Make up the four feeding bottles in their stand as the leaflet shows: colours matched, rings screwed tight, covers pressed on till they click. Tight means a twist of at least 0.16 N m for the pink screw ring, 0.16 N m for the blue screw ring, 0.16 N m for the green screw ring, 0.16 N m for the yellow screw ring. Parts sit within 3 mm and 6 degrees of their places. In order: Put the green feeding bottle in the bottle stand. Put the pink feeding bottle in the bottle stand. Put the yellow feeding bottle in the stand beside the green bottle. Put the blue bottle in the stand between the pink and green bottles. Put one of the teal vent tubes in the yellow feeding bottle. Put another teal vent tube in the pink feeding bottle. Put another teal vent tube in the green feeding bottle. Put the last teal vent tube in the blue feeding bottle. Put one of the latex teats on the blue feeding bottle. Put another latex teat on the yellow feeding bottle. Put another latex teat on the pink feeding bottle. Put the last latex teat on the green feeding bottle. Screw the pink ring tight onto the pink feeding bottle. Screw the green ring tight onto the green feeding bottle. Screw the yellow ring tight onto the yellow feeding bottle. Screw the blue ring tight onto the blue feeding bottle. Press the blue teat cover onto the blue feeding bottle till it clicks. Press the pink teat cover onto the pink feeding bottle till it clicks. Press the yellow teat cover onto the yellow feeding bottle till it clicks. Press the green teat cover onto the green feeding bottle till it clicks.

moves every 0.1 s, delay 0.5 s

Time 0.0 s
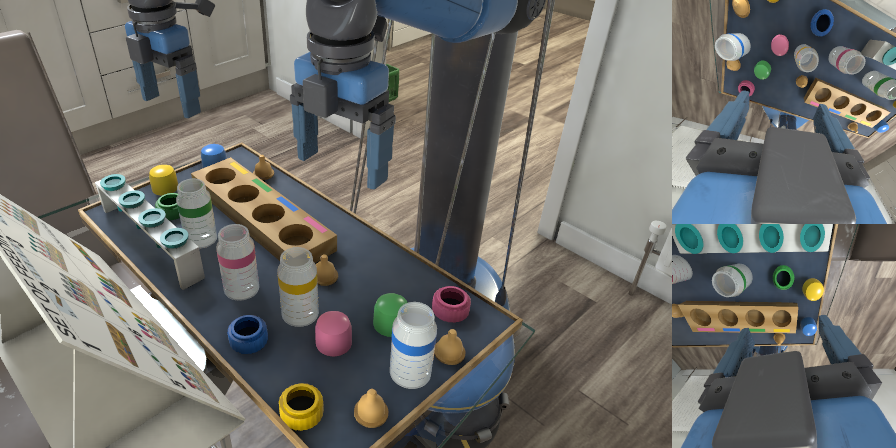C538 R430609470500600500421500561094e483565528 L500595399500600500421500561094e556560452

hold
B501503495
B504512482
B507523466
B510533452
B513540442
B515544436
B516544434
B515541437
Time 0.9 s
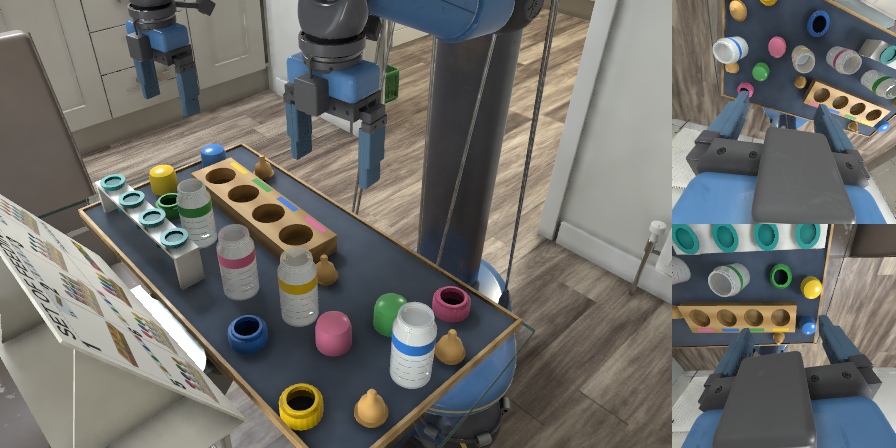C538 R430609473500600500423500564094e485565528 L497595399500600500423500564094e555560450

B512535446
B509526459
B505516475
hold
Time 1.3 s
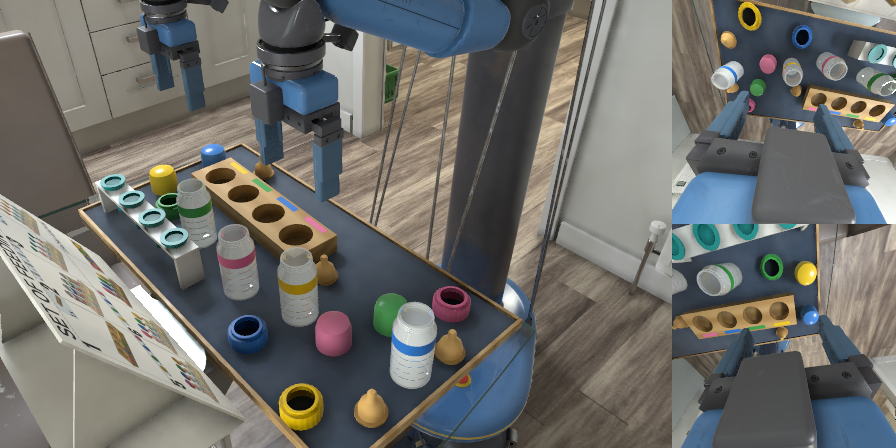C538 R433608478500600500436500577094e496565524 L486595394500600500436500577094e552560435

hold
hold
hold
hold
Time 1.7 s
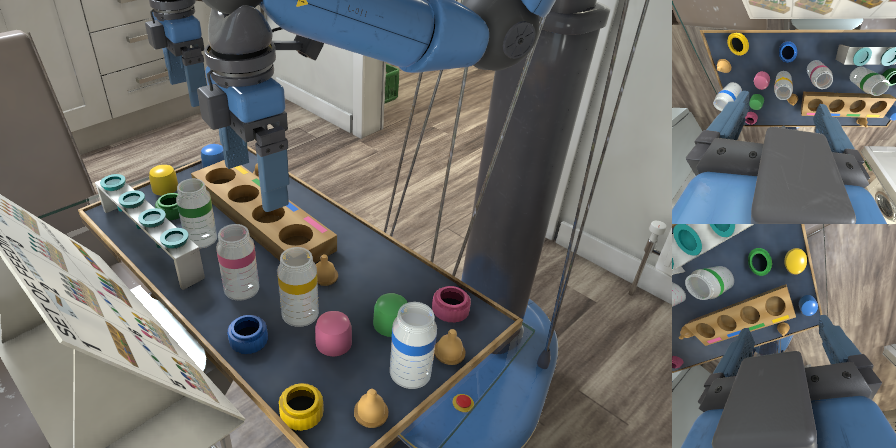C538 R435609483500600500448500586094e505565519 L475595392500600500448500586094e546560422

hold
R500501499 L500501499
R500506500e500506500 L500506500e500506500
R501512501e500514500 L500512501e500514500
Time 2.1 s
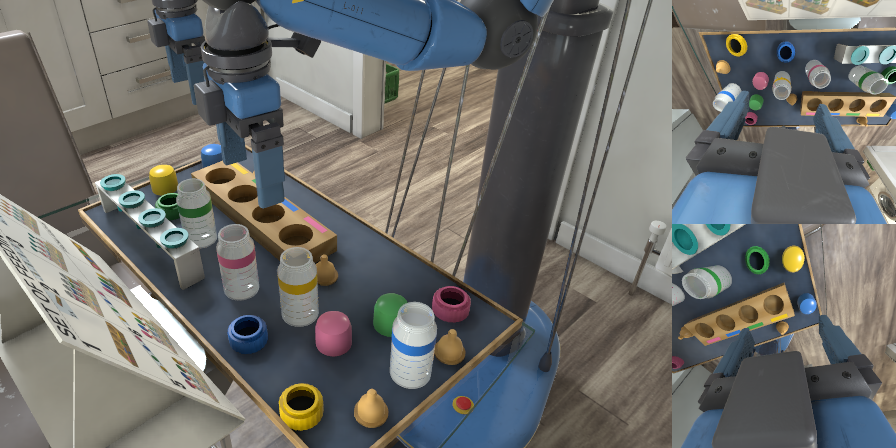C538 R435609485500600500449500586094e506565519 L474595393500600500449500586094e545560421

R501515501e500517500 L501515501e500517500
R500512500e500513500 L500512500e500513500
hold
hold
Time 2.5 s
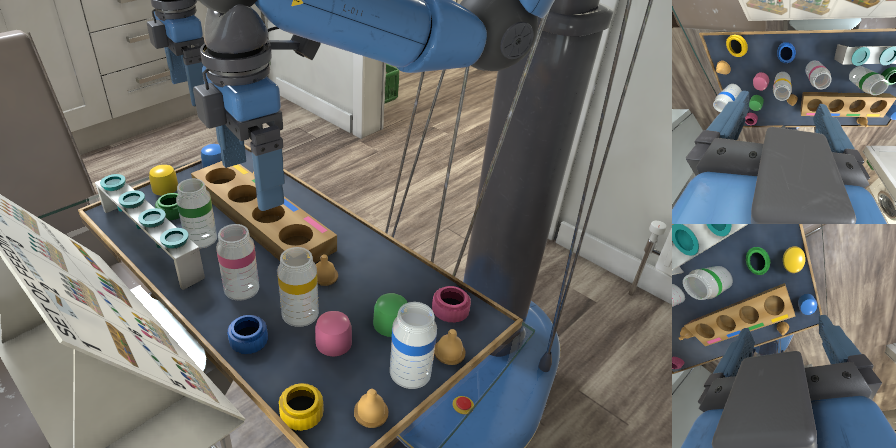C538 R435609484500600500449500586094e506565519 L474596392500600500449500586094e545560421

R500500500
hold
hold
R501502493 L496508507500503500500
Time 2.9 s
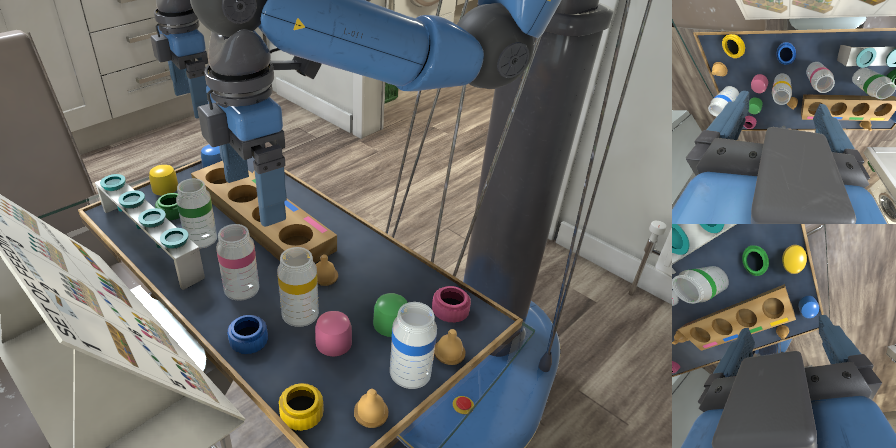C538 R435615484500600500449500586094e506571519 L474601392500600500449500586094e545566421

R502505483500501500476 L492517515500507500476
R504509469 L487528523500511500500
R505512457500501500500 L483536529500514500500
R506514451500501500500 L482539532500516500500
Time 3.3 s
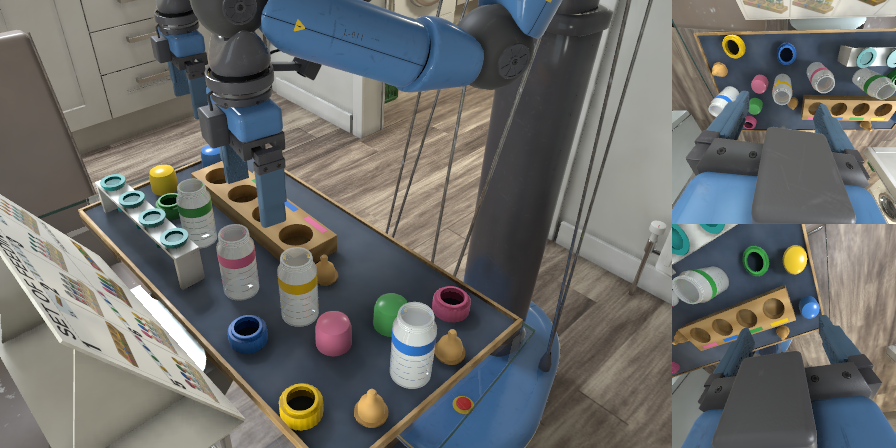C538 R435615484500600500449500586094e506571519 L475601392500600500449500586094e545566421

R506514449499502500500 L482537532500516501500
R506514450499502500500 L486530525500512501500
R506513454 L490520517500508501500
R505510465499501500500 L495510509501504501500
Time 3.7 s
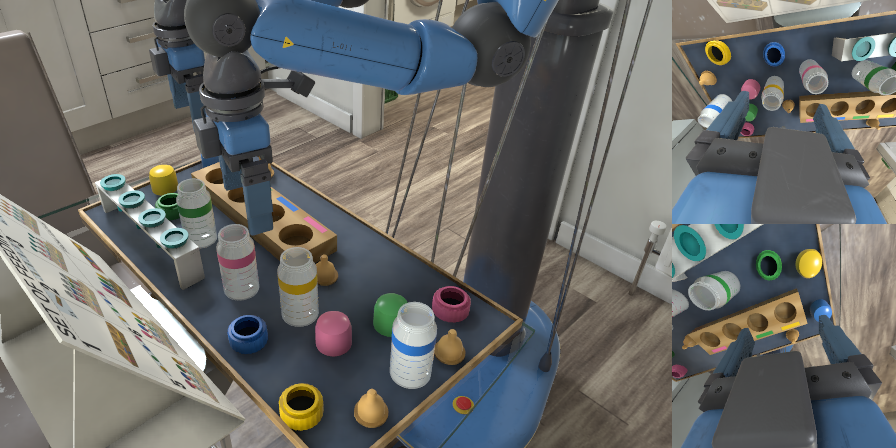C538 R437618474500600500450500586094e505571516 L470611400501600500460500592094e545567423

R503506478
R502503490
hold
R500500500 L500499501
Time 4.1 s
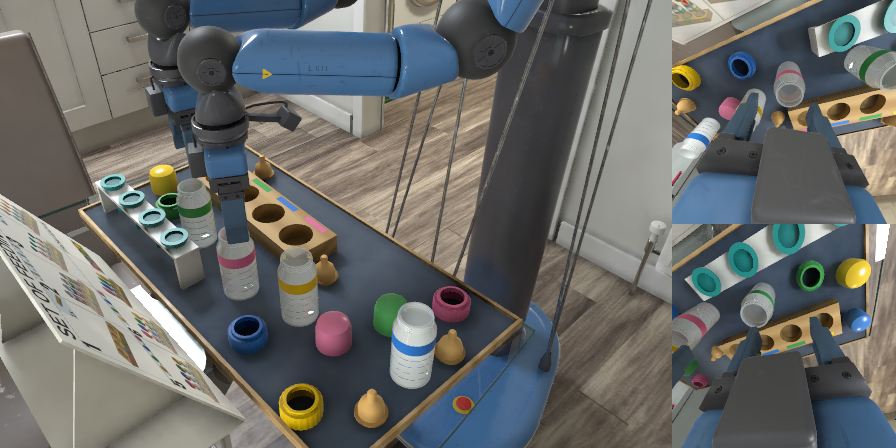C538 R440624452500600501452499588070e500568507 L463626412501600499480501598070e542566427

hold
hold
hold
R500520499
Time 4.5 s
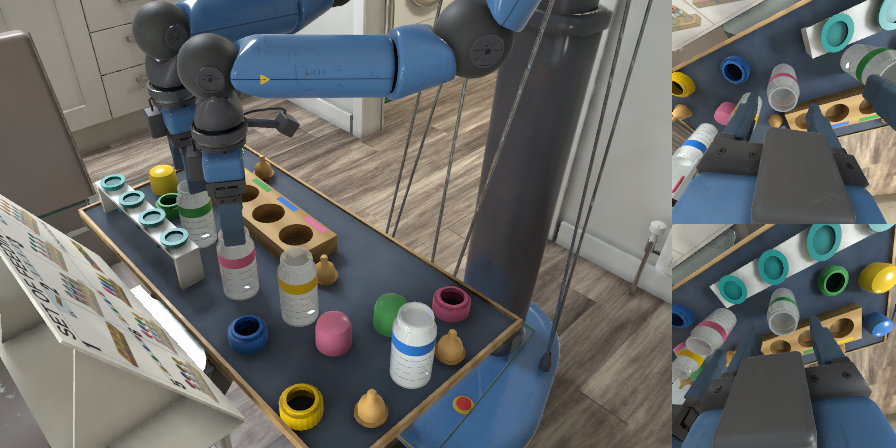C538 R441627444500600500452500588070e497566501 L462627413500600500482500598070e541565427

R499538499
R499535500 L500500500
R499522500
R500510500
hold
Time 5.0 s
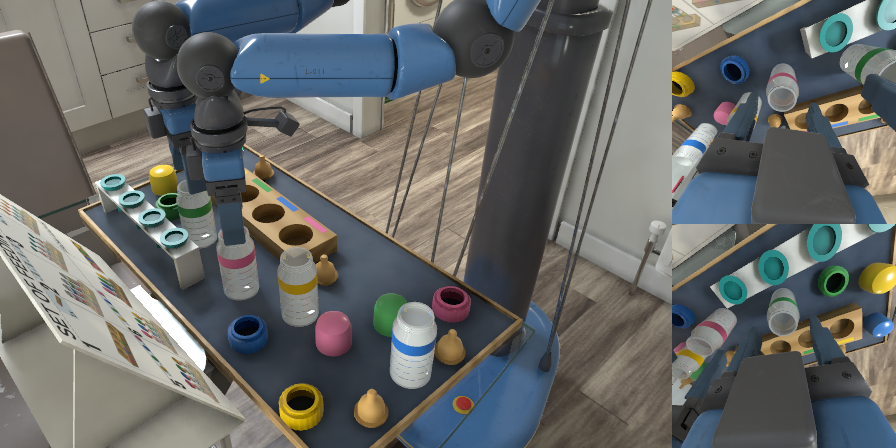C538 R441627444500600500452500588070e497566501 L462627414500600500482500598070e541565427

R501500500
R501500500500500500462
hold
hold
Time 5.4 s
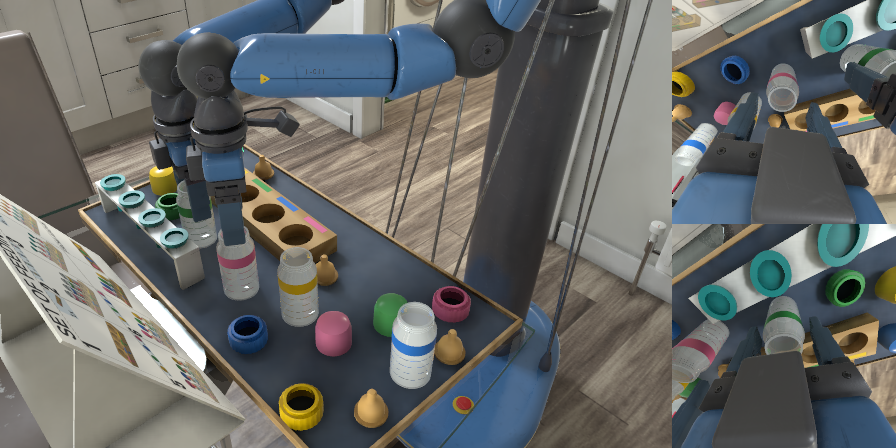C538 R440641444500600500453500588070e495565499 L462627413500600500482500598070e541565427

hold
hold
hold
hold
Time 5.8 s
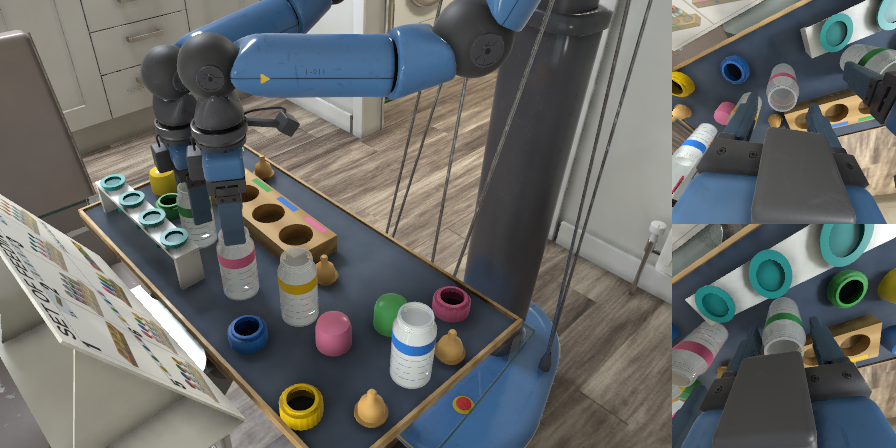C538 R441642444500600500452500588070e495565499 L462627413500600500482500598070e541565427

hold
hold
R501493501500501500500
R502485503500502500500
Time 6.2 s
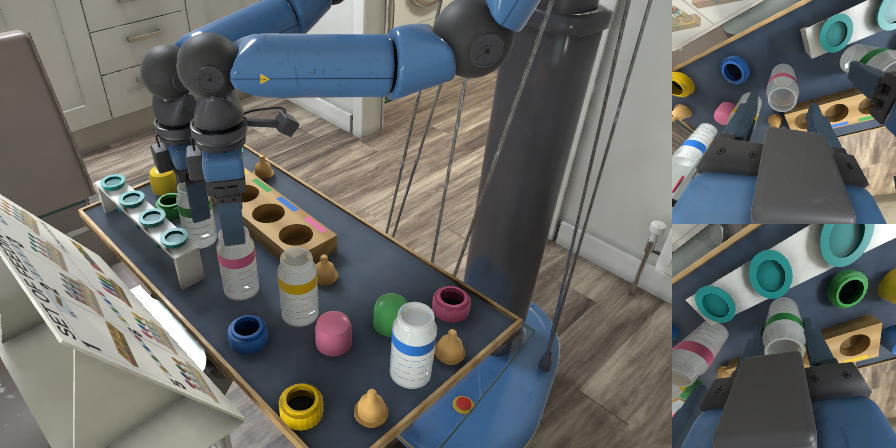C538 R440642444500600500452500588052e495565499 L462627413500600500482500598070e541565427

R506477509500506500500
R511473515500510500500
R516477521500514500500
R519484525501517500500
R520492527501518500500
R520498527500518500500
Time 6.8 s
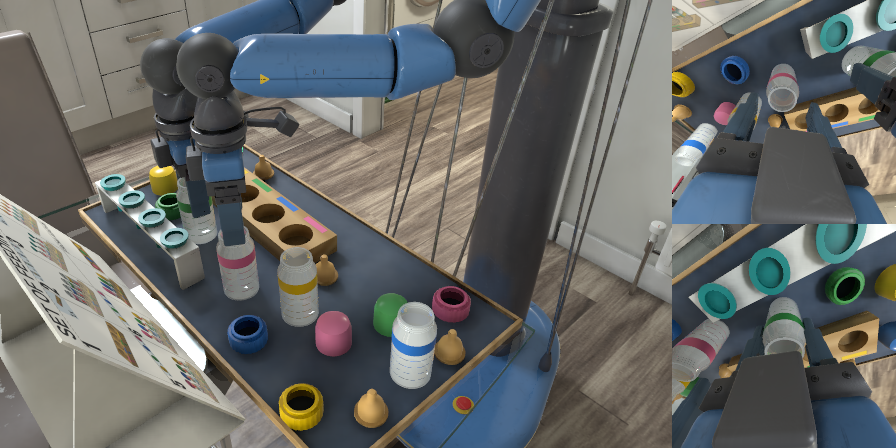C538 R441639444500600500454500589052e496565500 L462627413500600500482500598070e541565427

R519502525500517500500
R516504521500515500500
R511505515500510500500
R506505508500506499500
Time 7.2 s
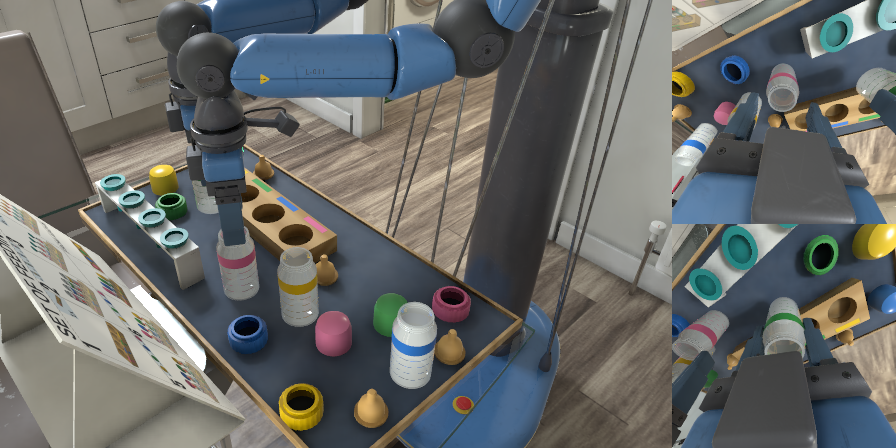C538 R447629453500600500472500596052e504570509 L462627413500600500482500598070e541565427

R502503503
hold
hold
R501500500
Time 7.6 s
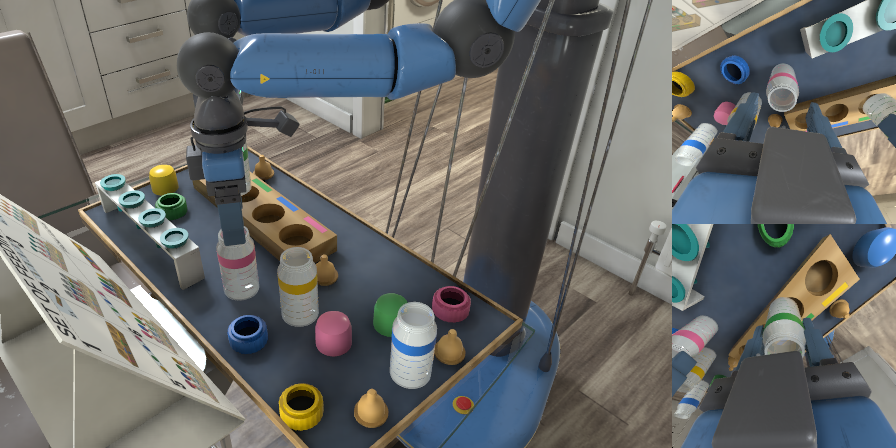C538 R455629464499600500498500600052e514572518 L462627414500600500482500598070e541565427

hold
hold
hold
hold
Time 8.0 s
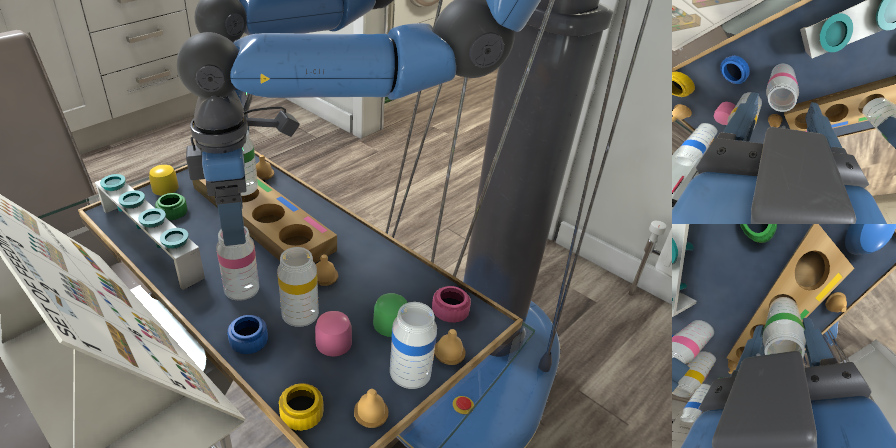C538 R456631466500600500503500600052e515573520 L462627413500600500482500598070e541565427

R500500501
hold
hold
hold
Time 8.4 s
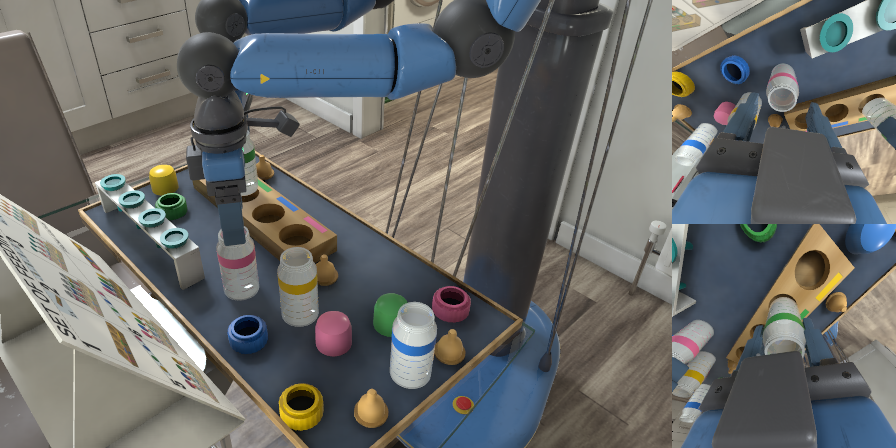C538 R457631466500600500503500600052e515573520 L462627413500600500482500598070e541565427

R500502499
R500507498
R500513499
R500518500
R500516500
R500511500500500501500
R500505500
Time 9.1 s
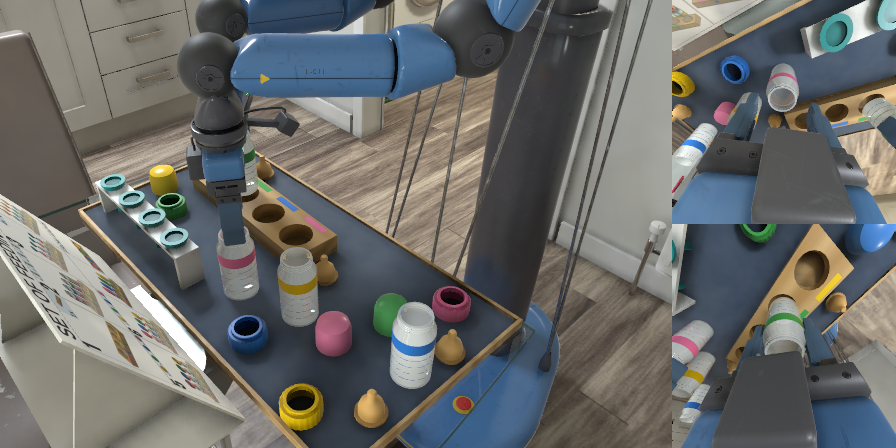C538 R457631466500600500503500600052e515573520 L462627414500600500482500598070e541565427

hold
hold
L500520499499501500500
L499539497
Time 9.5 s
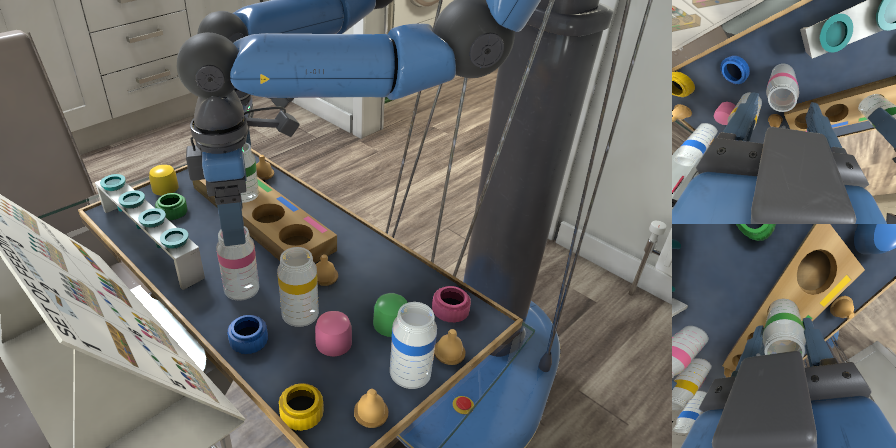C538 R457638466500600500503500600052e515573520 L462627413500600500482500598070e541565427

L499535498
L499522499
L500510500
hold
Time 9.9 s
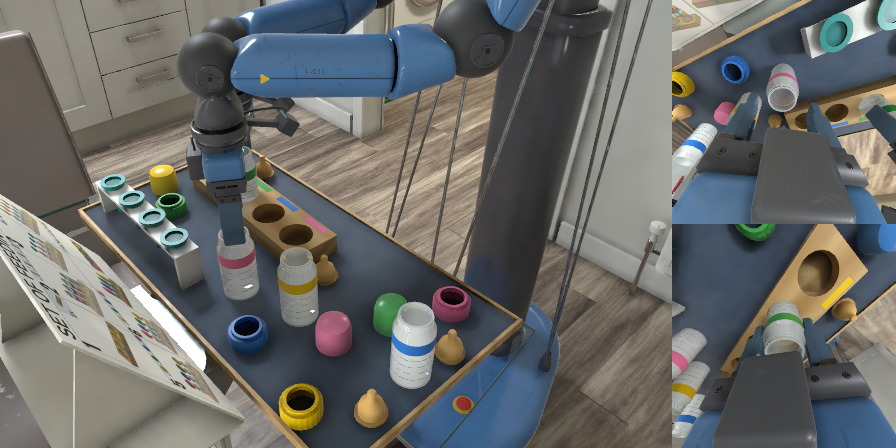C538 R457639466500600500503500600052e515573520 L462627413500600500482500598070e541565427

hold
R501500500500500500514 L501500500500500500462
R500500500500500500512
R500500500
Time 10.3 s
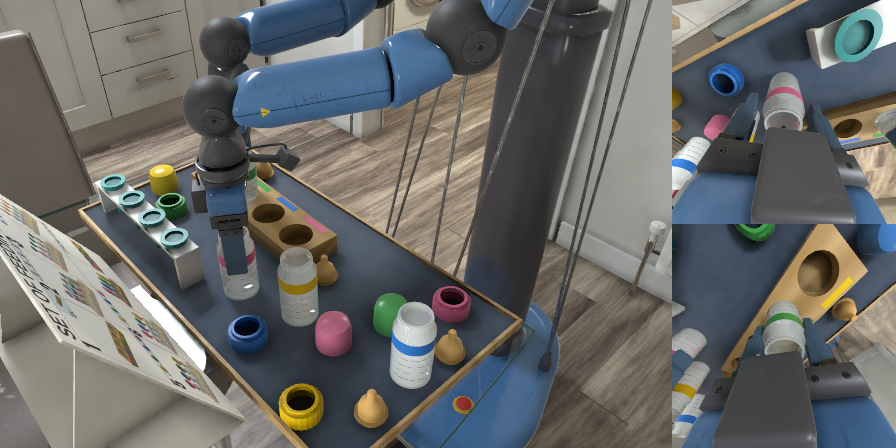C538 R456639466500600500503500600052e515573520 L462641413500600500483500598070e538564427

hold
hold
hold
hold
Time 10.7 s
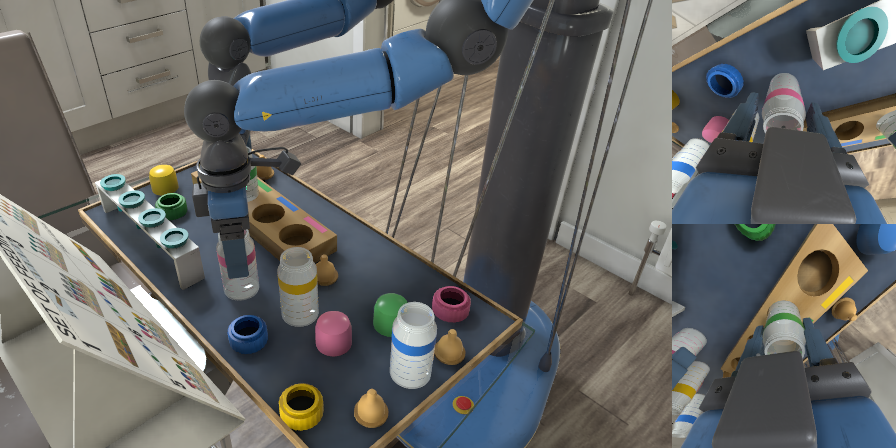C538 R457639466500600500503500600052e515573520 L462641413500600500483500598070e538564427

hold
R500489500 L501491501
R500476500 L503481503500501500500
R497466498500498500500 L509472511500503500500
R492463496500496500506 L517468520500505500500
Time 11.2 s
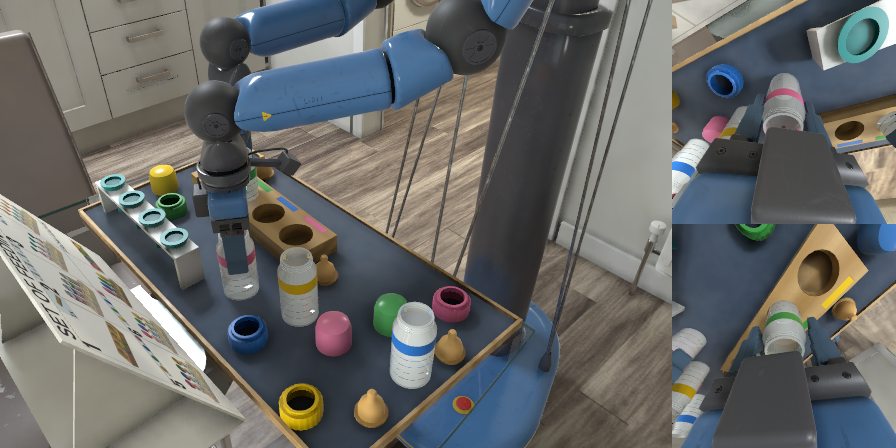C538 R457639466500600500503500600064e515573520 L462642413500600499483501598052e538564427

R481475492501491500500 L526475529500508500500
R471494488501487500500 L532485535500509499500
R469515488500486500500 L532496537500509499500
R473530489500487500500 L529505533501509499500
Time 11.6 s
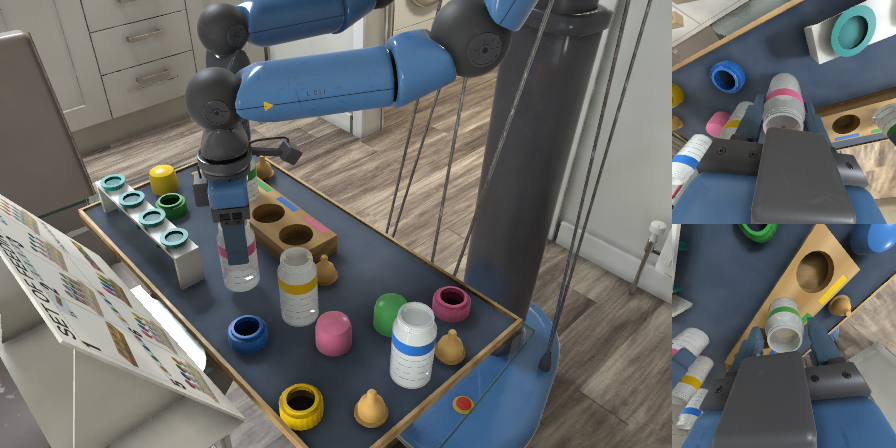C538 R456632466500600500503500600064e515573520 L463636414500600499484500599052e540565427

R481531492500491500500 L520510523501507499500
R488524495500495500500 L511511512
R494513498500497501500 L505507505500501500500
hold
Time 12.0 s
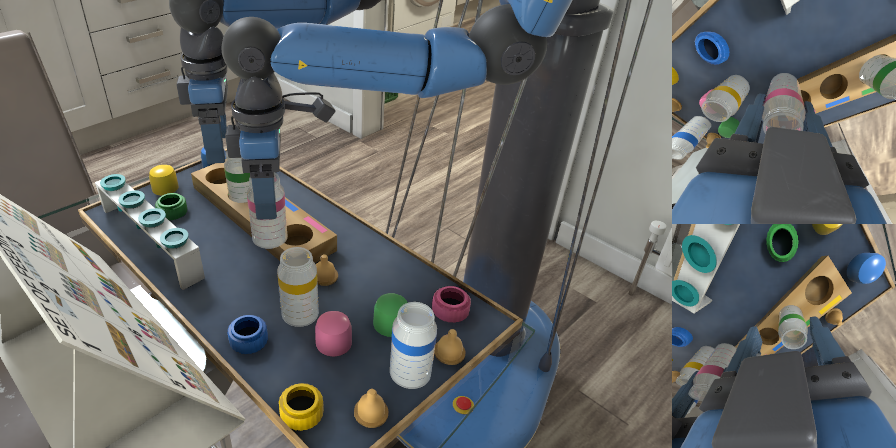C538 R447625461499600500487500599070e509571515 L475626427499600499495501600052e553570432

R501500501
hold
hold
L500500500
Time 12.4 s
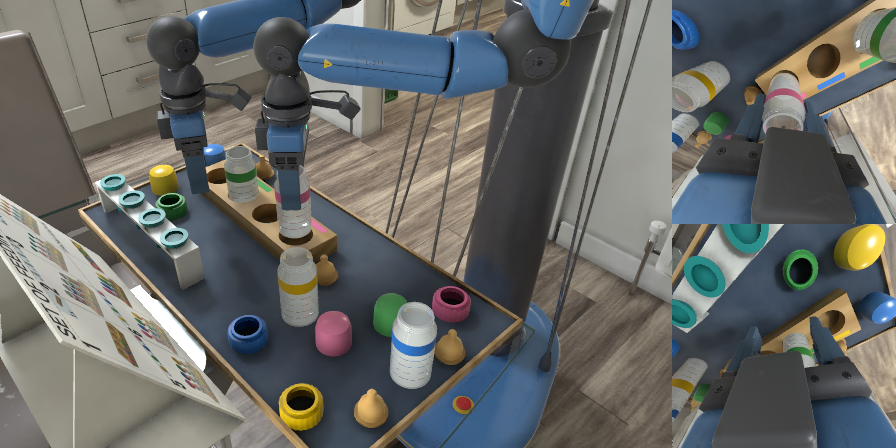C538 R439637458500600501476499597070e501569509 L482631436500600500503500600052e561572434

R499500499
hold
hold
hold
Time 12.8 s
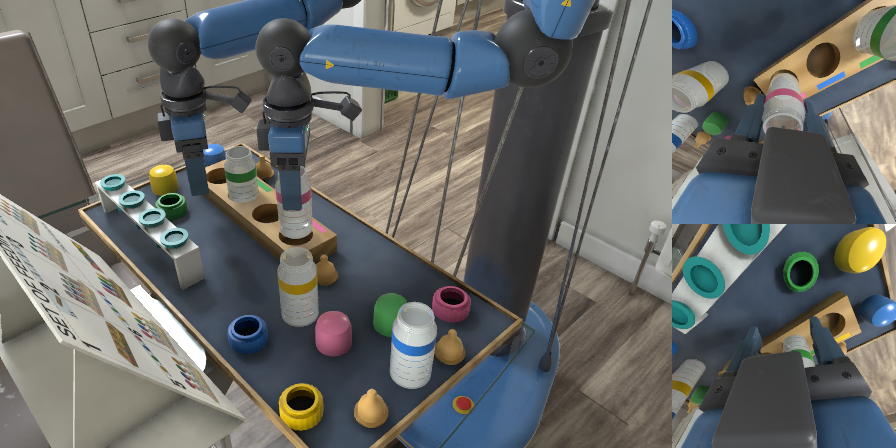C538 R439637458499600501475499597070e501569509 L482631436500600499503501600052e562572434

L500503500
L499508500
L499514500
L500518500
L500516500
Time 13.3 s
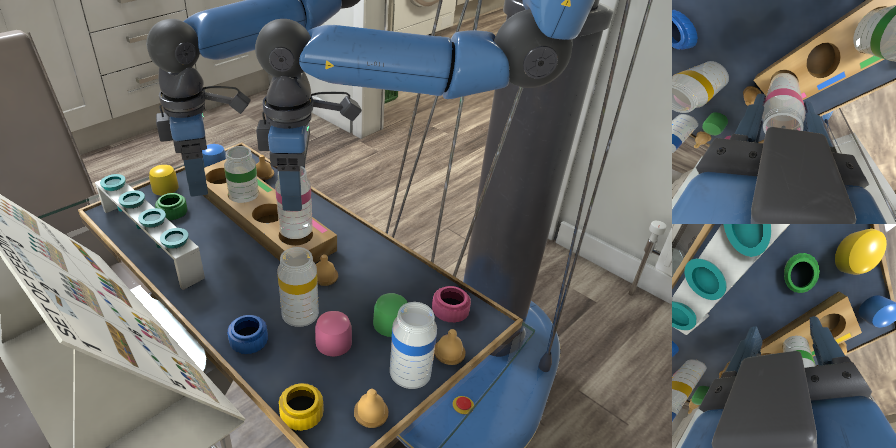C538 R439637458499600501475499597070e501569509 L482631436500600499503501600052e562572434

L500511500
L500505500
hold
hold
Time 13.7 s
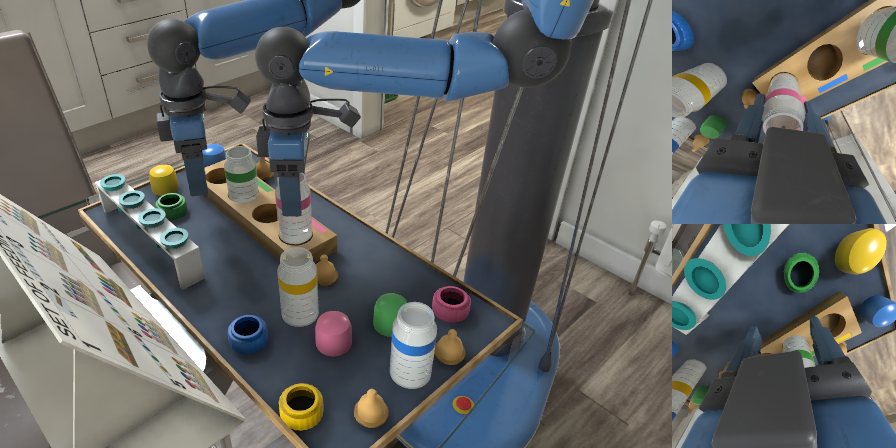C538 R439637458499600501475499597070e501569509 L482634436500600499503501600052e561572434

L500500500500500500515
L500500500500500500512
hold
hold
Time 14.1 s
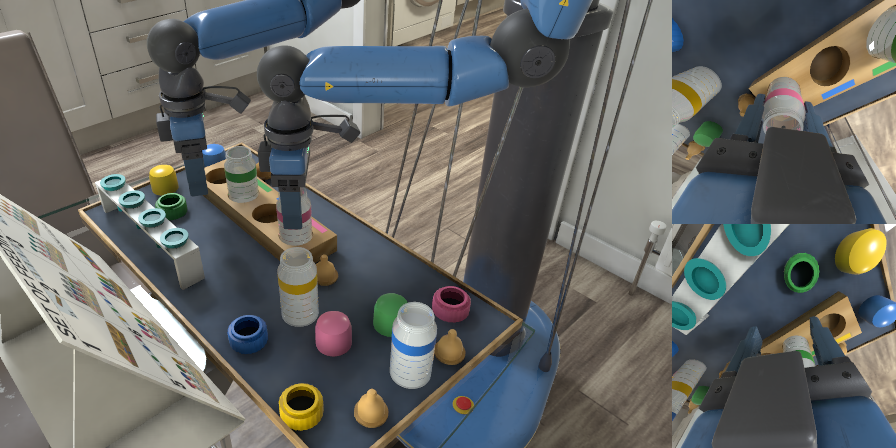C538 R439637458499600501475499597070e501569509 L482640436500600499503501600052e561572434

hold
hold
L500494500
L500483500501500500500
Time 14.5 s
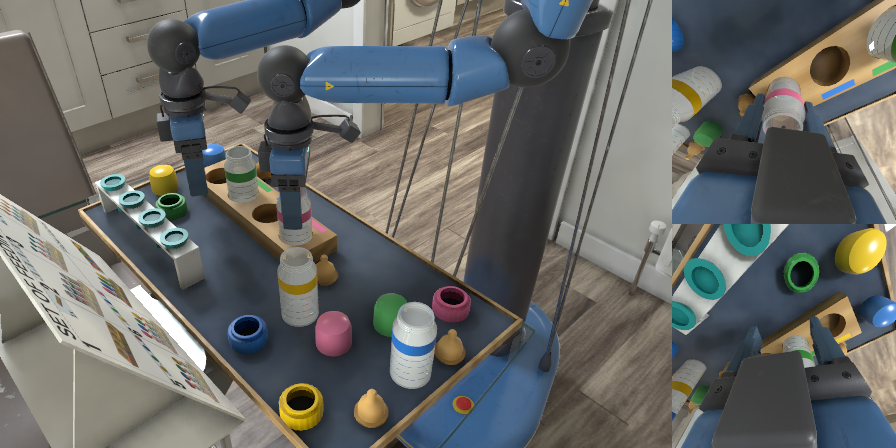C538 R439637458499600501475499597070e501569509 L482640436500600499503501600060e561572434

R502498497 L502470499
R506494492499500499500 L503459497
R513488484 L509462487
R520483475 L518477473
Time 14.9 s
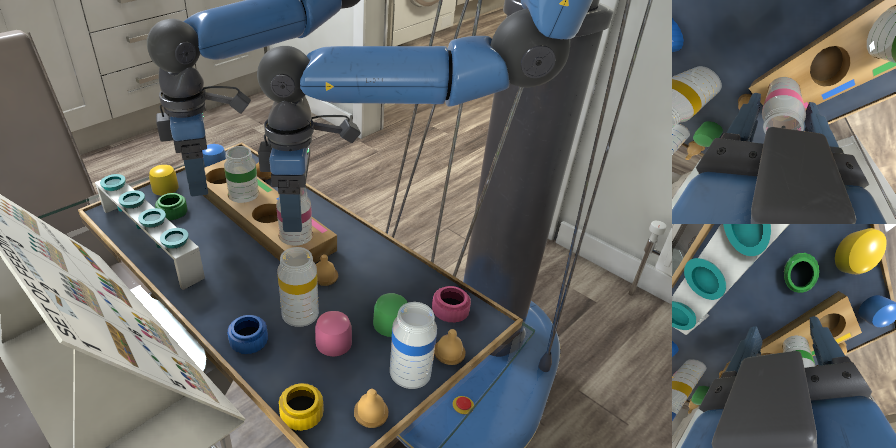C538 R439637458499600501475499597070e501569509 L482639436500600499503501600064e561572434

R526483467500499500500 L525491461500500500506
R530486461 L529498455
R532490458 L530501453
R532494457 L530502453
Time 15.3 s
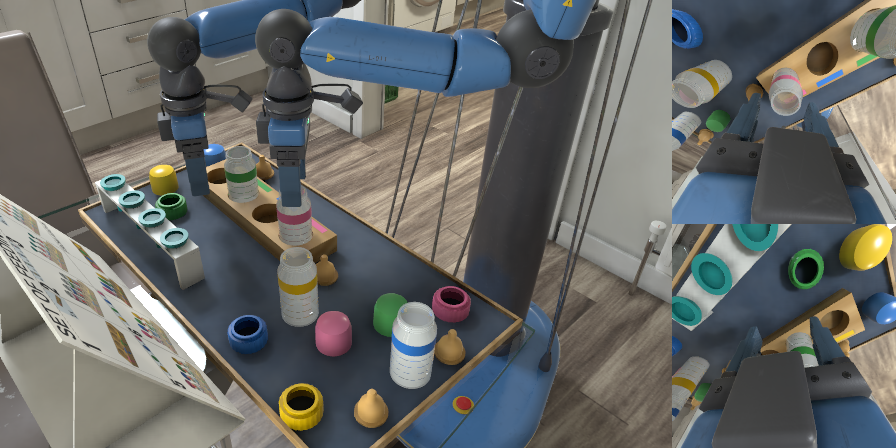C538 R441636456500600500475500597070e501569508 L482625435499600500504500600064e562572434

R532496458500499499500 L529502453
R533496458 L530502453
R533496457 L530502453
R533497457499499500500 L530503453
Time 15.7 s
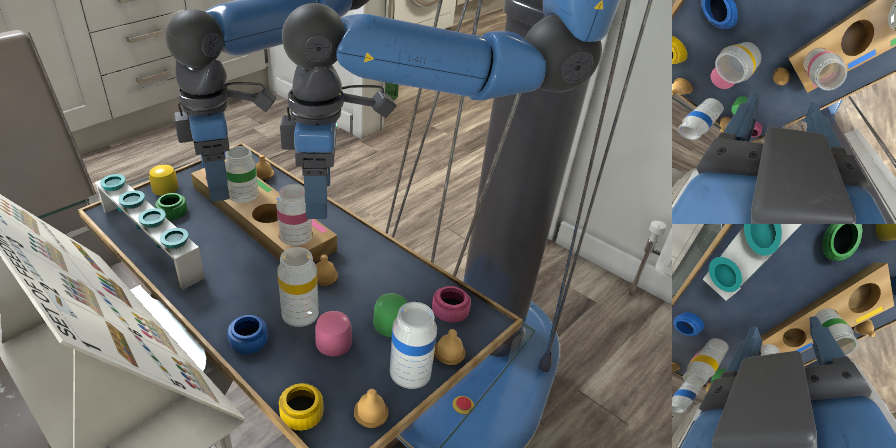C538 R453629441499600500474500597070e503568504 L494621418499600501504499600070e571573433

R532498459 L530503454
R530499461 L529505455
R524499468 L523508463499499499500
R517499478 L514511476
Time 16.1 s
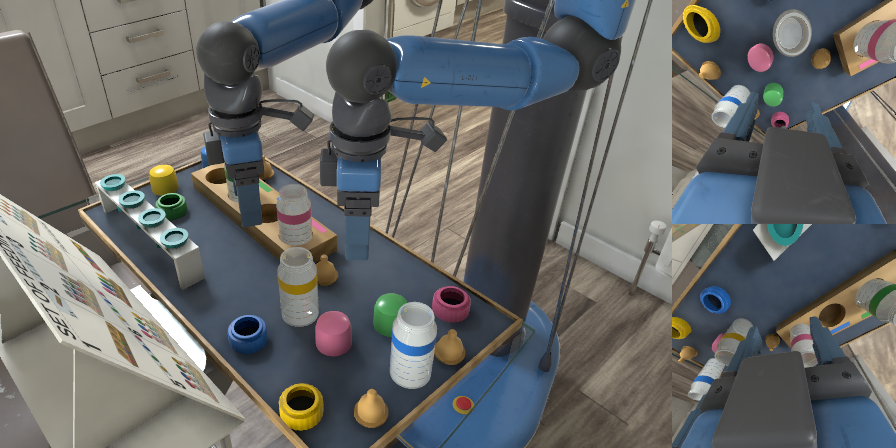C538 R468627422500600500473500596070e504565494 L507622397499600501504499600070e577573434

R510500488500499499500 L507510488
hold
hold
hold
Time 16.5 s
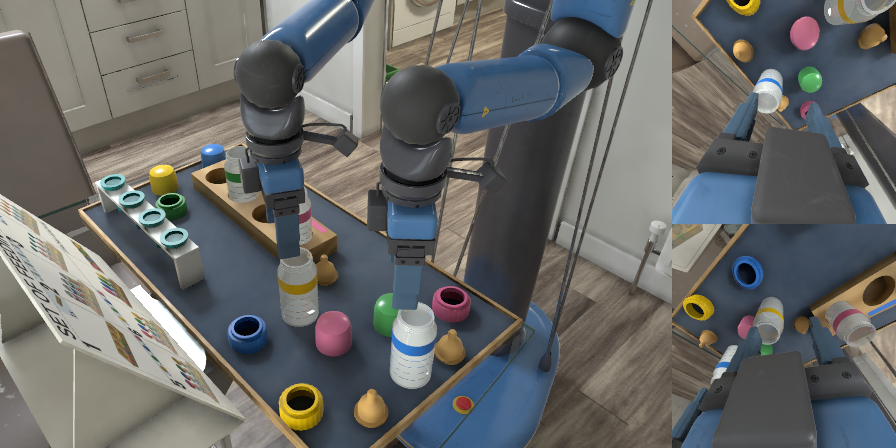C538 R482627404500600500472500596070e506560481 L520624378499600501503499600070e577573434

hold
hold
R500521499
R500540499500500501500
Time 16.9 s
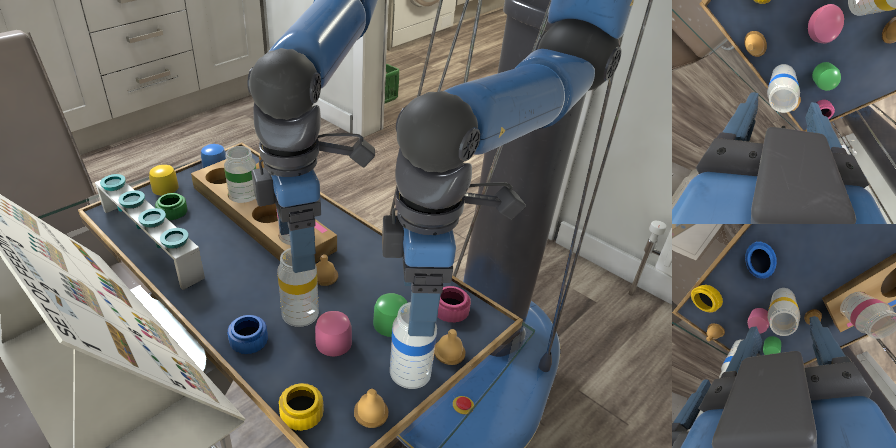C538 R485627400500600500472500596070e507556475 L523627373500600500503500600070e576573432

R500536500
R500522499 L500500500
R500511500
hold
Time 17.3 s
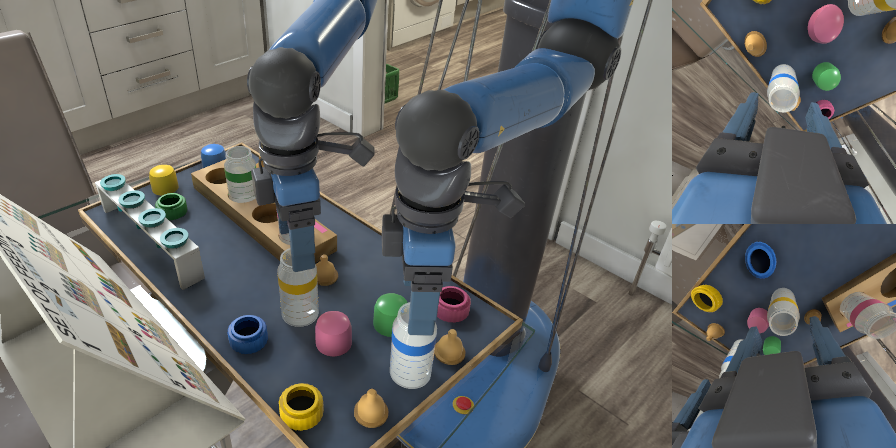C538 R485628400500600500472500596070e507556476 L523627373500600500503500600070e576573433

hold
R500499501500500500462
hold
R500500500 L500500500
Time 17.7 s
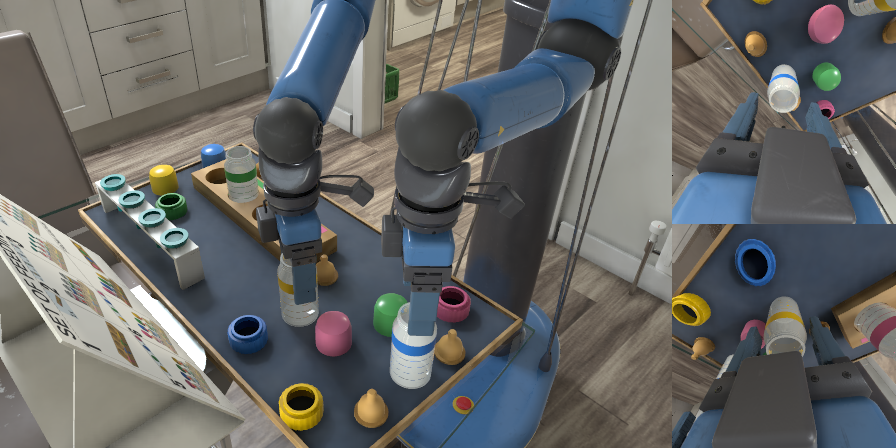C538 R485641399500600500472500596070e506552470 L523627373500600500503500600070e576573433

hold
hold
hold
hold
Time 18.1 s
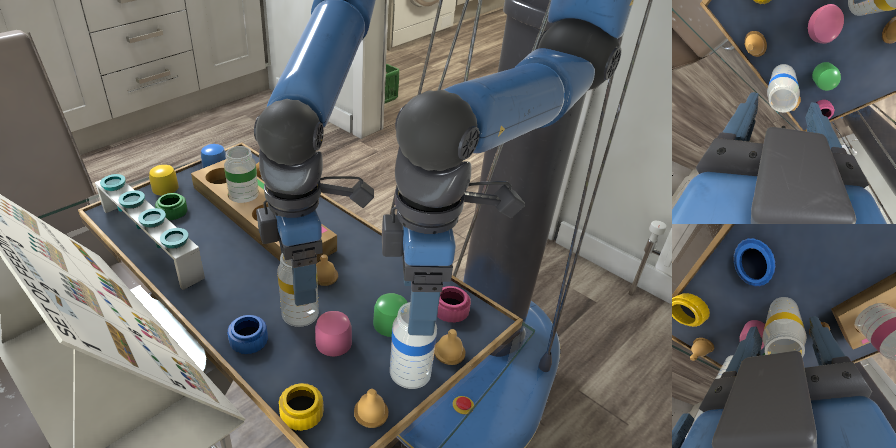C538 R485641400500600500472500596070e506552470 L523627373500600500503500600070e576573433

hold
R499492501
R498481504499501500500
R494470512500502500500
R490462521500502500500
R487459529500503500500
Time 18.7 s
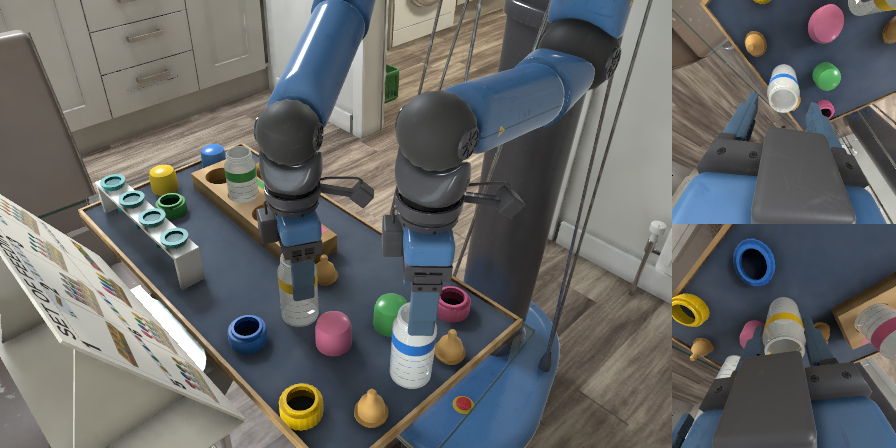C538 R485642400500600500472500596053e506552470 L523627373500600500503500600070e576573433

R485459533501504500500
R483460534501504500500
R483463535501504499500
R481473539501504499500
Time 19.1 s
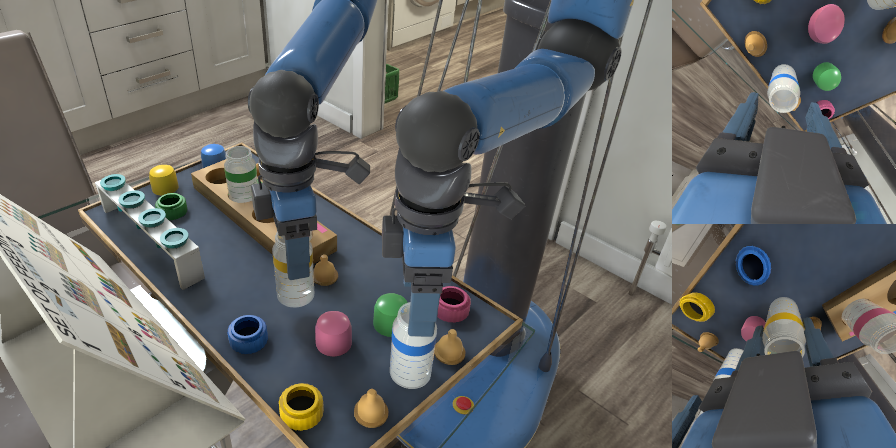C538 R483632403499600499473501596053e507557477 L523627373500600500503500600070e576573433

R479483544501505500500
R477491548501506500500
R475497550501505500500
R475500551501505500500
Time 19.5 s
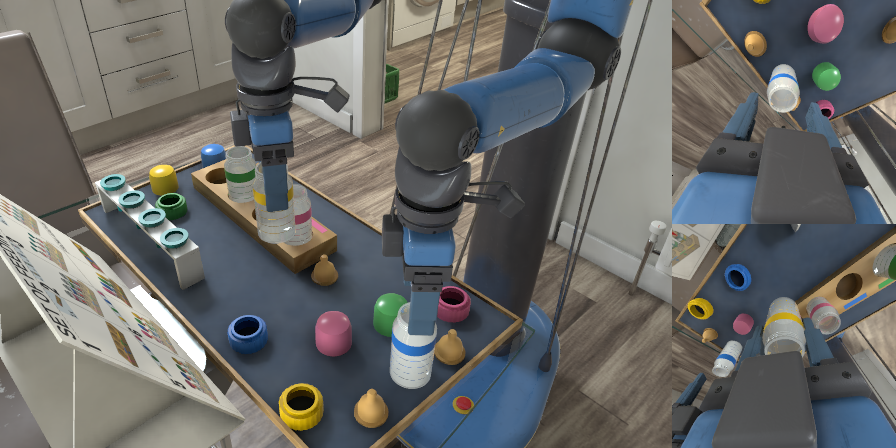C538 R476614417499600499479501598053e507564490 L523627373500600500503500600070e576573433

R475501551501506500500
R475501550501506501500
R475500550501506501500
R476501550501506500500
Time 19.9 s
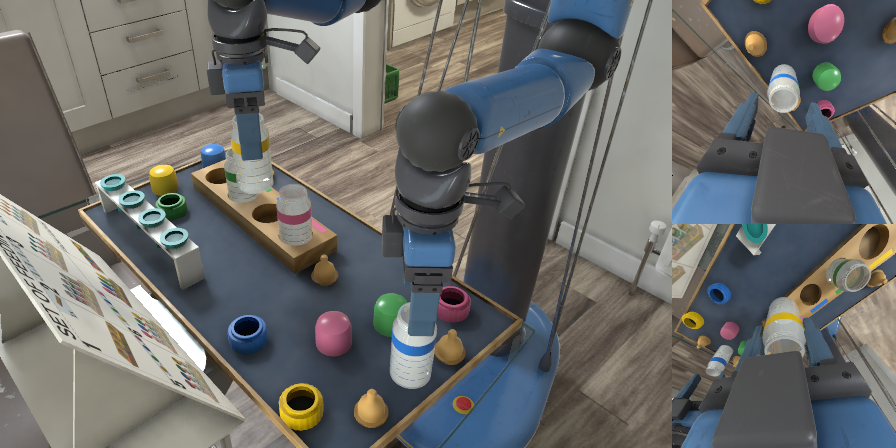C538 R467607436500600499486501599053e507568501 L523627373500600500503500600070e576573433

R477504548501505500500
R481515540501504500500
R485527530501503500500
R491540518501502501500
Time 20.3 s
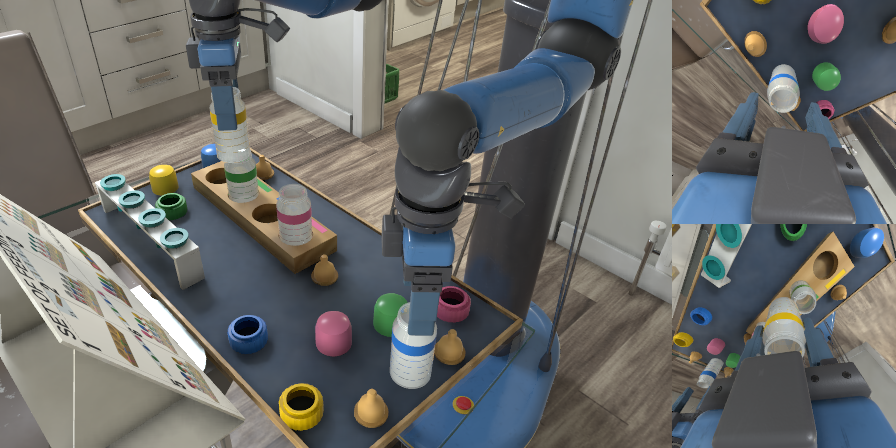C538 R456607458500600499494501600053e509571512 L523627373500600500503500600070e576573433

R495546509500501501500
R498538504
R499525502
R500512501
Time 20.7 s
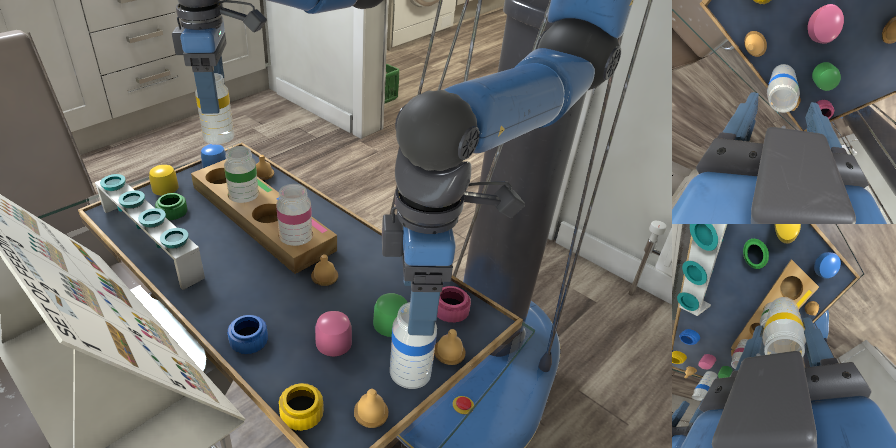C538 R446612477501600500502500600053e511572519 L523627373500600500503500600070e576573433

R500504500500501500500
R500500500
hold
hold
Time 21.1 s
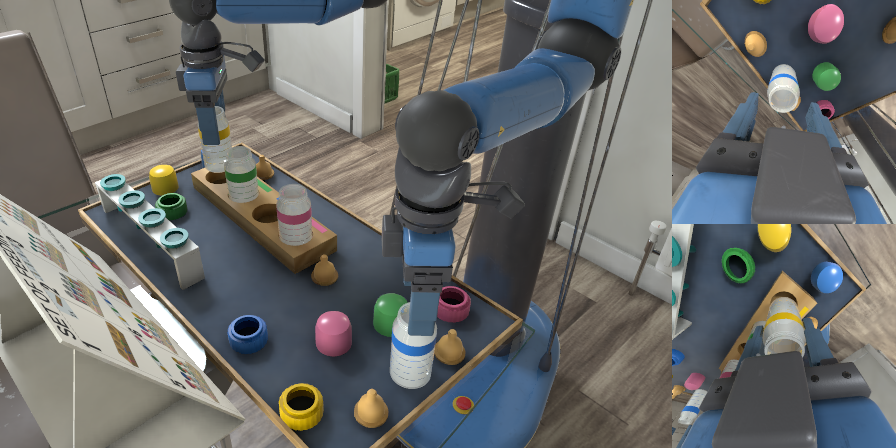C538 R444629480500600500503500600053e513573521 L523627373500600500503500600070e576573433

hold
R500503500
R500507500
R500513500
R500518500
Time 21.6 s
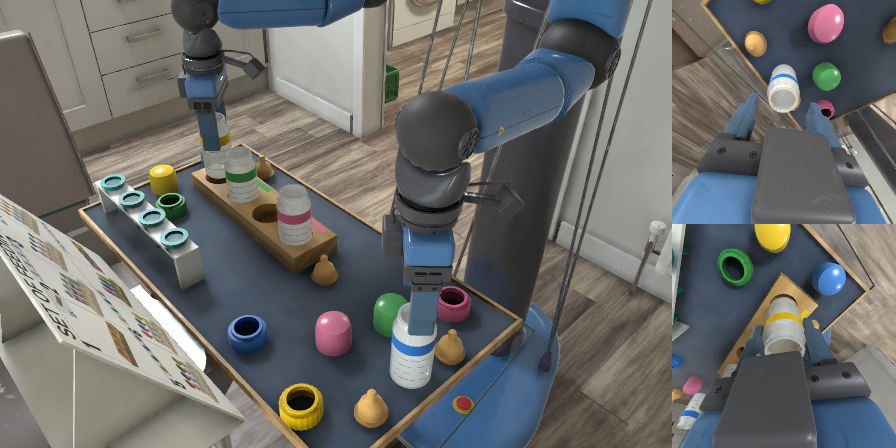C538 R444631481500600500504500600053e513573521 L523627373500600500503500600070e576573433

R500516500
R500511500
R500505500
hold
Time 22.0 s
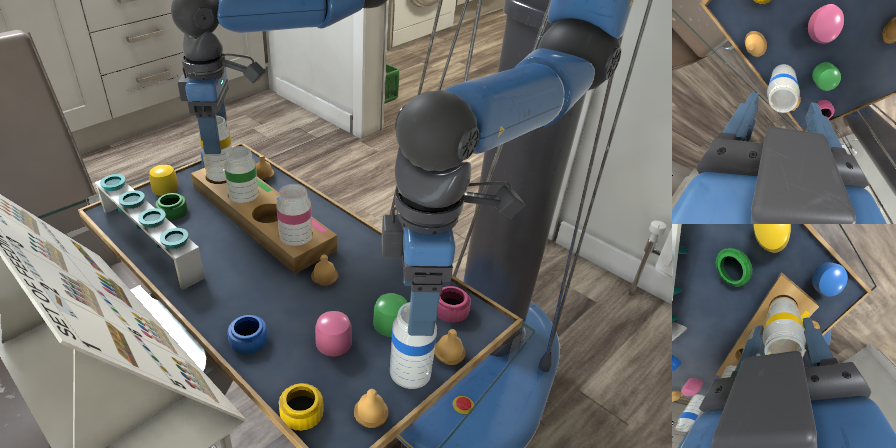C538 R444633481500600500504500600053e513573521 L523627373500600500503500600070e576573433

hold
L500520499
L500539499
L500535500
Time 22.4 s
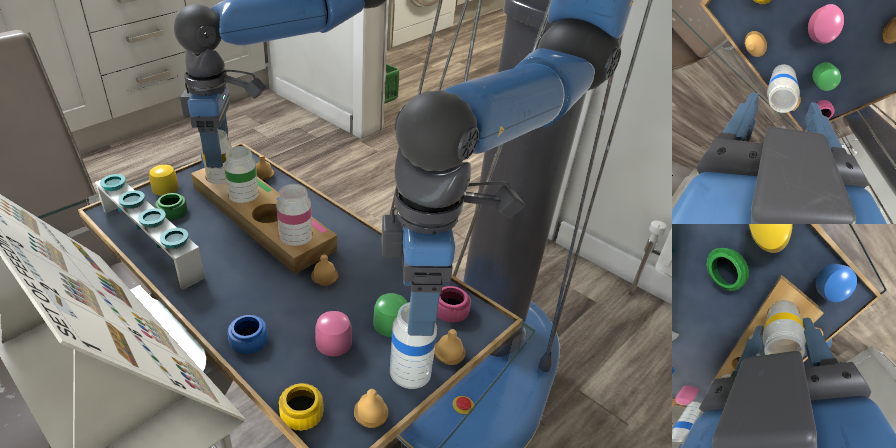C538 R444639481500600500504500600053e513573521 L523627373500600500503500600070e576573433

L500522500
R500500500 L500510500
hold
hold
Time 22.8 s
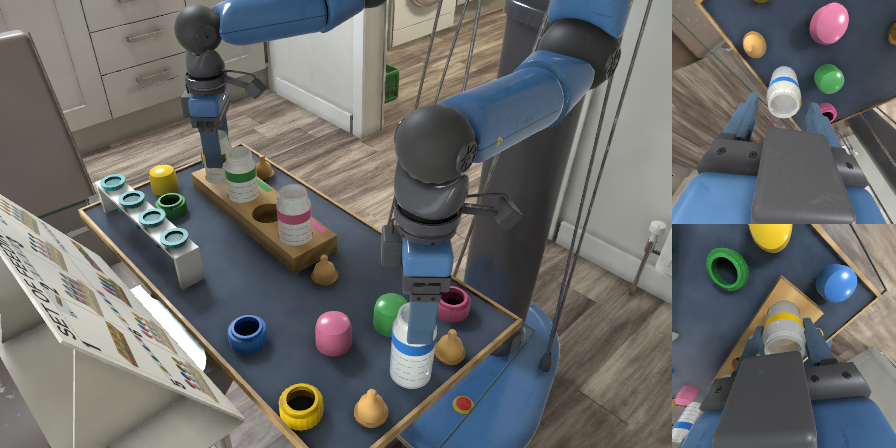C538 R444639481500600500504500600053e513573521 L523633373500600500503500600070e576573432

R500500500500500500514 L500500500500500500462
R500500500500500500511
hold
hold
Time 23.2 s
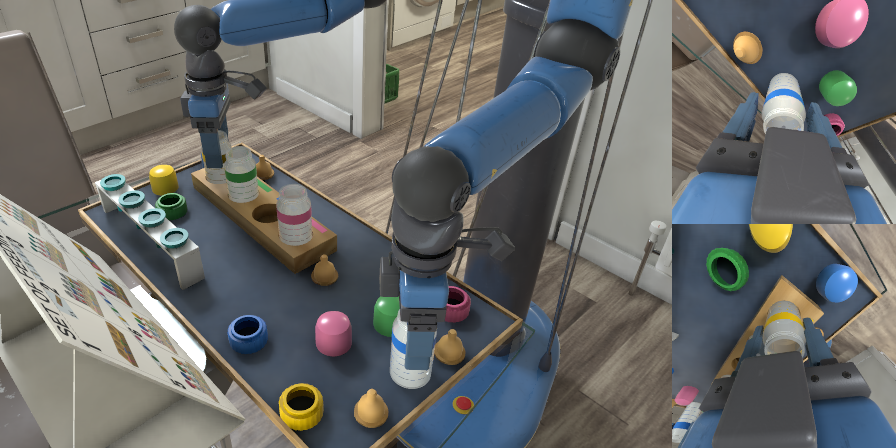C538 R444639480500600500504500600053e513573521 L523642373500600500503500600070e576573432

hold
hold
hold
hold
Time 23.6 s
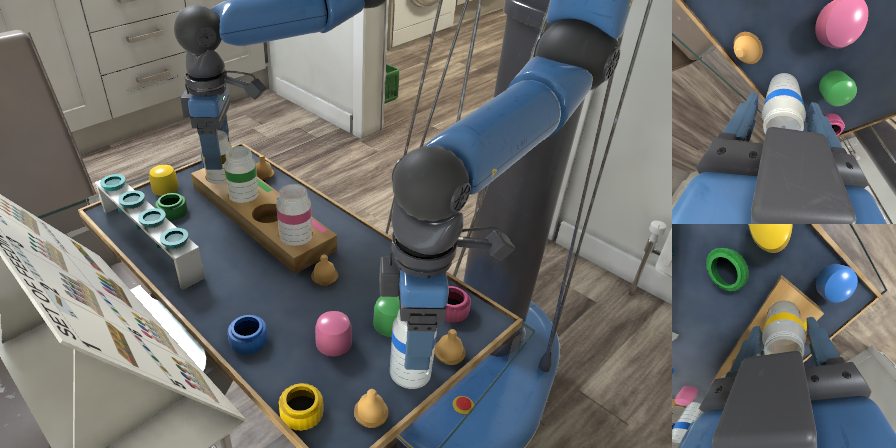C538 R444640481500600500504500600067e512573521 L523642373500600500503500600070e576573432

hold
hold
R500492500 L499491501
R500482500 L498481504
R497472499 L494471511
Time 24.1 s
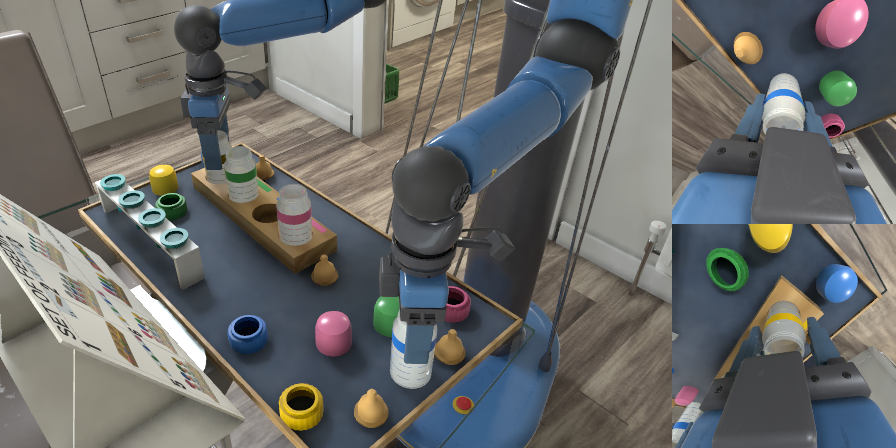C538 R444640481500600500504500600064e512573521 L523642373500600500503500600052e576573432

R492466497500500501500 L488465519
R480471491500501502500 L482466528
R469482486500502502492 L476472536
R459496482501503503500 L472478541
R452507479501503504500 L471481543
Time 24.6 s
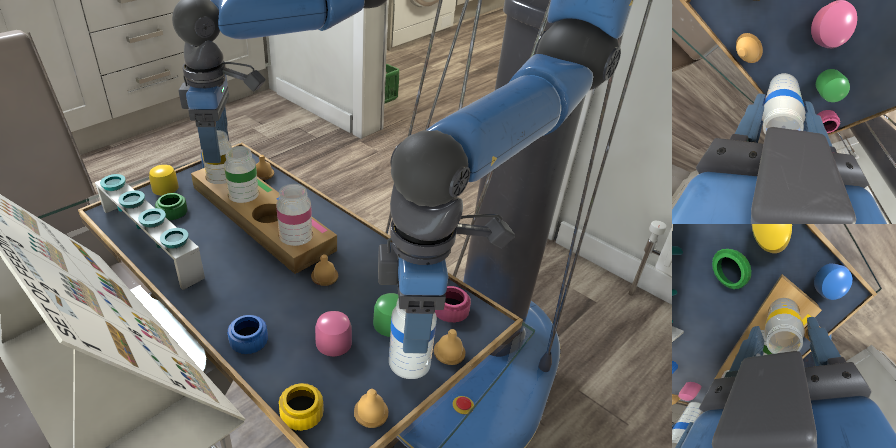C538 R444634480500600500504500600064e513573521 L522636374500600500503500600052e576573432

R451512478500503504500 L471481544
R452515479500503504500 L471481544
R456516480500503505500 L471481544
R461515483500503505500 L471482544
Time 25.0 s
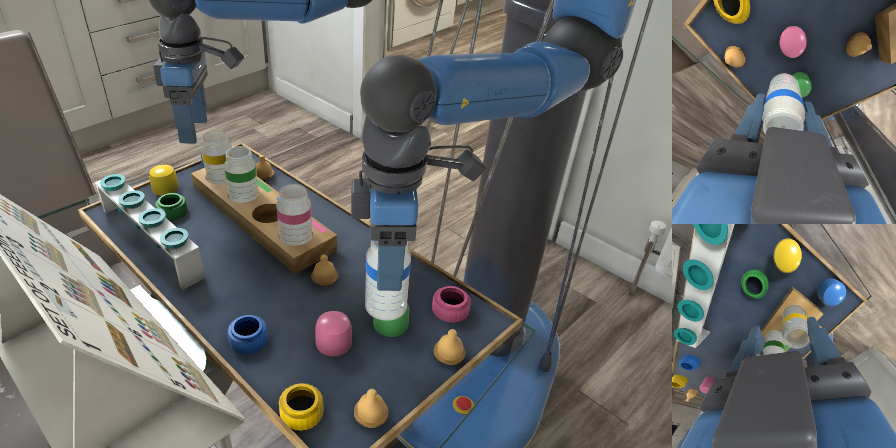C538 R434624476497600500506500600064e506571517 L513622387500600499503501600052e577573434

R472513488 L471485545
R484509493500501502500 L470488545
R493505497 L470492546
L470496546
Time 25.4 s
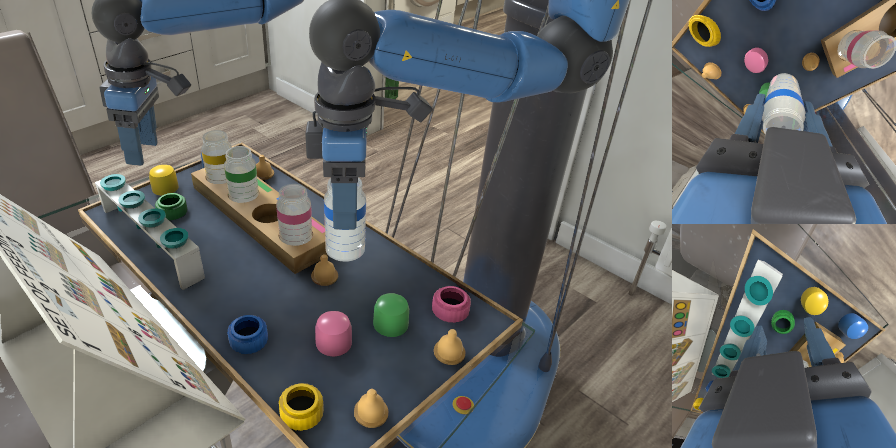C538 R412630466492600501510499599056e488564507 L500614406500600499503501600052e574573433

L470499546
L471504544
L476516537
L482528527
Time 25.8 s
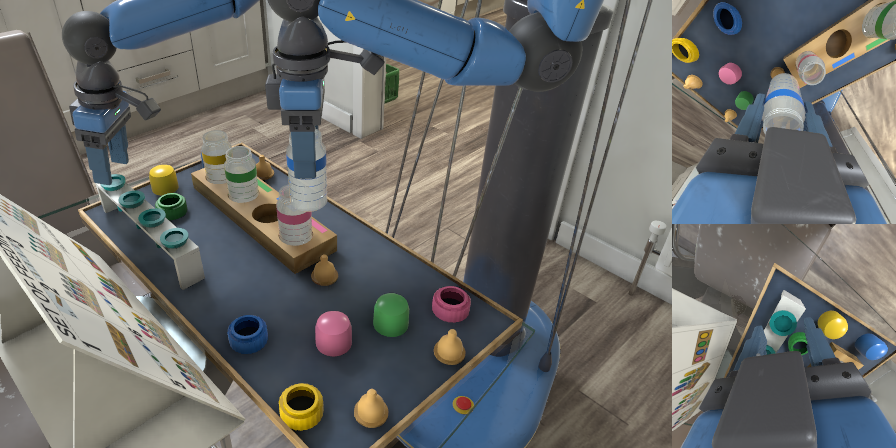C538 R402635461488599502513499599056e476555499 L487608425500600500503500600052e565572432

L489539516
L494545508
L498538504
L499525502
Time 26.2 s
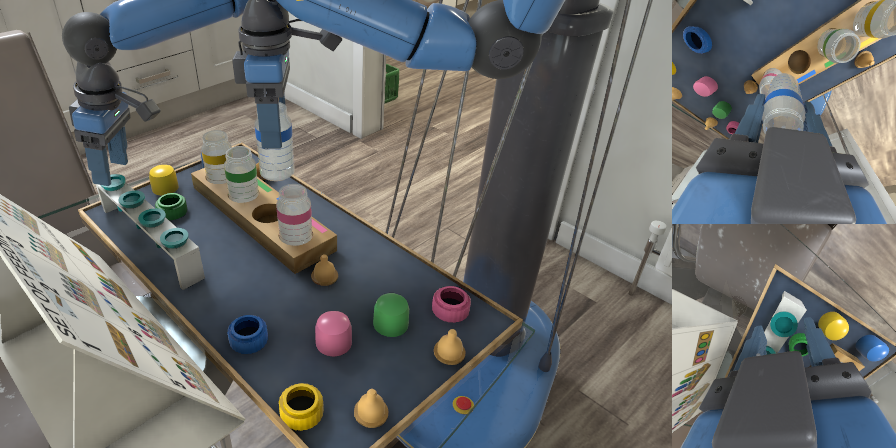C538 R402635461488599502513500599056e475555499 L474609445500600500503500600052e552570436

L500513500
L500504500
hold
hold
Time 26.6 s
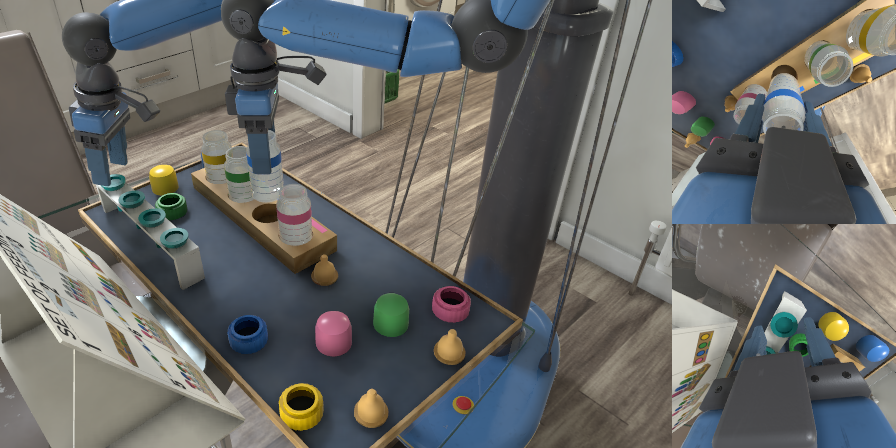C538 R402635461488599502513500599056e475555499 L470626451501600500503500600052e548568439

L500504499
L499509498
L499514498
L499517500
L500516500
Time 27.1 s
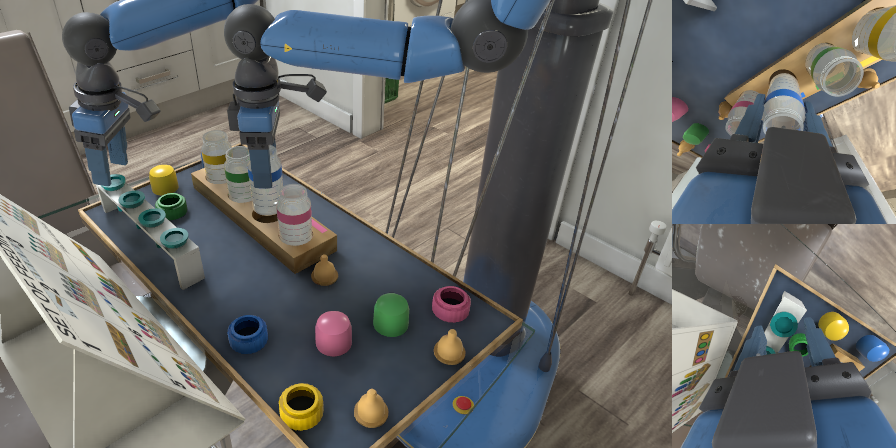C538 R402635461488599502513500599056e475555499 L469631451500600500503500600052e548568439

L500511500
L500505500
hold
L501500500
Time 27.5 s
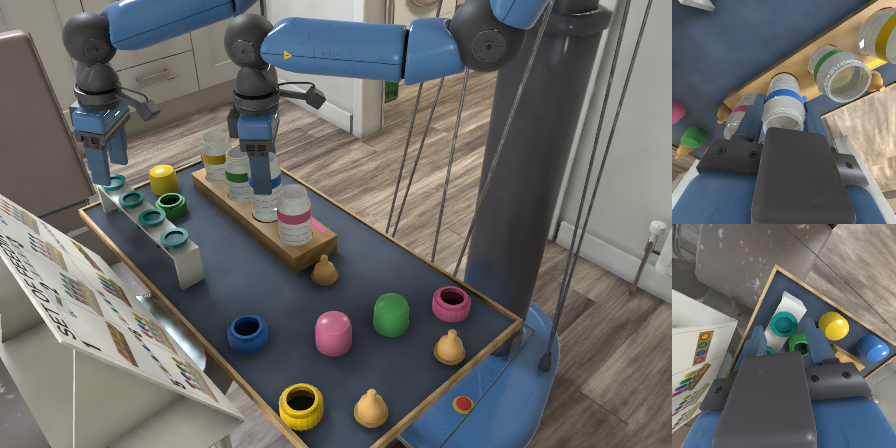C538 R402635461488599502513500599056e475555499 L469634450500600500503500600052e548568438

hold
hold
hold
L500500501
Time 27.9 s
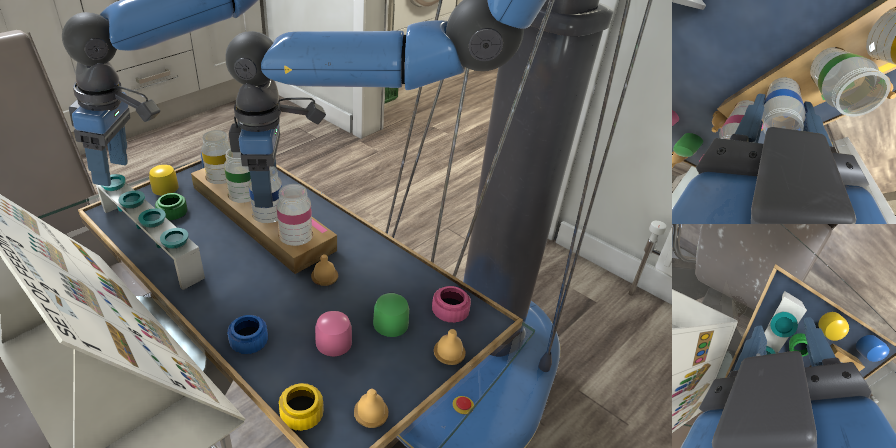C538 R402635461488599502513500599056e475555499 L469640451500600500503500600052e547568439

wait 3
R500507500
R500513500499501500500
R500511500
R500506500
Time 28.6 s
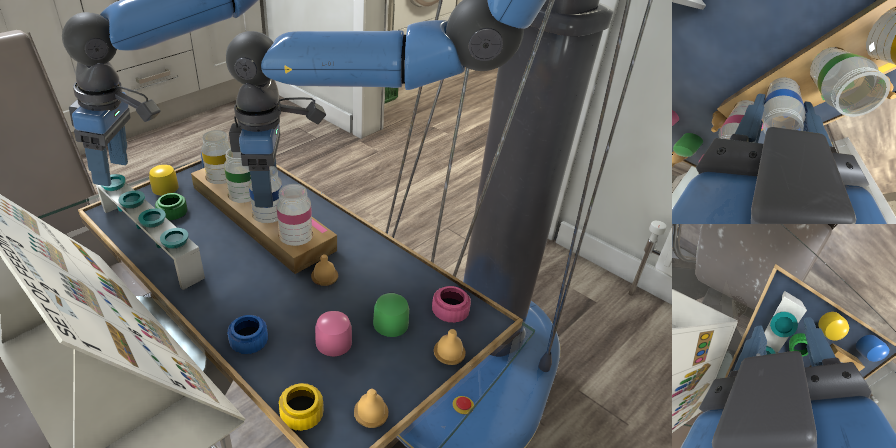C538 R402635461488599502513500599056e475555499 L469640451500600500503500600052e547568439

hold
hold
R500500500500500500471 L501500500500501500514
L501500500500501500512
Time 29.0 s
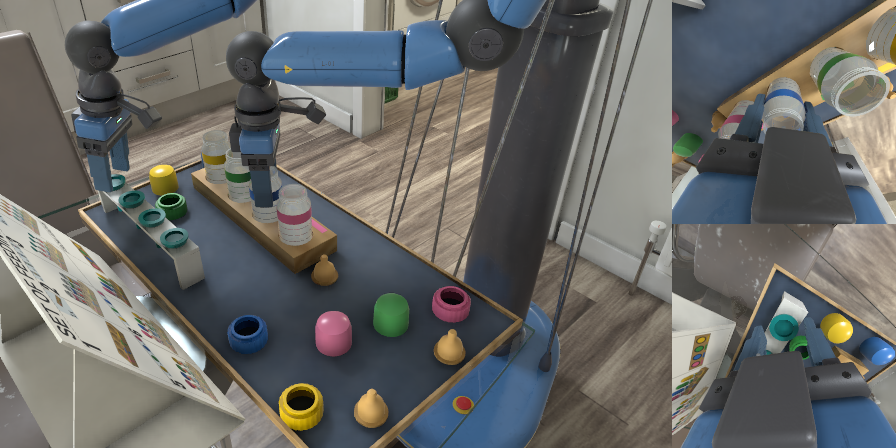C538 R402639461488599501514500599056e474554499 L469640451500600500503500600052e547568439

L500500500500500500500
hold
hold
hold
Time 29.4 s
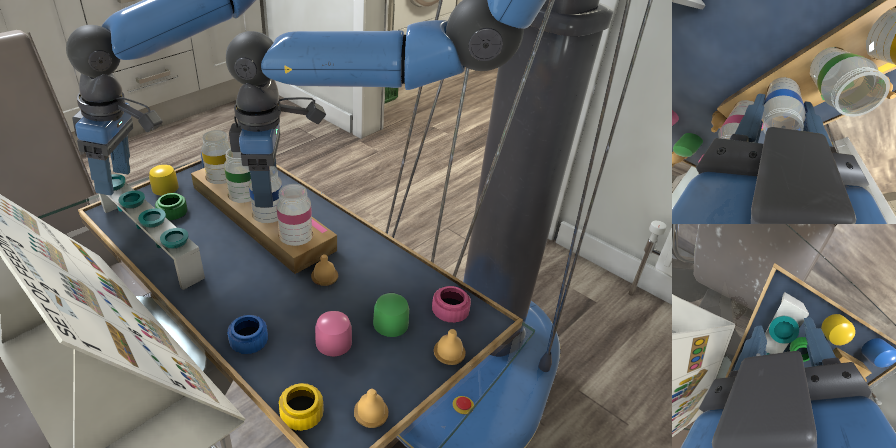C538 R402640461488599501514501599056e474554498 L469640451500600500503500600052e547568439

hold
hold
R500488500 L501492500
R501474500 L500482500
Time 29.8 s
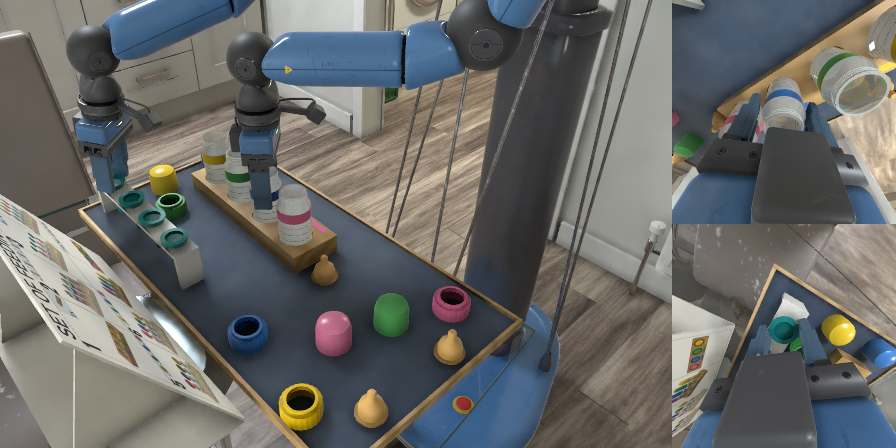C538 R402640461488599501514501599040e473554498 L469640451500600500503500600064e547568439

R503461501 L499470499
R506454503 L496462497500500501500
R519459508 L487466489500501502500
R533469515 L477476480500502502492
R542477519 L468490472500503503500
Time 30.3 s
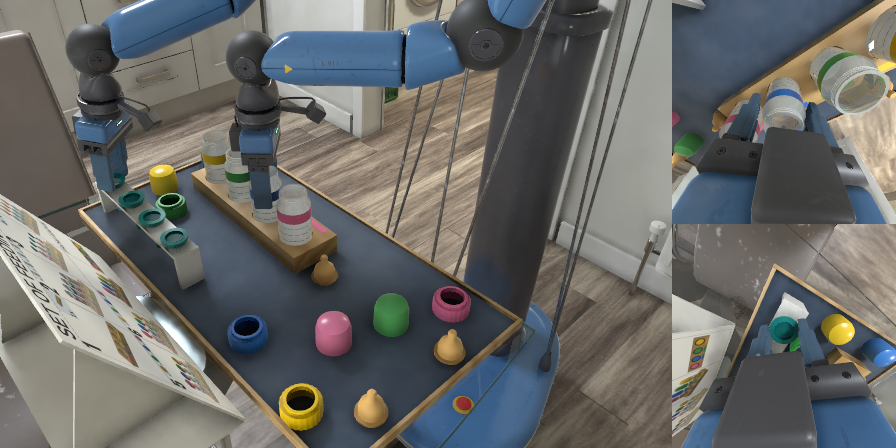C538 R401638461488599501514501599039e474554499 L469638451500600500503500600064e547568439

R546481521 L462503468500504504500
R548482522 L460512466500504504500
R548483522 L461517467500504505500
R547489521 L465520470500503505500
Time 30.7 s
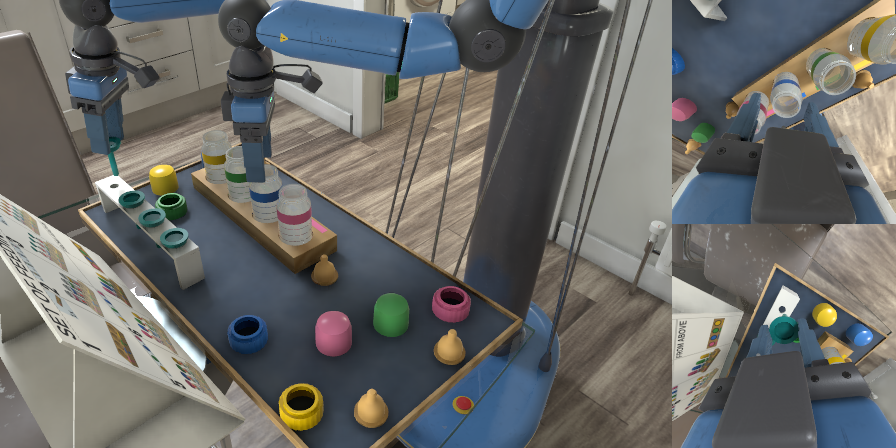C538 R405620463487599501514501599039e482560503 L466624448498600500504500600064e547568438

R544498520 L470521474500502504500
R531518514 L480518483500502503500
R517535508 L490514491
R507537503 L496508497
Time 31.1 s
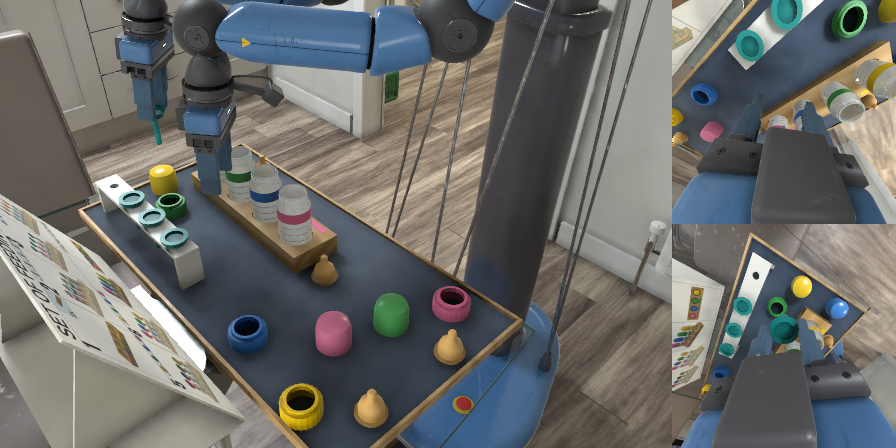C538 R425610472487599501514501599039e499569512 L451624435494600501509500600056e534562434

R502529501 L498503499
R500516500
hold
hold
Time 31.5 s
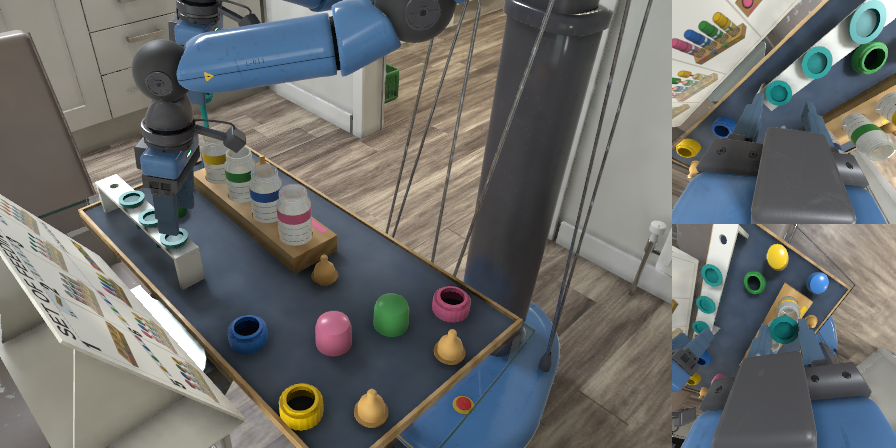C538 R442611480487599501514501599039e514573521 L438633424489599502513500599056e522554429

hold
R501505500
R501510499
R500510499
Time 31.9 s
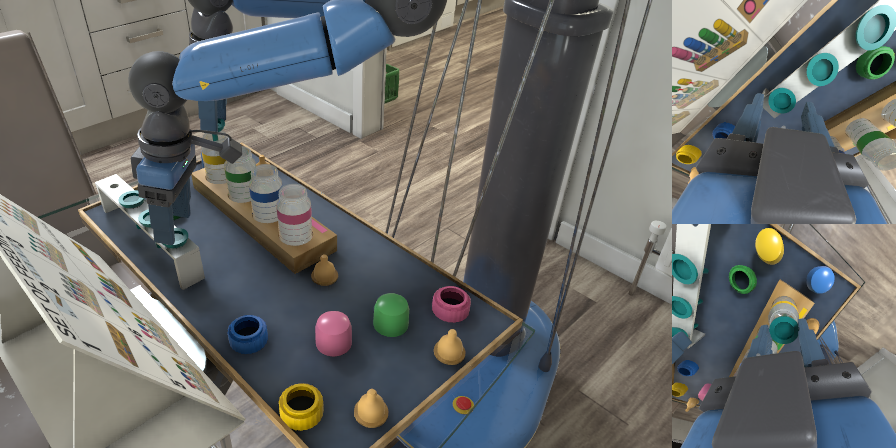C538 R444624481488599501514500599039e518573524 L437635423488599502514500599056e520553429

R500507500
R500503500
hold
hold
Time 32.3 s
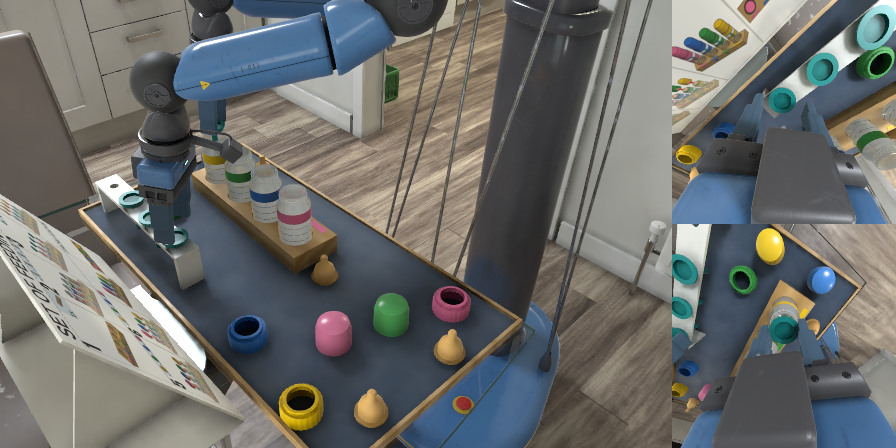C538 R444624481488599501514501599039e518573524 L437635423488599502514500599056e520553429

L500506499
L500512498
L500510499
L500506500
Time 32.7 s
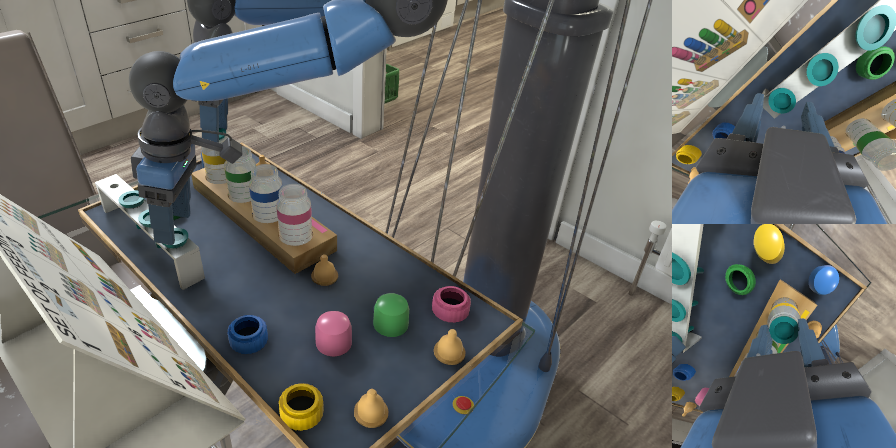C538 R444628480488599501514500599039e518573524 L437635423488599502514500599056e520553429

L500503500
hold
hold
R500500500500500500514 L500499500500500500471
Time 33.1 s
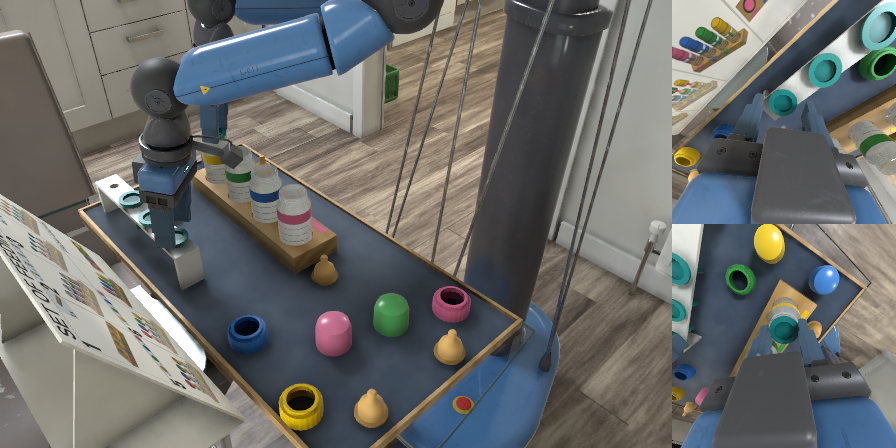C538 R444628480488599501514501599039e518573524 L437638422488599502514500599056e519551428

R500500500500500500510
L500500500
hold
hold
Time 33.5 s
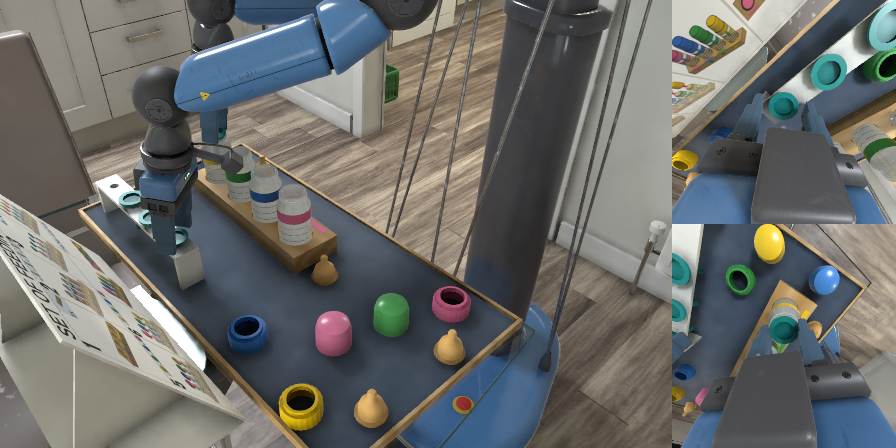C538 R444628480488599501514501599039e518573524 L437640422488599502514500599056e518551428

hold
hold
hold
R499493499500499500500 L500487500
R496486496501497500500 L501473500
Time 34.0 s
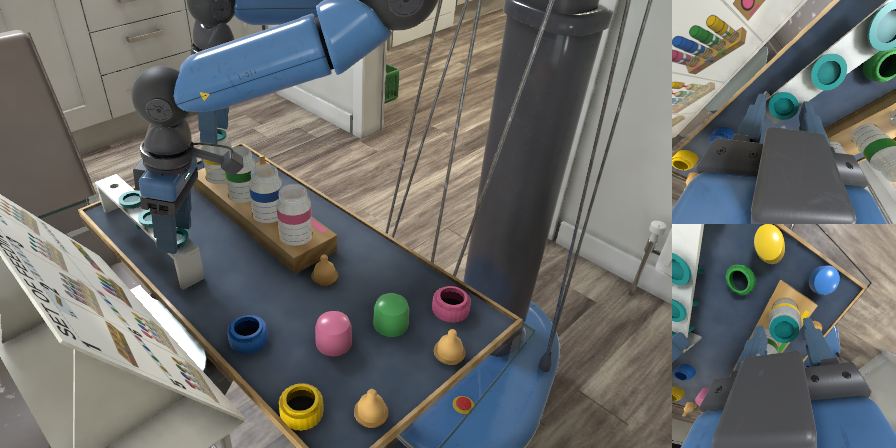C538 R444628480488599501514501599053e518573524 L437640422488599502514500599042e518551428

R490485489501492500500 L503461501
R483489481500487500506 L507455502
R477495475500484500500 L520460506
R474501473500482500500 L534470510
R473507472500481500500 L544478513
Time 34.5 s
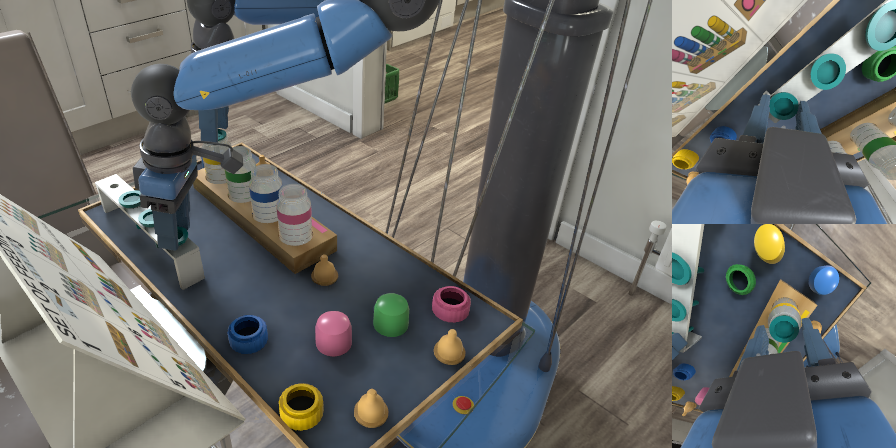C538 R444627480488599501513501599049e518573523 L437637422488599502514500599039e519552428

R473511472500482500500 L549481515
R473513472500482500500 L552482515
R474514472499481500500 L551483515
R474515473499482501500 L550489515
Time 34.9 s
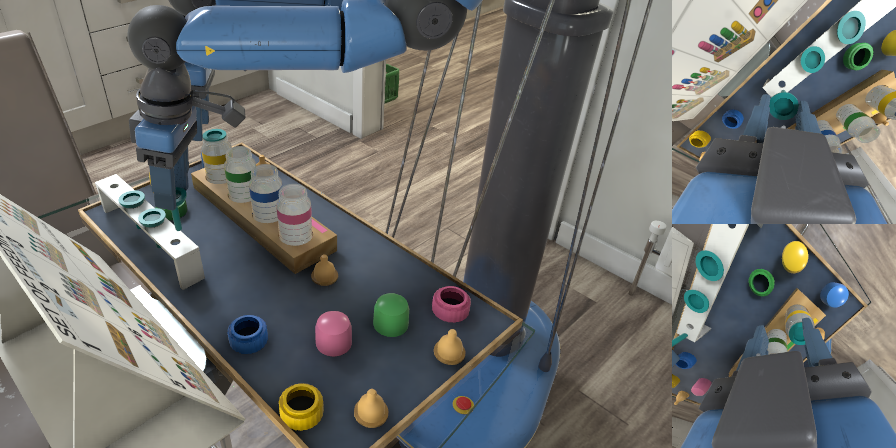C538 R437622473488599500496500600056e509572518 L441620424487599502514500599039e528559430

R476516475499484501500 L546499514
R483514481500488500500 L533518509
R490510489500492500500 L518535505
R495505495 L507537502
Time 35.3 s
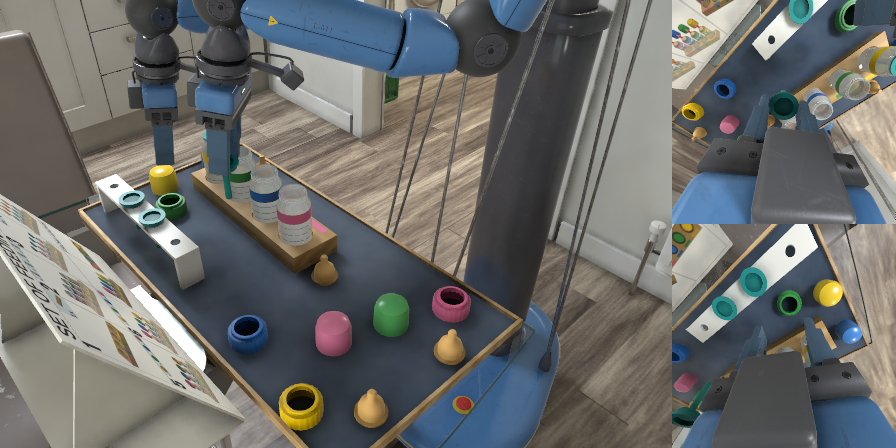C538 R425627460489599497468499595055e496567508 L461610430487599501513500599039e547568433

L502529501
L501516501
hold
hold
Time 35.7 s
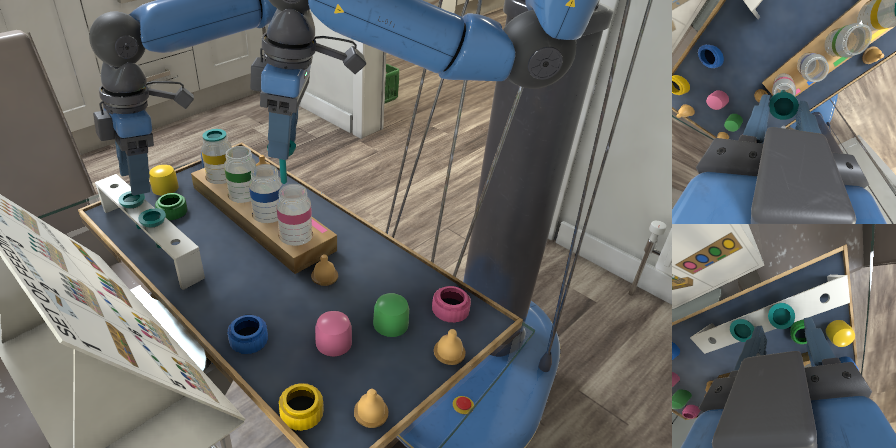C538 R415634449490599494446500584055e484560499 L480610436488599501514500599039e564572434

hold
R500500500 L499506499
L499512499
L499511499
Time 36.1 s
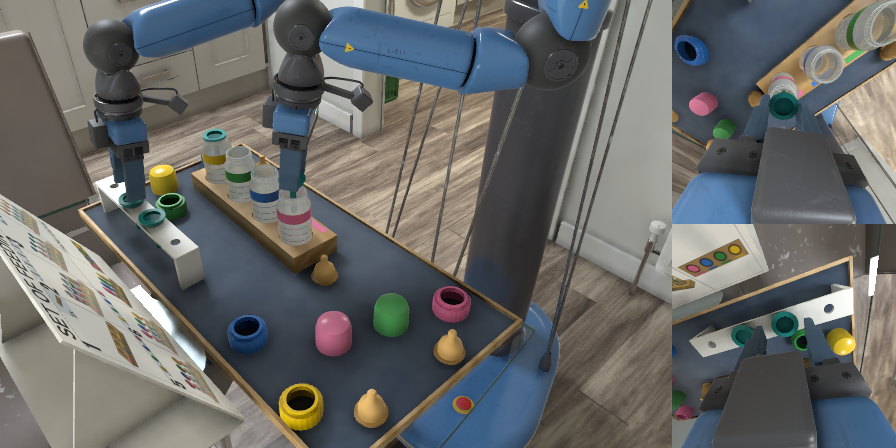C538 R414635448490599493443500582055e483559498 L482623436488599502514500599039e568573434

L500507500
L501503500
L501501500
hold
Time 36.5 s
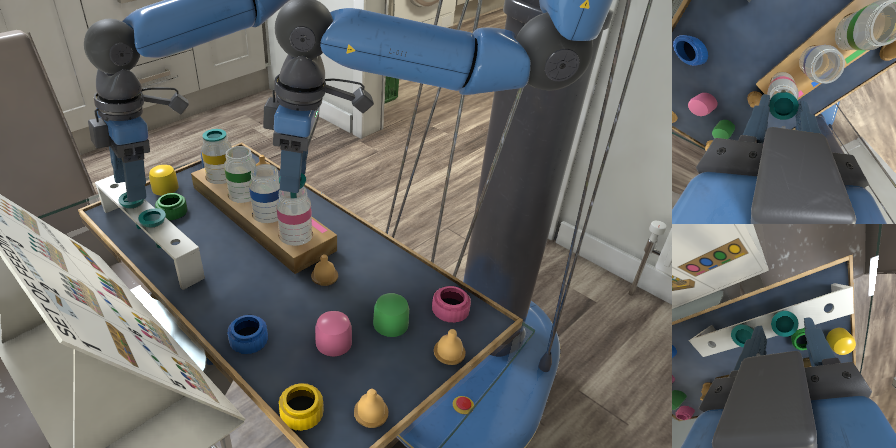C538 R414635448490599493444500583055e483559498 L482624436488599502514500599039e568573434

hold
R500507500
R499513500
R499511500
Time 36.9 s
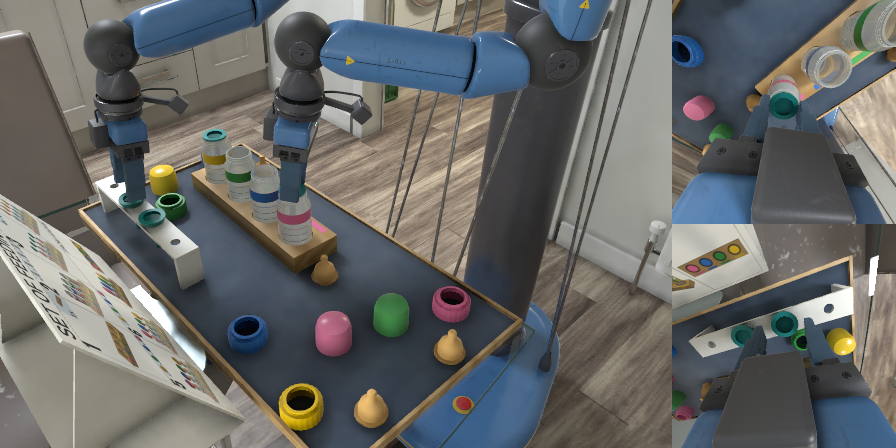C538 R414635448490599493444500583055e483559498 L481628436488599502514500599039e568573434

R500506500
R500503500
hold
hold
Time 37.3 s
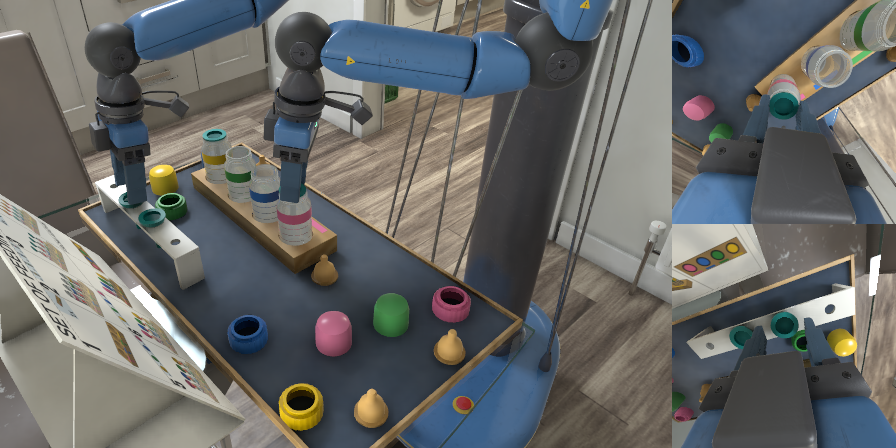C538 R414637448490599493444500583055e482559498 L482628436488599502514500599039e568573434

R500499500500500500471 L500500500500500500514
L500500500500500500510
hold
hold
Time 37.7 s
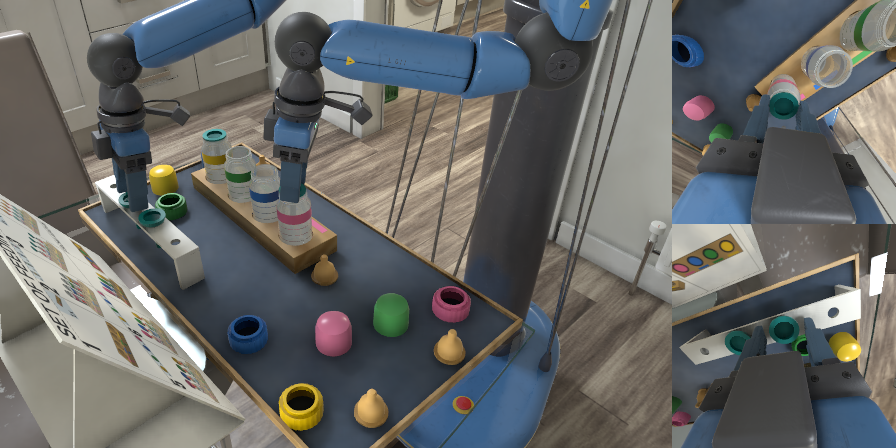C538 R413640448490599493444500583055e481558497 L482628436488599502514500599039e568573434

hold
hold
hold
hold
R500489500 L501491499
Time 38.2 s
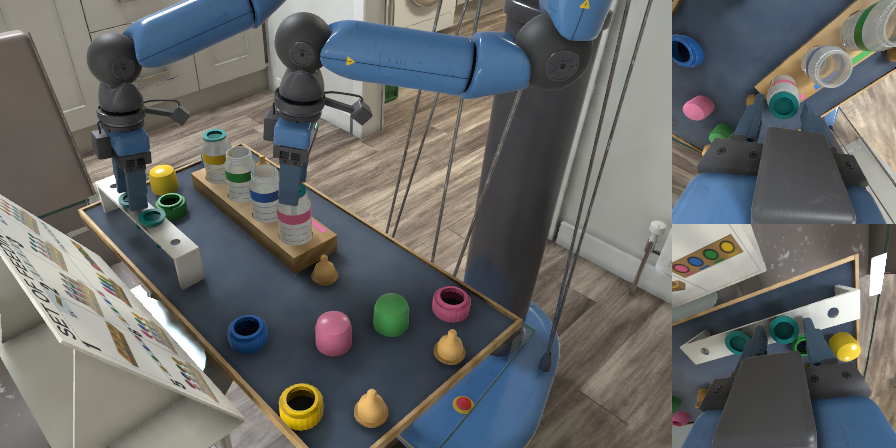C538 R413640448490599493444500583046e481558497 L481628436488599502514500599053e568573434

R500477500 L502482495
R502467500 L506481482
R505462502500500500500 L511486468500500499500
R514463505 L515495457499500498500
R524468509 L517504451499500497505
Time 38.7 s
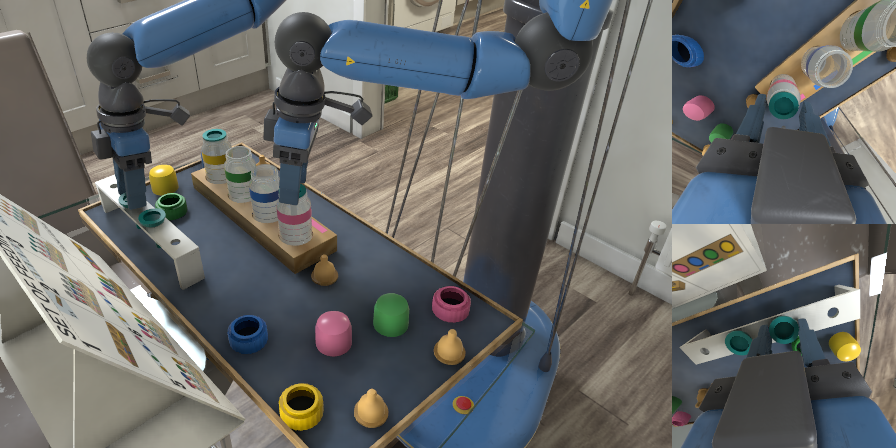C538 R413639448490599493444500583040e481558497 L482627436488599502514500599049e568573434

R532475512 L518511449499500497500
R538480515 L518514449499500498500
R541483517 L518515450499500498500
R543484518 L517516449499500497500
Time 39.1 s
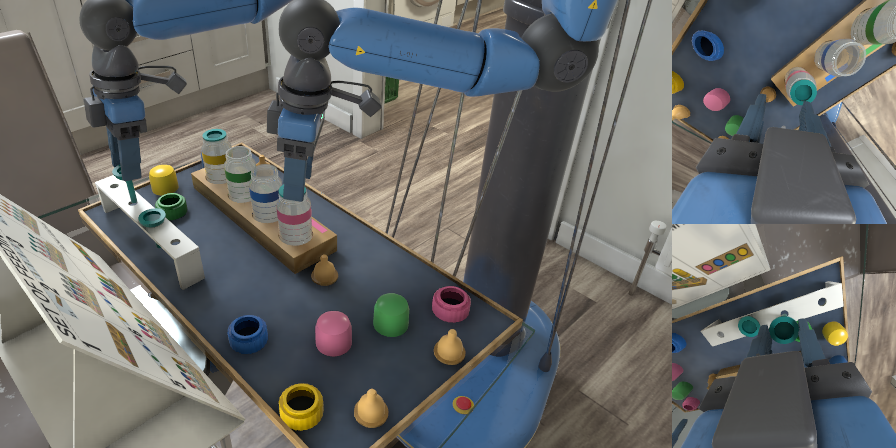C538 R415624449490599493444500583040e485561499 L485620426489599502514500599049e570573433

R543486517 L516516449499500497500
R542490517 L517515449499500498500
R538498515 L517515449499500498500
R533508513 L517516449499500497500
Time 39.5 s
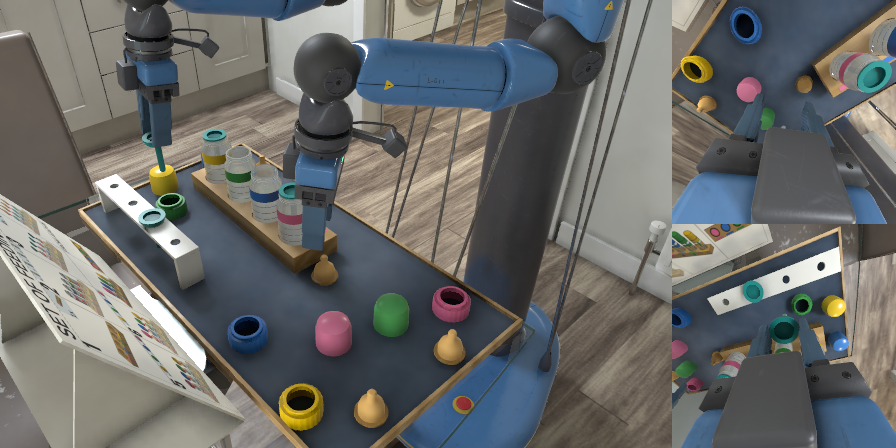C538 R429613455489599493444500583040e496567506 L493625403492600501514500599054e572573432

R523521509 L516517450
R512532505 L515517454498500498500
R505532502 L511517466
R501525501 L506515479499500499500
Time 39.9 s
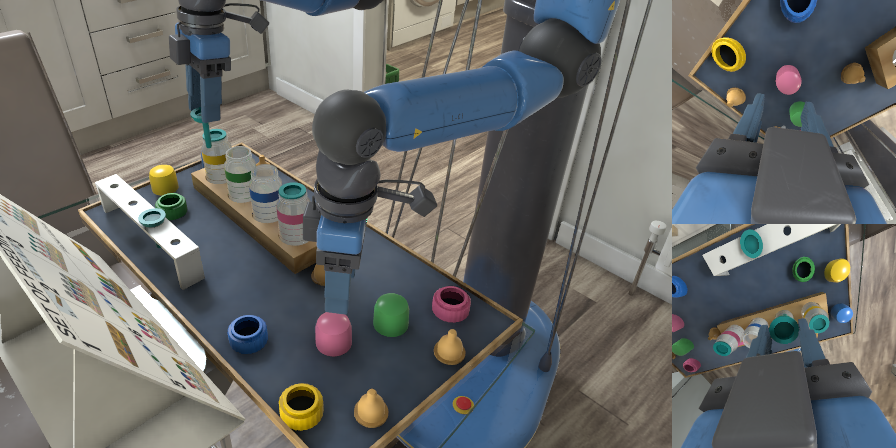C538 R448608462489599493444500583040e510572516 L501632381496600501514499599054e569573428

R500514501 L502509491
L501502498
hold
R501499500
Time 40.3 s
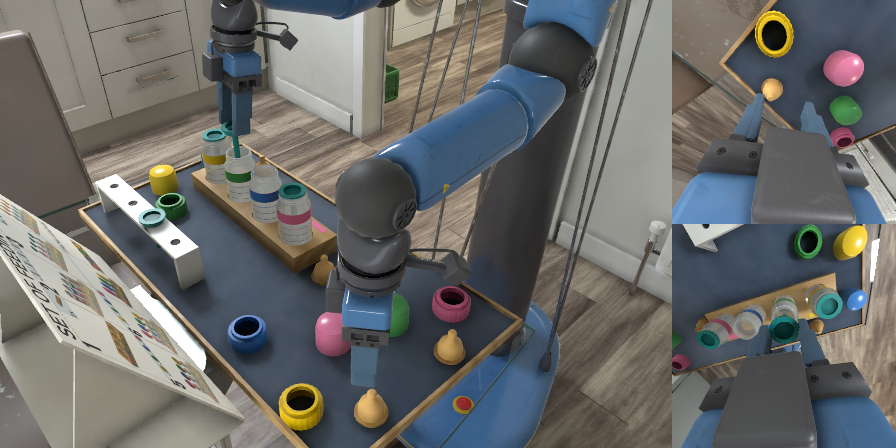C538 R456618466490599493444500583040e519573523 L508640361499600500514500599054e563571419

hold
hold
L499500499
L498500500
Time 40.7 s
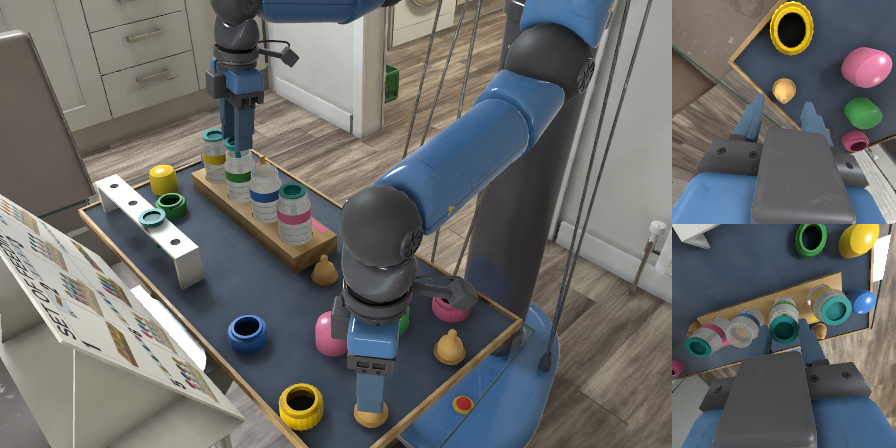C538 R456623466490599493444500583040e520573524 L509643357499600500514500599054e562570416

hold
hold
hold
R500505500
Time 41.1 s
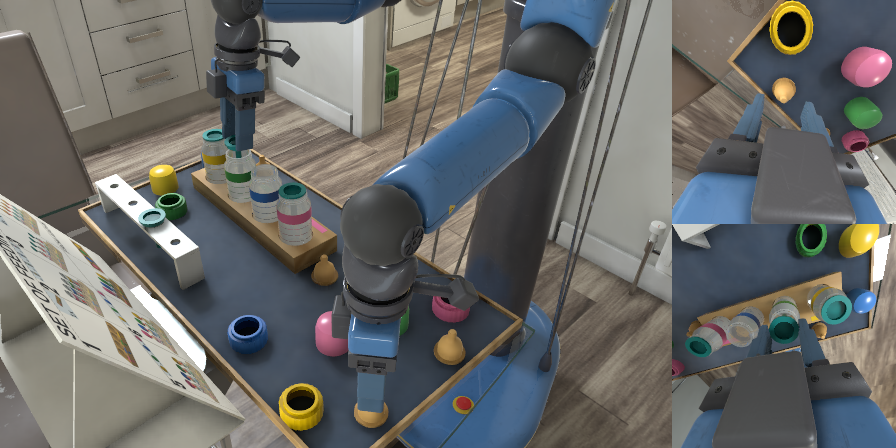C538 R457623466490599493444500583040e520573525 L509643357499600500514500599054e562570416

R500511501
R500511501
R500507500
R500503500
hold
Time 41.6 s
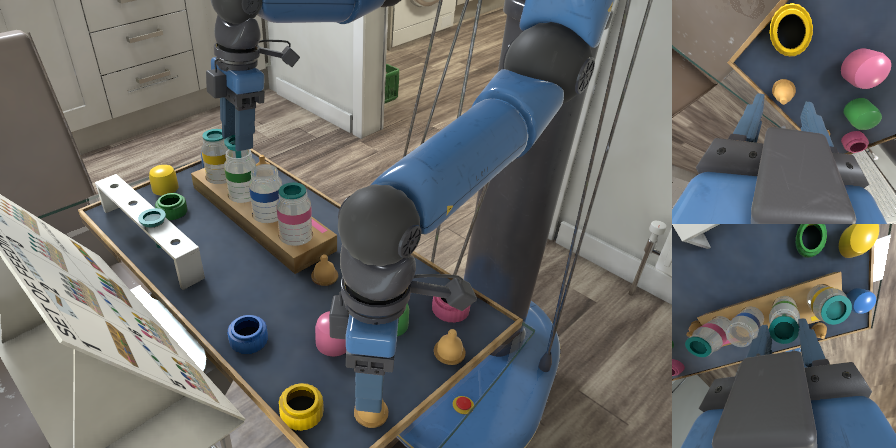C538 R456623466490599493444500583040e520573525 L509643357499600500514500599054e561570416

hold
R501500500500500500515
R500500500500500500510
R500500500
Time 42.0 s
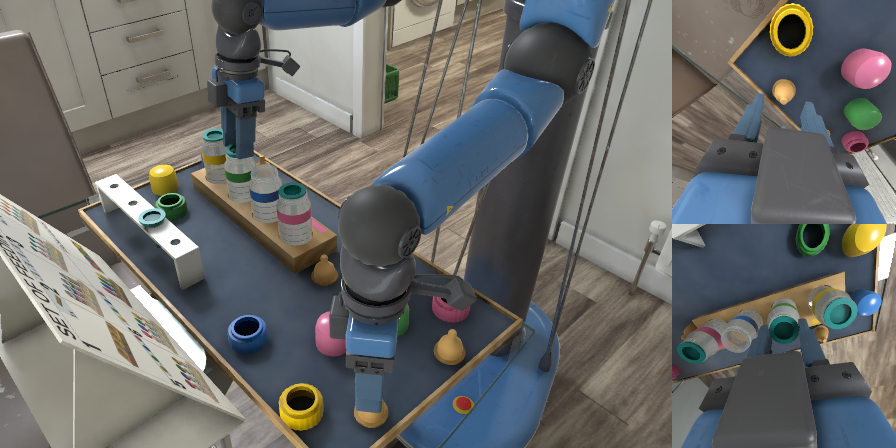C538 R456628466490599493444500583040e520573525 L509643357499600500514500599054e561570416

hold
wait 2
R500499500
R498494499500499500500
R495489496500498500500
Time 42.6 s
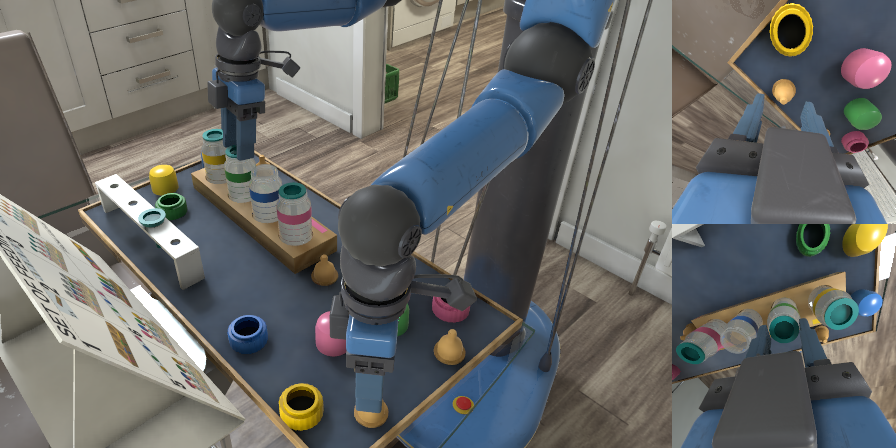C538 R456628466490599493444500583050e520573525 L509643357499600500514500599054e561570416

R488488488500495500500
R479490479500492500506
R470499471500489500500 L500500499
R464508466500487500500
R462513464500486500500
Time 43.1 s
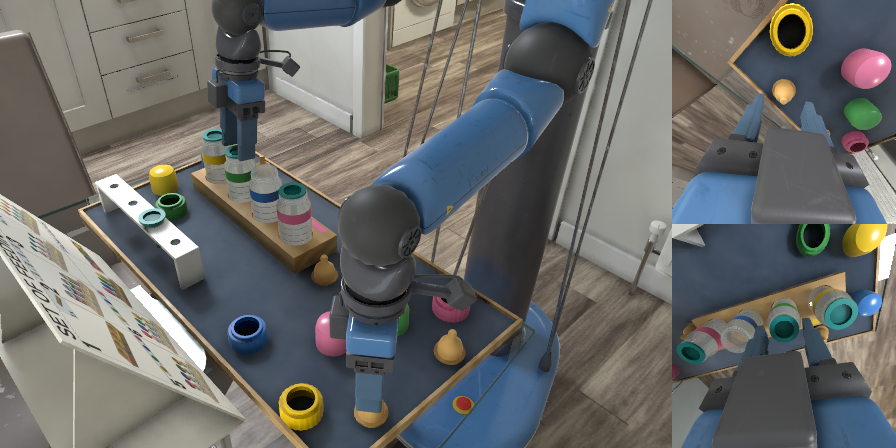C538 R456627466490599493443500582050e520573525 L509643357499600500514500599054e561570416

R463516464500486500500
R466517467500487501500
R470516472499489501500
R479512480499492501500
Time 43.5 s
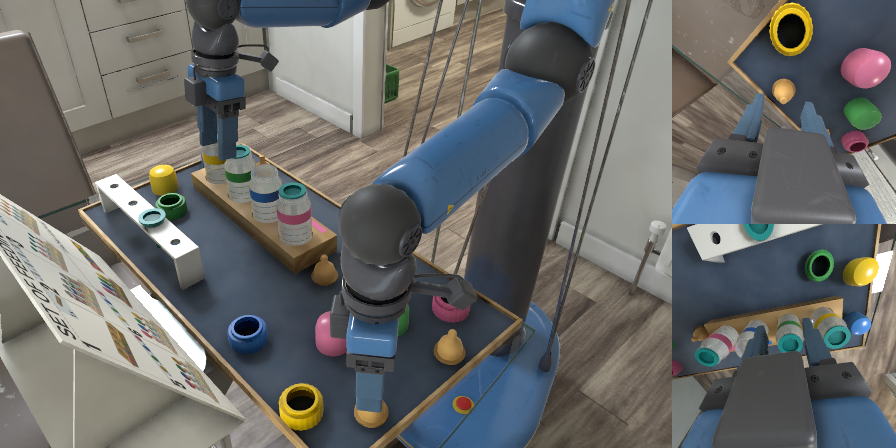C538 R447624457491599492434500575050e511572516 L509643357499600500514500599054e561570416

R488508489499495501500
R495505495
R499502499500499500500
hold
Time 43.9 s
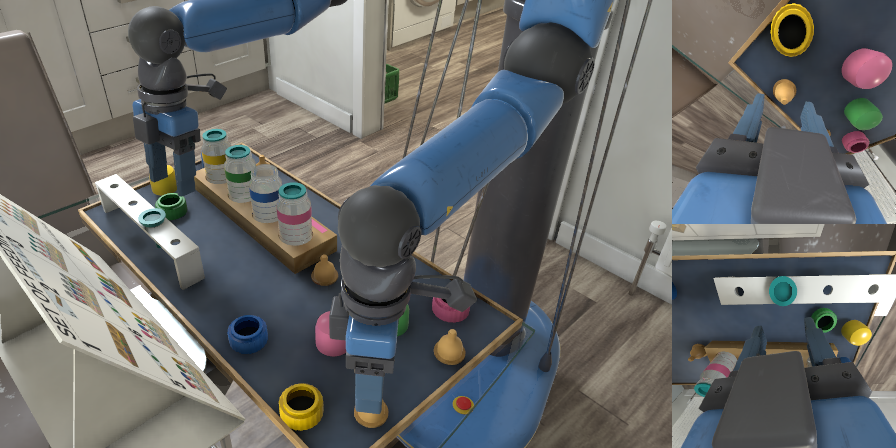C538 R431631441493599491420500560056e494565501 L509643357499600500514500599054e561570416

hold
R500506500500501500500
R500512500
R500511501
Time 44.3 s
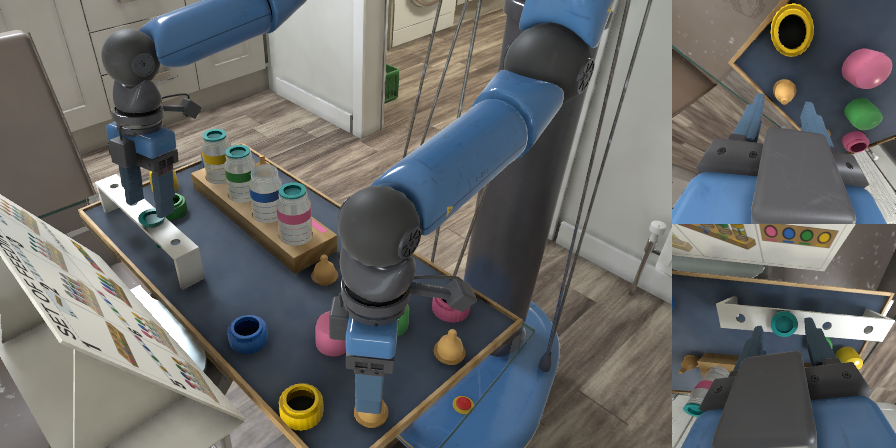C538 R425635435493599490415500553056e487560494 L509643357499600500514500599054e561570416

R501507501
hold
hold
R500500500500500500471
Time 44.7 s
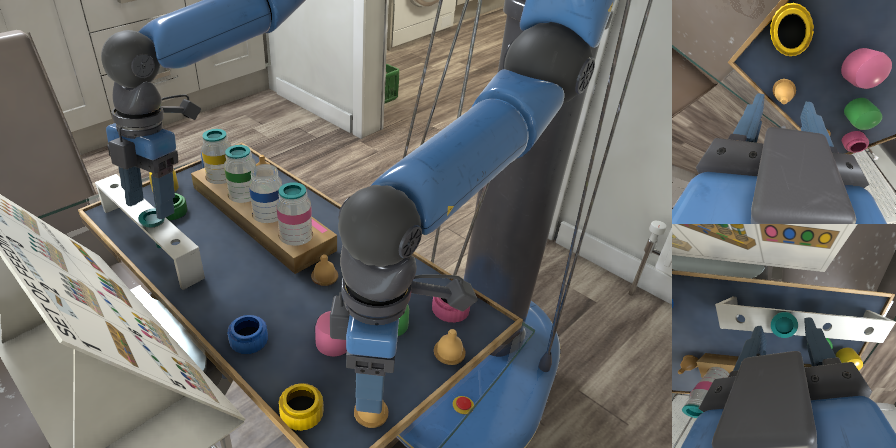C538 R425636435493599490415500553056e486559494 L509643357499600500514500599054e561570416

hold
hold
hold
hold
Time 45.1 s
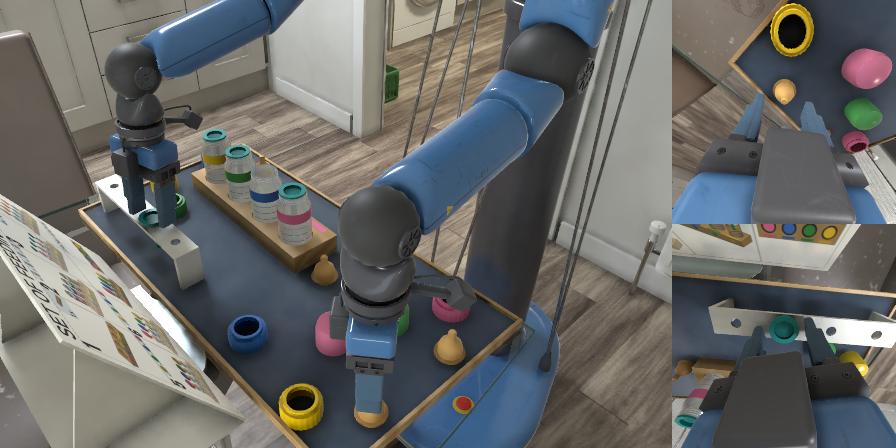C538 R425640435493599490415500553056e486559493 L509643357499600500514500599054e561570416

hold
hold
hold
R500488500
R501474500
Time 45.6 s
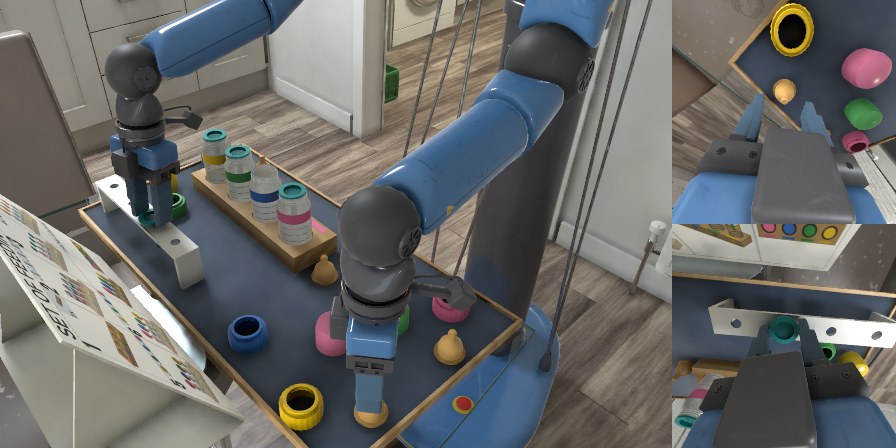C538 R425640435493599490415500553040e486558493 L509643357499600500514500599054e561570416

R502461501
R506454502
R520459507
R534469511
R544477515
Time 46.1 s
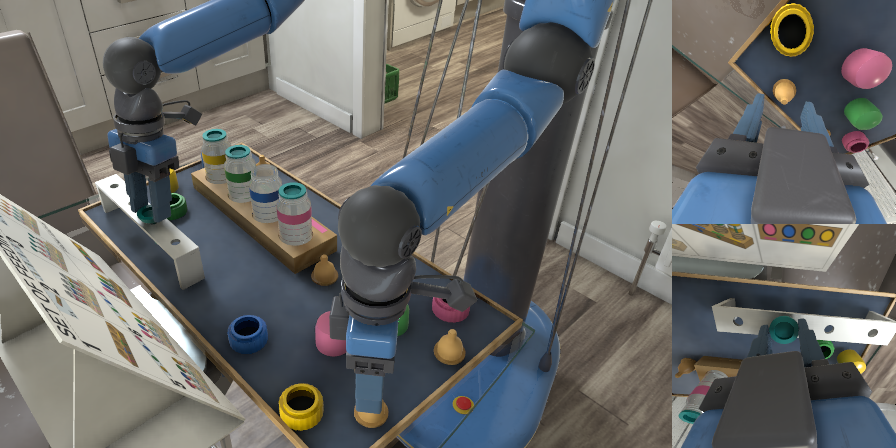C538 R425636435493599490415500553039e486559494 L509643357499600500514500599054e561570416

R549480517
R551482517
R550483517
R549489516
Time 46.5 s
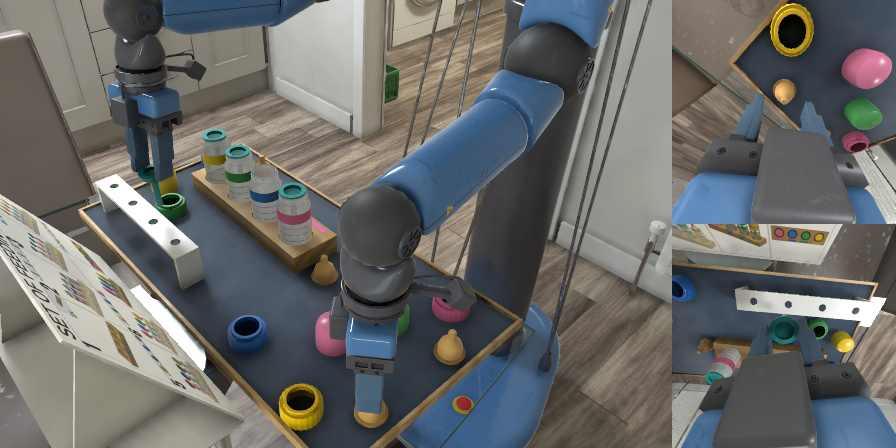C538 R431618437493599489415500553039e491563498 L509643357499600500514500599054e561570416

R545499515
R532518511
R517535506
R507537502
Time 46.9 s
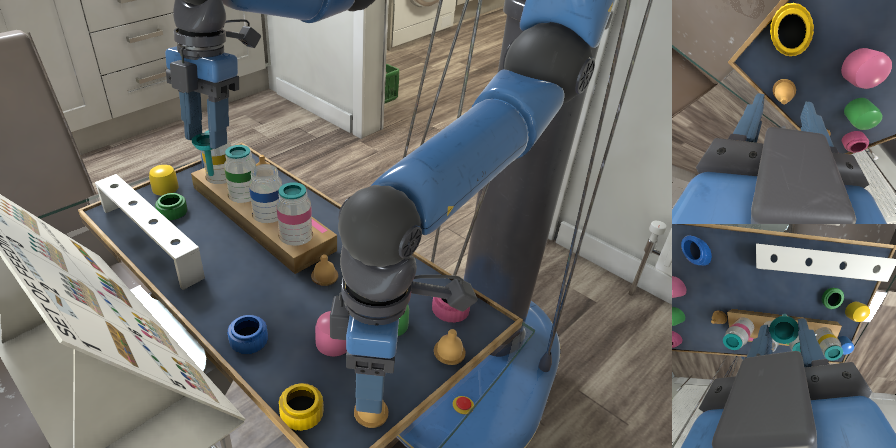C538 R452609445493599489415499553039e506570508 L509643357499600500514500599054e561570416

R502529500
R500516500
hold
hold
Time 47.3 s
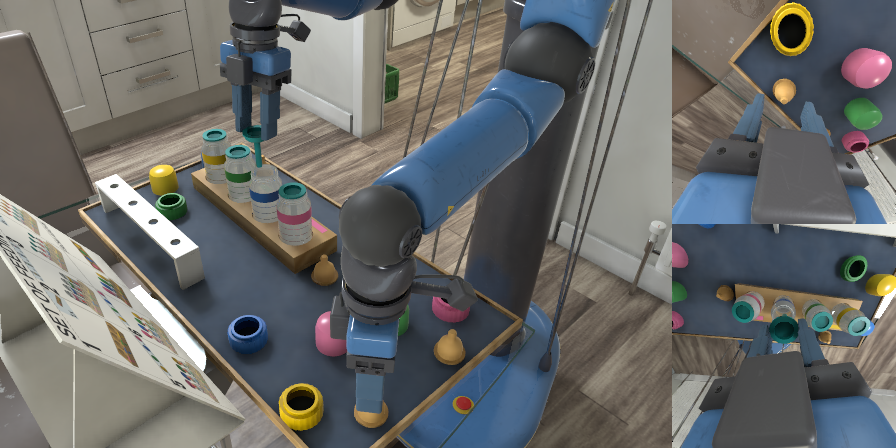C538 R468613450493599490415499553039e517573519 L509643357499600500514500599054e561570416

hold
R500505501
R500511501
R500511501
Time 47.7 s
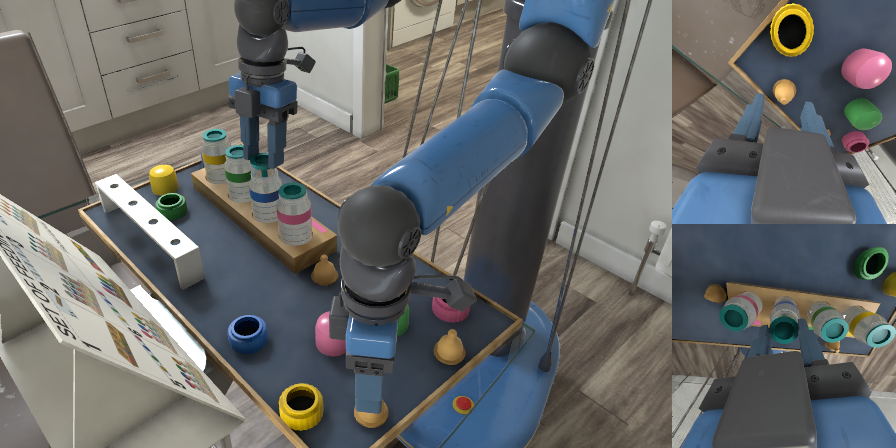C538 R469623451494599490415500553039e519573522 L509643357499600500514500599054e561570416

R499507500
R500503500
R500501500
hold
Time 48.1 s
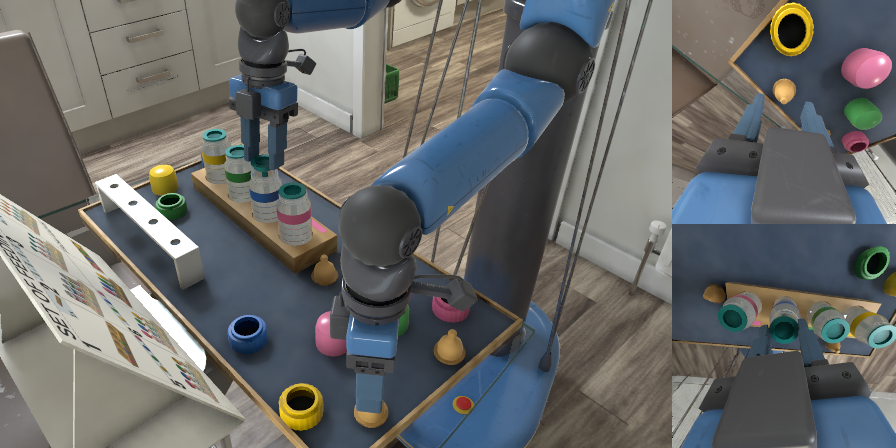C538 R469625451493599490415500553039e519573522 L509643357499600500514500599054e561570416

hold
L501517501500500499500
L502533501
L501530500
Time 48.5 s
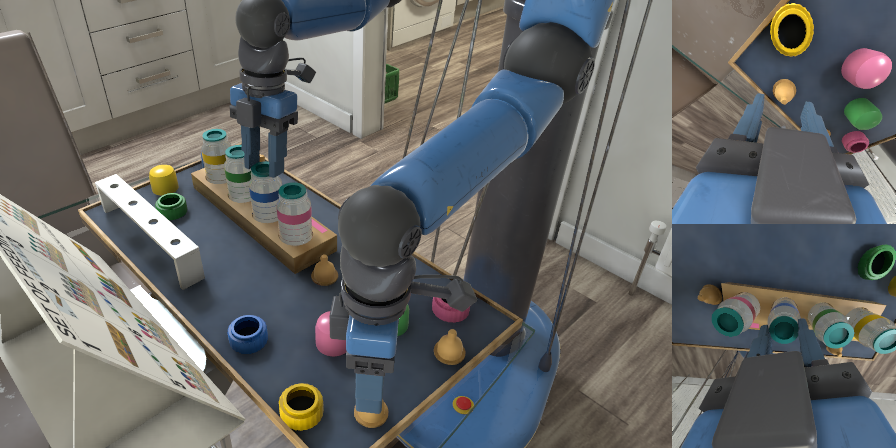C538 R469628451493599490415500553039e519573522 L509643357499600500514500599054e561570416

L500518499
L500508500
hold
hold
R500500500500500500515 L500500501500500500464
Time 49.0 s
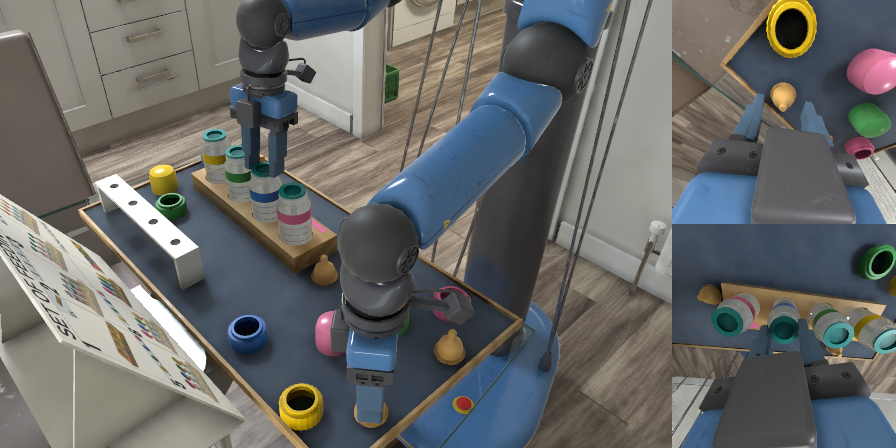C538 R469628451493599490415500553039e519573522 L509650357500600500514500599054e560570415

R500500500500500500511 L500500500
hold
hold
hold
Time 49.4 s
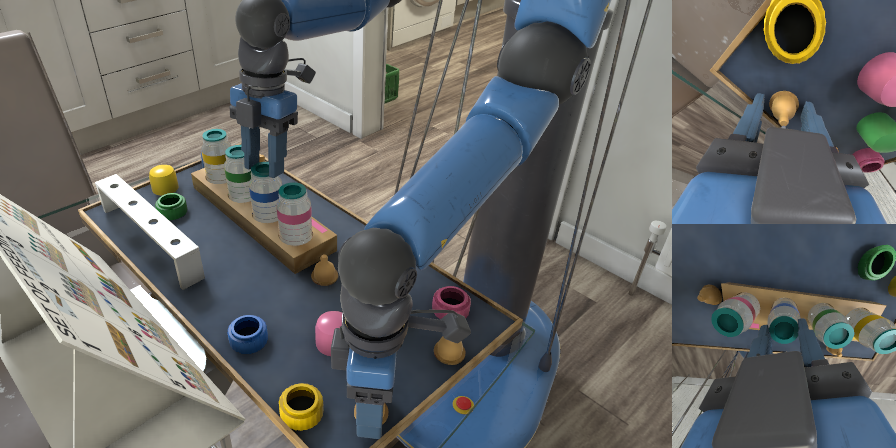C538 R469628451493599490415500553039e519573522 L509655357500600500514500599054e559569413

hold
hold
hold
R500490502 L500491501
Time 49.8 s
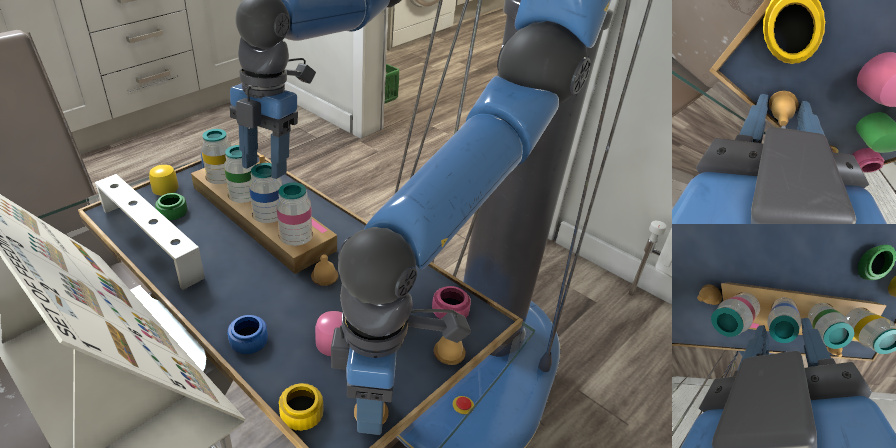C538 R469628451493599490415500553050e519573522 L509655357500600500514500599037e559569413

R500481506500502500500 L499481504
R497481520501506499500 L495473514
R495487535502510498504 L490469525
R493496547503513497500 L485470536
R492507551503514497500 L482475544
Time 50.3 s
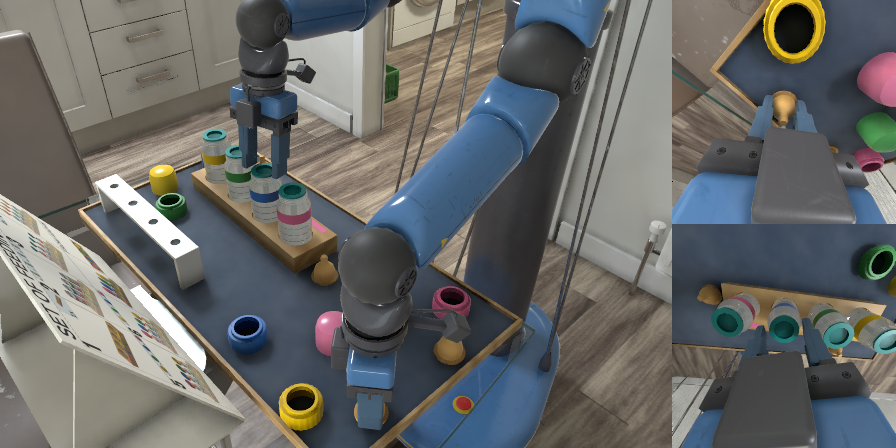C538 R469627451493599490415500553050e519573522 L509655357500600500514500599031e559569413

R492520549503513497500 L481479547
R493530544503512498500 L480481548
R494536540503512498500 L480481548
R495537537503511498500 L480482549
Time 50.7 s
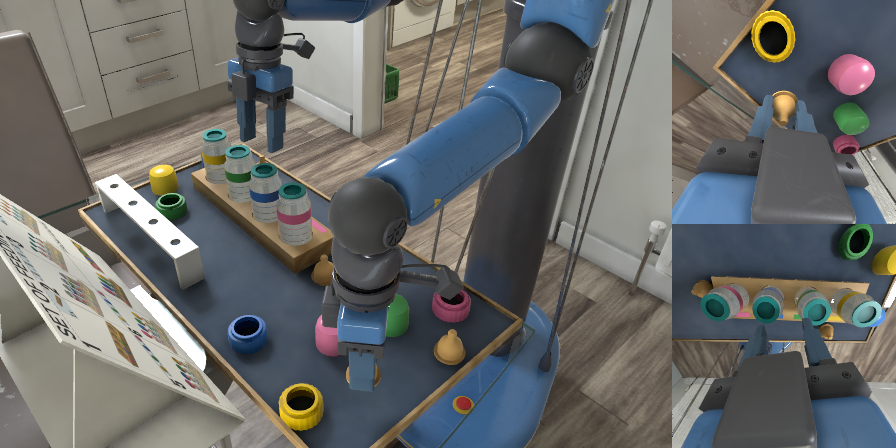C538 R467620462494600492421500562050e521573526 L506643365500600499513501599031e562571419

R496531528502508499500 L480482549
R497523518502505499500 L480481549
R499513508 L479481549
R500504502 L479482549
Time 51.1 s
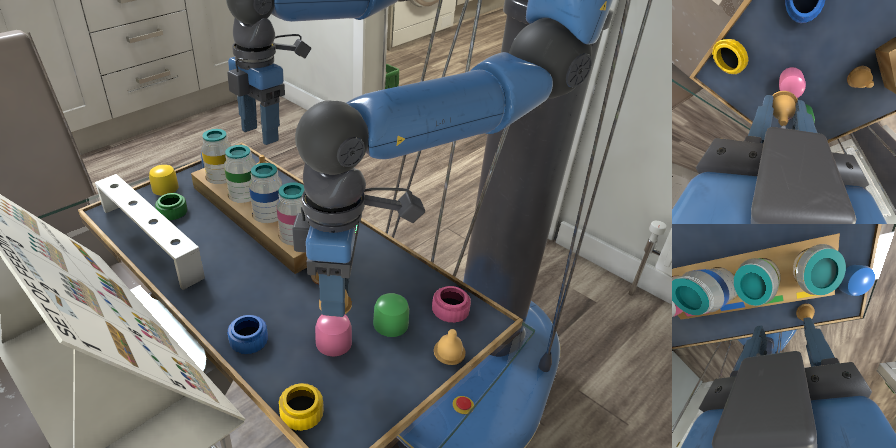C538 R464630483498600497435501576054e529573532 L497633385500600499513501599031e565572426

L479484549
L480487550
R500500500 L479492551
L479497551
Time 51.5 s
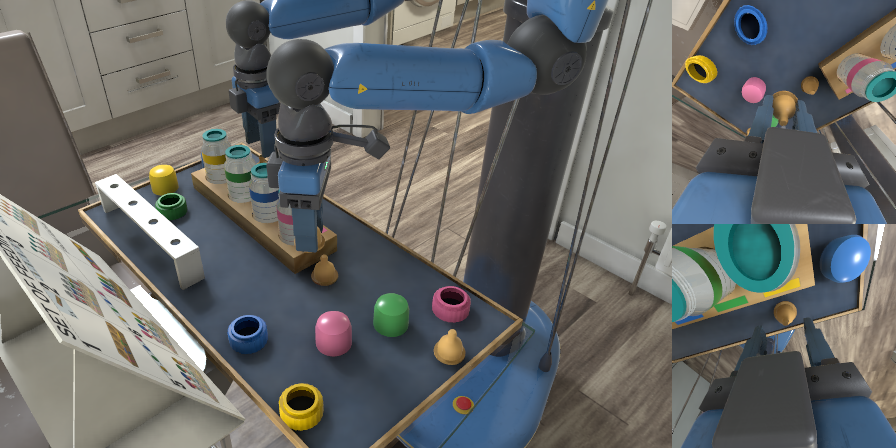C538 R462642493501600500444501583054e531573532 L488625406500600499513501599031e565572430

L479501550
L481503545
L487505532
L493506519
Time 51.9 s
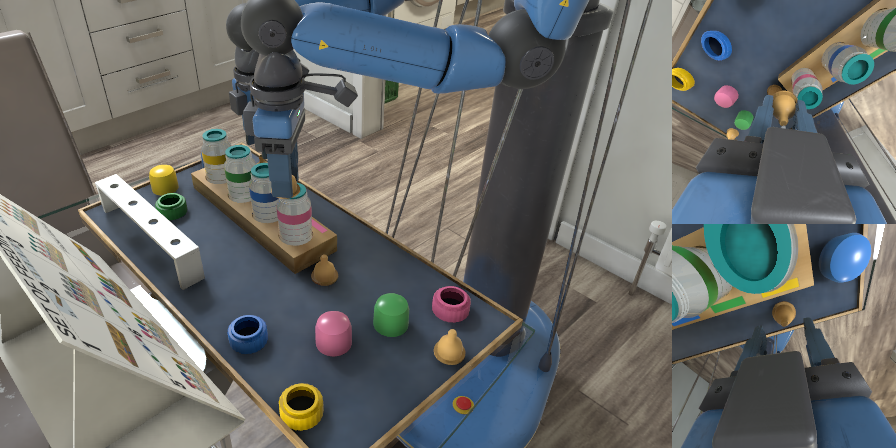C538 R462643493500600500444500583054e531573532 L479619428500600499513501599031e559571432

L497504508
hold
hold
hold
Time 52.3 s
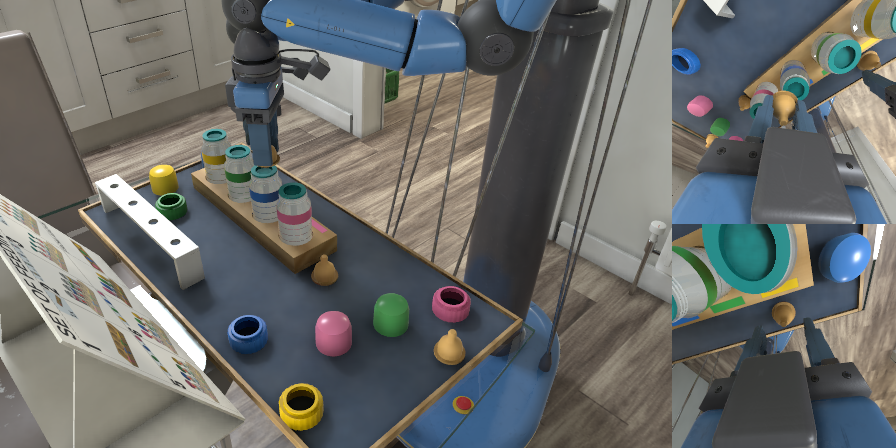C538 R462643494500600500444500583054e531573532 L470619448501600499514501599031e550569437

L499507500
L499514500
L499513499
L500509499
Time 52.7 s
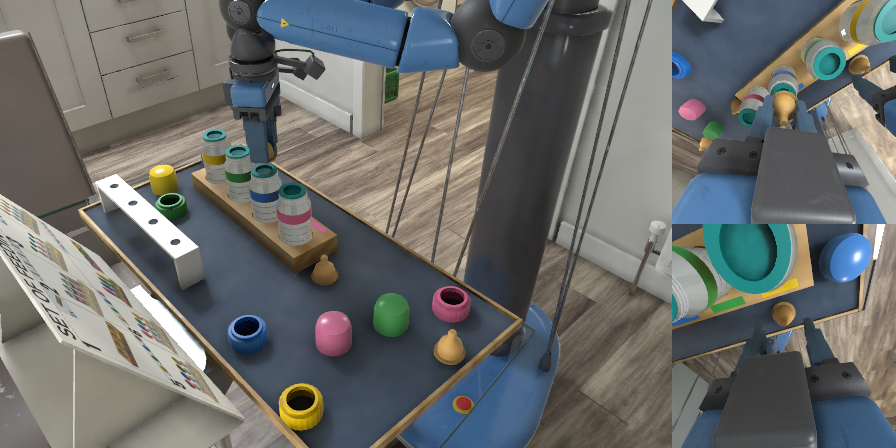C538 R462643493500600500444500583054e531573532 L469621451500600500514500599031e548568439

hold
hold
hold
hold
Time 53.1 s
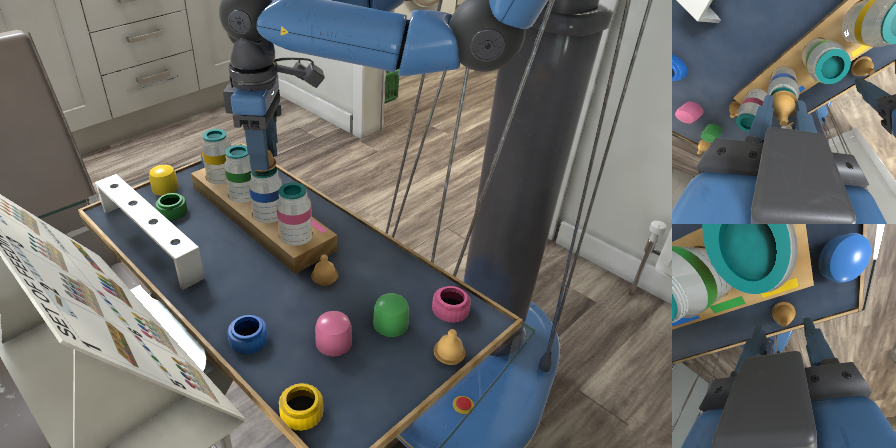C538 R462643493500600500444500583054e531573532 L469625451501600500514500599031e548568439

hold
L500500501
hold
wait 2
R500517500
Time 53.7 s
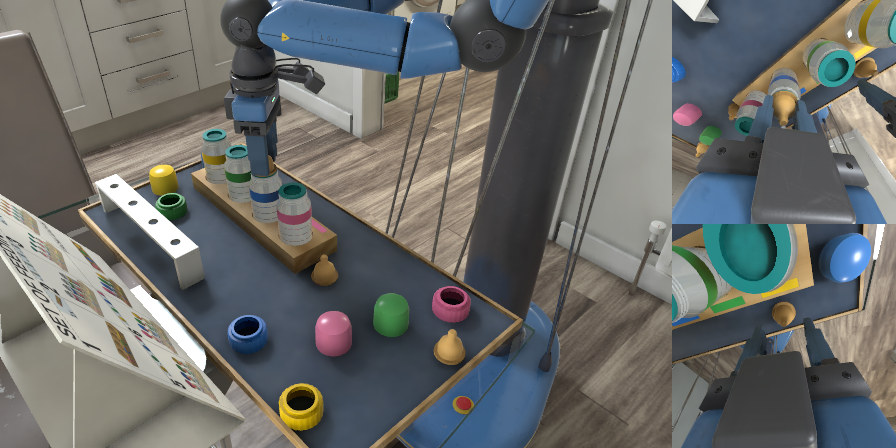C538 R462643493500600500444500583054e531573532 L469626451500600500514500599031e548568439

R499533500
R499530500
R500518500
R501508500
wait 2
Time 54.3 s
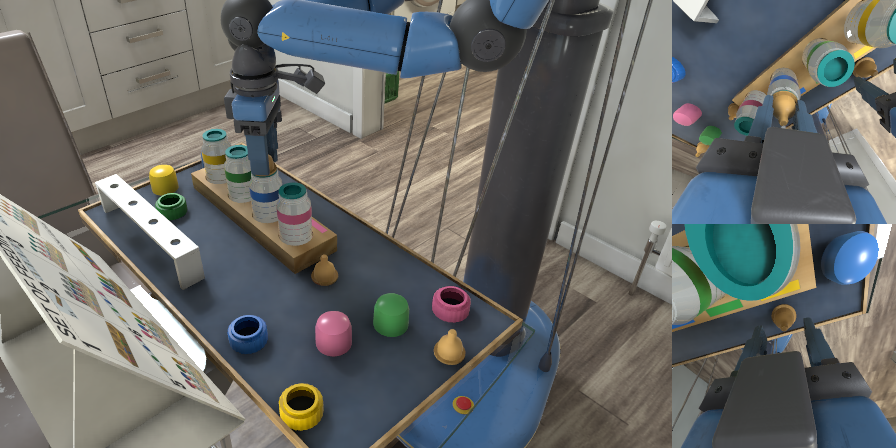C538 R462648493500600500444500583054e531573531 L469626451500600500514500599031e548568439

R500500500499500501465 L501500500500500500517
hold
R500500500500500500500 L500500500
hold
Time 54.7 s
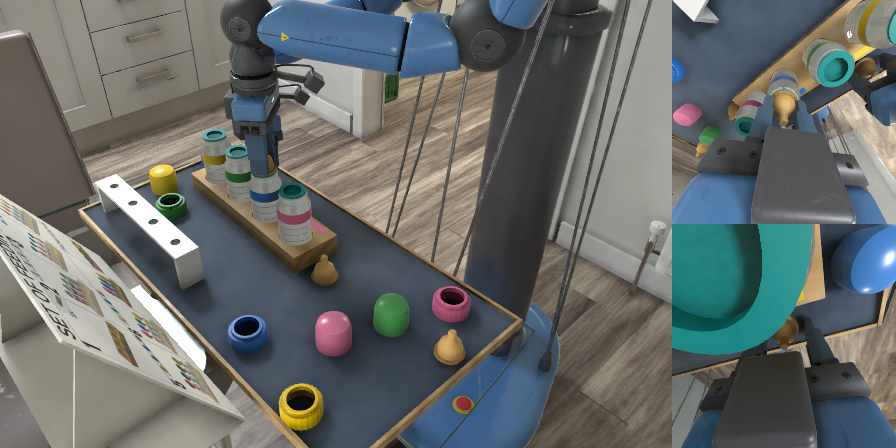C538 R462655493500600500444500583054e529573530 L469626451500600500514500599031e548568439

hold
hold
hold
hold
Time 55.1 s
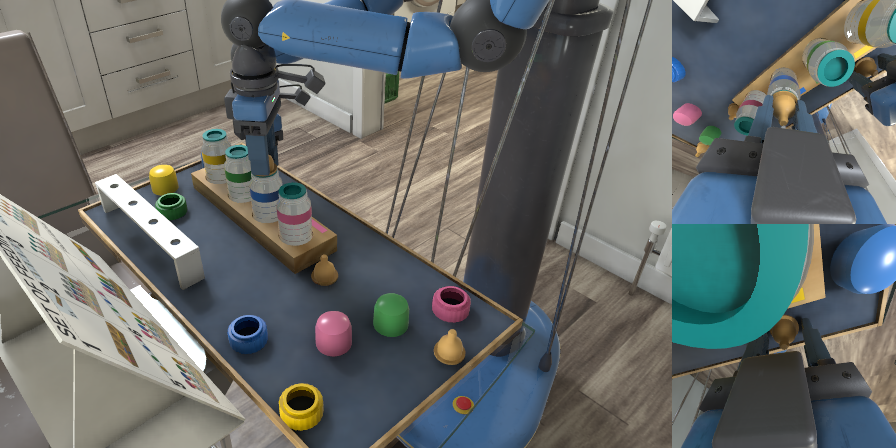C538 R462655493499600499444500583042e529573530 L469626451500600500514500599031e548568439

R500491500 L500492500
R499483499 L501483499
R498477499 L506476495
R496472497 L512474489500499500500
R494467496 L521482479
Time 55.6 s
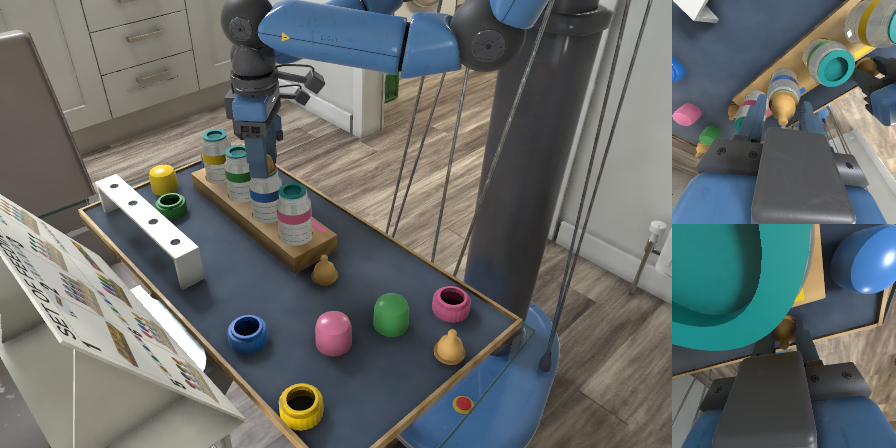C538 R462655493500600499444500583031e529573530 L469626451500600500514500599048e548568439

R492464494 L528494470500499500500
R491463493 L534505464500498499500
R489464492 L536513462500498499506
R484470489 L536517462500498500500
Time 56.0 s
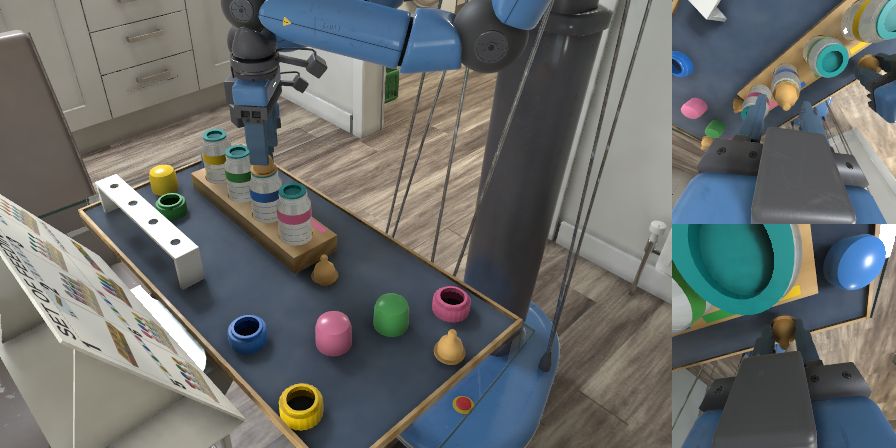C538 R461647493500600499444500583031e530573531 L471618449500600500513500599048e549569438

R480477486 L536518462
R479483485 L536518462499499500500
R479487486 L536518462499498500500
R481492488 L536518462
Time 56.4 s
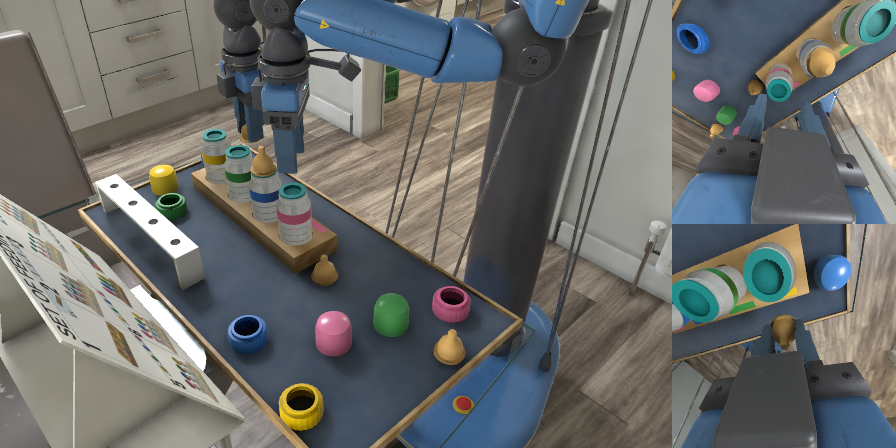C538 R458631490499600499444500583031e528573530 L484617436500600500511500599048e560572435

R485496490 L536517462499498500500
R492499494 L536517463
L536518462499498499500
L536518462
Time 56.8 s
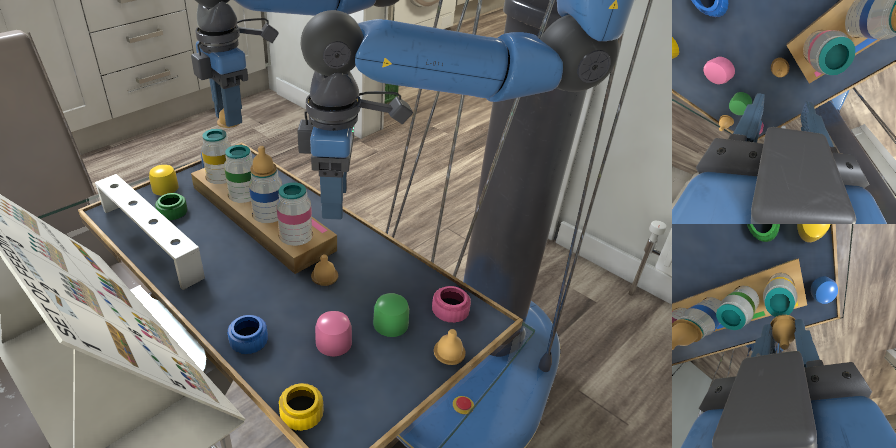C538 R449622484500600500444500583031e519573525 L500625419500600501509500600054e576573434

L535518462499499500500
L533517464499498500500
L531515467
L523511475
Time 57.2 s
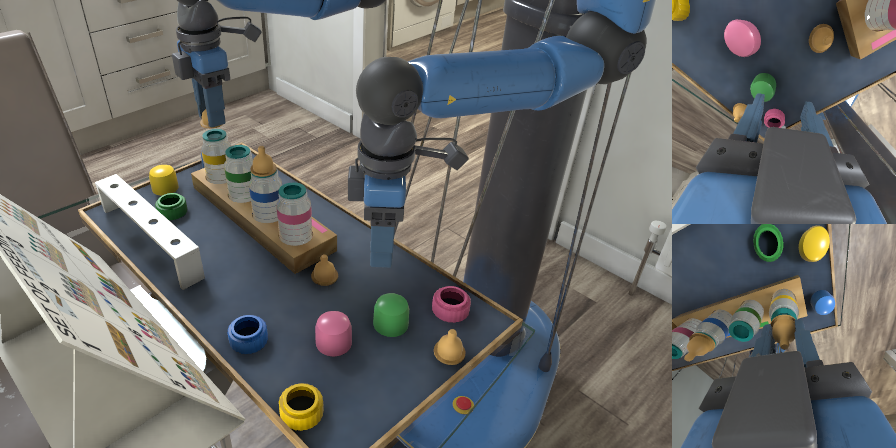C538 R444620480500600500444500583031e512573521 L516632403500600501506499600054e587573438

L515507484499499500500
L507504492
hold
hold
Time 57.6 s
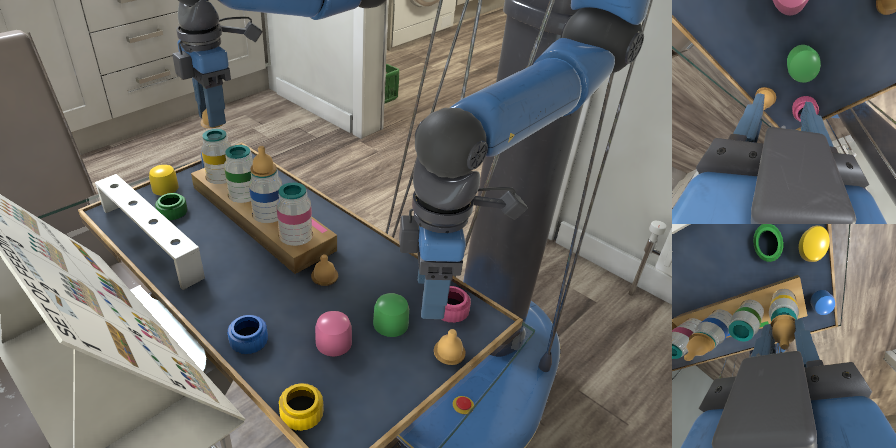C538 R444620481500600499444500583031e512573521 L531640387500600501503499600054e587572443

hold
hold
hold
R500507500
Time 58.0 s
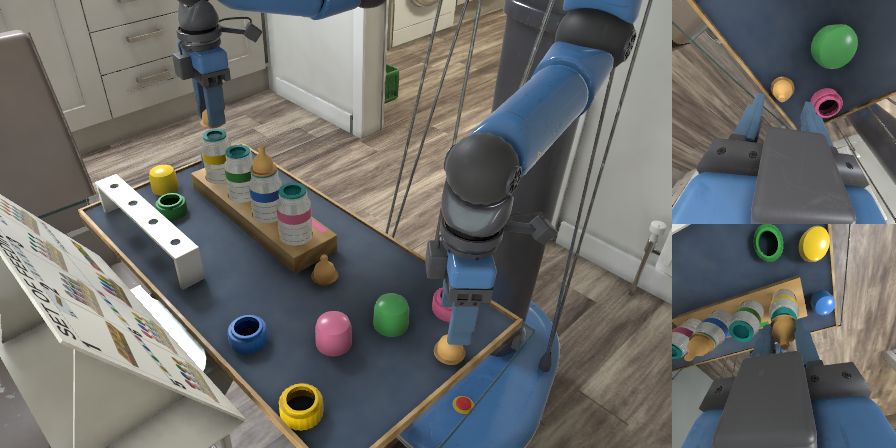C538 R444620481500600499444500583031e512573521 L537643381499600500503500600054e585572444

R500514500
R500514500
R500509500
R500505500
hold
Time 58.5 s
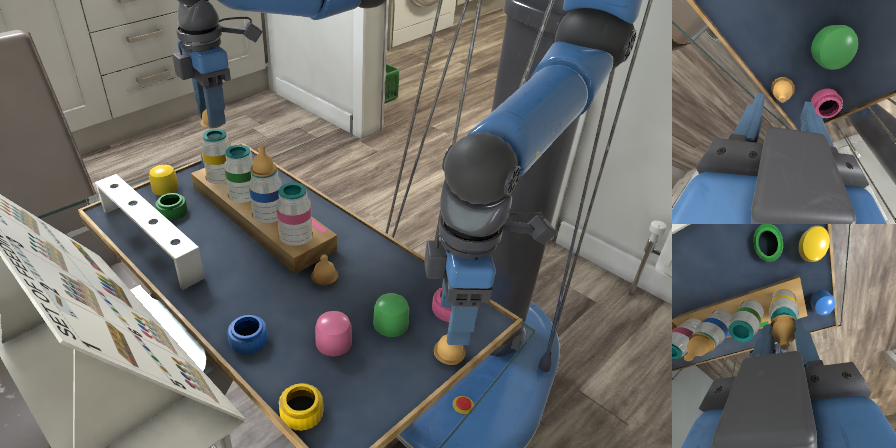C538 R444620481500600499444500583031e512573521 L537643381500600500503500600054e585572444

hold
L500517499
R500500500 L500533498500501499500
L500530498
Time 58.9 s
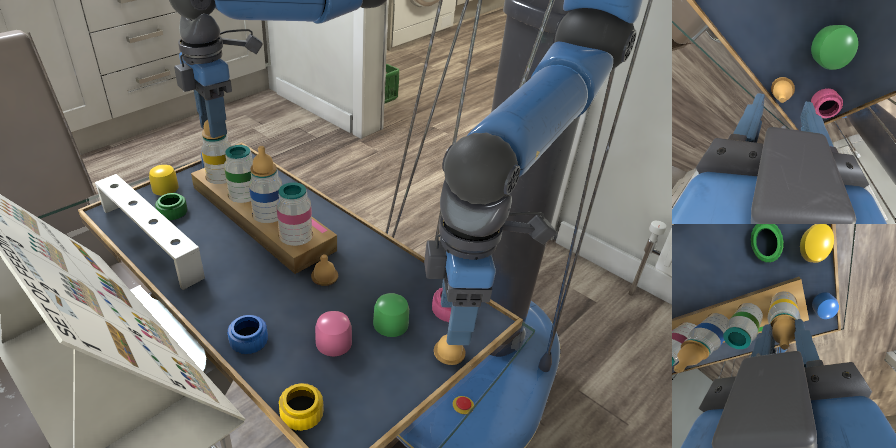C538 R444626481500600500444500583031e513573521 L537643381500600500503500600054e585572444

L500518499500500500500
L500508500
hold
hold
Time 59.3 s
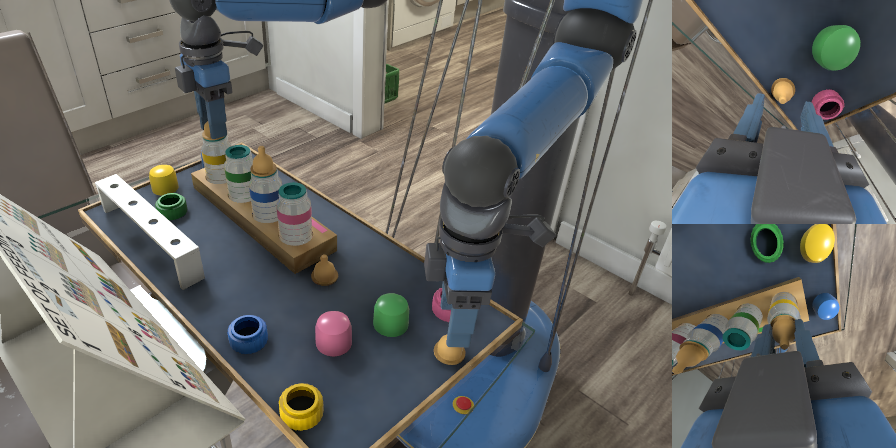C538 R444626481500600499444500583031e513573521 L537646381500600500503500600054e585572444

R500500500500500500517 L500500500500500500465
L500500500
hold
hold
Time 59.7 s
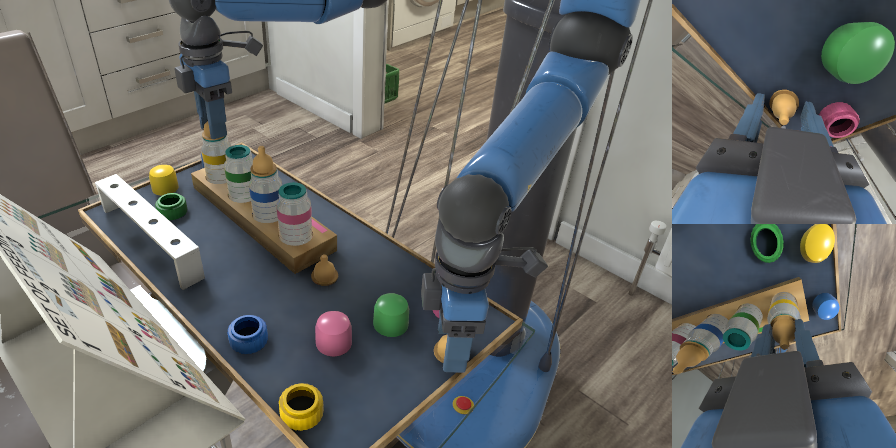C538 R444626480500600500444500583031e513573521 L537655381500600500503500600054e583573441

hold
hold
hold
hold
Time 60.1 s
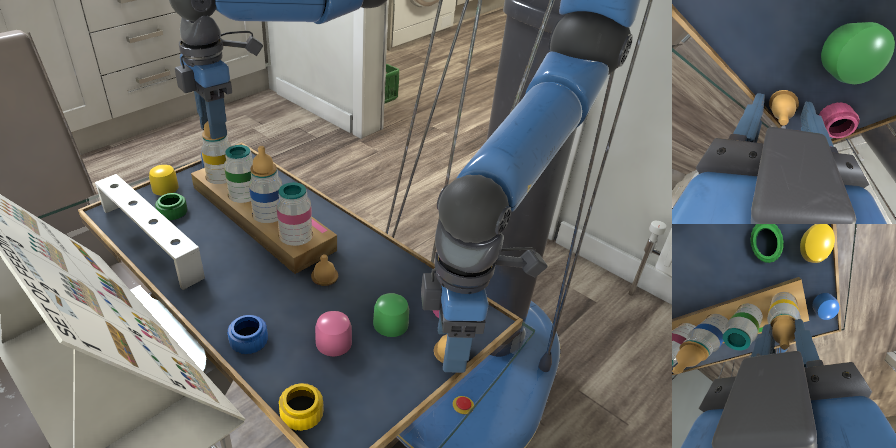C538 R444626480500600499444500583031e513573521 L537655381500600500503500600047e583573441

R500487500 L499492501
R498474498500499500500 L497483504
R489472492500495500500 L491474510
R480478485500490500506 L484468517
R475494477500486500500 L475468525
R477510472501483499500 L468473532
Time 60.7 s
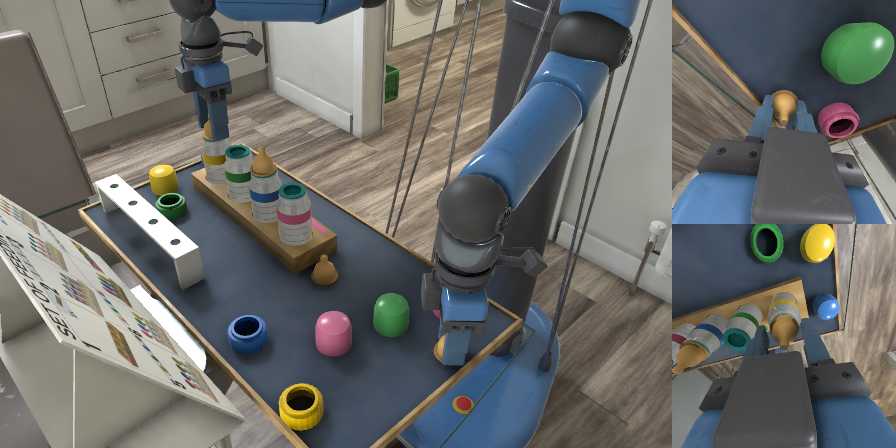C538 R444626480500600500444500583048e513573521 L537655381500600500503500600031e583573441

R486516469501481499500 L465478536
R497516468500481500500 L464480537
R510516468499481501500 L464481538
R520516470499482501500 L464482538
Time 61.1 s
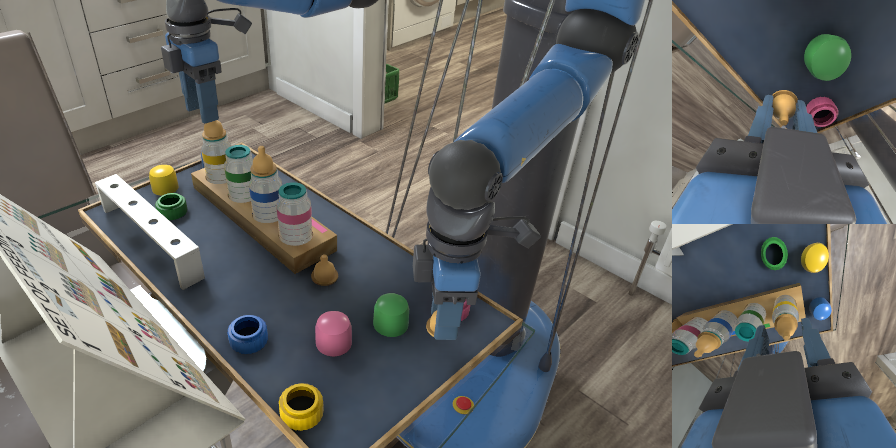C538 R439615477499600499437500578048e507571517 L533644385500600500503500600031e586572443

R524513475500485500500 L464482538
R521509481500489500500 L463482538
R512505490 L462483538
R504502498 L462484538
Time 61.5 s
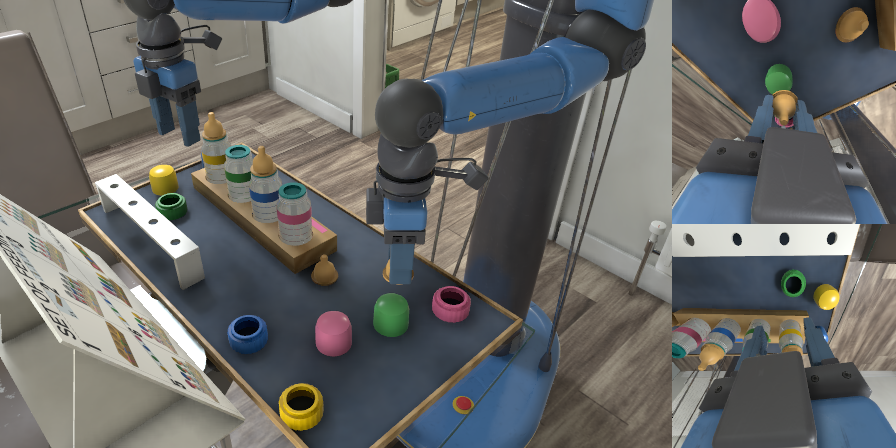C538 R433621464501600501418500558054e498568509 L518634400501600499503501600031e587573439

L464488537
L467492534
L475496526
L484499517
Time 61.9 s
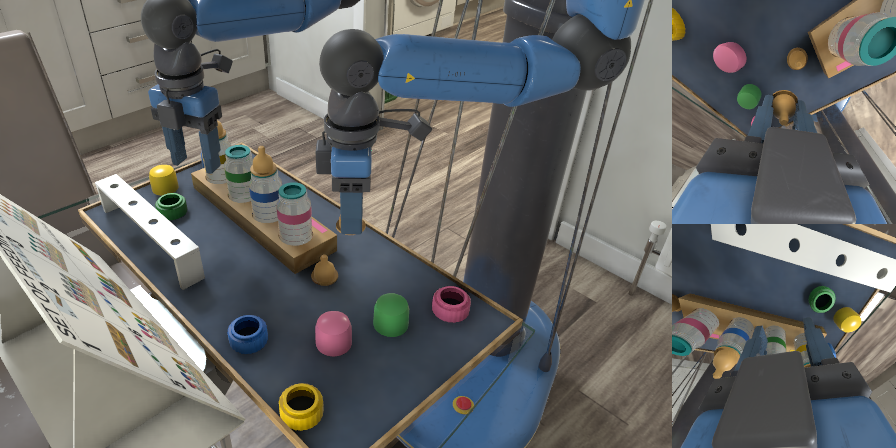C538 R442627452500600501407500538054e501568506 L502626416500600499503501600031e579573434

L493500508
R501500499500499500500
L500500500
R500499500
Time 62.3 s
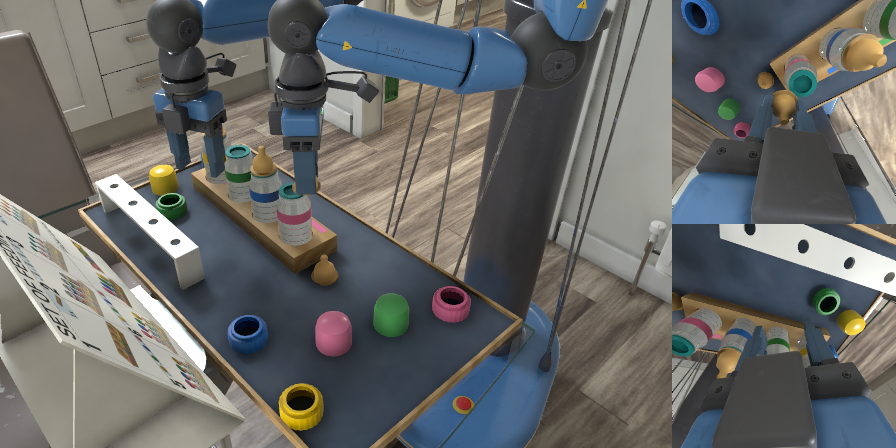C538 R443628452500600500407500537054e501569507 L486621432501600500503500600031e565572434

L500501500
L500507499
L500513499
L500513499
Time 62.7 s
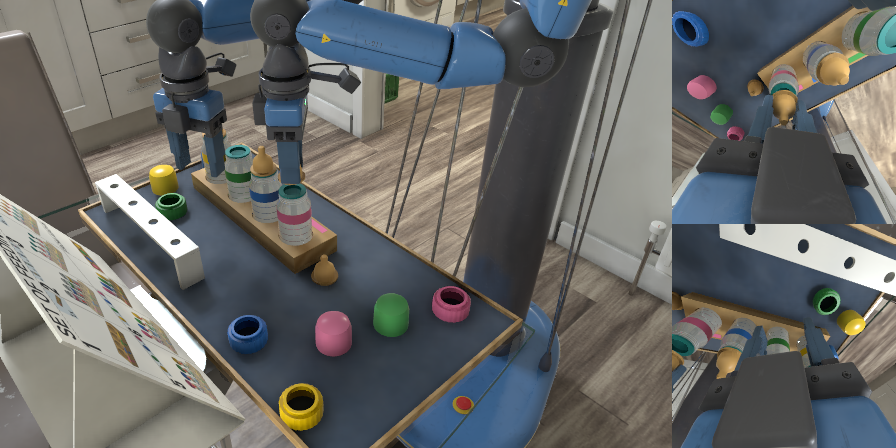C538 R443628452500600500407500537054e501569507 L482620436500600500503500600031e561572434

L500510500
L500505500
hold
hold
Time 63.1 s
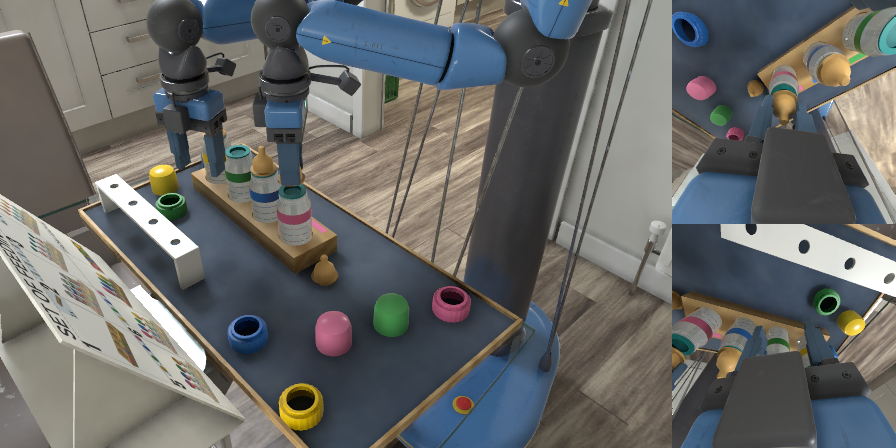C538 R443627452500600500407500536054e501568507 L482622436500600500503500600031e561572434

L500501500500500500517
hold
hold
R500500500
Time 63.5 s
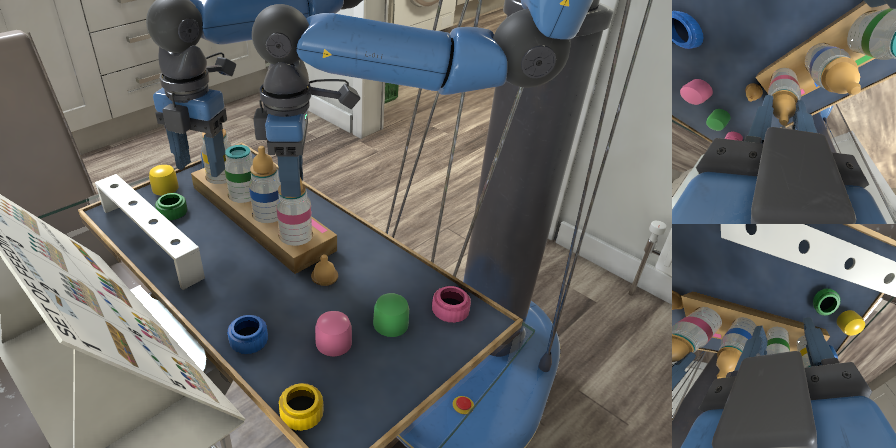C538 R443627452500600500407500536054e501568507 L482626436500600500503500600031e561572434

hold
hold
R500500496500503500500 L501495500
R501501488500507500500 L501488500
R502502477500512500500 L503480498500499500500
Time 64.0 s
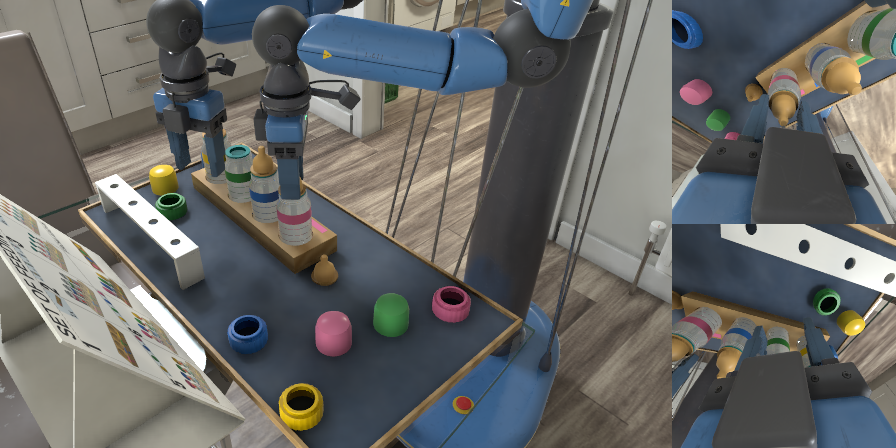C538 R443627452500600500407500536054e501569507 L482626436500600500503500600048e561572434

R503503466500518500500 L509474494500497500500
R506503458500525500500 L519479489500493500500
R510504455499530500500 L529492482500489500500
R516504456499533500500 L537506478500487500520
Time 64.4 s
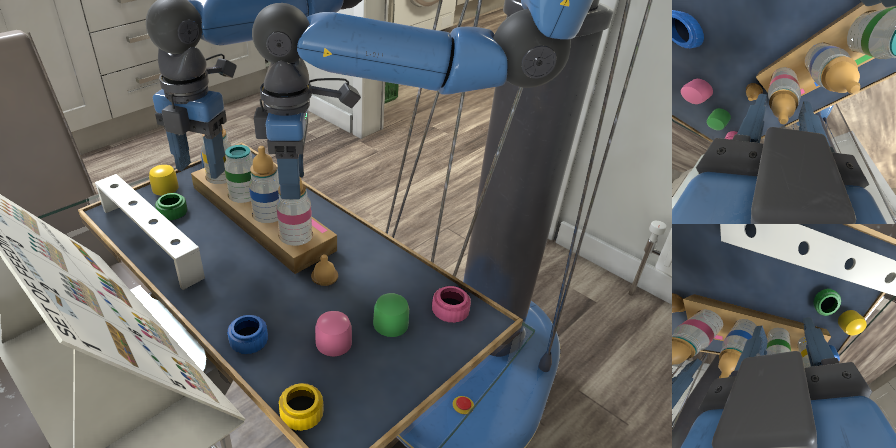C538 R443628450500600500408500539054e501568506 L482625436500600500503500600048e561572434

R522504459500536500500 L541518477500486499500
R529505464500538500500 L542525476500485499500
R535506471499540500500 L541527476499485500500
R539506480499540500500 L540527477499485500500
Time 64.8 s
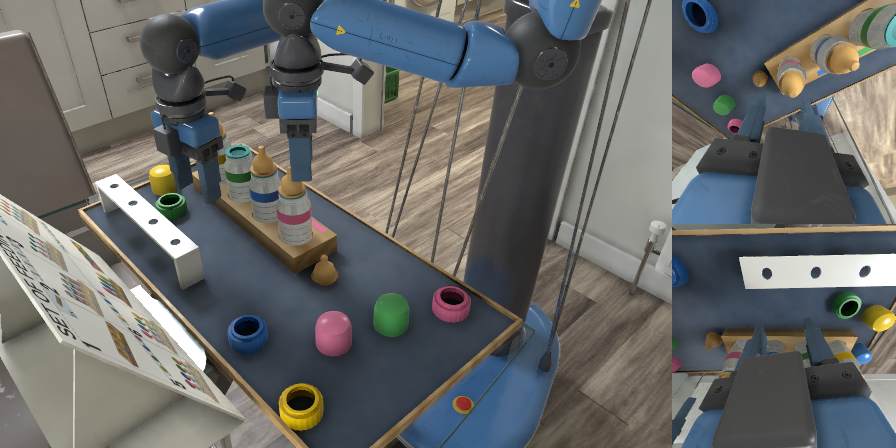C538 R445629435500600501425500566054e497565497 L487616432500600500496500600048e565572434

R543506489499538500500 L540527477500485500500
R546507497499536500500 L541527477500485500500
R547508503500534500500 L541527477499486500500
R544510507500529500500 L539527477499486500500
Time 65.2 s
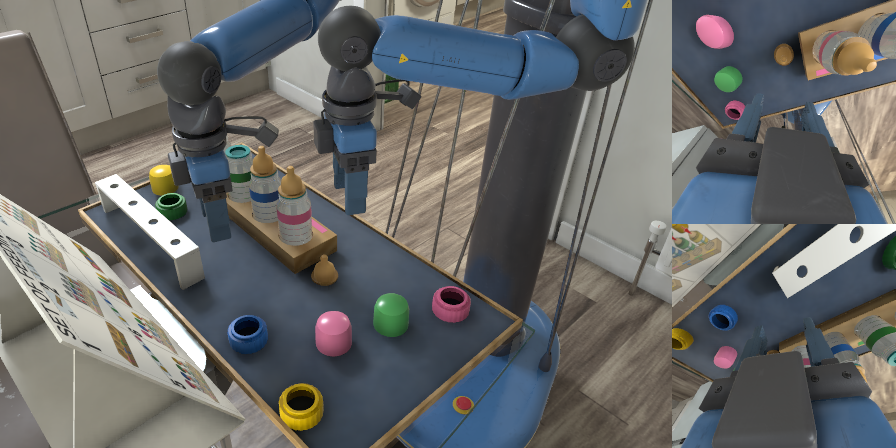C538 R457632418500600501471499596054e496559486 L505624422500600501474499596064e581573435

R539514510500524499500 L537525478499487500500
R531515510500519499500 L530521482499489500500
R521513508500513500500 L521515487499492499500
R511509505500507500500 L512508492499496499500
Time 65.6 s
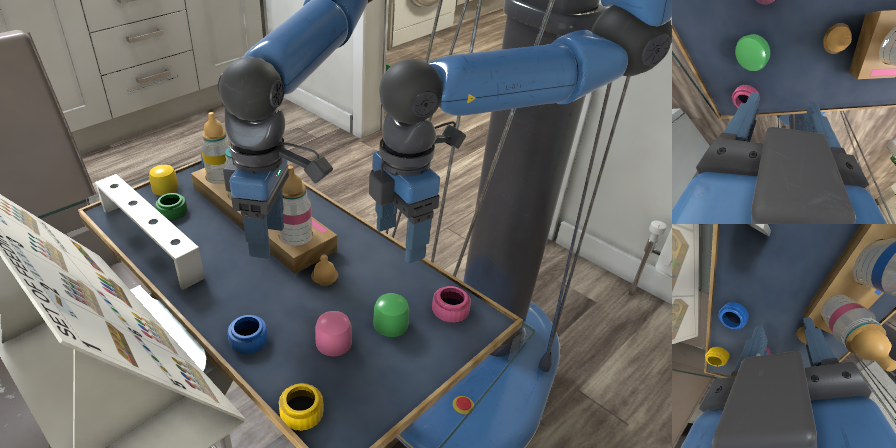C538 R476635414500600500528500596054e505562486 L523636412500600501452499588068e596571441

R504504502
R501501500
L500500500
hold
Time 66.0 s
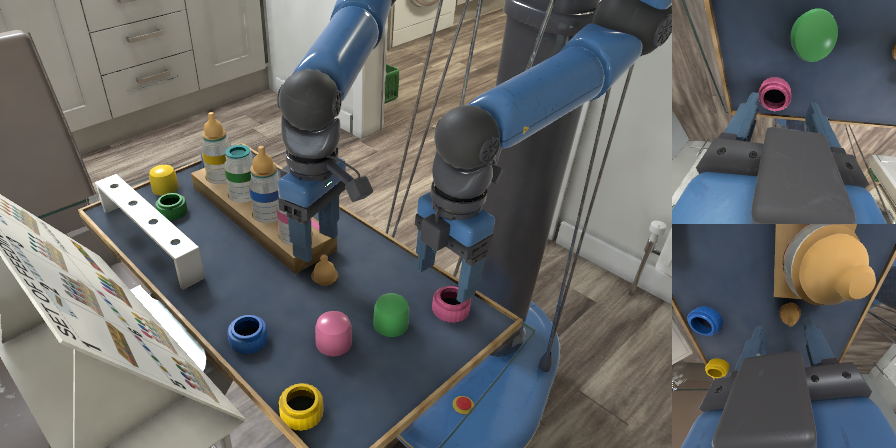C538 R492641418500600500558500581054e512566493 L538647404500600501437499578068e599569451

R500509500
R501526499
R501532499
R500524499499499500500
R500513499
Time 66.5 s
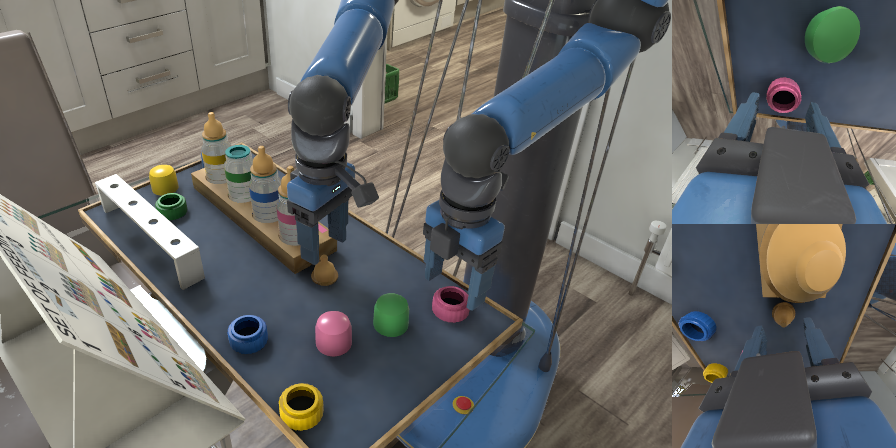C538 R494643419500600500561500579054e514567494 L540648402500600500435500576068e599569452

R500505500
hold
hold
R500500501500500500465
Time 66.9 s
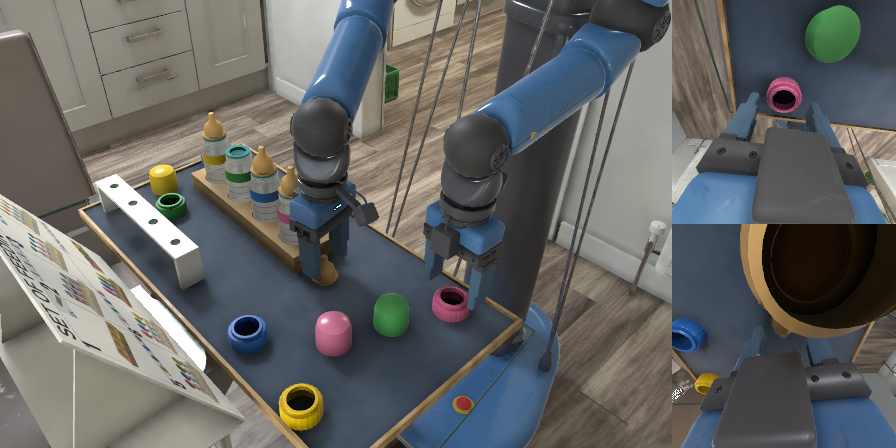C538 R494652419500600500561500579054e513565491 L540648402500600500435500576068e599569452

R500500500
hold
hold
hold
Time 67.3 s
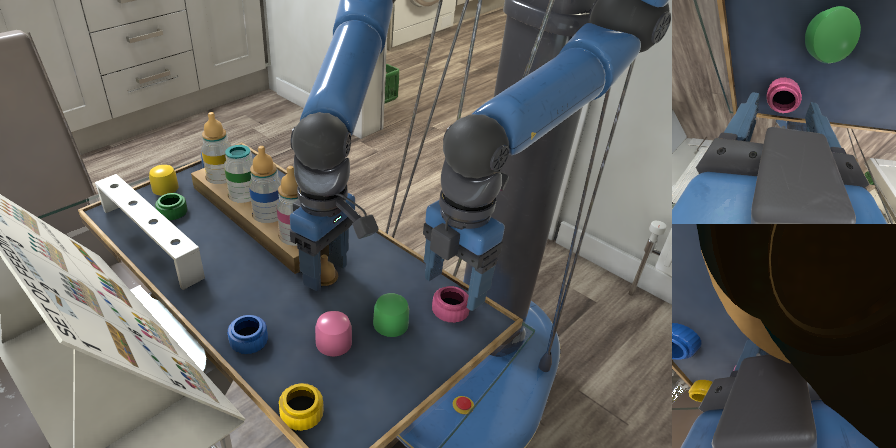C538 R494655418500600499561500579054e513565490 L540648402500600500435500576068e599569452

hold
hold
hold
hold
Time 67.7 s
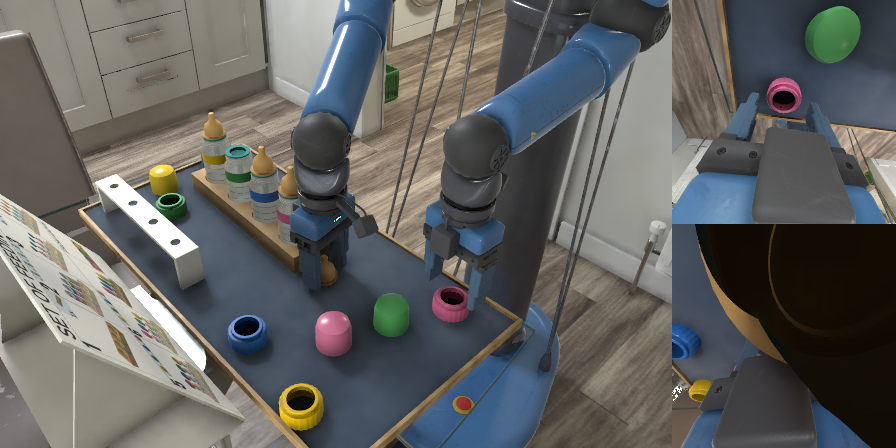C538 R494655418500600500561500579047e513565490 L540648402500600500435500576068e599569452

hold
R500488501
R500475501
R498462504
R495452507
R493447510
R491447512
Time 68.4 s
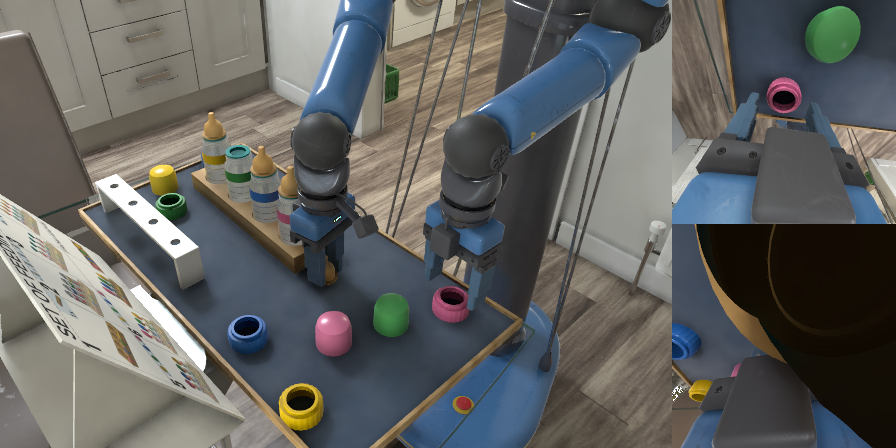C538 R494655418500600500561500579031e513565490 L540648402500600500435500576068e599569452

R488449515
R486453519
R480465526
R473480535
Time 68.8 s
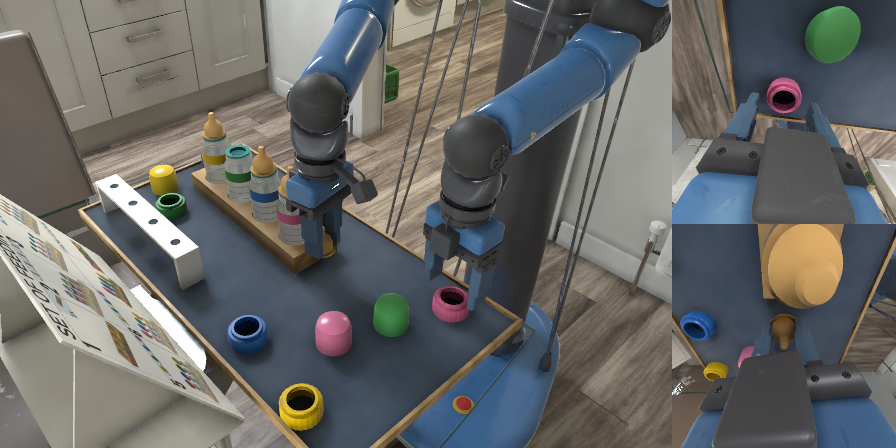C538 R493639420500600499561501579031e514568497 L540648402500600500435500576068e599569452

R468491541
R466498544
R466501545
R466503544
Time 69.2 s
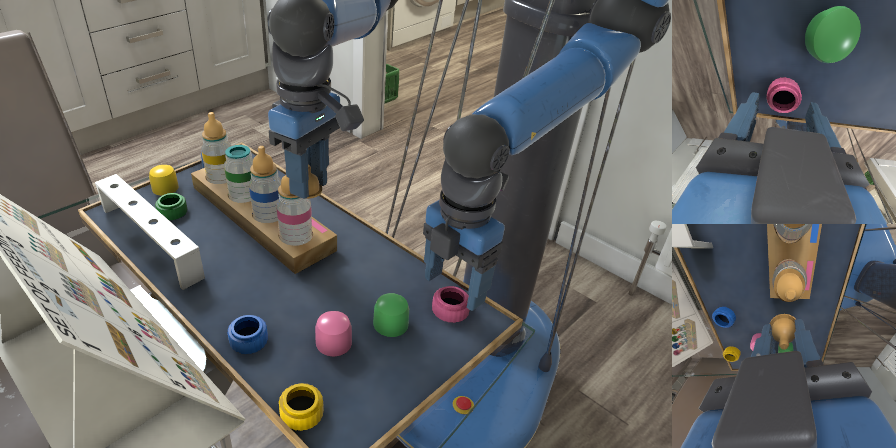C538 R488617426500600499561501579031e514569502 L540648402500600500435500576068e599569452

R468511541
R471519537
R478521529
R485518520
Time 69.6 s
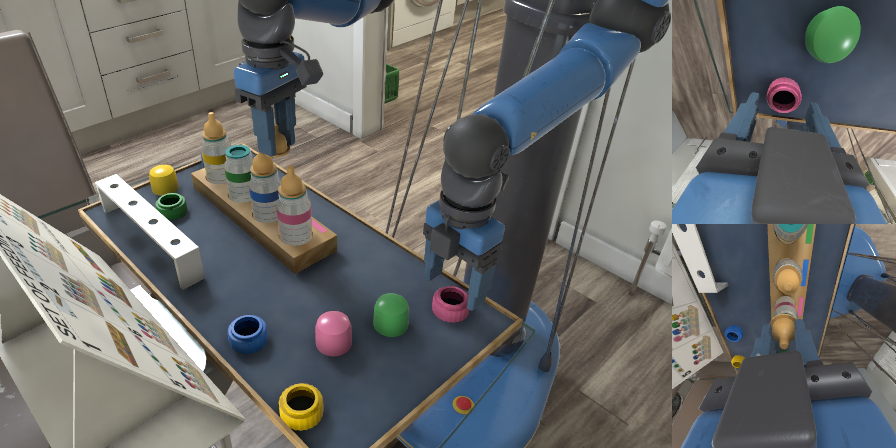C538 R474611443501600499561501580031e513571511 L540648402500600500435500576068e599569452

R492511510
hold
hold
hold
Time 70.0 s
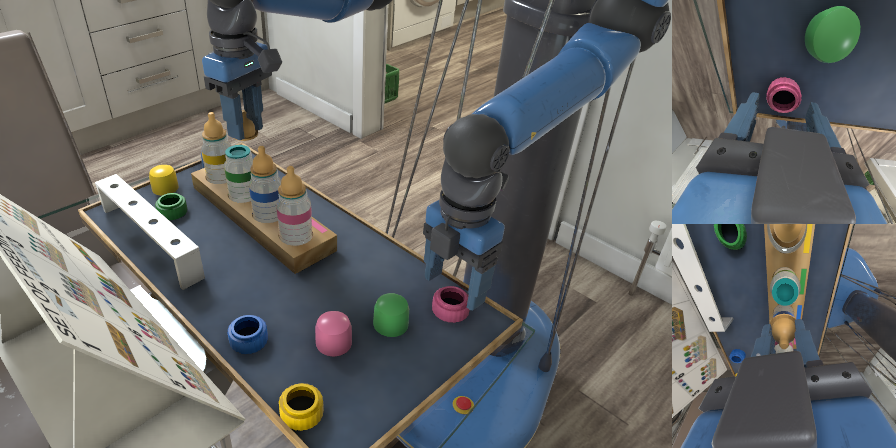C538 R460616460501600499561500579031e514572518 L540648402500600500435500576068e599569452

R501506500
R501513500
R501513500
R501509500
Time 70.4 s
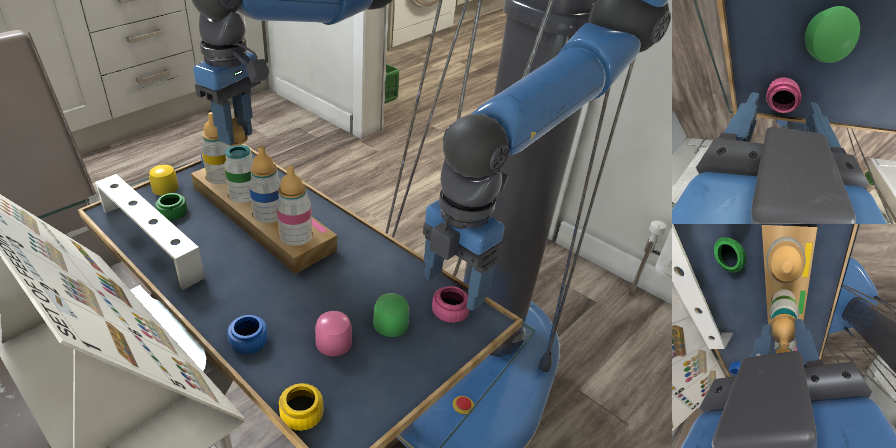C538 R456621466500600499561500579031e515573520 L540648402500600500435500576068e599569452

hold
R500501500
hold
R500500500
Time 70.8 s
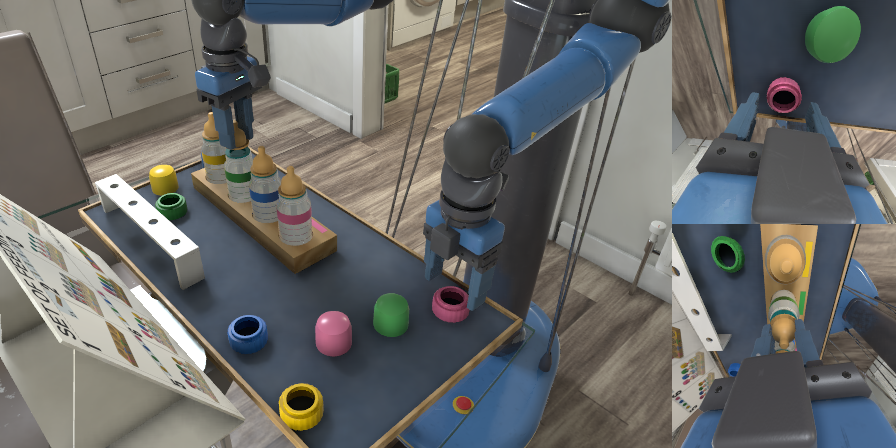C538 R456624466500600500561500579031e515573520 L540648402500600500435500576068e599569452

L500502500
L500512500
L500521500
L500520500
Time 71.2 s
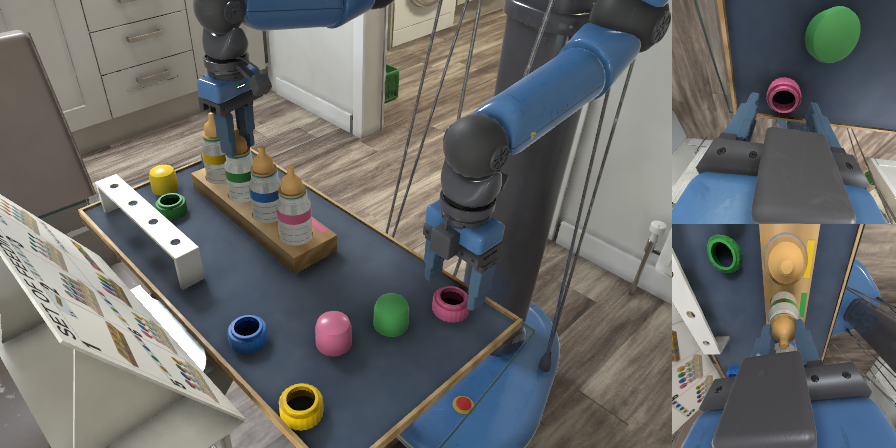C538 R457626466500600499561500579031e515573520 L540648402500600500435500576068e599569452

L500513500
L500506500
L500501500
hold
R500500500500500500517 L500499500500500500470
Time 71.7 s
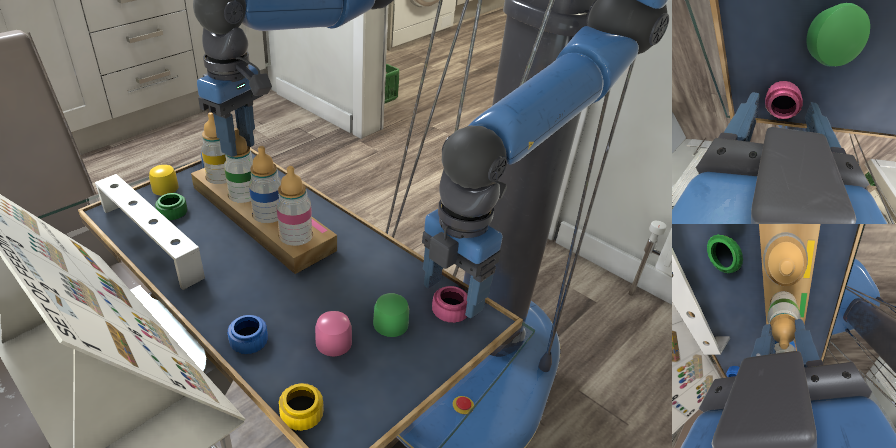C538 R457626466500600499561500579031e515573520 L540653402500600500435500576068e598569451

hold
hold
hold
L500500500
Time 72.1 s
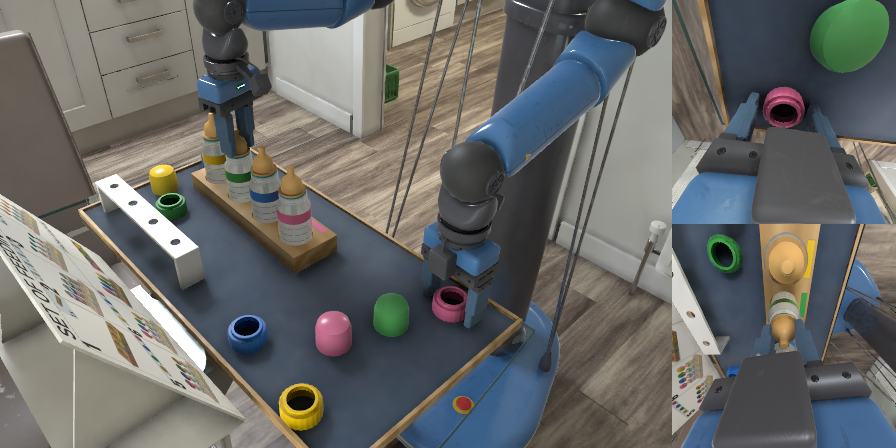C538 R457626466500600500561500579031e515573520 L540657402500600500435500576068e597570451

hold
hold
hold
R500491500 L499491500500499500500
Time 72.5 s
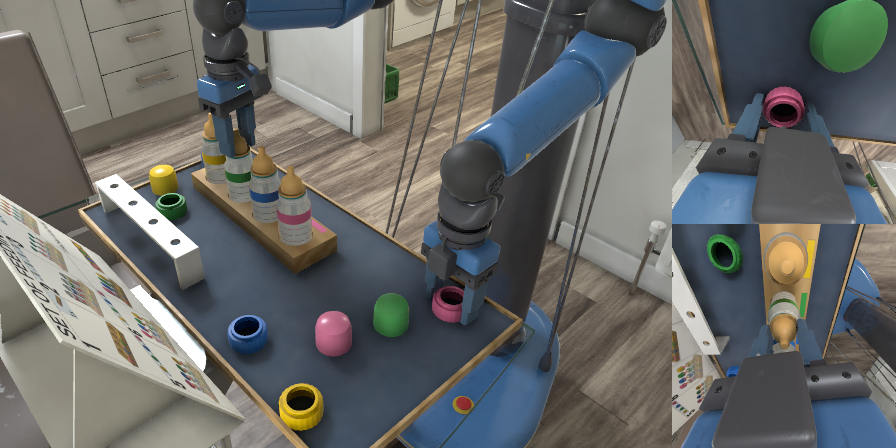C538 R457626466500600500561500579044e515573520 L540657402500600500435500576053e597570451

R499482500500499500500 L497481502500497500500
R495475500500492500500 L489471507500492500500
R490473500500482500500 L479465513500486500500
R481481499500468500500 L470465518500480500500
R474494499501457500520 L463467522501476500500
R470506499501450500500 L460468523501474500500
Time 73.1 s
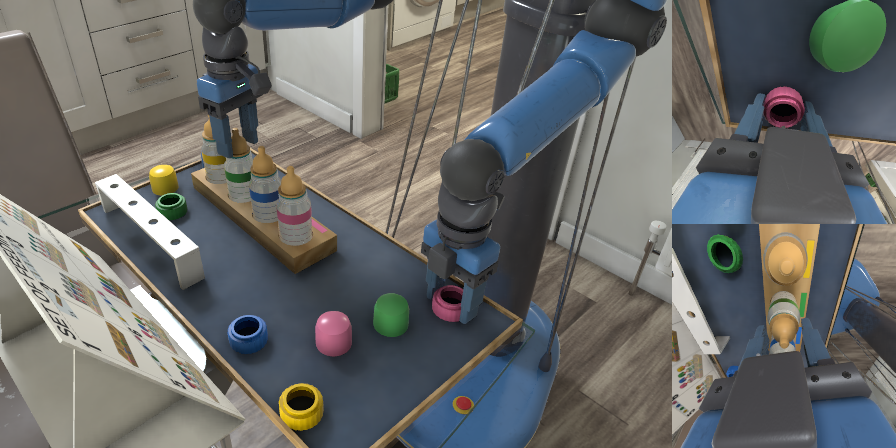C538 R457625466500600500561500579048e515573520 L540655402500600500435500576052e597569451

R468514498500446500500 L460468523501474500500
R468522499500445500500 L460468523501474500500
R469529499500445500500 L461468524501474500500
R469535499500446501500 L461468524501473501500
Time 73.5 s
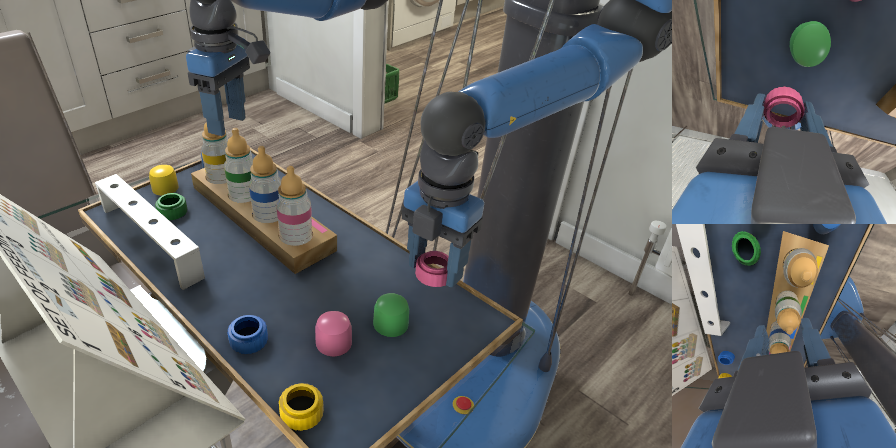C538 R452615465500600499536501593048e511572517 L532641407500600499421501561052e600570447

R471538499500449501500 L460468523500473500500
R476540500500458501500 L459471523500473500500
R483540500499470501500 L459477524501473500500
R491532500499484501500 L462490523501474500500
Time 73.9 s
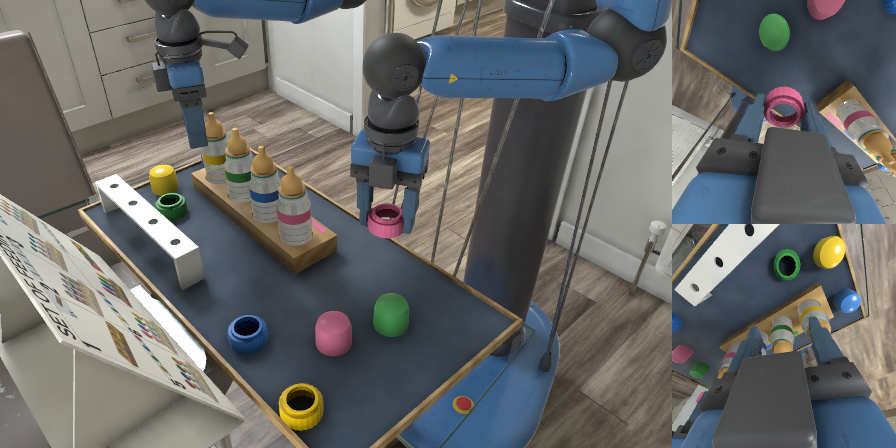C538 R438621465501600500459500591068e502570512 L514627417500600499403500526052e591572438

R497522500500494501500 L466502520500477500500
R500511500 L478510513500485501500
L491513506501493501500
R501499500500500500500 L498509502
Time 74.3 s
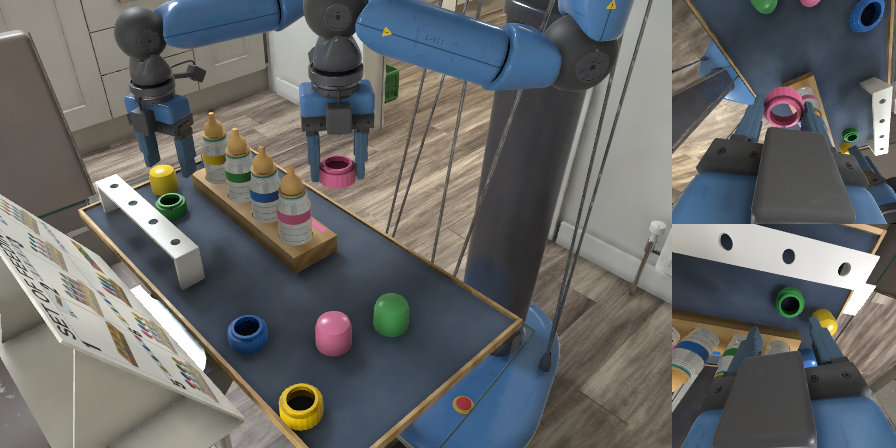C538 R426637464501600501408500539068e492566507 L497613427500600499401500485052e574573434

hold
hold
hold
L500513500506500504500
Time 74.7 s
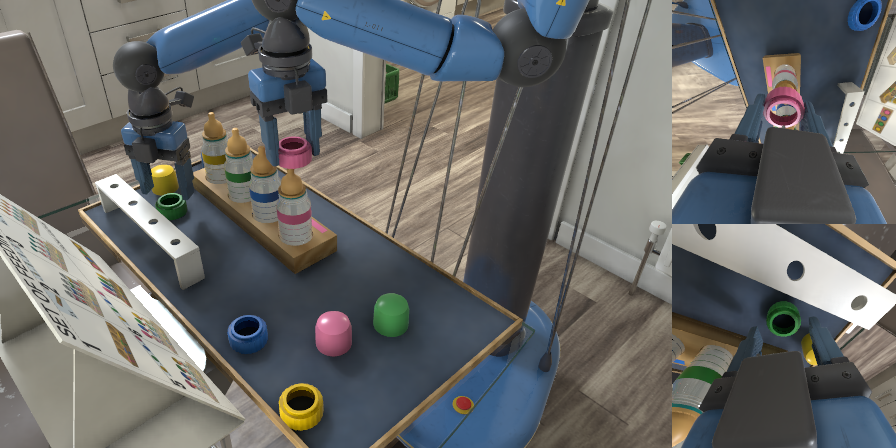C538 R423648464500600500403500524068e487563504 L482613435501600500411501454052e560572434

R501500500 L500525499512500507500
L501524498511500506500
L501516499507500504500
L501509500
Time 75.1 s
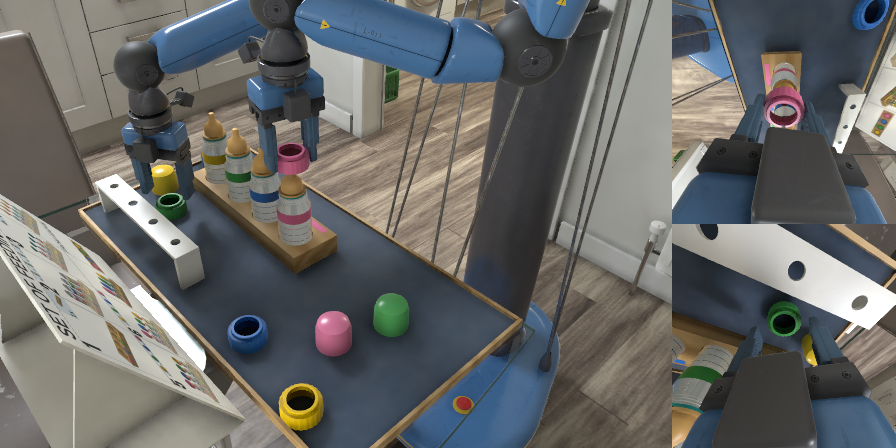C538 R423648464500600500403500524068e487563504 L482615436500600500412500453052e560572434

L500504500
L499501502
L498501503499500499500
L499502502494500497500
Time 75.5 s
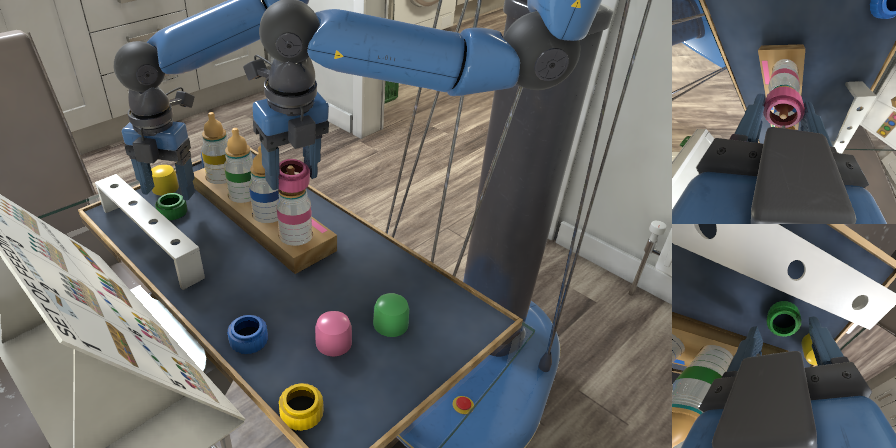C538 R423648464500600500403500524068e487563505 L481623436493599513412500453052e565572433

L500503500489500495500
L501503500489500495500
L500504500493500496500
L500505500497500498500
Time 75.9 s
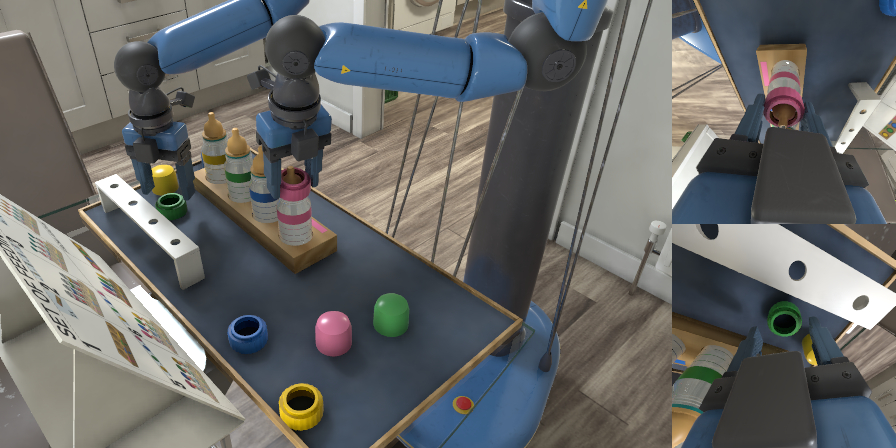C538 R423648464500600500403500524068e487563504 L481626436492598515412500453052e566573433

L501506499499496499500
L500505499500478500500
L500502499500458500500
L501502500500449500500
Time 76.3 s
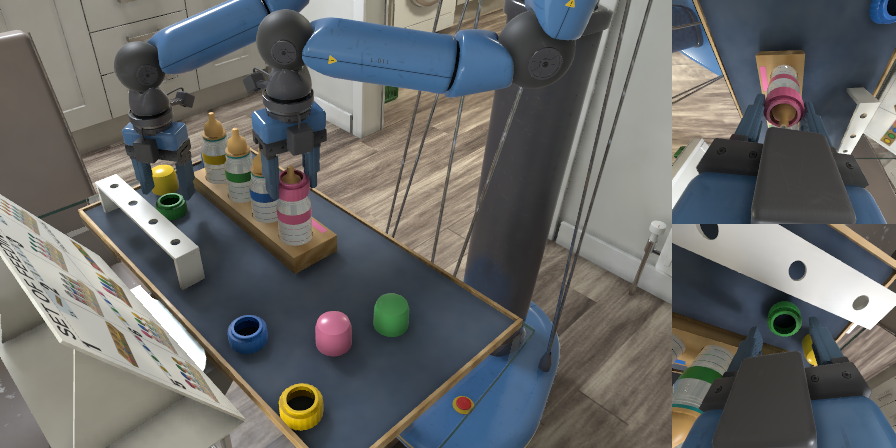C538 R424648464500600500403500524068e487563504 L481627436498600503412500453052e562572434

L501502500500451500500
L501502500500469500500
L500502500500488500500
hold
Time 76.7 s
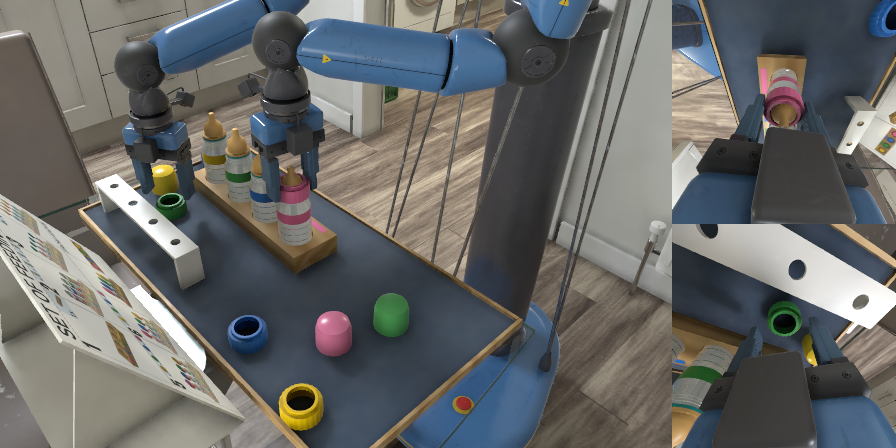C538 R424648464500600500403500524068e487563504 L481628436500600500420500441052e561572434

hold
L500504500500524500500
L500506500500549500500
L501507500500558500500
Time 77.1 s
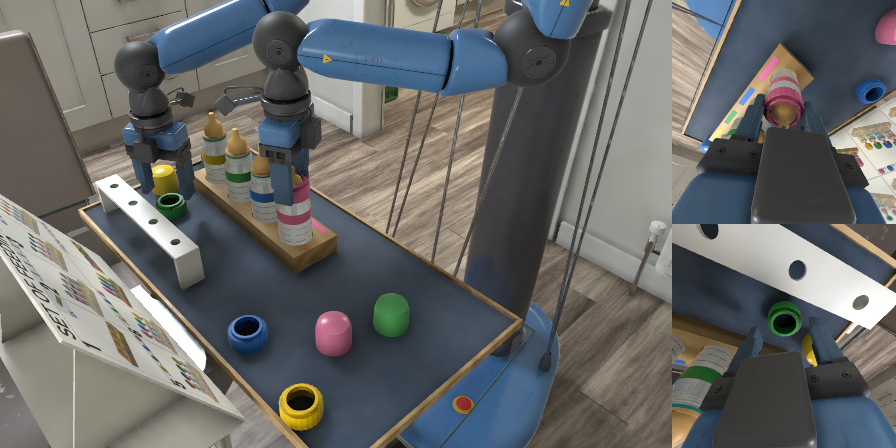C538 R424648464500600500403500524068e487563504 L481628436500600500471500404052e561572434

L501507500500559500500
L500507499500559500500
L500507499500559500500
L500507499500559500500
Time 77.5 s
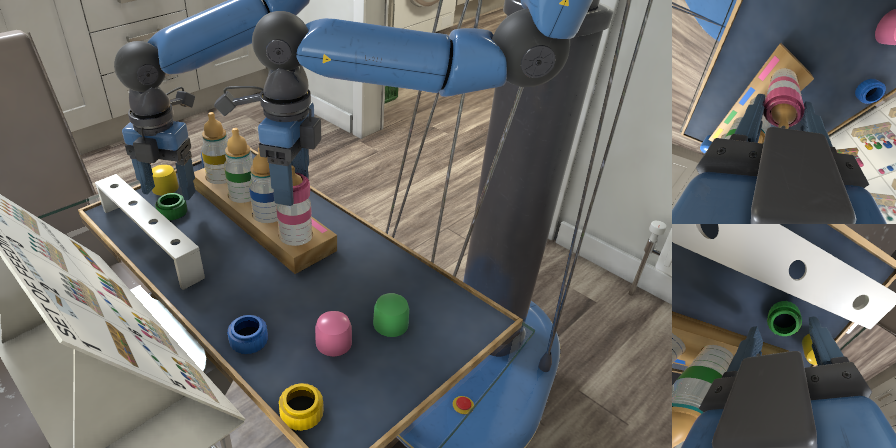C538 R424648464500600500403500524068e487563504 L481628436500600500459500409052e561572434

L500507499500559500500
L500507500500559500500
L500507500500559500500
L500507499500559500500
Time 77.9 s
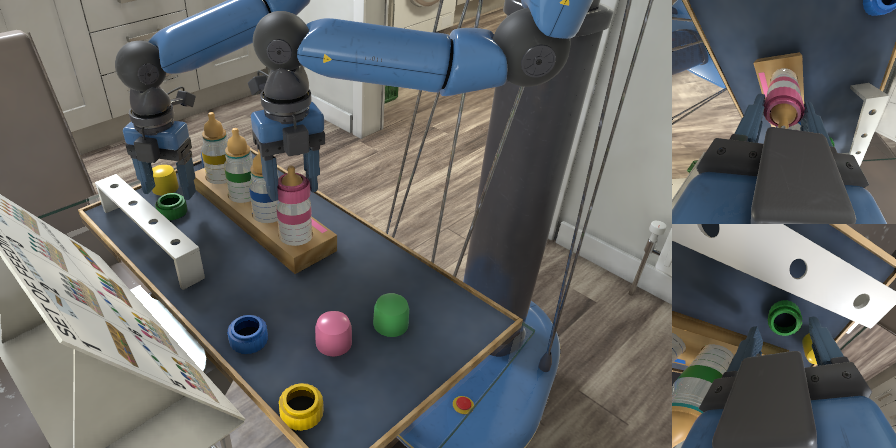C538 R424648464500600500403500524068e487563504 L481628436500600500404500473052e561572434

L500507499500559500500
L500507500500559500500
L500507500500559500500
L500507500500559500500
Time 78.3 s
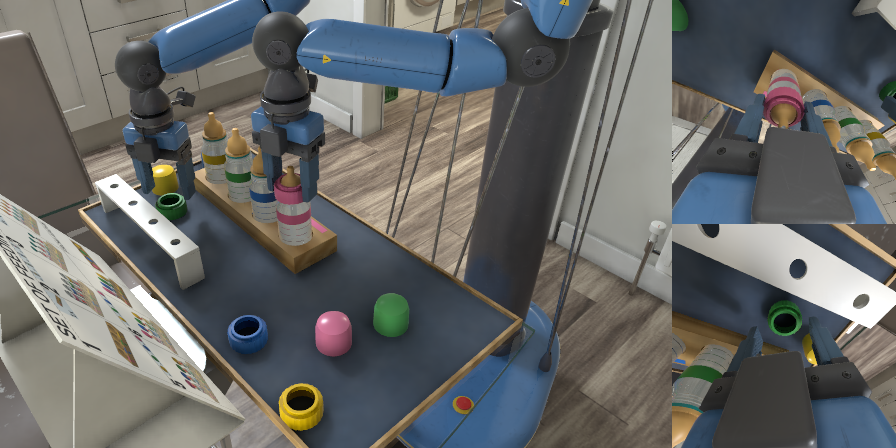C538 R424648464500600500403500524068e487563504 L481629436500600500419500558052e561572434

L500507500500559500500
L500507500500558500500
L500507500500558500500
L500507500500559500500
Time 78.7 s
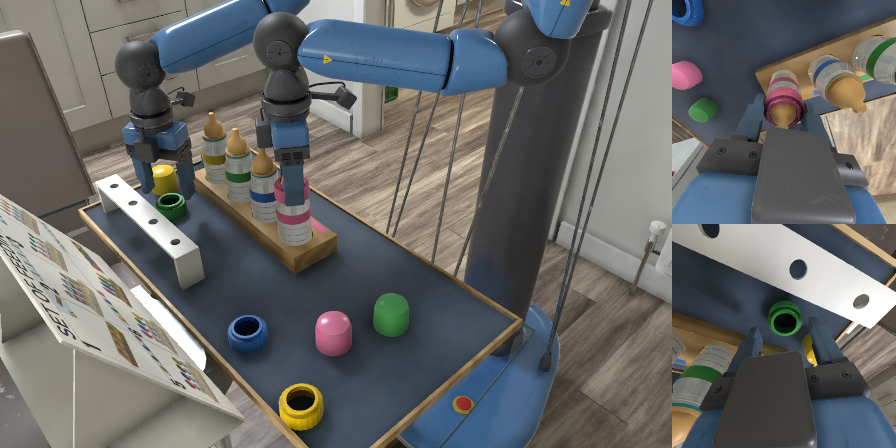C538 R424647464500600500403500524068e487563504 L481629436500600499494501600052e561572434

L500507500500560500500
L500507500500559500500
L500507500500559500500
L500507500500559500500
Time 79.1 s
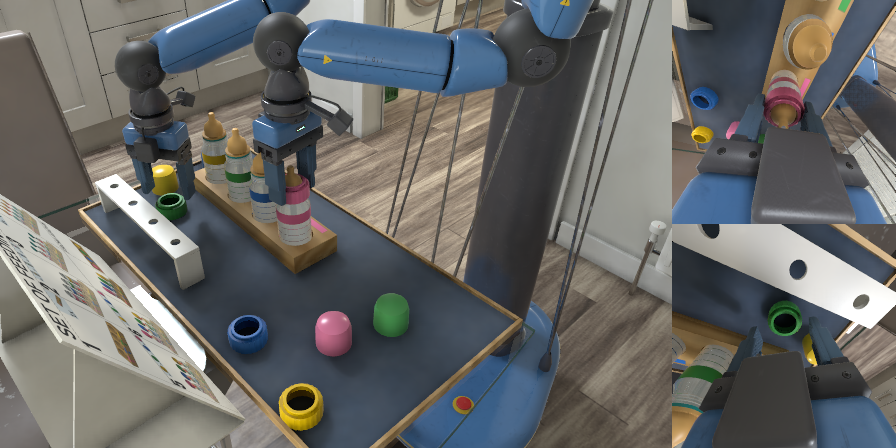C538 R424648464500600500403500524068e487563504 L481629436500600500573500568052e561572434

L500506500500559500500
L501504500500559500500
L501502501500555500500
L501502501500534500500
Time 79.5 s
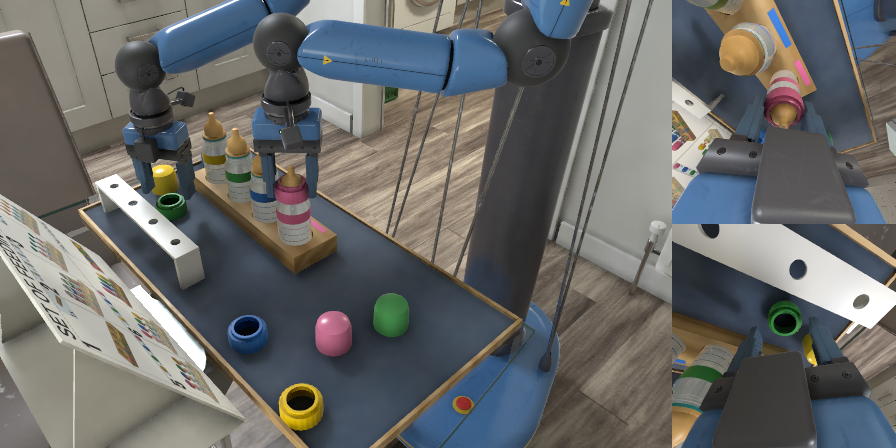C538 R424648464500600500403500524068e487563504 L481629436500600500599500486052e561572434

L501502500500512500500
R500500500
hold
L500500500
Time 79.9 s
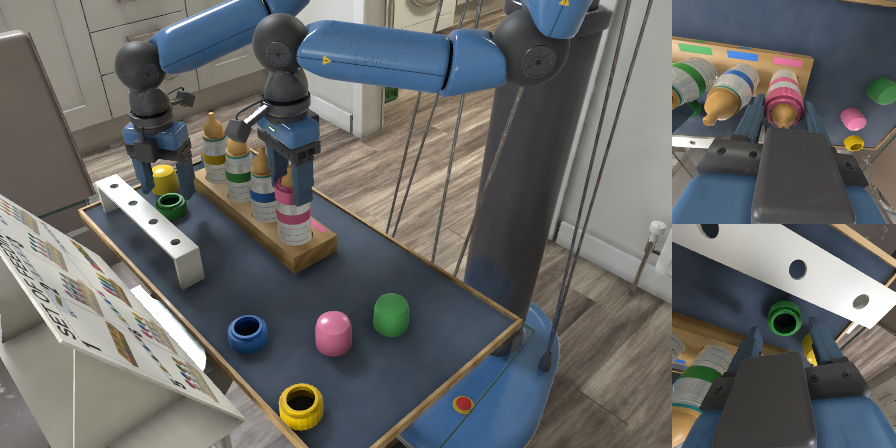C538 R424648464500600500403500524068e487563504 L481629436500600500551500414052e561572434

hold
hold
hold
L500500500500500500515
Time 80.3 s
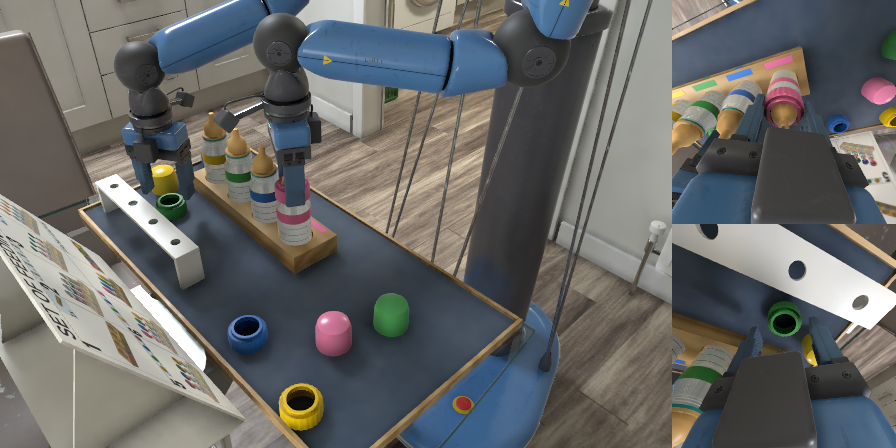C538 R423648464500600500403500524068e487563504 L481629436500600499523500403052e561572434

L500500500500500500510
hold
hold
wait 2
L500500500500498500500
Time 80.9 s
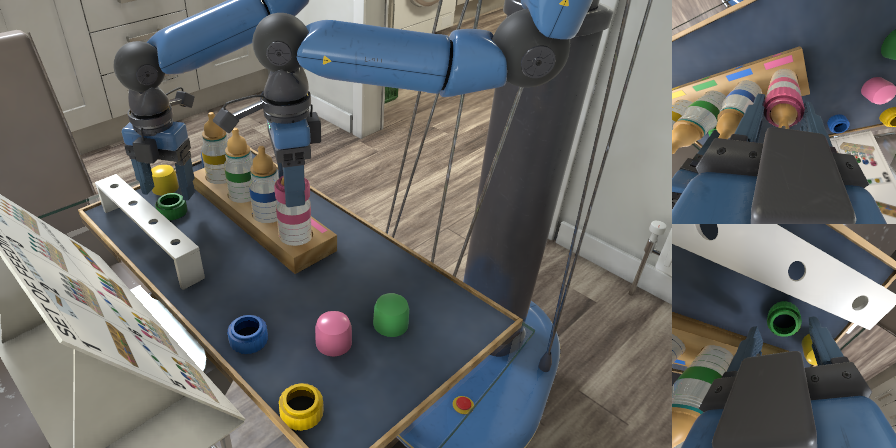C538 R423648464500600500403500524068e487563504 L481629436500600500523500403052e561572434

L501500501500480500500
L501501501500457500500
L500501500500445500500
L500501500500443500500
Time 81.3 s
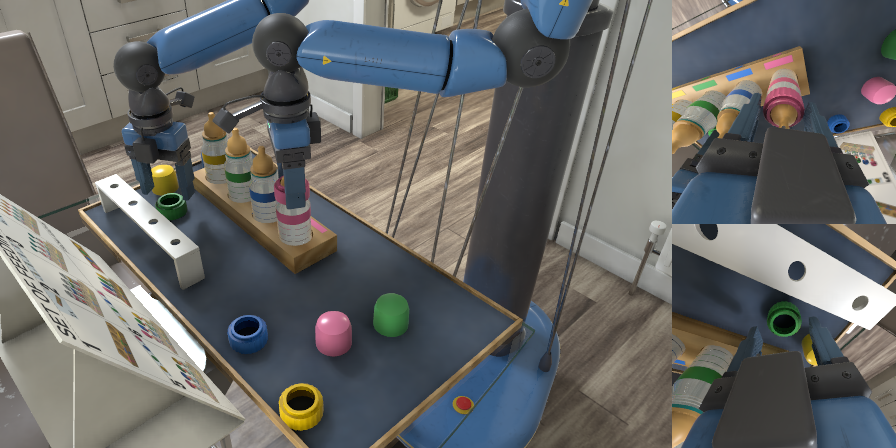C538 R423648464500600500403500524068e487563504 L481629436500600500523500403062e561572434

L500500500500442501500
L500500500500442501500
L500499500500442500500
L501499500500442500500
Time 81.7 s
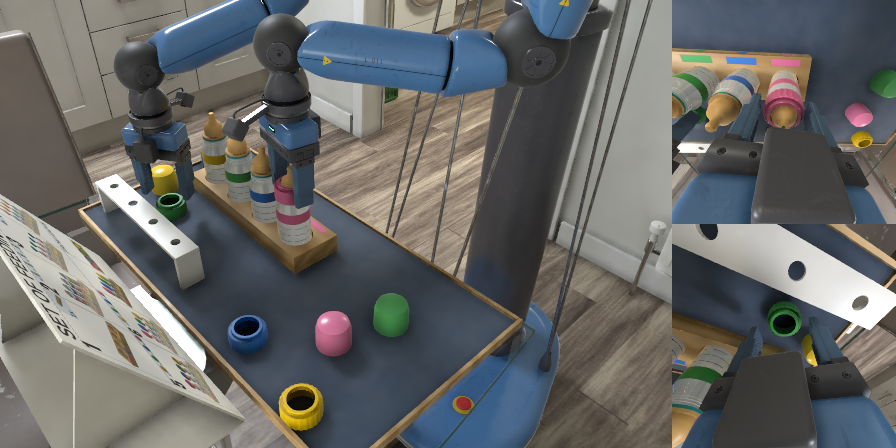C538 R423648464500600500403500524068e487563504 L481629436500600500562500422062e561572434

L500500500500442500500
L500500500500442500500
L500499500500442500500
L500499500500442500500
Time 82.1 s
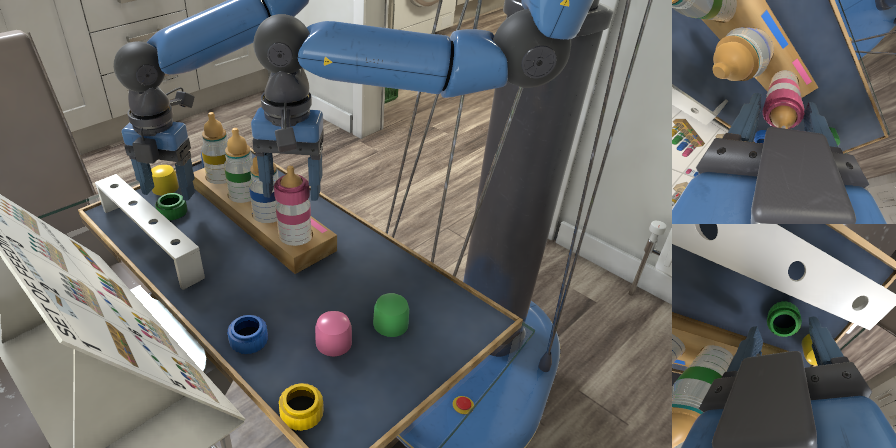C538 R423648464500600500403500524068e487563504 L481629436500600500600500498062e561572434

L500500501500442501500
L500500500500442501500
L501500500500442500500
L500499500501442500500
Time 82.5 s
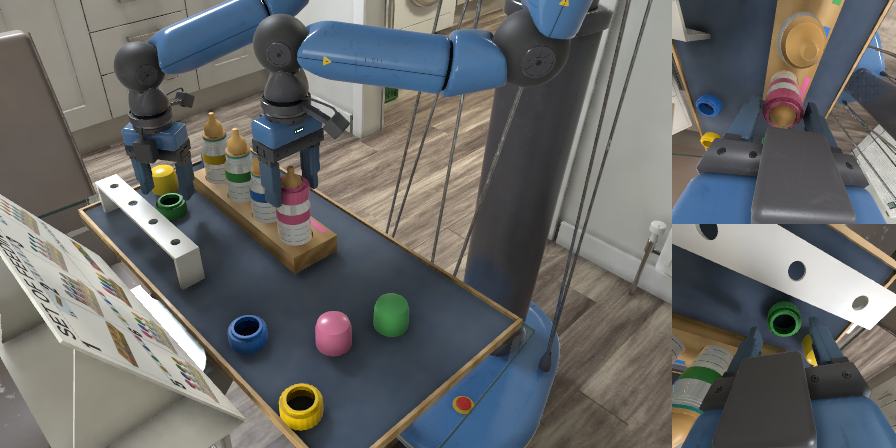C538 R423648464500600500403500524068e487563504 L481629436500600499564501577062e561572434

L500499500500442501500
L500499500500441500500
L501500500500442500500
L500500500500442501500
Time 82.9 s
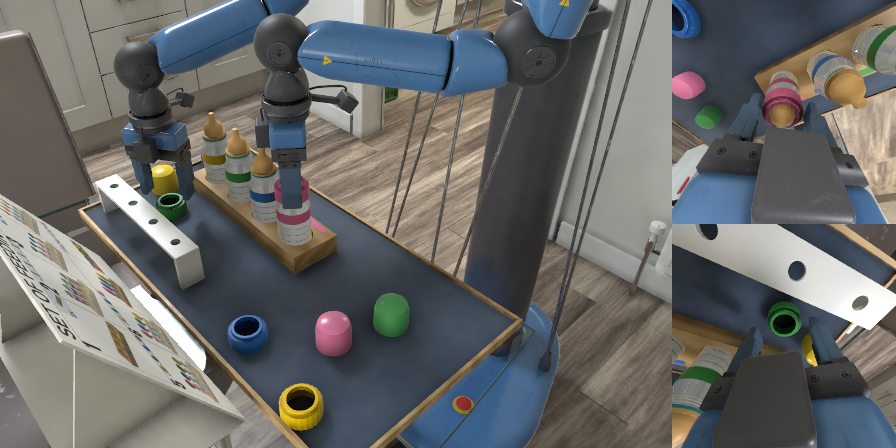C538 R423648464500600500403500524068e487563504 L481629436500600499481501598062e561572434

L500500500500442501500
L500499500500442500500
L500499500500442500500
L500500500500442501500
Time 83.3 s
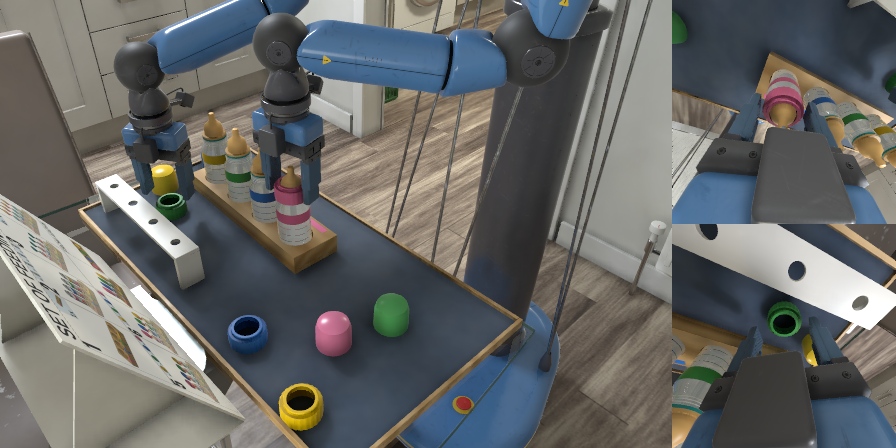C538 R423648464500600500403500524068e487563504 L481629436500600499412500547062e561572434

L500500500500442501500
L501499500500443500476
L501499501500462500500
L500500501500485500500
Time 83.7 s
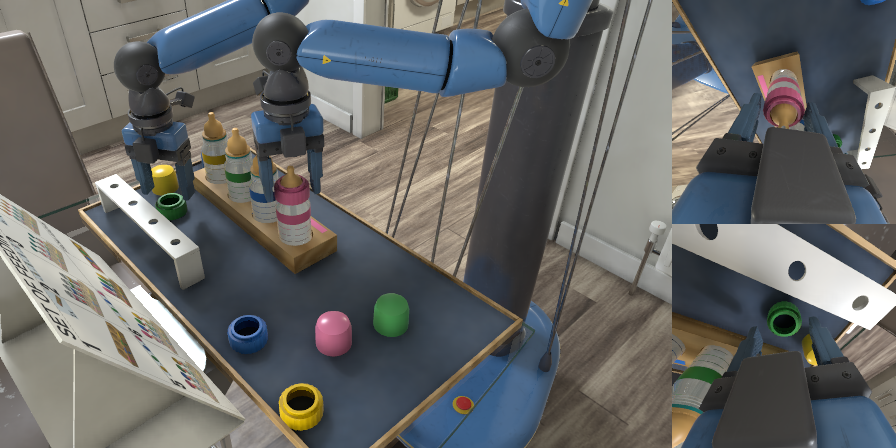C538 R423648464500600500403500524068e487563504 L481629436500600499408500461062e561572434

L500500500
hold
hold
hold
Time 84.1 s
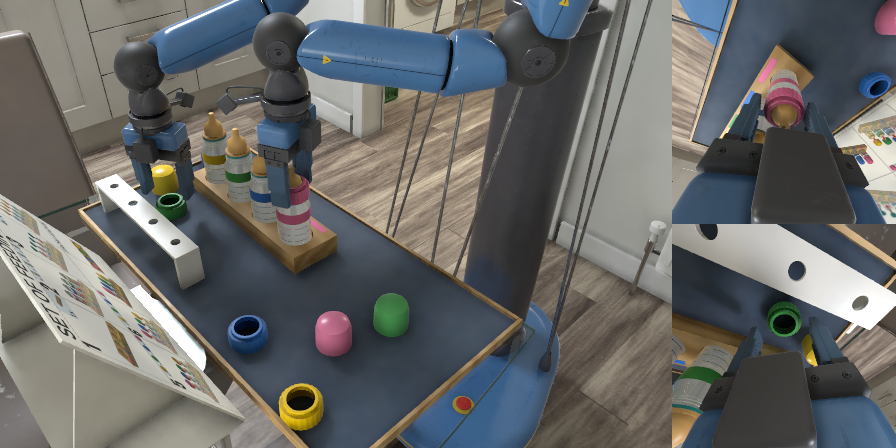C538 R423648464500600500403500524068e487563504 L481629436500600499467499406062e561572434

hold
hold
hold
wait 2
L500502499500525500500
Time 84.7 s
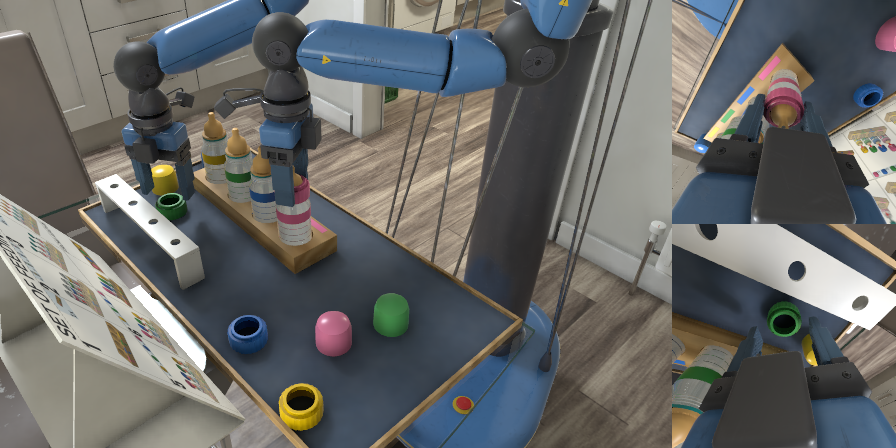C538 R423648464500600500403500524068e487563504 L481629436500600499473499404052e561572434

L500505499500549500500
L501505500500557500500
L501505500500559500500
L500505500500559500500
L500505500500559500500
L500505500500558500500
L500505500500559500500
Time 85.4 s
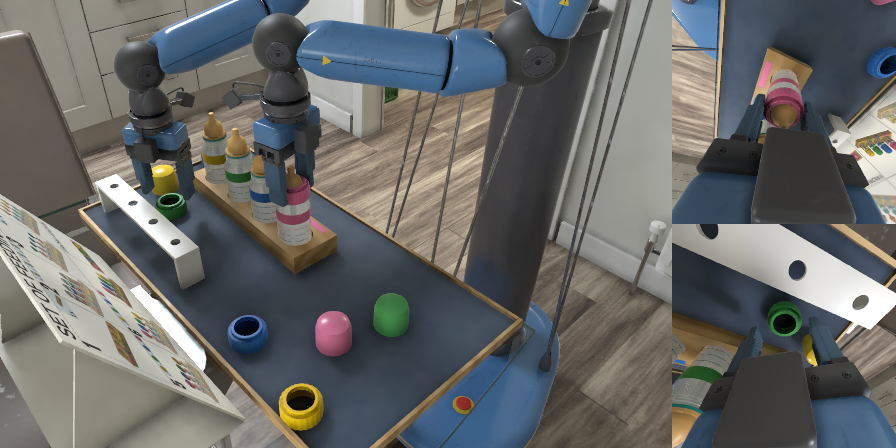C538 R424648464500600500403500524068e487563504 L481629436500600500432500426052e561572434

L501505500500559500500
L501505500500559500500
L501505501500559500500
L501505501500559499500
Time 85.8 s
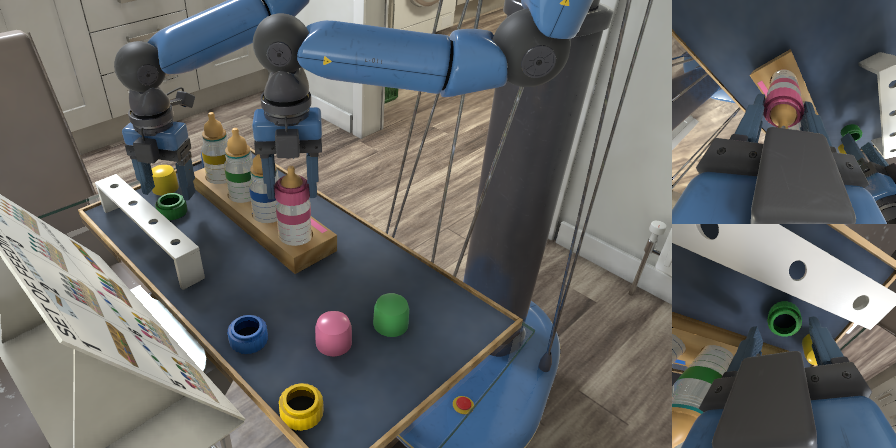C538 R424648464500600500403500524068e487563504 L481629436500600499400500506052e561572434

L501505500501559499500
L501505500501558499500
L501505501500558499500
L501505501500559499500
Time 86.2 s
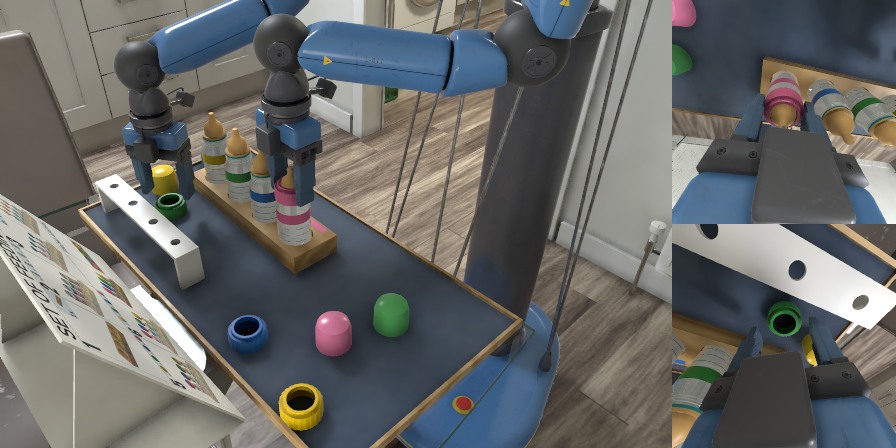C538 R423648464500600500403500524068e487563504 L481629436500600499442501582052e561572434

L501505500500559499500
L501505500500559499500
L502505500500559499500
L502505500500558499500
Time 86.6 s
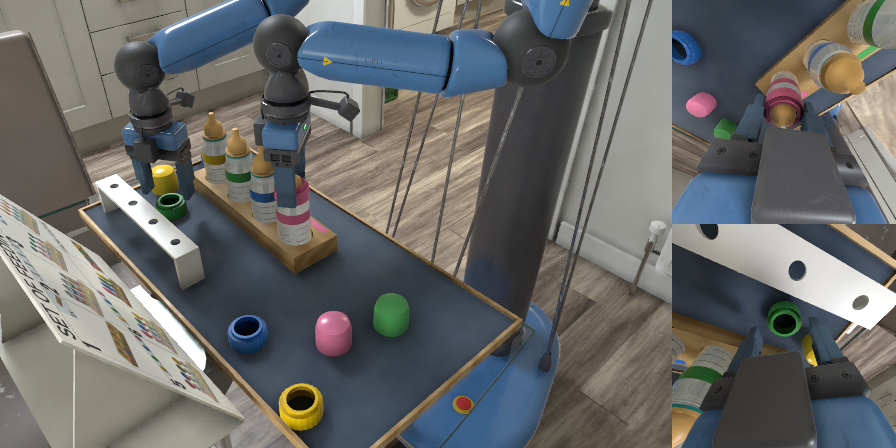C538 R423648464500600500403500524068e487563504 L481629436500600499526501596052e561572434

L501505500500558499500
L501505500500559499500
L501505500500559499500
L501505500499559499500
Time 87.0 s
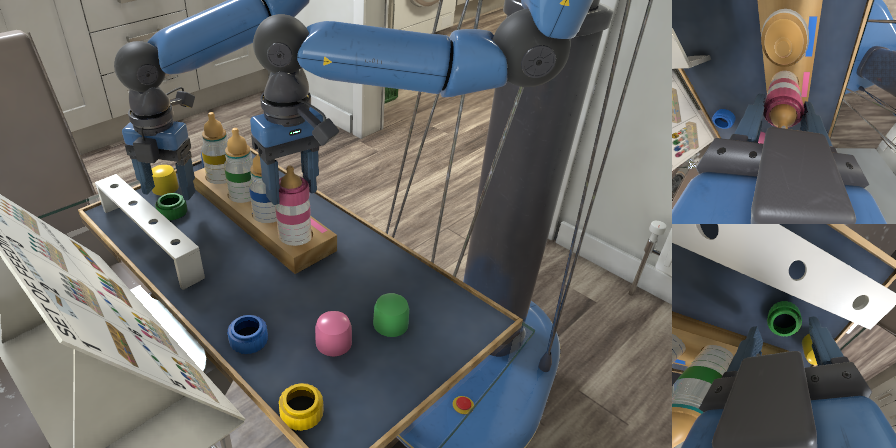C538 R424648464500600500403500524068e487563504 L481629436499600499592501540052e561572434

L501503500499559500500
L501501500500555500500
L501501500500534500500
L501501500499512500500
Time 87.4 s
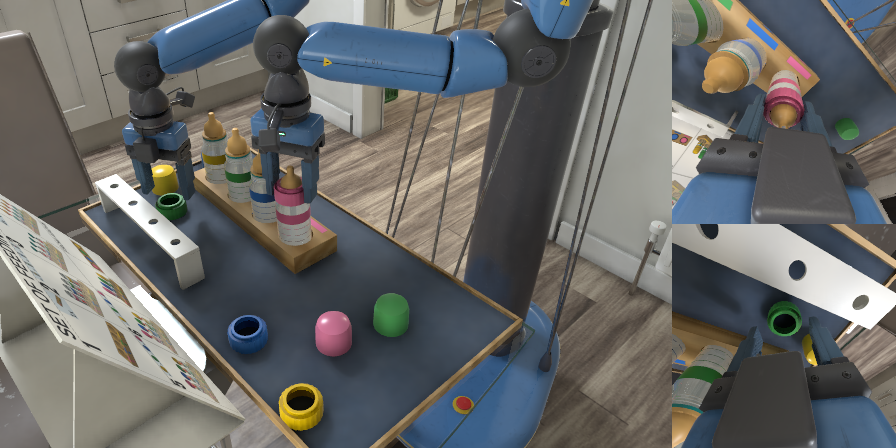C538 R424648464500600500403500524068e487563504 L481630436500600500589500454052e561572434

hold
hold
L500501499500500500514
L500501499500500499511
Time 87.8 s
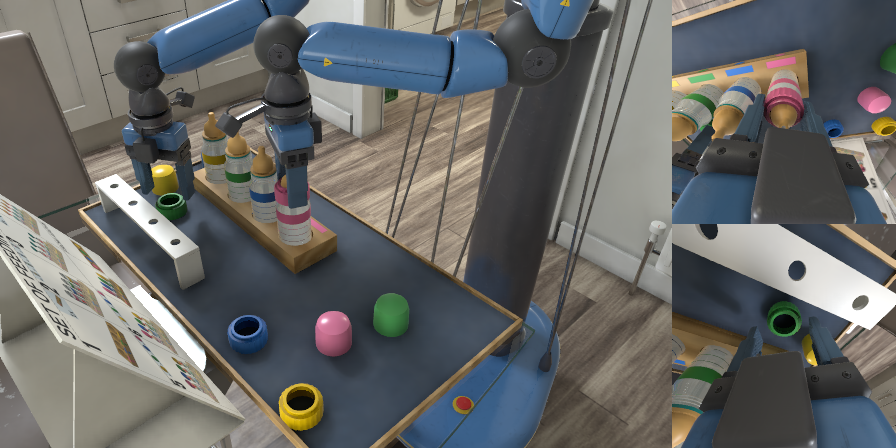C538 R423648464500600500403500524068e487563504 L481630436500600500527500404052e561572434

hold
L500500500
L500499500500496501500
L500499500500475501500
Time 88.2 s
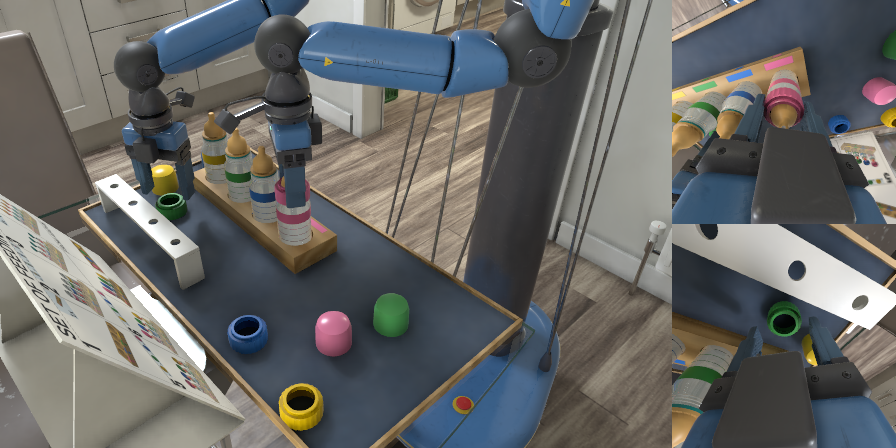C538 R423648464500600500403500524068e487563504 L481630436499600500523500403052e562572434

L500498501500453500500
L500498501500444500500
L500498500500442500500
L501498500500442500500
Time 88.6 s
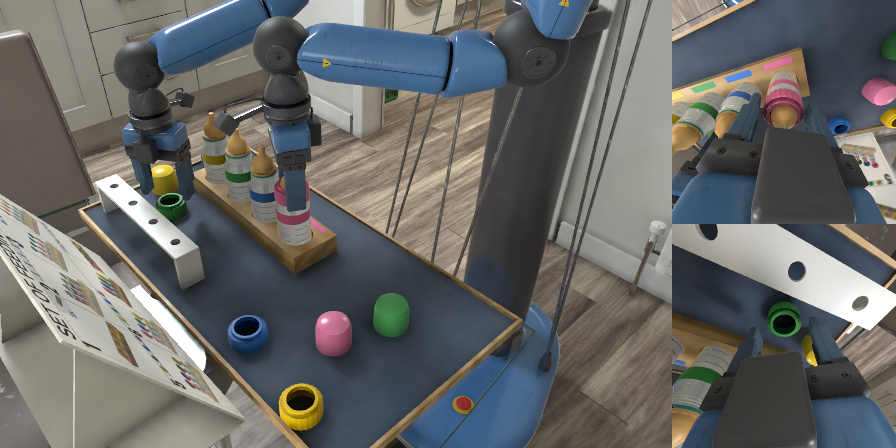C538 R423648464500600500403500524068e487563504 L481630436500600500524500403063e561572434

L500498500500442500500
L500499500500442500500
L500498500500442500500
L501498500500442500500
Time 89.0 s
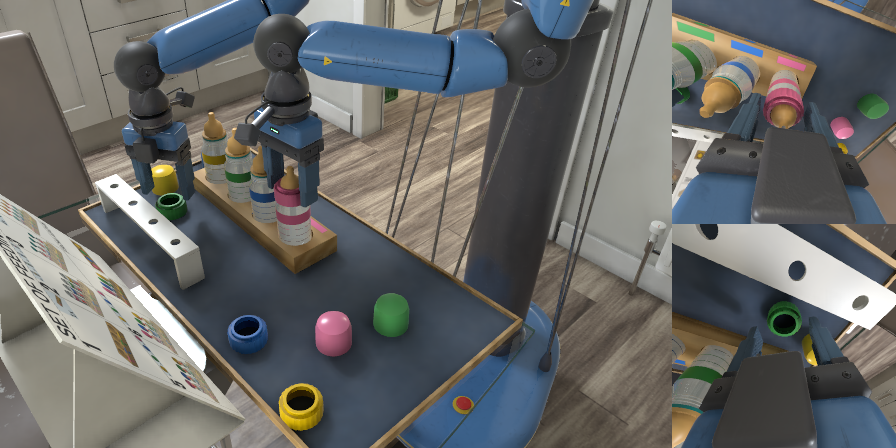C538 R423648464500600500403500524068e487563504 L481629436500600500580500440063e561572434

L500498500500442500500
L500498500500442500500
L500498500500442501500
L500498500500442501500
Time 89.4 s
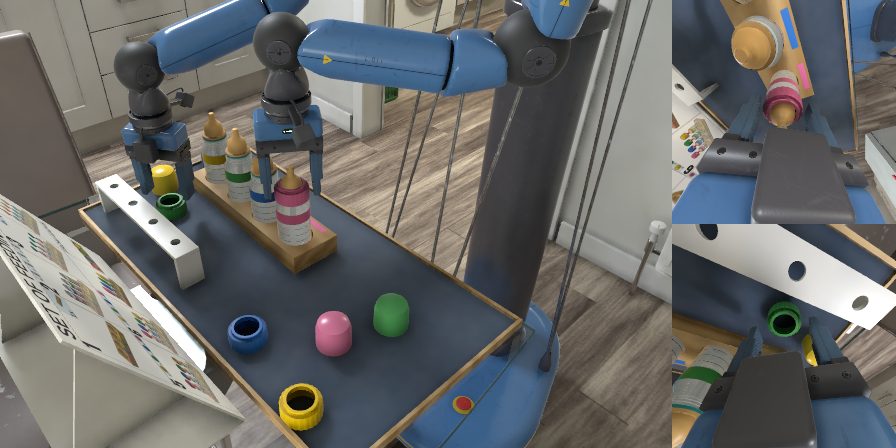C538 R423648464500600500403500524068e487563504 L481629436500600500597500525063e561572434

L500498500500442500500
L500498500500442500500
L500499500500442500500
L500498500501441500500
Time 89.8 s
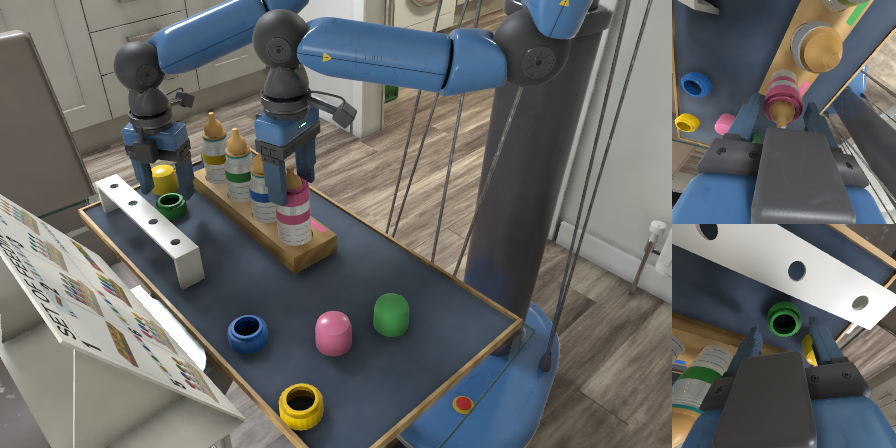C538 R423648464500600500403500524068e487563504 L481628436500600499542500591063e561572434

L500498500500442501500
L501498500500442501500
L501498500500442500500
L500498500500442500500
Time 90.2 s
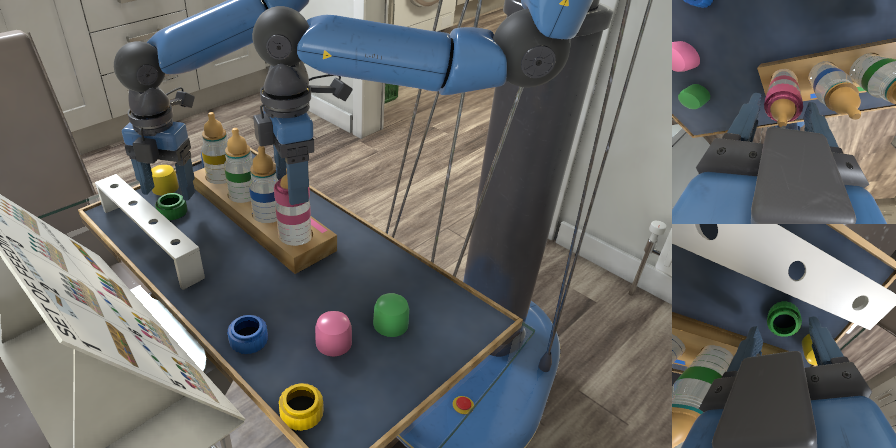C538 R423648464500600500403500524068e487563504 L481627436500600499456501590063e561572434

L500498500500442500500
L500498500500442501500
L500498500500442501500
L500498501500442500500
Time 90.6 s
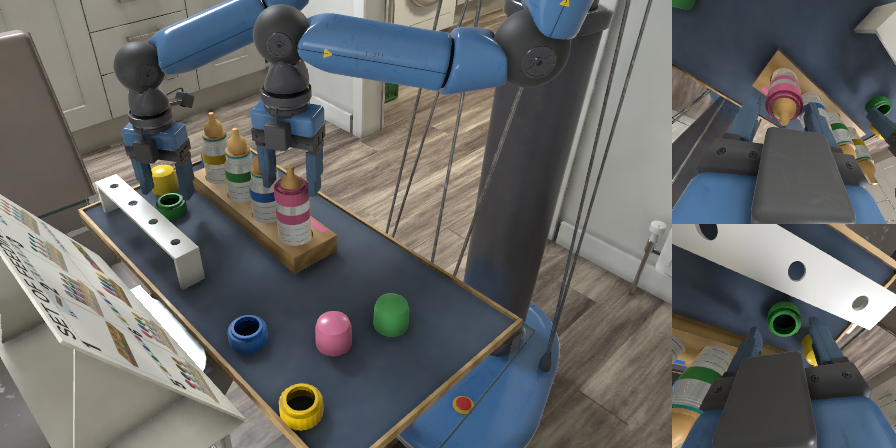C538 R423648464500600500403500524068e487563504 L481626436500600499402500522063e561572434

L500498500500446500465
L500499500500466501500
hold
hold
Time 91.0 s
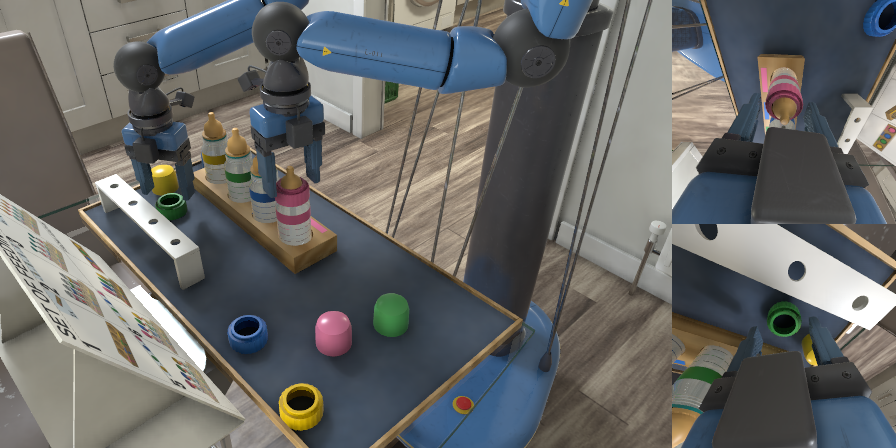C538 R423648464500600500403500524068e487563504 L481625436500600499421499438063e561572434

hold
hold
hold
hold
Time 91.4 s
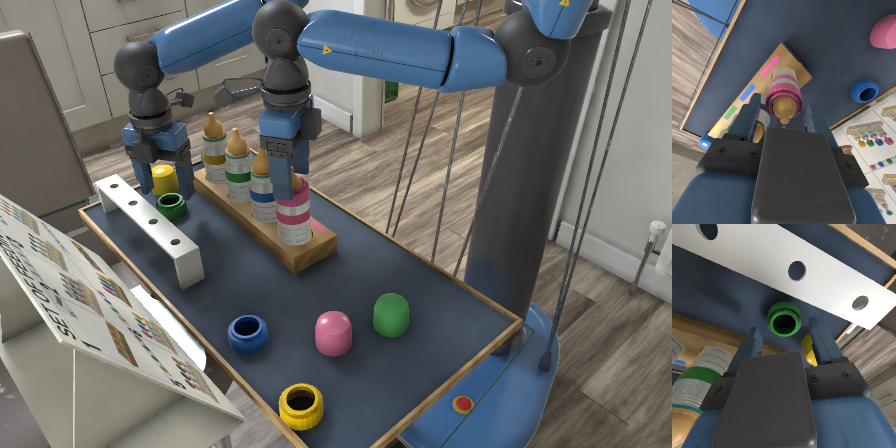C538 R423648464500600500403500524068e487563504 L481625436500600499473499404059e561572434

L500504500500524499500
L500507500500549499500
L501508500500558500500
L501508500500559500500
L501508500500559499500
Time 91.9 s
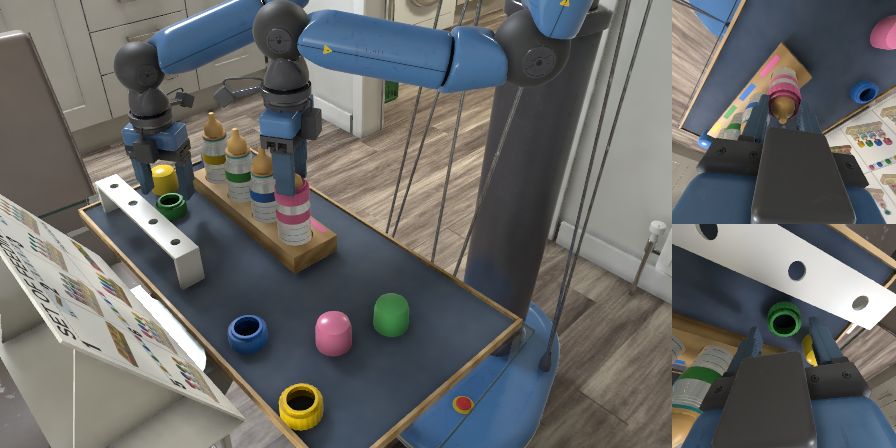C538 R423648464500600500403500524068e487563504 L481625436499600499473499404041e561572434

L501509500500559499500
L501509500500559499500
L502509500500559499500
L502509500500559499500
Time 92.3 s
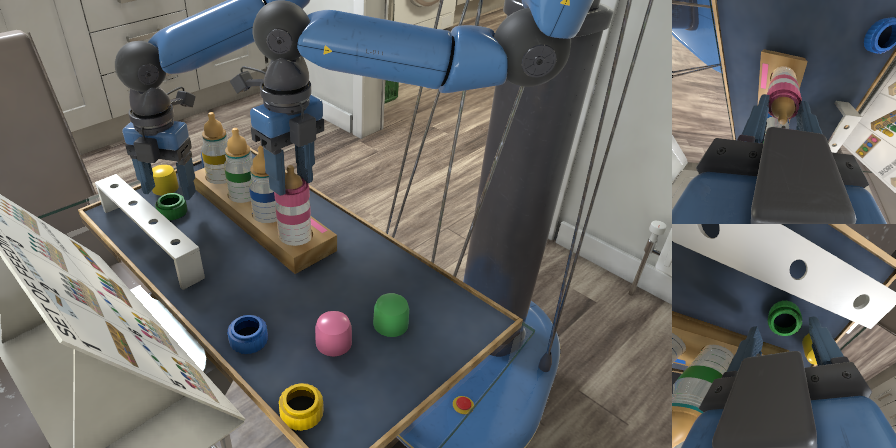C538 R424648464500600500403500524068e487563504 L481625436499600499418499443041e561572434

L502510500500559499500
L502510500499559498500
L502510500499559498500
L502510500500559499500
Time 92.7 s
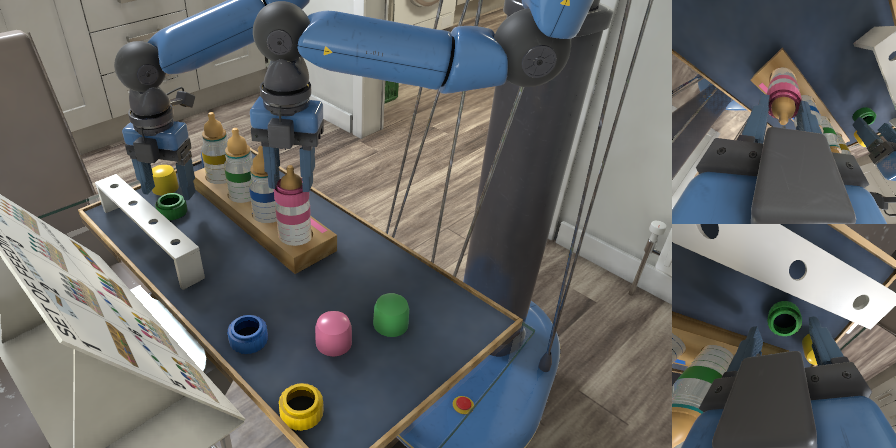C538 R424648464500600500403500524068e487563504 L481625436499600499404499528041e561572434

L502510500500559499500
L502510500500559499500
L502510500500558499500
L502510500499558499500
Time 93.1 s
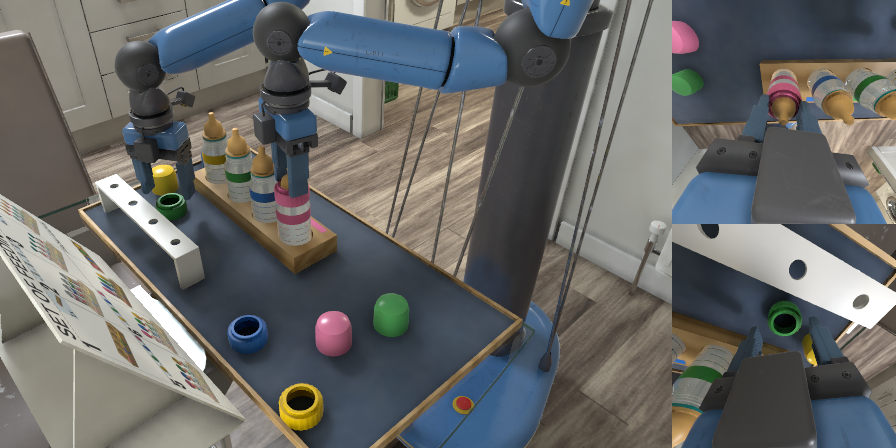C538 R424648464500600500403500524068e487563504 L481626436499600499462501592041e561572434

L501510500499559499500
L501510499499559499500
L501510499500559499500
L501510500500560499500
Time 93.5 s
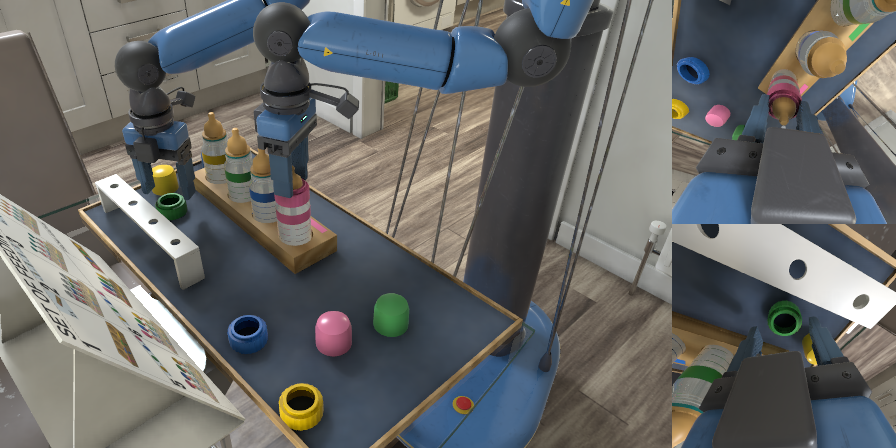C538 R424648464500600500403500524068e487563504 L481626436499600500547501588041e561572434

L501510500500560500500
L502510500500560500500
L501510499500560500500
L501510500500560500500
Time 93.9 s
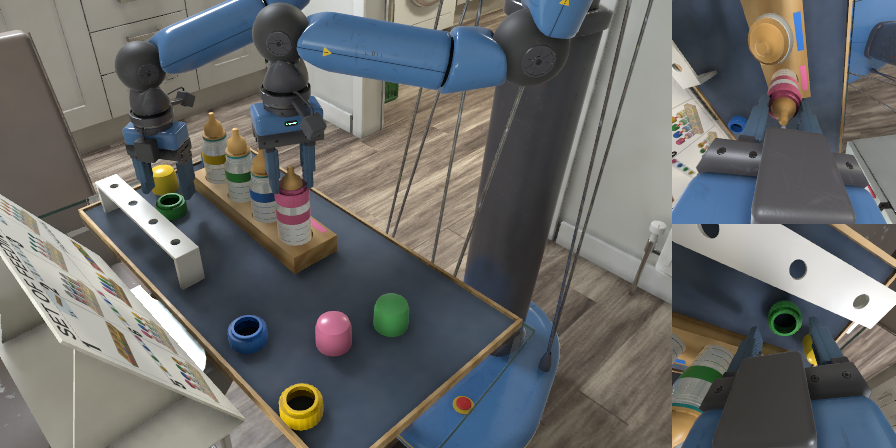C538 R424648464500600500403500524068e487563504 L481626436500600500598501520041e561572434

L501510500500556499500
L501510500500535500500
L501510500500513500500
hold
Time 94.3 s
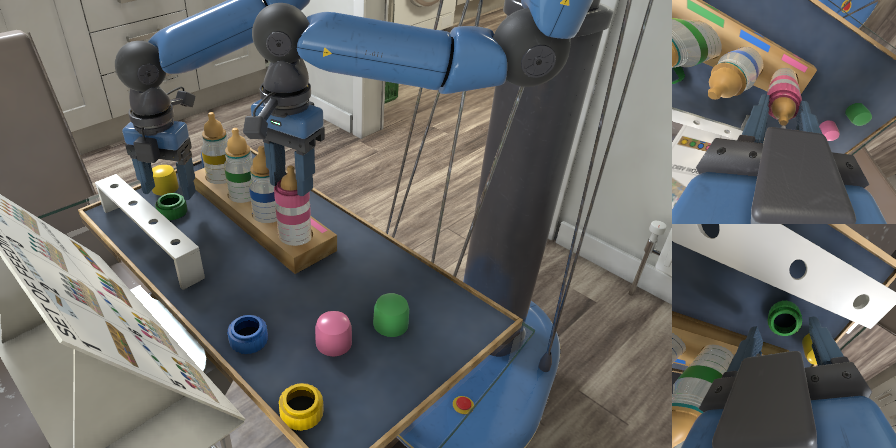C538 R424648464500600500403500524068e487563504 L481626436500600500577500436041e561572434

hold
R498514500 L501505500
R497526500499500500500 L501500500
R498522500 L501499500
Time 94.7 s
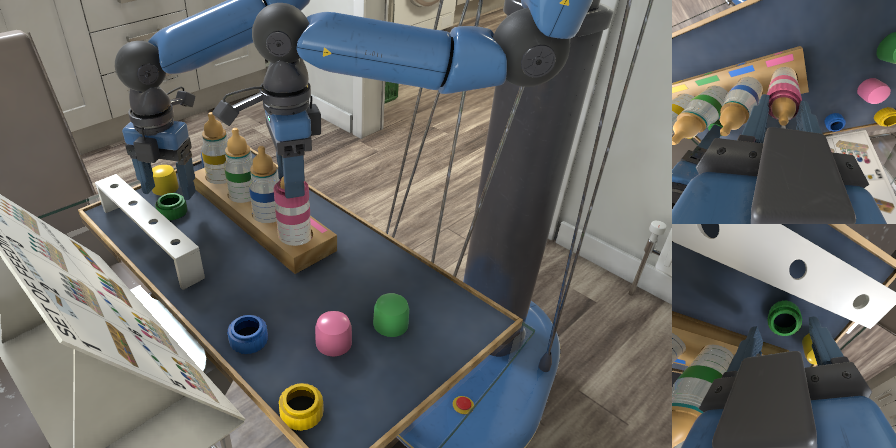C538 R424648464500600500403500524068e487563504 L481626436499600500526500403041e561572434

R499513500
hold
hold
R501500500
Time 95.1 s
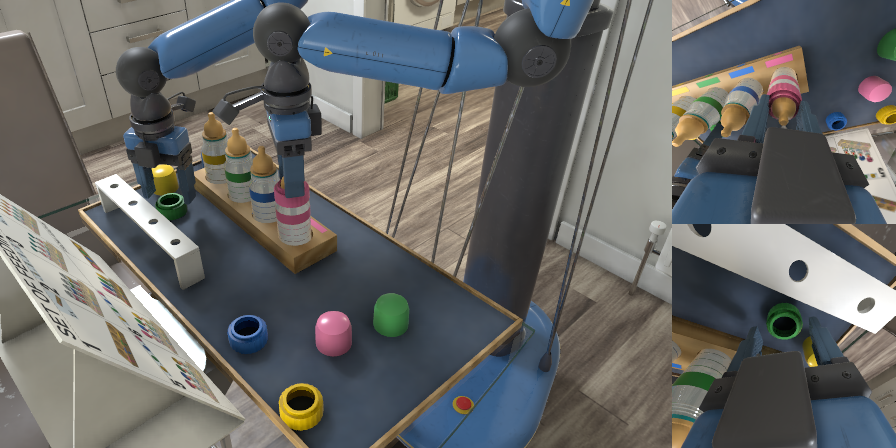C538 R423652464500600500403500524068e486563504 L481626436499600500524500403041e561572434

R501501500500500500470 L500500500500500500522
hold
R500500500
hold
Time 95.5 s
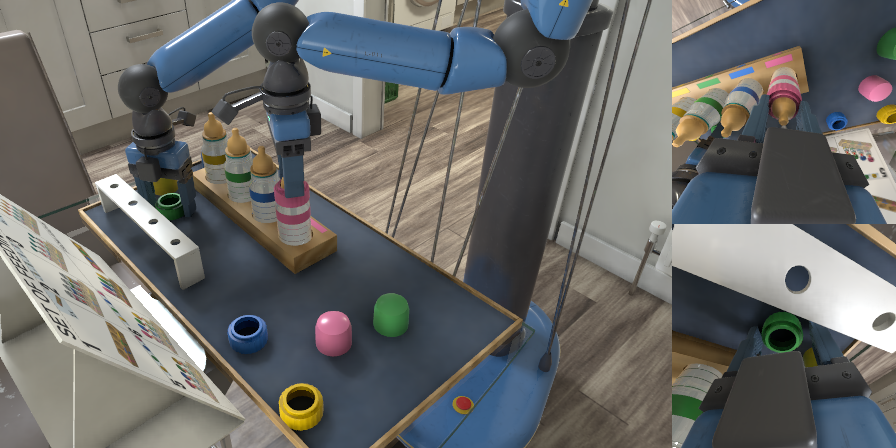C538 R423657464500600500403500524068e483560502 L481626436500600500523500403041e561572434

hold
hold
hold
hold
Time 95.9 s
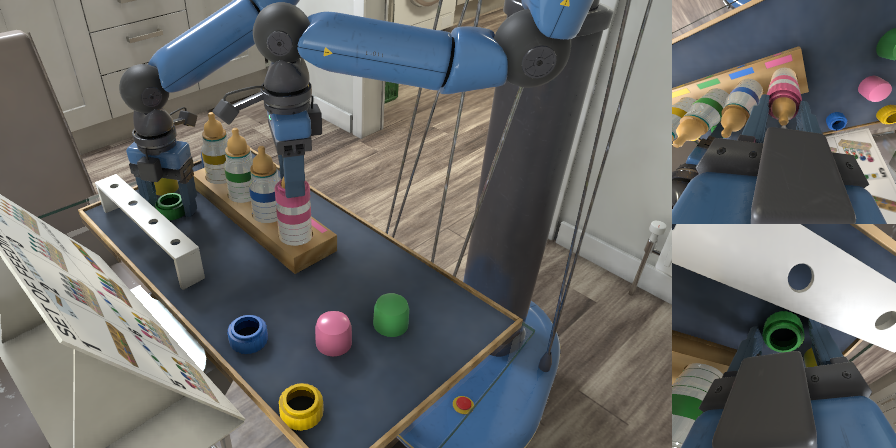C538 R423657464500600500403500524060e483560502 L481626436500600500523500403048e561572434

hold
hold
R500500499
hold
hold
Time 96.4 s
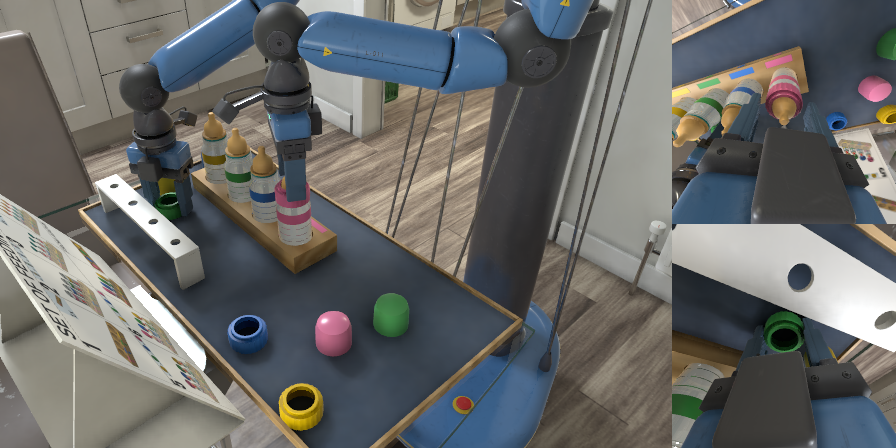C538 R423657464500600500403500524052e483560502 L481626436500600500523500403063e561572434

hold
R500494500 L500492499500499500500
R501486500500499500500 L500483497500497500500
R503479500500497500500 L501477491500488500500
R504475501500494500500 L502475484500477500500
R507470501500491500500 L502483474500465500500
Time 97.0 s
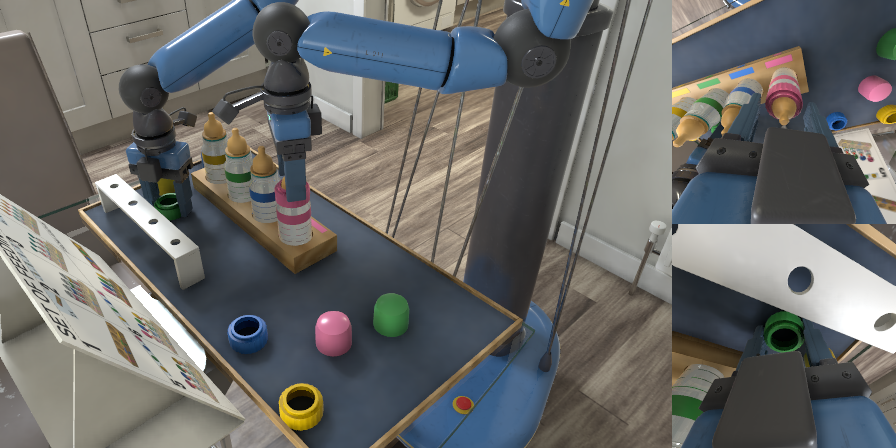C538 R423657464500600499403500524052e482560502 L481626436500600500523500403063e561572434

R510467500500488500500 L502495466500455500500
R514467500501483500500 L503506461500449500500
R517467501501478500500 L503514459500446500505
R519467501500475499500 L503519459500445500500
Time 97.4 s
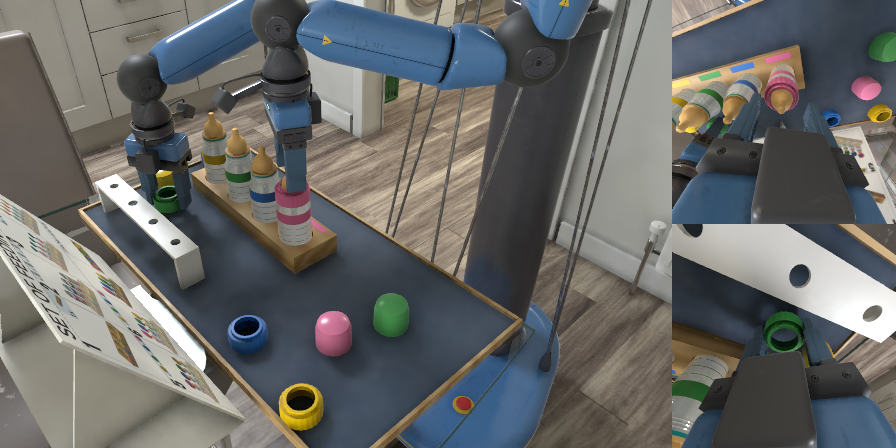C538 R423651464500600499402500522052e486563504 L482619434500600500532500405063e561572434

R520467501500474499500 L503520460499446500500
R520468501500474500500 L503521460499446500500
R521471501501473500500 L502521460499445500500
R523475500501470499500 L502520460500446500500
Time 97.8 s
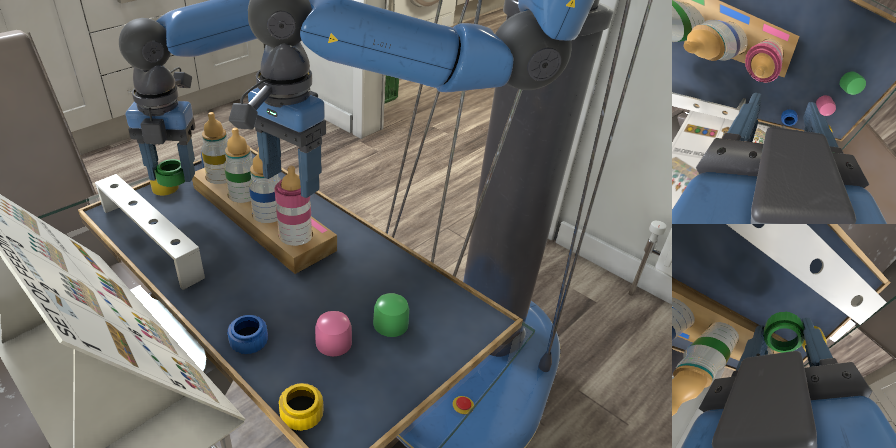C538 R428637464499600500400499503052e494567508 L483616420500600500582500443063e561572432

R524480500500468499500 L503520459500446501500
R525488501500467500500 L503521459499445500500
R525495501500467500500 L503520460499446500500
R522500501500471500500 L503520460499446500500
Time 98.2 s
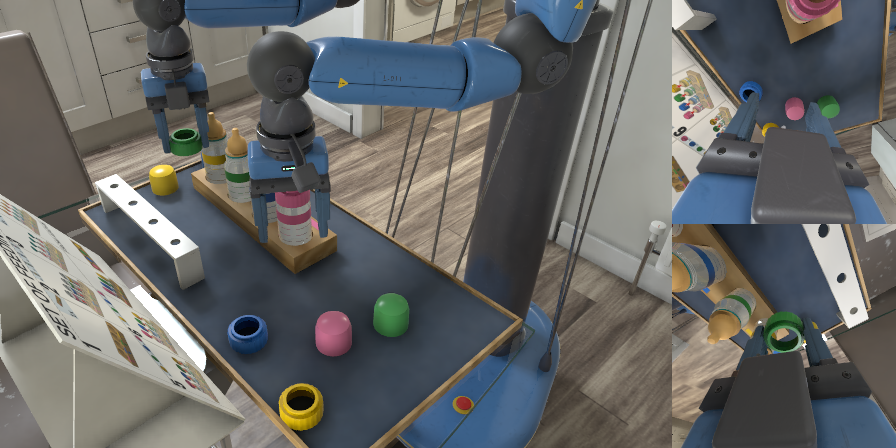C538 R436623465499600499406499466052e501570512 L484625402500600500597500524068e560571428

R519502501500476500500 L503520460499446500500
R514504500500482500500 L502519462499449501500
R509505500500488499500 L502517466500454501500
R504503500500494499500 L502512475500465500500
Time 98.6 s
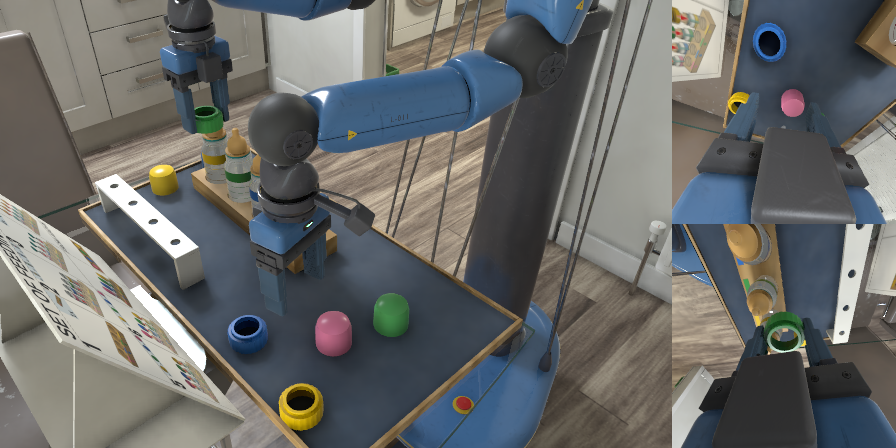C538 R447614465499600500432499426052e508571515 L486634384500600500547500588068e556570422

L501507484499477500500
L501503492499489500500
hold
hold
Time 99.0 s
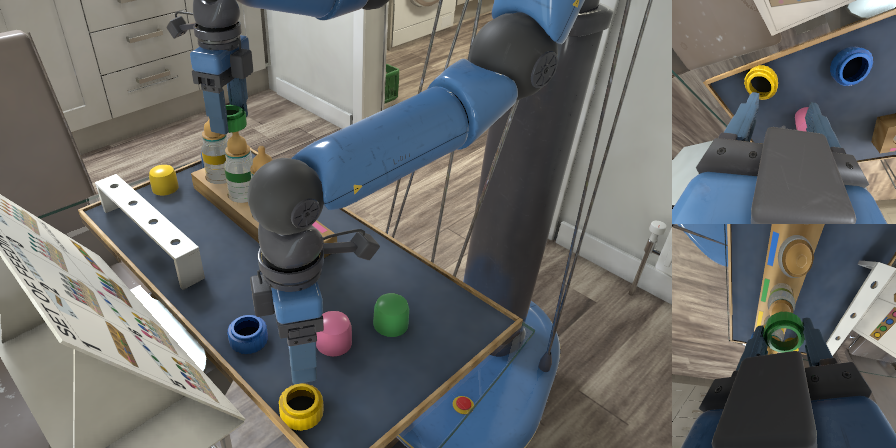C538 R455615466499600500464499407052e513572518 L487644366500600500469500595068e549566413

L500500501
R501502500501500502500
R501512500503500508500
R502521501504500513500
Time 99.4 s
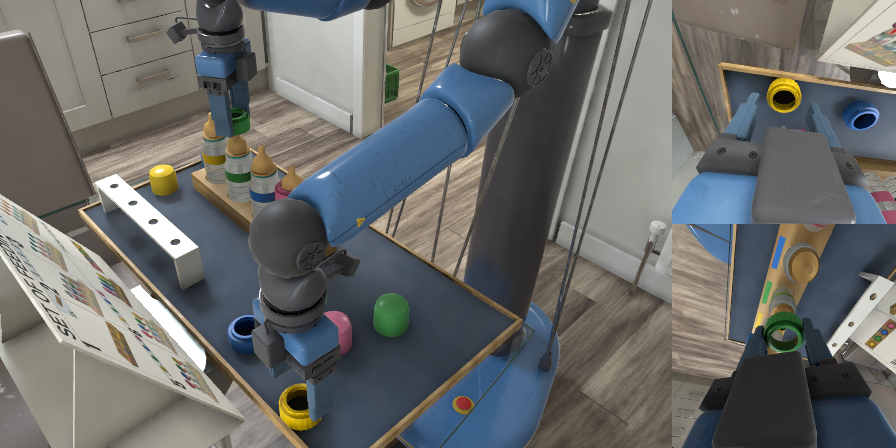C538 R456616466500600500469500405052e514573519 L488648358500600500435500576068e546563407

R502520501503500511500
R502515501502500507500
R500509500
R499505500
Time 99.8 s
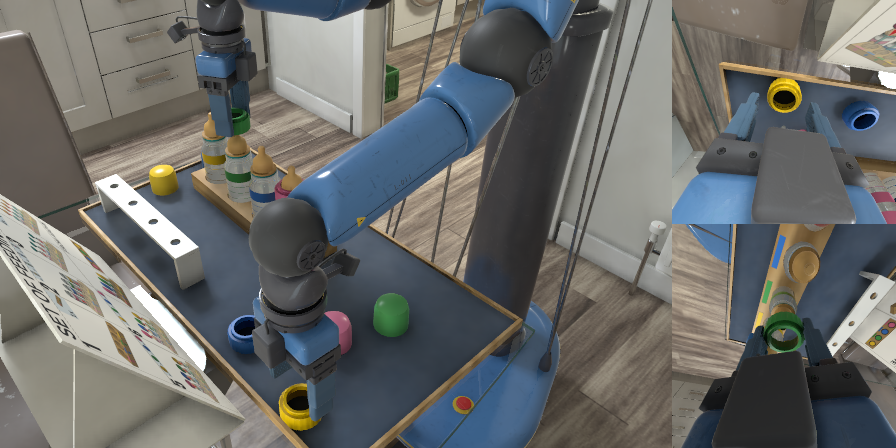C538 R456616466499600500469500405052e514573519 L488648358500600499435501576068e546563408

R498502500
R498501501500500499500
R498501501498500494500
R500502500496500489500
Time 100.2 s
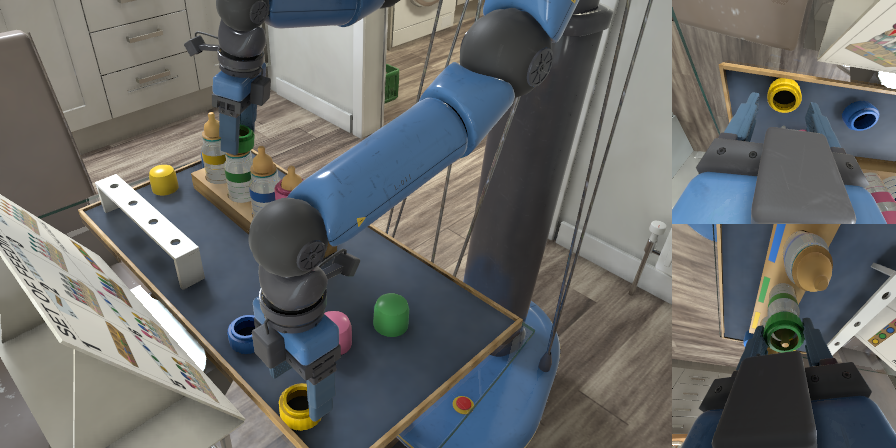C538 R457624466484599505469500405052e519573523 L488647358500600499435501576068e546563408

R501504500496500489500
R500505500497500492500
R500505500
R501504500500496499500
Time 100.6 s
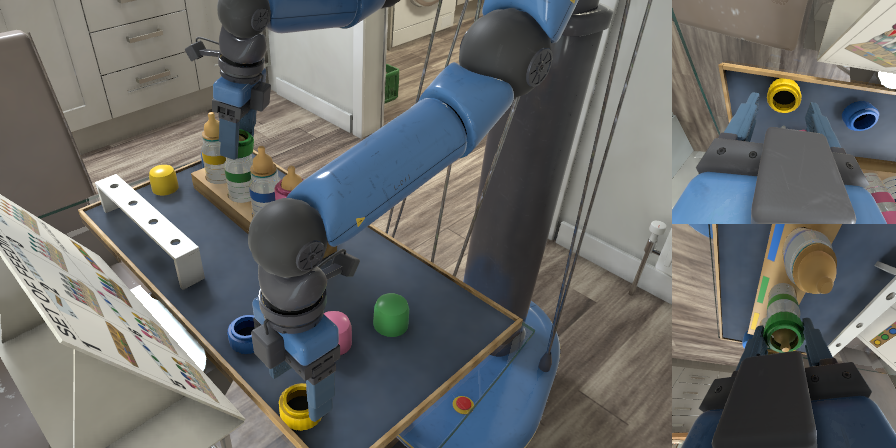C538 R456626466484599505469500405052e519573523 L488648358500600499436501576068e546563408

R500504500500478500500
R500504501500458500500
R499503501500449501500
R500500500500452501500
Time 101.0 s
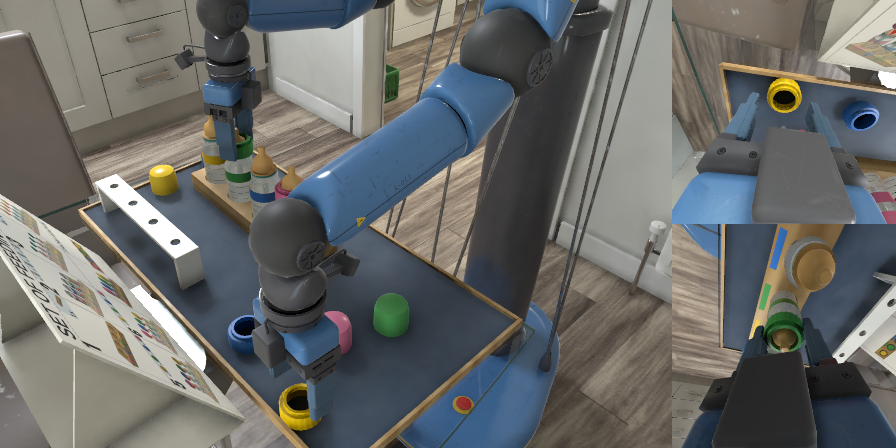C538 R456627466499600500469499405052e515573520 L488648358500600499436501576068e546563408

R500500500500470500500
R500500500500489500500
hold
hold
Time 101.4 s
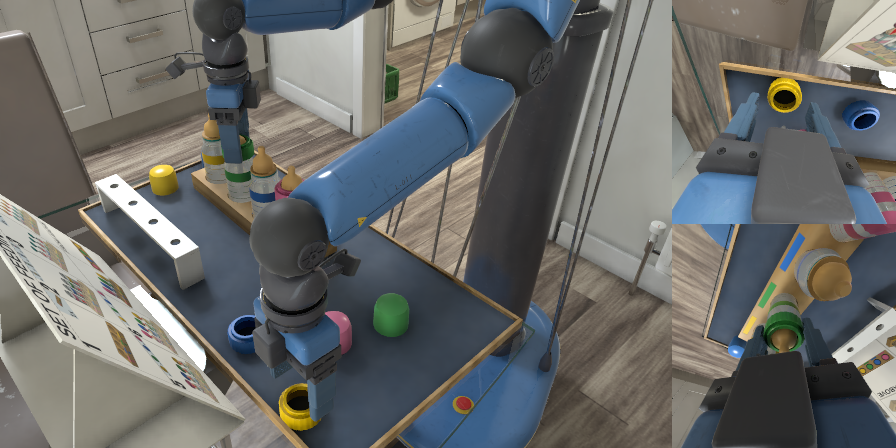C538 R456629466500600500502500400052e515573520 L488648358500600499436501576068e546563408

R500502500500525500500
R500504500500550500500
R501504501501558500500
R501504501501558500500
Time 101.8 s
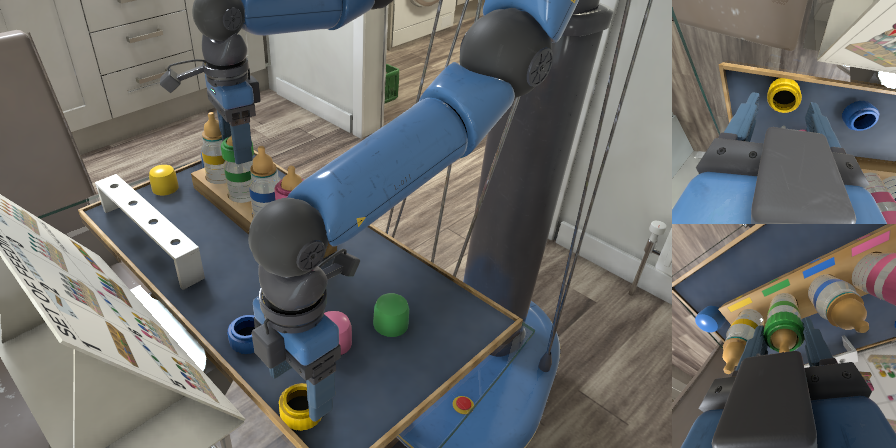C538 R456629466500600500547499412052e515573520 L488647358500600499436501576068e546563408

R500504501500558500500
R500504501500559499500
R500504501500559499500
R501504501500559500500
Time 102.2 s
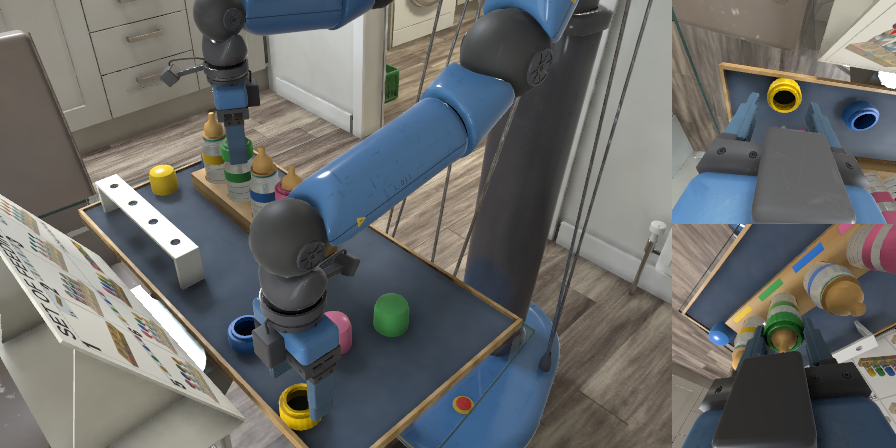C538 R456629466500600499512499401052e515573520 L488647358500600499436501576068e546563408

R501504501500559500500
R500504501500559500500
R500504500500559500500
R500504500500559500500
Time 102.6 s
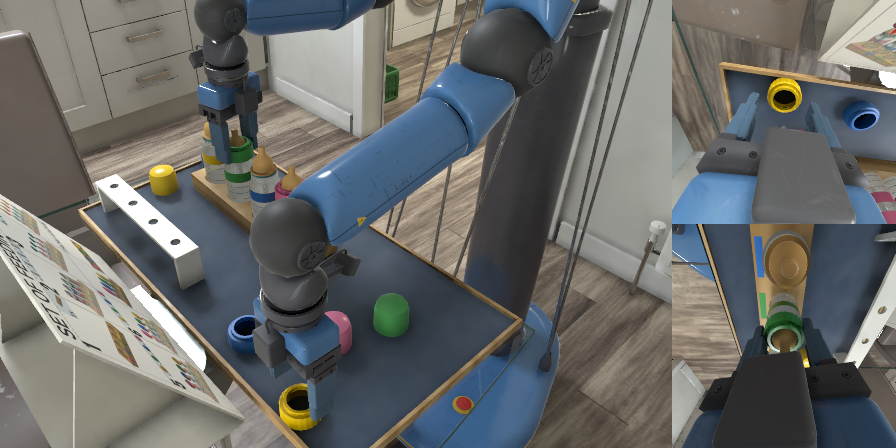C538 R456629466500600500431500427052e515573520 L488647358500600499436501576068e546563408

R500504501499559500500
R500504501499559501500
R499504500500559501500
R499504501500559500500
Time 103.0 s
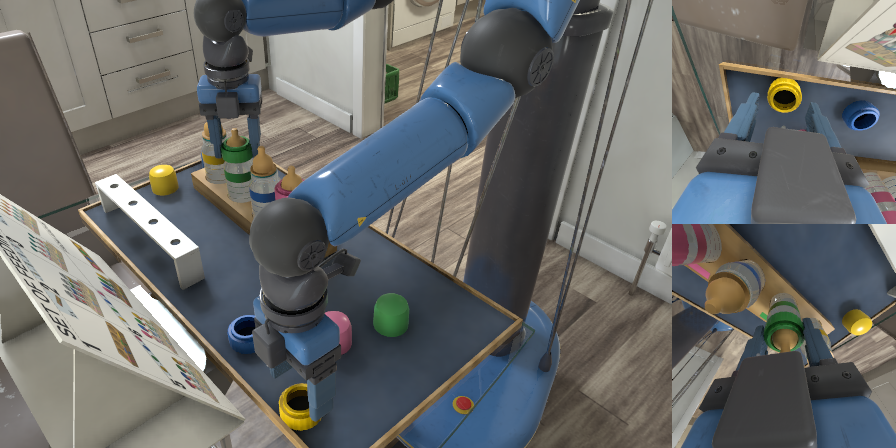C538 R456629466500600500400500508052e515573520 L488647358500600499436501576068e546563408

R500504501500559500500
R500504501500559500500
R500504501500559500500
R500504501500559500500
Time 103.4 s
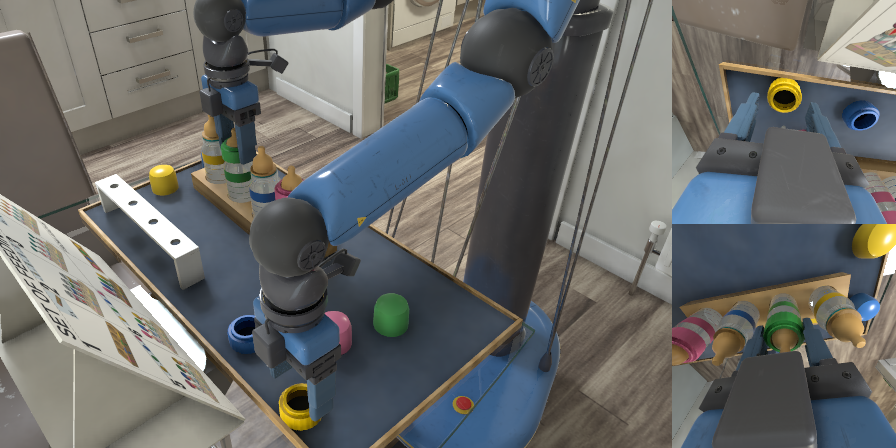C538 R456629466500600500443500582052e515573520 L488647358500600499436501576068e546563408

R500504501500559500500
R500504501500559500500
R500504501500559500500
R500504501500559500500
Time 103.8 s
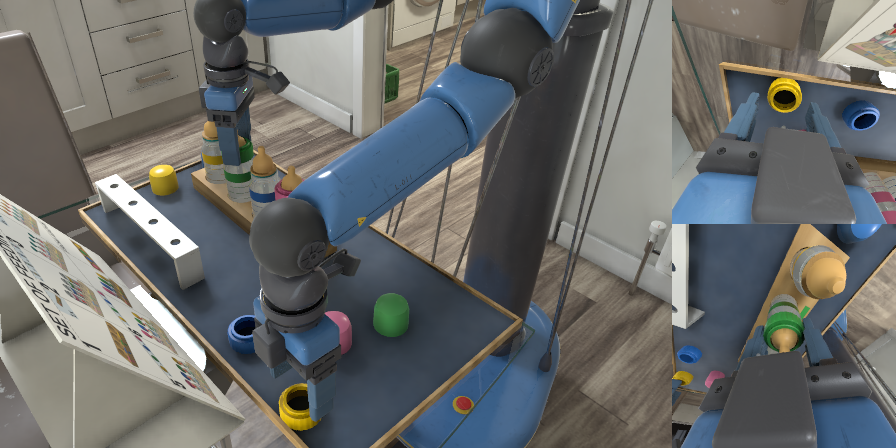C538 R456629466500600500528500596052e515573520 L488647358500600499436501576068e546563408

R500502501500559500500
R500500501500555500500
R500500501500535500500
hold
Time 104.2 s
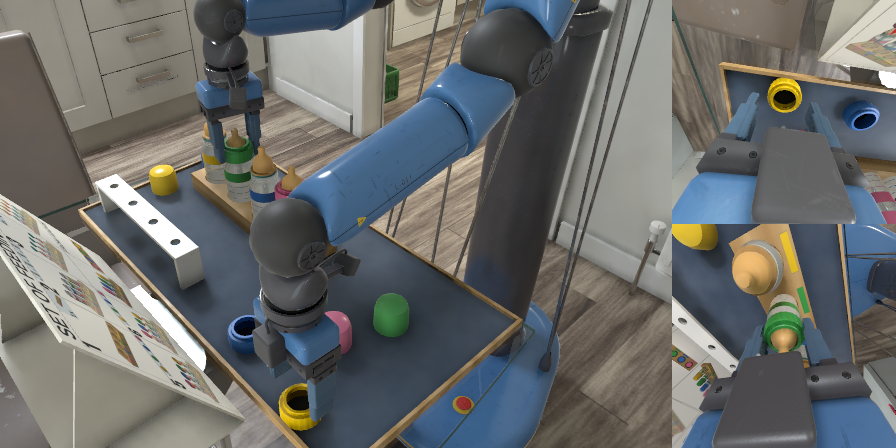C538 R456629466500600500592500539052e515573520 L488647358500600499436501576068e546563408

hold
hold
R500500501501500500514
R500500501501500500511
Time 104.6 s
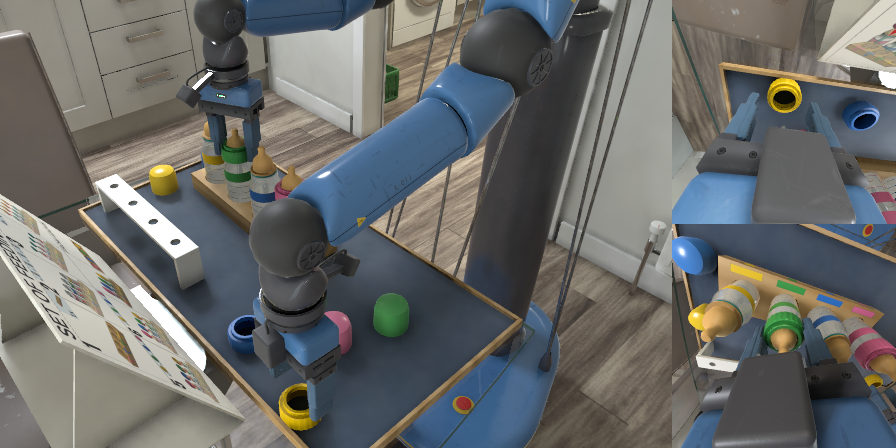C538 R456629466500600500589500455052e515573520 L488648358500600499436501576068e546563408

hold
hold
hold
hold
R500499499500487500500
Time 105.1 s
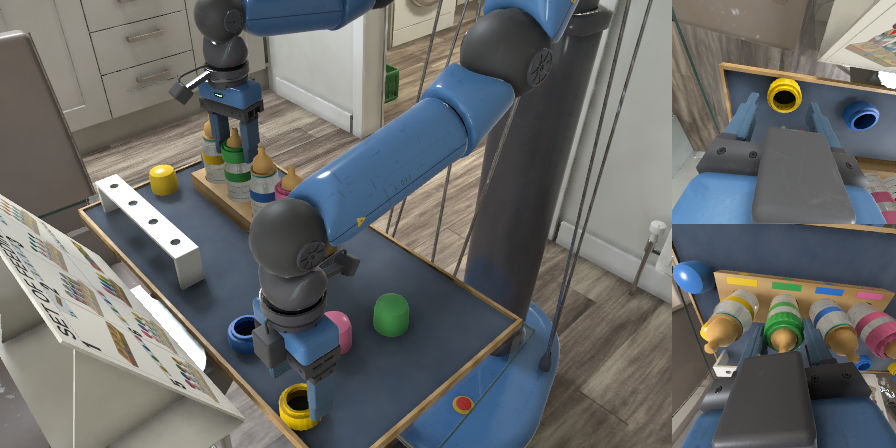C538 R456629466500600500584500446051e515573520 L488647358500600499435501576068e546563408

R500499499500463500500
R500500500500447500500
R500500500500443500500
R500500500500442500500
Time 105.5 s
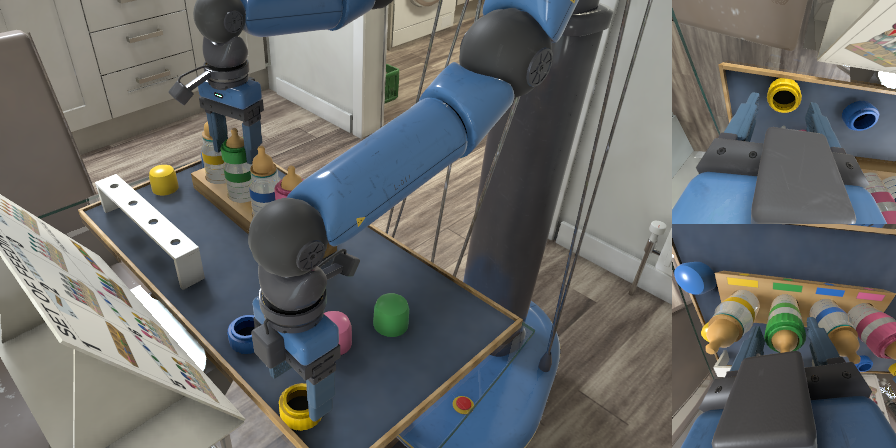C538 R456629466500600500584500446062e515573520 L488647358500600499436501576068e546563408

R500499500500442500500
R500499500500442500500
R500500500500442500500
R500500501500442500500
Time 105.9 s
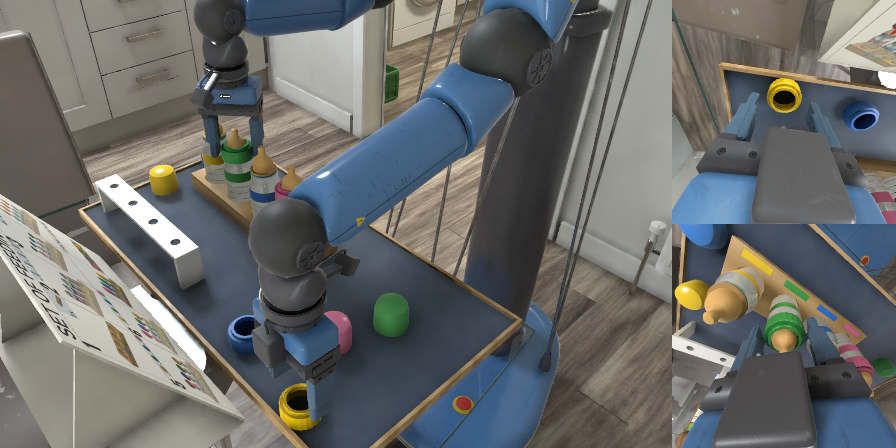C538 R456629466500600500600500501063e515573520 L488648358500600499436501576068e546563408

R501500501501442500500
R501500500501442500500
R500500500500442500500
R500499500500442500500
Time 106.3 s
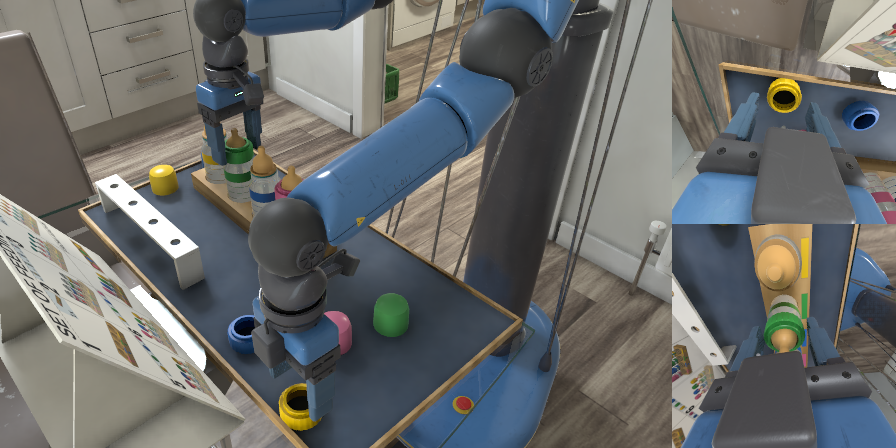C538 R456629466500600500562500578063e515573520 L488647358500600499436501576068e546563408

R500499500500442500500
R500500500500442500500
R500500500501442500500
R500500500501442500500
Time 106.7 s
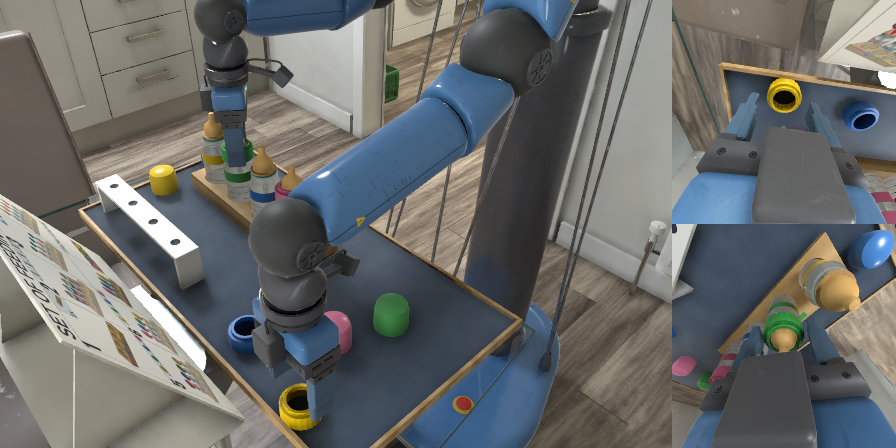C538 R456629466500600500478500598063e515573520 L488648358500600499436501576068e546563408

R500499500500442500500
R500499500500442500500
R500500500500442500500
R500500500500442500500
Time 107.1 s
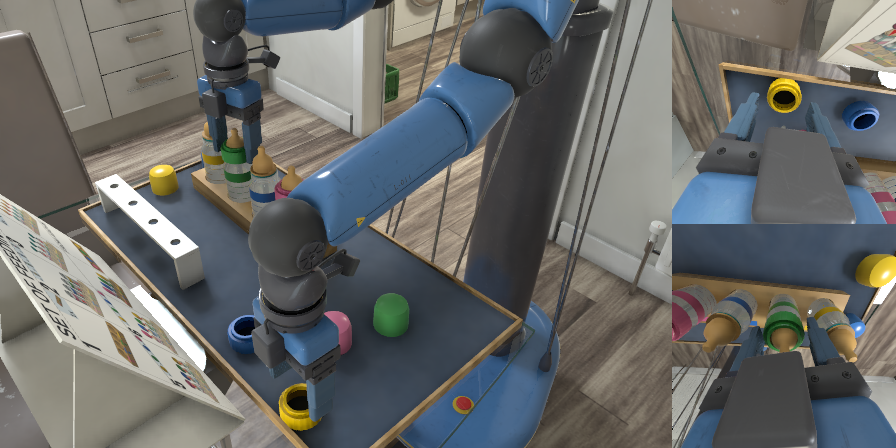C538 R456629466500600500411500545063e515573520 L488648358500600499436501576068e546563408

R500499500500442500500
R500499500500442500500
R500500500500442500500
R500500501500442500500
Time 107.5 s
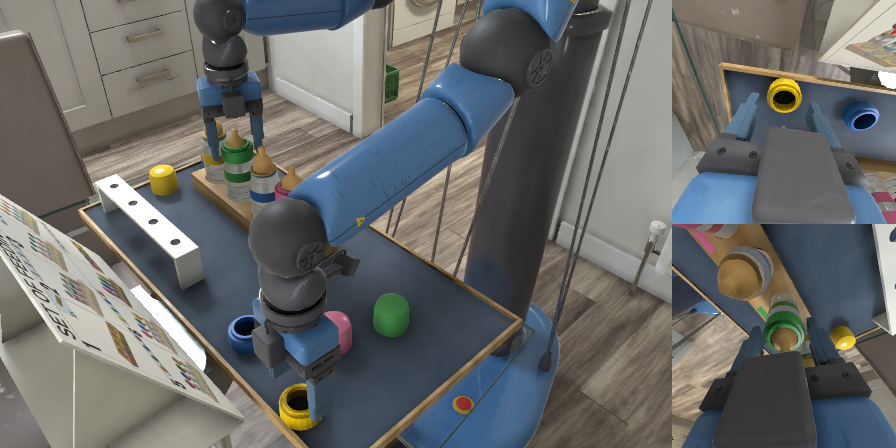C538 R456629466500600500409500459063e515573520 L488648358500600499436501576068e546563408

R500500501500442500500
R501500500500455500476
R501500500500478501500
R500499500
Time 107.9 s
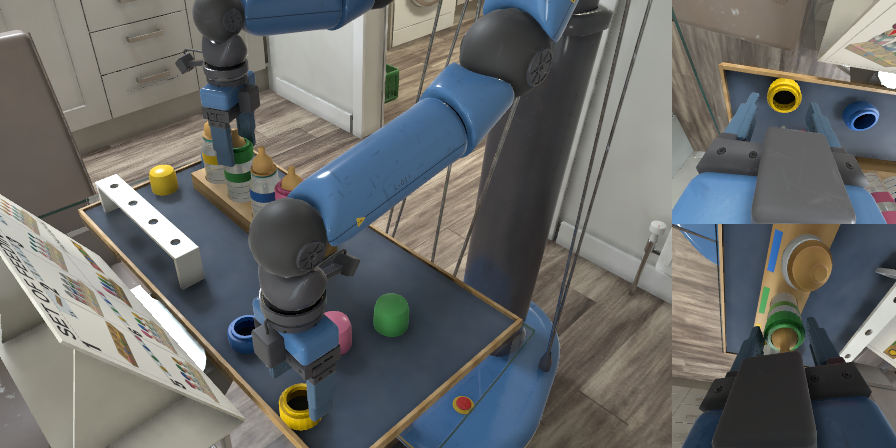C538 R456629466500600500474500403063e515573520 L488648358500600499436501576068e546563408

R500499500500500500500
hold
hold
hold
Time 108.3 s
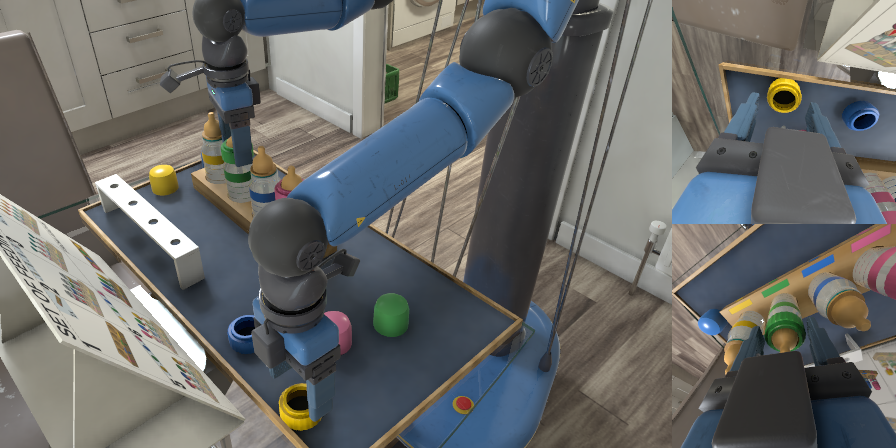C538 R456629466500600500546500411062e515573520 L488648358500600499436501576068e546563408

hold
R500503500500525500500
R500505500500549500500
R501506501500557500500
R500506501499559500500
R500506501499559500500
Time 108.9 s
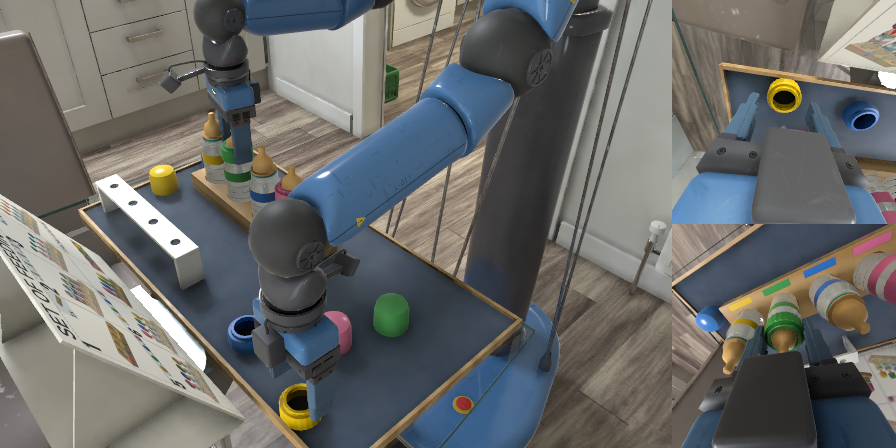C538 R456629466500600500547500412052e515573520 L488648358500600499436501576068e546563408

R500505501500559500500
R500505501500559500500
R500506501499559500500
R500505501499559500500
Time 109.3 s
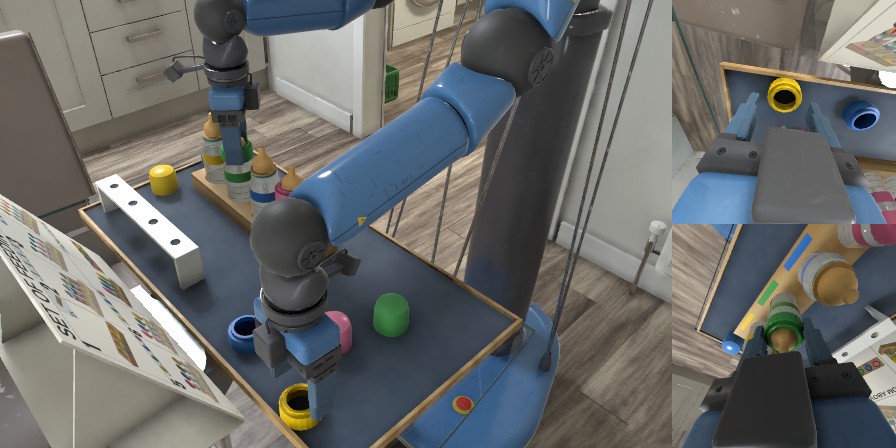C538 R456629466499600500491500400052e515573520 L488647358500600499436500576068e546563408

R500505501500559500500
R500506501500559500500
R500505501500559500500
R500505501500559500500
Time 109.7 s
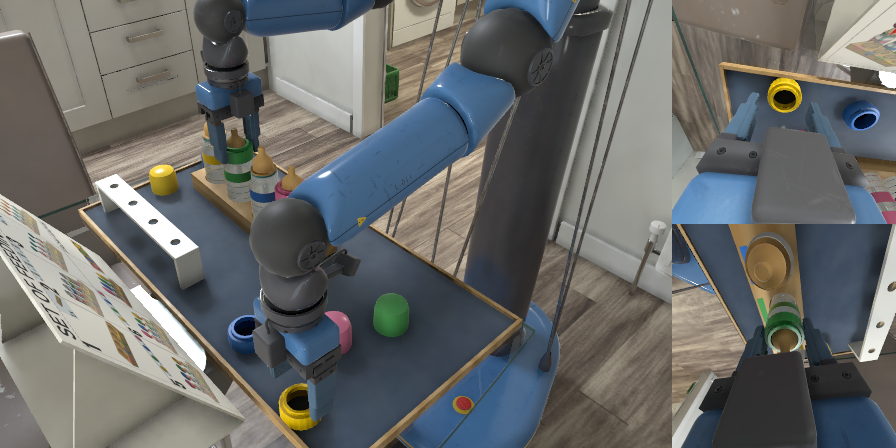C538 R456629466500600500417500445052e515573520 L488647358500600499436501576068e546563408

R500505501500558501500
R500505501500559501500
R500505502500559500500
R500505502500559500500
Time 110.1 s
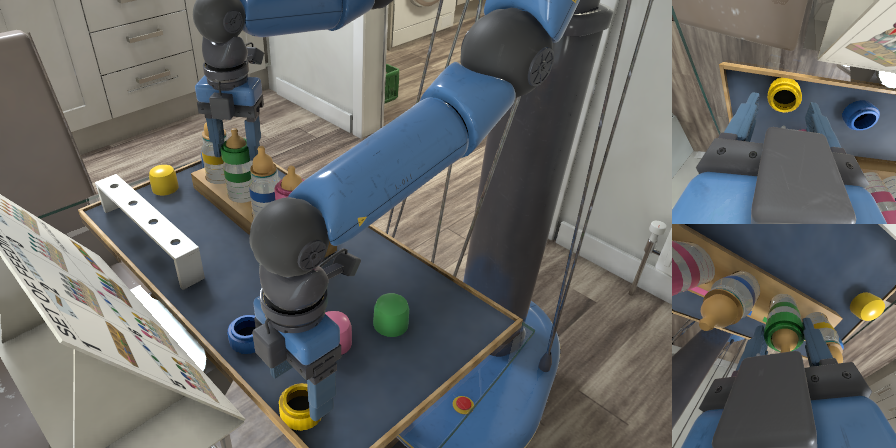C538 R456629466500600500405500530052e515573520 L488647358500600499436500576068e546563408

R501505502501559500500
R501505501501559500500
R501505501500559500500
R501505502500559500500
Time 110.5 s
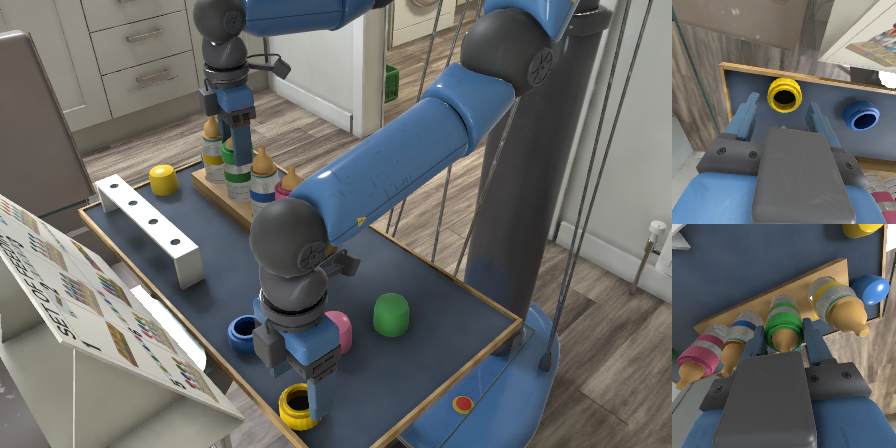C538 R456629466500600500463500593052e515573520 L488647358500600499436501576068e546563408

R500505502500559500500
R500505501500559500500
R500505501501558500500
R501503501500558499500
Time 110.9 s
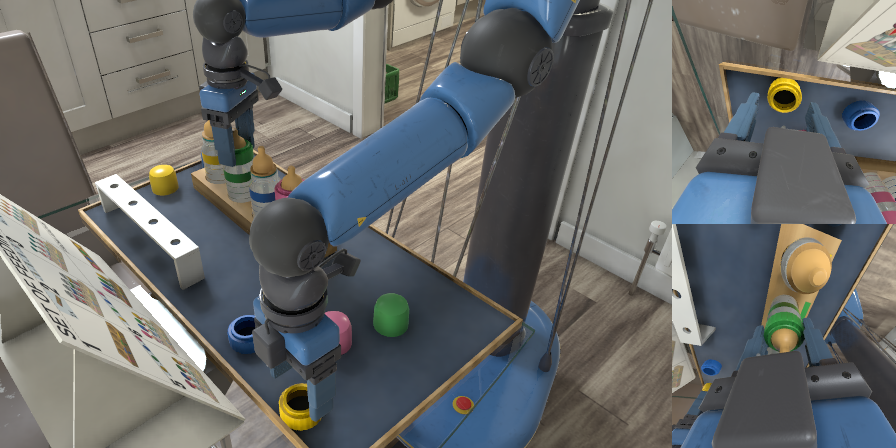C538 R456630466500600500549500587052e515573520 L488647358500600499436501576068e546563408

R501501501500555500500
R500501501500535500500
hold
hold
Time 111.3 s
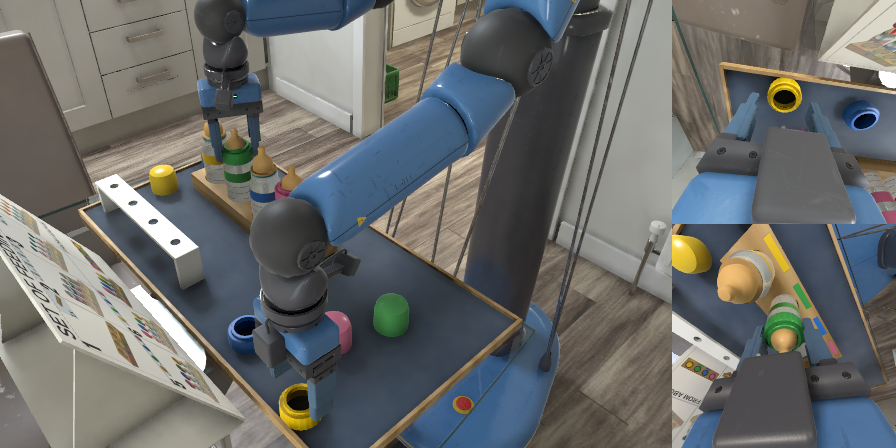C538 R456630466499600499599501517052e515573520 L488647358500600499436501576068e546563408

hold
R501501501501500500514
R500501501501500500511
hold
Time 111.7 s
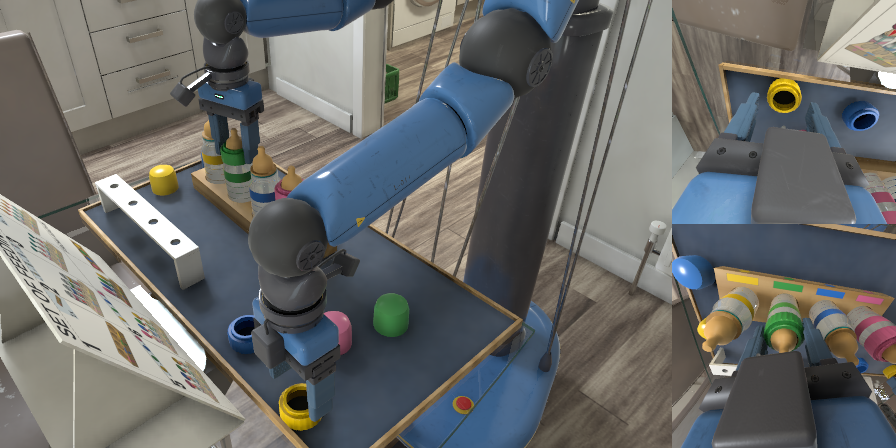C538 R456630466500600500585500447052e515573520 L488648358500600499436501576068e546563408

hold
hold
hold
R501499500500487500500
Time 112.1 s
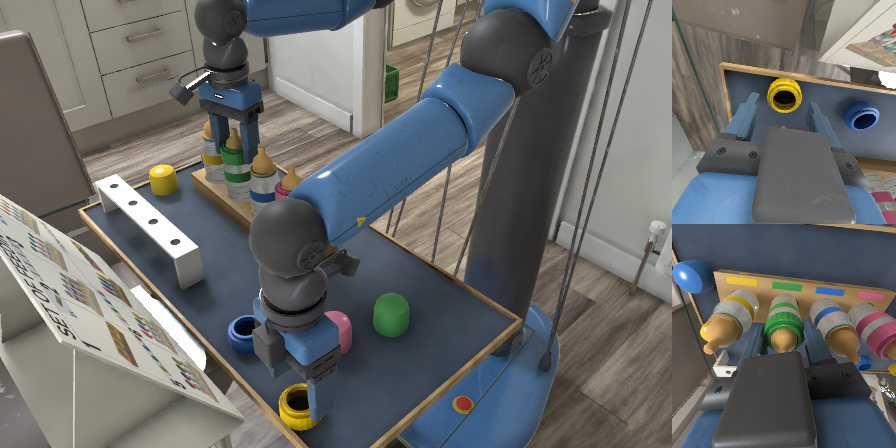C538 R456630466499600500584501446052e515573520 L488647358500600499436501576068e546563408

R500498500500464500500
R500498500500448500500
R500498500500442499500
R501499500500441499500
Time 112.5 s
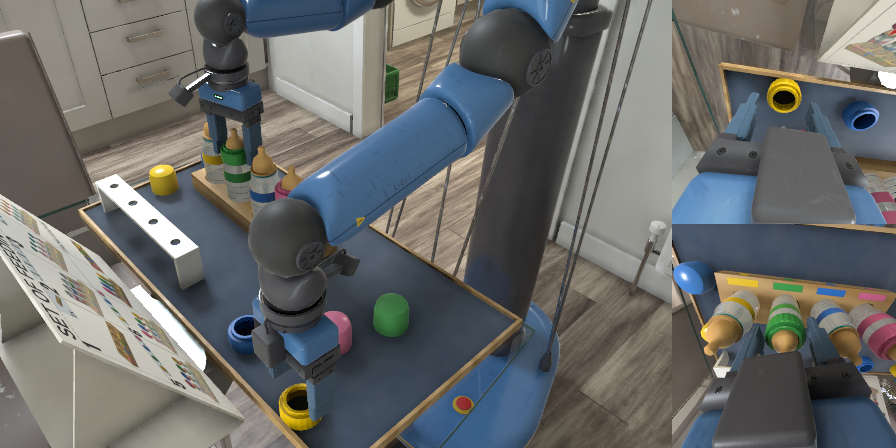C538 R456630466499600500584501446063e515573520 L488647358500600499436501576068e546563408

R500498500500442500500
R500498500500442500500
R500498500500442500500
R500498500500442500500
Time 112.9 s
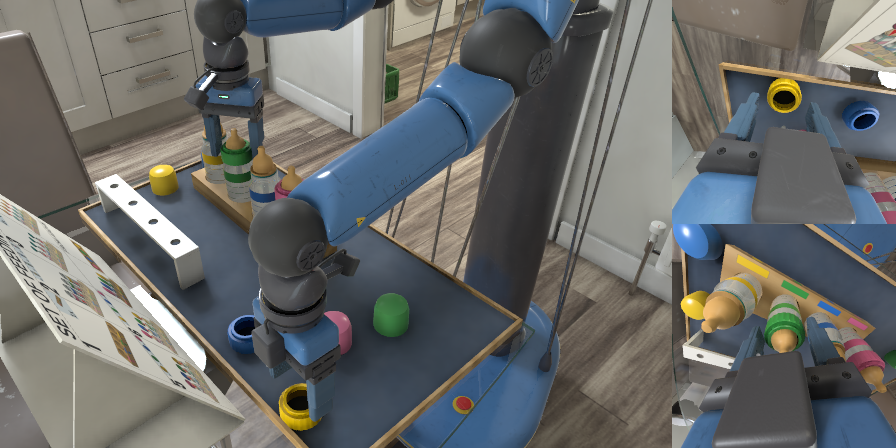C538 R456629466499600500599501490063e515573520 L488648358500600499436501576068e546563408

R500498500500442500500
R500499500500442500500
R500498500500442500500
R500498500501442500500
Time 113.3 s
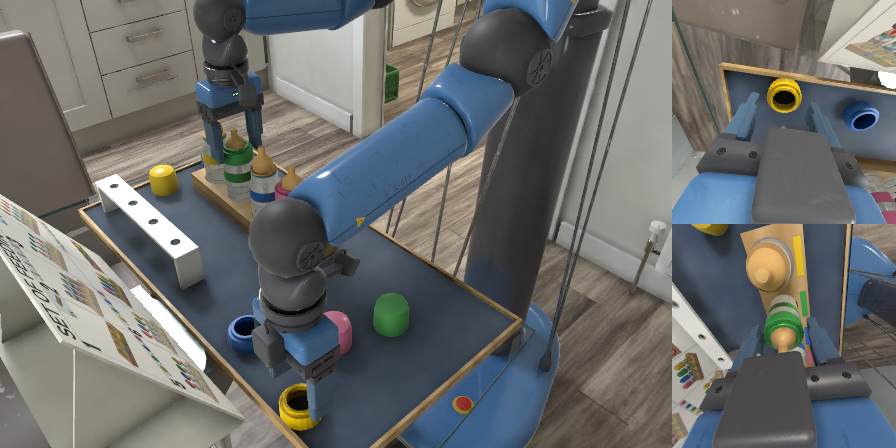C538 R456629466500600500570500571063e515573520 L488647358500600499436501576068e546563408

R500498500501442500500
R500498500500442500500
R500498500500442500500
R501498501500442500500
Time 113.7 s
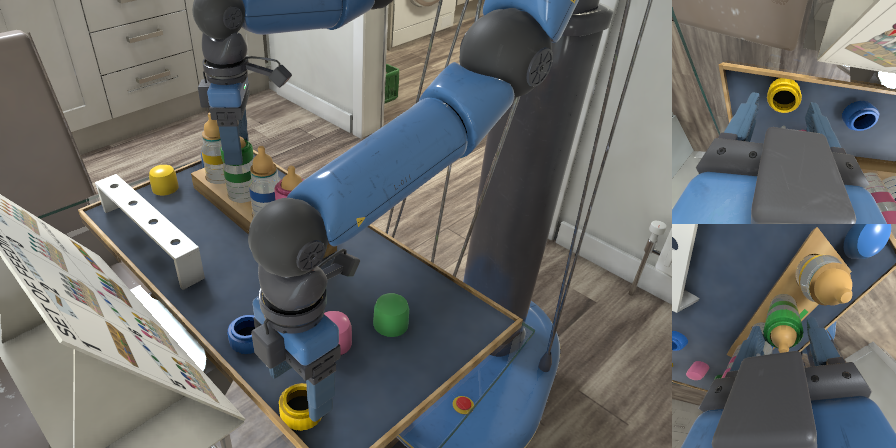C538 R456628466500600500489500599063e515573520 L488648358500600499436501576068e546563408

R501498500500442500500
R500498500500442500500
R500498500500442500500
R500498500500442500500
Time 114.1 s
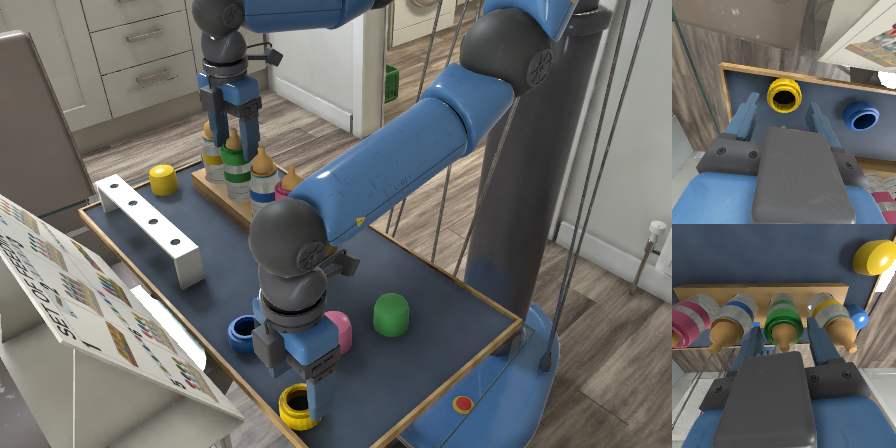C538 R456627466500600500416500554063e515573520 L488648358500600499436501576068e546563408

R500498500500442500500
R500498500500442500500
R500498500500442500500
R500498500500442500500
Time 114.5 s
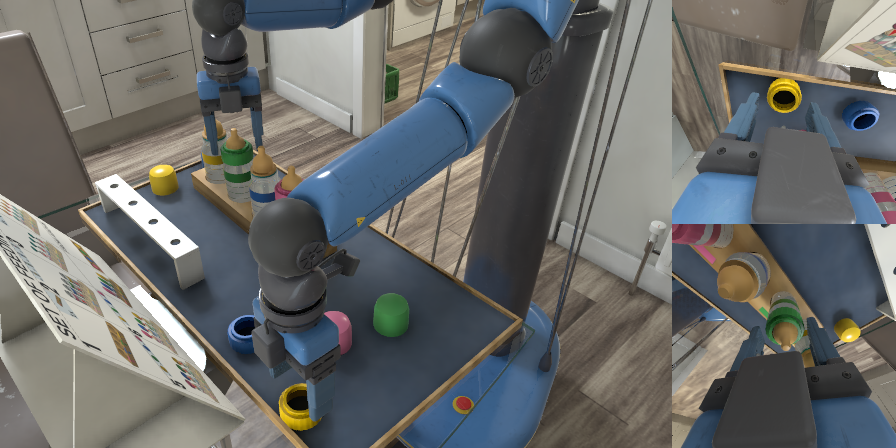C538 R456626466500600500405500469063e515573520 L488647358500600499436501576068e546563408

R500498500500442501500
R500499500500455501465
R500500500500478500500
hold
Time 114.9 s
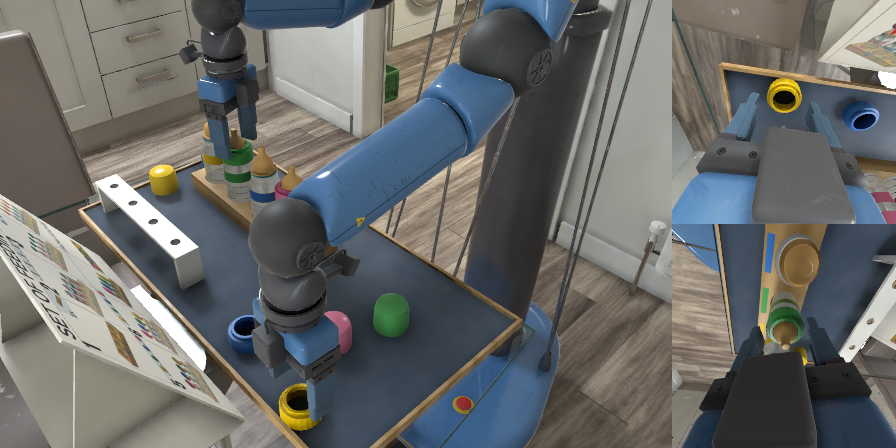C538 R456626466500600500464500407063e515573520 L488648358500600499436501576068e546563408

hold
hold
hold
hold
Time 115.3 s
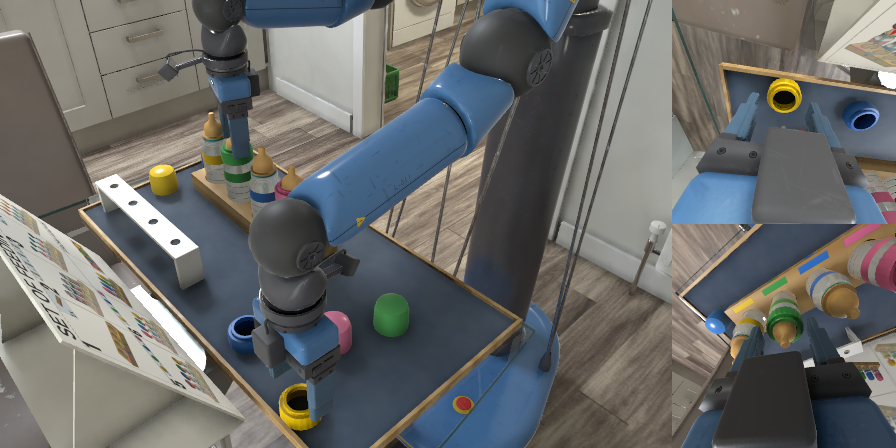C538 R456625466499600500543500410063e515573520 L488648358500600499436501576068e546563408

hold
R500503501500525500500
R500506501500550500500
R501507501500558500500
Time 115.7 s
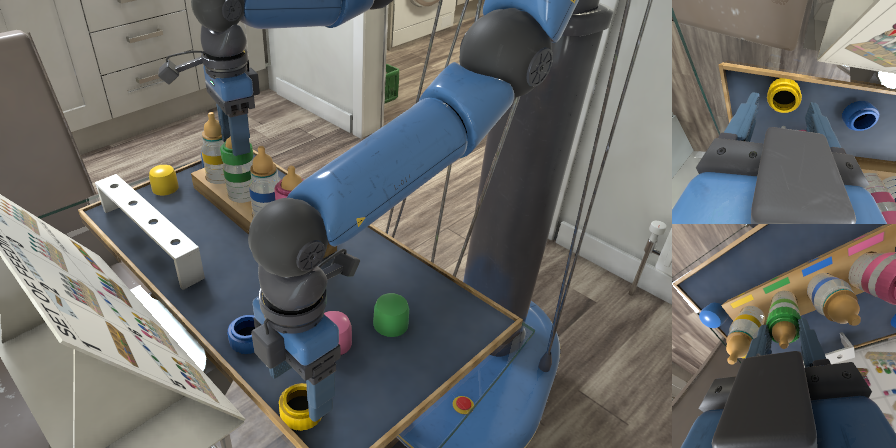C538 R456625466500600500547500412041e515573520 L488648358500600499436501576068e546563408

R501508501500558500500
R500508501500558499500
R500508501500559499500
R500508501500559499500
R501509501500559499500
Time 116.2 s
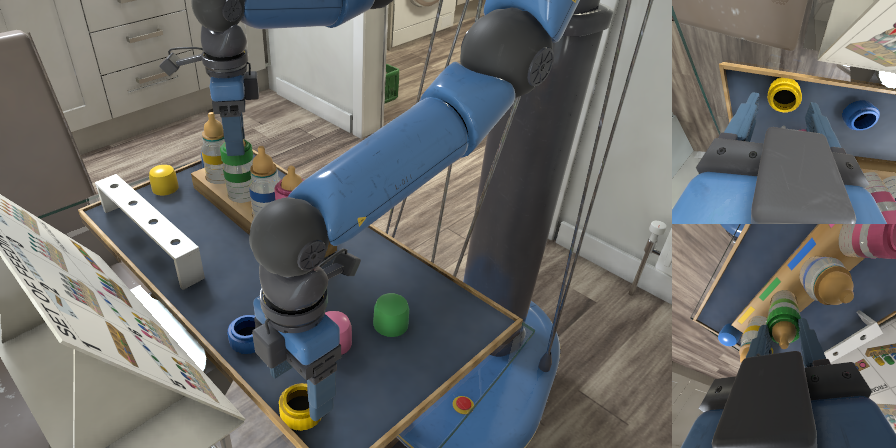C538 R456625466499600500501500400041e515573520 L488647358500600499436500576068e546563408

R501509502500559500500
R500509502500559500500
R500510502500559500500
R500510502500559500500
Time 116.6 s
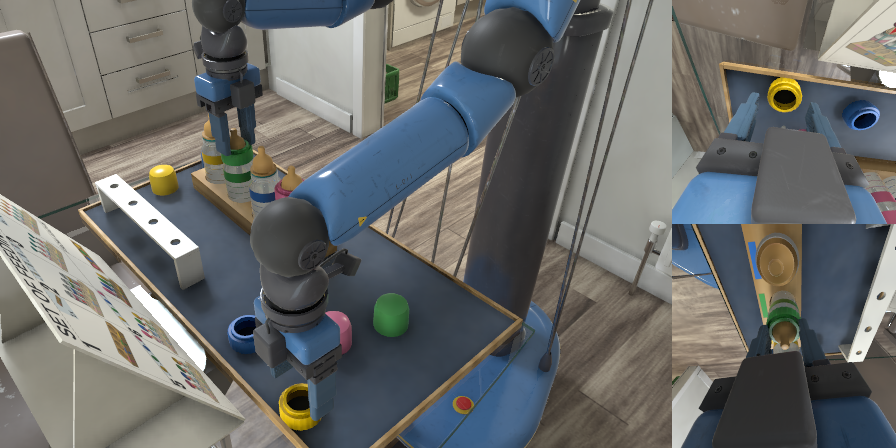C538 R456625466499600500423500436041e515573520 L488647359500600499436500576068e546563408

R501510502500559500500
R501510502500559499500
R501510502500559499500
R501510502500559499500
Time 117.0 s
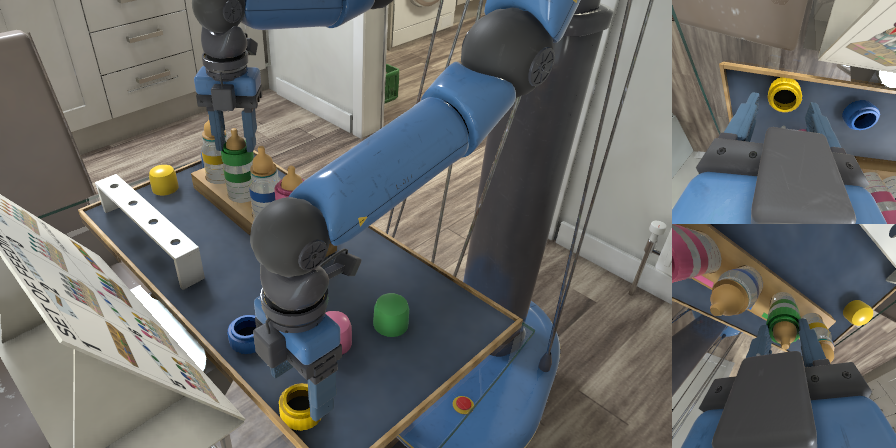C538 R456626466499600500402499519041e515573520 L488647358500600499436500576068e546563408

R501510502500558499500
R501510502500558499500
R501510501500559499500
R501510501500559499500
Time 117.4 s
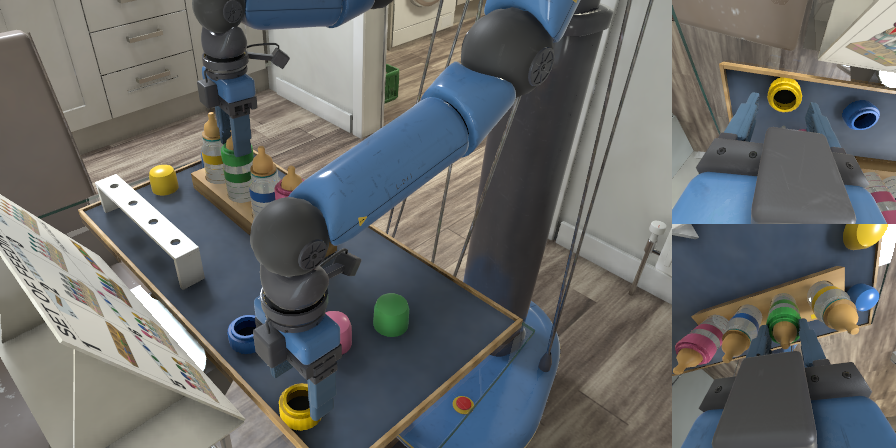C538 R456626466499600500453500588041e515573520 L488647359500600499436500576068e546563408

R501510501499559500500
R501510501499560500500
R501510501500560500500
R500510501500559500500
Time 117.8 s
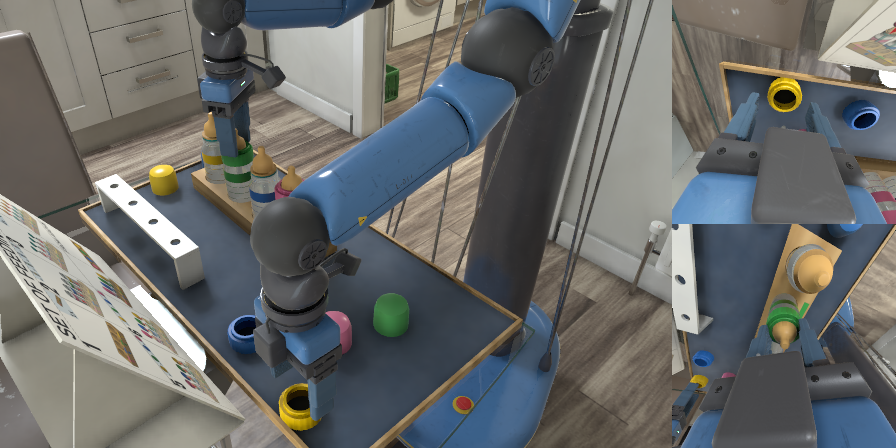C538 R456626466499600500539500592041e515573520 L488647359500600499436500576068e546563408

R500510501500559500500
R499510501500556500500
R500510501500535500500
R500510502500513500500
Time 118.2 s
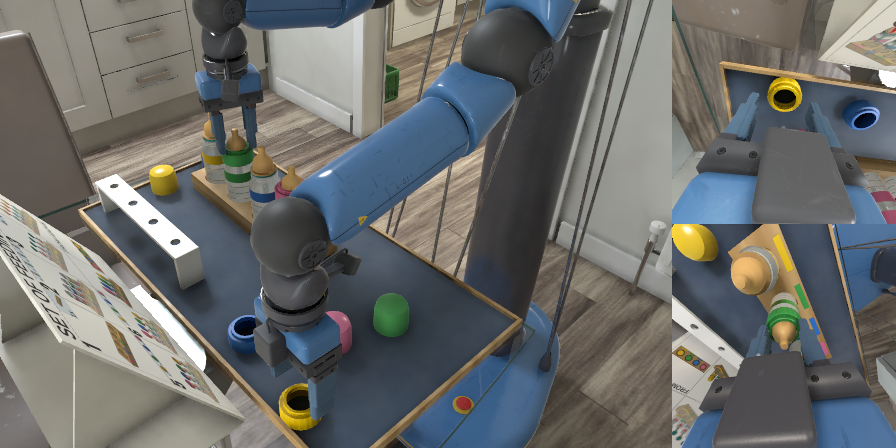C538 R456626466500600500596500528041e515573520 L488647359500600499436500576068e546563408

R500510502
hold
R500509502 L499503500
R500505502 L498514500501500500500
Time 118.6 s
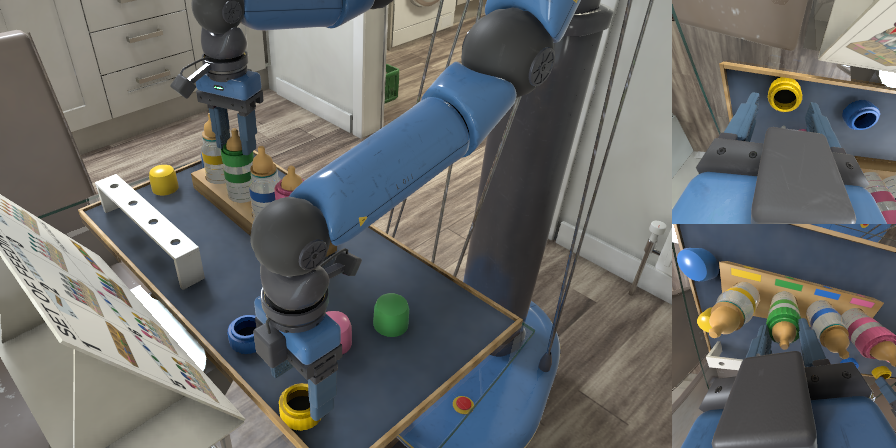C538 R456626466500600500587500450041e514573519 L488647358500600499435500576068e546563408

R500500502 L498524501
R500500501501501500500 L499521501
L500513501
L501506501
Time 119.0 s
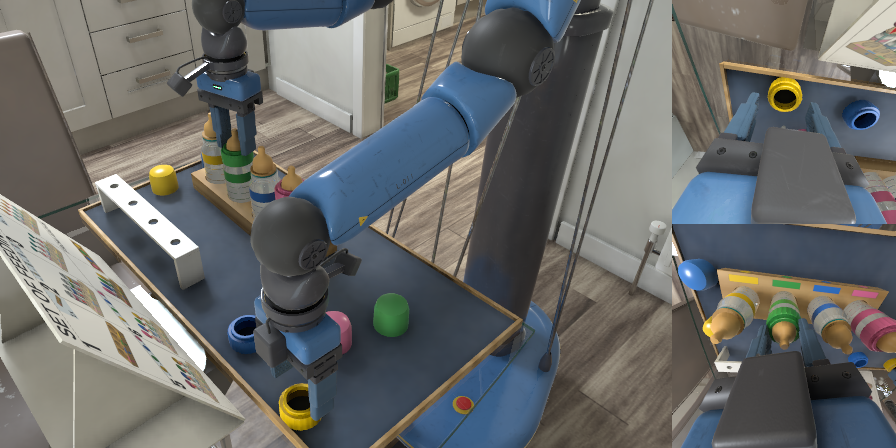C538 R456626466500600499584500446041e515573520 L488647358500600499436500576068e546563408

hold
hold
R500500501500500500522 L500500500500500500470
hold
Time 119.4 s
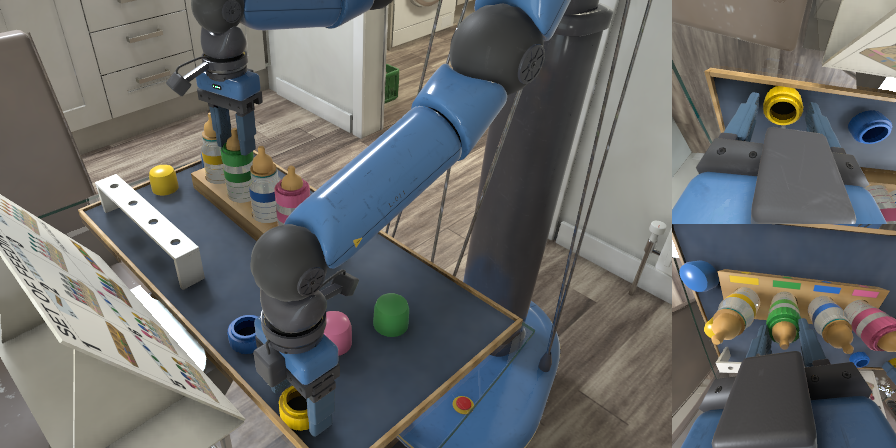C538 R456626466500600500584500445041e515573520 L487656359500600500436500576068e543561405

hold
hold
hold
hold
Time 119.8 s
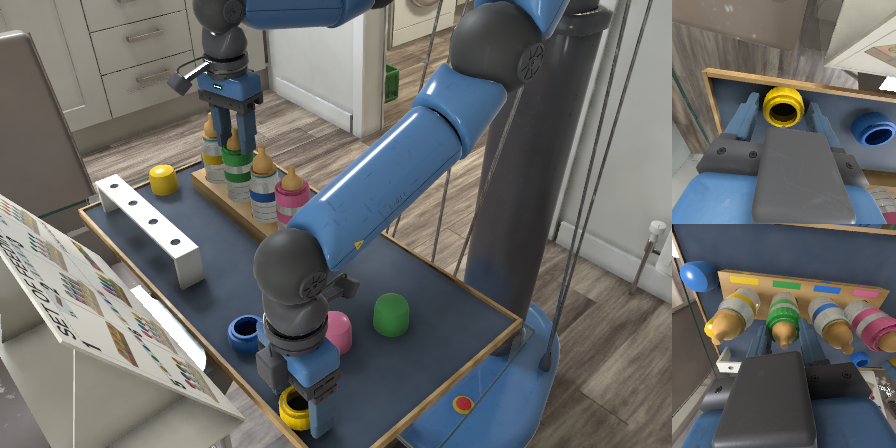C538 R456626466500600500584500445041e515573520 L488657359500600500436500576068e542561404

hold
hold
hold
R500492501500499500500 L499492501
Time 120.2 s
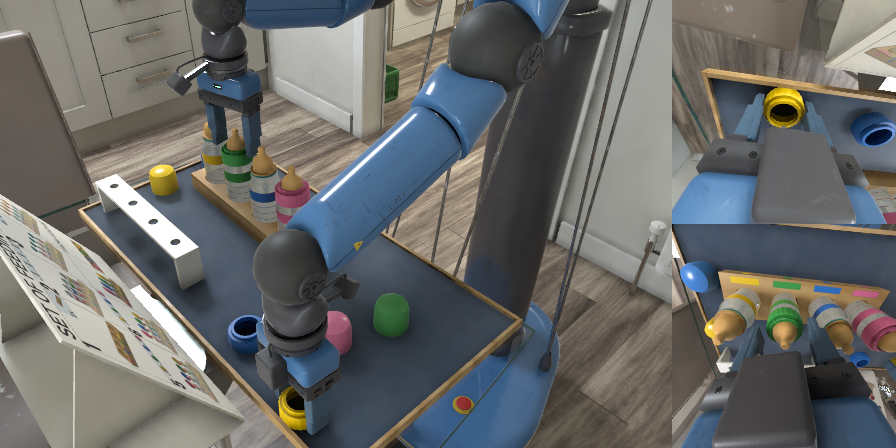C538 R456626466500600500584500445063e515573520 L488657359500600500436500576053e542561404

R500484503500497500500 L498484503500499500500
R499477511500492500500 L496477512500497500500
R498474522500485500500 L494473523500495500500
R497480535500475500500 L489473534500492500500
R496489546501467500500 L486475544500489500500
R494497552501463500500 L484477548500488500500
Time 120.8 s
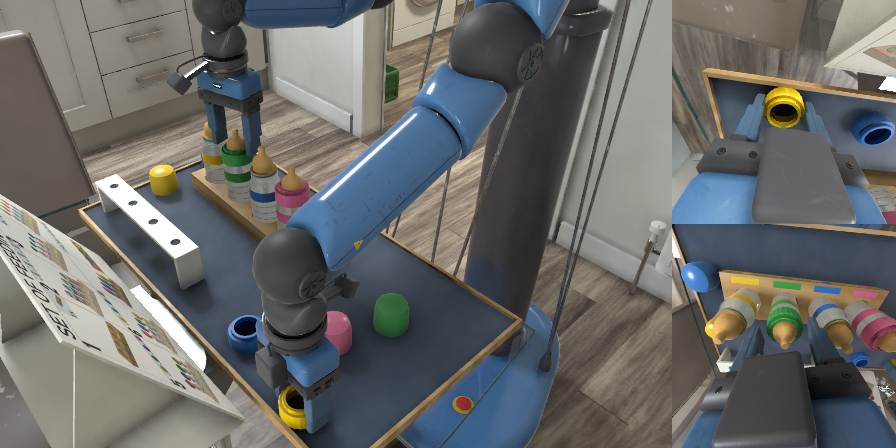C538 R456624466500600500584500446063e515573520 L488655359500600500435500576052e543561405

R494501554501461500500 L484479549501488500500
R494503554501460500500 L483479549501488500500
R494503554501461500500 L484479548501488500500
R495503554501461500500 L483479548501488500500
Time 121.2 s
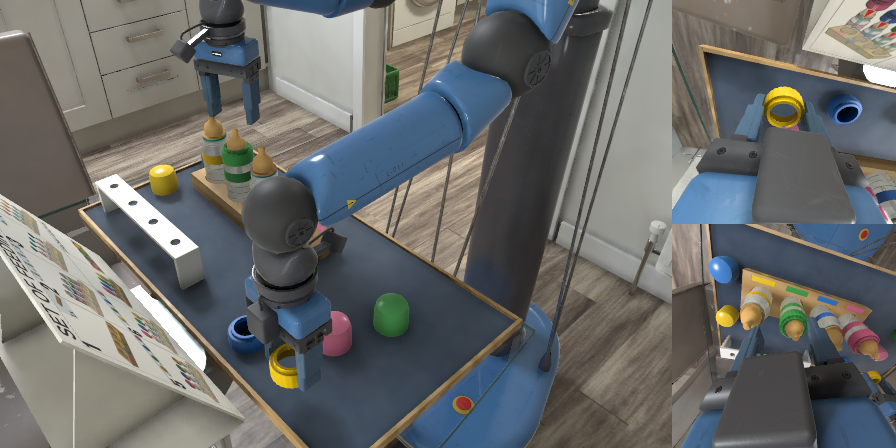C538 R455615475500600500594500467063e517573523 L484644368500600500430500571052e548566413

R495504554501460500500 L483479549501488500500
R495504552501462500500 L483478549501488500500
R495504547501466500500 L483478549501488500500
R495503535501475500500 L483478548500488500500
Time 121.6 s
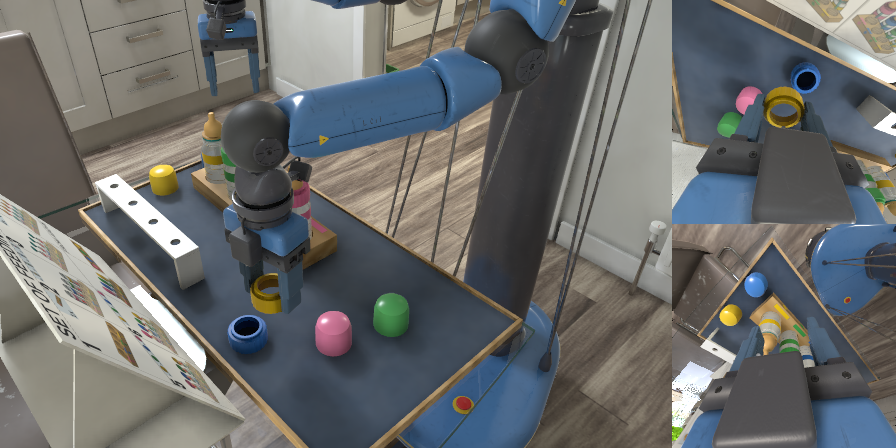C538 R452614499500600500597500525063e525573528 L477634389499600499418500557052e550568422

R497502523501484500500 L483478548500488500500
R499501511501492500500 L484479548501489499500
R499500503 L484480548501489500500
L483483549501488500500
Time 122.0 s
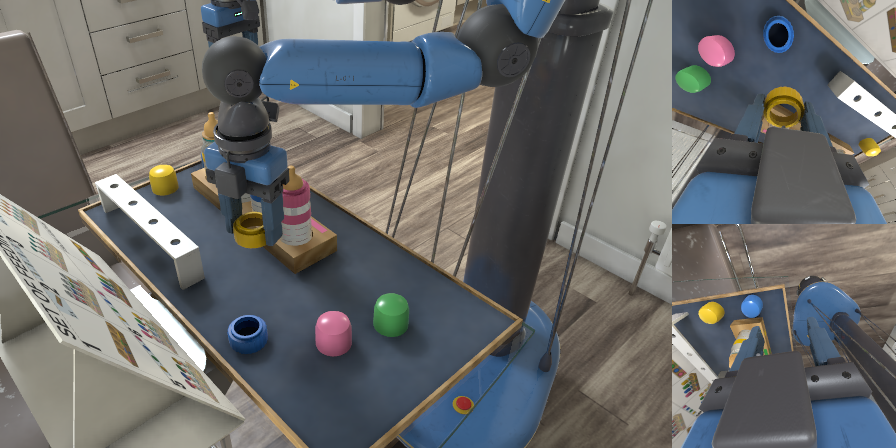C538 R450615522500600499566501575063e528573527 L469625410499600500409499541052e548568427

L483486550500488500500
L483491551500487500500
L483496551501487500500
L482498552501487500500
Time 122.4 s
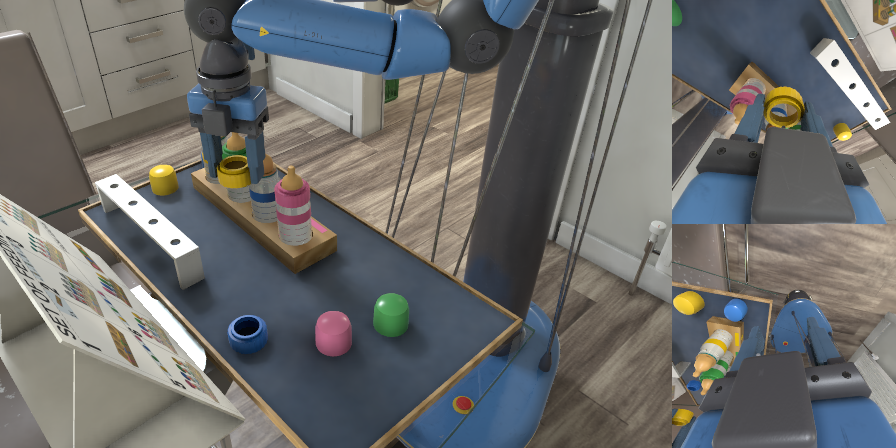C538 R448616533500600500544500590063e526573526 L462615432500600500403500524052e541566433

L482500550500488501500
L485505543500490501500
L489511533501492501500
L494513520501495500500
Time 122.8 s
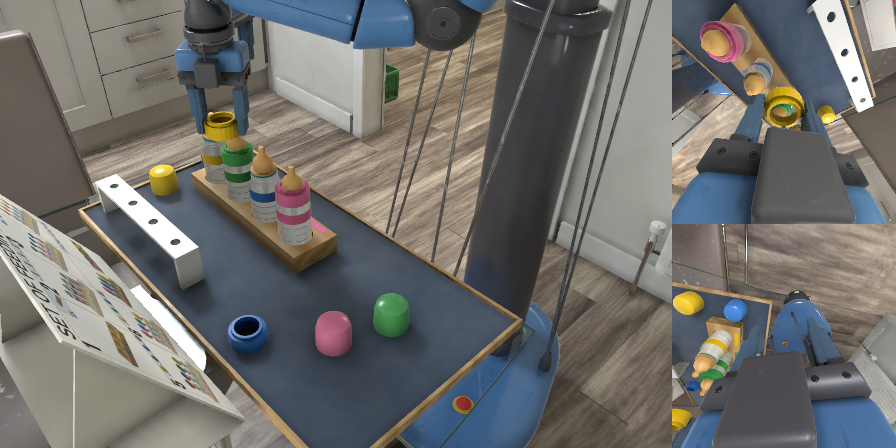C538 R448616533500600500544500590063e526573526 L454609454500600499400500505052e532561441

L497512509
L499507502501499501500
L500502500
hold
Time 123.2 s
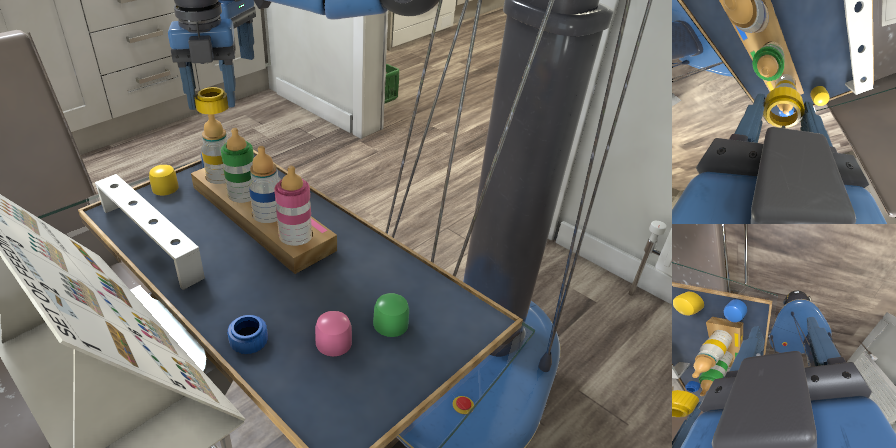C538 R448616533500600500544500590063e526573526 L446610475500600499401500487052e522553451

hold
L499514499507500501500
L499526498514500502500
L500525497512500502500
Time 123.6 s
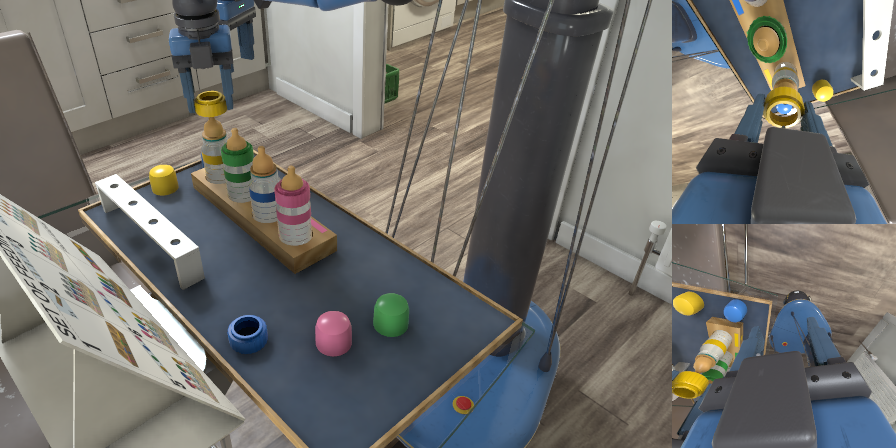C538 R448616533500600500544500590063e526573526 L444615481500600500402500482052e519549454

L499516498507500502500
L500509499
L501504500501500500500
L500501502
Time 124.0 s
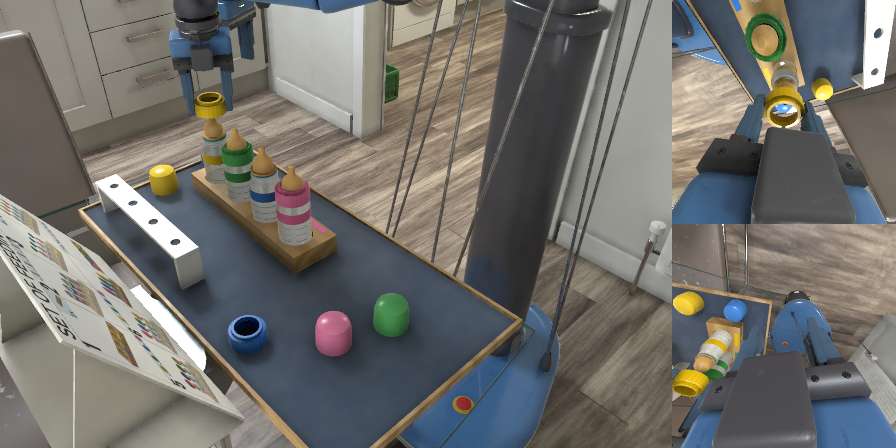C538 R448616533500600500544500590063e526573526 L444617481499600505402500482052e520550453

L500501503499500500500
L500502503493500499500
L500503501488500498500
L499503499489500498500
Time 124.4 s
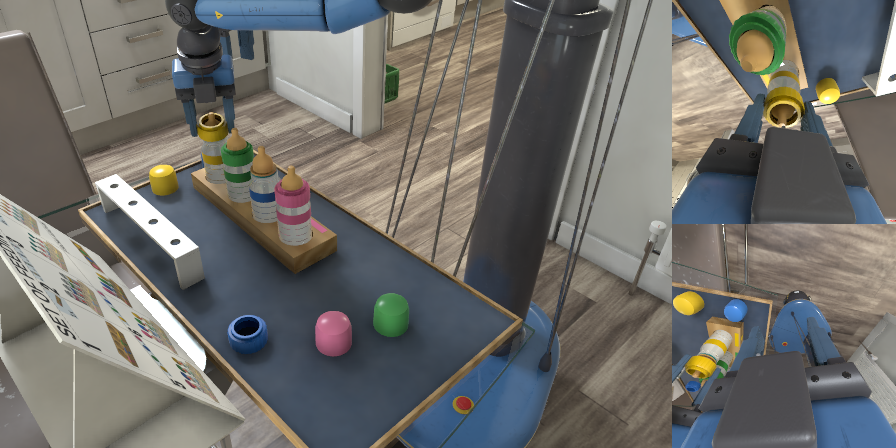C538 R448616533500600500544500590063e526573526 L444625480497599517402500482052e521552449

L500504499492500499500
L501505499
L501506500499497500500
R500500500500499500500 L501506499500478500500
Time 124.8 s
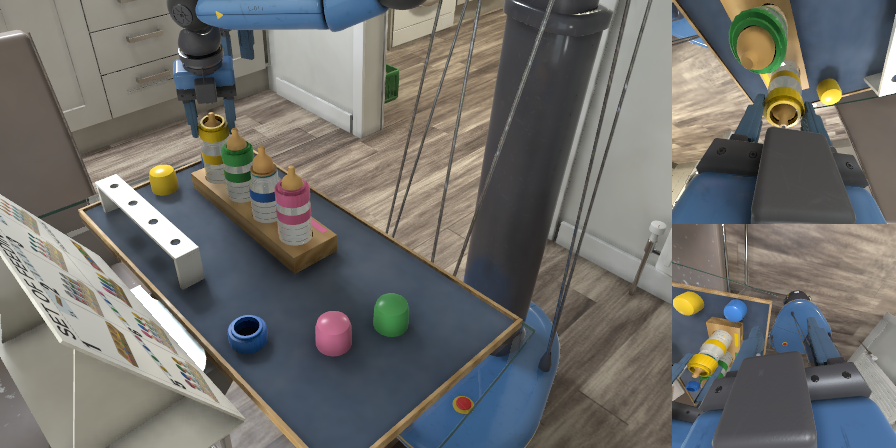C538 R448616533500600500544500590063e526573526 L444626481498599513402500482052e520551451

L501506499500458500500
R499500500500500500500 L499503500501449500500
L500501500500451500500
L501502500500469500500
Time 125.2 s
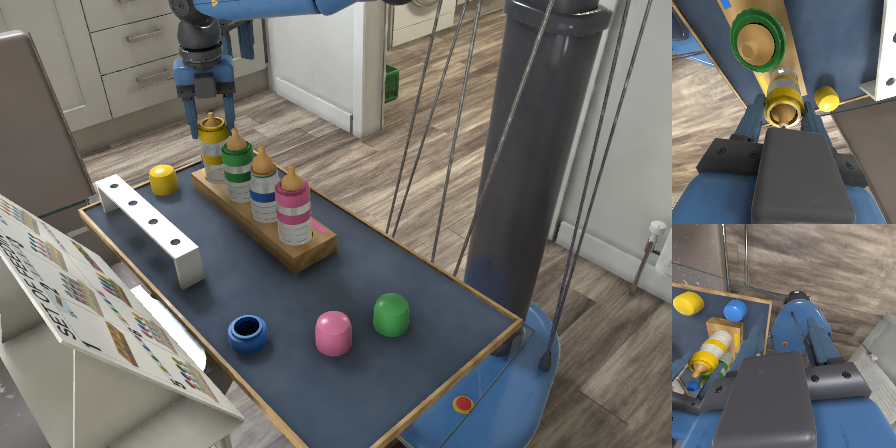C538 R448616533500600500544500590063e526573526 L443627481500600500402500482052e516546455

L502501500
hold
L501502500500500499500
hold
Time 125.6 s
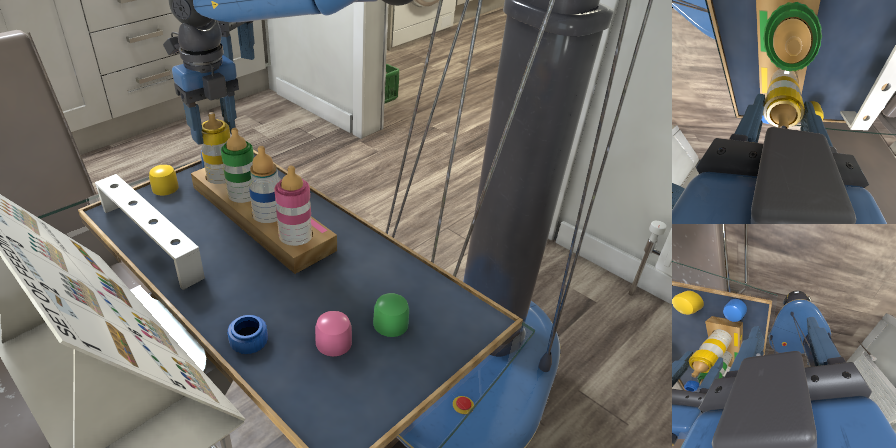C538 R448616533500600500543500590063e526573526 L443628481499600501424500435052e516545456

hold
L501505499500525499500
L501508499500549499500
L502508499500557499500
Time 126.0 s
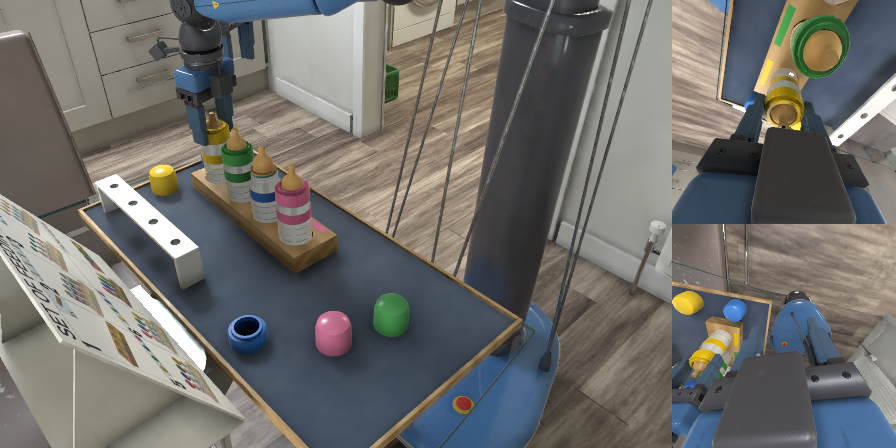C538 R448616533500600500543500590063e526573526 L443628481499600500444500417052e516546455

L502508499499559499500
L502508499499560499500
L502508498500559499500
L502508498500559500500
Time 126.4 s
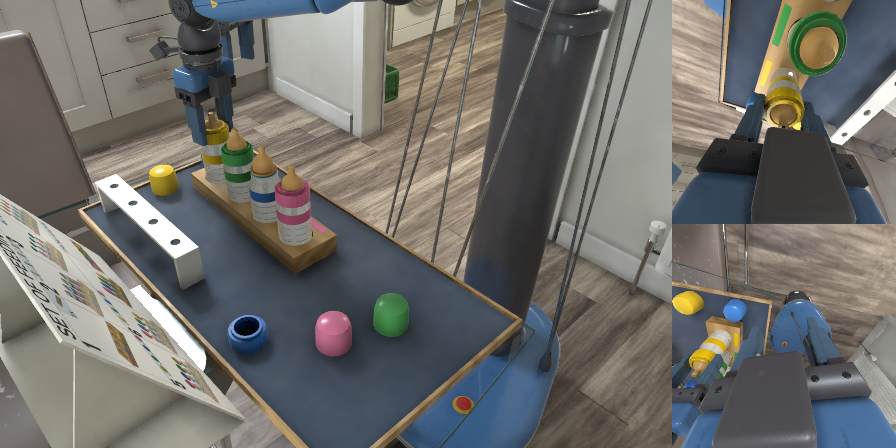C538 R448616533500600500543500590063e526573526 L443629481500600500433500426052e515544456

L502508498500560500500
L501508498500559500500
L501508498500559500500
L501508499499560500500
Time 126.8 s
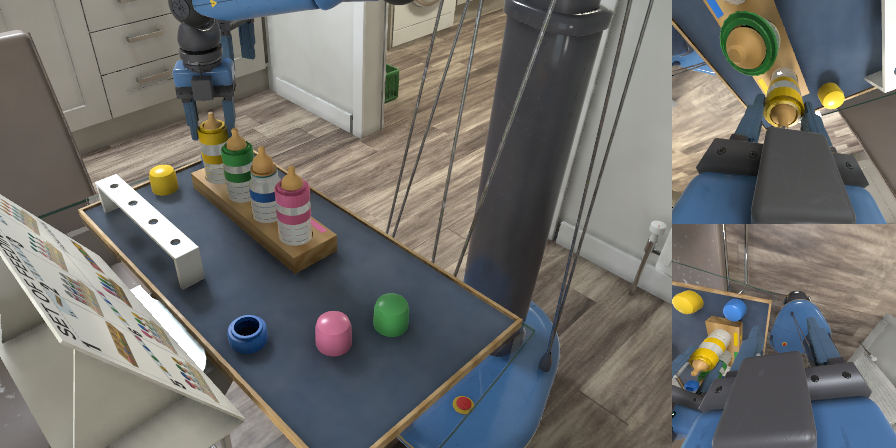C538 R449616533500600500543500590063e526573526 L443629481500600500400500504052e514543456

L501508499499559500500
L501508498500559500500
L501508498500559499500
L501508499500559499500
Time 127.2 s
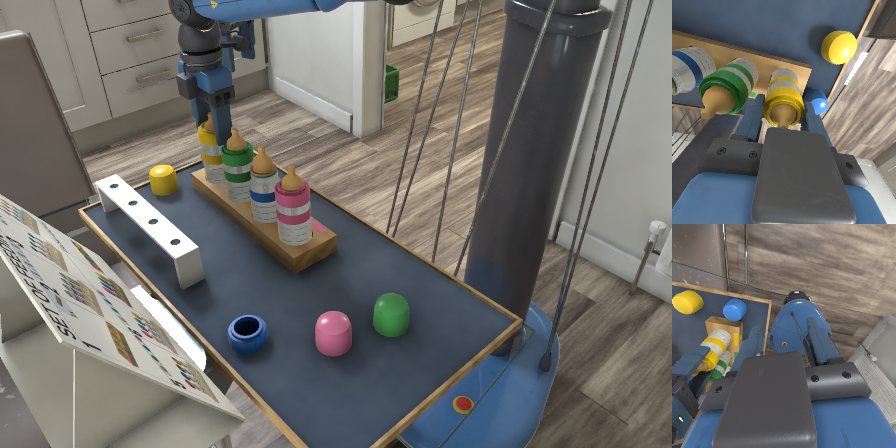C538 R449616533500600500543500590063e526573526 L444629481500600500440500580052e514544456

L501508499500560500500
L501508499500560500500
L501508499500559500500
L501508499500559500500
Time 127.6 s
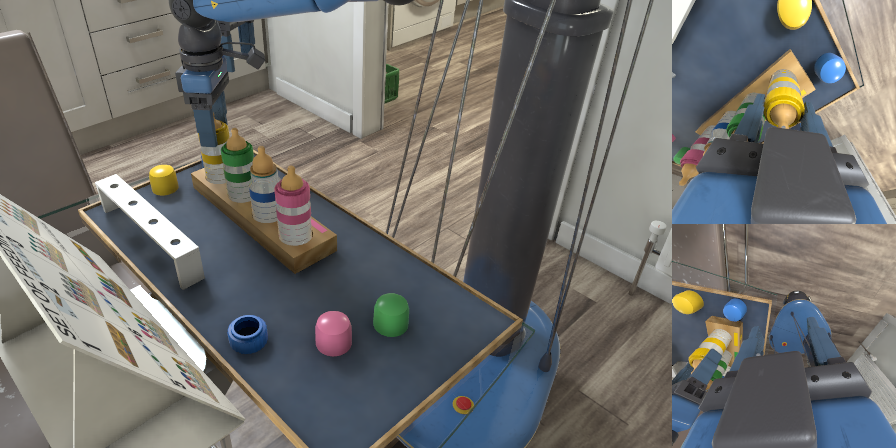C538 R448616533500600500543500590063e526573526 L444629481500600500525500597052e515544456

L501508499500559500500
L501508500500559500500
L501508500500560500500
L501508500500560500500
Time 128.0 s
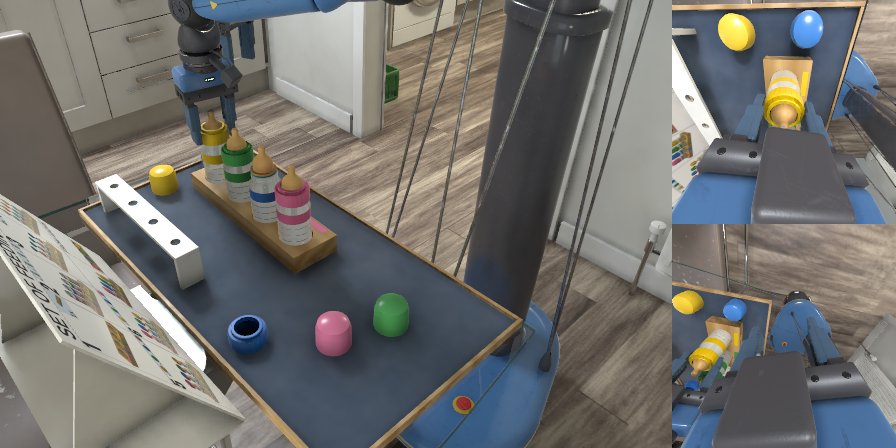C538 R448616533500600500543500590063e526573526 L443629480500600500591500542052e514544456

L501508500500559500500
L501505500500559500500
L501502500500555500500
L501501500500535500500
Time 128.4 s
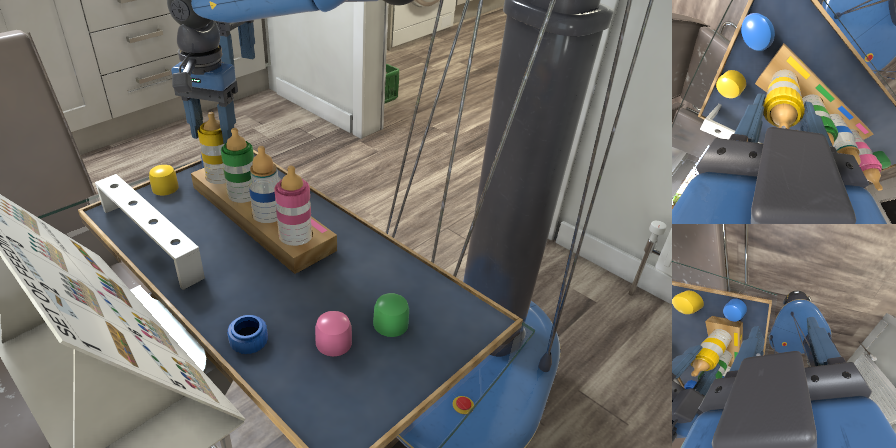C538 R448616533500600500543500590063e526573526 L443629480500600500590500456052e514544456

hold
L501501500500503500500
hold
hold
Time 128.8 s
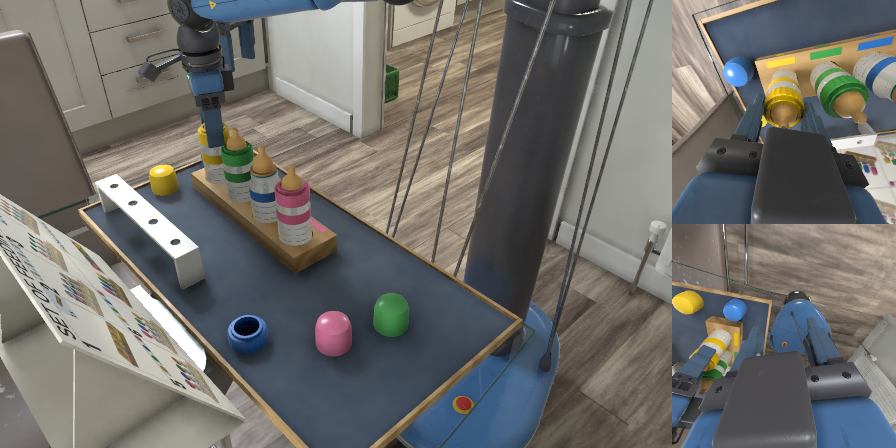C538 R448616533500600500543500590063e526573526 L443629481500600499522499403052e514543456

L501502499500500499515
L501502499500500499510
hold
hold
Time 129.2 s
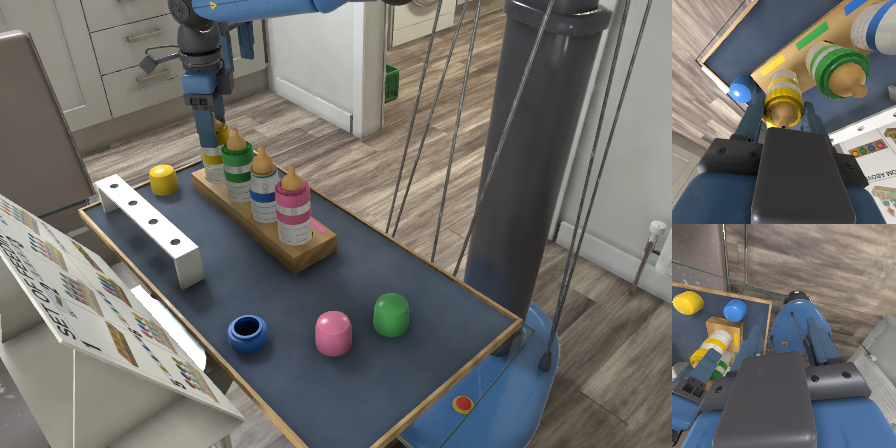C538 R448616533500600500543500590063e526573526 L443629481500600499492499400052e515544456

hold
hold
L500499501500496500500
L500499501500476501500
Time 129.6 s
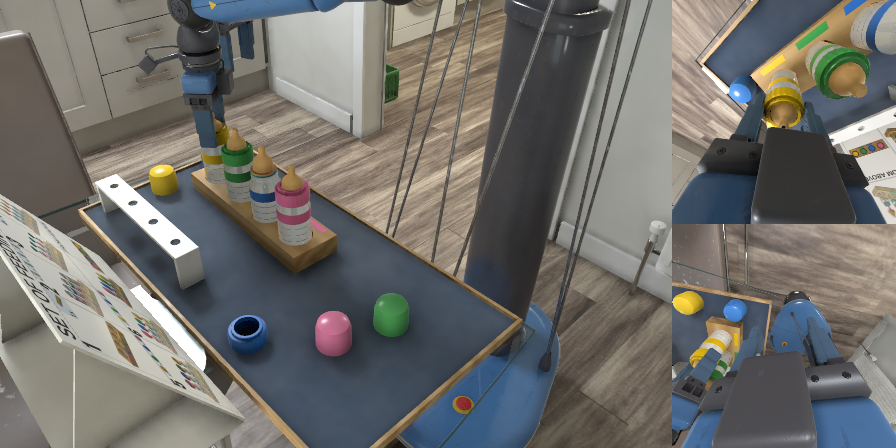C538 R448616533500600500543500590063e526573526 L443629481500600500492500400052e514544456

L500499500500454501500
L501500499500444500500
L500499500500442500500
L500499500500442500500
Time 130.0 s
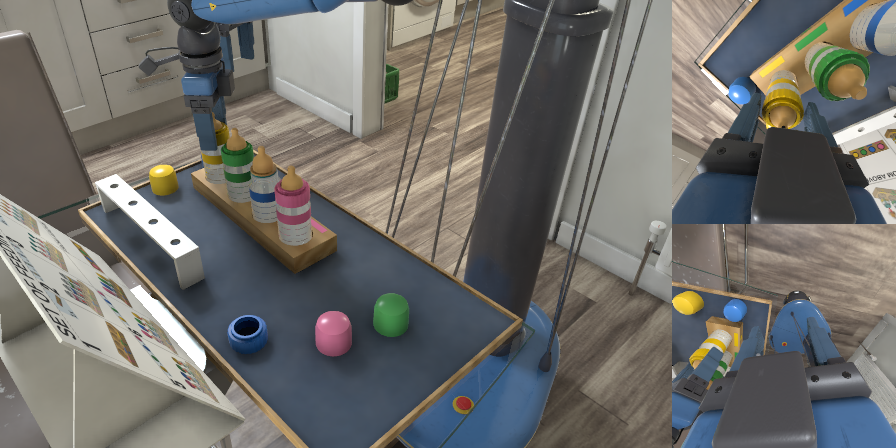C538 R448616533500600500543500590063e526573526 L443630480501600499492500400062e514544456

L500499500500442500500
L500500500499442500500
L500500500499442500500
L500500500500442500500
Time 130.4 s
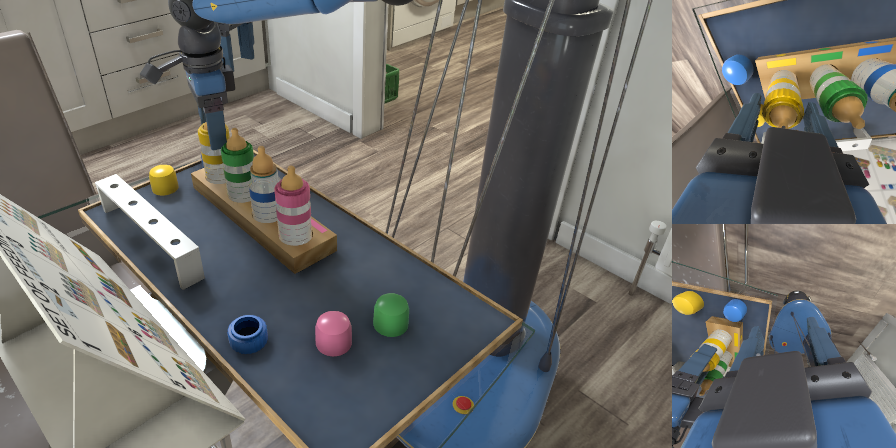C538 R448616533500600500543500590063e526573526 L444630480500600500548500412062e515545456

L501500500500442500500
L501500500500441500500
L500499500500442500500
L500499500499442500500
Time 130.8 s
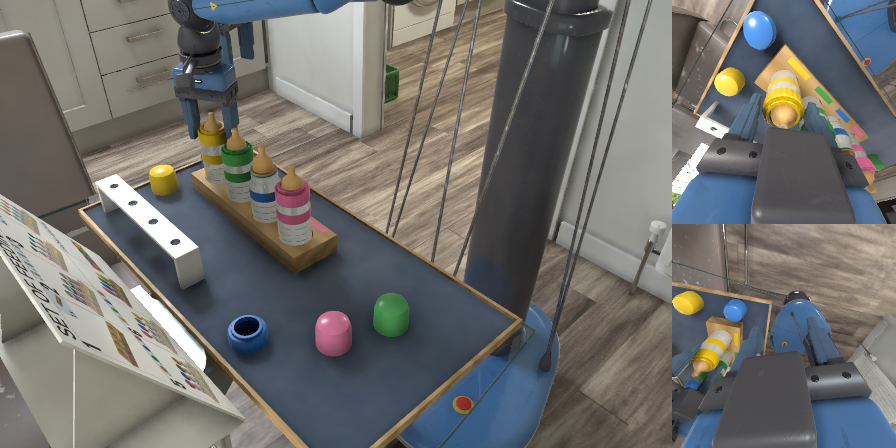C538 R448616533500600500543500590063e526573526 L443629480501600500598499482062e514544456

L500499500499442500500
L501500500500442501500
L501500500500442501500
L500500500500442500500
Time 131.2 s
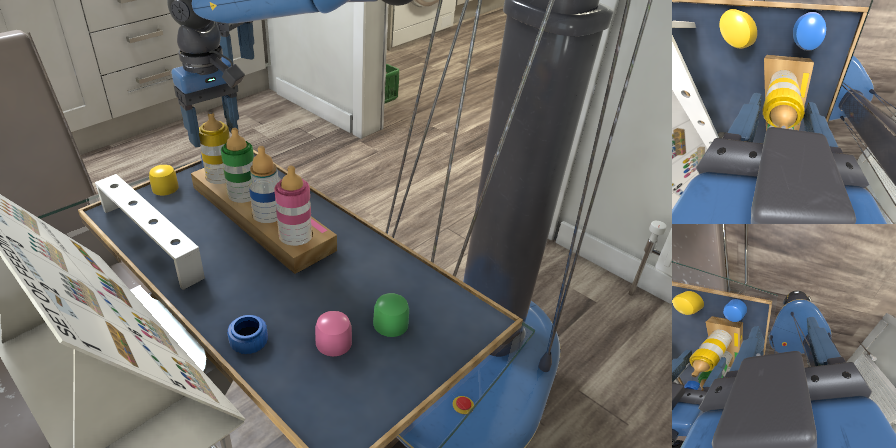C538 R448616533500600500543500590063e526573526 L444629481501600500576500565062e515544456

L500499500500442500500
L500499500500442500500
L500500500500442500500
L500499500500442500500
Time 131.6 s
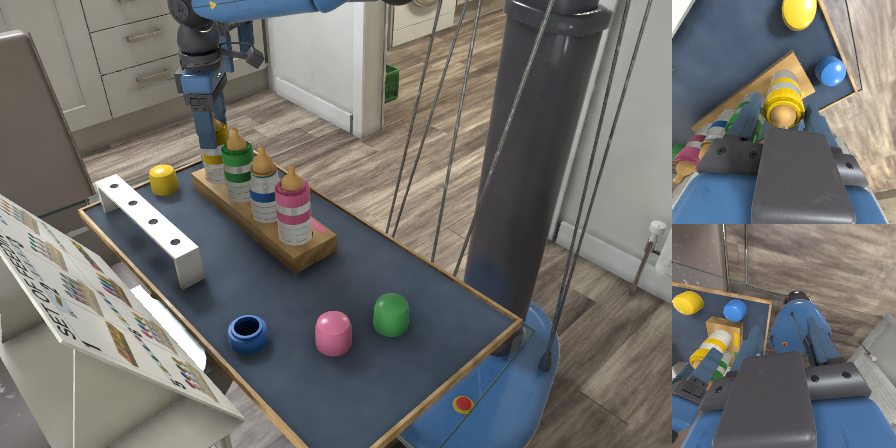C538 R448616533500600500543500590063e526573526 L443629481500600500497500600062e515545456

L500499500499442500500
L500500500499442500500
L500500500500442501500
L501500500500442501500
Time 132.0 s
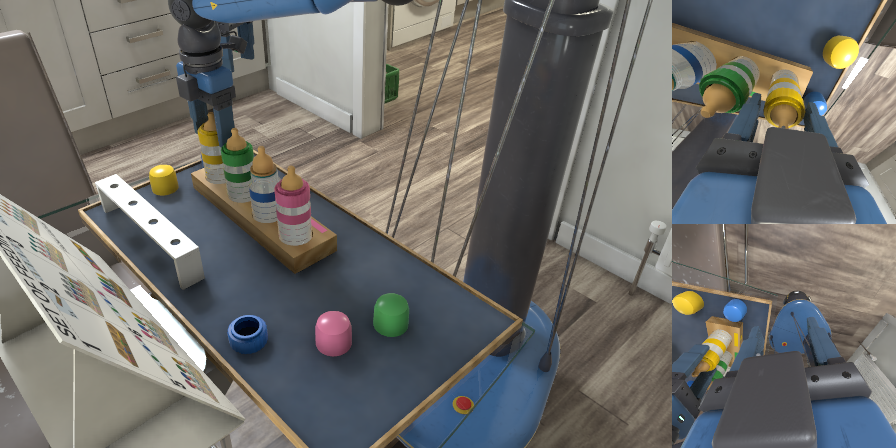C538 R448616533500600500543500590063e526573526 L444629481501600500421501561062e515545456

L501500500500446500476
L500499500500466500500
L500499500
hold
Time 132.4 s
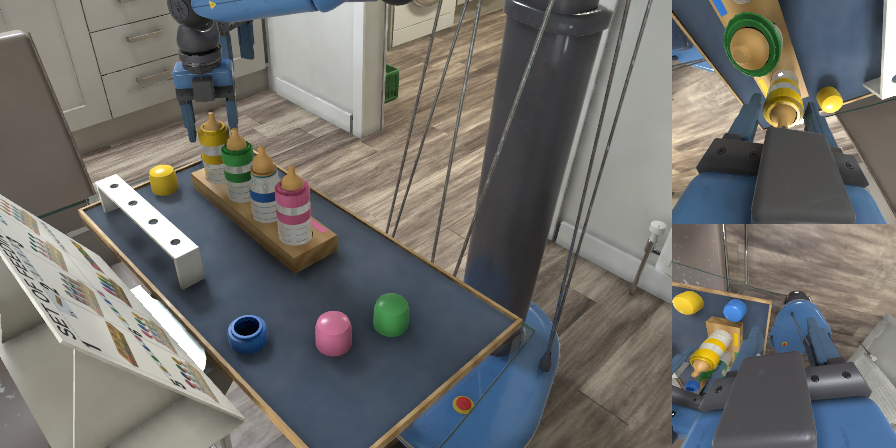C538 R448616533500600500543500590063e526573526 L443629481501600499403501477062e514544456

hold
hold
hold
hold
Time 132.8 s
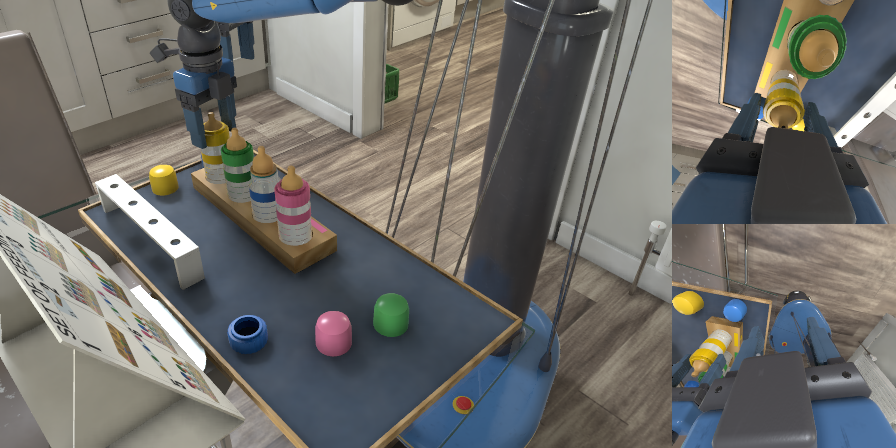C538 R448616533500600500543500590063e526573526 L444629481500600500443500418062e515545456

L500504500500524500500
L500508500500549500500
L501509500500558500500
L501509500500559500500
L501509500500559499500
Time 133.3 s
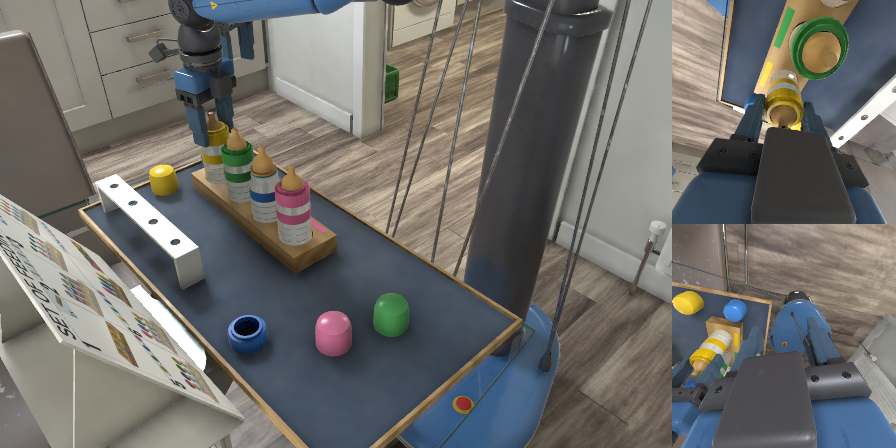C538 R448616533500600500543500590063e526573526 L444629481500600500444500417053e515545456

L501509500501559499500
L502509500501559499500
L502509500501559500500
L502509500500559500500
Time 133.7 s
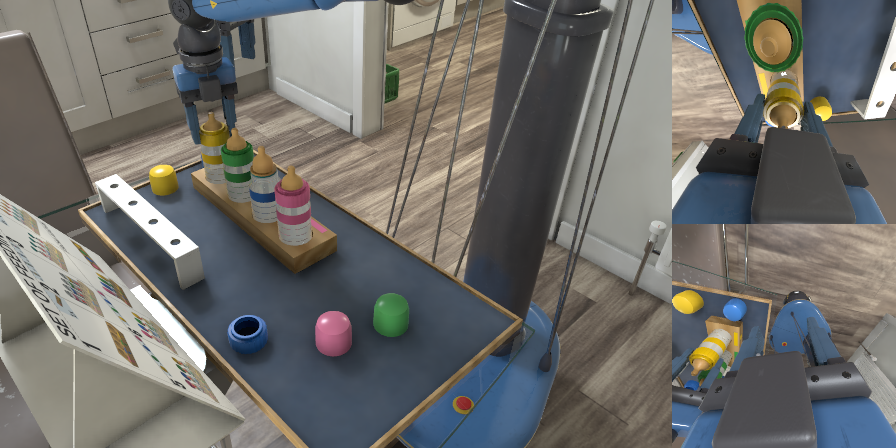C538 R449616533500600500543500590063e526573526 L443629481500600499404500472053e514543456

L502509500500559499500
L502509500500559499500
L502509499501559499500
L502509499501559499500
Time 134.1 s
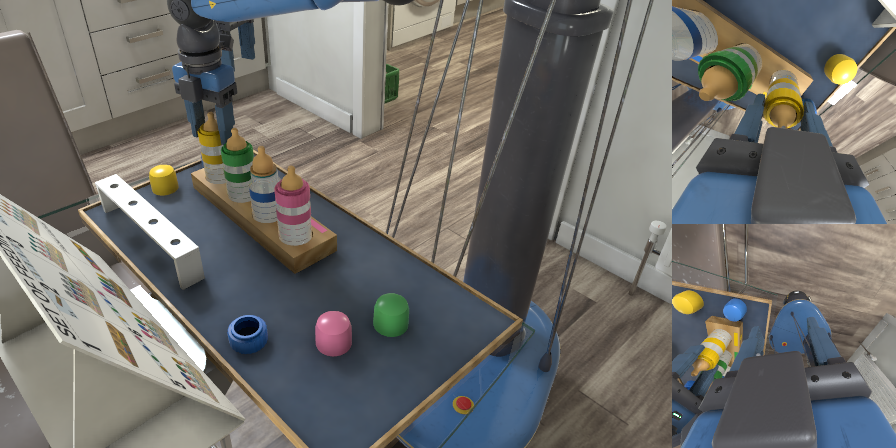C538 R448616533500600500543500590063e526573526 L443629481500600499418501557053e513543456

L502508499500559499500
L502508499500559500500
L502509499500559500500
L502508499500559499500
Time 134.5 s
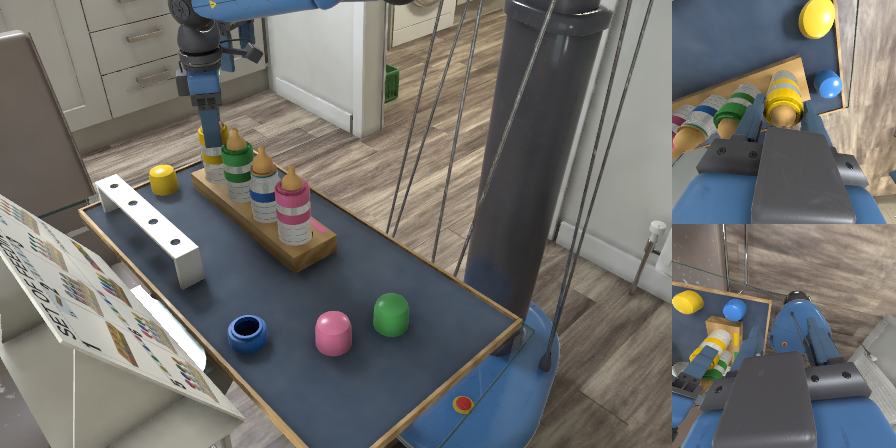C538 R448616533500600500543500590063e526573526 L443629481500600499492501600053e513543456

L502508499500559499500
L502509499500559500500
L502508499500558500500
L502508499500558500500
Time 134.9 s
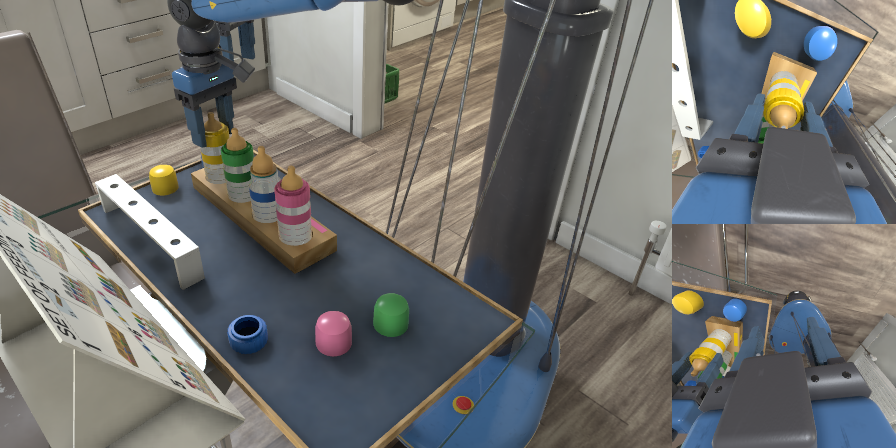C538 R448616533500600500543500590063e526573526 L443629481500600500573500569053e514543456

L502509499500559500500
L501508499500559500500
L501508499500559500500
L501505499500559500500
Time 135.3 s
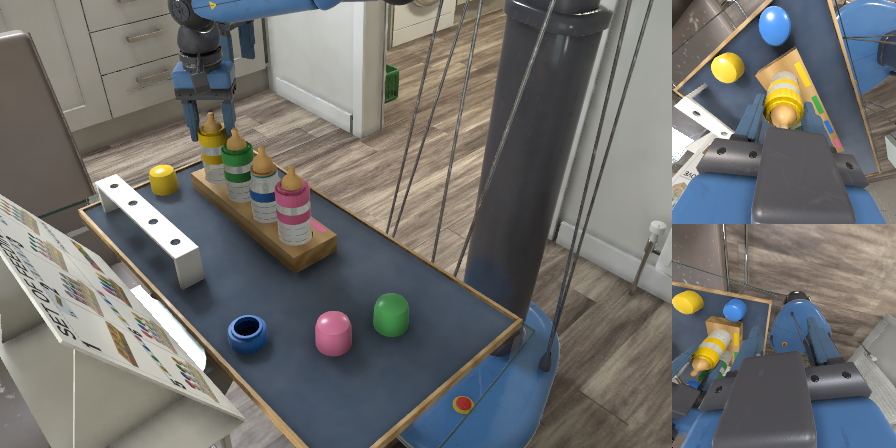C538 R448616533500600500543500590063e526573526 L443629481500600500599500487053e513543456

L501502499500555500500
L501502499500534500500
L501502500500513500500
hold
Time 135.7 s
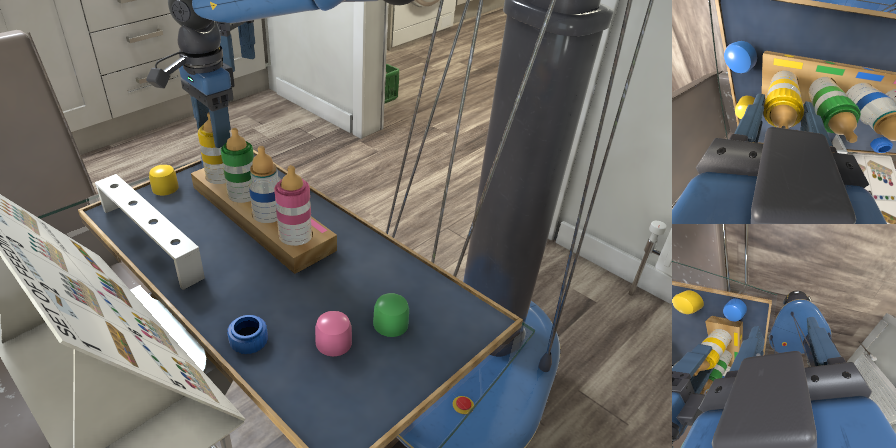C538 R448616533500600500543500590063e526573526 L443630481500600500553500415053e513543456

hold
L500502500500500500514
L500502500500500499510
hold
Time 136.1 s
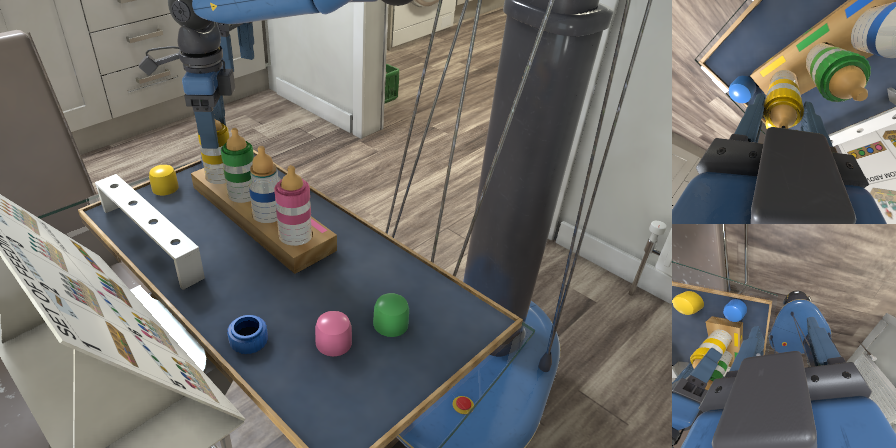C538 R448616533500600500543500590063e526573526 L443630481500600500492500400053e515545456

L501502499500500500500
hold
L500500500
L500499500500496500500
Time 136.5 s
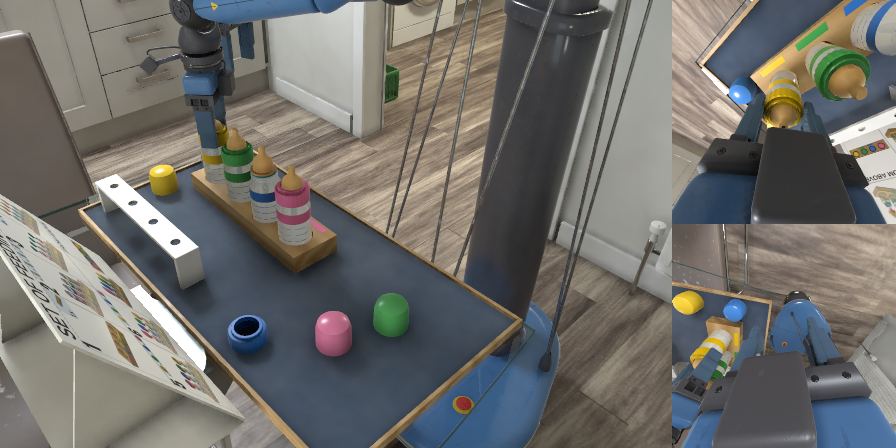C538 R448616533500600500543500590063e526573526 L443630481500600500491500400053e515544456

L501499500500475500500
L501499500500453500500
L500498500500444500500
L499498500499442500500
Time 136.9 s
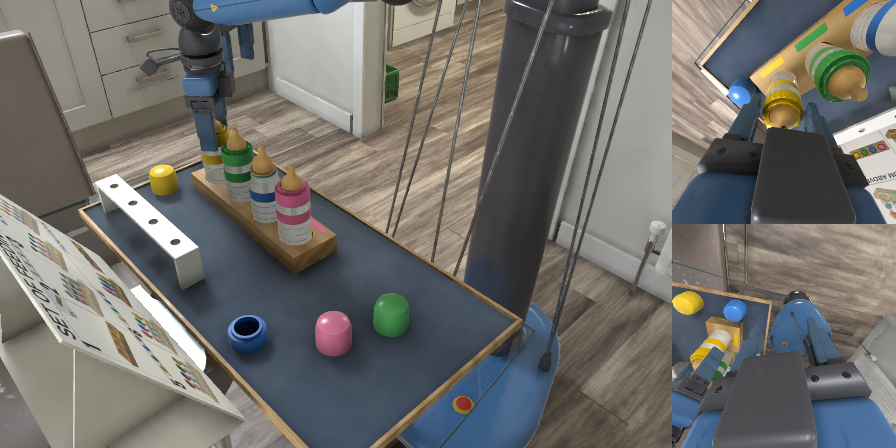C538 R448616533500600500543500590063e526573526 L444630480500600500491500400063e515544456

L500498500499442500500
L500498501500442501500
L501499500500442501500
L501498500500442500500
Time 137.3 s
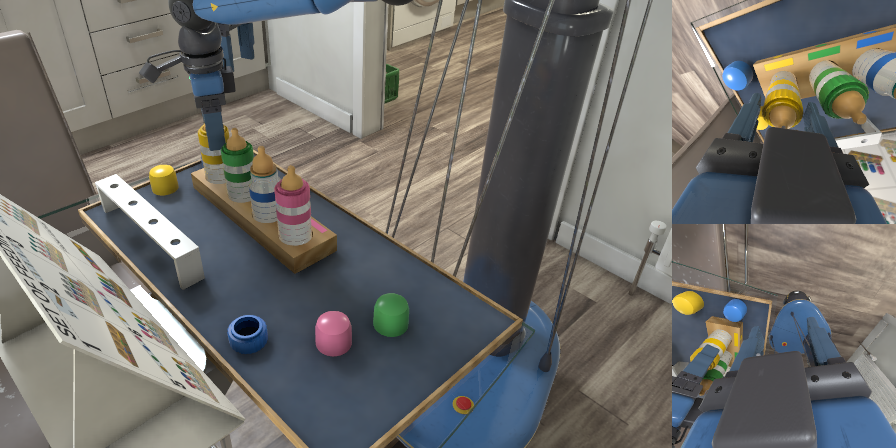C538 R448616533500600500543500590063e526573526 L444630481501600500539500408063e515545456

L500498500500442500500
L500498500500442500500
L500498500500442500500
L500498500500442500500
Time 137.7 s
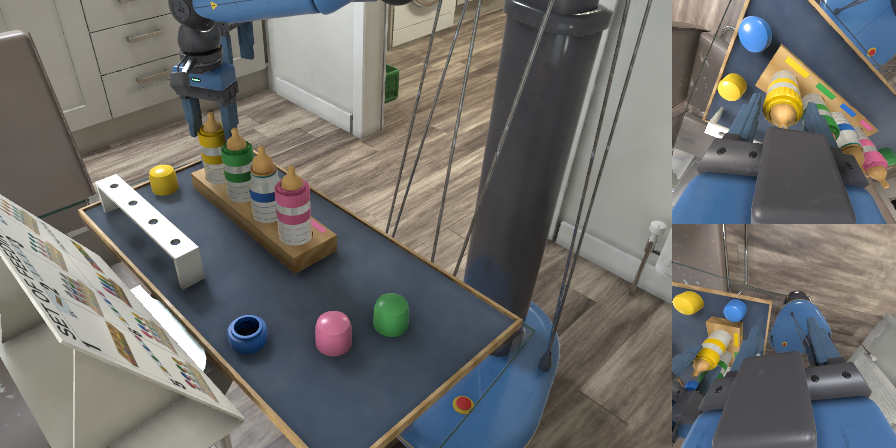C538 R448616533500600500543500590063e526573526 L444629481500600500596500472063e515545456

L500498500500442500500
L501498500500442500500
L501498500500442500500
L500499500500442500500
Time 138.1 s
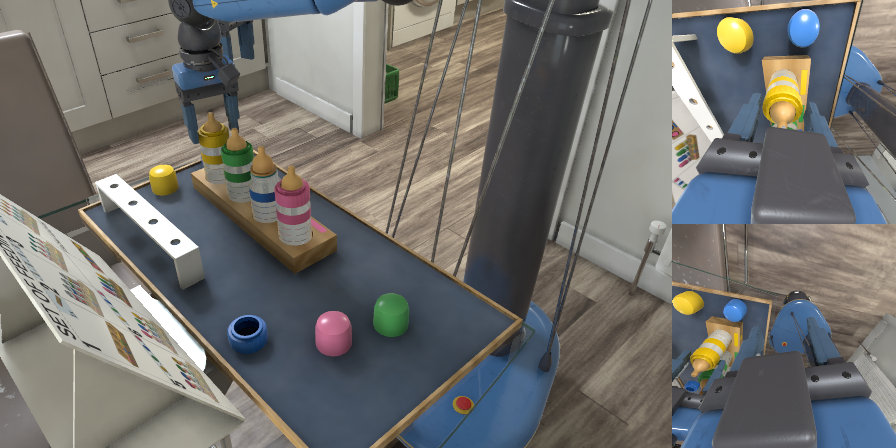C538 R448616533500600500543500590063e526573526 L444628481500600500583500556063e516545456

L500499500500442500500
L500498500500442500500
L500498500500442500500
L500498500500442500500
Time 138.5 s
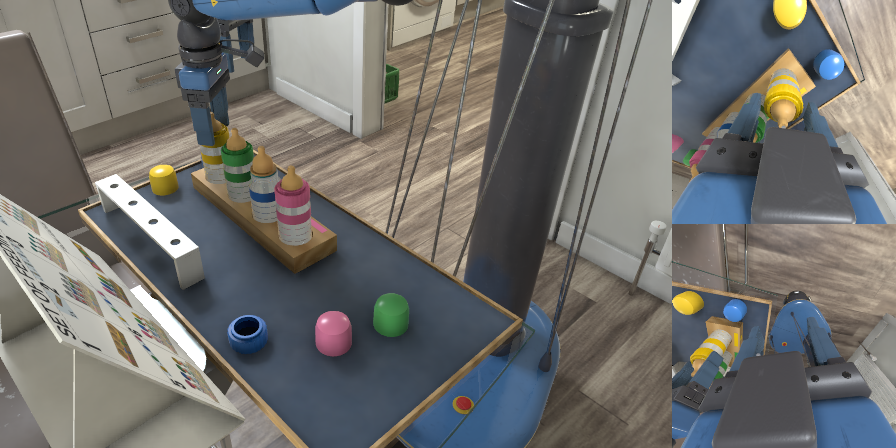C538 R448616533500600500543500590063e526573526 L444627481500600500508500600063e516546455

L500498500500442500500
L500498500499442500500
L500498500499442500500
L500498500500442500500
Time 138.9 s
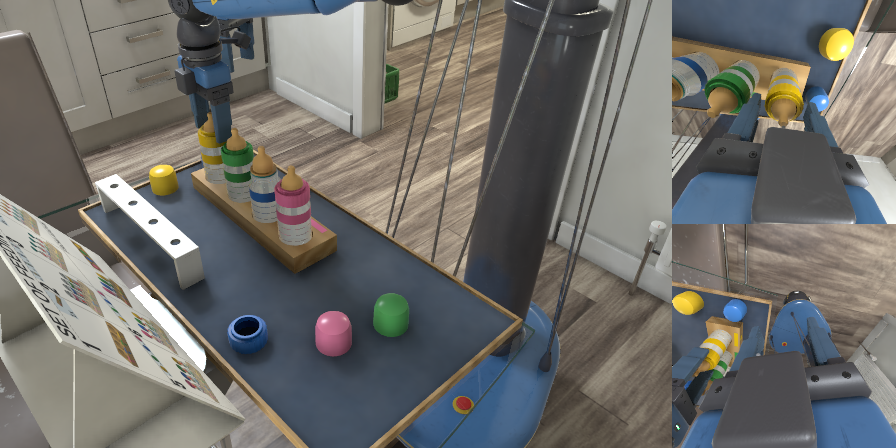C538 R448616533500600500543500590063e526573526 L444627481500600500428500569063e516546455

L501498500500442501500
L501498500500446501465
L501499500500467500500
L500499500500488500500
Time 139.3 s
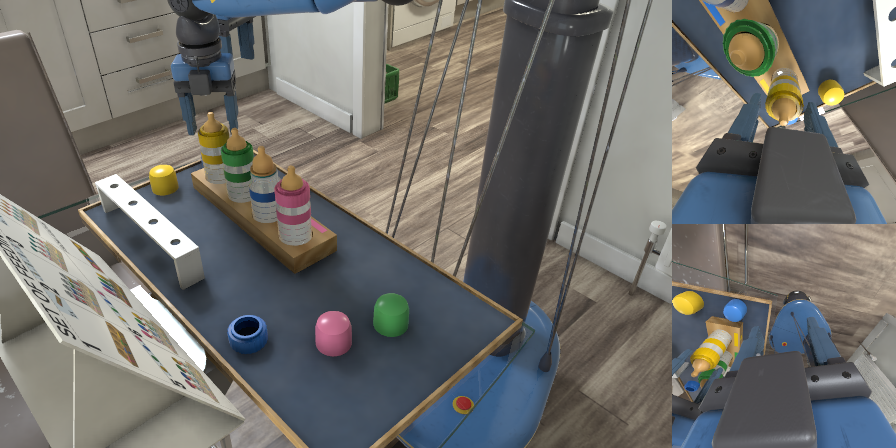C538 R448616533500600500543500590063e526573526 L443626481501600499401501488063e516546456

hold
L500500500
hold
hold
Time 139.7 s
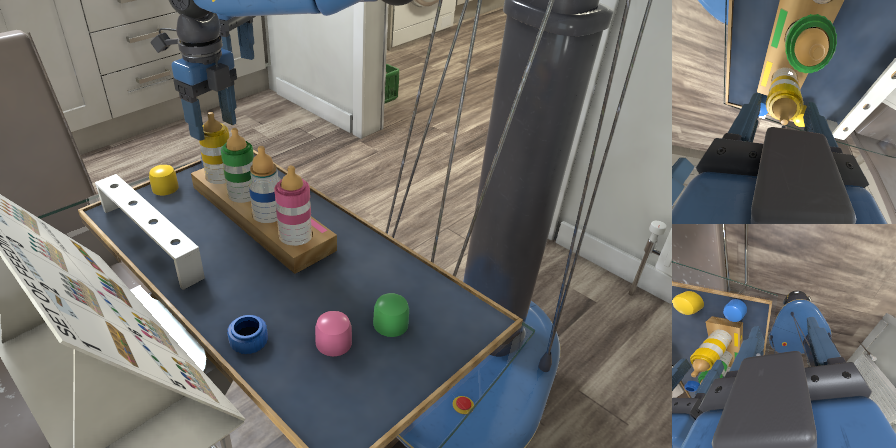C538 R448616533500600500543500590063e526573526 L444625481500600500441500419063e517547455

hold
hold
hold
L500505500500525500500
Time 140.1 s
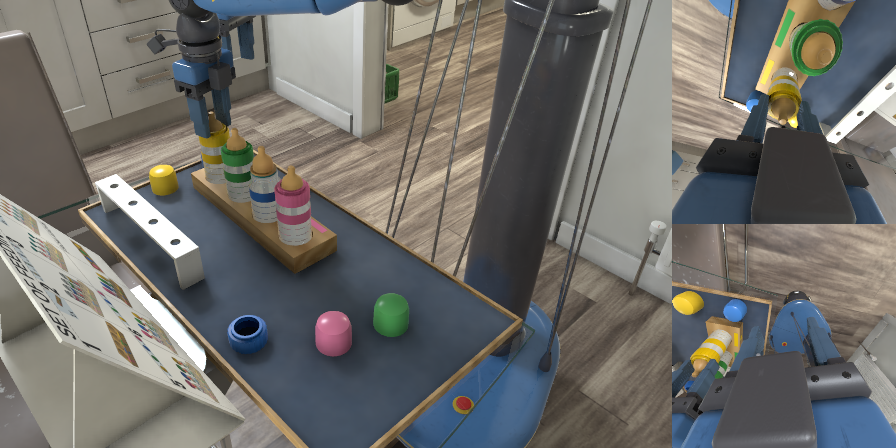C538 R448616533500600500543500590063e526573526 L444625481500600500445500417042e517547455

L500510500500550500500
L501511500500558500500
L501511500500559499500
L501512500500559499500
L501512500500559499500
L502513500500559499500
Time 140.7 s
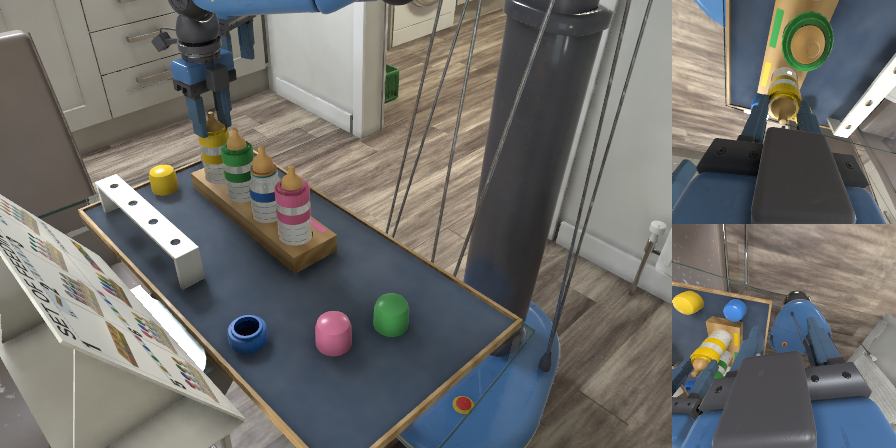C538 R448616533500600500543500590063e526573526 L443625481500600500425500434042e516546455

L502513500500559500500
L503514500500559500500
L503514500500559499500
L503515500500559499500
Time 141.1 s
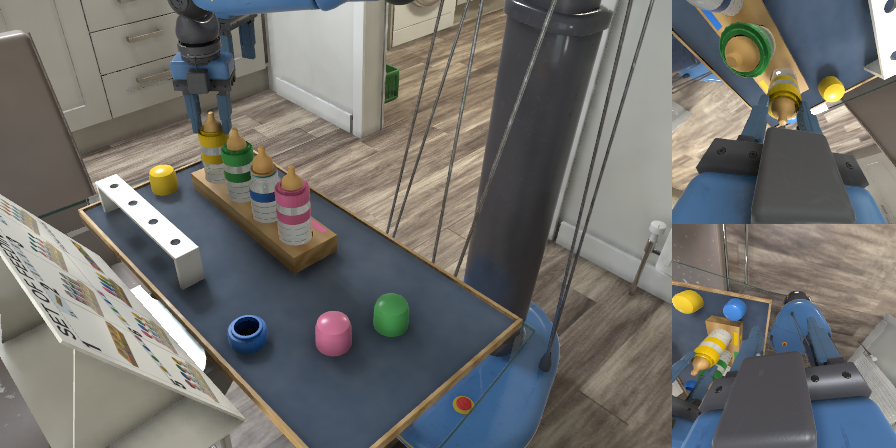C538 R449616533500600500543500590063e526573526 L443625481500600500401500516042e515545456

L503515499501559499500
L503515499500559499500
L503516499500559499500
L504516499500559499500
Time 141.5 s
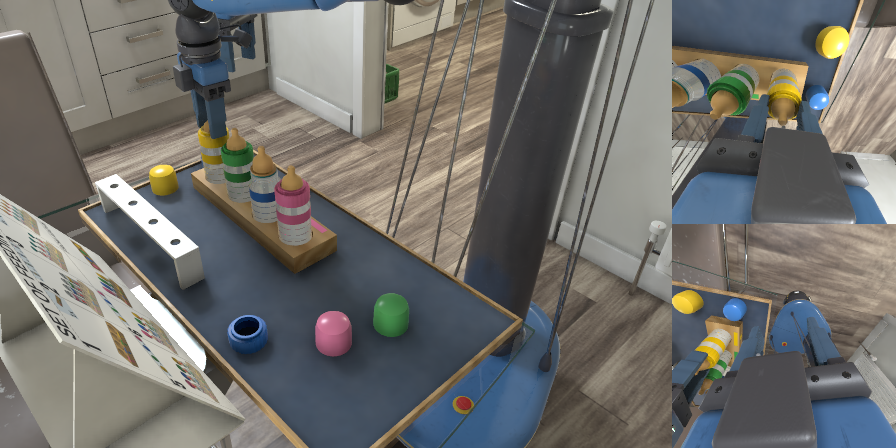C538 R449616533500600500543500590063e526573526 L443626481499600499450501587042e515545456

L504516499500558499500
L503516499499559499500
L503516498499559499500
L503516498500559499500
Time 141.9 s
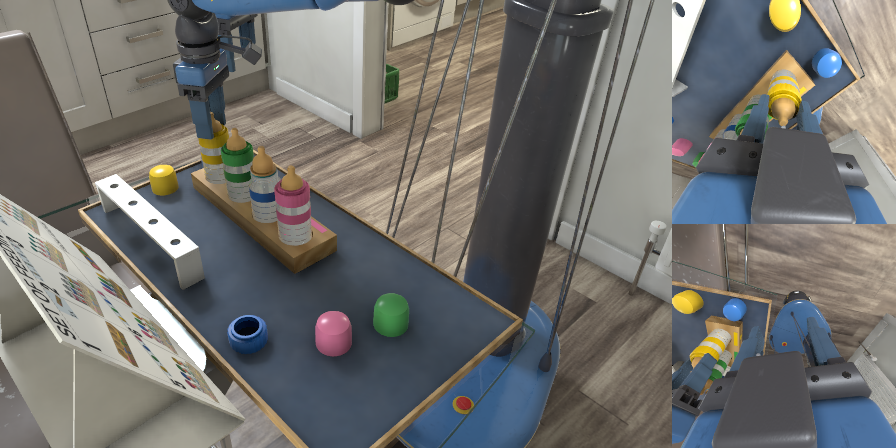C538 R449616533500600500543500590063e526573526 L443626481499600500536501593042e515544456

L503515498500559500500
L503515498500559500500
L503515498500560500500
L502515499500561500500
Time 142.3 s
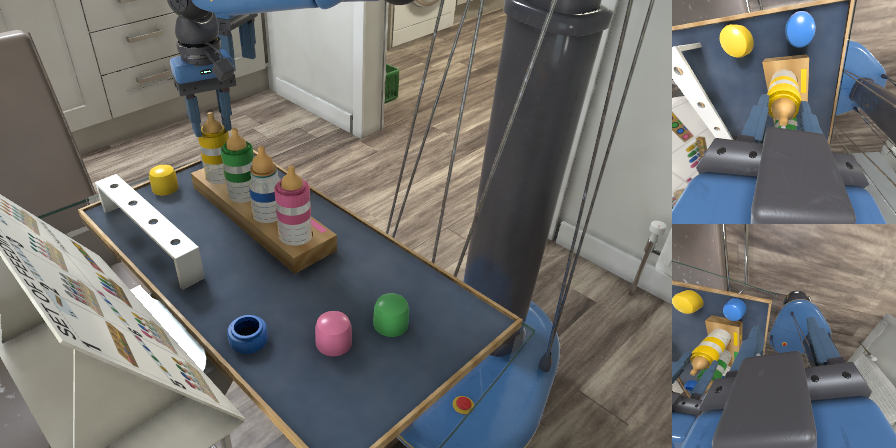C538 R449616533500600500543500590063e526573526 L443626481500600500595500531042e514544456

L502515499500560500500
L502515499500560500500
L502515499501557499500
L502515499501536499500
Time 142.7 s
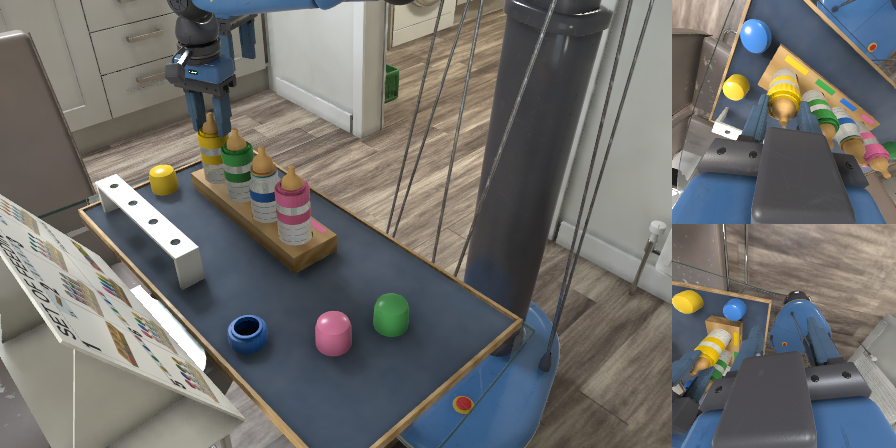C538 R449616533500600500543500590063e526573526 L443626481500600500585499447042e514544456

L502515500500514500500
hold
hold
L502508499
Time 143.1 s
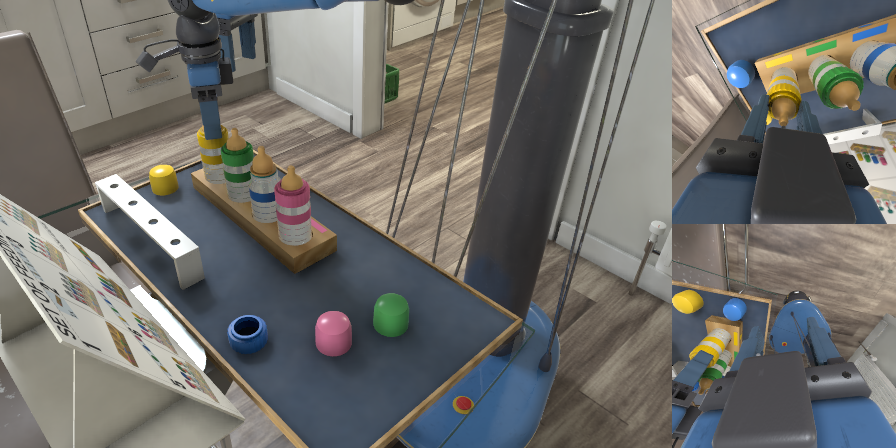C538 R449616533500600500543500590063e526573526 L443626481500600499513499401042e515544456

L502501499501502500521
L501500500
L501500500
hold
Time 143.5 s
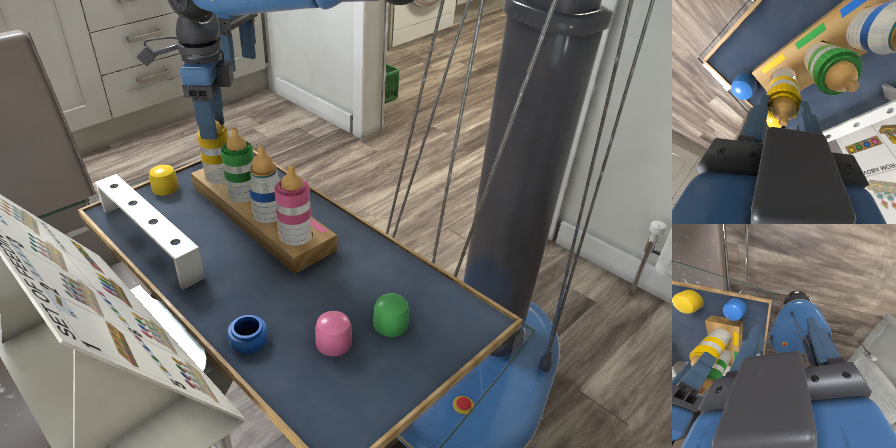C538 R449616533500600500543500590063e526573526 L443626481500600499493499400042e514544456

R501500499 L502498500
R498505494500500501500 L501491499500499500500
R495511487501500502500 L500483497500496500500
R491520477501500502500 L502477489500488500500
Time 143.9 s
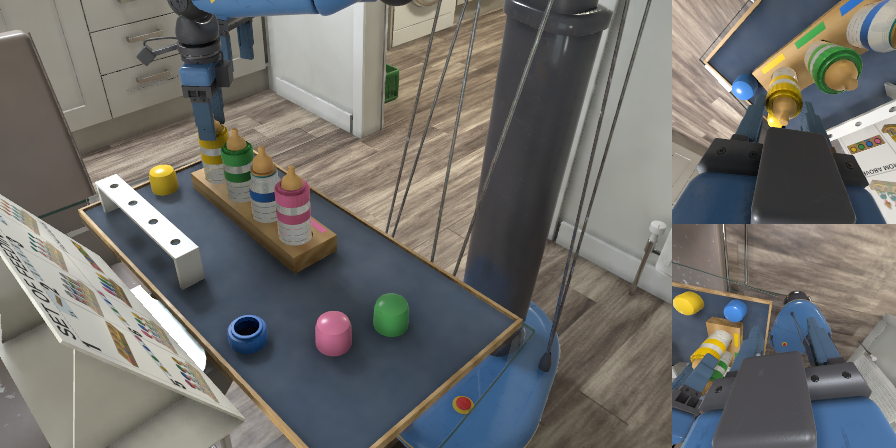C538 R448616533500600500543500590063e526573526 L443626481500600500492500400059e516547455

R487527468501500503500 L505475479500477499500
R484531462502500504500 L508483467500464500500
R484532460502500505500 L510493457500453500500
R485532462501500505500 L512503451500447499500
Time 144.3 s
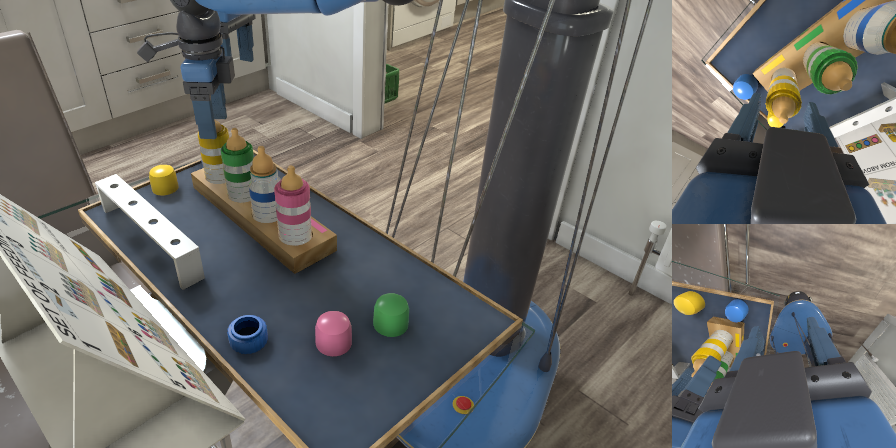C538 R447618531499600500543500590063e526573526 L444623480500600500493500400063e517547455

R486530466501500504500 L512507451499446499505
R490523475501499503500 L512511451499446500500
R493515485 L512513451499445500500
R497507493500500501500 L512517452499445500500
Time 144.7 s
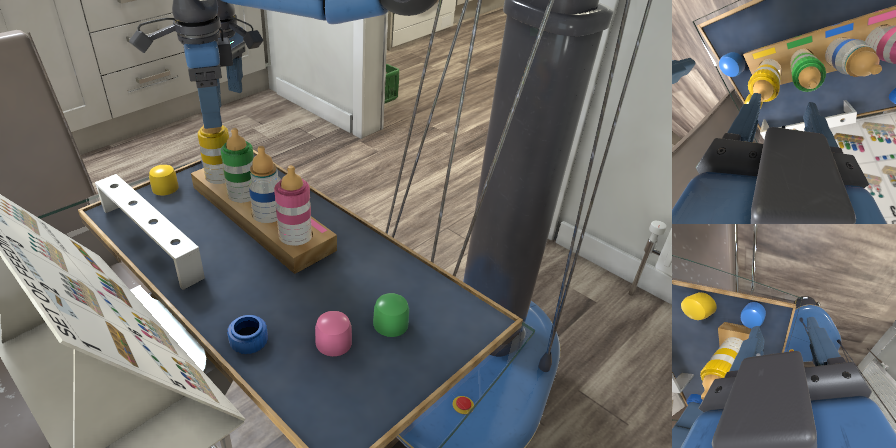C538 R441630517494600503543499590063e524573527 L446614469500600500535500406063e523553450

L512520453499446500500
L512523452500447500500
L512524452500447500500
L512525452499447500500
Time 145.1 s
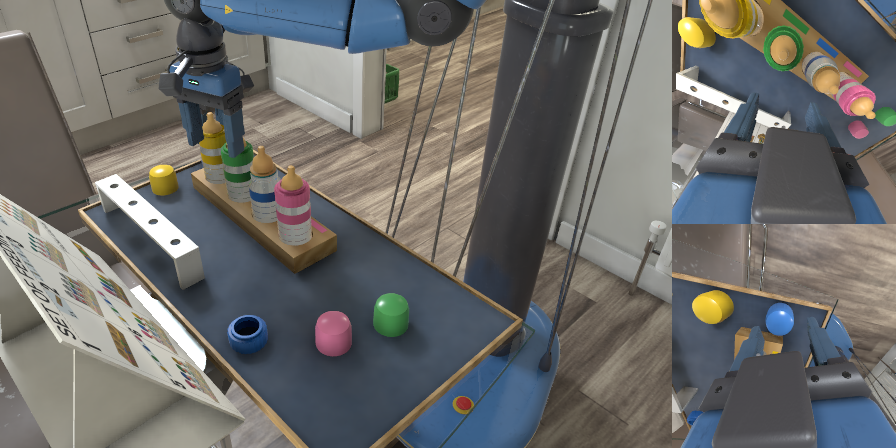C538 R437642504490599506543499590063e519573525 L452618448500600500593500463068e530560440

L511525453499447500500
L512525453499447500500
L512524453499447500500
L511523454499449501500
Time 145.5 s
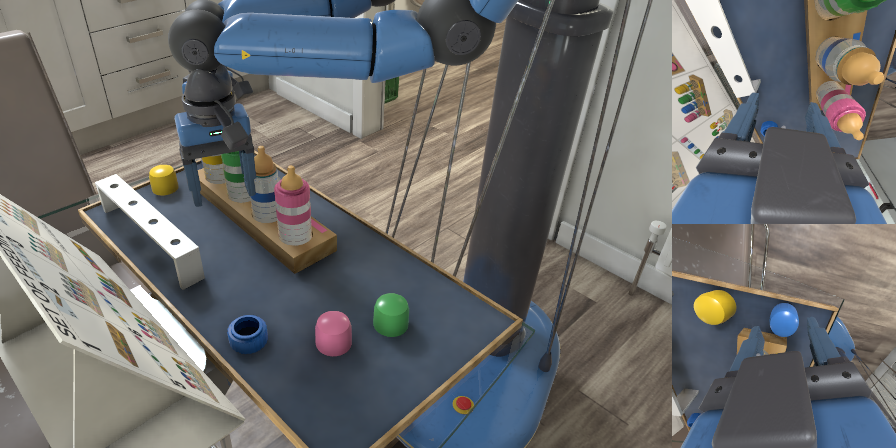C538 R436643503489599505543500590063e517573525 L457627426501600500590499543068e536563432

L510522458499453501500
L507516468499464500500
L505510479500476500500
L502505490500488500500
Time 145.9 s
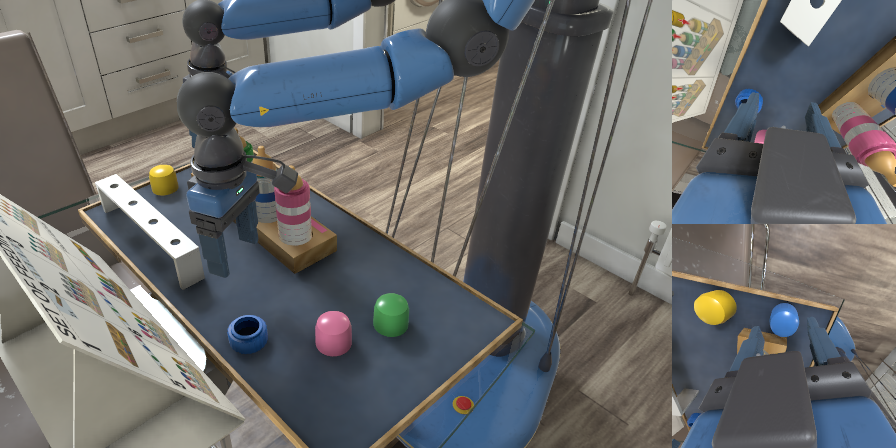C538 R436643503489599505543500590063e518573525 L463638405501600500530500595068e538564425

L501501498
hold
hold
hold
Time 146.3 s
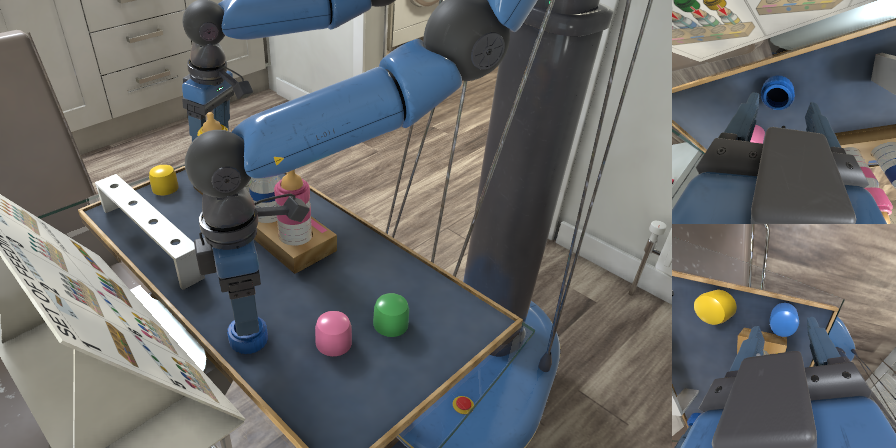C538 R436643503489599505543500590063e518573525 L467647389501600500468500595068e537562418

R500500500
L500507500500500501500
L501520500
L501524501
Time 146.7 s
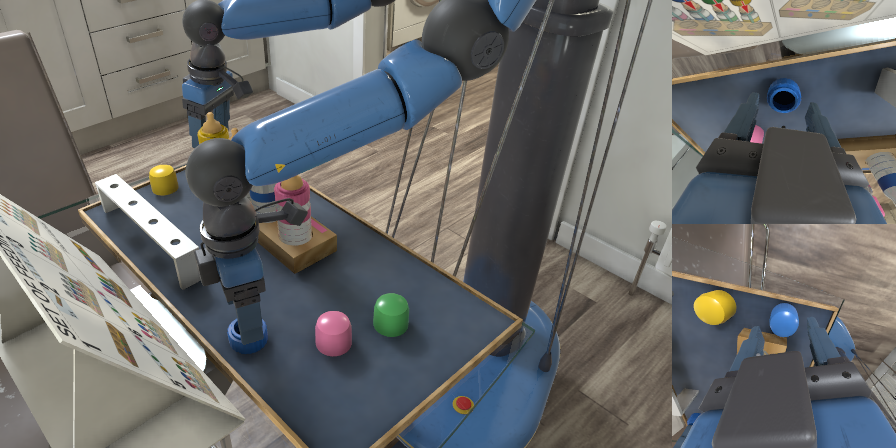C538 R436643503489599505543500590063e518573525 L467647388501600500462500593068e536562417

L500517500
L500509500
L500503500
hold
hold
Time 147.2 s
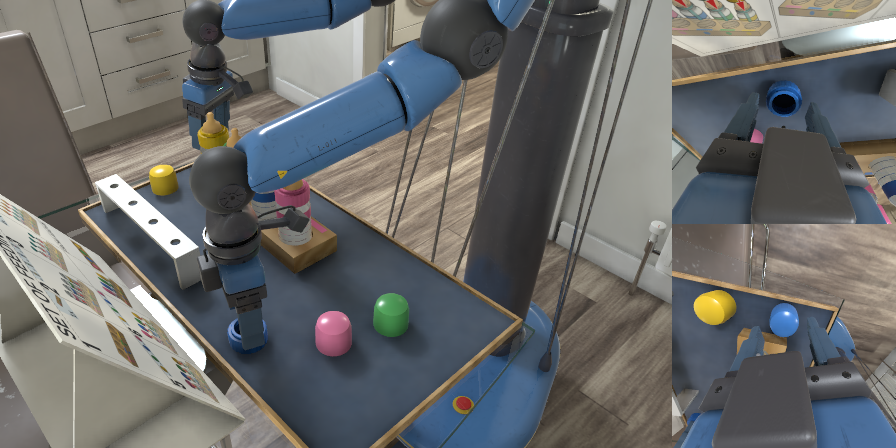C538 R436643503489599505543500590063e517573525 L468652388500600500462500593068e535561416

L500500500500500500470
L500500500
hold
hold
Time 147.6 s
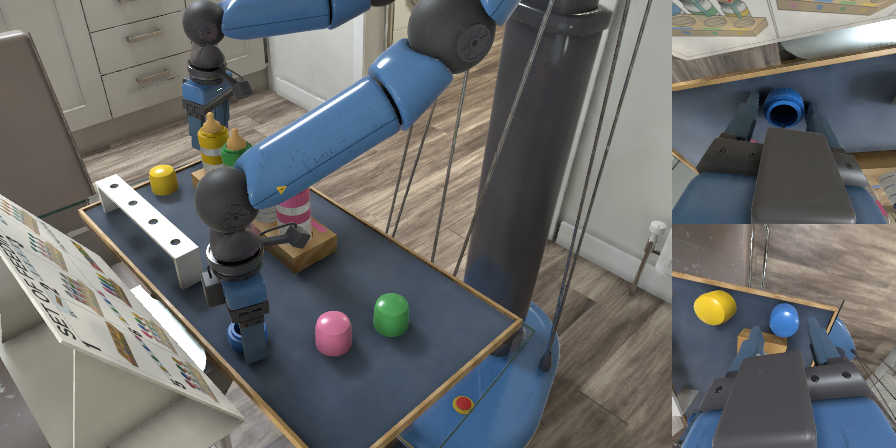C538 R436643503489599505543500590063e517573525 L468657388500600500462500593068e532559415

hold
hold
hold
hold
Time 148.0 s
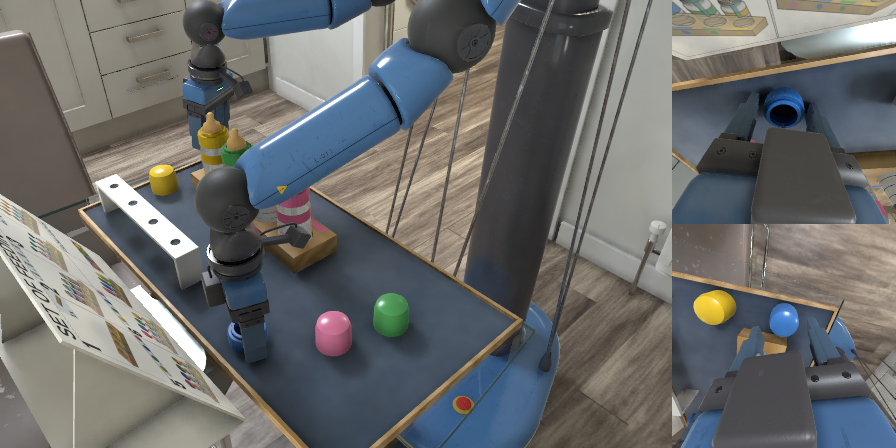C538 R436643503489599505543500590063e518573525 L468657388500600500462500593068e532559415

L500491501500499500500
L500482503500498500500
L501472511500492500500
L502464521500486500500
L502461531500479500500
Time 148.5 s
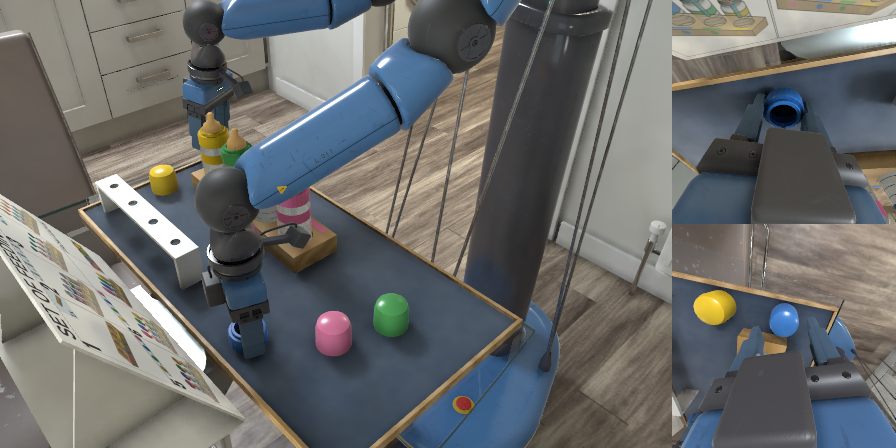C538 R436643503489599505543500590063e517573525 L468657388500600500462500593052e532559415

L501461538500474500500
L501462541500472500500
L502463541501471500500
L502463541501471499500
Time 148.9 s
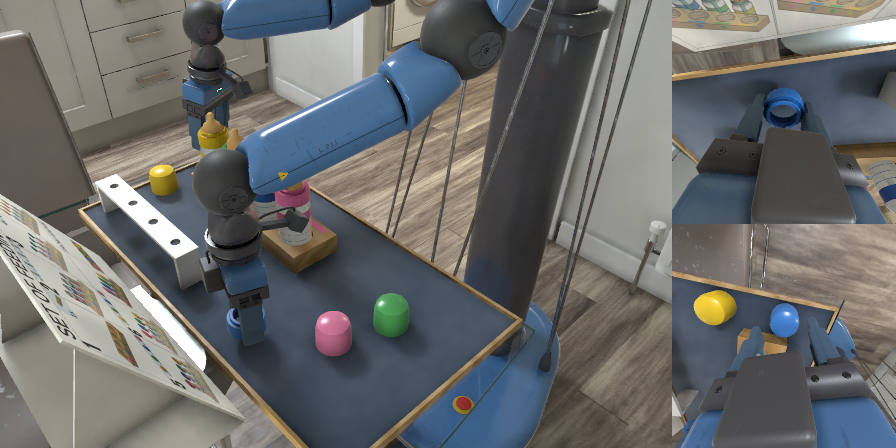C538 R436643503489599505543500590063e517573525 L467649390500600500457500590052e537562418

L502464542501471499500
L501465543501470500500
L501469544501469500500
L502477548500466500500
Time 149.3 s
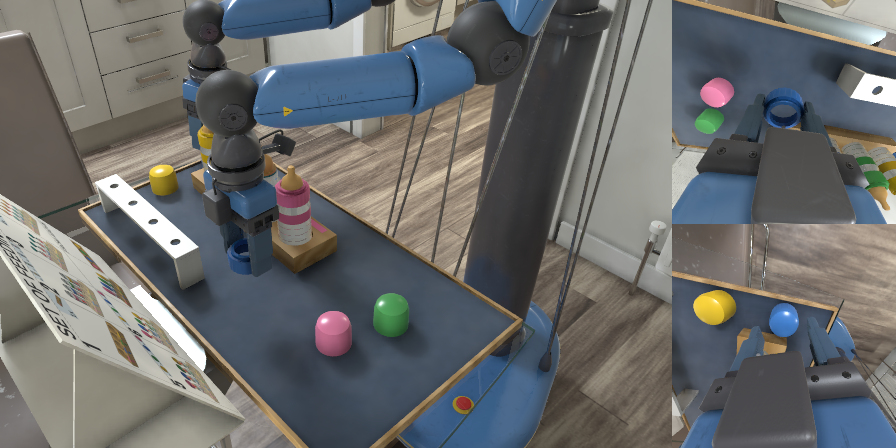C538 R436643503489599505543500590063e517573525 L468632405499600499428500569052e546567426

L502487550500465500500
L501499546501468500500
L501509538501473500500
L501513524501483500500
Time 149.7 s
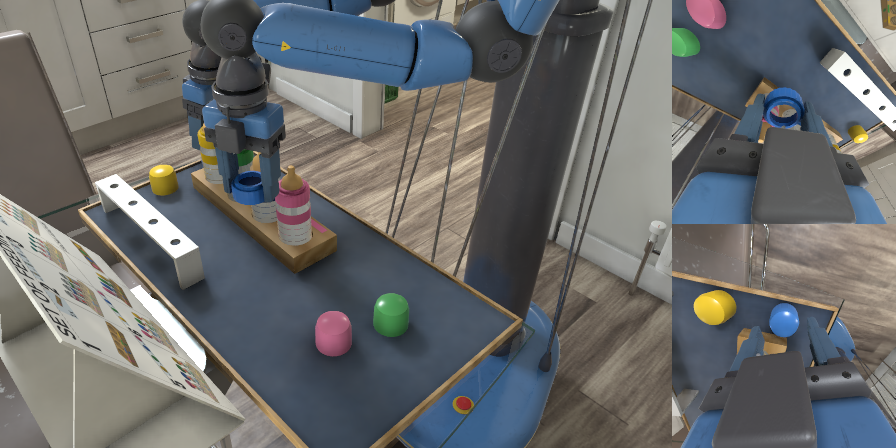C538 R436643503489599505543500590063e517573525 L469616423499600499405499531052e548568431

L500513511501492500500
L500508503
hold
L500500500
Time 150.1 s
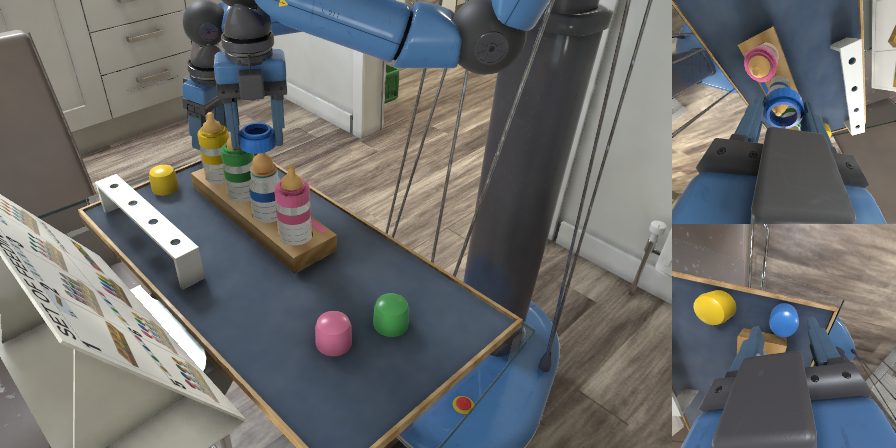C538 R436643503489599505543500590063e517573525 L469611444499600499402499481052e547568437

hold
L500501500501500501500
L499511500507500503500
L499522499513500505500
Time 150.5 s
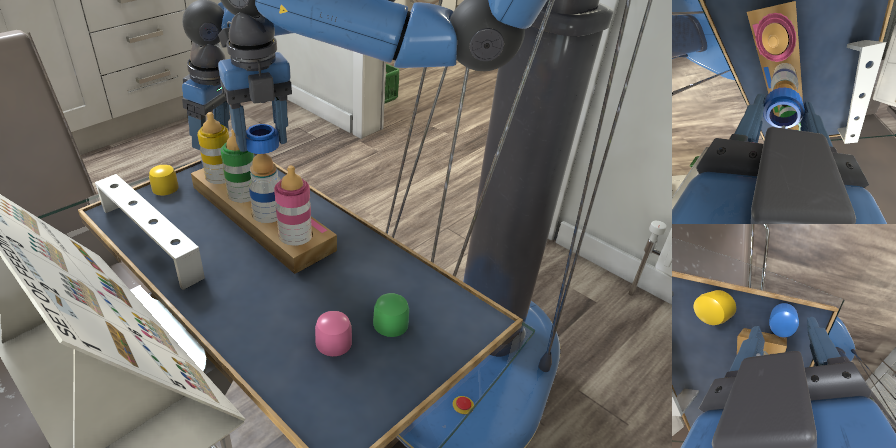C538 R436643503489599505543500590063e517573525 L469616451500600500406500465052e547568439

L500522498511500504500
L500516499507500503500
L500509500
L500504501
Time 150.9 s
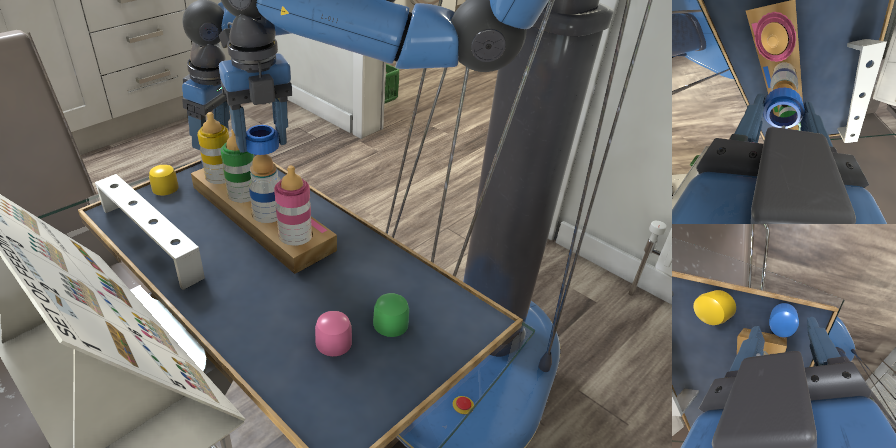C538 R436643503489599505543500590063e518573525 L469616451498600502406499465052e548568439

L499501502
L499501503499500499500
L499501502494500497500
L500503500488500496500
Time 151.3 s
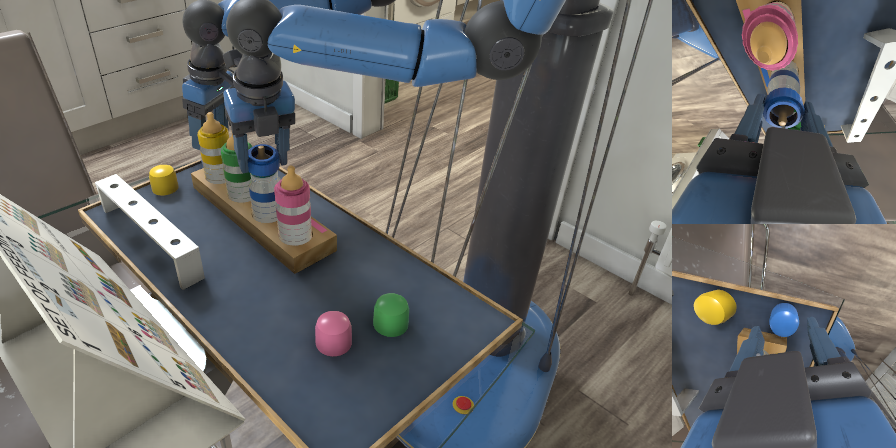C538 R436643503489599505543500590063e518573525 L469625450493599516406500465052e552570436

L501504500489500496500
L501505500492500497500
L501506499
L501508499499496500500
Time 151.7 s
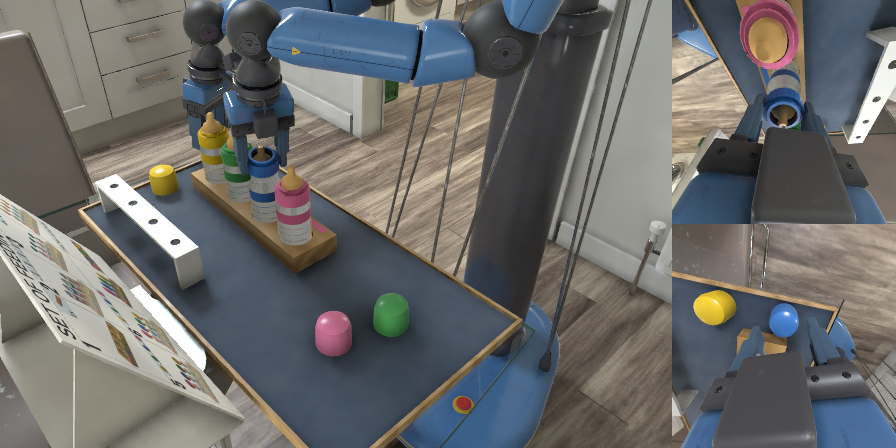C538 R436643503489599505543500590063e518573525 L468626451495599514406500465052e552570436

L501508499500478500500
L501507499501458501500
L499502499501449501500
L500502500500451500500
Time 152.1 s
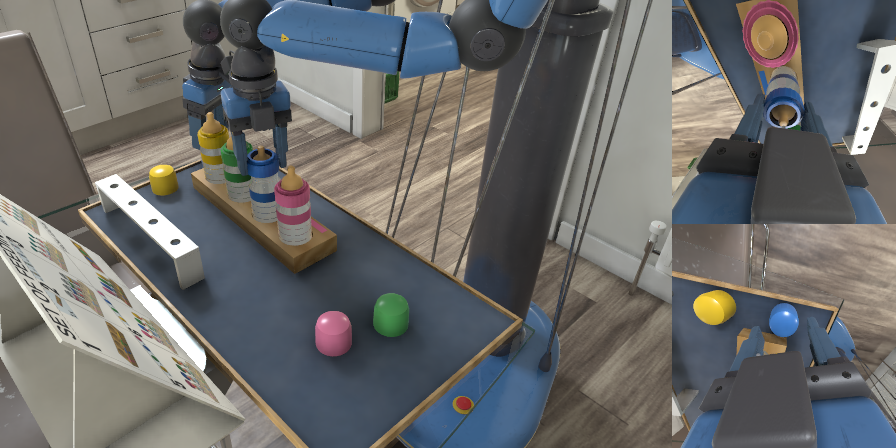C538 R436643503489599505543500590063e517573525 L468627451500600499406500465052e548568439

L501502500500469500500
L501502500500489500500
hold
hold
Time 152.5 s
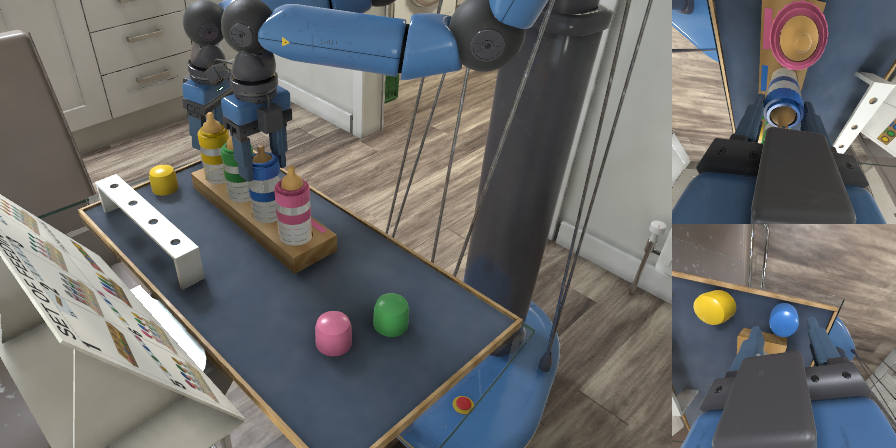C538 R436643503489599505543500590063e517573525 L468628451499600500429500429052e548568439

L500504499499525499500
L500506499499549499500
L501507500500558499500
L502506499500559499500
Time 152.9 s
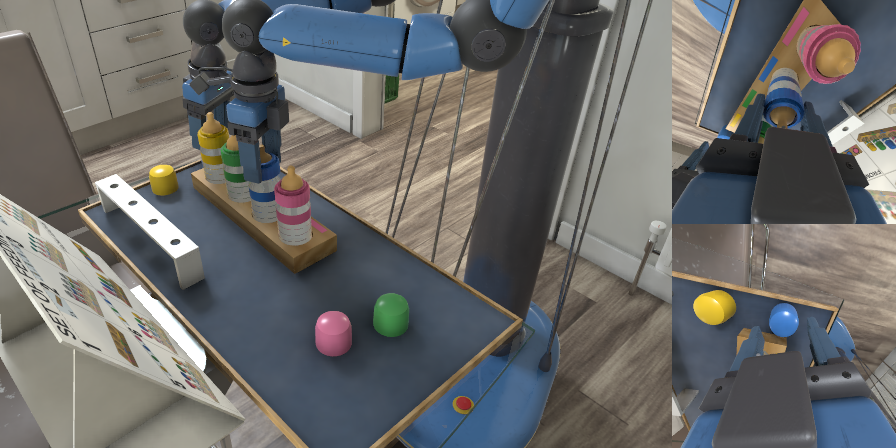C538 R436643503489599505543500590063e517573525 L468628451499600500460500408052e548568439

L501506499499559499500
L500506499499559500500
L500506499499559500500
L500506499499559500500
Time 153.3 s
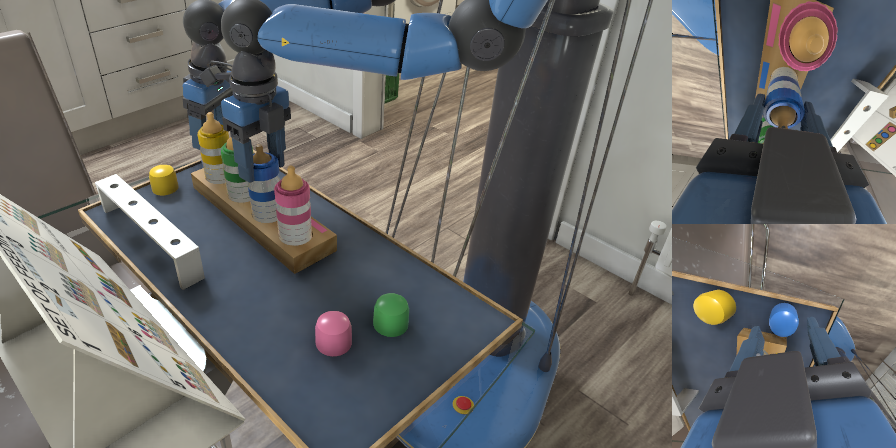C538 R436643503489599505543500590063e517573525 L468629451499600500423499436052e547568439

L499506500500559500500
L499506500500559501500
L499506500500559501500
L499506501501559501500
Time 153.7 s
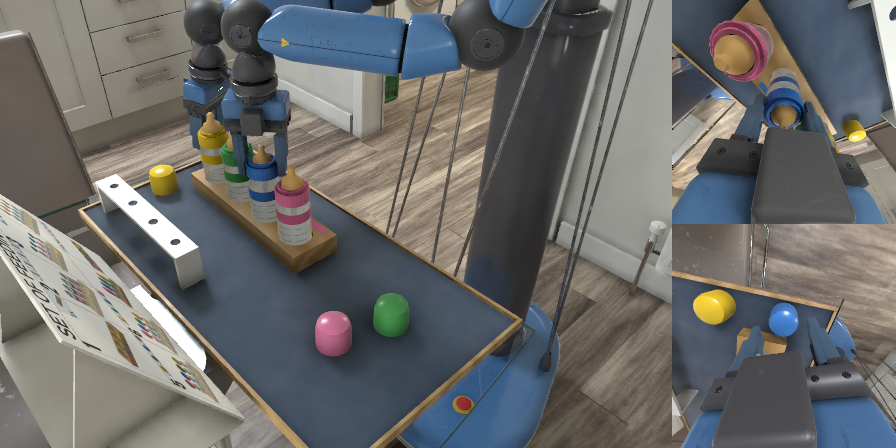C538 R436643503489599505543500590063e518573525 L469629451500600500402500520052e547568439

L499506501501559500500
L500506501501559500500
L500506502501559500500
L500506502501559500500
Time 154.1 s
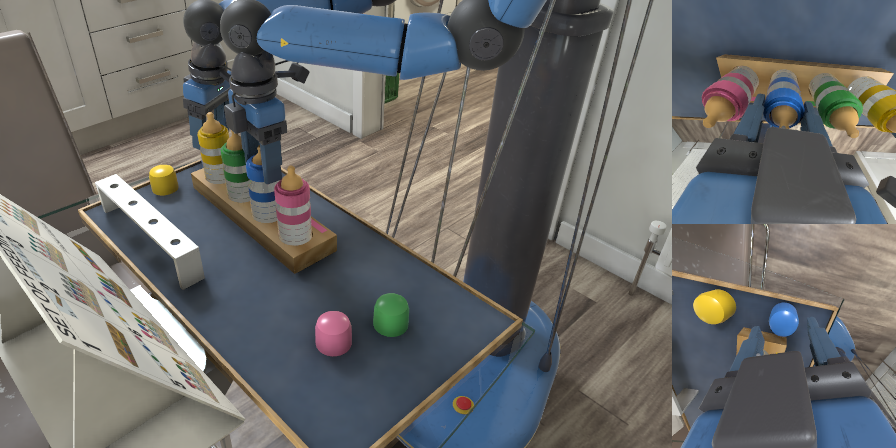C538 R436643503489599505543500590063e518573525 L469629451501600499453501588052e547568439

L500506501501559500500
L501506501501559500500
L501506501501559500500
L500506501501560500500
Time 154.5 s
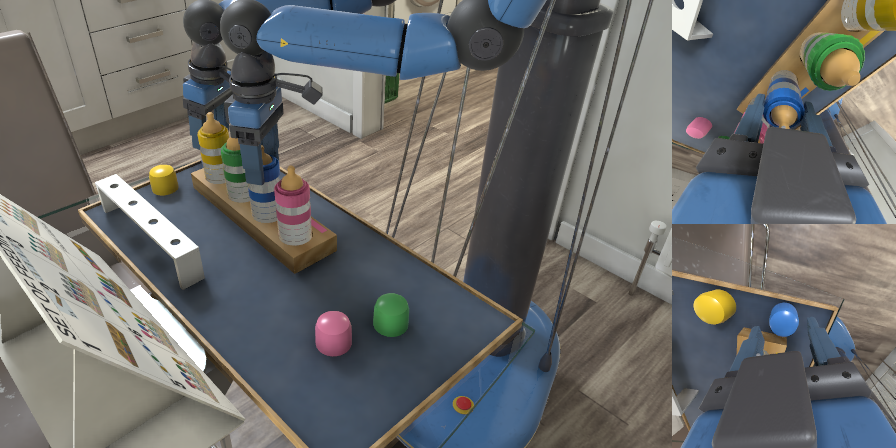C538 R436643503489599505543500590063e517573525 L468629451500600499539501592052e547568439

L500506500501559500500
L500506500501559500500
L500506501500559500500
L500505501500559501500
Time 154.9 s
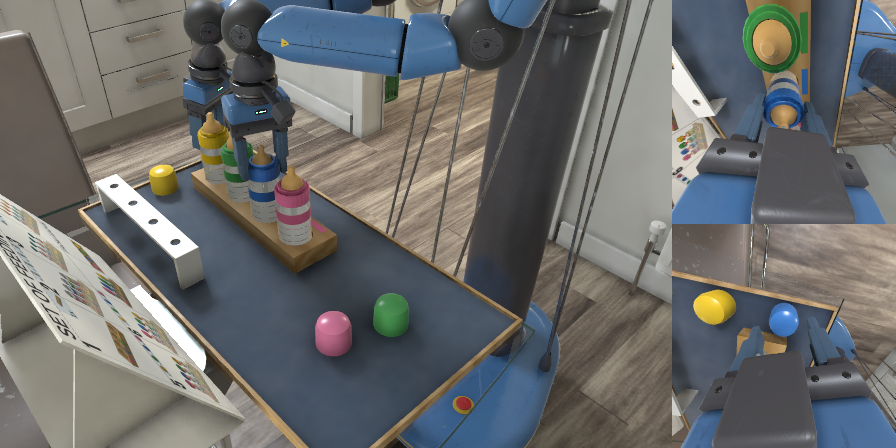C538 R436643503489599505543500590063e517573525 L468629451500600499596500528052e547568439

L500503500501559501500
L500501500501555500500
L500500500501535500500
hold
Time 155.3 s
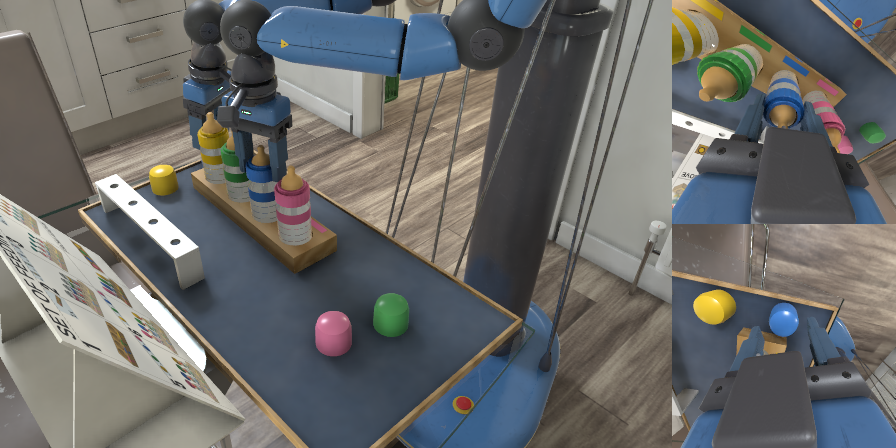C538 R436643503489599505543500590063e518573525 L469629451501600499582499443052e547568439

hold
L500500501
L500500501500501500514
L500500501500501500511
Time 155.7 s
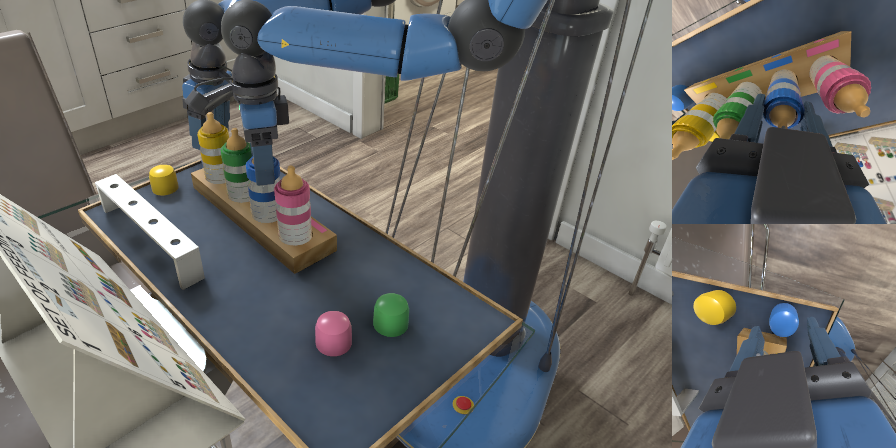C538 R436643503489599505543500590063e517573525 L469629451500600499515499401052e547568439

hold
hold
L500500500501495500500
L500500500501475501500
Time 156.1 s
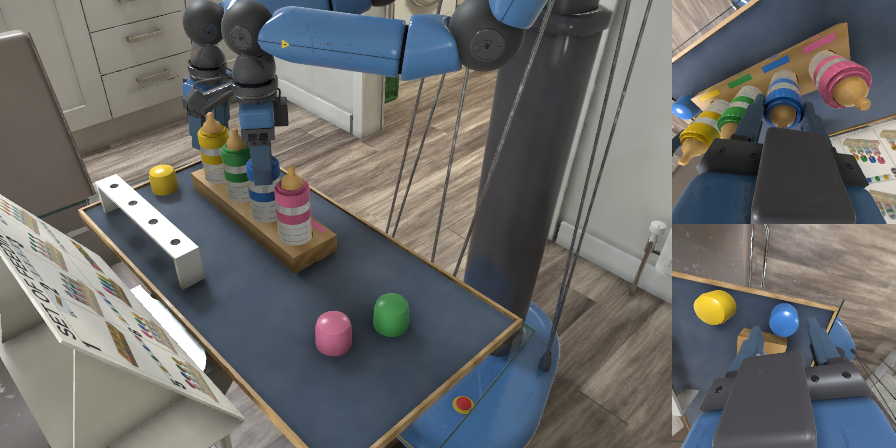C538 R436643503489599505543500590063e517573525 L469629451500600499510499401052e547568439

L500500500500454501500
L500500500500444500500
L500499500500442500500
L500499500500442500500
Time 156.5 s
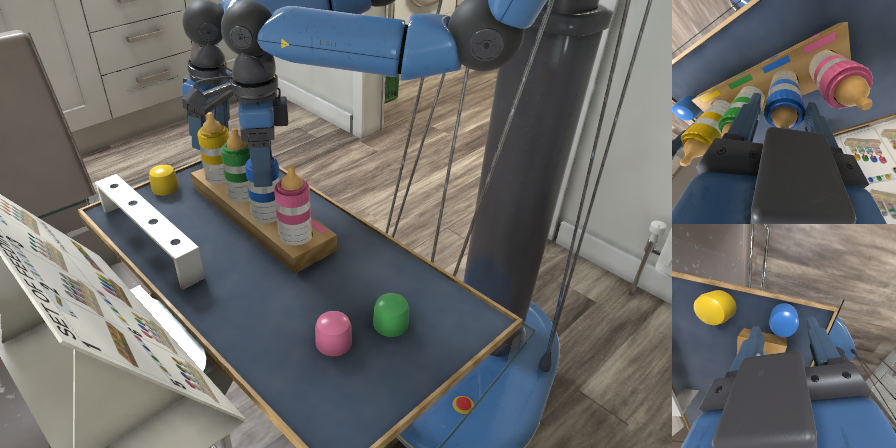C538 R436643503489599505543500590063e518573525 L468629451500600499511499401063e547568439

L501500500500442500500
L500500500500442500500
L500500500500442500500
L500499500500442500500
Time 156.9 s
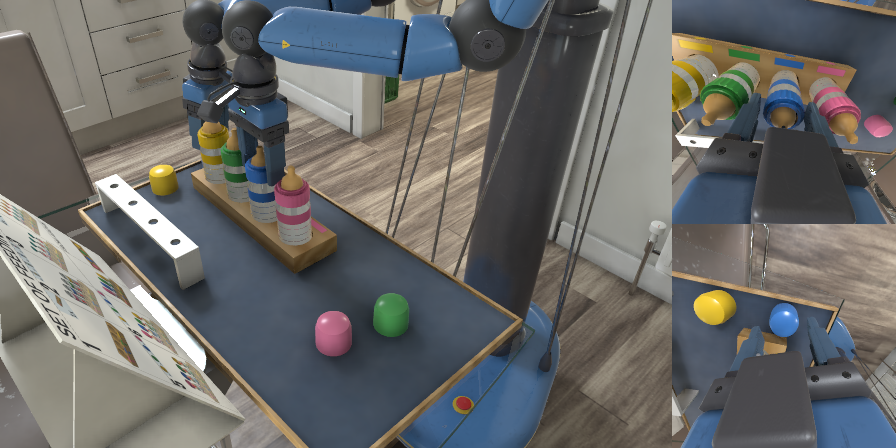C538 R436643503489599505543500590063e518573525 L468629451500600500572500430063e548568439

L500499500500442500500
L500499500500442501500
L500500500500442501500
L500500500501442500500
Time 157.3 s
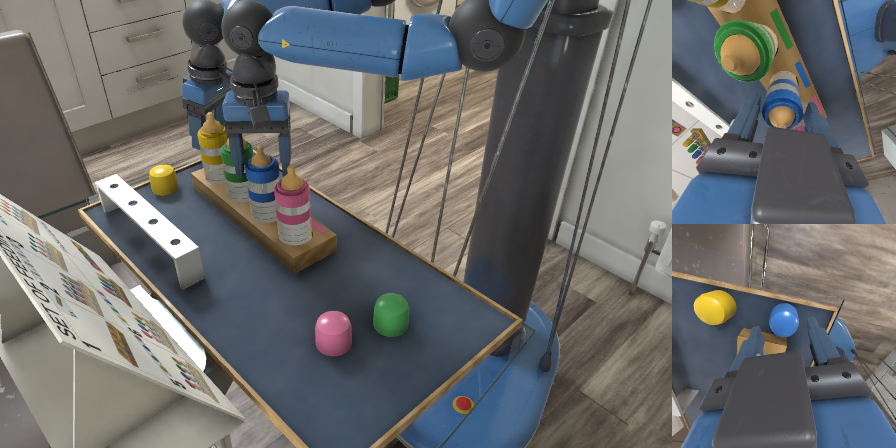C538 R436643503489599505543500590063e517573525 L468629451500600499599500512063e548568439

L500500500501441500500
L501500500500442500500
L501499500500442500500
L500499500500442500500
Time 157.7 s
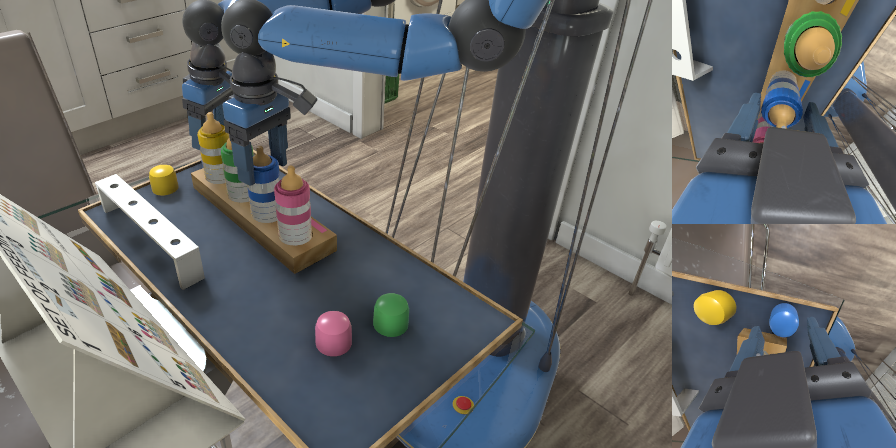C538 R436643503489599505543500590063e517573525 L468629451500600499554501584063e548568439

L500500500500442500500
L500500500500442501500
L500499500500442501500
L500499500500442500500
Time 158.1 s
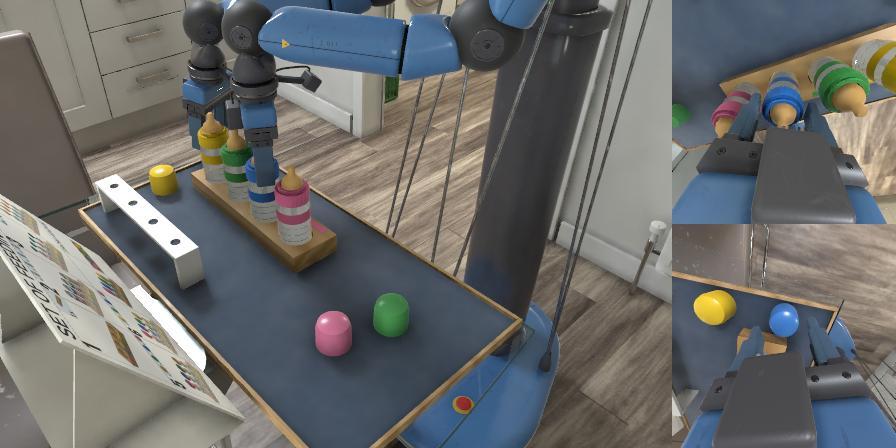C538 R436643503489599505543500590063e518573525 L469629451500600500468500595063e548568439

L500500500501442500500
L500500500500442501500
L500499500500442500500
L500499500500442500500
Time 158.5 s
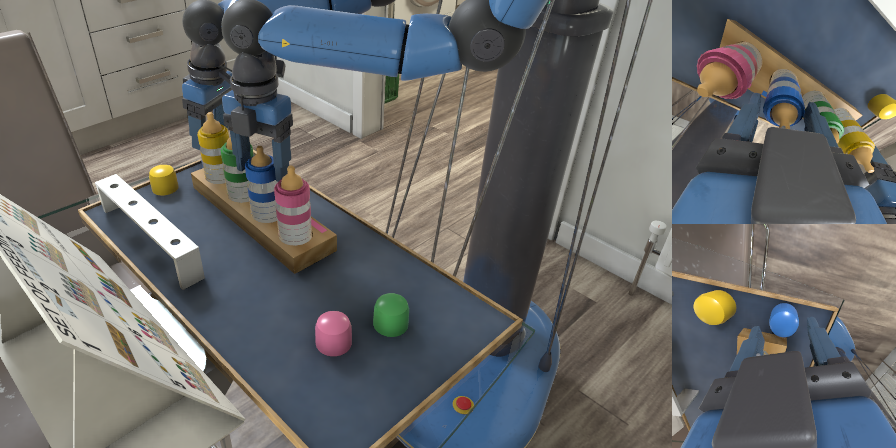C538 R436643503489599505543500590063e518573525 L469629451500600499406500535063e548568439

L500500500500446500475
L500500500500466500500
hold
hold
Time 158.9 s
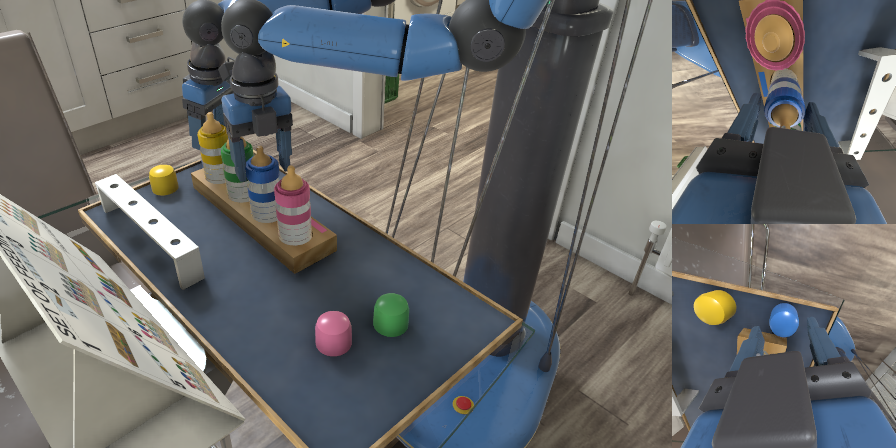C538 R436643503489599505543500590063e517573525 L468629451500600499414499449063e548568439

hold
hold
hold
hold
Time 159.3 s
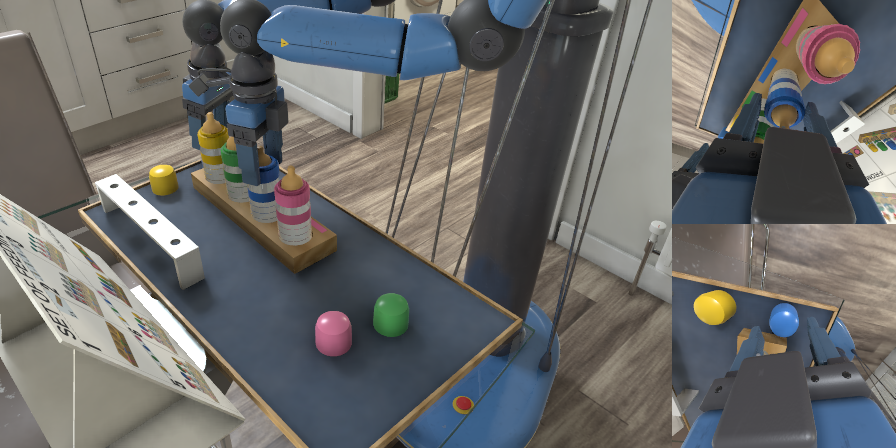C538 R436643503489599505543500590063e517573525 L468629451500600500461500408054e547568439

L501503500500524500500
L501506500500549500500
L501507500500558500500
L501506500500558500500
L501506500500559500500
L500506500500559500500
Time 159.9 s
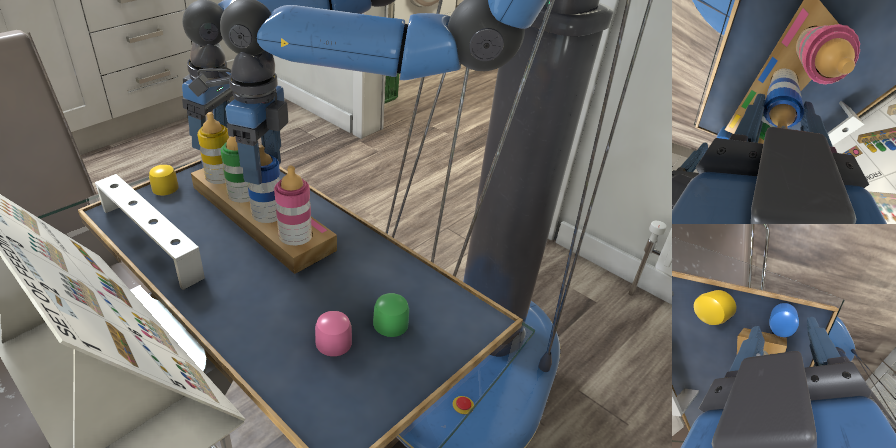C538 R436643503489599505543500590063e517573525 L468629451500600500456500410052e547568439

L501506501500559500500
L501506501500559500500
L501506501500559500500
L501506500501558500500
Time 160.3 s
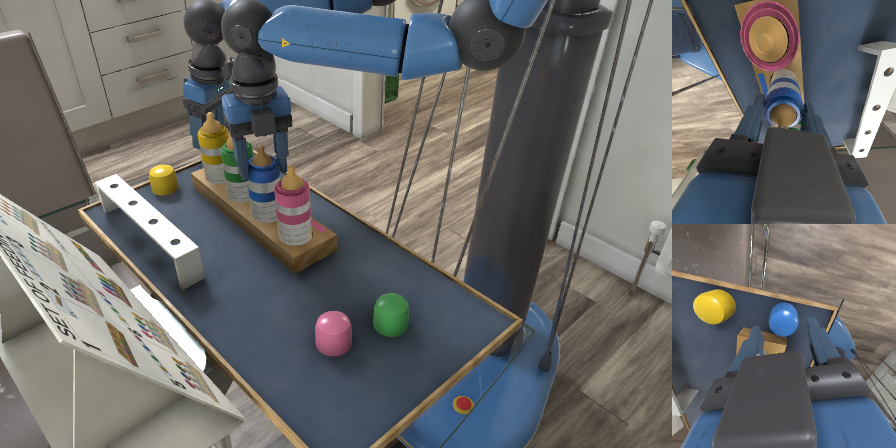C538 R436643503489599505543500590063e517573525 L468629451500600499403500475052e547568439

L501506500501559499500
L501506501500559499500
L501506501500559500500
L501506501501559500500
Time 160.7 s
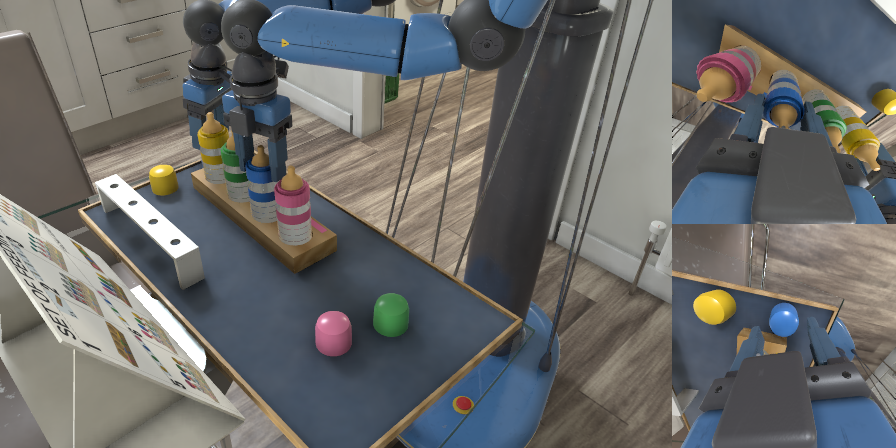C538 R436643503489599505543500590063e517573525 L468629451500600499420500560052e547568439

L501506501501559499500
L501506501500559499500
L501506501500558499500
L501506501501558499500
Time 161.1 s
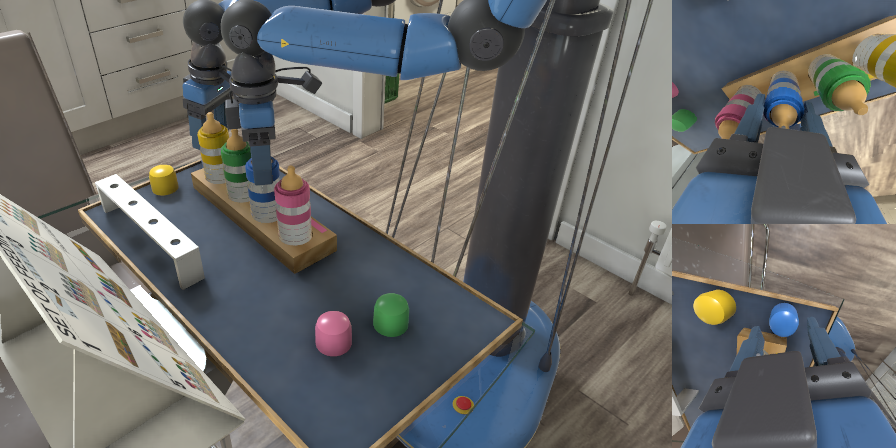C538 R436643503489599505543500590063e517573525 L468629451500600499496501600052e547568439

L501506500501559499500
L502506501500559500500
L502506501500559500500
L501506500500559499500
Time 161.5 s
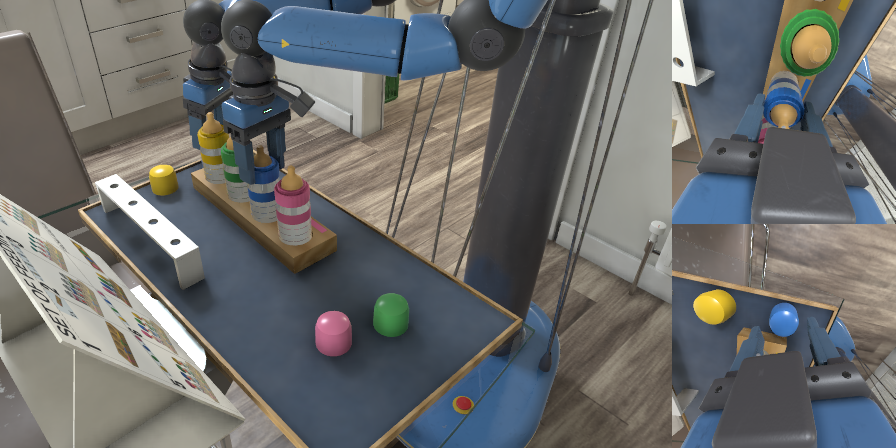C538 R436643503489599505543500590063e517573525 L468629451499600499575501566052e547568439

L501506500500559499500
L501506500500559499500
L501504500500559500500
L501502500500554500500
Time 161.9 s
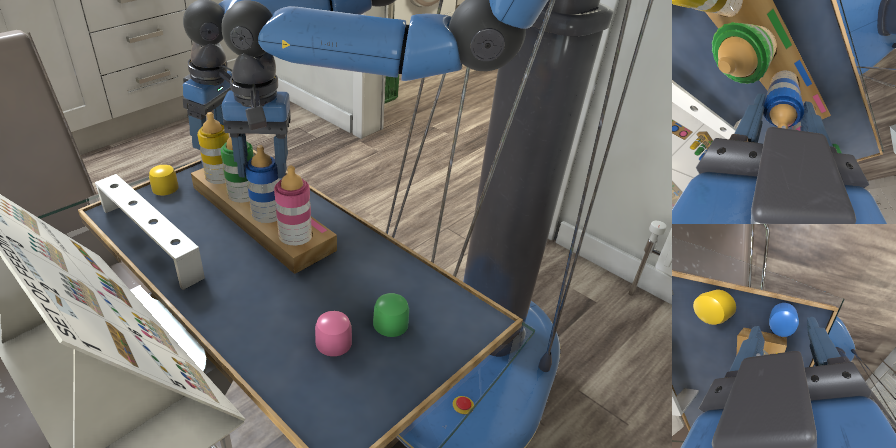C538 R436643503489599505543500590063e518573525 L468629451499600499599501484052e547568439

L501501500500534500500
hold
L501501501500502500500
L501501501500501500500
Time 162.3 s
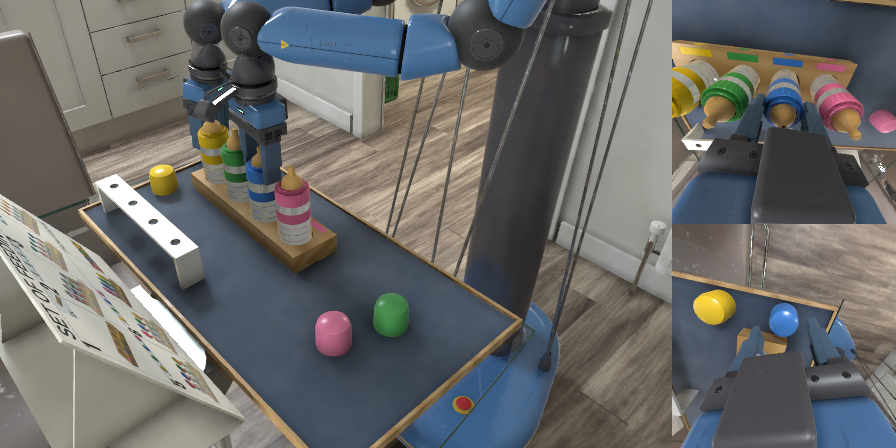C538 R436643503489599505543500590063e518573525 L468629451500600500549500413052e547568439

hold
hold
L500501500500500500515
L500501500500500500510
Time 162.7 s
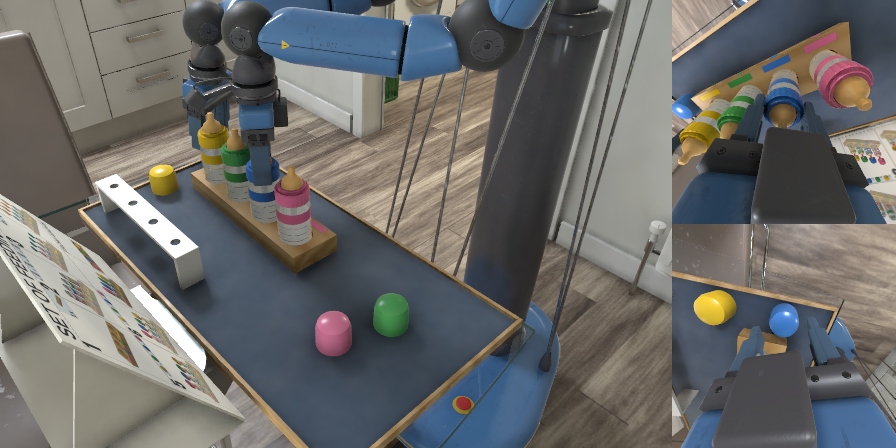C538 R436643503489599505543500590063e517573525 L468629451500600500511500401052e548568439

hold
hold
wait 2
L501500500500496500500
L501499500500475500500
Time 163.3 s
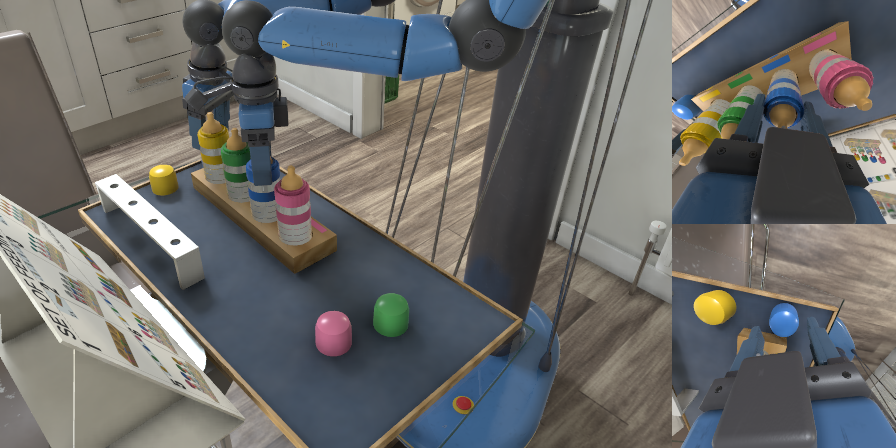C538 R436643503489599505543500590063e518573525 L468629451499600499510499401052e548568439

L500498500500453500500
L500498500500444500500
L500498500500442500500
L500498500500442500500
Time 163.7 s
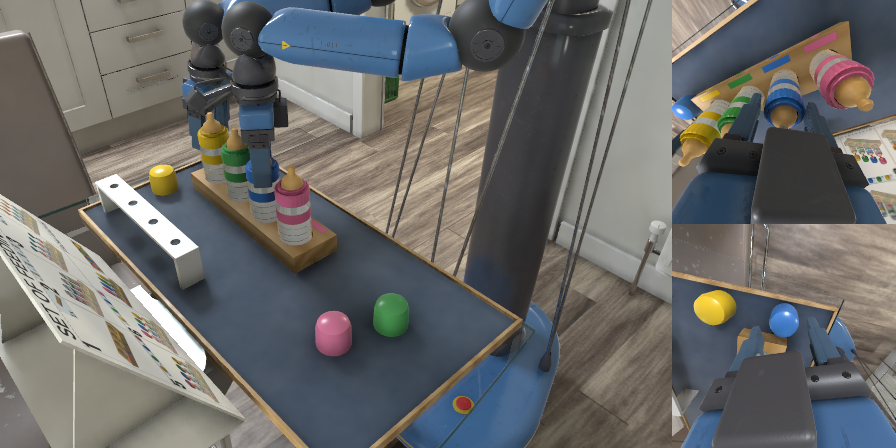C538 R436643503489599505543500590063e518573525 L468630451500600500510500401062e548568439

L500498500500442501500
L500498500500442501500
L500499500500442500500
L500498500501442500500
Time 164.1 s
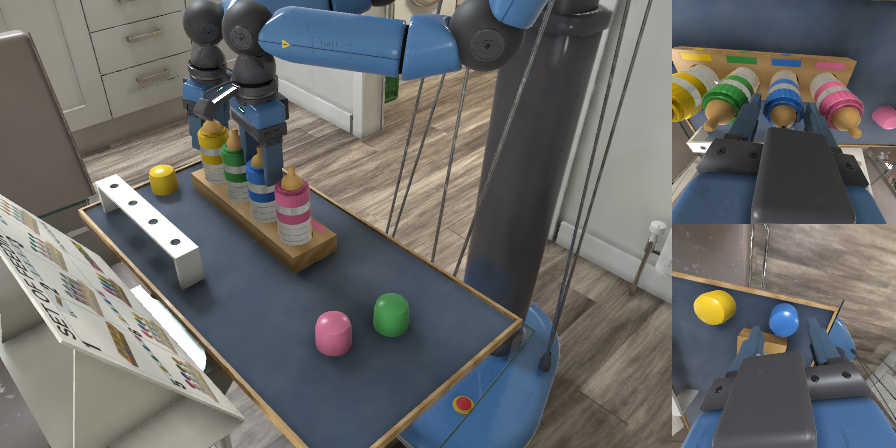C538 R436643503489599505543500590063e518573525 L469629451500600499564500423062e548568439

L500498500501442500500
L500498500500442500500
L500498500500442500500
L500498500500442500500
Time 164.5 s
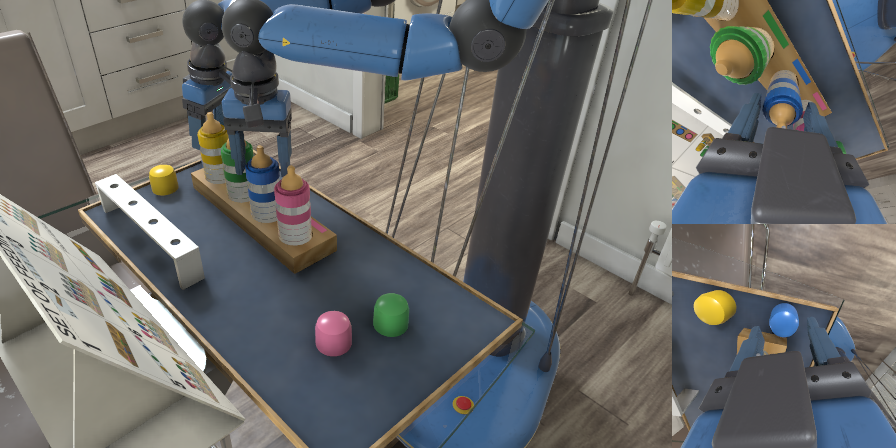C538 R436643503489599505543500590063e517573525 L469628451499600499600501501062e548568439

L501499500500442500500
L501498500500442500500
L500498500500442500500
L500498500500442500500
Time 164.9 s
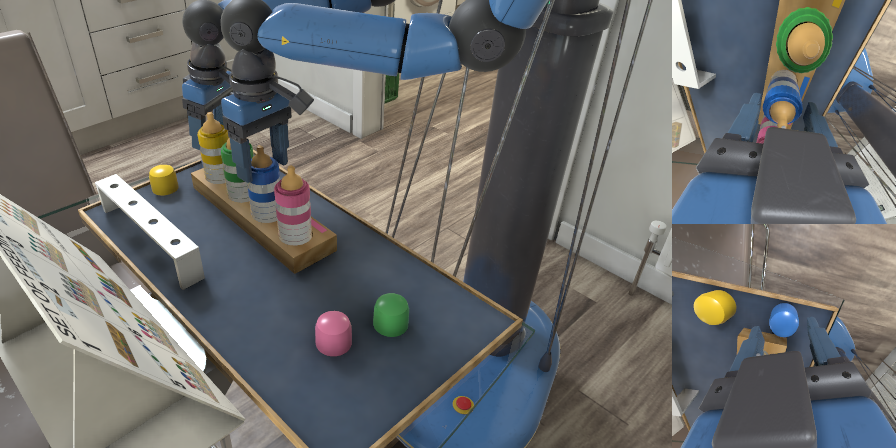C538 R436643503489599505543500590063e517573525 L468628451500600500563500578062e548568439

L500498500500442501500
L500498500500441501500
L500498500501442500500
L500498500501442500500
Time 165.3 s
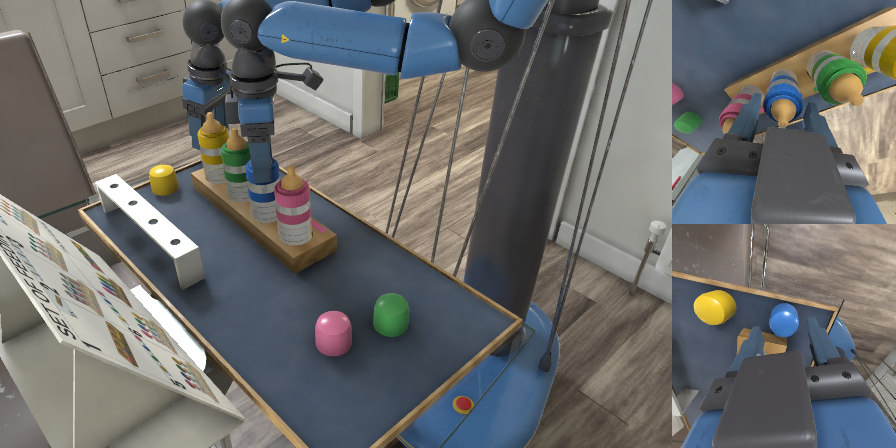C538 R436643503489599505543500590063e517573525 L469627451500600499479501598062e548568439

L500498500500442500500
L500498501500442500500
L500498501500442501500
L500498500500442500500
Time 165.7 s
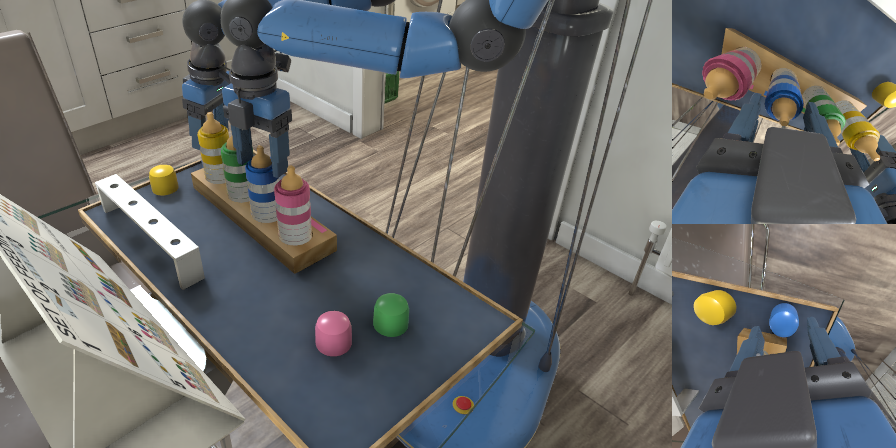C538 R436643503489599505543500590063e517573525 L469626451500600499411500545062e548568439

L501499500500446500465
L500499500500466500500
hold
hold
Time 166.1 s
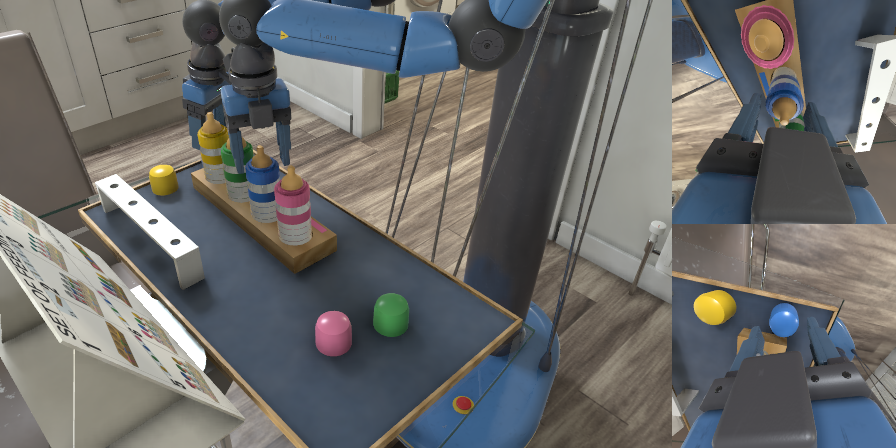C538 R436643503489599505543500590063e517573525 L468625451500600500409500459062e547568439

hold
hold
hold
hold
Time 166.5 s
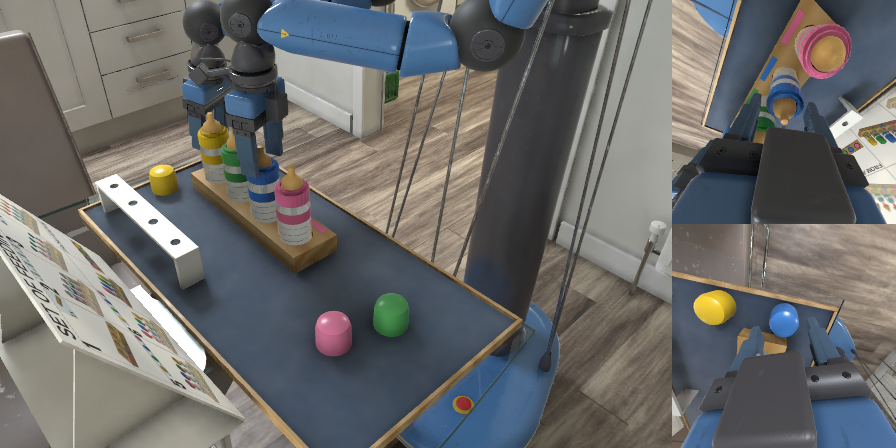C538 R436643503489599505543500590063e517573525 L469625451500600500459500409062e548568439

L501504500500524500500
L501508500500549500500
L501509500500558500500
L501509500499559500500
L501509500499559499500
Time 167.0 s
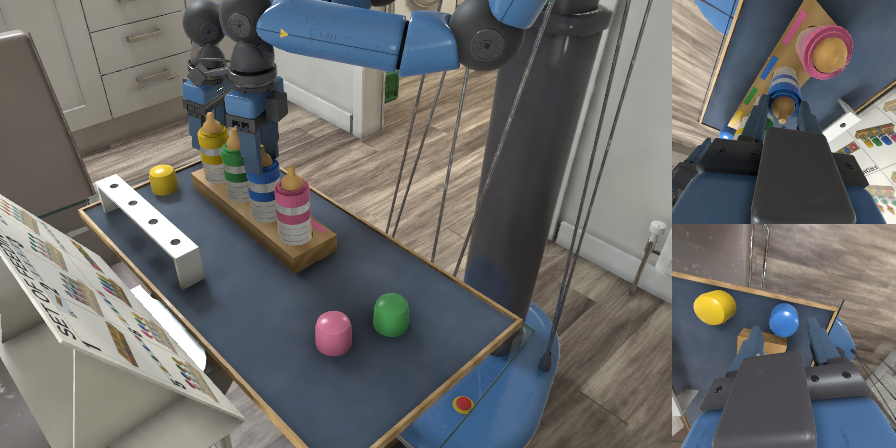C538 R436643503489599505543500590063e517573525 L468625451500600500460500408042e547568439

L501509500500559499500
L501510500500558499500
L502510500500558499500
L502510500500559499500
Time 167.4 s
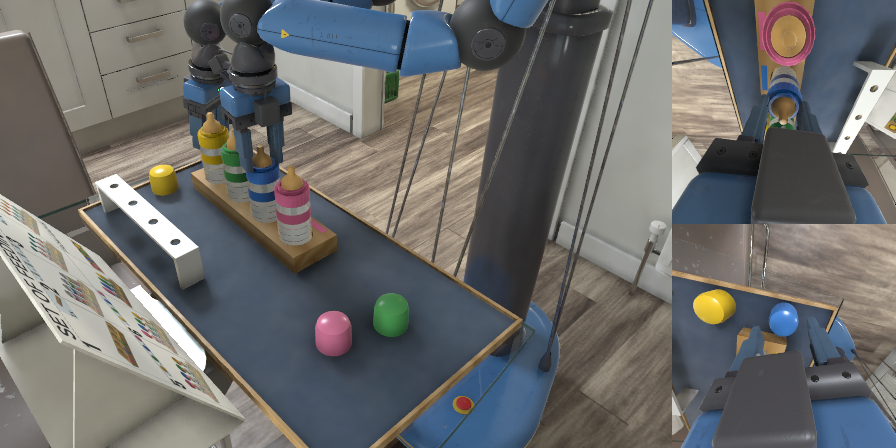C538 R436642503489599505543500590063e517573525 L468625451499600500411499455042e547568439

L501511500500559499500
L501511500500559499500
L502512500500559499500
L502512500500559499500
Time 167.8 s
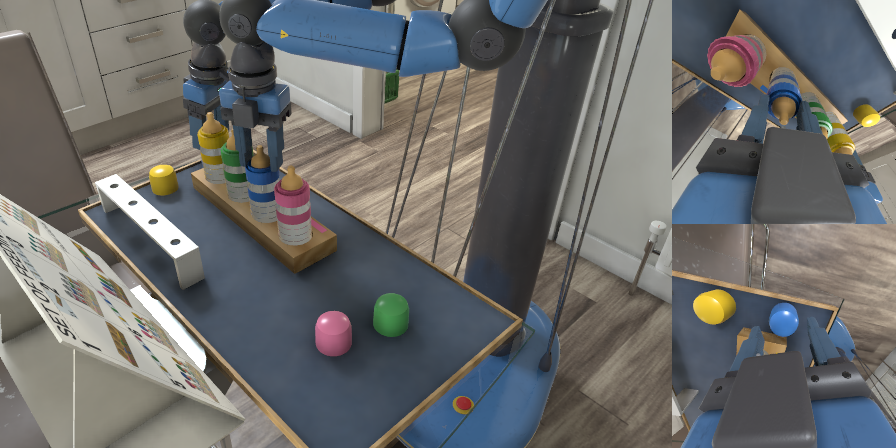C538 R436643503489599505543500590063e517573525 L468625451499600499408500540042e547568439

L502512500500559499500
L502512500500559499500
L501512500500559499500
L501512500500559499500
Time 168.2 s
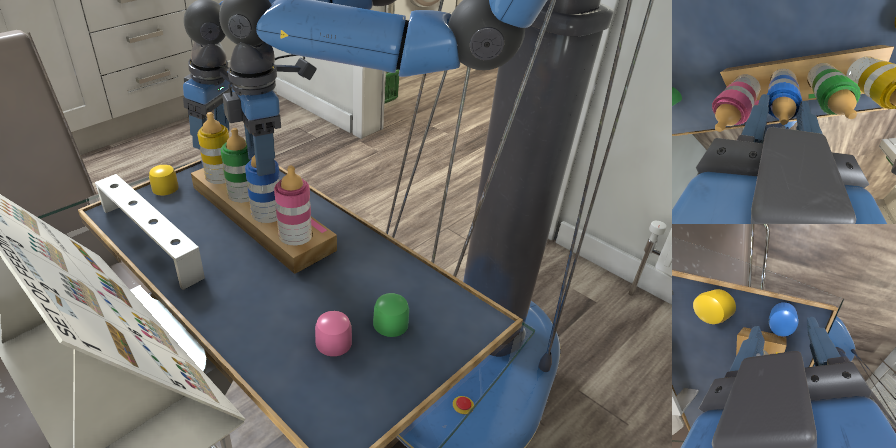C538 R436642503489599505543500590063e517573525 L468626451500600499473501596042e547568439

L502512500500559499500
L502512500500559500500
L501512500500559500500
L501512500500559500500
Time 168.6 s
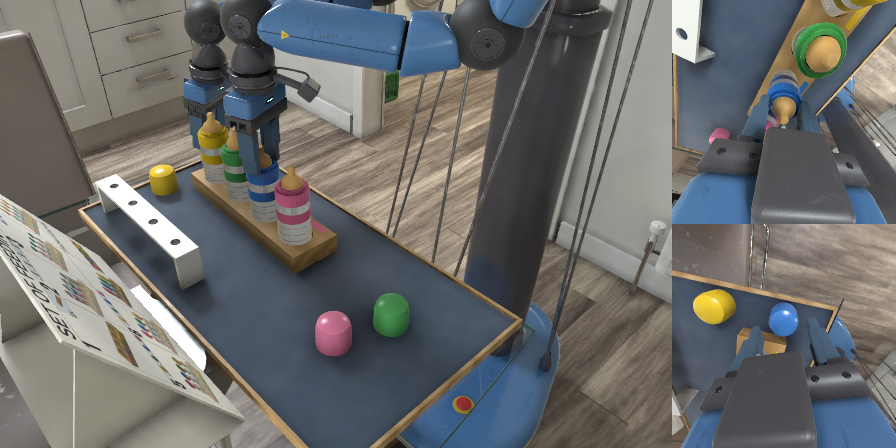C538 R436642503489599505543500590063e517573525 L468626451499600500558501581042e547568439

L501512500500559500500
L501511500500560500500
L501511501500560500500
L501511501500560500500
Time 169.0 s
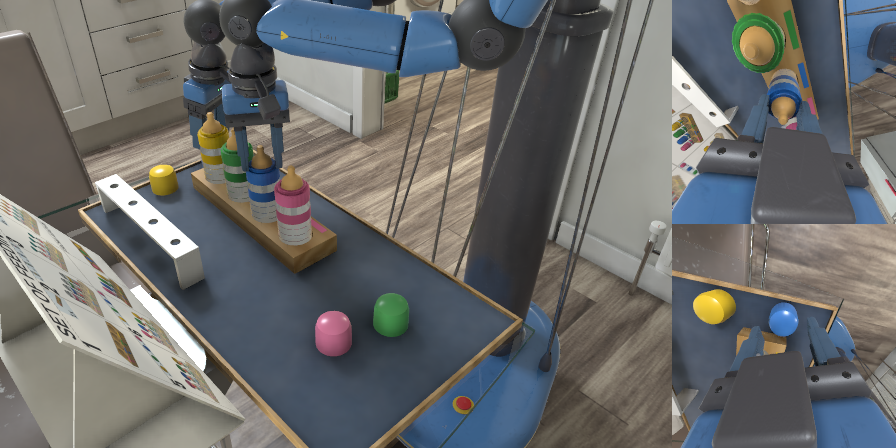C538 R436642503489599505543500590063e517573525 L468626451500600500600500506042e547568439

L501511501501556500500
L501511500501536500500
hold
L501511501500504500500
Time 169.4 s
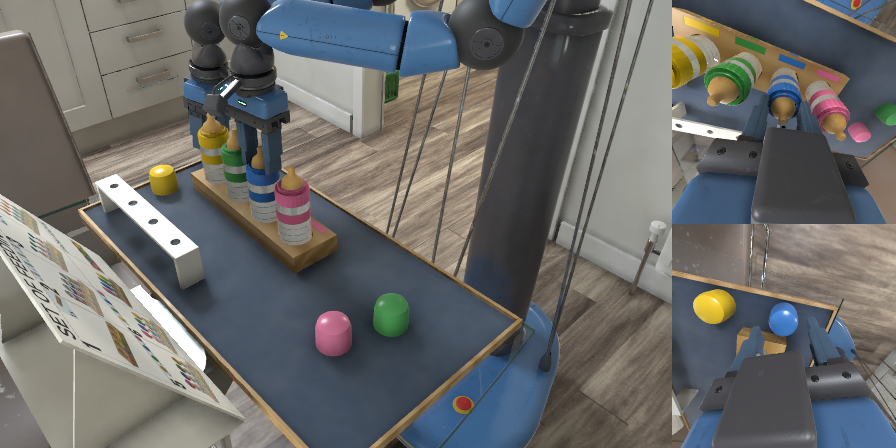C538 R436642503489599505543500590063e517573525 L468626451500600499568500427042e547568439

hold
hold
R499519499 L502505500
R499535499500501500500 L502500500
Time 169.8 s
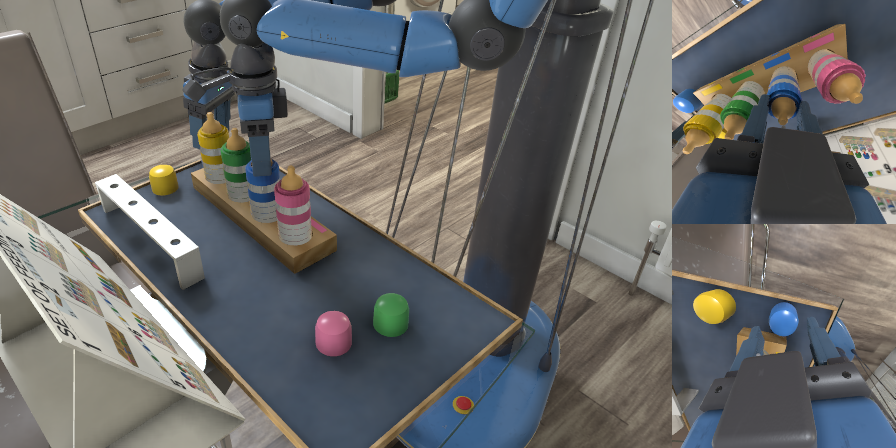C538 R436642503489599505543500590063e517573525 L468626451499600499512499401042e547568439

R499530499 L501500500
R500518500
R501508500
hold
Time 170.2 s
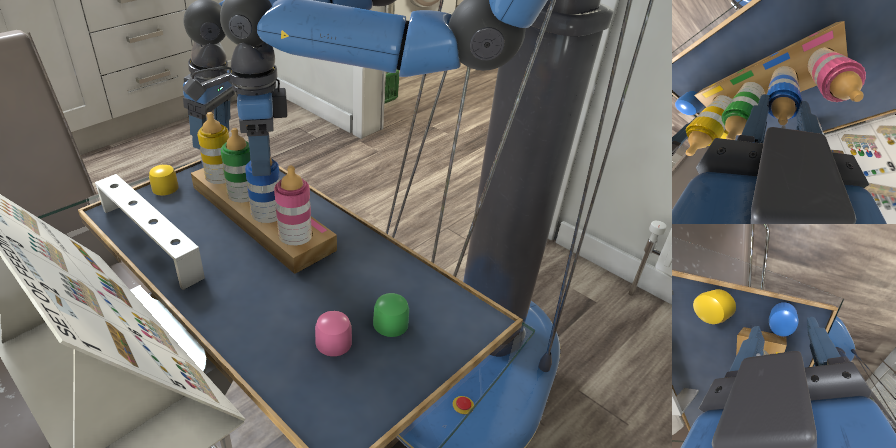C538 R436643503489599505543500590063e517573525 L468626451499600499511499401042e547568439

hold
R500500500499500500473 L500500500500500500521
hold
hold
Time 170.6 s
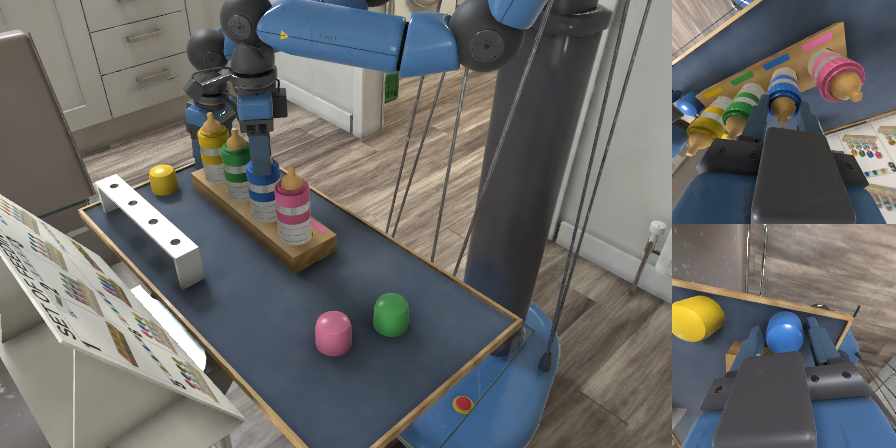C538 R436655503489599506544500590063e515573524 L468626451500600499510499401042e548568439

hold
hold
hold
R501501500
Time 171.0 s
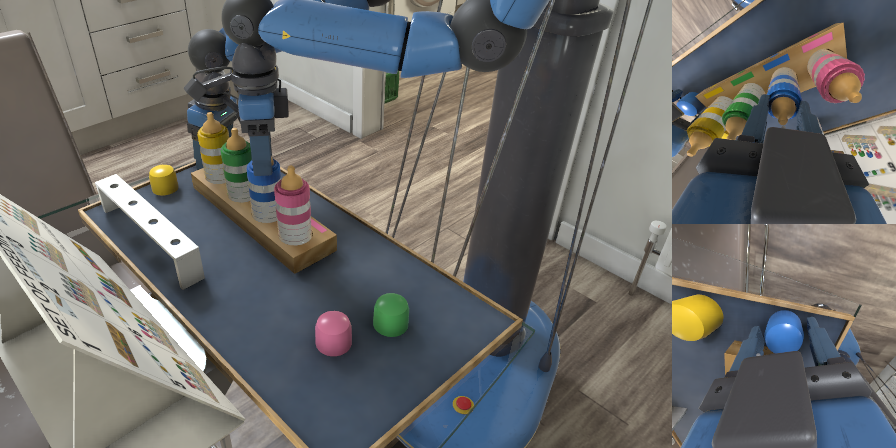C538 R436655502489599505544501590063e515573524 L469626451499600499510499401042e548568439

hold
hold
hold
R501490500 L501488499
R501476500 L502476496500498499500
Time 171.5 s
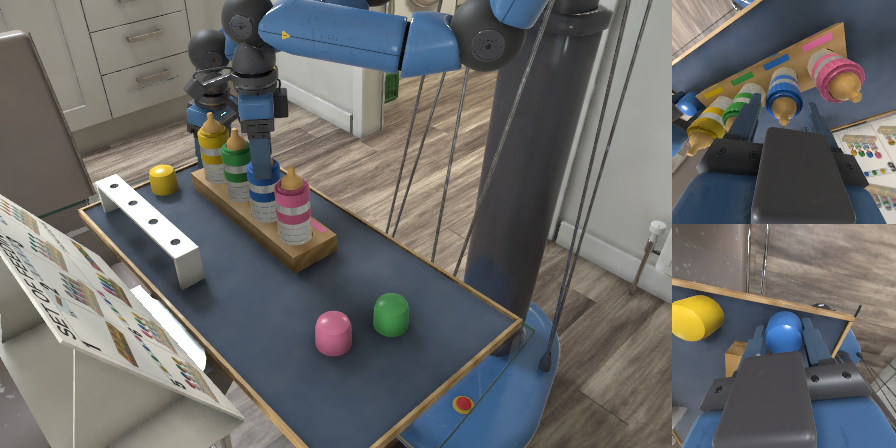C538 R436655502489599505544501590050e515573524 L469626451499600499510499401063e548568439

R500461499 L506472487501494499500
R502451498 L510475477501490499500
R504446494501499500500 L515485468500485498500
R506446490501498500500 L518495461500482497500
R510450484500497499500 L518500459501482497500
R513455478500496499500 L518502459501482498500
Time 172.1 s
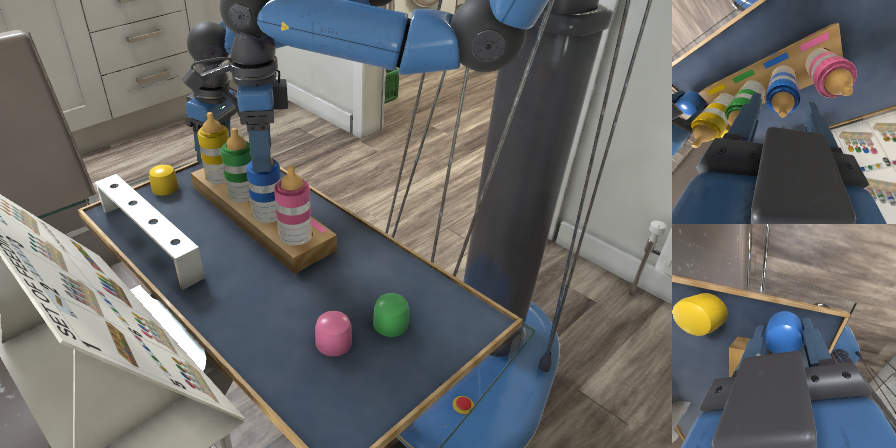C538 R436650502489599505544501590050e517573525 L469621450500600499511499401063e548568439

R518466470500495500500 L518507459500481498500
R523479462500493500500 L518514459500481498500
R528490456500492499500 L518522460501482498500
R529497453500492499500 L518529460501482498500
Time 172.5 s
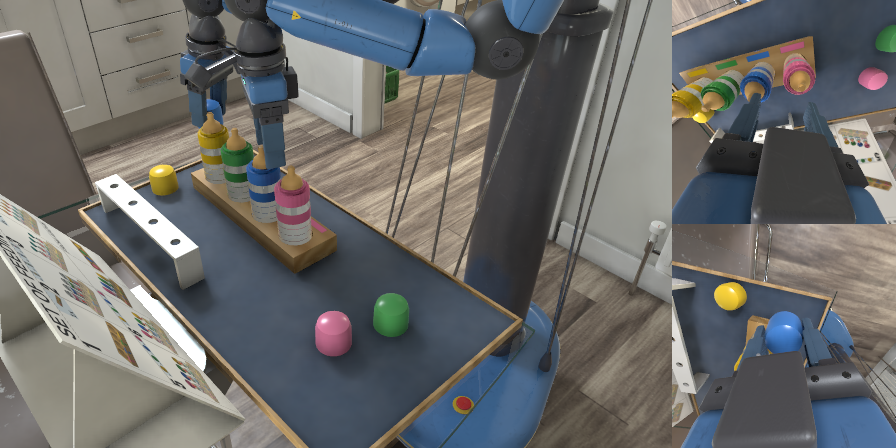C538 R438627500488599505542501591050e519573526 L475613437502600501532500405063e552570435

R529500452499492499500 L517533460501482498500
R529501451499492499500 L517534460501482499500
R529501452500491500500 L517533460501482499500
R528501455500492500500 L516532462501483499500
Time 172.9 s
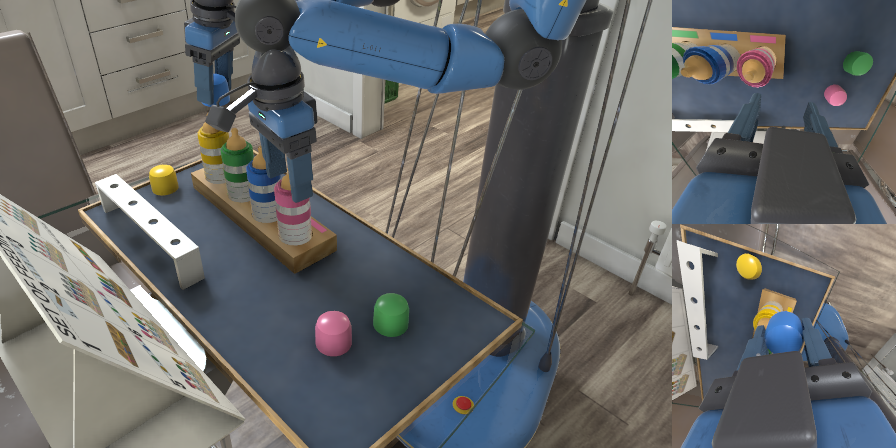C538 R446612488487599504535500594050e520573525 L483617419505600503558500418063e558571431

R522503465499494499500 L513526469500486499500
R514505477499496499500 L509518477500490499500
R506504489 L504509488500495500500
R502501497
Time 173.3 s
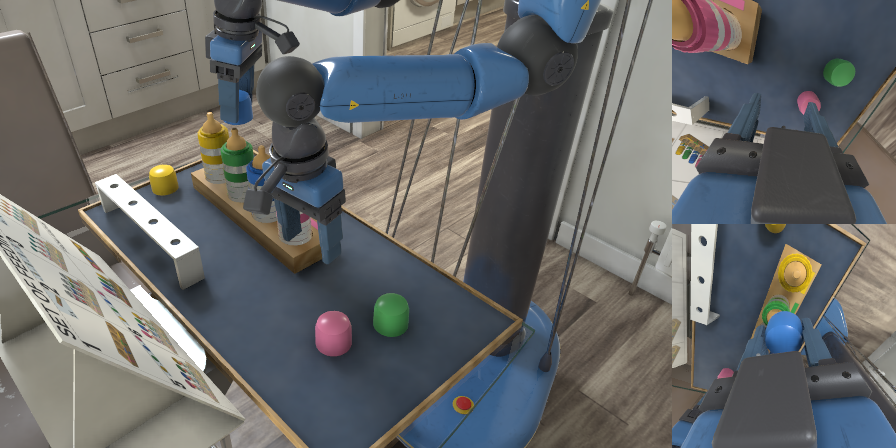C538 R459611467488599503523500597050e518573522 L491630401506600508578500437063e562572427

hold
hold
hold
hold
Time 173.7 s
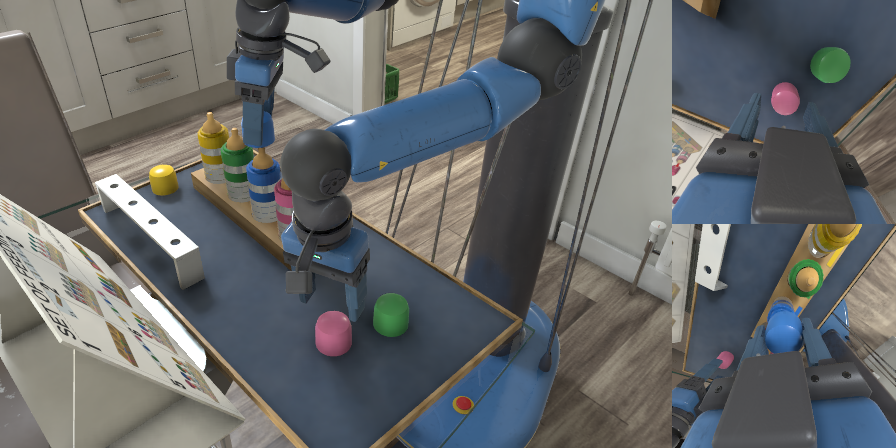C538 R468613452487599502514500599050e516573517 L497642388506599511590500456063e561571423

R498513499499500493500
R496524500498500488500
R497521500498500491500
R499514500
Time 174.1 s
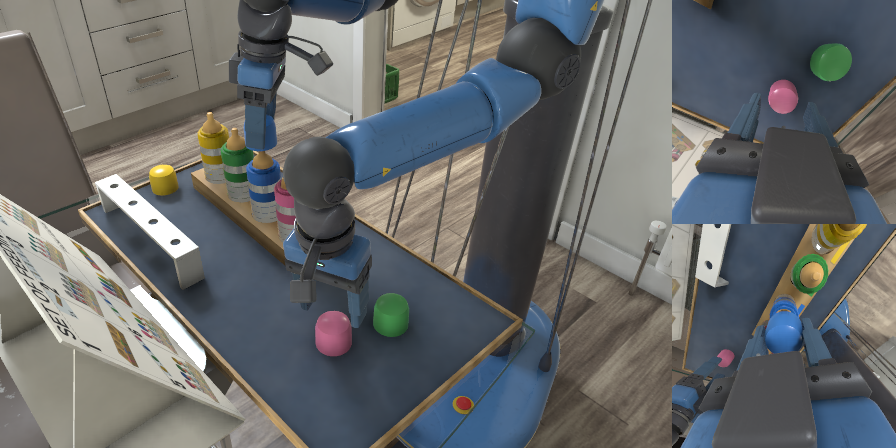C538 R469613451488599501514500599050e516573517 L497643387505599511590500457063e561571423

R502507500500500501500
R505503500501500503500
R504501499501500506500
R502502500501500509500
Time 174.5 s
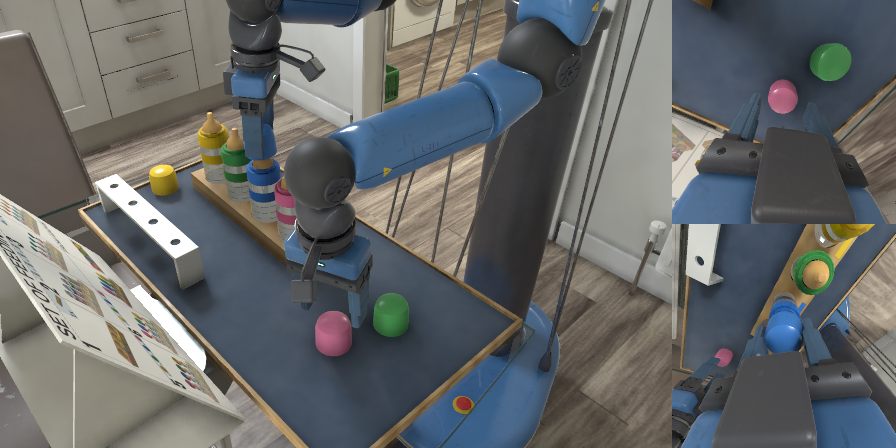C538 R468618451497600500514500599050e515572516 L498643387505599511590500457063e561571423

R500505500501500507500
R499506500501500504500
R499503501
R499501502
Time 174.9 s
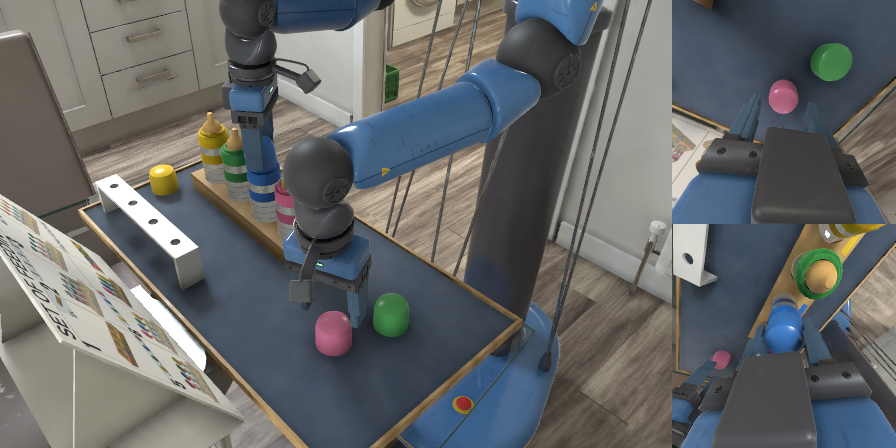C538 R468622451498600500514500599050e515572516 L497643387505599511590500457063e561571423

hold
R499501501501500500500
hold
hold
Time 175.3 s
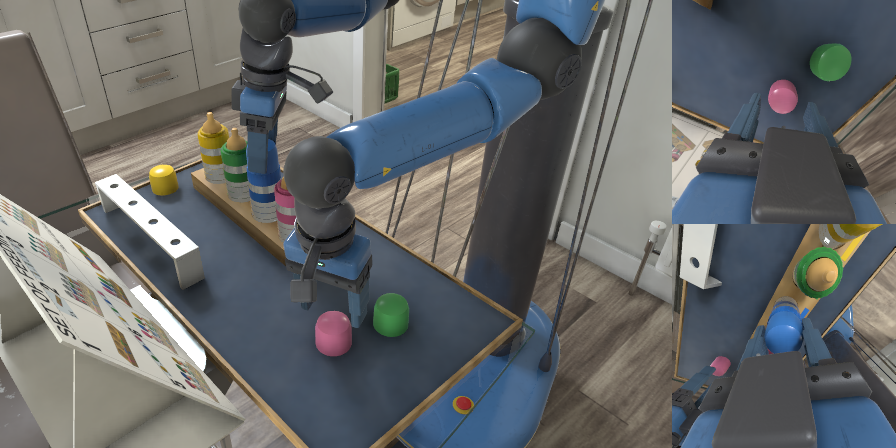C538 R469623450488599501514501599050e517573518 L498643387505599511590500457063e561571423

L500517499
L499533499
L499530499
L499519499
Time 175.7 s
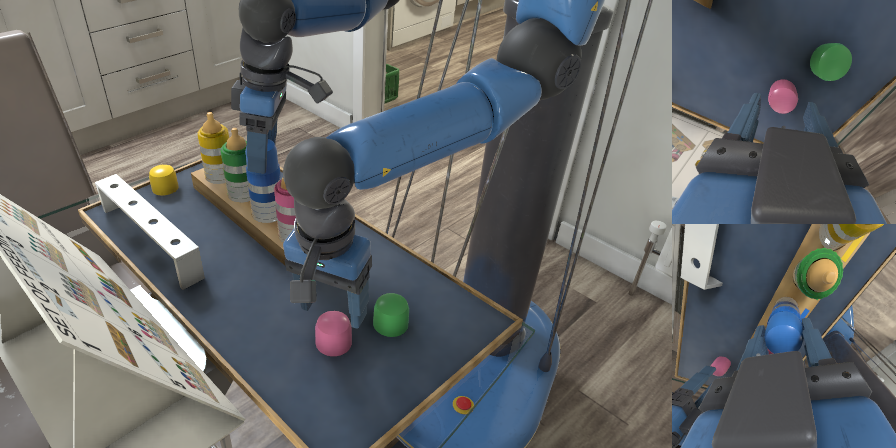C538 R468623451488599501514501599050e517573518 L497643387505599511590500457063e561571423

L500509500
hold
hold
R500501501501500500514 L500499500500500500474
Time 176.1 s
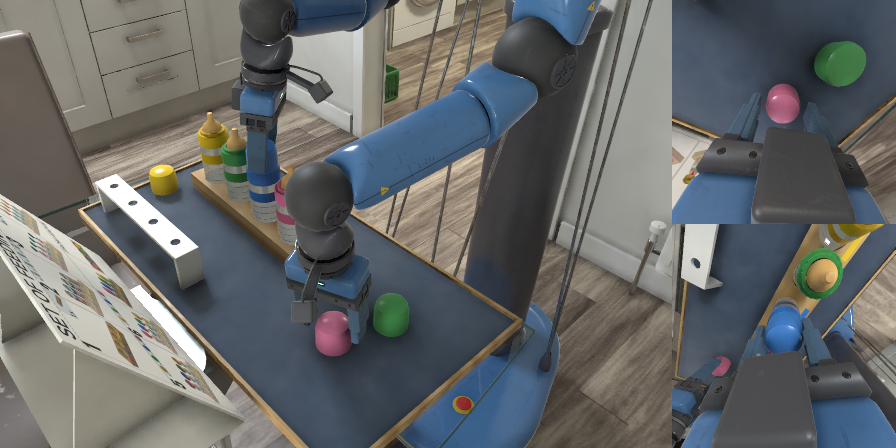C538 R468623451488599500514501599050e517573518 L497652387505599511590500457063e559571422

R500501501501500500510
hold
hold
hold
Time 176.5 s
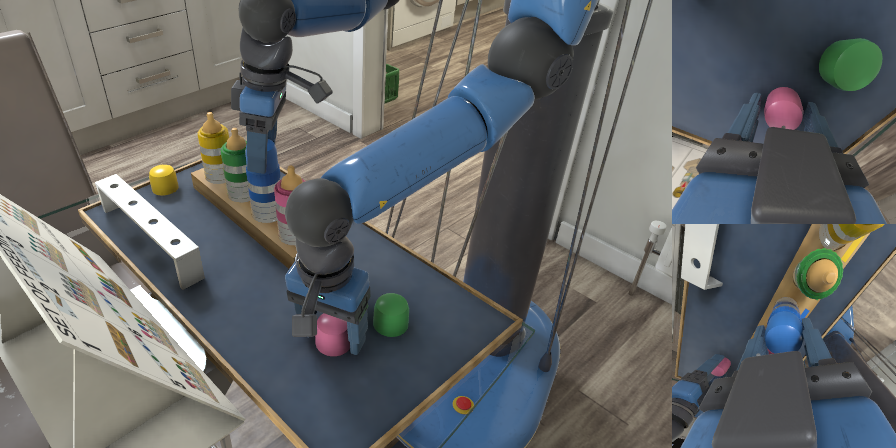C538 R468623451488599501514501599050e517573518 L497655386505599511590500457063e557570421

hold
hold
hold
hold
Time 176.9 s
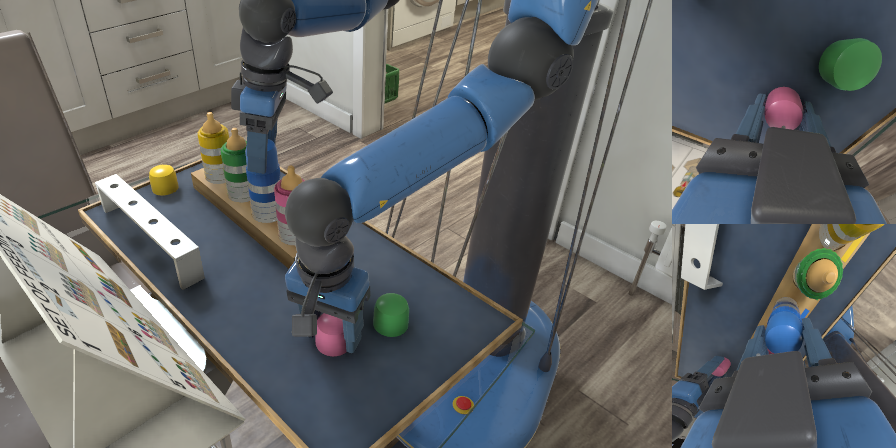C538 R468623451488599501514501599055e517573518 L497655386505599511590500457050e557570421

R500489500 L500491501
R499477500 L499481503500499500500
R495467500 L497472510500496500500
R488464500501502500500 L495467518500492500500
R473475501501505500500 L493465526500489500500
R458491502500507500505 L491465530500488499500
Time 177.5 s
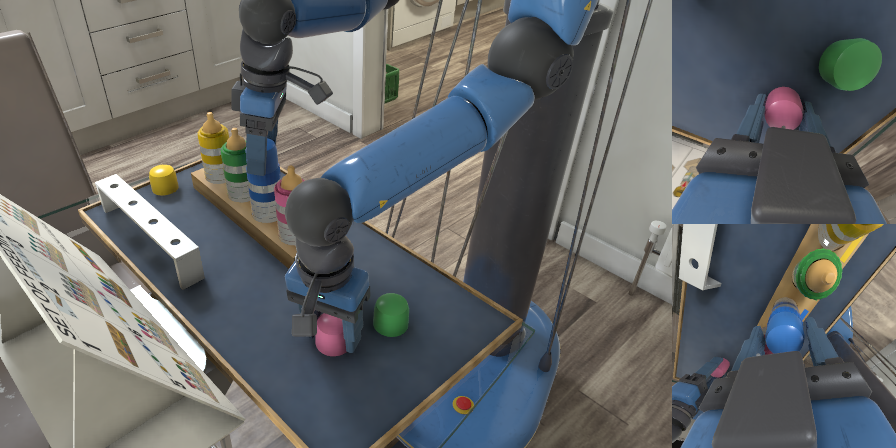C538 R468623451488599502514500599060e517573518 L497655386505599511590500457050e557570421

R450504507500509500500 L490466533501487499500
R449513511500510500500 L489467534501486500500
R453520516500509500500 L489467535501485500500
R457524521500509501500 L489466535501485500500
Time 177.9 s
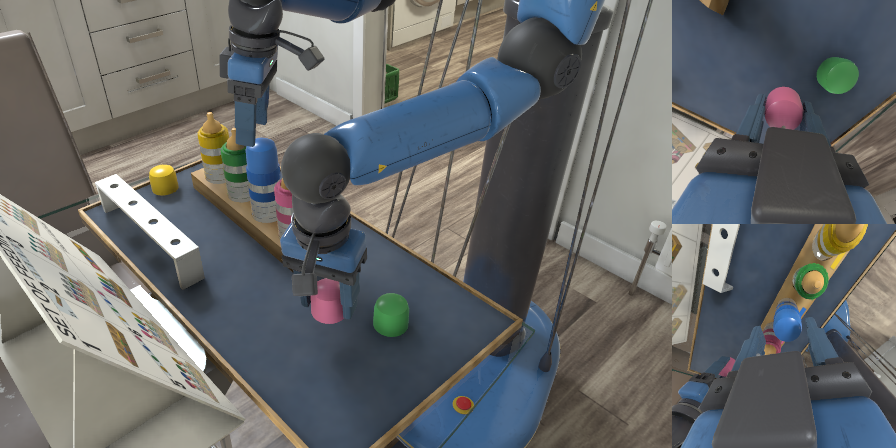C538 R464609451487599502516500599060e515572515 L496642392504599511594500465050e561571424

R461527527500509501500 L490466535501485500500
R464528531500509501500 L490469535500485500500
R468530534500509501500 L489474535500486499500
R472531535500508501500 L488480535501486499500
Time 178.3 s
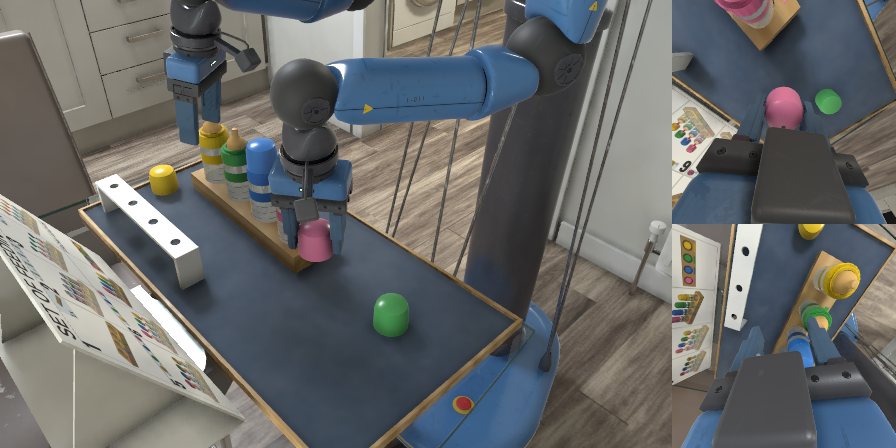C538 R443612454489599504529500596065e505570508 L491627406502599511599500484050e564572429

R477534536500507500500 L489491532501486500500
R482535534500506500500 L491501528501488500500
R489529524500504501500 L494508519501492500500
R495521513500503501500 L497511510500496501500
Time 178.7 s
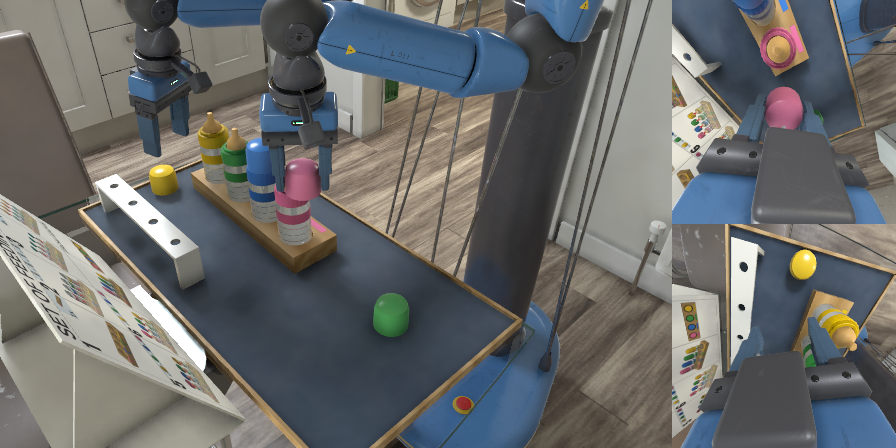C538 R426624466489599505542500591065e498568509 L486613422499599511600500507050e564572431

R499511505 L500508504
hold
hold
hold
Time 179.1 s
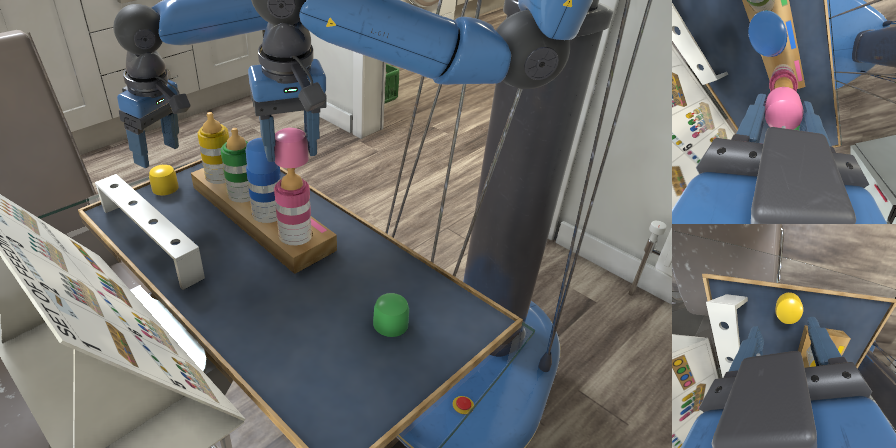C538 R416639481490599506551500586065e493567512 L482610435498599511597499526050e561572433

L499512501494500498500
L499523501488500496500
L499521501491500498500
R500500501 L500514500
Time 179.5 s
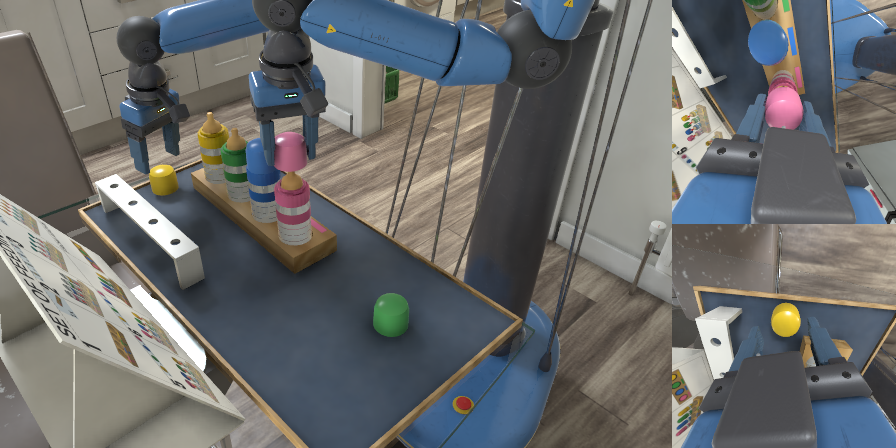C538 R415643483490599506553500585065e492567512 L481613436496599511596500528050e561572433

L501508498501500500500
L502503496503500500500
L501501497506500502500
L500502498508500503500
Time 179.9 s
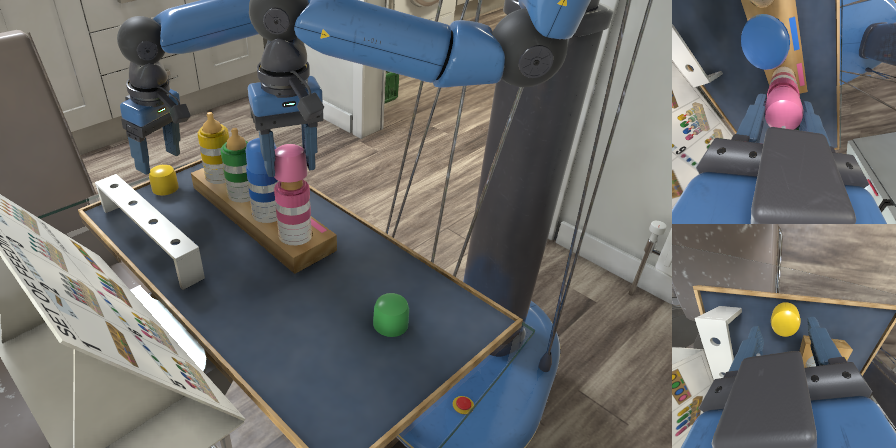C538 R415643483490599506552500585065e492567512 L481619437500600501596500528050e560572434

R500500500 L500505500507500502500
L500506501504500501500
L501503501
L501501500
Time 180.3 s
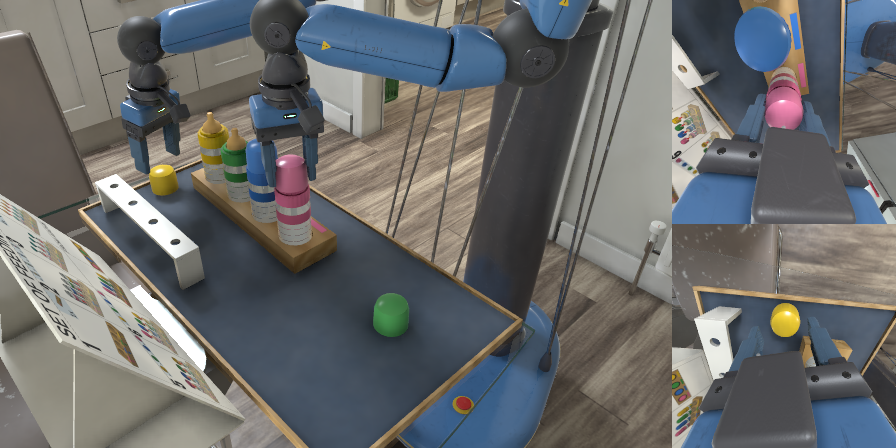C538 R415643483490599506552500585065e492567512 L481622436500600503596500528050e561572434

L500500500
hold
hold
hold
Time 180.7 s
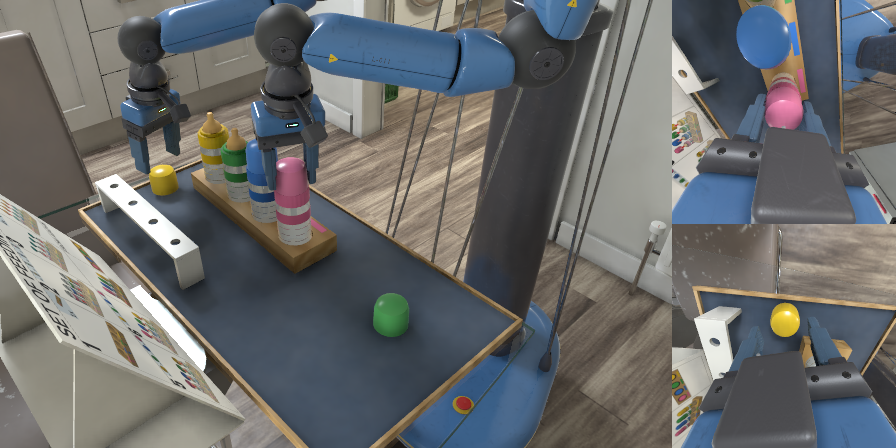C538 R415643483490599506552500585065e492567512 L481623436497599512596500528050e562572433

R501517500
R502533500
R501530500
R499518500
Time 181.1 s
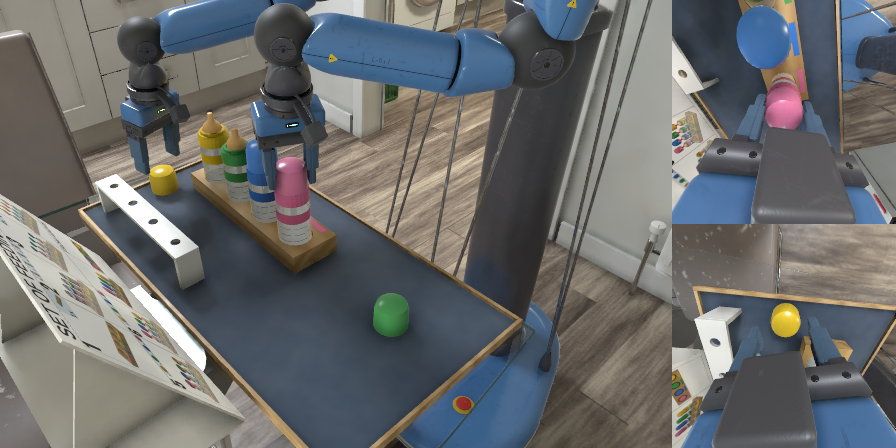C538 R415643483490599506552500585065e492567512 L481623436497599512596500528050e563572433

R500508500
hold
hold
R500500500500500500472 L500500500500500500515
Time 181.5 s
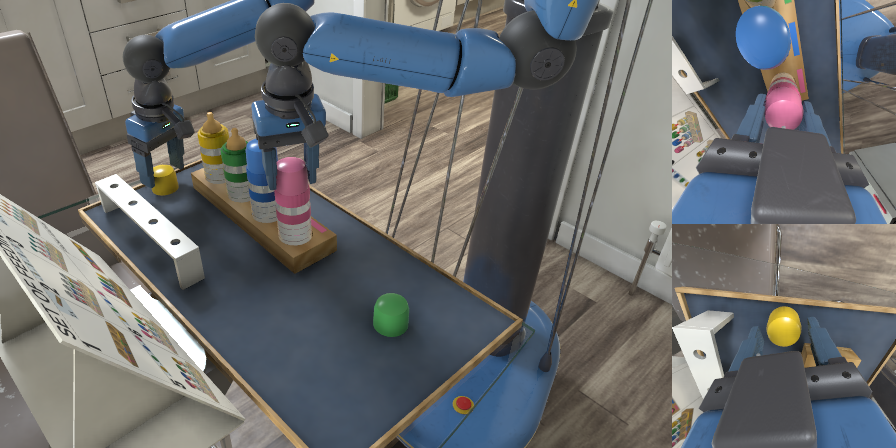C538 R416652483490599507552500585065e490566511 L481623436497599512596500528050e563572433

L500500500500500500510
R500500500
hold
hold
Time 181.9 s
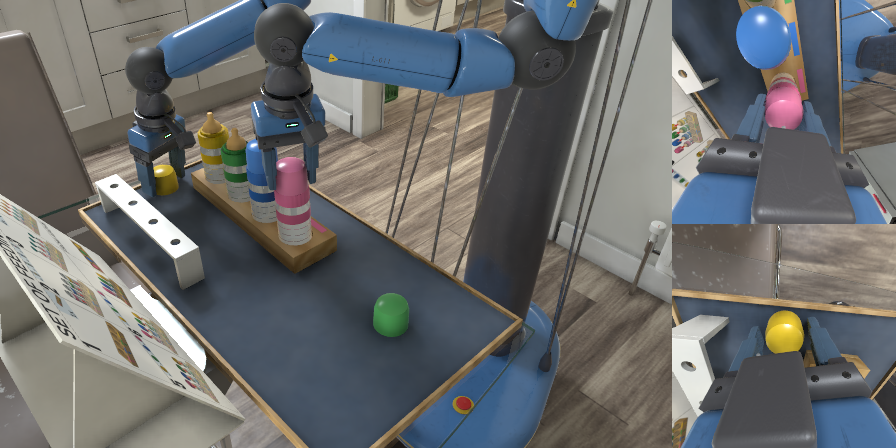C538 R415655483490599506552500585065e488565510 L481623436497599512596500528050e563572433

hold
hold
L500500500
hold
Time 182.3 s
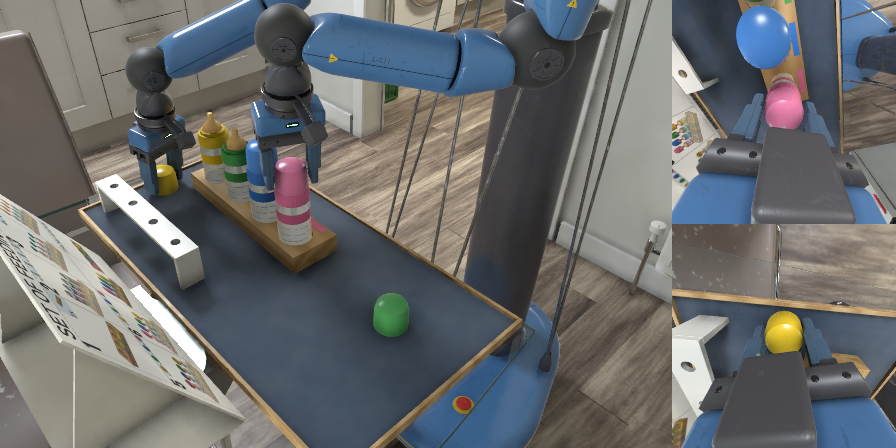C538 R415655483490599507553500585051e488565510 L481623436497599512596500528060e563572433

hold
R501492500 L500491500
R502485500 L501482500
R505480500 L502472498500498500500
R507476500 L505466494500496499500
R509470499 L512472486499492499500
R511467499 L519485479498488499505
R512466499 L524502473498485499500
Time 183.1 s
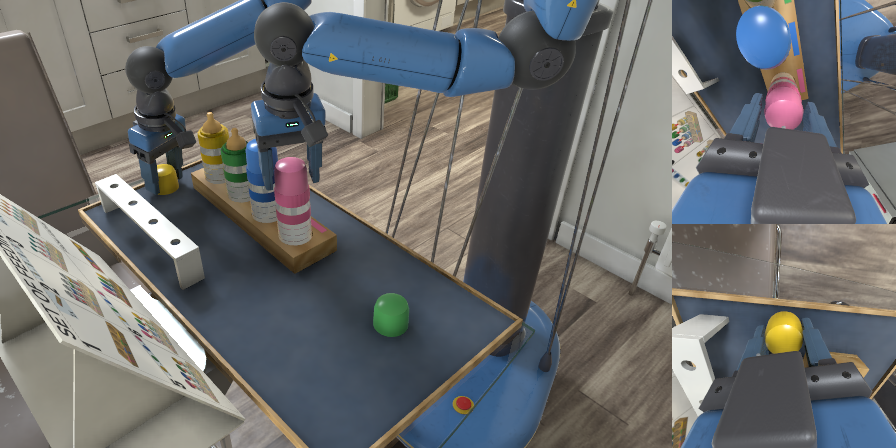C538 R416654483490599506552500585050e489565511 L481622436497599512596500528060e563572433

R513466499 L526514469498482499500
R514466498 L528523468497481498500
R514467498 L528528468497482498500
R514467499 L528531468497482498500
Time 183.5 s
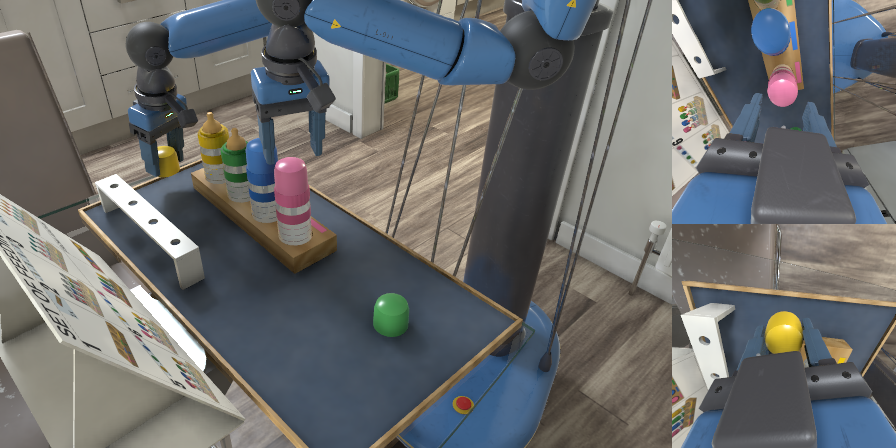C538 R418643483489599506552500585050e495568513 L484609433496599511594500534060e563572433

R516469499 L527531469497481498500
R521476498 L528532468498481498500
R525485498 L528532468498482498500
R525491498 L526532472498484498500
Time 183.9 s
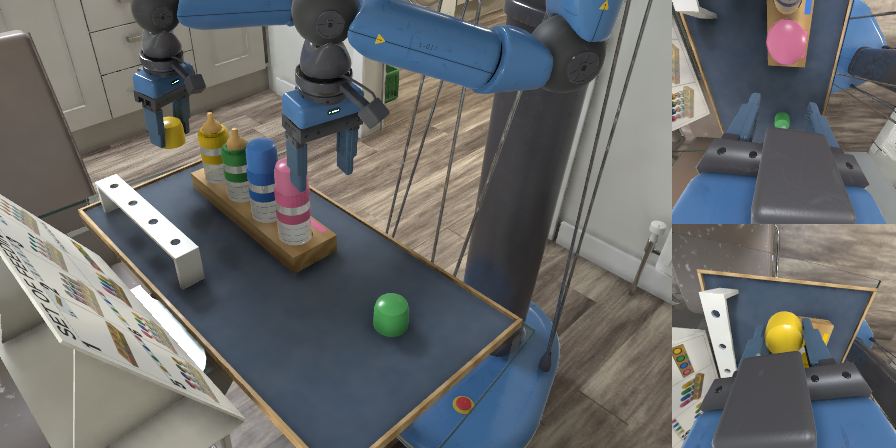C538 R424628482489599506552500585050e501570516 L495614420496600507582499557065e574573433

R522495498 L521530476498486498500
R517500499 L514524484498490499500
R513503499500500500500 L507517491499495500500
R507502499 L503509497
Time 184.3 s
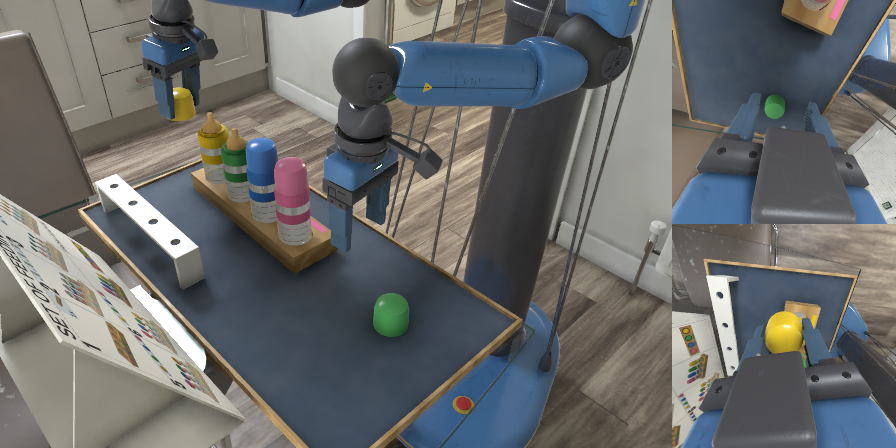C538 R432615482489599506552500585050e506571517 L508628406498600503562499578065e582573436

hold
R500500500 L500500500499500499500
hold
L500499500500500500500
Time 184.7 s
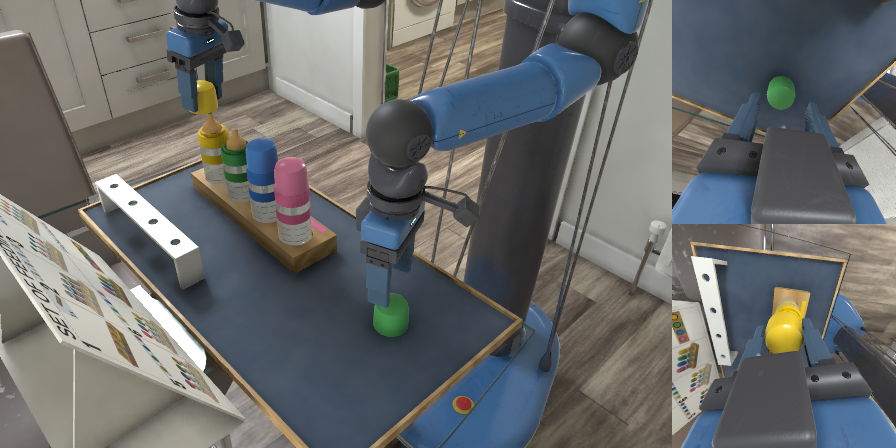C538 R441612481489599507552500585050e512572520 L517641396500600501544499590065e584573438

R500502500499500499500
R499512501496500494500
R497522501494500490500 L500500500
R497521501496500493500
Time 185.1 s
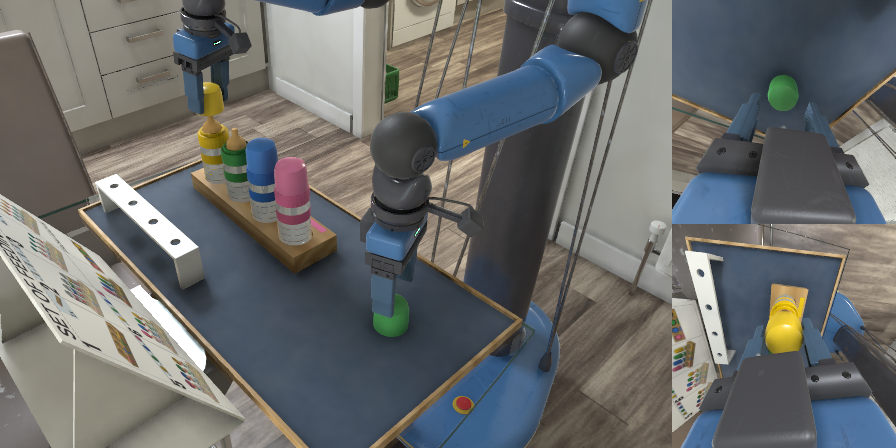C538 R443613481489599507552500585050e514573521 L518643395500600500543500590065e584573438

R500514500
R502507499500500501500
R504503498501500502500
R503501498503500505500
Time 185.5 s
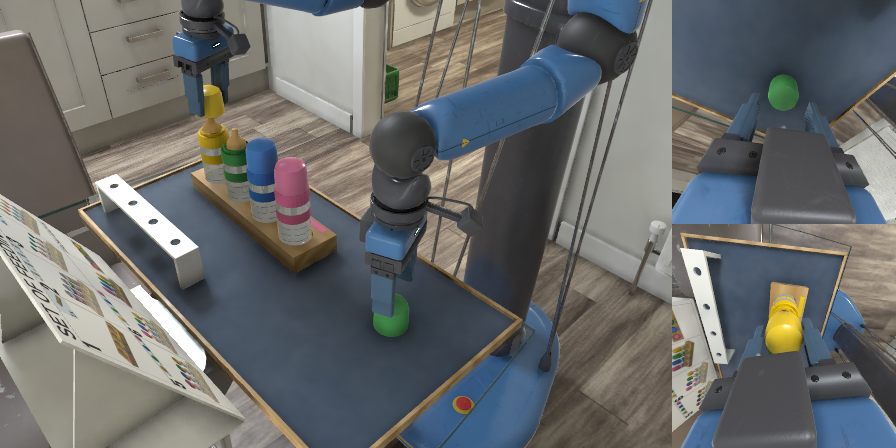C538 R443615481493600504552500585050e513573521 L518643395500600500543500590065e584573438

R502502500505500508500
R500504501504500507500
R499506500
R500503500
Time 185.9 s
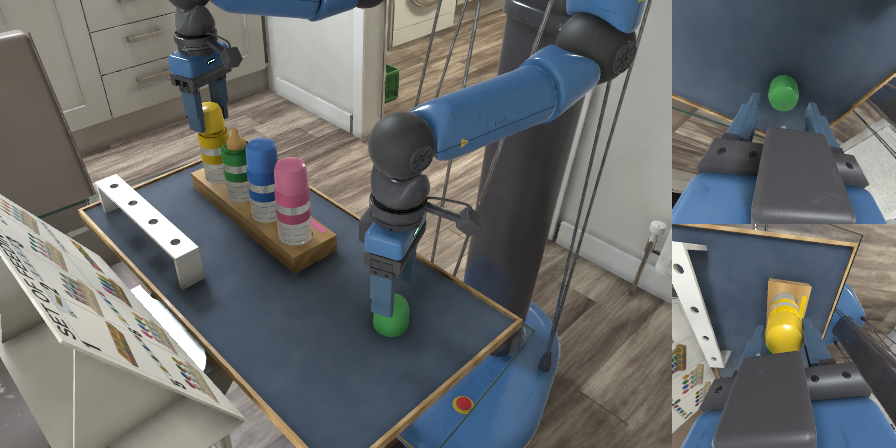C538 R442622481499600501552500585050e512572520 L518643395500600500543500590065e584573438

R500500500500500500500
hold
hold
hold
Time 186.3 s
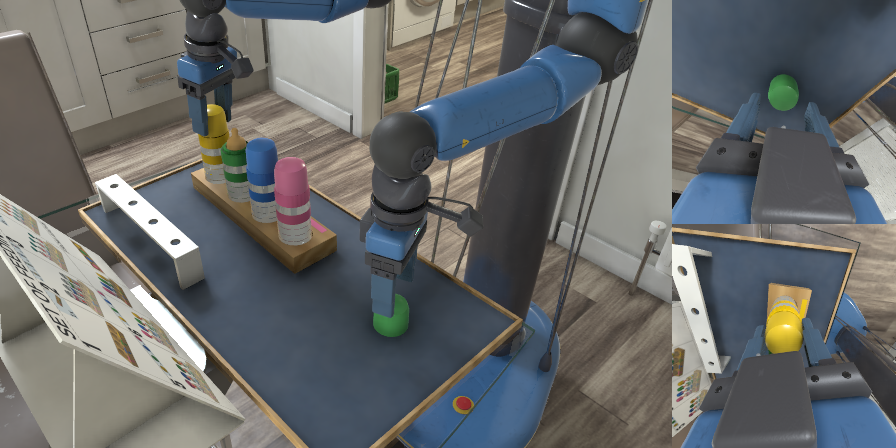C538 R443623481490599506552500585050e515573522 L518643395500600500543500590065e584573438

L500517500
L500532500500500501500
L500528500
L499517499
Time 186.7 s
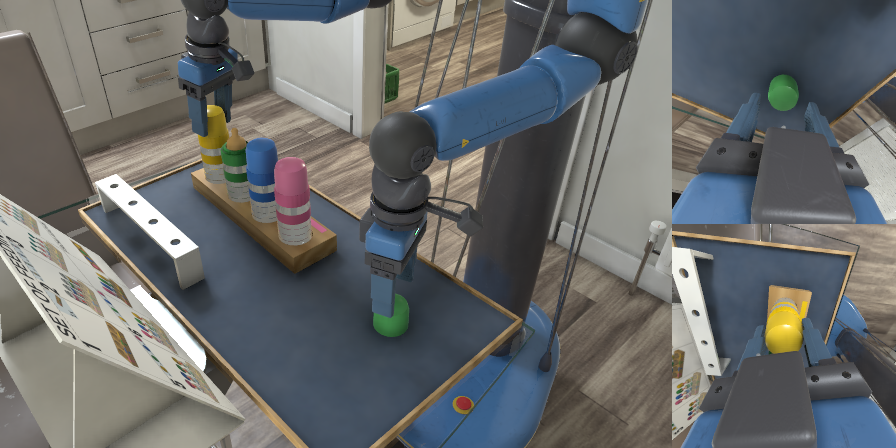C538 R443624481489599507552500585050e515573522 L518643395500600500543500590065e584573438

L499508499
hold
L501500501
R500500500499500500514 L501500501500500500472
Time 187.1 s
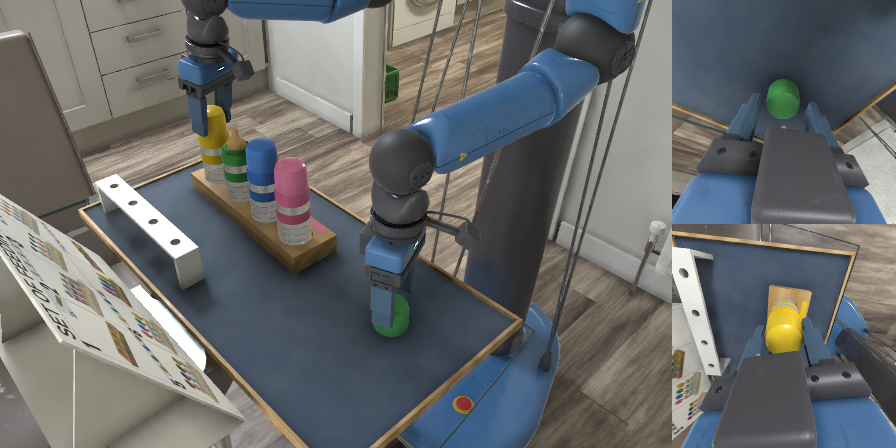C538 R443623481489599507552500585050e515573522 L518651395500600500543500590065e583573437

R500500500499500500510
hold
R500500500500500500500
hold
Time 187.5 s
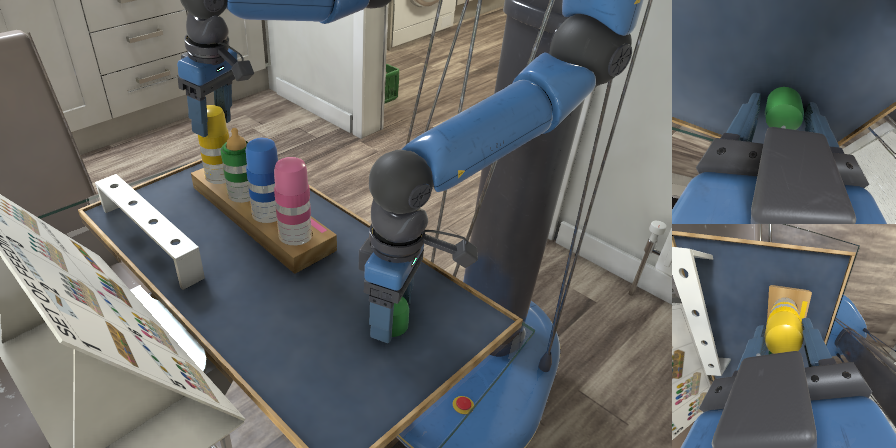C538 R443624481489599507552499585050e515573522 L518655395500600500543500590065e582573437

hold
hold
hold
hold
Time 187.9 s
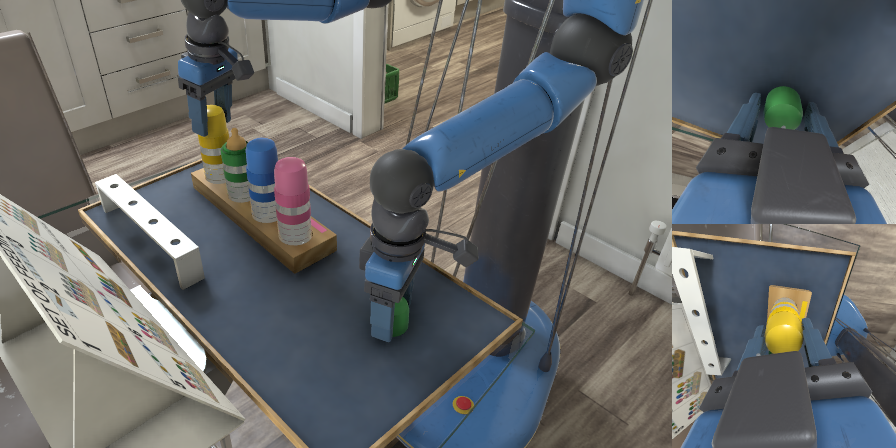C538 R443624481489599507552500585055e515573522 L518655395500600500543500590056e582573437

R500491500 L499488501
R500480500 L496476504
R499467502 L489467513
R497460506500499500500 L482461521
R491467518499497499500 L478459526
R487480531499496497524 L476459528
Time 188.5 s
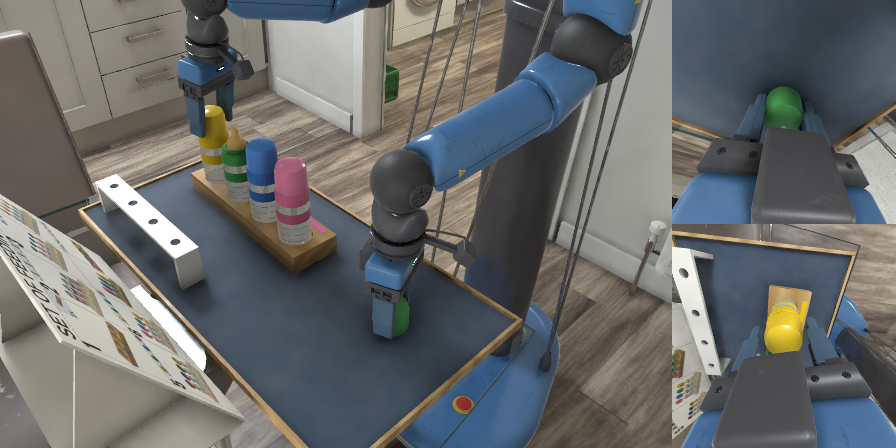C538 R443623481490599507552500585060e515573522 L518655395500600500543500590049e582573437

R489494542499495497500 L475459529
R495505548499494497500 L475459529
R506513549499493496500 L476459529
R518517545498492496500 L476460530
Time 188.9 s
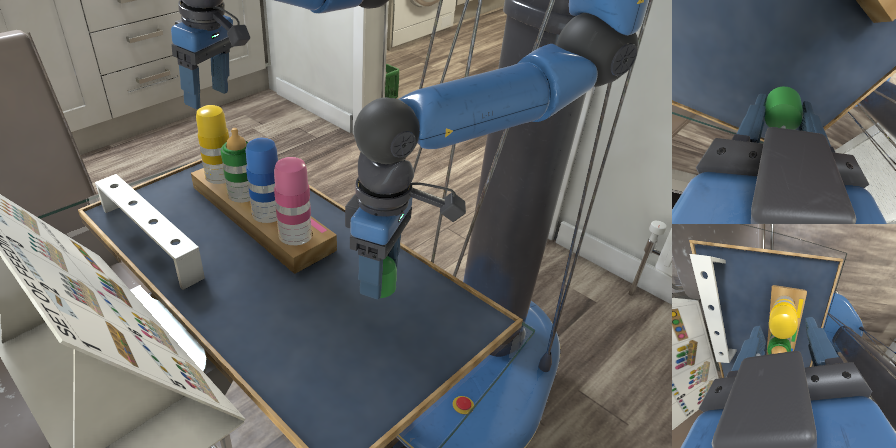C538 R442609483489599506551501586060e513573521 L512639401499600500543501590049e584573437

R530518538499493497500 L474466532
R535517531500494497500 L471474534
R530513522500496498500 L468485537
R521508513500498498500 L465495540
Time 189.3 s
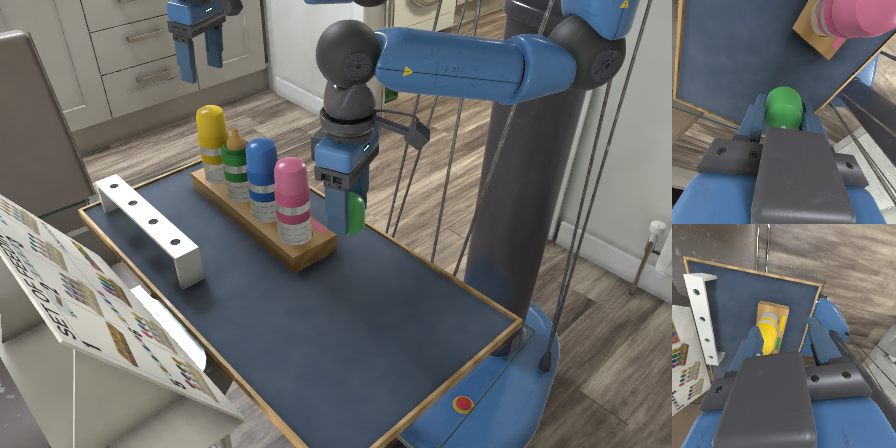C538 R438607502494600503544500590072e514573523 L501621414499600500543501590049e579573434

R511504506500499499500 L463499542
L463500542
L464500542
L464500542
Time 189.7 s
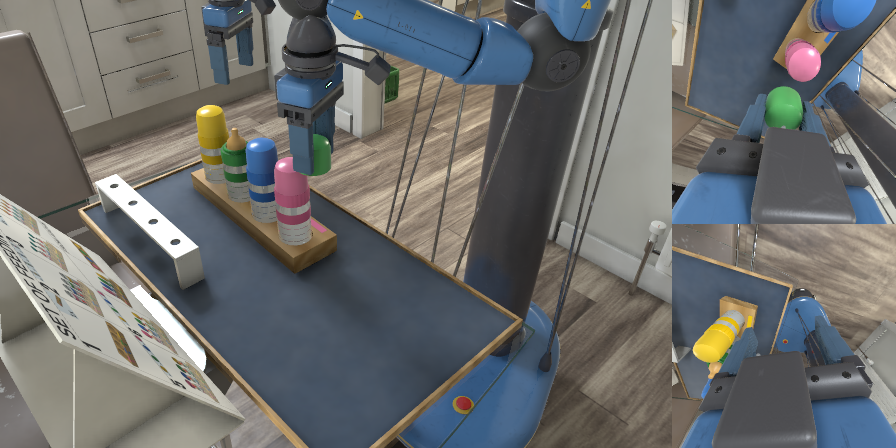C538 R451615518499600500534500594084e527573527 L489608428500600500543500590049e567573433

L465502541
L468505538
L477511527
L487514515
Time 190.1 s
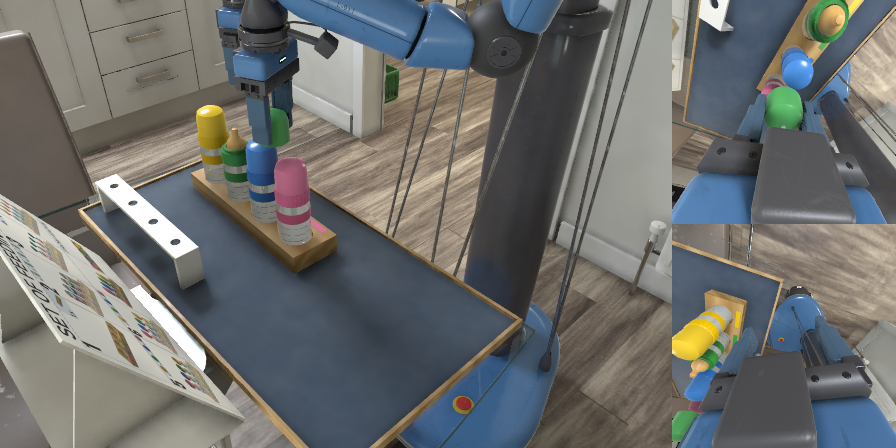C538 R455616520500600500533500594084e533573528 L473607446500600500543500590049e552569437

L495510506
hold
L500500499
hold
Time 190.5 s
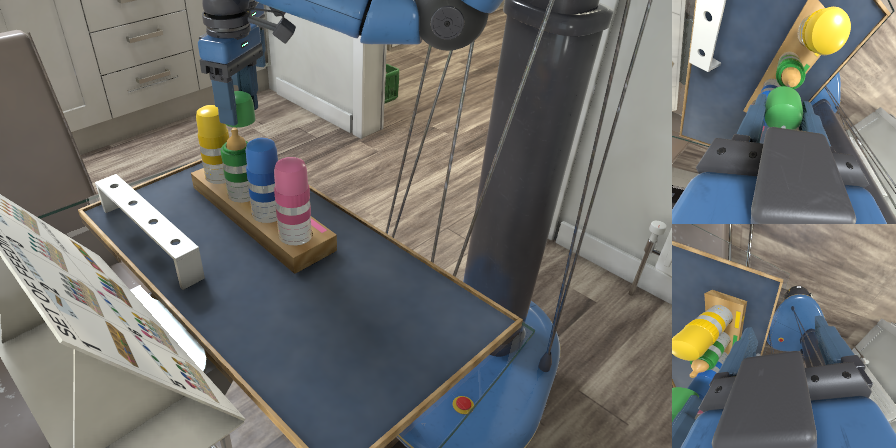C538 R455616520500600500533500594084e533573528 L458609463500600500543500590049e536563444

L499502500499500499500
R500500500 L498513500497500494500
L497523501495500489500
L498521500496500492500
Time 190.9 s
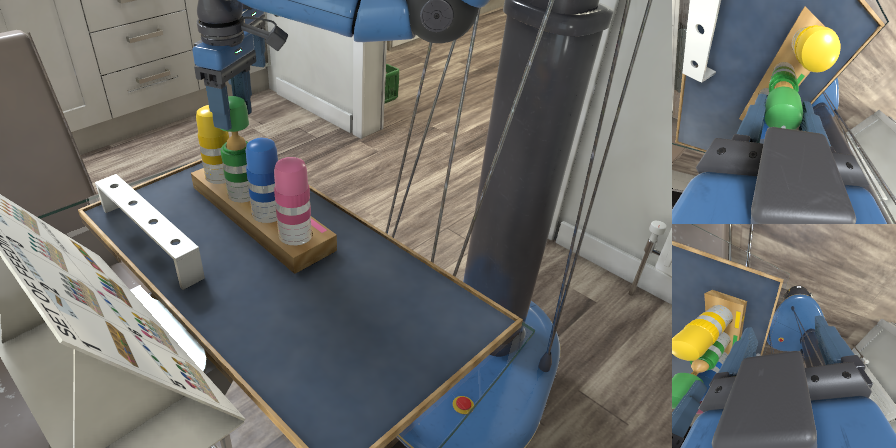C538 R455616520500600500533500594084e533573528 L456613466500600500543500590049e533561446

L500514499
L503507499500500501500
L505503498501500503500
L504501499503500506500
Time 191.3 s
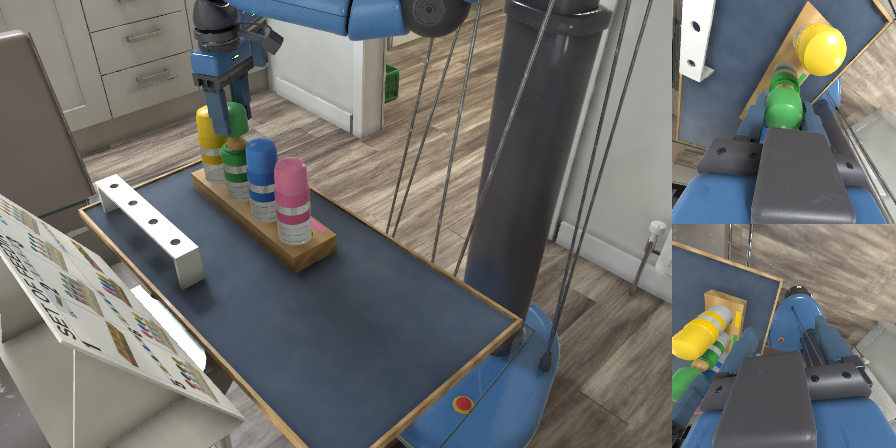C538 R455616520500600500533500594084e533573528 L456617466506600497543500590049e531559446

L502503499504500508500
L500506499503500506500
L500508499502500503500
L500507499500500501500
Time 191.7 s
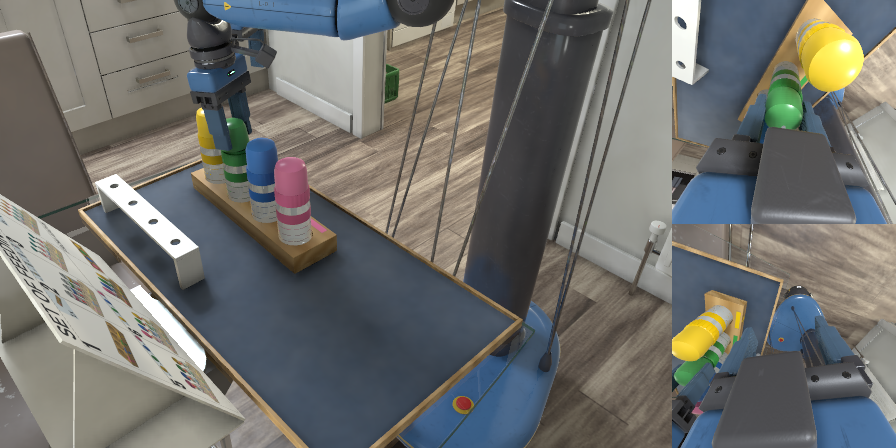C538 R455616520500600500533500594084e533573528 L456622466510599495543500590049e526556448

L500505499
hold
L501504500
hold
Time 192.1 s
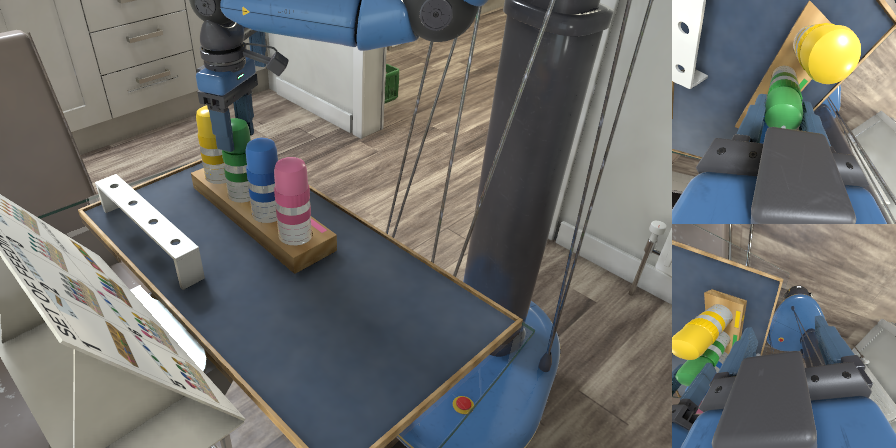C538 R455616520500600500533500594084e533573528 L456623466500600501543499590049e533561446

hold
L501495499
L501485499
L499477500
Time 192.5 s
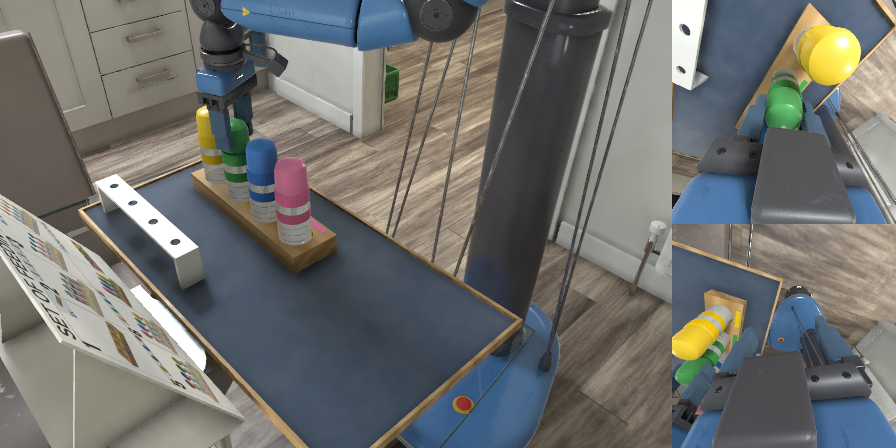C538 R455616520500600500533500594084e533573528 L456623466500600501543500590049e533561445

L500477500
L501485500
hold
hold
hold
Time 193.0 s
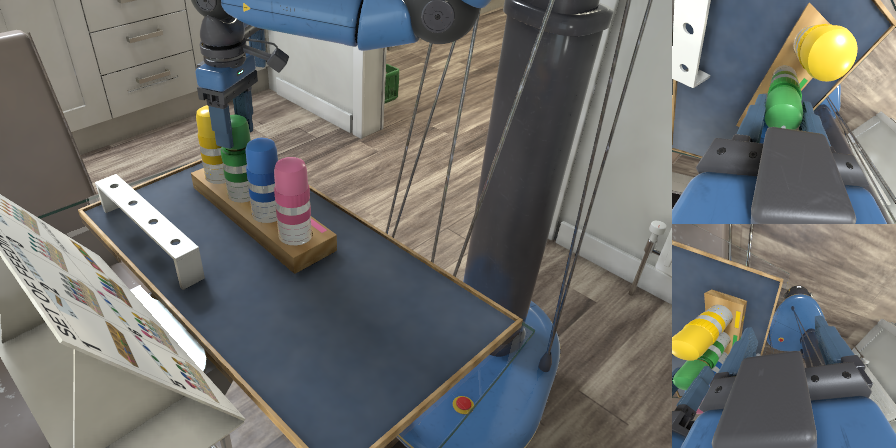C538 R455616520500600500533500594084e533573528 L456620465500600500543500590049e534561445

hold
L498512502497500494500
L497522503495500489500
L497520502496500492500
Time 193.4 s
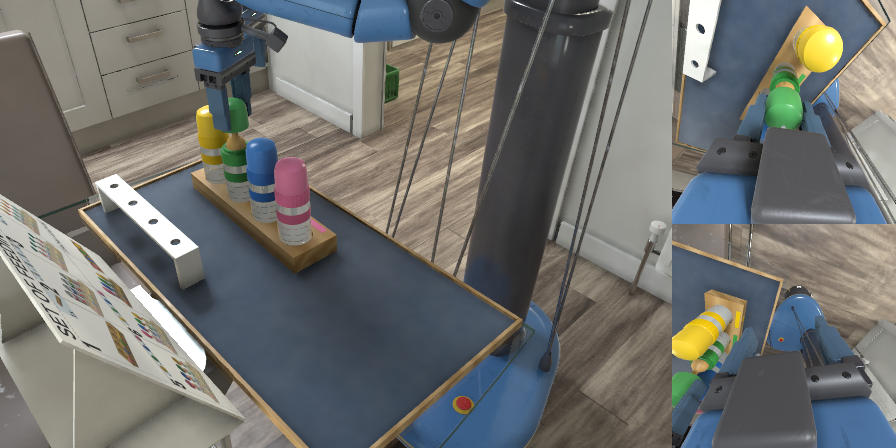C538 R455616520500600500533500594084e533573528 L456613465500600500543500590049e533561445

L500514500
L503507499500500501500
L505503498501500503500
L503501498503500506500
L502502499504500508500
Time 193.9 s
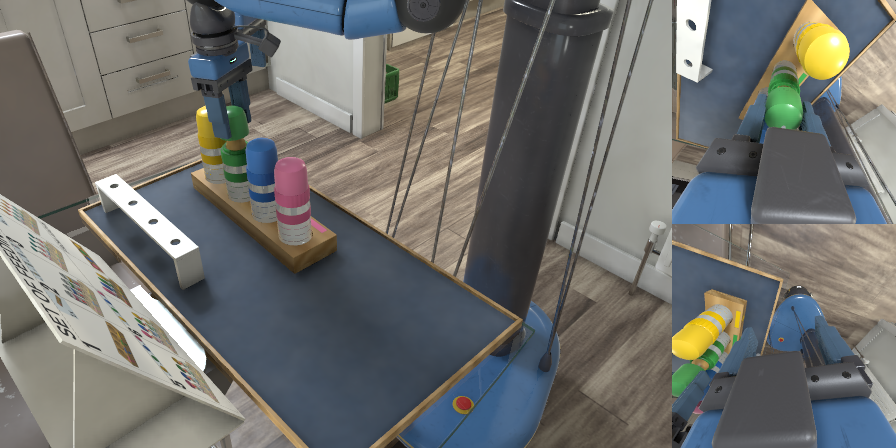C538 R455616520500600500533500594084e533573528 L455618466509600496543500590049e527557448

L500505500503500507500
L499506500502500504500
L499503501
L499500500
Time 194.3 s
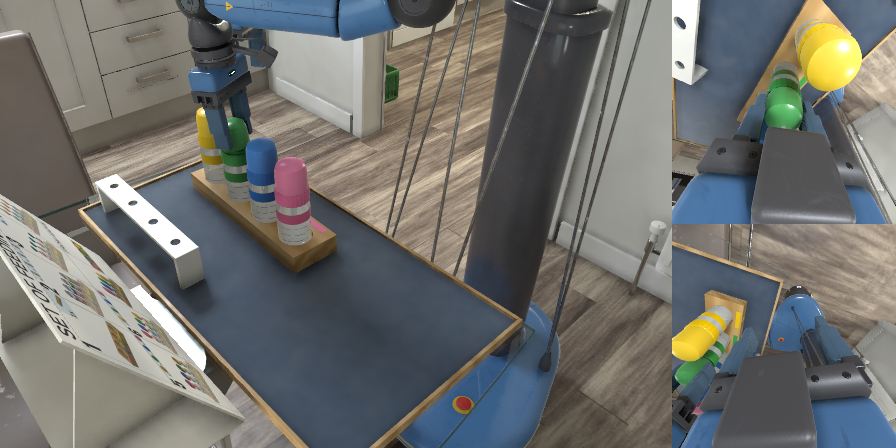C538 R455616520500600500533500594084e533573528 L456622466509599495543500590049e527557448

hold
L500500500
hold
hold
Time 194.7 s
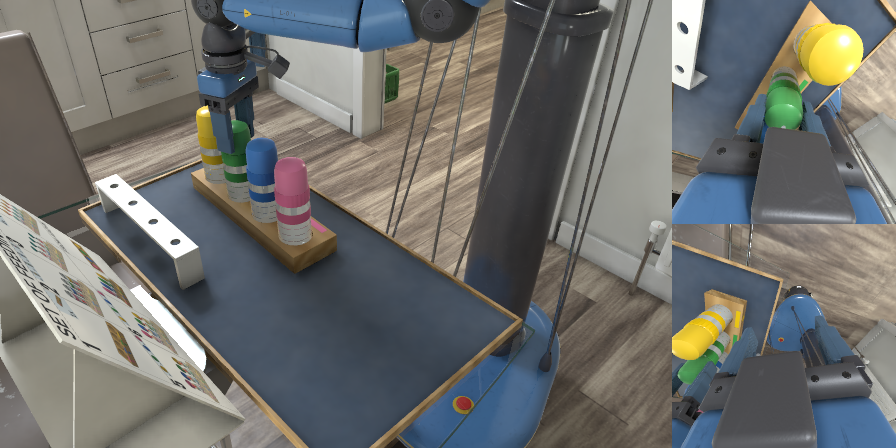C538 R455616520500600500533500594084e533573528 L456624466499600500543500590049e533561445

L500500500500500500514
L500500500500500500511
hold
hold
L500494500
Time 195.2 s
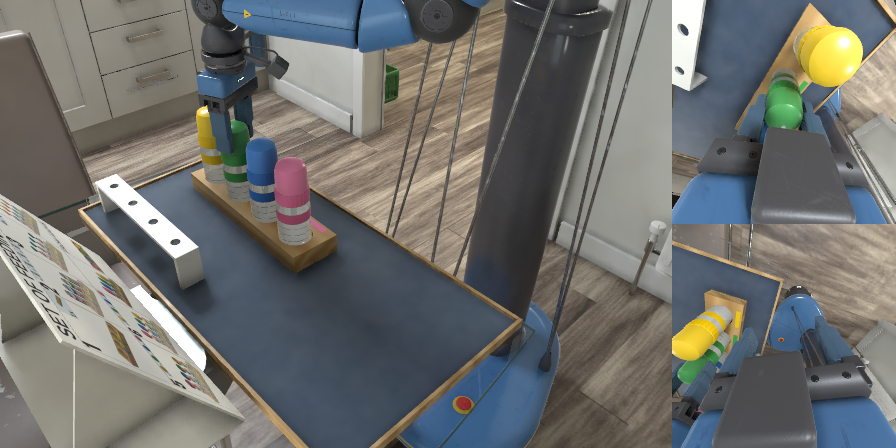C538 R455616520500600500533500594084e533573528 L456624466499600500543500590049e533561445

L500485500
L500472500
L500459499
L495458492
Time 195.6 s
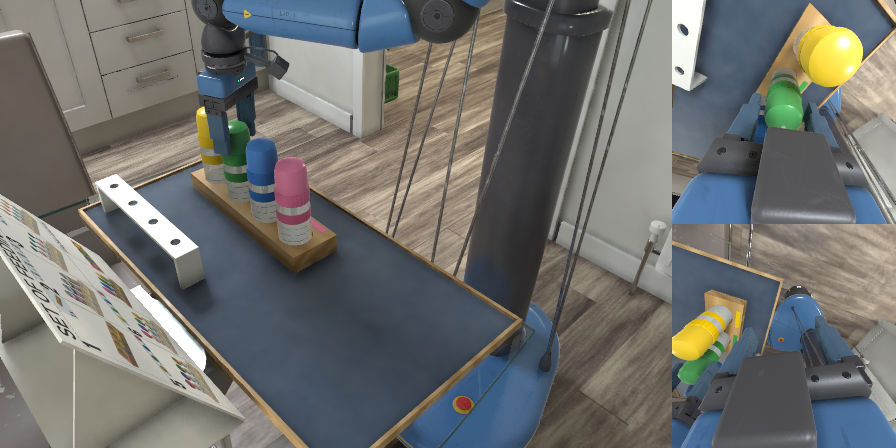C538 R455616520500600500533500594084e533573528 L456624466499600500543500590060e533561445

L488467482500499499500
L481481471500499499524
L474496461500499500500
L471508456500498500500
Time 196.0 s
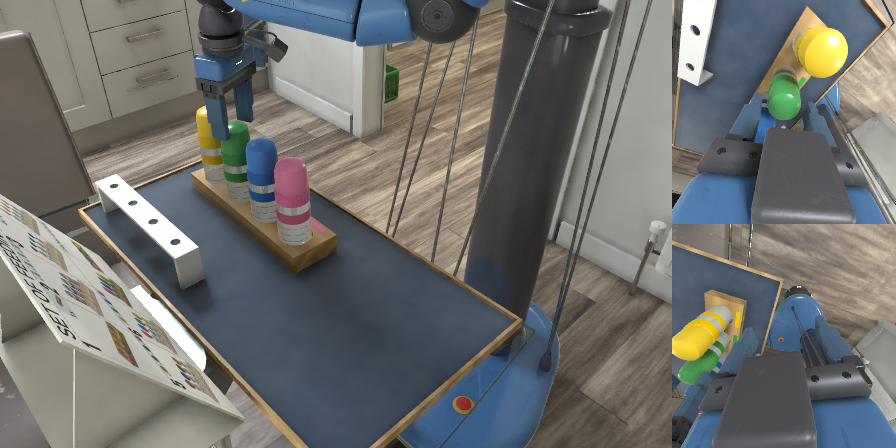C538 R455616520500600500533500594084e533573528 L456615466499600500543500590060e534561445

L472516457500498500500
L473521459500498500500
L474523460
L478521466499499501500
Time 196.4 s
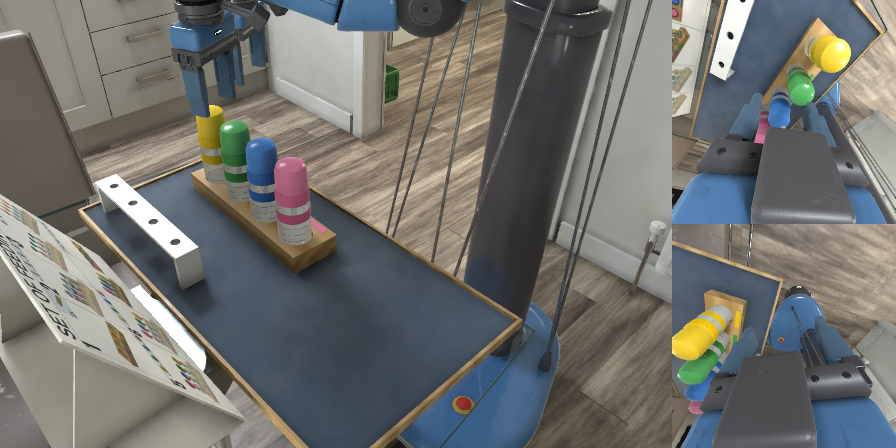C538 R455616520500600500533500594084e533573528 L450603456500600500542500591060e528558443

L484516476499499501500
L490509486
hold
hold
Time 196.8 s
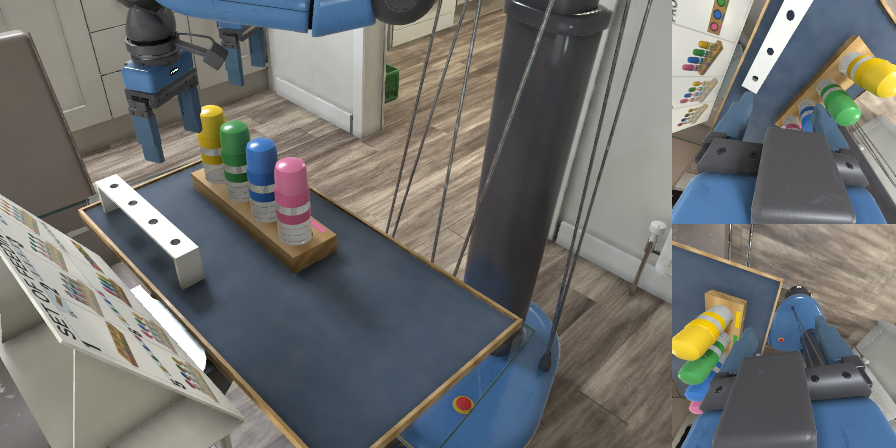C538 R455616520500600500533500594084e533573528 L437610437501600501539499592084e518552436

hold
hold
hold
L499501500
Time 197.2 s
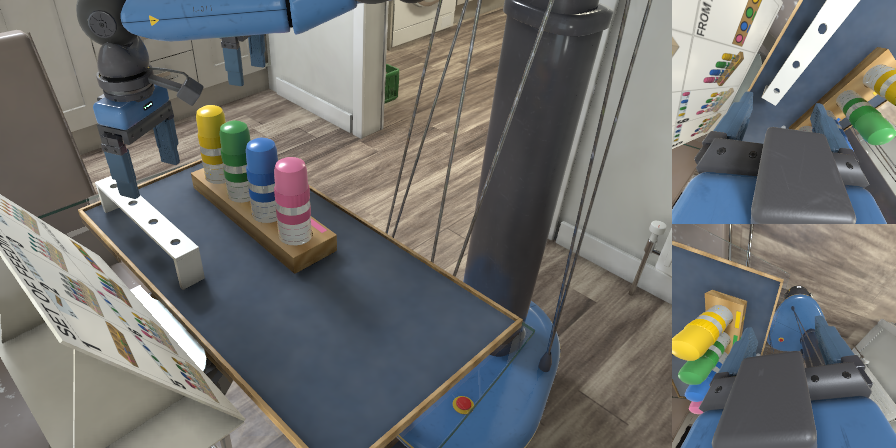C538 R455616520500600500533500594084e533573528 L431616427500600500538500592084e510543431

hold
hold
hold
hold
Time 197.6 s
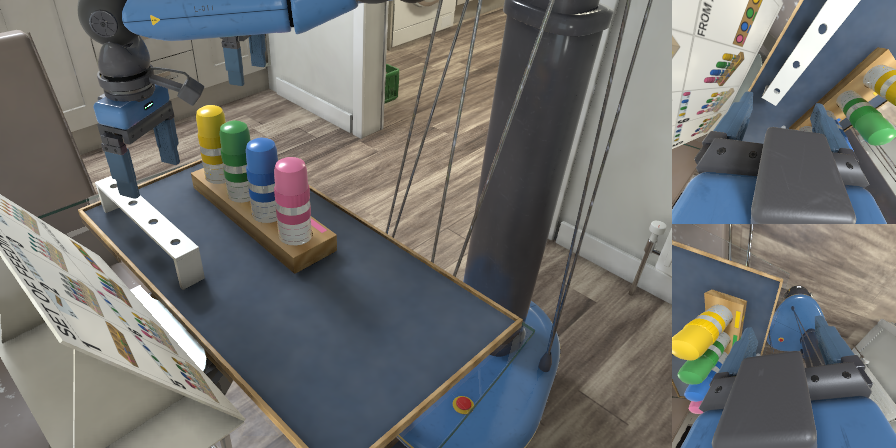C538 R455616520500600500533500594084e533573528 L431616428500600500538500592084e510544431

hold
hold
hold
hold
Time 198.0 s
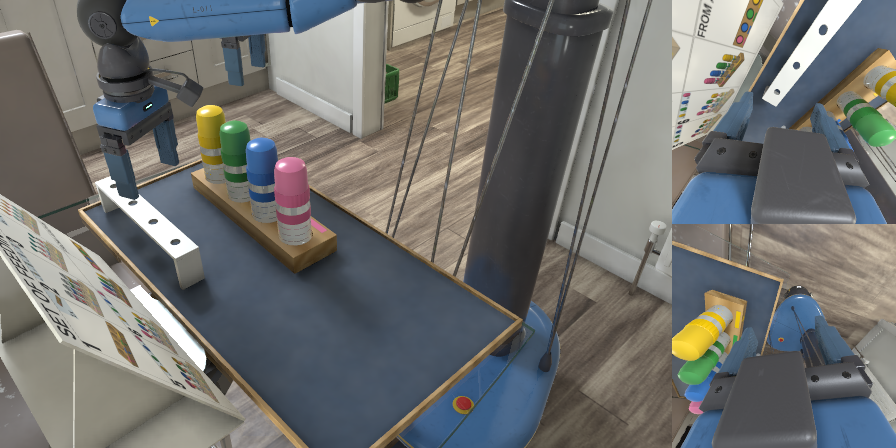C538 R455616520500600500533500594084e533573528 L431617428500600500538500592084e510543431

hold
hold
hold
hold
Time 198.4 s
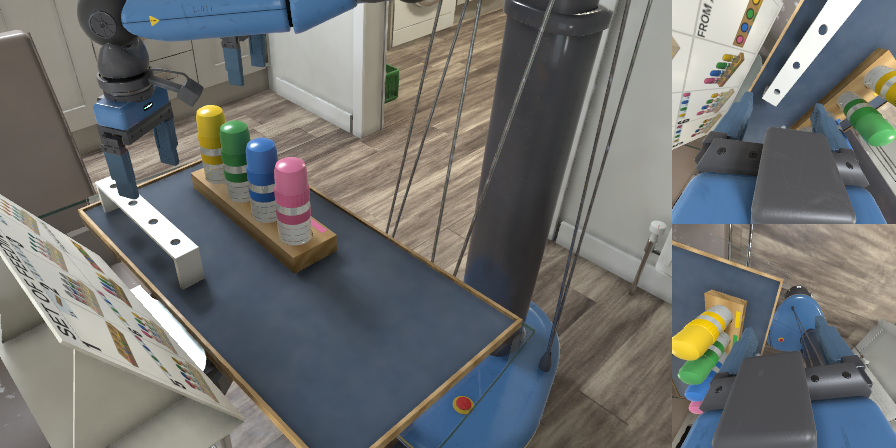C538 R455616520500600500533500594084e533573528 L431616428500600500538500592084e510543431

hold
hold
hold
hold
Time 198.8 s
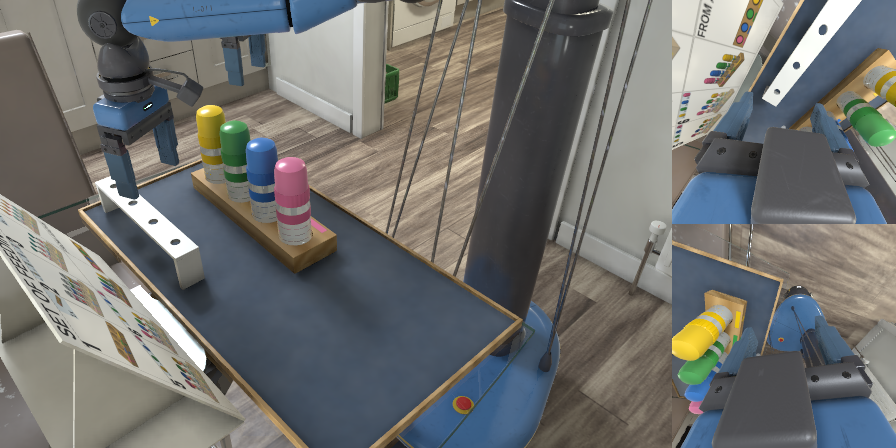C538 R455616520500600500533500594084e533573528 L431616428500600500538500592084e510543431

done
